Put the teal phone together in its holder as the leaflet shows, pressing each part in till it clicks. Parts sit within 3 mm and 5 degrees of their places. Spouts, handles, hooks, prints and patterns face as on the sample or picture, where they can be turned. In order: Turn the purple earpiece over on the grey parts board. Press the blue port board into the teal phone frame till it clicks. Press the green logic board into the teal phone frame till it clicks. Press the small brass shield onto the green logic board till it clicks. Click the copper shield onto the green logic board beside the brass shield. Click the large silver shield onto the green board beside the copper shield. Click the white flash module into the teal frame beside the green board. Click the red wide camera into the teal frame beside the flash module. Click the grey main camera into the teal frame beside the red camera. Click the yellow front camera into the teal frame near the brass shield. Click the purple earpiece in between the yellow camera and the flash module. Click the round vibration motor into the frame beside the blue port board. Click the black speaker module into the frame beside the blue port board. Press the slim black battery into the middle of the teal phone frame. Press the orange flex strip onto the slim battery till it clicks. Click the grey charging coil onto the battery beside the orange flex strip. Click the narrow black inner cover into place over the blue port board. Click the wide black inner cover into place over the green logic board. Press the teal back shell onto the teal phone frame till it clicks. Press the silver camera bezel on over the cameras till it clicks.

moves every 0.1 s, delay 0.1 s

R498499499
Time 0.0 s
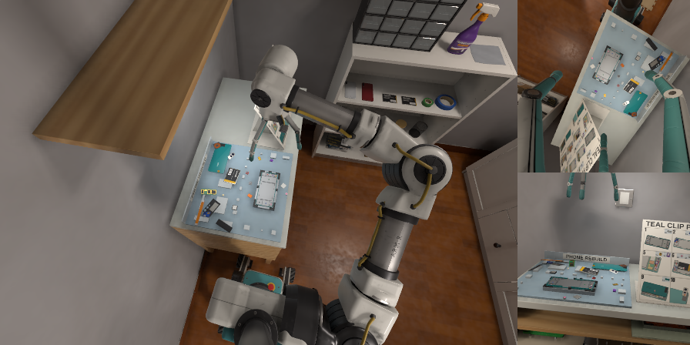C564 R514664361500600500403500525175t500404700i583548700m417548700e583607304

R494504500500501500500
R487512502499502500500
R477524504499503500500
R468534507498504500500
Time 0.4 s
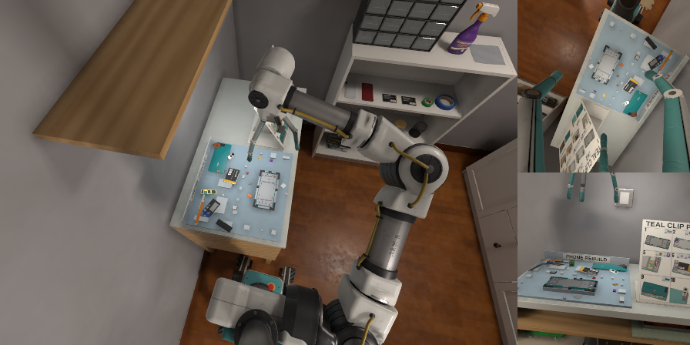C563 R511666362500600499404500527175t500404700i583548700m417548700e582608305

R461543509498506500500e471518519
R456550510498507499500e465522520
R453555510498507499500e461525520
R452558510498507500500e459529520
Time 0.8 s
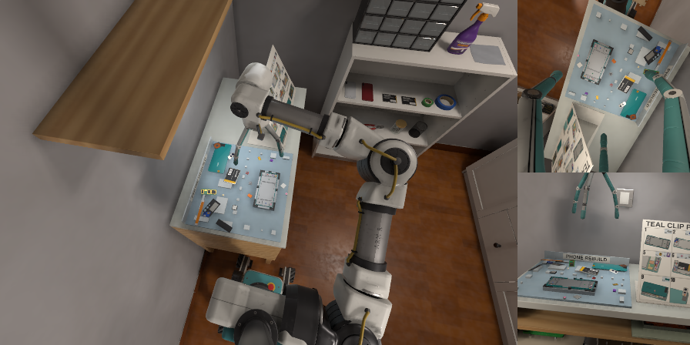C564 R498681365500600496406501533175t500404700i583548700m417548700e573613311

R454559511498507500500
R455560510498507500500
R456560509498507500500
R458561509498507500500e455537510
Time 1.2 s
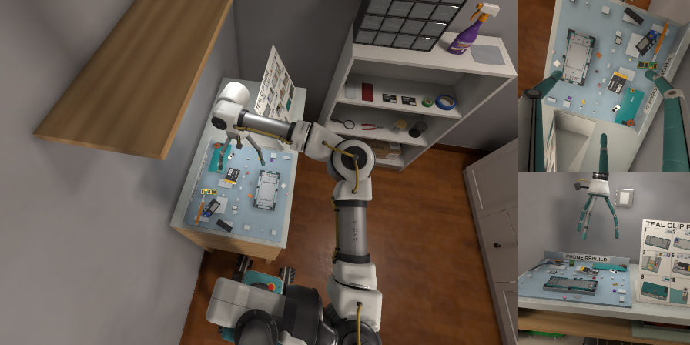C564 R483702369500600493409503541175t500404700i583548700m417548700e558624317

R462558508499506500500
R467554507499505500500
R474546505499504500500
R480540504
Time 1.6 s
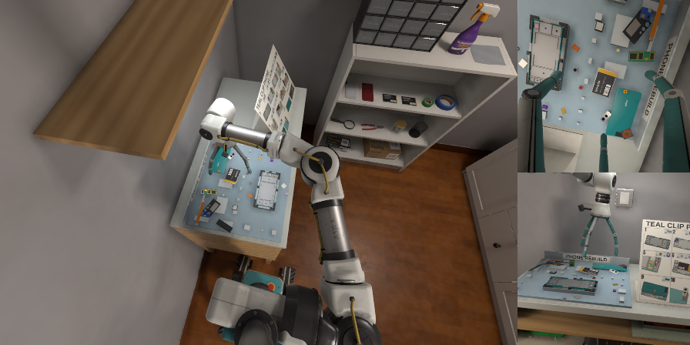C564 R471722371500600490412505547175t500404700i583548700m417548700e544637320

R486531502500502500500
R492522501
R496513500
R498506499
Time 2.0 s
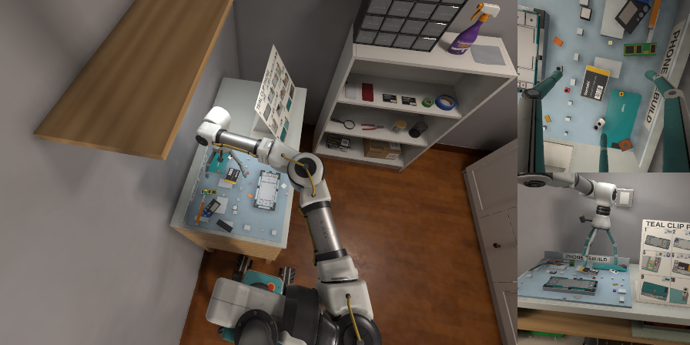C564 R467733372500599489413505549175t500404700i583548700m417548700e536646321

hold
hold
hold
hold
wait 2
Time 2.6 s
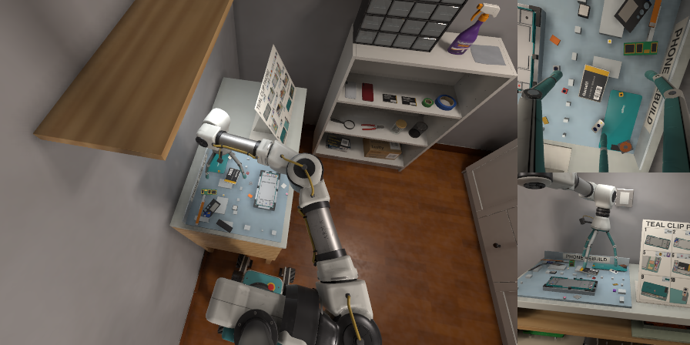C564 R466734372500599490413505549175t500404700i583548700m417548700e536647321

R500499499
R500498498
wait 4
R500502499
R500505499
R500508500e497503499
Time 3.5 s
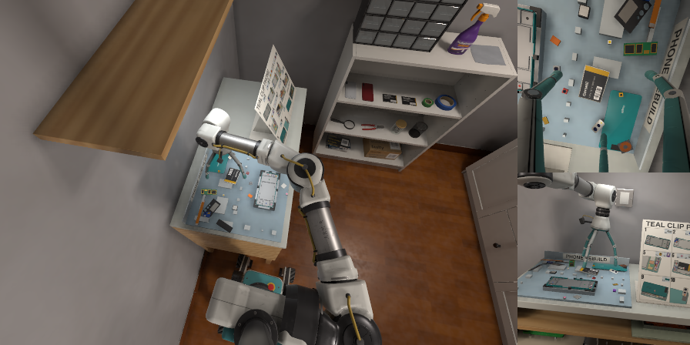C564 R466734372500599490413505549175t500404700i583548700m417548700e536647321

R500508500
R500506499
R500505498
hold
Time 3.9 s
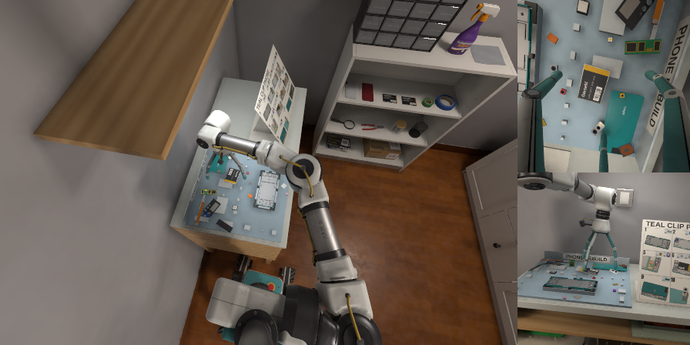C564 R466737373500599490413505549175t500404700i583548700m417548700e535648321

R500501499
R500500499
hold
hold
hold
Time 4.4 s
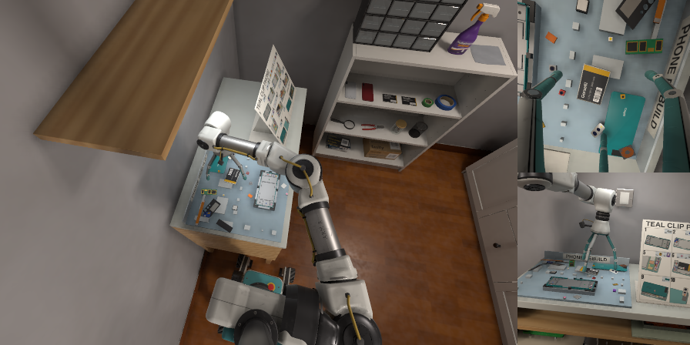C564 R466738372500599490413505549175t500404700i583548700m417548700e535648321

R501499498
R503500498
R505501497
R508502496
R510503494
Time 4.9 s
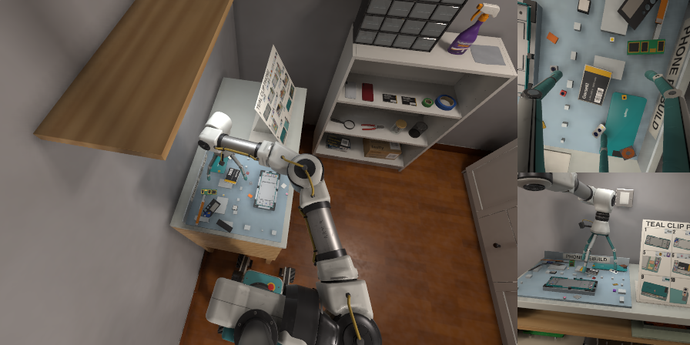C564 R467738372500599490413505549175t500404700i583548700m417549699e537648321

R512503493
R512504493m501497501
R512503493
R510502494
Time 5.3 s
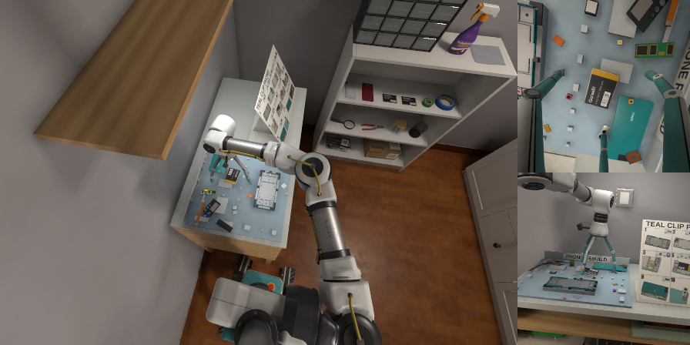C564 R471740370500600490413505549175t500404700i583548700m416548699e542647322

R509501494
R508500495
R506500496
hold
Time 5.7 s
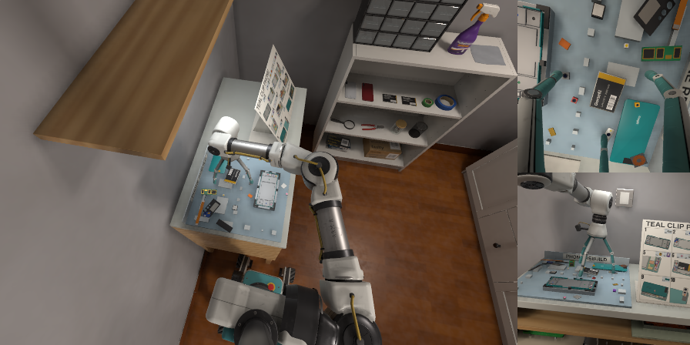C564 R474740369500600490413505549175t500404700i583548700m416549699e546647322

hold
R499498499
R499496500m501498501
R498490500
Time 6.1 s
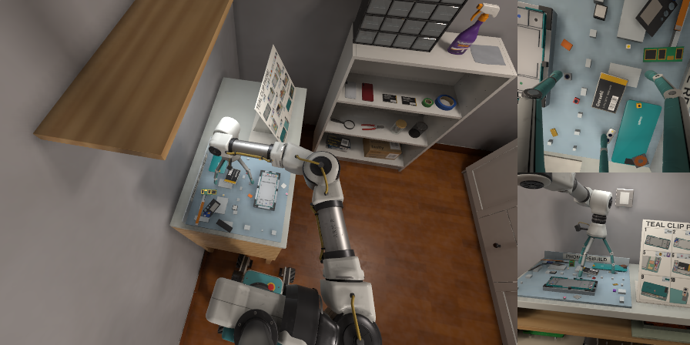C564 R475740368500600490413505549175t500404700i583548700m416549699e547647322

R499485500e498492499
R499484499m500501500e498490499
R499486498
R499491499
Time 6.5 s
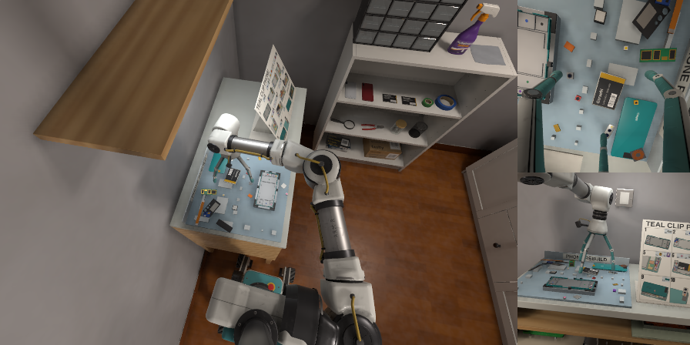C564 R474736369500599490413505549175t500404700i583548700m417548700e547644322

hold
hold
hold
R506496505501498500500
R513494512503496502500
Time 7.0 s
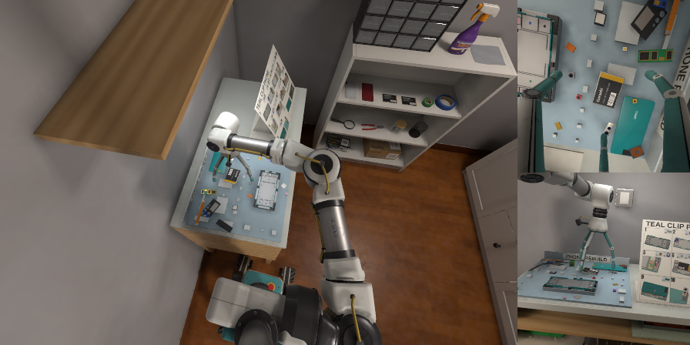C564 R474734369500599490413505549175t500404700i583548700m417548700e547643322

R524494522505492504500
R532496530506489505500
R537499534507488505500e528505501
R537500535507488505500e528505499
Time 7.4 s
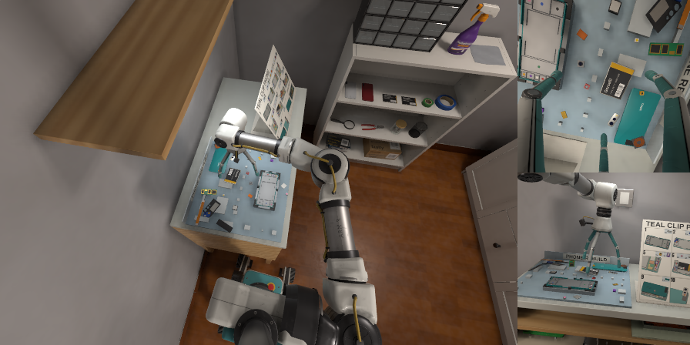C564 R481733376497600494409500542175t500404700i583548700m417548700e553643322

R532502530507489505500
R526504525506491504500
R518507517504493502500
R511508511503496501500
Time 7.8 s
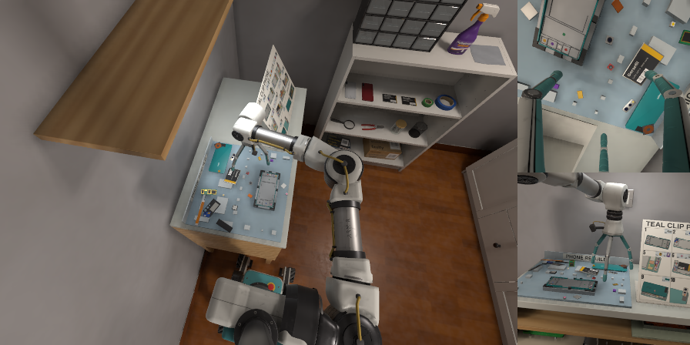C564 R492734387491600501405491529175t500404700i583548700m417548700e562645322

R504506505
hold
hold
hold
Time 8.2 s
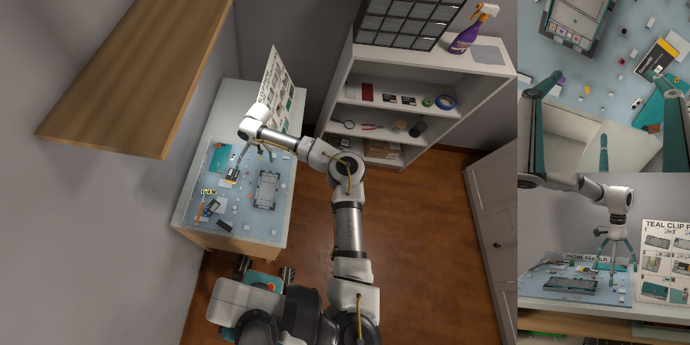C564 R495736390490599503404489526175t500404700i583548700m417548700e564647321

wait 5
R498499499
hold
hold
hold
R499503499
R499506499
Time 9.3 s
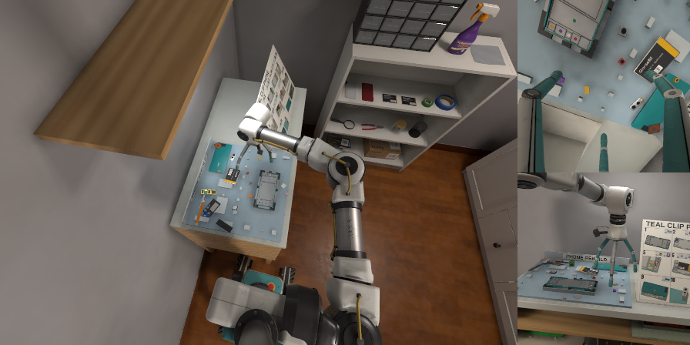C564 R495736390490599503404490526175t500404700i583548700m417548700e564647321

R499508499
R499508499500499500500
R498506499
R498505500
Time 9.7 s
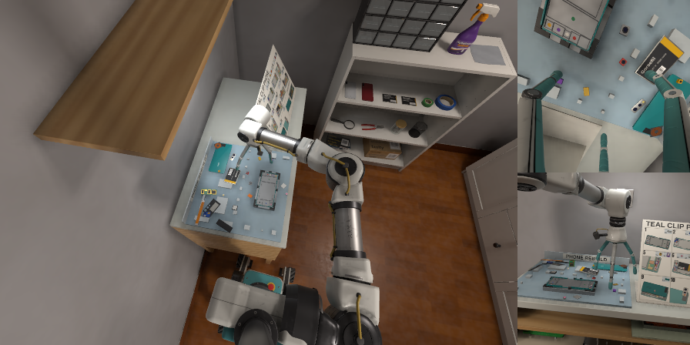C564 R495739390490599503404490526175t500404700i583548700m417548700e564649322

hold
R499501499
hold
hold
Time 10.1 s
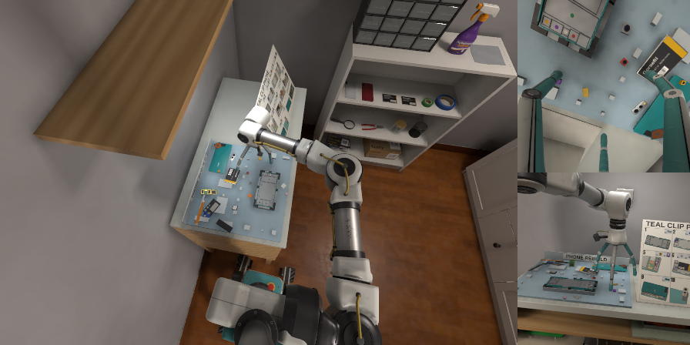C564 R495741390490599503404490525175t500404700i583548700m417548700e563650322

hold
R499499500
R499499502
R499499504
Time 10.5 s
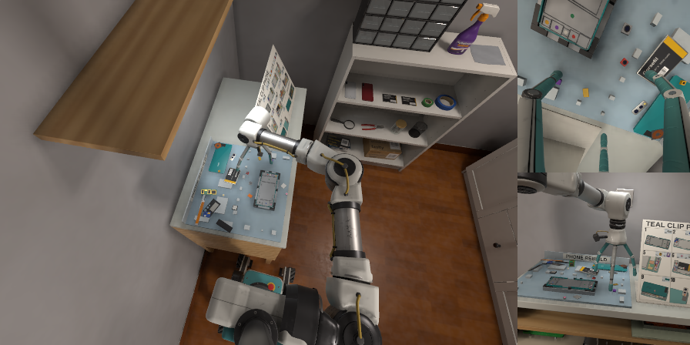C564 R495741390490599503404490525175t500404700i583548700m417548700e564650322

R500499506
R500499506
R500499505
R500497503
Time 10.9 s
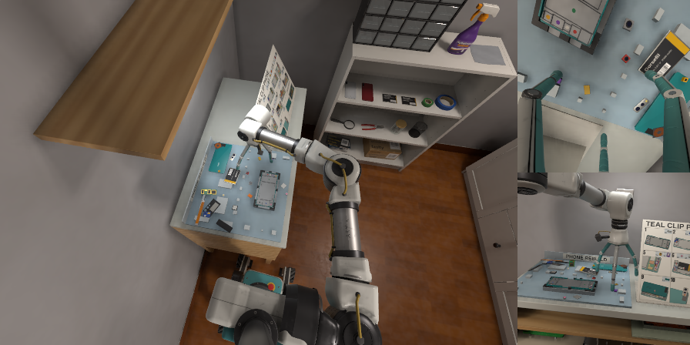C564 R495740392490599503404489525175t500404700i583548700m417548700e562651322

R500495501
R500494501
R500494502
R499495502
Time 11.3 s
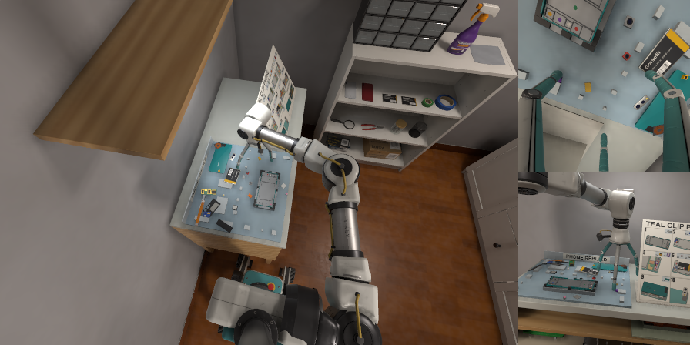C564 R495739393490599503404489525175t500404700i583548700m417548700e561651322

R499495503
R500497503500500500500
hold
R499500500
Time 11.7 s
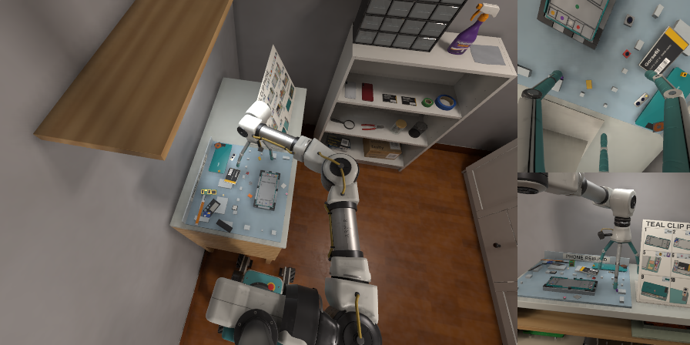C564 R495738395490599503404490525175t500403699i583548700m417548700e561650322

Re496500501
hold
hold
R499499498
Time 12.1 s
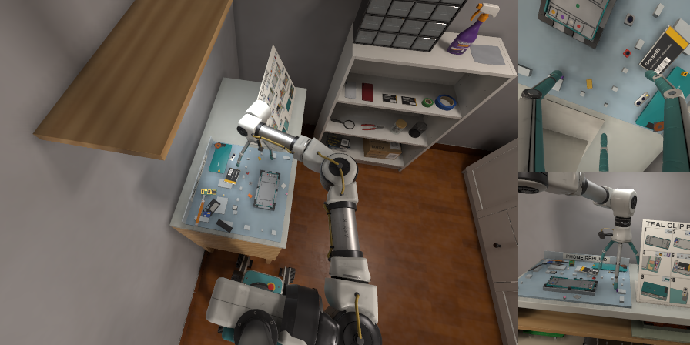C564 R495738395490599503404490525175t500403699i583548700m417548700e560650322

R499496498
R499491498
R499485499
R499484498
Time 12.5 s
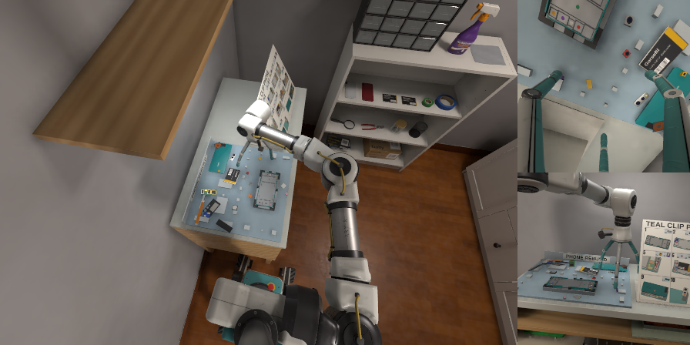C564 R495737394490599503404490525175t500403699i583548700m417548700e560649322

R499486499
R499491499
hold
hold
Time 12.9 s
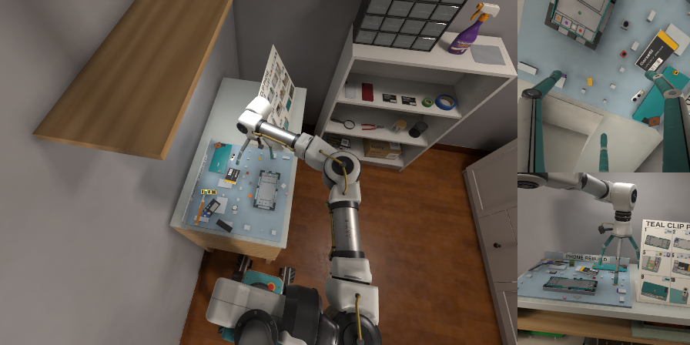C564 R495733394490599503404489525175t500403699i583548700m417548700e561647322

hold
R501496494500493500500
R503494488500486499500e507494499
R506494482500476499500
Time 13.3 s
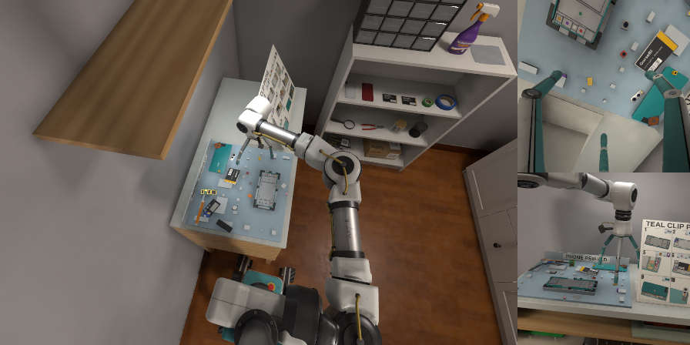C564 R495732394490599502403489523175t500403699i583548700m417548700e561647322

R507497477500470500500
R507501476500469500500
R507505479500473500500
R505508485500481500500
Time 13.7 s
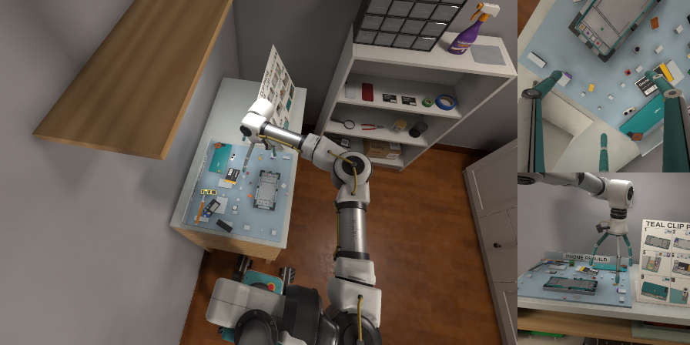C564 R498731387490599500401490492175t500403699i583548700m417548700e568645321

R502510491499488500500
R500507495
hold
R499500498500499500500
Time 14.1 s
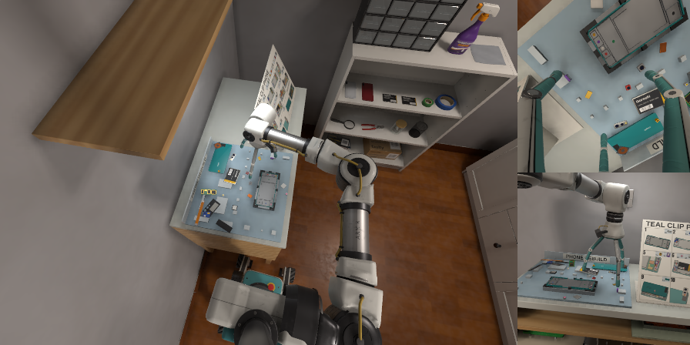C564 R499734383490599497404490475175t500403699i583548700m417548700e571647320

hold
hold
hold
hold
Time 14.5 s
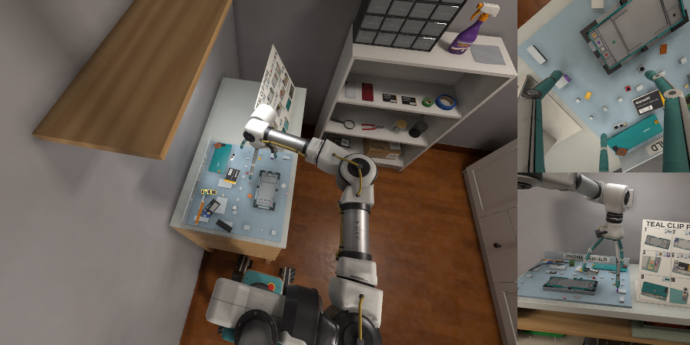C564 R499734383490599497404489474175t500403699i583548700m417548700e571647320

R499503500
R499506500
R500508500e497503501
R500508499
R499506499
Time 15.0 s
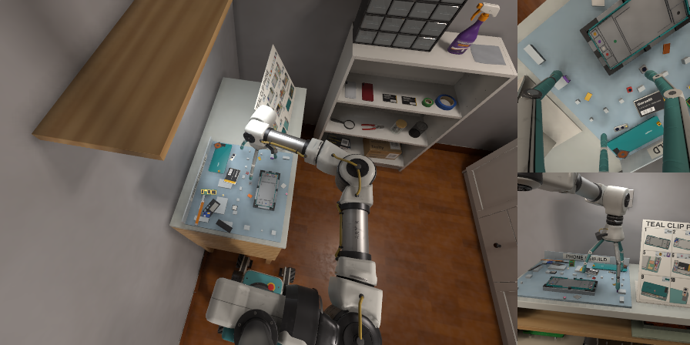C564 R500737383490599497404489474175t500403699i583548700m417548700e571648320

R499505499
hold
R499501499
hold
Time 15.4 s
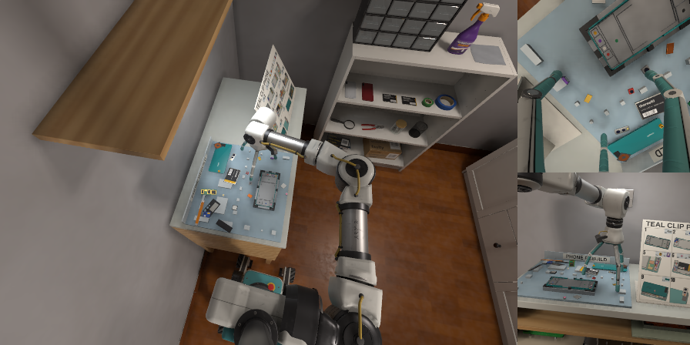C564 R500739383490599497404489474175t500403699i583548700m417548700e571649320

hold
R498499500
R496499500
R494499500
R491499500
R490499501
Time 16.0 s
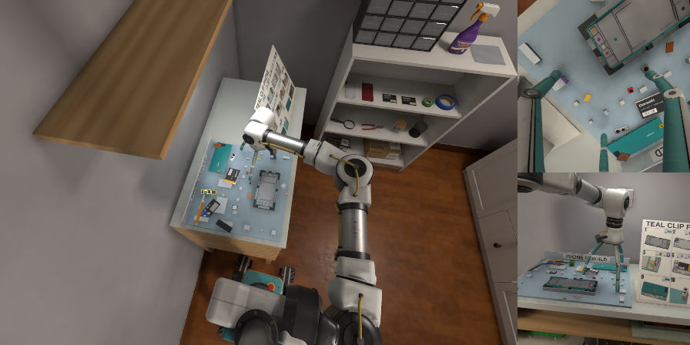C564 R499739383490599497404489474175t500403699i583548700m417548700e570649321

R489499501
R488499502
R488499501
R489499501
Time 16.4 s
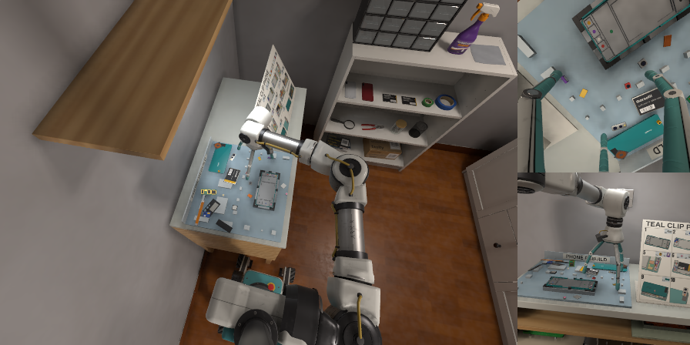C564 R495738384490599497404490474175t500403699i583548700m417548700e567650321

R490499501
R492500501
R494500500
hold
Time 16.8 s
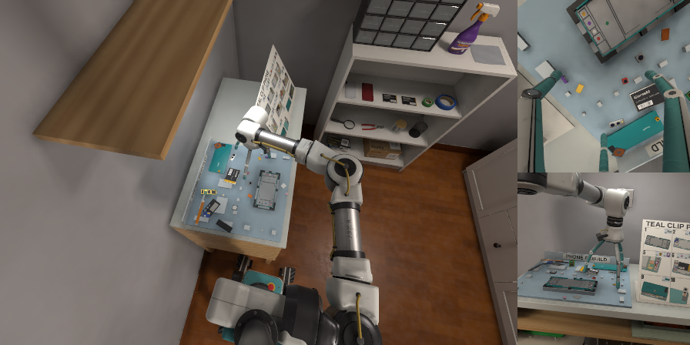C564 R492739385490599497404489474175t500403699i583548700m417548700e564650322

R498499499
R499497499
R500495499
R500490499
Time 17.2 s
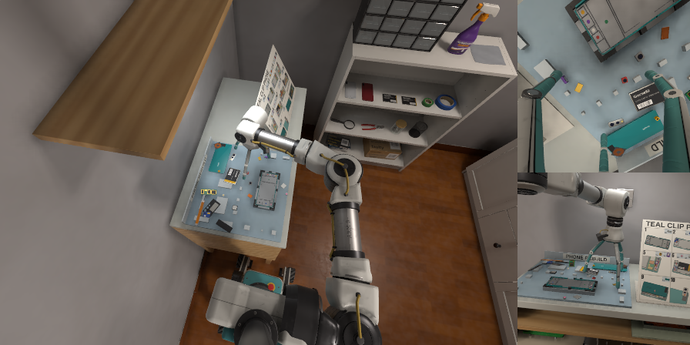C564 R492738385490599497404489474175t500403699i583548700m417548700e563651322

R500486499
R499484499
R499485499e498491500
hold
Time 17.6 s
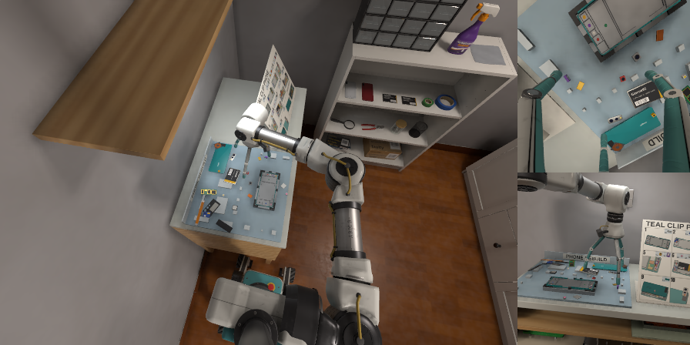C564 R492734385490599497404489474175t500403699i583548700m417548700e564649321

hold
hold
hold
R498496496500495500500
R498494493500489500500
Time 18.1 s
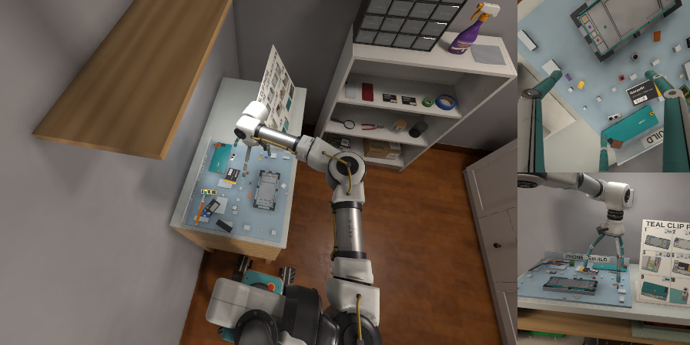C564 R492732385490599497404489473175t500403699i583548700m417548700e564646321

R497495490500483500500
R497499489500481500500
R497504491500484499500
R498507494500490499500
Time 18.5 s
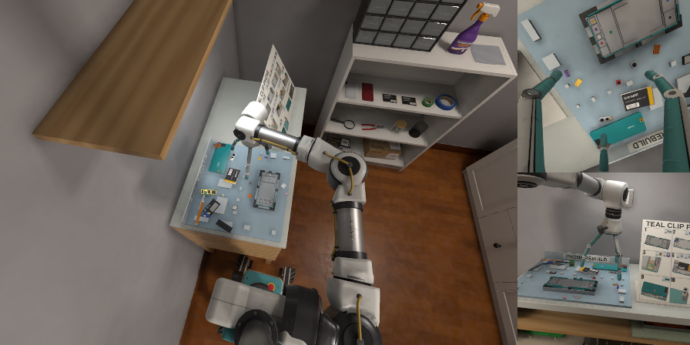C564 R492731382490599495411489456175t500403699i583548700m417548700e564647321

R498506496500495500500
hold
hold
hold
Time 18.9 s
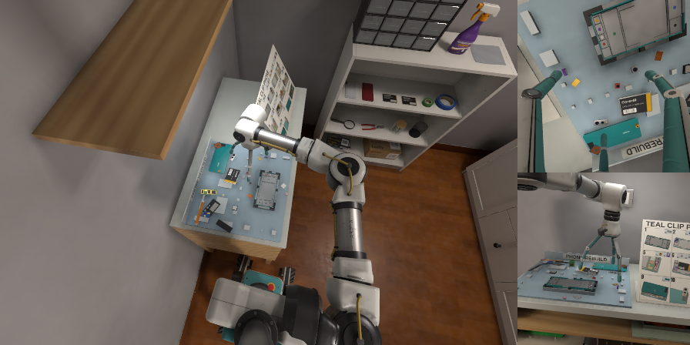C564 R491733380491599495414489450175t500403699i583548700m417548700e564648321

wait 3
R499502499
R499506499
R499509499
R499509500
R499507499
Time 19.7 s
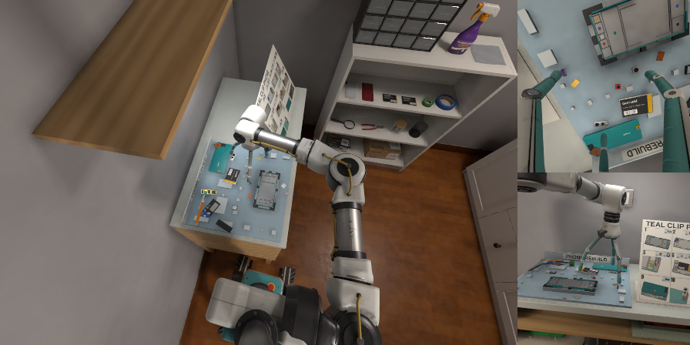C564 R491735380491599495414489450175t500403699i583548700m417548700e564649321

R499505499
hold
R499501499
Re498499500
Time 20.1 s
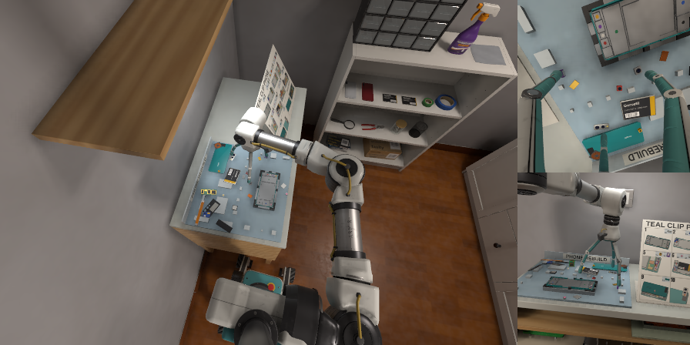C564 R491737380491599495414489450175t500403699i583548700m417548700e564650321

hold
hold
R498500499500500500500
hold
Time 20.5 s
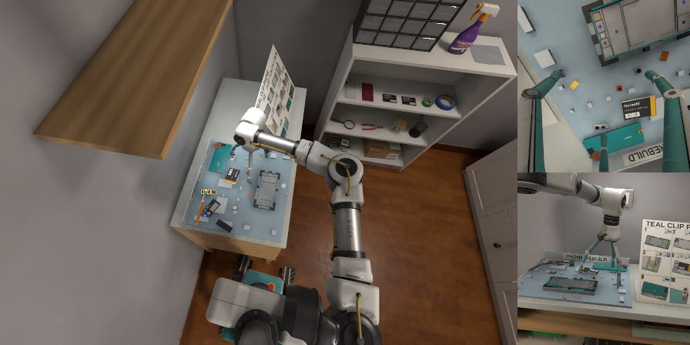C564 R492738381491599495414490450175t500403699i583548700m417548700e564650322

hold
hold
hold
Rt500501501
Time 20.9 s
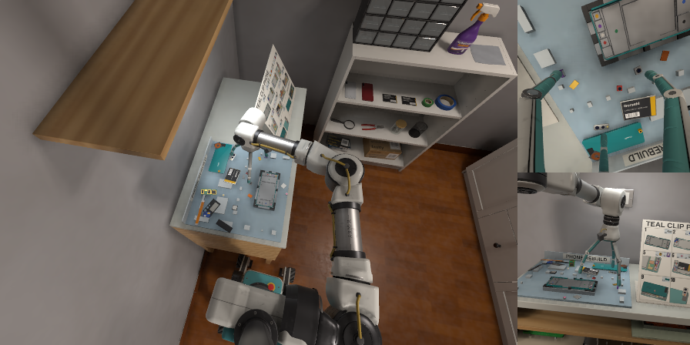C564 R491738381491600495414490450175t500403699i583548700m417548700e564650322

hold
hold
hold
R500500500t500501500
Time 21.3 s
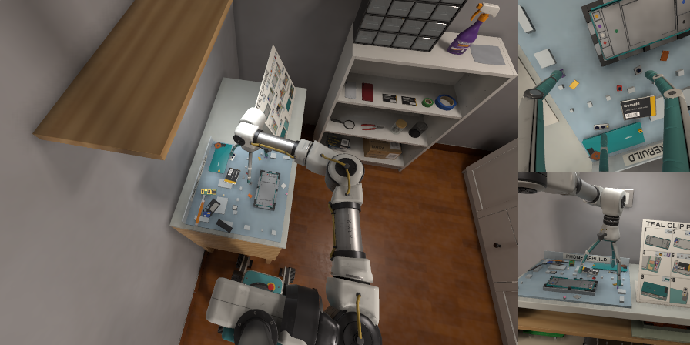C564 R491738381491600495414490450175t500403700i583548700m417548700e564650322

R500500501
R500500503t500501500
R500500504
R500500504t500501500
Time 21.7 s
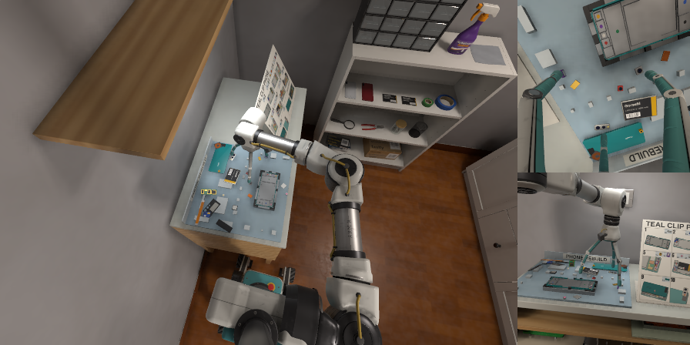C564 R492738381492600495414490450175t500404700i583548700m417548700e564650322

R500500504
R500500503
hold
hold
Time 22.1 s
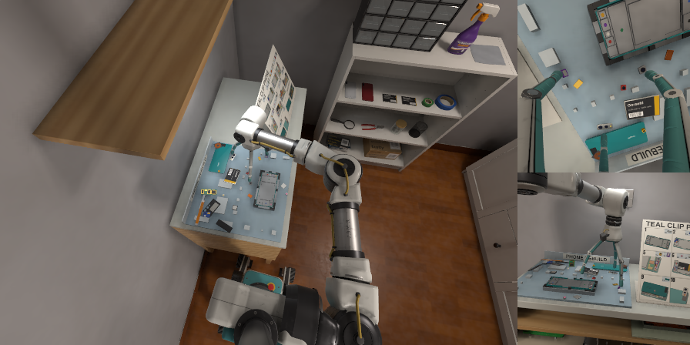C564 R492738383491599495414490450175t500404700i583548700m417548700e563651322

hold
R499497499
R499494499
R499488500t500500499
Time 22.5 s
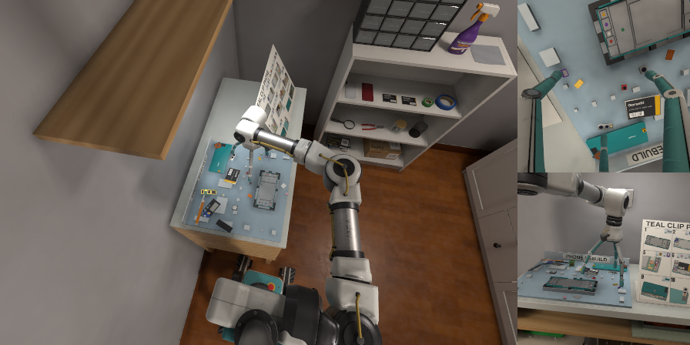C564 R492738383491599495414490450175t500404700i583548700m417548700e563651322

R499484499t500499500
R499484499
R499486499
hold
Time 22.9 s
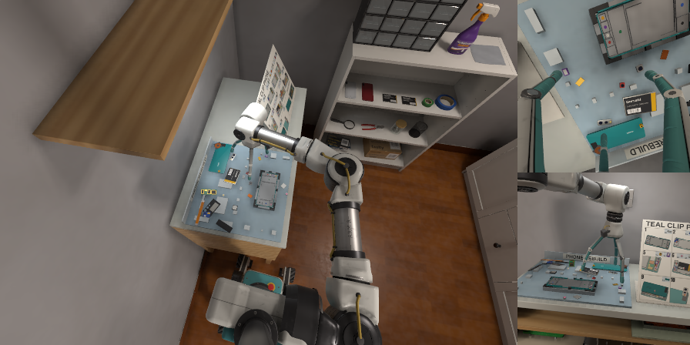C564 R492734383491599495414490450175t500403699i583548700m417548700e563649322

hold
R499498499
hold
hold
R506496497501500499500
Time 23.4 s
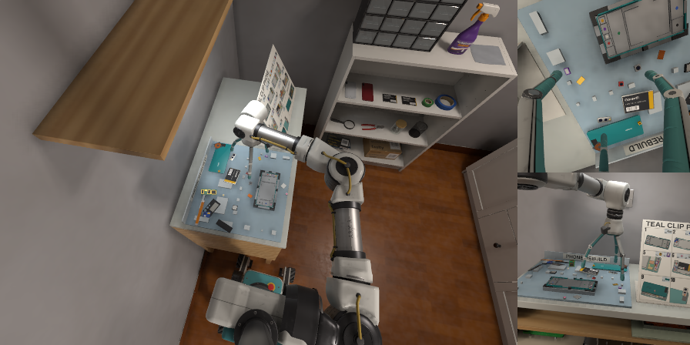C564 R492732383491599495414490450175t500403700i583548700m417548700e563648322

R516494495502500499500e517490497
R529494491504500498500e532488494
R540496488505500497500e543489490
R550498485506500496500e551489486
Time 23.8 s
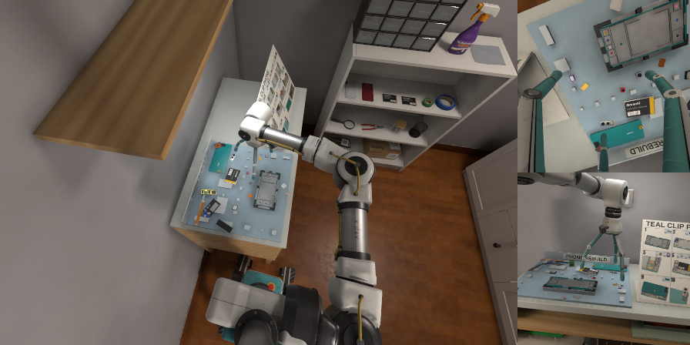C564 R499730381493600498414493450175t500403700i583548700m417548700e569645320

R554499484507500496500e553489483
R553501484507500496500e549490482
R547504486506500496500
R538509488505500497500
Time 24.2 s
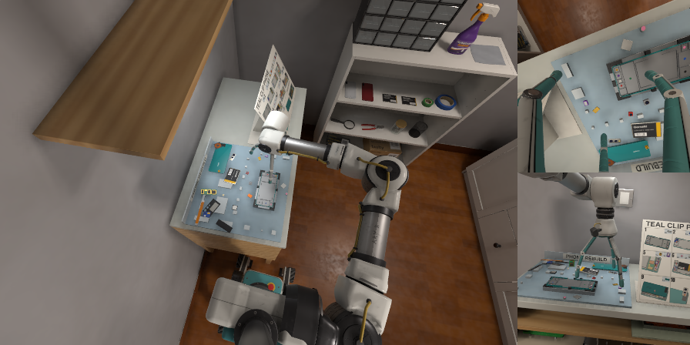C564 R517731377497600507414501450175t500403700i583548700m417548700e586641315

R528511491503500497500
R518513494502500498500
R509511497
R503508498
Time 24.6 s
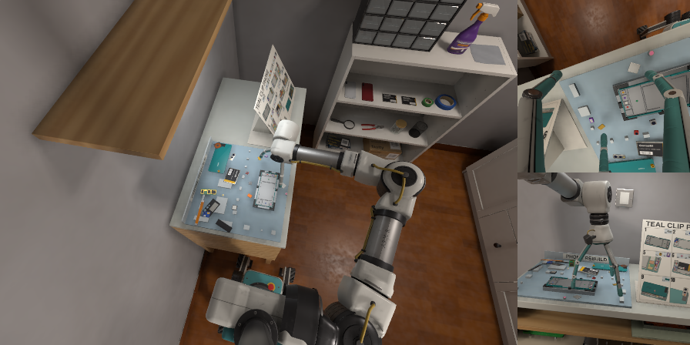C564 R527735375500599511414505450175t500403700i583548700m417548700e596641311

hold
hold
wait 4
R499502499
R499505499
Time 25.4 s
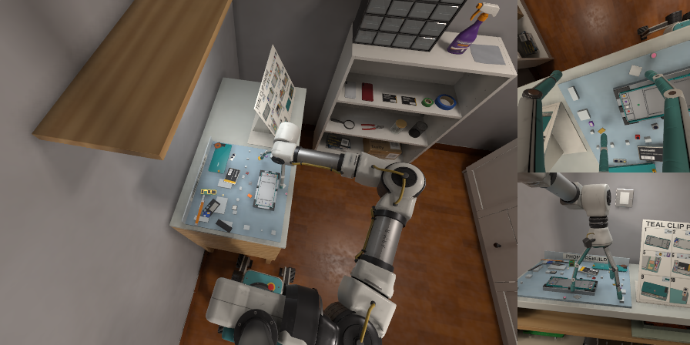C564 R528736375500599510414505450175t500403700i583548700m417548700e597643310

R499508499
R498508500
R498506500
R498504500
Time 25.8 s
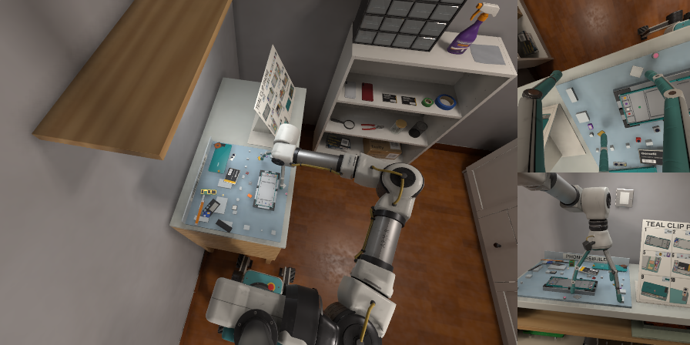C564 R528739375500599510414505450175t500403700i583548700m417548700e597644311

R499502499
hold
hold
hold
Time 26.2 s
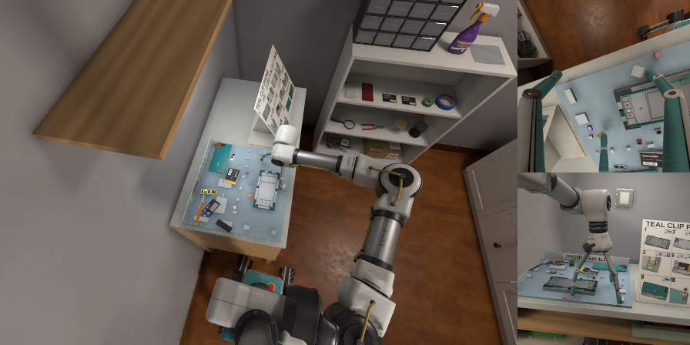C564 R527740375500599510414505450175t500403700i583548700m417548700e596645311

R500499500
R501499502
R503499504
R504499505
R505499506
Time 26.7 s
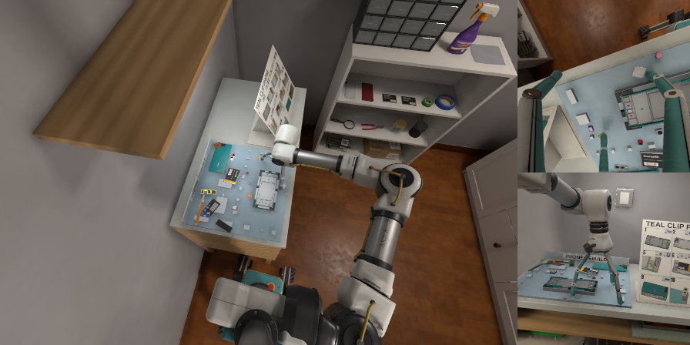C564 R528740375500599510414505450175t500403700i583548699m417548700e597645311

R506499506
R506499507
R506499506
R504499505
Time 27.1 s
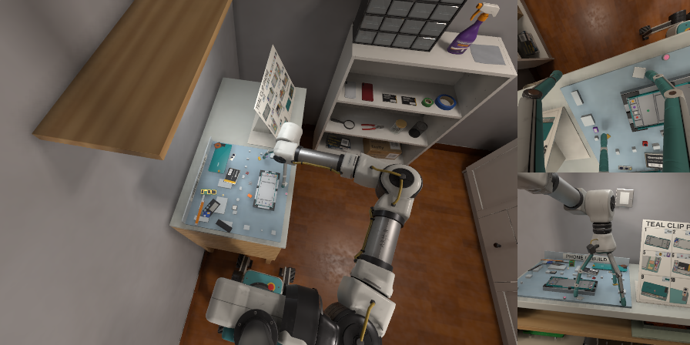C564 R530740378500599510414505450175t500403700i583548699m417548700e597645311

R503499503
R501499502
hold
R498498499
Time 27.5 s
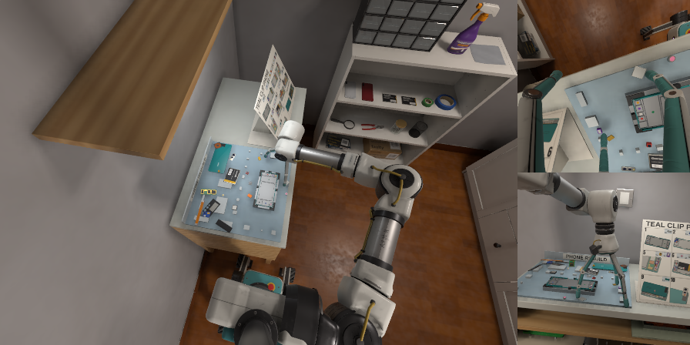C564 R532740379500599510414505450175t500403700i583548699m417548700e597646311

R497495498
R498490498e499493500
R498485499
R499484499
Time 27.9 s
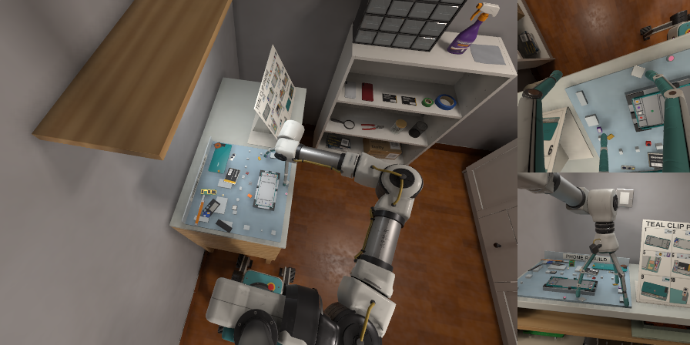C564 R532739379500599510414505450175t500403700i584548699m417548700e597645311

R499486499
R499491499
R499495499
hold
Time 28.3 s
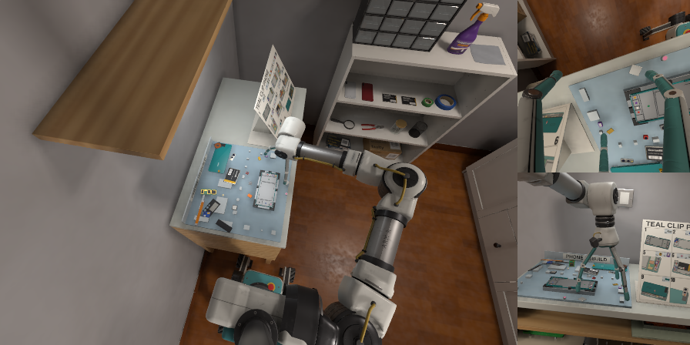C564 R532735379500599511414505450175t500403700i584548699m417548700e597642310

hold
hold
R496489498
R491481496
R476480490
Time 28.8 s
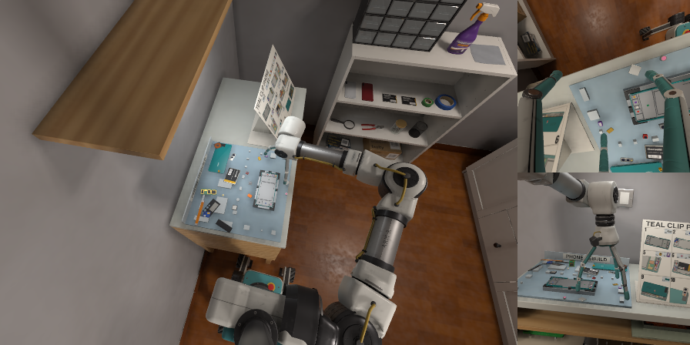C564 R531734379500599510414505450175t500403700i584548699m417548700e597642310

R459486482e481490508
R444493475e473494512
R437497472e467496514
R438502473e465499514
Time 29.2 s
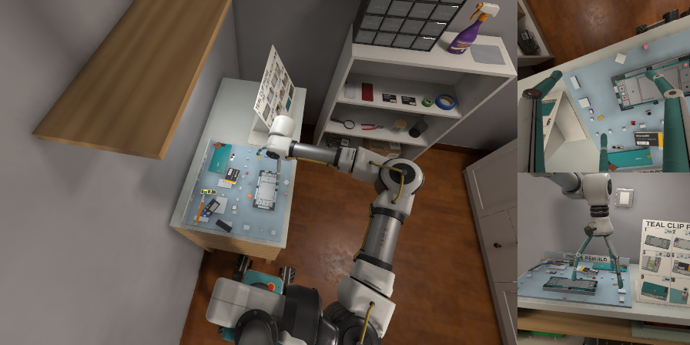C564 R520729374500599511414506450175t500403700i584548699m417548700e592638312

R444506476
R455512480
R466516484
R479517490
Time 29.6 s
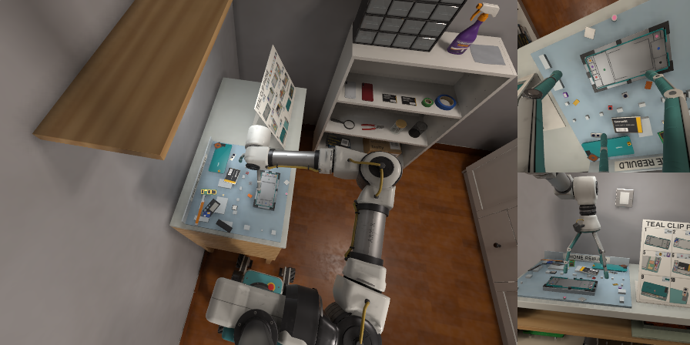C564 R501731366501599511414506450175t500403700i584548699m417548700e580638317

R488516495
R495510498
hold
hold
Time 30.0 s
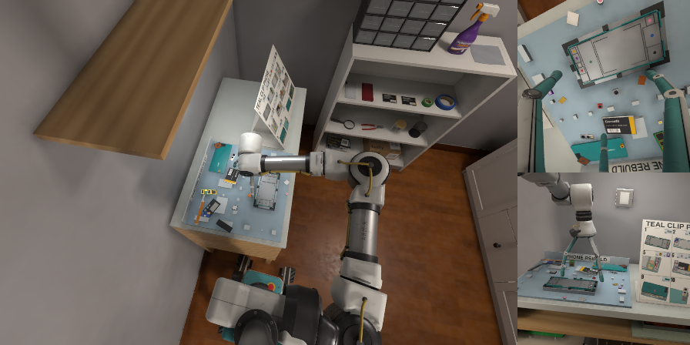C564 R496736364500599510414506450175t500403700i584548699m417548700e577642318

hold
hold
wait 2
R499503499
R499506498
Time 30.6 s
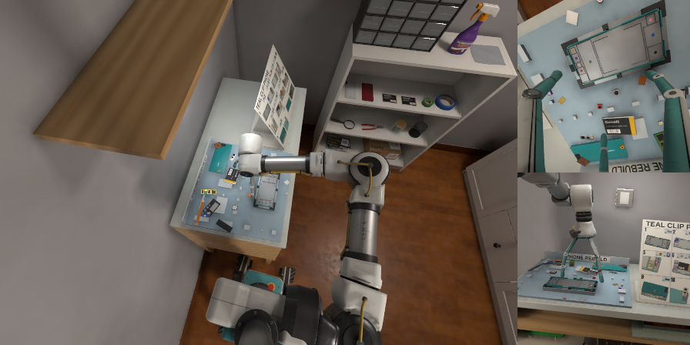C564 R496737364500599511414505450175t500403700i584548699m417548700e577642319

R499508498
R498507498
R498506499
R499504500
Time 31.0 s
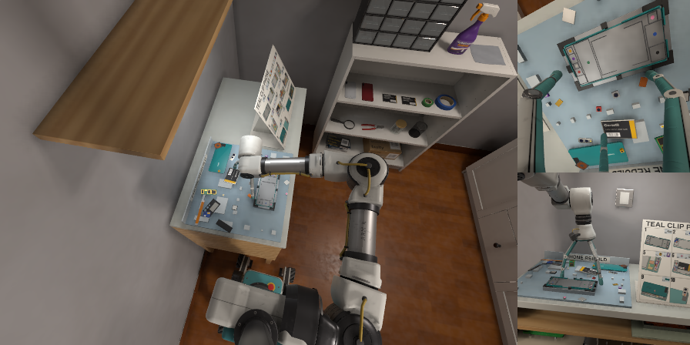C564 R496739363500599510414505450175t500403700i584548699m417548700e577643319

R499503500
hold
hold
hold
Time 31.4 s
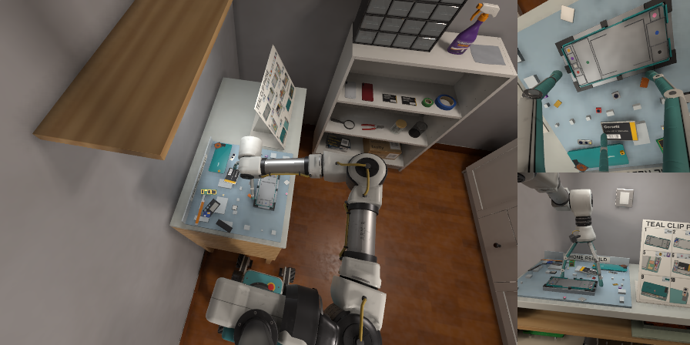C564 R496740364500599510414505450175t500403700i584548699m417548700e576644319

R498499500
R496499501
R493499503
R492499504
R492499504
R494499503
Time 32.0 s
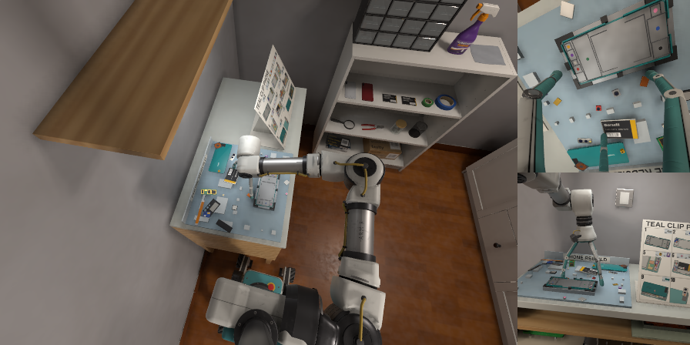C564 R494740365500599510414505450175t500403700i584548699m417548700e575645319

R495499502
hold
R499498499
R500496498e502496499
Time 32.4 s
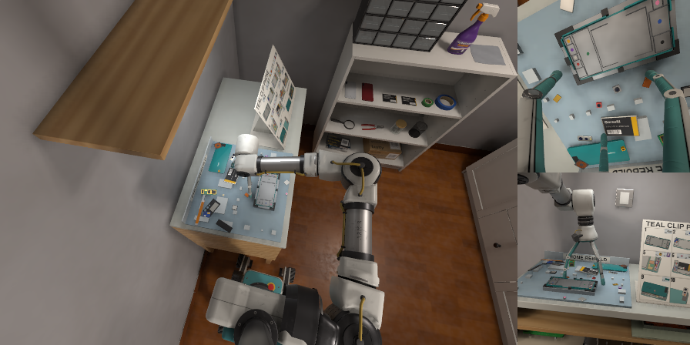C564 R493740366500599510414505450175t500403700i584548699m417548700e573645320

R501490498e501491499
R500486499e503490498
R499484499
R499486499
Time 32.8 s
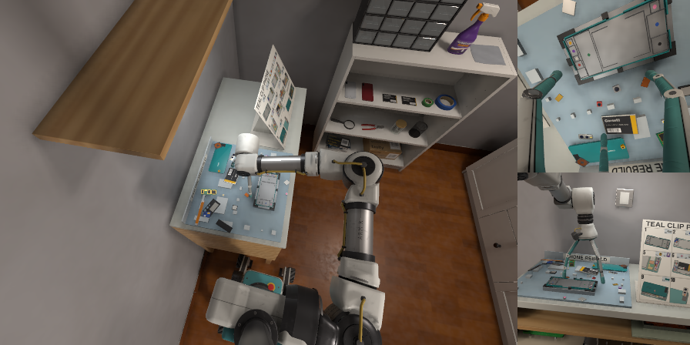C564 R493738365500599511414505450175t500403700i584548699m417548700e574642319

R499490499
hold
hold
hold
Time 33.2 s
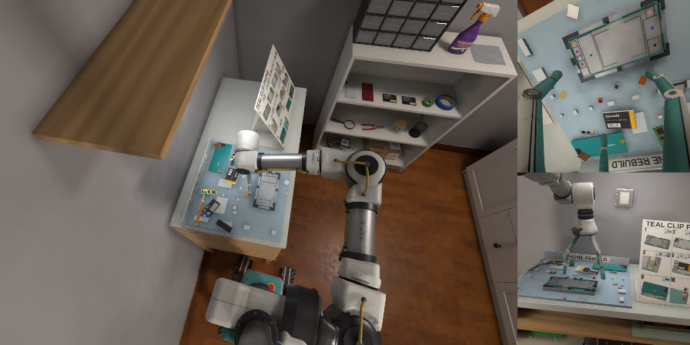C564 R493734365500599511414505450175t500403700i584548699m417548700e574640319

R490497500500502500500
R480494500500505500500
R466495500500509500500
R456496501501512500500
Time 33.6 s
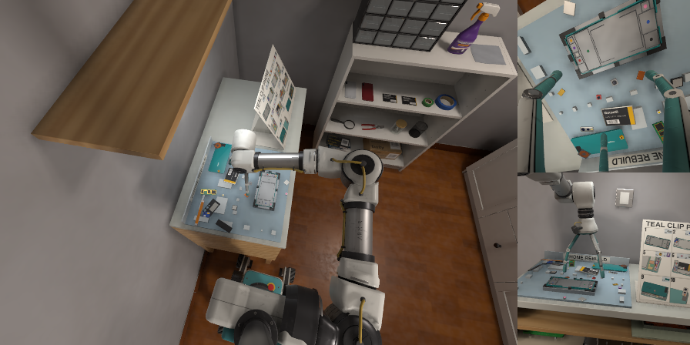C564 R489733365500599510412505453175t500403700i584548699m417548700e571640319

R451499500501513500500e453504506
R451500500500513500500e452504504
R457502500500511500500e457505502
R465505500500509500500e464508501
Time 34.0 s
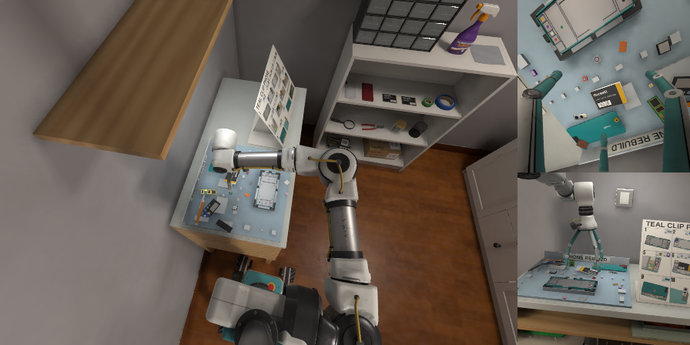C564 R474733366502599510406505467175t500403700i584548699m417548700e557641322

R476506500501506500500e476507500
R485507500501504500500
R492505500
hold
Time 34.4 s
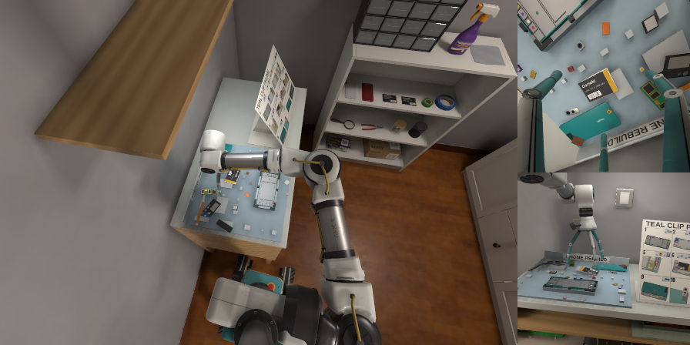C564 R466736366503599510404506474175t500403700i584548699m417548700e547644322

R499500499
hold
hold
hold
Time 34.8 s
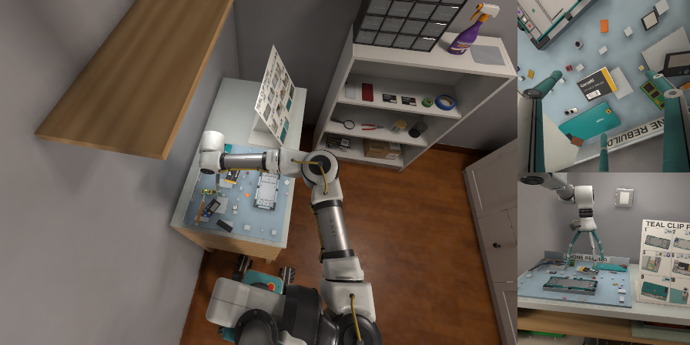C564 R466736366503599511404506474175t500403700i584548699m417548700e546644322

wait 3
R500499499
hold
hold
R500502499
R500505499
R500507499
R500508499
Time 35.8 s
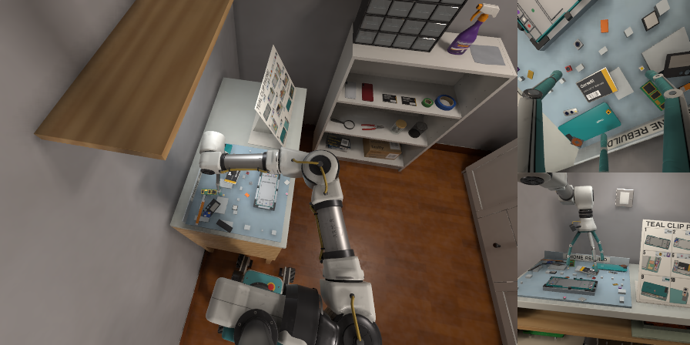C564 R466737366503599511404506474175t500403700i584548699m417548700e546645322

R500506499
R500505499
hold
hold
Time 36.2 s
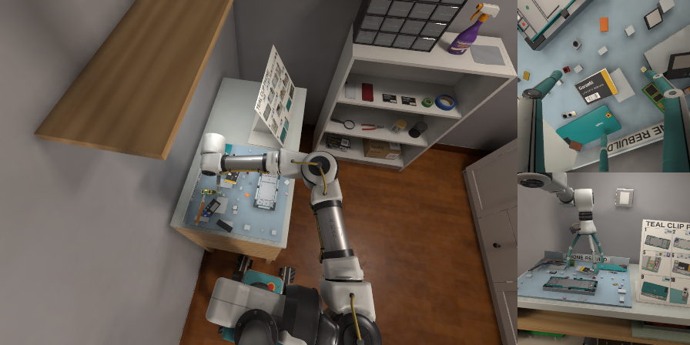C564 R466740366503599511404506474175t500403700i584548699m417548700e546646322

hold
R501500499
R503500499
R506499499
R509499499
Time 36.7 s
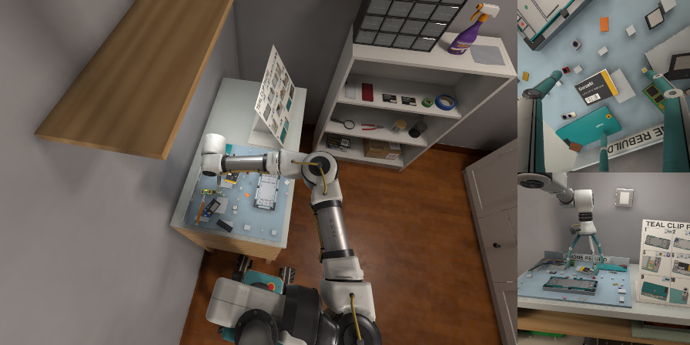C564 R467740366503599511404506474175t500403700i584548699m417548700e547647322

R511499499
R511499498
R511499498
R511499499
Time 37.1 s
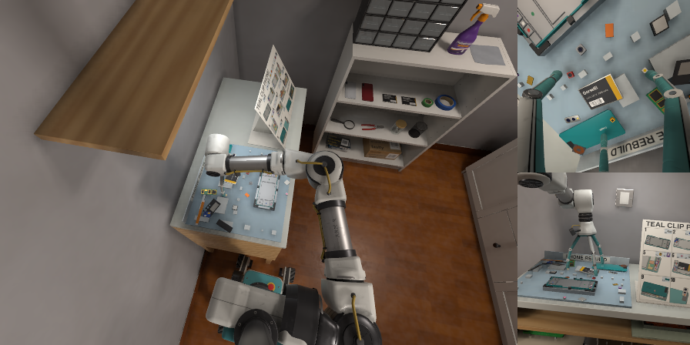C564 R470740366503599511404506474175t500403700i584548699m417548700e550646322

R509499499
R506499499
R503499499
hold
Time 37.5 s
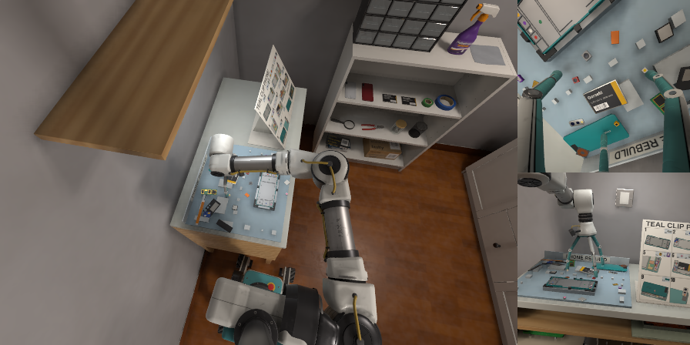C564 R473740366503599511404506474175t500403700i584548699m417548700e553646322

R499498499
R498495499
R498490499e500493499
R498486499e500492499
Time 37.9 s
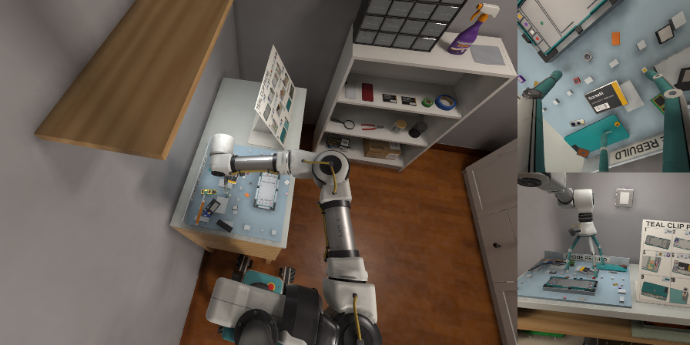C564 R474740366503599511404506474175t500403700i584548699m417548700e554646322

R499485499e500491499
R499486499
R499490499
hold
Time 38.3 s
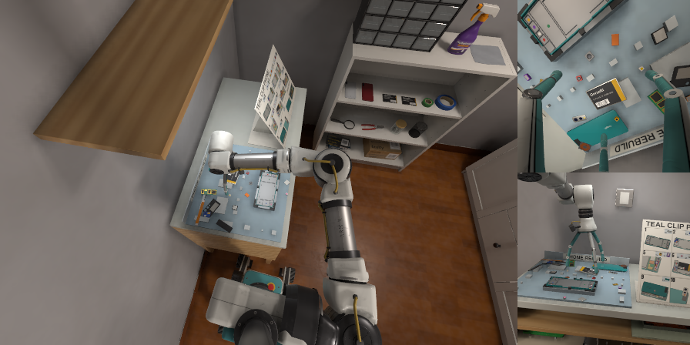C564 R473735366503599511404506474175t500403700i584548699m417548700e554642322

hold
hold
hold
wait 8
R502496495499507501500t500503500i497499500m502498500
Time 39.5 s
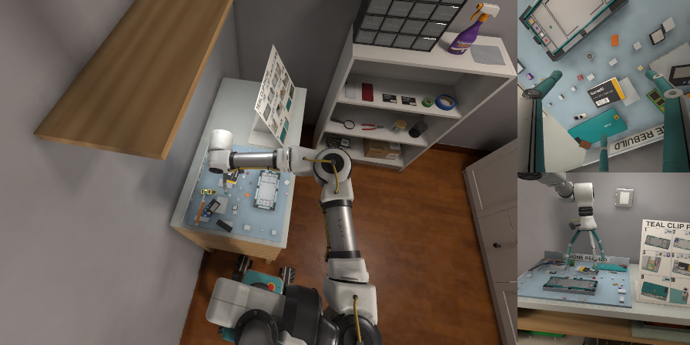C564 R473734366503599511404506474175t500403700i584548699m417548700e553642322

R504493491499514502500t500509500i493496500m507496500
R508490485499523503500t500511500i490494500m509494500
R511489480498531503500t500511500i490494500m509495499
R514488474497540504500t500511500i490494500m509495499e520487497
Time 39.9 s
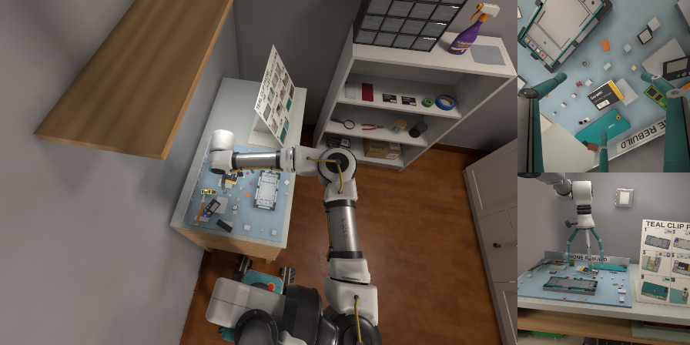C564 R475732362502600509400503492158t500415700i574543700m426543700e556641321

R515489470496546504500t500511500i490494500m509495500
R516491469496548504500t500511500i490494500m510494500
R515494469496546503500t500511500i490494500m510494500
R513497473497541502500t500511500i490494500m510494500e517492496
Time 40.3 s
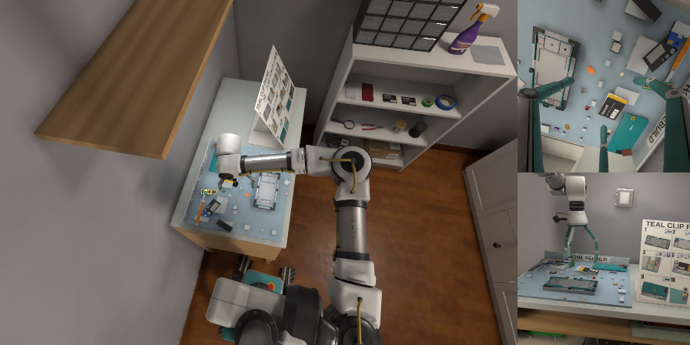C564 R480729353501600504410499544128t500430700i561535700m438535700e564637320

R511498477497535501500t500511500i490494500m510494500e515493496
R508499482497527501500t500511500i490494500m510494500e511495497
R506498487498520501500t500511500i490494500m510494500e507496498
R503500492499512500500t500511500i490494500m510494500
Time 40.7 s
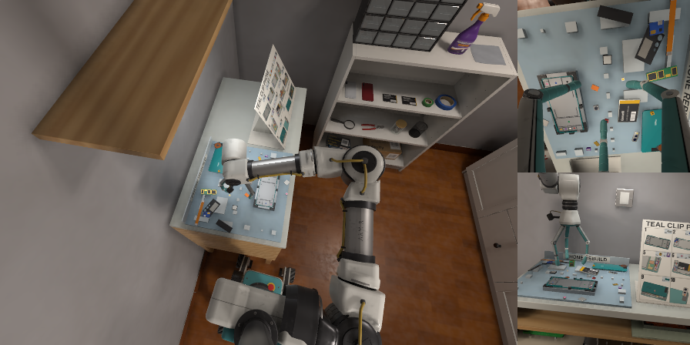C564 R484728345500600501434499575098t500445700i547527700m452528700e569633319

Rt500512498i490494496m510494499
Rt500512488i490494486m510494489
Rt500512477i490494475m510494479
Rt500512472i490495474m510494471
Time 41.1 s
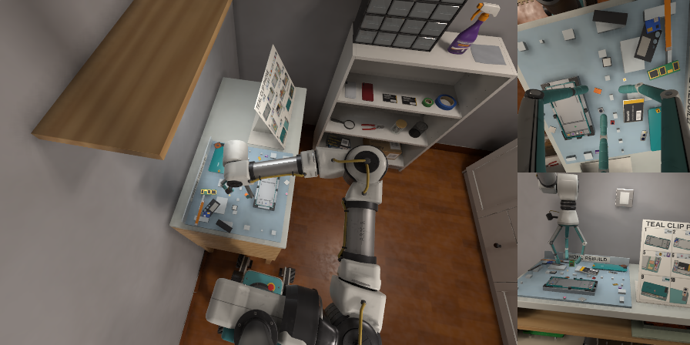C564 R485728343500600501440499580063t500462691i532518689m467519692e570632318

Rt500511481i491495483m509495480
Rt500510492i491495493m509495490
Rt500509499i492495499m508496498
R498499499t500510500i491495500m510495500
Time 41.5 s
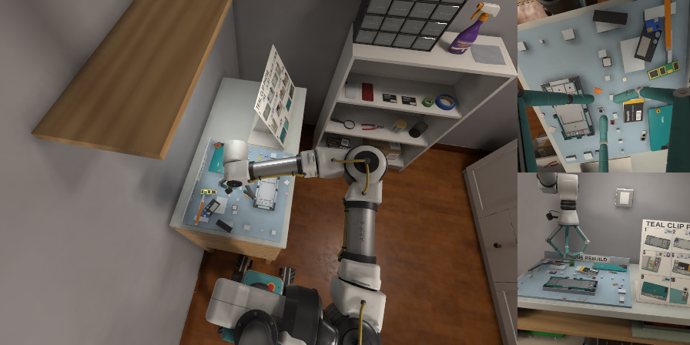C564 R485728343500600501440500580034t500477667i520511667m479512667e570632318

Rt500503499i497498499m503498499
Rt500501500i499499500m501499500
R498499500t500501500i499500500m501500500
Rt500505498i495497498m506497498
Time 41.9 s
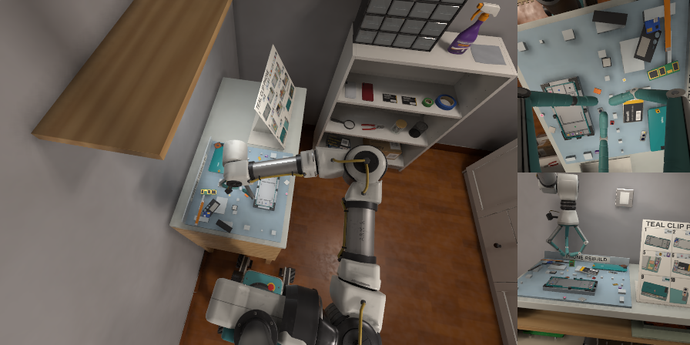C564 R484728343500600501440500580022t500483667i514508667m485509667e570632318

Rt500502500i498499500m501499500
Rt500501500i498499500m501499500
Rt500500502i501501502m499500502 B499499505
Rt500500501m500500501 B497498518
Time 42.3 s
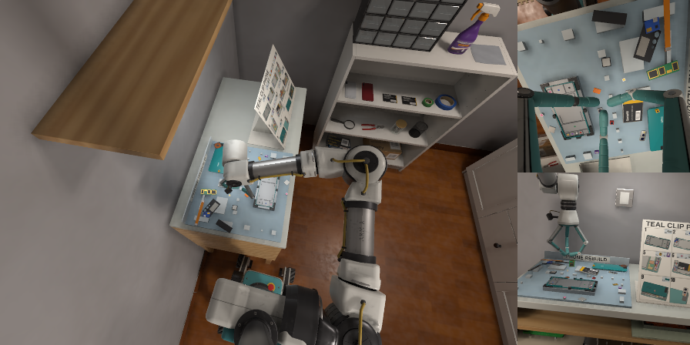C564 R484728343500600501440500580015t500486667i511507667m487507667e570632318

B494496535
B492493550
B491492559
B490492560
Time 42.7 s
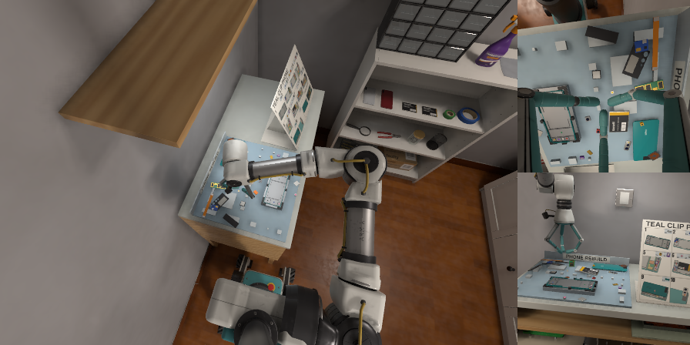C564 R485728343500600500440500580016t500486668i512507668m487507668e572632317

B491493555
B493494544
B496496528
hold
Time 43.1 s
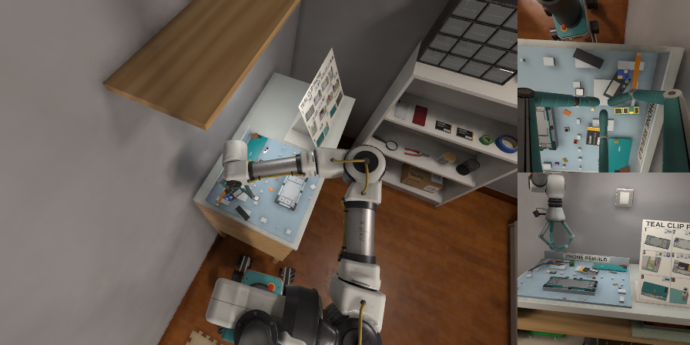C564 R484728343500600501440500580016t500486668i512507668m487507668e571632318

hold
hold
hold
R491505497
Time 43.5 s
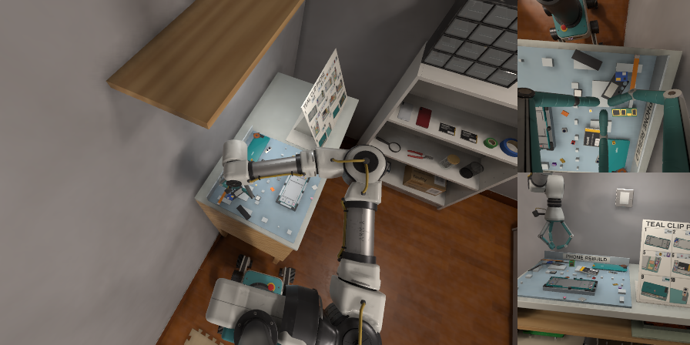C564 R484728343500600501440500580016t500486668i512507668m487507668e569632318

R483511495
R473520492499499500500
R467525490
R467527491
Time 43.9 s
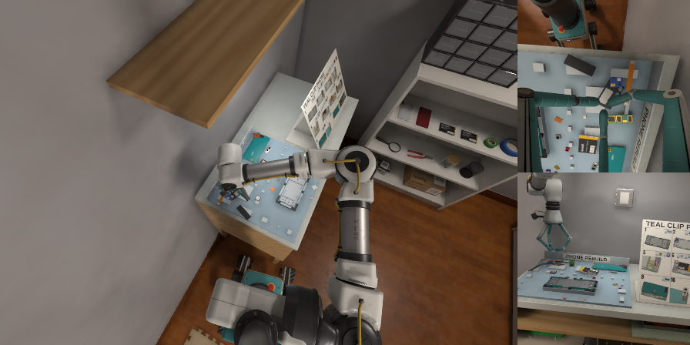C564 R478732342500600500440500580016t500486668i512507668m487507668e565635320

R471526492500499500500
R479521494
R486516495
R492509497
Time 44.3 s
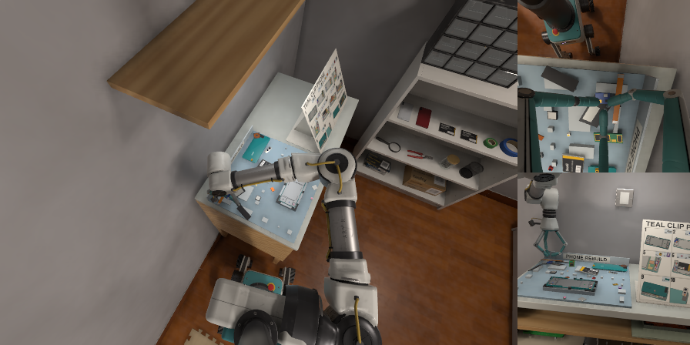C564 R470741339500600499439501579016t500486668i512507668m487507668e556641321

hold
hold
hold
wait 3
R500503499
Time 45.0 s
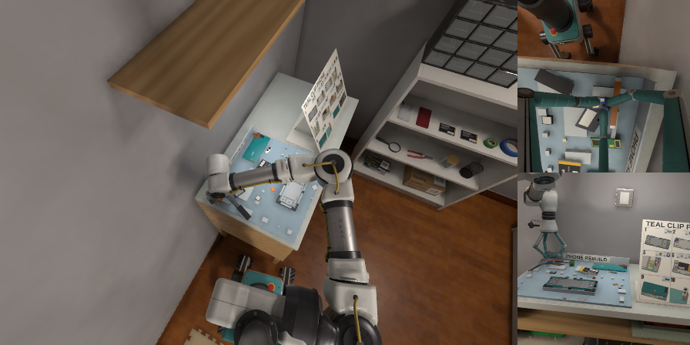C564 R468743339500600500439500579016t500486668i512507668m487507668e554643322

R499507499
R499509498e500502500
R499509498
R499508498
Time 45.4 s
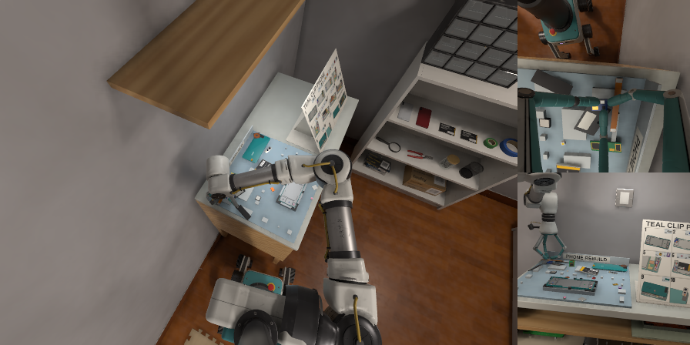C564 R468745339500600499439500579016t500486668i512507668m487507668e554644322

R499507499
R499504499
R499502499
hold
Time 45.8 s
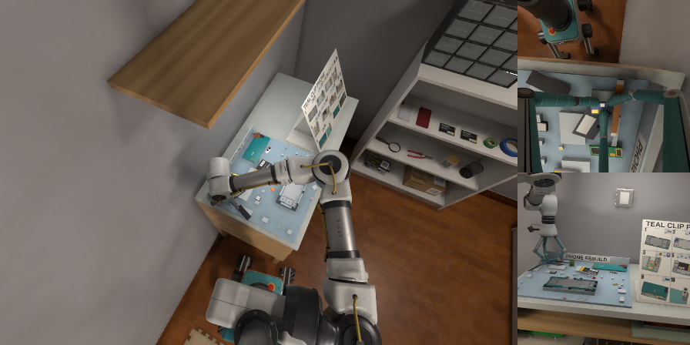C564 R468747339500600500439500579016t500486668i512507668m487507668e554644322

hold
hold
Rt500505500i495497500m504498500
R500500499
Rt500505500i495497500m504498500
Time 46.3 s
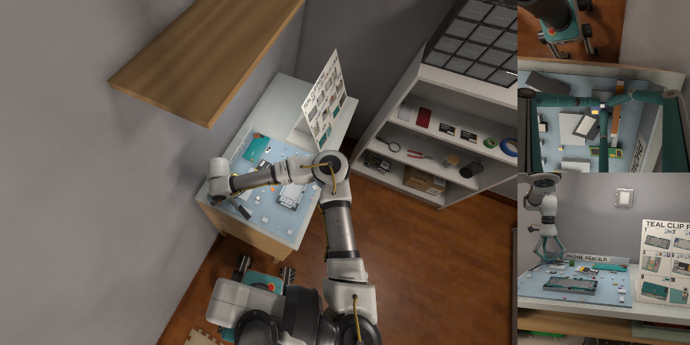C564 R468748339500600500439500579010t500489668i509506668m489506668e553645322

Rt500505500i495497500m504497500
Rt500505500i495497500m504497500
Rt500505500m504498500
Rt500502499i498499498m501500499
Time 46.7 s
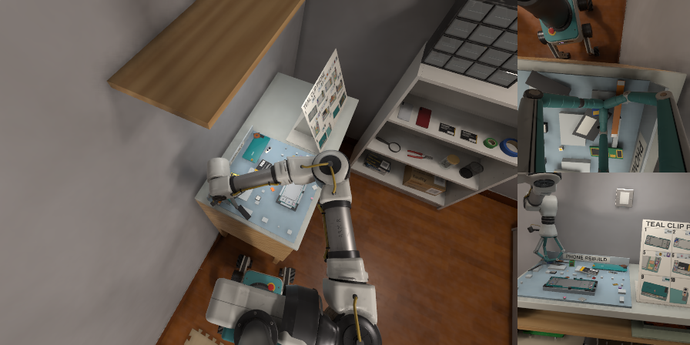C564 R468748339500600500439500579000t500494668i504503669m494503668e554645322

R499499500t500503498i497498497m503499498
Ri496497497m503498498
hold
hold
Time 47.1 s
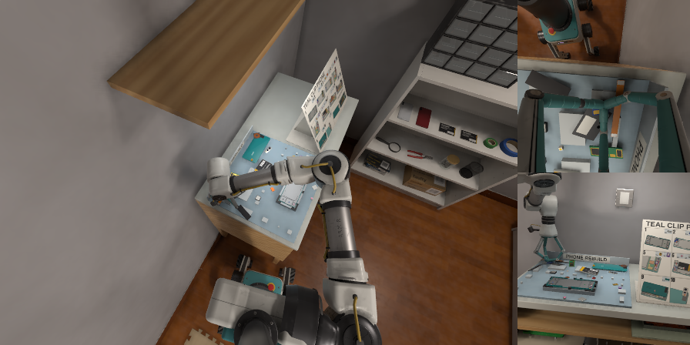C564 R468748339500600500439500579000t500495668i504503668m494503668e554645322

R499498499t500501499i498498499m502499499
R499497499t500497499i502500499m499501499
R500494499t500493499i506503499m495503500
R500492499t500492500i508504499m494504500
R499491499
R499490499
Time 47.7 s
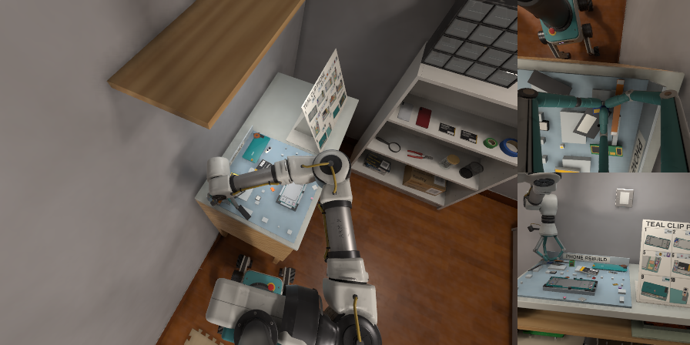C564 R469746339500600500439500579011t500488667i510506667m490506667e554644322

R499490499
R499491500
hold
hold
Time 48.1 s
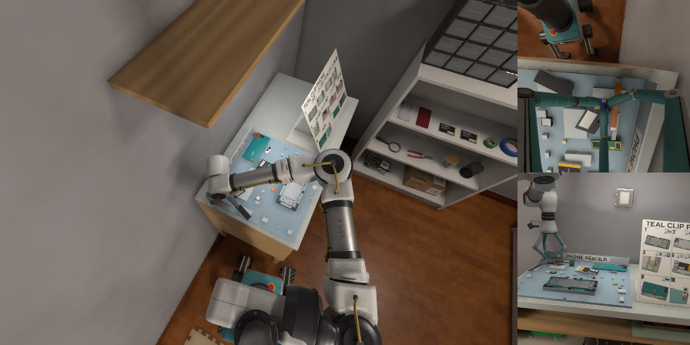C564 R468743339500600500439500579016t500486668i513507667m488507667e554642322

hold
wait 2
R500487499
R501475498
R506465497500503500500
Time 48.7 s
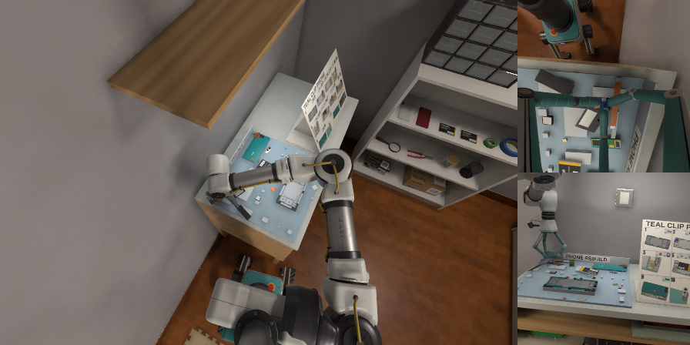C564 R468742339500600499439500579016t500486668i513507667m488507667e554642322

R513464496500507500500e517477495
R520473495500511500500e521480495
R524484494500513500500e523485495
R523493494500513500500
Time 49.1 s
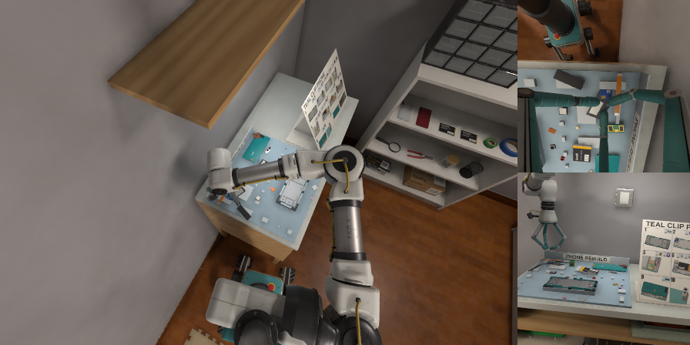C564 R472731338500600500444500583016t500486668i513507667m488507667e560635320

R519498495500511500500
R512499497
hold
hold
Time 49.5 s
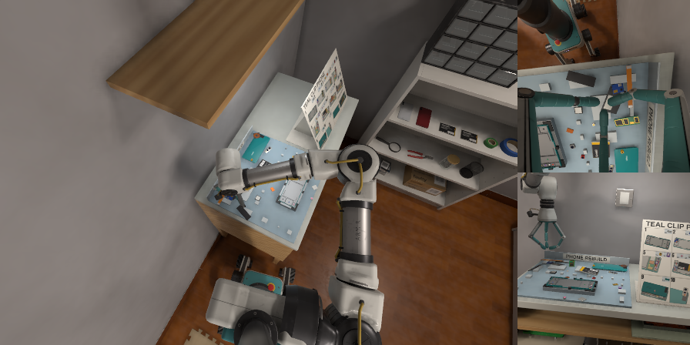C564 R479729336499600500455500590016t500486668i513507667m488507667e566632319

hold
Rt500497500i502502500m497501500
Rt500492500i507504500m492504500
Rt500487500i511507500m488507500
Rt500484510i514508510m486508510
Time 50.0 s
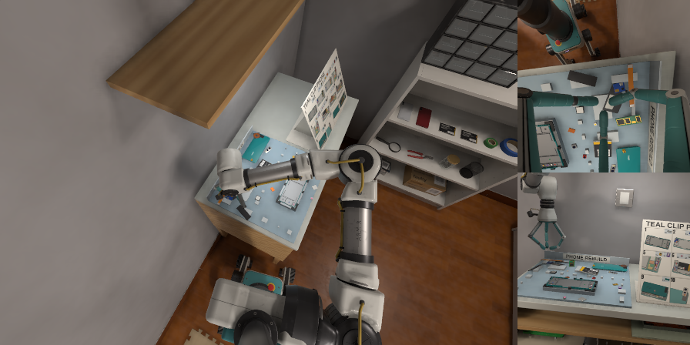C564 R480729336499600500456500590023t500482668i516509667m484509667e567632319

Rt500484525i515508525m486508525
Rt500488527i510505527m491505527
Rt500491516i507504516m493504516
Rt500484507i514508508m486508508
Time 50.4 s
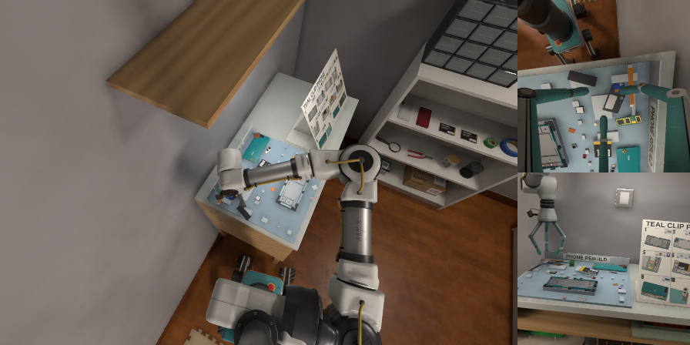C564 R480729336499600500456500590068t500460693i535520692m465520692e567632319

Rt500480502i517510503m482510503
Rt500480501i518511501m482511501
Rt500483500i515509500m484509500
R499499499500501499500t500484500i515509500m485509500
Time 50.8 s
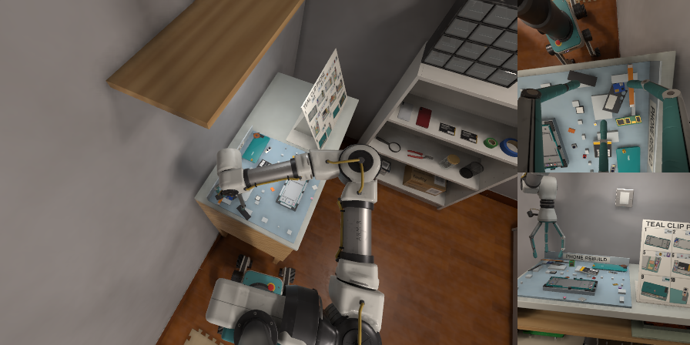C564 R480729336500600500456500590111t500437699i553531699m447531700e567632319

R504503497500505498500t500484500i515509500m485508500
R510507494499512496500t500484500i515509500m486508500
R515512492499517495500t500484500i514508500m486508500
R517513491499519494500t500489500i510505500m490506500
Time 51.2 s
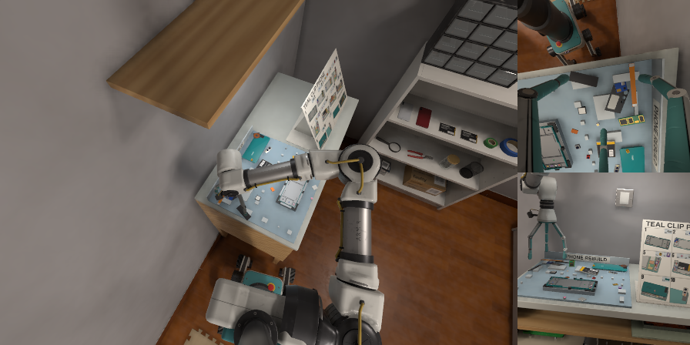C564 R481730335501600500461501592158t500415699i574543699m426542700e567632319

R515512493499517495500
R511509494499513496500
R507505496500508498500
hold
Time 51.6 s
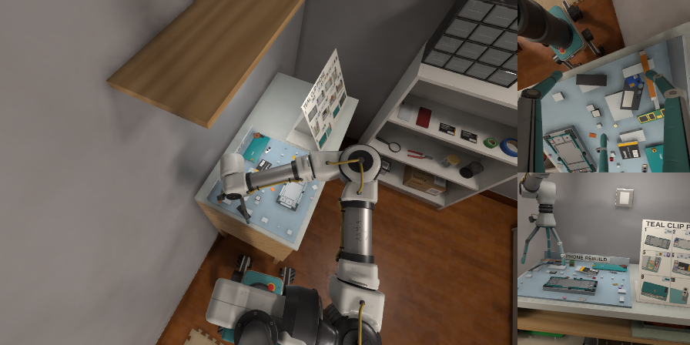C564 R487734333507600497481504598175t500404699i584548699m416548700e567632319

hold
hold
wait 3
R498503499500500499500
R498506499
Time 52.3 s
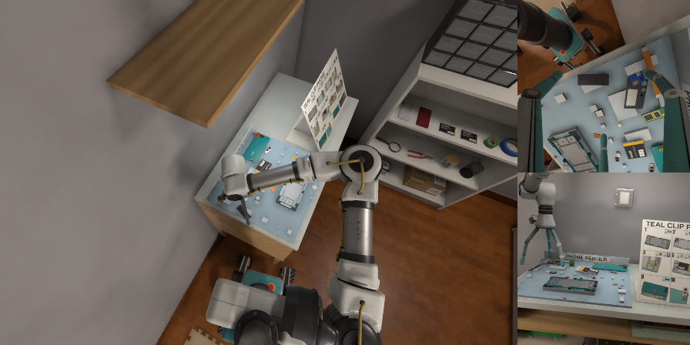C564 R488735332508600497484504599175t500404699i584548699m416548700e568632318

R498508499
R499508500
R499507500
R499505499
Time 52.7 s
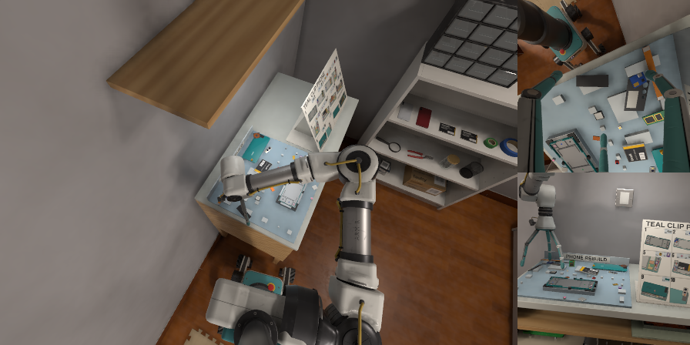C564 R488737332508600497484504599175t500404699i584548699m416548700e567633319

hold
R499501499
hold
hold
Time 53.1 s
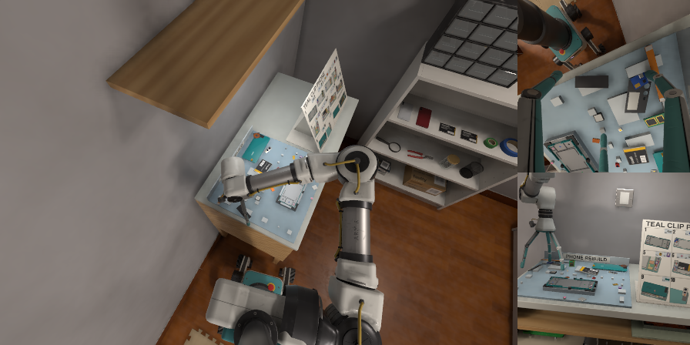C564 R488739332508600497484504599175t500404699i584548699m416548700e566634319

hold
R500499499
hold
R502498499
R503498498
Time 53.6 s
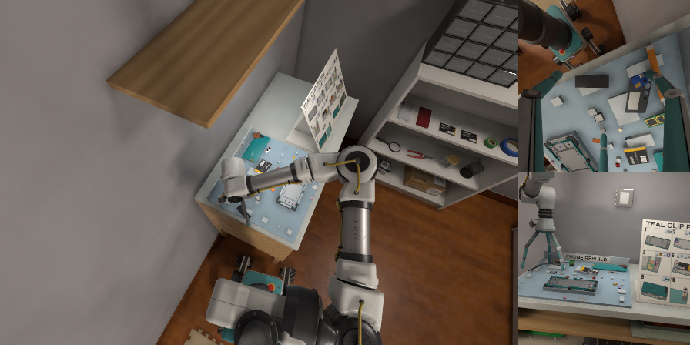C564 R488739332508600497484504599175t500404699i584548699m416548700e567634319

R504497498
R504497498e505495498
R505498498
R505498498
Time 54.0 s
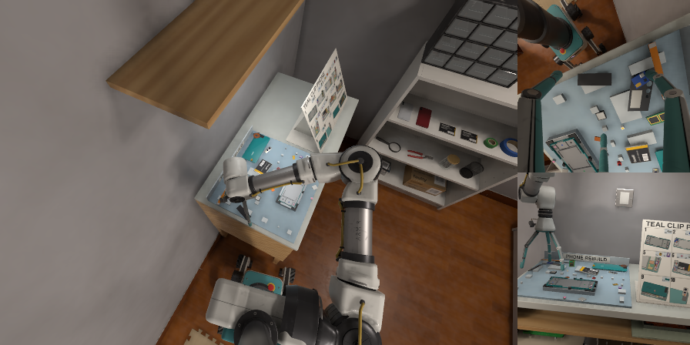C564 R490738332508600497484504599175t500404699i584548699m416548700e568633319

R505498498
R504498498
R503499498
R502499499
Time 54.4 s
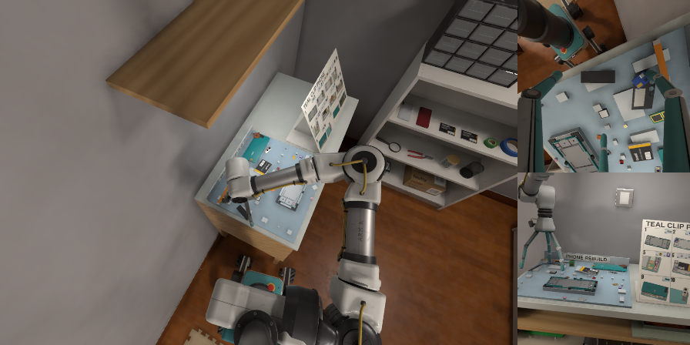C564 R492738331508600497484504599175t500404699i584548699m416548700e570632318

hold
hold
R498498499
R497495499
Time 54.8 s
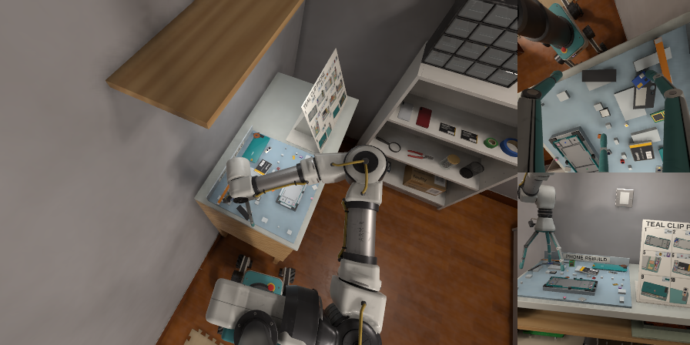C564 R492738331508600497484504599175t500404699i584548699m416548700e571632318

R497490499
R498486500
R499485500
R499486499
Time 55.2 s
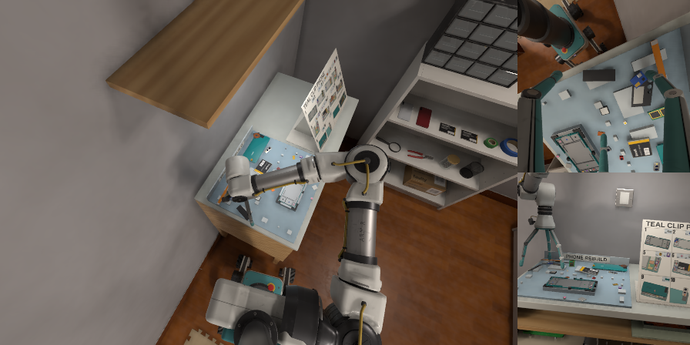C564 R492734331508600497484504599175t500404699i584548699m416548700e571631317

R499491499
hold
hold
hold
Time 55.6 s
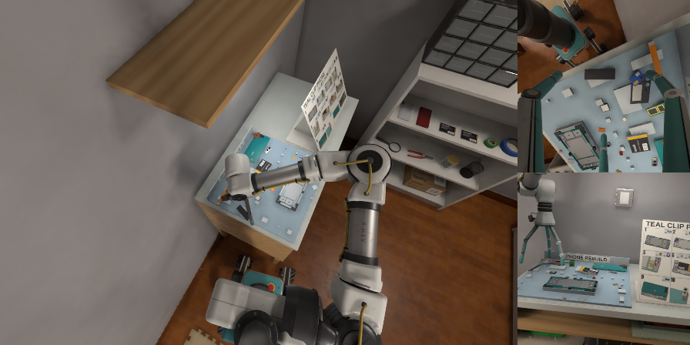C564 R492732331508600497484504599175t500404699i584548699m416548700e571629317

R496496500499498500500t500503500i497499500m503499500
R493494501499495499500t500509500i492496500m508496500
R489493503498490499500t500512500i489494500m510494500
R485494504498485499500t500512500i490494500m509494500
R480495506497481499500t500512500i490494500m509494500
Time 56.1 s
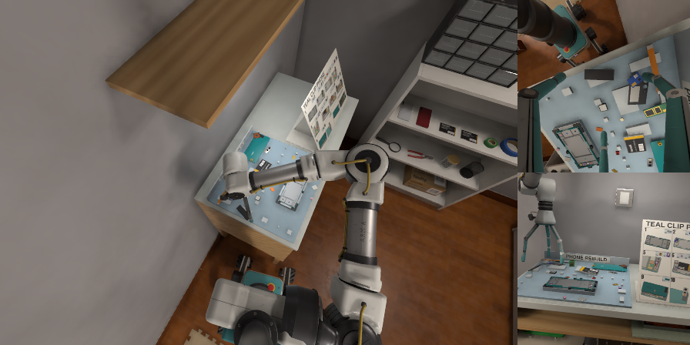C564 R490730332509600496479505598161t500414700i575543700m425544700e569629317

R475497507496477498500t500512500i490494500m509495500
R472498508496474498500t500512500i490494500m509495500e468509506
R472499508495473498500t500512500i490494500m509495500e468510505
R474499508496475499500t500512500i490494500m509495500e471510504
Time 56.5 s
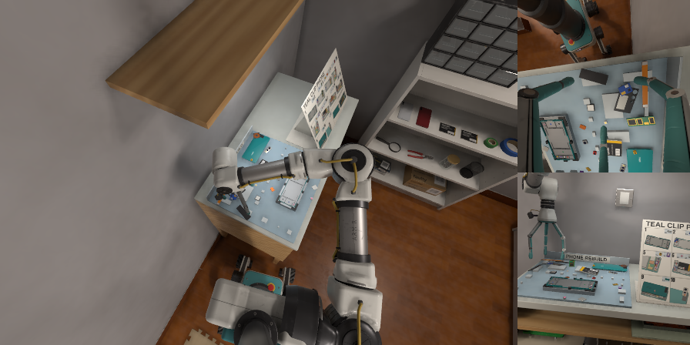C564 R483730334512599495455510589130t500430700i562535700m436537700e561632319

R477501507496477499500t500512500i490494500m509495500e474511503
R480501506496481500500t500512500i490494500m510495500e478509502
R483501505497484500500t500512500i490494500m510495500
R487502503498488500500t500512498i490494500m510494500
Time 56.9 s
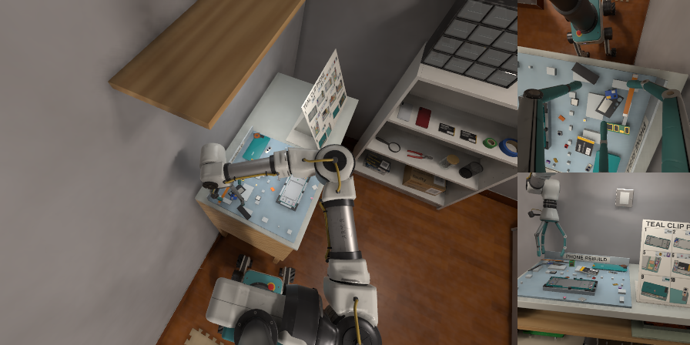C564 R476731338515599493432515572100t500446700i549528700m448530700e551636321

R491502502499491500500t500512487i489494495m510494500
R495501501t500512477i489494485m510494495
Rt500512473i490494474m510494483
Rt500511482i491495475m510494473
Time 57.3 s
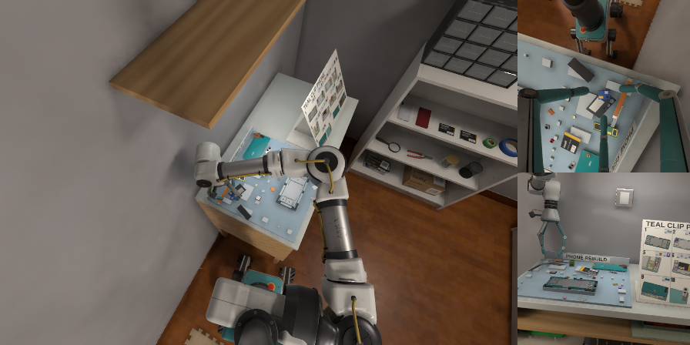C564 R473732339515599492424517563066t500464685i533519693m462522698e548638321

Rt500510492i492496485m509495475
Rt500509499i492496495m509495486
Rt500510500i492495499m509495495
Rt500505500i495497499m508495499
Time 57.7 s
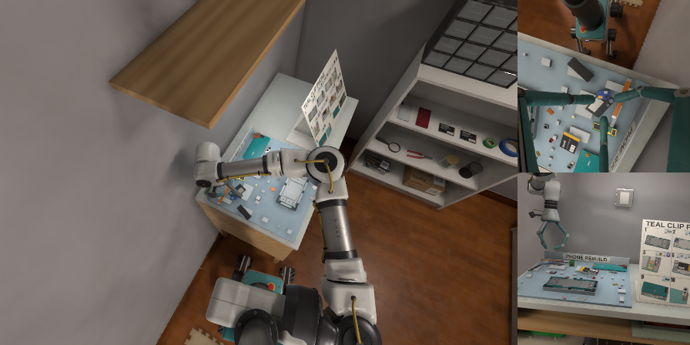C564 R472732339515599493424517562036t500479668i521512668m476514668e548638321

Rt500504500i495497500
R500499499i496498500m504497500
Rt500501499i499499499m501499499
Rt500504497i496498497m505497497
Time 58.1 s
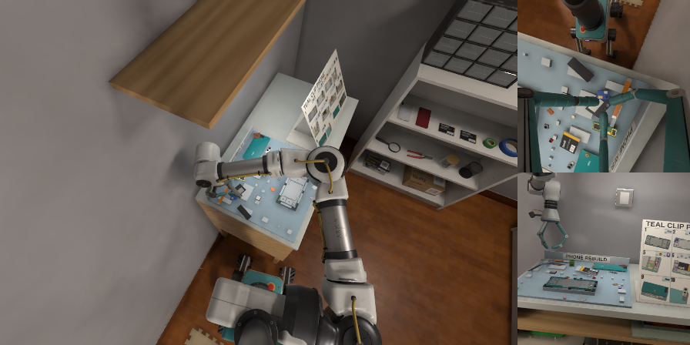C564 R472732339515599493424517562020t500485668i514508668m485509667e548638321

Rt500501500i499500500m501500500
Rt500503499i496498499m504498499
Rt500498502i501500502m500500502
Rt500498501i501500501
R500501499
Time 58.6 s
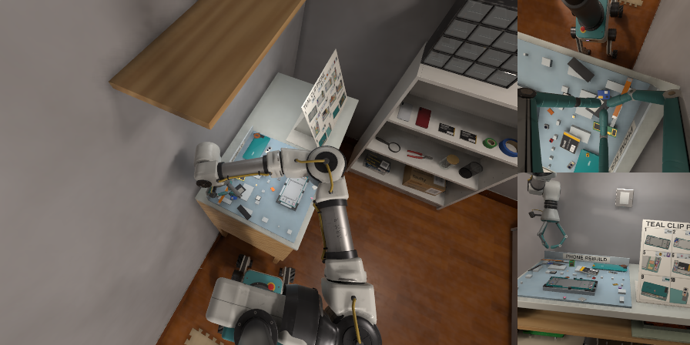C564 R473732339515599493424517562012t500488666i511506666m489506666e548638321

R500506499
R500512499
R499517499
R499520499
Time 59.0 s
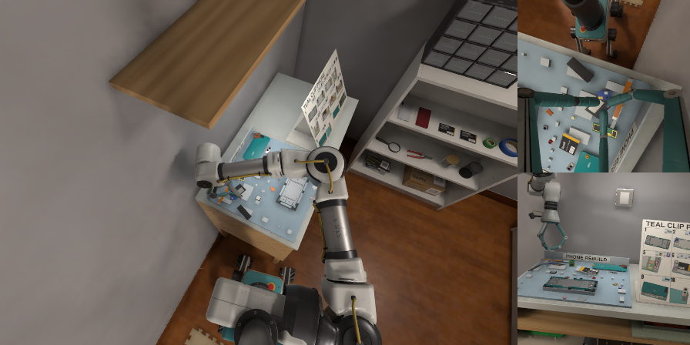C564 R473734339515599493424517562015t500486667i512507667m488507668e548639321

R499520499
R499518499
R499514499
R499510499
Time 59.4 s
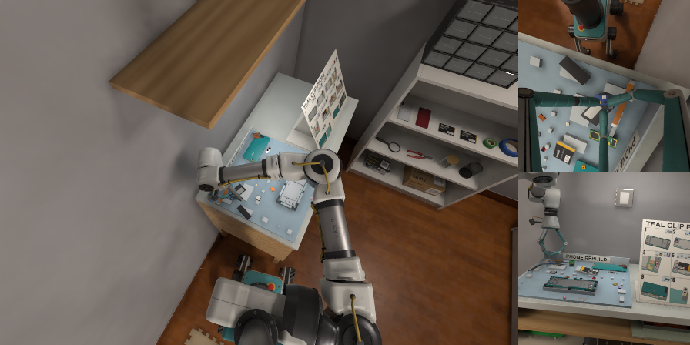C564 R473741339515599493424517562015t500486667i512507667m488507668e547643322

R500506499
R500503499
hold
hold
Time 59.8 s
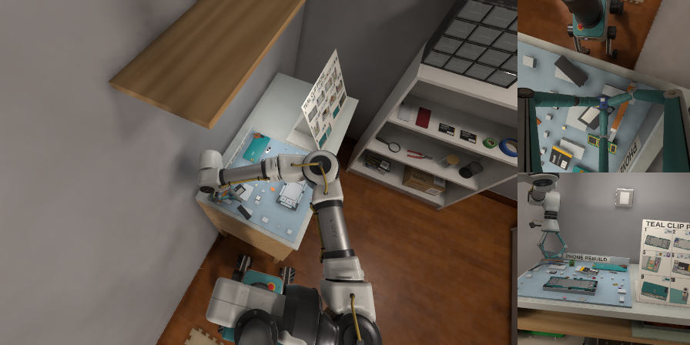C564 R473744339515599493424517562015t500486667i512507667m488507668e547645322

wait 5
R500503499500500499500
R500507499
R501510498
R501510498
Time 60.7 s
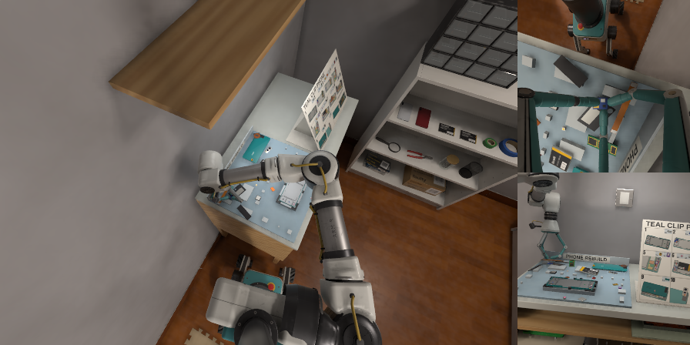C564 R473745339516598493424517562015t500486667i512507667m488507668e546646322

R501508498500501500500
R501506499
hold
R500502499
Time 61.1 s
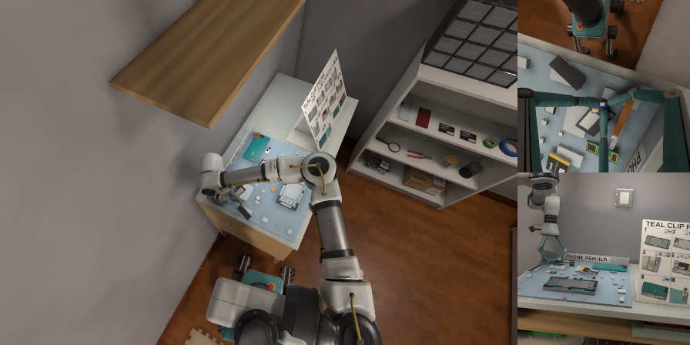C564 R473748338516598492424517563015t500486667i512507667m488507668e546648322

hold
hold
hold
hold
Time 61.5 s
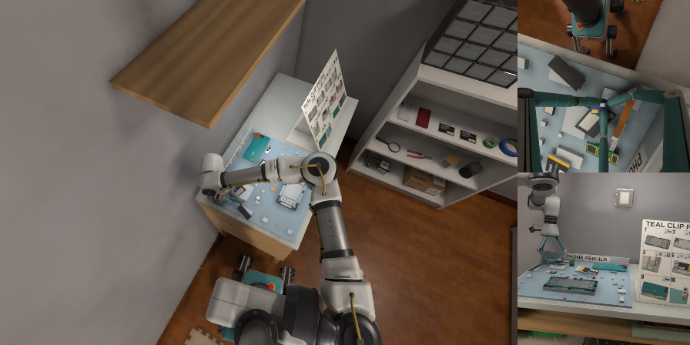C564 R473749338516598492424517563015t500486667i512507667m488507668e546648322

hold
Rt500503500i498499501m503499500
R500500499t500505500i496498501m504498500
Rt500505500m504497500
Rt500505500i496498500m504497500
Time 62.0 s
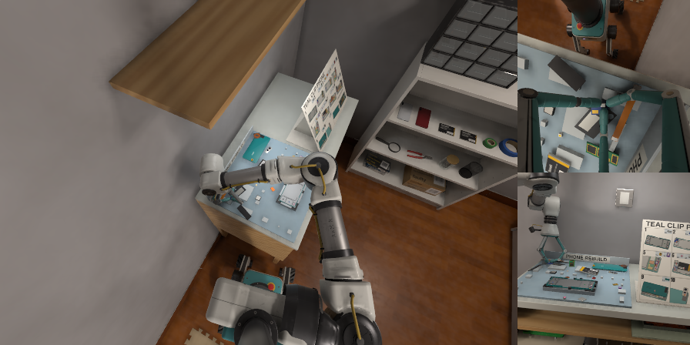C564 R473749338516598492424517563008t500490667i509505667m491505668e546648322

Rt500505500i496498500m504497500
Rt500505500i496498501m505498500
Rt500504500i496498501m504498500
Rt500502498i499499499m503499498
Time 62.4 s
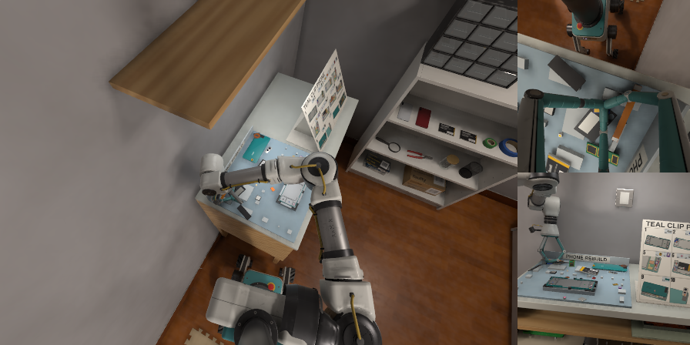C564 R473749338516598492424517563000t500495668i505503667m495503669e546648322

Rt500503498i498498499m503498498
hold
Rm503498498
hold
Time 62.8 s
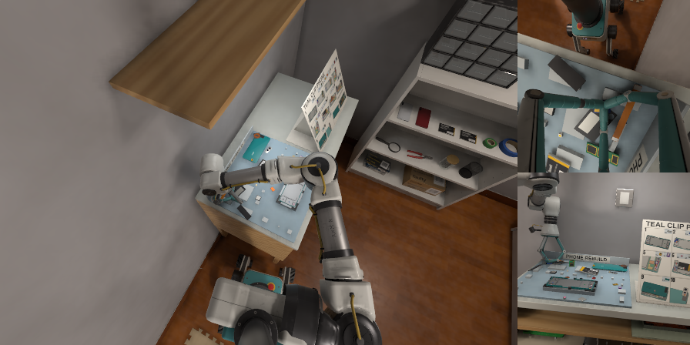C564 R474749338516598492424517563000t500495668i505503667m495503668e547648322

hold
Rt500502499i498499499
Rt500499499i500500499m500500499
Rt500496499i502501500m497501499
Rt500496500i503502501
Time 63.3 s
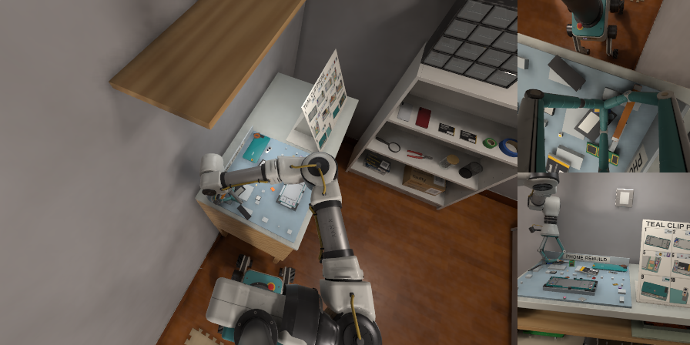C564 R474749338516598492424517563000t500494668i505503667m495503668e546648322

Rm498501500
Ri503502501m499501500
Ri503501501
Ri503501501
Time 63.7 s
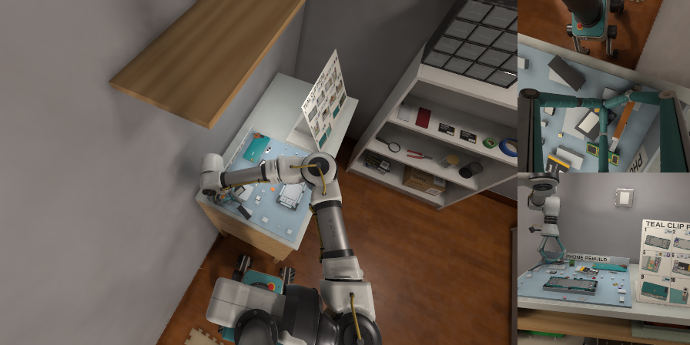C564 R473749338516598492424517563005t500491668i507504667m492504667e546648322

hold
Ri502501502
hold
Ri502501502
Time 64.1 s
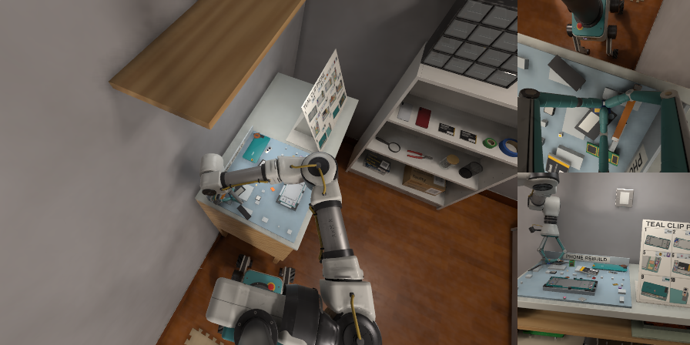C564 R473749338516598492424517563007t500490668i509505667m492505667e546648322

hold
hold
R499498499t500494500i507504502m495503500e499497500
R499496499500498500500i508505502e498495500
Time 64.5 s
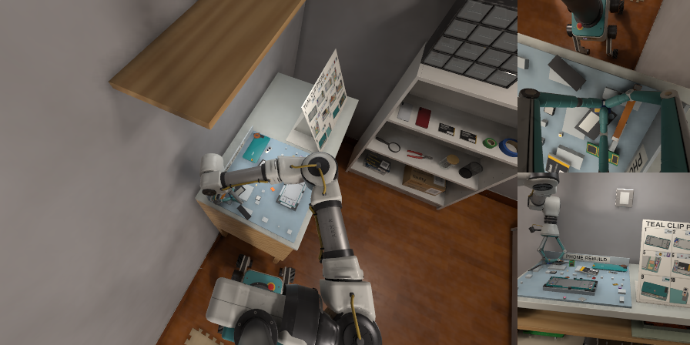C564 R473749338516598492424517563007t500490668i509505667m491505667e546648322

R498494499498490500500i508505501
R497493499497481501500
R496493499495473502500i499499499
R497493499495468502500i496498499
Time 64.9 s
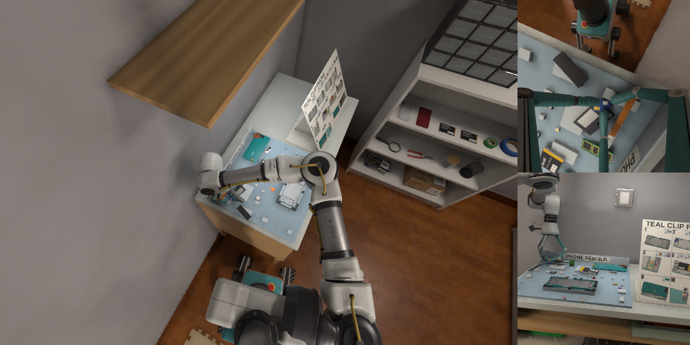C564 R473746338516598492416518551021t500485668i518510668m487508667e546646322

R497495499495468502500
R498496499496471502500
R498498499497481502500
R499499499498490501500
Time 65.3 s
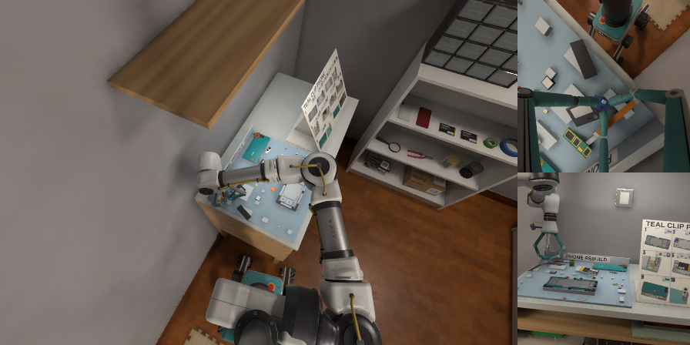C564 R472744338516598492403518517018t500485668i514508668m487508667e546647322

hold
hold
R499499499
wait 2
R502502500
R504505500e503499500
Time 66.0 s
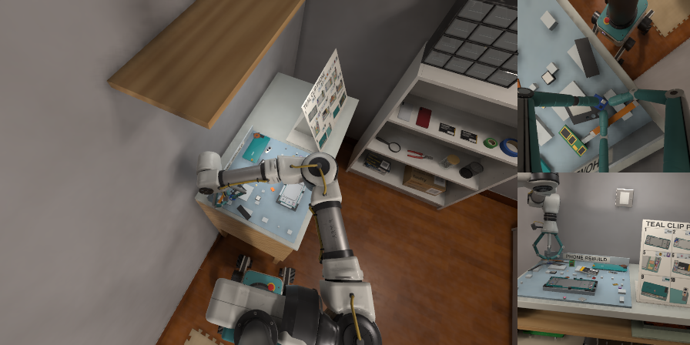C564 R472744338516598492402517512018t500485668i514508668m487508667e546648322

R505507501
R504506501
R502505500
hold
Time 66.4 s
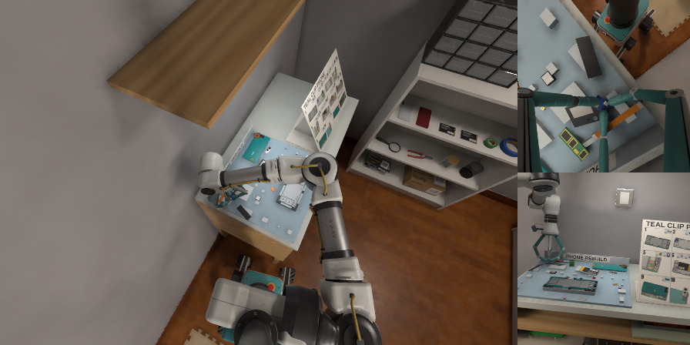C564 R473747338516598492402517512018t500485668i514508668m487508667e547648322

R500502499
hold
hold
R501499500
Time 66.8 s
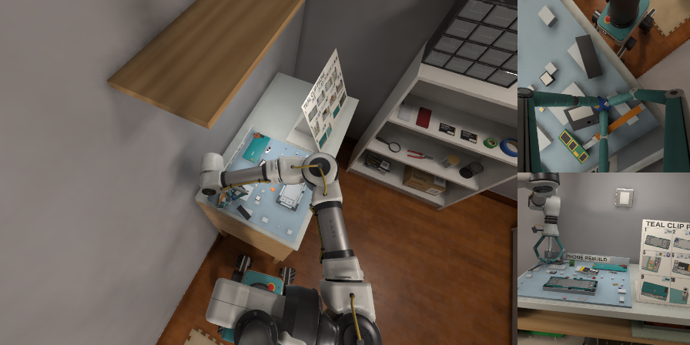C564 R474748338516598492402517512018t500485668i514508668m487508667e547648322

R502499502
R503499503
R504499505
R505499505
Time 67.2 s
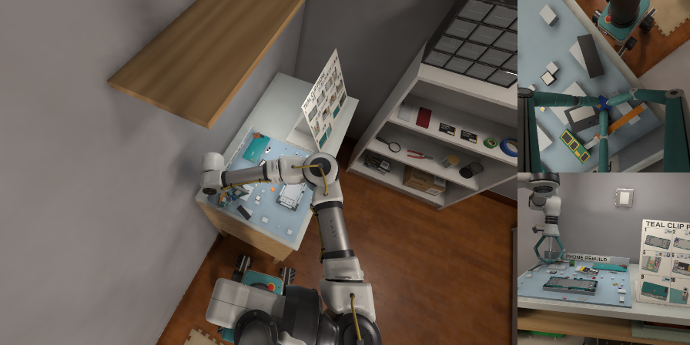C564 R475748339516598492402517512018t500485668i514508668m487508667e548648322

R506499506
R506498506
R506498507
R506498506
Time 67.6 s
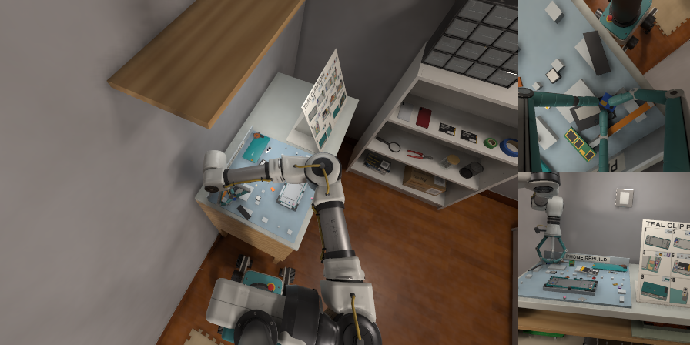C564 R477747341516598492402517512018t500485668i514508668m487508667e549648322

R505499506
R505499505
hold
R502499502
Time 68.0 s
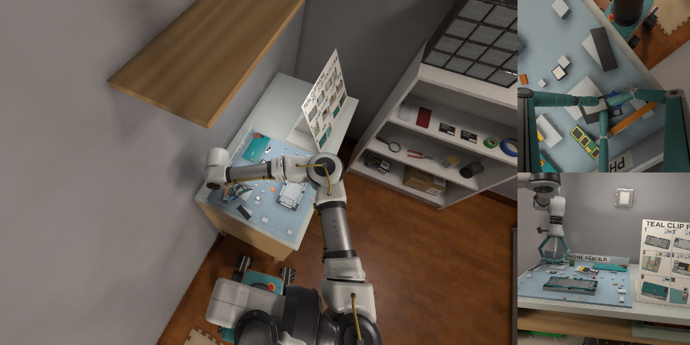C564 R479747343516598492402517512018t500485668i514508668m487508667e551648322

R500499499
R498498498
R496497496
R495495496
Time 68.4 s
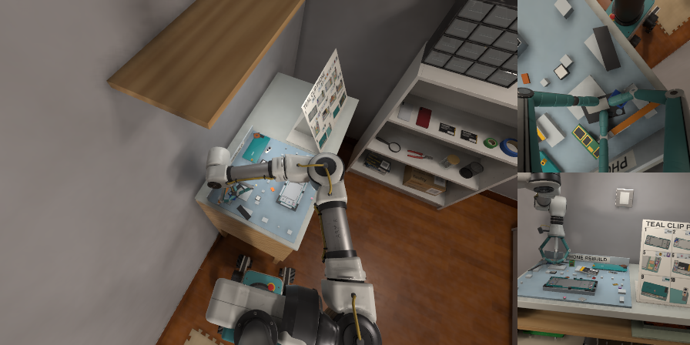C564 R479747344516598492402517512018t500485668i514508668m487508667e551648322

R496494497
R497494498
hold
hold
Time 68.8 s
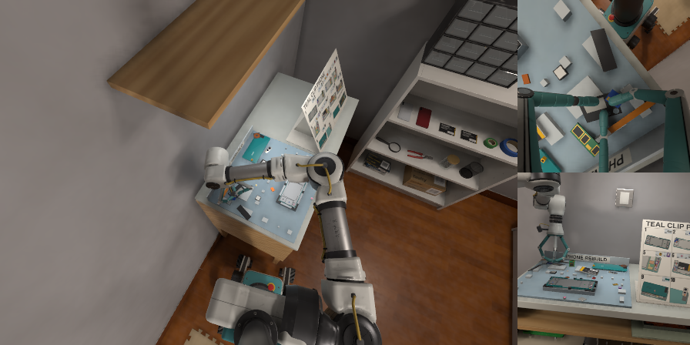C564 R478746343516598492402517512018t500485668i514508668m487508667e550648322

hold
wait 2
R498498498502500500500
R496497496504500500500
R494497493507500499500
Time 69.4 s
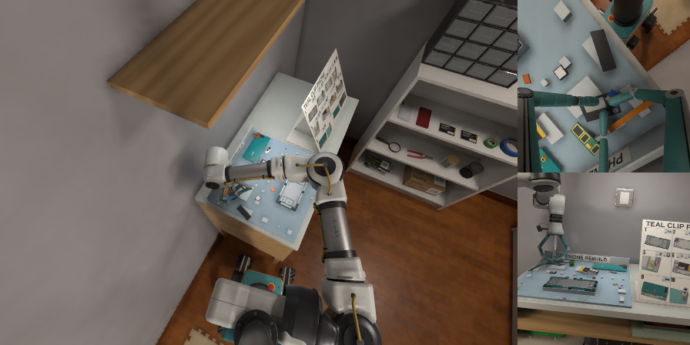C564 R478745343516598492402517512018t500485668i514508668m487508667e550647322

R492497491510500499500
R490498489512499499500
R490499489512499500500
R492501491510499500500e491492499
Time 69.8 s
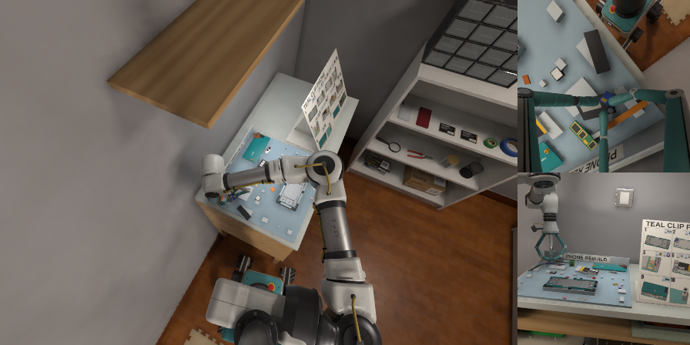C564 R475744341517598503402517513018t500485668i514508668m487508667e549645322

R494502494507500500500e492494499
R496503496504500500500
R498503498
R499503499
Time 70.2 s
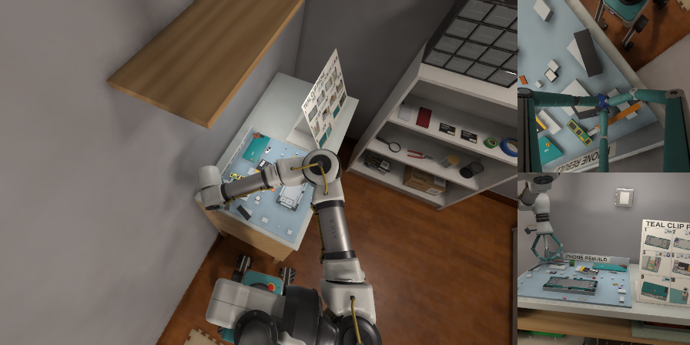C564 R473745339517598513402515514018t500485668i514508668m487508667e546642321

R500504499
hold
R499503499
hold
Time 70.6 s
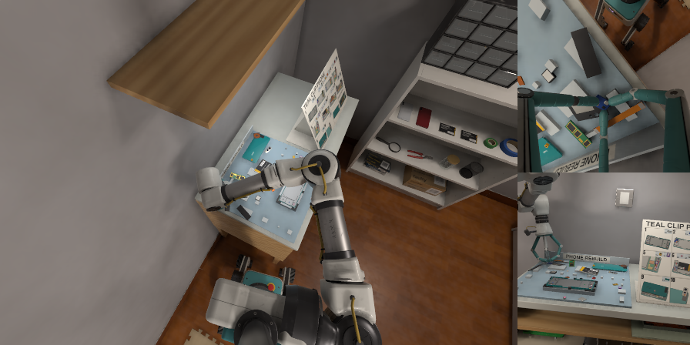C564 R473747339517598513402515514018t500485668i514508668m487508667e546643321

hold
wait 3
R500500500
R501500501
R502500502i500500501
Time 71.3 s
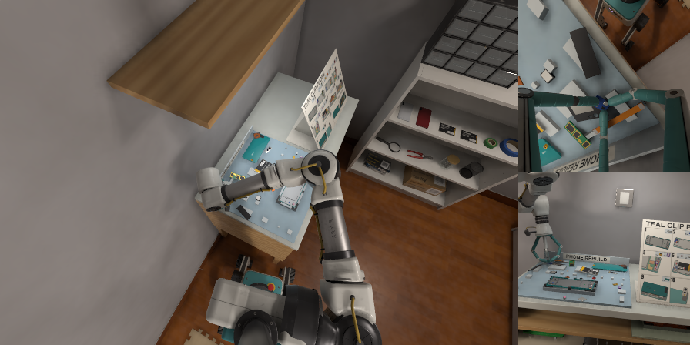C564 R473747340517598513402515514018t500485668i513508667m487508667e546643322

R503500503
R503500504
R504500504i501501502
R505500505
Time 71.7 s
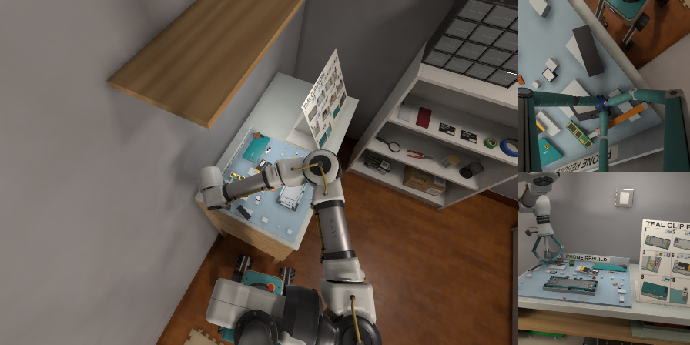C564 R474747341517598513402515514018t500485668i513507667m487508667e547643322

R505500505
R505500506
R505500506
R505499506
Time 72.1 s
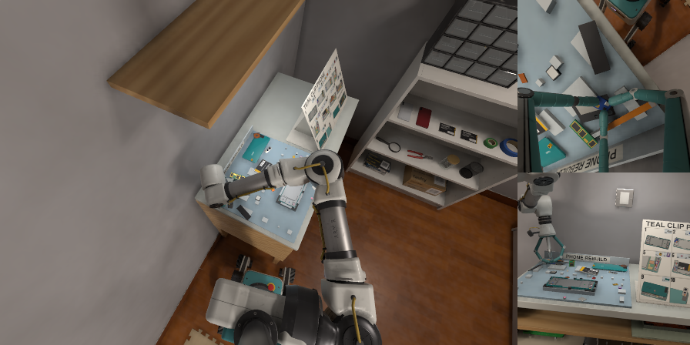C564 R476747343517598513402515514018t500485667i514508668m487508667e549643322

R505499505i500499500
R504499505i500499499
R503499504
R502499502
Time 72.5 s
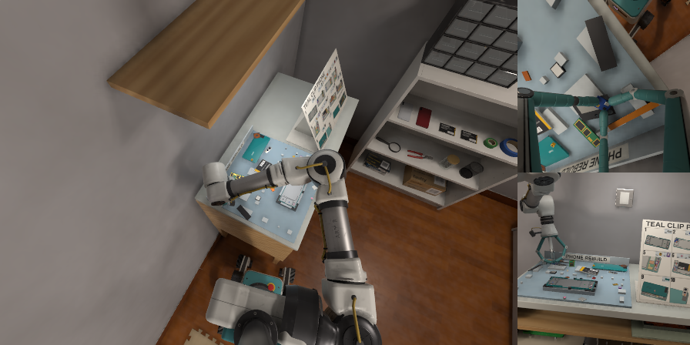C564 R478747345517598513402515514018t500485668i514508668m487508667e550643322

R501499501
R500497499
R499496499
R498494498497500500500
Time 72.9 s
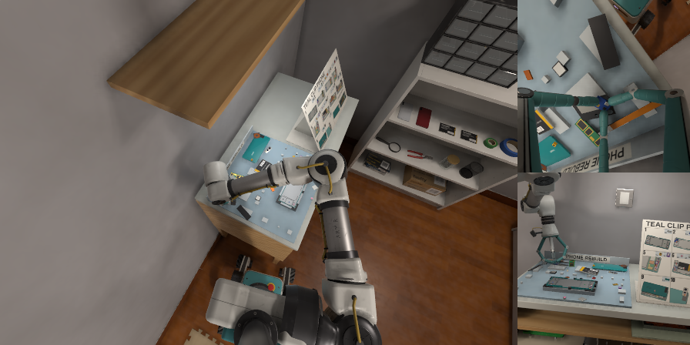C564 R478747345517598513402515514018t500485668i514507668m487508667e551643322

R497494498493500500500
R496494498489500501500
R495495498487501501500
R496497499487501501500
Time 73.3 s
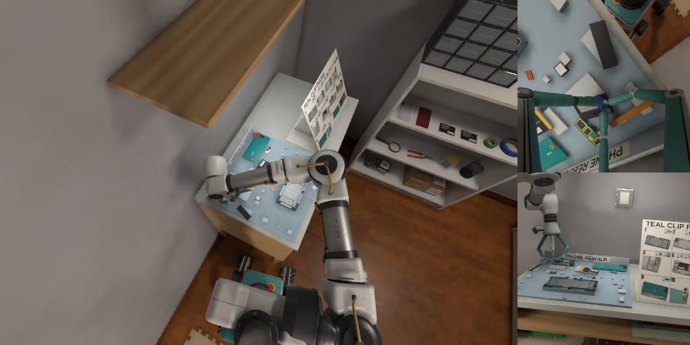C564 R478745344516599504402516513018t500485668i514507668m487508667e551644322

R496497499489500501500
hold
hold
hold
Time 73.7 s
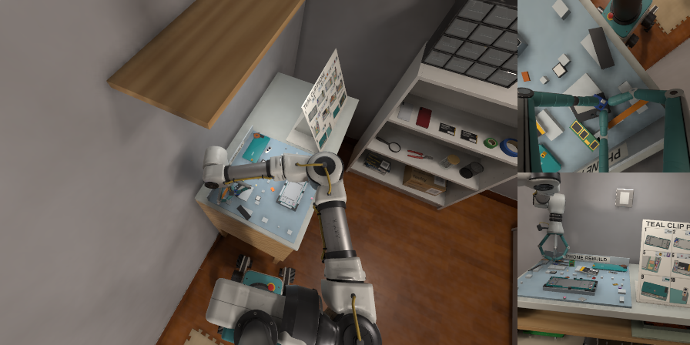C564 R476744343515599493402516512018t500485668i514507668m487508667e550647322

hold
hold
R500501499501508499500t500502499i498499499m502499499e497498500
R500501499502517498500t500505497i495497497m505497497
R499502499504528497500t500502499i498499499m501499499
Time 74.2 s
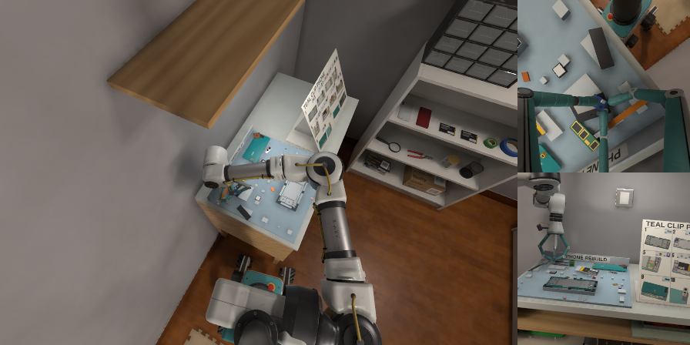C564 R477744343515599493402516513017t500485667i513507667m487508667e550647322

R499502499505534496500t500499501i501501501m499501501
R499502499506535496500
R499502499505530497500e497495499
R500503499503520498500
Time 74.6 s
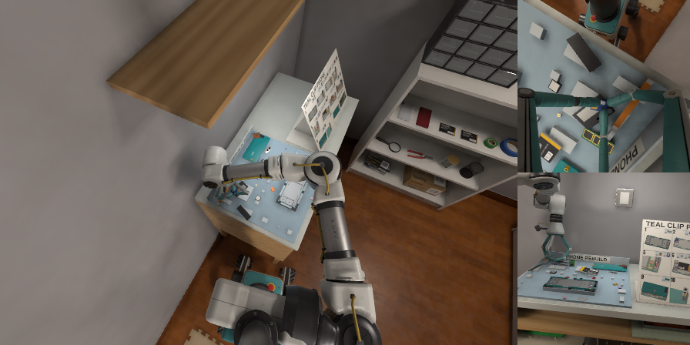C564 R477745343517598492414518548015t500486667i512507667m488507667e548646322

R500504499
R500504499
R500503498
hold
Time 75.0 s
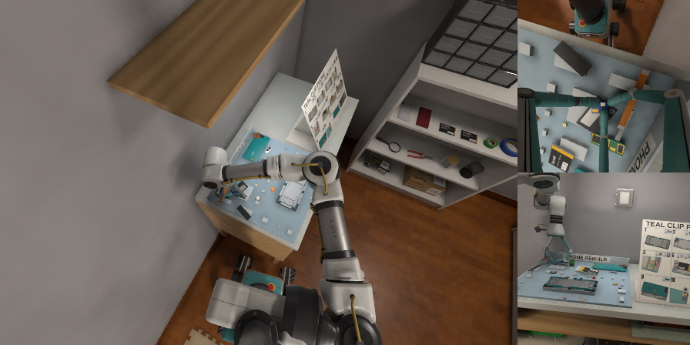C564 R477747343517598491424518563015t500486667i512507667m488507667e547645322

R500501499
hold
hold
hold
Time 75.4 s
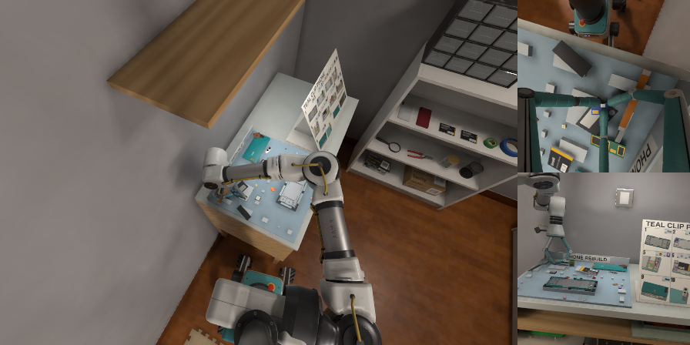C564 R477748343517598491424518563015t500486667i512507667m488507667e547646322

Rt500502500i498499500m502499500
Rt500505500i496498500m504497500
R499499498
Rt500505500i496498500m504498500
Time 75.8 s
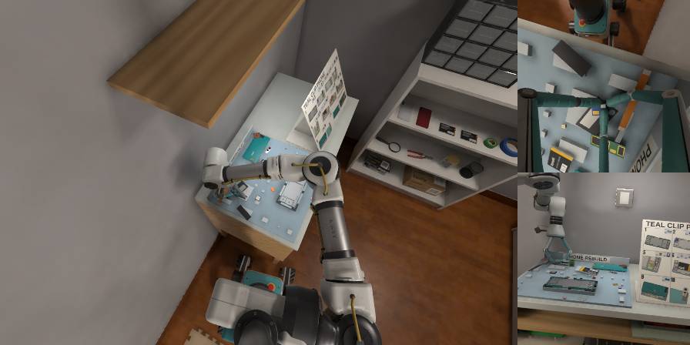C564 R477748343517598491424518563009t500490667i510506667m491506667e547646322

Rt500499500i496498500m499500500
Rt500499500i496498501m499500500
Rt500502498i499499499m503498498
Rt500503499m503498499
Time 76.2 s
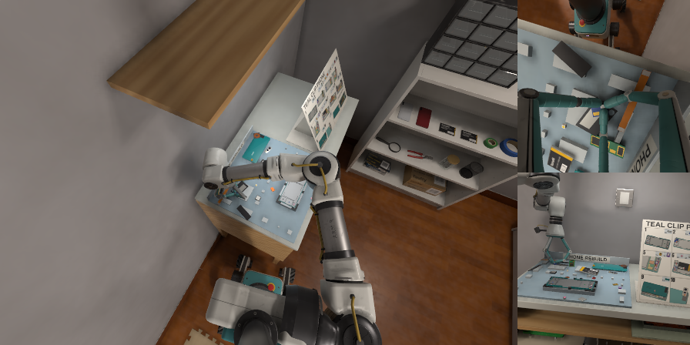C564 R477747343517598491424518563006t500490668i506503668m490506668e547646322

hold
hold
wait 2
R500496499
R502492499
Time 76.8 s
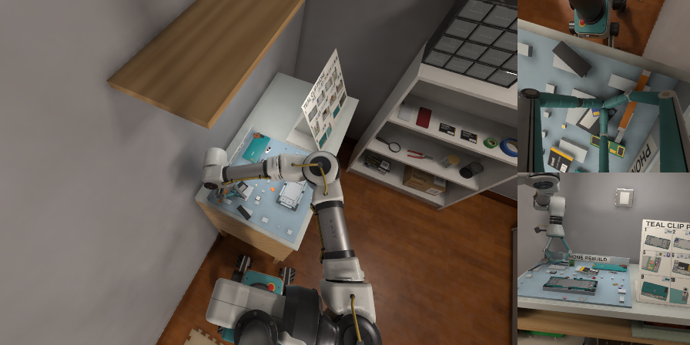C564 R477747343517598491424518563005t500492667i506503666m491506668e547646322

R507488498501501501500
R514486496502502501500t500501500i499500500
R524487494502504502500t500501500m501500500
R533490493502505502500t500501501i499500501m501500501
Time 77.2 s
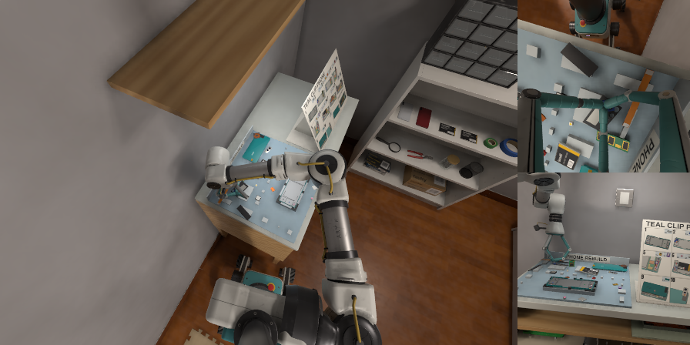C564 R480744342516598493425517564002t500493667i506504666m493504667e551643322

R541494491502507503500t500504501i497498501m504498501
R546496490503507503500t500504500e552487492
R550497489503508504500t500501499i499499499m501499499
R548498488503508504500t500503498i497498498m503498498
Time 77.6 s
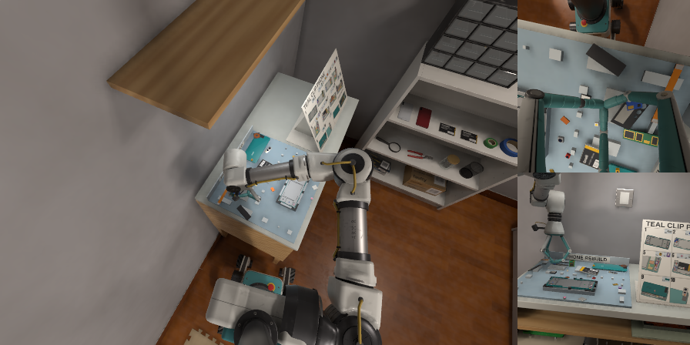C564 R494742340512599495430512570000t500495668i505503668m494503669e566640320

R533499491
R516499495
hold
Rm503498498
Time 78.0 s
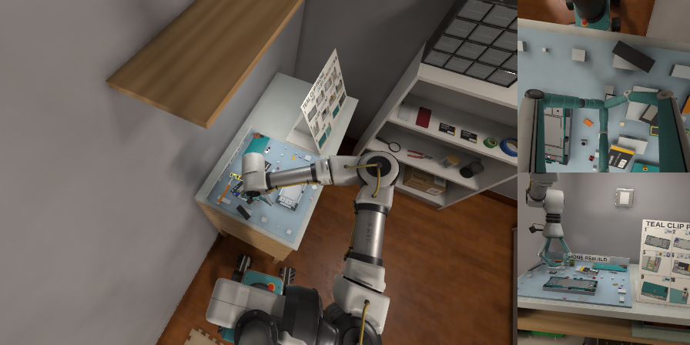C564 R504742338508600496434508574000t500495668i505503668m494503668e580637317

hold
R497497500500497500500t500501499i499499499m501499499
R494495500499492500500t500496499i503501499m497501499
R490495501498483500500t500492500i506503500m494503500
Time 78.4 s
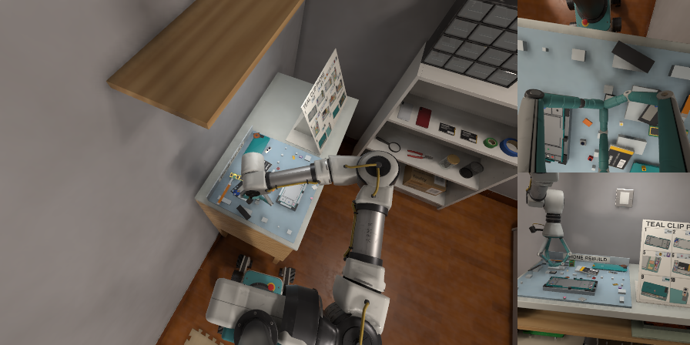C564 R504742338508600496432508573000t500494668i505503668m494503668e580637317

R485496502498475500500t500492500i506504500m494504500
R480498503497466499500
R476498504496459499500
R473499504494454499500i501500500e471508508
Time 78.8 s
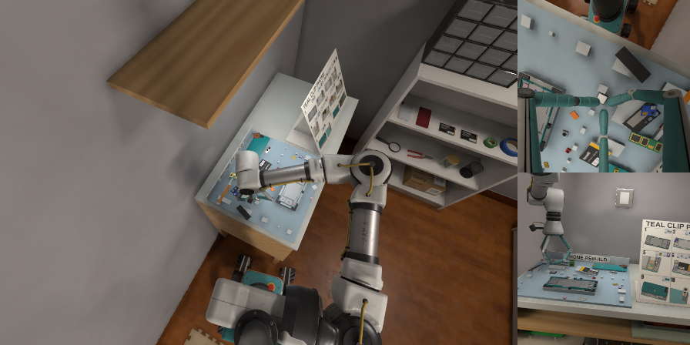C564 R499741339510599496413511548015t500486668i512507667m488507668e576638318

R471499505494452500500e470507507
R471500505493450500500e469507506
R471499505493450500500
R471500504493451500500
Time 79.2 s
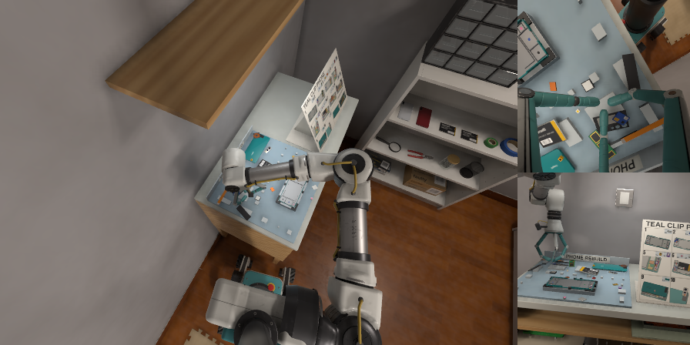C564 R490740340513599495401513492016t500486668i512507668m488507668e566640320

R472500505493452500500
R475501505493456500500
R478501504494461500500
R481502503495468501500e480507501
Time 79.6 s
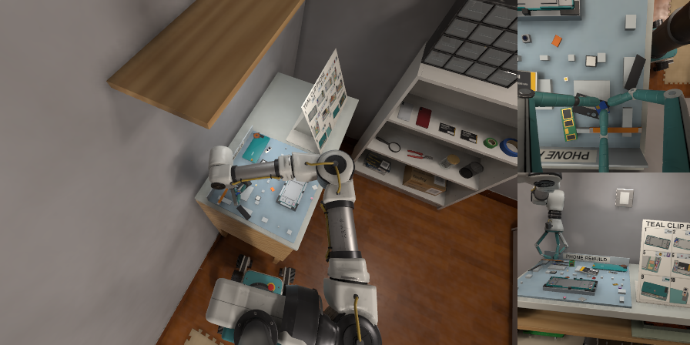C564 R481741342516599494420509440016t500486668i512507668m488507668e556645322

R485502502495474501500
R489503501496481500500
R492503500498486500500
R495503500499492500500
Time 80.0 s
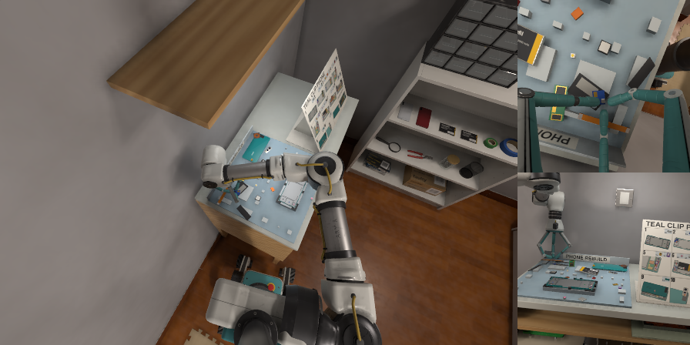C564 R477742343517598493442505419016t500486668i512507668m488507668e550647322

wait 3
R499499499
hold
hold
R500503499
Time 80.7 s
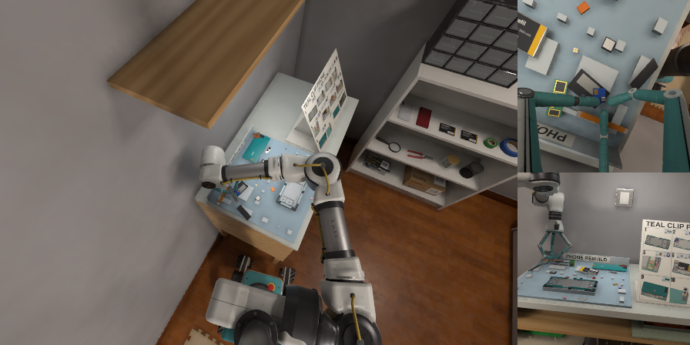C564 R476742343518598493446504416016t500486668i512507668m488507668e548648322

R501506499499500500500
R502509498
R502509498498500500500
R501508498
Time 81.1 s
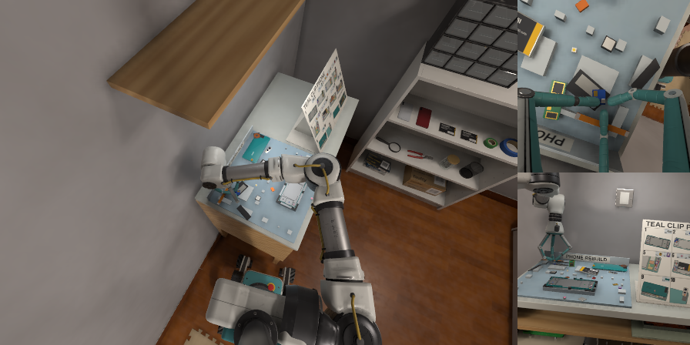C564 R476745343518598492446503416016t500486668i512507668m488507668e549649322

R501506499
R500504499
R500502499
hold
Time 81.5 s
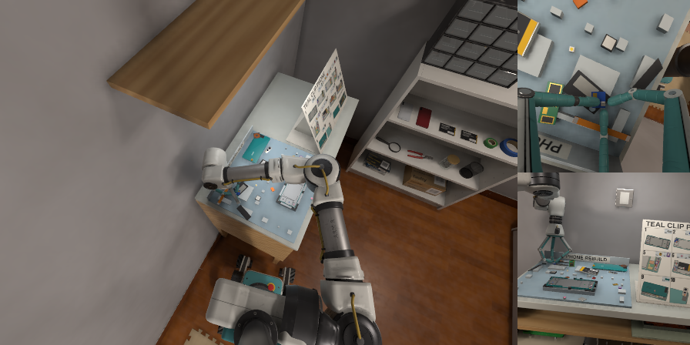C564 R477747343518598491446502416016t500486668i512507668m488507668e549651322

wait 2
Rt500505500i496498500m504497500
R500500499
Rt500505500i496498500m504497500
Rt500505500i496497500m505498500
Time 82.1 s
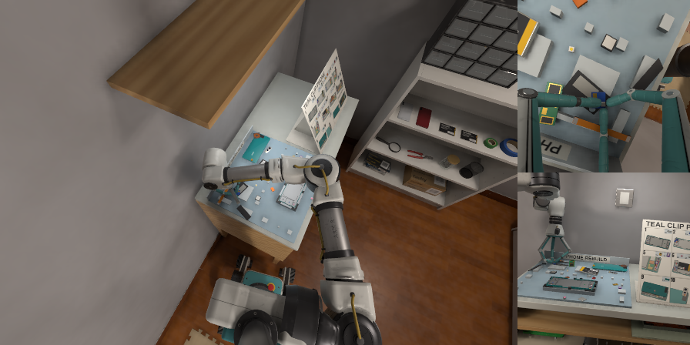C564 R477747343518598491446502416009t500490668i509506668m491505668e549651322

Rt500505500i500499500m505498500
Rt500501499i498499498m502499498
hold
hold
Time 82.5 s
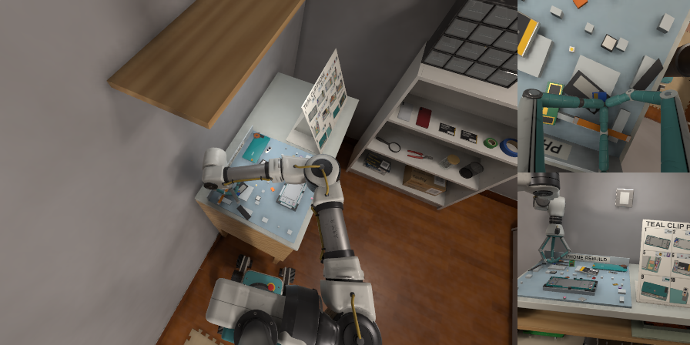C564 R477747343518598491446502416004t500493668i509505668m493504668e549651322

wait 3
R499498499
R499497499
R499496499
R499494500
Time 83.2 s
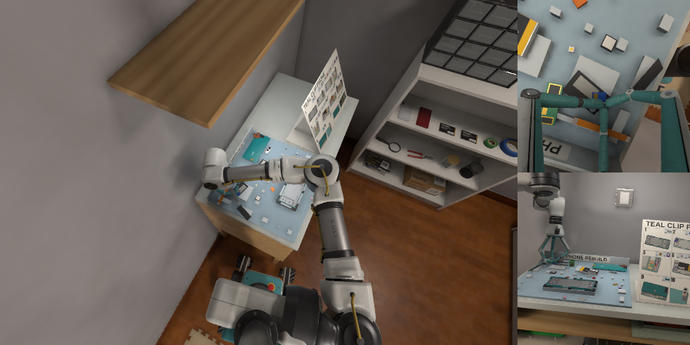C564 R477747343518598491446502416005t500493667i509505667m493504667e549651322

R498492500i498499499
R498490500
R497488500
R497488500
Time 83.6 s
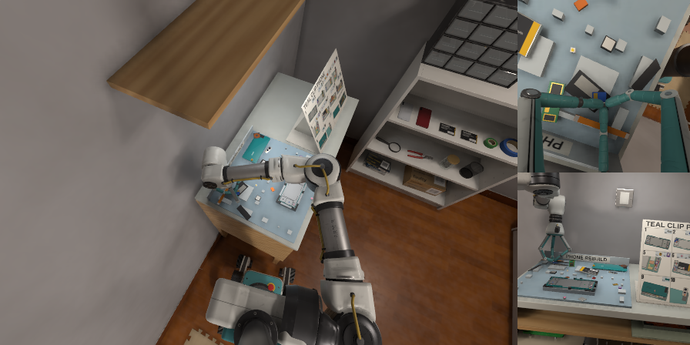C564 R477745343518598491446502416004t500492667i509505667m493504667e549650322

R498490500
R499493500
hold
hold
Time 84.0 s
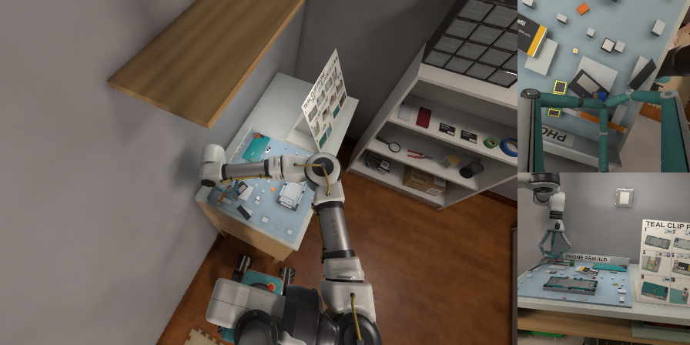C564 R476742343518598491446502416004t500492667i509505667m493504667e549648322

hold
R501497498e500497500
R504495498500501500500e504495500
R511495497501502501500e513493500
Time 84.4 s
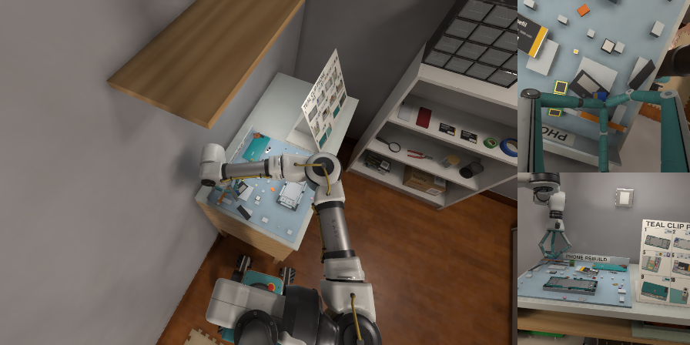C564 R476741343518598491446502416004t500492667i509505667m493504667e549648322

R518496495502504502500
R527497494502506502500
R534498492502507502500
R541499491503508503500
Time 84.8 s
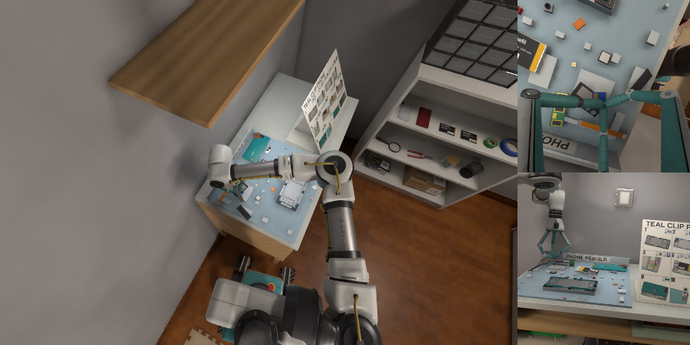C564 R483740342515599493442503419004t500492667i509505667m493504667e556646322

R547499490503510503500
R550499488503511504500e560492487
R551499488503511504500
R551499488503510504500
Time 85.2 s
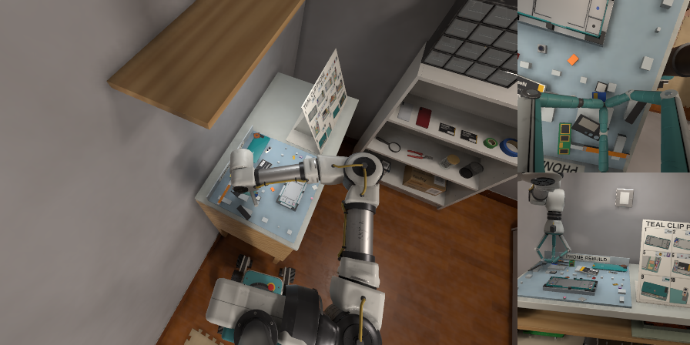C564 R499740339510599495432503426004t500492667i509505667m493504667e574644319

R551499488503510503500
R550499489502510503500
R548499489502510503500
R543500490502510503500
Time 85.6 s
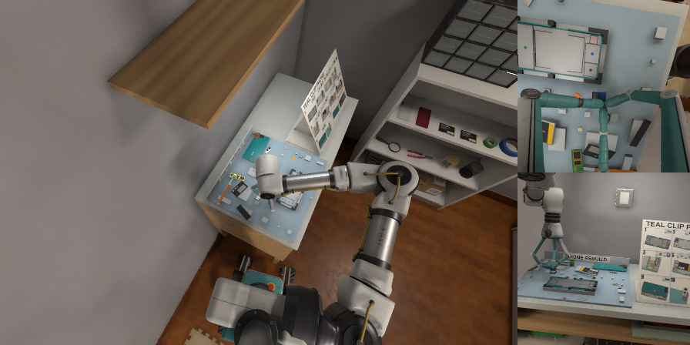C564 R516741335505600498424502435004t500492667i509505667m493504667e594643312

R538501491502509503500e542500473
R531502493501507502500
R525503494501505502500
R518503496501504501500
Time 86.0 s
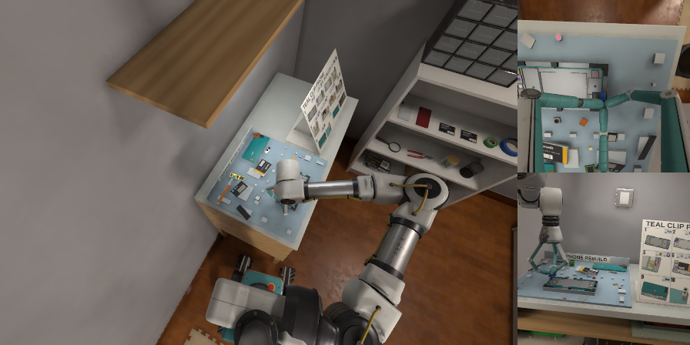C563 R528741333501600499418501443004t500492667i509505667m493504667e609643303

R511504497
R505503498
hold
hold
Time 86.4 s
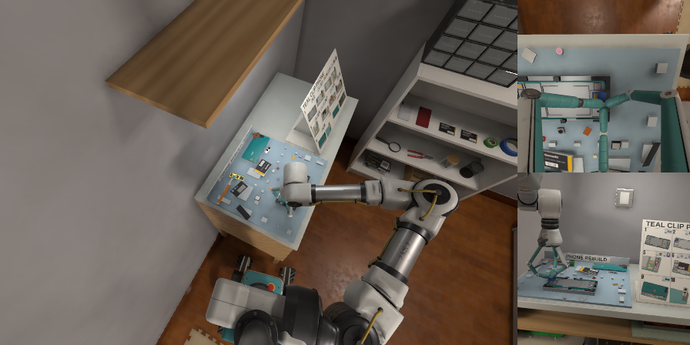C563 R533742332500600500416500446004t500492667i509505667m493504667e614644299

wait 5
R499501500500501500500
R498504501
R498505501
R498505501500501500500
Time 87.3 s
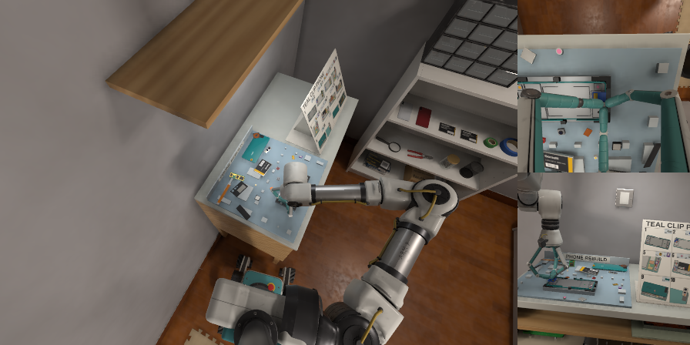C563 R533743332500600500416500446004t500492667i509505667m493504667e614644299

R499503500
hold
hold
R499500499
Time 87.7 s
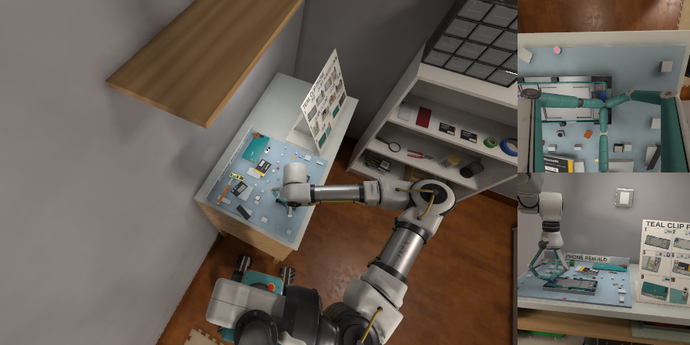C563 R532744332500600500415500447004t500492667i509505667m493504667e613645299

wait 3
Rm501499500
Ri499500500m501500500
Rt500499500i501500500m499500500
Rt500498500i501501500m499501500
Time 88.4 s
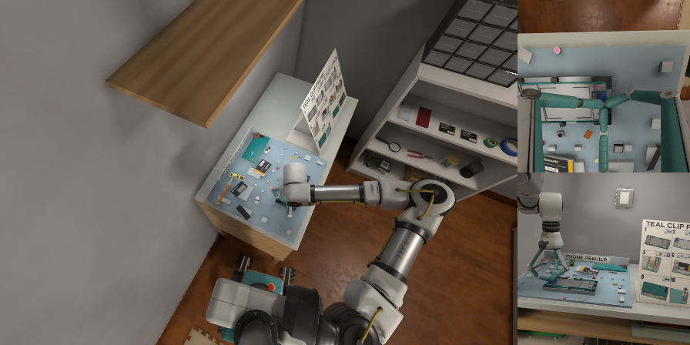C563 R533745332500600500415500447004t500492667i509505667m493504667e613645299

Rt500497500i502501500m498501500
Rm498501500
Rt500498500m498501500
hold
Rt500499501
R499498500t500499501
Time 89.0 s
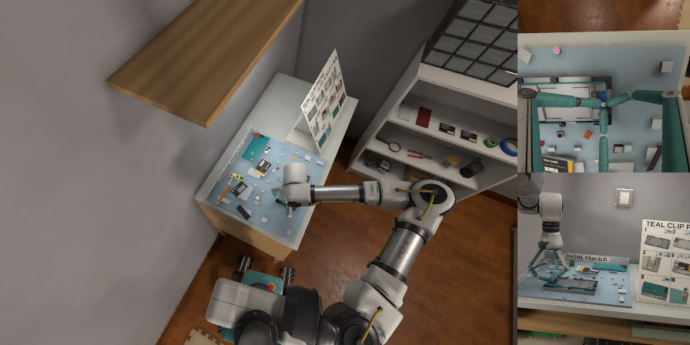C563 R533745332500600500415500447011t500488667i511506667m490506667e613645299

R499496499
R499491499
R499486499
R499486499
R499489500
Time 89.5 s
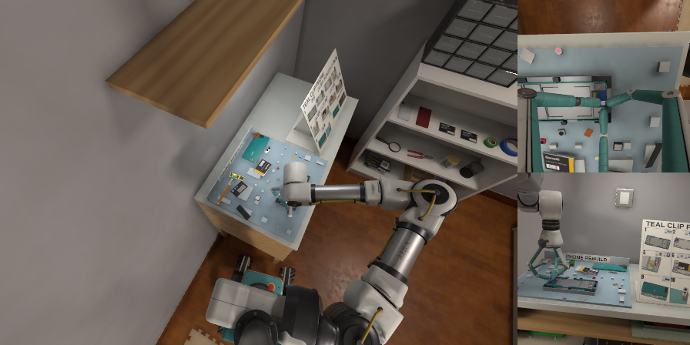C564 R533742332500600500415500447011t500488668i511506667m490506667e614644299

hold
hold
hold
hold
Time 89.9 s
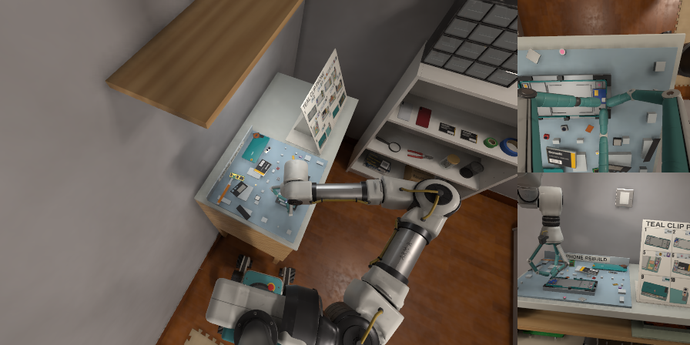C563 R533740332500600500415500447011t500488668i511506667m490506667e614643299

R498500499t500505500i496498500m504498500
R498502499
R499507499t500505500i496498500m504498500
R499511499t500505500i496498500m504498500
R499511499t500505500i496498500m504498500
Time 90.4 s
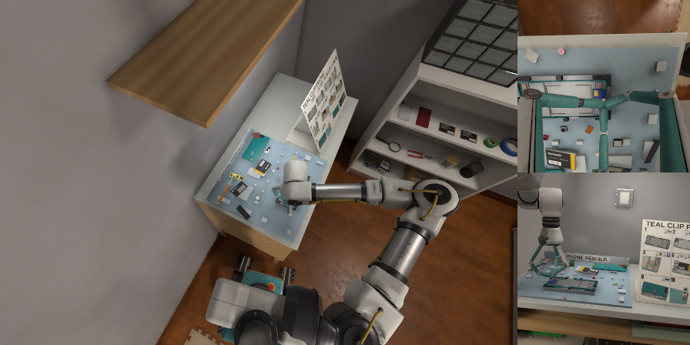C563 R533741333500600500415500447001t500494668i506504667m494504667e614643299

R499509499t500502499i498499499m501499499
R499507499t500503497i496497497m504497497
R499507499t500504498i495496497m505497497
R499510499t500506497i492495496m508495496
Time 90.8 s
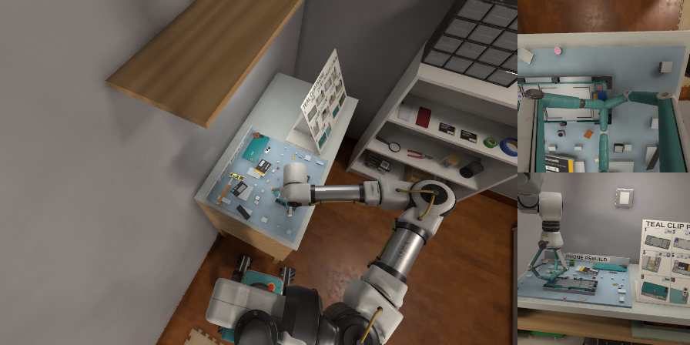C563 R533744333500600500415500447000t500496666i505504667m494503667e614646299

R499512499t500507497i491494495m509495495
R499514498e501506500
R499516498
Rt500506499i492494497m508494497
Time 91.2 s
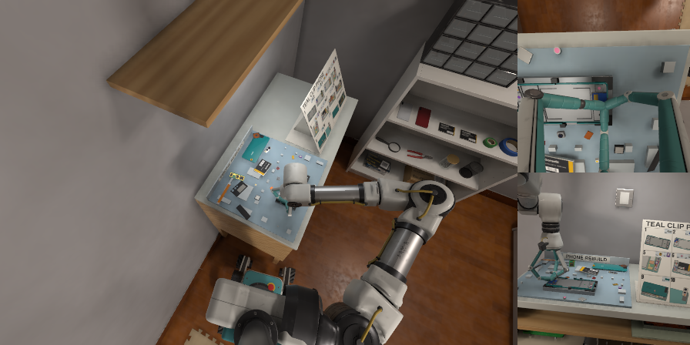C563 R533746334500600501415500447000t500497664i505504666m495504665e614647300

R498514498499500500500
hold
hold
R498496498t500505500
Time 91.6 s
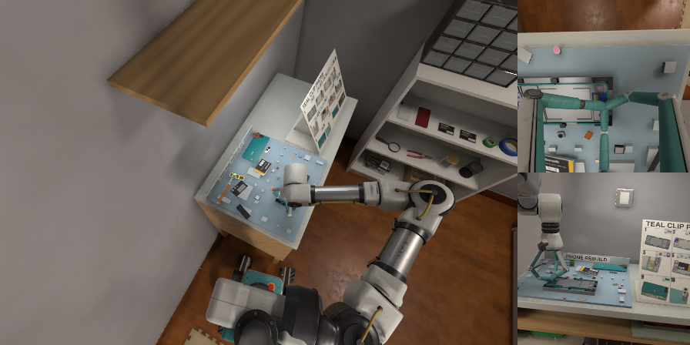C563 R532746335499600502415500447000t500497664i505504665m496504665e613647301

R498476498t500498502i499498500m501498500
R495453500499502499500t500486502i510505501m490505501
R490436502500505500500t500480501i518510501m482510501e498461494
R477441509501514501500t500482501m483510501
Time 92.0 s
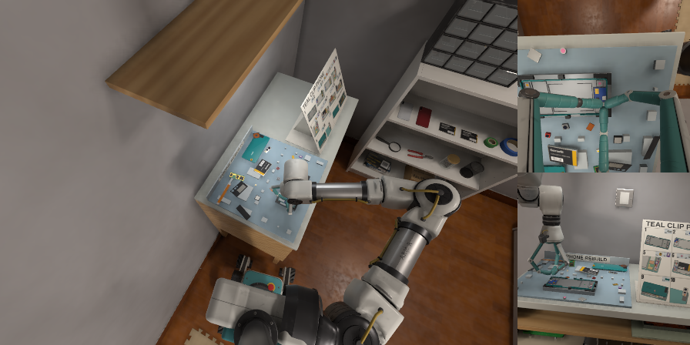C564 R532736333500600500415500448012t500487667i510506667m490506666e614643298

R464456517501523503500i509505500
R454474524500531504500
R449487528500534504500t500499500
R447494528500536505500e460498525
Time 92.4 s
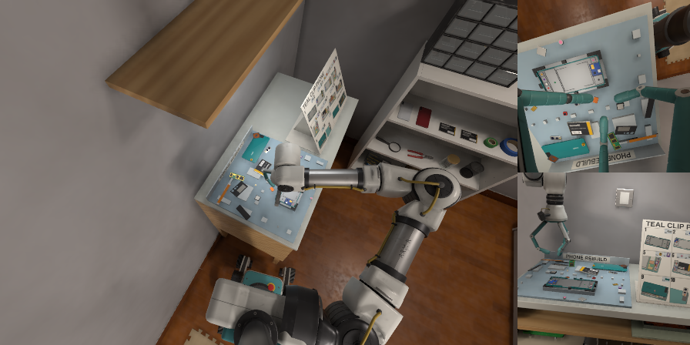C563 R520722339497600502404497473041t500473668i523513667m476514667e607633302

R446498528500536505500e458500524
R446499528500536506500e460501521
R446500528500536506500
R446500529499536506500
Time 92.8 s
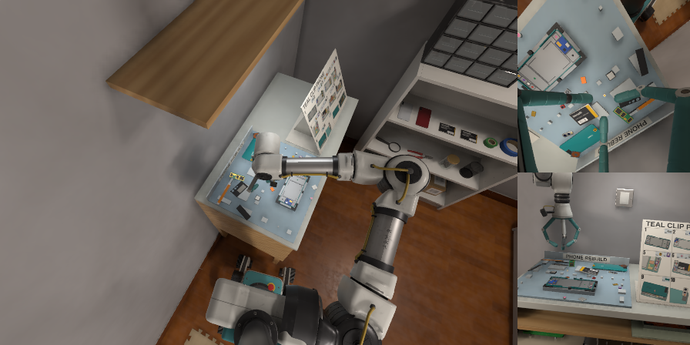C564 R502722349492600503402492516041t500473668i523513667m476514667e592632311

R447502528499535506500
R448509527498534506500e458511515
R452517525498532506500
R462529520499525505500
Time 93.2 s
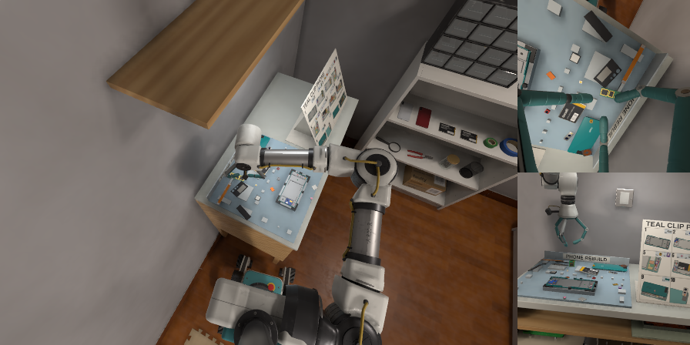C564 R484724360487599505418487555041t500473668i523513667m476514667e577635317

R472539514499518504500
R485541507500510502500e485524506
R493537503
R498529501
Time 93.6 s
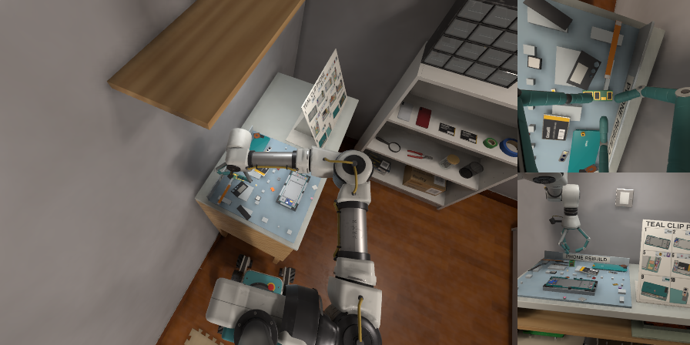C564 R475736364485599506431485571041t500473668i523513667m476514667e567643320

R499520499
R499511499
hold
R499501499
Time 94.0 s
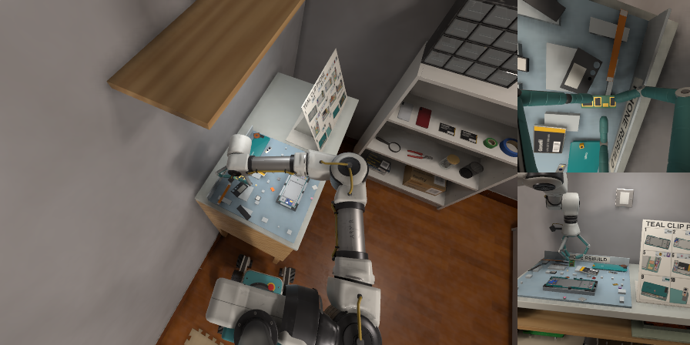C564 R475743365485599507432484571041t500473668i523513667m476514667e566647321

R499500499
hold
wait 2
R498503499
R498506500
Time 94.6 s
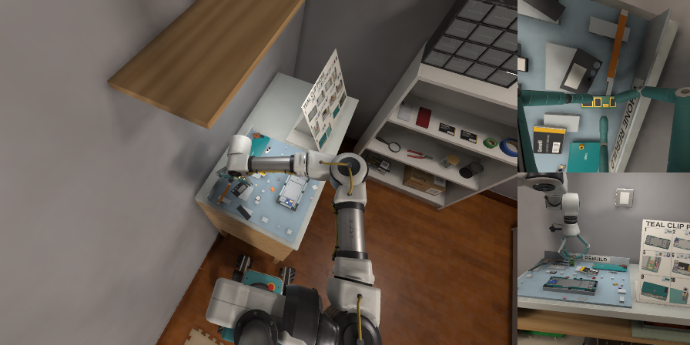C564 R475743365485599507431484571041t500473668i523513667m476514667e566647321

R497509500
R497510500
R497509500
R498506500
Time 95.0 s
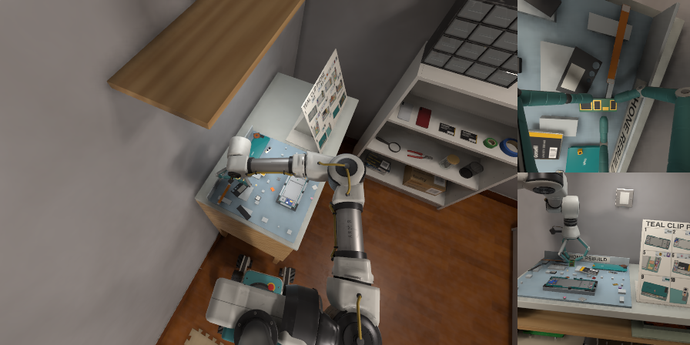C564 R474747365485599507431484571041t500473668i523513667m476514667e565649321

R498503500
R499502499
hold
hold
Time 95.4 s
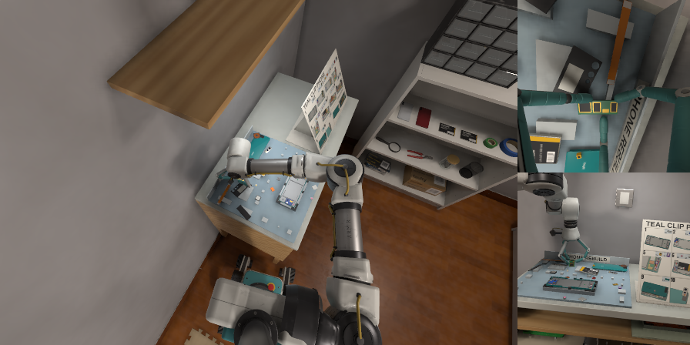C564 R474748365485599507431484571041t500473668i523513667m476514667e565651322

hold
Rt500503500i498499500m502499500
Rt500505500i496498500m504498500
Rt500505500i496498500m504498500
Rt500504500i496498500m504497500
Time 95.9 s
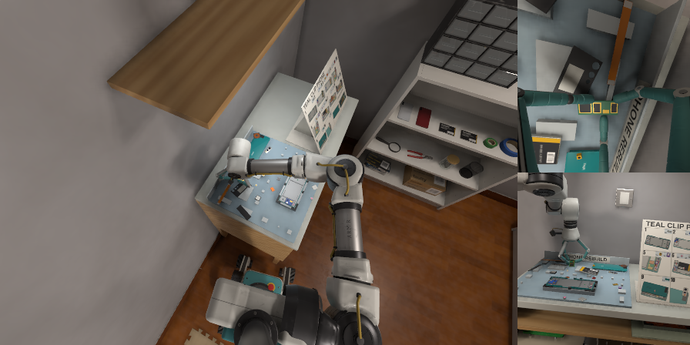C564 R474748365485599507431484571035t500477668i520512667m479512667e565651322

Rt500501499i498499499m502499499
R498500499t500501499i498499499m503498499
hold
Rt500501499i498500499
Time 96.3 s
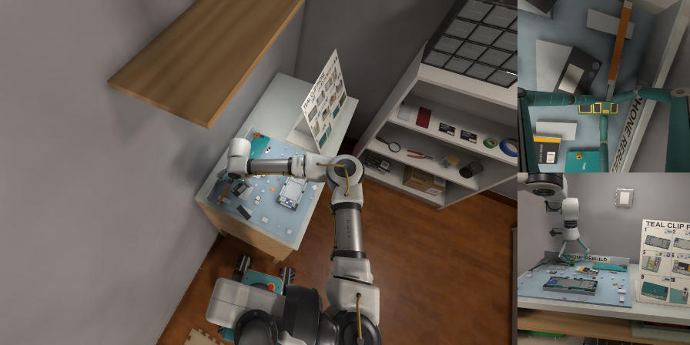C564 R474748365485599507431484571032t500478667i519510667m479512667e565651322

hold
hold
R499499501
R500498501
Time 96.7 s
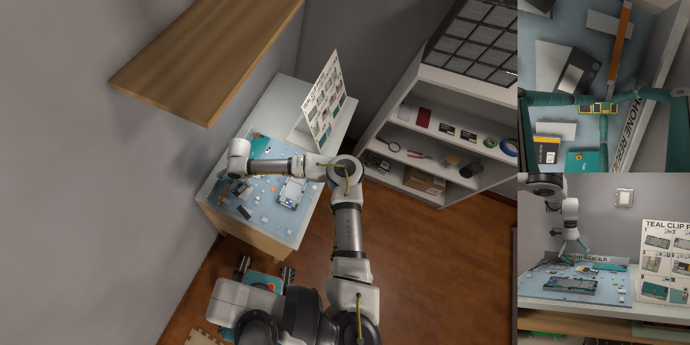C564 R474748365485599507432484571032t500479666i519510667m479512667e565651322

R500495501
R501492500500499500500
R503489500501495499500
R507489499501491499500
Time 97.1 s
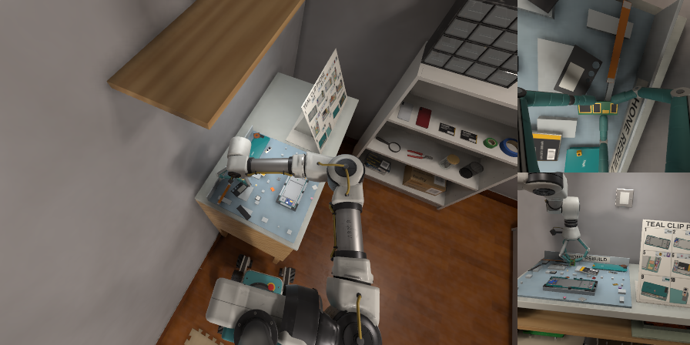C564 R475747365485599507431484571032t500479666i519510667m479512668e565650321

R512490499502485498500e510491498
R517492498502481497500
R521494498503477497500
R523495497503474497500
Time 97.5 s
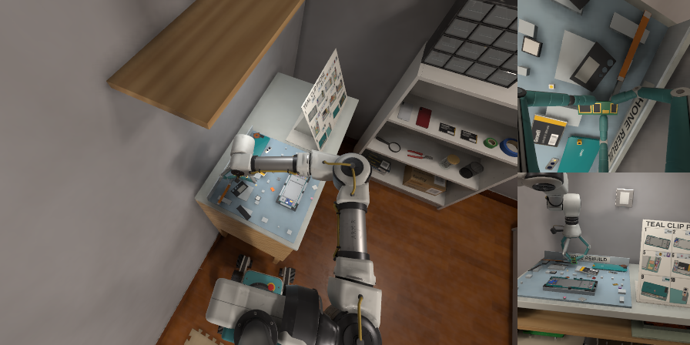C564 R479743365486599507419484557032t500479666i519510667m479512668e568647321

R524496498503472497500
R525497498503471496500
R525498498503471496500e518496495
R525498497503471496500e517495495
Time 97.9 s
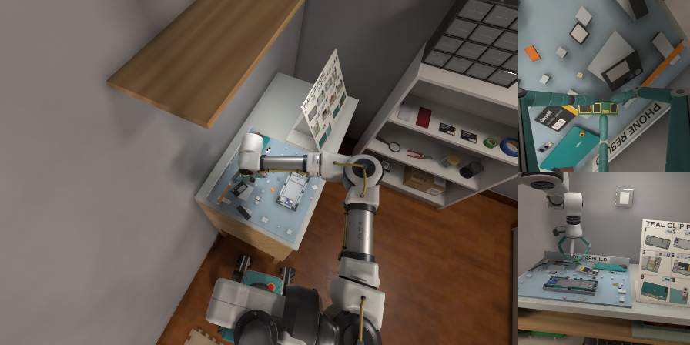C564 R488742365487599506405486526032t500479666i519510667m479512668e575646319

R525499497503471496500e519497494
R525499497502471497500e518497494
R525499498502471497500
R525499498502471497500
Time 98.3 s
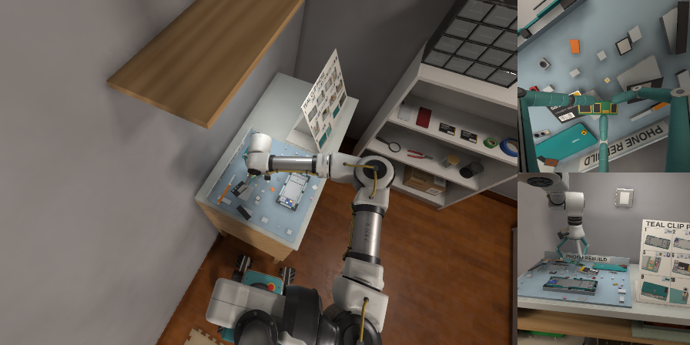C564 R497742364489599505401489491032t500479666i519510667m479512668e581645317

R525499498502471496500
R525499497502470496500
R524499498502470497500
R525499498502471497500
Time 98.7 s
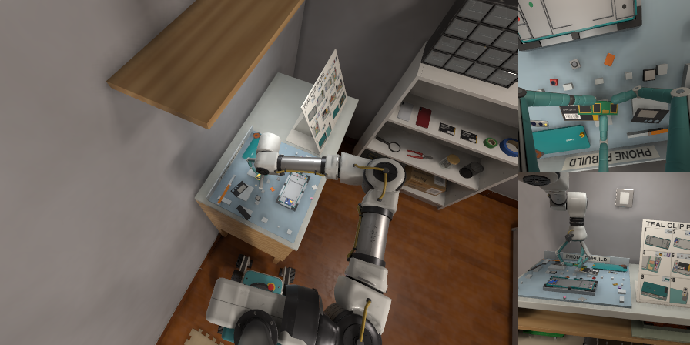C564 R506743363491600504410494457032t500479666i519510667m479512668e587644315

R525499497502471497500e517497492
R525499497502471497500e517498492
R525499498501471497500e516498492
R525500498501471497500e517499491
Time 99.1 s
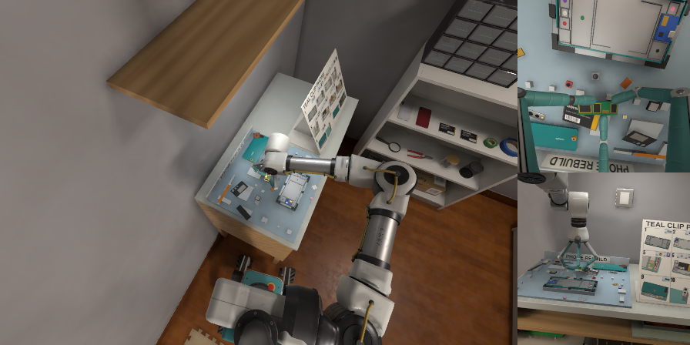C564 R515742363493600504430498429032t500479666i519510667m479512668e593643312

R525499498501470497500e516498491
R524499497501470497500e516499491
R524499497501470498500e516501491
R525499498500471498500e517501490
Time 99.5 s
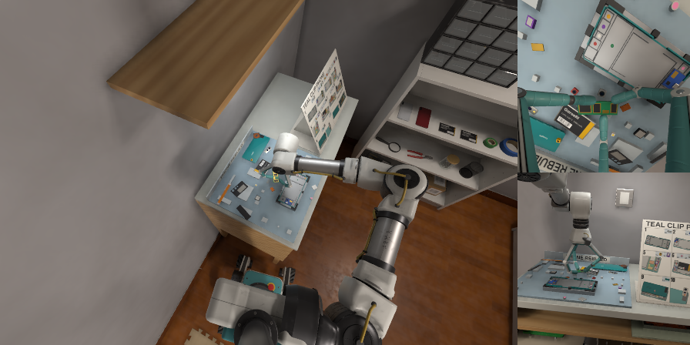C564 R524743362495600503459500409032t500479666i519510667m479512668e599643309

R525499498500471498500e516500490
R525499497500471497500e514500491
R525499497501471497500e515500490
R525499498501470497500e516500489
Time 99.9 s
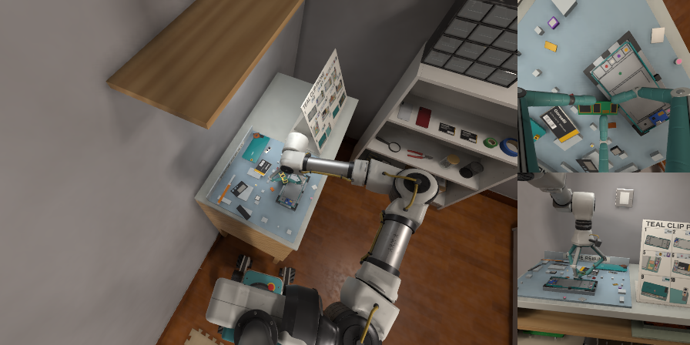C564 R533743361497600501493501400032t500479666i519510667m479512668e604643306

R525499498500471498500e514499490
R524499498500472498500
R522499498500474498500
R519499498500476498500
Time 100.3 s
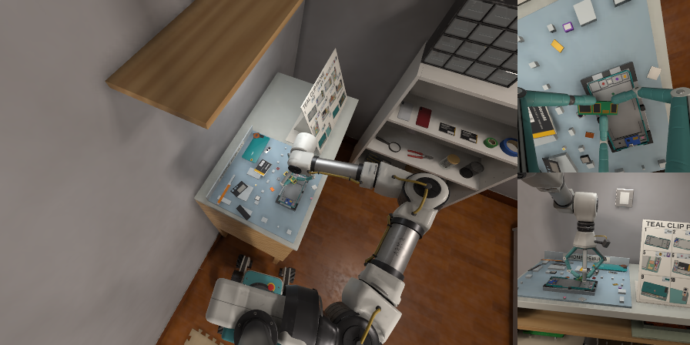C564 R542742361498600501527501404032t500479666i519510667m479512668e609642302

R516499498499480499500
R513500498499484499500
R509500499500488499500
R506500499500491499500
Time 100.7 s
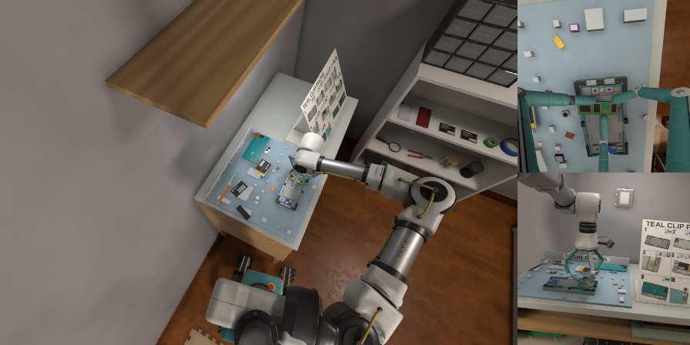C564 R548743360500600500549500413032t500479666i519510667m479512668e612643300

R503499499
hold
hold
hold
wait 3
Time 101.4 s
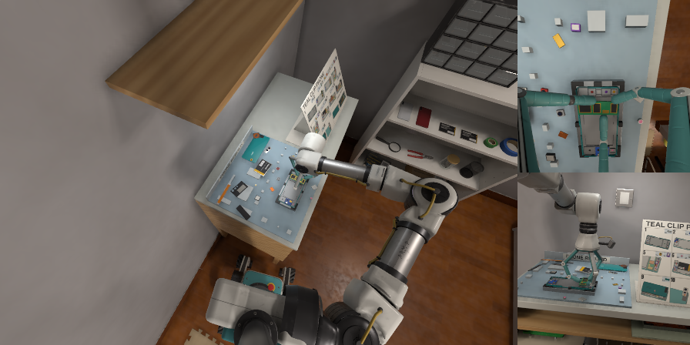C564 R549743360500600500554500416032t500479666i519510667m479512668e613643299

hold
hold
hold
R498499500
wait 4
R499501499499499501500
R500504500497498502500
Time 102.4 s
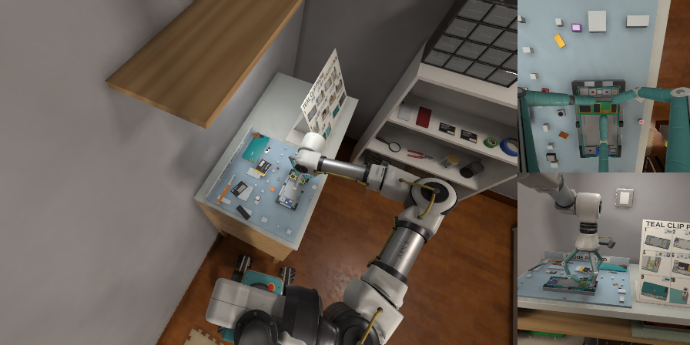C564 R549743360500600500554500416032t500479666i519510667m479512668e613643299

R500505500497498502500
R500505500497498502500
R499503499
R499502499
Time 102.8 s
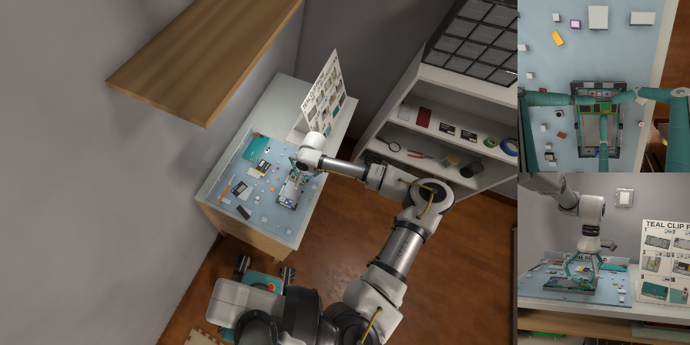C564 R549745360498600496556498417032t500479666i519510667m479512668e612645300

hold
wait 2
Ri499501500m502499499
Rt500498500i501502500m501500499
Rt500496501i503503501m499501500
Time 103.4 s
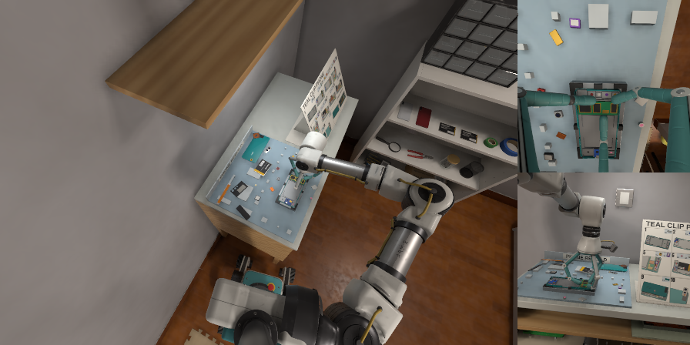C564 R549745360497600496556498417032t500479666i519510666m479512668e612645300

Rt500495501i503503501m498501500
Rt500497501i503503501
Ri503502502
hold
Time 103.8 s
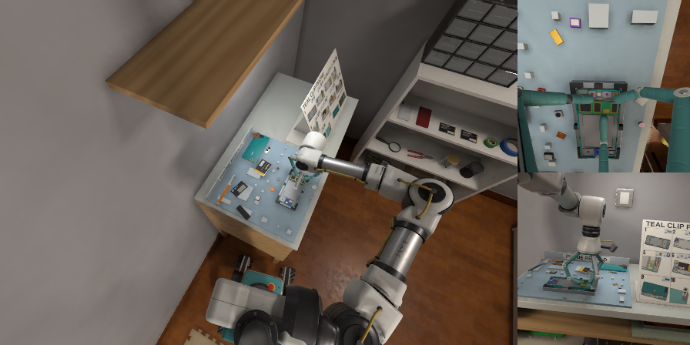C564 R549745360497600496556498417038t500474667i521513666m478513667e612645300

R499498500i503501502
R499497500
R499495500
R499494499
R499494499i499500500
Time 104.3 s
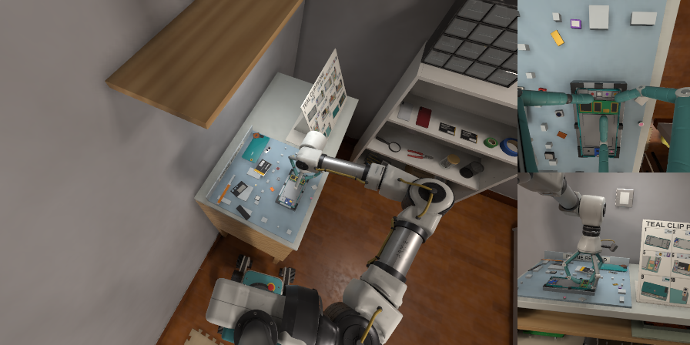C564 R549744360497600496556498417040t500474667i524514668m478513667e612645300

R499495499
Ri499499499
hold
hold
R499501499502501499500t500499500i500501500m499501500e499496500
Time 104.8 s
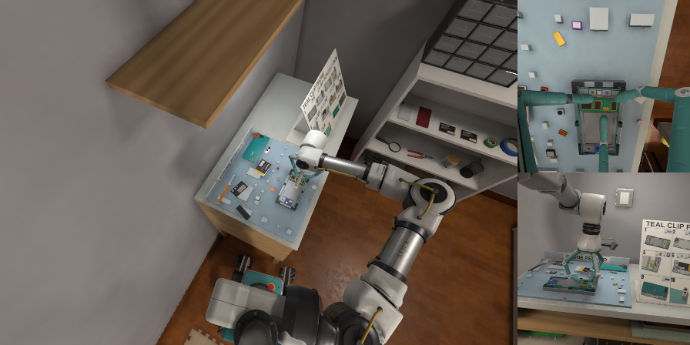C564 R549743360497600496556498417039t500474667i523513668m478513667e613644300

R499503498503502498500e501499499
R498504498504502497500
R498505498
hold
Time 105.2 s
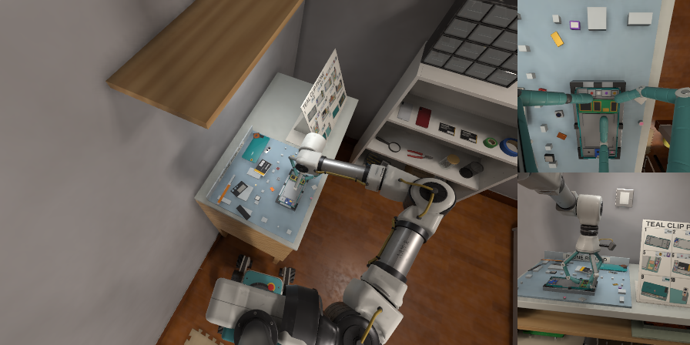C563 R550745360499600499555500416041t500473668i523514668m477514667e613644300

R499501499
hold
Ri501500500
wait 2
Rt500505500i497498501m504497500
R499500500t500503499i497498499m503498499
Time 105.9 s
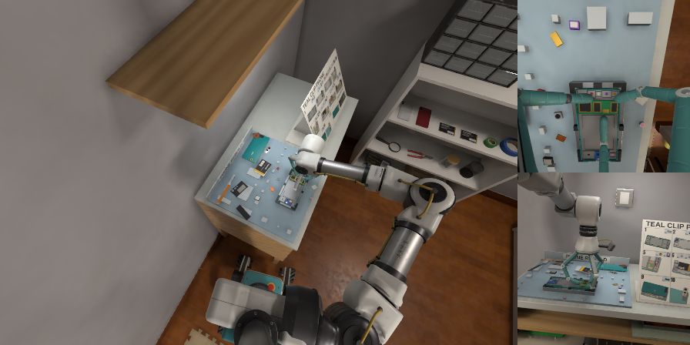C564 R550745360500600500554500416041t500473668i523513667m477514667e613644300

Rt500503499i497498499m503498499
Rt500502499i497498499m503498499
hold
hold
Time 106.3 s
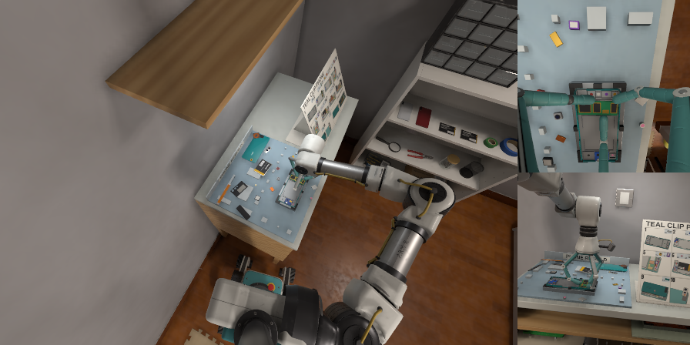C564 R550745360500600500554500416033t500477667i520511666m479512667e613644300

hold
Rm502499499
Rt500499500i500502500m501500500
Rt500497501i502503501m499501501
Rt500496501i503503501m498501501
R499499499
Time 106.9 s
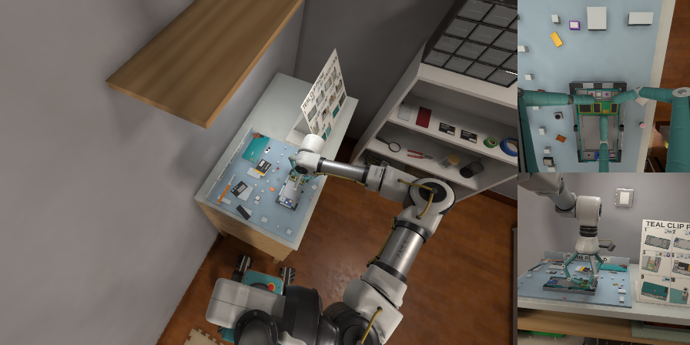C564 R550745360500600500554500416035t500476667i520511667m479512667e613644300

Ri503502501
R499499499
R499498499
R499497499i502501502
R499495499
R499494500i501501501
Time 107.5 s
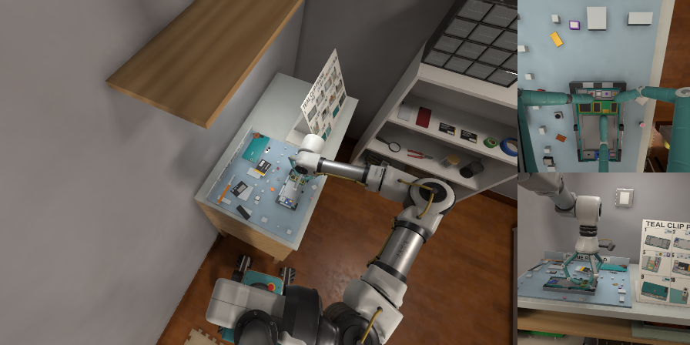C564 R550745360500600500554500416040t500474667i523513667m478513668e613644300

R499493500i499500500
Ri499499499
hold
hold
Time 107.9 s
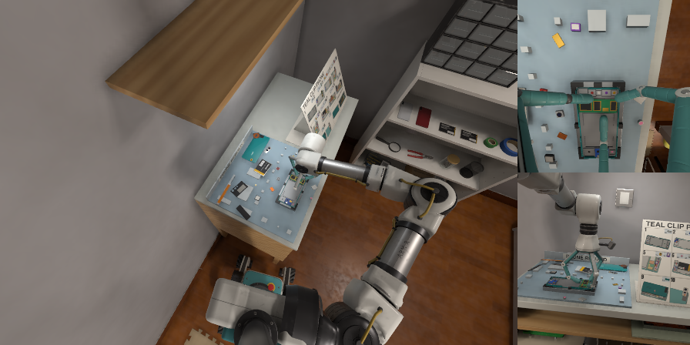C564 R550744360500600500554500416040t500474667i523514668m478513668e613643299

R498498499i499500500
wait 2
R499501499t500499500i501500500m499501500
R499504500
R499505499
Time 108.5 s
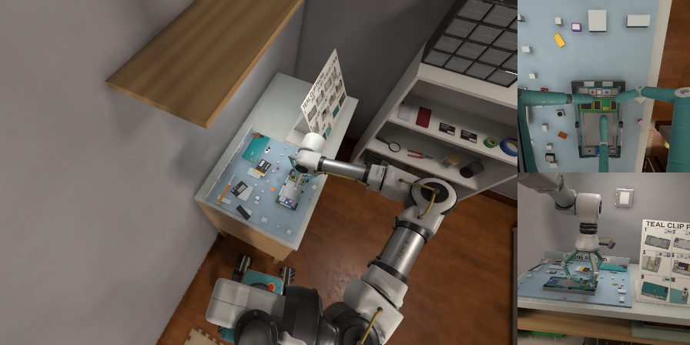C564 R549744360500600500554500416040t500473667i523513668m477513668e613643299

R499504499
R499503499
hold
hold
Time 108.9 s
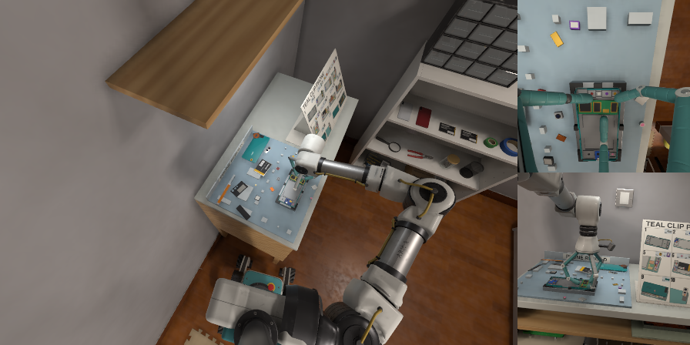C564 R549745360500600500554500416041t500473667i523513667m477514668e613644300

Ri500501500
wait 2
Rt500505500i496498501m504498500
Rt500503499i497498499m503498498
Rt500502499i497498499m503498498
Rt500502499i497498499m503498499
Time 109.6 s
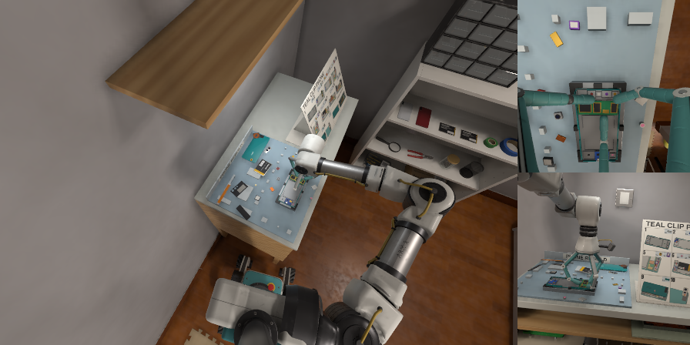C564 R549745360500600500554500416034t500476667i520512667m480512667e613644300

hold
hold
hold
hold
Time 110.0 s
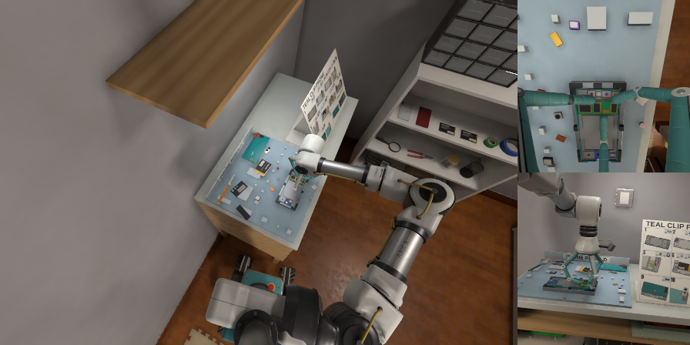C564 R549745360500600500554500416033t500477666i520510666m480512667e613644300

Rt500500501i499501500m502499499
Rt500498501i501502501m499500500
Rt500497501i503503501m498501501
Rt500497501i503503501
Rt500497501
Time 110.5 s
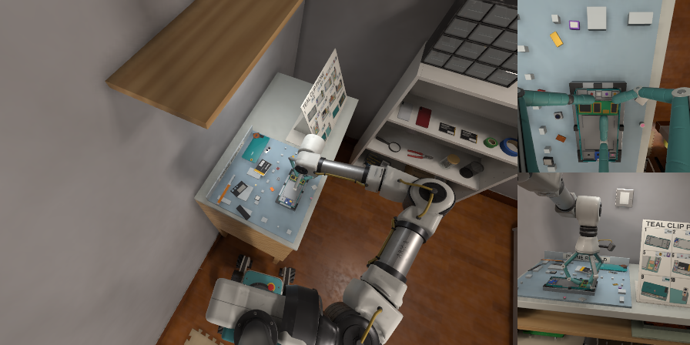C564 R549745360500600500554500416035t500476667i520511667m479512667e613644300

Rt500498500i502502501
Rt500498500
R499498499
R499496499i502501501
R499494499t500501500i502501501
R499493500i501500500
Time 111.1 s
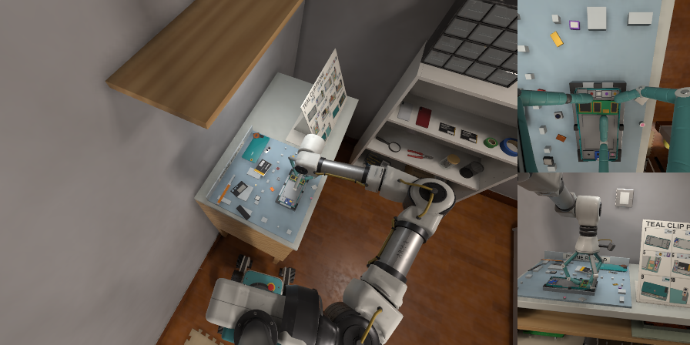C564 R550745360500600500554500416040t500473667i523514668m478513668e613644300

R499494500i499499500
hold
R499497499
hold
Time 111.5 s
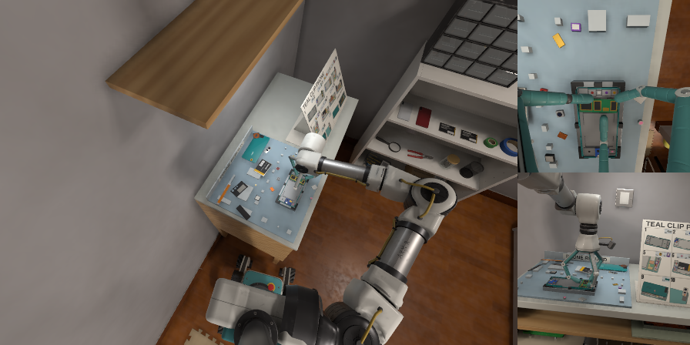C564 R550743360500600500554500416039t500474667i523513668m478513668e613644299

hold
hold
R499502500t500499500i501501500m499501500
R499504500
R498505499e499501501
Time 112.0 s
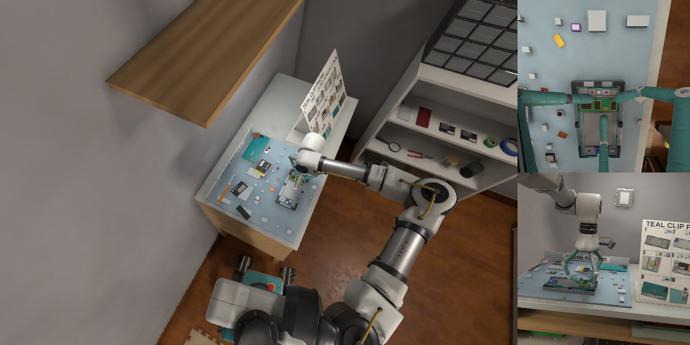C564 R550743360500600500554500416039t500474667i523513668m478513668e613643299

R498504499
hold
R499501499
hold
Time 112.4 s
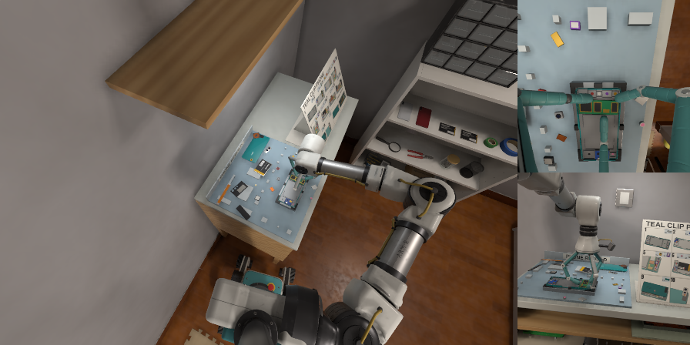C564 R549745360500600500554500416041t500473667i524514668m477514668e612644300

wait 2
Rt500503500i498498500m503498500
Rt500501499i499499499m502499499
Rt500503499i497498499m503498498
Rt500503499i497498499m503498498
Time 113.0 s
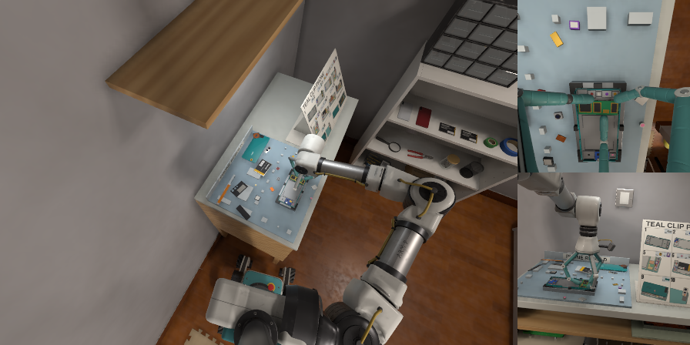C564 R549745360500600500554500416037t500475667i522512667m479512667e612644300

hold
Ri498499500
Ri498500500
hold
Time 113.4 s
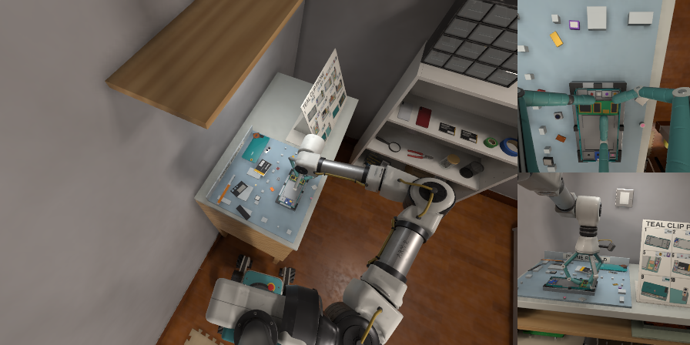C564 R549745360500600500554500416033t500477666i520511667m480512666e612644300

hold
Rm502499500
Rt500499500i500501500m500500501
Rt500497501i502502501m498501501
R499498499
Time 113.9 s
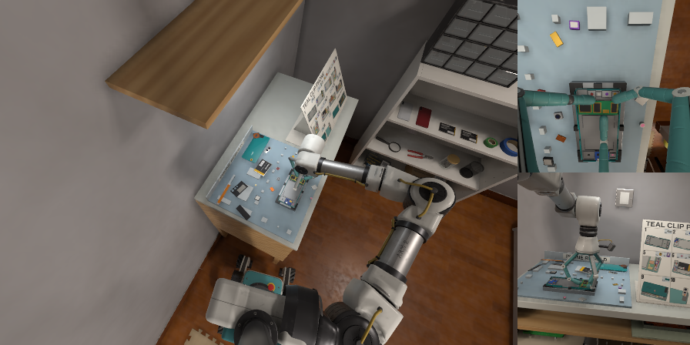C564 R549745360500600500554500416033t500477666i520511667m480512667e612644300

R499497499i502502501
R499495499
R499494500
R499493500
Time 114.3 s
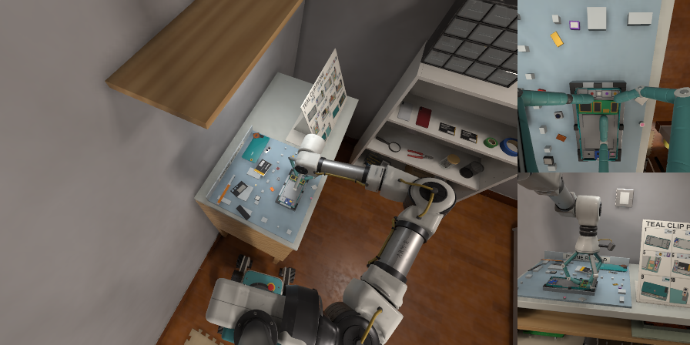C564 R549745360500600500554500416038t500474667i522513668m478513667e612643300

hold
R499496499
hold
hold
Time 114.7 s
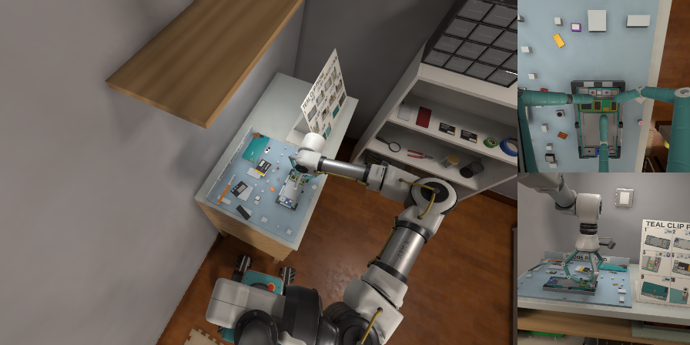C564 R550743360500600500554500416038t500474667i522513668m478513667e613643299

hold
R499501500t500499500i501500500m498501500
R499504500
R499505499t500499500
R499504499
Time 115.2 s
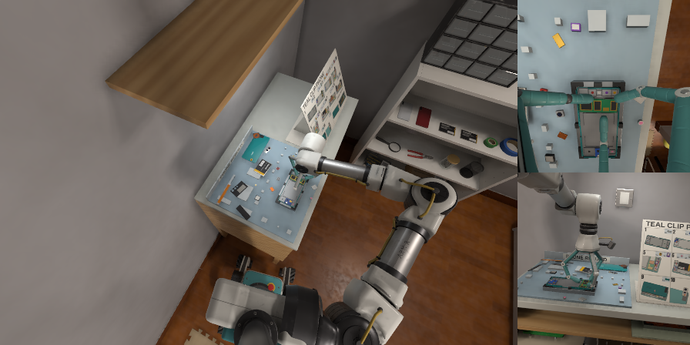C564 R550744360500600500554500416040t500474667i523513668m477513668e613643300

R499503499
hold
hold
hold
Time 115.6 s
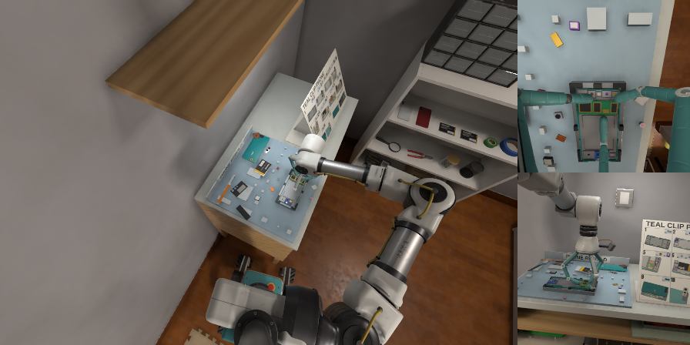C564 R550745360500600500554500416041t500473667i523513667m476514668e613644300

Rt500505500i496498500m504498500
Rt500503499i497499499m503498499
Rt500502499i497498499m503498499
Rt500502499i497498499m503498499
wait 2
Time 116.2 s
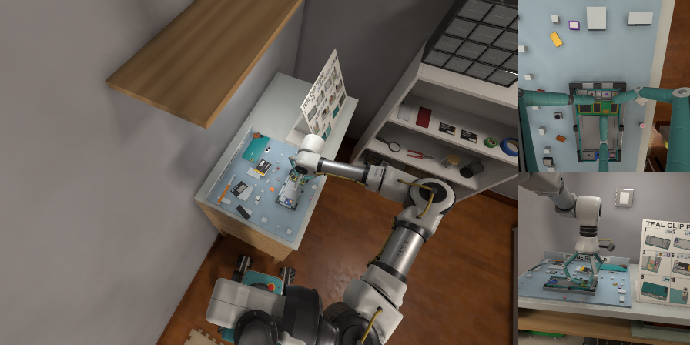C564 R550745360500600500554500416033t500477666i520511666m479512667e613644300

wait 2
Rt500499500i499501500m502499499
Rt500498501i502502501m499500500
Rt500496501i503503501m498501500
Rt500497501i503503501m498501501
Ri503502501
Ri502502501
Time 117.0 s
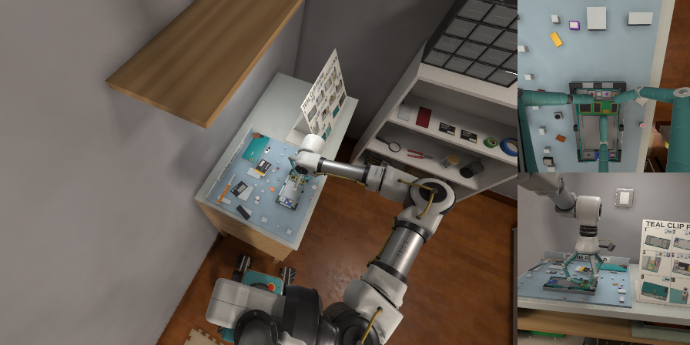C564 R550745360500600500554500416037t500475667i521512667m478512667e613644300

hold
R499498499t500499500i502501501
R499496499
R499494499
R498493500i500500501
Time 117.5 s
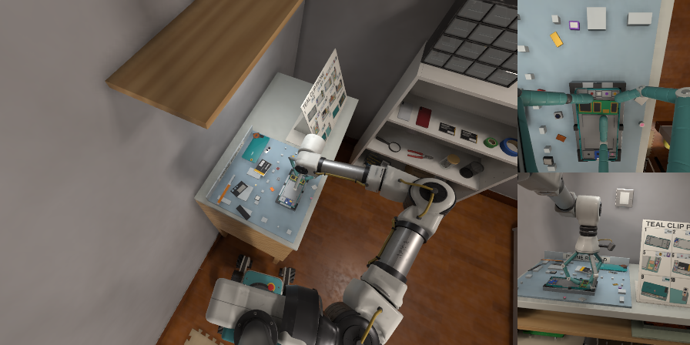C564 R550745360500600500554500416040t500473667i524514668m477513668e613644300

R498494500i499500500
hold
R499497499t500501500i499499499
hold
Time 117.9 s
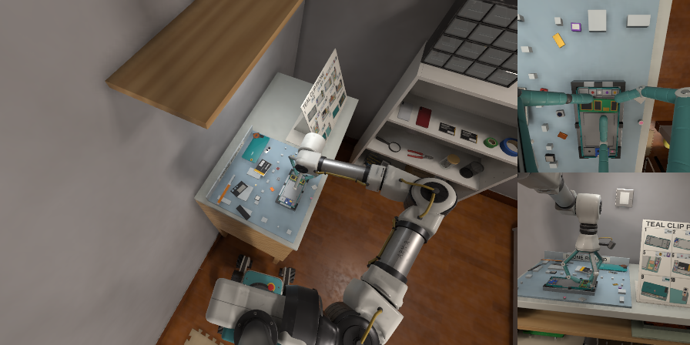C564 R549743360500600500554500416040t500473667i523514668m477513668e613643299

hold
hold
R499501500501499500500t500499500i501501500m499501500
R499504500501498500500
R499505499500498500500t500499500
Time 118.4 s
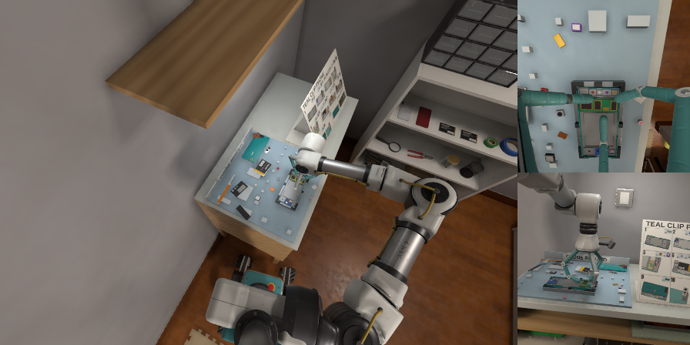C564 R550743360500600500555500416040t500474667i523513667m477513668e613643299

R499504499
hold
R498501499
hold
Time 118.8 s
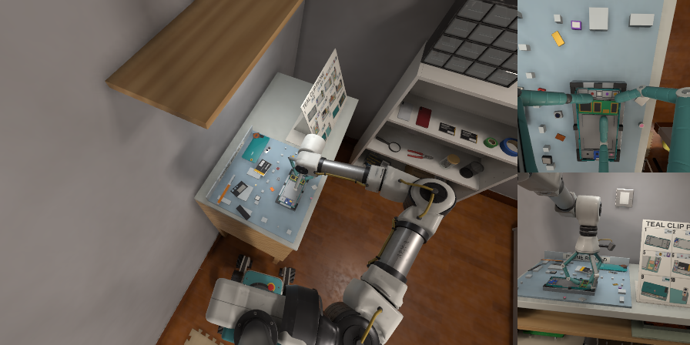C564 R550745360500600500556500417041t500473667i524514667m477514668e613644299

R499500499
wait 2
Ri500500501
Rt500503500i498499501m503498500
Rt500505500i496498501m504498500
Rt500501500i498499500m502499499
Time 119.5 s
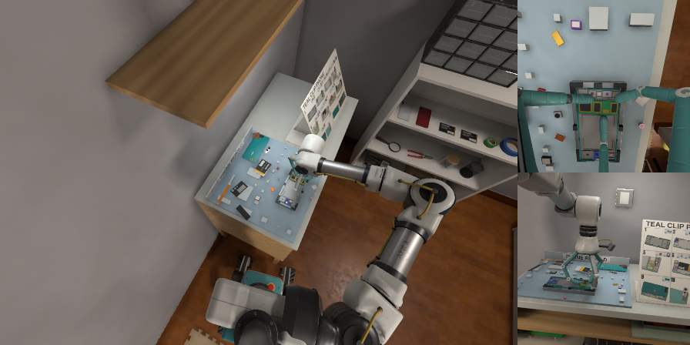C564 R550745360500600500556500417038t500475667i522513667m478513668e613644300

Rt500503499i497498499m503498498
Ri497498499m503498499
Rm503498499
hold
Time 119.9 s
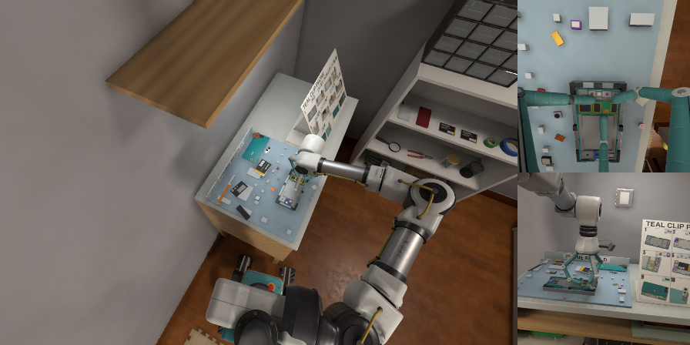C564 R550745360500600500556500417033t500478667i520510667m480512667e613644300

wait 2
Rt500499500i500501500m501500500
Rt500497500i502503500m499501500
Rt500496501i503503501m498501501
Ri503503501m498501500
hold
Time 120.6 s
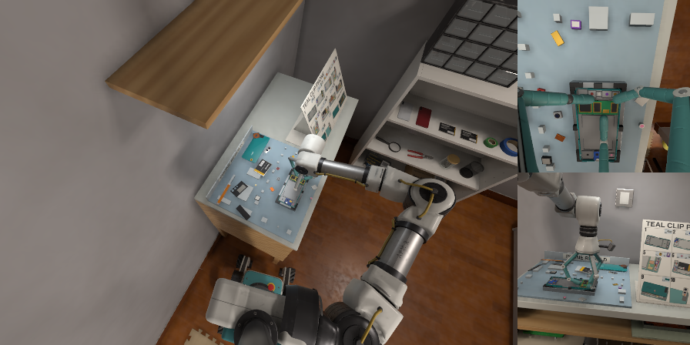C564 R549745360500600500556500417036t500475667i521512667m479512667e613644300

R499499500t500499500
hold
R499497500
R499495499i502501501
R499493499i501500501
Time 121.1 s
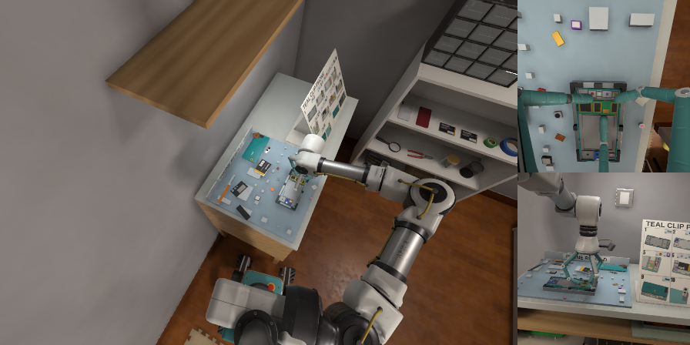C564 R550745360500600500556500417040t500474668i523514667m478513667e613644300

R499493499
Ri499499500
R498497500
hold
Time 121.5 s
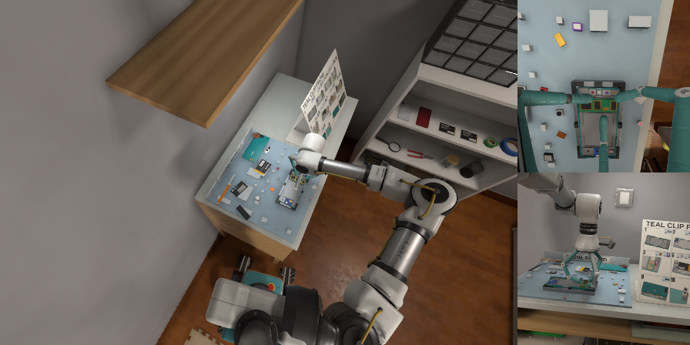C564 R550743360500600500556500417040t500474668i523513668m478513667e613643299

hold
Rt500505500i495497499m504498500
hold
Rt500505500i495497500m504498500
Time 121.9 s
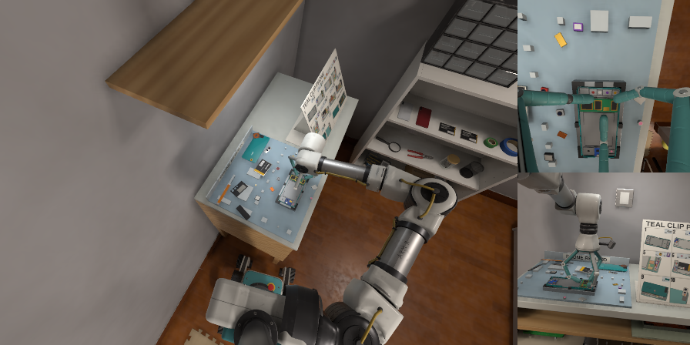C564 R549743360500600500556500417034t500477668i520511668m480512667e613643299

Rt500505500i496498500m504497500
Rt500505500i496498500m504497500
Rt500505500i496498500m504498500
Rt500505500i496498500m504498500
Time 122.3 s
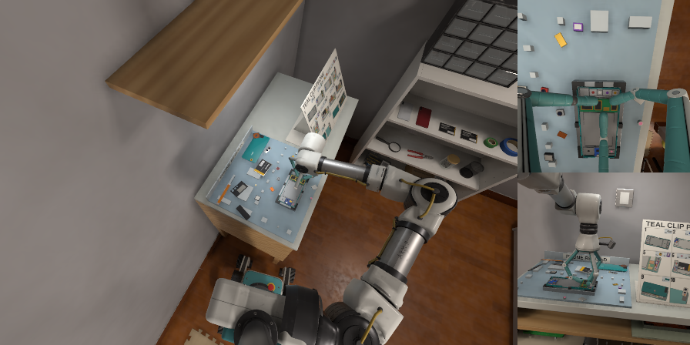C564 R549743360500600500556500417021t500483667i515509667m485508667e613643299

Rt500505500i496498500m504498500
Rt500505500i496497500m504498500
Rt500505500i496497500m504498500
Rt500505500i496497500m504498500
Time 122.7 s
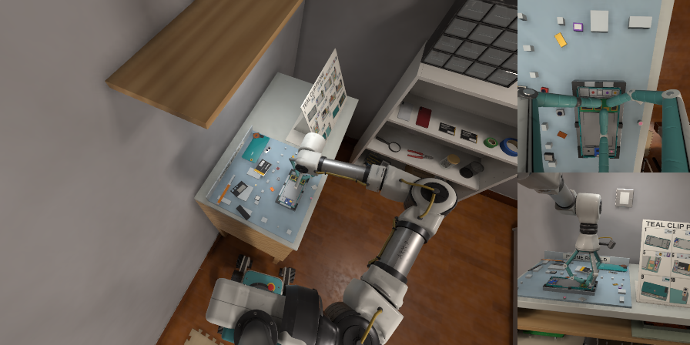C564 R549743360500600500556500417009t500490667i510505667m490506667e613643299

Rt500505500i496498500m504498500
Rt500505500i496498500m504497500
Ri496498500m504497500
R498499499t500501500i499499500m501499500
R497499499t500504498i496498498m503498498
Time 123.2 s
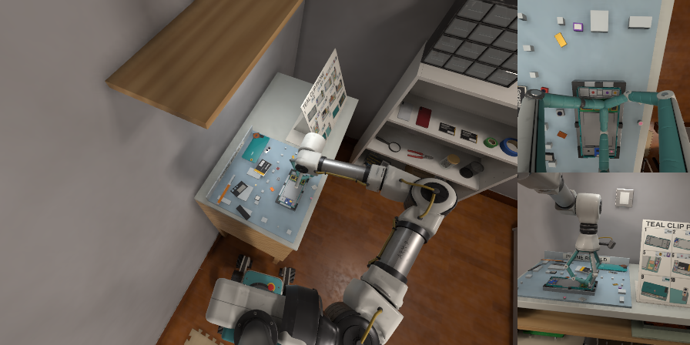C564 R549743360500600500556500417000t500495669i506503669m494504668e613643299

R496499499t500504497i496497497
R496499499
R496499499
R496499498
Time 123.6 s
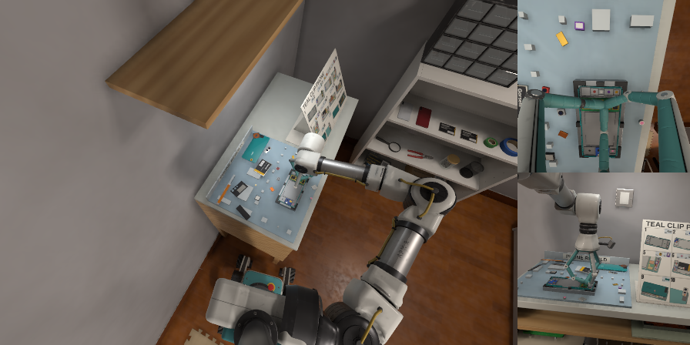C564 R549743360500600500556500417000t500496668i505503668m495504668e612643300

R495500498
R495500499
R495501499e497497502
Re497498502
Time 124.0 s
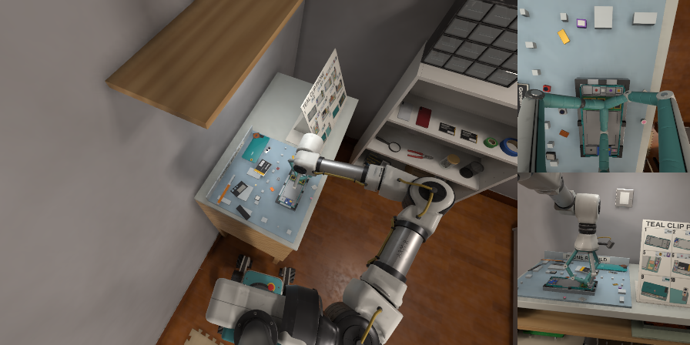C564 R547744360500600500556500417000t500496668i505503668m495504668e612644300

R497500499
R497500499t500503498i497498498
R498501499
R498503499
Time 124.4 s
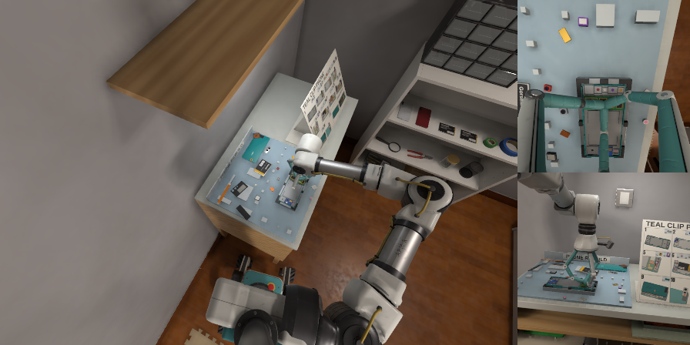C564 R547745360500600500556500417000t500496668i505503668m495504668e611643301

R499504499
R499506499
R499508499i497498498
R499511499t500504498i494496497m505496497
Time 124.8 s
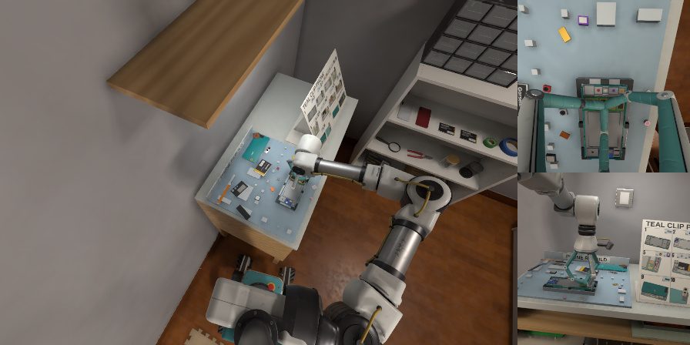C563 R547746361500600500556501417000t500496667i505504667m495504667e611644301

R499513499t500506497i492495496m508495496
R500515499
R500515498t500506498i492494497
R500515498
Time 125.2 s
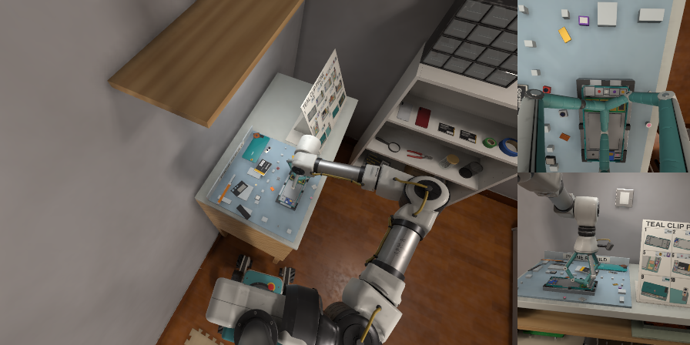C563 R547747362500600501556501417000t500497665i505504665m495504665e611645303

hold
Rm507494498
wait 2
R500495497t500503500i494494499m505495499
R500477498499502500500t500497501i500498500m500498500
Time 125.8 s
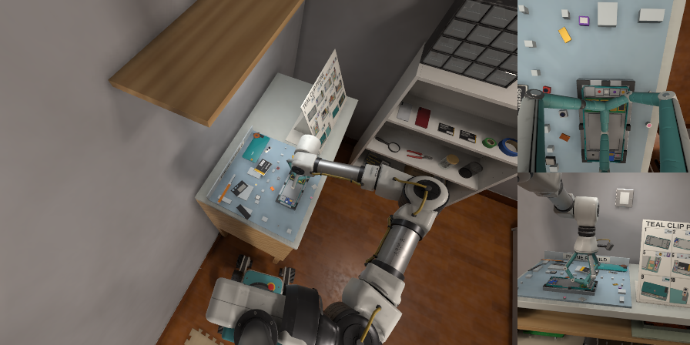C563 R547747363500600501556501417000t500498664i505505665m495504665e611645304

R499464503500513500500t500489502i507503501m493503501e501479496
R498457509501527500500t500488501i509505501m491505501e498476498
R497467515500541500500e492482502
R497481521500551500500e488490507
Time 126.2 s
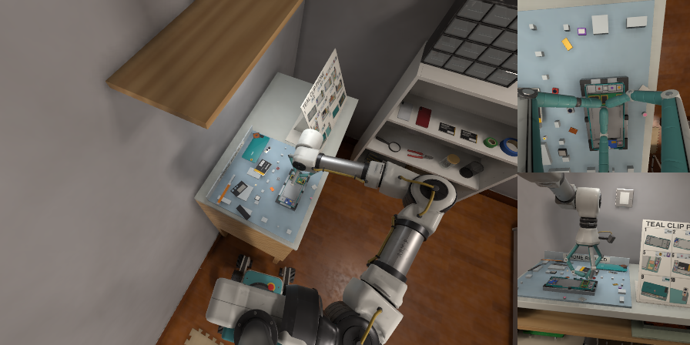C563 R546737362500600501545501410013t500487667i511506667m489506667e611640301

R497490524500556500500e486495509
R497494524500558500500e484497511
R497496524500558500500e483497511
R497498524500558500500e482499512
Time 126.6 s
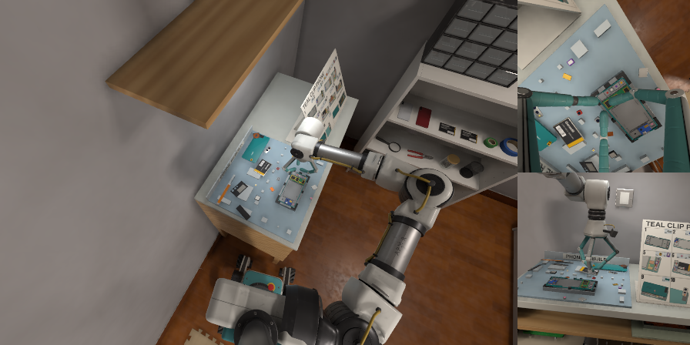C564 R546732370500600500483500401020t500484667i514508668m486508667e606636303

R497499524500558500500e483501511
R497500524500559500500e482502511
R497501524501559500500e481500511
R497503524501559500500e481502511
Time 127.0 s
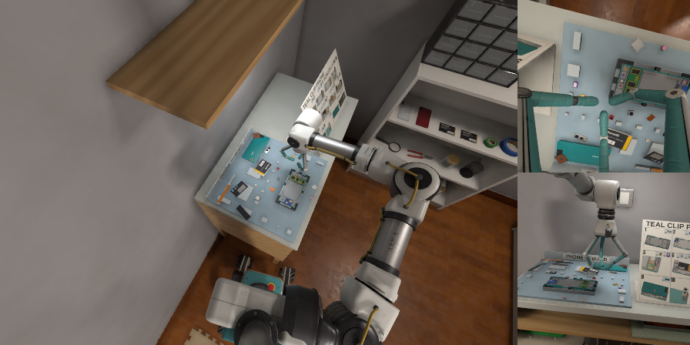C564 R545732378500600500424500435020t500484667i514508668m486508667e600636307

R497504524501558500500e480504511
R498507522500556500500e480505512
R498512520500551500500
R497515518500545500500
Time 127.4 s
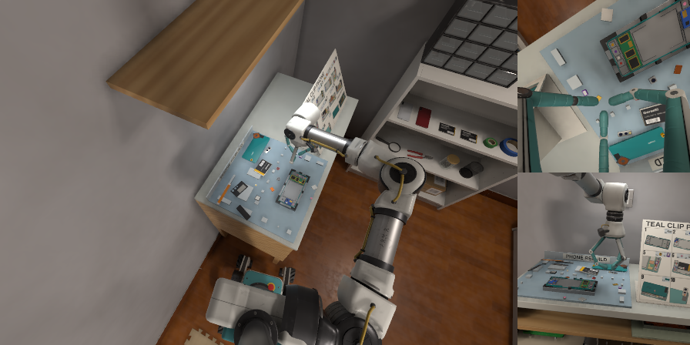C564 R545734387500600500400500499020t500484667i514508668m486508667e593636311

R498519514501535500500
R499522510501525500500
R499521505501514500500
R499518501e494509504
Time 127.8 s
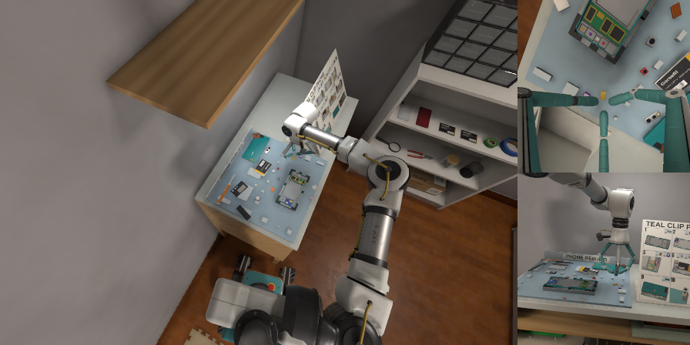C564 R545740392500600500410500544020t500484667i514508668m486508667e588640314

R499510500e496506503
hold
R499500499
hold
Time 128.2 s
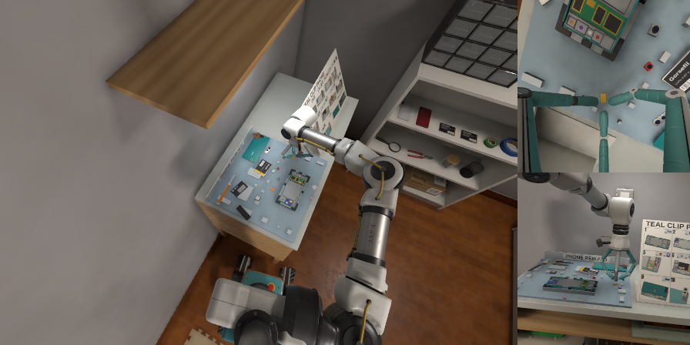C564 R545745393500600501413500549020t500484667i514508668m486508667e586642315

hold
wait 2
R498502499
R498506499
R498509499
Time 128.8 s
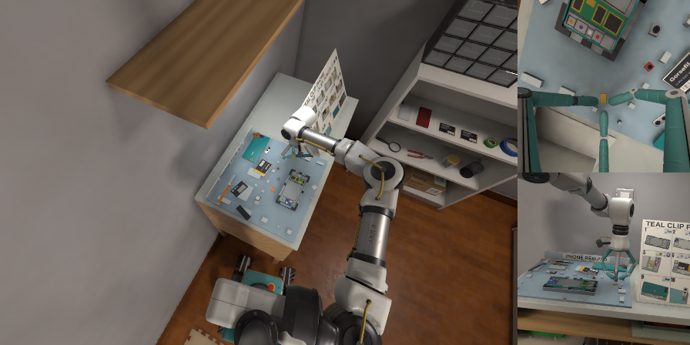C564 R545745393500600501412499548020t500484667i514508668m486508667e587643315

R498510499499500499500
R498508498
R498506498
R499503499
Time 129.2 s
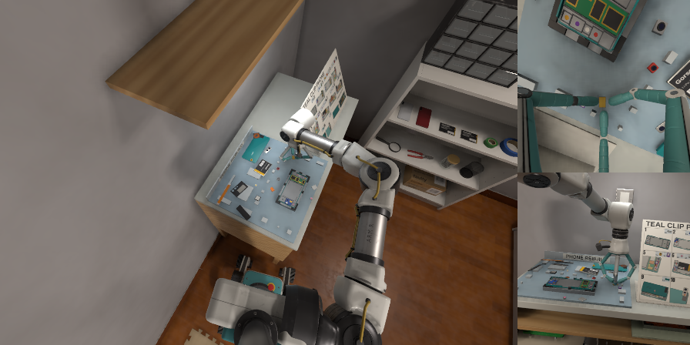C564 R544749392500600500412501548020t500484667i514508668m486508667e586645315

R499502499
hold
hold
hold
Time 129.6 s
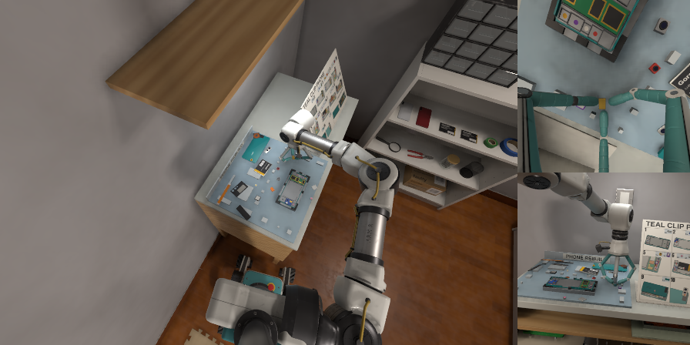C564 R544750392501600500412501548020t500484667i514508668m486508667e585646316

Rt500503500i497498500m502499500
Rt500505500i496497500m504497500
Rt500505500i496497500
Rt500505500i496498500m504498500
Rt500501499i498499498m501500499
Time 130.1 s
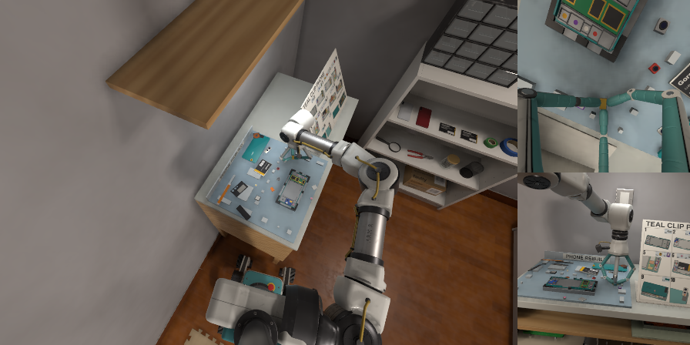C564 R544750392500600500412501548012t500488668i511506668m489506667e585646316

Rm502499499
hold
Ri499499500m501499500
hold
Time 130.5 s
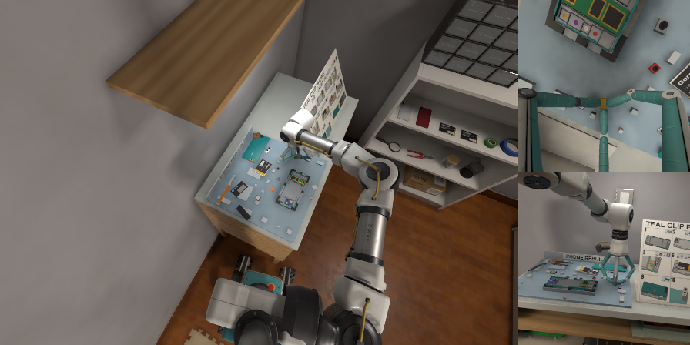C564 R544750392500600500412501548011t500488667i510506667m490506667e585646316

hold
R499495499
R500491498500501500500
R501485495500503500500
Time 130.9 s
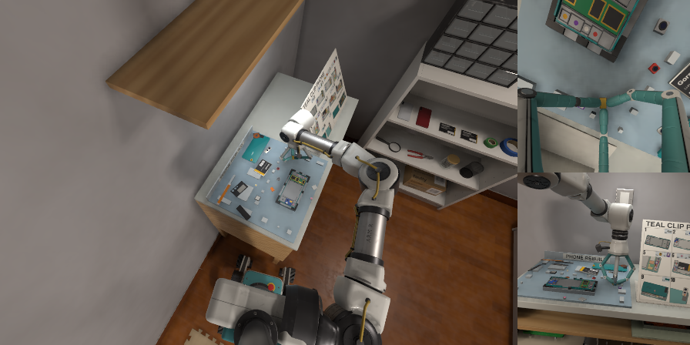C564 R544749392501600500412501548011t500488667i510506668m490506667e585646316

R502482489500505500500t500502499i499498499
R503482480500507500500e517482490
R506485471500511500500
R508488463500514500500t500501500
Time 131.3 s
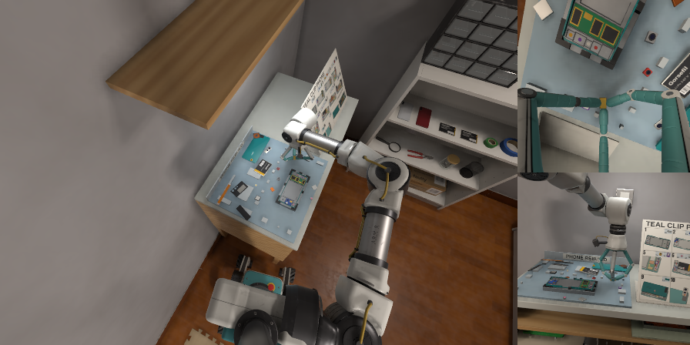C564 R546744388500600500416500554010t500488667i510506668m490506667e589641314

R509492457500517500500e530479480
R510496455500518500500
R509497455500518500500
R508499458499516500500
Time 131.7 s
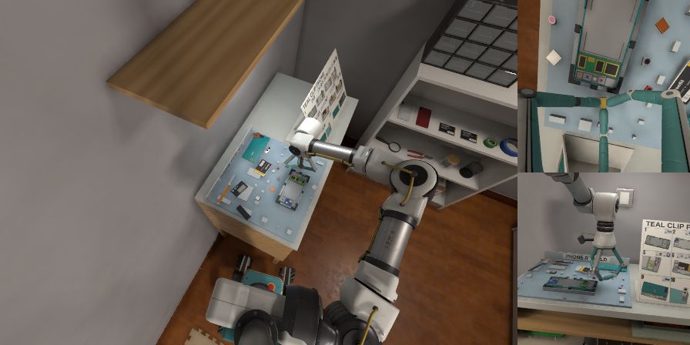C564 R549742374501600501428500569011t500488667i510506668m490506667e599634307

R507499463499514500500
R506500469499512500500e516492486
R505500474500510500500
R503500481500507500500
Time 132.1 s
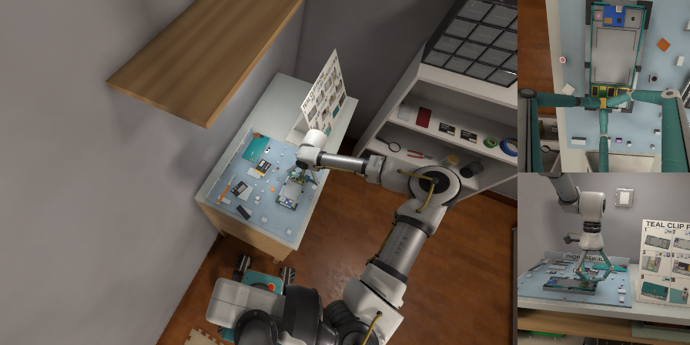C564 R551742362500600500441500581010t500488667i510506668m490506667e607630301

R502500486499505500500
hold
hold
R499499498
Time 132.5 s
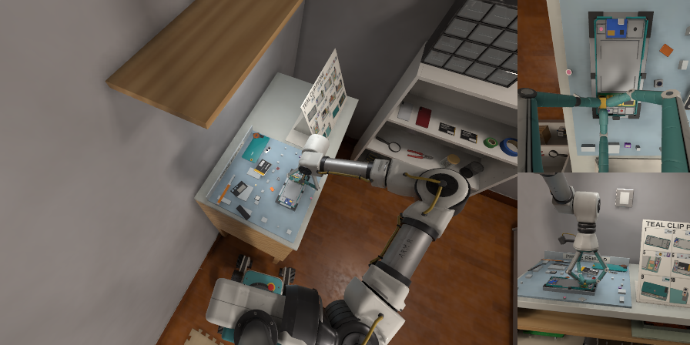C564 R552742358500600500445500584010t500488667i510506668m490506667e609628299

hold
R499499499
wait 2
R499501500501501500500
R500504500
R501505500
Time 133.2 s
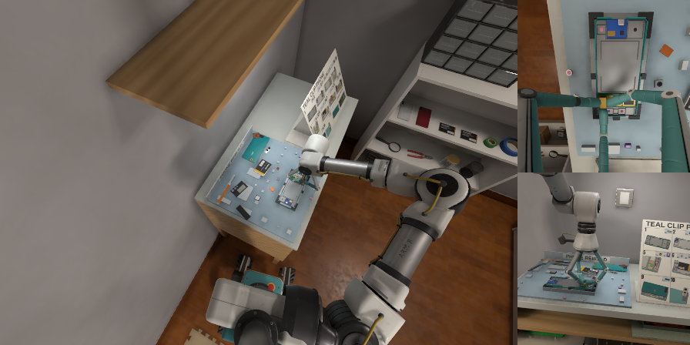C564 R553742358500600500446500584010t500488667i510506668m490506667e609628298

R501505500500501500500
R500503500t500502498m500499499
R499502499
hold
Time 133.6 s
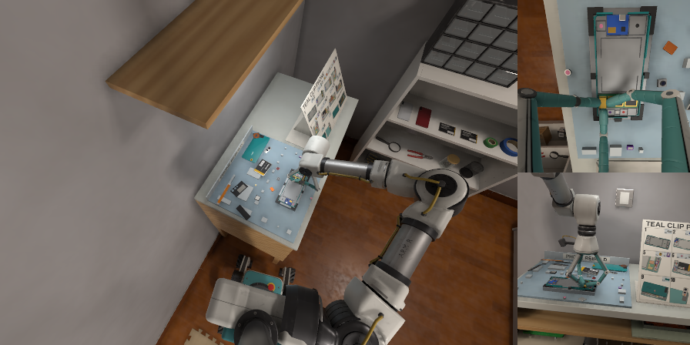C564 R553744358500600500447500585010t500488667i510506668m490505667e610629299

hold
hold
Rt500501500
Ri500499500
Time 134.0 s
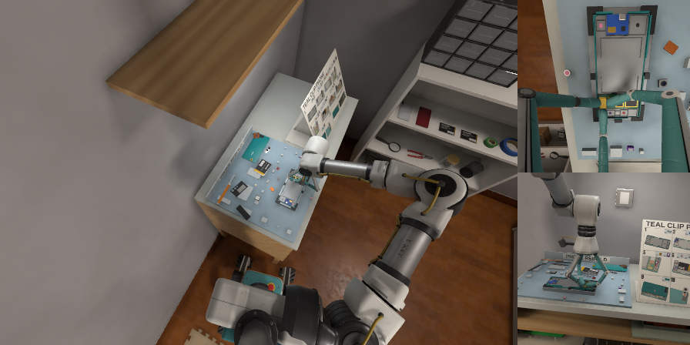C564 R553745358500600500447500585011t500488667i510506668m490505667e610630299

Rt500499500i501500500m499500500
Rt500498500i501501500m499501500
R499497499i501501500
R499494499i502501500m499501500
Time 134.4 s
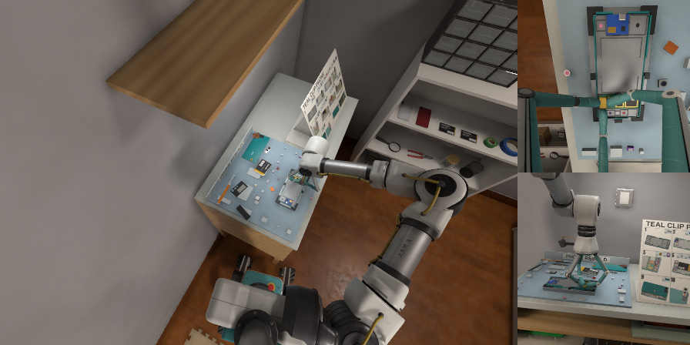C564 R553745358500600500447500585013t500486667i511506668m489505667e610630299

R499490499
R499490500m499501501
R499492500t500500501
hold
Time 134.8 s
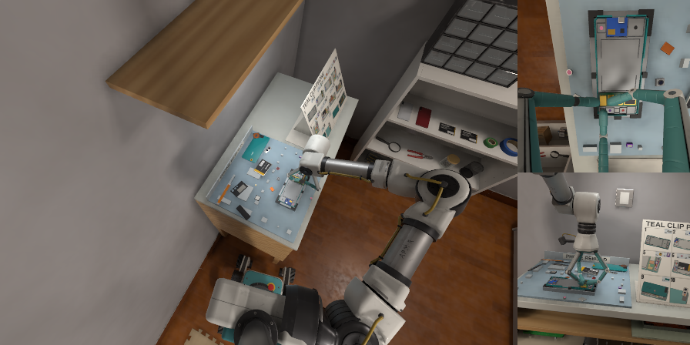C564 R553742358500600500447500585015t500486667i512507668m488506667e610629298

R499497499
hold
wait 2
Rt500505500i495498500m505498500
R498500498
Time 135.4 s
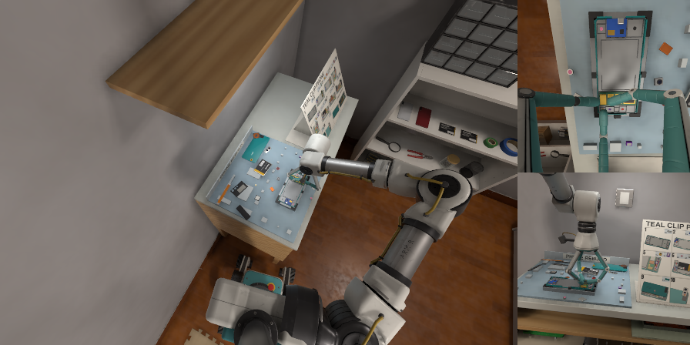C564 R553742358500600500447500585015t500486668i512507668m488507668e610628298

R498504497t500505500i495497500m505498500
R498507496t500505500i496497500m504497500
R499507497t500505500i496497500m504497500
R499506499t500502500i499499500m501499500
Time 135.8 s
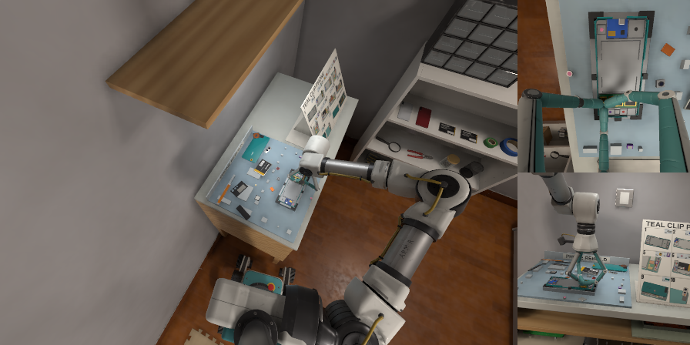C564 R553743357500600500447500585001t500494668i506503668m494503668e610629298

R499506499t500503498i496498498m504498498e498501502
R499507499e500503501
R498510499t500505497i493496496m506496496e500506502
R499512499t500507496i491495495m509495495e500509503
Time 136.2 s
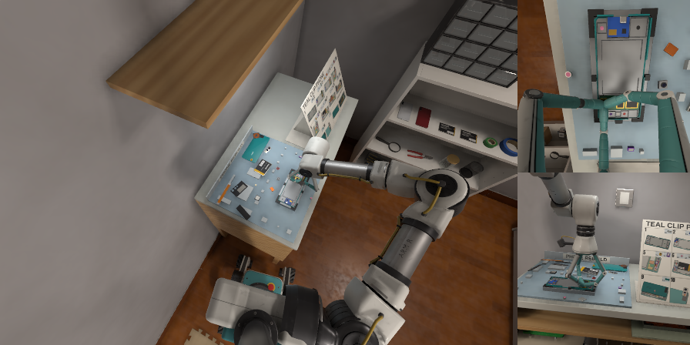C563 R553745358500600501447500585000t500495667i506503668m495503668e610629299

R499514499e499507503
R499515499e499507503
R499515499e499510504
R499515499e500510503
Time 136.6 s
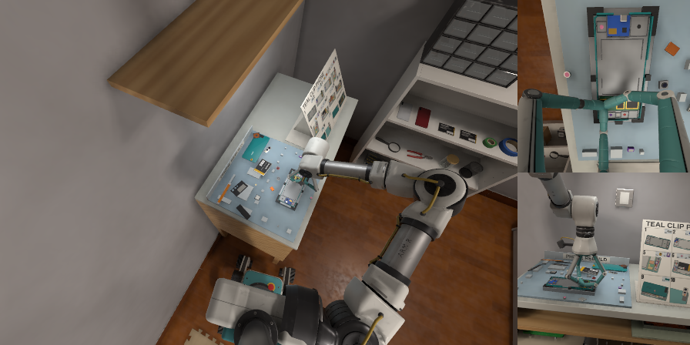C563 R553745359500600501447499585000t500495664i506502665m495503666e610630301

Re499507503
hold
hold
hold
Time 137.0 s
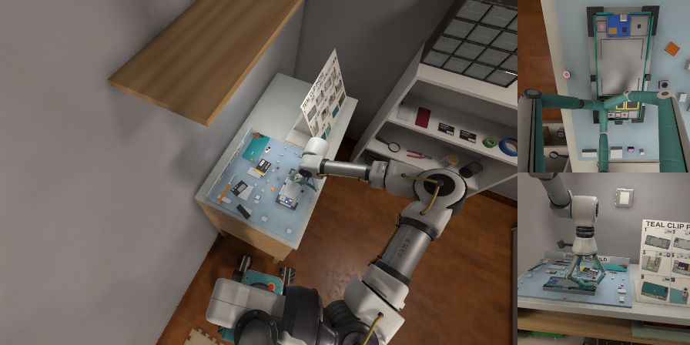C563 R553746359500600501447499585000t500495664i506502665m495503665e610630301

R499497498t500504500i493497498m507496498
R498479498t500497501i500501500m500501500
R496456498t500489502i508505501m492505501
R491438497t500487502i511507501m489506501e501468486
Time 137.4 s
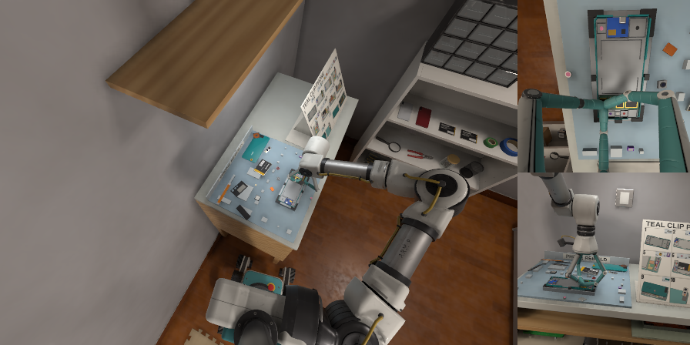C564 R553743357500600500447500585001t500493666i506503666m494503666e609629298

R474439492
R456453490
R439473488
R432490487e462489521
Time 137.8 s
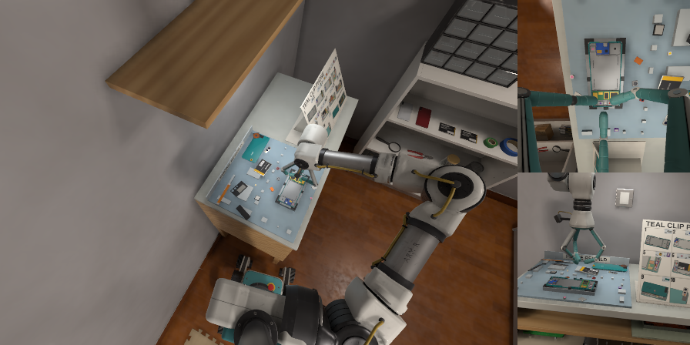C563 R543724356500600501447499585024t500482668i516509667m484509667e607619296

R434509486
R441524488
R457537491
R473543494e481522519
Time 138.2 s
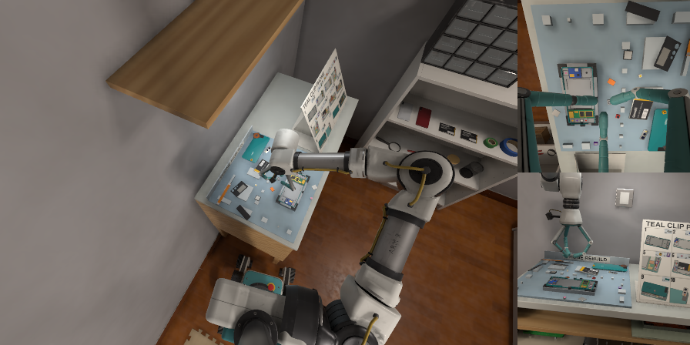C563 R522727351501600500447500585025t500482668i517509667m484509667e594616304

R488541497e489522514
R495536498e494519510
R498527499
R499519499
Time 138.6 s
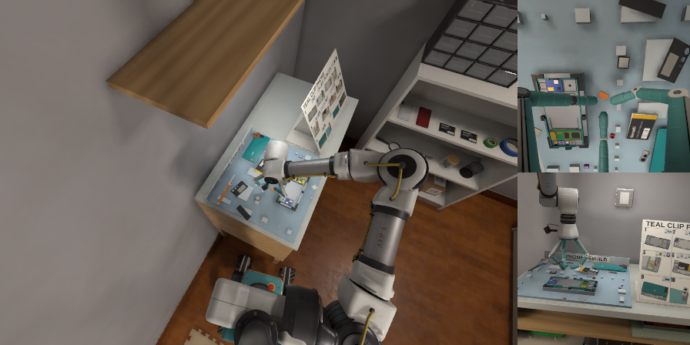C564 R518741350500600500447500585025t500482668i517509667m484509667e588624310

R499510499
hold
hold
hold
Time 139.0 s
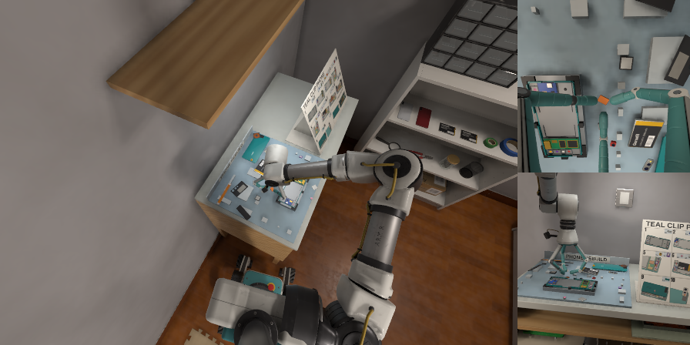C564 R518745350500600500447500585025t500482668i517509667m484509667e587627311

R499499500
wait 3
R499503499
R499506500
R499509500
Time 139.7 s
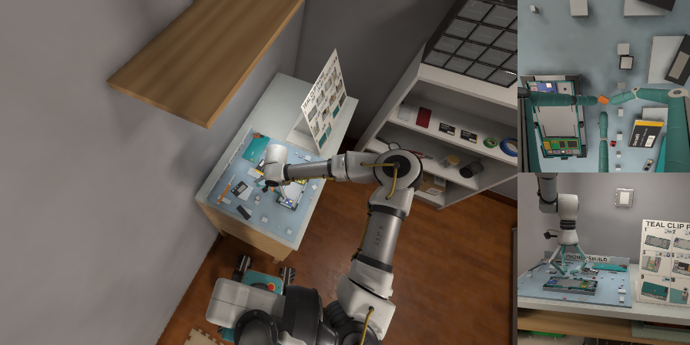C564 R518746350500600500447500585025t500482668i517509667m484509667e587627311

R499509500
R498508500
R498506500
R499504500
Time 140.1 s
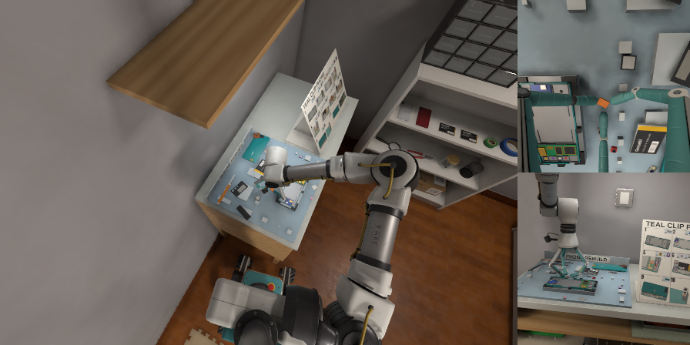C564 R518749350500600500447500585025t500482668i517509667m484509667e587629312

R499502499
hold
R499500499
hold
hold
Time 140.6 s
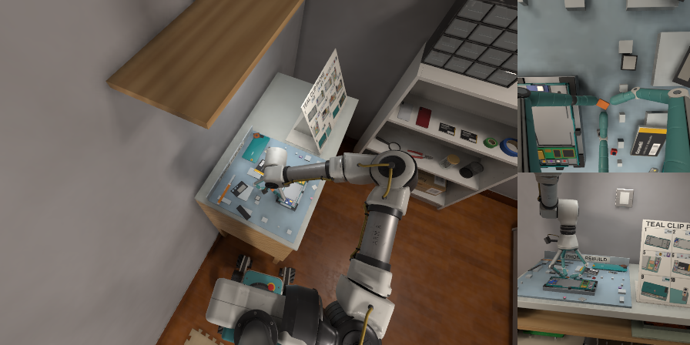C564 R518750350500600500447500585025t500482668i517509667m484509667e587630312

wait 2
Rt500503500i498499500m502499500
Rt500505500i496498500m504498500
Rt500505500i496498500m504498500
Rt500505500i496498500m504498500
Rt500501500i499500500m501500500
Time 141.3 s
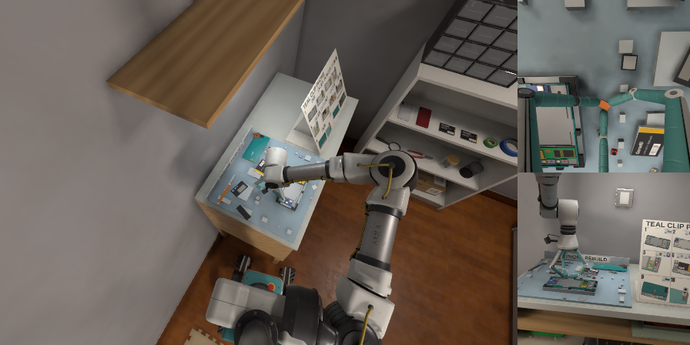C564 R518750351500600500447500585015t500487668i513507667m488507667e587630313

Rt500501499i498499499m502499499
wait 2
R499499499
R499498499
R499497499
R499495499
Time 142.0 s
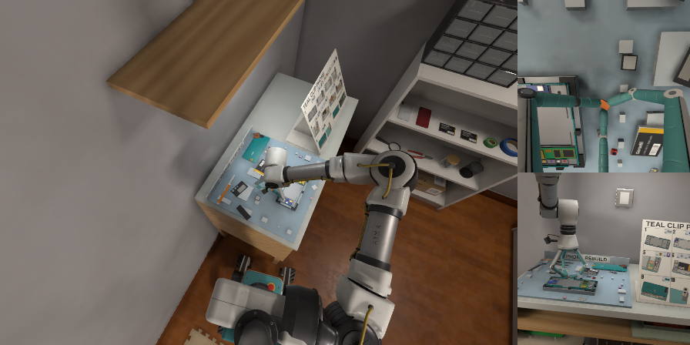C564 R518750350500600500447500585014t500488667i513507667m488506667e587630312

R499494499
R499494499
R499495500
R499495500
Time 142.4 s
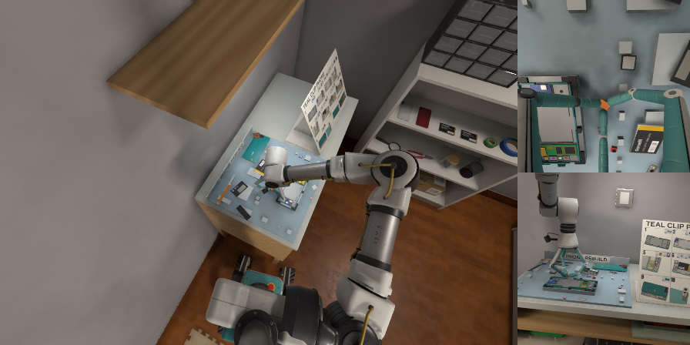C564 R518748350500600500447500585014t500488667i513507667m488506667e587629312

hold
hold
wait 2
R499496499
R500492499500502500500
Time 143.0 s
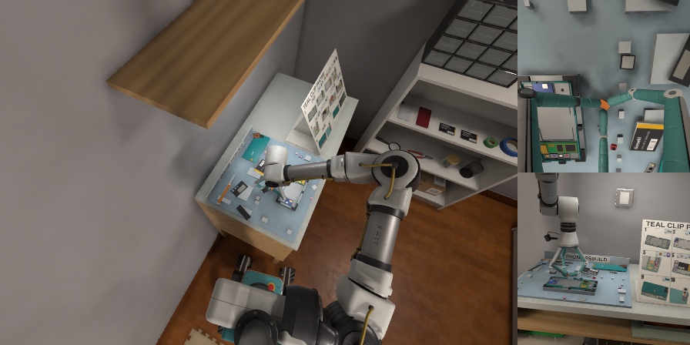C564 R518748351500600500447500585014t500488667i513507667m488506667e587629312

R503488501500505500500
R508487502500510500500e505491495
R514489504500515500500
R519491506500520500500
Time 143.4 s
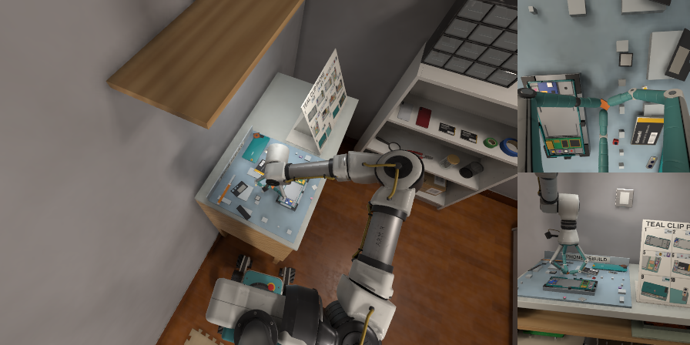C564 R519744351500600500451500587014t500488667i513507667m488506667e589627311

R523493508500524500500
R527494510500528500500
R529496510500530499500e514495491
R530498510500532499500
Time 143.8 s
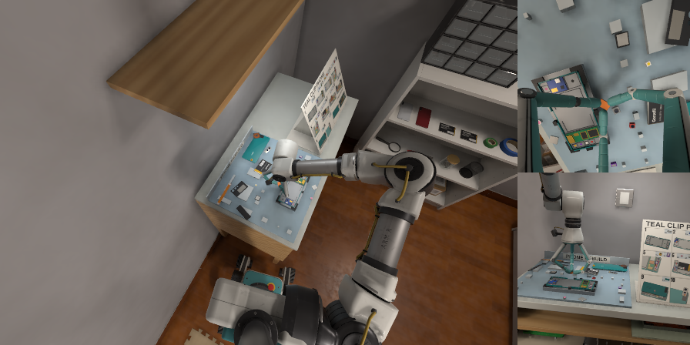C564 R527742354500600500476500597014t500488667i513507667m488506667e593625308

R529499510500531499500
R528499510501530500500
R526499509501527500500
R523499507501525500500e510500494
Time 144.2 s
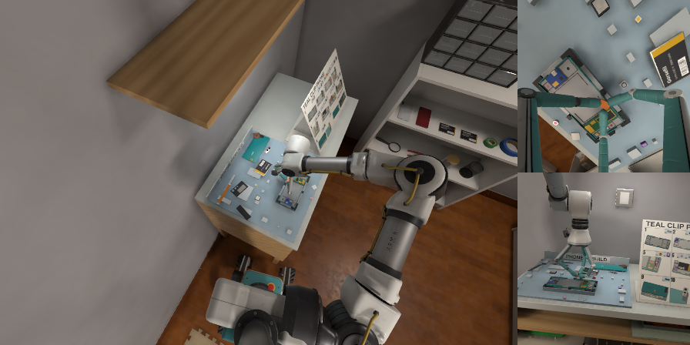C564 R537742357500600500513500599014t500488667i513507667m488506667e598623305

R518499506500520500500e506497495
R514500505500516500500e504499497
R510500503500512500500
R507500502500509499500
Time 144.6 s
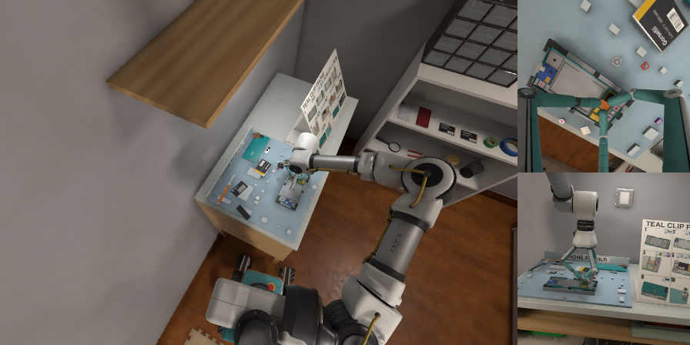C564 R544742360500600500539500592014t500488667i513507667m488506667e600622303

R504499501
hold
hold
hold
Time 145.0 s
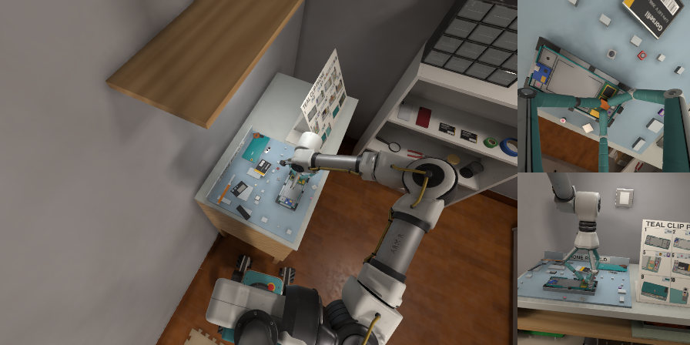C564 R547742361500600500546500589014t500488667i513507667m488506667e601622303

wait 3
R499502498500499500500
R499504498500498501500
R499506497
R499505498
R498504498500499500500
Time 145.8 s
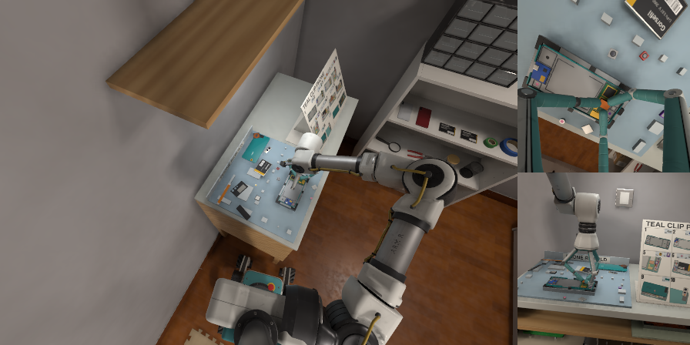C564 R547743360500600500544500590014t500488667i513507667m488506667e601623303

hold
hold
hold
hold
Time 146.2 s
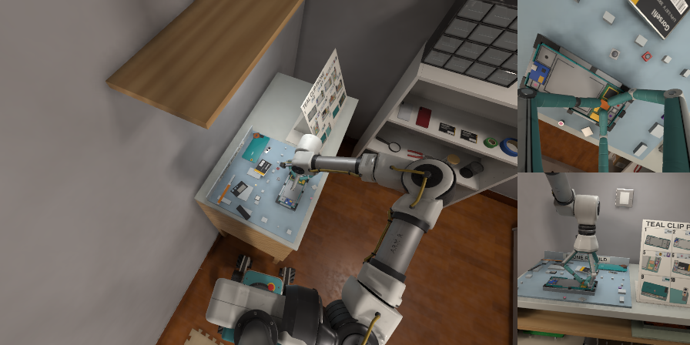C564 R546745360500600500544500590014t500488667i513507667m488506667e601624303

Rt500499500i499500499m501500499
Rt500497501i501501500m499501500
Rt500495501i502501500m498502500
hold
Ri501501500
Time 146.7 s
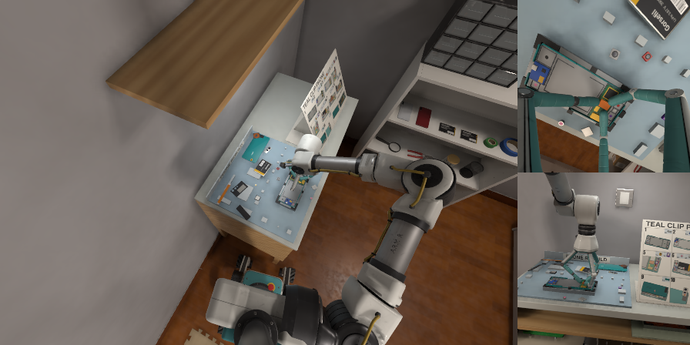C564 R546745360500600500544500590019t500484668i514508667m487508667e601624303

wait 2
R499497500
R499494499
R499490499
R499490499
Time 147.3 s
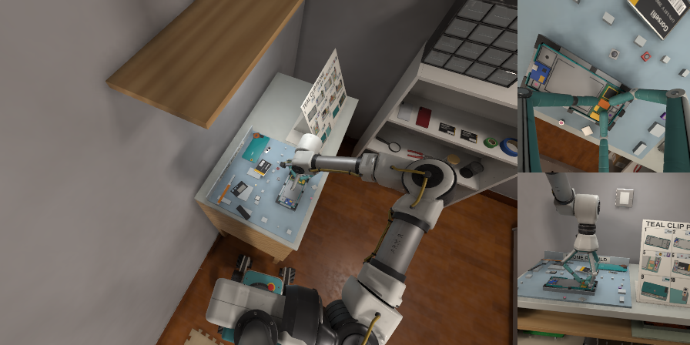C564 R546744360500600500544500590020t500483668i514508667m486508667e601624303

R499492499
hold
hold
hold
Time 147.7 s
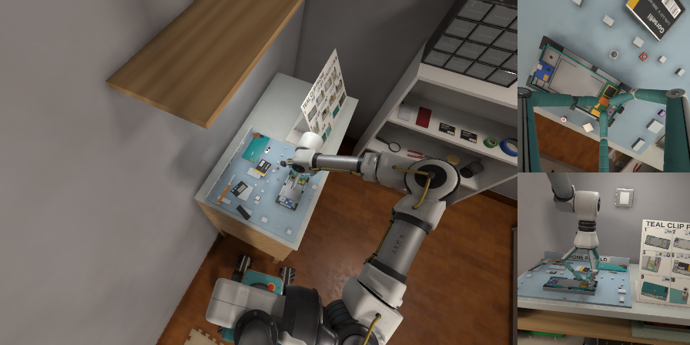C564 R547742360500600500544500590020t500483668i514508667m486508667e602623302

Rt500503500i498499500m502499500
Rt500505500i496498500m504497500
R499499500t500505500i496498500
Rt500505500i496498500m504498500
Rt500505500i496497500m504498500
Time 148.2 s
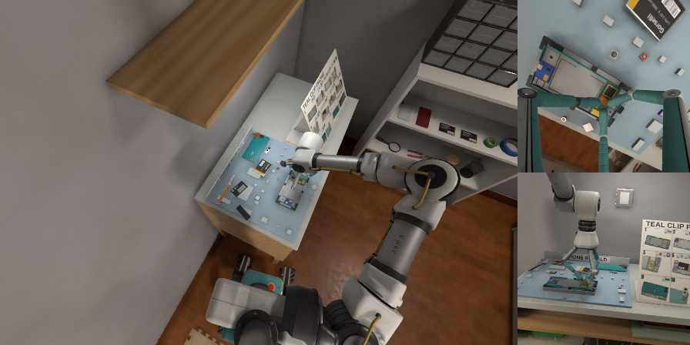C564 R547742360500600500544500590011t500489668i510506667m490506667e602623302

Rt500505500i496497500m504498500
Rt500505500i496497500m504498500
Rt500505500i496498500m504498500
Rt500501500i499500500m501499500
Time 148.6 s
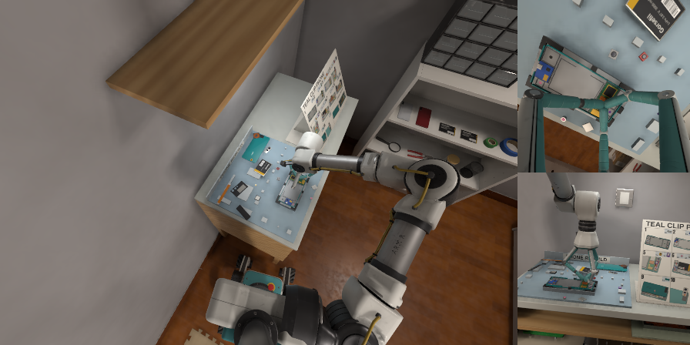C564 R547742360500600500544500590000t500495668i506503668m494504668e602623302

R499500500t500503498i496498498m504497498
R499502500t500504497
R499504500
R499505500
R499506500t500503498
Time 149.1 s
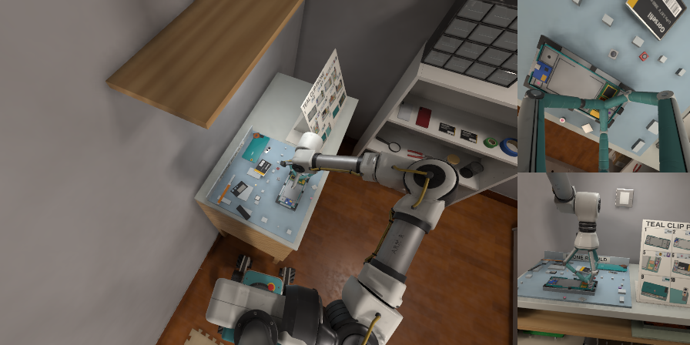C564 R547743360500600500544500590000t500495668i506504668m495503668e601623302

R499505499
R499506499
R499507499e504510501
R499509499t500505497i494496496m506496496e504515503
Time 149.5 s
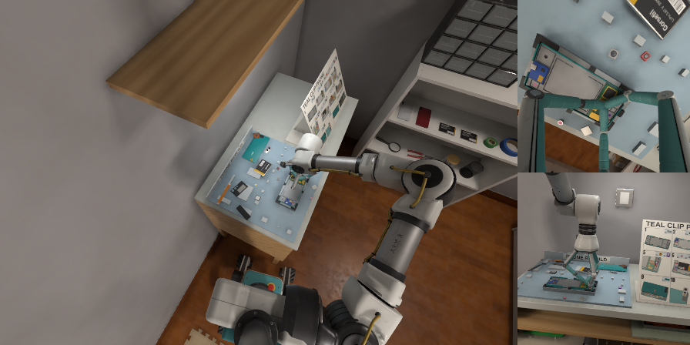C563 R547744361500600500544500590000t500496667i505504668m495503668e601624303

R499512499t500507497i492495495m508495495e507519502
R499514499
R499515499
R499515499
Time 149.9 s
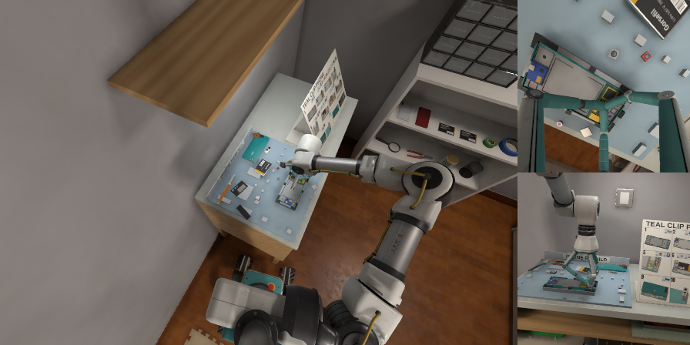C563 R547745362500600501544499590000t500497665i505504666m494503666e603628305

hold
hold
R500496500t500503500i494495498m506496498
R501479499498503500500t500495502i502499501m499500501
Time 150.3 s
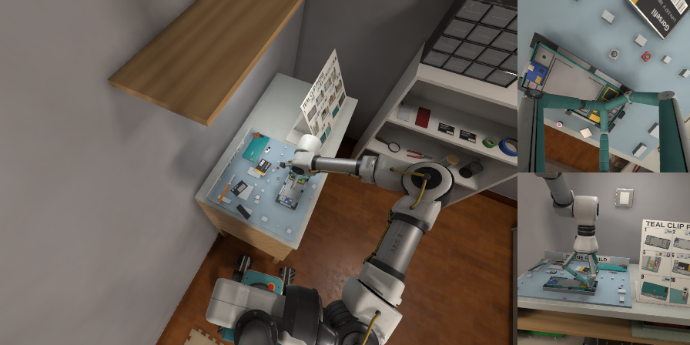C563 R547746363500600502544499590000t500497664i505504665m495504665e603629305

R508467496499514500500t500486503i510504502m490505502
R515462491500528500500t500485501i512506501m488507501e514475480
R523472487500541500500t500490501m490505501e515477479
R528485488500549500500i504503500e515482480
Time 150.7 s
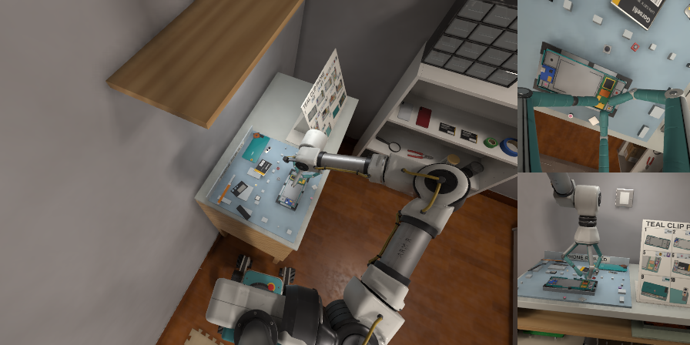C563 R550736359500600501561500579022t500482667i515508667m485509667e606624300

R529495488500551500500e522499481
R528501488500550500500e524507482
R526508488499546500500
R522514490499540500500e519515489
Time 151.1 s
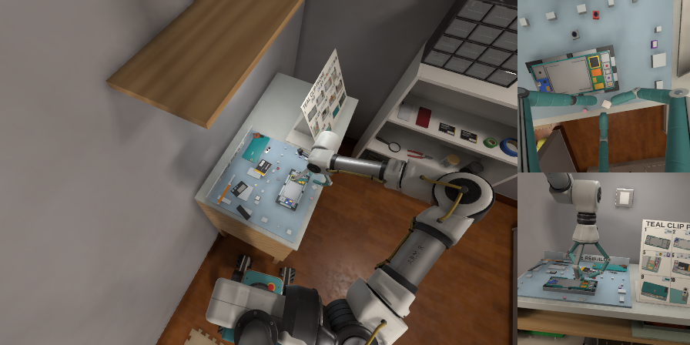C563 R560734355499600501595500531027t500481667i517510667m483510667e613620292

R515519493500529500500e517521493
R509523496500519499500e513525498
R505522497500510499500e506519502
R501517499
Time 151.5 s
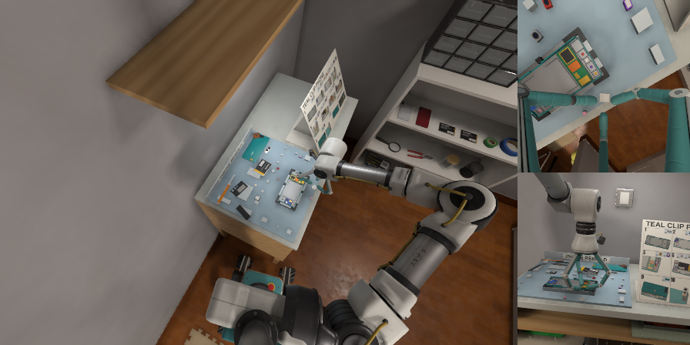C563 R565742353500600500600500498027t500481667i517510667m483510667e618626290

R499509499
R498504499
hold
hold
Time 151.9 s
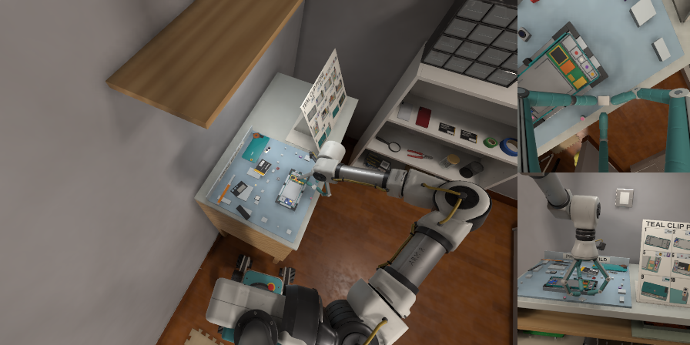C563 R566745353500600500600500496027t500480667i517510667m483510667e618629291

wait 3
R499502500
R500506500
R500509500
R500509500e505515500
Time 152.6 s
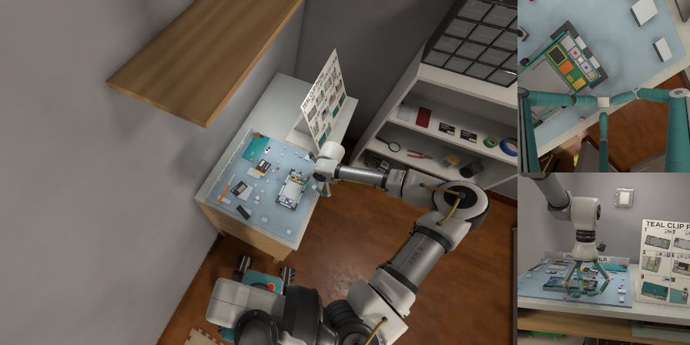C563 R566747353500600500600500496027t500481667i517510667m483510667e618630291

R499508499e507516498
R499506499e507517498
R499503499
R499502499
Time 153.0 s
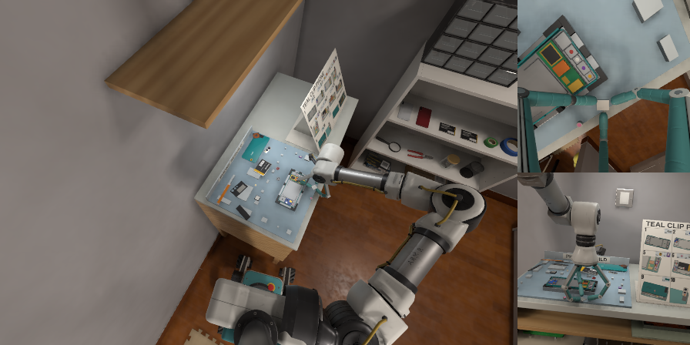C564 R566749353500600500600500496027t500481667i517510667m483510667e619634291

hold
hold
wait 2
Rt500505500i496497500m504498500
hold
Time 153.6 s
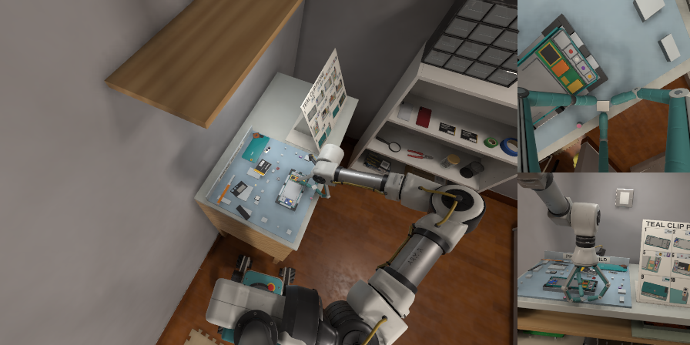C563 R566750353500600500600500496027t500480667i517510667m483510667e620635291

Rt500505500i496497500m504498500
Rt500500499i499499499m501500499
Rt500501499i498499499m502499499
hold
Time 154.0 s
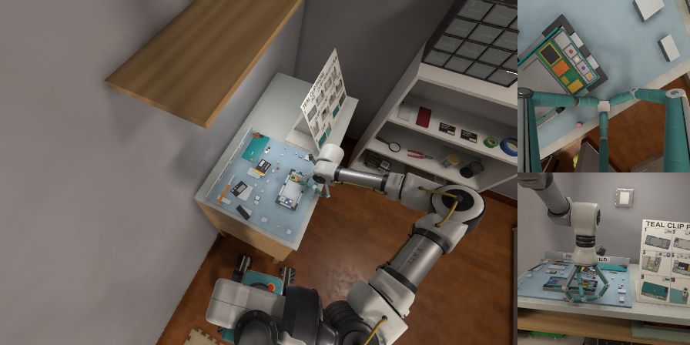C563 R566749353500600500600500496020t500485667i515508668m485508668e620635291

hold
hold
R499496500
R498491500500499500500
R496486501500494500500
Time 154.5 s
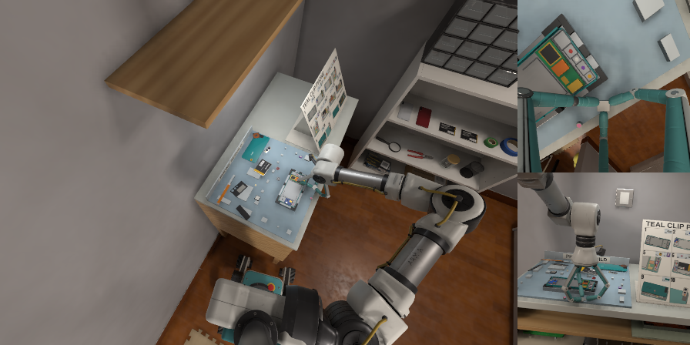C564 R566749353500600500600500496019t500485667i514508667m486508667e620635291

R494484501500488500500
R491485502500480500500
R488486503500473500500
R485489505500466500500e493496506
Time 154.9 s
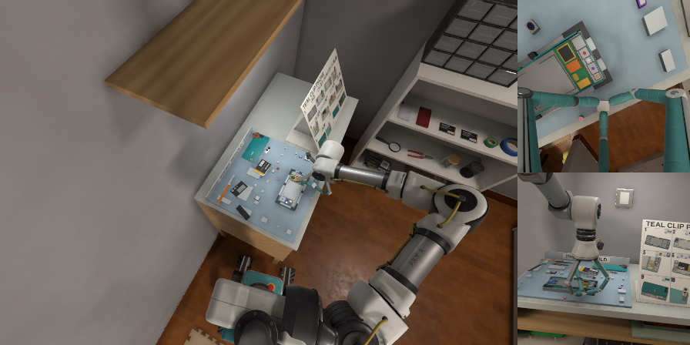C563 R564744354500600500599500513019t500485667i514508667m486508667e619633291

R483491505500461500500
R482493506500459500500
R482495505500458500500
R483497505500458500500e492504509
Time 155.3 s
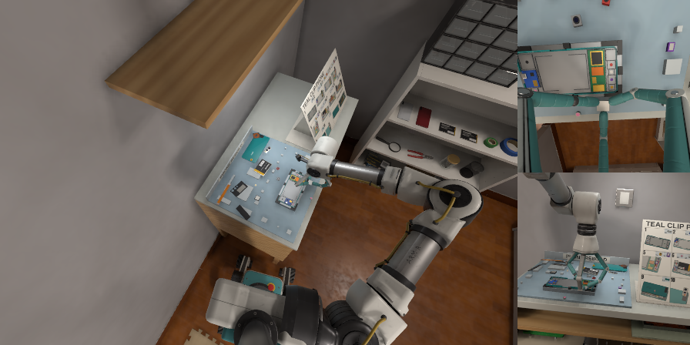C564 R559742356500600500583500555019t500485667i514508667m486508667e617632293

R482498505500458500500e491502509
R482498506501457500500e490503510
R482499506501457500500e491504509
R482499506500457500500
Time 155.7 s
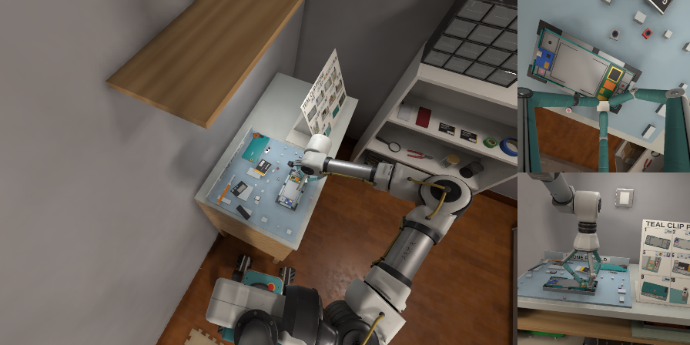C564 R553742358500600500546500589019t500485667i514508667m486508667e613634297

R482499505500458500500
R482499505500458500500
R483499505501459500500e491504508
R485499505501462500500
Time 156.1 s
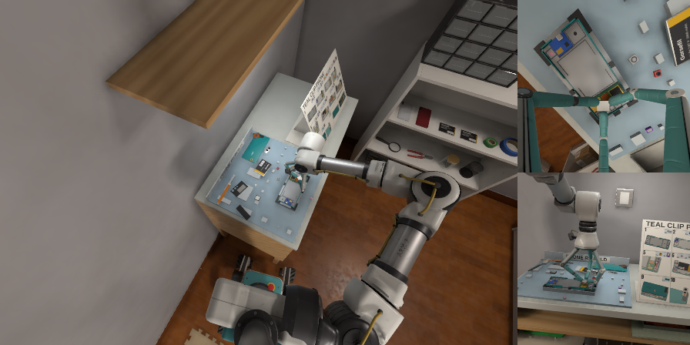C564 R548742360499600500497500600019t500485667i514508667m486508667e610635300

R486499505501466499500
R488499504500472499500
R490499503500477500500
R492500501500483500500
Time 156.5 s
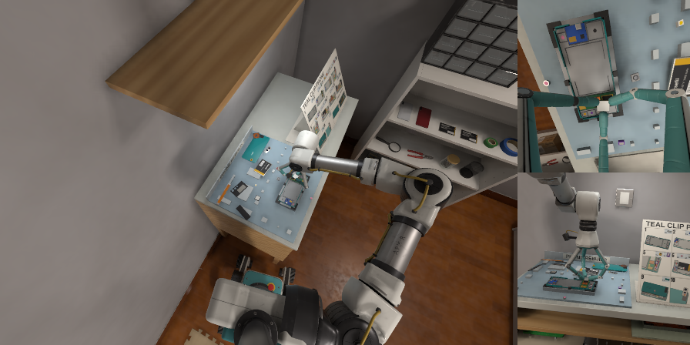C564 R543742362500600500459500591019t500485667i514508667m486508667e607636303

R494500501500488500500
R496500500500493500500
hold
hold
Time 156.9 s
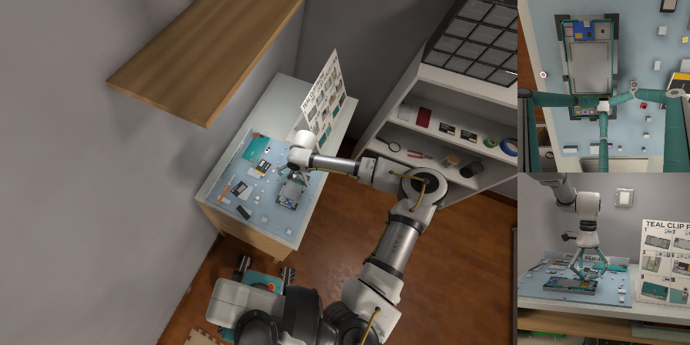C564 R542742362500600500447500585019t500485667i514508667m486508667e606637304

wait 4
R498501499
R498503499500501499500
R498504499
R498504499500502499500
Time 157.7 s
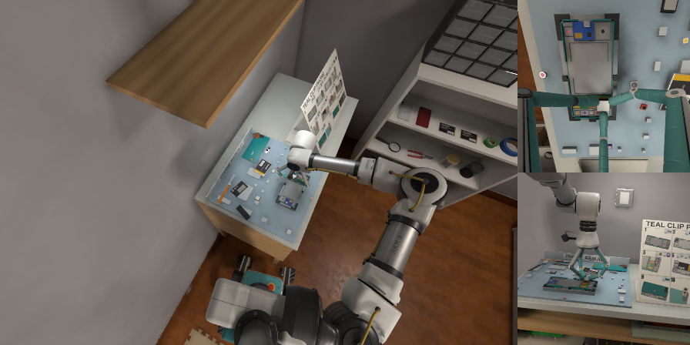C564 R542743362500600500447500585019t500485667i514508667m486508667e605638304

R498503499500501500500
R499502499
hold
hold
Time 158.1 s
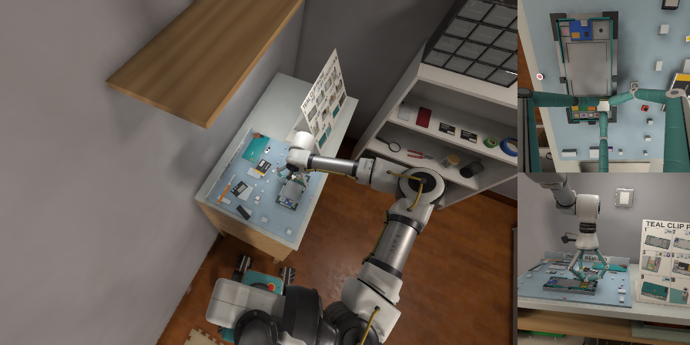C564 R541744362500600500448500585019t500485667i514508667m486508667e605638305

Ri499499499
hold
Rm501499499
hold
Ri499500500m501500500
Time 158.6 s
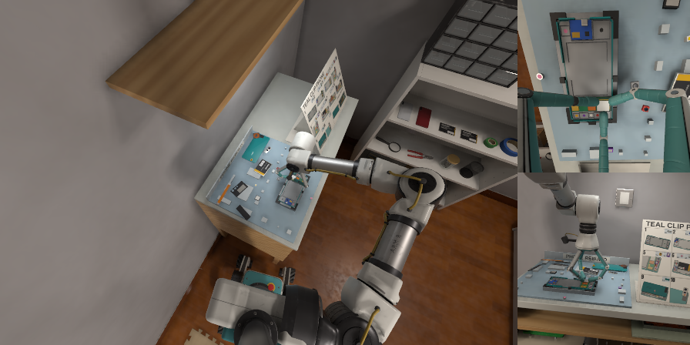C564 R542744362500600500448500585019t500485667i514508667m486508667e605639304

Rt500499500i499500500m500500501
Ri501500500m499501500
Rt500498500i502501500m498501500
Rt500498500
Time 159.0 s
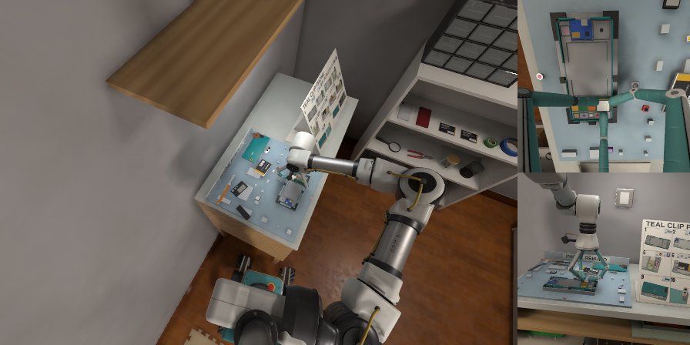C564 R542744362500600500448500585020t500484667i514508667m486508668e605639304

Rt500498500
hold
R499498499
R499496499
R498494499
R498494499e499496500
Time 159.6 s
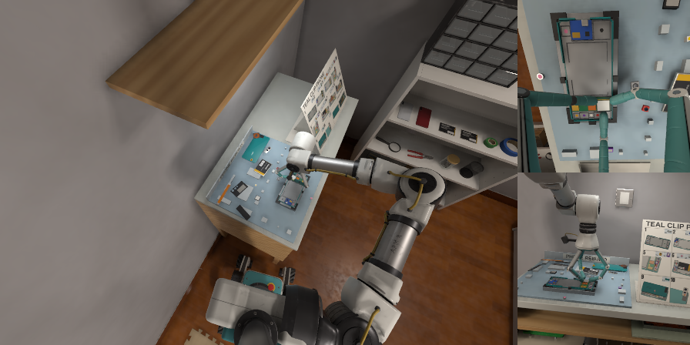C564 R542744362500600500448500585024t500481667i516509667m484509667e605638304

R498494499e499494499
R499495499e499496500
hold
hold
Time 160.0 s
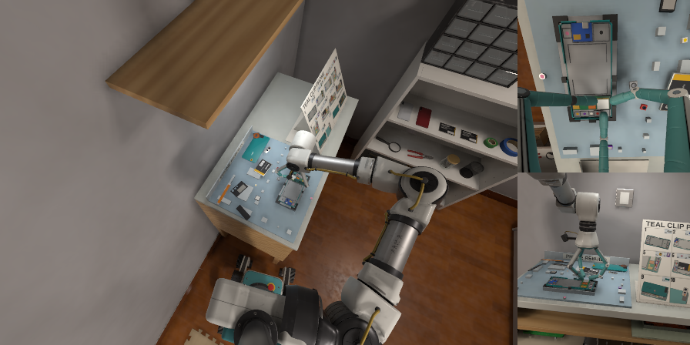C564 R541742362500600500448500585024t500481667i516509667m484509667e605636304

hold
Rt500502500i498499500m502499500
R499499500t500504500i496498500m504497500
Rt500504501i496498500m504497500
Rt500504501i496498500m504498500
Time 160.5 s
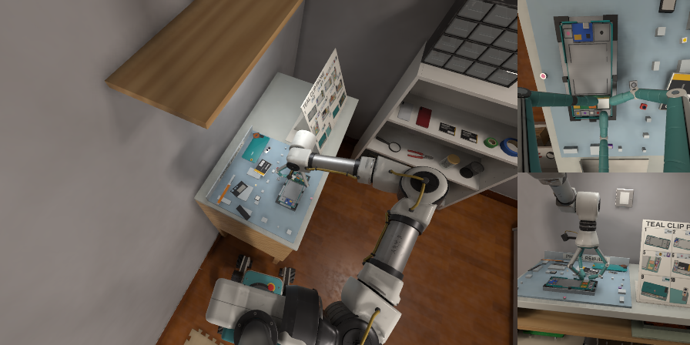C564 R541742362500600500448500585020t500484667i514508667m486508667e605636304

Rt500505500i496498500m504498500
Rt500505500i496498500m504498500
Rt500505500i496498500m504498500
Rt500505500i496497500m504498500
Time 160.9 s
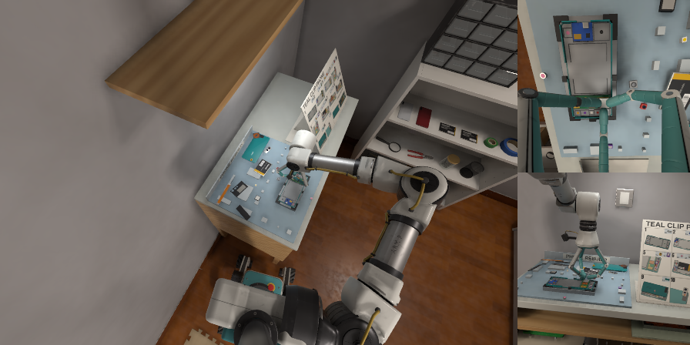C564 R541742362500600500448500585008t500490667i509505667m491505667e605636304

Rt500505500i496497500m504498500
Rt500504500i496498500m504497500
Rt500502498i497499498m503498498
Rt500504497i496498497m504497497
R499499500
R500501500i496498498
R500502500
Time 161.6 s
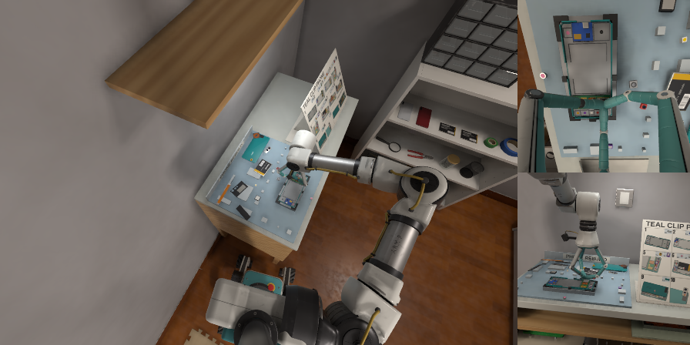C564 R541742362500600500448500585000t500495667i506503668m495503668e605636304

R500502500
R499502500
R499503500
R499504500
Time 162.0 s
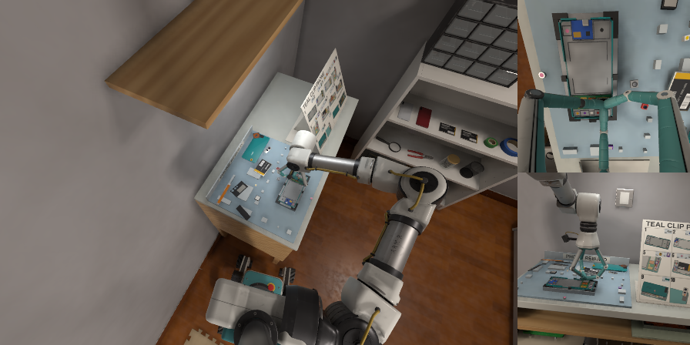C564 R542743362500600500448500585000t500495667i506503668m495503668e605637304

R499505500
R499506499
R499509499t500503499
R499512499t500505498i493496497m506496497
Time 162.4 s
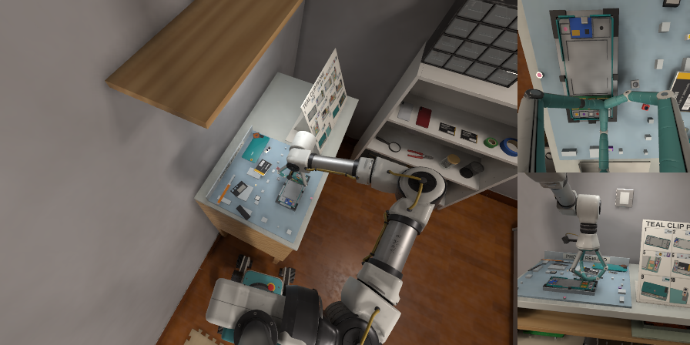C563 R542744363500600500448500585000t500495667i506503667m495503667e605638305

R499514499t500507497i491495495m509495495
R499515499
R499515499
hold
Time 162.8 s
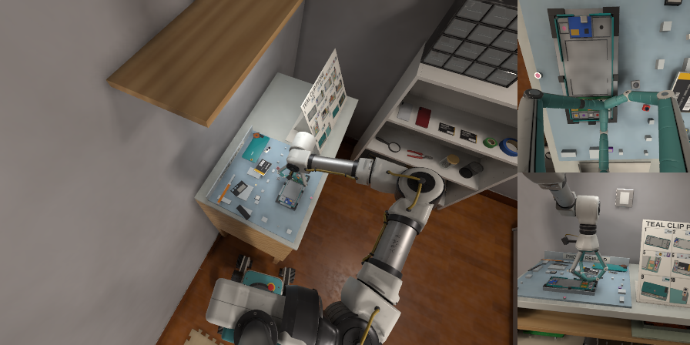C563 R542745364500600501448499585000t500496665i506503666m495503666e605639306

hold
R499496499i492495498m508495498
R498477499499499500500t500502500i496497499m504497499
R492459498499492500500t500495502i503501501m497501501e500478495
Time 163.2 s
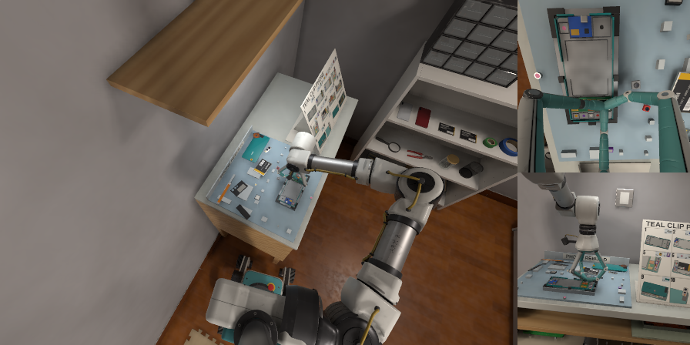C563 R542745364500600501448499585000t500497665i505503666m495503666e605639306

R484447495500483500500t500491501i507504501m493503500e497472495
R473455493500470499500t500492501i507504501m493504500e489479502
R465472493500460499500t500495501m495503501e484491508
R460486493500454499500e480498512
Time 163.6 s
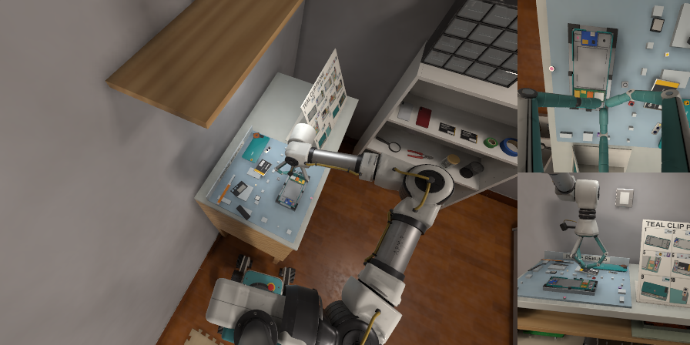C563 R538731362500600501434499575012t500488667i511506667m489506667e604631304

R458493492500451500500e479502513
R458496491500450500500e479504513
R458498491500450500500e477506514
R458500492500451500500e477509514
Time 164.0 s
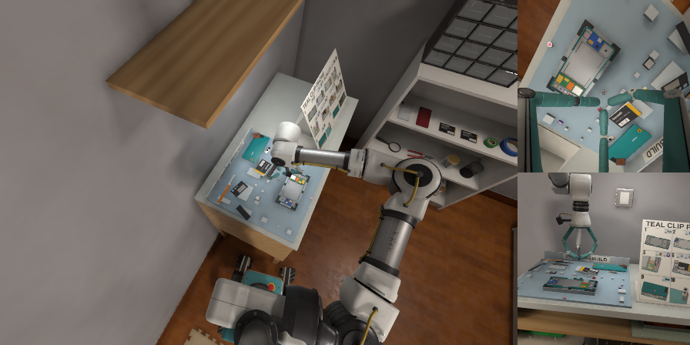C564 R524727360500600501404500527016t500486668i512507668m488507668e596631308

R457502492500451500500e474511515
R458506492500451500500e474511514
R460510492500453500500
R466519493500459500500
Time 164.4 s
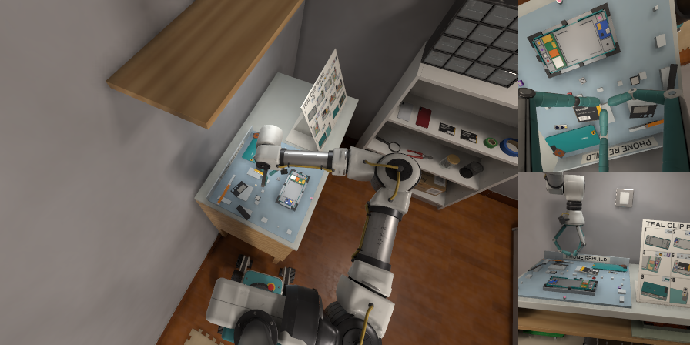C564 R510729357500600500405500469016t500486668i512507668m488507668e587634313

R472526494500467500500
R482531496500478500500
R489531498500488500500
R495526499
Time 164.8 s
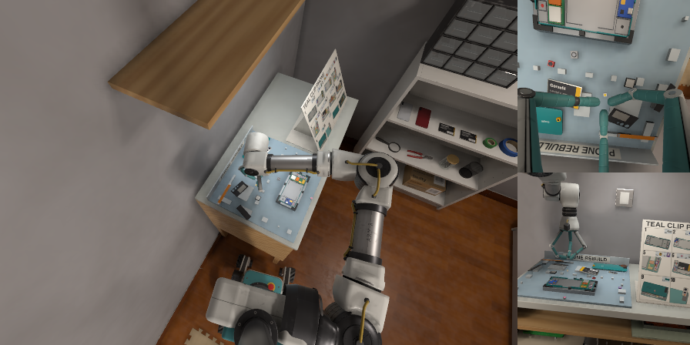C564 R500737356500600500426500433016t500486668i512507668m488507668e580641317

R497519499e497508502
R499510499e499504501
R500504499501500500500
hold
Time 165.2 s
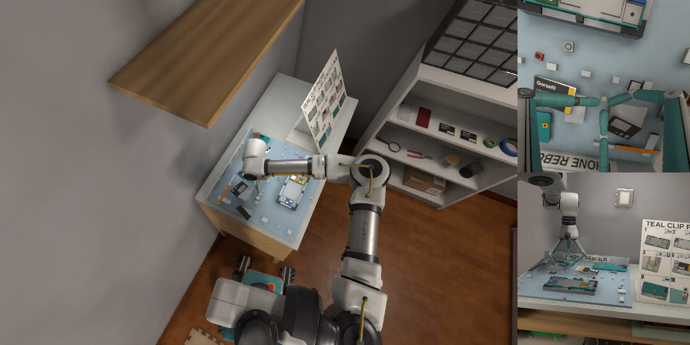C564 R499744355500600500429500429016t500486668i512507668m488507668e579644318

hold
hold
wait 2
R499503499
R499506499
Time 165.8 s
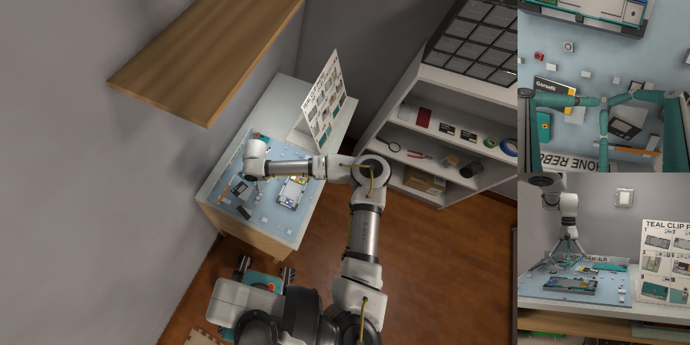C564 R499744355500600500429500429016t500486668i512507668m488507668e579644318

R499509498
R499510498
R499509498
R499507499500501500500
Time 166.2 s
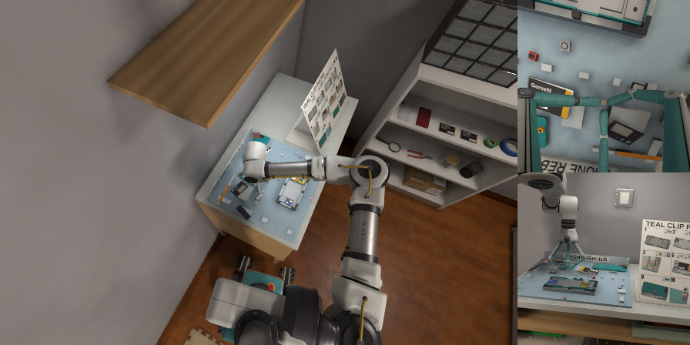C564 R499748355500600500429500429016t500486668i512507668m488507668e579646318

hold
R499502499
hold
hold
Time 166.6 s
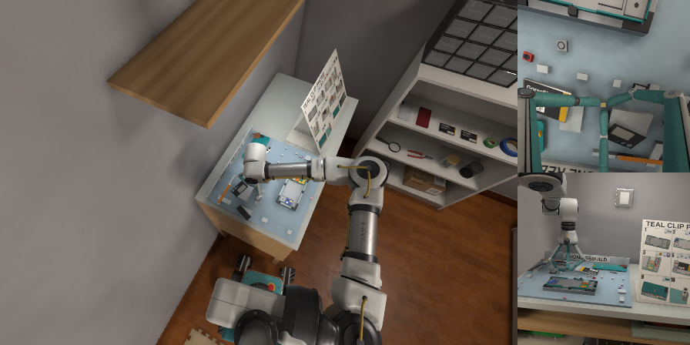C564 R499749355500600500429500430016t500486668i512507668m488507668e579647318

hold
Rt500503500i497499500m503498500
Rt500505500i496498500m504497500
Rt500505500i496497500m504497500
Rt500505500i496497500m505498500
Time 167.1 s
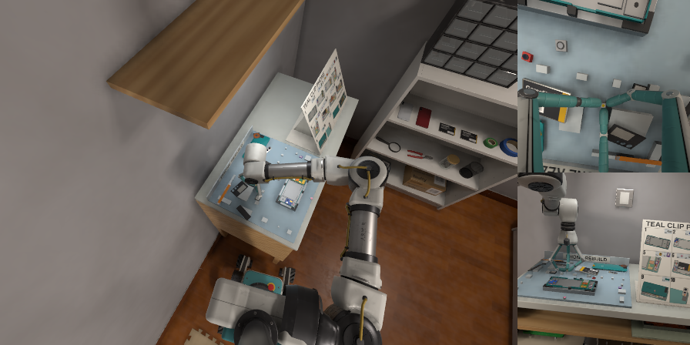C564 R499750355500600500429500430008t500490668i509506668m491505668e579647318

Rt500505500i496497500m505498500
Rt500501499i498499499m502499499
Rm501499498
hold
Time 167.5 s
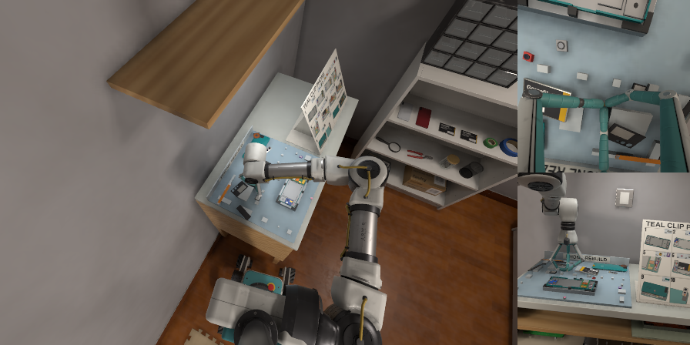C564 R499749355500600500429500430004t500493667i508505668m493504668e579647318

hold
hold
R499496499
R499491500
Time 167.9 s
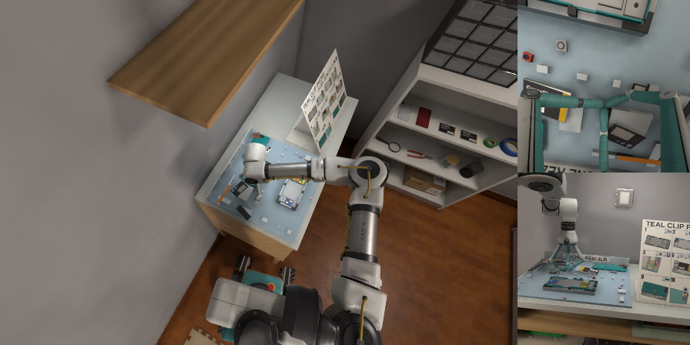C564 R499749355500600500429500430004t500493667i508505668m493504667e579647318

R503484501
R510479502500501500500
R521479503500502500500
R531482505500504500500e524486490
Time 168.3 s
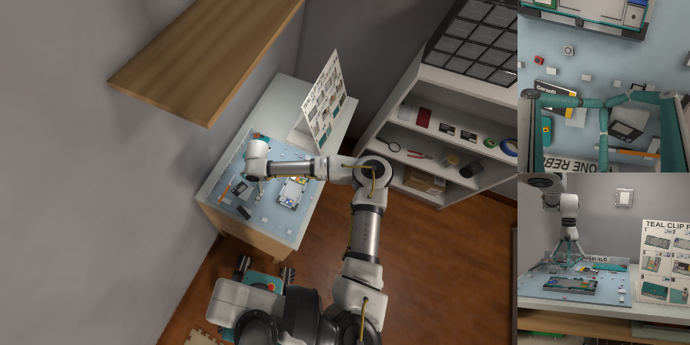C564 R502744355500600500428500430004t500492667i508504668m493504667e581645318

R542487508500505499500
R549492509500506499500
R553496509499506500500
R555498510499507500500
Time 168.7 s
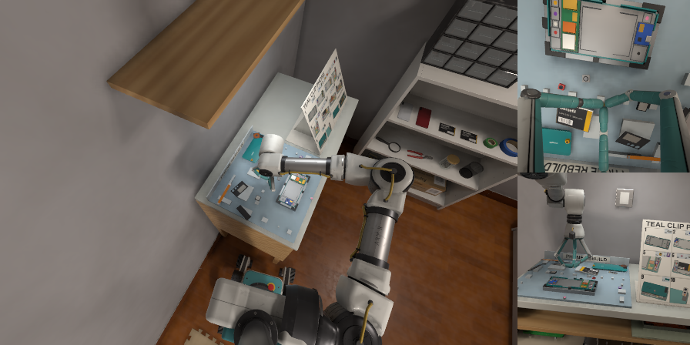C564 R516740358500600501424500435004t500492667i508504668m493504667e590641313

R554499510500507500500
R552500510500506499500e530499482
R548500509500505499500
R543500508500505499500
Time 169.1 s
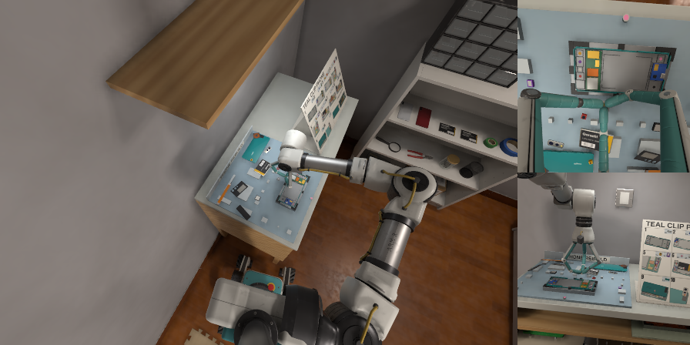C564 R535740362500600500419500441004t500492667i508504668m493504667e602642307

R535501507500504499500i498498498m500501500
R529502505500504499500
R520503503
R513504502t500501499i500499500m500499500
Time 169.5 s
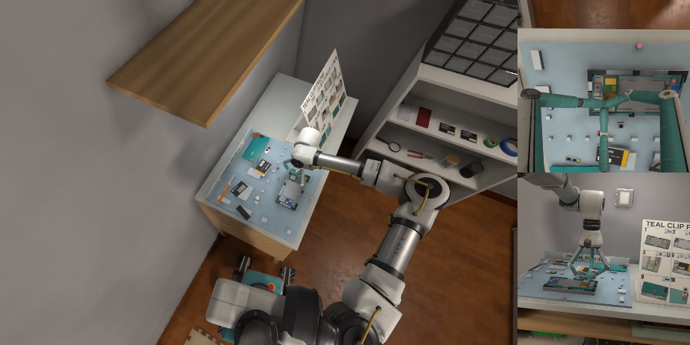C564 R547741364500600500416500445004t500492667i507504667m493505667e609642302

R506503501501501500500
Rt500502499i499500500m501498500
hold
Rm502499499
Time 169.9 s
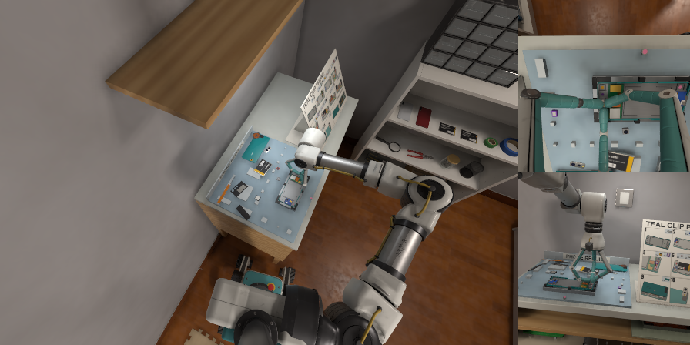C564 R550742365500600500416500446004t500493667i508504667m492504668e611643301

Rt500501500
hold
hold
R499501500
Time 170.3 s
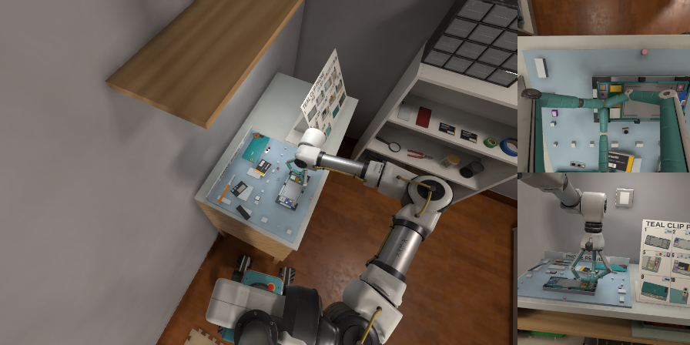C564 R550742365500600501416500446004t500493667i508504667m492504668e611643301

R499503500
R499505500
R499504500
R499503500
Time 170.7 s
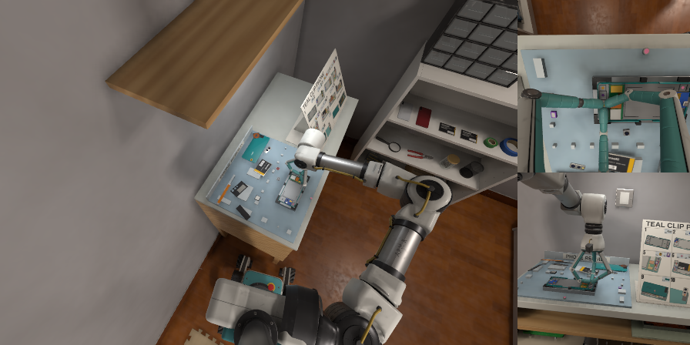C564 R550744365500600500416500446004t500493667i508504667m492504668e611643301

R499502499
hold
hold
hold
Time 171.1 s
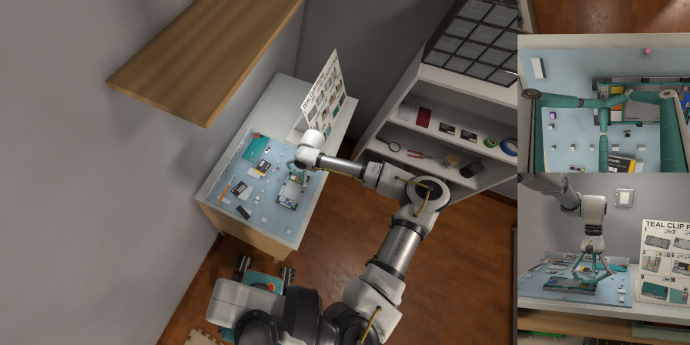C564 R550744365500600501416500446004t500493667i508504667m492504668e611644301

Ri499500500m501499499
Rt500501500i499500500m501500500
Rt500499500i501501500m499501500
Rt500498500i502501500m498501500
Rt500497500i503501500m497501500
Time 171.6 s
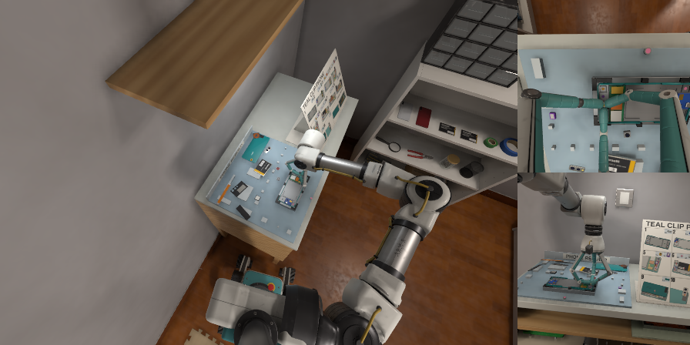C564 R550744365500600501416500446005t500492667i508504667m492505668e611644301

Rt500497500i503501500m497501500
Rt500497500i501501500m499501500
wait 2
R499498500
R499493500e498495501
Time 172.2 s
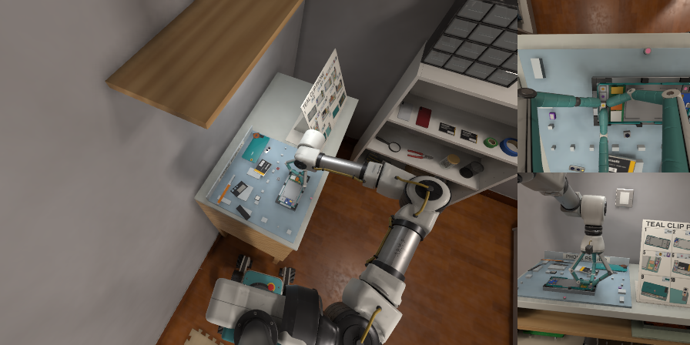C564 R550745365500600501416500446012t500488667i511506667m489506668e611644301

R499487500
R499484499
R499487499
R499492499499500500500
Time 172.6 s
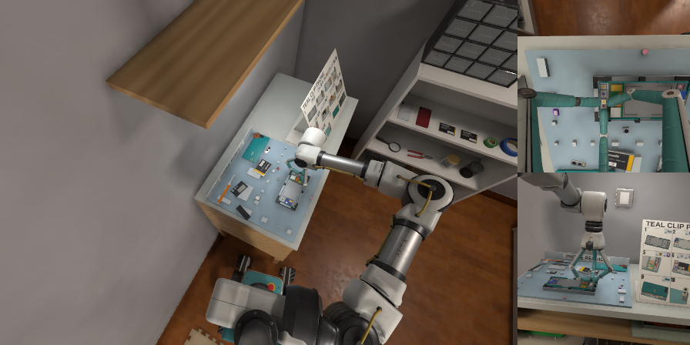C564 R550741365500600501416501446012t500488667i511506667m489506668e611642301

hold
hold
hold
R499500499t500503500i498499500m503498499
R498502499t500505500i496498500m505497499
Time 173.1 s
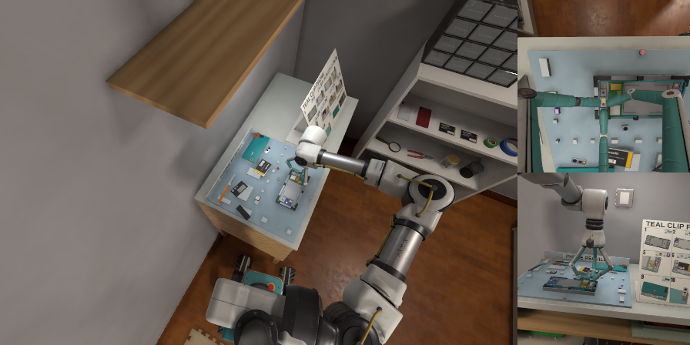C564 R550740365500600500416500446012t500488667i511506667m489506668e610641301

R498507500t500505500i496498500
R498511500t500505500i496498500m504498500
R499511500t500505500i496498500m504498500
R499509499t500501500i499499500m501500500
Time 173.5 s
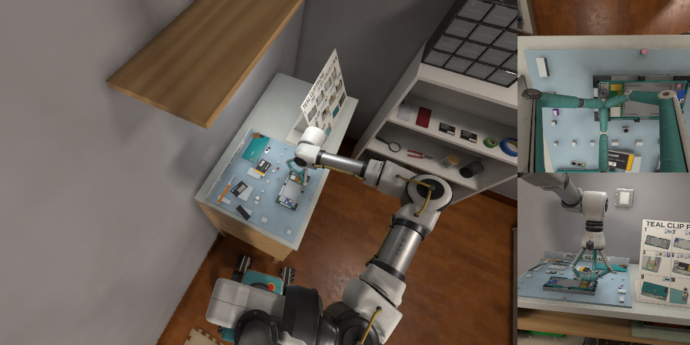C564 R550742365500600500416500446001t500494667i506504667m494503667e610643302

R499507499t500503498i496498498m503498498
R498507499m504497498
R499509499t500505497i494496496m506496496
R498511499t500507496i492495495m509495495
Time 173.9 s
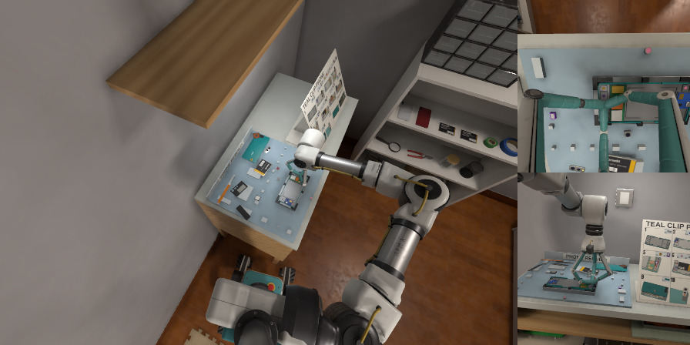C563 R550745366500600500416500446000t500495667i505504667m495503667e610644302

R498513498
R498515498t500506498m508495496
hold
hold
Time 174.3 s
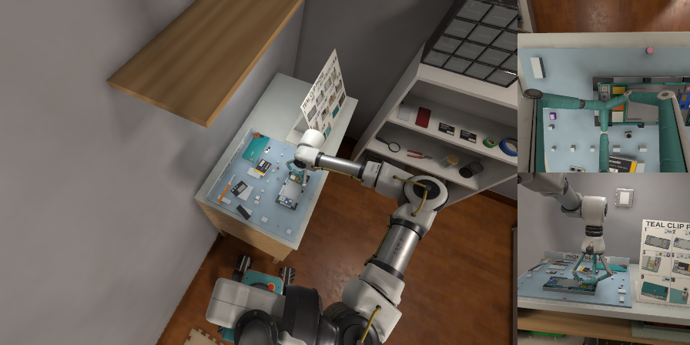C563 R550746367500600501416500446000t500496664i505504665m495504665e610645303

hold
R498497498t500504500i494496498m506496498e501497499
R497480498t500497502i500499501m500499501e501485497
R493461500499501500500t500490503i507503502m493503502
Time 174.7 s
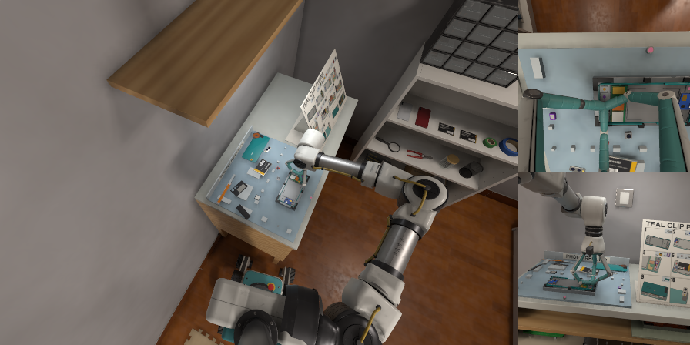C563 R550745367500600501416500446000t500496665i505503665m495503666e610645303

R486445504501504500500t500489502i509505502m491505501
R471452510501509500500t500492501i507504501
R456470518500513499500e465487521
R448491522499516499500e455498528
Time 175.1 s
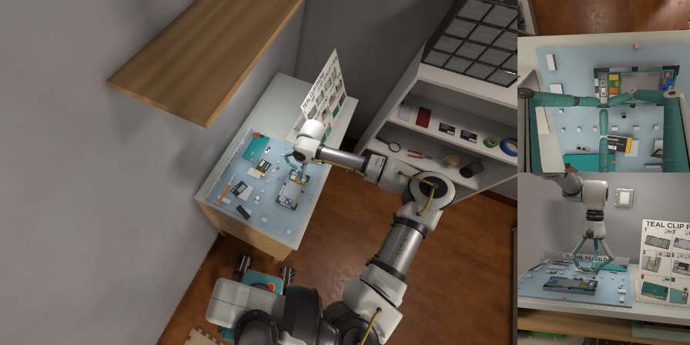C563 R546731368500600501413500450017t500485668i513508668m487508667e608637303

R447505523500516500500e454504527
R459521517500513500500
R471529512500509500500
R484533506
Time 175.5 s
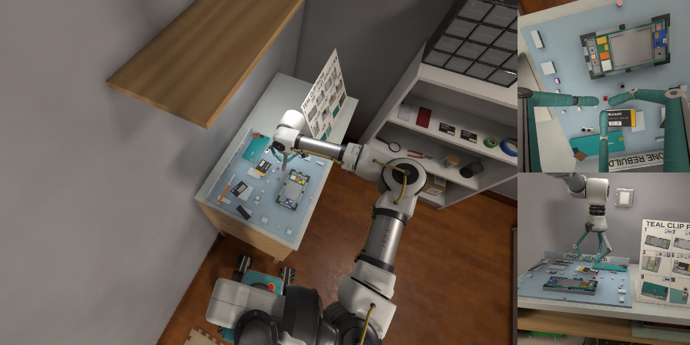C564 R529731375500600500406500466019t500484668i513508667m486508668e593637311

R492530503501502500500
R497524500
R499516499
R499509499
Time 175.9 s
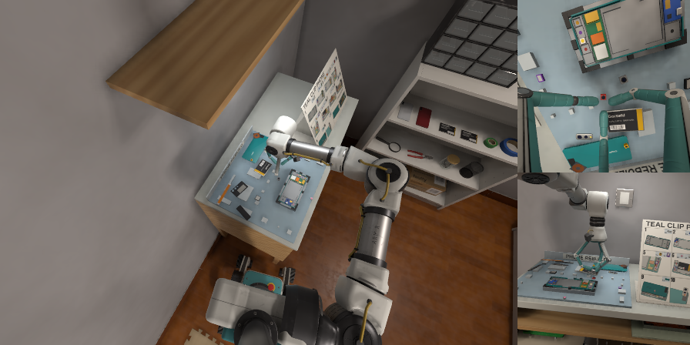C564 R526742376500600500405500470019t500484668i513508667m486508668e589644314

hold
hold
hold
hold
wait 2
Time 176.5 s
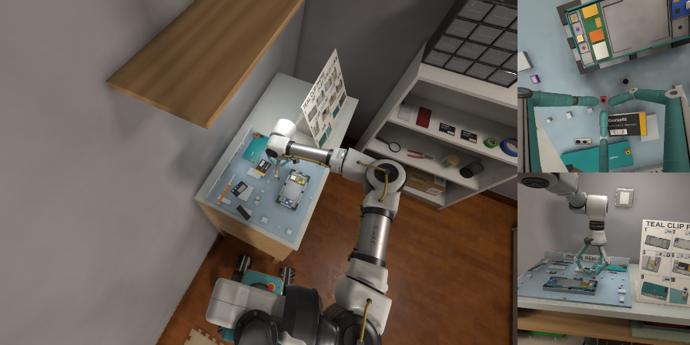C564 R526744376500600500405500470019t500484668i513508667m486508668e589645314

R499502499
R499506499500499500500e498502501
R499509499
R499510499500498500500
R499508499
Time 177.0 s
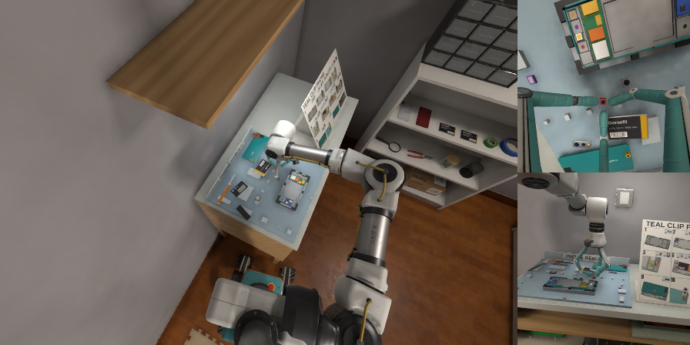C564 R525747376500600500405500469019t500484668i513508667m486508668e588646315

R499506499
R499503499
R499502499
hold
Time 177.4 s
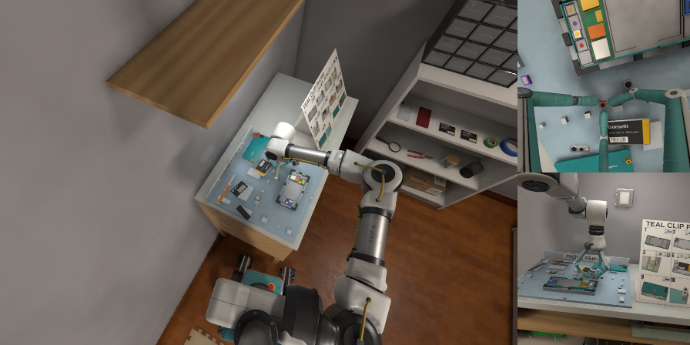C564 R525749376500600500405500468019t500484668i513508667m486508668e588647315

hold
hold
Rt500503500i498499500m502498500
Rt500505500i496497500m504497500
Rt500505500m504498500
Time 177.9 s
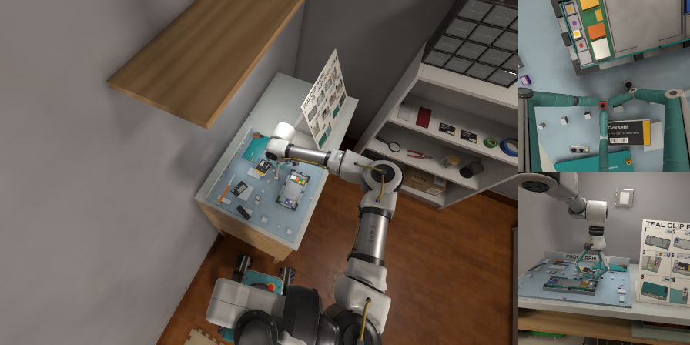C564 R526749376500600500405500468016t500486667i512507667m487507668e588648315

Rt500505500i496498500m505498500
Rt500501500i500501500m505498500
R499500499t500501499i498499499m501499499
Rm501499498
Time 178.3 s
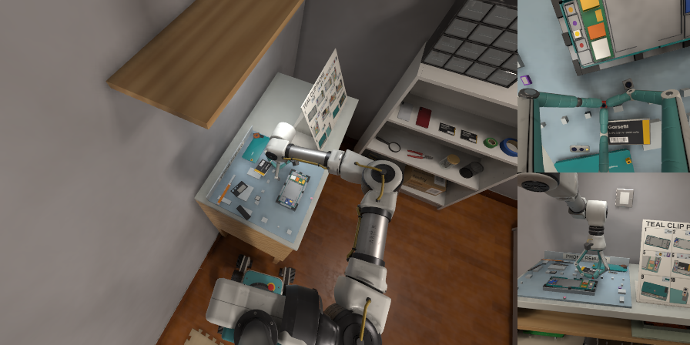C564 R526749376500600500405500468009t500490667i510506668m491505668e588647315

hold
hold
R499496499
R500492499
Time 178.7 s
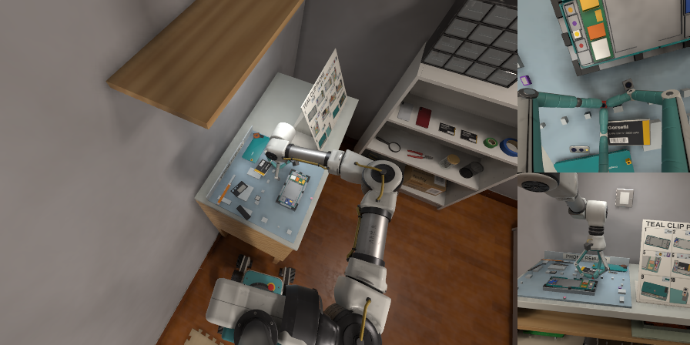C564 R526749376500600500405500468009t500490666i510506668m491505667e588648315

R502487498500499500500
R506483496500498500500
R513482493500495500500
R520484489500493500500m501500500
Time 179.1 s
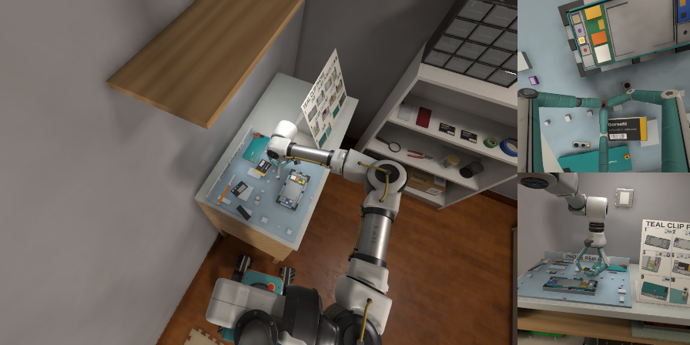C564 R527745375500600500406500467009t500490667i510506668m491505667e590646314

R528488486500491500500e528491485
R532493484500490500500e530492483
R532496484500489500500
R529499485500490500500
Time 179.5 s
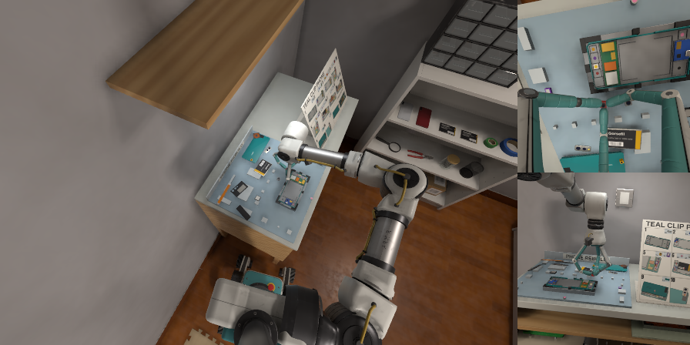C564 R537742371500600500410500457009t500490667i510506668m491505667e598642309

R524499488499492500500
R519500489499493500500
R514500492500495499500
R509500494500496499500
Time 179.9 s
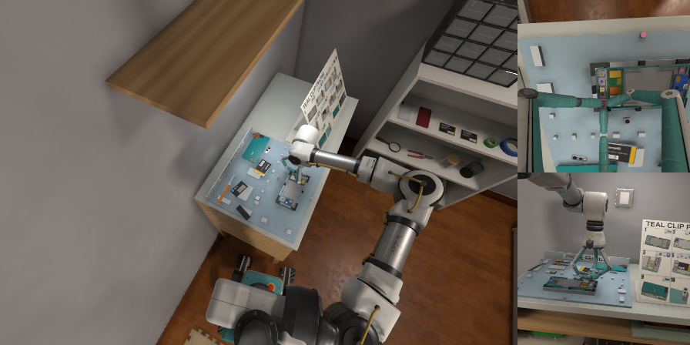C564 R545742367500600500414499448009t500490667i510506668m491505667e606642304

R505500497t500501499m501499500
hold
hold
hold
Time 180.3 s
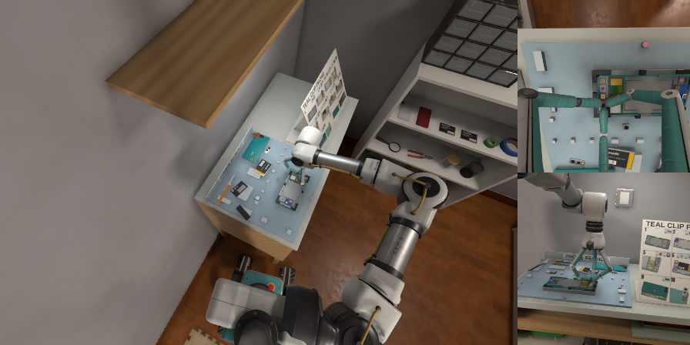C564 R547742366500600500416500446009t500490667i510506668m491505668e608642303

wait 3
R498501499500499500500
R498503499501497500500
R498505499
R498504500500498500500
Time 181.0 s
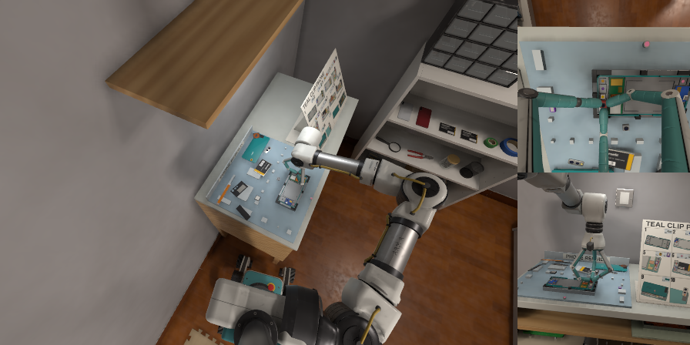C564 R547743366500600500417500445009t500490667i510506668m491505668e608642303

R499503499500499500500
R499502499500499500500
hold
hold
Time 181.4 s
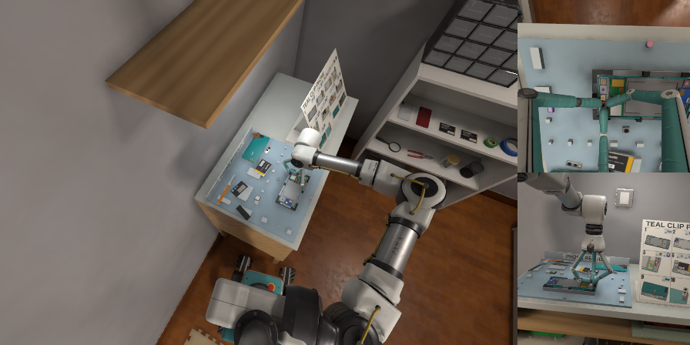C564 R547744366500600500418500443009t500490667i510506668m491505668e608643303

hold
Rt500501500i499499500
Rt500501500i500500501m501500500
Rt500499500i501501500m499501500
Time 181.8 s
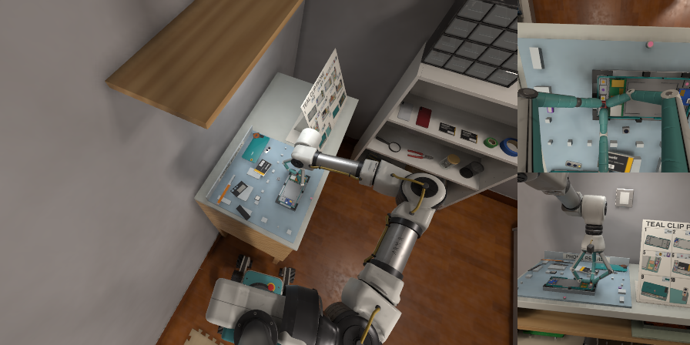C564 R547744366500600500418500443009t500490667i510505668m491505668e608643303

Rt500498500i502501500m498501500
Rt500497500
Rt500499500i502501500
R498498500
hold
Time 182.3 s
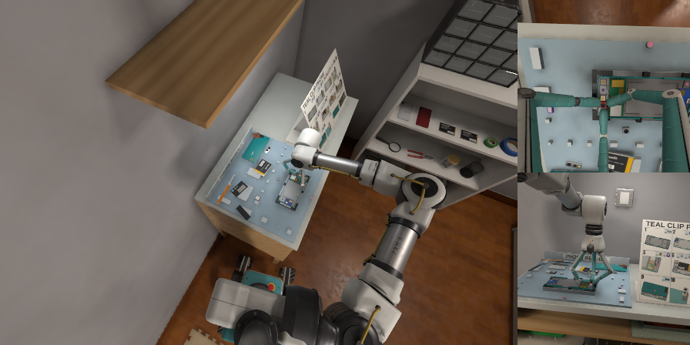C564 R547744366500600500418500443013t500487667i511506668m489506668e608643303

R499495500
R499491499t500499500m499501500
R499490499
R499491499e500494499
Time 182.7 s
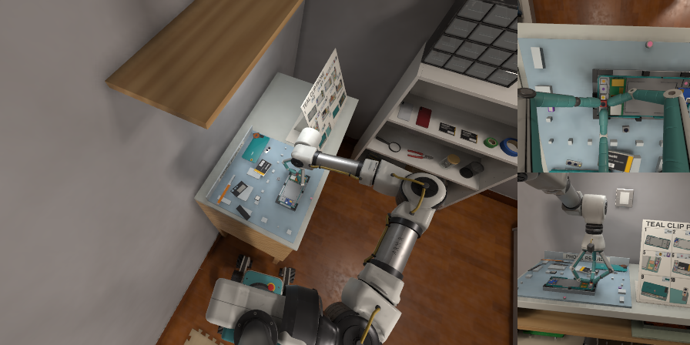C564 R547743366500600500418500443014t500487667i512507668m488506668e608643303

R499494499t500499501
hold
hold
hold
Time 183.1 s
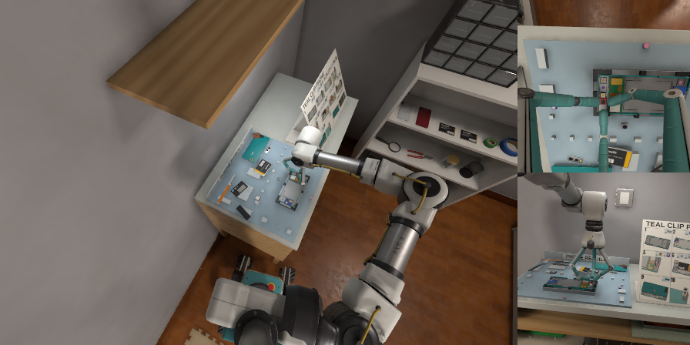C564 R547742366500600500418500443015t500486668i512507668m488507668e608642303

Rt500503500i497499500m503499500
R499500500t500505500i496497500m505497500
R499503500t500505500i496497500
R499506500t500505500i496497500m504497500
R499506500t500505500i495498500m505497500
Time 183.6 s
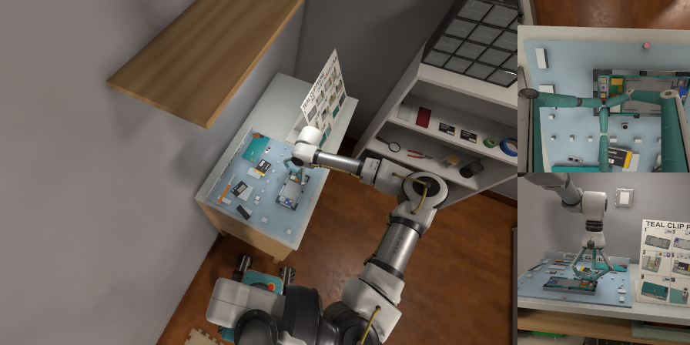C564 R547742367500600500418500443006t500491668i508504668m492505668e608642303

R499505499t500505500i495498500
R499506499t500502499i498499499m502499499
R499507499t500504497i496498497m504498497
R499509499t500506496i493496496m507496496
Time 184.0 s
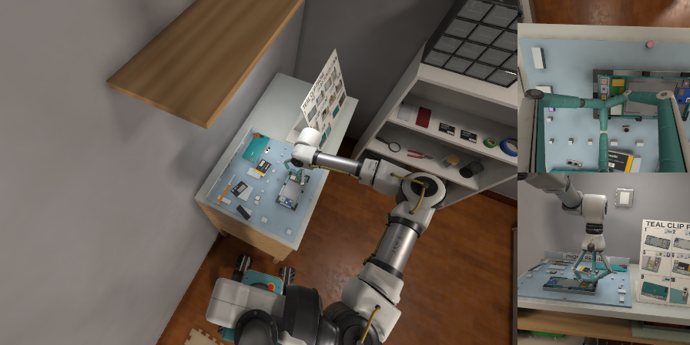C564 R547744367500600500418500443000t500494668i505503668m495503668e608643303

R499512499t500508496i491495495m509495495
R498513498
R498515498
hold
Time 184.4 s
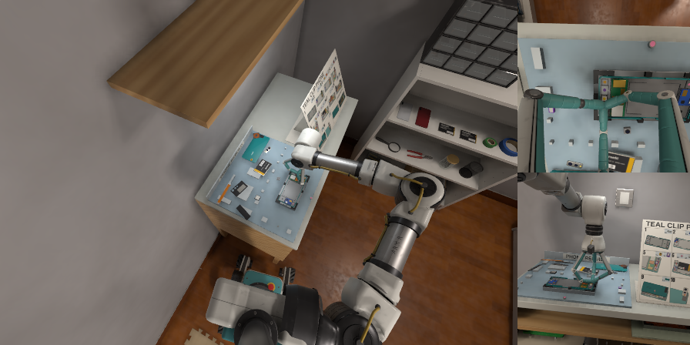C563 R547745368500600501418501443000t500495666i505503666m495503666e608644305

hold
hold
R497496498t500504499i493495498m507496498
R496477497t500498500i499499500m501500500e500486498
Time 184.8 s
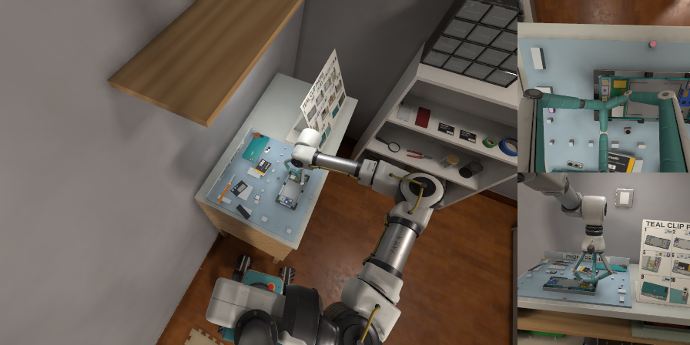C563 R547746369500600502418501443000t500496665i505504665m495503665e608645305

R489456496499499500500t500491501i507503501m494504501e499475497
R478442494500498500500t500489501i509505501m491506501e494468498
R461456491500495500500
R447480490500493500500
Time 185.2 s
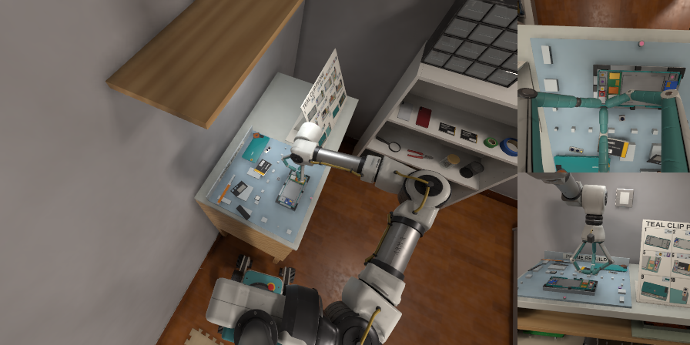C563 R544734366500600501418500443012t500487667i511506667m489506667e607637303

R448508490500494500500
R459526492500495500500e476513517
R476535494
R488534498
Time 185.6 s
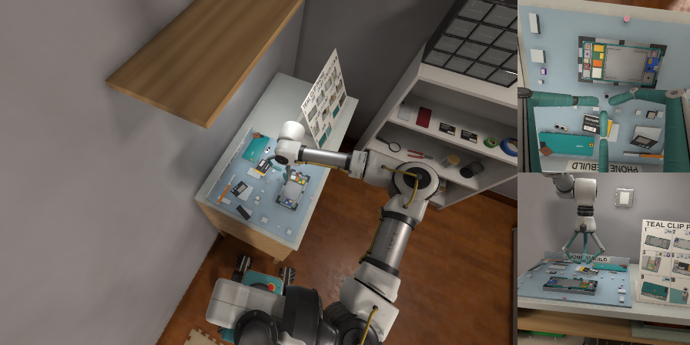C564 R528732363500600500422500437020t500484667i514508668m486508668e599636308

R496528498
R498519499
R499511499
hold
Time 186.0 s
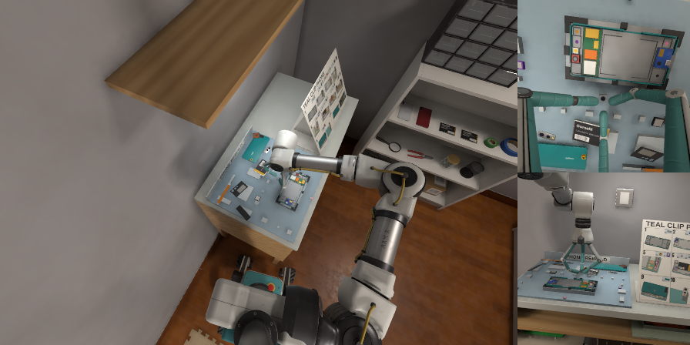C564 R526742362500600500423500436020t500484667i514508668m486508668e596641310

hold
hold
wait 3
R499502499
R499506499500500499500
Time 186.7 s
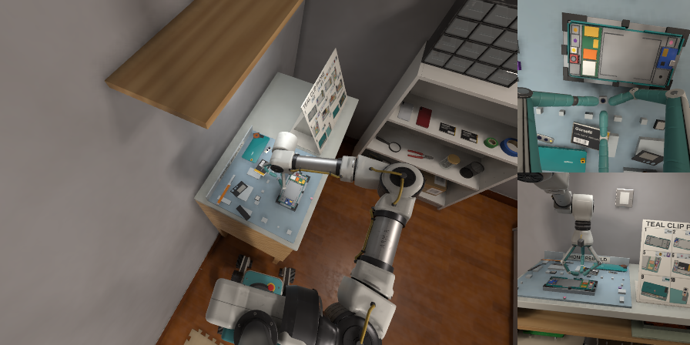C564 R526744362499600500423500436020t500484667i514508668m486508668e596642310

R499509499
R499510499
R499508499
R499506499
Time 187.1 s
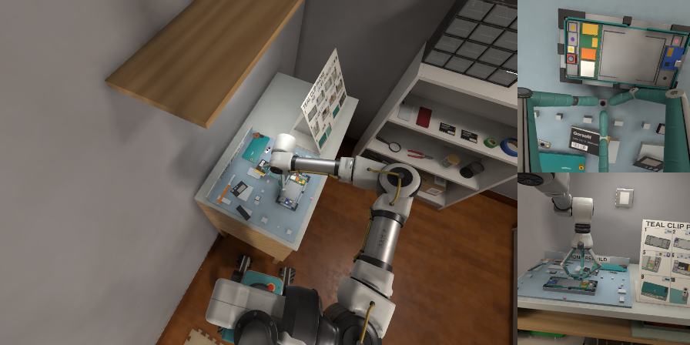C564 R526747362500600500423500436020t500484667i514508668m486508668e596644311

R499504500
hold
hold
R499500499
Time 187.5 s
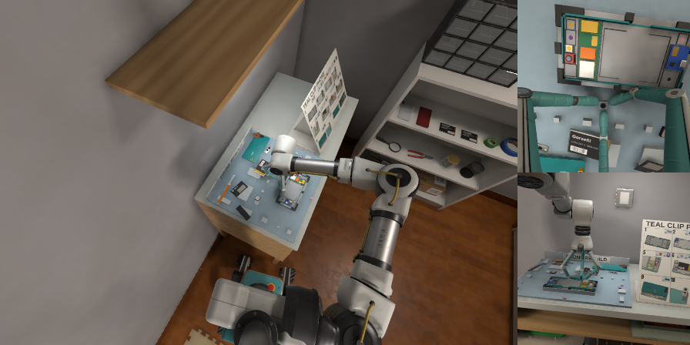C564 R526749362500600500423500436020t500484667i514508667m486508668e596645311

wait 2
Rt500505500i496498500m504498500
hold
Rt500505500i496498500m504498500
Rt500501500i500499500m501499500
Rt500501499i499499499m502499499
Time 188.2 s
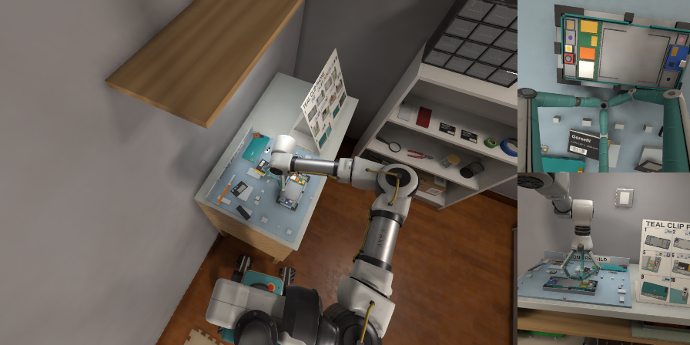C564 R526749362500600500423500436013t500488668i511507668m489507668e596645311

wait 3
R499496499
R499492499
R501484500500501500500
R505479501e504487496
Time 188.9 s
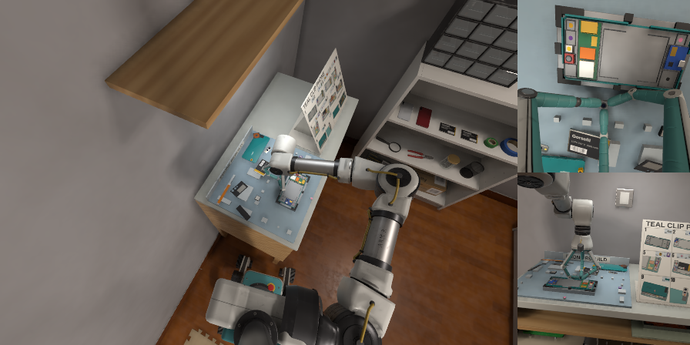C564 R526748362500600500423500436012t500489667i512507667m489507668e596645311

R514477504500503500500
R523480506500505500500
R531487508500506500500
R534493509500506500500
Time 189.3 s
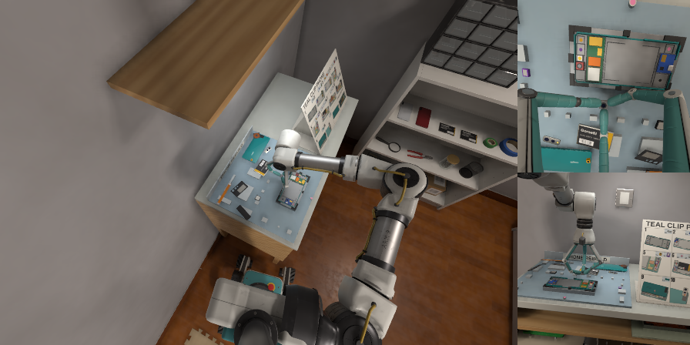C564 R530742364500600500421500439012t500489667i512507667m489507668e599641309

R530499508500506500500
R524502507500505500500
R517504505500504499500
R511504503
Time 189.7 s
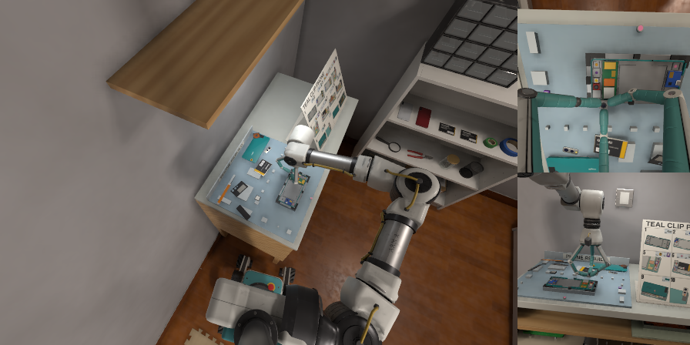C564 R541741367500600500417500444012t500489667i512507667m489507668e604642306

R505503501
hold
hold
hold
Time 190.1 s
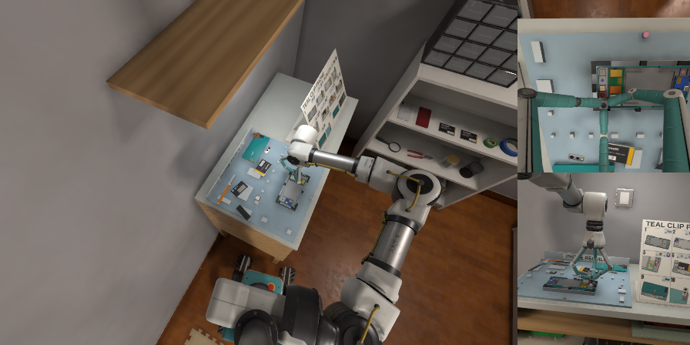C564 R544742368500600500416500446012t500489667i512507667m489507668e605643305

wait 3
R499501500500499500500
R499503500500497500500
R499505500e499502501
R499505500500497500500e500501500
hold
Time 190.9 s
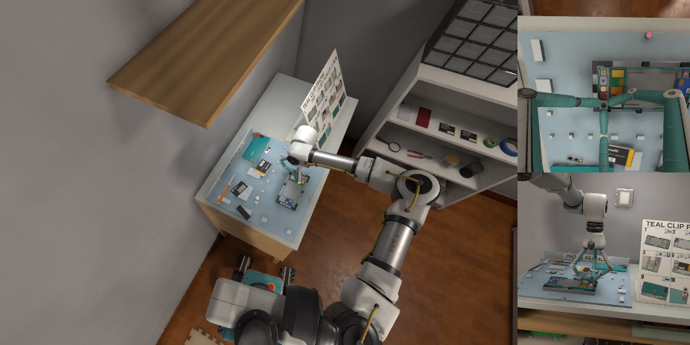C564 R544744368500600500417500444012t500489667i512507667m489507668e605643305

R498501500
hold
hold
R499499499
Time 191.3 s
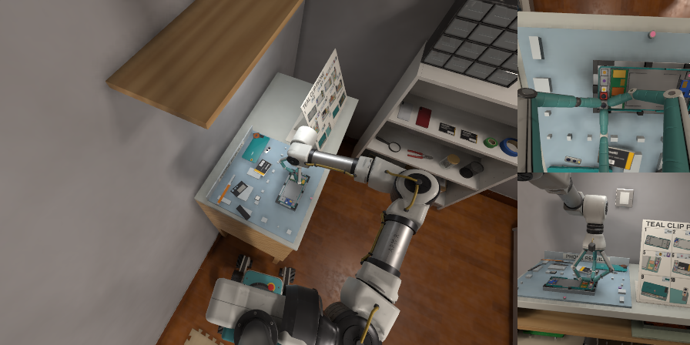C564 R544744368500600500418500443012t500489667i512507667m489506668e605643306

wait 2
Rm501499500
Ri499500500m501500500
Rt500499500i501501500m499501500
Rt500498500i502501500m498501500
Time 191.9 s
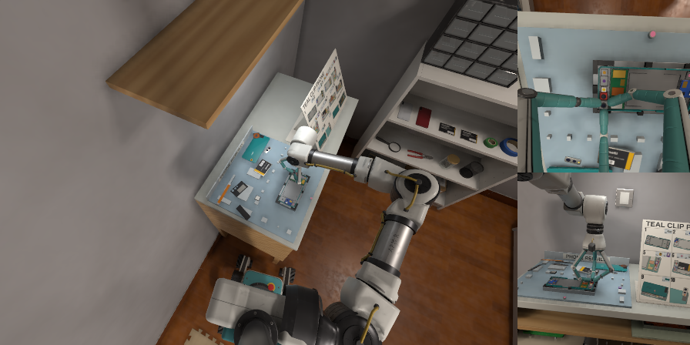C564 R544744368500600500418500443012t500489667i512507667m489506668e605643306

Rt500497500m497501500
Rt500497500i501500500
hold
R499498499
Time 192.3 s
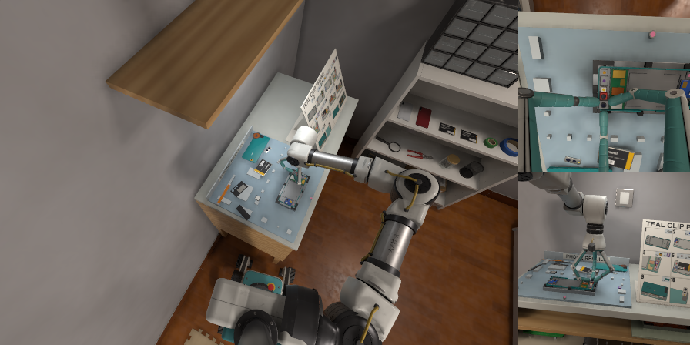C564 R544744368500600500418500443018t500485667i514508667m487508668e605643306

R499495499
R499492499
R499490499
R499491500t500500501
R499493500
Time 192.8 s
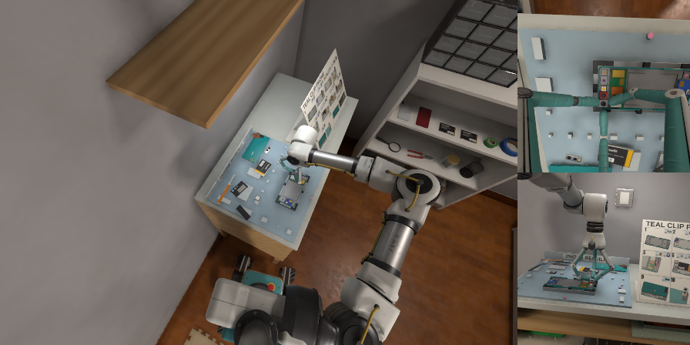C564 R544743368500600500418500443018t500485667i514508667m486508668e605642305

hold
hold
hold
Rt500503500i497499500m503498500
R498499499t500505500i496498500m505497500
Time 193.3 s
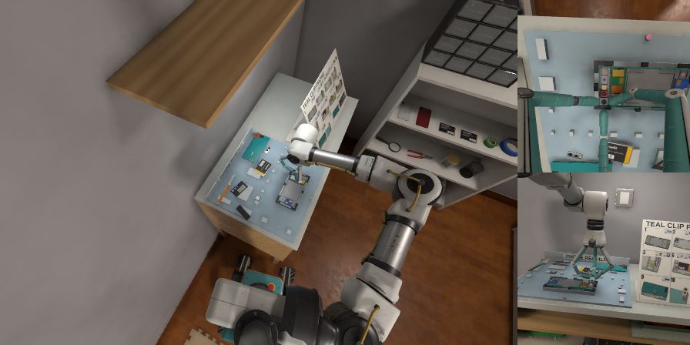C564 R544741368500600500418500443018t500485668i514508667m486508668e605641305

Rt500505500i496498500
Rt500505500i496497500m505497500
Rt500505500i496497500m505497500
Rt500505500i496497500m505497500
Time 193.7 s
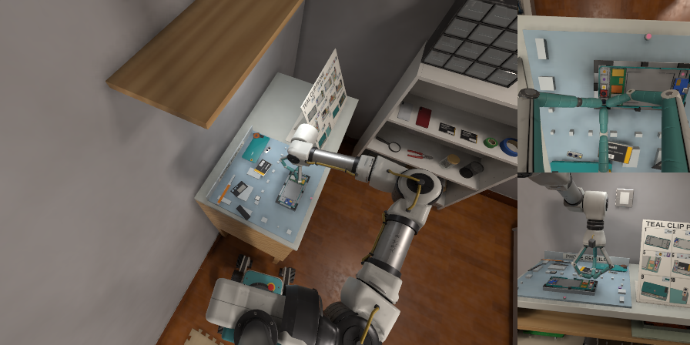C564 R544741368500600500418500443006t500491668i509505667m492504668e605641305

Rt500505500i496498500m504498500
R499501499t500502499i499500500m502499499
R499502499t500504498i496498498m505497497
R498504499t500504497
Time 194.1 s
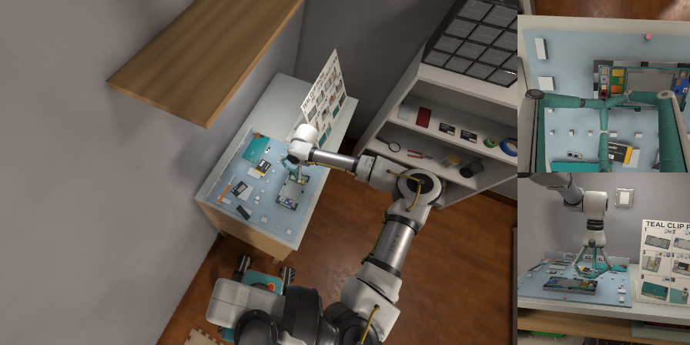C564 R544742368500600500418500443000t500495669i506504668m495503669e605641305

R498505500
R498505500
R499505500
R499506499
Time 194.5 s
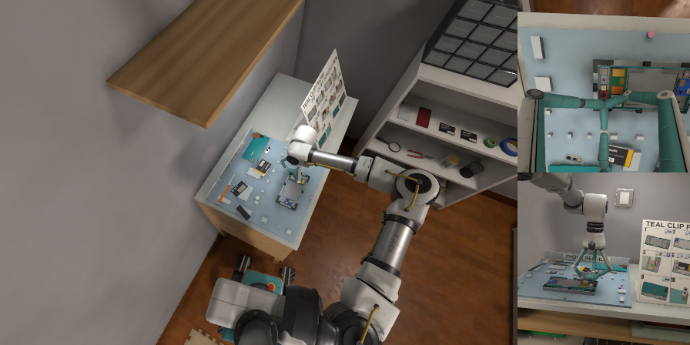C564 R543744368500600500418500443000t500495668i506503668m496503669e605643305

R499507499
R499510498t500505497i494496496m507495495
R499512498500500500500t500507496i492495495m509494494
R499514498
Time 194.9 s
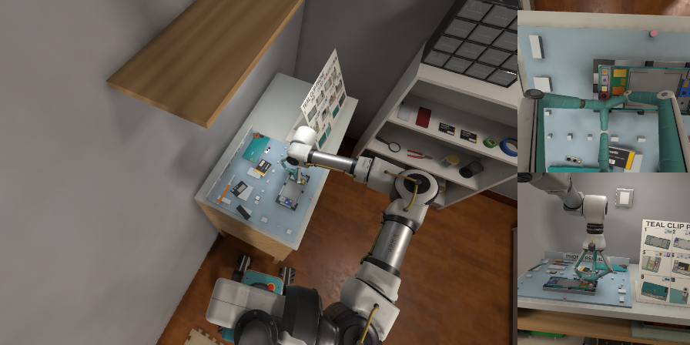C563 R544745369500600501418501443000t500496666i505503667m496503667e605644306

R499515498
R499515498
hold
hold
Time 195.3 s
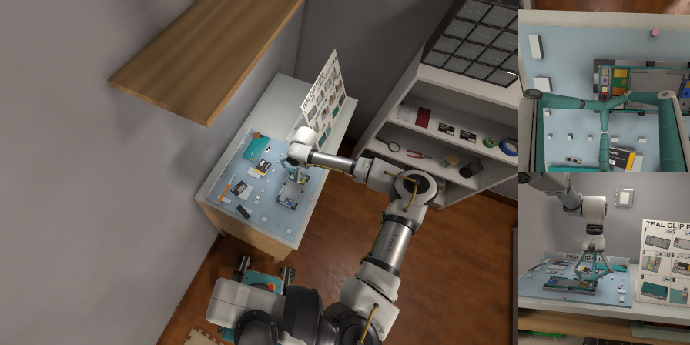C563 R544745370500600502418501443000t500497664i505504665m496504665e605645307

R499495497t500504500i493496498m507494498e501496499
R498475498t500498501i499499500m501498500e502483496
R495452499499503500500t500492502i505503501m494502501
R489434502500507500500t500490501i507504501m492504500
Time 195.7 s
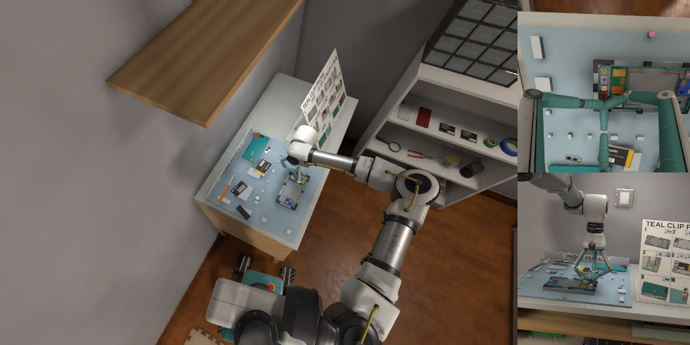C564 R543742368500600500418500443000t500494666i506503666m495503667e604643305

R476441505500518500500m493504501e484471504
R462457512500528500500e470478513
R451475517500536500500e457485521
R446487519500539500500e452493523
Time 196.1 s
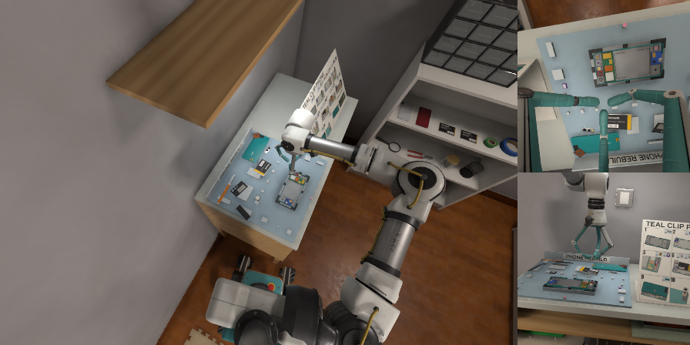C564 R535723372500600500407500463016t500485667i512507667m487507667e600633306

R445494519500541500500e449496522
R445498519500541500500e448500520
R446499520500542500500e447501517
R446501519500541500500e444504516
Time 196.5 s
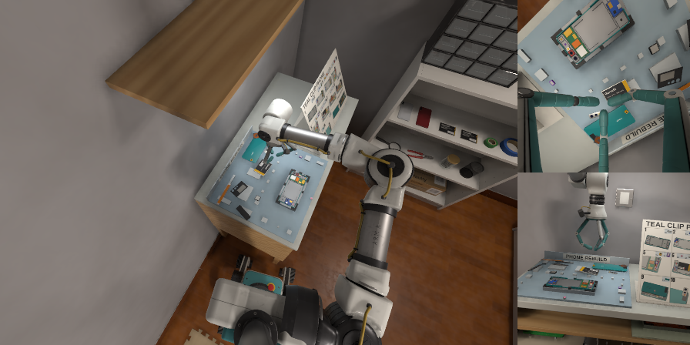C564 R517721378500600500401500511016t500485667i512507667m487507668e583630314

R447508519501540500500e444509514
R450516517501538500500e446515512
R459527514501532501500
R469536510501523501500
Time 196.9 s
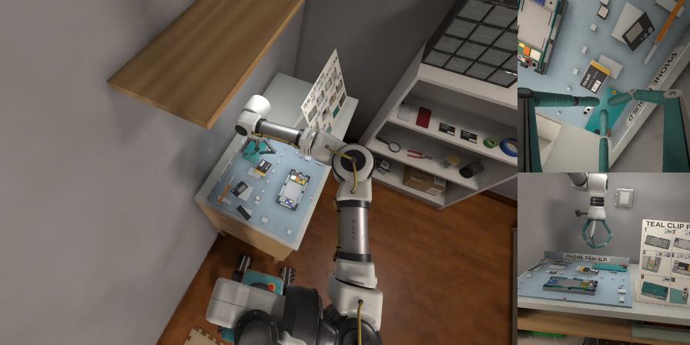C564 R500725385500600500416501555016t500485667i512507667m487507668e564632319

R482539506501514500500
R492537503e487524504
R497529500e493516502
R499521499
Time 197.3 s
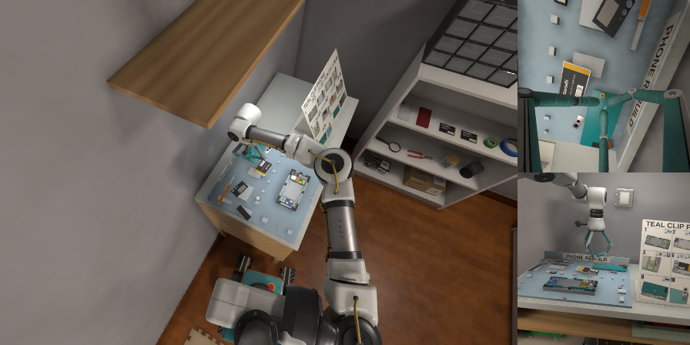C564 R494738387500600500427500568016t500485667i512507667m487507668e555641321

R499511499
hold
hold
hold
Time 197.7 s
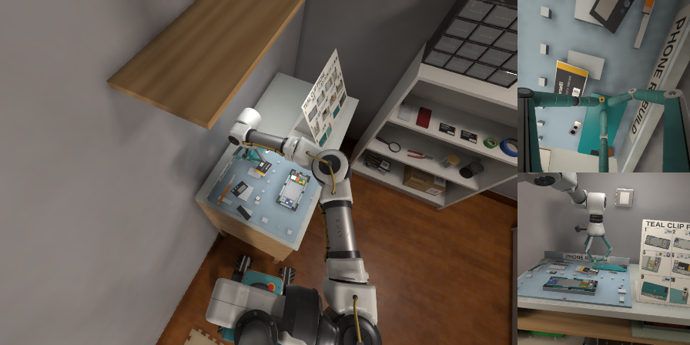C564 R494742387500600500427500568016t500485667i512507667m487507668e554643322

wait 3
R500503498500499500500
R500507498
R500510499500498500500
R500510499
R500508499
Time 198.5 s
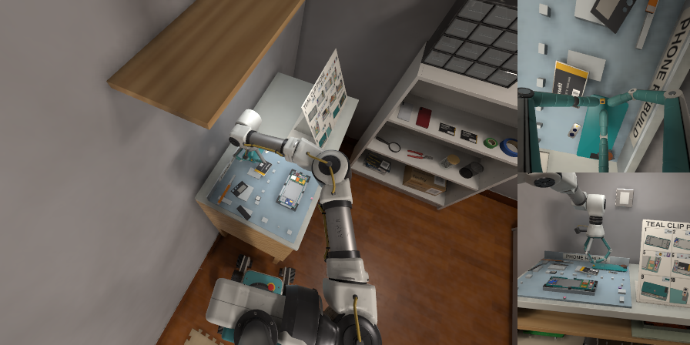C564 R494744387500600500426500567016t500485667i512507667m487507668e554645322

R500506499500499500500
R500504499
hold
hold
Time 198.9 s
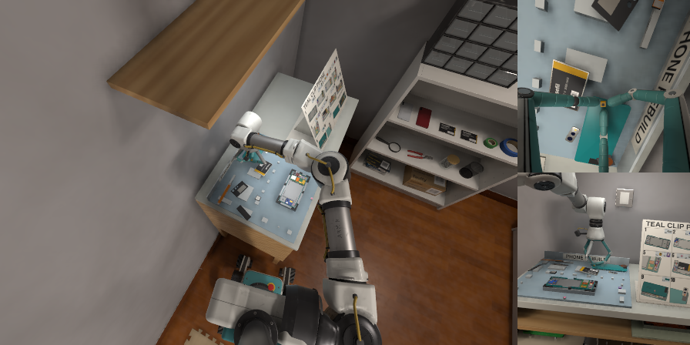C564 R494747387500600500425500566016t500485667i512507667m487507668e554647322

hold
Rt500503500i498499500m502499500
Rt500505500i496497500m504497500
R499500499t500505500m504497500
Rt500505500i496498500m504498500
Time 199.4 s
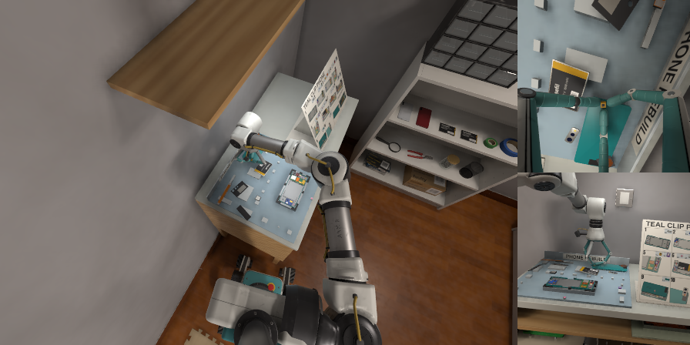C564 R494747387500600500425500566011t500488667i510506667m489506668e554647322

Rt500505500i496498500m505498500
Rt500501499i498499499m502499499
Rm502499498
hold
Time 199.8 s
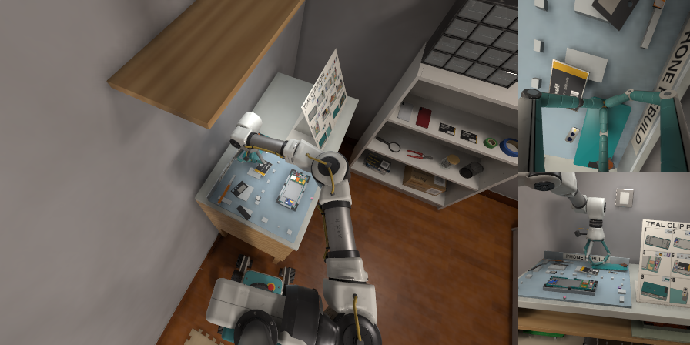C564 R494747387500600500425500566005t500493667i509505668m492504668e554647322

hold
hold
hold
R499496499
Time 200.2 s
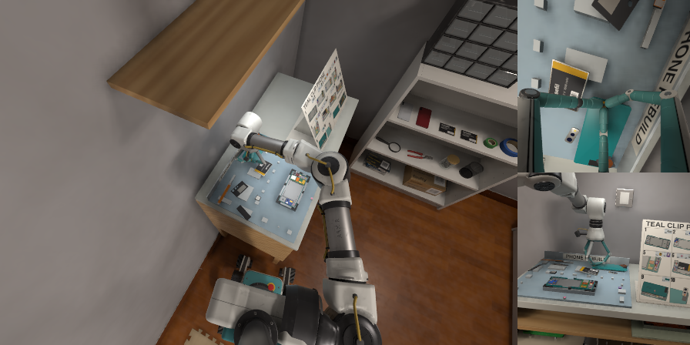C564 R494747387500600500425500566005t500492666i508505667m492504667e554647322

R500492499
R504486497500501500500
R511483494500502500500
R520484490500503500500e523484497
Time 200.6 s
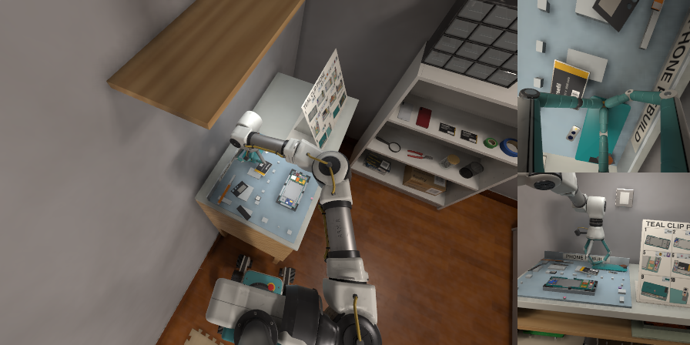C564 R495745387500600500425500566005t500492667i508504667m492504667e555646322

R529487487500504500500e531481495
R538492484500504500500
R543495481500505500500
R547497480500506500500
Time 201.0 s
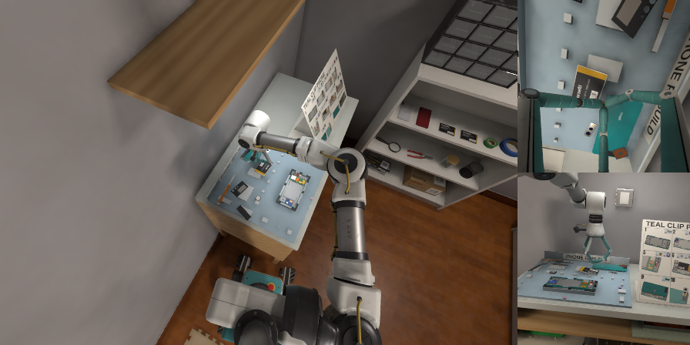C564 R504741383500600501428500569005t500492667i508504667m492504667e565639320

R548498479500506500500e547489486
R549499478499506500500e545489484
R549499479499506500500e542489483
R548500479499507500500
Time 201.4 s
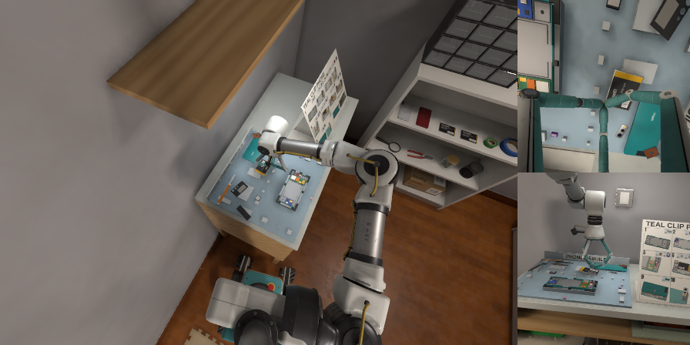C564 R520741377500600501433499574005t500492667i508504667m492504667e582635315

R548499479500507500500
R547499479500506499500
R546499479499506499500e536493478
R541499482499505499500
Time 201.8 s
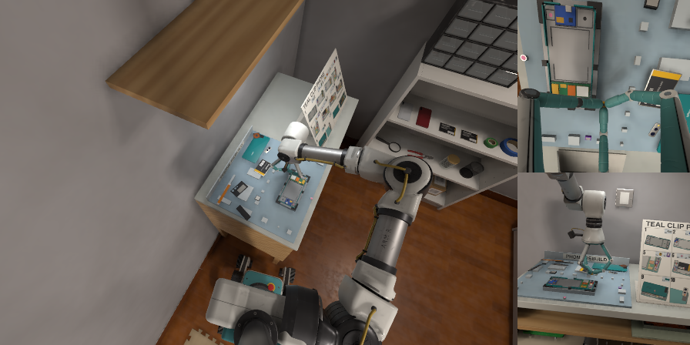C564 R537740369499600501439499579005t500492667i508504667m492504667e596631308

R536500484499505500500
R529502487500504500500
R524503489500503500500
R517503492500502499500
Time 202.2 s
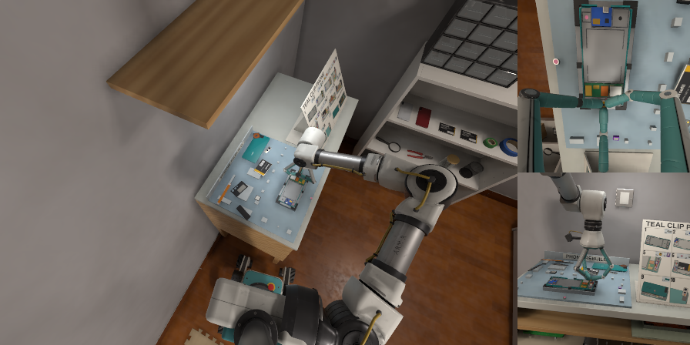C564 R550741364499600500444500583005t500492667i508504667m492504667e606630302

R511503494
R505502497
hold
Rm501499500
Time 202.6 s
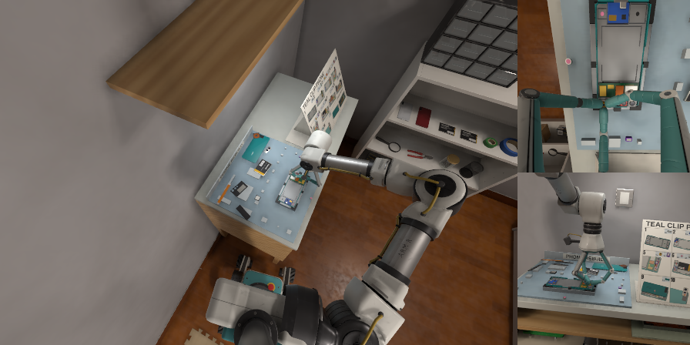C564 R555743362500600500445500584005t500492667i508504667m492504667e610631299

Ri499499500
hold
Rt500501499
hold
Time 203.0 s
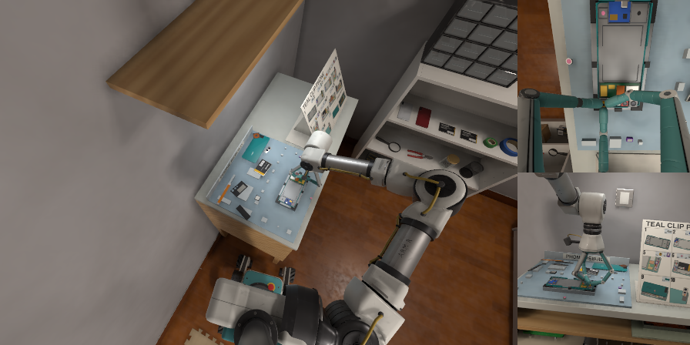C564 R555743362500600500445500584005t500491667i508504668m492504667e610631299

hold
R499501500
R499504500
R499505501
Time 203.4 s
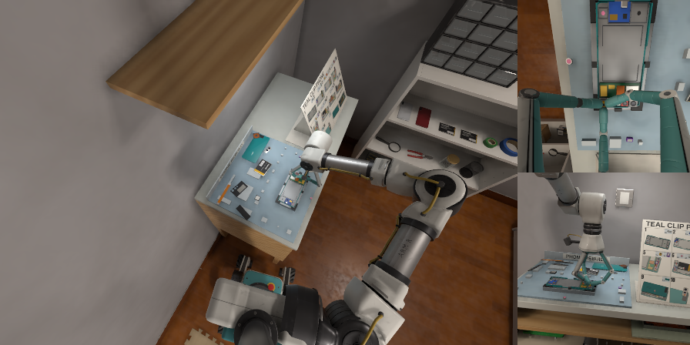C564 R555743362500600500445500584005t500491666i508504668m492504667e610631299

R499504500
R499503500
hold
hold
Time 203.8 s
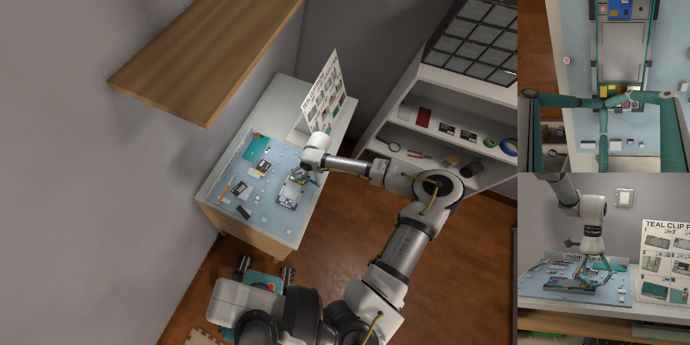C564 R555745362500600500445500584005t500491666i508504668m492504667e610632300

hold
Rm500500499
Rt500500501i500500501m501500500
Rt500499500i501501500m499500500
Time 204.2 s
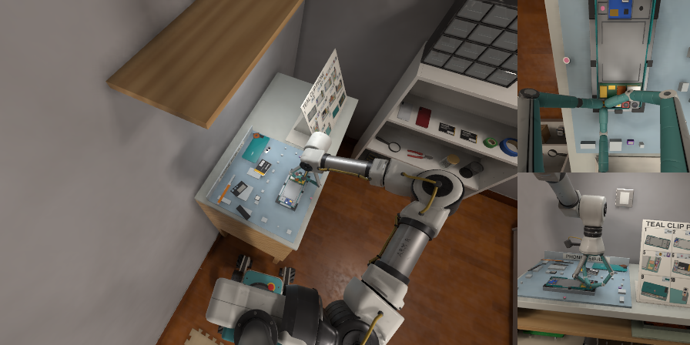C564 R555745362500600500445500584005t500492666i508504668m492504667e610632300

Rt500498500i502501500m498501500
Rt500497500
Ri502501500m498502500
Rt500499501
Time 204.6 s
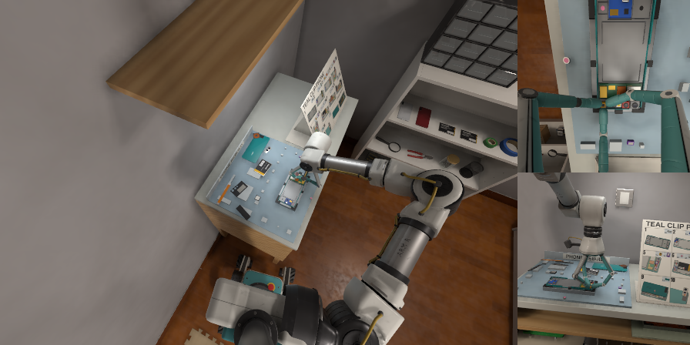C564 R555745362500600500445500584009t500489666i510505668m490505667e610632300

R499498499t500499501
R499494499
R499487499e502493496
R499484499e500491497
R499487499
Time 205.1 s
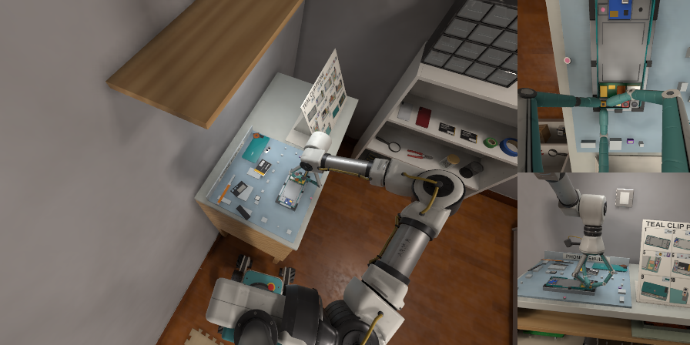C564 R555744362500600500445500584012t500488667i511506668m489506667e610631299

R499492499
hold
hold
hold
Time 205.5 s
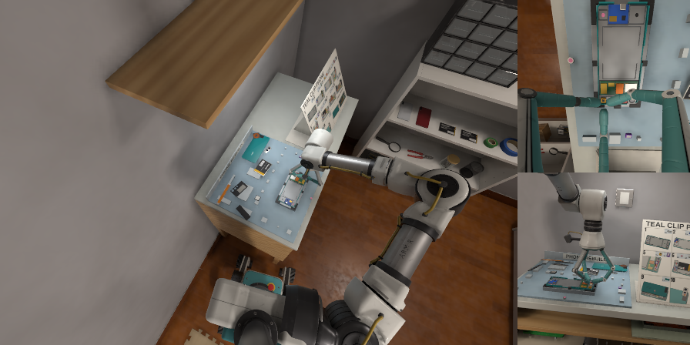C564 R555740362500600500445500584012t500488667i511506668m489506667e610629298

Rt500503500i497499500m502499500
R499501500t500505500i495498500m504497500
R499507499t500505500i495498500
R499512499t500505500i495497500m504498500
R499512499t500505500i496497500m504498500
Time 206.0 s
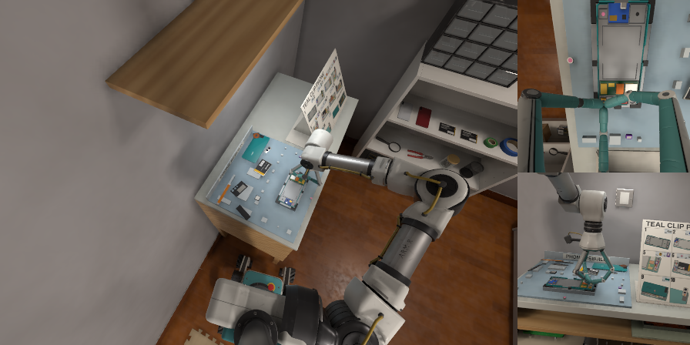C564 R556741362500600500445500584002t500493667i506504668m493504667e610629299

R499508500m504498500
R499506499t500503498i497498497m503498498
R499507499t500504497i494496496m505497497
R499510499t500506496i491495494m507496495
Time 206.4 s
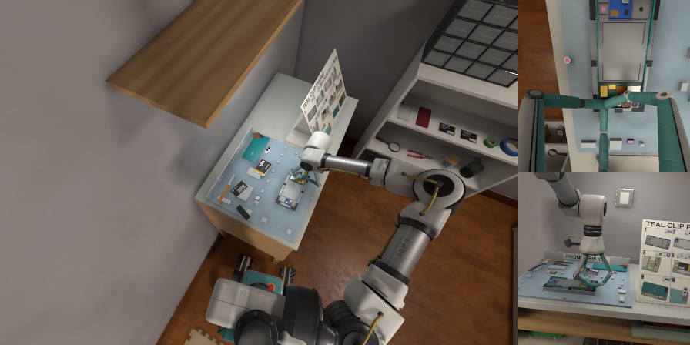C563 R556744363500600500445500584000t500495667i505503668m495503668e610631300

R499512499t500507497i491494495m508495496
R499514499m508495496
R499516499
R499516499499501500500t500506498
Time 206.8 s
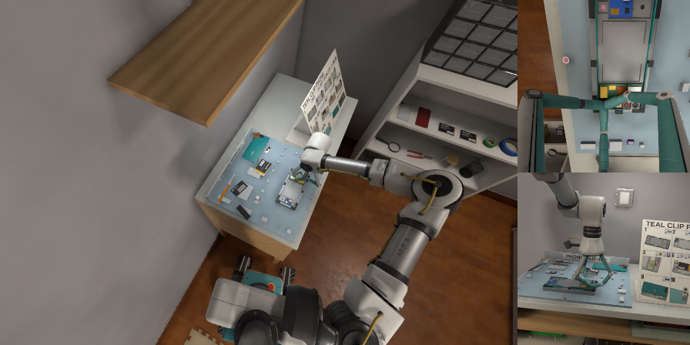C563 R556745364500600501445499584000t500496665i505503666m495503666e610632301

hold
hold
hold
R499499499t500505500i493496498m506497498e500497499
R499484501t500498501i499500500m500500501e500490497
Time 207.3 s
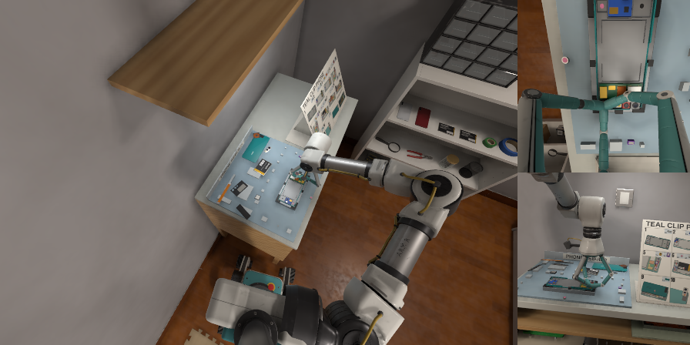C563 R556745365500600502446499584000t500496664i505503665m495503665e610633302

R496476513t500491502i507504501m493504501e493489502
R492473527500501500500t500489502i509505501m491505501e485492509
R489482541500502500500i508504501
R489494550500503500500
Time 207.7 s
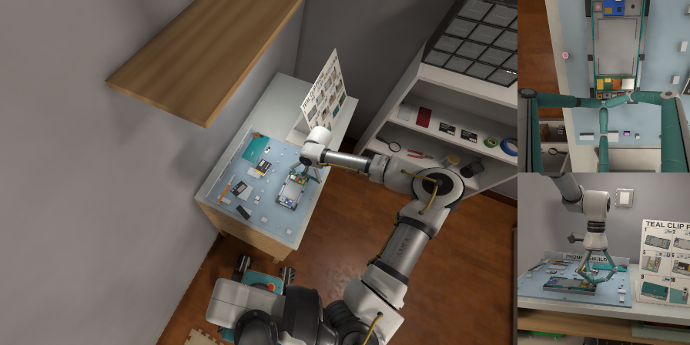C563 R554740367500600500446500584012t500487667i510506667m489506667e607630301

R489506549t500499500
R490512542500502500500
R493514531501502500500
R496513521e482514512
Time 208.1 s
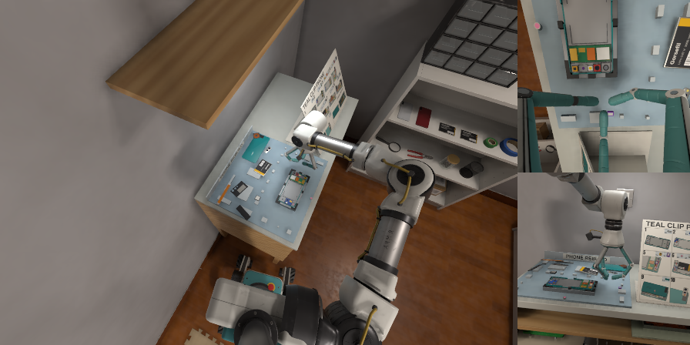C564 R551740383500600499449500586019t500484668i514508668m486508667e597636309

R499510512e490511507
R500506506e494506504
hold
hold
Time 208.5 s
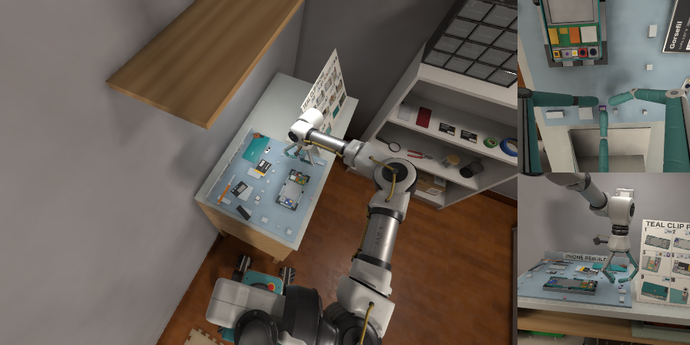C564 R551744389499600500450500586020t500484668i514508668m486508667e592640312

hold
hold
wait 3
R501502502
R503505505500500499500
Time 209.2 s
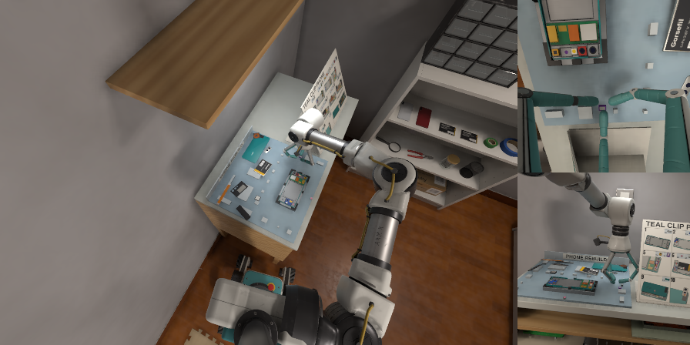C564 R551745389499600500450499586020t500484668i514508668m486508667e592639312

R504507507
R503506507
R503506505
R502505503
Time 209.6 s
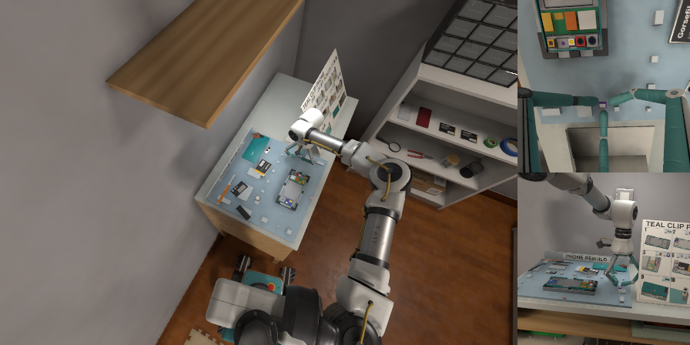C564 R553747392500600500450500586020t500484668i514508668m486508667e590642313

R501504501
R500504500
hold
R499502499
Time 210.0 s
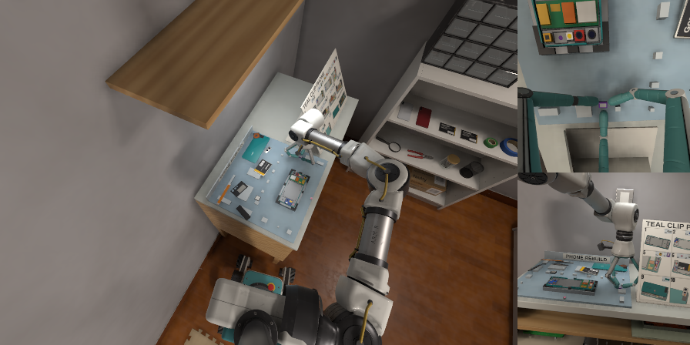C564 R553749392500600500450500586020t500484668i514508668m486508667e590643314

hold
R499500499
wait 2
Rt500505500i496498500m504498500
hold
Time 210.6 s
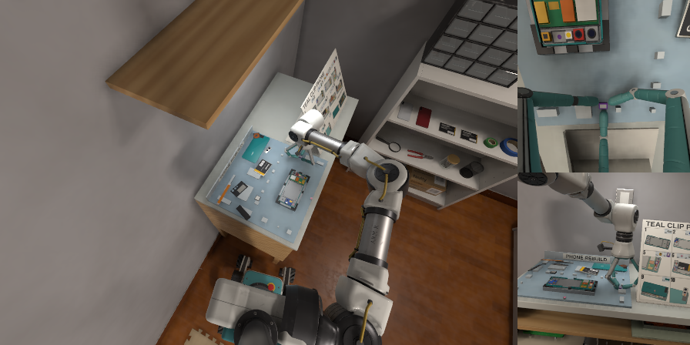C564 R554750392500600500450500586020t500484668i514508668m486508667e590644314

Rt500505500i496498500m504498500
Rt500501500i499500500m501500500
Rt500501499i498499499m502499499
hold
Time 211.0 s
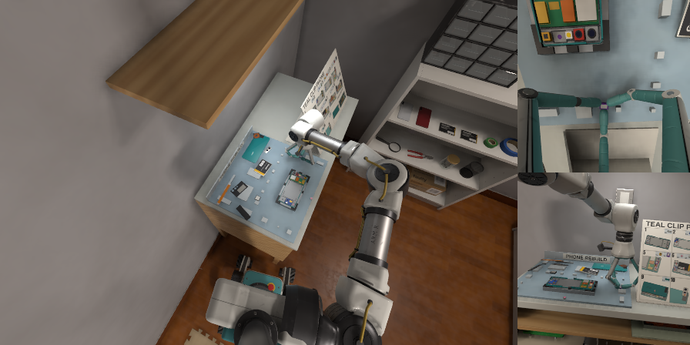C564 R554749392500600500450500586011t500489667i511506668m489506667e590644314

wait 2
R498496498
R497492496
R496489491
R494486485t500501499
R493484477500499500500
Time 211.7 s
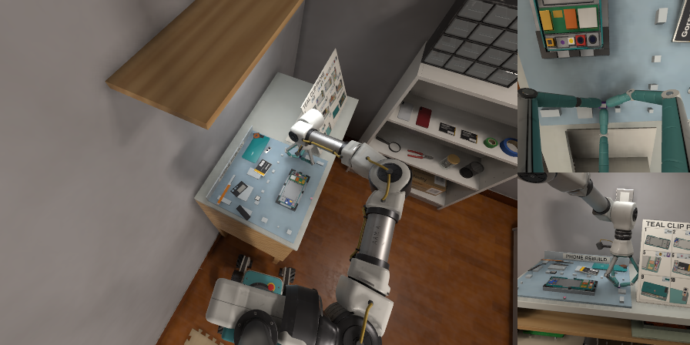C564 R553747391500600500450500586010t500489667i510506667m490506667e591643313

R493484470t500501500e517481489
R497487463500498500500e522480484
R501490458e525481482
R503495458499498500500e525485481
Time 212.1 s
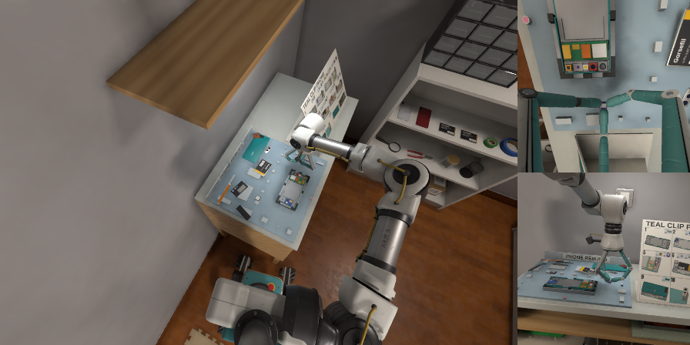C564 R552743381500600501448499586010t500489667i510506667m490506667e597636309

R502496462
R500499467499498500500
R499500473
R499500480
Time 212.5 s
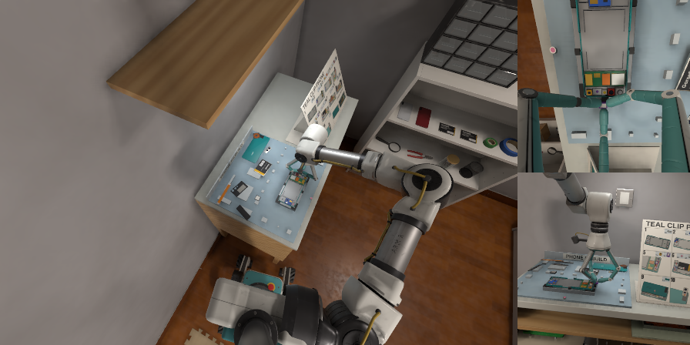C564 R552742368500600500447500585010t500489667i510506667m490506667e604631303

R498500485
hold
hold
R499499499
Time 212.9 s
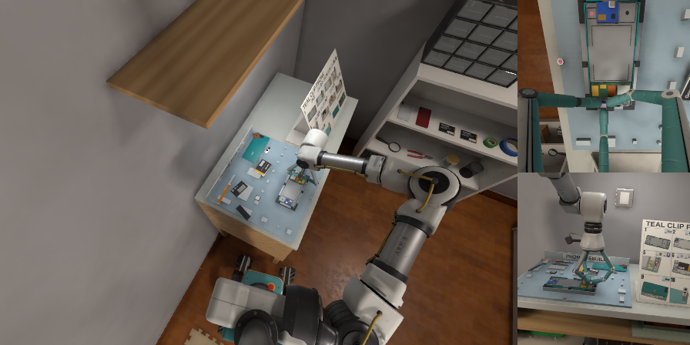C564 R552743364500600500446500584010t500489667i510506667m490506667e607630301

R499499499
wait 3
R499502500500499500500
R500504500
R500505500500498500500
R499504500
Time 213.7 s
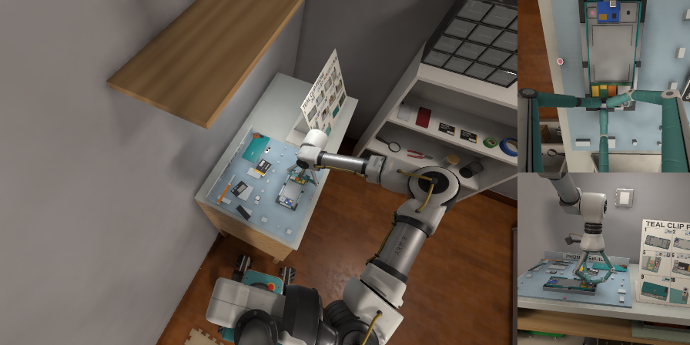C564 R552743364500600500446500584010t500489667i510506667m490506667e607631301

R499503499
R499502499
hold
hold
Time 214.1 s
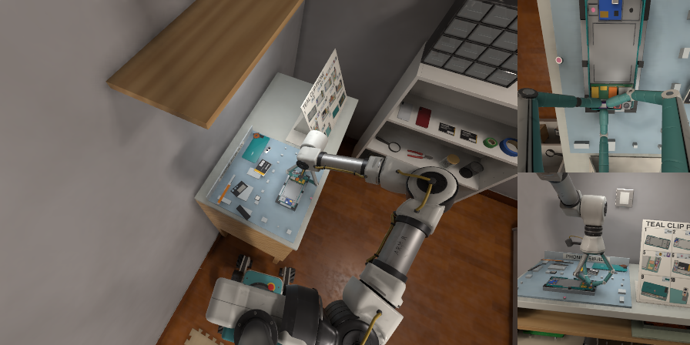C564 R552745364500600500445500583010t500489667i510506667m490506667e607632302

hold
hold
Rt500499500i501500500m499500500
Rt500498500i501501500m499501500
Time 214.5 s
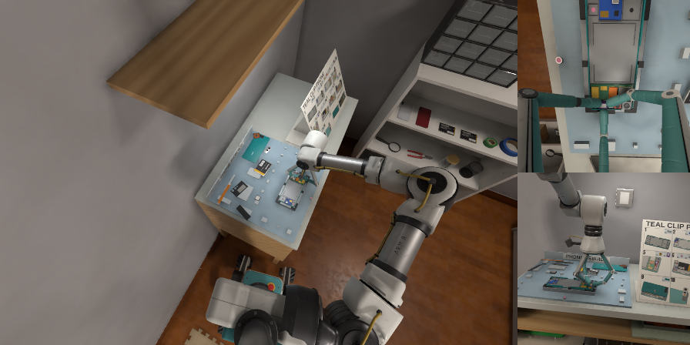C564 R552745364500600500445500583010t500489667i510506667m490506667e607632302

Rt500497500i502501500m498501500
hold
Rt500498501
R499498499t500498501
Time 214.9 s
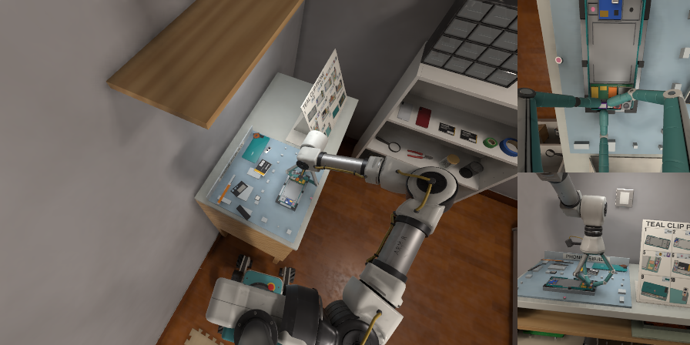C564 R552745364500600500445500583013t500488666i512507667m488507667e607632302

R499497499
R499494499
R499490499t500499501
R499490500
R498492500
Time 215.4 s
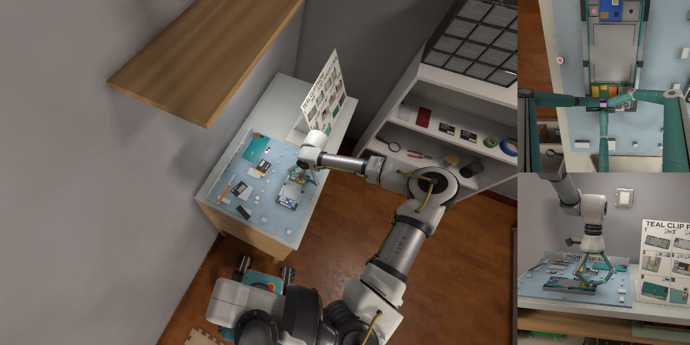C564 R553744364500600500445500583015t500486667i512507667m488507667e607631301

hold
R499497499
R499498499m499500501
hold
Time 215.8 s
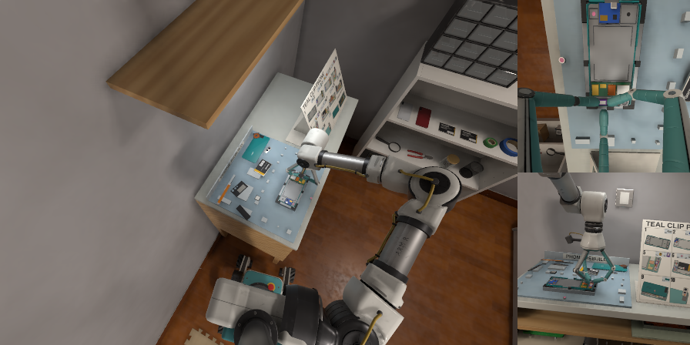C564 R552742364500600500445500583015t500486668i512507667m488507667e607631301

hold
Rt500503500i498499501m503499500
R499501499t500505500i496498501m505498500
R500504499t500505500i496498500m505497500e500501500
R500507500t500505500i495497500m504497500
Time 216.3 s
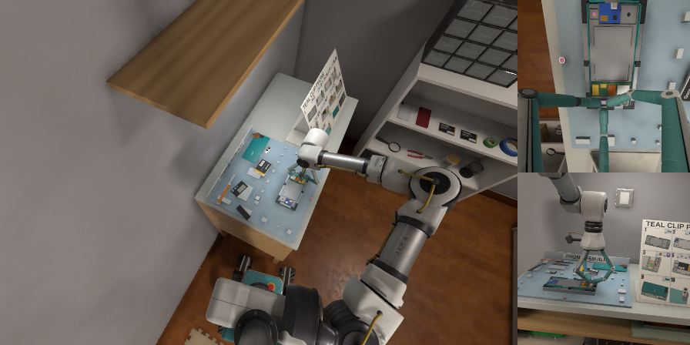C564 R552742364500600500445500583008t500490668i509505668m491505668e607631301

R499507500t500505500i495497500m504497500
R499506500t500505500i495497500m505497500
R499506499t500502499i498499499m502499499
R499507499t500504497i495497496m505497496
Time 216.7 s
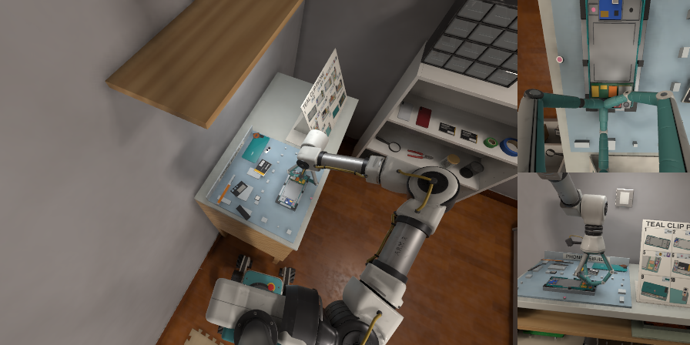C564 R553744364500600500445500583000t500494668i505503669m495503669e607631301

R499511499t500507496i492495495m508496495
R499513499500500500500i491495495m509495495
R499514499
R500516499t500506498
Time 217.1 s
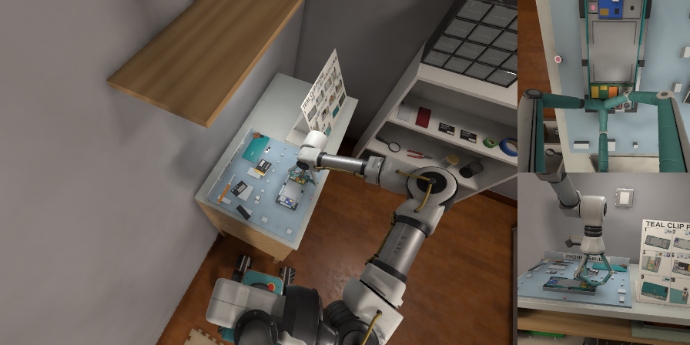C563 R553745365500600501444499583000t500496665i505503666m495502666e607632303

hold
hold
hold
R499506499
R499498499
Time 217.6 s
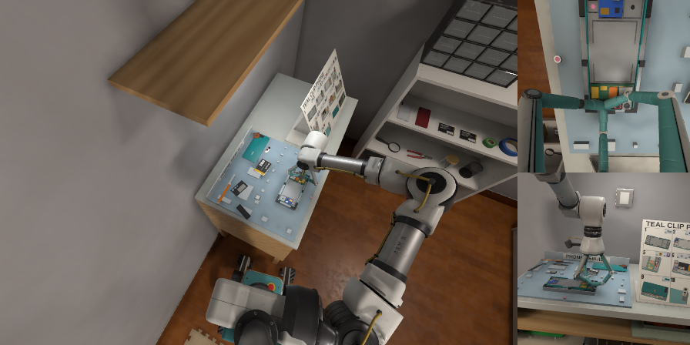C563 R553745366500600502444498583000t500496664i505503665m495502665e607633304

R499493499
R499490499e501493497
R499485498e500490497
R499483498
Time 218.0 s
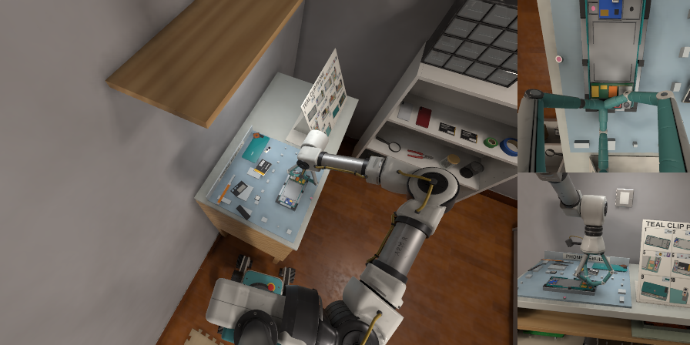C564 R553744364500600500445500583000t500496667i505503667m495502667e607631301

R499485498
hold
hold
hold
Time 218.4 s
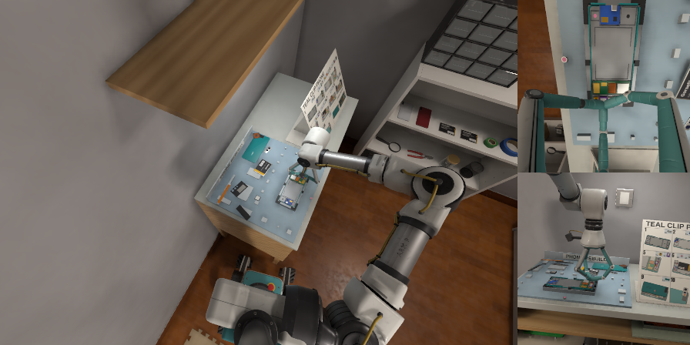C564 R553739364500600500445500583000t500496667i505503667m495502667e607628300

R499497499t500505497i493496496m508496496
R499496499t500502499i496498498m504499498
hold
Rt500502499m504499498
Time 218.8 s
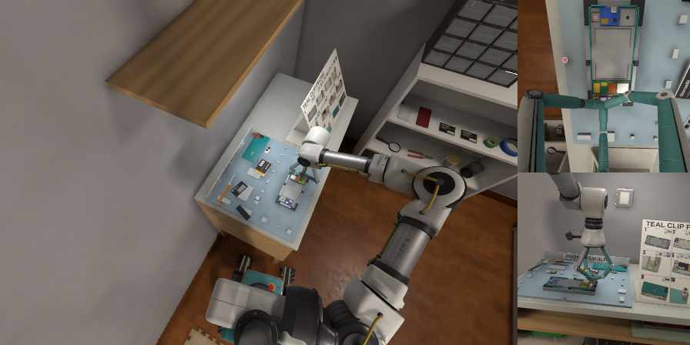C564 R553739364500600500445500583000t500495667i505503668m494503668e608628300

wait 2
R501496493500499500500t500501499i498498499m503500499
R504494485500496500500t500496499i502501499m498502499
R508494472500492500500t500491500i506503500m494505500
R511496461500489500500t500491501i507504500m493505500
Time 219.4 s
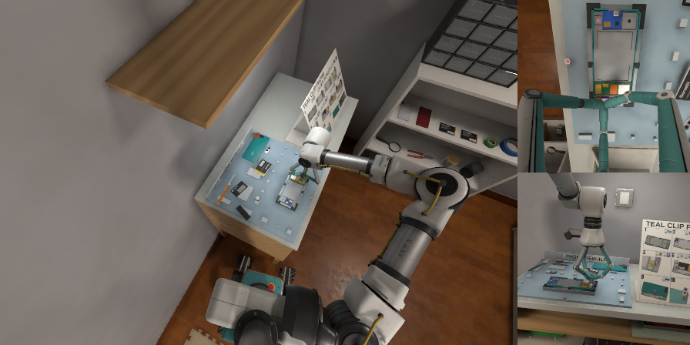C564 R553738362500600500443500582000t500494667i506504668m494503668e609627298

R514500454500487500500e527496473
R515504452500487499500e527498472
R513510458500488499500m499499500e522501477
R509515467499491500500m500499500e519509483
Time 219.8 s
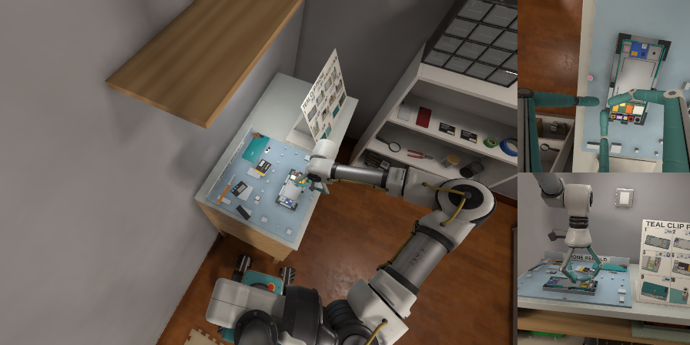C564 R558737348500600501432500574017t500485668i512507668m487508668e618625290

R505517479499494500500e513513491
R502516488e509515496
R500510495e505512499
hold
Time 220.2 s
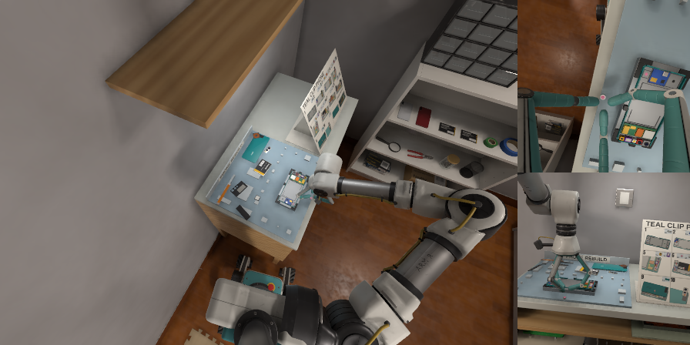C563 R561743339500600500426500567017t500485668i512507668m487507668e622629286

hold
hold
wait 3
R499503499
R499507499
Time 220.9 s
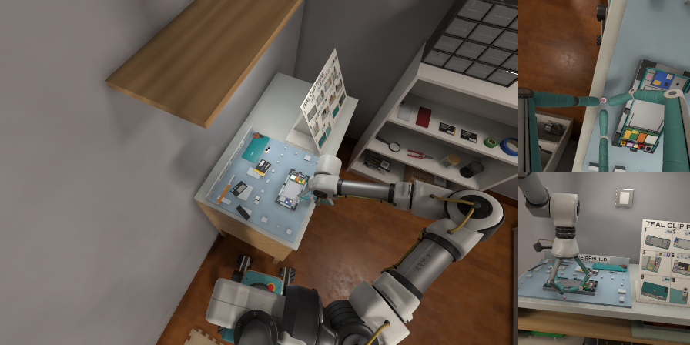C563 R561744339500600500426500567017t500485668i512507668m487507668e623630286

R499510500
R499510500
R498508500
R498506499
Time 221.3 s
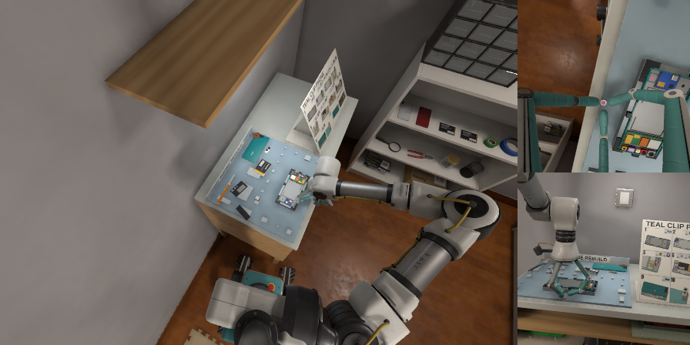C563 R561747339500600500426500567017t500485668i512507668m487507668e623632287

hold
R499502499e504509498
Re505508497
hold
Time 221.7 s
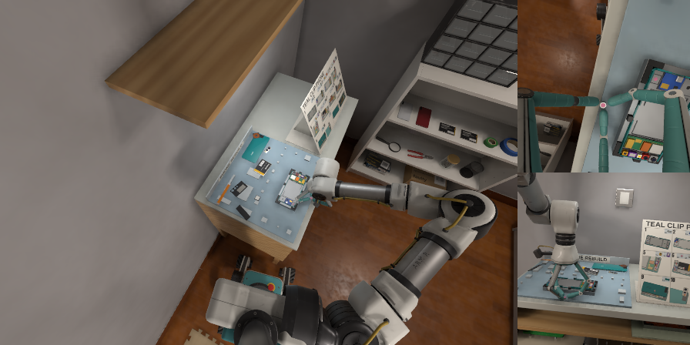C563 R561749339500600500426500567017t500485668i512507668m487507668e623633287

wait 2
R499499500i501500500
hold
Rt500505500i496498500m504498500
hold
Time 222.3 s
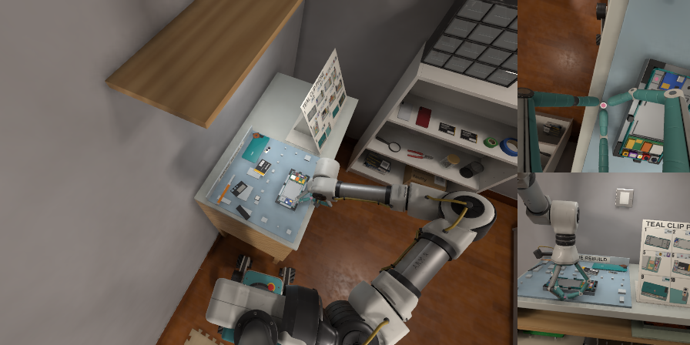C563 R561750339500600500426500567017t500485668i513507667m487507668e623635287

Rt500505500i496498500m504498500
Rt500505500i496498500m504497500
Rt500502500i496498500m501499500
Rt500501498i498499498m502499498
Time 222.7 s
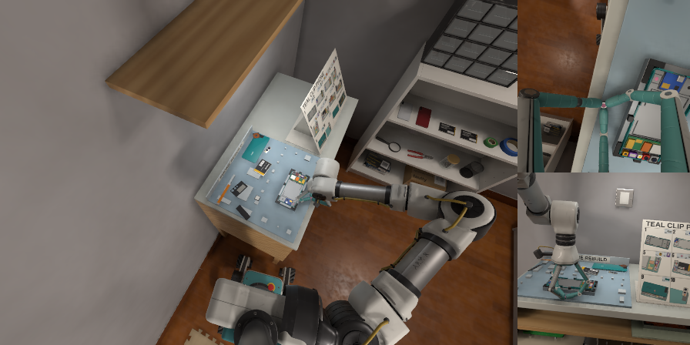C563 R561749339500600500426500567007t500491668i509505668m491505668e623635287

Rt500501498
hold
Ri499499500
hold
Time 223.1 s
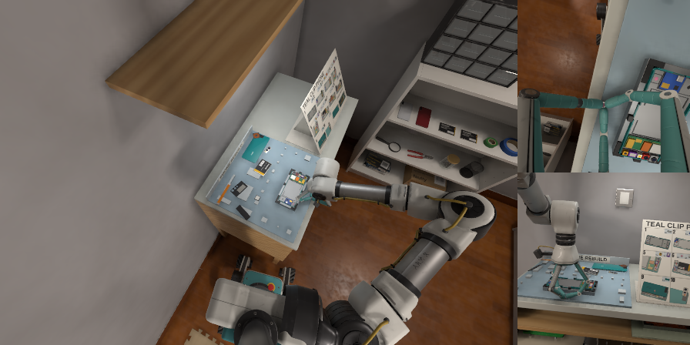C563 R561749339500600500426500567005t500492666i508505667m492505667e623635287

hold
R499496500
R498491499
R494485498
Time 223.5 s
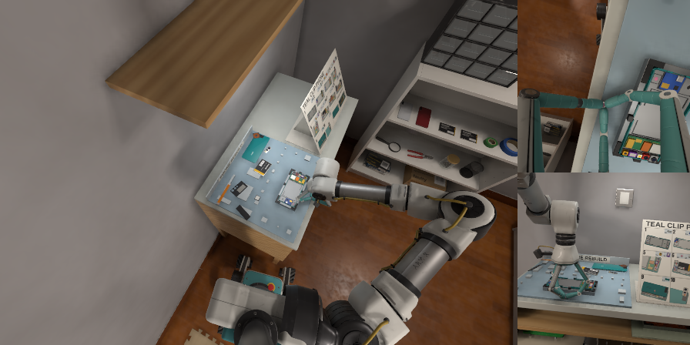C563 R561749339500600500426500567005t500492666i508504667m492505667e623635287

R488481495
R478482491
R469485488
R463491487
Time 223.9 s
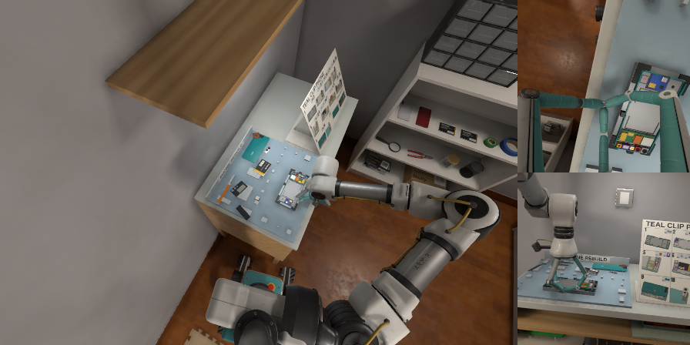C563 R557744338500600500426500567005t500492666i508504667m492505667e623632287

R462495486
R466499487m501499500e485498515
R471500489e488498512
R478500492e491500509
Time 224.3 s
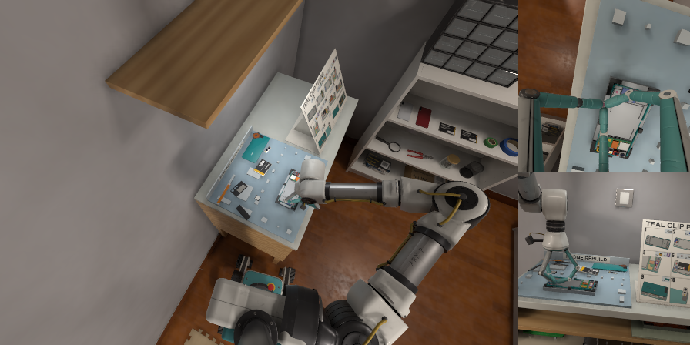C563 R546742333501600500426500567005t500492666i507504667m492504667e617631292

R485501494e494501506
hold
R496500498
hold
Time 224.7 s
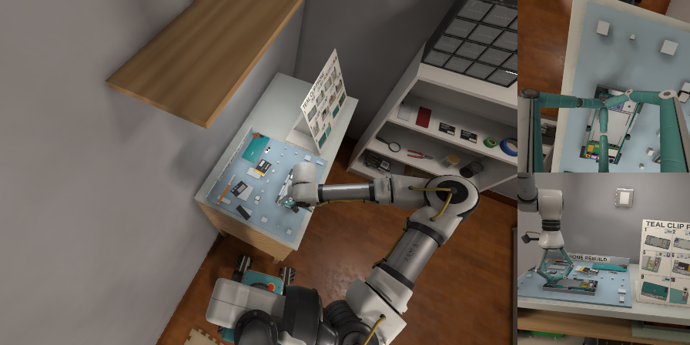C564 R540743331500600500426500567005t500492667i507504667m492504667e614630295

hold
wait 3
R499501499
R499503499
R499505500
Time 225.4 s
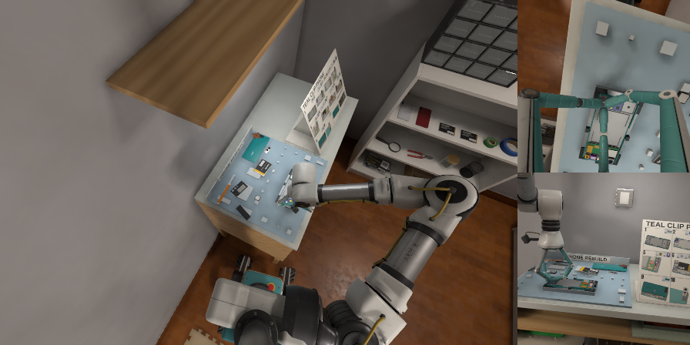C563 R540743331500600500426500567005t500492667i507504667m492504667e614630296

R499504500
R499503500
hold
hold
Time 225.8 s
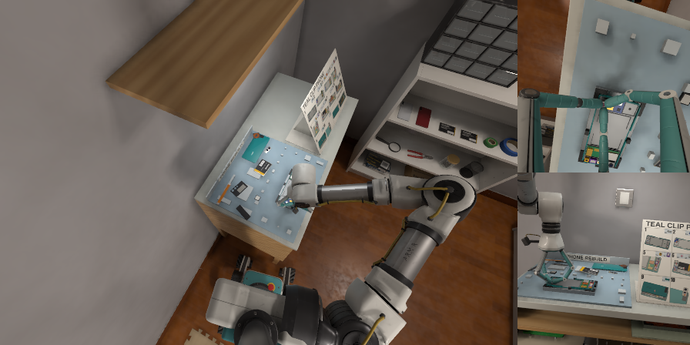C563 R540745331500600500426500567005t500492667i507504667m492504667e614632296

R498500499
hold
hold
Ri500500499
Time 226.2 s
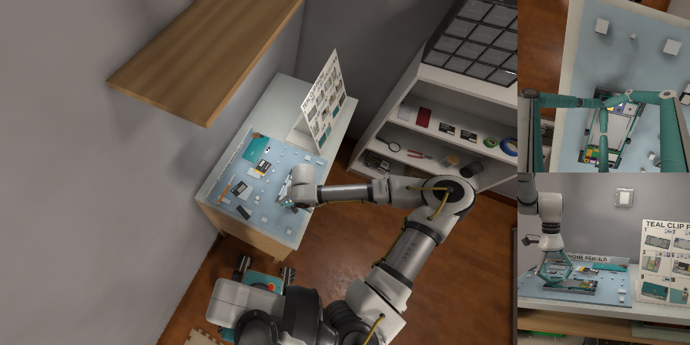C563 R540745332500600500426500567005t500492666i507504667m492504667e614632296

Ri500500499m501500500
Rt500499500i501500500m499500500
Rt500498500i501501501m499501500
Rt500497500i502501501m498501500
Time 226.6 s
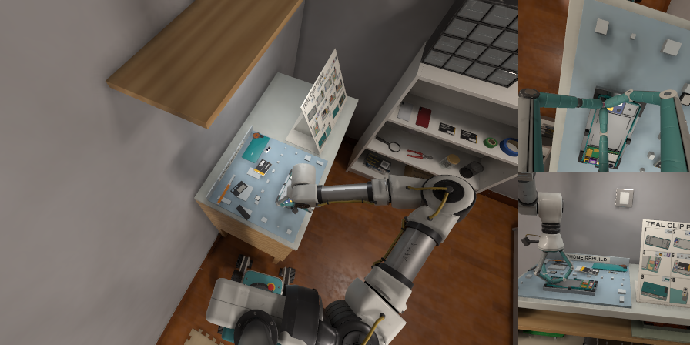C563 R540745331500600500426500567005t500491666i508504667m492504667e614632296

Ri502501500m498501500
hold
R499498500t500499501i501501500
R499496500
R499490500
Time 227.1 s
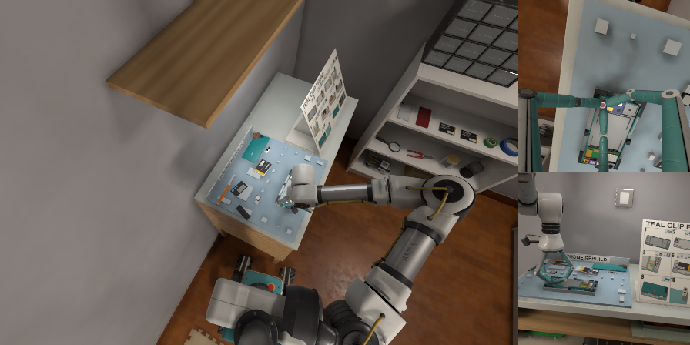C563 R540745331500600500426500567010t500488667i510505667m490506667e614632296

R499485499
R499486499
R499490499m500501500
hold
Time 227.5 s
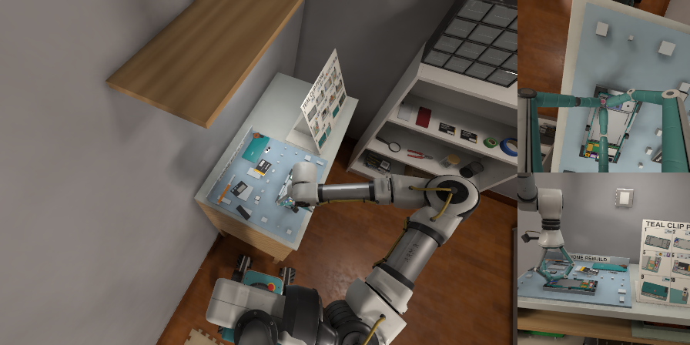C563 R540741331500600500426500567011t500488667i510506667m490506667e614630295

R499497499
R499498499
hold
hold
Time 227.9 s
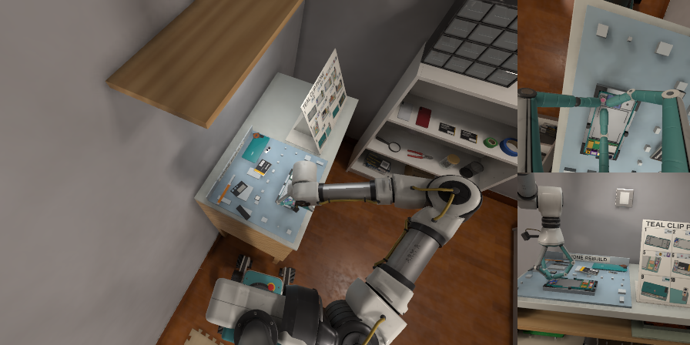C563 R540740331500600500426500567011t500488667i510506667m490506667e614629295

R499500499t500502500i498499500m502498500
R499502499t500505500i496498500m504497500
R499507499i496498500
R499511499t500505500i496498500m504498500
R499511499t500505500i496497500m504498500
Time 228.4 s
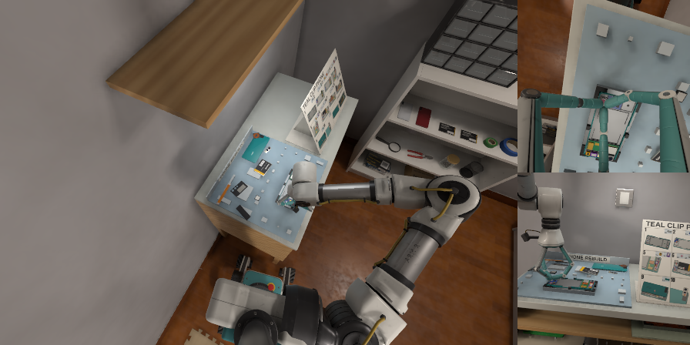C563 R540742331500600500426500567002t500493667i506504667m493504667e614630295

R499509499i496497500m504498500
R499507499t500502498i497498498m503498498
R499507499t500503498i496497497m504497497
R499510499t500505497i493496496m507496496
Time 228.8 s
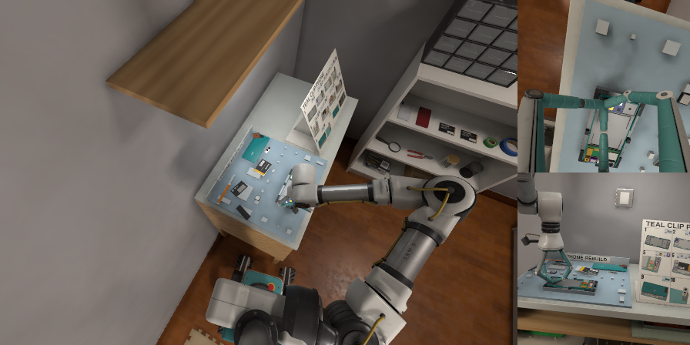C563 R540744332500600500426500567000t500495667i505503668m494503668e614632296

R499512499500500500500t500507497i491495495m509495495e500507502
R499514499e500505502
R499515499e501509502
R499515500e501508502
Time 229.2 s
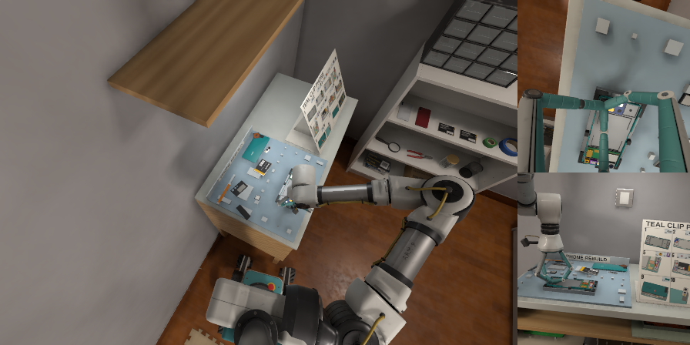C563 R540746333500600501426499567000t500496664i505503665m495503665e614633298

hold
hold
hold
R499496499t500505500i492495498
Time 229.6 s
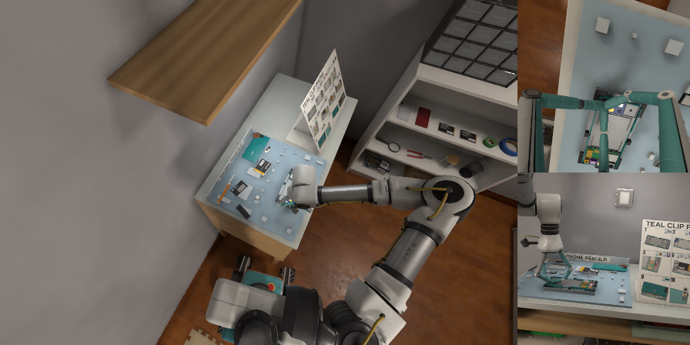C563 R540745333500600502426499567000t500496663i505503665m495503664e614632298

R498477499499502500500t500500502i497498500m502498500
R492459501499509500500t500491502i506503501m493503501
R485448501500518500500t500485501i513507501m487507501e492468494
R475457502500531499500t500486501m488507501
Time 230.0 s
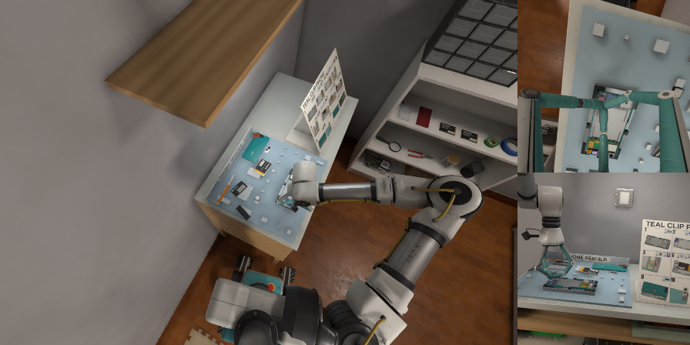C564 R538737332499600501430499571006t500490666i508505666m492504666e614629294

R468472505500542500500t500493501
R463485507499548500500
R462492508500551500500e470489518
R461496508500552500500e466490519
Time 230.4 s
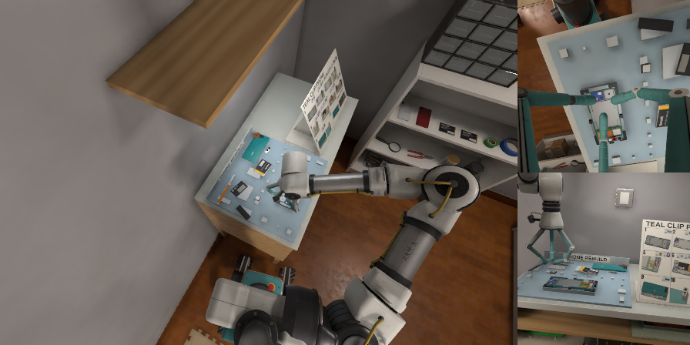C563 R528728334500600500472500596028t500479667i518510668m482510667e607621298

R461498508500552500500e465491518
R461500508500552501500e466494517
R462502508500552501500e466496516
R463506507501551500500e466497515
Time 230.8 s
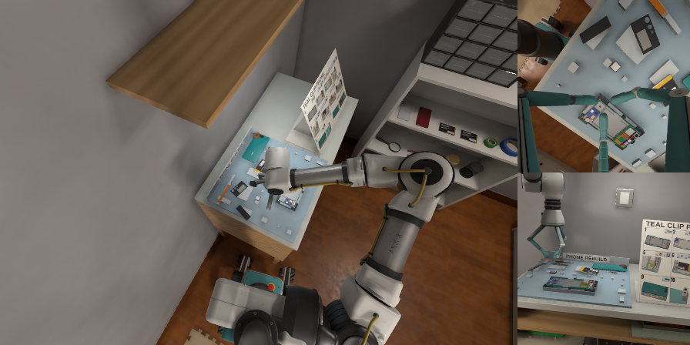C564 R515728337500600500533500595028t500479668i518510668m482510667e594618304

R464511506501549500500e465500515
R468519506501543500500e467505515
R474525505500535501500e472510514
R482530503500524501500
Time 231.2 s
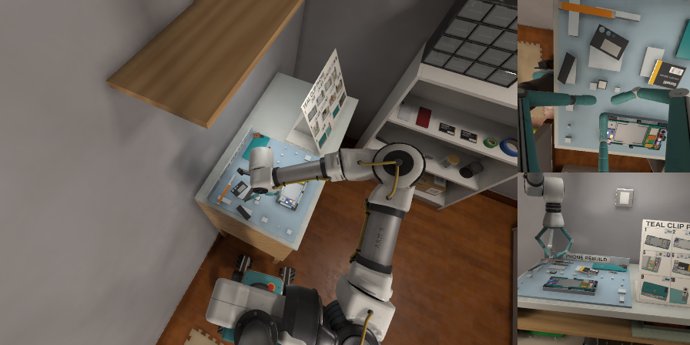C564 R504732339501600500578499563028t500479668i518510668m482510667e581617310

R490531501500514500500
R495526500
R498519499
R498510500
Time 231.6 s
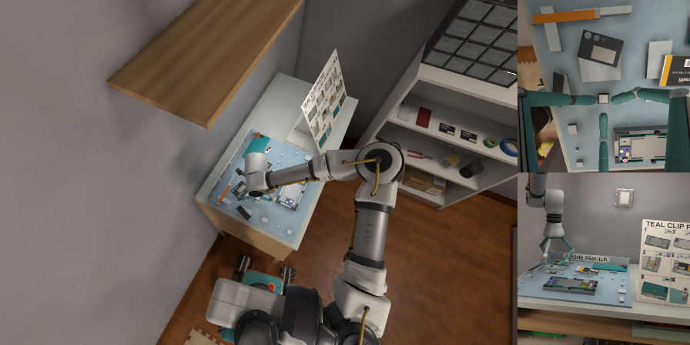C564 R501743340501600500587500549028t500479668i518510668m482510667e575622314

hold
hold
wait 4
R500503499
R500506499
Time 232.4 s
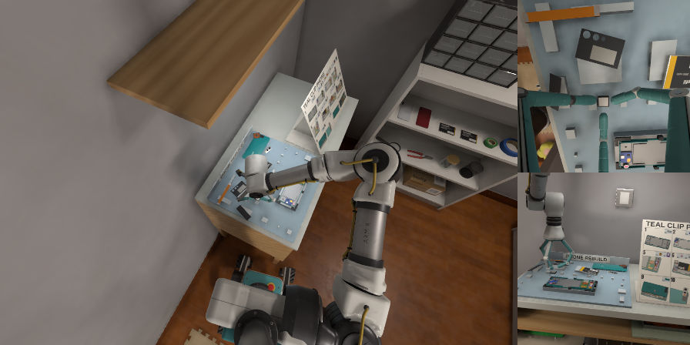C564 R501744340500600500587500549028t500479668i518510668m482510667e575624315

R501509499
R500509500
R500508500
R499507499
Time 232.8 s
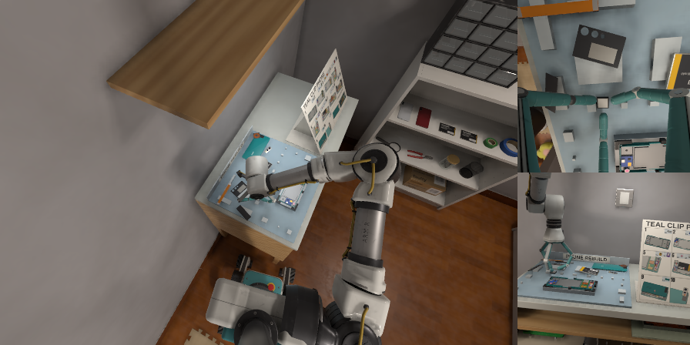C564 R501747340500600500587500549028t500479668i518510668m482510667e575626315

R499505499
hold
hold
hold
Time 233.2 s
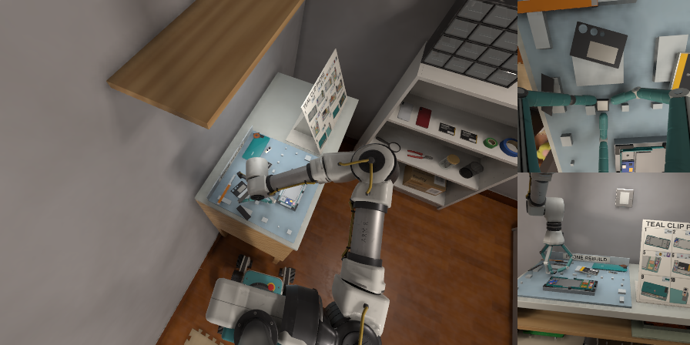C564 R501749340500600500587500549028t500479668i518510668m482510667e575627316

Rt500503500i497498500m502499500
Rt500505500i495497500m504498500
R499500499t500505500m504498500
Rt500501500i499500500m504498501
Rt500501499i497499498m502499499
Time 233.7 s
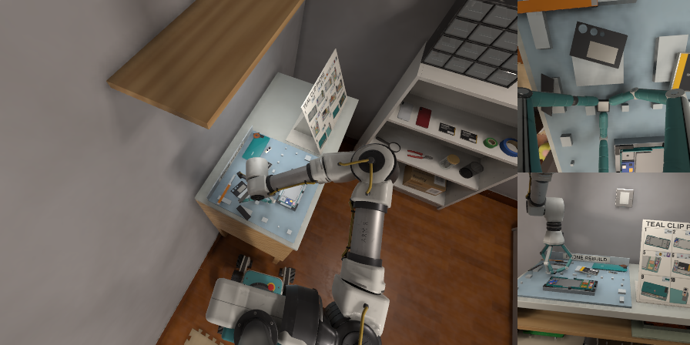C564 R501749340500600500587500549022t500483668i515509668m484509668e575627316

hold
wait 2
R499496499
R499492499500499500500
R503486499
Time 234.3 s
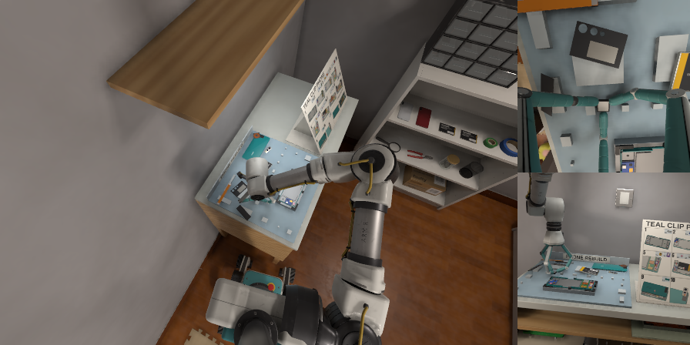C564 R501749340500600500587500549021t500484667i514509667m485508667e575627316

R509483498
R518483498501499500500e520488490
R527485497t500501499e526487487
R535490496500498500500e532490485
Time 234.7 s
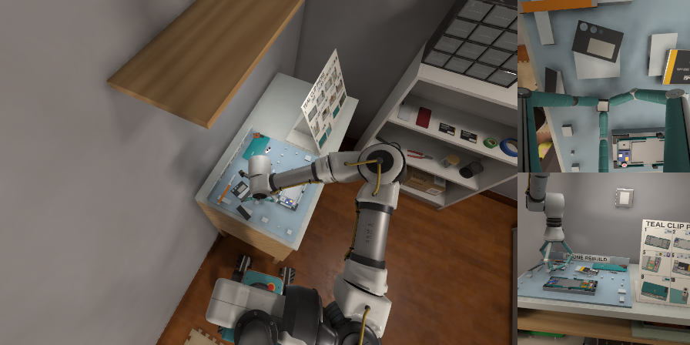C564 R504744340500600500587500550021t500484667i514508667m485508667e578624314

R540494495499497500500e535494484
R540497495t500501500e534496484
R536499496500498500500
R530500496500498499500
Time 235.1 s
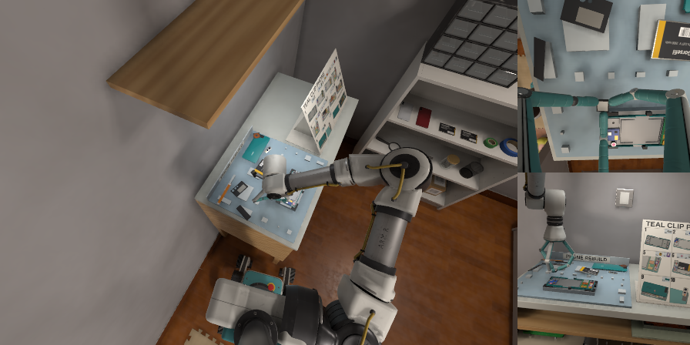C564 R517742338500600500585500552021t500484667i514508667m485508667e589620308

R525500497
R518500497500499499500
R512500498
R506500499
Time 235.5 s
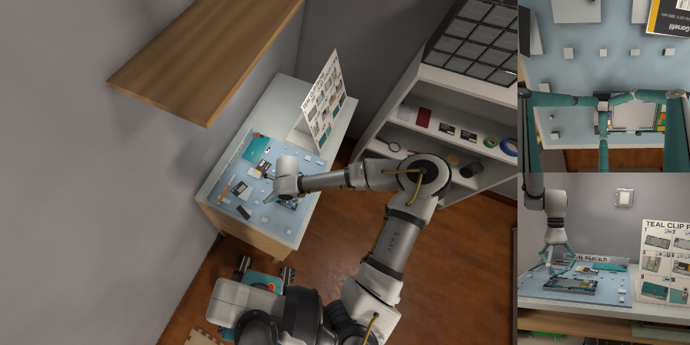C564 R527742338500600500584500554021t500484667i514508667m485508667e597620304

hold
hold
hold
hold
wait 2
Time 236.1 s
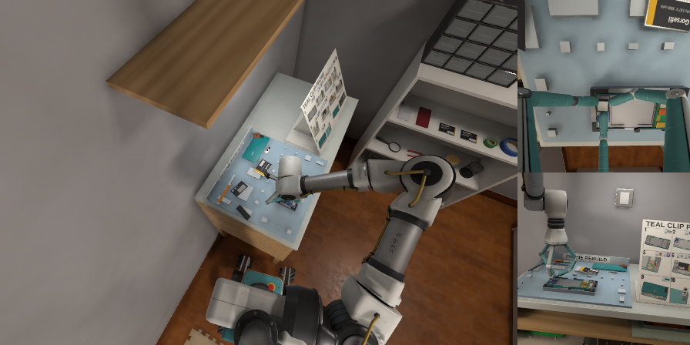C564 R529743338500600500584500554021t500484667i514508667m485508667e598620304

R499502499500498500500
R498504499
R498505500500497500500
R498504500
R499503500
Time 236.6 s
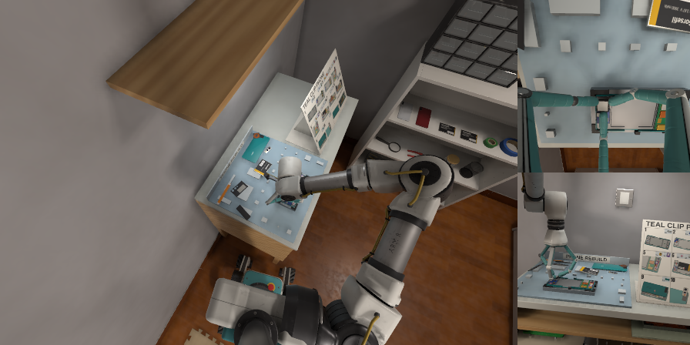C564 R528744338500600500583500556021t500484667i514508667m485508667e598621304

R499502499
hold
hold
hold
hold
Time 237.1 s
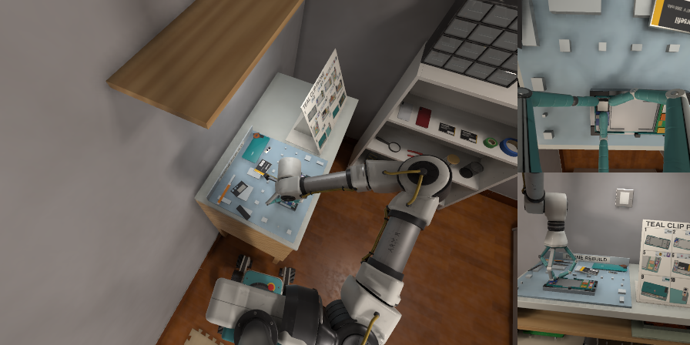C564 R528745338500600500583500556021t500484667i514508667m485509667e598622304

Ri499499500m501500500
Rt500500501i499500500m501500500
Rt500499500i501501500m499500500
Rt500498500i502501500m498501500
Rt500497500
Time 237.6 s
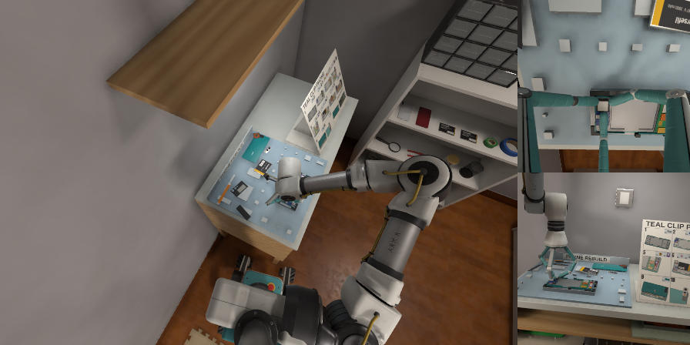C564 R528745338500600500583500556021t500483667i514509667m484509667e598622304

Rt500498500
hold
R499498500
R499497500
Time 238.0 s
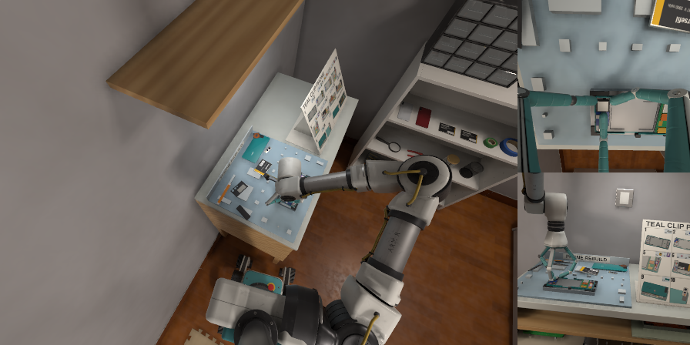C564 R528745338500600500583500556025t500481667i516509667m483510667e598622304

R499495500i501501500
R499494499
R499493499t500499500
hold
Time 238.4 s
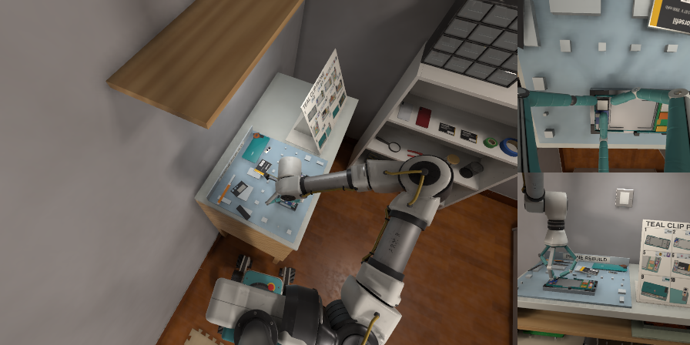C564 R529744338500600500583500556026t500481667i517510668m483510667e598622304

hold
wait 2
Rt500504500i496497500m504498500
hold
Rt500504500i496497500m504498500
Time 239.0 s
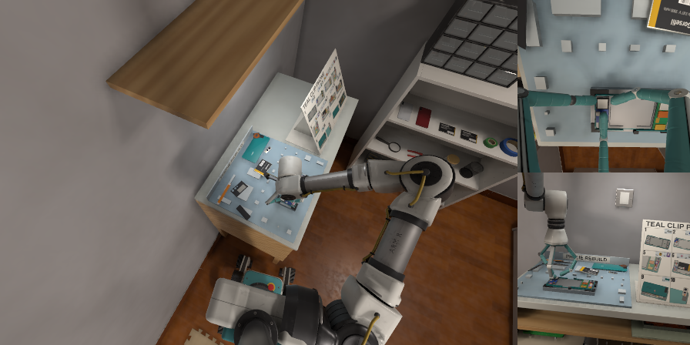C564 R529743338500600500583500556025t500481667i516510668m484509667e598621304

Rt500504500i496497500m504498500
Rt500504500i496498500m504498500
Rt500504500i496498500m504498500
Rt500504500i496498500m504498500
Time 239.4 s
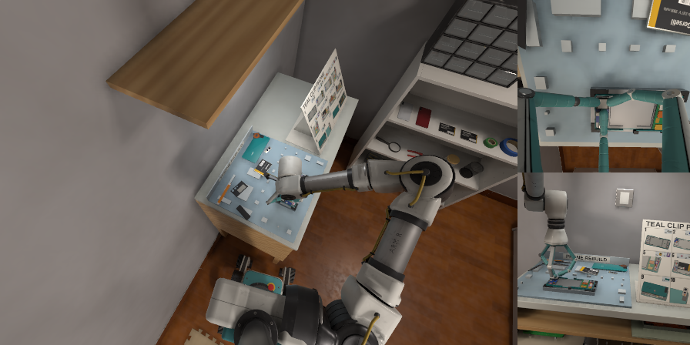C564 R529743338500600500583500556012t500487667i510506668m489506667e598621304

Rt500504500i496497500m504498500
Rt500504500i496497500m504498500
Rt500504501i496498500m504498501
Rt500504501m504498501
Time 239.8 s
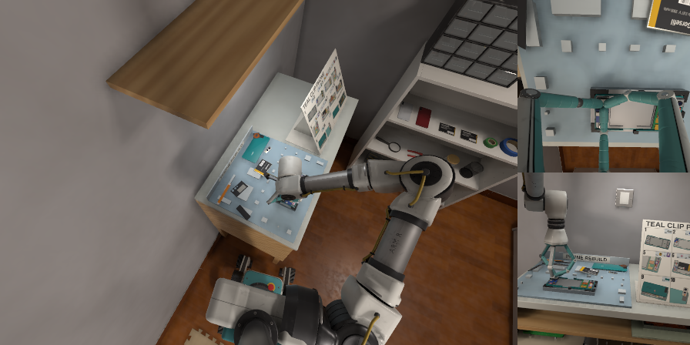C564 R529743338500600500583500556001t500492667i505503668m494504667e598621304

Rt500501499i498499499m501499499
R499499499t500503498i495497497m504497497
R499499498i494497497
Rt500504498
R500501498
hold
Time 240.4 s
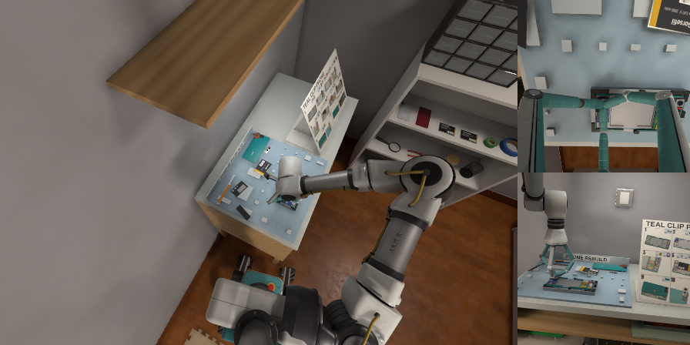C564 R529743337500600500583500556000t500494668i504502668m495503668e598621304

R500502498
R499502498
R499503499
R499505499e500502501
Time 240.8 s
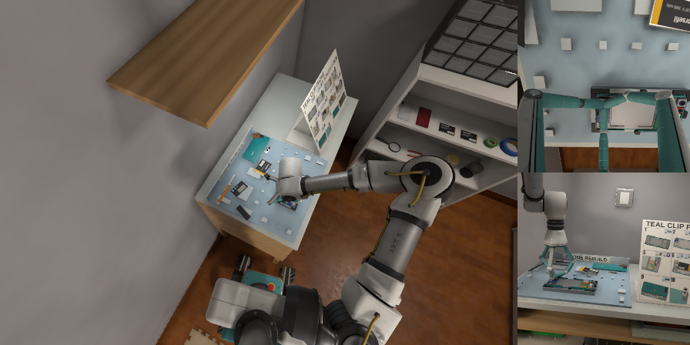C564 R529744337500600500583500556000t500494668i504502669m495503668e599621304

R499506499t500503498i496498497e500502501
R499508499t500504498i494497497m505497497e500505502
R499511499t500506497i491495495m508495495e500507503
R499513500t500507497m509495495e500509504
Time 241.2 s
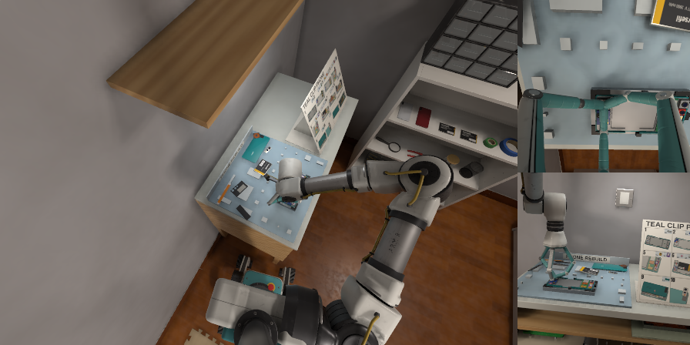C563 R529745338500600501583500556000t500495666i504503667m495503667e598622305

R500515499t500506498i491494496m509495496e500510504
R500516499499500500500e500510504
hold
hold
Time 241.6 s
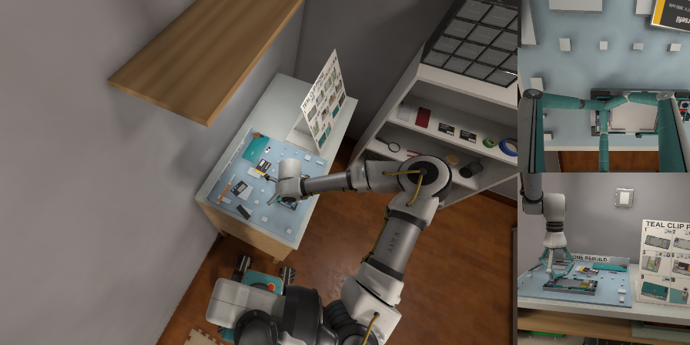C563 R528745339500600502582499557000t500496664i504503665m495503665e598622306

hold
R500499499m509495498
R500484499t500501500i495496499m505497499
R500469499t500495502i503501501m498501501
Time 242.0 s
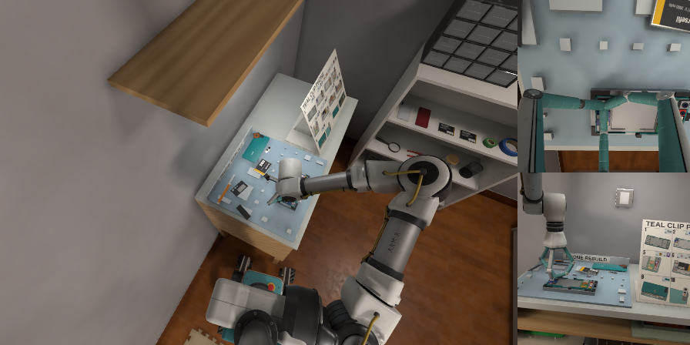C563 R529745338500600501583500556000t500496666i504503667m495503666e598622305

R499458498t500491501i508504500m493504500
R499459497t500492501i508505500m493504501e505477485
R499468498
R499480499
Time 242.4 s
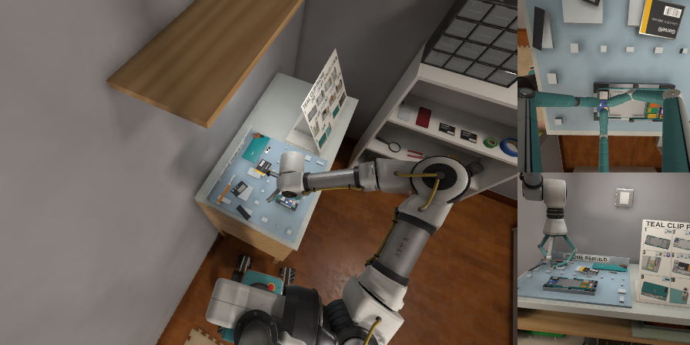C563 R529733337500600501583500556014t500486667i512507667m489506667e600616300

hold
hold
R499499500
hold
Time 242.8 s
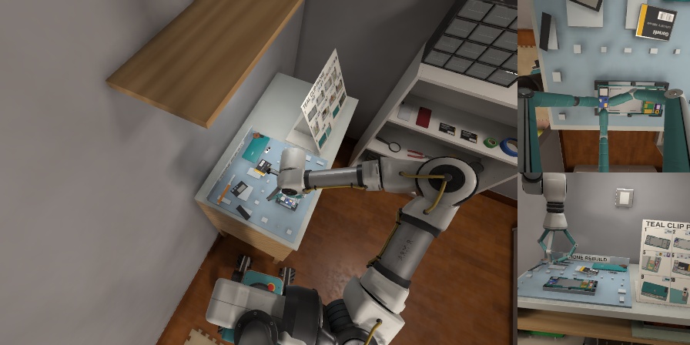C563 R529729337500600500583500556016t500485667i513507667m488507668e600612298

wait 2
Rt500500501i500500501
Rt500490511i507504511m492505511
Rt500465527i528516527m471517527
Rt500438529i553531530m446531530
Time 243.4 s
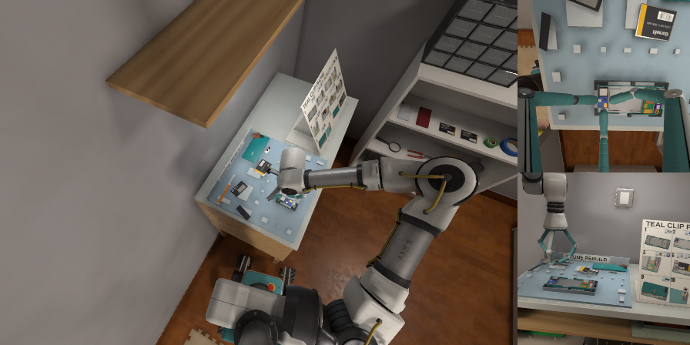C564 R529729337500600500583500556030t500478676i518511676m482510676e600612298

Rt500440517i558533517m442533517
Rt500465504
Rt500483499i515509498m484509498
hold
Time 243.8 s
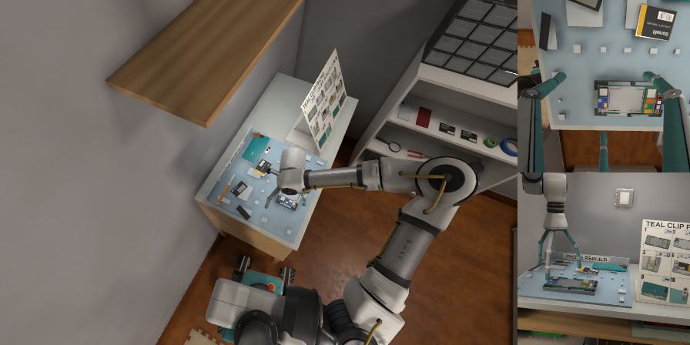C564 R529729337500600500583500556173t500410700i582547700m419547700e600612298

hold
R499495499500492500500t500503500i498499500m502499500
R499492499500486500500t500509500i493496500m507496500
R499493499500487500500t500511500i490494500m510494500
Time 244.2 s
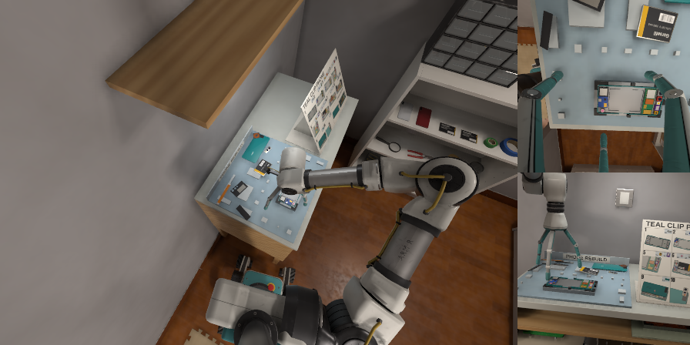C564 R529728337500600500580500560175t500407700i581547700m418547700e600612298

R499495499500492500500t500511500i490494500m510495500
Rt500511500i490494500m510495500
R499499500t500511500i490494500m510495500
Rt500511500i490494500m510494500
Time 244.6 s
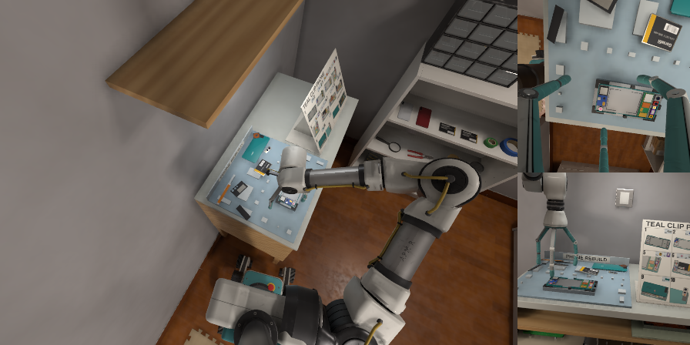C564 R529727337499600500574500568142t500423700i567539700m433539700e601613297

Rt500511500i490494500m510494500
Rt500511500i490494500m510494500
Rt500511500i490494500m510494500
Rt500511500i490494500m510494500
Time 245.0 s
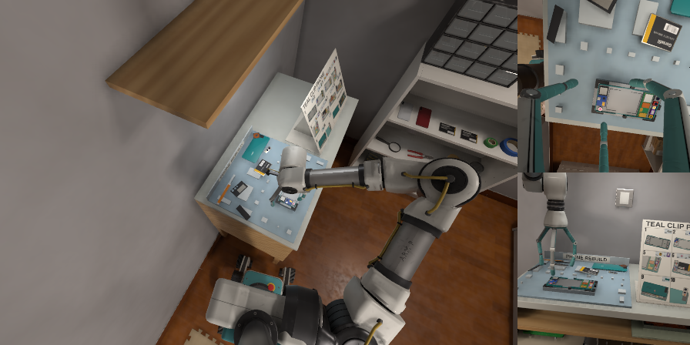C564 R529727337499600500574500568112t500438700i554531700m446531700e601613298

Rt500511500i490494500m510494500
Rt500511500i490494500m510494500 B500498503
Rt500503500i496498500m504497500 B500493510
R499499499t500501500m501500500 B499487518
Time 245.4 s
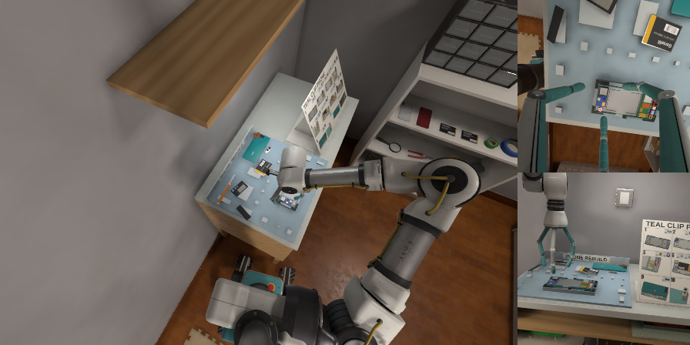C564 R529727337500600500574500568082t500453700i541523700m459524700e602613297

Rt500501500i499500500m501500500 B498481526
Rt500508499i491495499m509495499 B498475534
Rt500501500i499499500m501499500 B498469542
Rt500501500i501500500m500499500 B498465549
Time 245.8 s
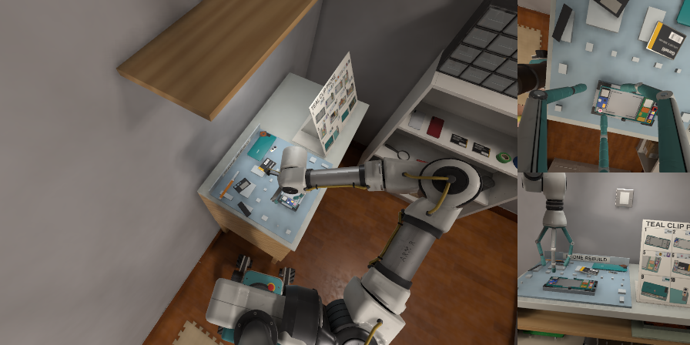C564 R530727337500600500574500568072t500457699i536521699m464521699e603613296

Rt500499500m498501500 B498461555
B498457561
B498453566
B499449571
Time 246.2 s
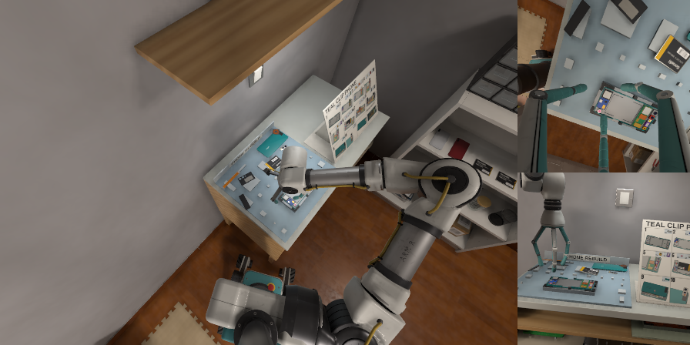C564 R530727337500600500574500568076t500456699i539522699m462522699e602613295

B499446575
B498444578
B498443580
B499442581
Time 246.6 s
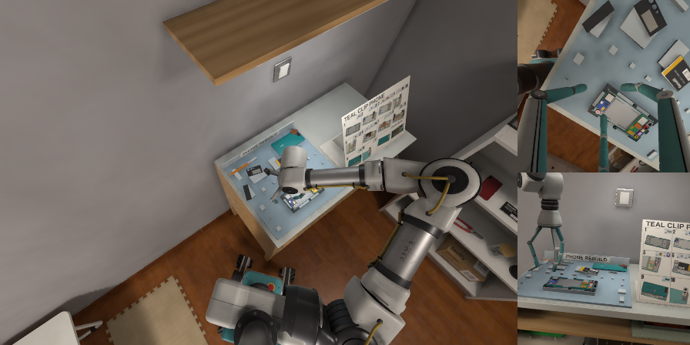C564 R530727337500600500574500568076t500456699i539522699m462522699e601613295

B499442582
B499442582
B499442580
B498443578
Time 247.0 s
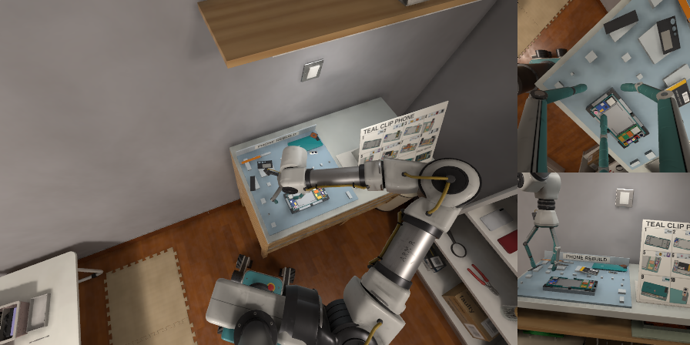C563 R529727337500600500574500568076t500456699i539522699m462522699e601613295

B498446576
B499448573
B499451568
B498455563
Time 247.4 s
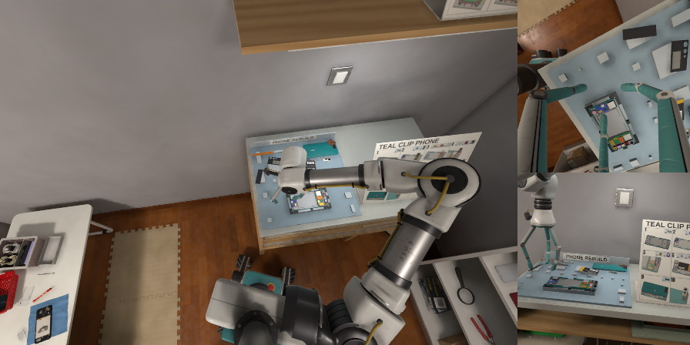C563 R529727337499600500574500568076t500456699i539522699m462522699e600613296

B498460557
B498464551
B498468544
B498473537
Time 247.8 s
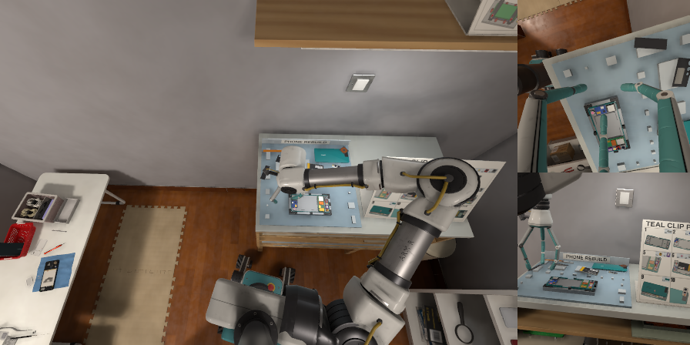C563 R528727337499600500574500568076t500456699i539522699m462522699e599613297

B499479530
B499485522
B499491513
hold
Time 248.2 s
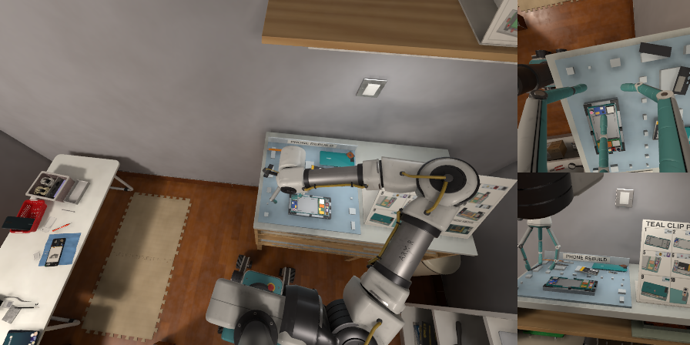C563 R527727337499600500574500568076t500456699i539522699m462522699e599613298

hold
hold
hold
hold
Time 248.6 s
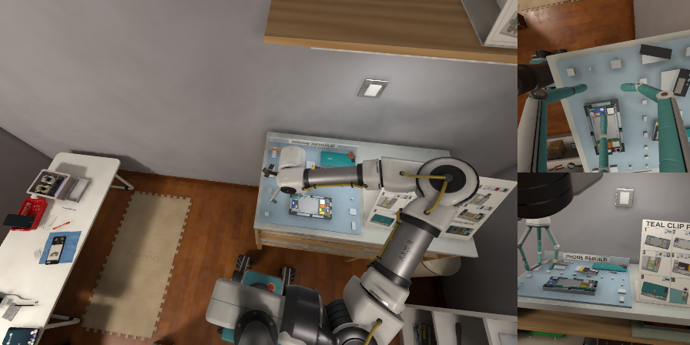C564 R528727337500600500574500568076t500456699i539522699m462522699e600613298

hold
R505496503500498500500
R511494508500496501500
R521494516500492502500
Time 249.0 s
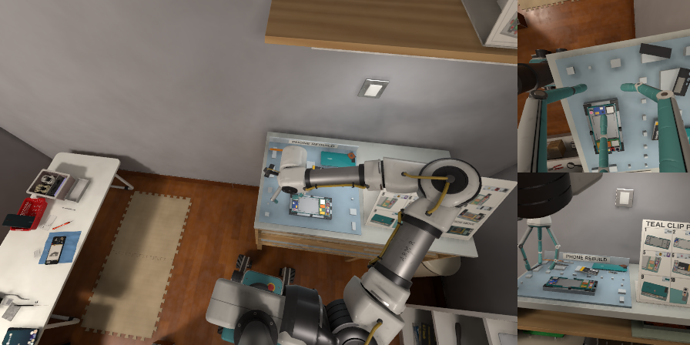C564 R530727337499600500573500569076t500456699i539522699m462522699e601613298

R531496523501489502500
R541498531501485502500
R548499536501483503500e528518486
R553499540501481503500e526519487
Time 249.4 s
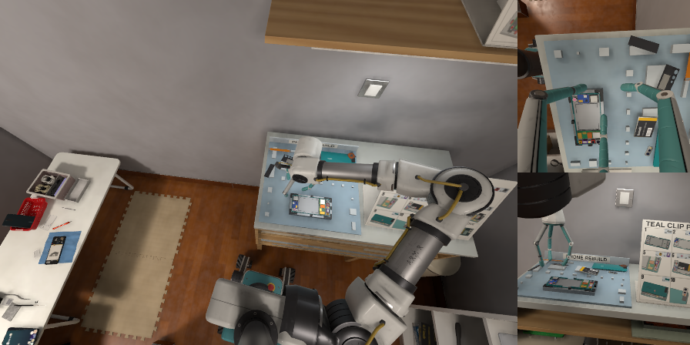C563 R541725346497600500562502578076t500456699i539522699m462522699e609616294

R555499541502480503500e523519488
R555500541503480503500e520522491
R554501541503480503500e515522495
R549504537502482503500
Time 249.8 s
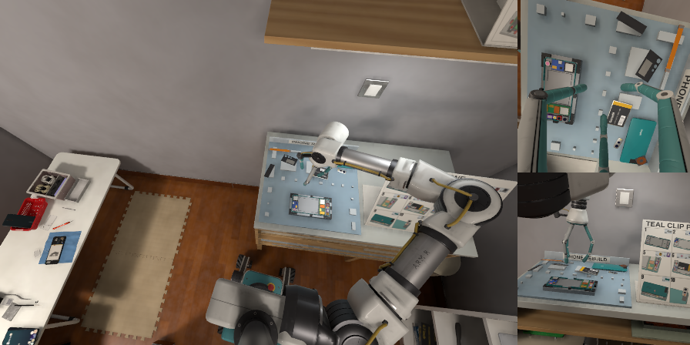C564 R559726361491600501543503590076t500456699i539522699m462522699e616623290

R543509533502484502500
R532515524502488502500
R523520517502491501500
R513520510
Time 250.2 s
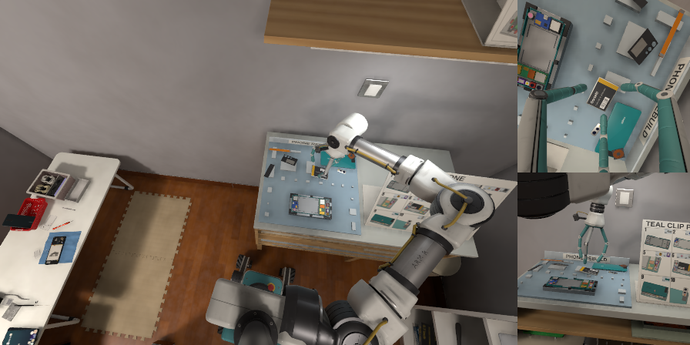C564 R573729371488599501526502597076t500456699i539522699m462522699e619630290

R506517505
R501510501
hold
hold
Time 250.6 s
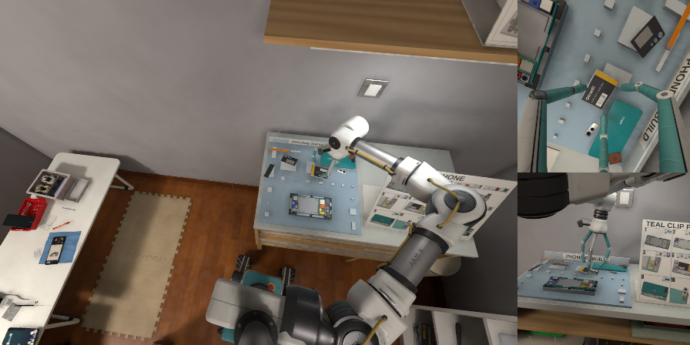C564 R576735373488599501523502597076t500456699i539522699m462522699e619635291

hold
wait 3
R498502499
R497506499501499500500e499502502
R497509499
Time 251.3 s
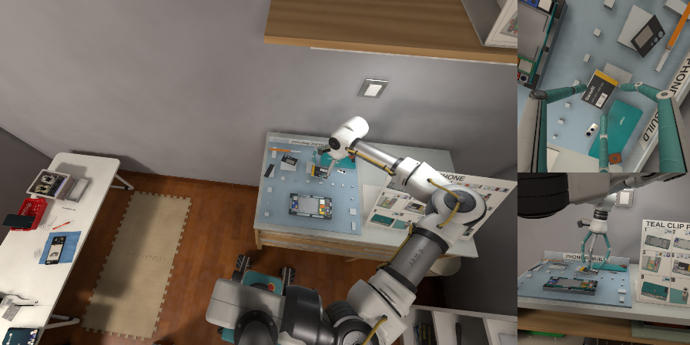C564 R576736373488599502523501597076t500456699i539522699m462522699e619635291

R497509499
R497508499500500499500
R498506500
R498504500
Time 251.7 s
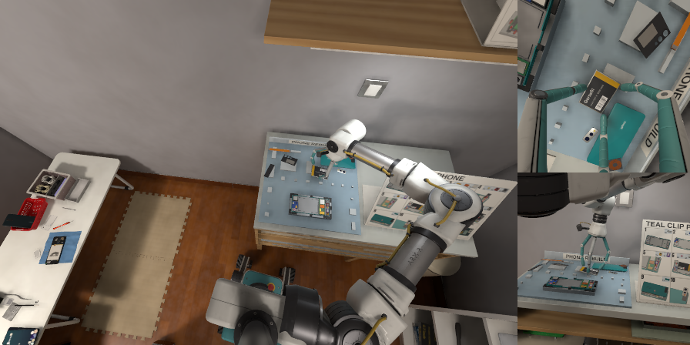C564 R575740373488599502522501597076t500456699i539522699m462522699e619636292

hold
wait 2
Ri496498500m504498500
hold
Ri496498500m504498500
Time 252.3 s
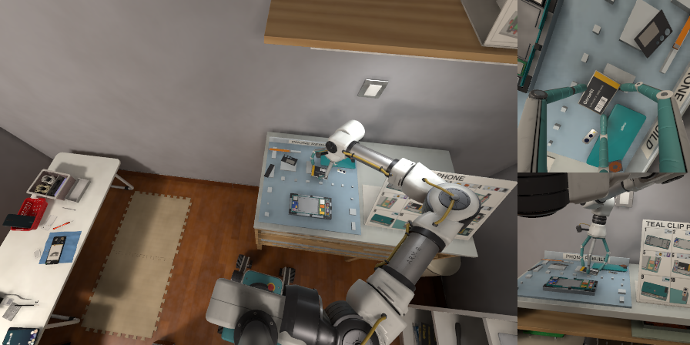C564 R575740374488599502522501597075t500456699i538522699m463522699e618637293

Ri496497500m504497500
Ri496497500m504497500
Rt500501500i499499500m501499500
Rt500506500i494497499m505496499
Rt500509499i490494498m510494498
Rt500510499i489493498m511493498
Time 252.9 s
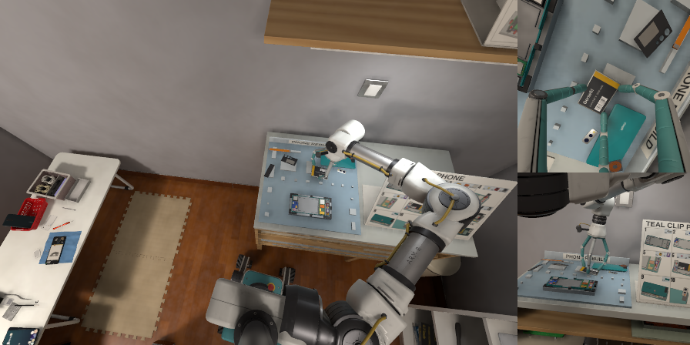C564 R575740374488599502522501597068t500456699i533520699m467520699e618637293

Rt500508499i492494498m509493498
hold
Rm504494499
hold
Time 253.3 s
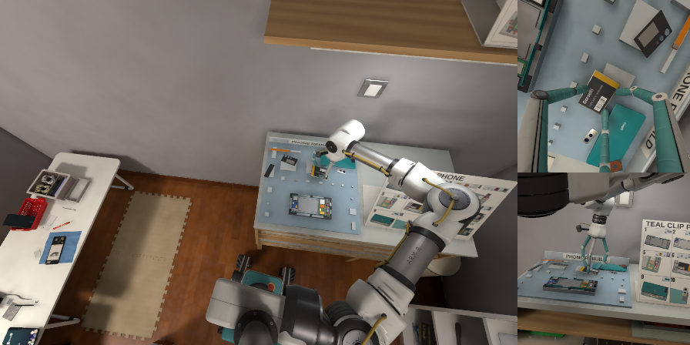C564 R575740374488599502522501597056t500459699i525518698m475518698e618637293

hold
R499496499
R499492498501499500500
R498487496501495500500
R496483494502489499500
R494484490502482499500
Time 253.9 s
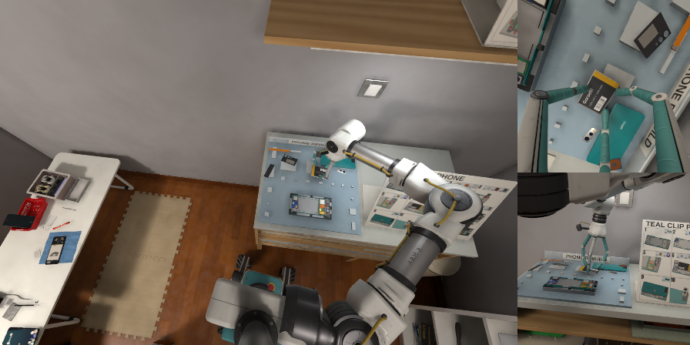C564 R575738373488599502521500598055t500459699i525518698m476518698e619636292

R493487486503475498500e506495492
R492489483503469498500e507496491
R491491481503465498500e507497491
R490493480503462498500e507498491
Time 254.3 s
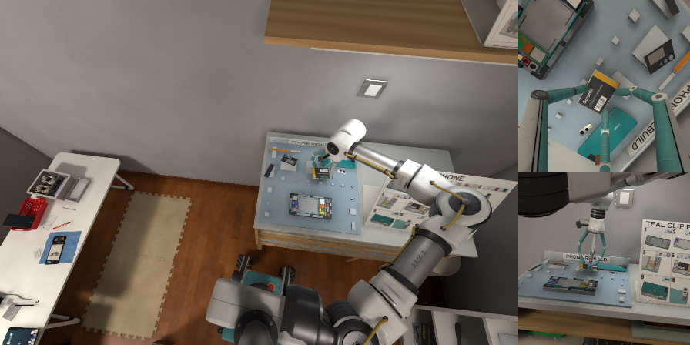C564 R574734369490599502494497600055t500459699i525518698m476518698e621634289

R490495480503461498500
R490496479503460498500
R490497479503460498500
R490498478503460498500e507502492
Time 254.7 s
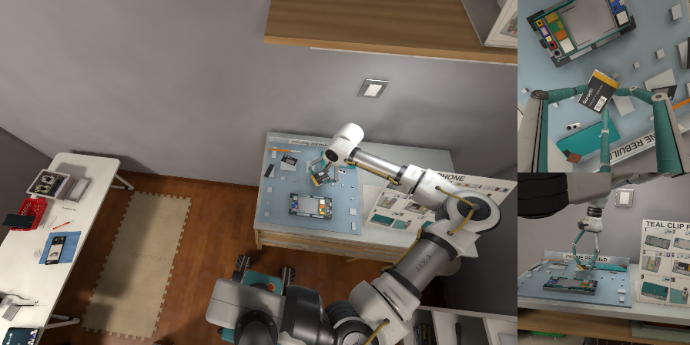C564 R571732363491600502450494586055t500459699i525518698m476518698e623633286

R490498479503460498500e506499492
R490498479502461498500
R490498479502461498500
R490499479502460498500
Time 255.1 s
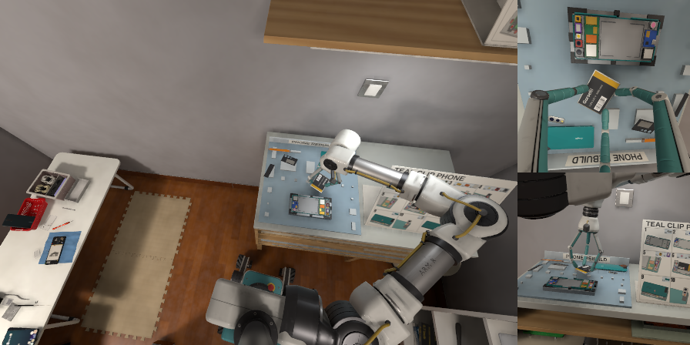C564 R568732355493600502416493553055t500459699i525518698m476518698e625633283

R490499479502460498500e505502494
R490499479502460498500e504501495
R490499479502460498500e504499494
R490499479502460498500
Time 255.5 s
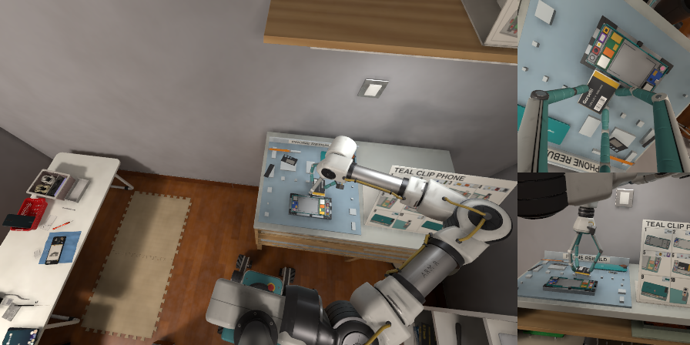C564 R565732348494600501401494508055t500459699i525518698m476518698e627633281

R490499479501460498500
R490499480501460498500
R489499479501460498500e503500496
R490499479501460498500e503501496
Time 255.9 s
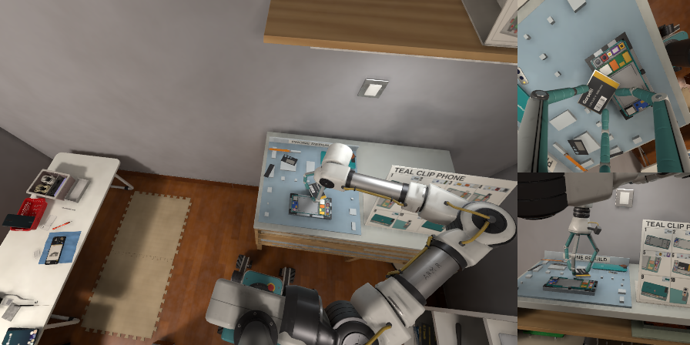C563 R562732341496600501408497461055t500459699i525518698m476518698e628633280

R490499479501460498500e503500496
R490500479500461498500e504502496
R490500480500462499500e502501497
R491501482500465499500e503500496
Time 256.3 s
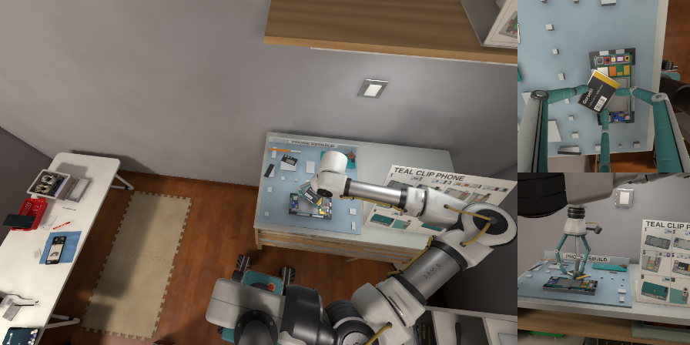C563 R559733335498600501436499423055t500459699i525518698m476518698e629634280

R492501484500469499500
R493501486500474499500
R494501488500479499500
R495502491500485499500
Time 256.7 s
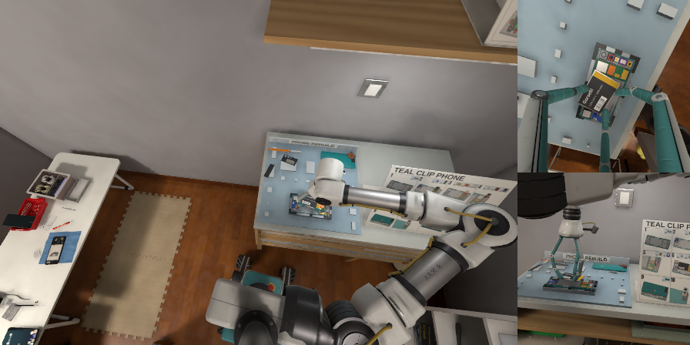C563 R556733329499600500470500405055t500459699i525518698m476518698e629633279

R496502494500490499500
R498502496500494500500
hold
R499499499
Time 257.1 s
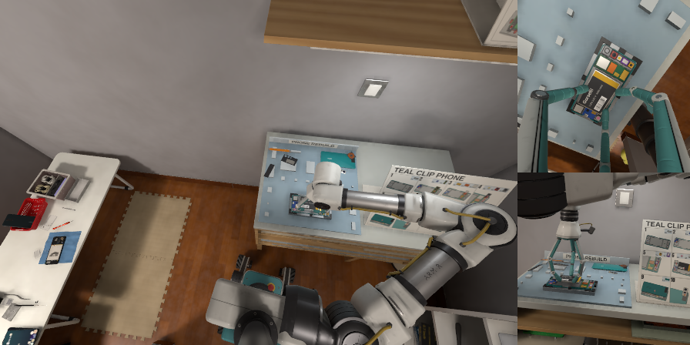C563 R555734327500600500485500401055t500459699i525518698m476518698e629634279

hold
hold
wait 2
R499502498
R498504497501499499500
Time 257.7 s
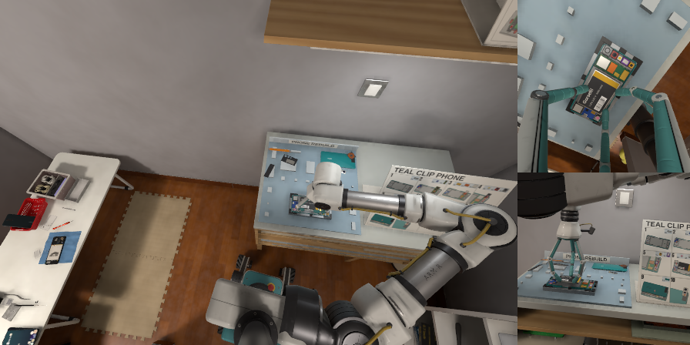C563 R555734327500600500486500401055t500459699i525518698m476518698e629634279

R498505496
R498504497
R498503498
R499502499
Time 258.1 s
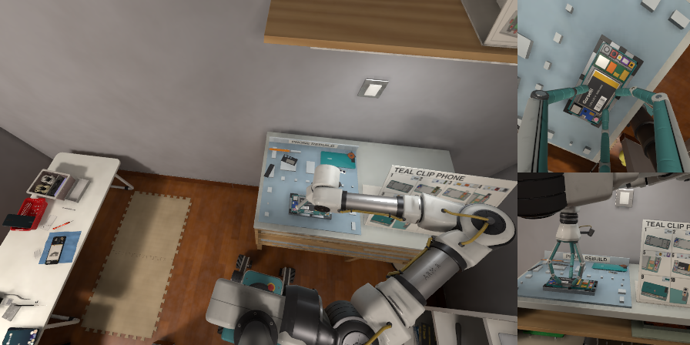C563 R555736326501600501486501401055t500459699i525518698m476518698e629635279

R499501499
hold
R499501499
R498502499
R498505499
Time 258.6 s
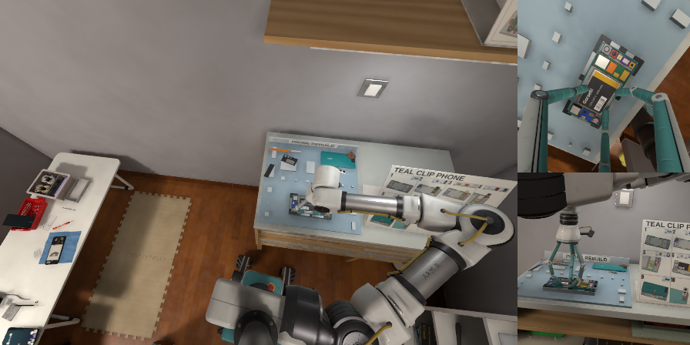C563 R555736326500600501487501401055t500459699i525518698m476518698e629636280

R499507499
R499510499
R499511499
R499513498
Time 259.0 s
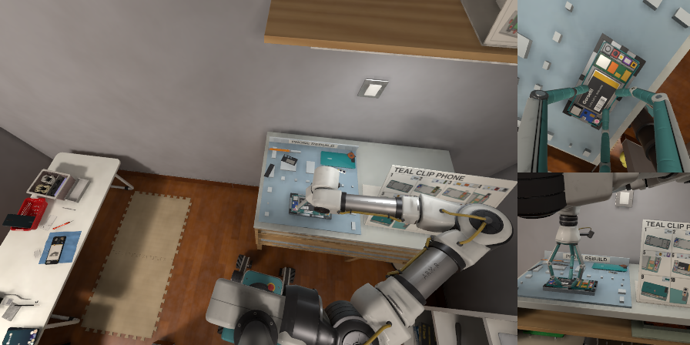C563 R555737327501600502487502401054t500459699i524518698m476518698e629636280

R499515499
hold
hold
hold
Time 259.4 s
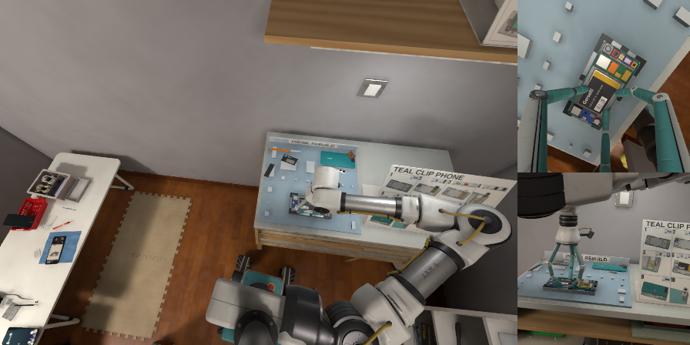C563 R556738328500600503486503401055t500460698i525519697m477519697e630637281

R500506498i499495501m500495501e501501499
R500498498t500503501i504498502m495498502e501494497
R499497498t500499501i510502502m489501502e500495498
R499497498t500498501i512503502m487503502
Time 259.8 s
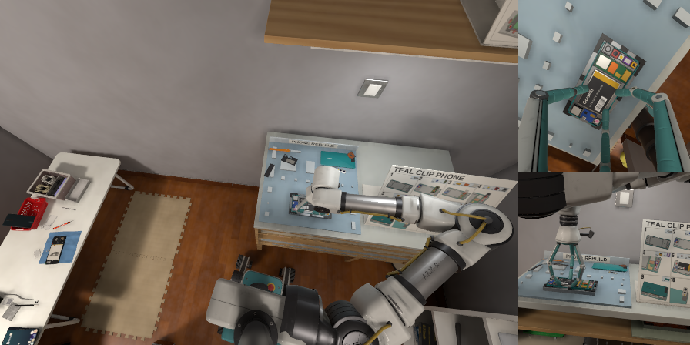C563 R555737327500600502486502401056t500460699i525519698m475519698e629636280

R499496498i511503501m489503501
R499495498t500498501i508504501m492504501
R499494498m494504500
R499493498i501502500
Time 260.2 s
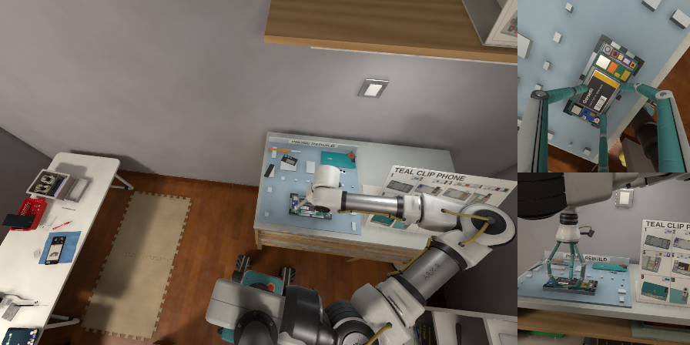C563 R555736326500600501486501401075t500457700i539522700m462521700e629635279

R499494499i498499500m502500500
Rt500500499m503499500
Ri498499500
hold
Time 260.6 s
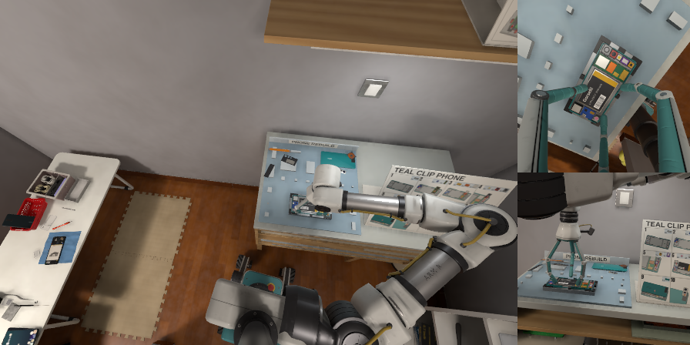C563 R555734326501600501486501401074t500457699i538521700m462522699e629634279

hold
R496496506t500505500i495497500m505497500
R493494514t500511500i490495500m509494500
R488494526t500512500i489494500m510494500
R484497538t500511500i489494500m510494500
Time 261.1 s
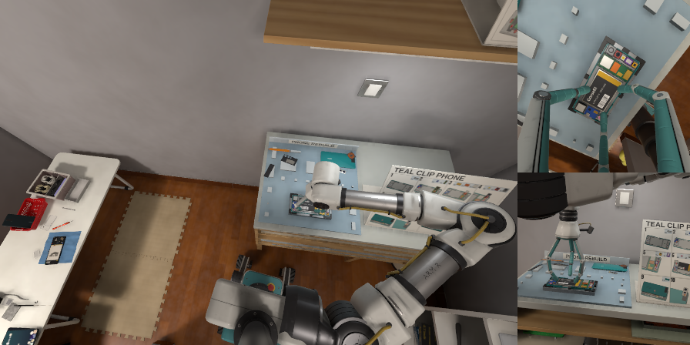C563 R554733329500600501487501401057t500466699i530518700m469518699e628633280

R480498551t500511500i489494500m511494500e471499534
R476499560500500499500t500511500i489494500m511494500
R474499566500501499500t500511500i491494500m510494500
R472499568t500504500i495497500m504498500
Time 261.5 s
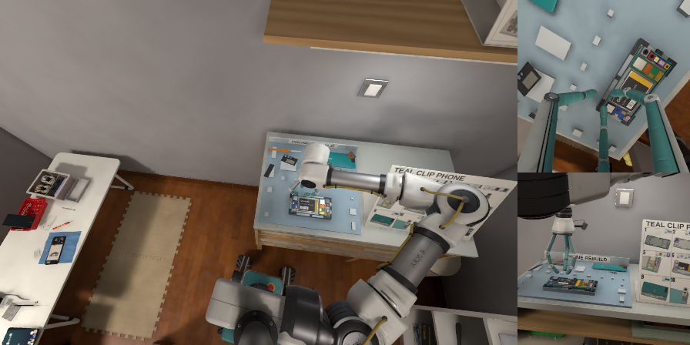C563 R548733346501600500486500401026t500480699i516510700m482510700e618633291

R473498570i499499500e451509541
R473499570500500499500t500504499i493496498m506496498e449511538
R473498569t500502500i499499500m502499500e446513535
R474499566500500499500t500503499i495497498m505497498e443515532
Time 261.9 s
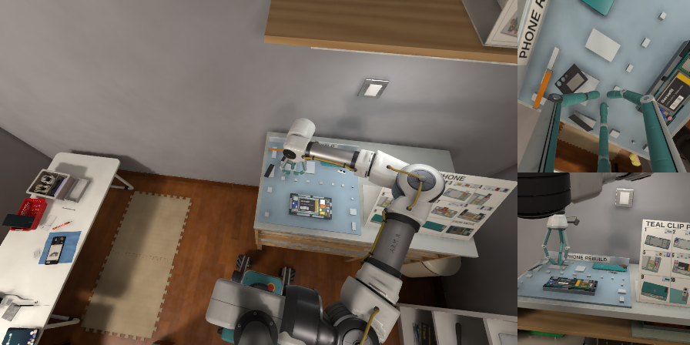C564 R539733370502600499486499401013t500486699i510506699m488506699e602635306

R477499560t500500501i503502501m499501501
R479500553
R483501544i503502501
R486501536
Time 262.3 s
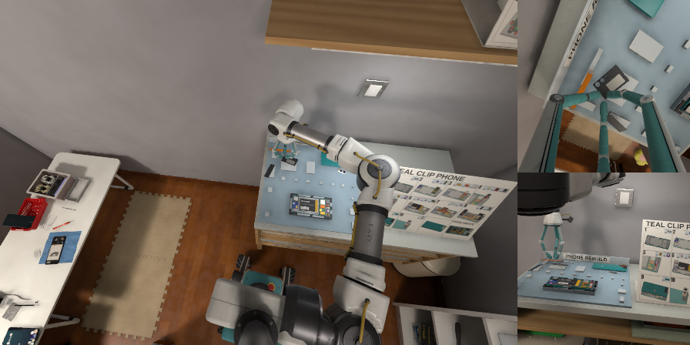C564 R532734391502600498486498401015t500486700i512507700m488507699e583642316

R490502525
R493503516
hold
R498500503
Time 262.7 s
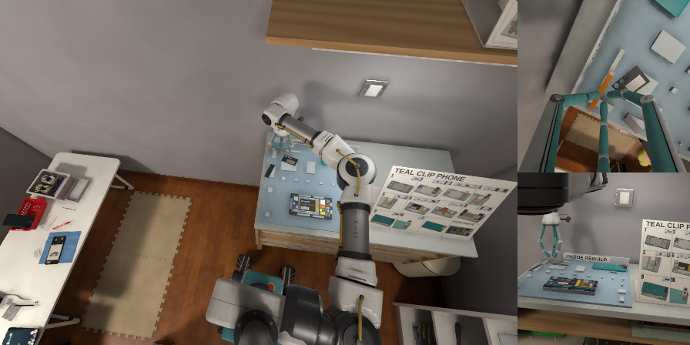C564 R529735400502600498486499401015t500486700i512507700m488507699e571647320

hold
hold
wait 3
R499503498
R498506498
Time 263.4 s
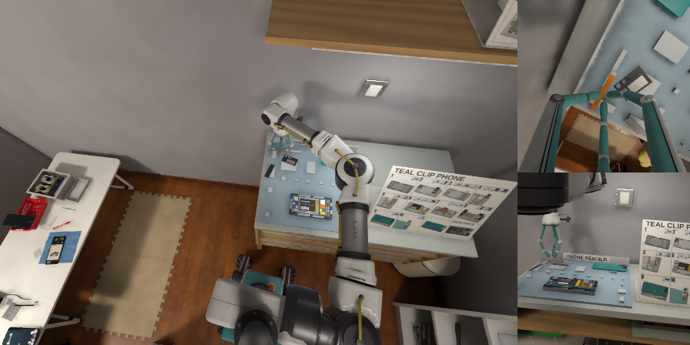C564 R529735400502600499486499401015t500486700i512507700m488507699e570647320

R498510498
R498510498
R499508498501500499500
R499506499e497502501
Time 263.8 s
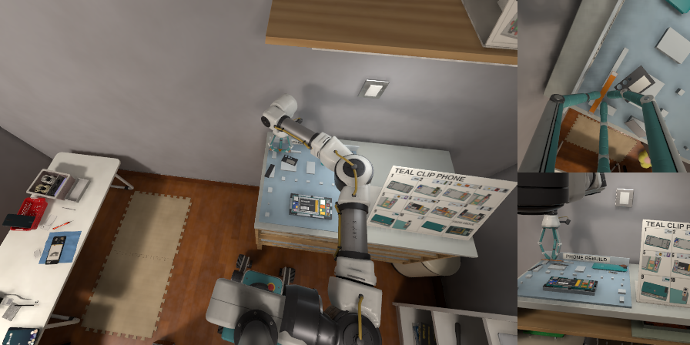C564 R529739400503600499486499401015t500486700i512507700m488507699e570649320

R499503499
R499502499
hold
hold
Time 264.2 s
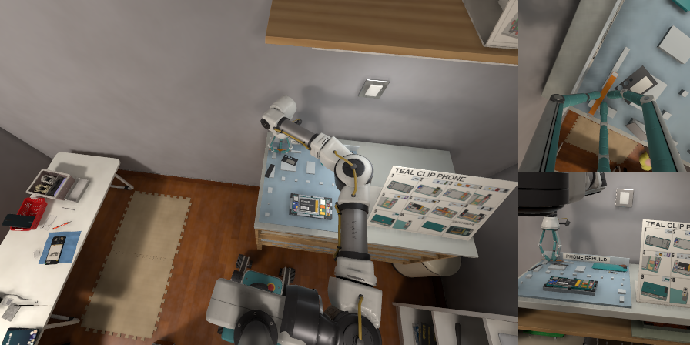C564 R529740400503600500486500401015t500486700i512507700m488507699e570648320

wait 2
Rt500501500i496497500m504498500
hold
Ri499500500m501499500
Rt500504498i497499498m502498498
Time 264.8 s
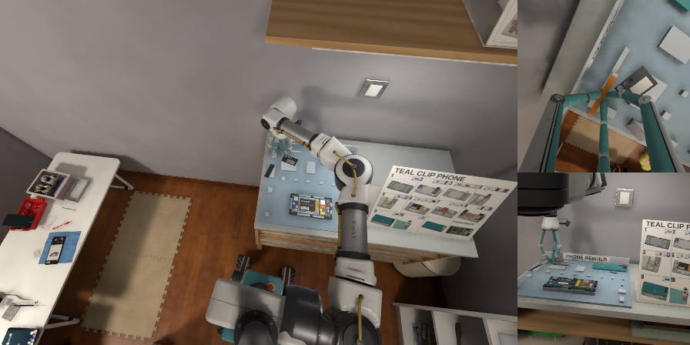C564 R529740400503600500486500401010t500487700i509505700m491506700e570648320

hold
Rt500504499i497498499m503498499
hold
hold
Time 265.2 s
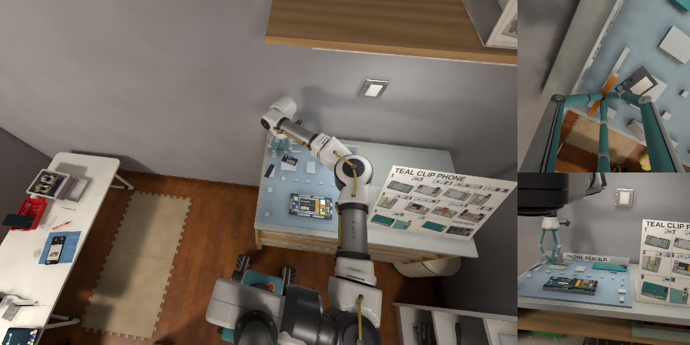C564 R529740400503600500486500401005t500490698i507505698m493504698e570649320

hold
R499496499
R499492498
R501487495
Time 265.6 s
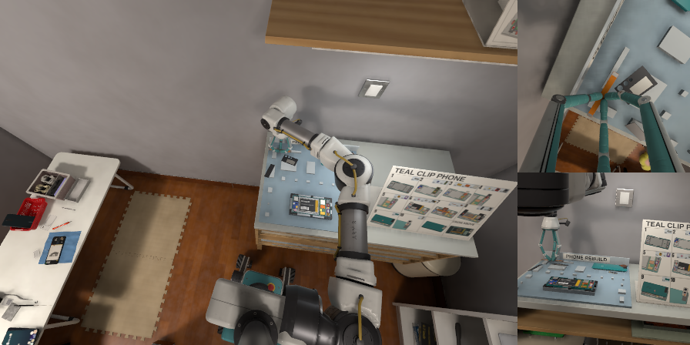C564 R529739400503600500486500401005t500490699i507504698m493504698e570648320

R503485489
R506485481
R508487474500500501500
R511490467e536485488
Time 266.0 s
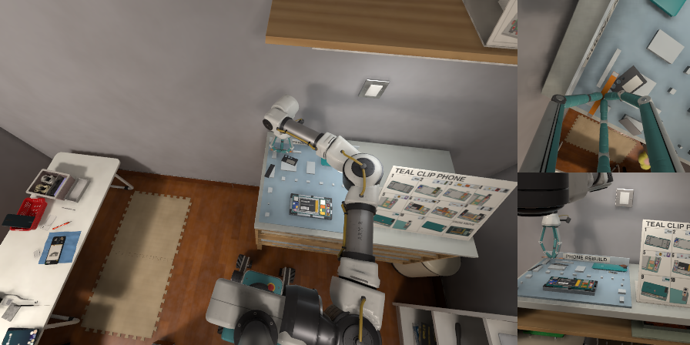C564 R531735396503600500486501401005t500490699i507504698m493504698e574645319

R513493462e538483485
R513496458
R514497457
R514499456
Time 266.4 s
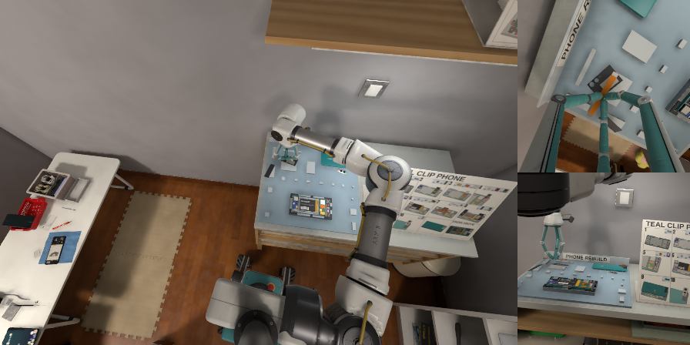C564 R535733383503600501486501401005t500490699i507504698m493504698e588639314

R514499457
R514499457e532492480
R514499457499500501500e532491478
R514499457
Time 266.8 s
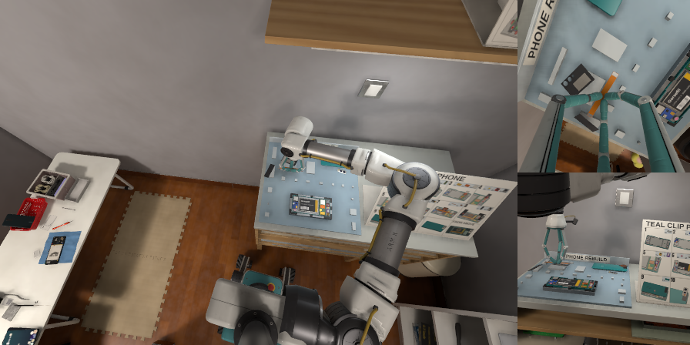C564 R540733369502600501486501401005t500490699i507504698m493504698e600636307

R514499457
R514499457
R514499457
R514499457
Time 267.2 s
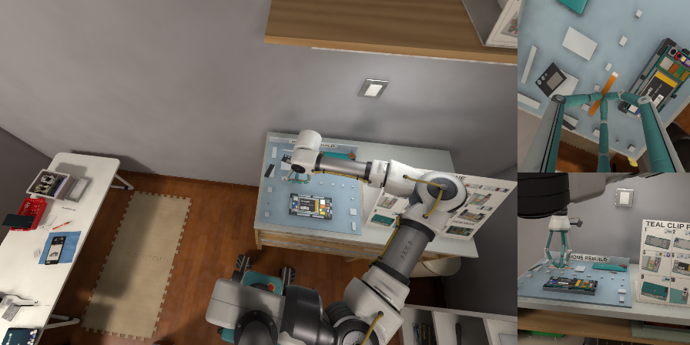C564 R545733354501600500486500401005t500490699i507504698m493504698e610633299

R514499457e528497473
R514499457e526497473
R513499459500500501500e525499472
R512499462e523500473
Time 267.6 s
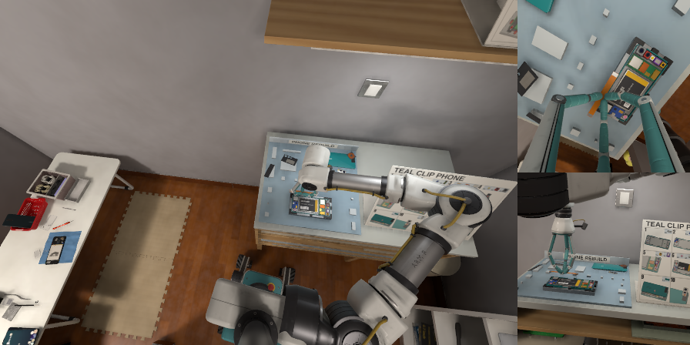C564 R550733340501600500486501401005t500490699i507504698m493504698e620633290

R511499467
R509499473
R506500477
R504501482
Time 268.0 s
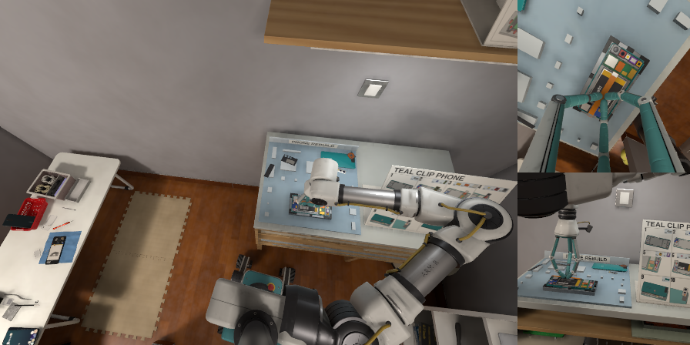C563 R554733329500600501486501401005t500490699i507504698m493504698e626632282

R503500488499500500500
R501500493
hold
hold
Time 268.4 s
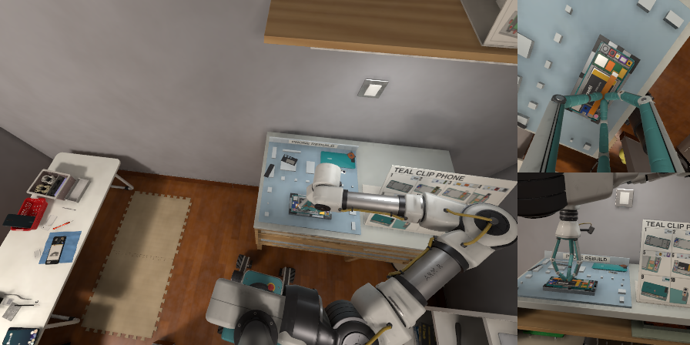C563 R555733325500600500486500401005t500490699i507504698m493504698e629633279

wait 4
R499501499
R500504499501499499500
R500505499
R499505499
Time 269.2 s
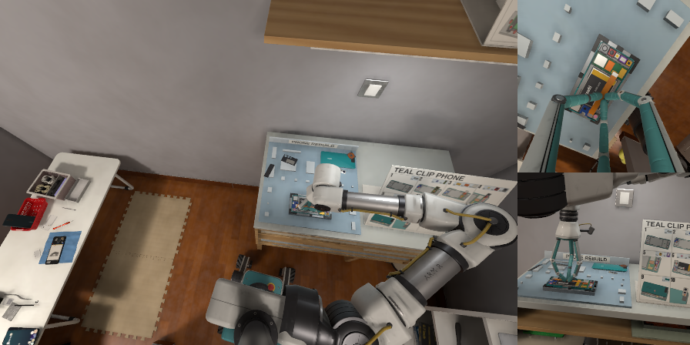C563 R555734325500600500486500401005t500490699i507504698m493504698e629633279

R499503499
R499502499
hold
hold
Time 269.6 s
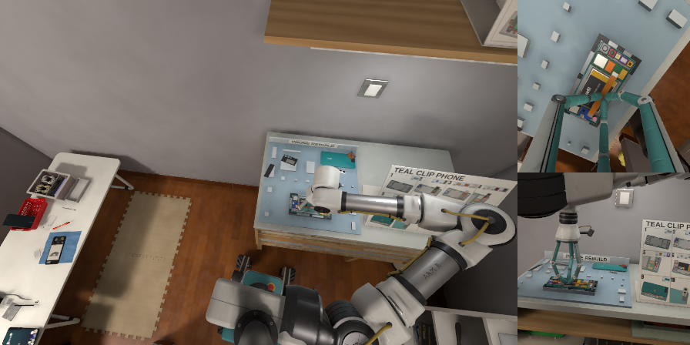C563 R555736325501600500487501401005t500490699i507505698m493505698e629634279

hold
hold
Rt500501500i500499500m500499500
Rt500498501i503501501m497501501
Rt500497501i504502501m496502501
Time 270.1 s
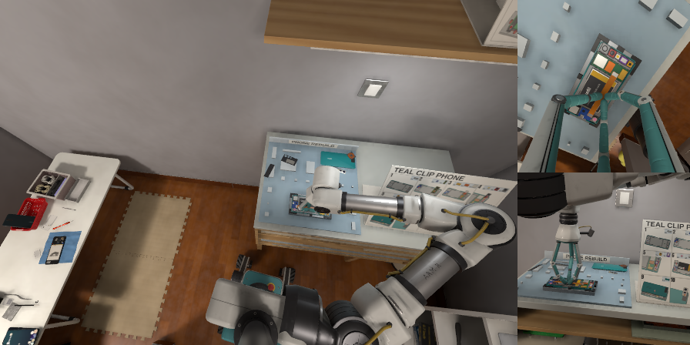C563 R555736325501600501487501401005t500490699i507505699m493504699e629635279

R499496499t500497501i504502501m496502501
R499490500
R498485500
R498486500
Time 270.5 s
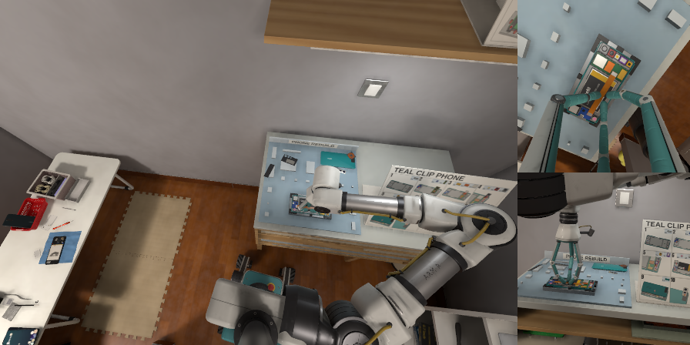C563 R556735325501600500486500401013t500487700i511506700m489506700e629634279

R498490499
hold
hold
R499498499
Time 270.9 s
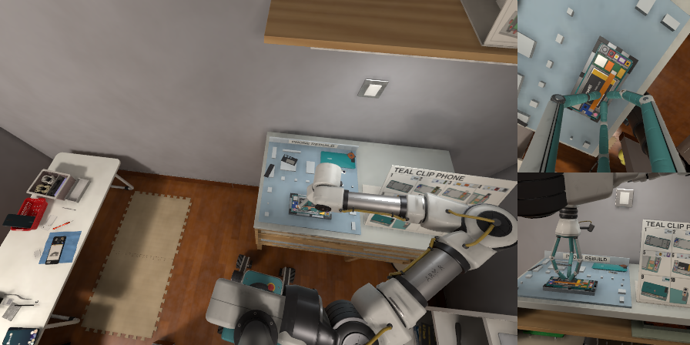C563 R555732325501600500486501401013t500487700i511507700m489506700e629632278

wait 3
R499500501t500506500i495497500m505497500
R499502502
R500507503t500506500i495497500m505497500
R500512502t500506500i495497500m505497500
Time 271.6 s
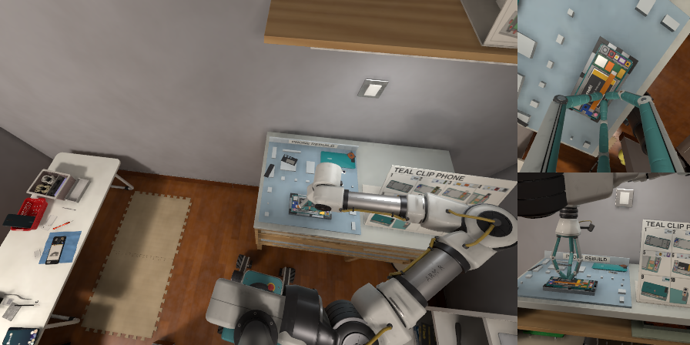C563 R555732325501600500486501401004t500492700i507504700m493504700e629632279

R499512501t500503499i496498499m504498499
R499510500t500508497i490494496m510494496
R499507500t500507498i492495497m508495497
R499507499t500506498m507496497e500502500
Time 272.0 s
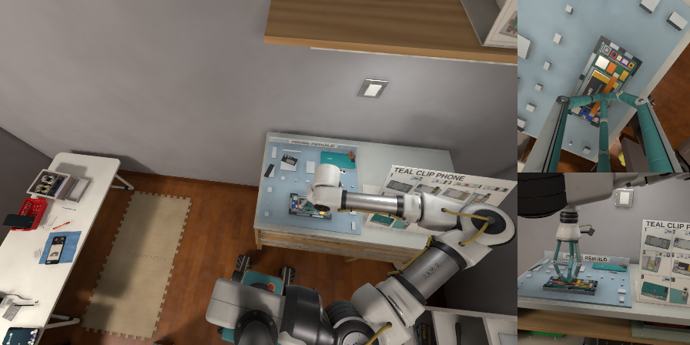C563 R556736326501600500486500401000t500495700i505503700m495503700e629635280

R499510499
R499512499t500509496i489493495m511493495
R499515499499500501500t500512495i484490493m516490493
R499517499
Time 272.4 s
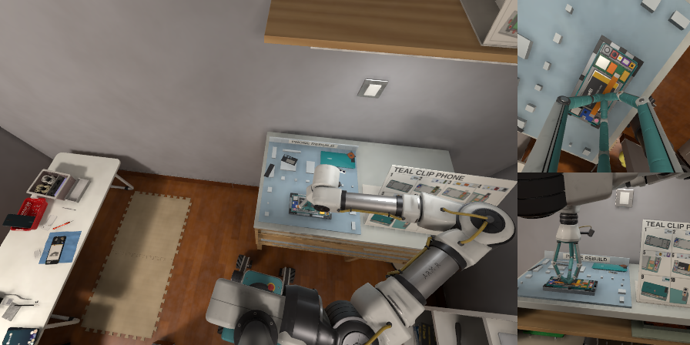C563 R556736327501600501487501401000t500496699i505504699m495504699e629634281

Rm515490494
hold
hold
R500498499t500508498i488492496m512491496
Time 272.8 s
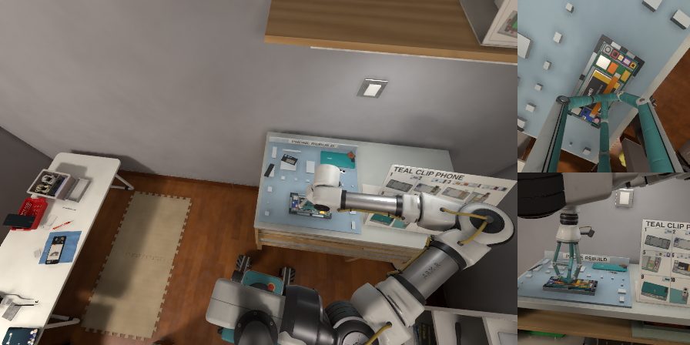C563 R556737328500600501487501401000t500497698i504504698m496504698e629635282

R500478499t500496500i500499499m500498499
R501455501499504500500t500484501i513507501m487506501
R503437504501509500500t500480500i517509500m483509500e501467482
R511442511500520499500i514508501m486508501
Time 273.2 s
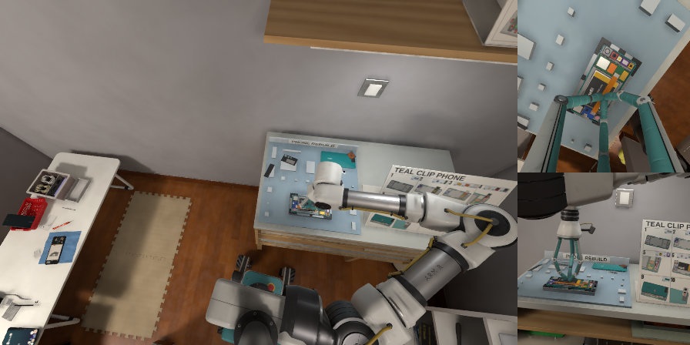C564 R556731326500600500486500401005t500490699i508504698m493504698e629632278

R519457521500532499500t500494500
R525474528500542500500
R528485532500546500500e501495495
R528492532500548500500e499496499
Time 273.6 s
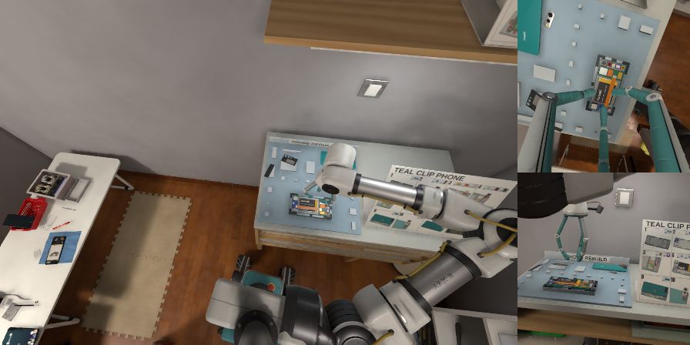C563 R562715333500600500455500411036t500475699i521512699m479512699e629624274

R529496533500548500500e498498502
R528498533500548500500e498501504
R529499533501548499500e497502506
R529499533501548499500e496501507
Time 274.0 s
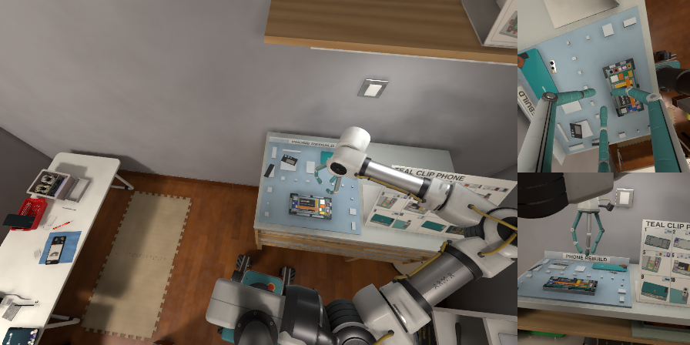C563 R572713344500600500413500450036t500475699i521512699m479512699e628623274

R529499533501548499500e494500509
R529499533501548500500e493499510
R529499532501548500500
R529498533501548500500
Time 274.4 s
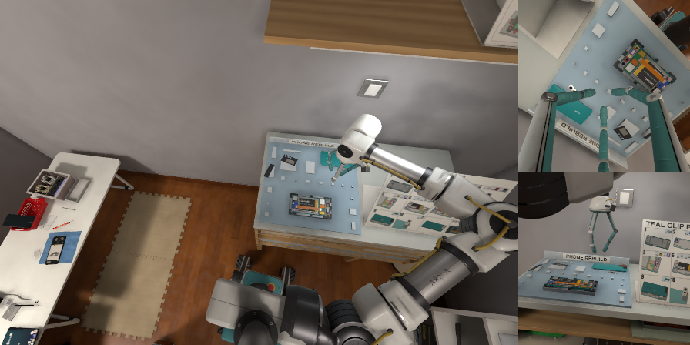C563 R583713356500600500400500506036t500475699i521512699m479512699e626622277

R529499532500548499500
R529499532500548499500e487500517
R528499532500548499500
R528498533501549499500
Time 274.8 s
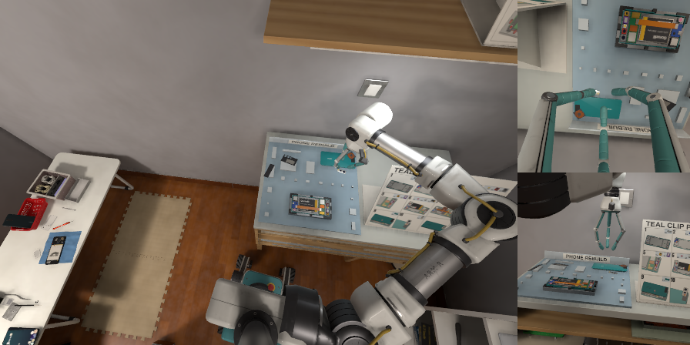C563 R593713367500600499419500559036t500475699i521512699m479512699e623623282

R528499532501549499500
R529500533501548500500e482507522
R529503532501547500500e480509524
R528509531501546499500e478514527
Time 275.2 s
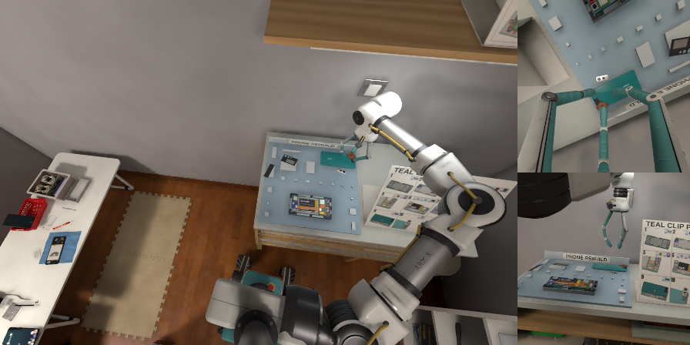C564 R603713379500600499466501594037t500475699i521512699m479512699e617624289

R526517529501544499500e478520528
R521528524501536499500
R515535517501526499500
R508538509501515499500
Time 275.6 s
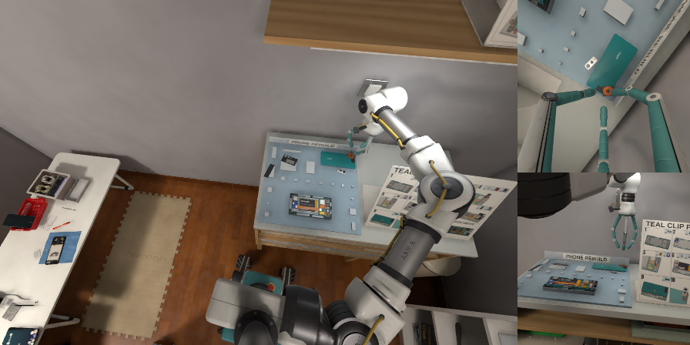C564 R613719389500600500517500599037t500475699i521512699m479512699e610629298

R503535504
R500528501
R499519499
R499510498
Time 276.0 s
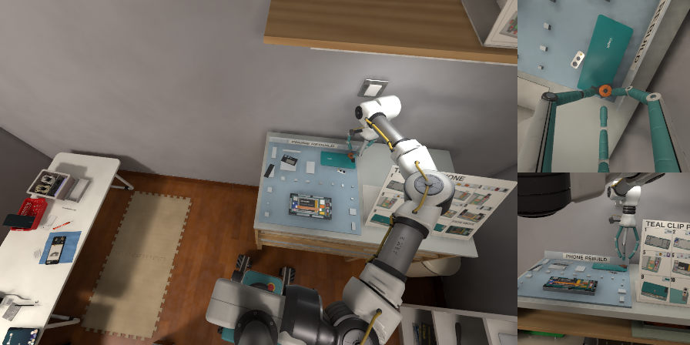C564 R615731392501600500530500595037t500475699i521512699m479512699e608637301

hold
hold
hold
hold
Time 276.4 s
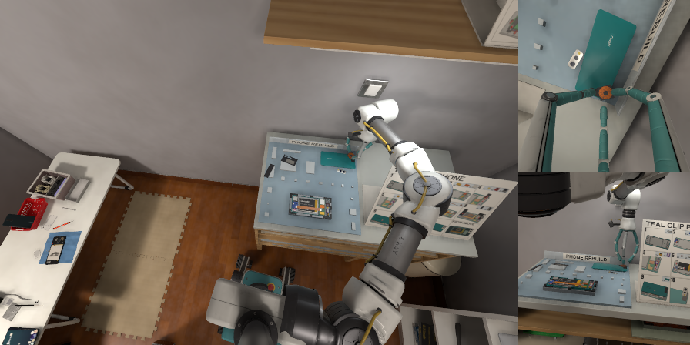C564 R615734392501600500530499595037t500475699i521512699m479512699e608639301

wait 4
R498498499
hold
hold
R498502499
R497506500e495506505
R497510500e494507506
R497510500500501500500
R498508500
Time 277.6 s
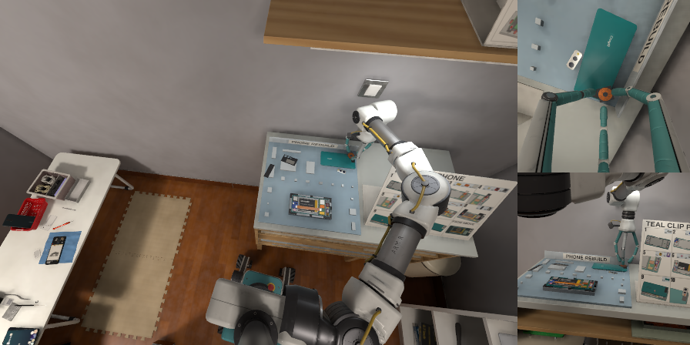C564 R615736392501600500530500595037t500475699i521512699m479512699e608639302

R498506499
hold
R498502499
hold
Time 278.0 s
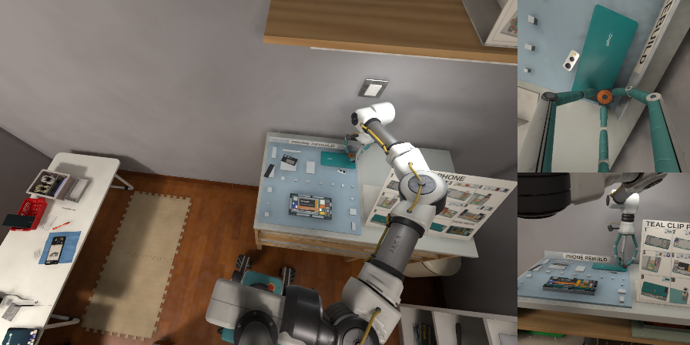C564 R615739392501600500531500595037t500475699i521512699m479512699e607640303

hold
hold
Rt500505500i496498500m504498500
hold
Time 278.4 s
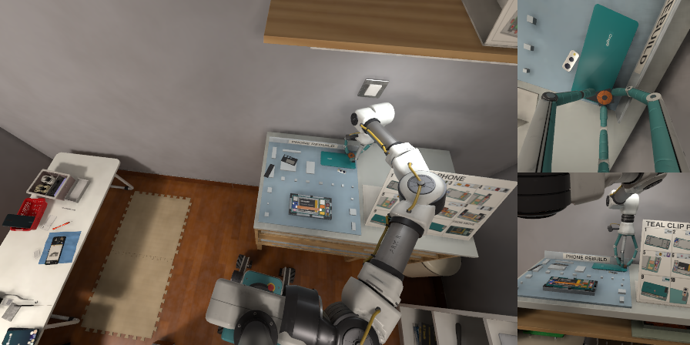C564 R615739392501600500531500595036t500475699i521512699m479512699e607640303

Rt500505500i496498500m504498500
Rt500501499i497498499m503498499
Rt500501499i497498499
hold
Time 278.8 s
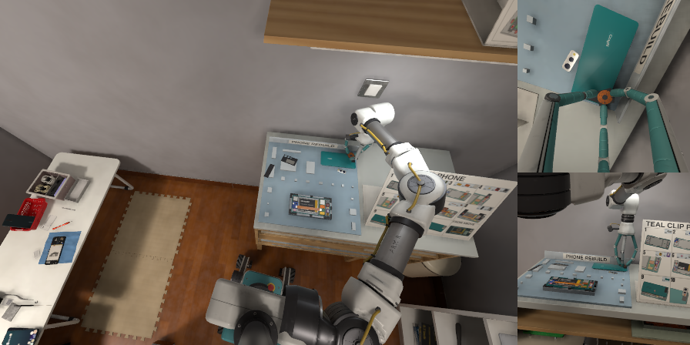C564 R615739392501600500531500595028t500479699i518510699m482510699e607640303

hold
R499495498
R498490497
R494485494500501500500
R489483489500502500500
R483485482500505500500e515489486
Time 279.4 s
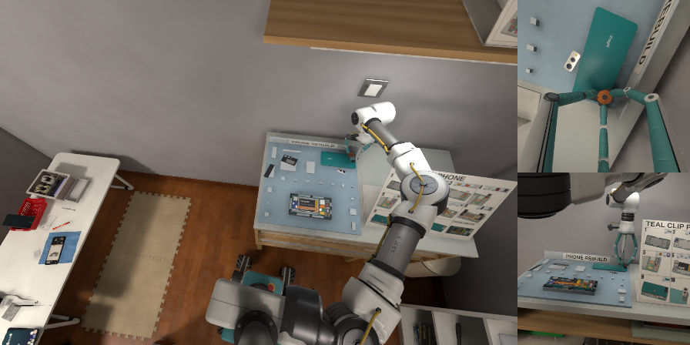C564 R614737391501600500531500595028t500479699i518510699m482510699e608639302

R477488476500507500500e519489482
R470491470500508501500
R466493466500509501500
R463496463500511500500
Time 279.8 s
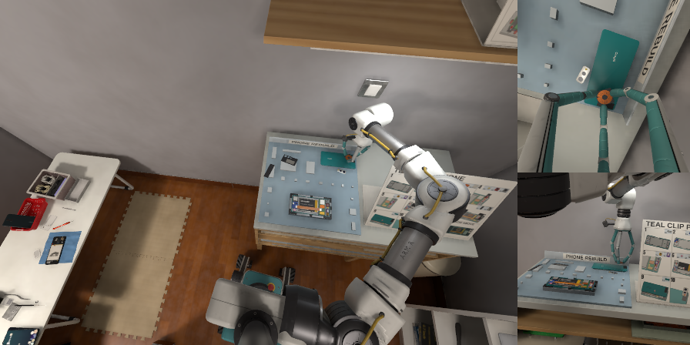C564 R608734385501600500538500593028t500479699i518510699m482510699e614634296

R462498462500511500500e518495480
R462499462500511500500
R462499462500511501500
R462498462499511501500
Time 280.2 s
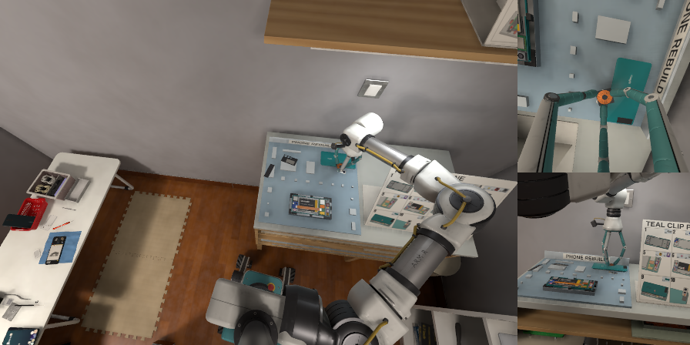C564 R595733372501600501549499587028t500479699i518510699m482510699e620630288

R462499461499511501500
R462499461499511500500e504489490
R462499461500511500500
R462499462500512500500
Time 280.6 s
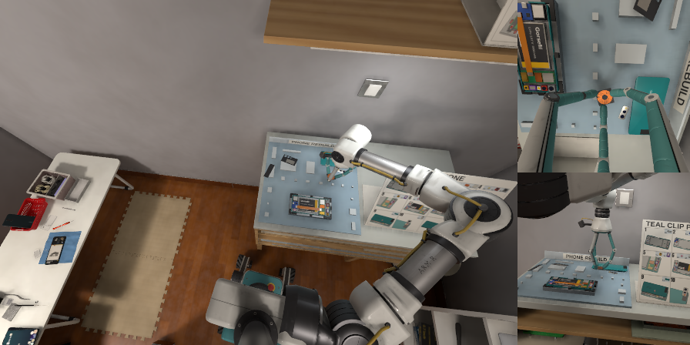C564 R582733359500600500560500580028t500479699i518510699m482510699e623626284

R462499462500511500500
R463499463499511501500
R464499464499510501500e498492498
R467499467499510501500
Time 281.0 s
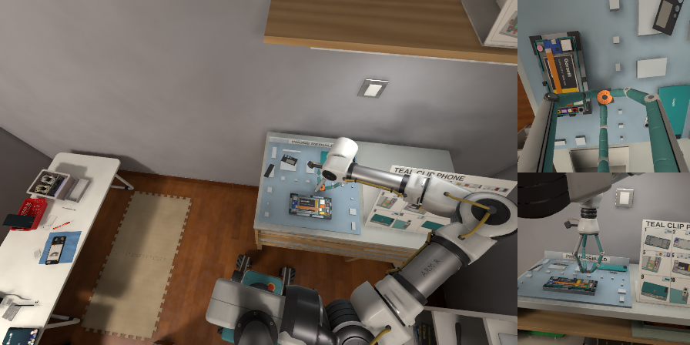C563 R570733347501600501570499571028t500479699i518510699m482510699e623623282

R471499470500509500500
R476500475500507500500
R480500480500506500500
R485500485
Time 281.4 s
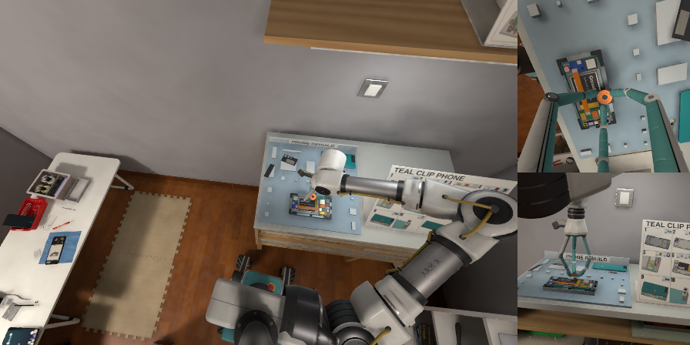C563 R560733336500600500578499563028t500479699i518510699m482510699e622620282

R489500490499503500500
R493500494
hold
hold
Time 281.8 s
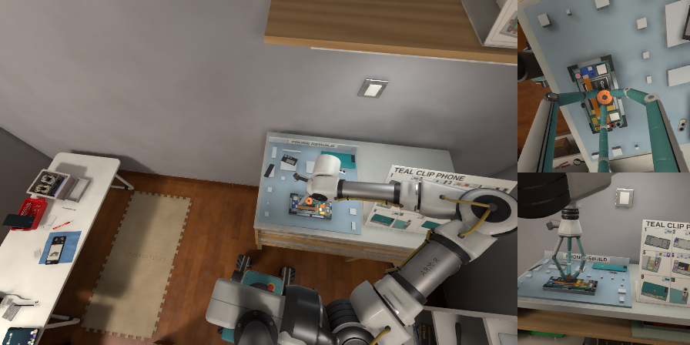C563 R556733332500600500580500560028t500479699i518510699m482510699e621620283

hold
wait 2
R499499499501500500500
hold
hold
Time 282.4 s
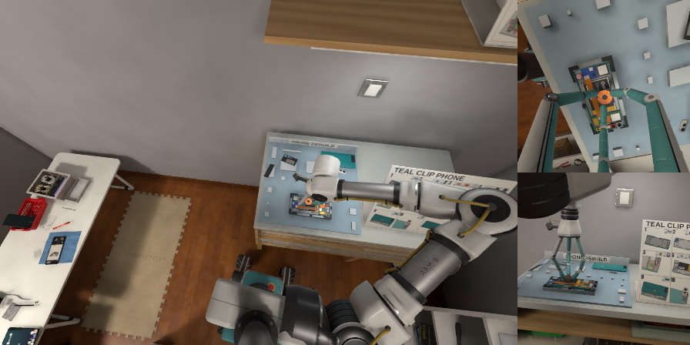C563 R555733332500600500580500560028t500479699i518510699m482510699e621620283

hold
hold
hold
R499499500
R499500500
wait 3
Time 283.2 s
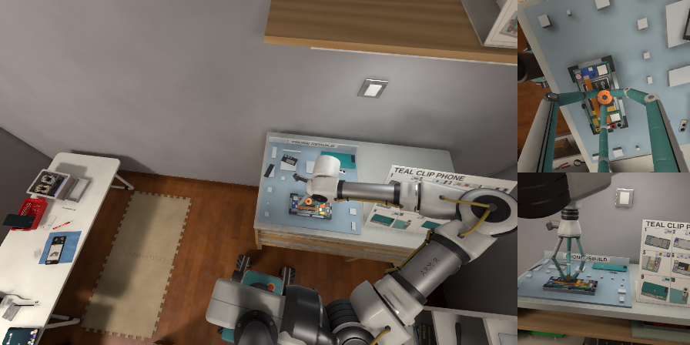C563 R555734332500600500580500560028t500479699i518510699m482510699e621620283

R499501499
R500504498
R500505498
R500504498501499500500
R500503499
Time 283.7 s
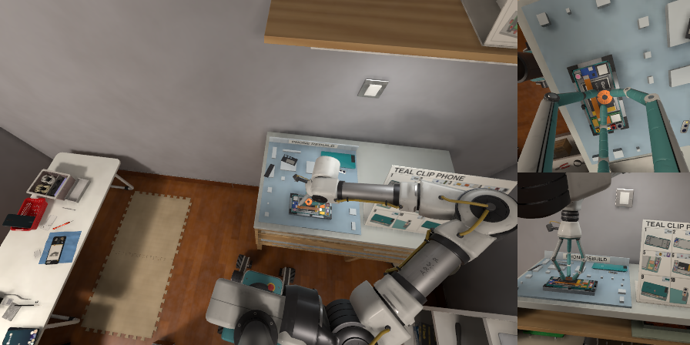C563 R556735332500600500580500560028t500479699i518510699m482510699e621621283

hold
hold
hold
hold
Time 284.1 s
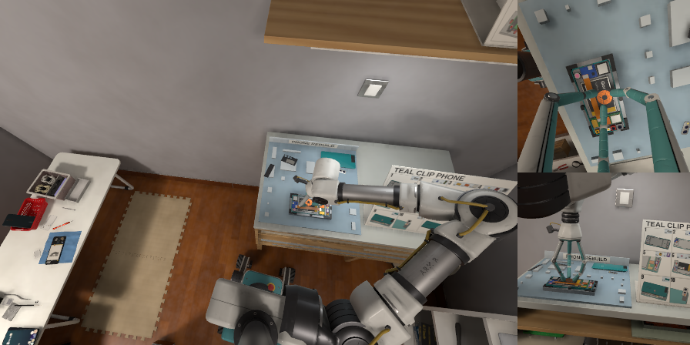C563 R556736332500600501580499560028t500479699i518510699m482510699e622622283

Rt500501500m502499499
Rt500499501i499500500m500501500
Rt500498500i502501500m498502500
Rt500497500i503502500m497502500
R499497499t500498500
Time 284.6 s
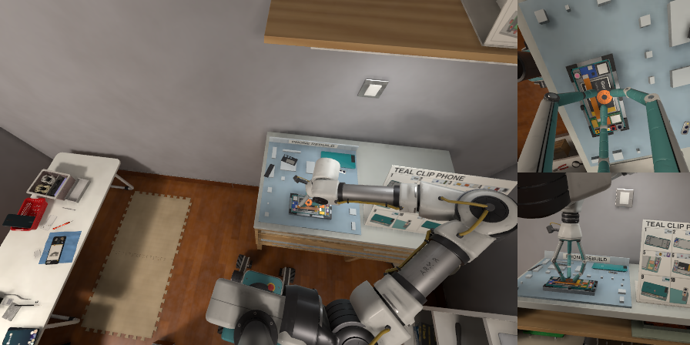C563 R556736332500600501580499560031t500478699i519511699m482511699e622622283

R499495499
R498493499
R498493499
hold
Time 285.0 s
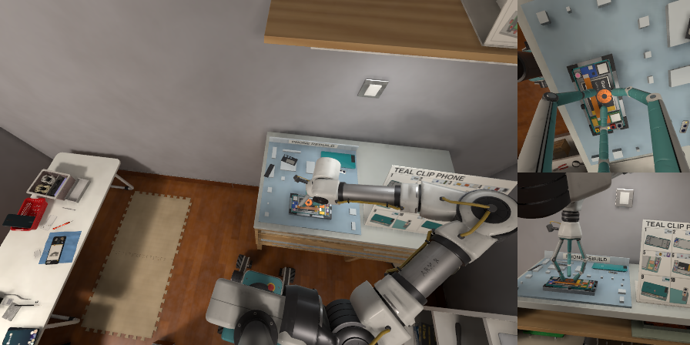C563 R556735332500600501580499560035t500476699i521512699m480512699e622621283

R499497500
hold
hold
R499499499
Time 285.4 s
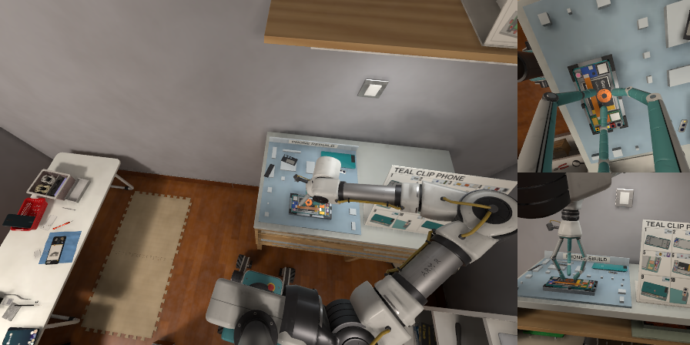C563 R556734332500600501580499560035t500476699i521512699m480512699e622621282

hold
Rt500502500i498499500m501499500
R499499499499500500500t500504500i496498500m503498500
R499499500t500504500
Rt500504500i496498500m503498500
Rt500504500i496498500m503498500
Rt500504500i496498500
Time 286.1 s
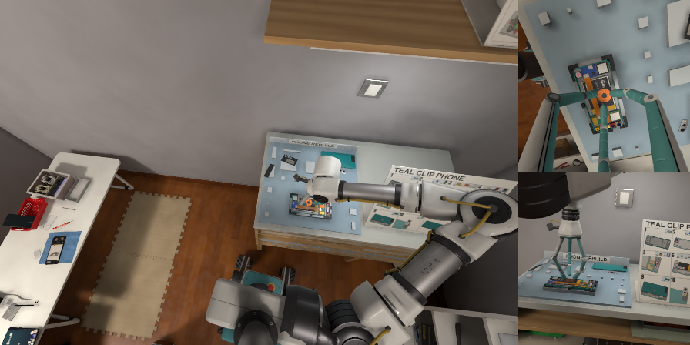C563 R556734332500600500580500560026t500481699i517510699m483510699e622621282

R499500500t500504500i496498500m503498500
Rt500504500i496498500m503498500
R499501500t500504500i496498500
R499501500t500504500i496498500m503498500
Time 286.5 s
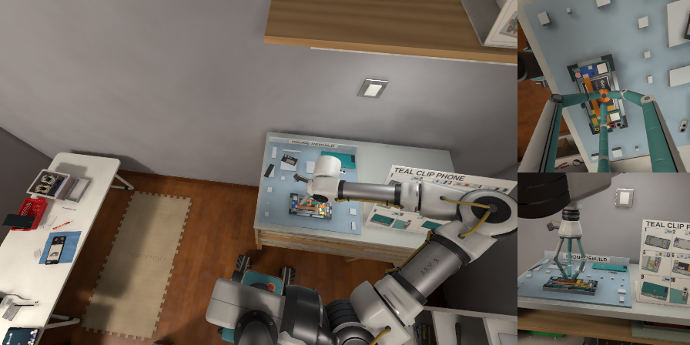C563 R556734332500600500580500560015t500487699i512507699m487508699e622621283

R499502500t500504500i496498500m503498500
R499502500t500504500i496498500
R499502500t500504500i496497500m503498500
R499502500t500504500i496497500m503499500e500500500
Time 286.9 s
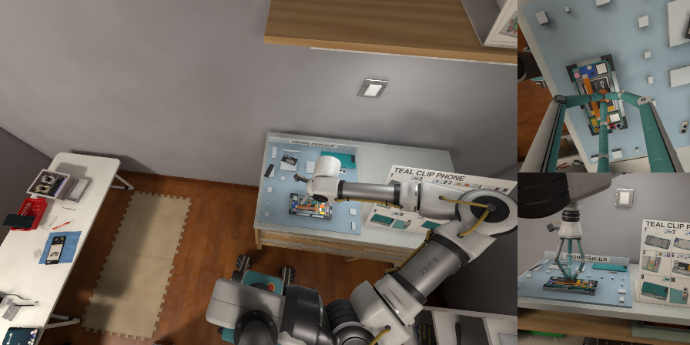C563 R556735333500600500580500560005t500492699i507504699m490505699e622622283

R499503499t500504500m503499500
R499505499t500504500i497498500m503498501
R499507499m503498501e504512501
R499510499m504498500e507518501
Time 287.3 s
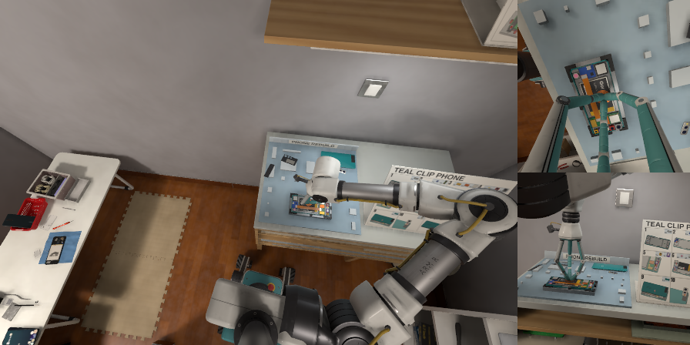C563 R556736333500600500580500560000t500495700i504504700m493504699e621621284

R500514499t500503499i497497499m504498499e507522502
R500516499t500508497i492494496m509495496e504518503
R500517499t500512496i487491494m514492494e503515503
R500517499t500512496i485490494m514491494
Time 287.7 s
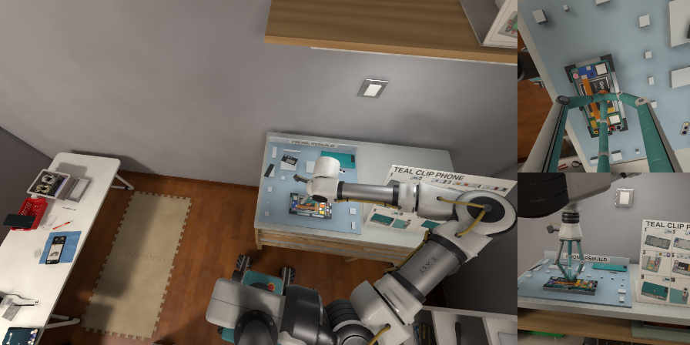C563 R556736334500600501580499561000t500495699i504504699m494504699e623625285

hold
hold
R500499499i486490495m513492495
R500481500t500504498i493494497m507496497
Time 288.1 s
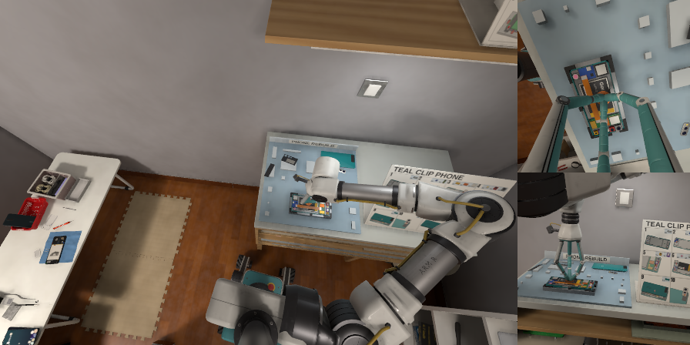C563 R557737335500600501580499561000t500496698i504504698m495503698e624626286

R495462503499495499500t500491500i506501500m495503500
R488448508500487497500t500483500i515507500m487507500
R478455515499476495500t500484501i515508501m487508501e476475514
R470471524497467494500e465481528
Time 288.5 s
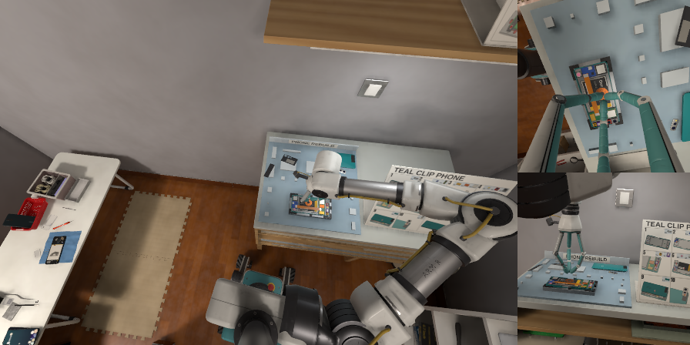C563 R555727334501600500576499565012t500487699i510506699m489506698e622621283

R465485529496461493500
R463492531495459493500
R463496531495459493500
R463499531494459493500
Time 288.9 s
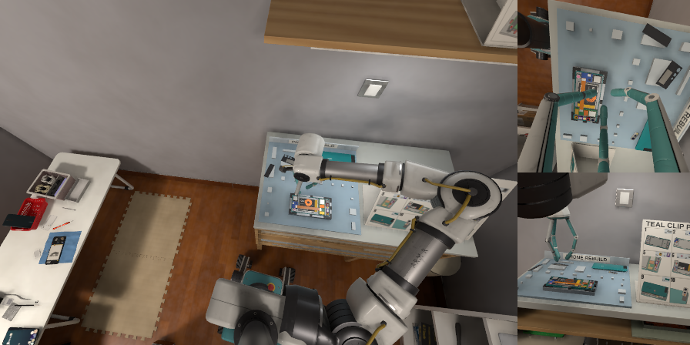C563 R545719343509600498542498591032t500478699i519511700m481511699e608616294

R463499531493458493500
R463500531492458494500e451512532
R464500531491458494500e450513529
R464500531490459494500e448513526
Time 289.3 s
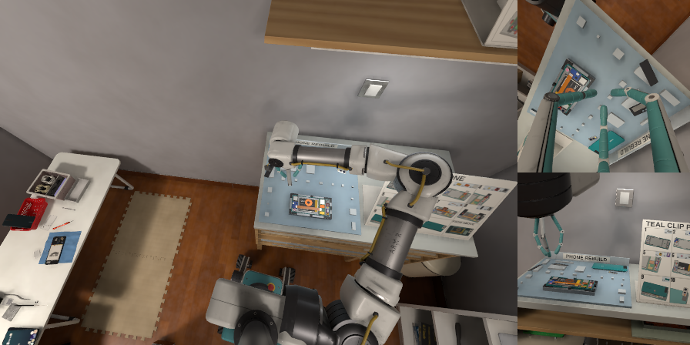C564 R534719354518598496494505600032t500478699i519511700m481511699e592620306

R464500531489459494500
R464502531489460494500
R464507529488461495500
R466513528488463495500
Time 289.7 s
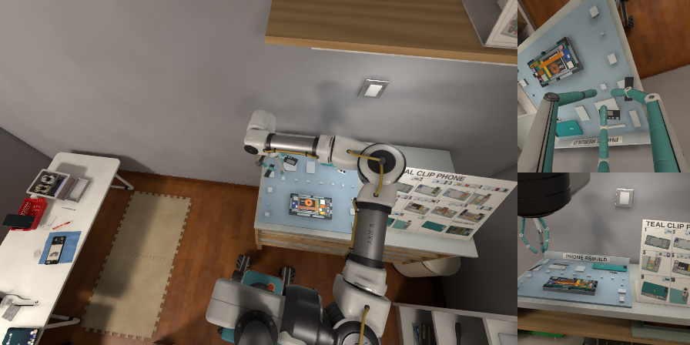C564 R523720365527596495449519584032t500478699i519511700m481511699e573625315

R472521523490469496500
R478527518492475497500e461528509
R487531511495484498500
R493530506497491499500
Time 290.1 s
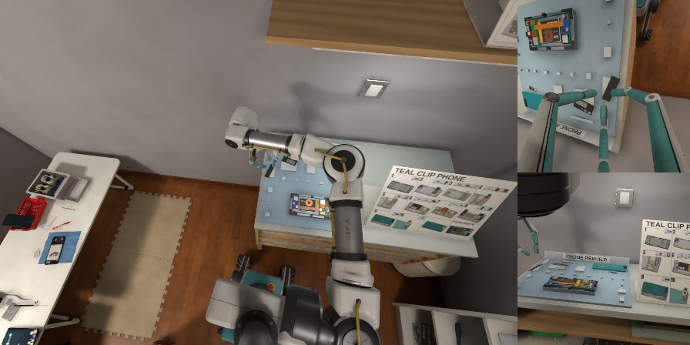C564 R514726374534594493423532555032t500478699i519511700m481511699e557635320

R497524502
R498518499
R499510499
hold
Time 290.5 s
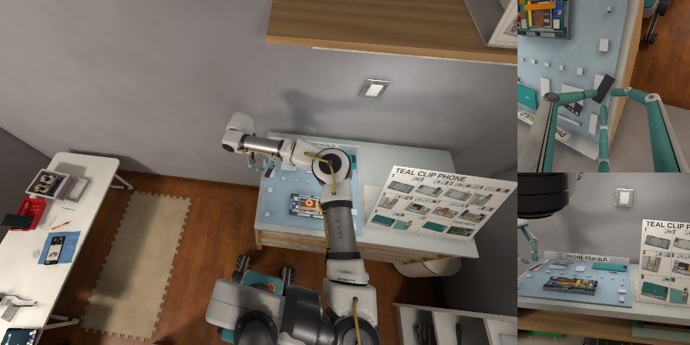C564 R512734375535593493419534548032t500478699i519511700m481511699e553641321

hold
hold
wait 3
R500502499
R501505498
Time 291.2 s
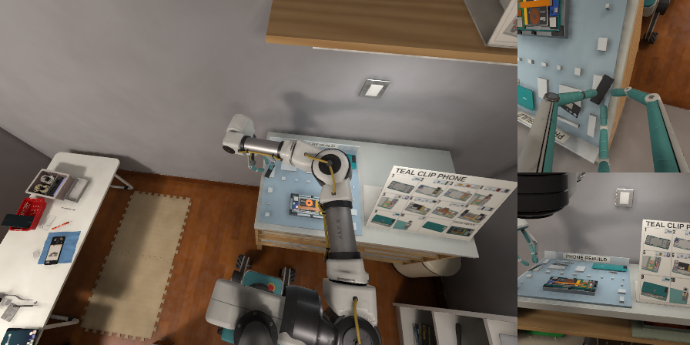C564 R512736375535593494419534548032t500478699i519511700m481511699e553642321

R502508497501500500500
R503508497
R502507497
R501505498
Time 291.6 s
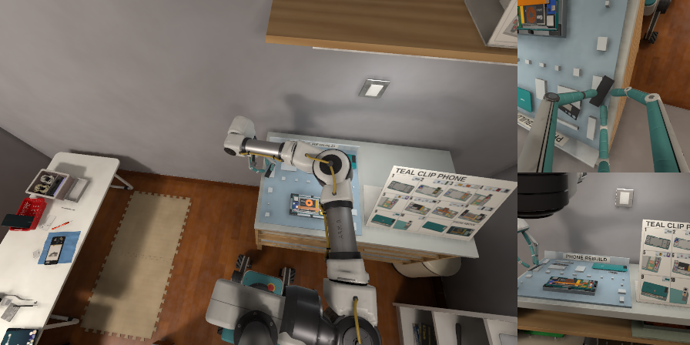C564 R513738374535593494419533548032t500478699i519511700m481511699e554643321

R501503499
R500502499
hold
hold
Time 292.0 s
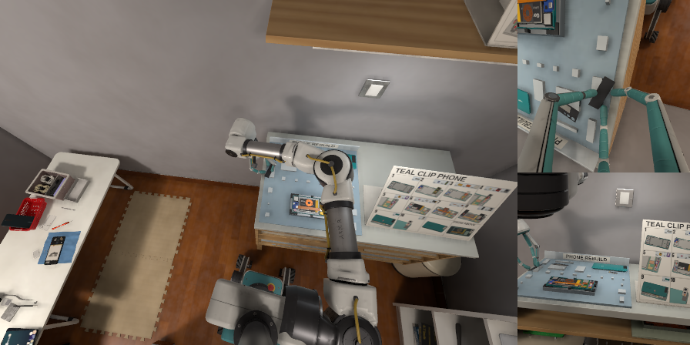C564 R513740374535593494419533548032t500478699i519511700m481511699e555643321

hold
Rt500503500i497498500m502499500
Rt500505500i495497500m504498500
Rt500505500i499500500
Rt500501500i498499499m500499500
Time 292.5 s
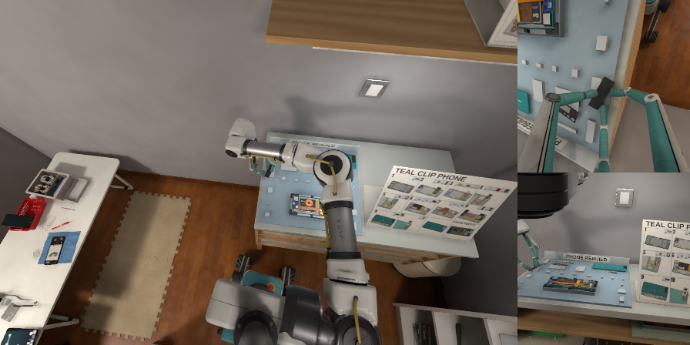C564 R513740374535593494419533548028t500481699i518511700m483510699e555643321

Rt500501499i495497498m502498499
hold
Rm502499499
hold
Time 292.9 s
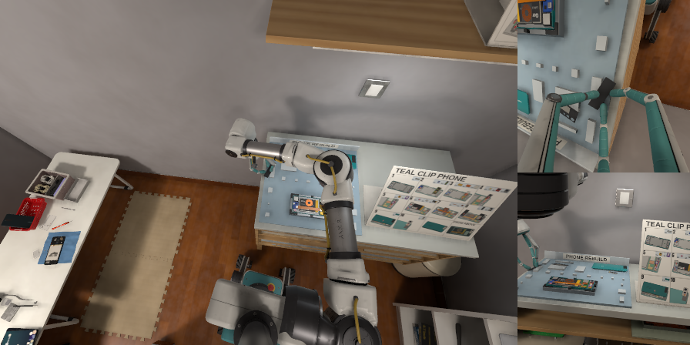C564 R513740374535593494419533548023t500483699i517511699m485508699e555644321

hold
hold
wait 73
Ri496497499
Rt500497501i499499500m497502501
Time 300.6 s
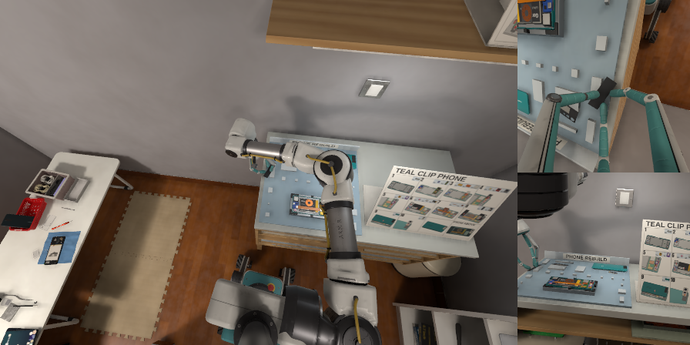C564 R513740374535593494419533548022t500484698i517511699m486508698e555644321

Rt500494501i502500500m495503501
Ri502501500m495503501
R500499499i502501500
Rt500499500
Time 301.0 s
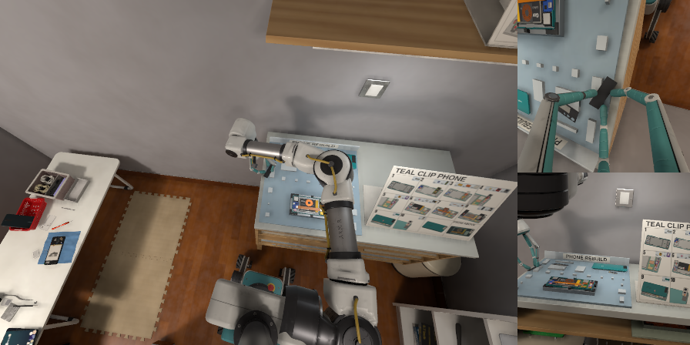C564 R514740374535593494419533549031t500478699i519511700m481511699e555643321

R499498499
hold
R499498499
hold
hold
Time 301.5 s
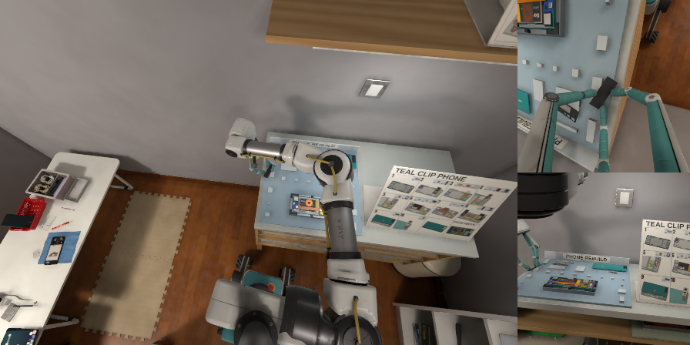C564 R514740374535593494419533548032t500477699i520512700m481511699e555643321

hold
hold
hold
R498500497501501500500t500501500i499499500m501500500
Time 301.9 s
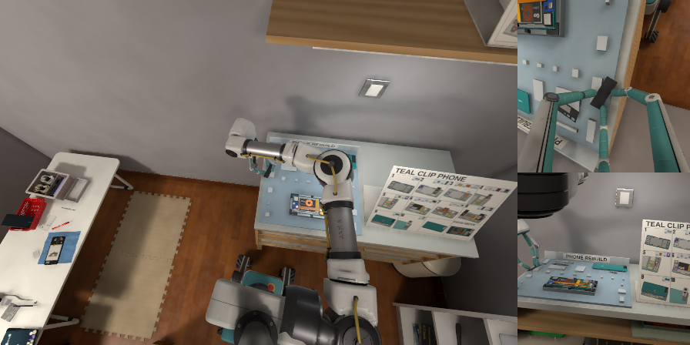C564 R514740374535593494419533548032t500477699i520512700m481511699e555643321

R496501494502503501500t500504499i494496498m505497499
R495501494502503501500t500501500i499499500m501500500e501497499
R496501495502503501500
R497500497
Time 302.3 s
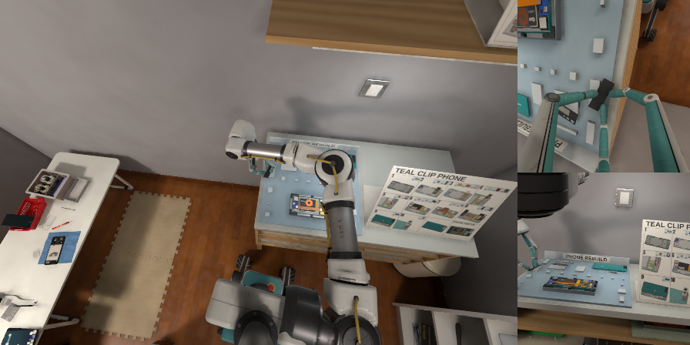C564 R513741373534594495420532551027t500479699i517510699m483510699e556643321

hold
hold
hold
hold
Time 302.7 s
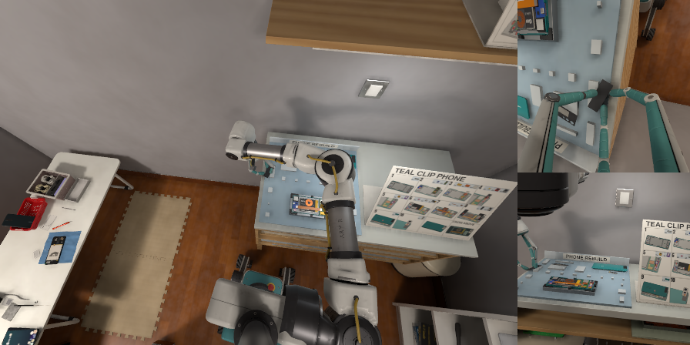C564 R512741373534594496421531552029t500479699i518510700m482511699e556643321

hold
hold
hold
R501498499500499502500
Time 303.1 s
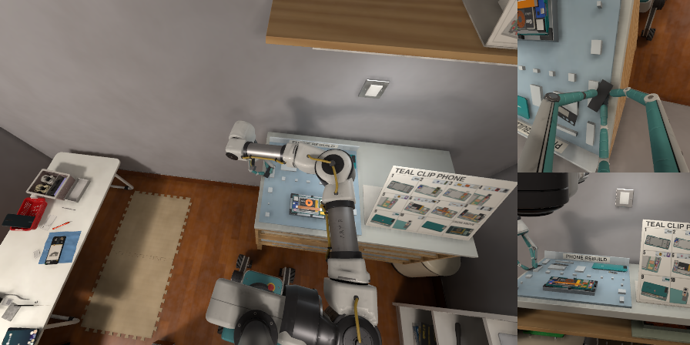C564 R512741373534594496421531552029t500479699i518510700m482511699e556643321

R502498498500498504500
R504497498501495506500
R505497497501492508500
R506496497501490509500
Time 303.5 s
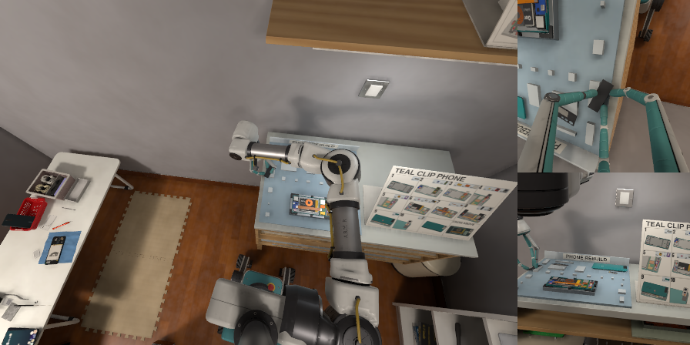C564 R513741373529596497417527550029t500479699i518511700m482511699e560642321

R507497497501487510500
R507497497500486509500
R507498497499484507500
R506498497499484506500
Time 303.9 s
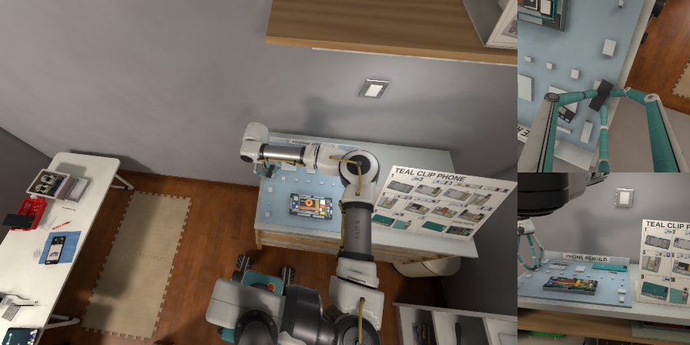C564 R515740372519598501408517536029t500479699i518511700m482511699e571641319

R506498497499484506500
R505498498499487507500e522502494
R505498499498489507500e518502495
R503498500498493508500
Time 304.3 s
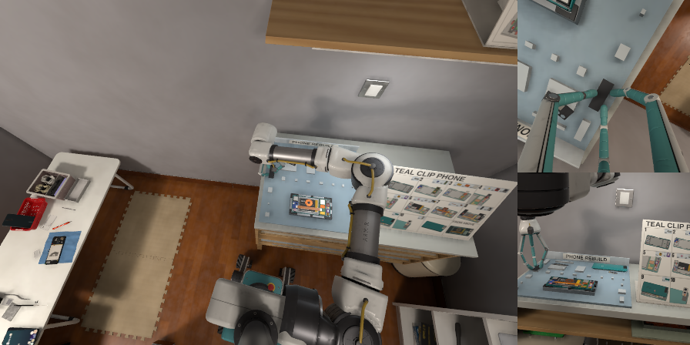C564 R516740372510599503402510519029t500479699i518511700m482511699e579642318

R502498501498496508500
R502498501498498507500
hold
R500498500499500502500
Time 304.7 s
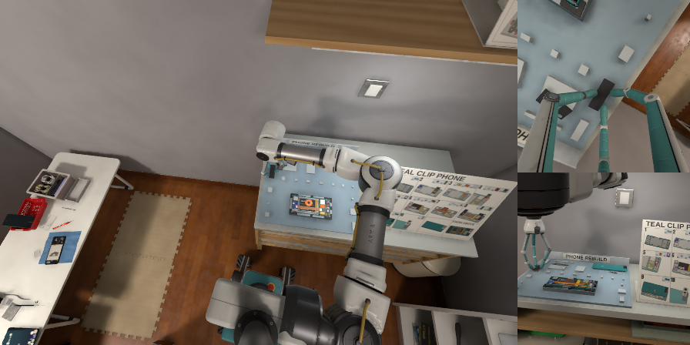C564 R517740372502600501401501514029t500479699i518511700m482511699e584643316

hold
hold
hold
R498500499
R498501499
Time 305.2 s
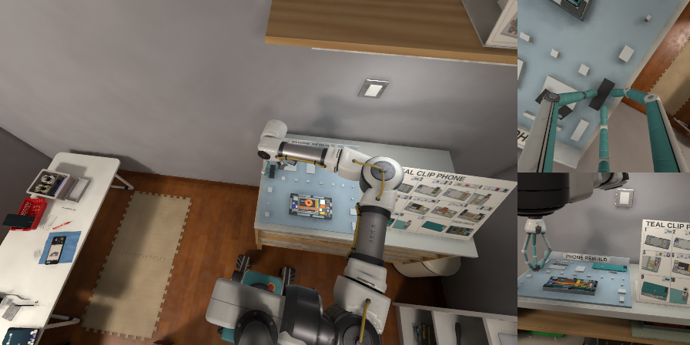C564 R517740372500600500401500514029t500479699i518511700m482511699e585643316

hold
R498500499
hold
hold
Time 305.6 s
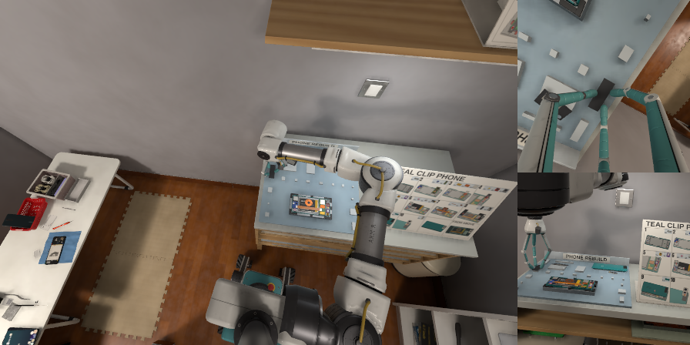C564 R517740372501600500401500514030t500478699i518511700m482511699e585643316

hold
Rt500503500i498499500m501499500
Rt500505500i496498500m503498500
hold
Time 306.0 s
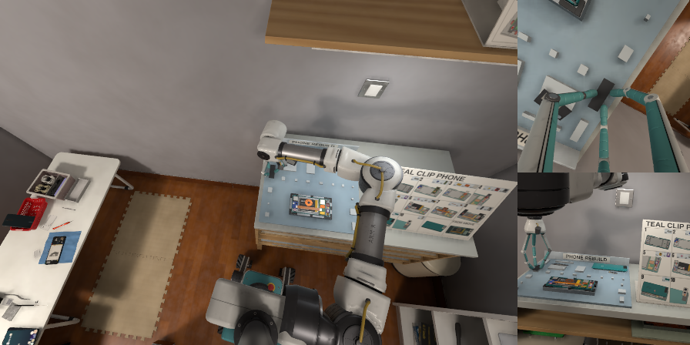C564 R517740372501600500401501514028t500480700i517510700m483510699e585643316

Rt500502500
Rt500504499i496497499m504497499
Rt500503499i496497499m504497499
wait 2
R499496499
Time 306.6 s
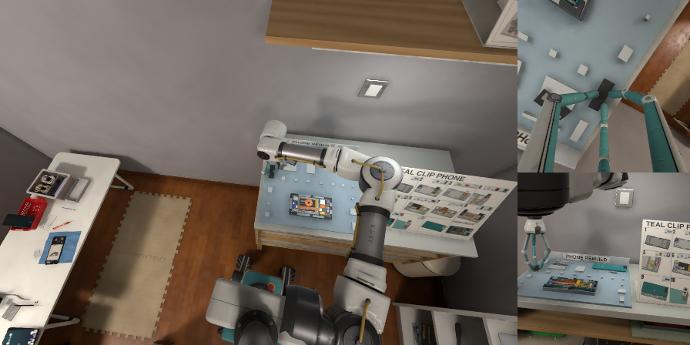C564 R517740372501600500401501514021t500482699i514509700m486509699e585643316

R500493499
R501488496
R504485491
R508484484
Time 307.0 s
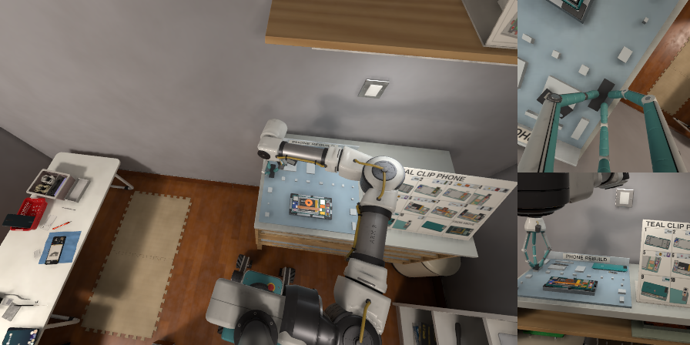C564 R517738372500600500401500514020t500482699i513509699m487509699e586642315

R512486477
R516489471e527489486
R518493466e530489484
R520496463
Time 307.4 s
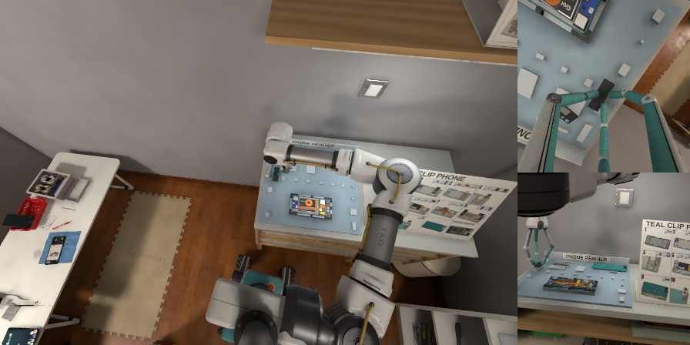C564 R522733364500600501401500514020t500482699i513509699m487509699e592639312

R521497462
R521499461
R521499461
R520499462
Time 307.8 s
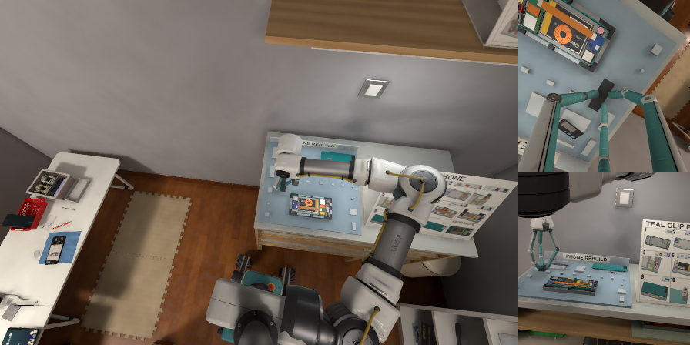C564 R529733351500600501401500514020t500482699i513509699m487509699e603636305

R519499463e528497478
R518499466e524495479
R516500470
R513500475
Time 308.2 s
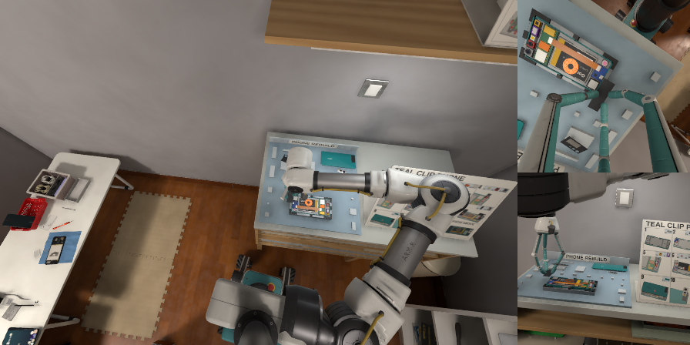C564 R536733339500600501401500514020t500482699i513509699m487509699e612635298

R510500480
R507500485
R505500489
R502500493
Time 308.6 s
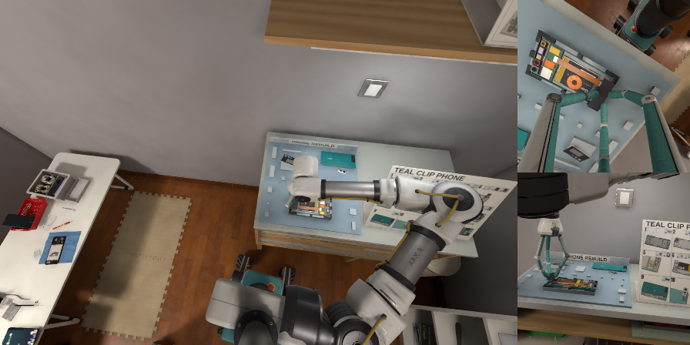C563 R539733332500600500401500514020t500482699i513509699m487509699e617634293

hold
hold
hold
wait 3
R499501500499499500500
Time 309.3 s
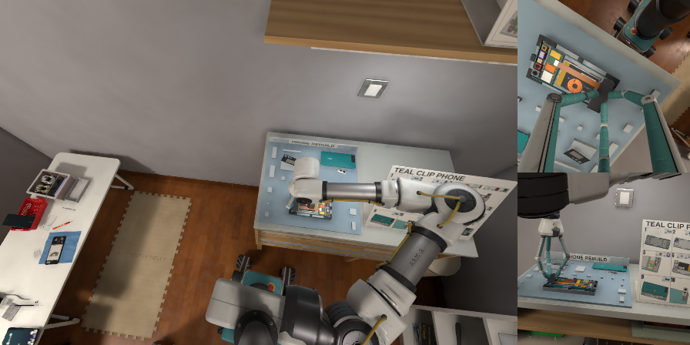C563 R540733331500600500401500514020t500482699i513509699m487509699e618634292

R499504501
R499505501499499499500
R499505500499499499500
R499503499
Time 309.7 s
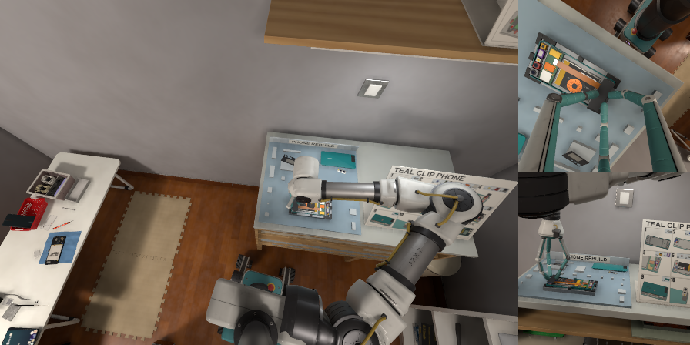C563 R540735332501600499401501513020t500482699i513509699m487509699e618635293

R499502499
hold
hold
hold
hold
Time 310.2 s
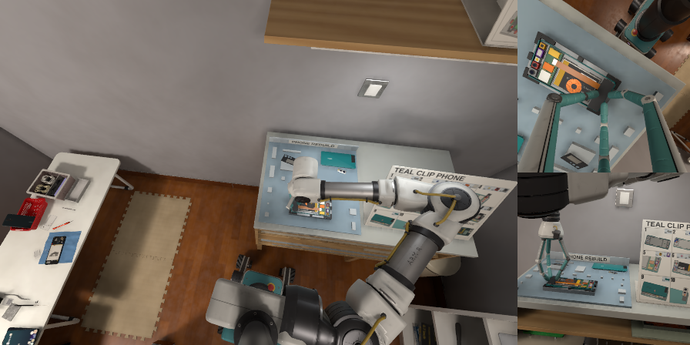C563 R540736331501600498401501512019t500482699i512509699m487509699e618636294

Rt500502499i500498499m500499499
Rt500498500i504500500m497501500
Rt500496500i506502500m495502500
Ri506502501m494502501
Rm497501501
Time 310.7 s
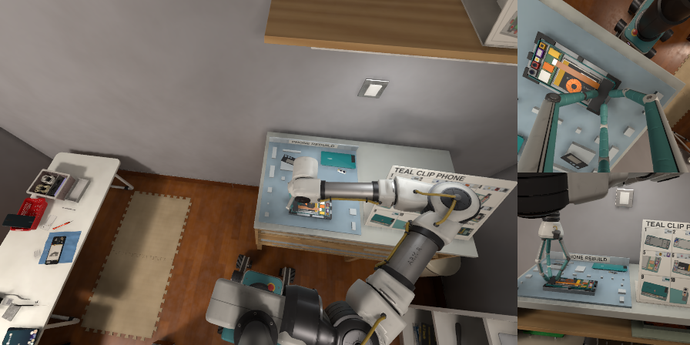C563 R540736331501600498401501512027t500480699i517510699m483510699e618636294

hold
R499498500
R499497500
R499495500
R498494499
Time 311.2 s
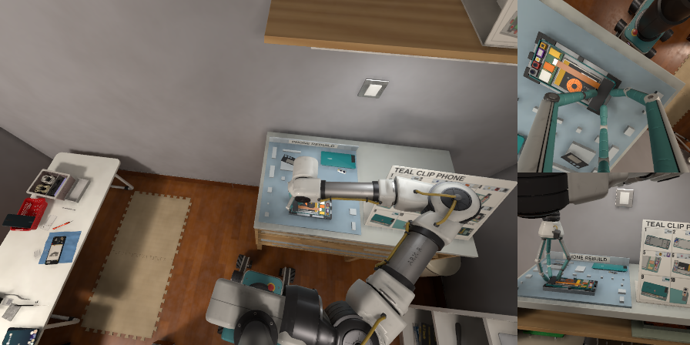C563 R540735332501600498401501512030t500479699i519511700m481511700e618636293

R498494499
R498494499
hold
hold
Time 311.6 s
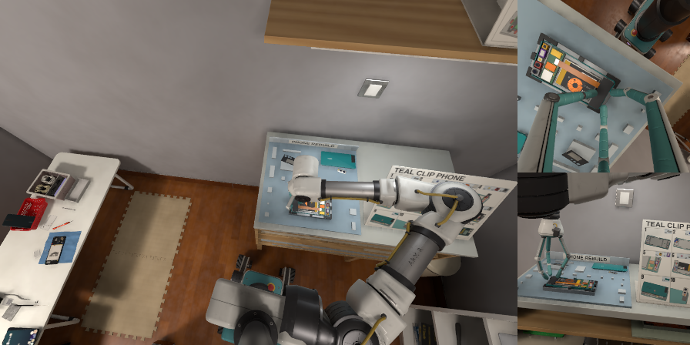C563 R540734332501600498401501512030t500479699i519511700m481511700e618635293

R499499499
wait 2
R499499499501500501500t500504501i495497500m505497500
R500499499502500501500
Rt500505500i495497500m505497500
R501500498t500506500i495497500m505497500
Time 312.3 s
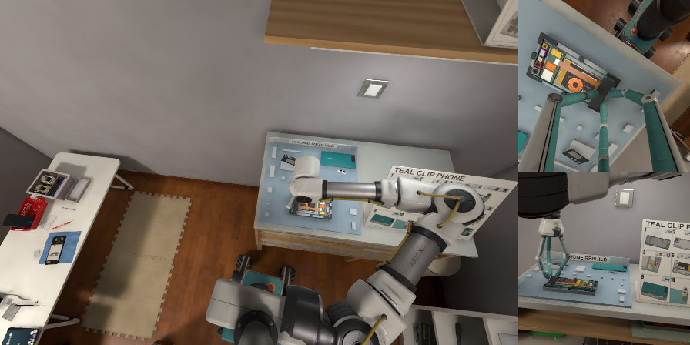C563 R540733332500600500401500512021t500482700i514508700m486508700e618635292

R501500499t500506500i495497500m505497500
R502501499t500506500i495497500m505497500
R502501499t500506500i495497500m505497500
R501502499t500506500i495497500m505497500
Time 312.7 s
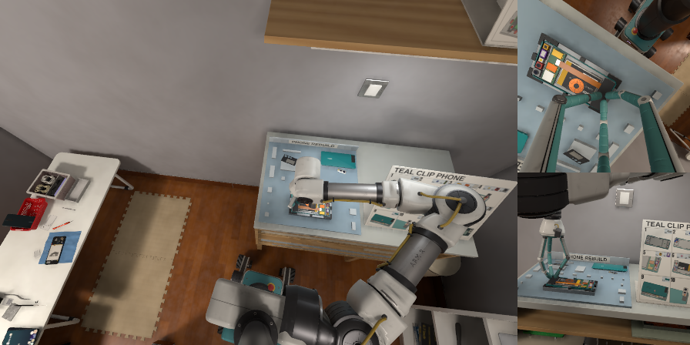C563 R541734331500600500401500512006t500490700i508505700m492505700e619635292

R501501499t500506500i495497500m505497500
R500501499t500505498i494497498m505497498
R500502499t500506498i492495497m508496497
R499504499t500506498
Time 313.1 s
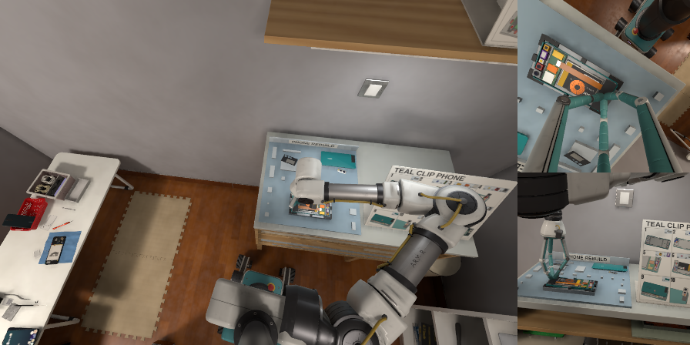C563 R542735331500600500401500512000t500494700i505503700m495503700e620636291

R499506500t500506498
R499507500m507496497
R499510500t500510496i488493495m512493495
R499513499t500513495i483491493m516491493
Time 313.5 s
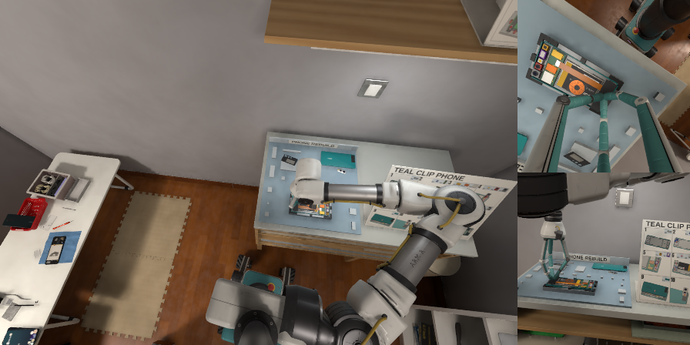C563 R542736332500600501401500512000t500495700i505502700m495503700e620637292

R499516499
R500517499
R500517499i484491494
hold
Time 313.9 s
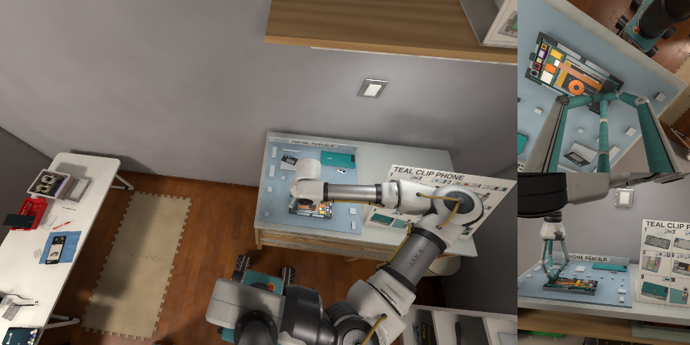C563 R542736333500600501401500512000t500495699i504502699m496502699e620637294

R500517499
hold
hold
R500508499
R500500499e502496497
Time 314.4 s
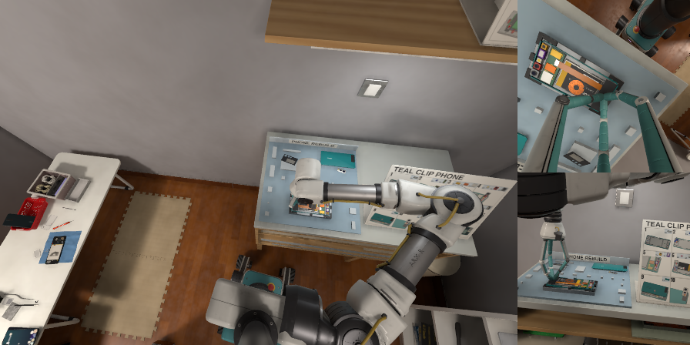C563 R542736334500600501401500512000t500495699i504502699m496502699e620637294

R500495499
R499491498
R499486498
R499483498
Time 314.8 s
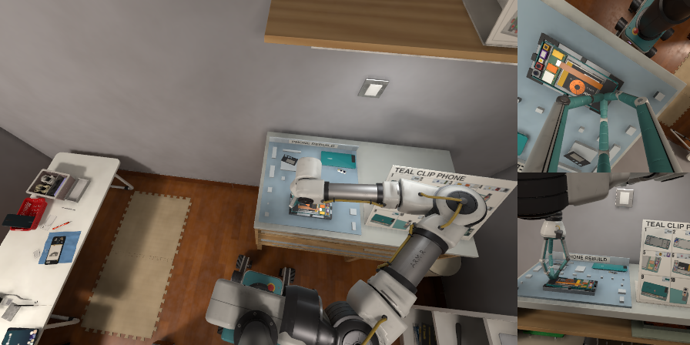C564 R542734331500600500401500512000t500495699i504503700m496503700e619635291

R499486498
R498490499
R498494499
hold
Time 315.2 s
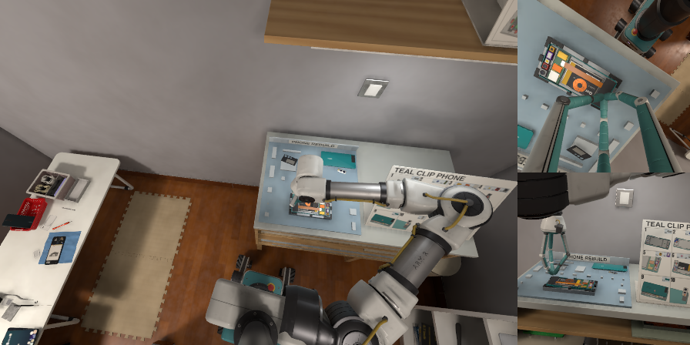C563 R542730331500600500401500512000t500495699i504503700m496503700e620633290

Rt500509497i488493495m511493495
Rt500505498i493496497m507496497
Rm506496497
Rt500505498i493497497
R499498502500498500500t500502499i496498498m504498498
R498496507499495500500t500488500i509505499m492505500
R498494515498491500500t500474500i522513500m479513500
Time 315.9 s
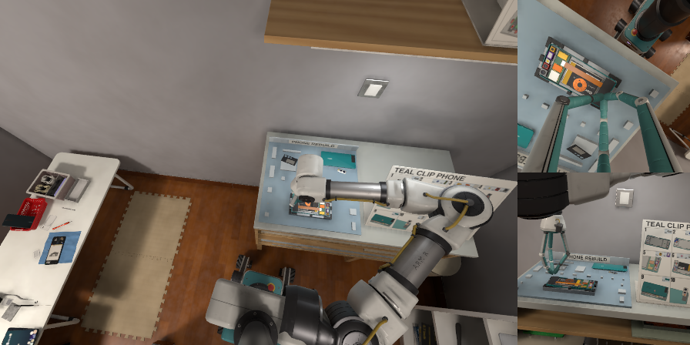C563 R542729331500600500401500512000t500495699i505503700m495503700e620632290

R497495524498485501500t500472500i525515500m475515500
R497497534497479501500
R497499543496473502500t500495500i507503500m493503500e481507520
R496499550495469502500e475506524
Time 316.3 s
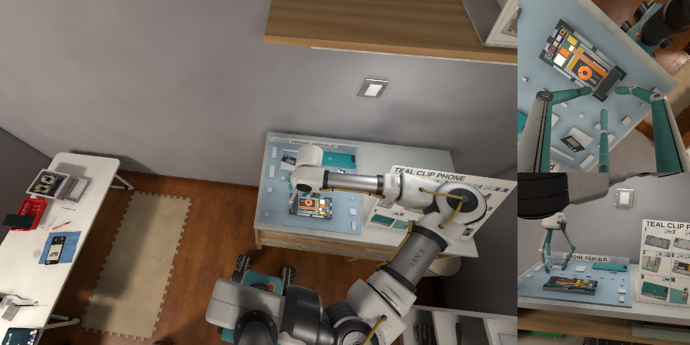C563 R541728339499600497400499496056t500465699i529517700m471518699e617633293

R495499553495467503500
R496499554495466503500
R496499555496465504500
R496499555496466505500
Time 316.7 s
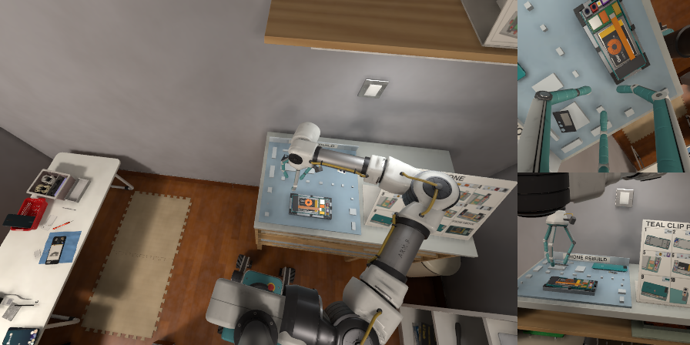C564 R540729356498599490409494460058t500465699i531518700m469518700e607637302

R496500553496467505500
R496502549496469505500e457519525
R496504544497472505500e457518522
R497508536498477505500e460516519
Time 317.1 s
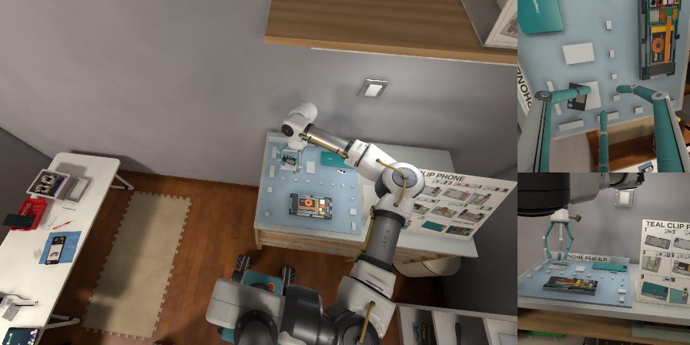C564 R539729374497599483432486428058t500465699i531518700m469518700e594643312

R497510529499481504500
R498512520499487503500
R498512512500492501500
R499510505
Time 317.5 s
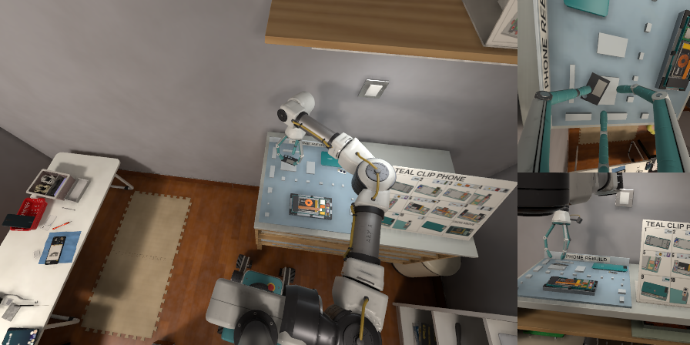C564 R539732385496598479452480414058t500465699i531518700m469518700e581648317

R499505501501498500500
hold
hold
hold
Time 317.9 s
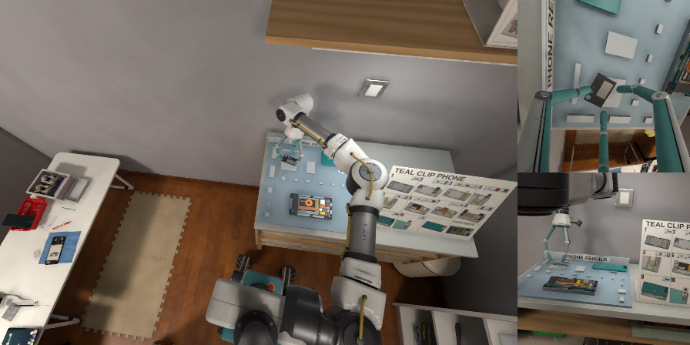C564 R539735386497598479455480413058t500465699i531518700m469518700e579651318

R499499499
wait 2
R499503498
R499506497501501499500
R499509496
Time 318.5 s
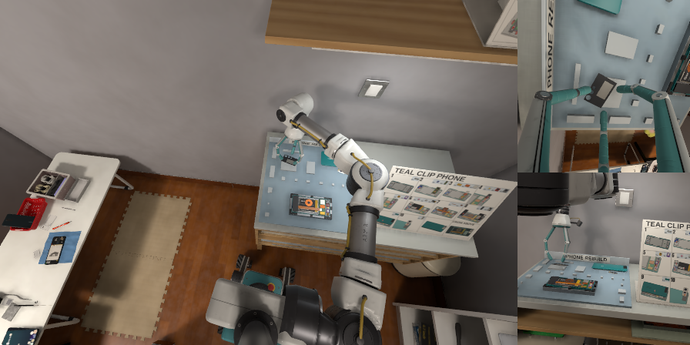C564 R539735386497598480455480413058t500465699i531518700m469518700e580651318

R499508496
R499507497
R499505498
R499504498
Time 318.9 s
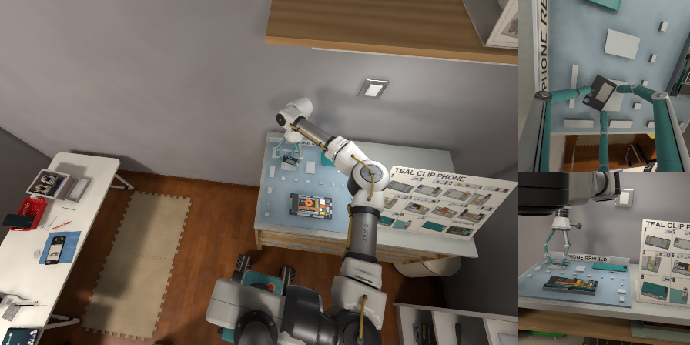C564 R539739386497598480455481413058t500465699i531518700m469518700e581652317

hold
hold
hold
Rt500503500i497499500m503499500
R498499499t500505500i495498500m505498500
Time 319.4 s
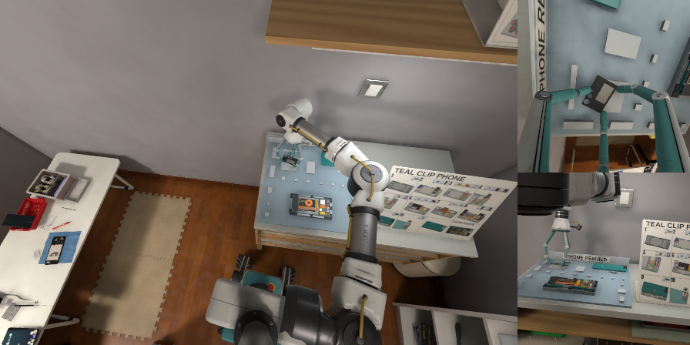C564 R539740385497598480455481413058t500465699i531518700m469518700e581653317

Rt500505500i495498500m505497500
R498500499i496498499m503498499
Rt500505499i494496498m506496498
hold
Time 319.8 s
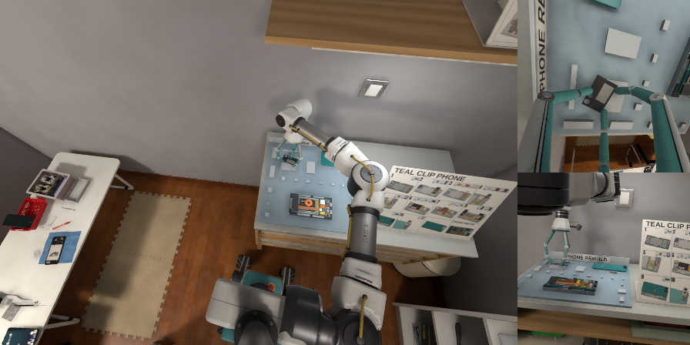C564 R539740386497598480455481413050t500468700i526516699m473516699e581653318

hold
R498497496
R498495492
R498491487
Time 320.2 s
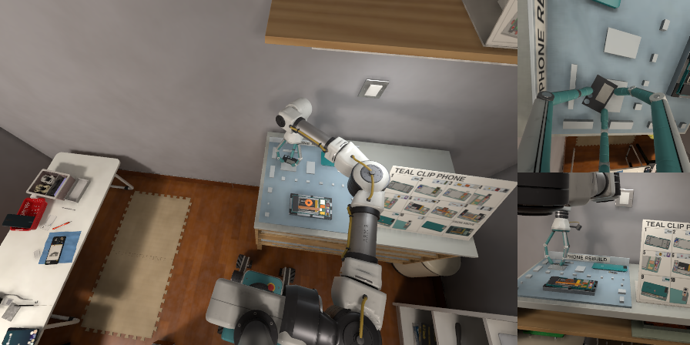C564 R539740385497598480455481413048t500468700i525516699m475516699e581653317

R498487483501501499500
R499484478501503499500e521485491
R502484473501506499500
R507485469501511498500
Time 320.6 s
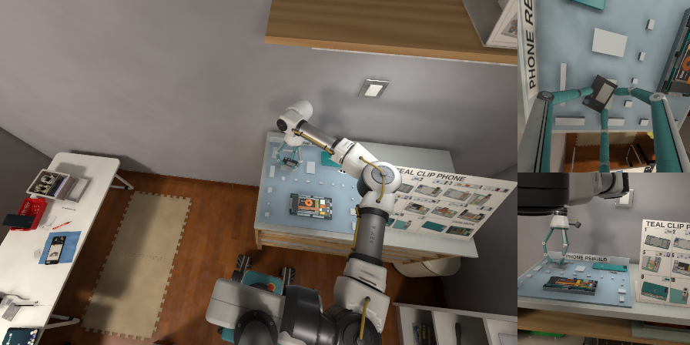C564 R539736379498598482453483414048t500468700i524516699m475516699e587650315

R512487467501515497500
R515490468502518496500
R518492469502520496500
R519495470502521496500e532488478
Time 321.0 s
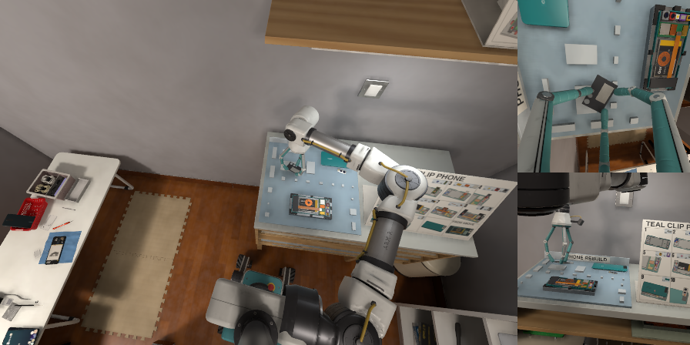C564 R543732369498599484438487423048t500468700i524516699m475516699e599644309

R519497470503522497500
R519498470503522497500
R519499470503522497500
R519499470502522497500
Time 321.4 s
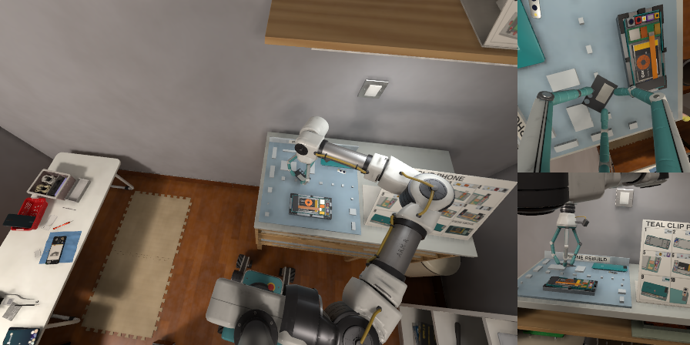C564 R550732359498599489419492442048t500468700i524516699m475516699e610641302

R519499470502522497500
R519499470502521498500
R519498469503521498500e526495471
R518499468503521498500e526494469
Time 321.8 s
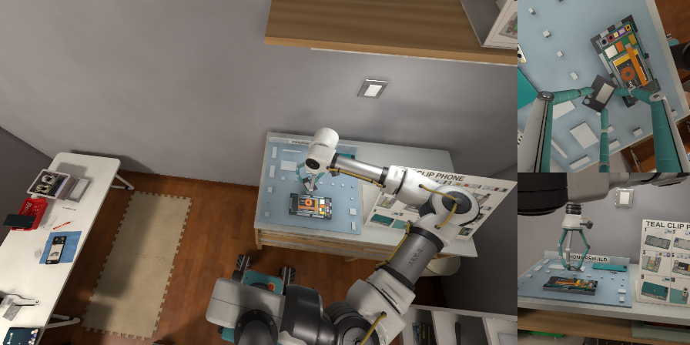C564 R557732350499600492407496464048t500468700i524516699m475516699e619639293

R518499468503521498500
R517499468502521498500
R516500469502520499500
R515500471502518499500
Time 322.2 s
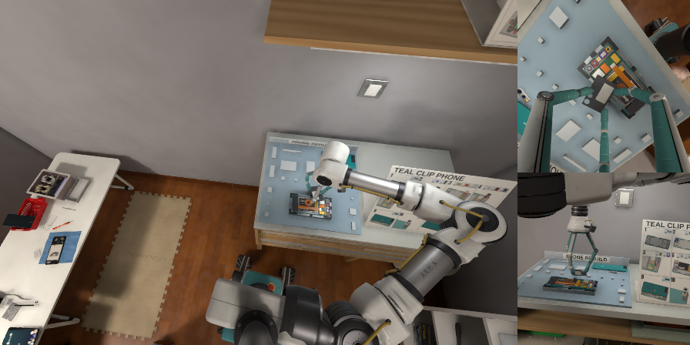C563 R563731339500600496401499489048t500468700i524516699m475516699e628637282

R513501473502516499500
R511501477502513499500
R508502481501511499500
R506503487501508499500
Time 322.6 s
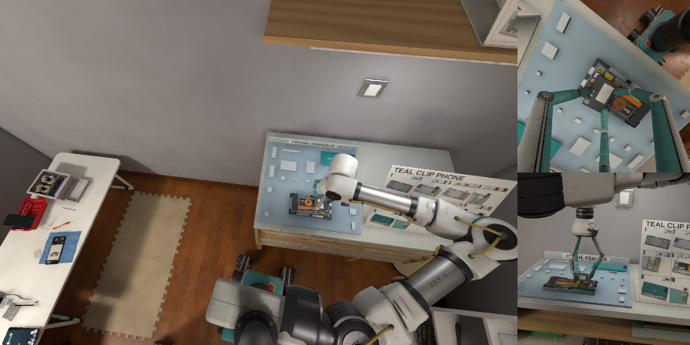C563 R568732330500600499400500507048t500468700i524516699m475516699e634638273

R503503491501505499500
R501502495
R500501498500501500500
R499500499
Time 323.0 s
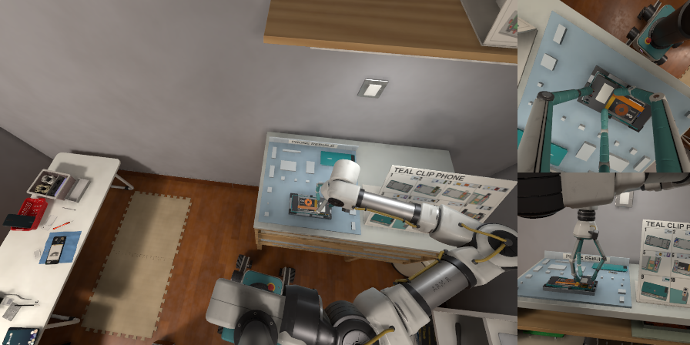C563 R569733328501600500401501513048t500468700i524516699m475516699e636640269

hold
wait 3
R498501500500501499500
R498504500500501498500
R498505500500501498500
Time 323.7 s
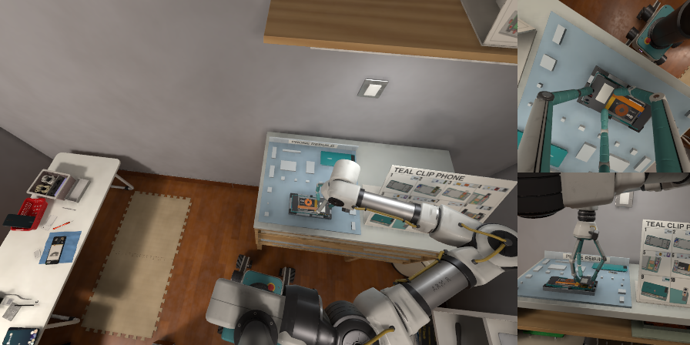C563 R569733328500600500401500514047t500468700i524516699m475516699e636640269

R498505500500501498500
R498503499
R498502499
hold
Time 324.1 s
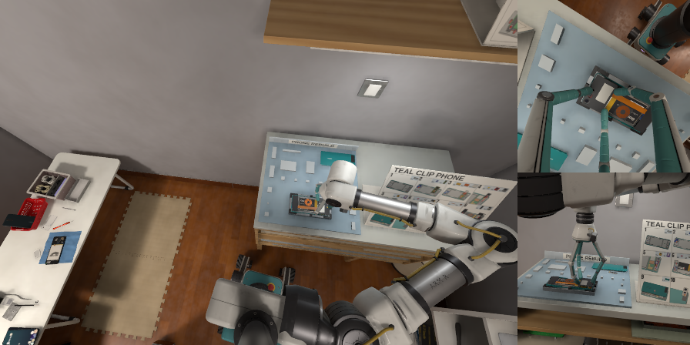C563 R569735328503600499401503515047t500468700i524516699m475516699e635640271

hold
hold
Rm502497500
Rt500503499i500498500m500498500
Rt500500499i504501501m496500501
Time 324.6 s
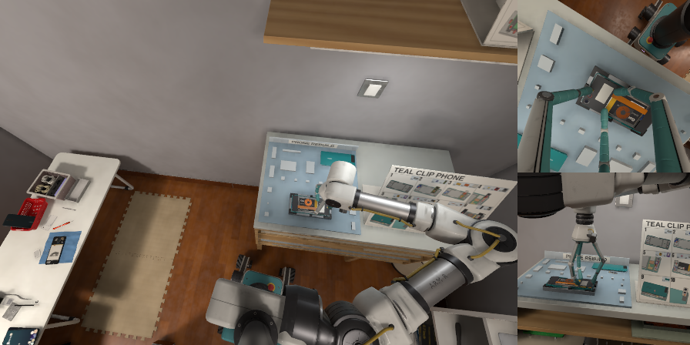C563 R569736328503600499401503515047t500468700i524515699m476516699e635641271

Rt500497500i507502501m493502501
hold
hold
Ri501501500
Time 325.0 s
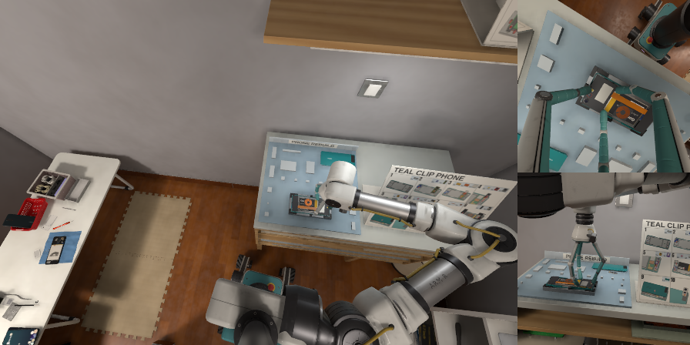C563 R569736328503600499401503515056t500465699i530517700m470517700e635641271

R499498500
R499497500
R499495500
R499494499e501495497
R499494499
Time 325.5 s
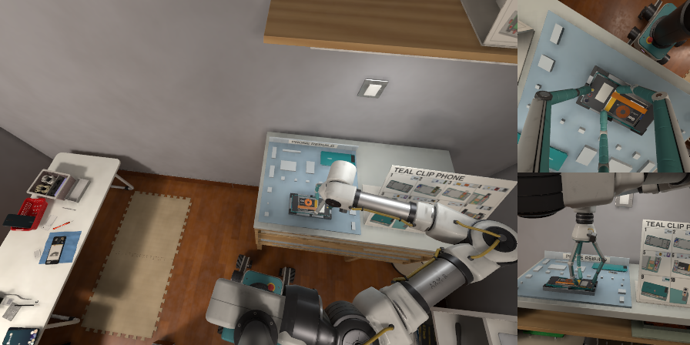C563 R569735328503600499401503515058t500465699i530518700m470517700e635640271

R499494499
hold
hold
hold
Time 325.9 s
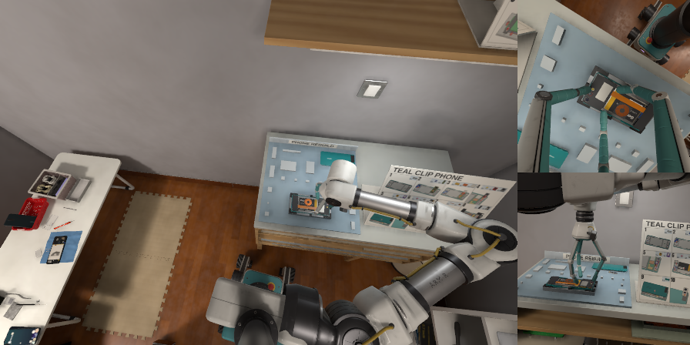C563 R570735329503600499401503515058t500465699i530518700m470517700e635640272

R499498499500500501500t500503500i498498500m503499500
R500498499501500502500t500508500i493496500m508496500
R501499499t500512500i489494500m511494500
R502499499t500512500i489494500m511494500
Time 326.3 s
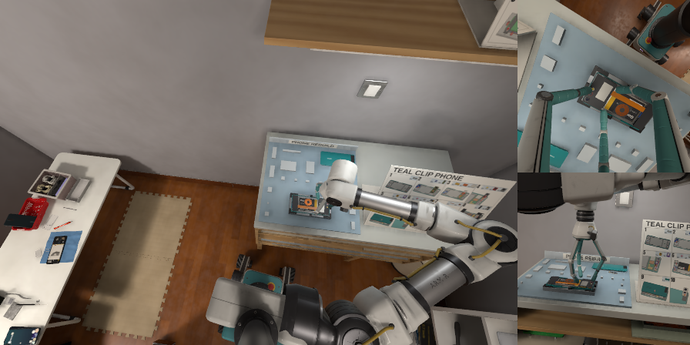C563 R570735328502600500401502515051t500469700i528516700m473516700e636640271

R503500499500500501500t500503499i497498499m504498499
R503500499t500507498i491495497m509494497
R503501498t500499500i500499500m500499500
R503502498t500503500i496497500m504497500
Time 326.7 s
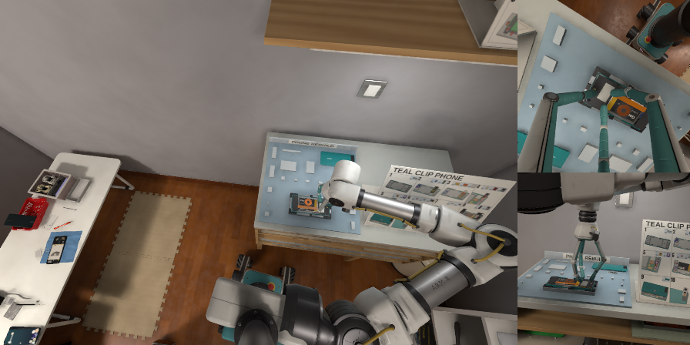C563 R571735328500600500401500515027t500479698i517510698m484510698e637641269

R502502499t500506499i493496498m508496498
R501502499t500498501i501501501m499501501
R500503499t500502500i497499500m502499500
R499504499t500498501i504503502m494503502
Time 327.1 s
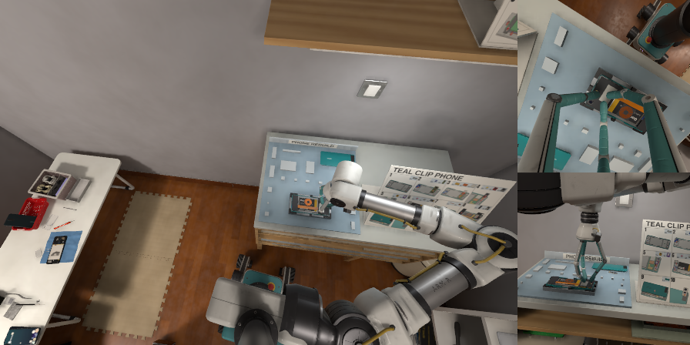C563 R572736328500600500401500515015t500484698i512507698m490506698e637642268

R498505499m497502501
R498506499
R498509499m497502501
R499512499t500499501i503502501m496503501
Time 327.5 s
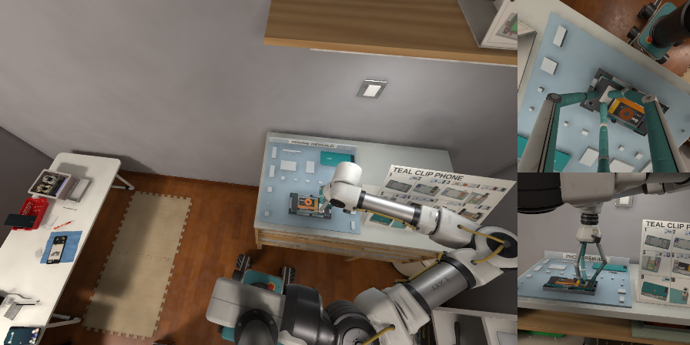C563 R572737329500600500401500515019t500482699i513508699m487507699e637642268

R499515500t500499501i504502501m495503501
R499518500i504503502m495504502
Rt500498502m494504503
Rt500500501i500500501m500500501
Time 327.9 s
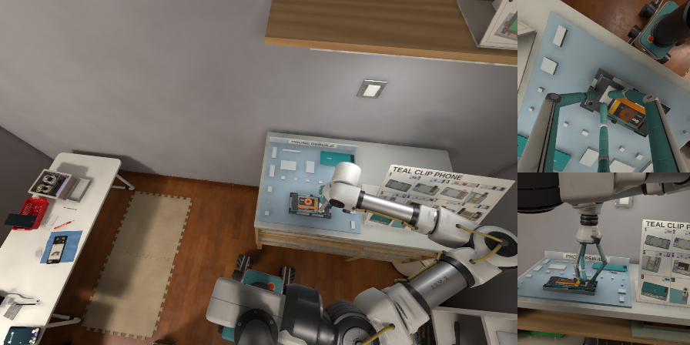C563 R573738330501600501401501515019t500483698i514508697m487508698e638643270

Rt500505499i494497499m506496499
R499518499499500501500t500509498i489494497m511494497
Rm511494497
hold
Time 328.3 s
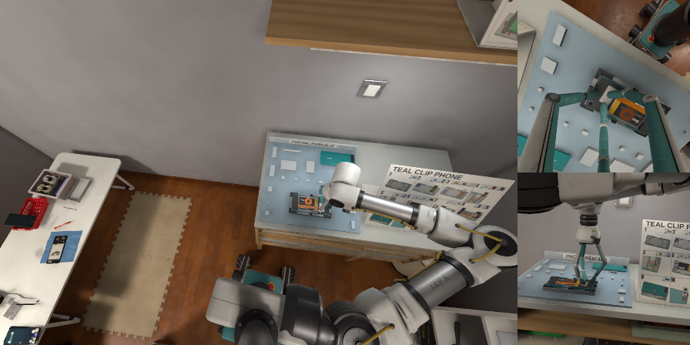C563 R573738330501600501401501516014t500484697i510506696m490506696e638643271

hold
R496499499t500501501i502501501m499500501
R496482500t500483504i518511504m482510504
R498462503499503502500t500464504i537522505m463521505e501481491
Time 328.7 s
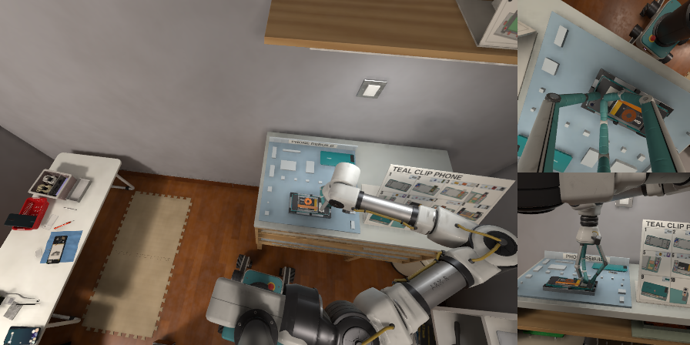C563 R573738330502600501401502516005t500486696i506503695m495503695e637643270

R502447509500507501500t500461502i539522503m461523503
R507452520500516500500i525514500
R513467534500525500500
R517482544500531500500
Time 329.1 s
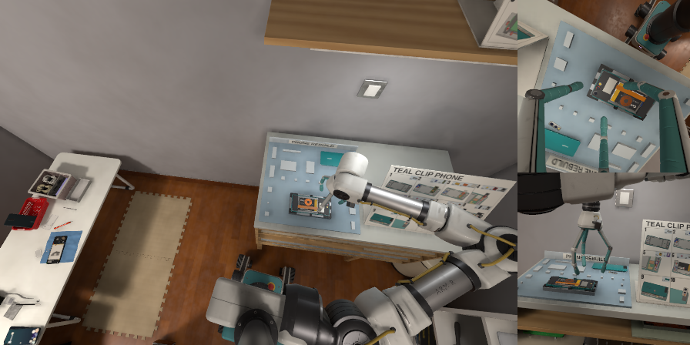C563 R573725332500600500403500524096t500445700i547527700m454527700e637636268

R519491548500533500500e489496519
R519496548500534500500e488496520
R519498548501535500500e486498523
R519499548501535500500e485500524
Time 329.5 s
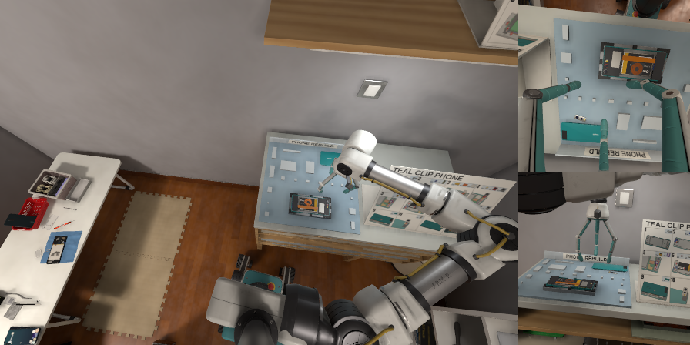C563 R580720348500600500419500558101t500443700i549528699m452529700e632634274

R519499548501534499500e484501524
R519498548501534499500e482502526
R519498548501534499500e480504528
R519499549501534500500e477504530
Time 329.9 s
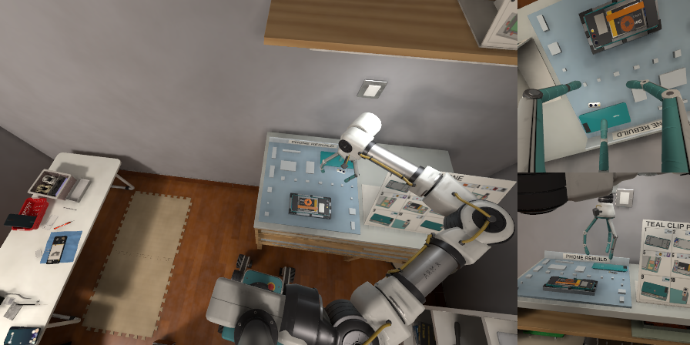C563 R587720364500600500449500586101t500443700i549528699m452529700e627633283

R519501548501534500500
R518506546501533500500
R516513542501530499500
R513521534501524499500
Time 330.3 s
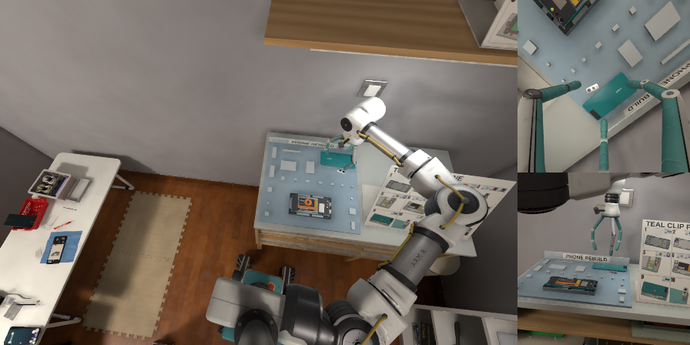C564 R594721381499600499488501599101t500443700i549528699m452529700e618635293

R510527525501518499500
R506529514501511499500
R503528506e493515508
R500523502501502500500
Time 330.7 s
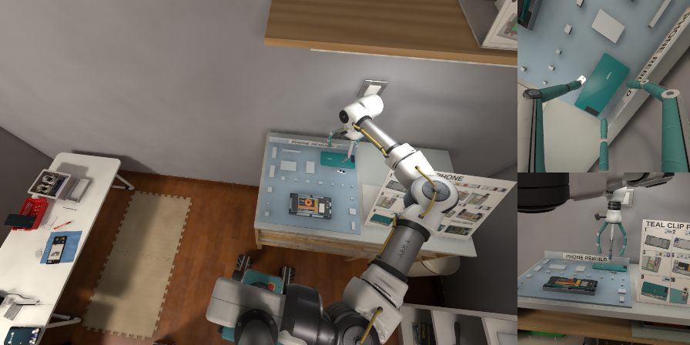C564 R599730391500600500512500599101t500443700i549528699m452529700e611642300

R499516500
hold
hold
hold
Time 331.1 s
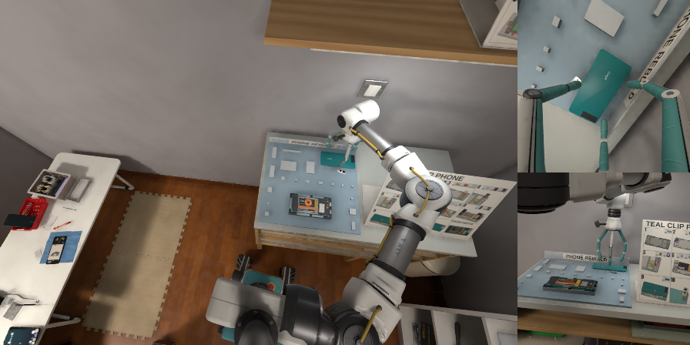C564 R599736392500600500514500599101t500443700i549528699m452529700e611644301

hold
R498499499
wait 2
R498502499
R499506500
R499509500
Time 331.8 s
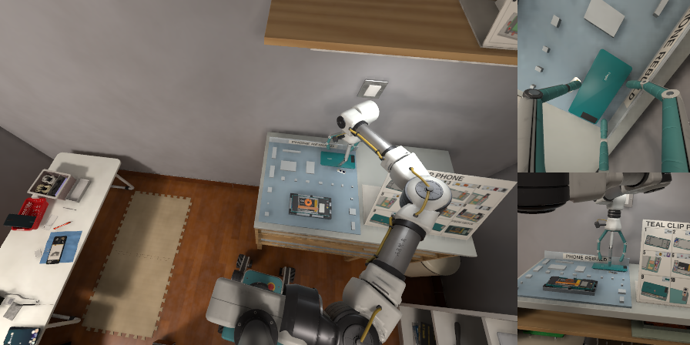C564 R599737392500600500514500599101t500443700i549528699m452529700e611644301

R499509500500501499500
R499508500
R499506499
R499504499
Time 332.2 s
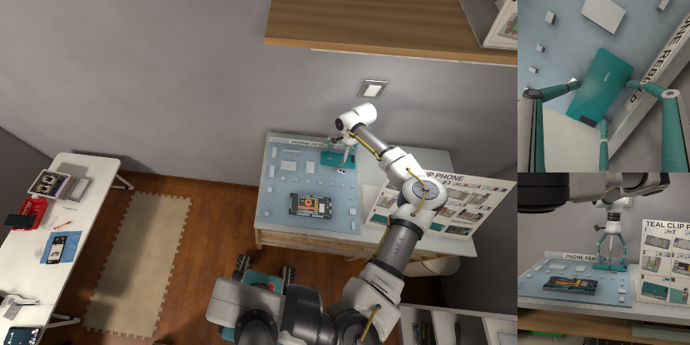C564 R599740392500600500515500599101t500443700i549528699m452529700e610646302

R499502499
hold
hold
Ri496498500m504497500
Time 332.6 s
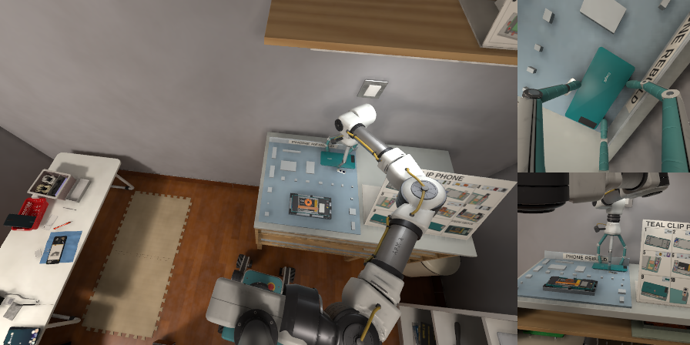C564 R599741392501600500515500599101t500443700i549528699m452529700e610647302

hold
Ri496498500
Ri496497500m504497500
Ri496497500
Ri500499500m500499500
Rt500506500i494496500m505496500
Rt500510500i490494499m510494499
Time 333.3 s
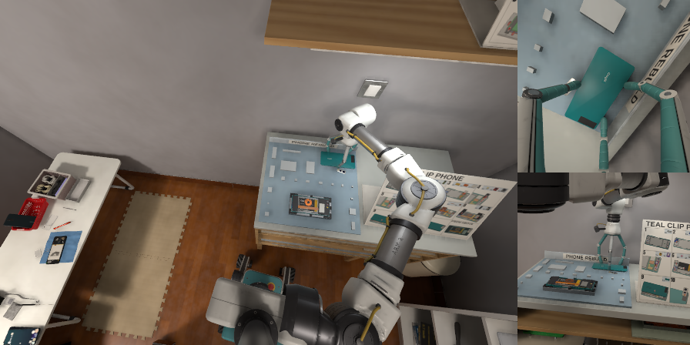C564 R599741392501600500515500599095t500443700i545526699m455526700e610647302

Ri489494499
Rt500507500i492494499m509494499
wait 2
R498497498
R498492497
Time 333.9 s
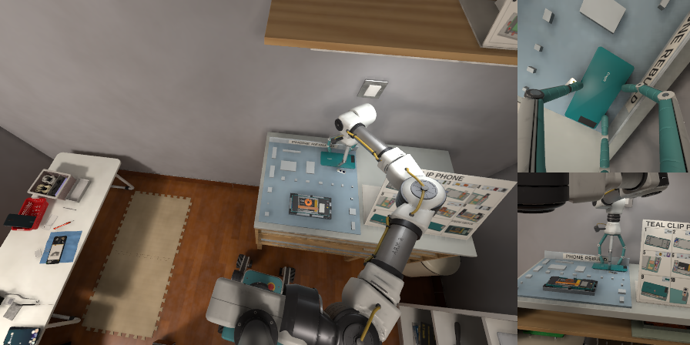C564 R599741392501600500515500599084t500447699i538525699m462525699e610647302

R495486494
R491481488
R485481479t500505500i498496500m501495500e513484487
R480484472i499496500m500496500
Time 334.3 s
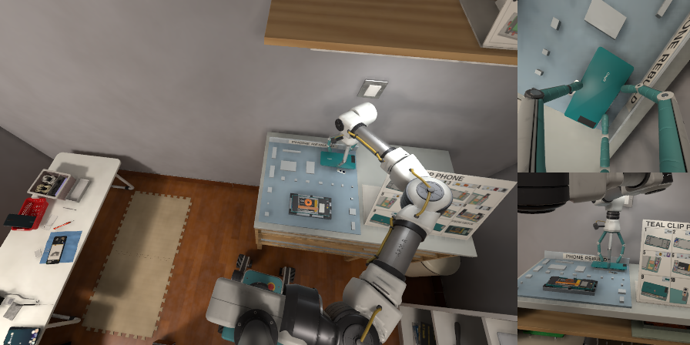C564 R597737390501600500515500599081t500447700i536524699m464524699e612645301

R475489464t500504500i500497500m499497500
R471493458i501497500
R468496454m498498500
R467498453m499498500e517492480
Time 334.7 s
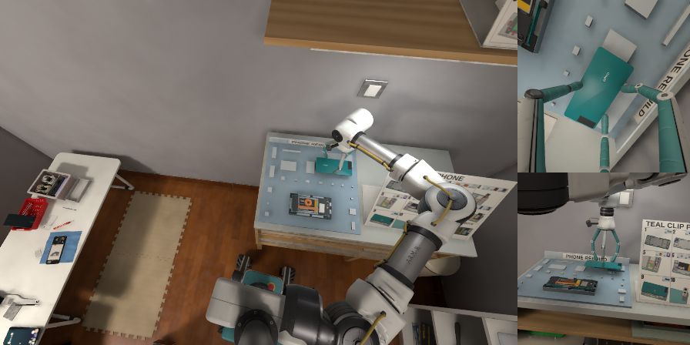C564 R589734378501600501515499599081t500446700i536524699m464524699e618639294

R467498453t500505500i499497500m500497500e515491481
R467499453t500506499i498496499m502496499e513493483
R467499453t500507499i497495499m503495499e512495484
R467500453499499501500e510496486
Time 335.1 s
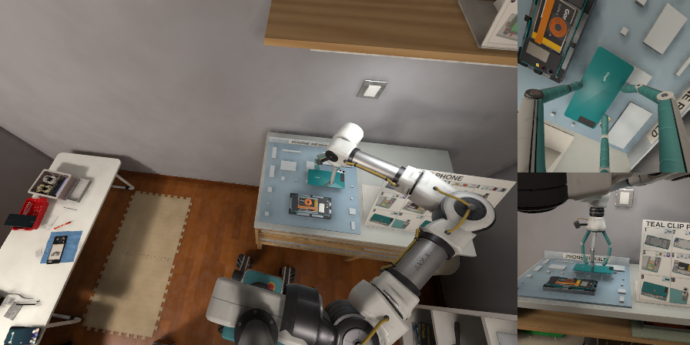C564 R578734362501600501515499599082t500446699i537524699m463524699e624637287

R468499454i497496500
R469499456t500506500i498496500m502496500
R471499459
R475500464t500505500i499497500m501497500
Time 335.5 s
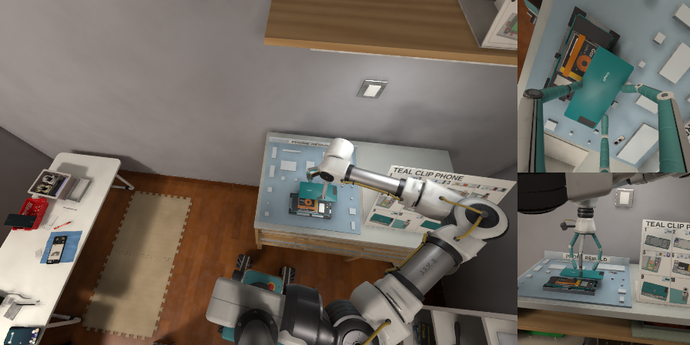C563 R567734347501600501514499599082t500446699i536524699m463524699e627635283

R479500470
R482500475i500497500m500497500e502499497
R486500481t500504500e501499498
R490500487e501498498
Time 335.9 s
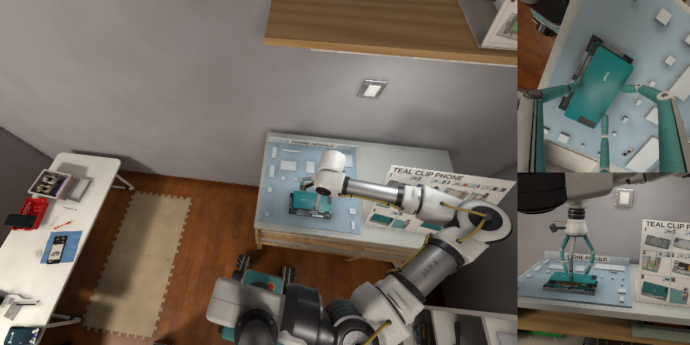C563 R560735337500600500514500599082t500446699i537524699m463524699e628635282

R494500492
hold
hold
hold
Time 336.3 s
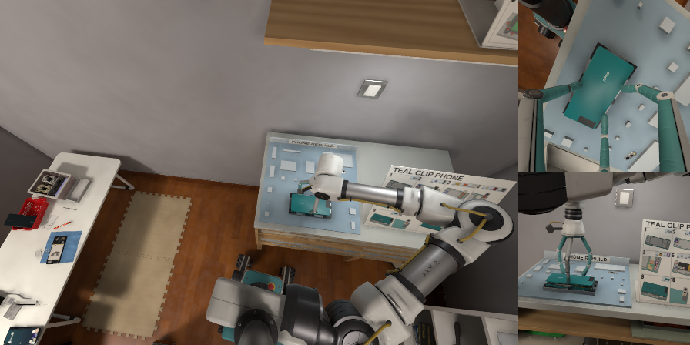C563 R558735334500600500514500599082t500446699i537524699m463524699e628634281

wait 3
R499501500
R500504501500500499500
R500505501
R500505501
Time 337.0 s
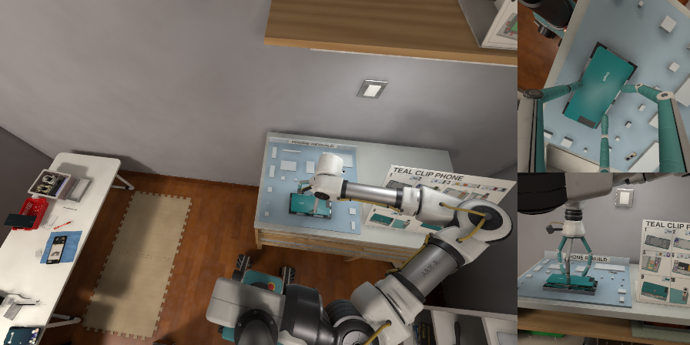C563 R559736334500600500514500599082t500446699i537524699m463524699e628634282

hold
R499502499
hold
Rt500506500i498497500m501497500
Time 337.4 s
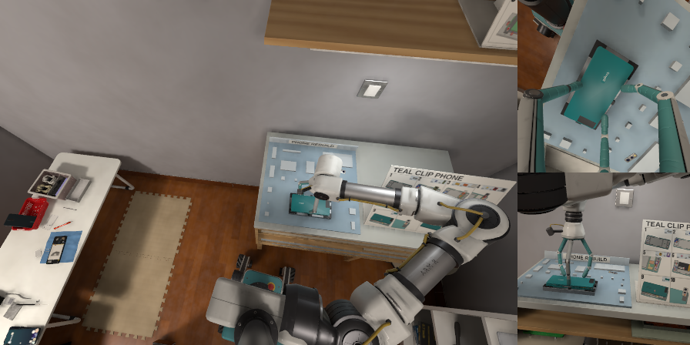C563 R559737335501600500514500599082t500446699i537524699m463524699e627635282

R499501499
R499503499
R499506499
R499508499
R499510499
R499513499t500505500i500497500m500497500
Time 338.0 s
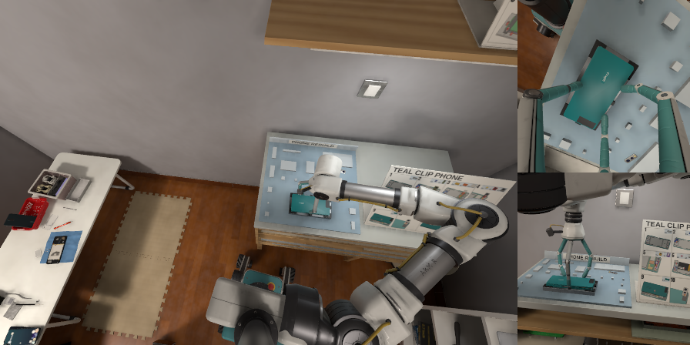C563 R559737335501600500514500599081t500446699i536524699m463524699e628635283

R499516499i501498500m500498500
R499518499t500504500m499498500
R499517498t500504501i502497500
Rt500505502i500496500m500497500
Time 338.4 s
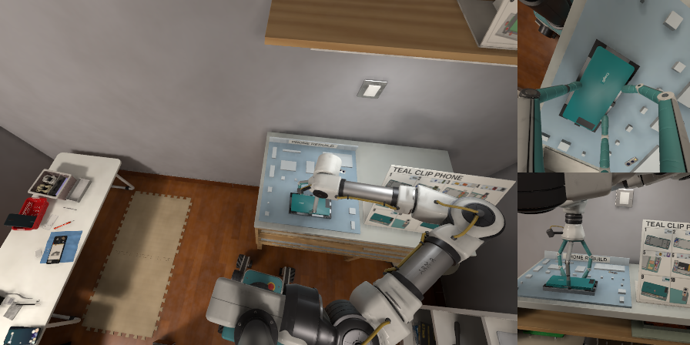C563 R559739336500600498514502599083t500445697i537525699m462525699e627636285

Ri501497500
Rt500509502i497494500m504495500
hold
hold
R499504498t500504501i499497500m501497500
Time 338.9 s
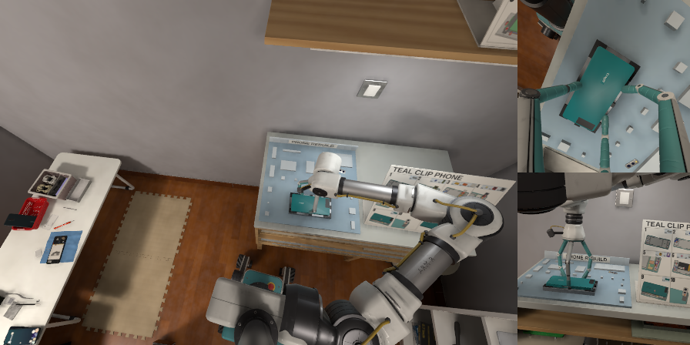C563 R559739336500600496513504599082t500446697i536525699m463525699e627636285

R499496498t500499500i501500500m499500500
R499494498i502500500
R499494498t500498500i502501500m498501500
R499494498t500497500i503501500m497501500
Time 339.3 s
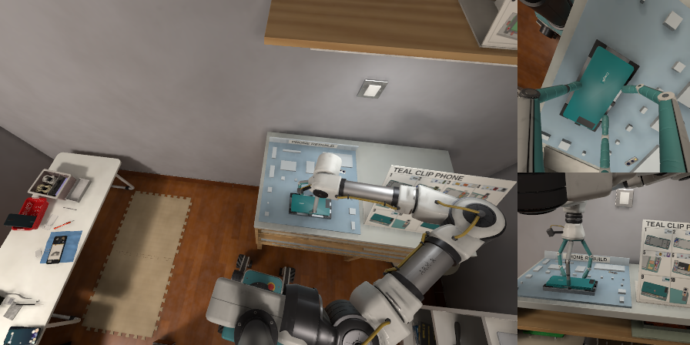C563 R559738335501600498514502599084t500445697i537526699m463526699e627636283

R499494499t500496500i505502500m495502500
R499493499t500498501i509503500m492503500
R498493499t500501501i508502500m493502500
R498494499t500503501i505500500m495500500
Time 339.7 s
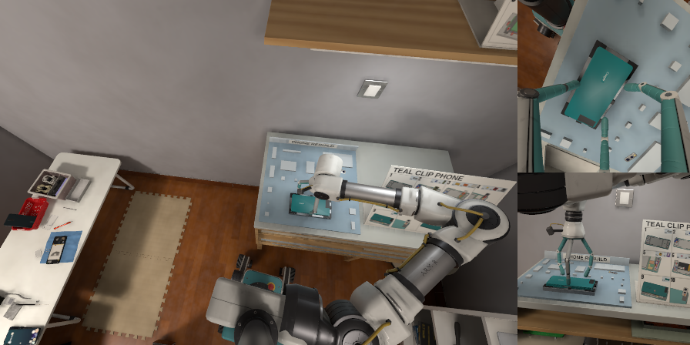C563 R559736335501600500514500599097t500441698i544528699m455528699e628635282

Rt500503501i502499501
hold
hold
R502497502500495500500t500503500i498498500m503498500e500496498
R505495504500489500500t500509500i493496499m508495500e501497497
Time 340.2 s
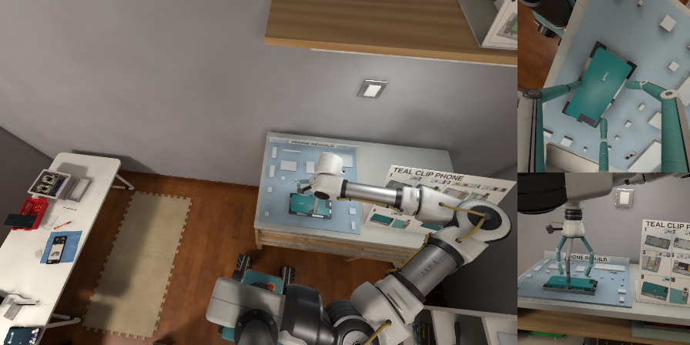C563 R559735335501600500514500599098t500445699i548528700m452528699e628635282

R509495509500480500500t500512500i490494499m511494500e502497496
R513496512499472500500t500512500i490494500m511494500e503501496
R518498517499462500500t500512500i490494500m510494500e504504496
R521498521500456500500t500512500i490494500m510494500e504505496
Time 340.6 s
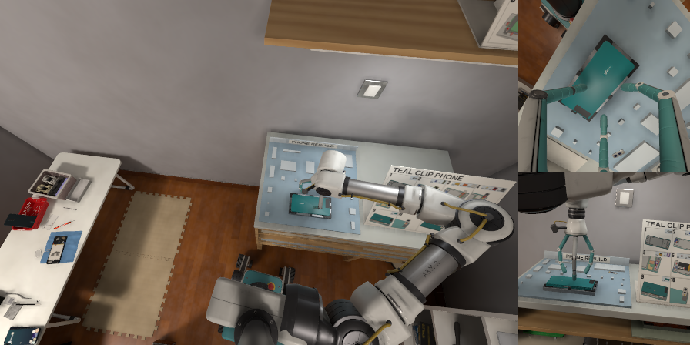C563 R562734337501600500494500600073t500457699i538522699m463521699e628634281

R524498522500451500500t500512500i490494500m510494500e505505495
R525498522500449500500t500512500i490494500m510494500e504505496
R525498523500448500500t500512500i490495500m510494500e503506498
R525499523500447500500t500505500i491495500m508495500e502505499
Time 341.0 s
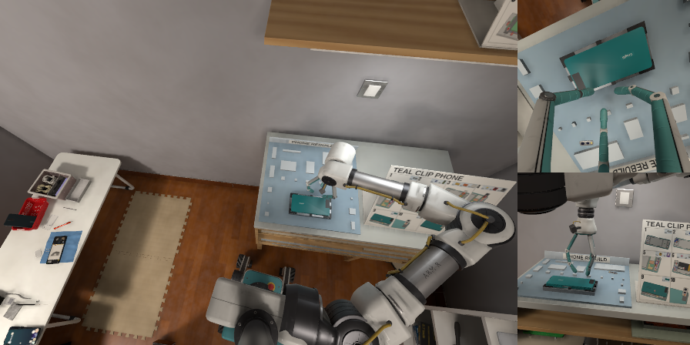C563 R570733345500600500442501582042t500474699i525514699m476514699e629635280

R525499523500447499500t500504500i497498500m504498500
R525499523500447499500i497498500m502499500
R524499524500447500500t500505499i496498499m505497499
R525499524500447500500t500501500i499500500m501500500e499506503
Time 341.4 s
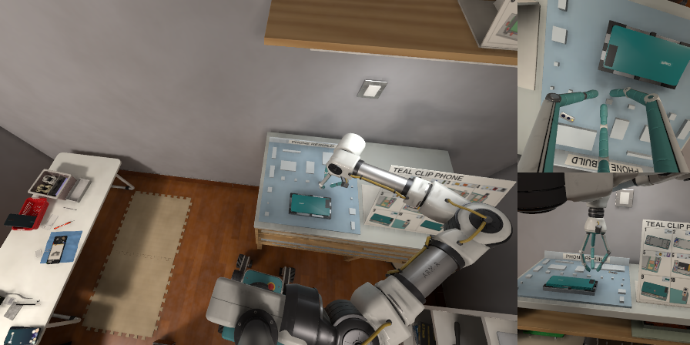C563 R579734353501600499405501532026t500481699i518510699m484509699e629637281

R525499523500447500500t500504499i496498499m504498499
R525498523501448500500t500499501i500500501m498501501
R524499523501448500500
R524500522501450500500i502501501e497507507
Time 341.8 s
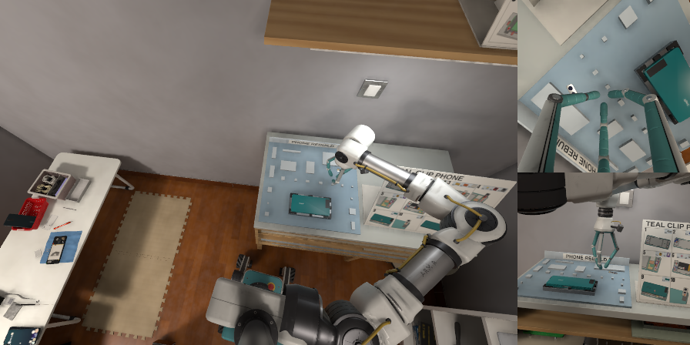C564 R588733361500600499404500471018t500485699i514508699m487508699e628639282

R522502520500453499500t500499500e495506508
R519503518500458499500e494506509
R515505514500465499500
R512506512501473500500
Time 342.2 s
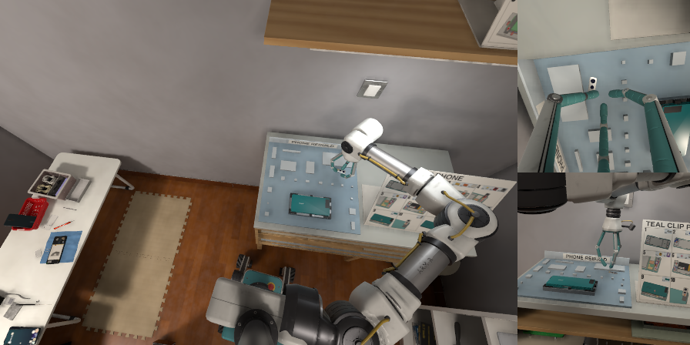C564 R596734369500600499435500424023t500482700i515509700m485509700e627641285

R508507508501481500500
R505508505501488500500
hold
R500502500500497499500
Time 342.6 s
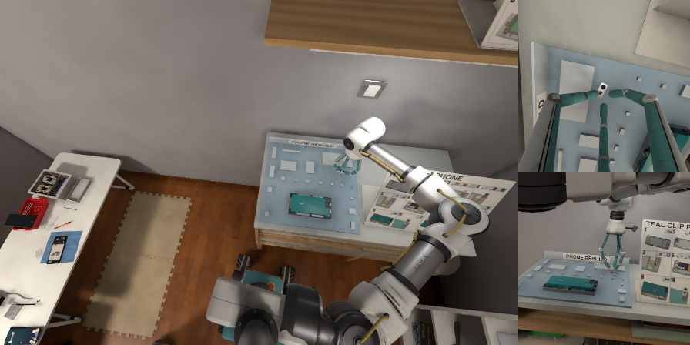C564 R600738372500600500457500410023t500482700i516509700m485509700e626644286

hold
hold
hold
hold
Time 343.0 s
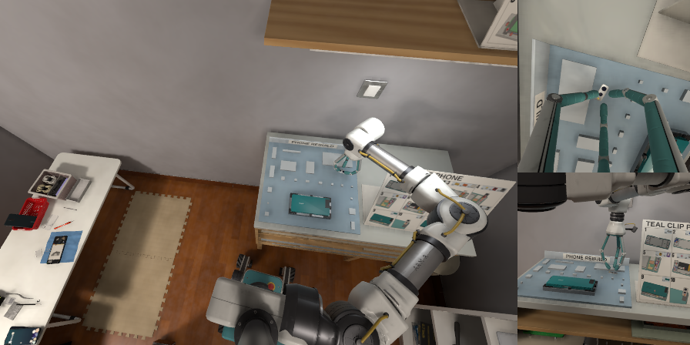C564 R600739373501600500460500408023t500482700i516509700m485509700e626645287

hold
R499502499
R499506499
R499509499500501501500
R498509499
R498507499
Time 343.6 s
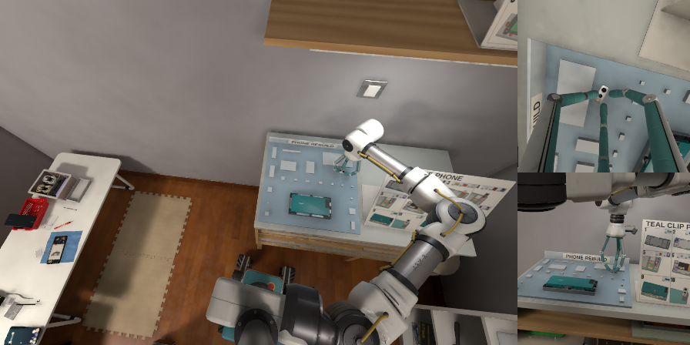C564 R600741373500600500459500409023t500482700i516509700m485509700e626646287

R499505499
R499503499
R499502499
hold
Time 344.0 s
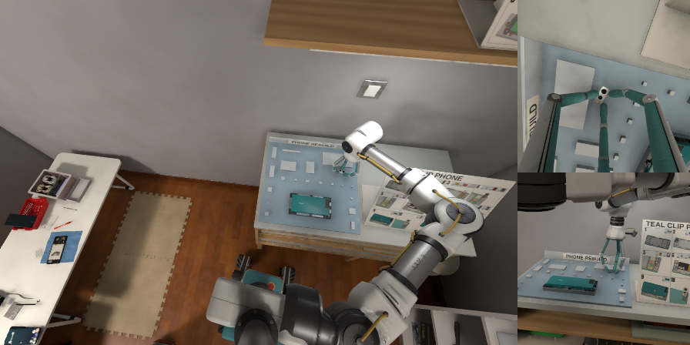C564 R600743373500600500459500409023t500482700i516509700m485509700e626647287

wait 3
Rt500503500i498498500m503499500
R498499499t500505500i496497500m505497500
R498500499t500505500i496497500
Rt500501499i499499499m501499499
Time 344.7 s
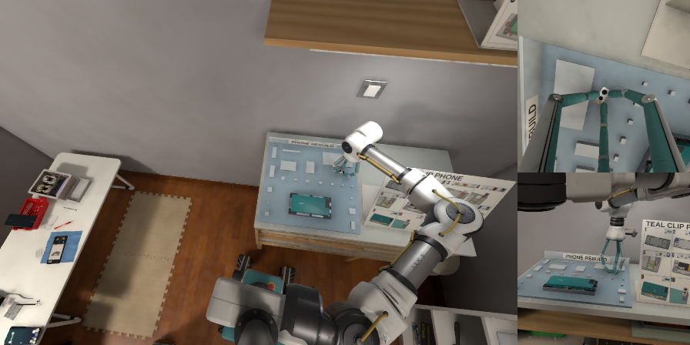C564 R600743373500600500459500409019t500485700i514508700m487508700e626647287

R499500499t500504498i494497497m505497497
Rm504497498
Ri496497499
hold
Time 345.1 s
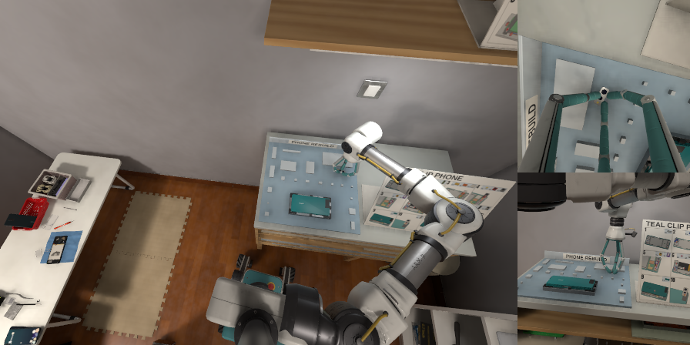C564 R600744373500600500459500409012t500487699i510507698m491507698e626647287

hold
R499496499
R498492499501501500500
R497487498501505500500e501492498
R496484496500509500500
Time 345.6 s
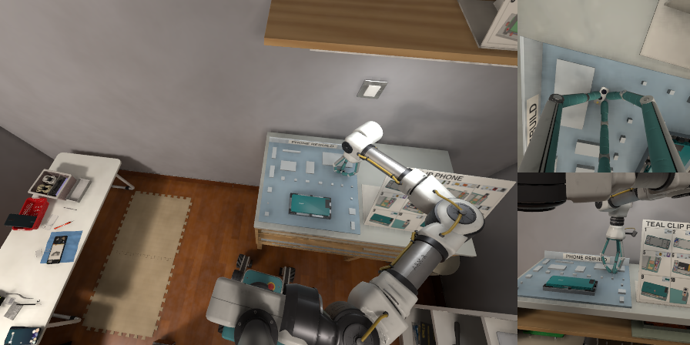C564 R600742372500600500458500409012t500487699i509507698m491507698e626647286

R494484494500516499500
R492486493500521500500
R490488491500526500500
R489490490500530500500
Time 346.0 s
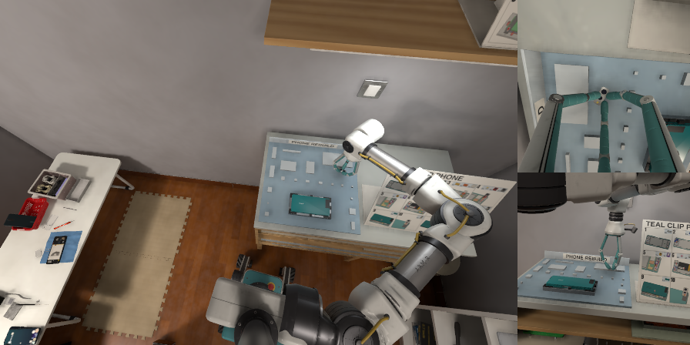C564 R598737370500600500442500419012t500487699i509507698m491507698e627643285

R489491490500532500500e503494495
R489492489500533500500e502493497
R489494489500534500500
R489496488499534500500
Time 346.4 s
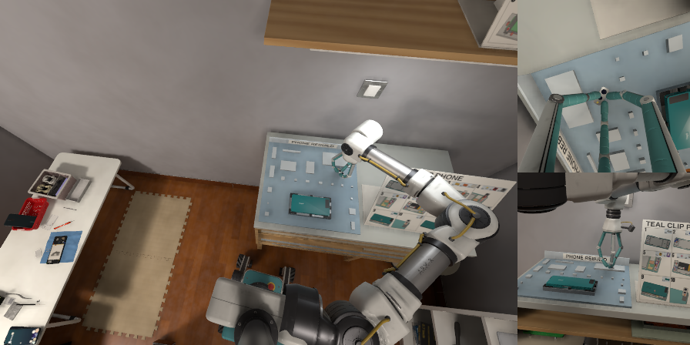C564 R595735367500600501416500446012t500487699i509507698m491507698e628641283

R490496489499534500500
R490496489500534500500
R490496489500534500500e503496494
R490497488500534500500e503495494
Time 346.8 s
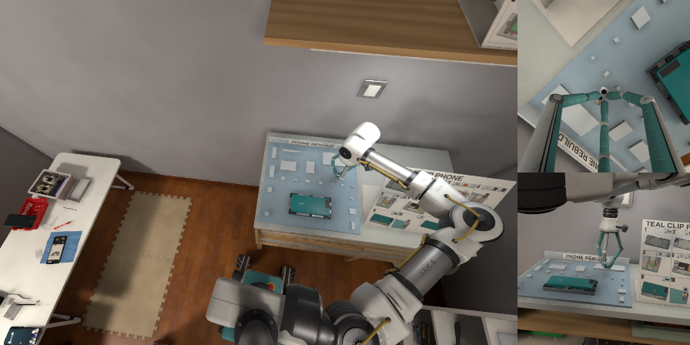C564 R592734363500600500401500484012t500487699i509507698m491507698e628640282

R490498488500534500500e503495494
R490498488500535500500e503498495
R491498488500535500500e503498495
R491499489500534500500e503499495
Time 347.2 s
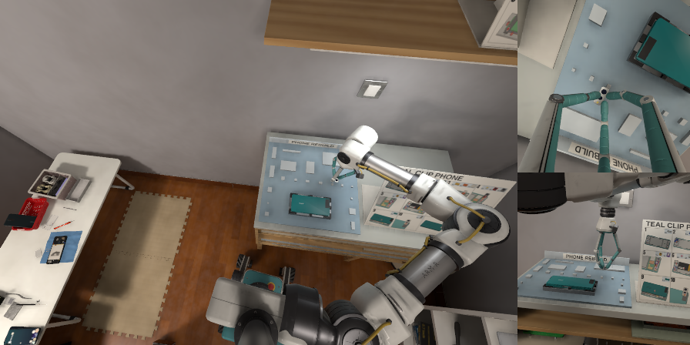C563 R589733360500600500403500525012t500487699i509507698m491507698e629638280

R492499489500534500500e503498495
R491499488500534500500e503498495
R492498488500535500500e503498495
R492499488500535500500e503499495
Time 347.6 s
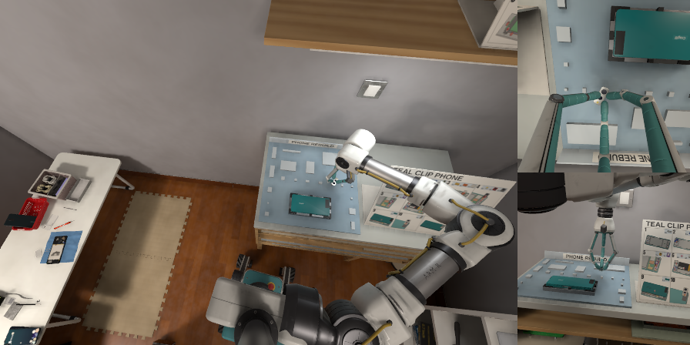C563 R586734356500600500421500562012t500487699i509507698m491507698e630637279

R492499488500535501500e503500495
R492499488500534501500e503500495
R493498488500534500500e504498493
R493498488500534500500e502498496
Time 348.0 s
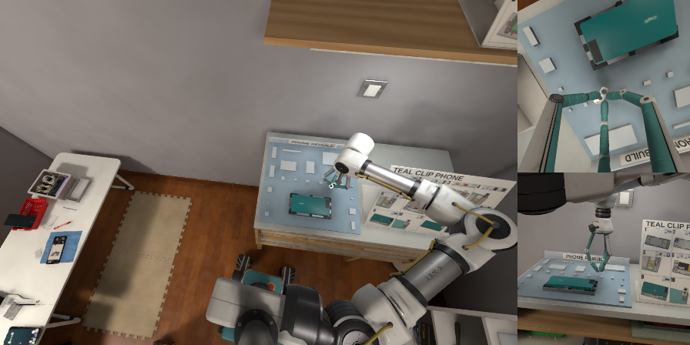C564 R584733352500600500453500588012t500487699i509507698m491507698e631636277

R493499488500535500500
R493499488500535500500
R494499488500535500500
R495499488500534500500
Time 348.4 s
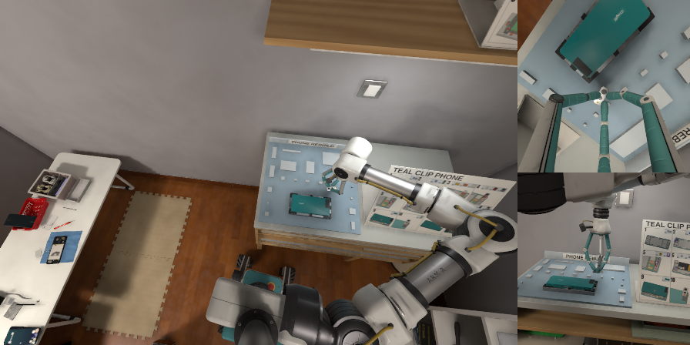C563 R582734348500600500493500600012t500487699i509507698m491507698e632635276

R495499488500534500500e503498494
R495498488500534500500e502497495
R494498488500535500500e503498494
R495499488500535500500e504500493
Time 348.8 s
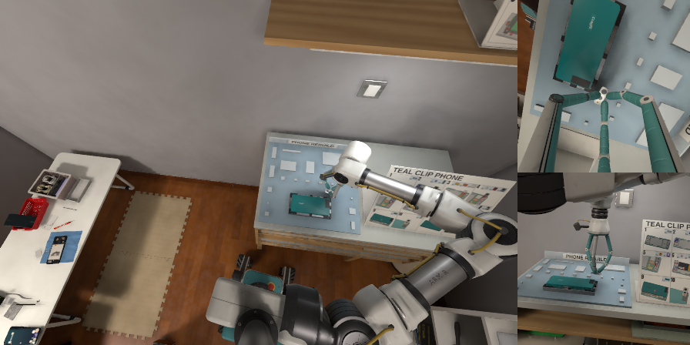C563 R581733345500600500533500594012t500487699i509507698m491507698e633635274

R495499488500535500500e504500493
R496499488500534500500e504501493
R495499487500534500500e504501493
R496499487500535500500e504499492
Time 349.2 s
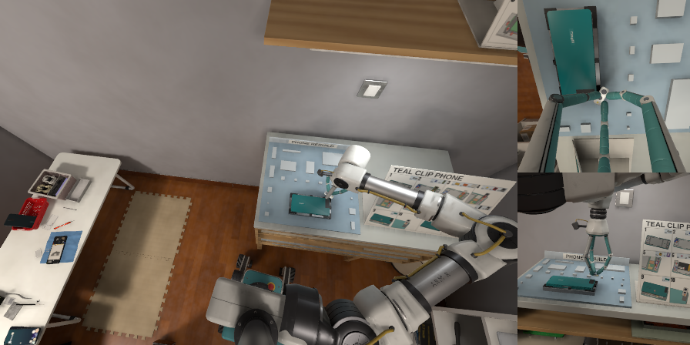C563 R579733341500600500568500573012t500487699i509507698m491507698e634634272

R496499487500535500500
R497499488500535500500
R497499488500534500500
R497499488500533500500
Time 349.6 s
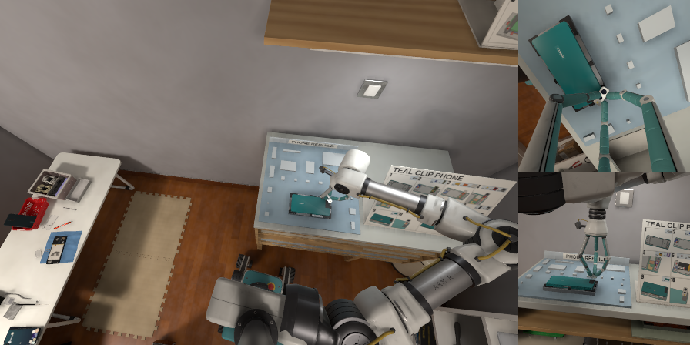C563 R578733336500600500592500539012t500487699i509507698m491507698e635634270

R497499489500531500500
R497500490500528500500e504499492
R498500491500523500500
R498499492500519500500
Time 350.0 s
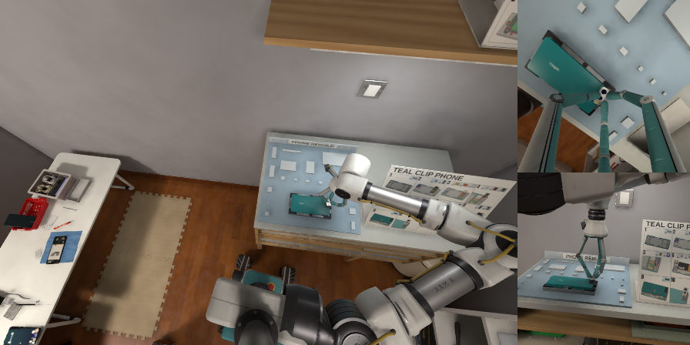C563 R578734333500600500600500504012t500487699i509507698m491507698e636634267

R498499494500514500500
R499500496500510500500
R499500498500506500500
hold
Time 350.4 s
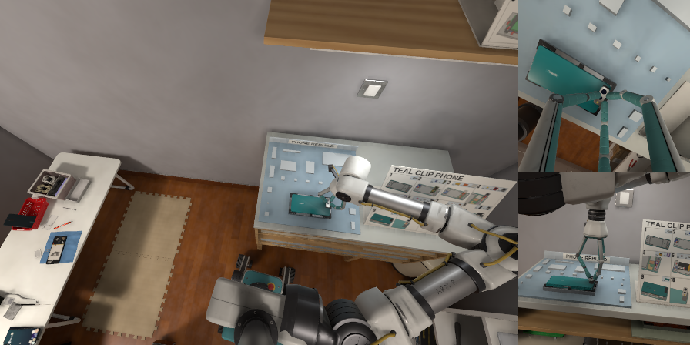C563 R578734331500600500599500488012t500487699i509507698m491507698e636634266

hold
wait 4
R499501499
R500503500
R500505500
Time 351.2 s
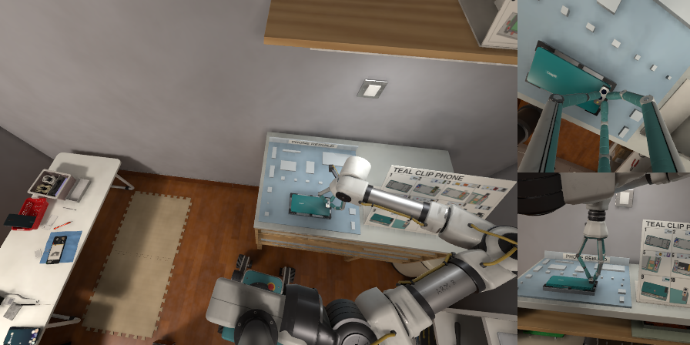C563 R578734331500600500599500486012t500487699i509507698m491507698e636634266

R500504500
R499503500
R499501500500500500500
hold
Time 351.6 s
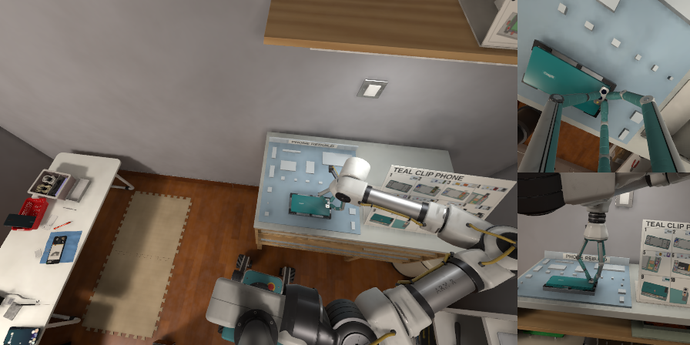C563 R578736331500600500599500486012t500487699i509507698m491507698e636635266

hold
hold
Rt500502499i500498499
Rt500501500i502499500m498499500
Rt500498501i504501501m495501501
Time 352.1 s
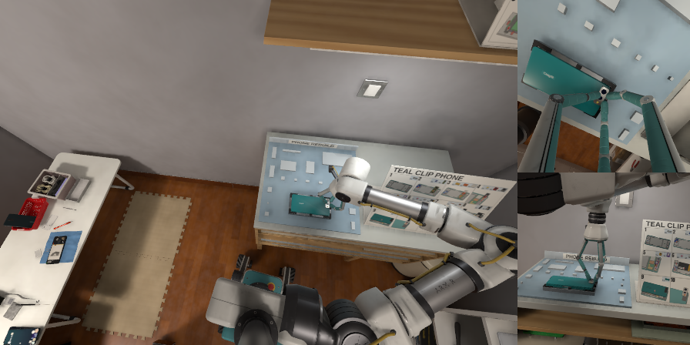C563 R578736331500600500599500486012t500486699i509507698m491507698e636635266

Rt500497501i505502501m494502501
Ri504502501
R499498499t500497500
R499496499
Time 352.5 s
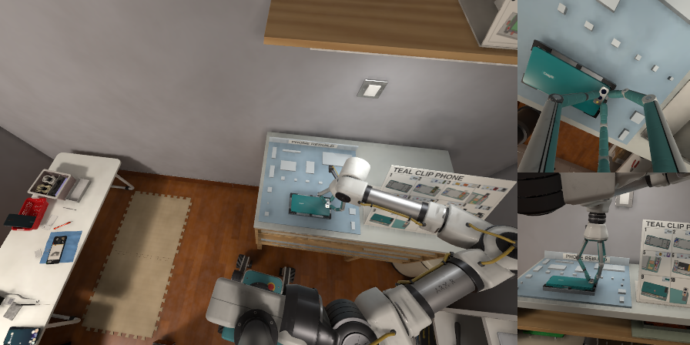C563 R578736331500600500599500486021t500484700i514509699m485509699e636635266

R498492499t500499500
R498490499t500501500
R498491500
R499493500
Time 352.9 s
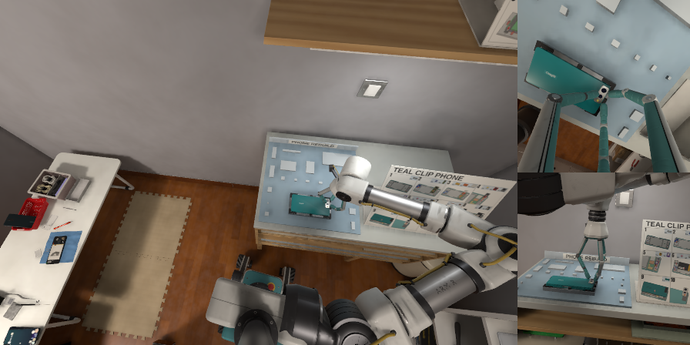C563 R578734331500600500599500486022t500483699i515509699m485509699e637634266

hold
hold
hold
R498499499t500503500i498499500m502499500
R497500499t500505500i496497500m504498500
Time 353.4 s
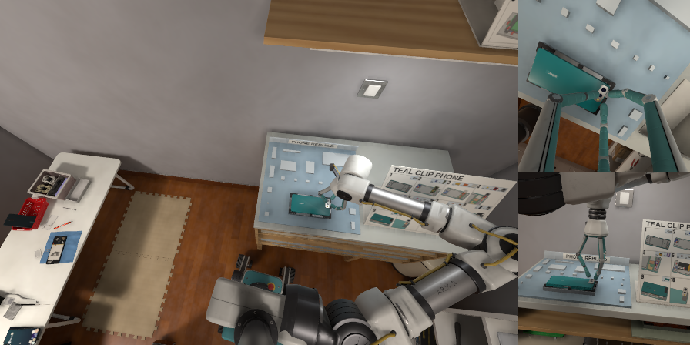C563 R578733331500600500599500486021t500484699i515509699m485509699e636634266

R496501499500500499500t500505500m504498500
R495503499t500505500i496497500m504498500
R495504499t500505500i496498500m504497500
R496505499t500505500i496498500m504497500
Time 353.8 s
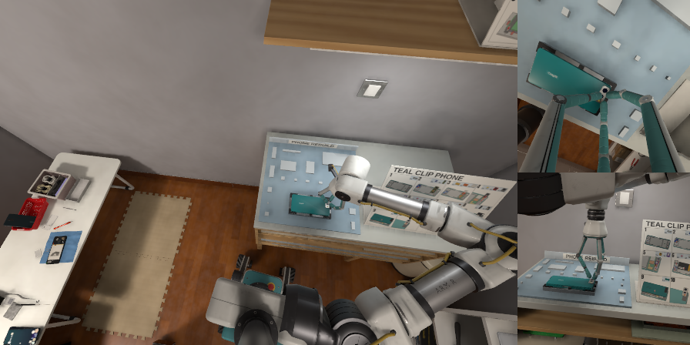C563 R577734331500600500599500486009t500491699i510505699m490506699e636634267

R497505499t500505500i496498500m504497500
R498506499t500504500i496498500m504498500
R499506500t500503500i496497500m504498500
R499507500t500503499i496498499m504498499
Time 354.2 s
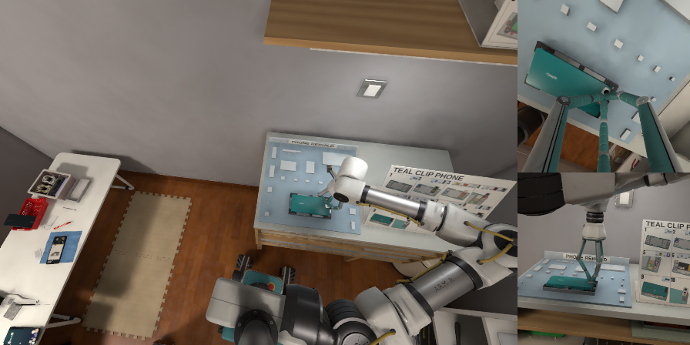C563 R577736331500600500599500486000t500495700i506504700m494504700e636635268

R499510499t500508497i491494496m509494496
R499513499t500512495i486491493m515492493
R500515499t500512495i486490493m515491493e501506501
R500516499m514491494e501505501
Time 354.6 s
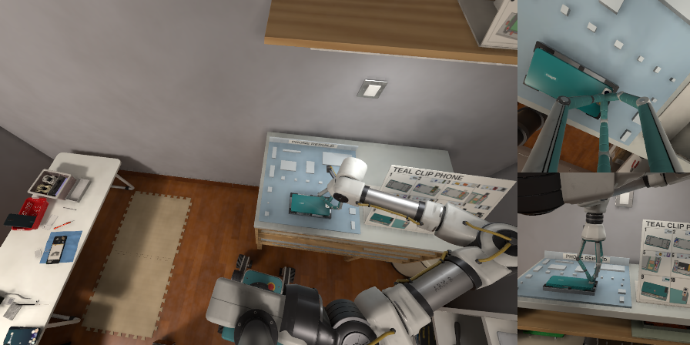C563 R577736332501600501599500486000t500497699i504504699m495504699e636635269

R500516499
hold
hold
R501505499t500507498i490492496m510493496
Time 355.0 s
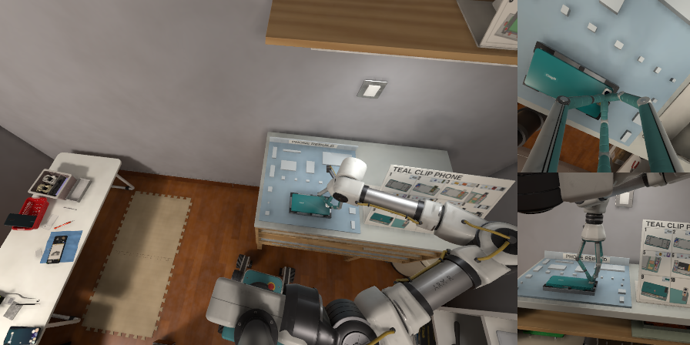C563 R577737334501600501599499486000t500497698i504505698m495504698e637635270

R500494499t500490501i505501500m496501500
R500481499t500473502i521510502m479511502
R498467499t500468501i526514501m474514501
R495456499501499500500t500479500i520511501m480511501e499481491
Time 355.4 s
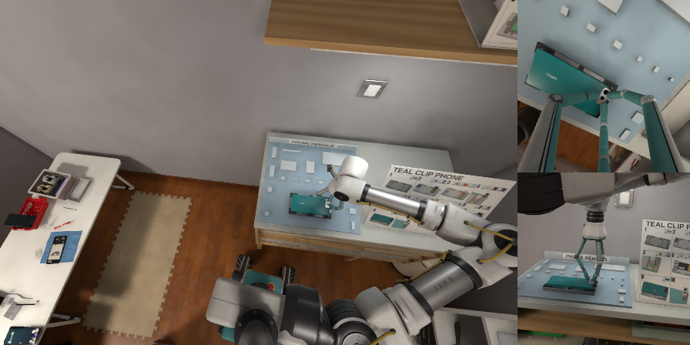C564 R577734332500600500599500486030t500477700i517510699m482510699e636635268

R492454502500498500500e496477495
R486459507500496500500
R480466512500494500500
R476478514500493500500
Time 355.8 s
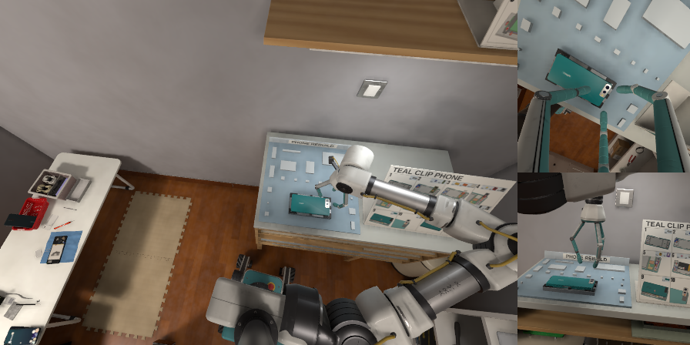C563 R574720333500600500599500489059t500464699i531518700m469518699e634627267

R474487515500493500500
R476495515500493500500
R477498513500494500500
R481499511500495500500
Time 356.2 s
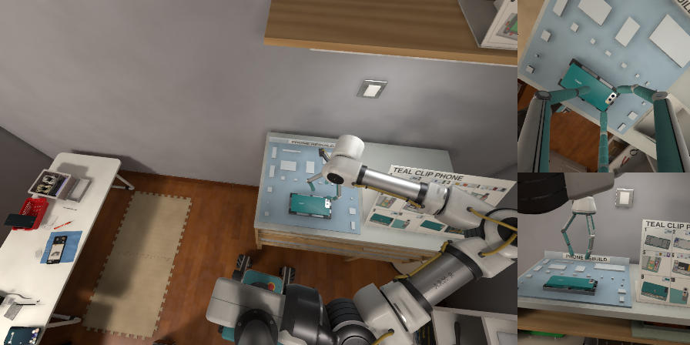C563 R566715339500600500600500497059t500464699i531518700m469518699e629624274

R484499509500496500500
R488499507500496500500
R490499505
hold
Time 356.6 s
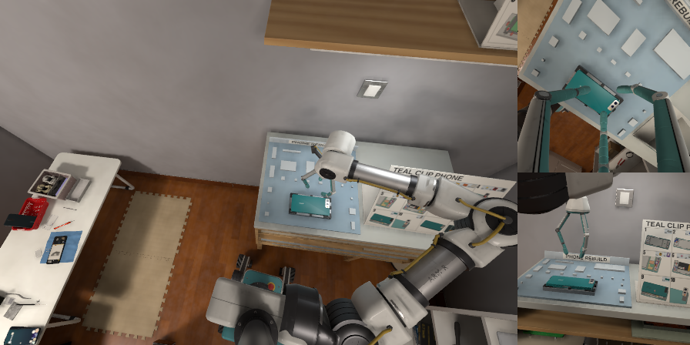C563 R561715342500600500600500503059t500464699i531518700m469518699e626623279

hold
R498499500
hold
hold
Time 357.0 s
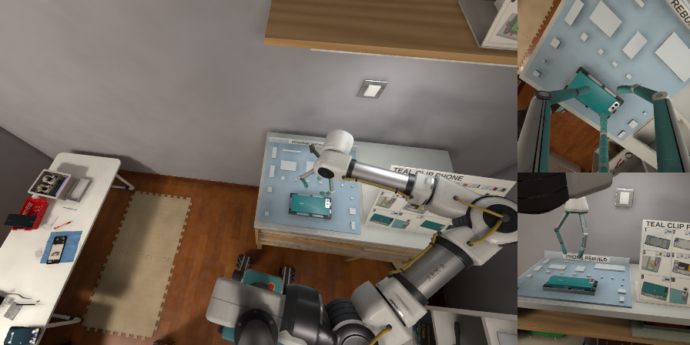C563 R560715343500600500600500503059t500464699i531518700m469518699e625623280

hold
R499499499
hold
hold
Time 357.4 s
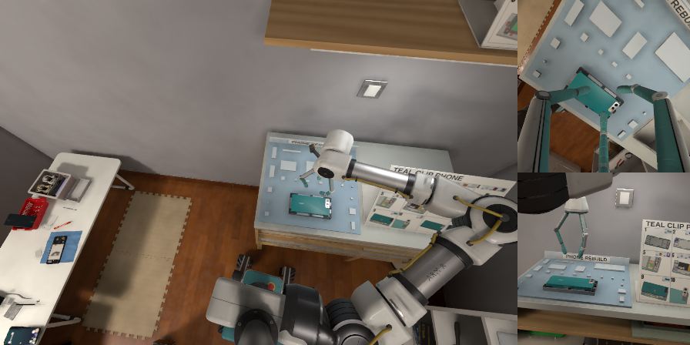C563 R560715343500600500600500503059t500464699i531518700m469518699e625623281

hold
hold
hold
hold
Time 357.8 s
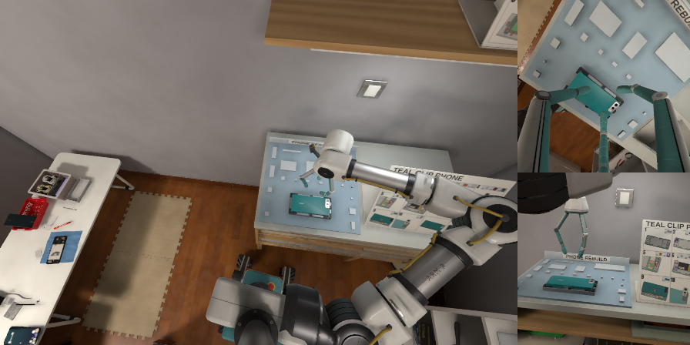C563 R560715343500600500600500503059t500464699i531518700m469518699e625623280

done
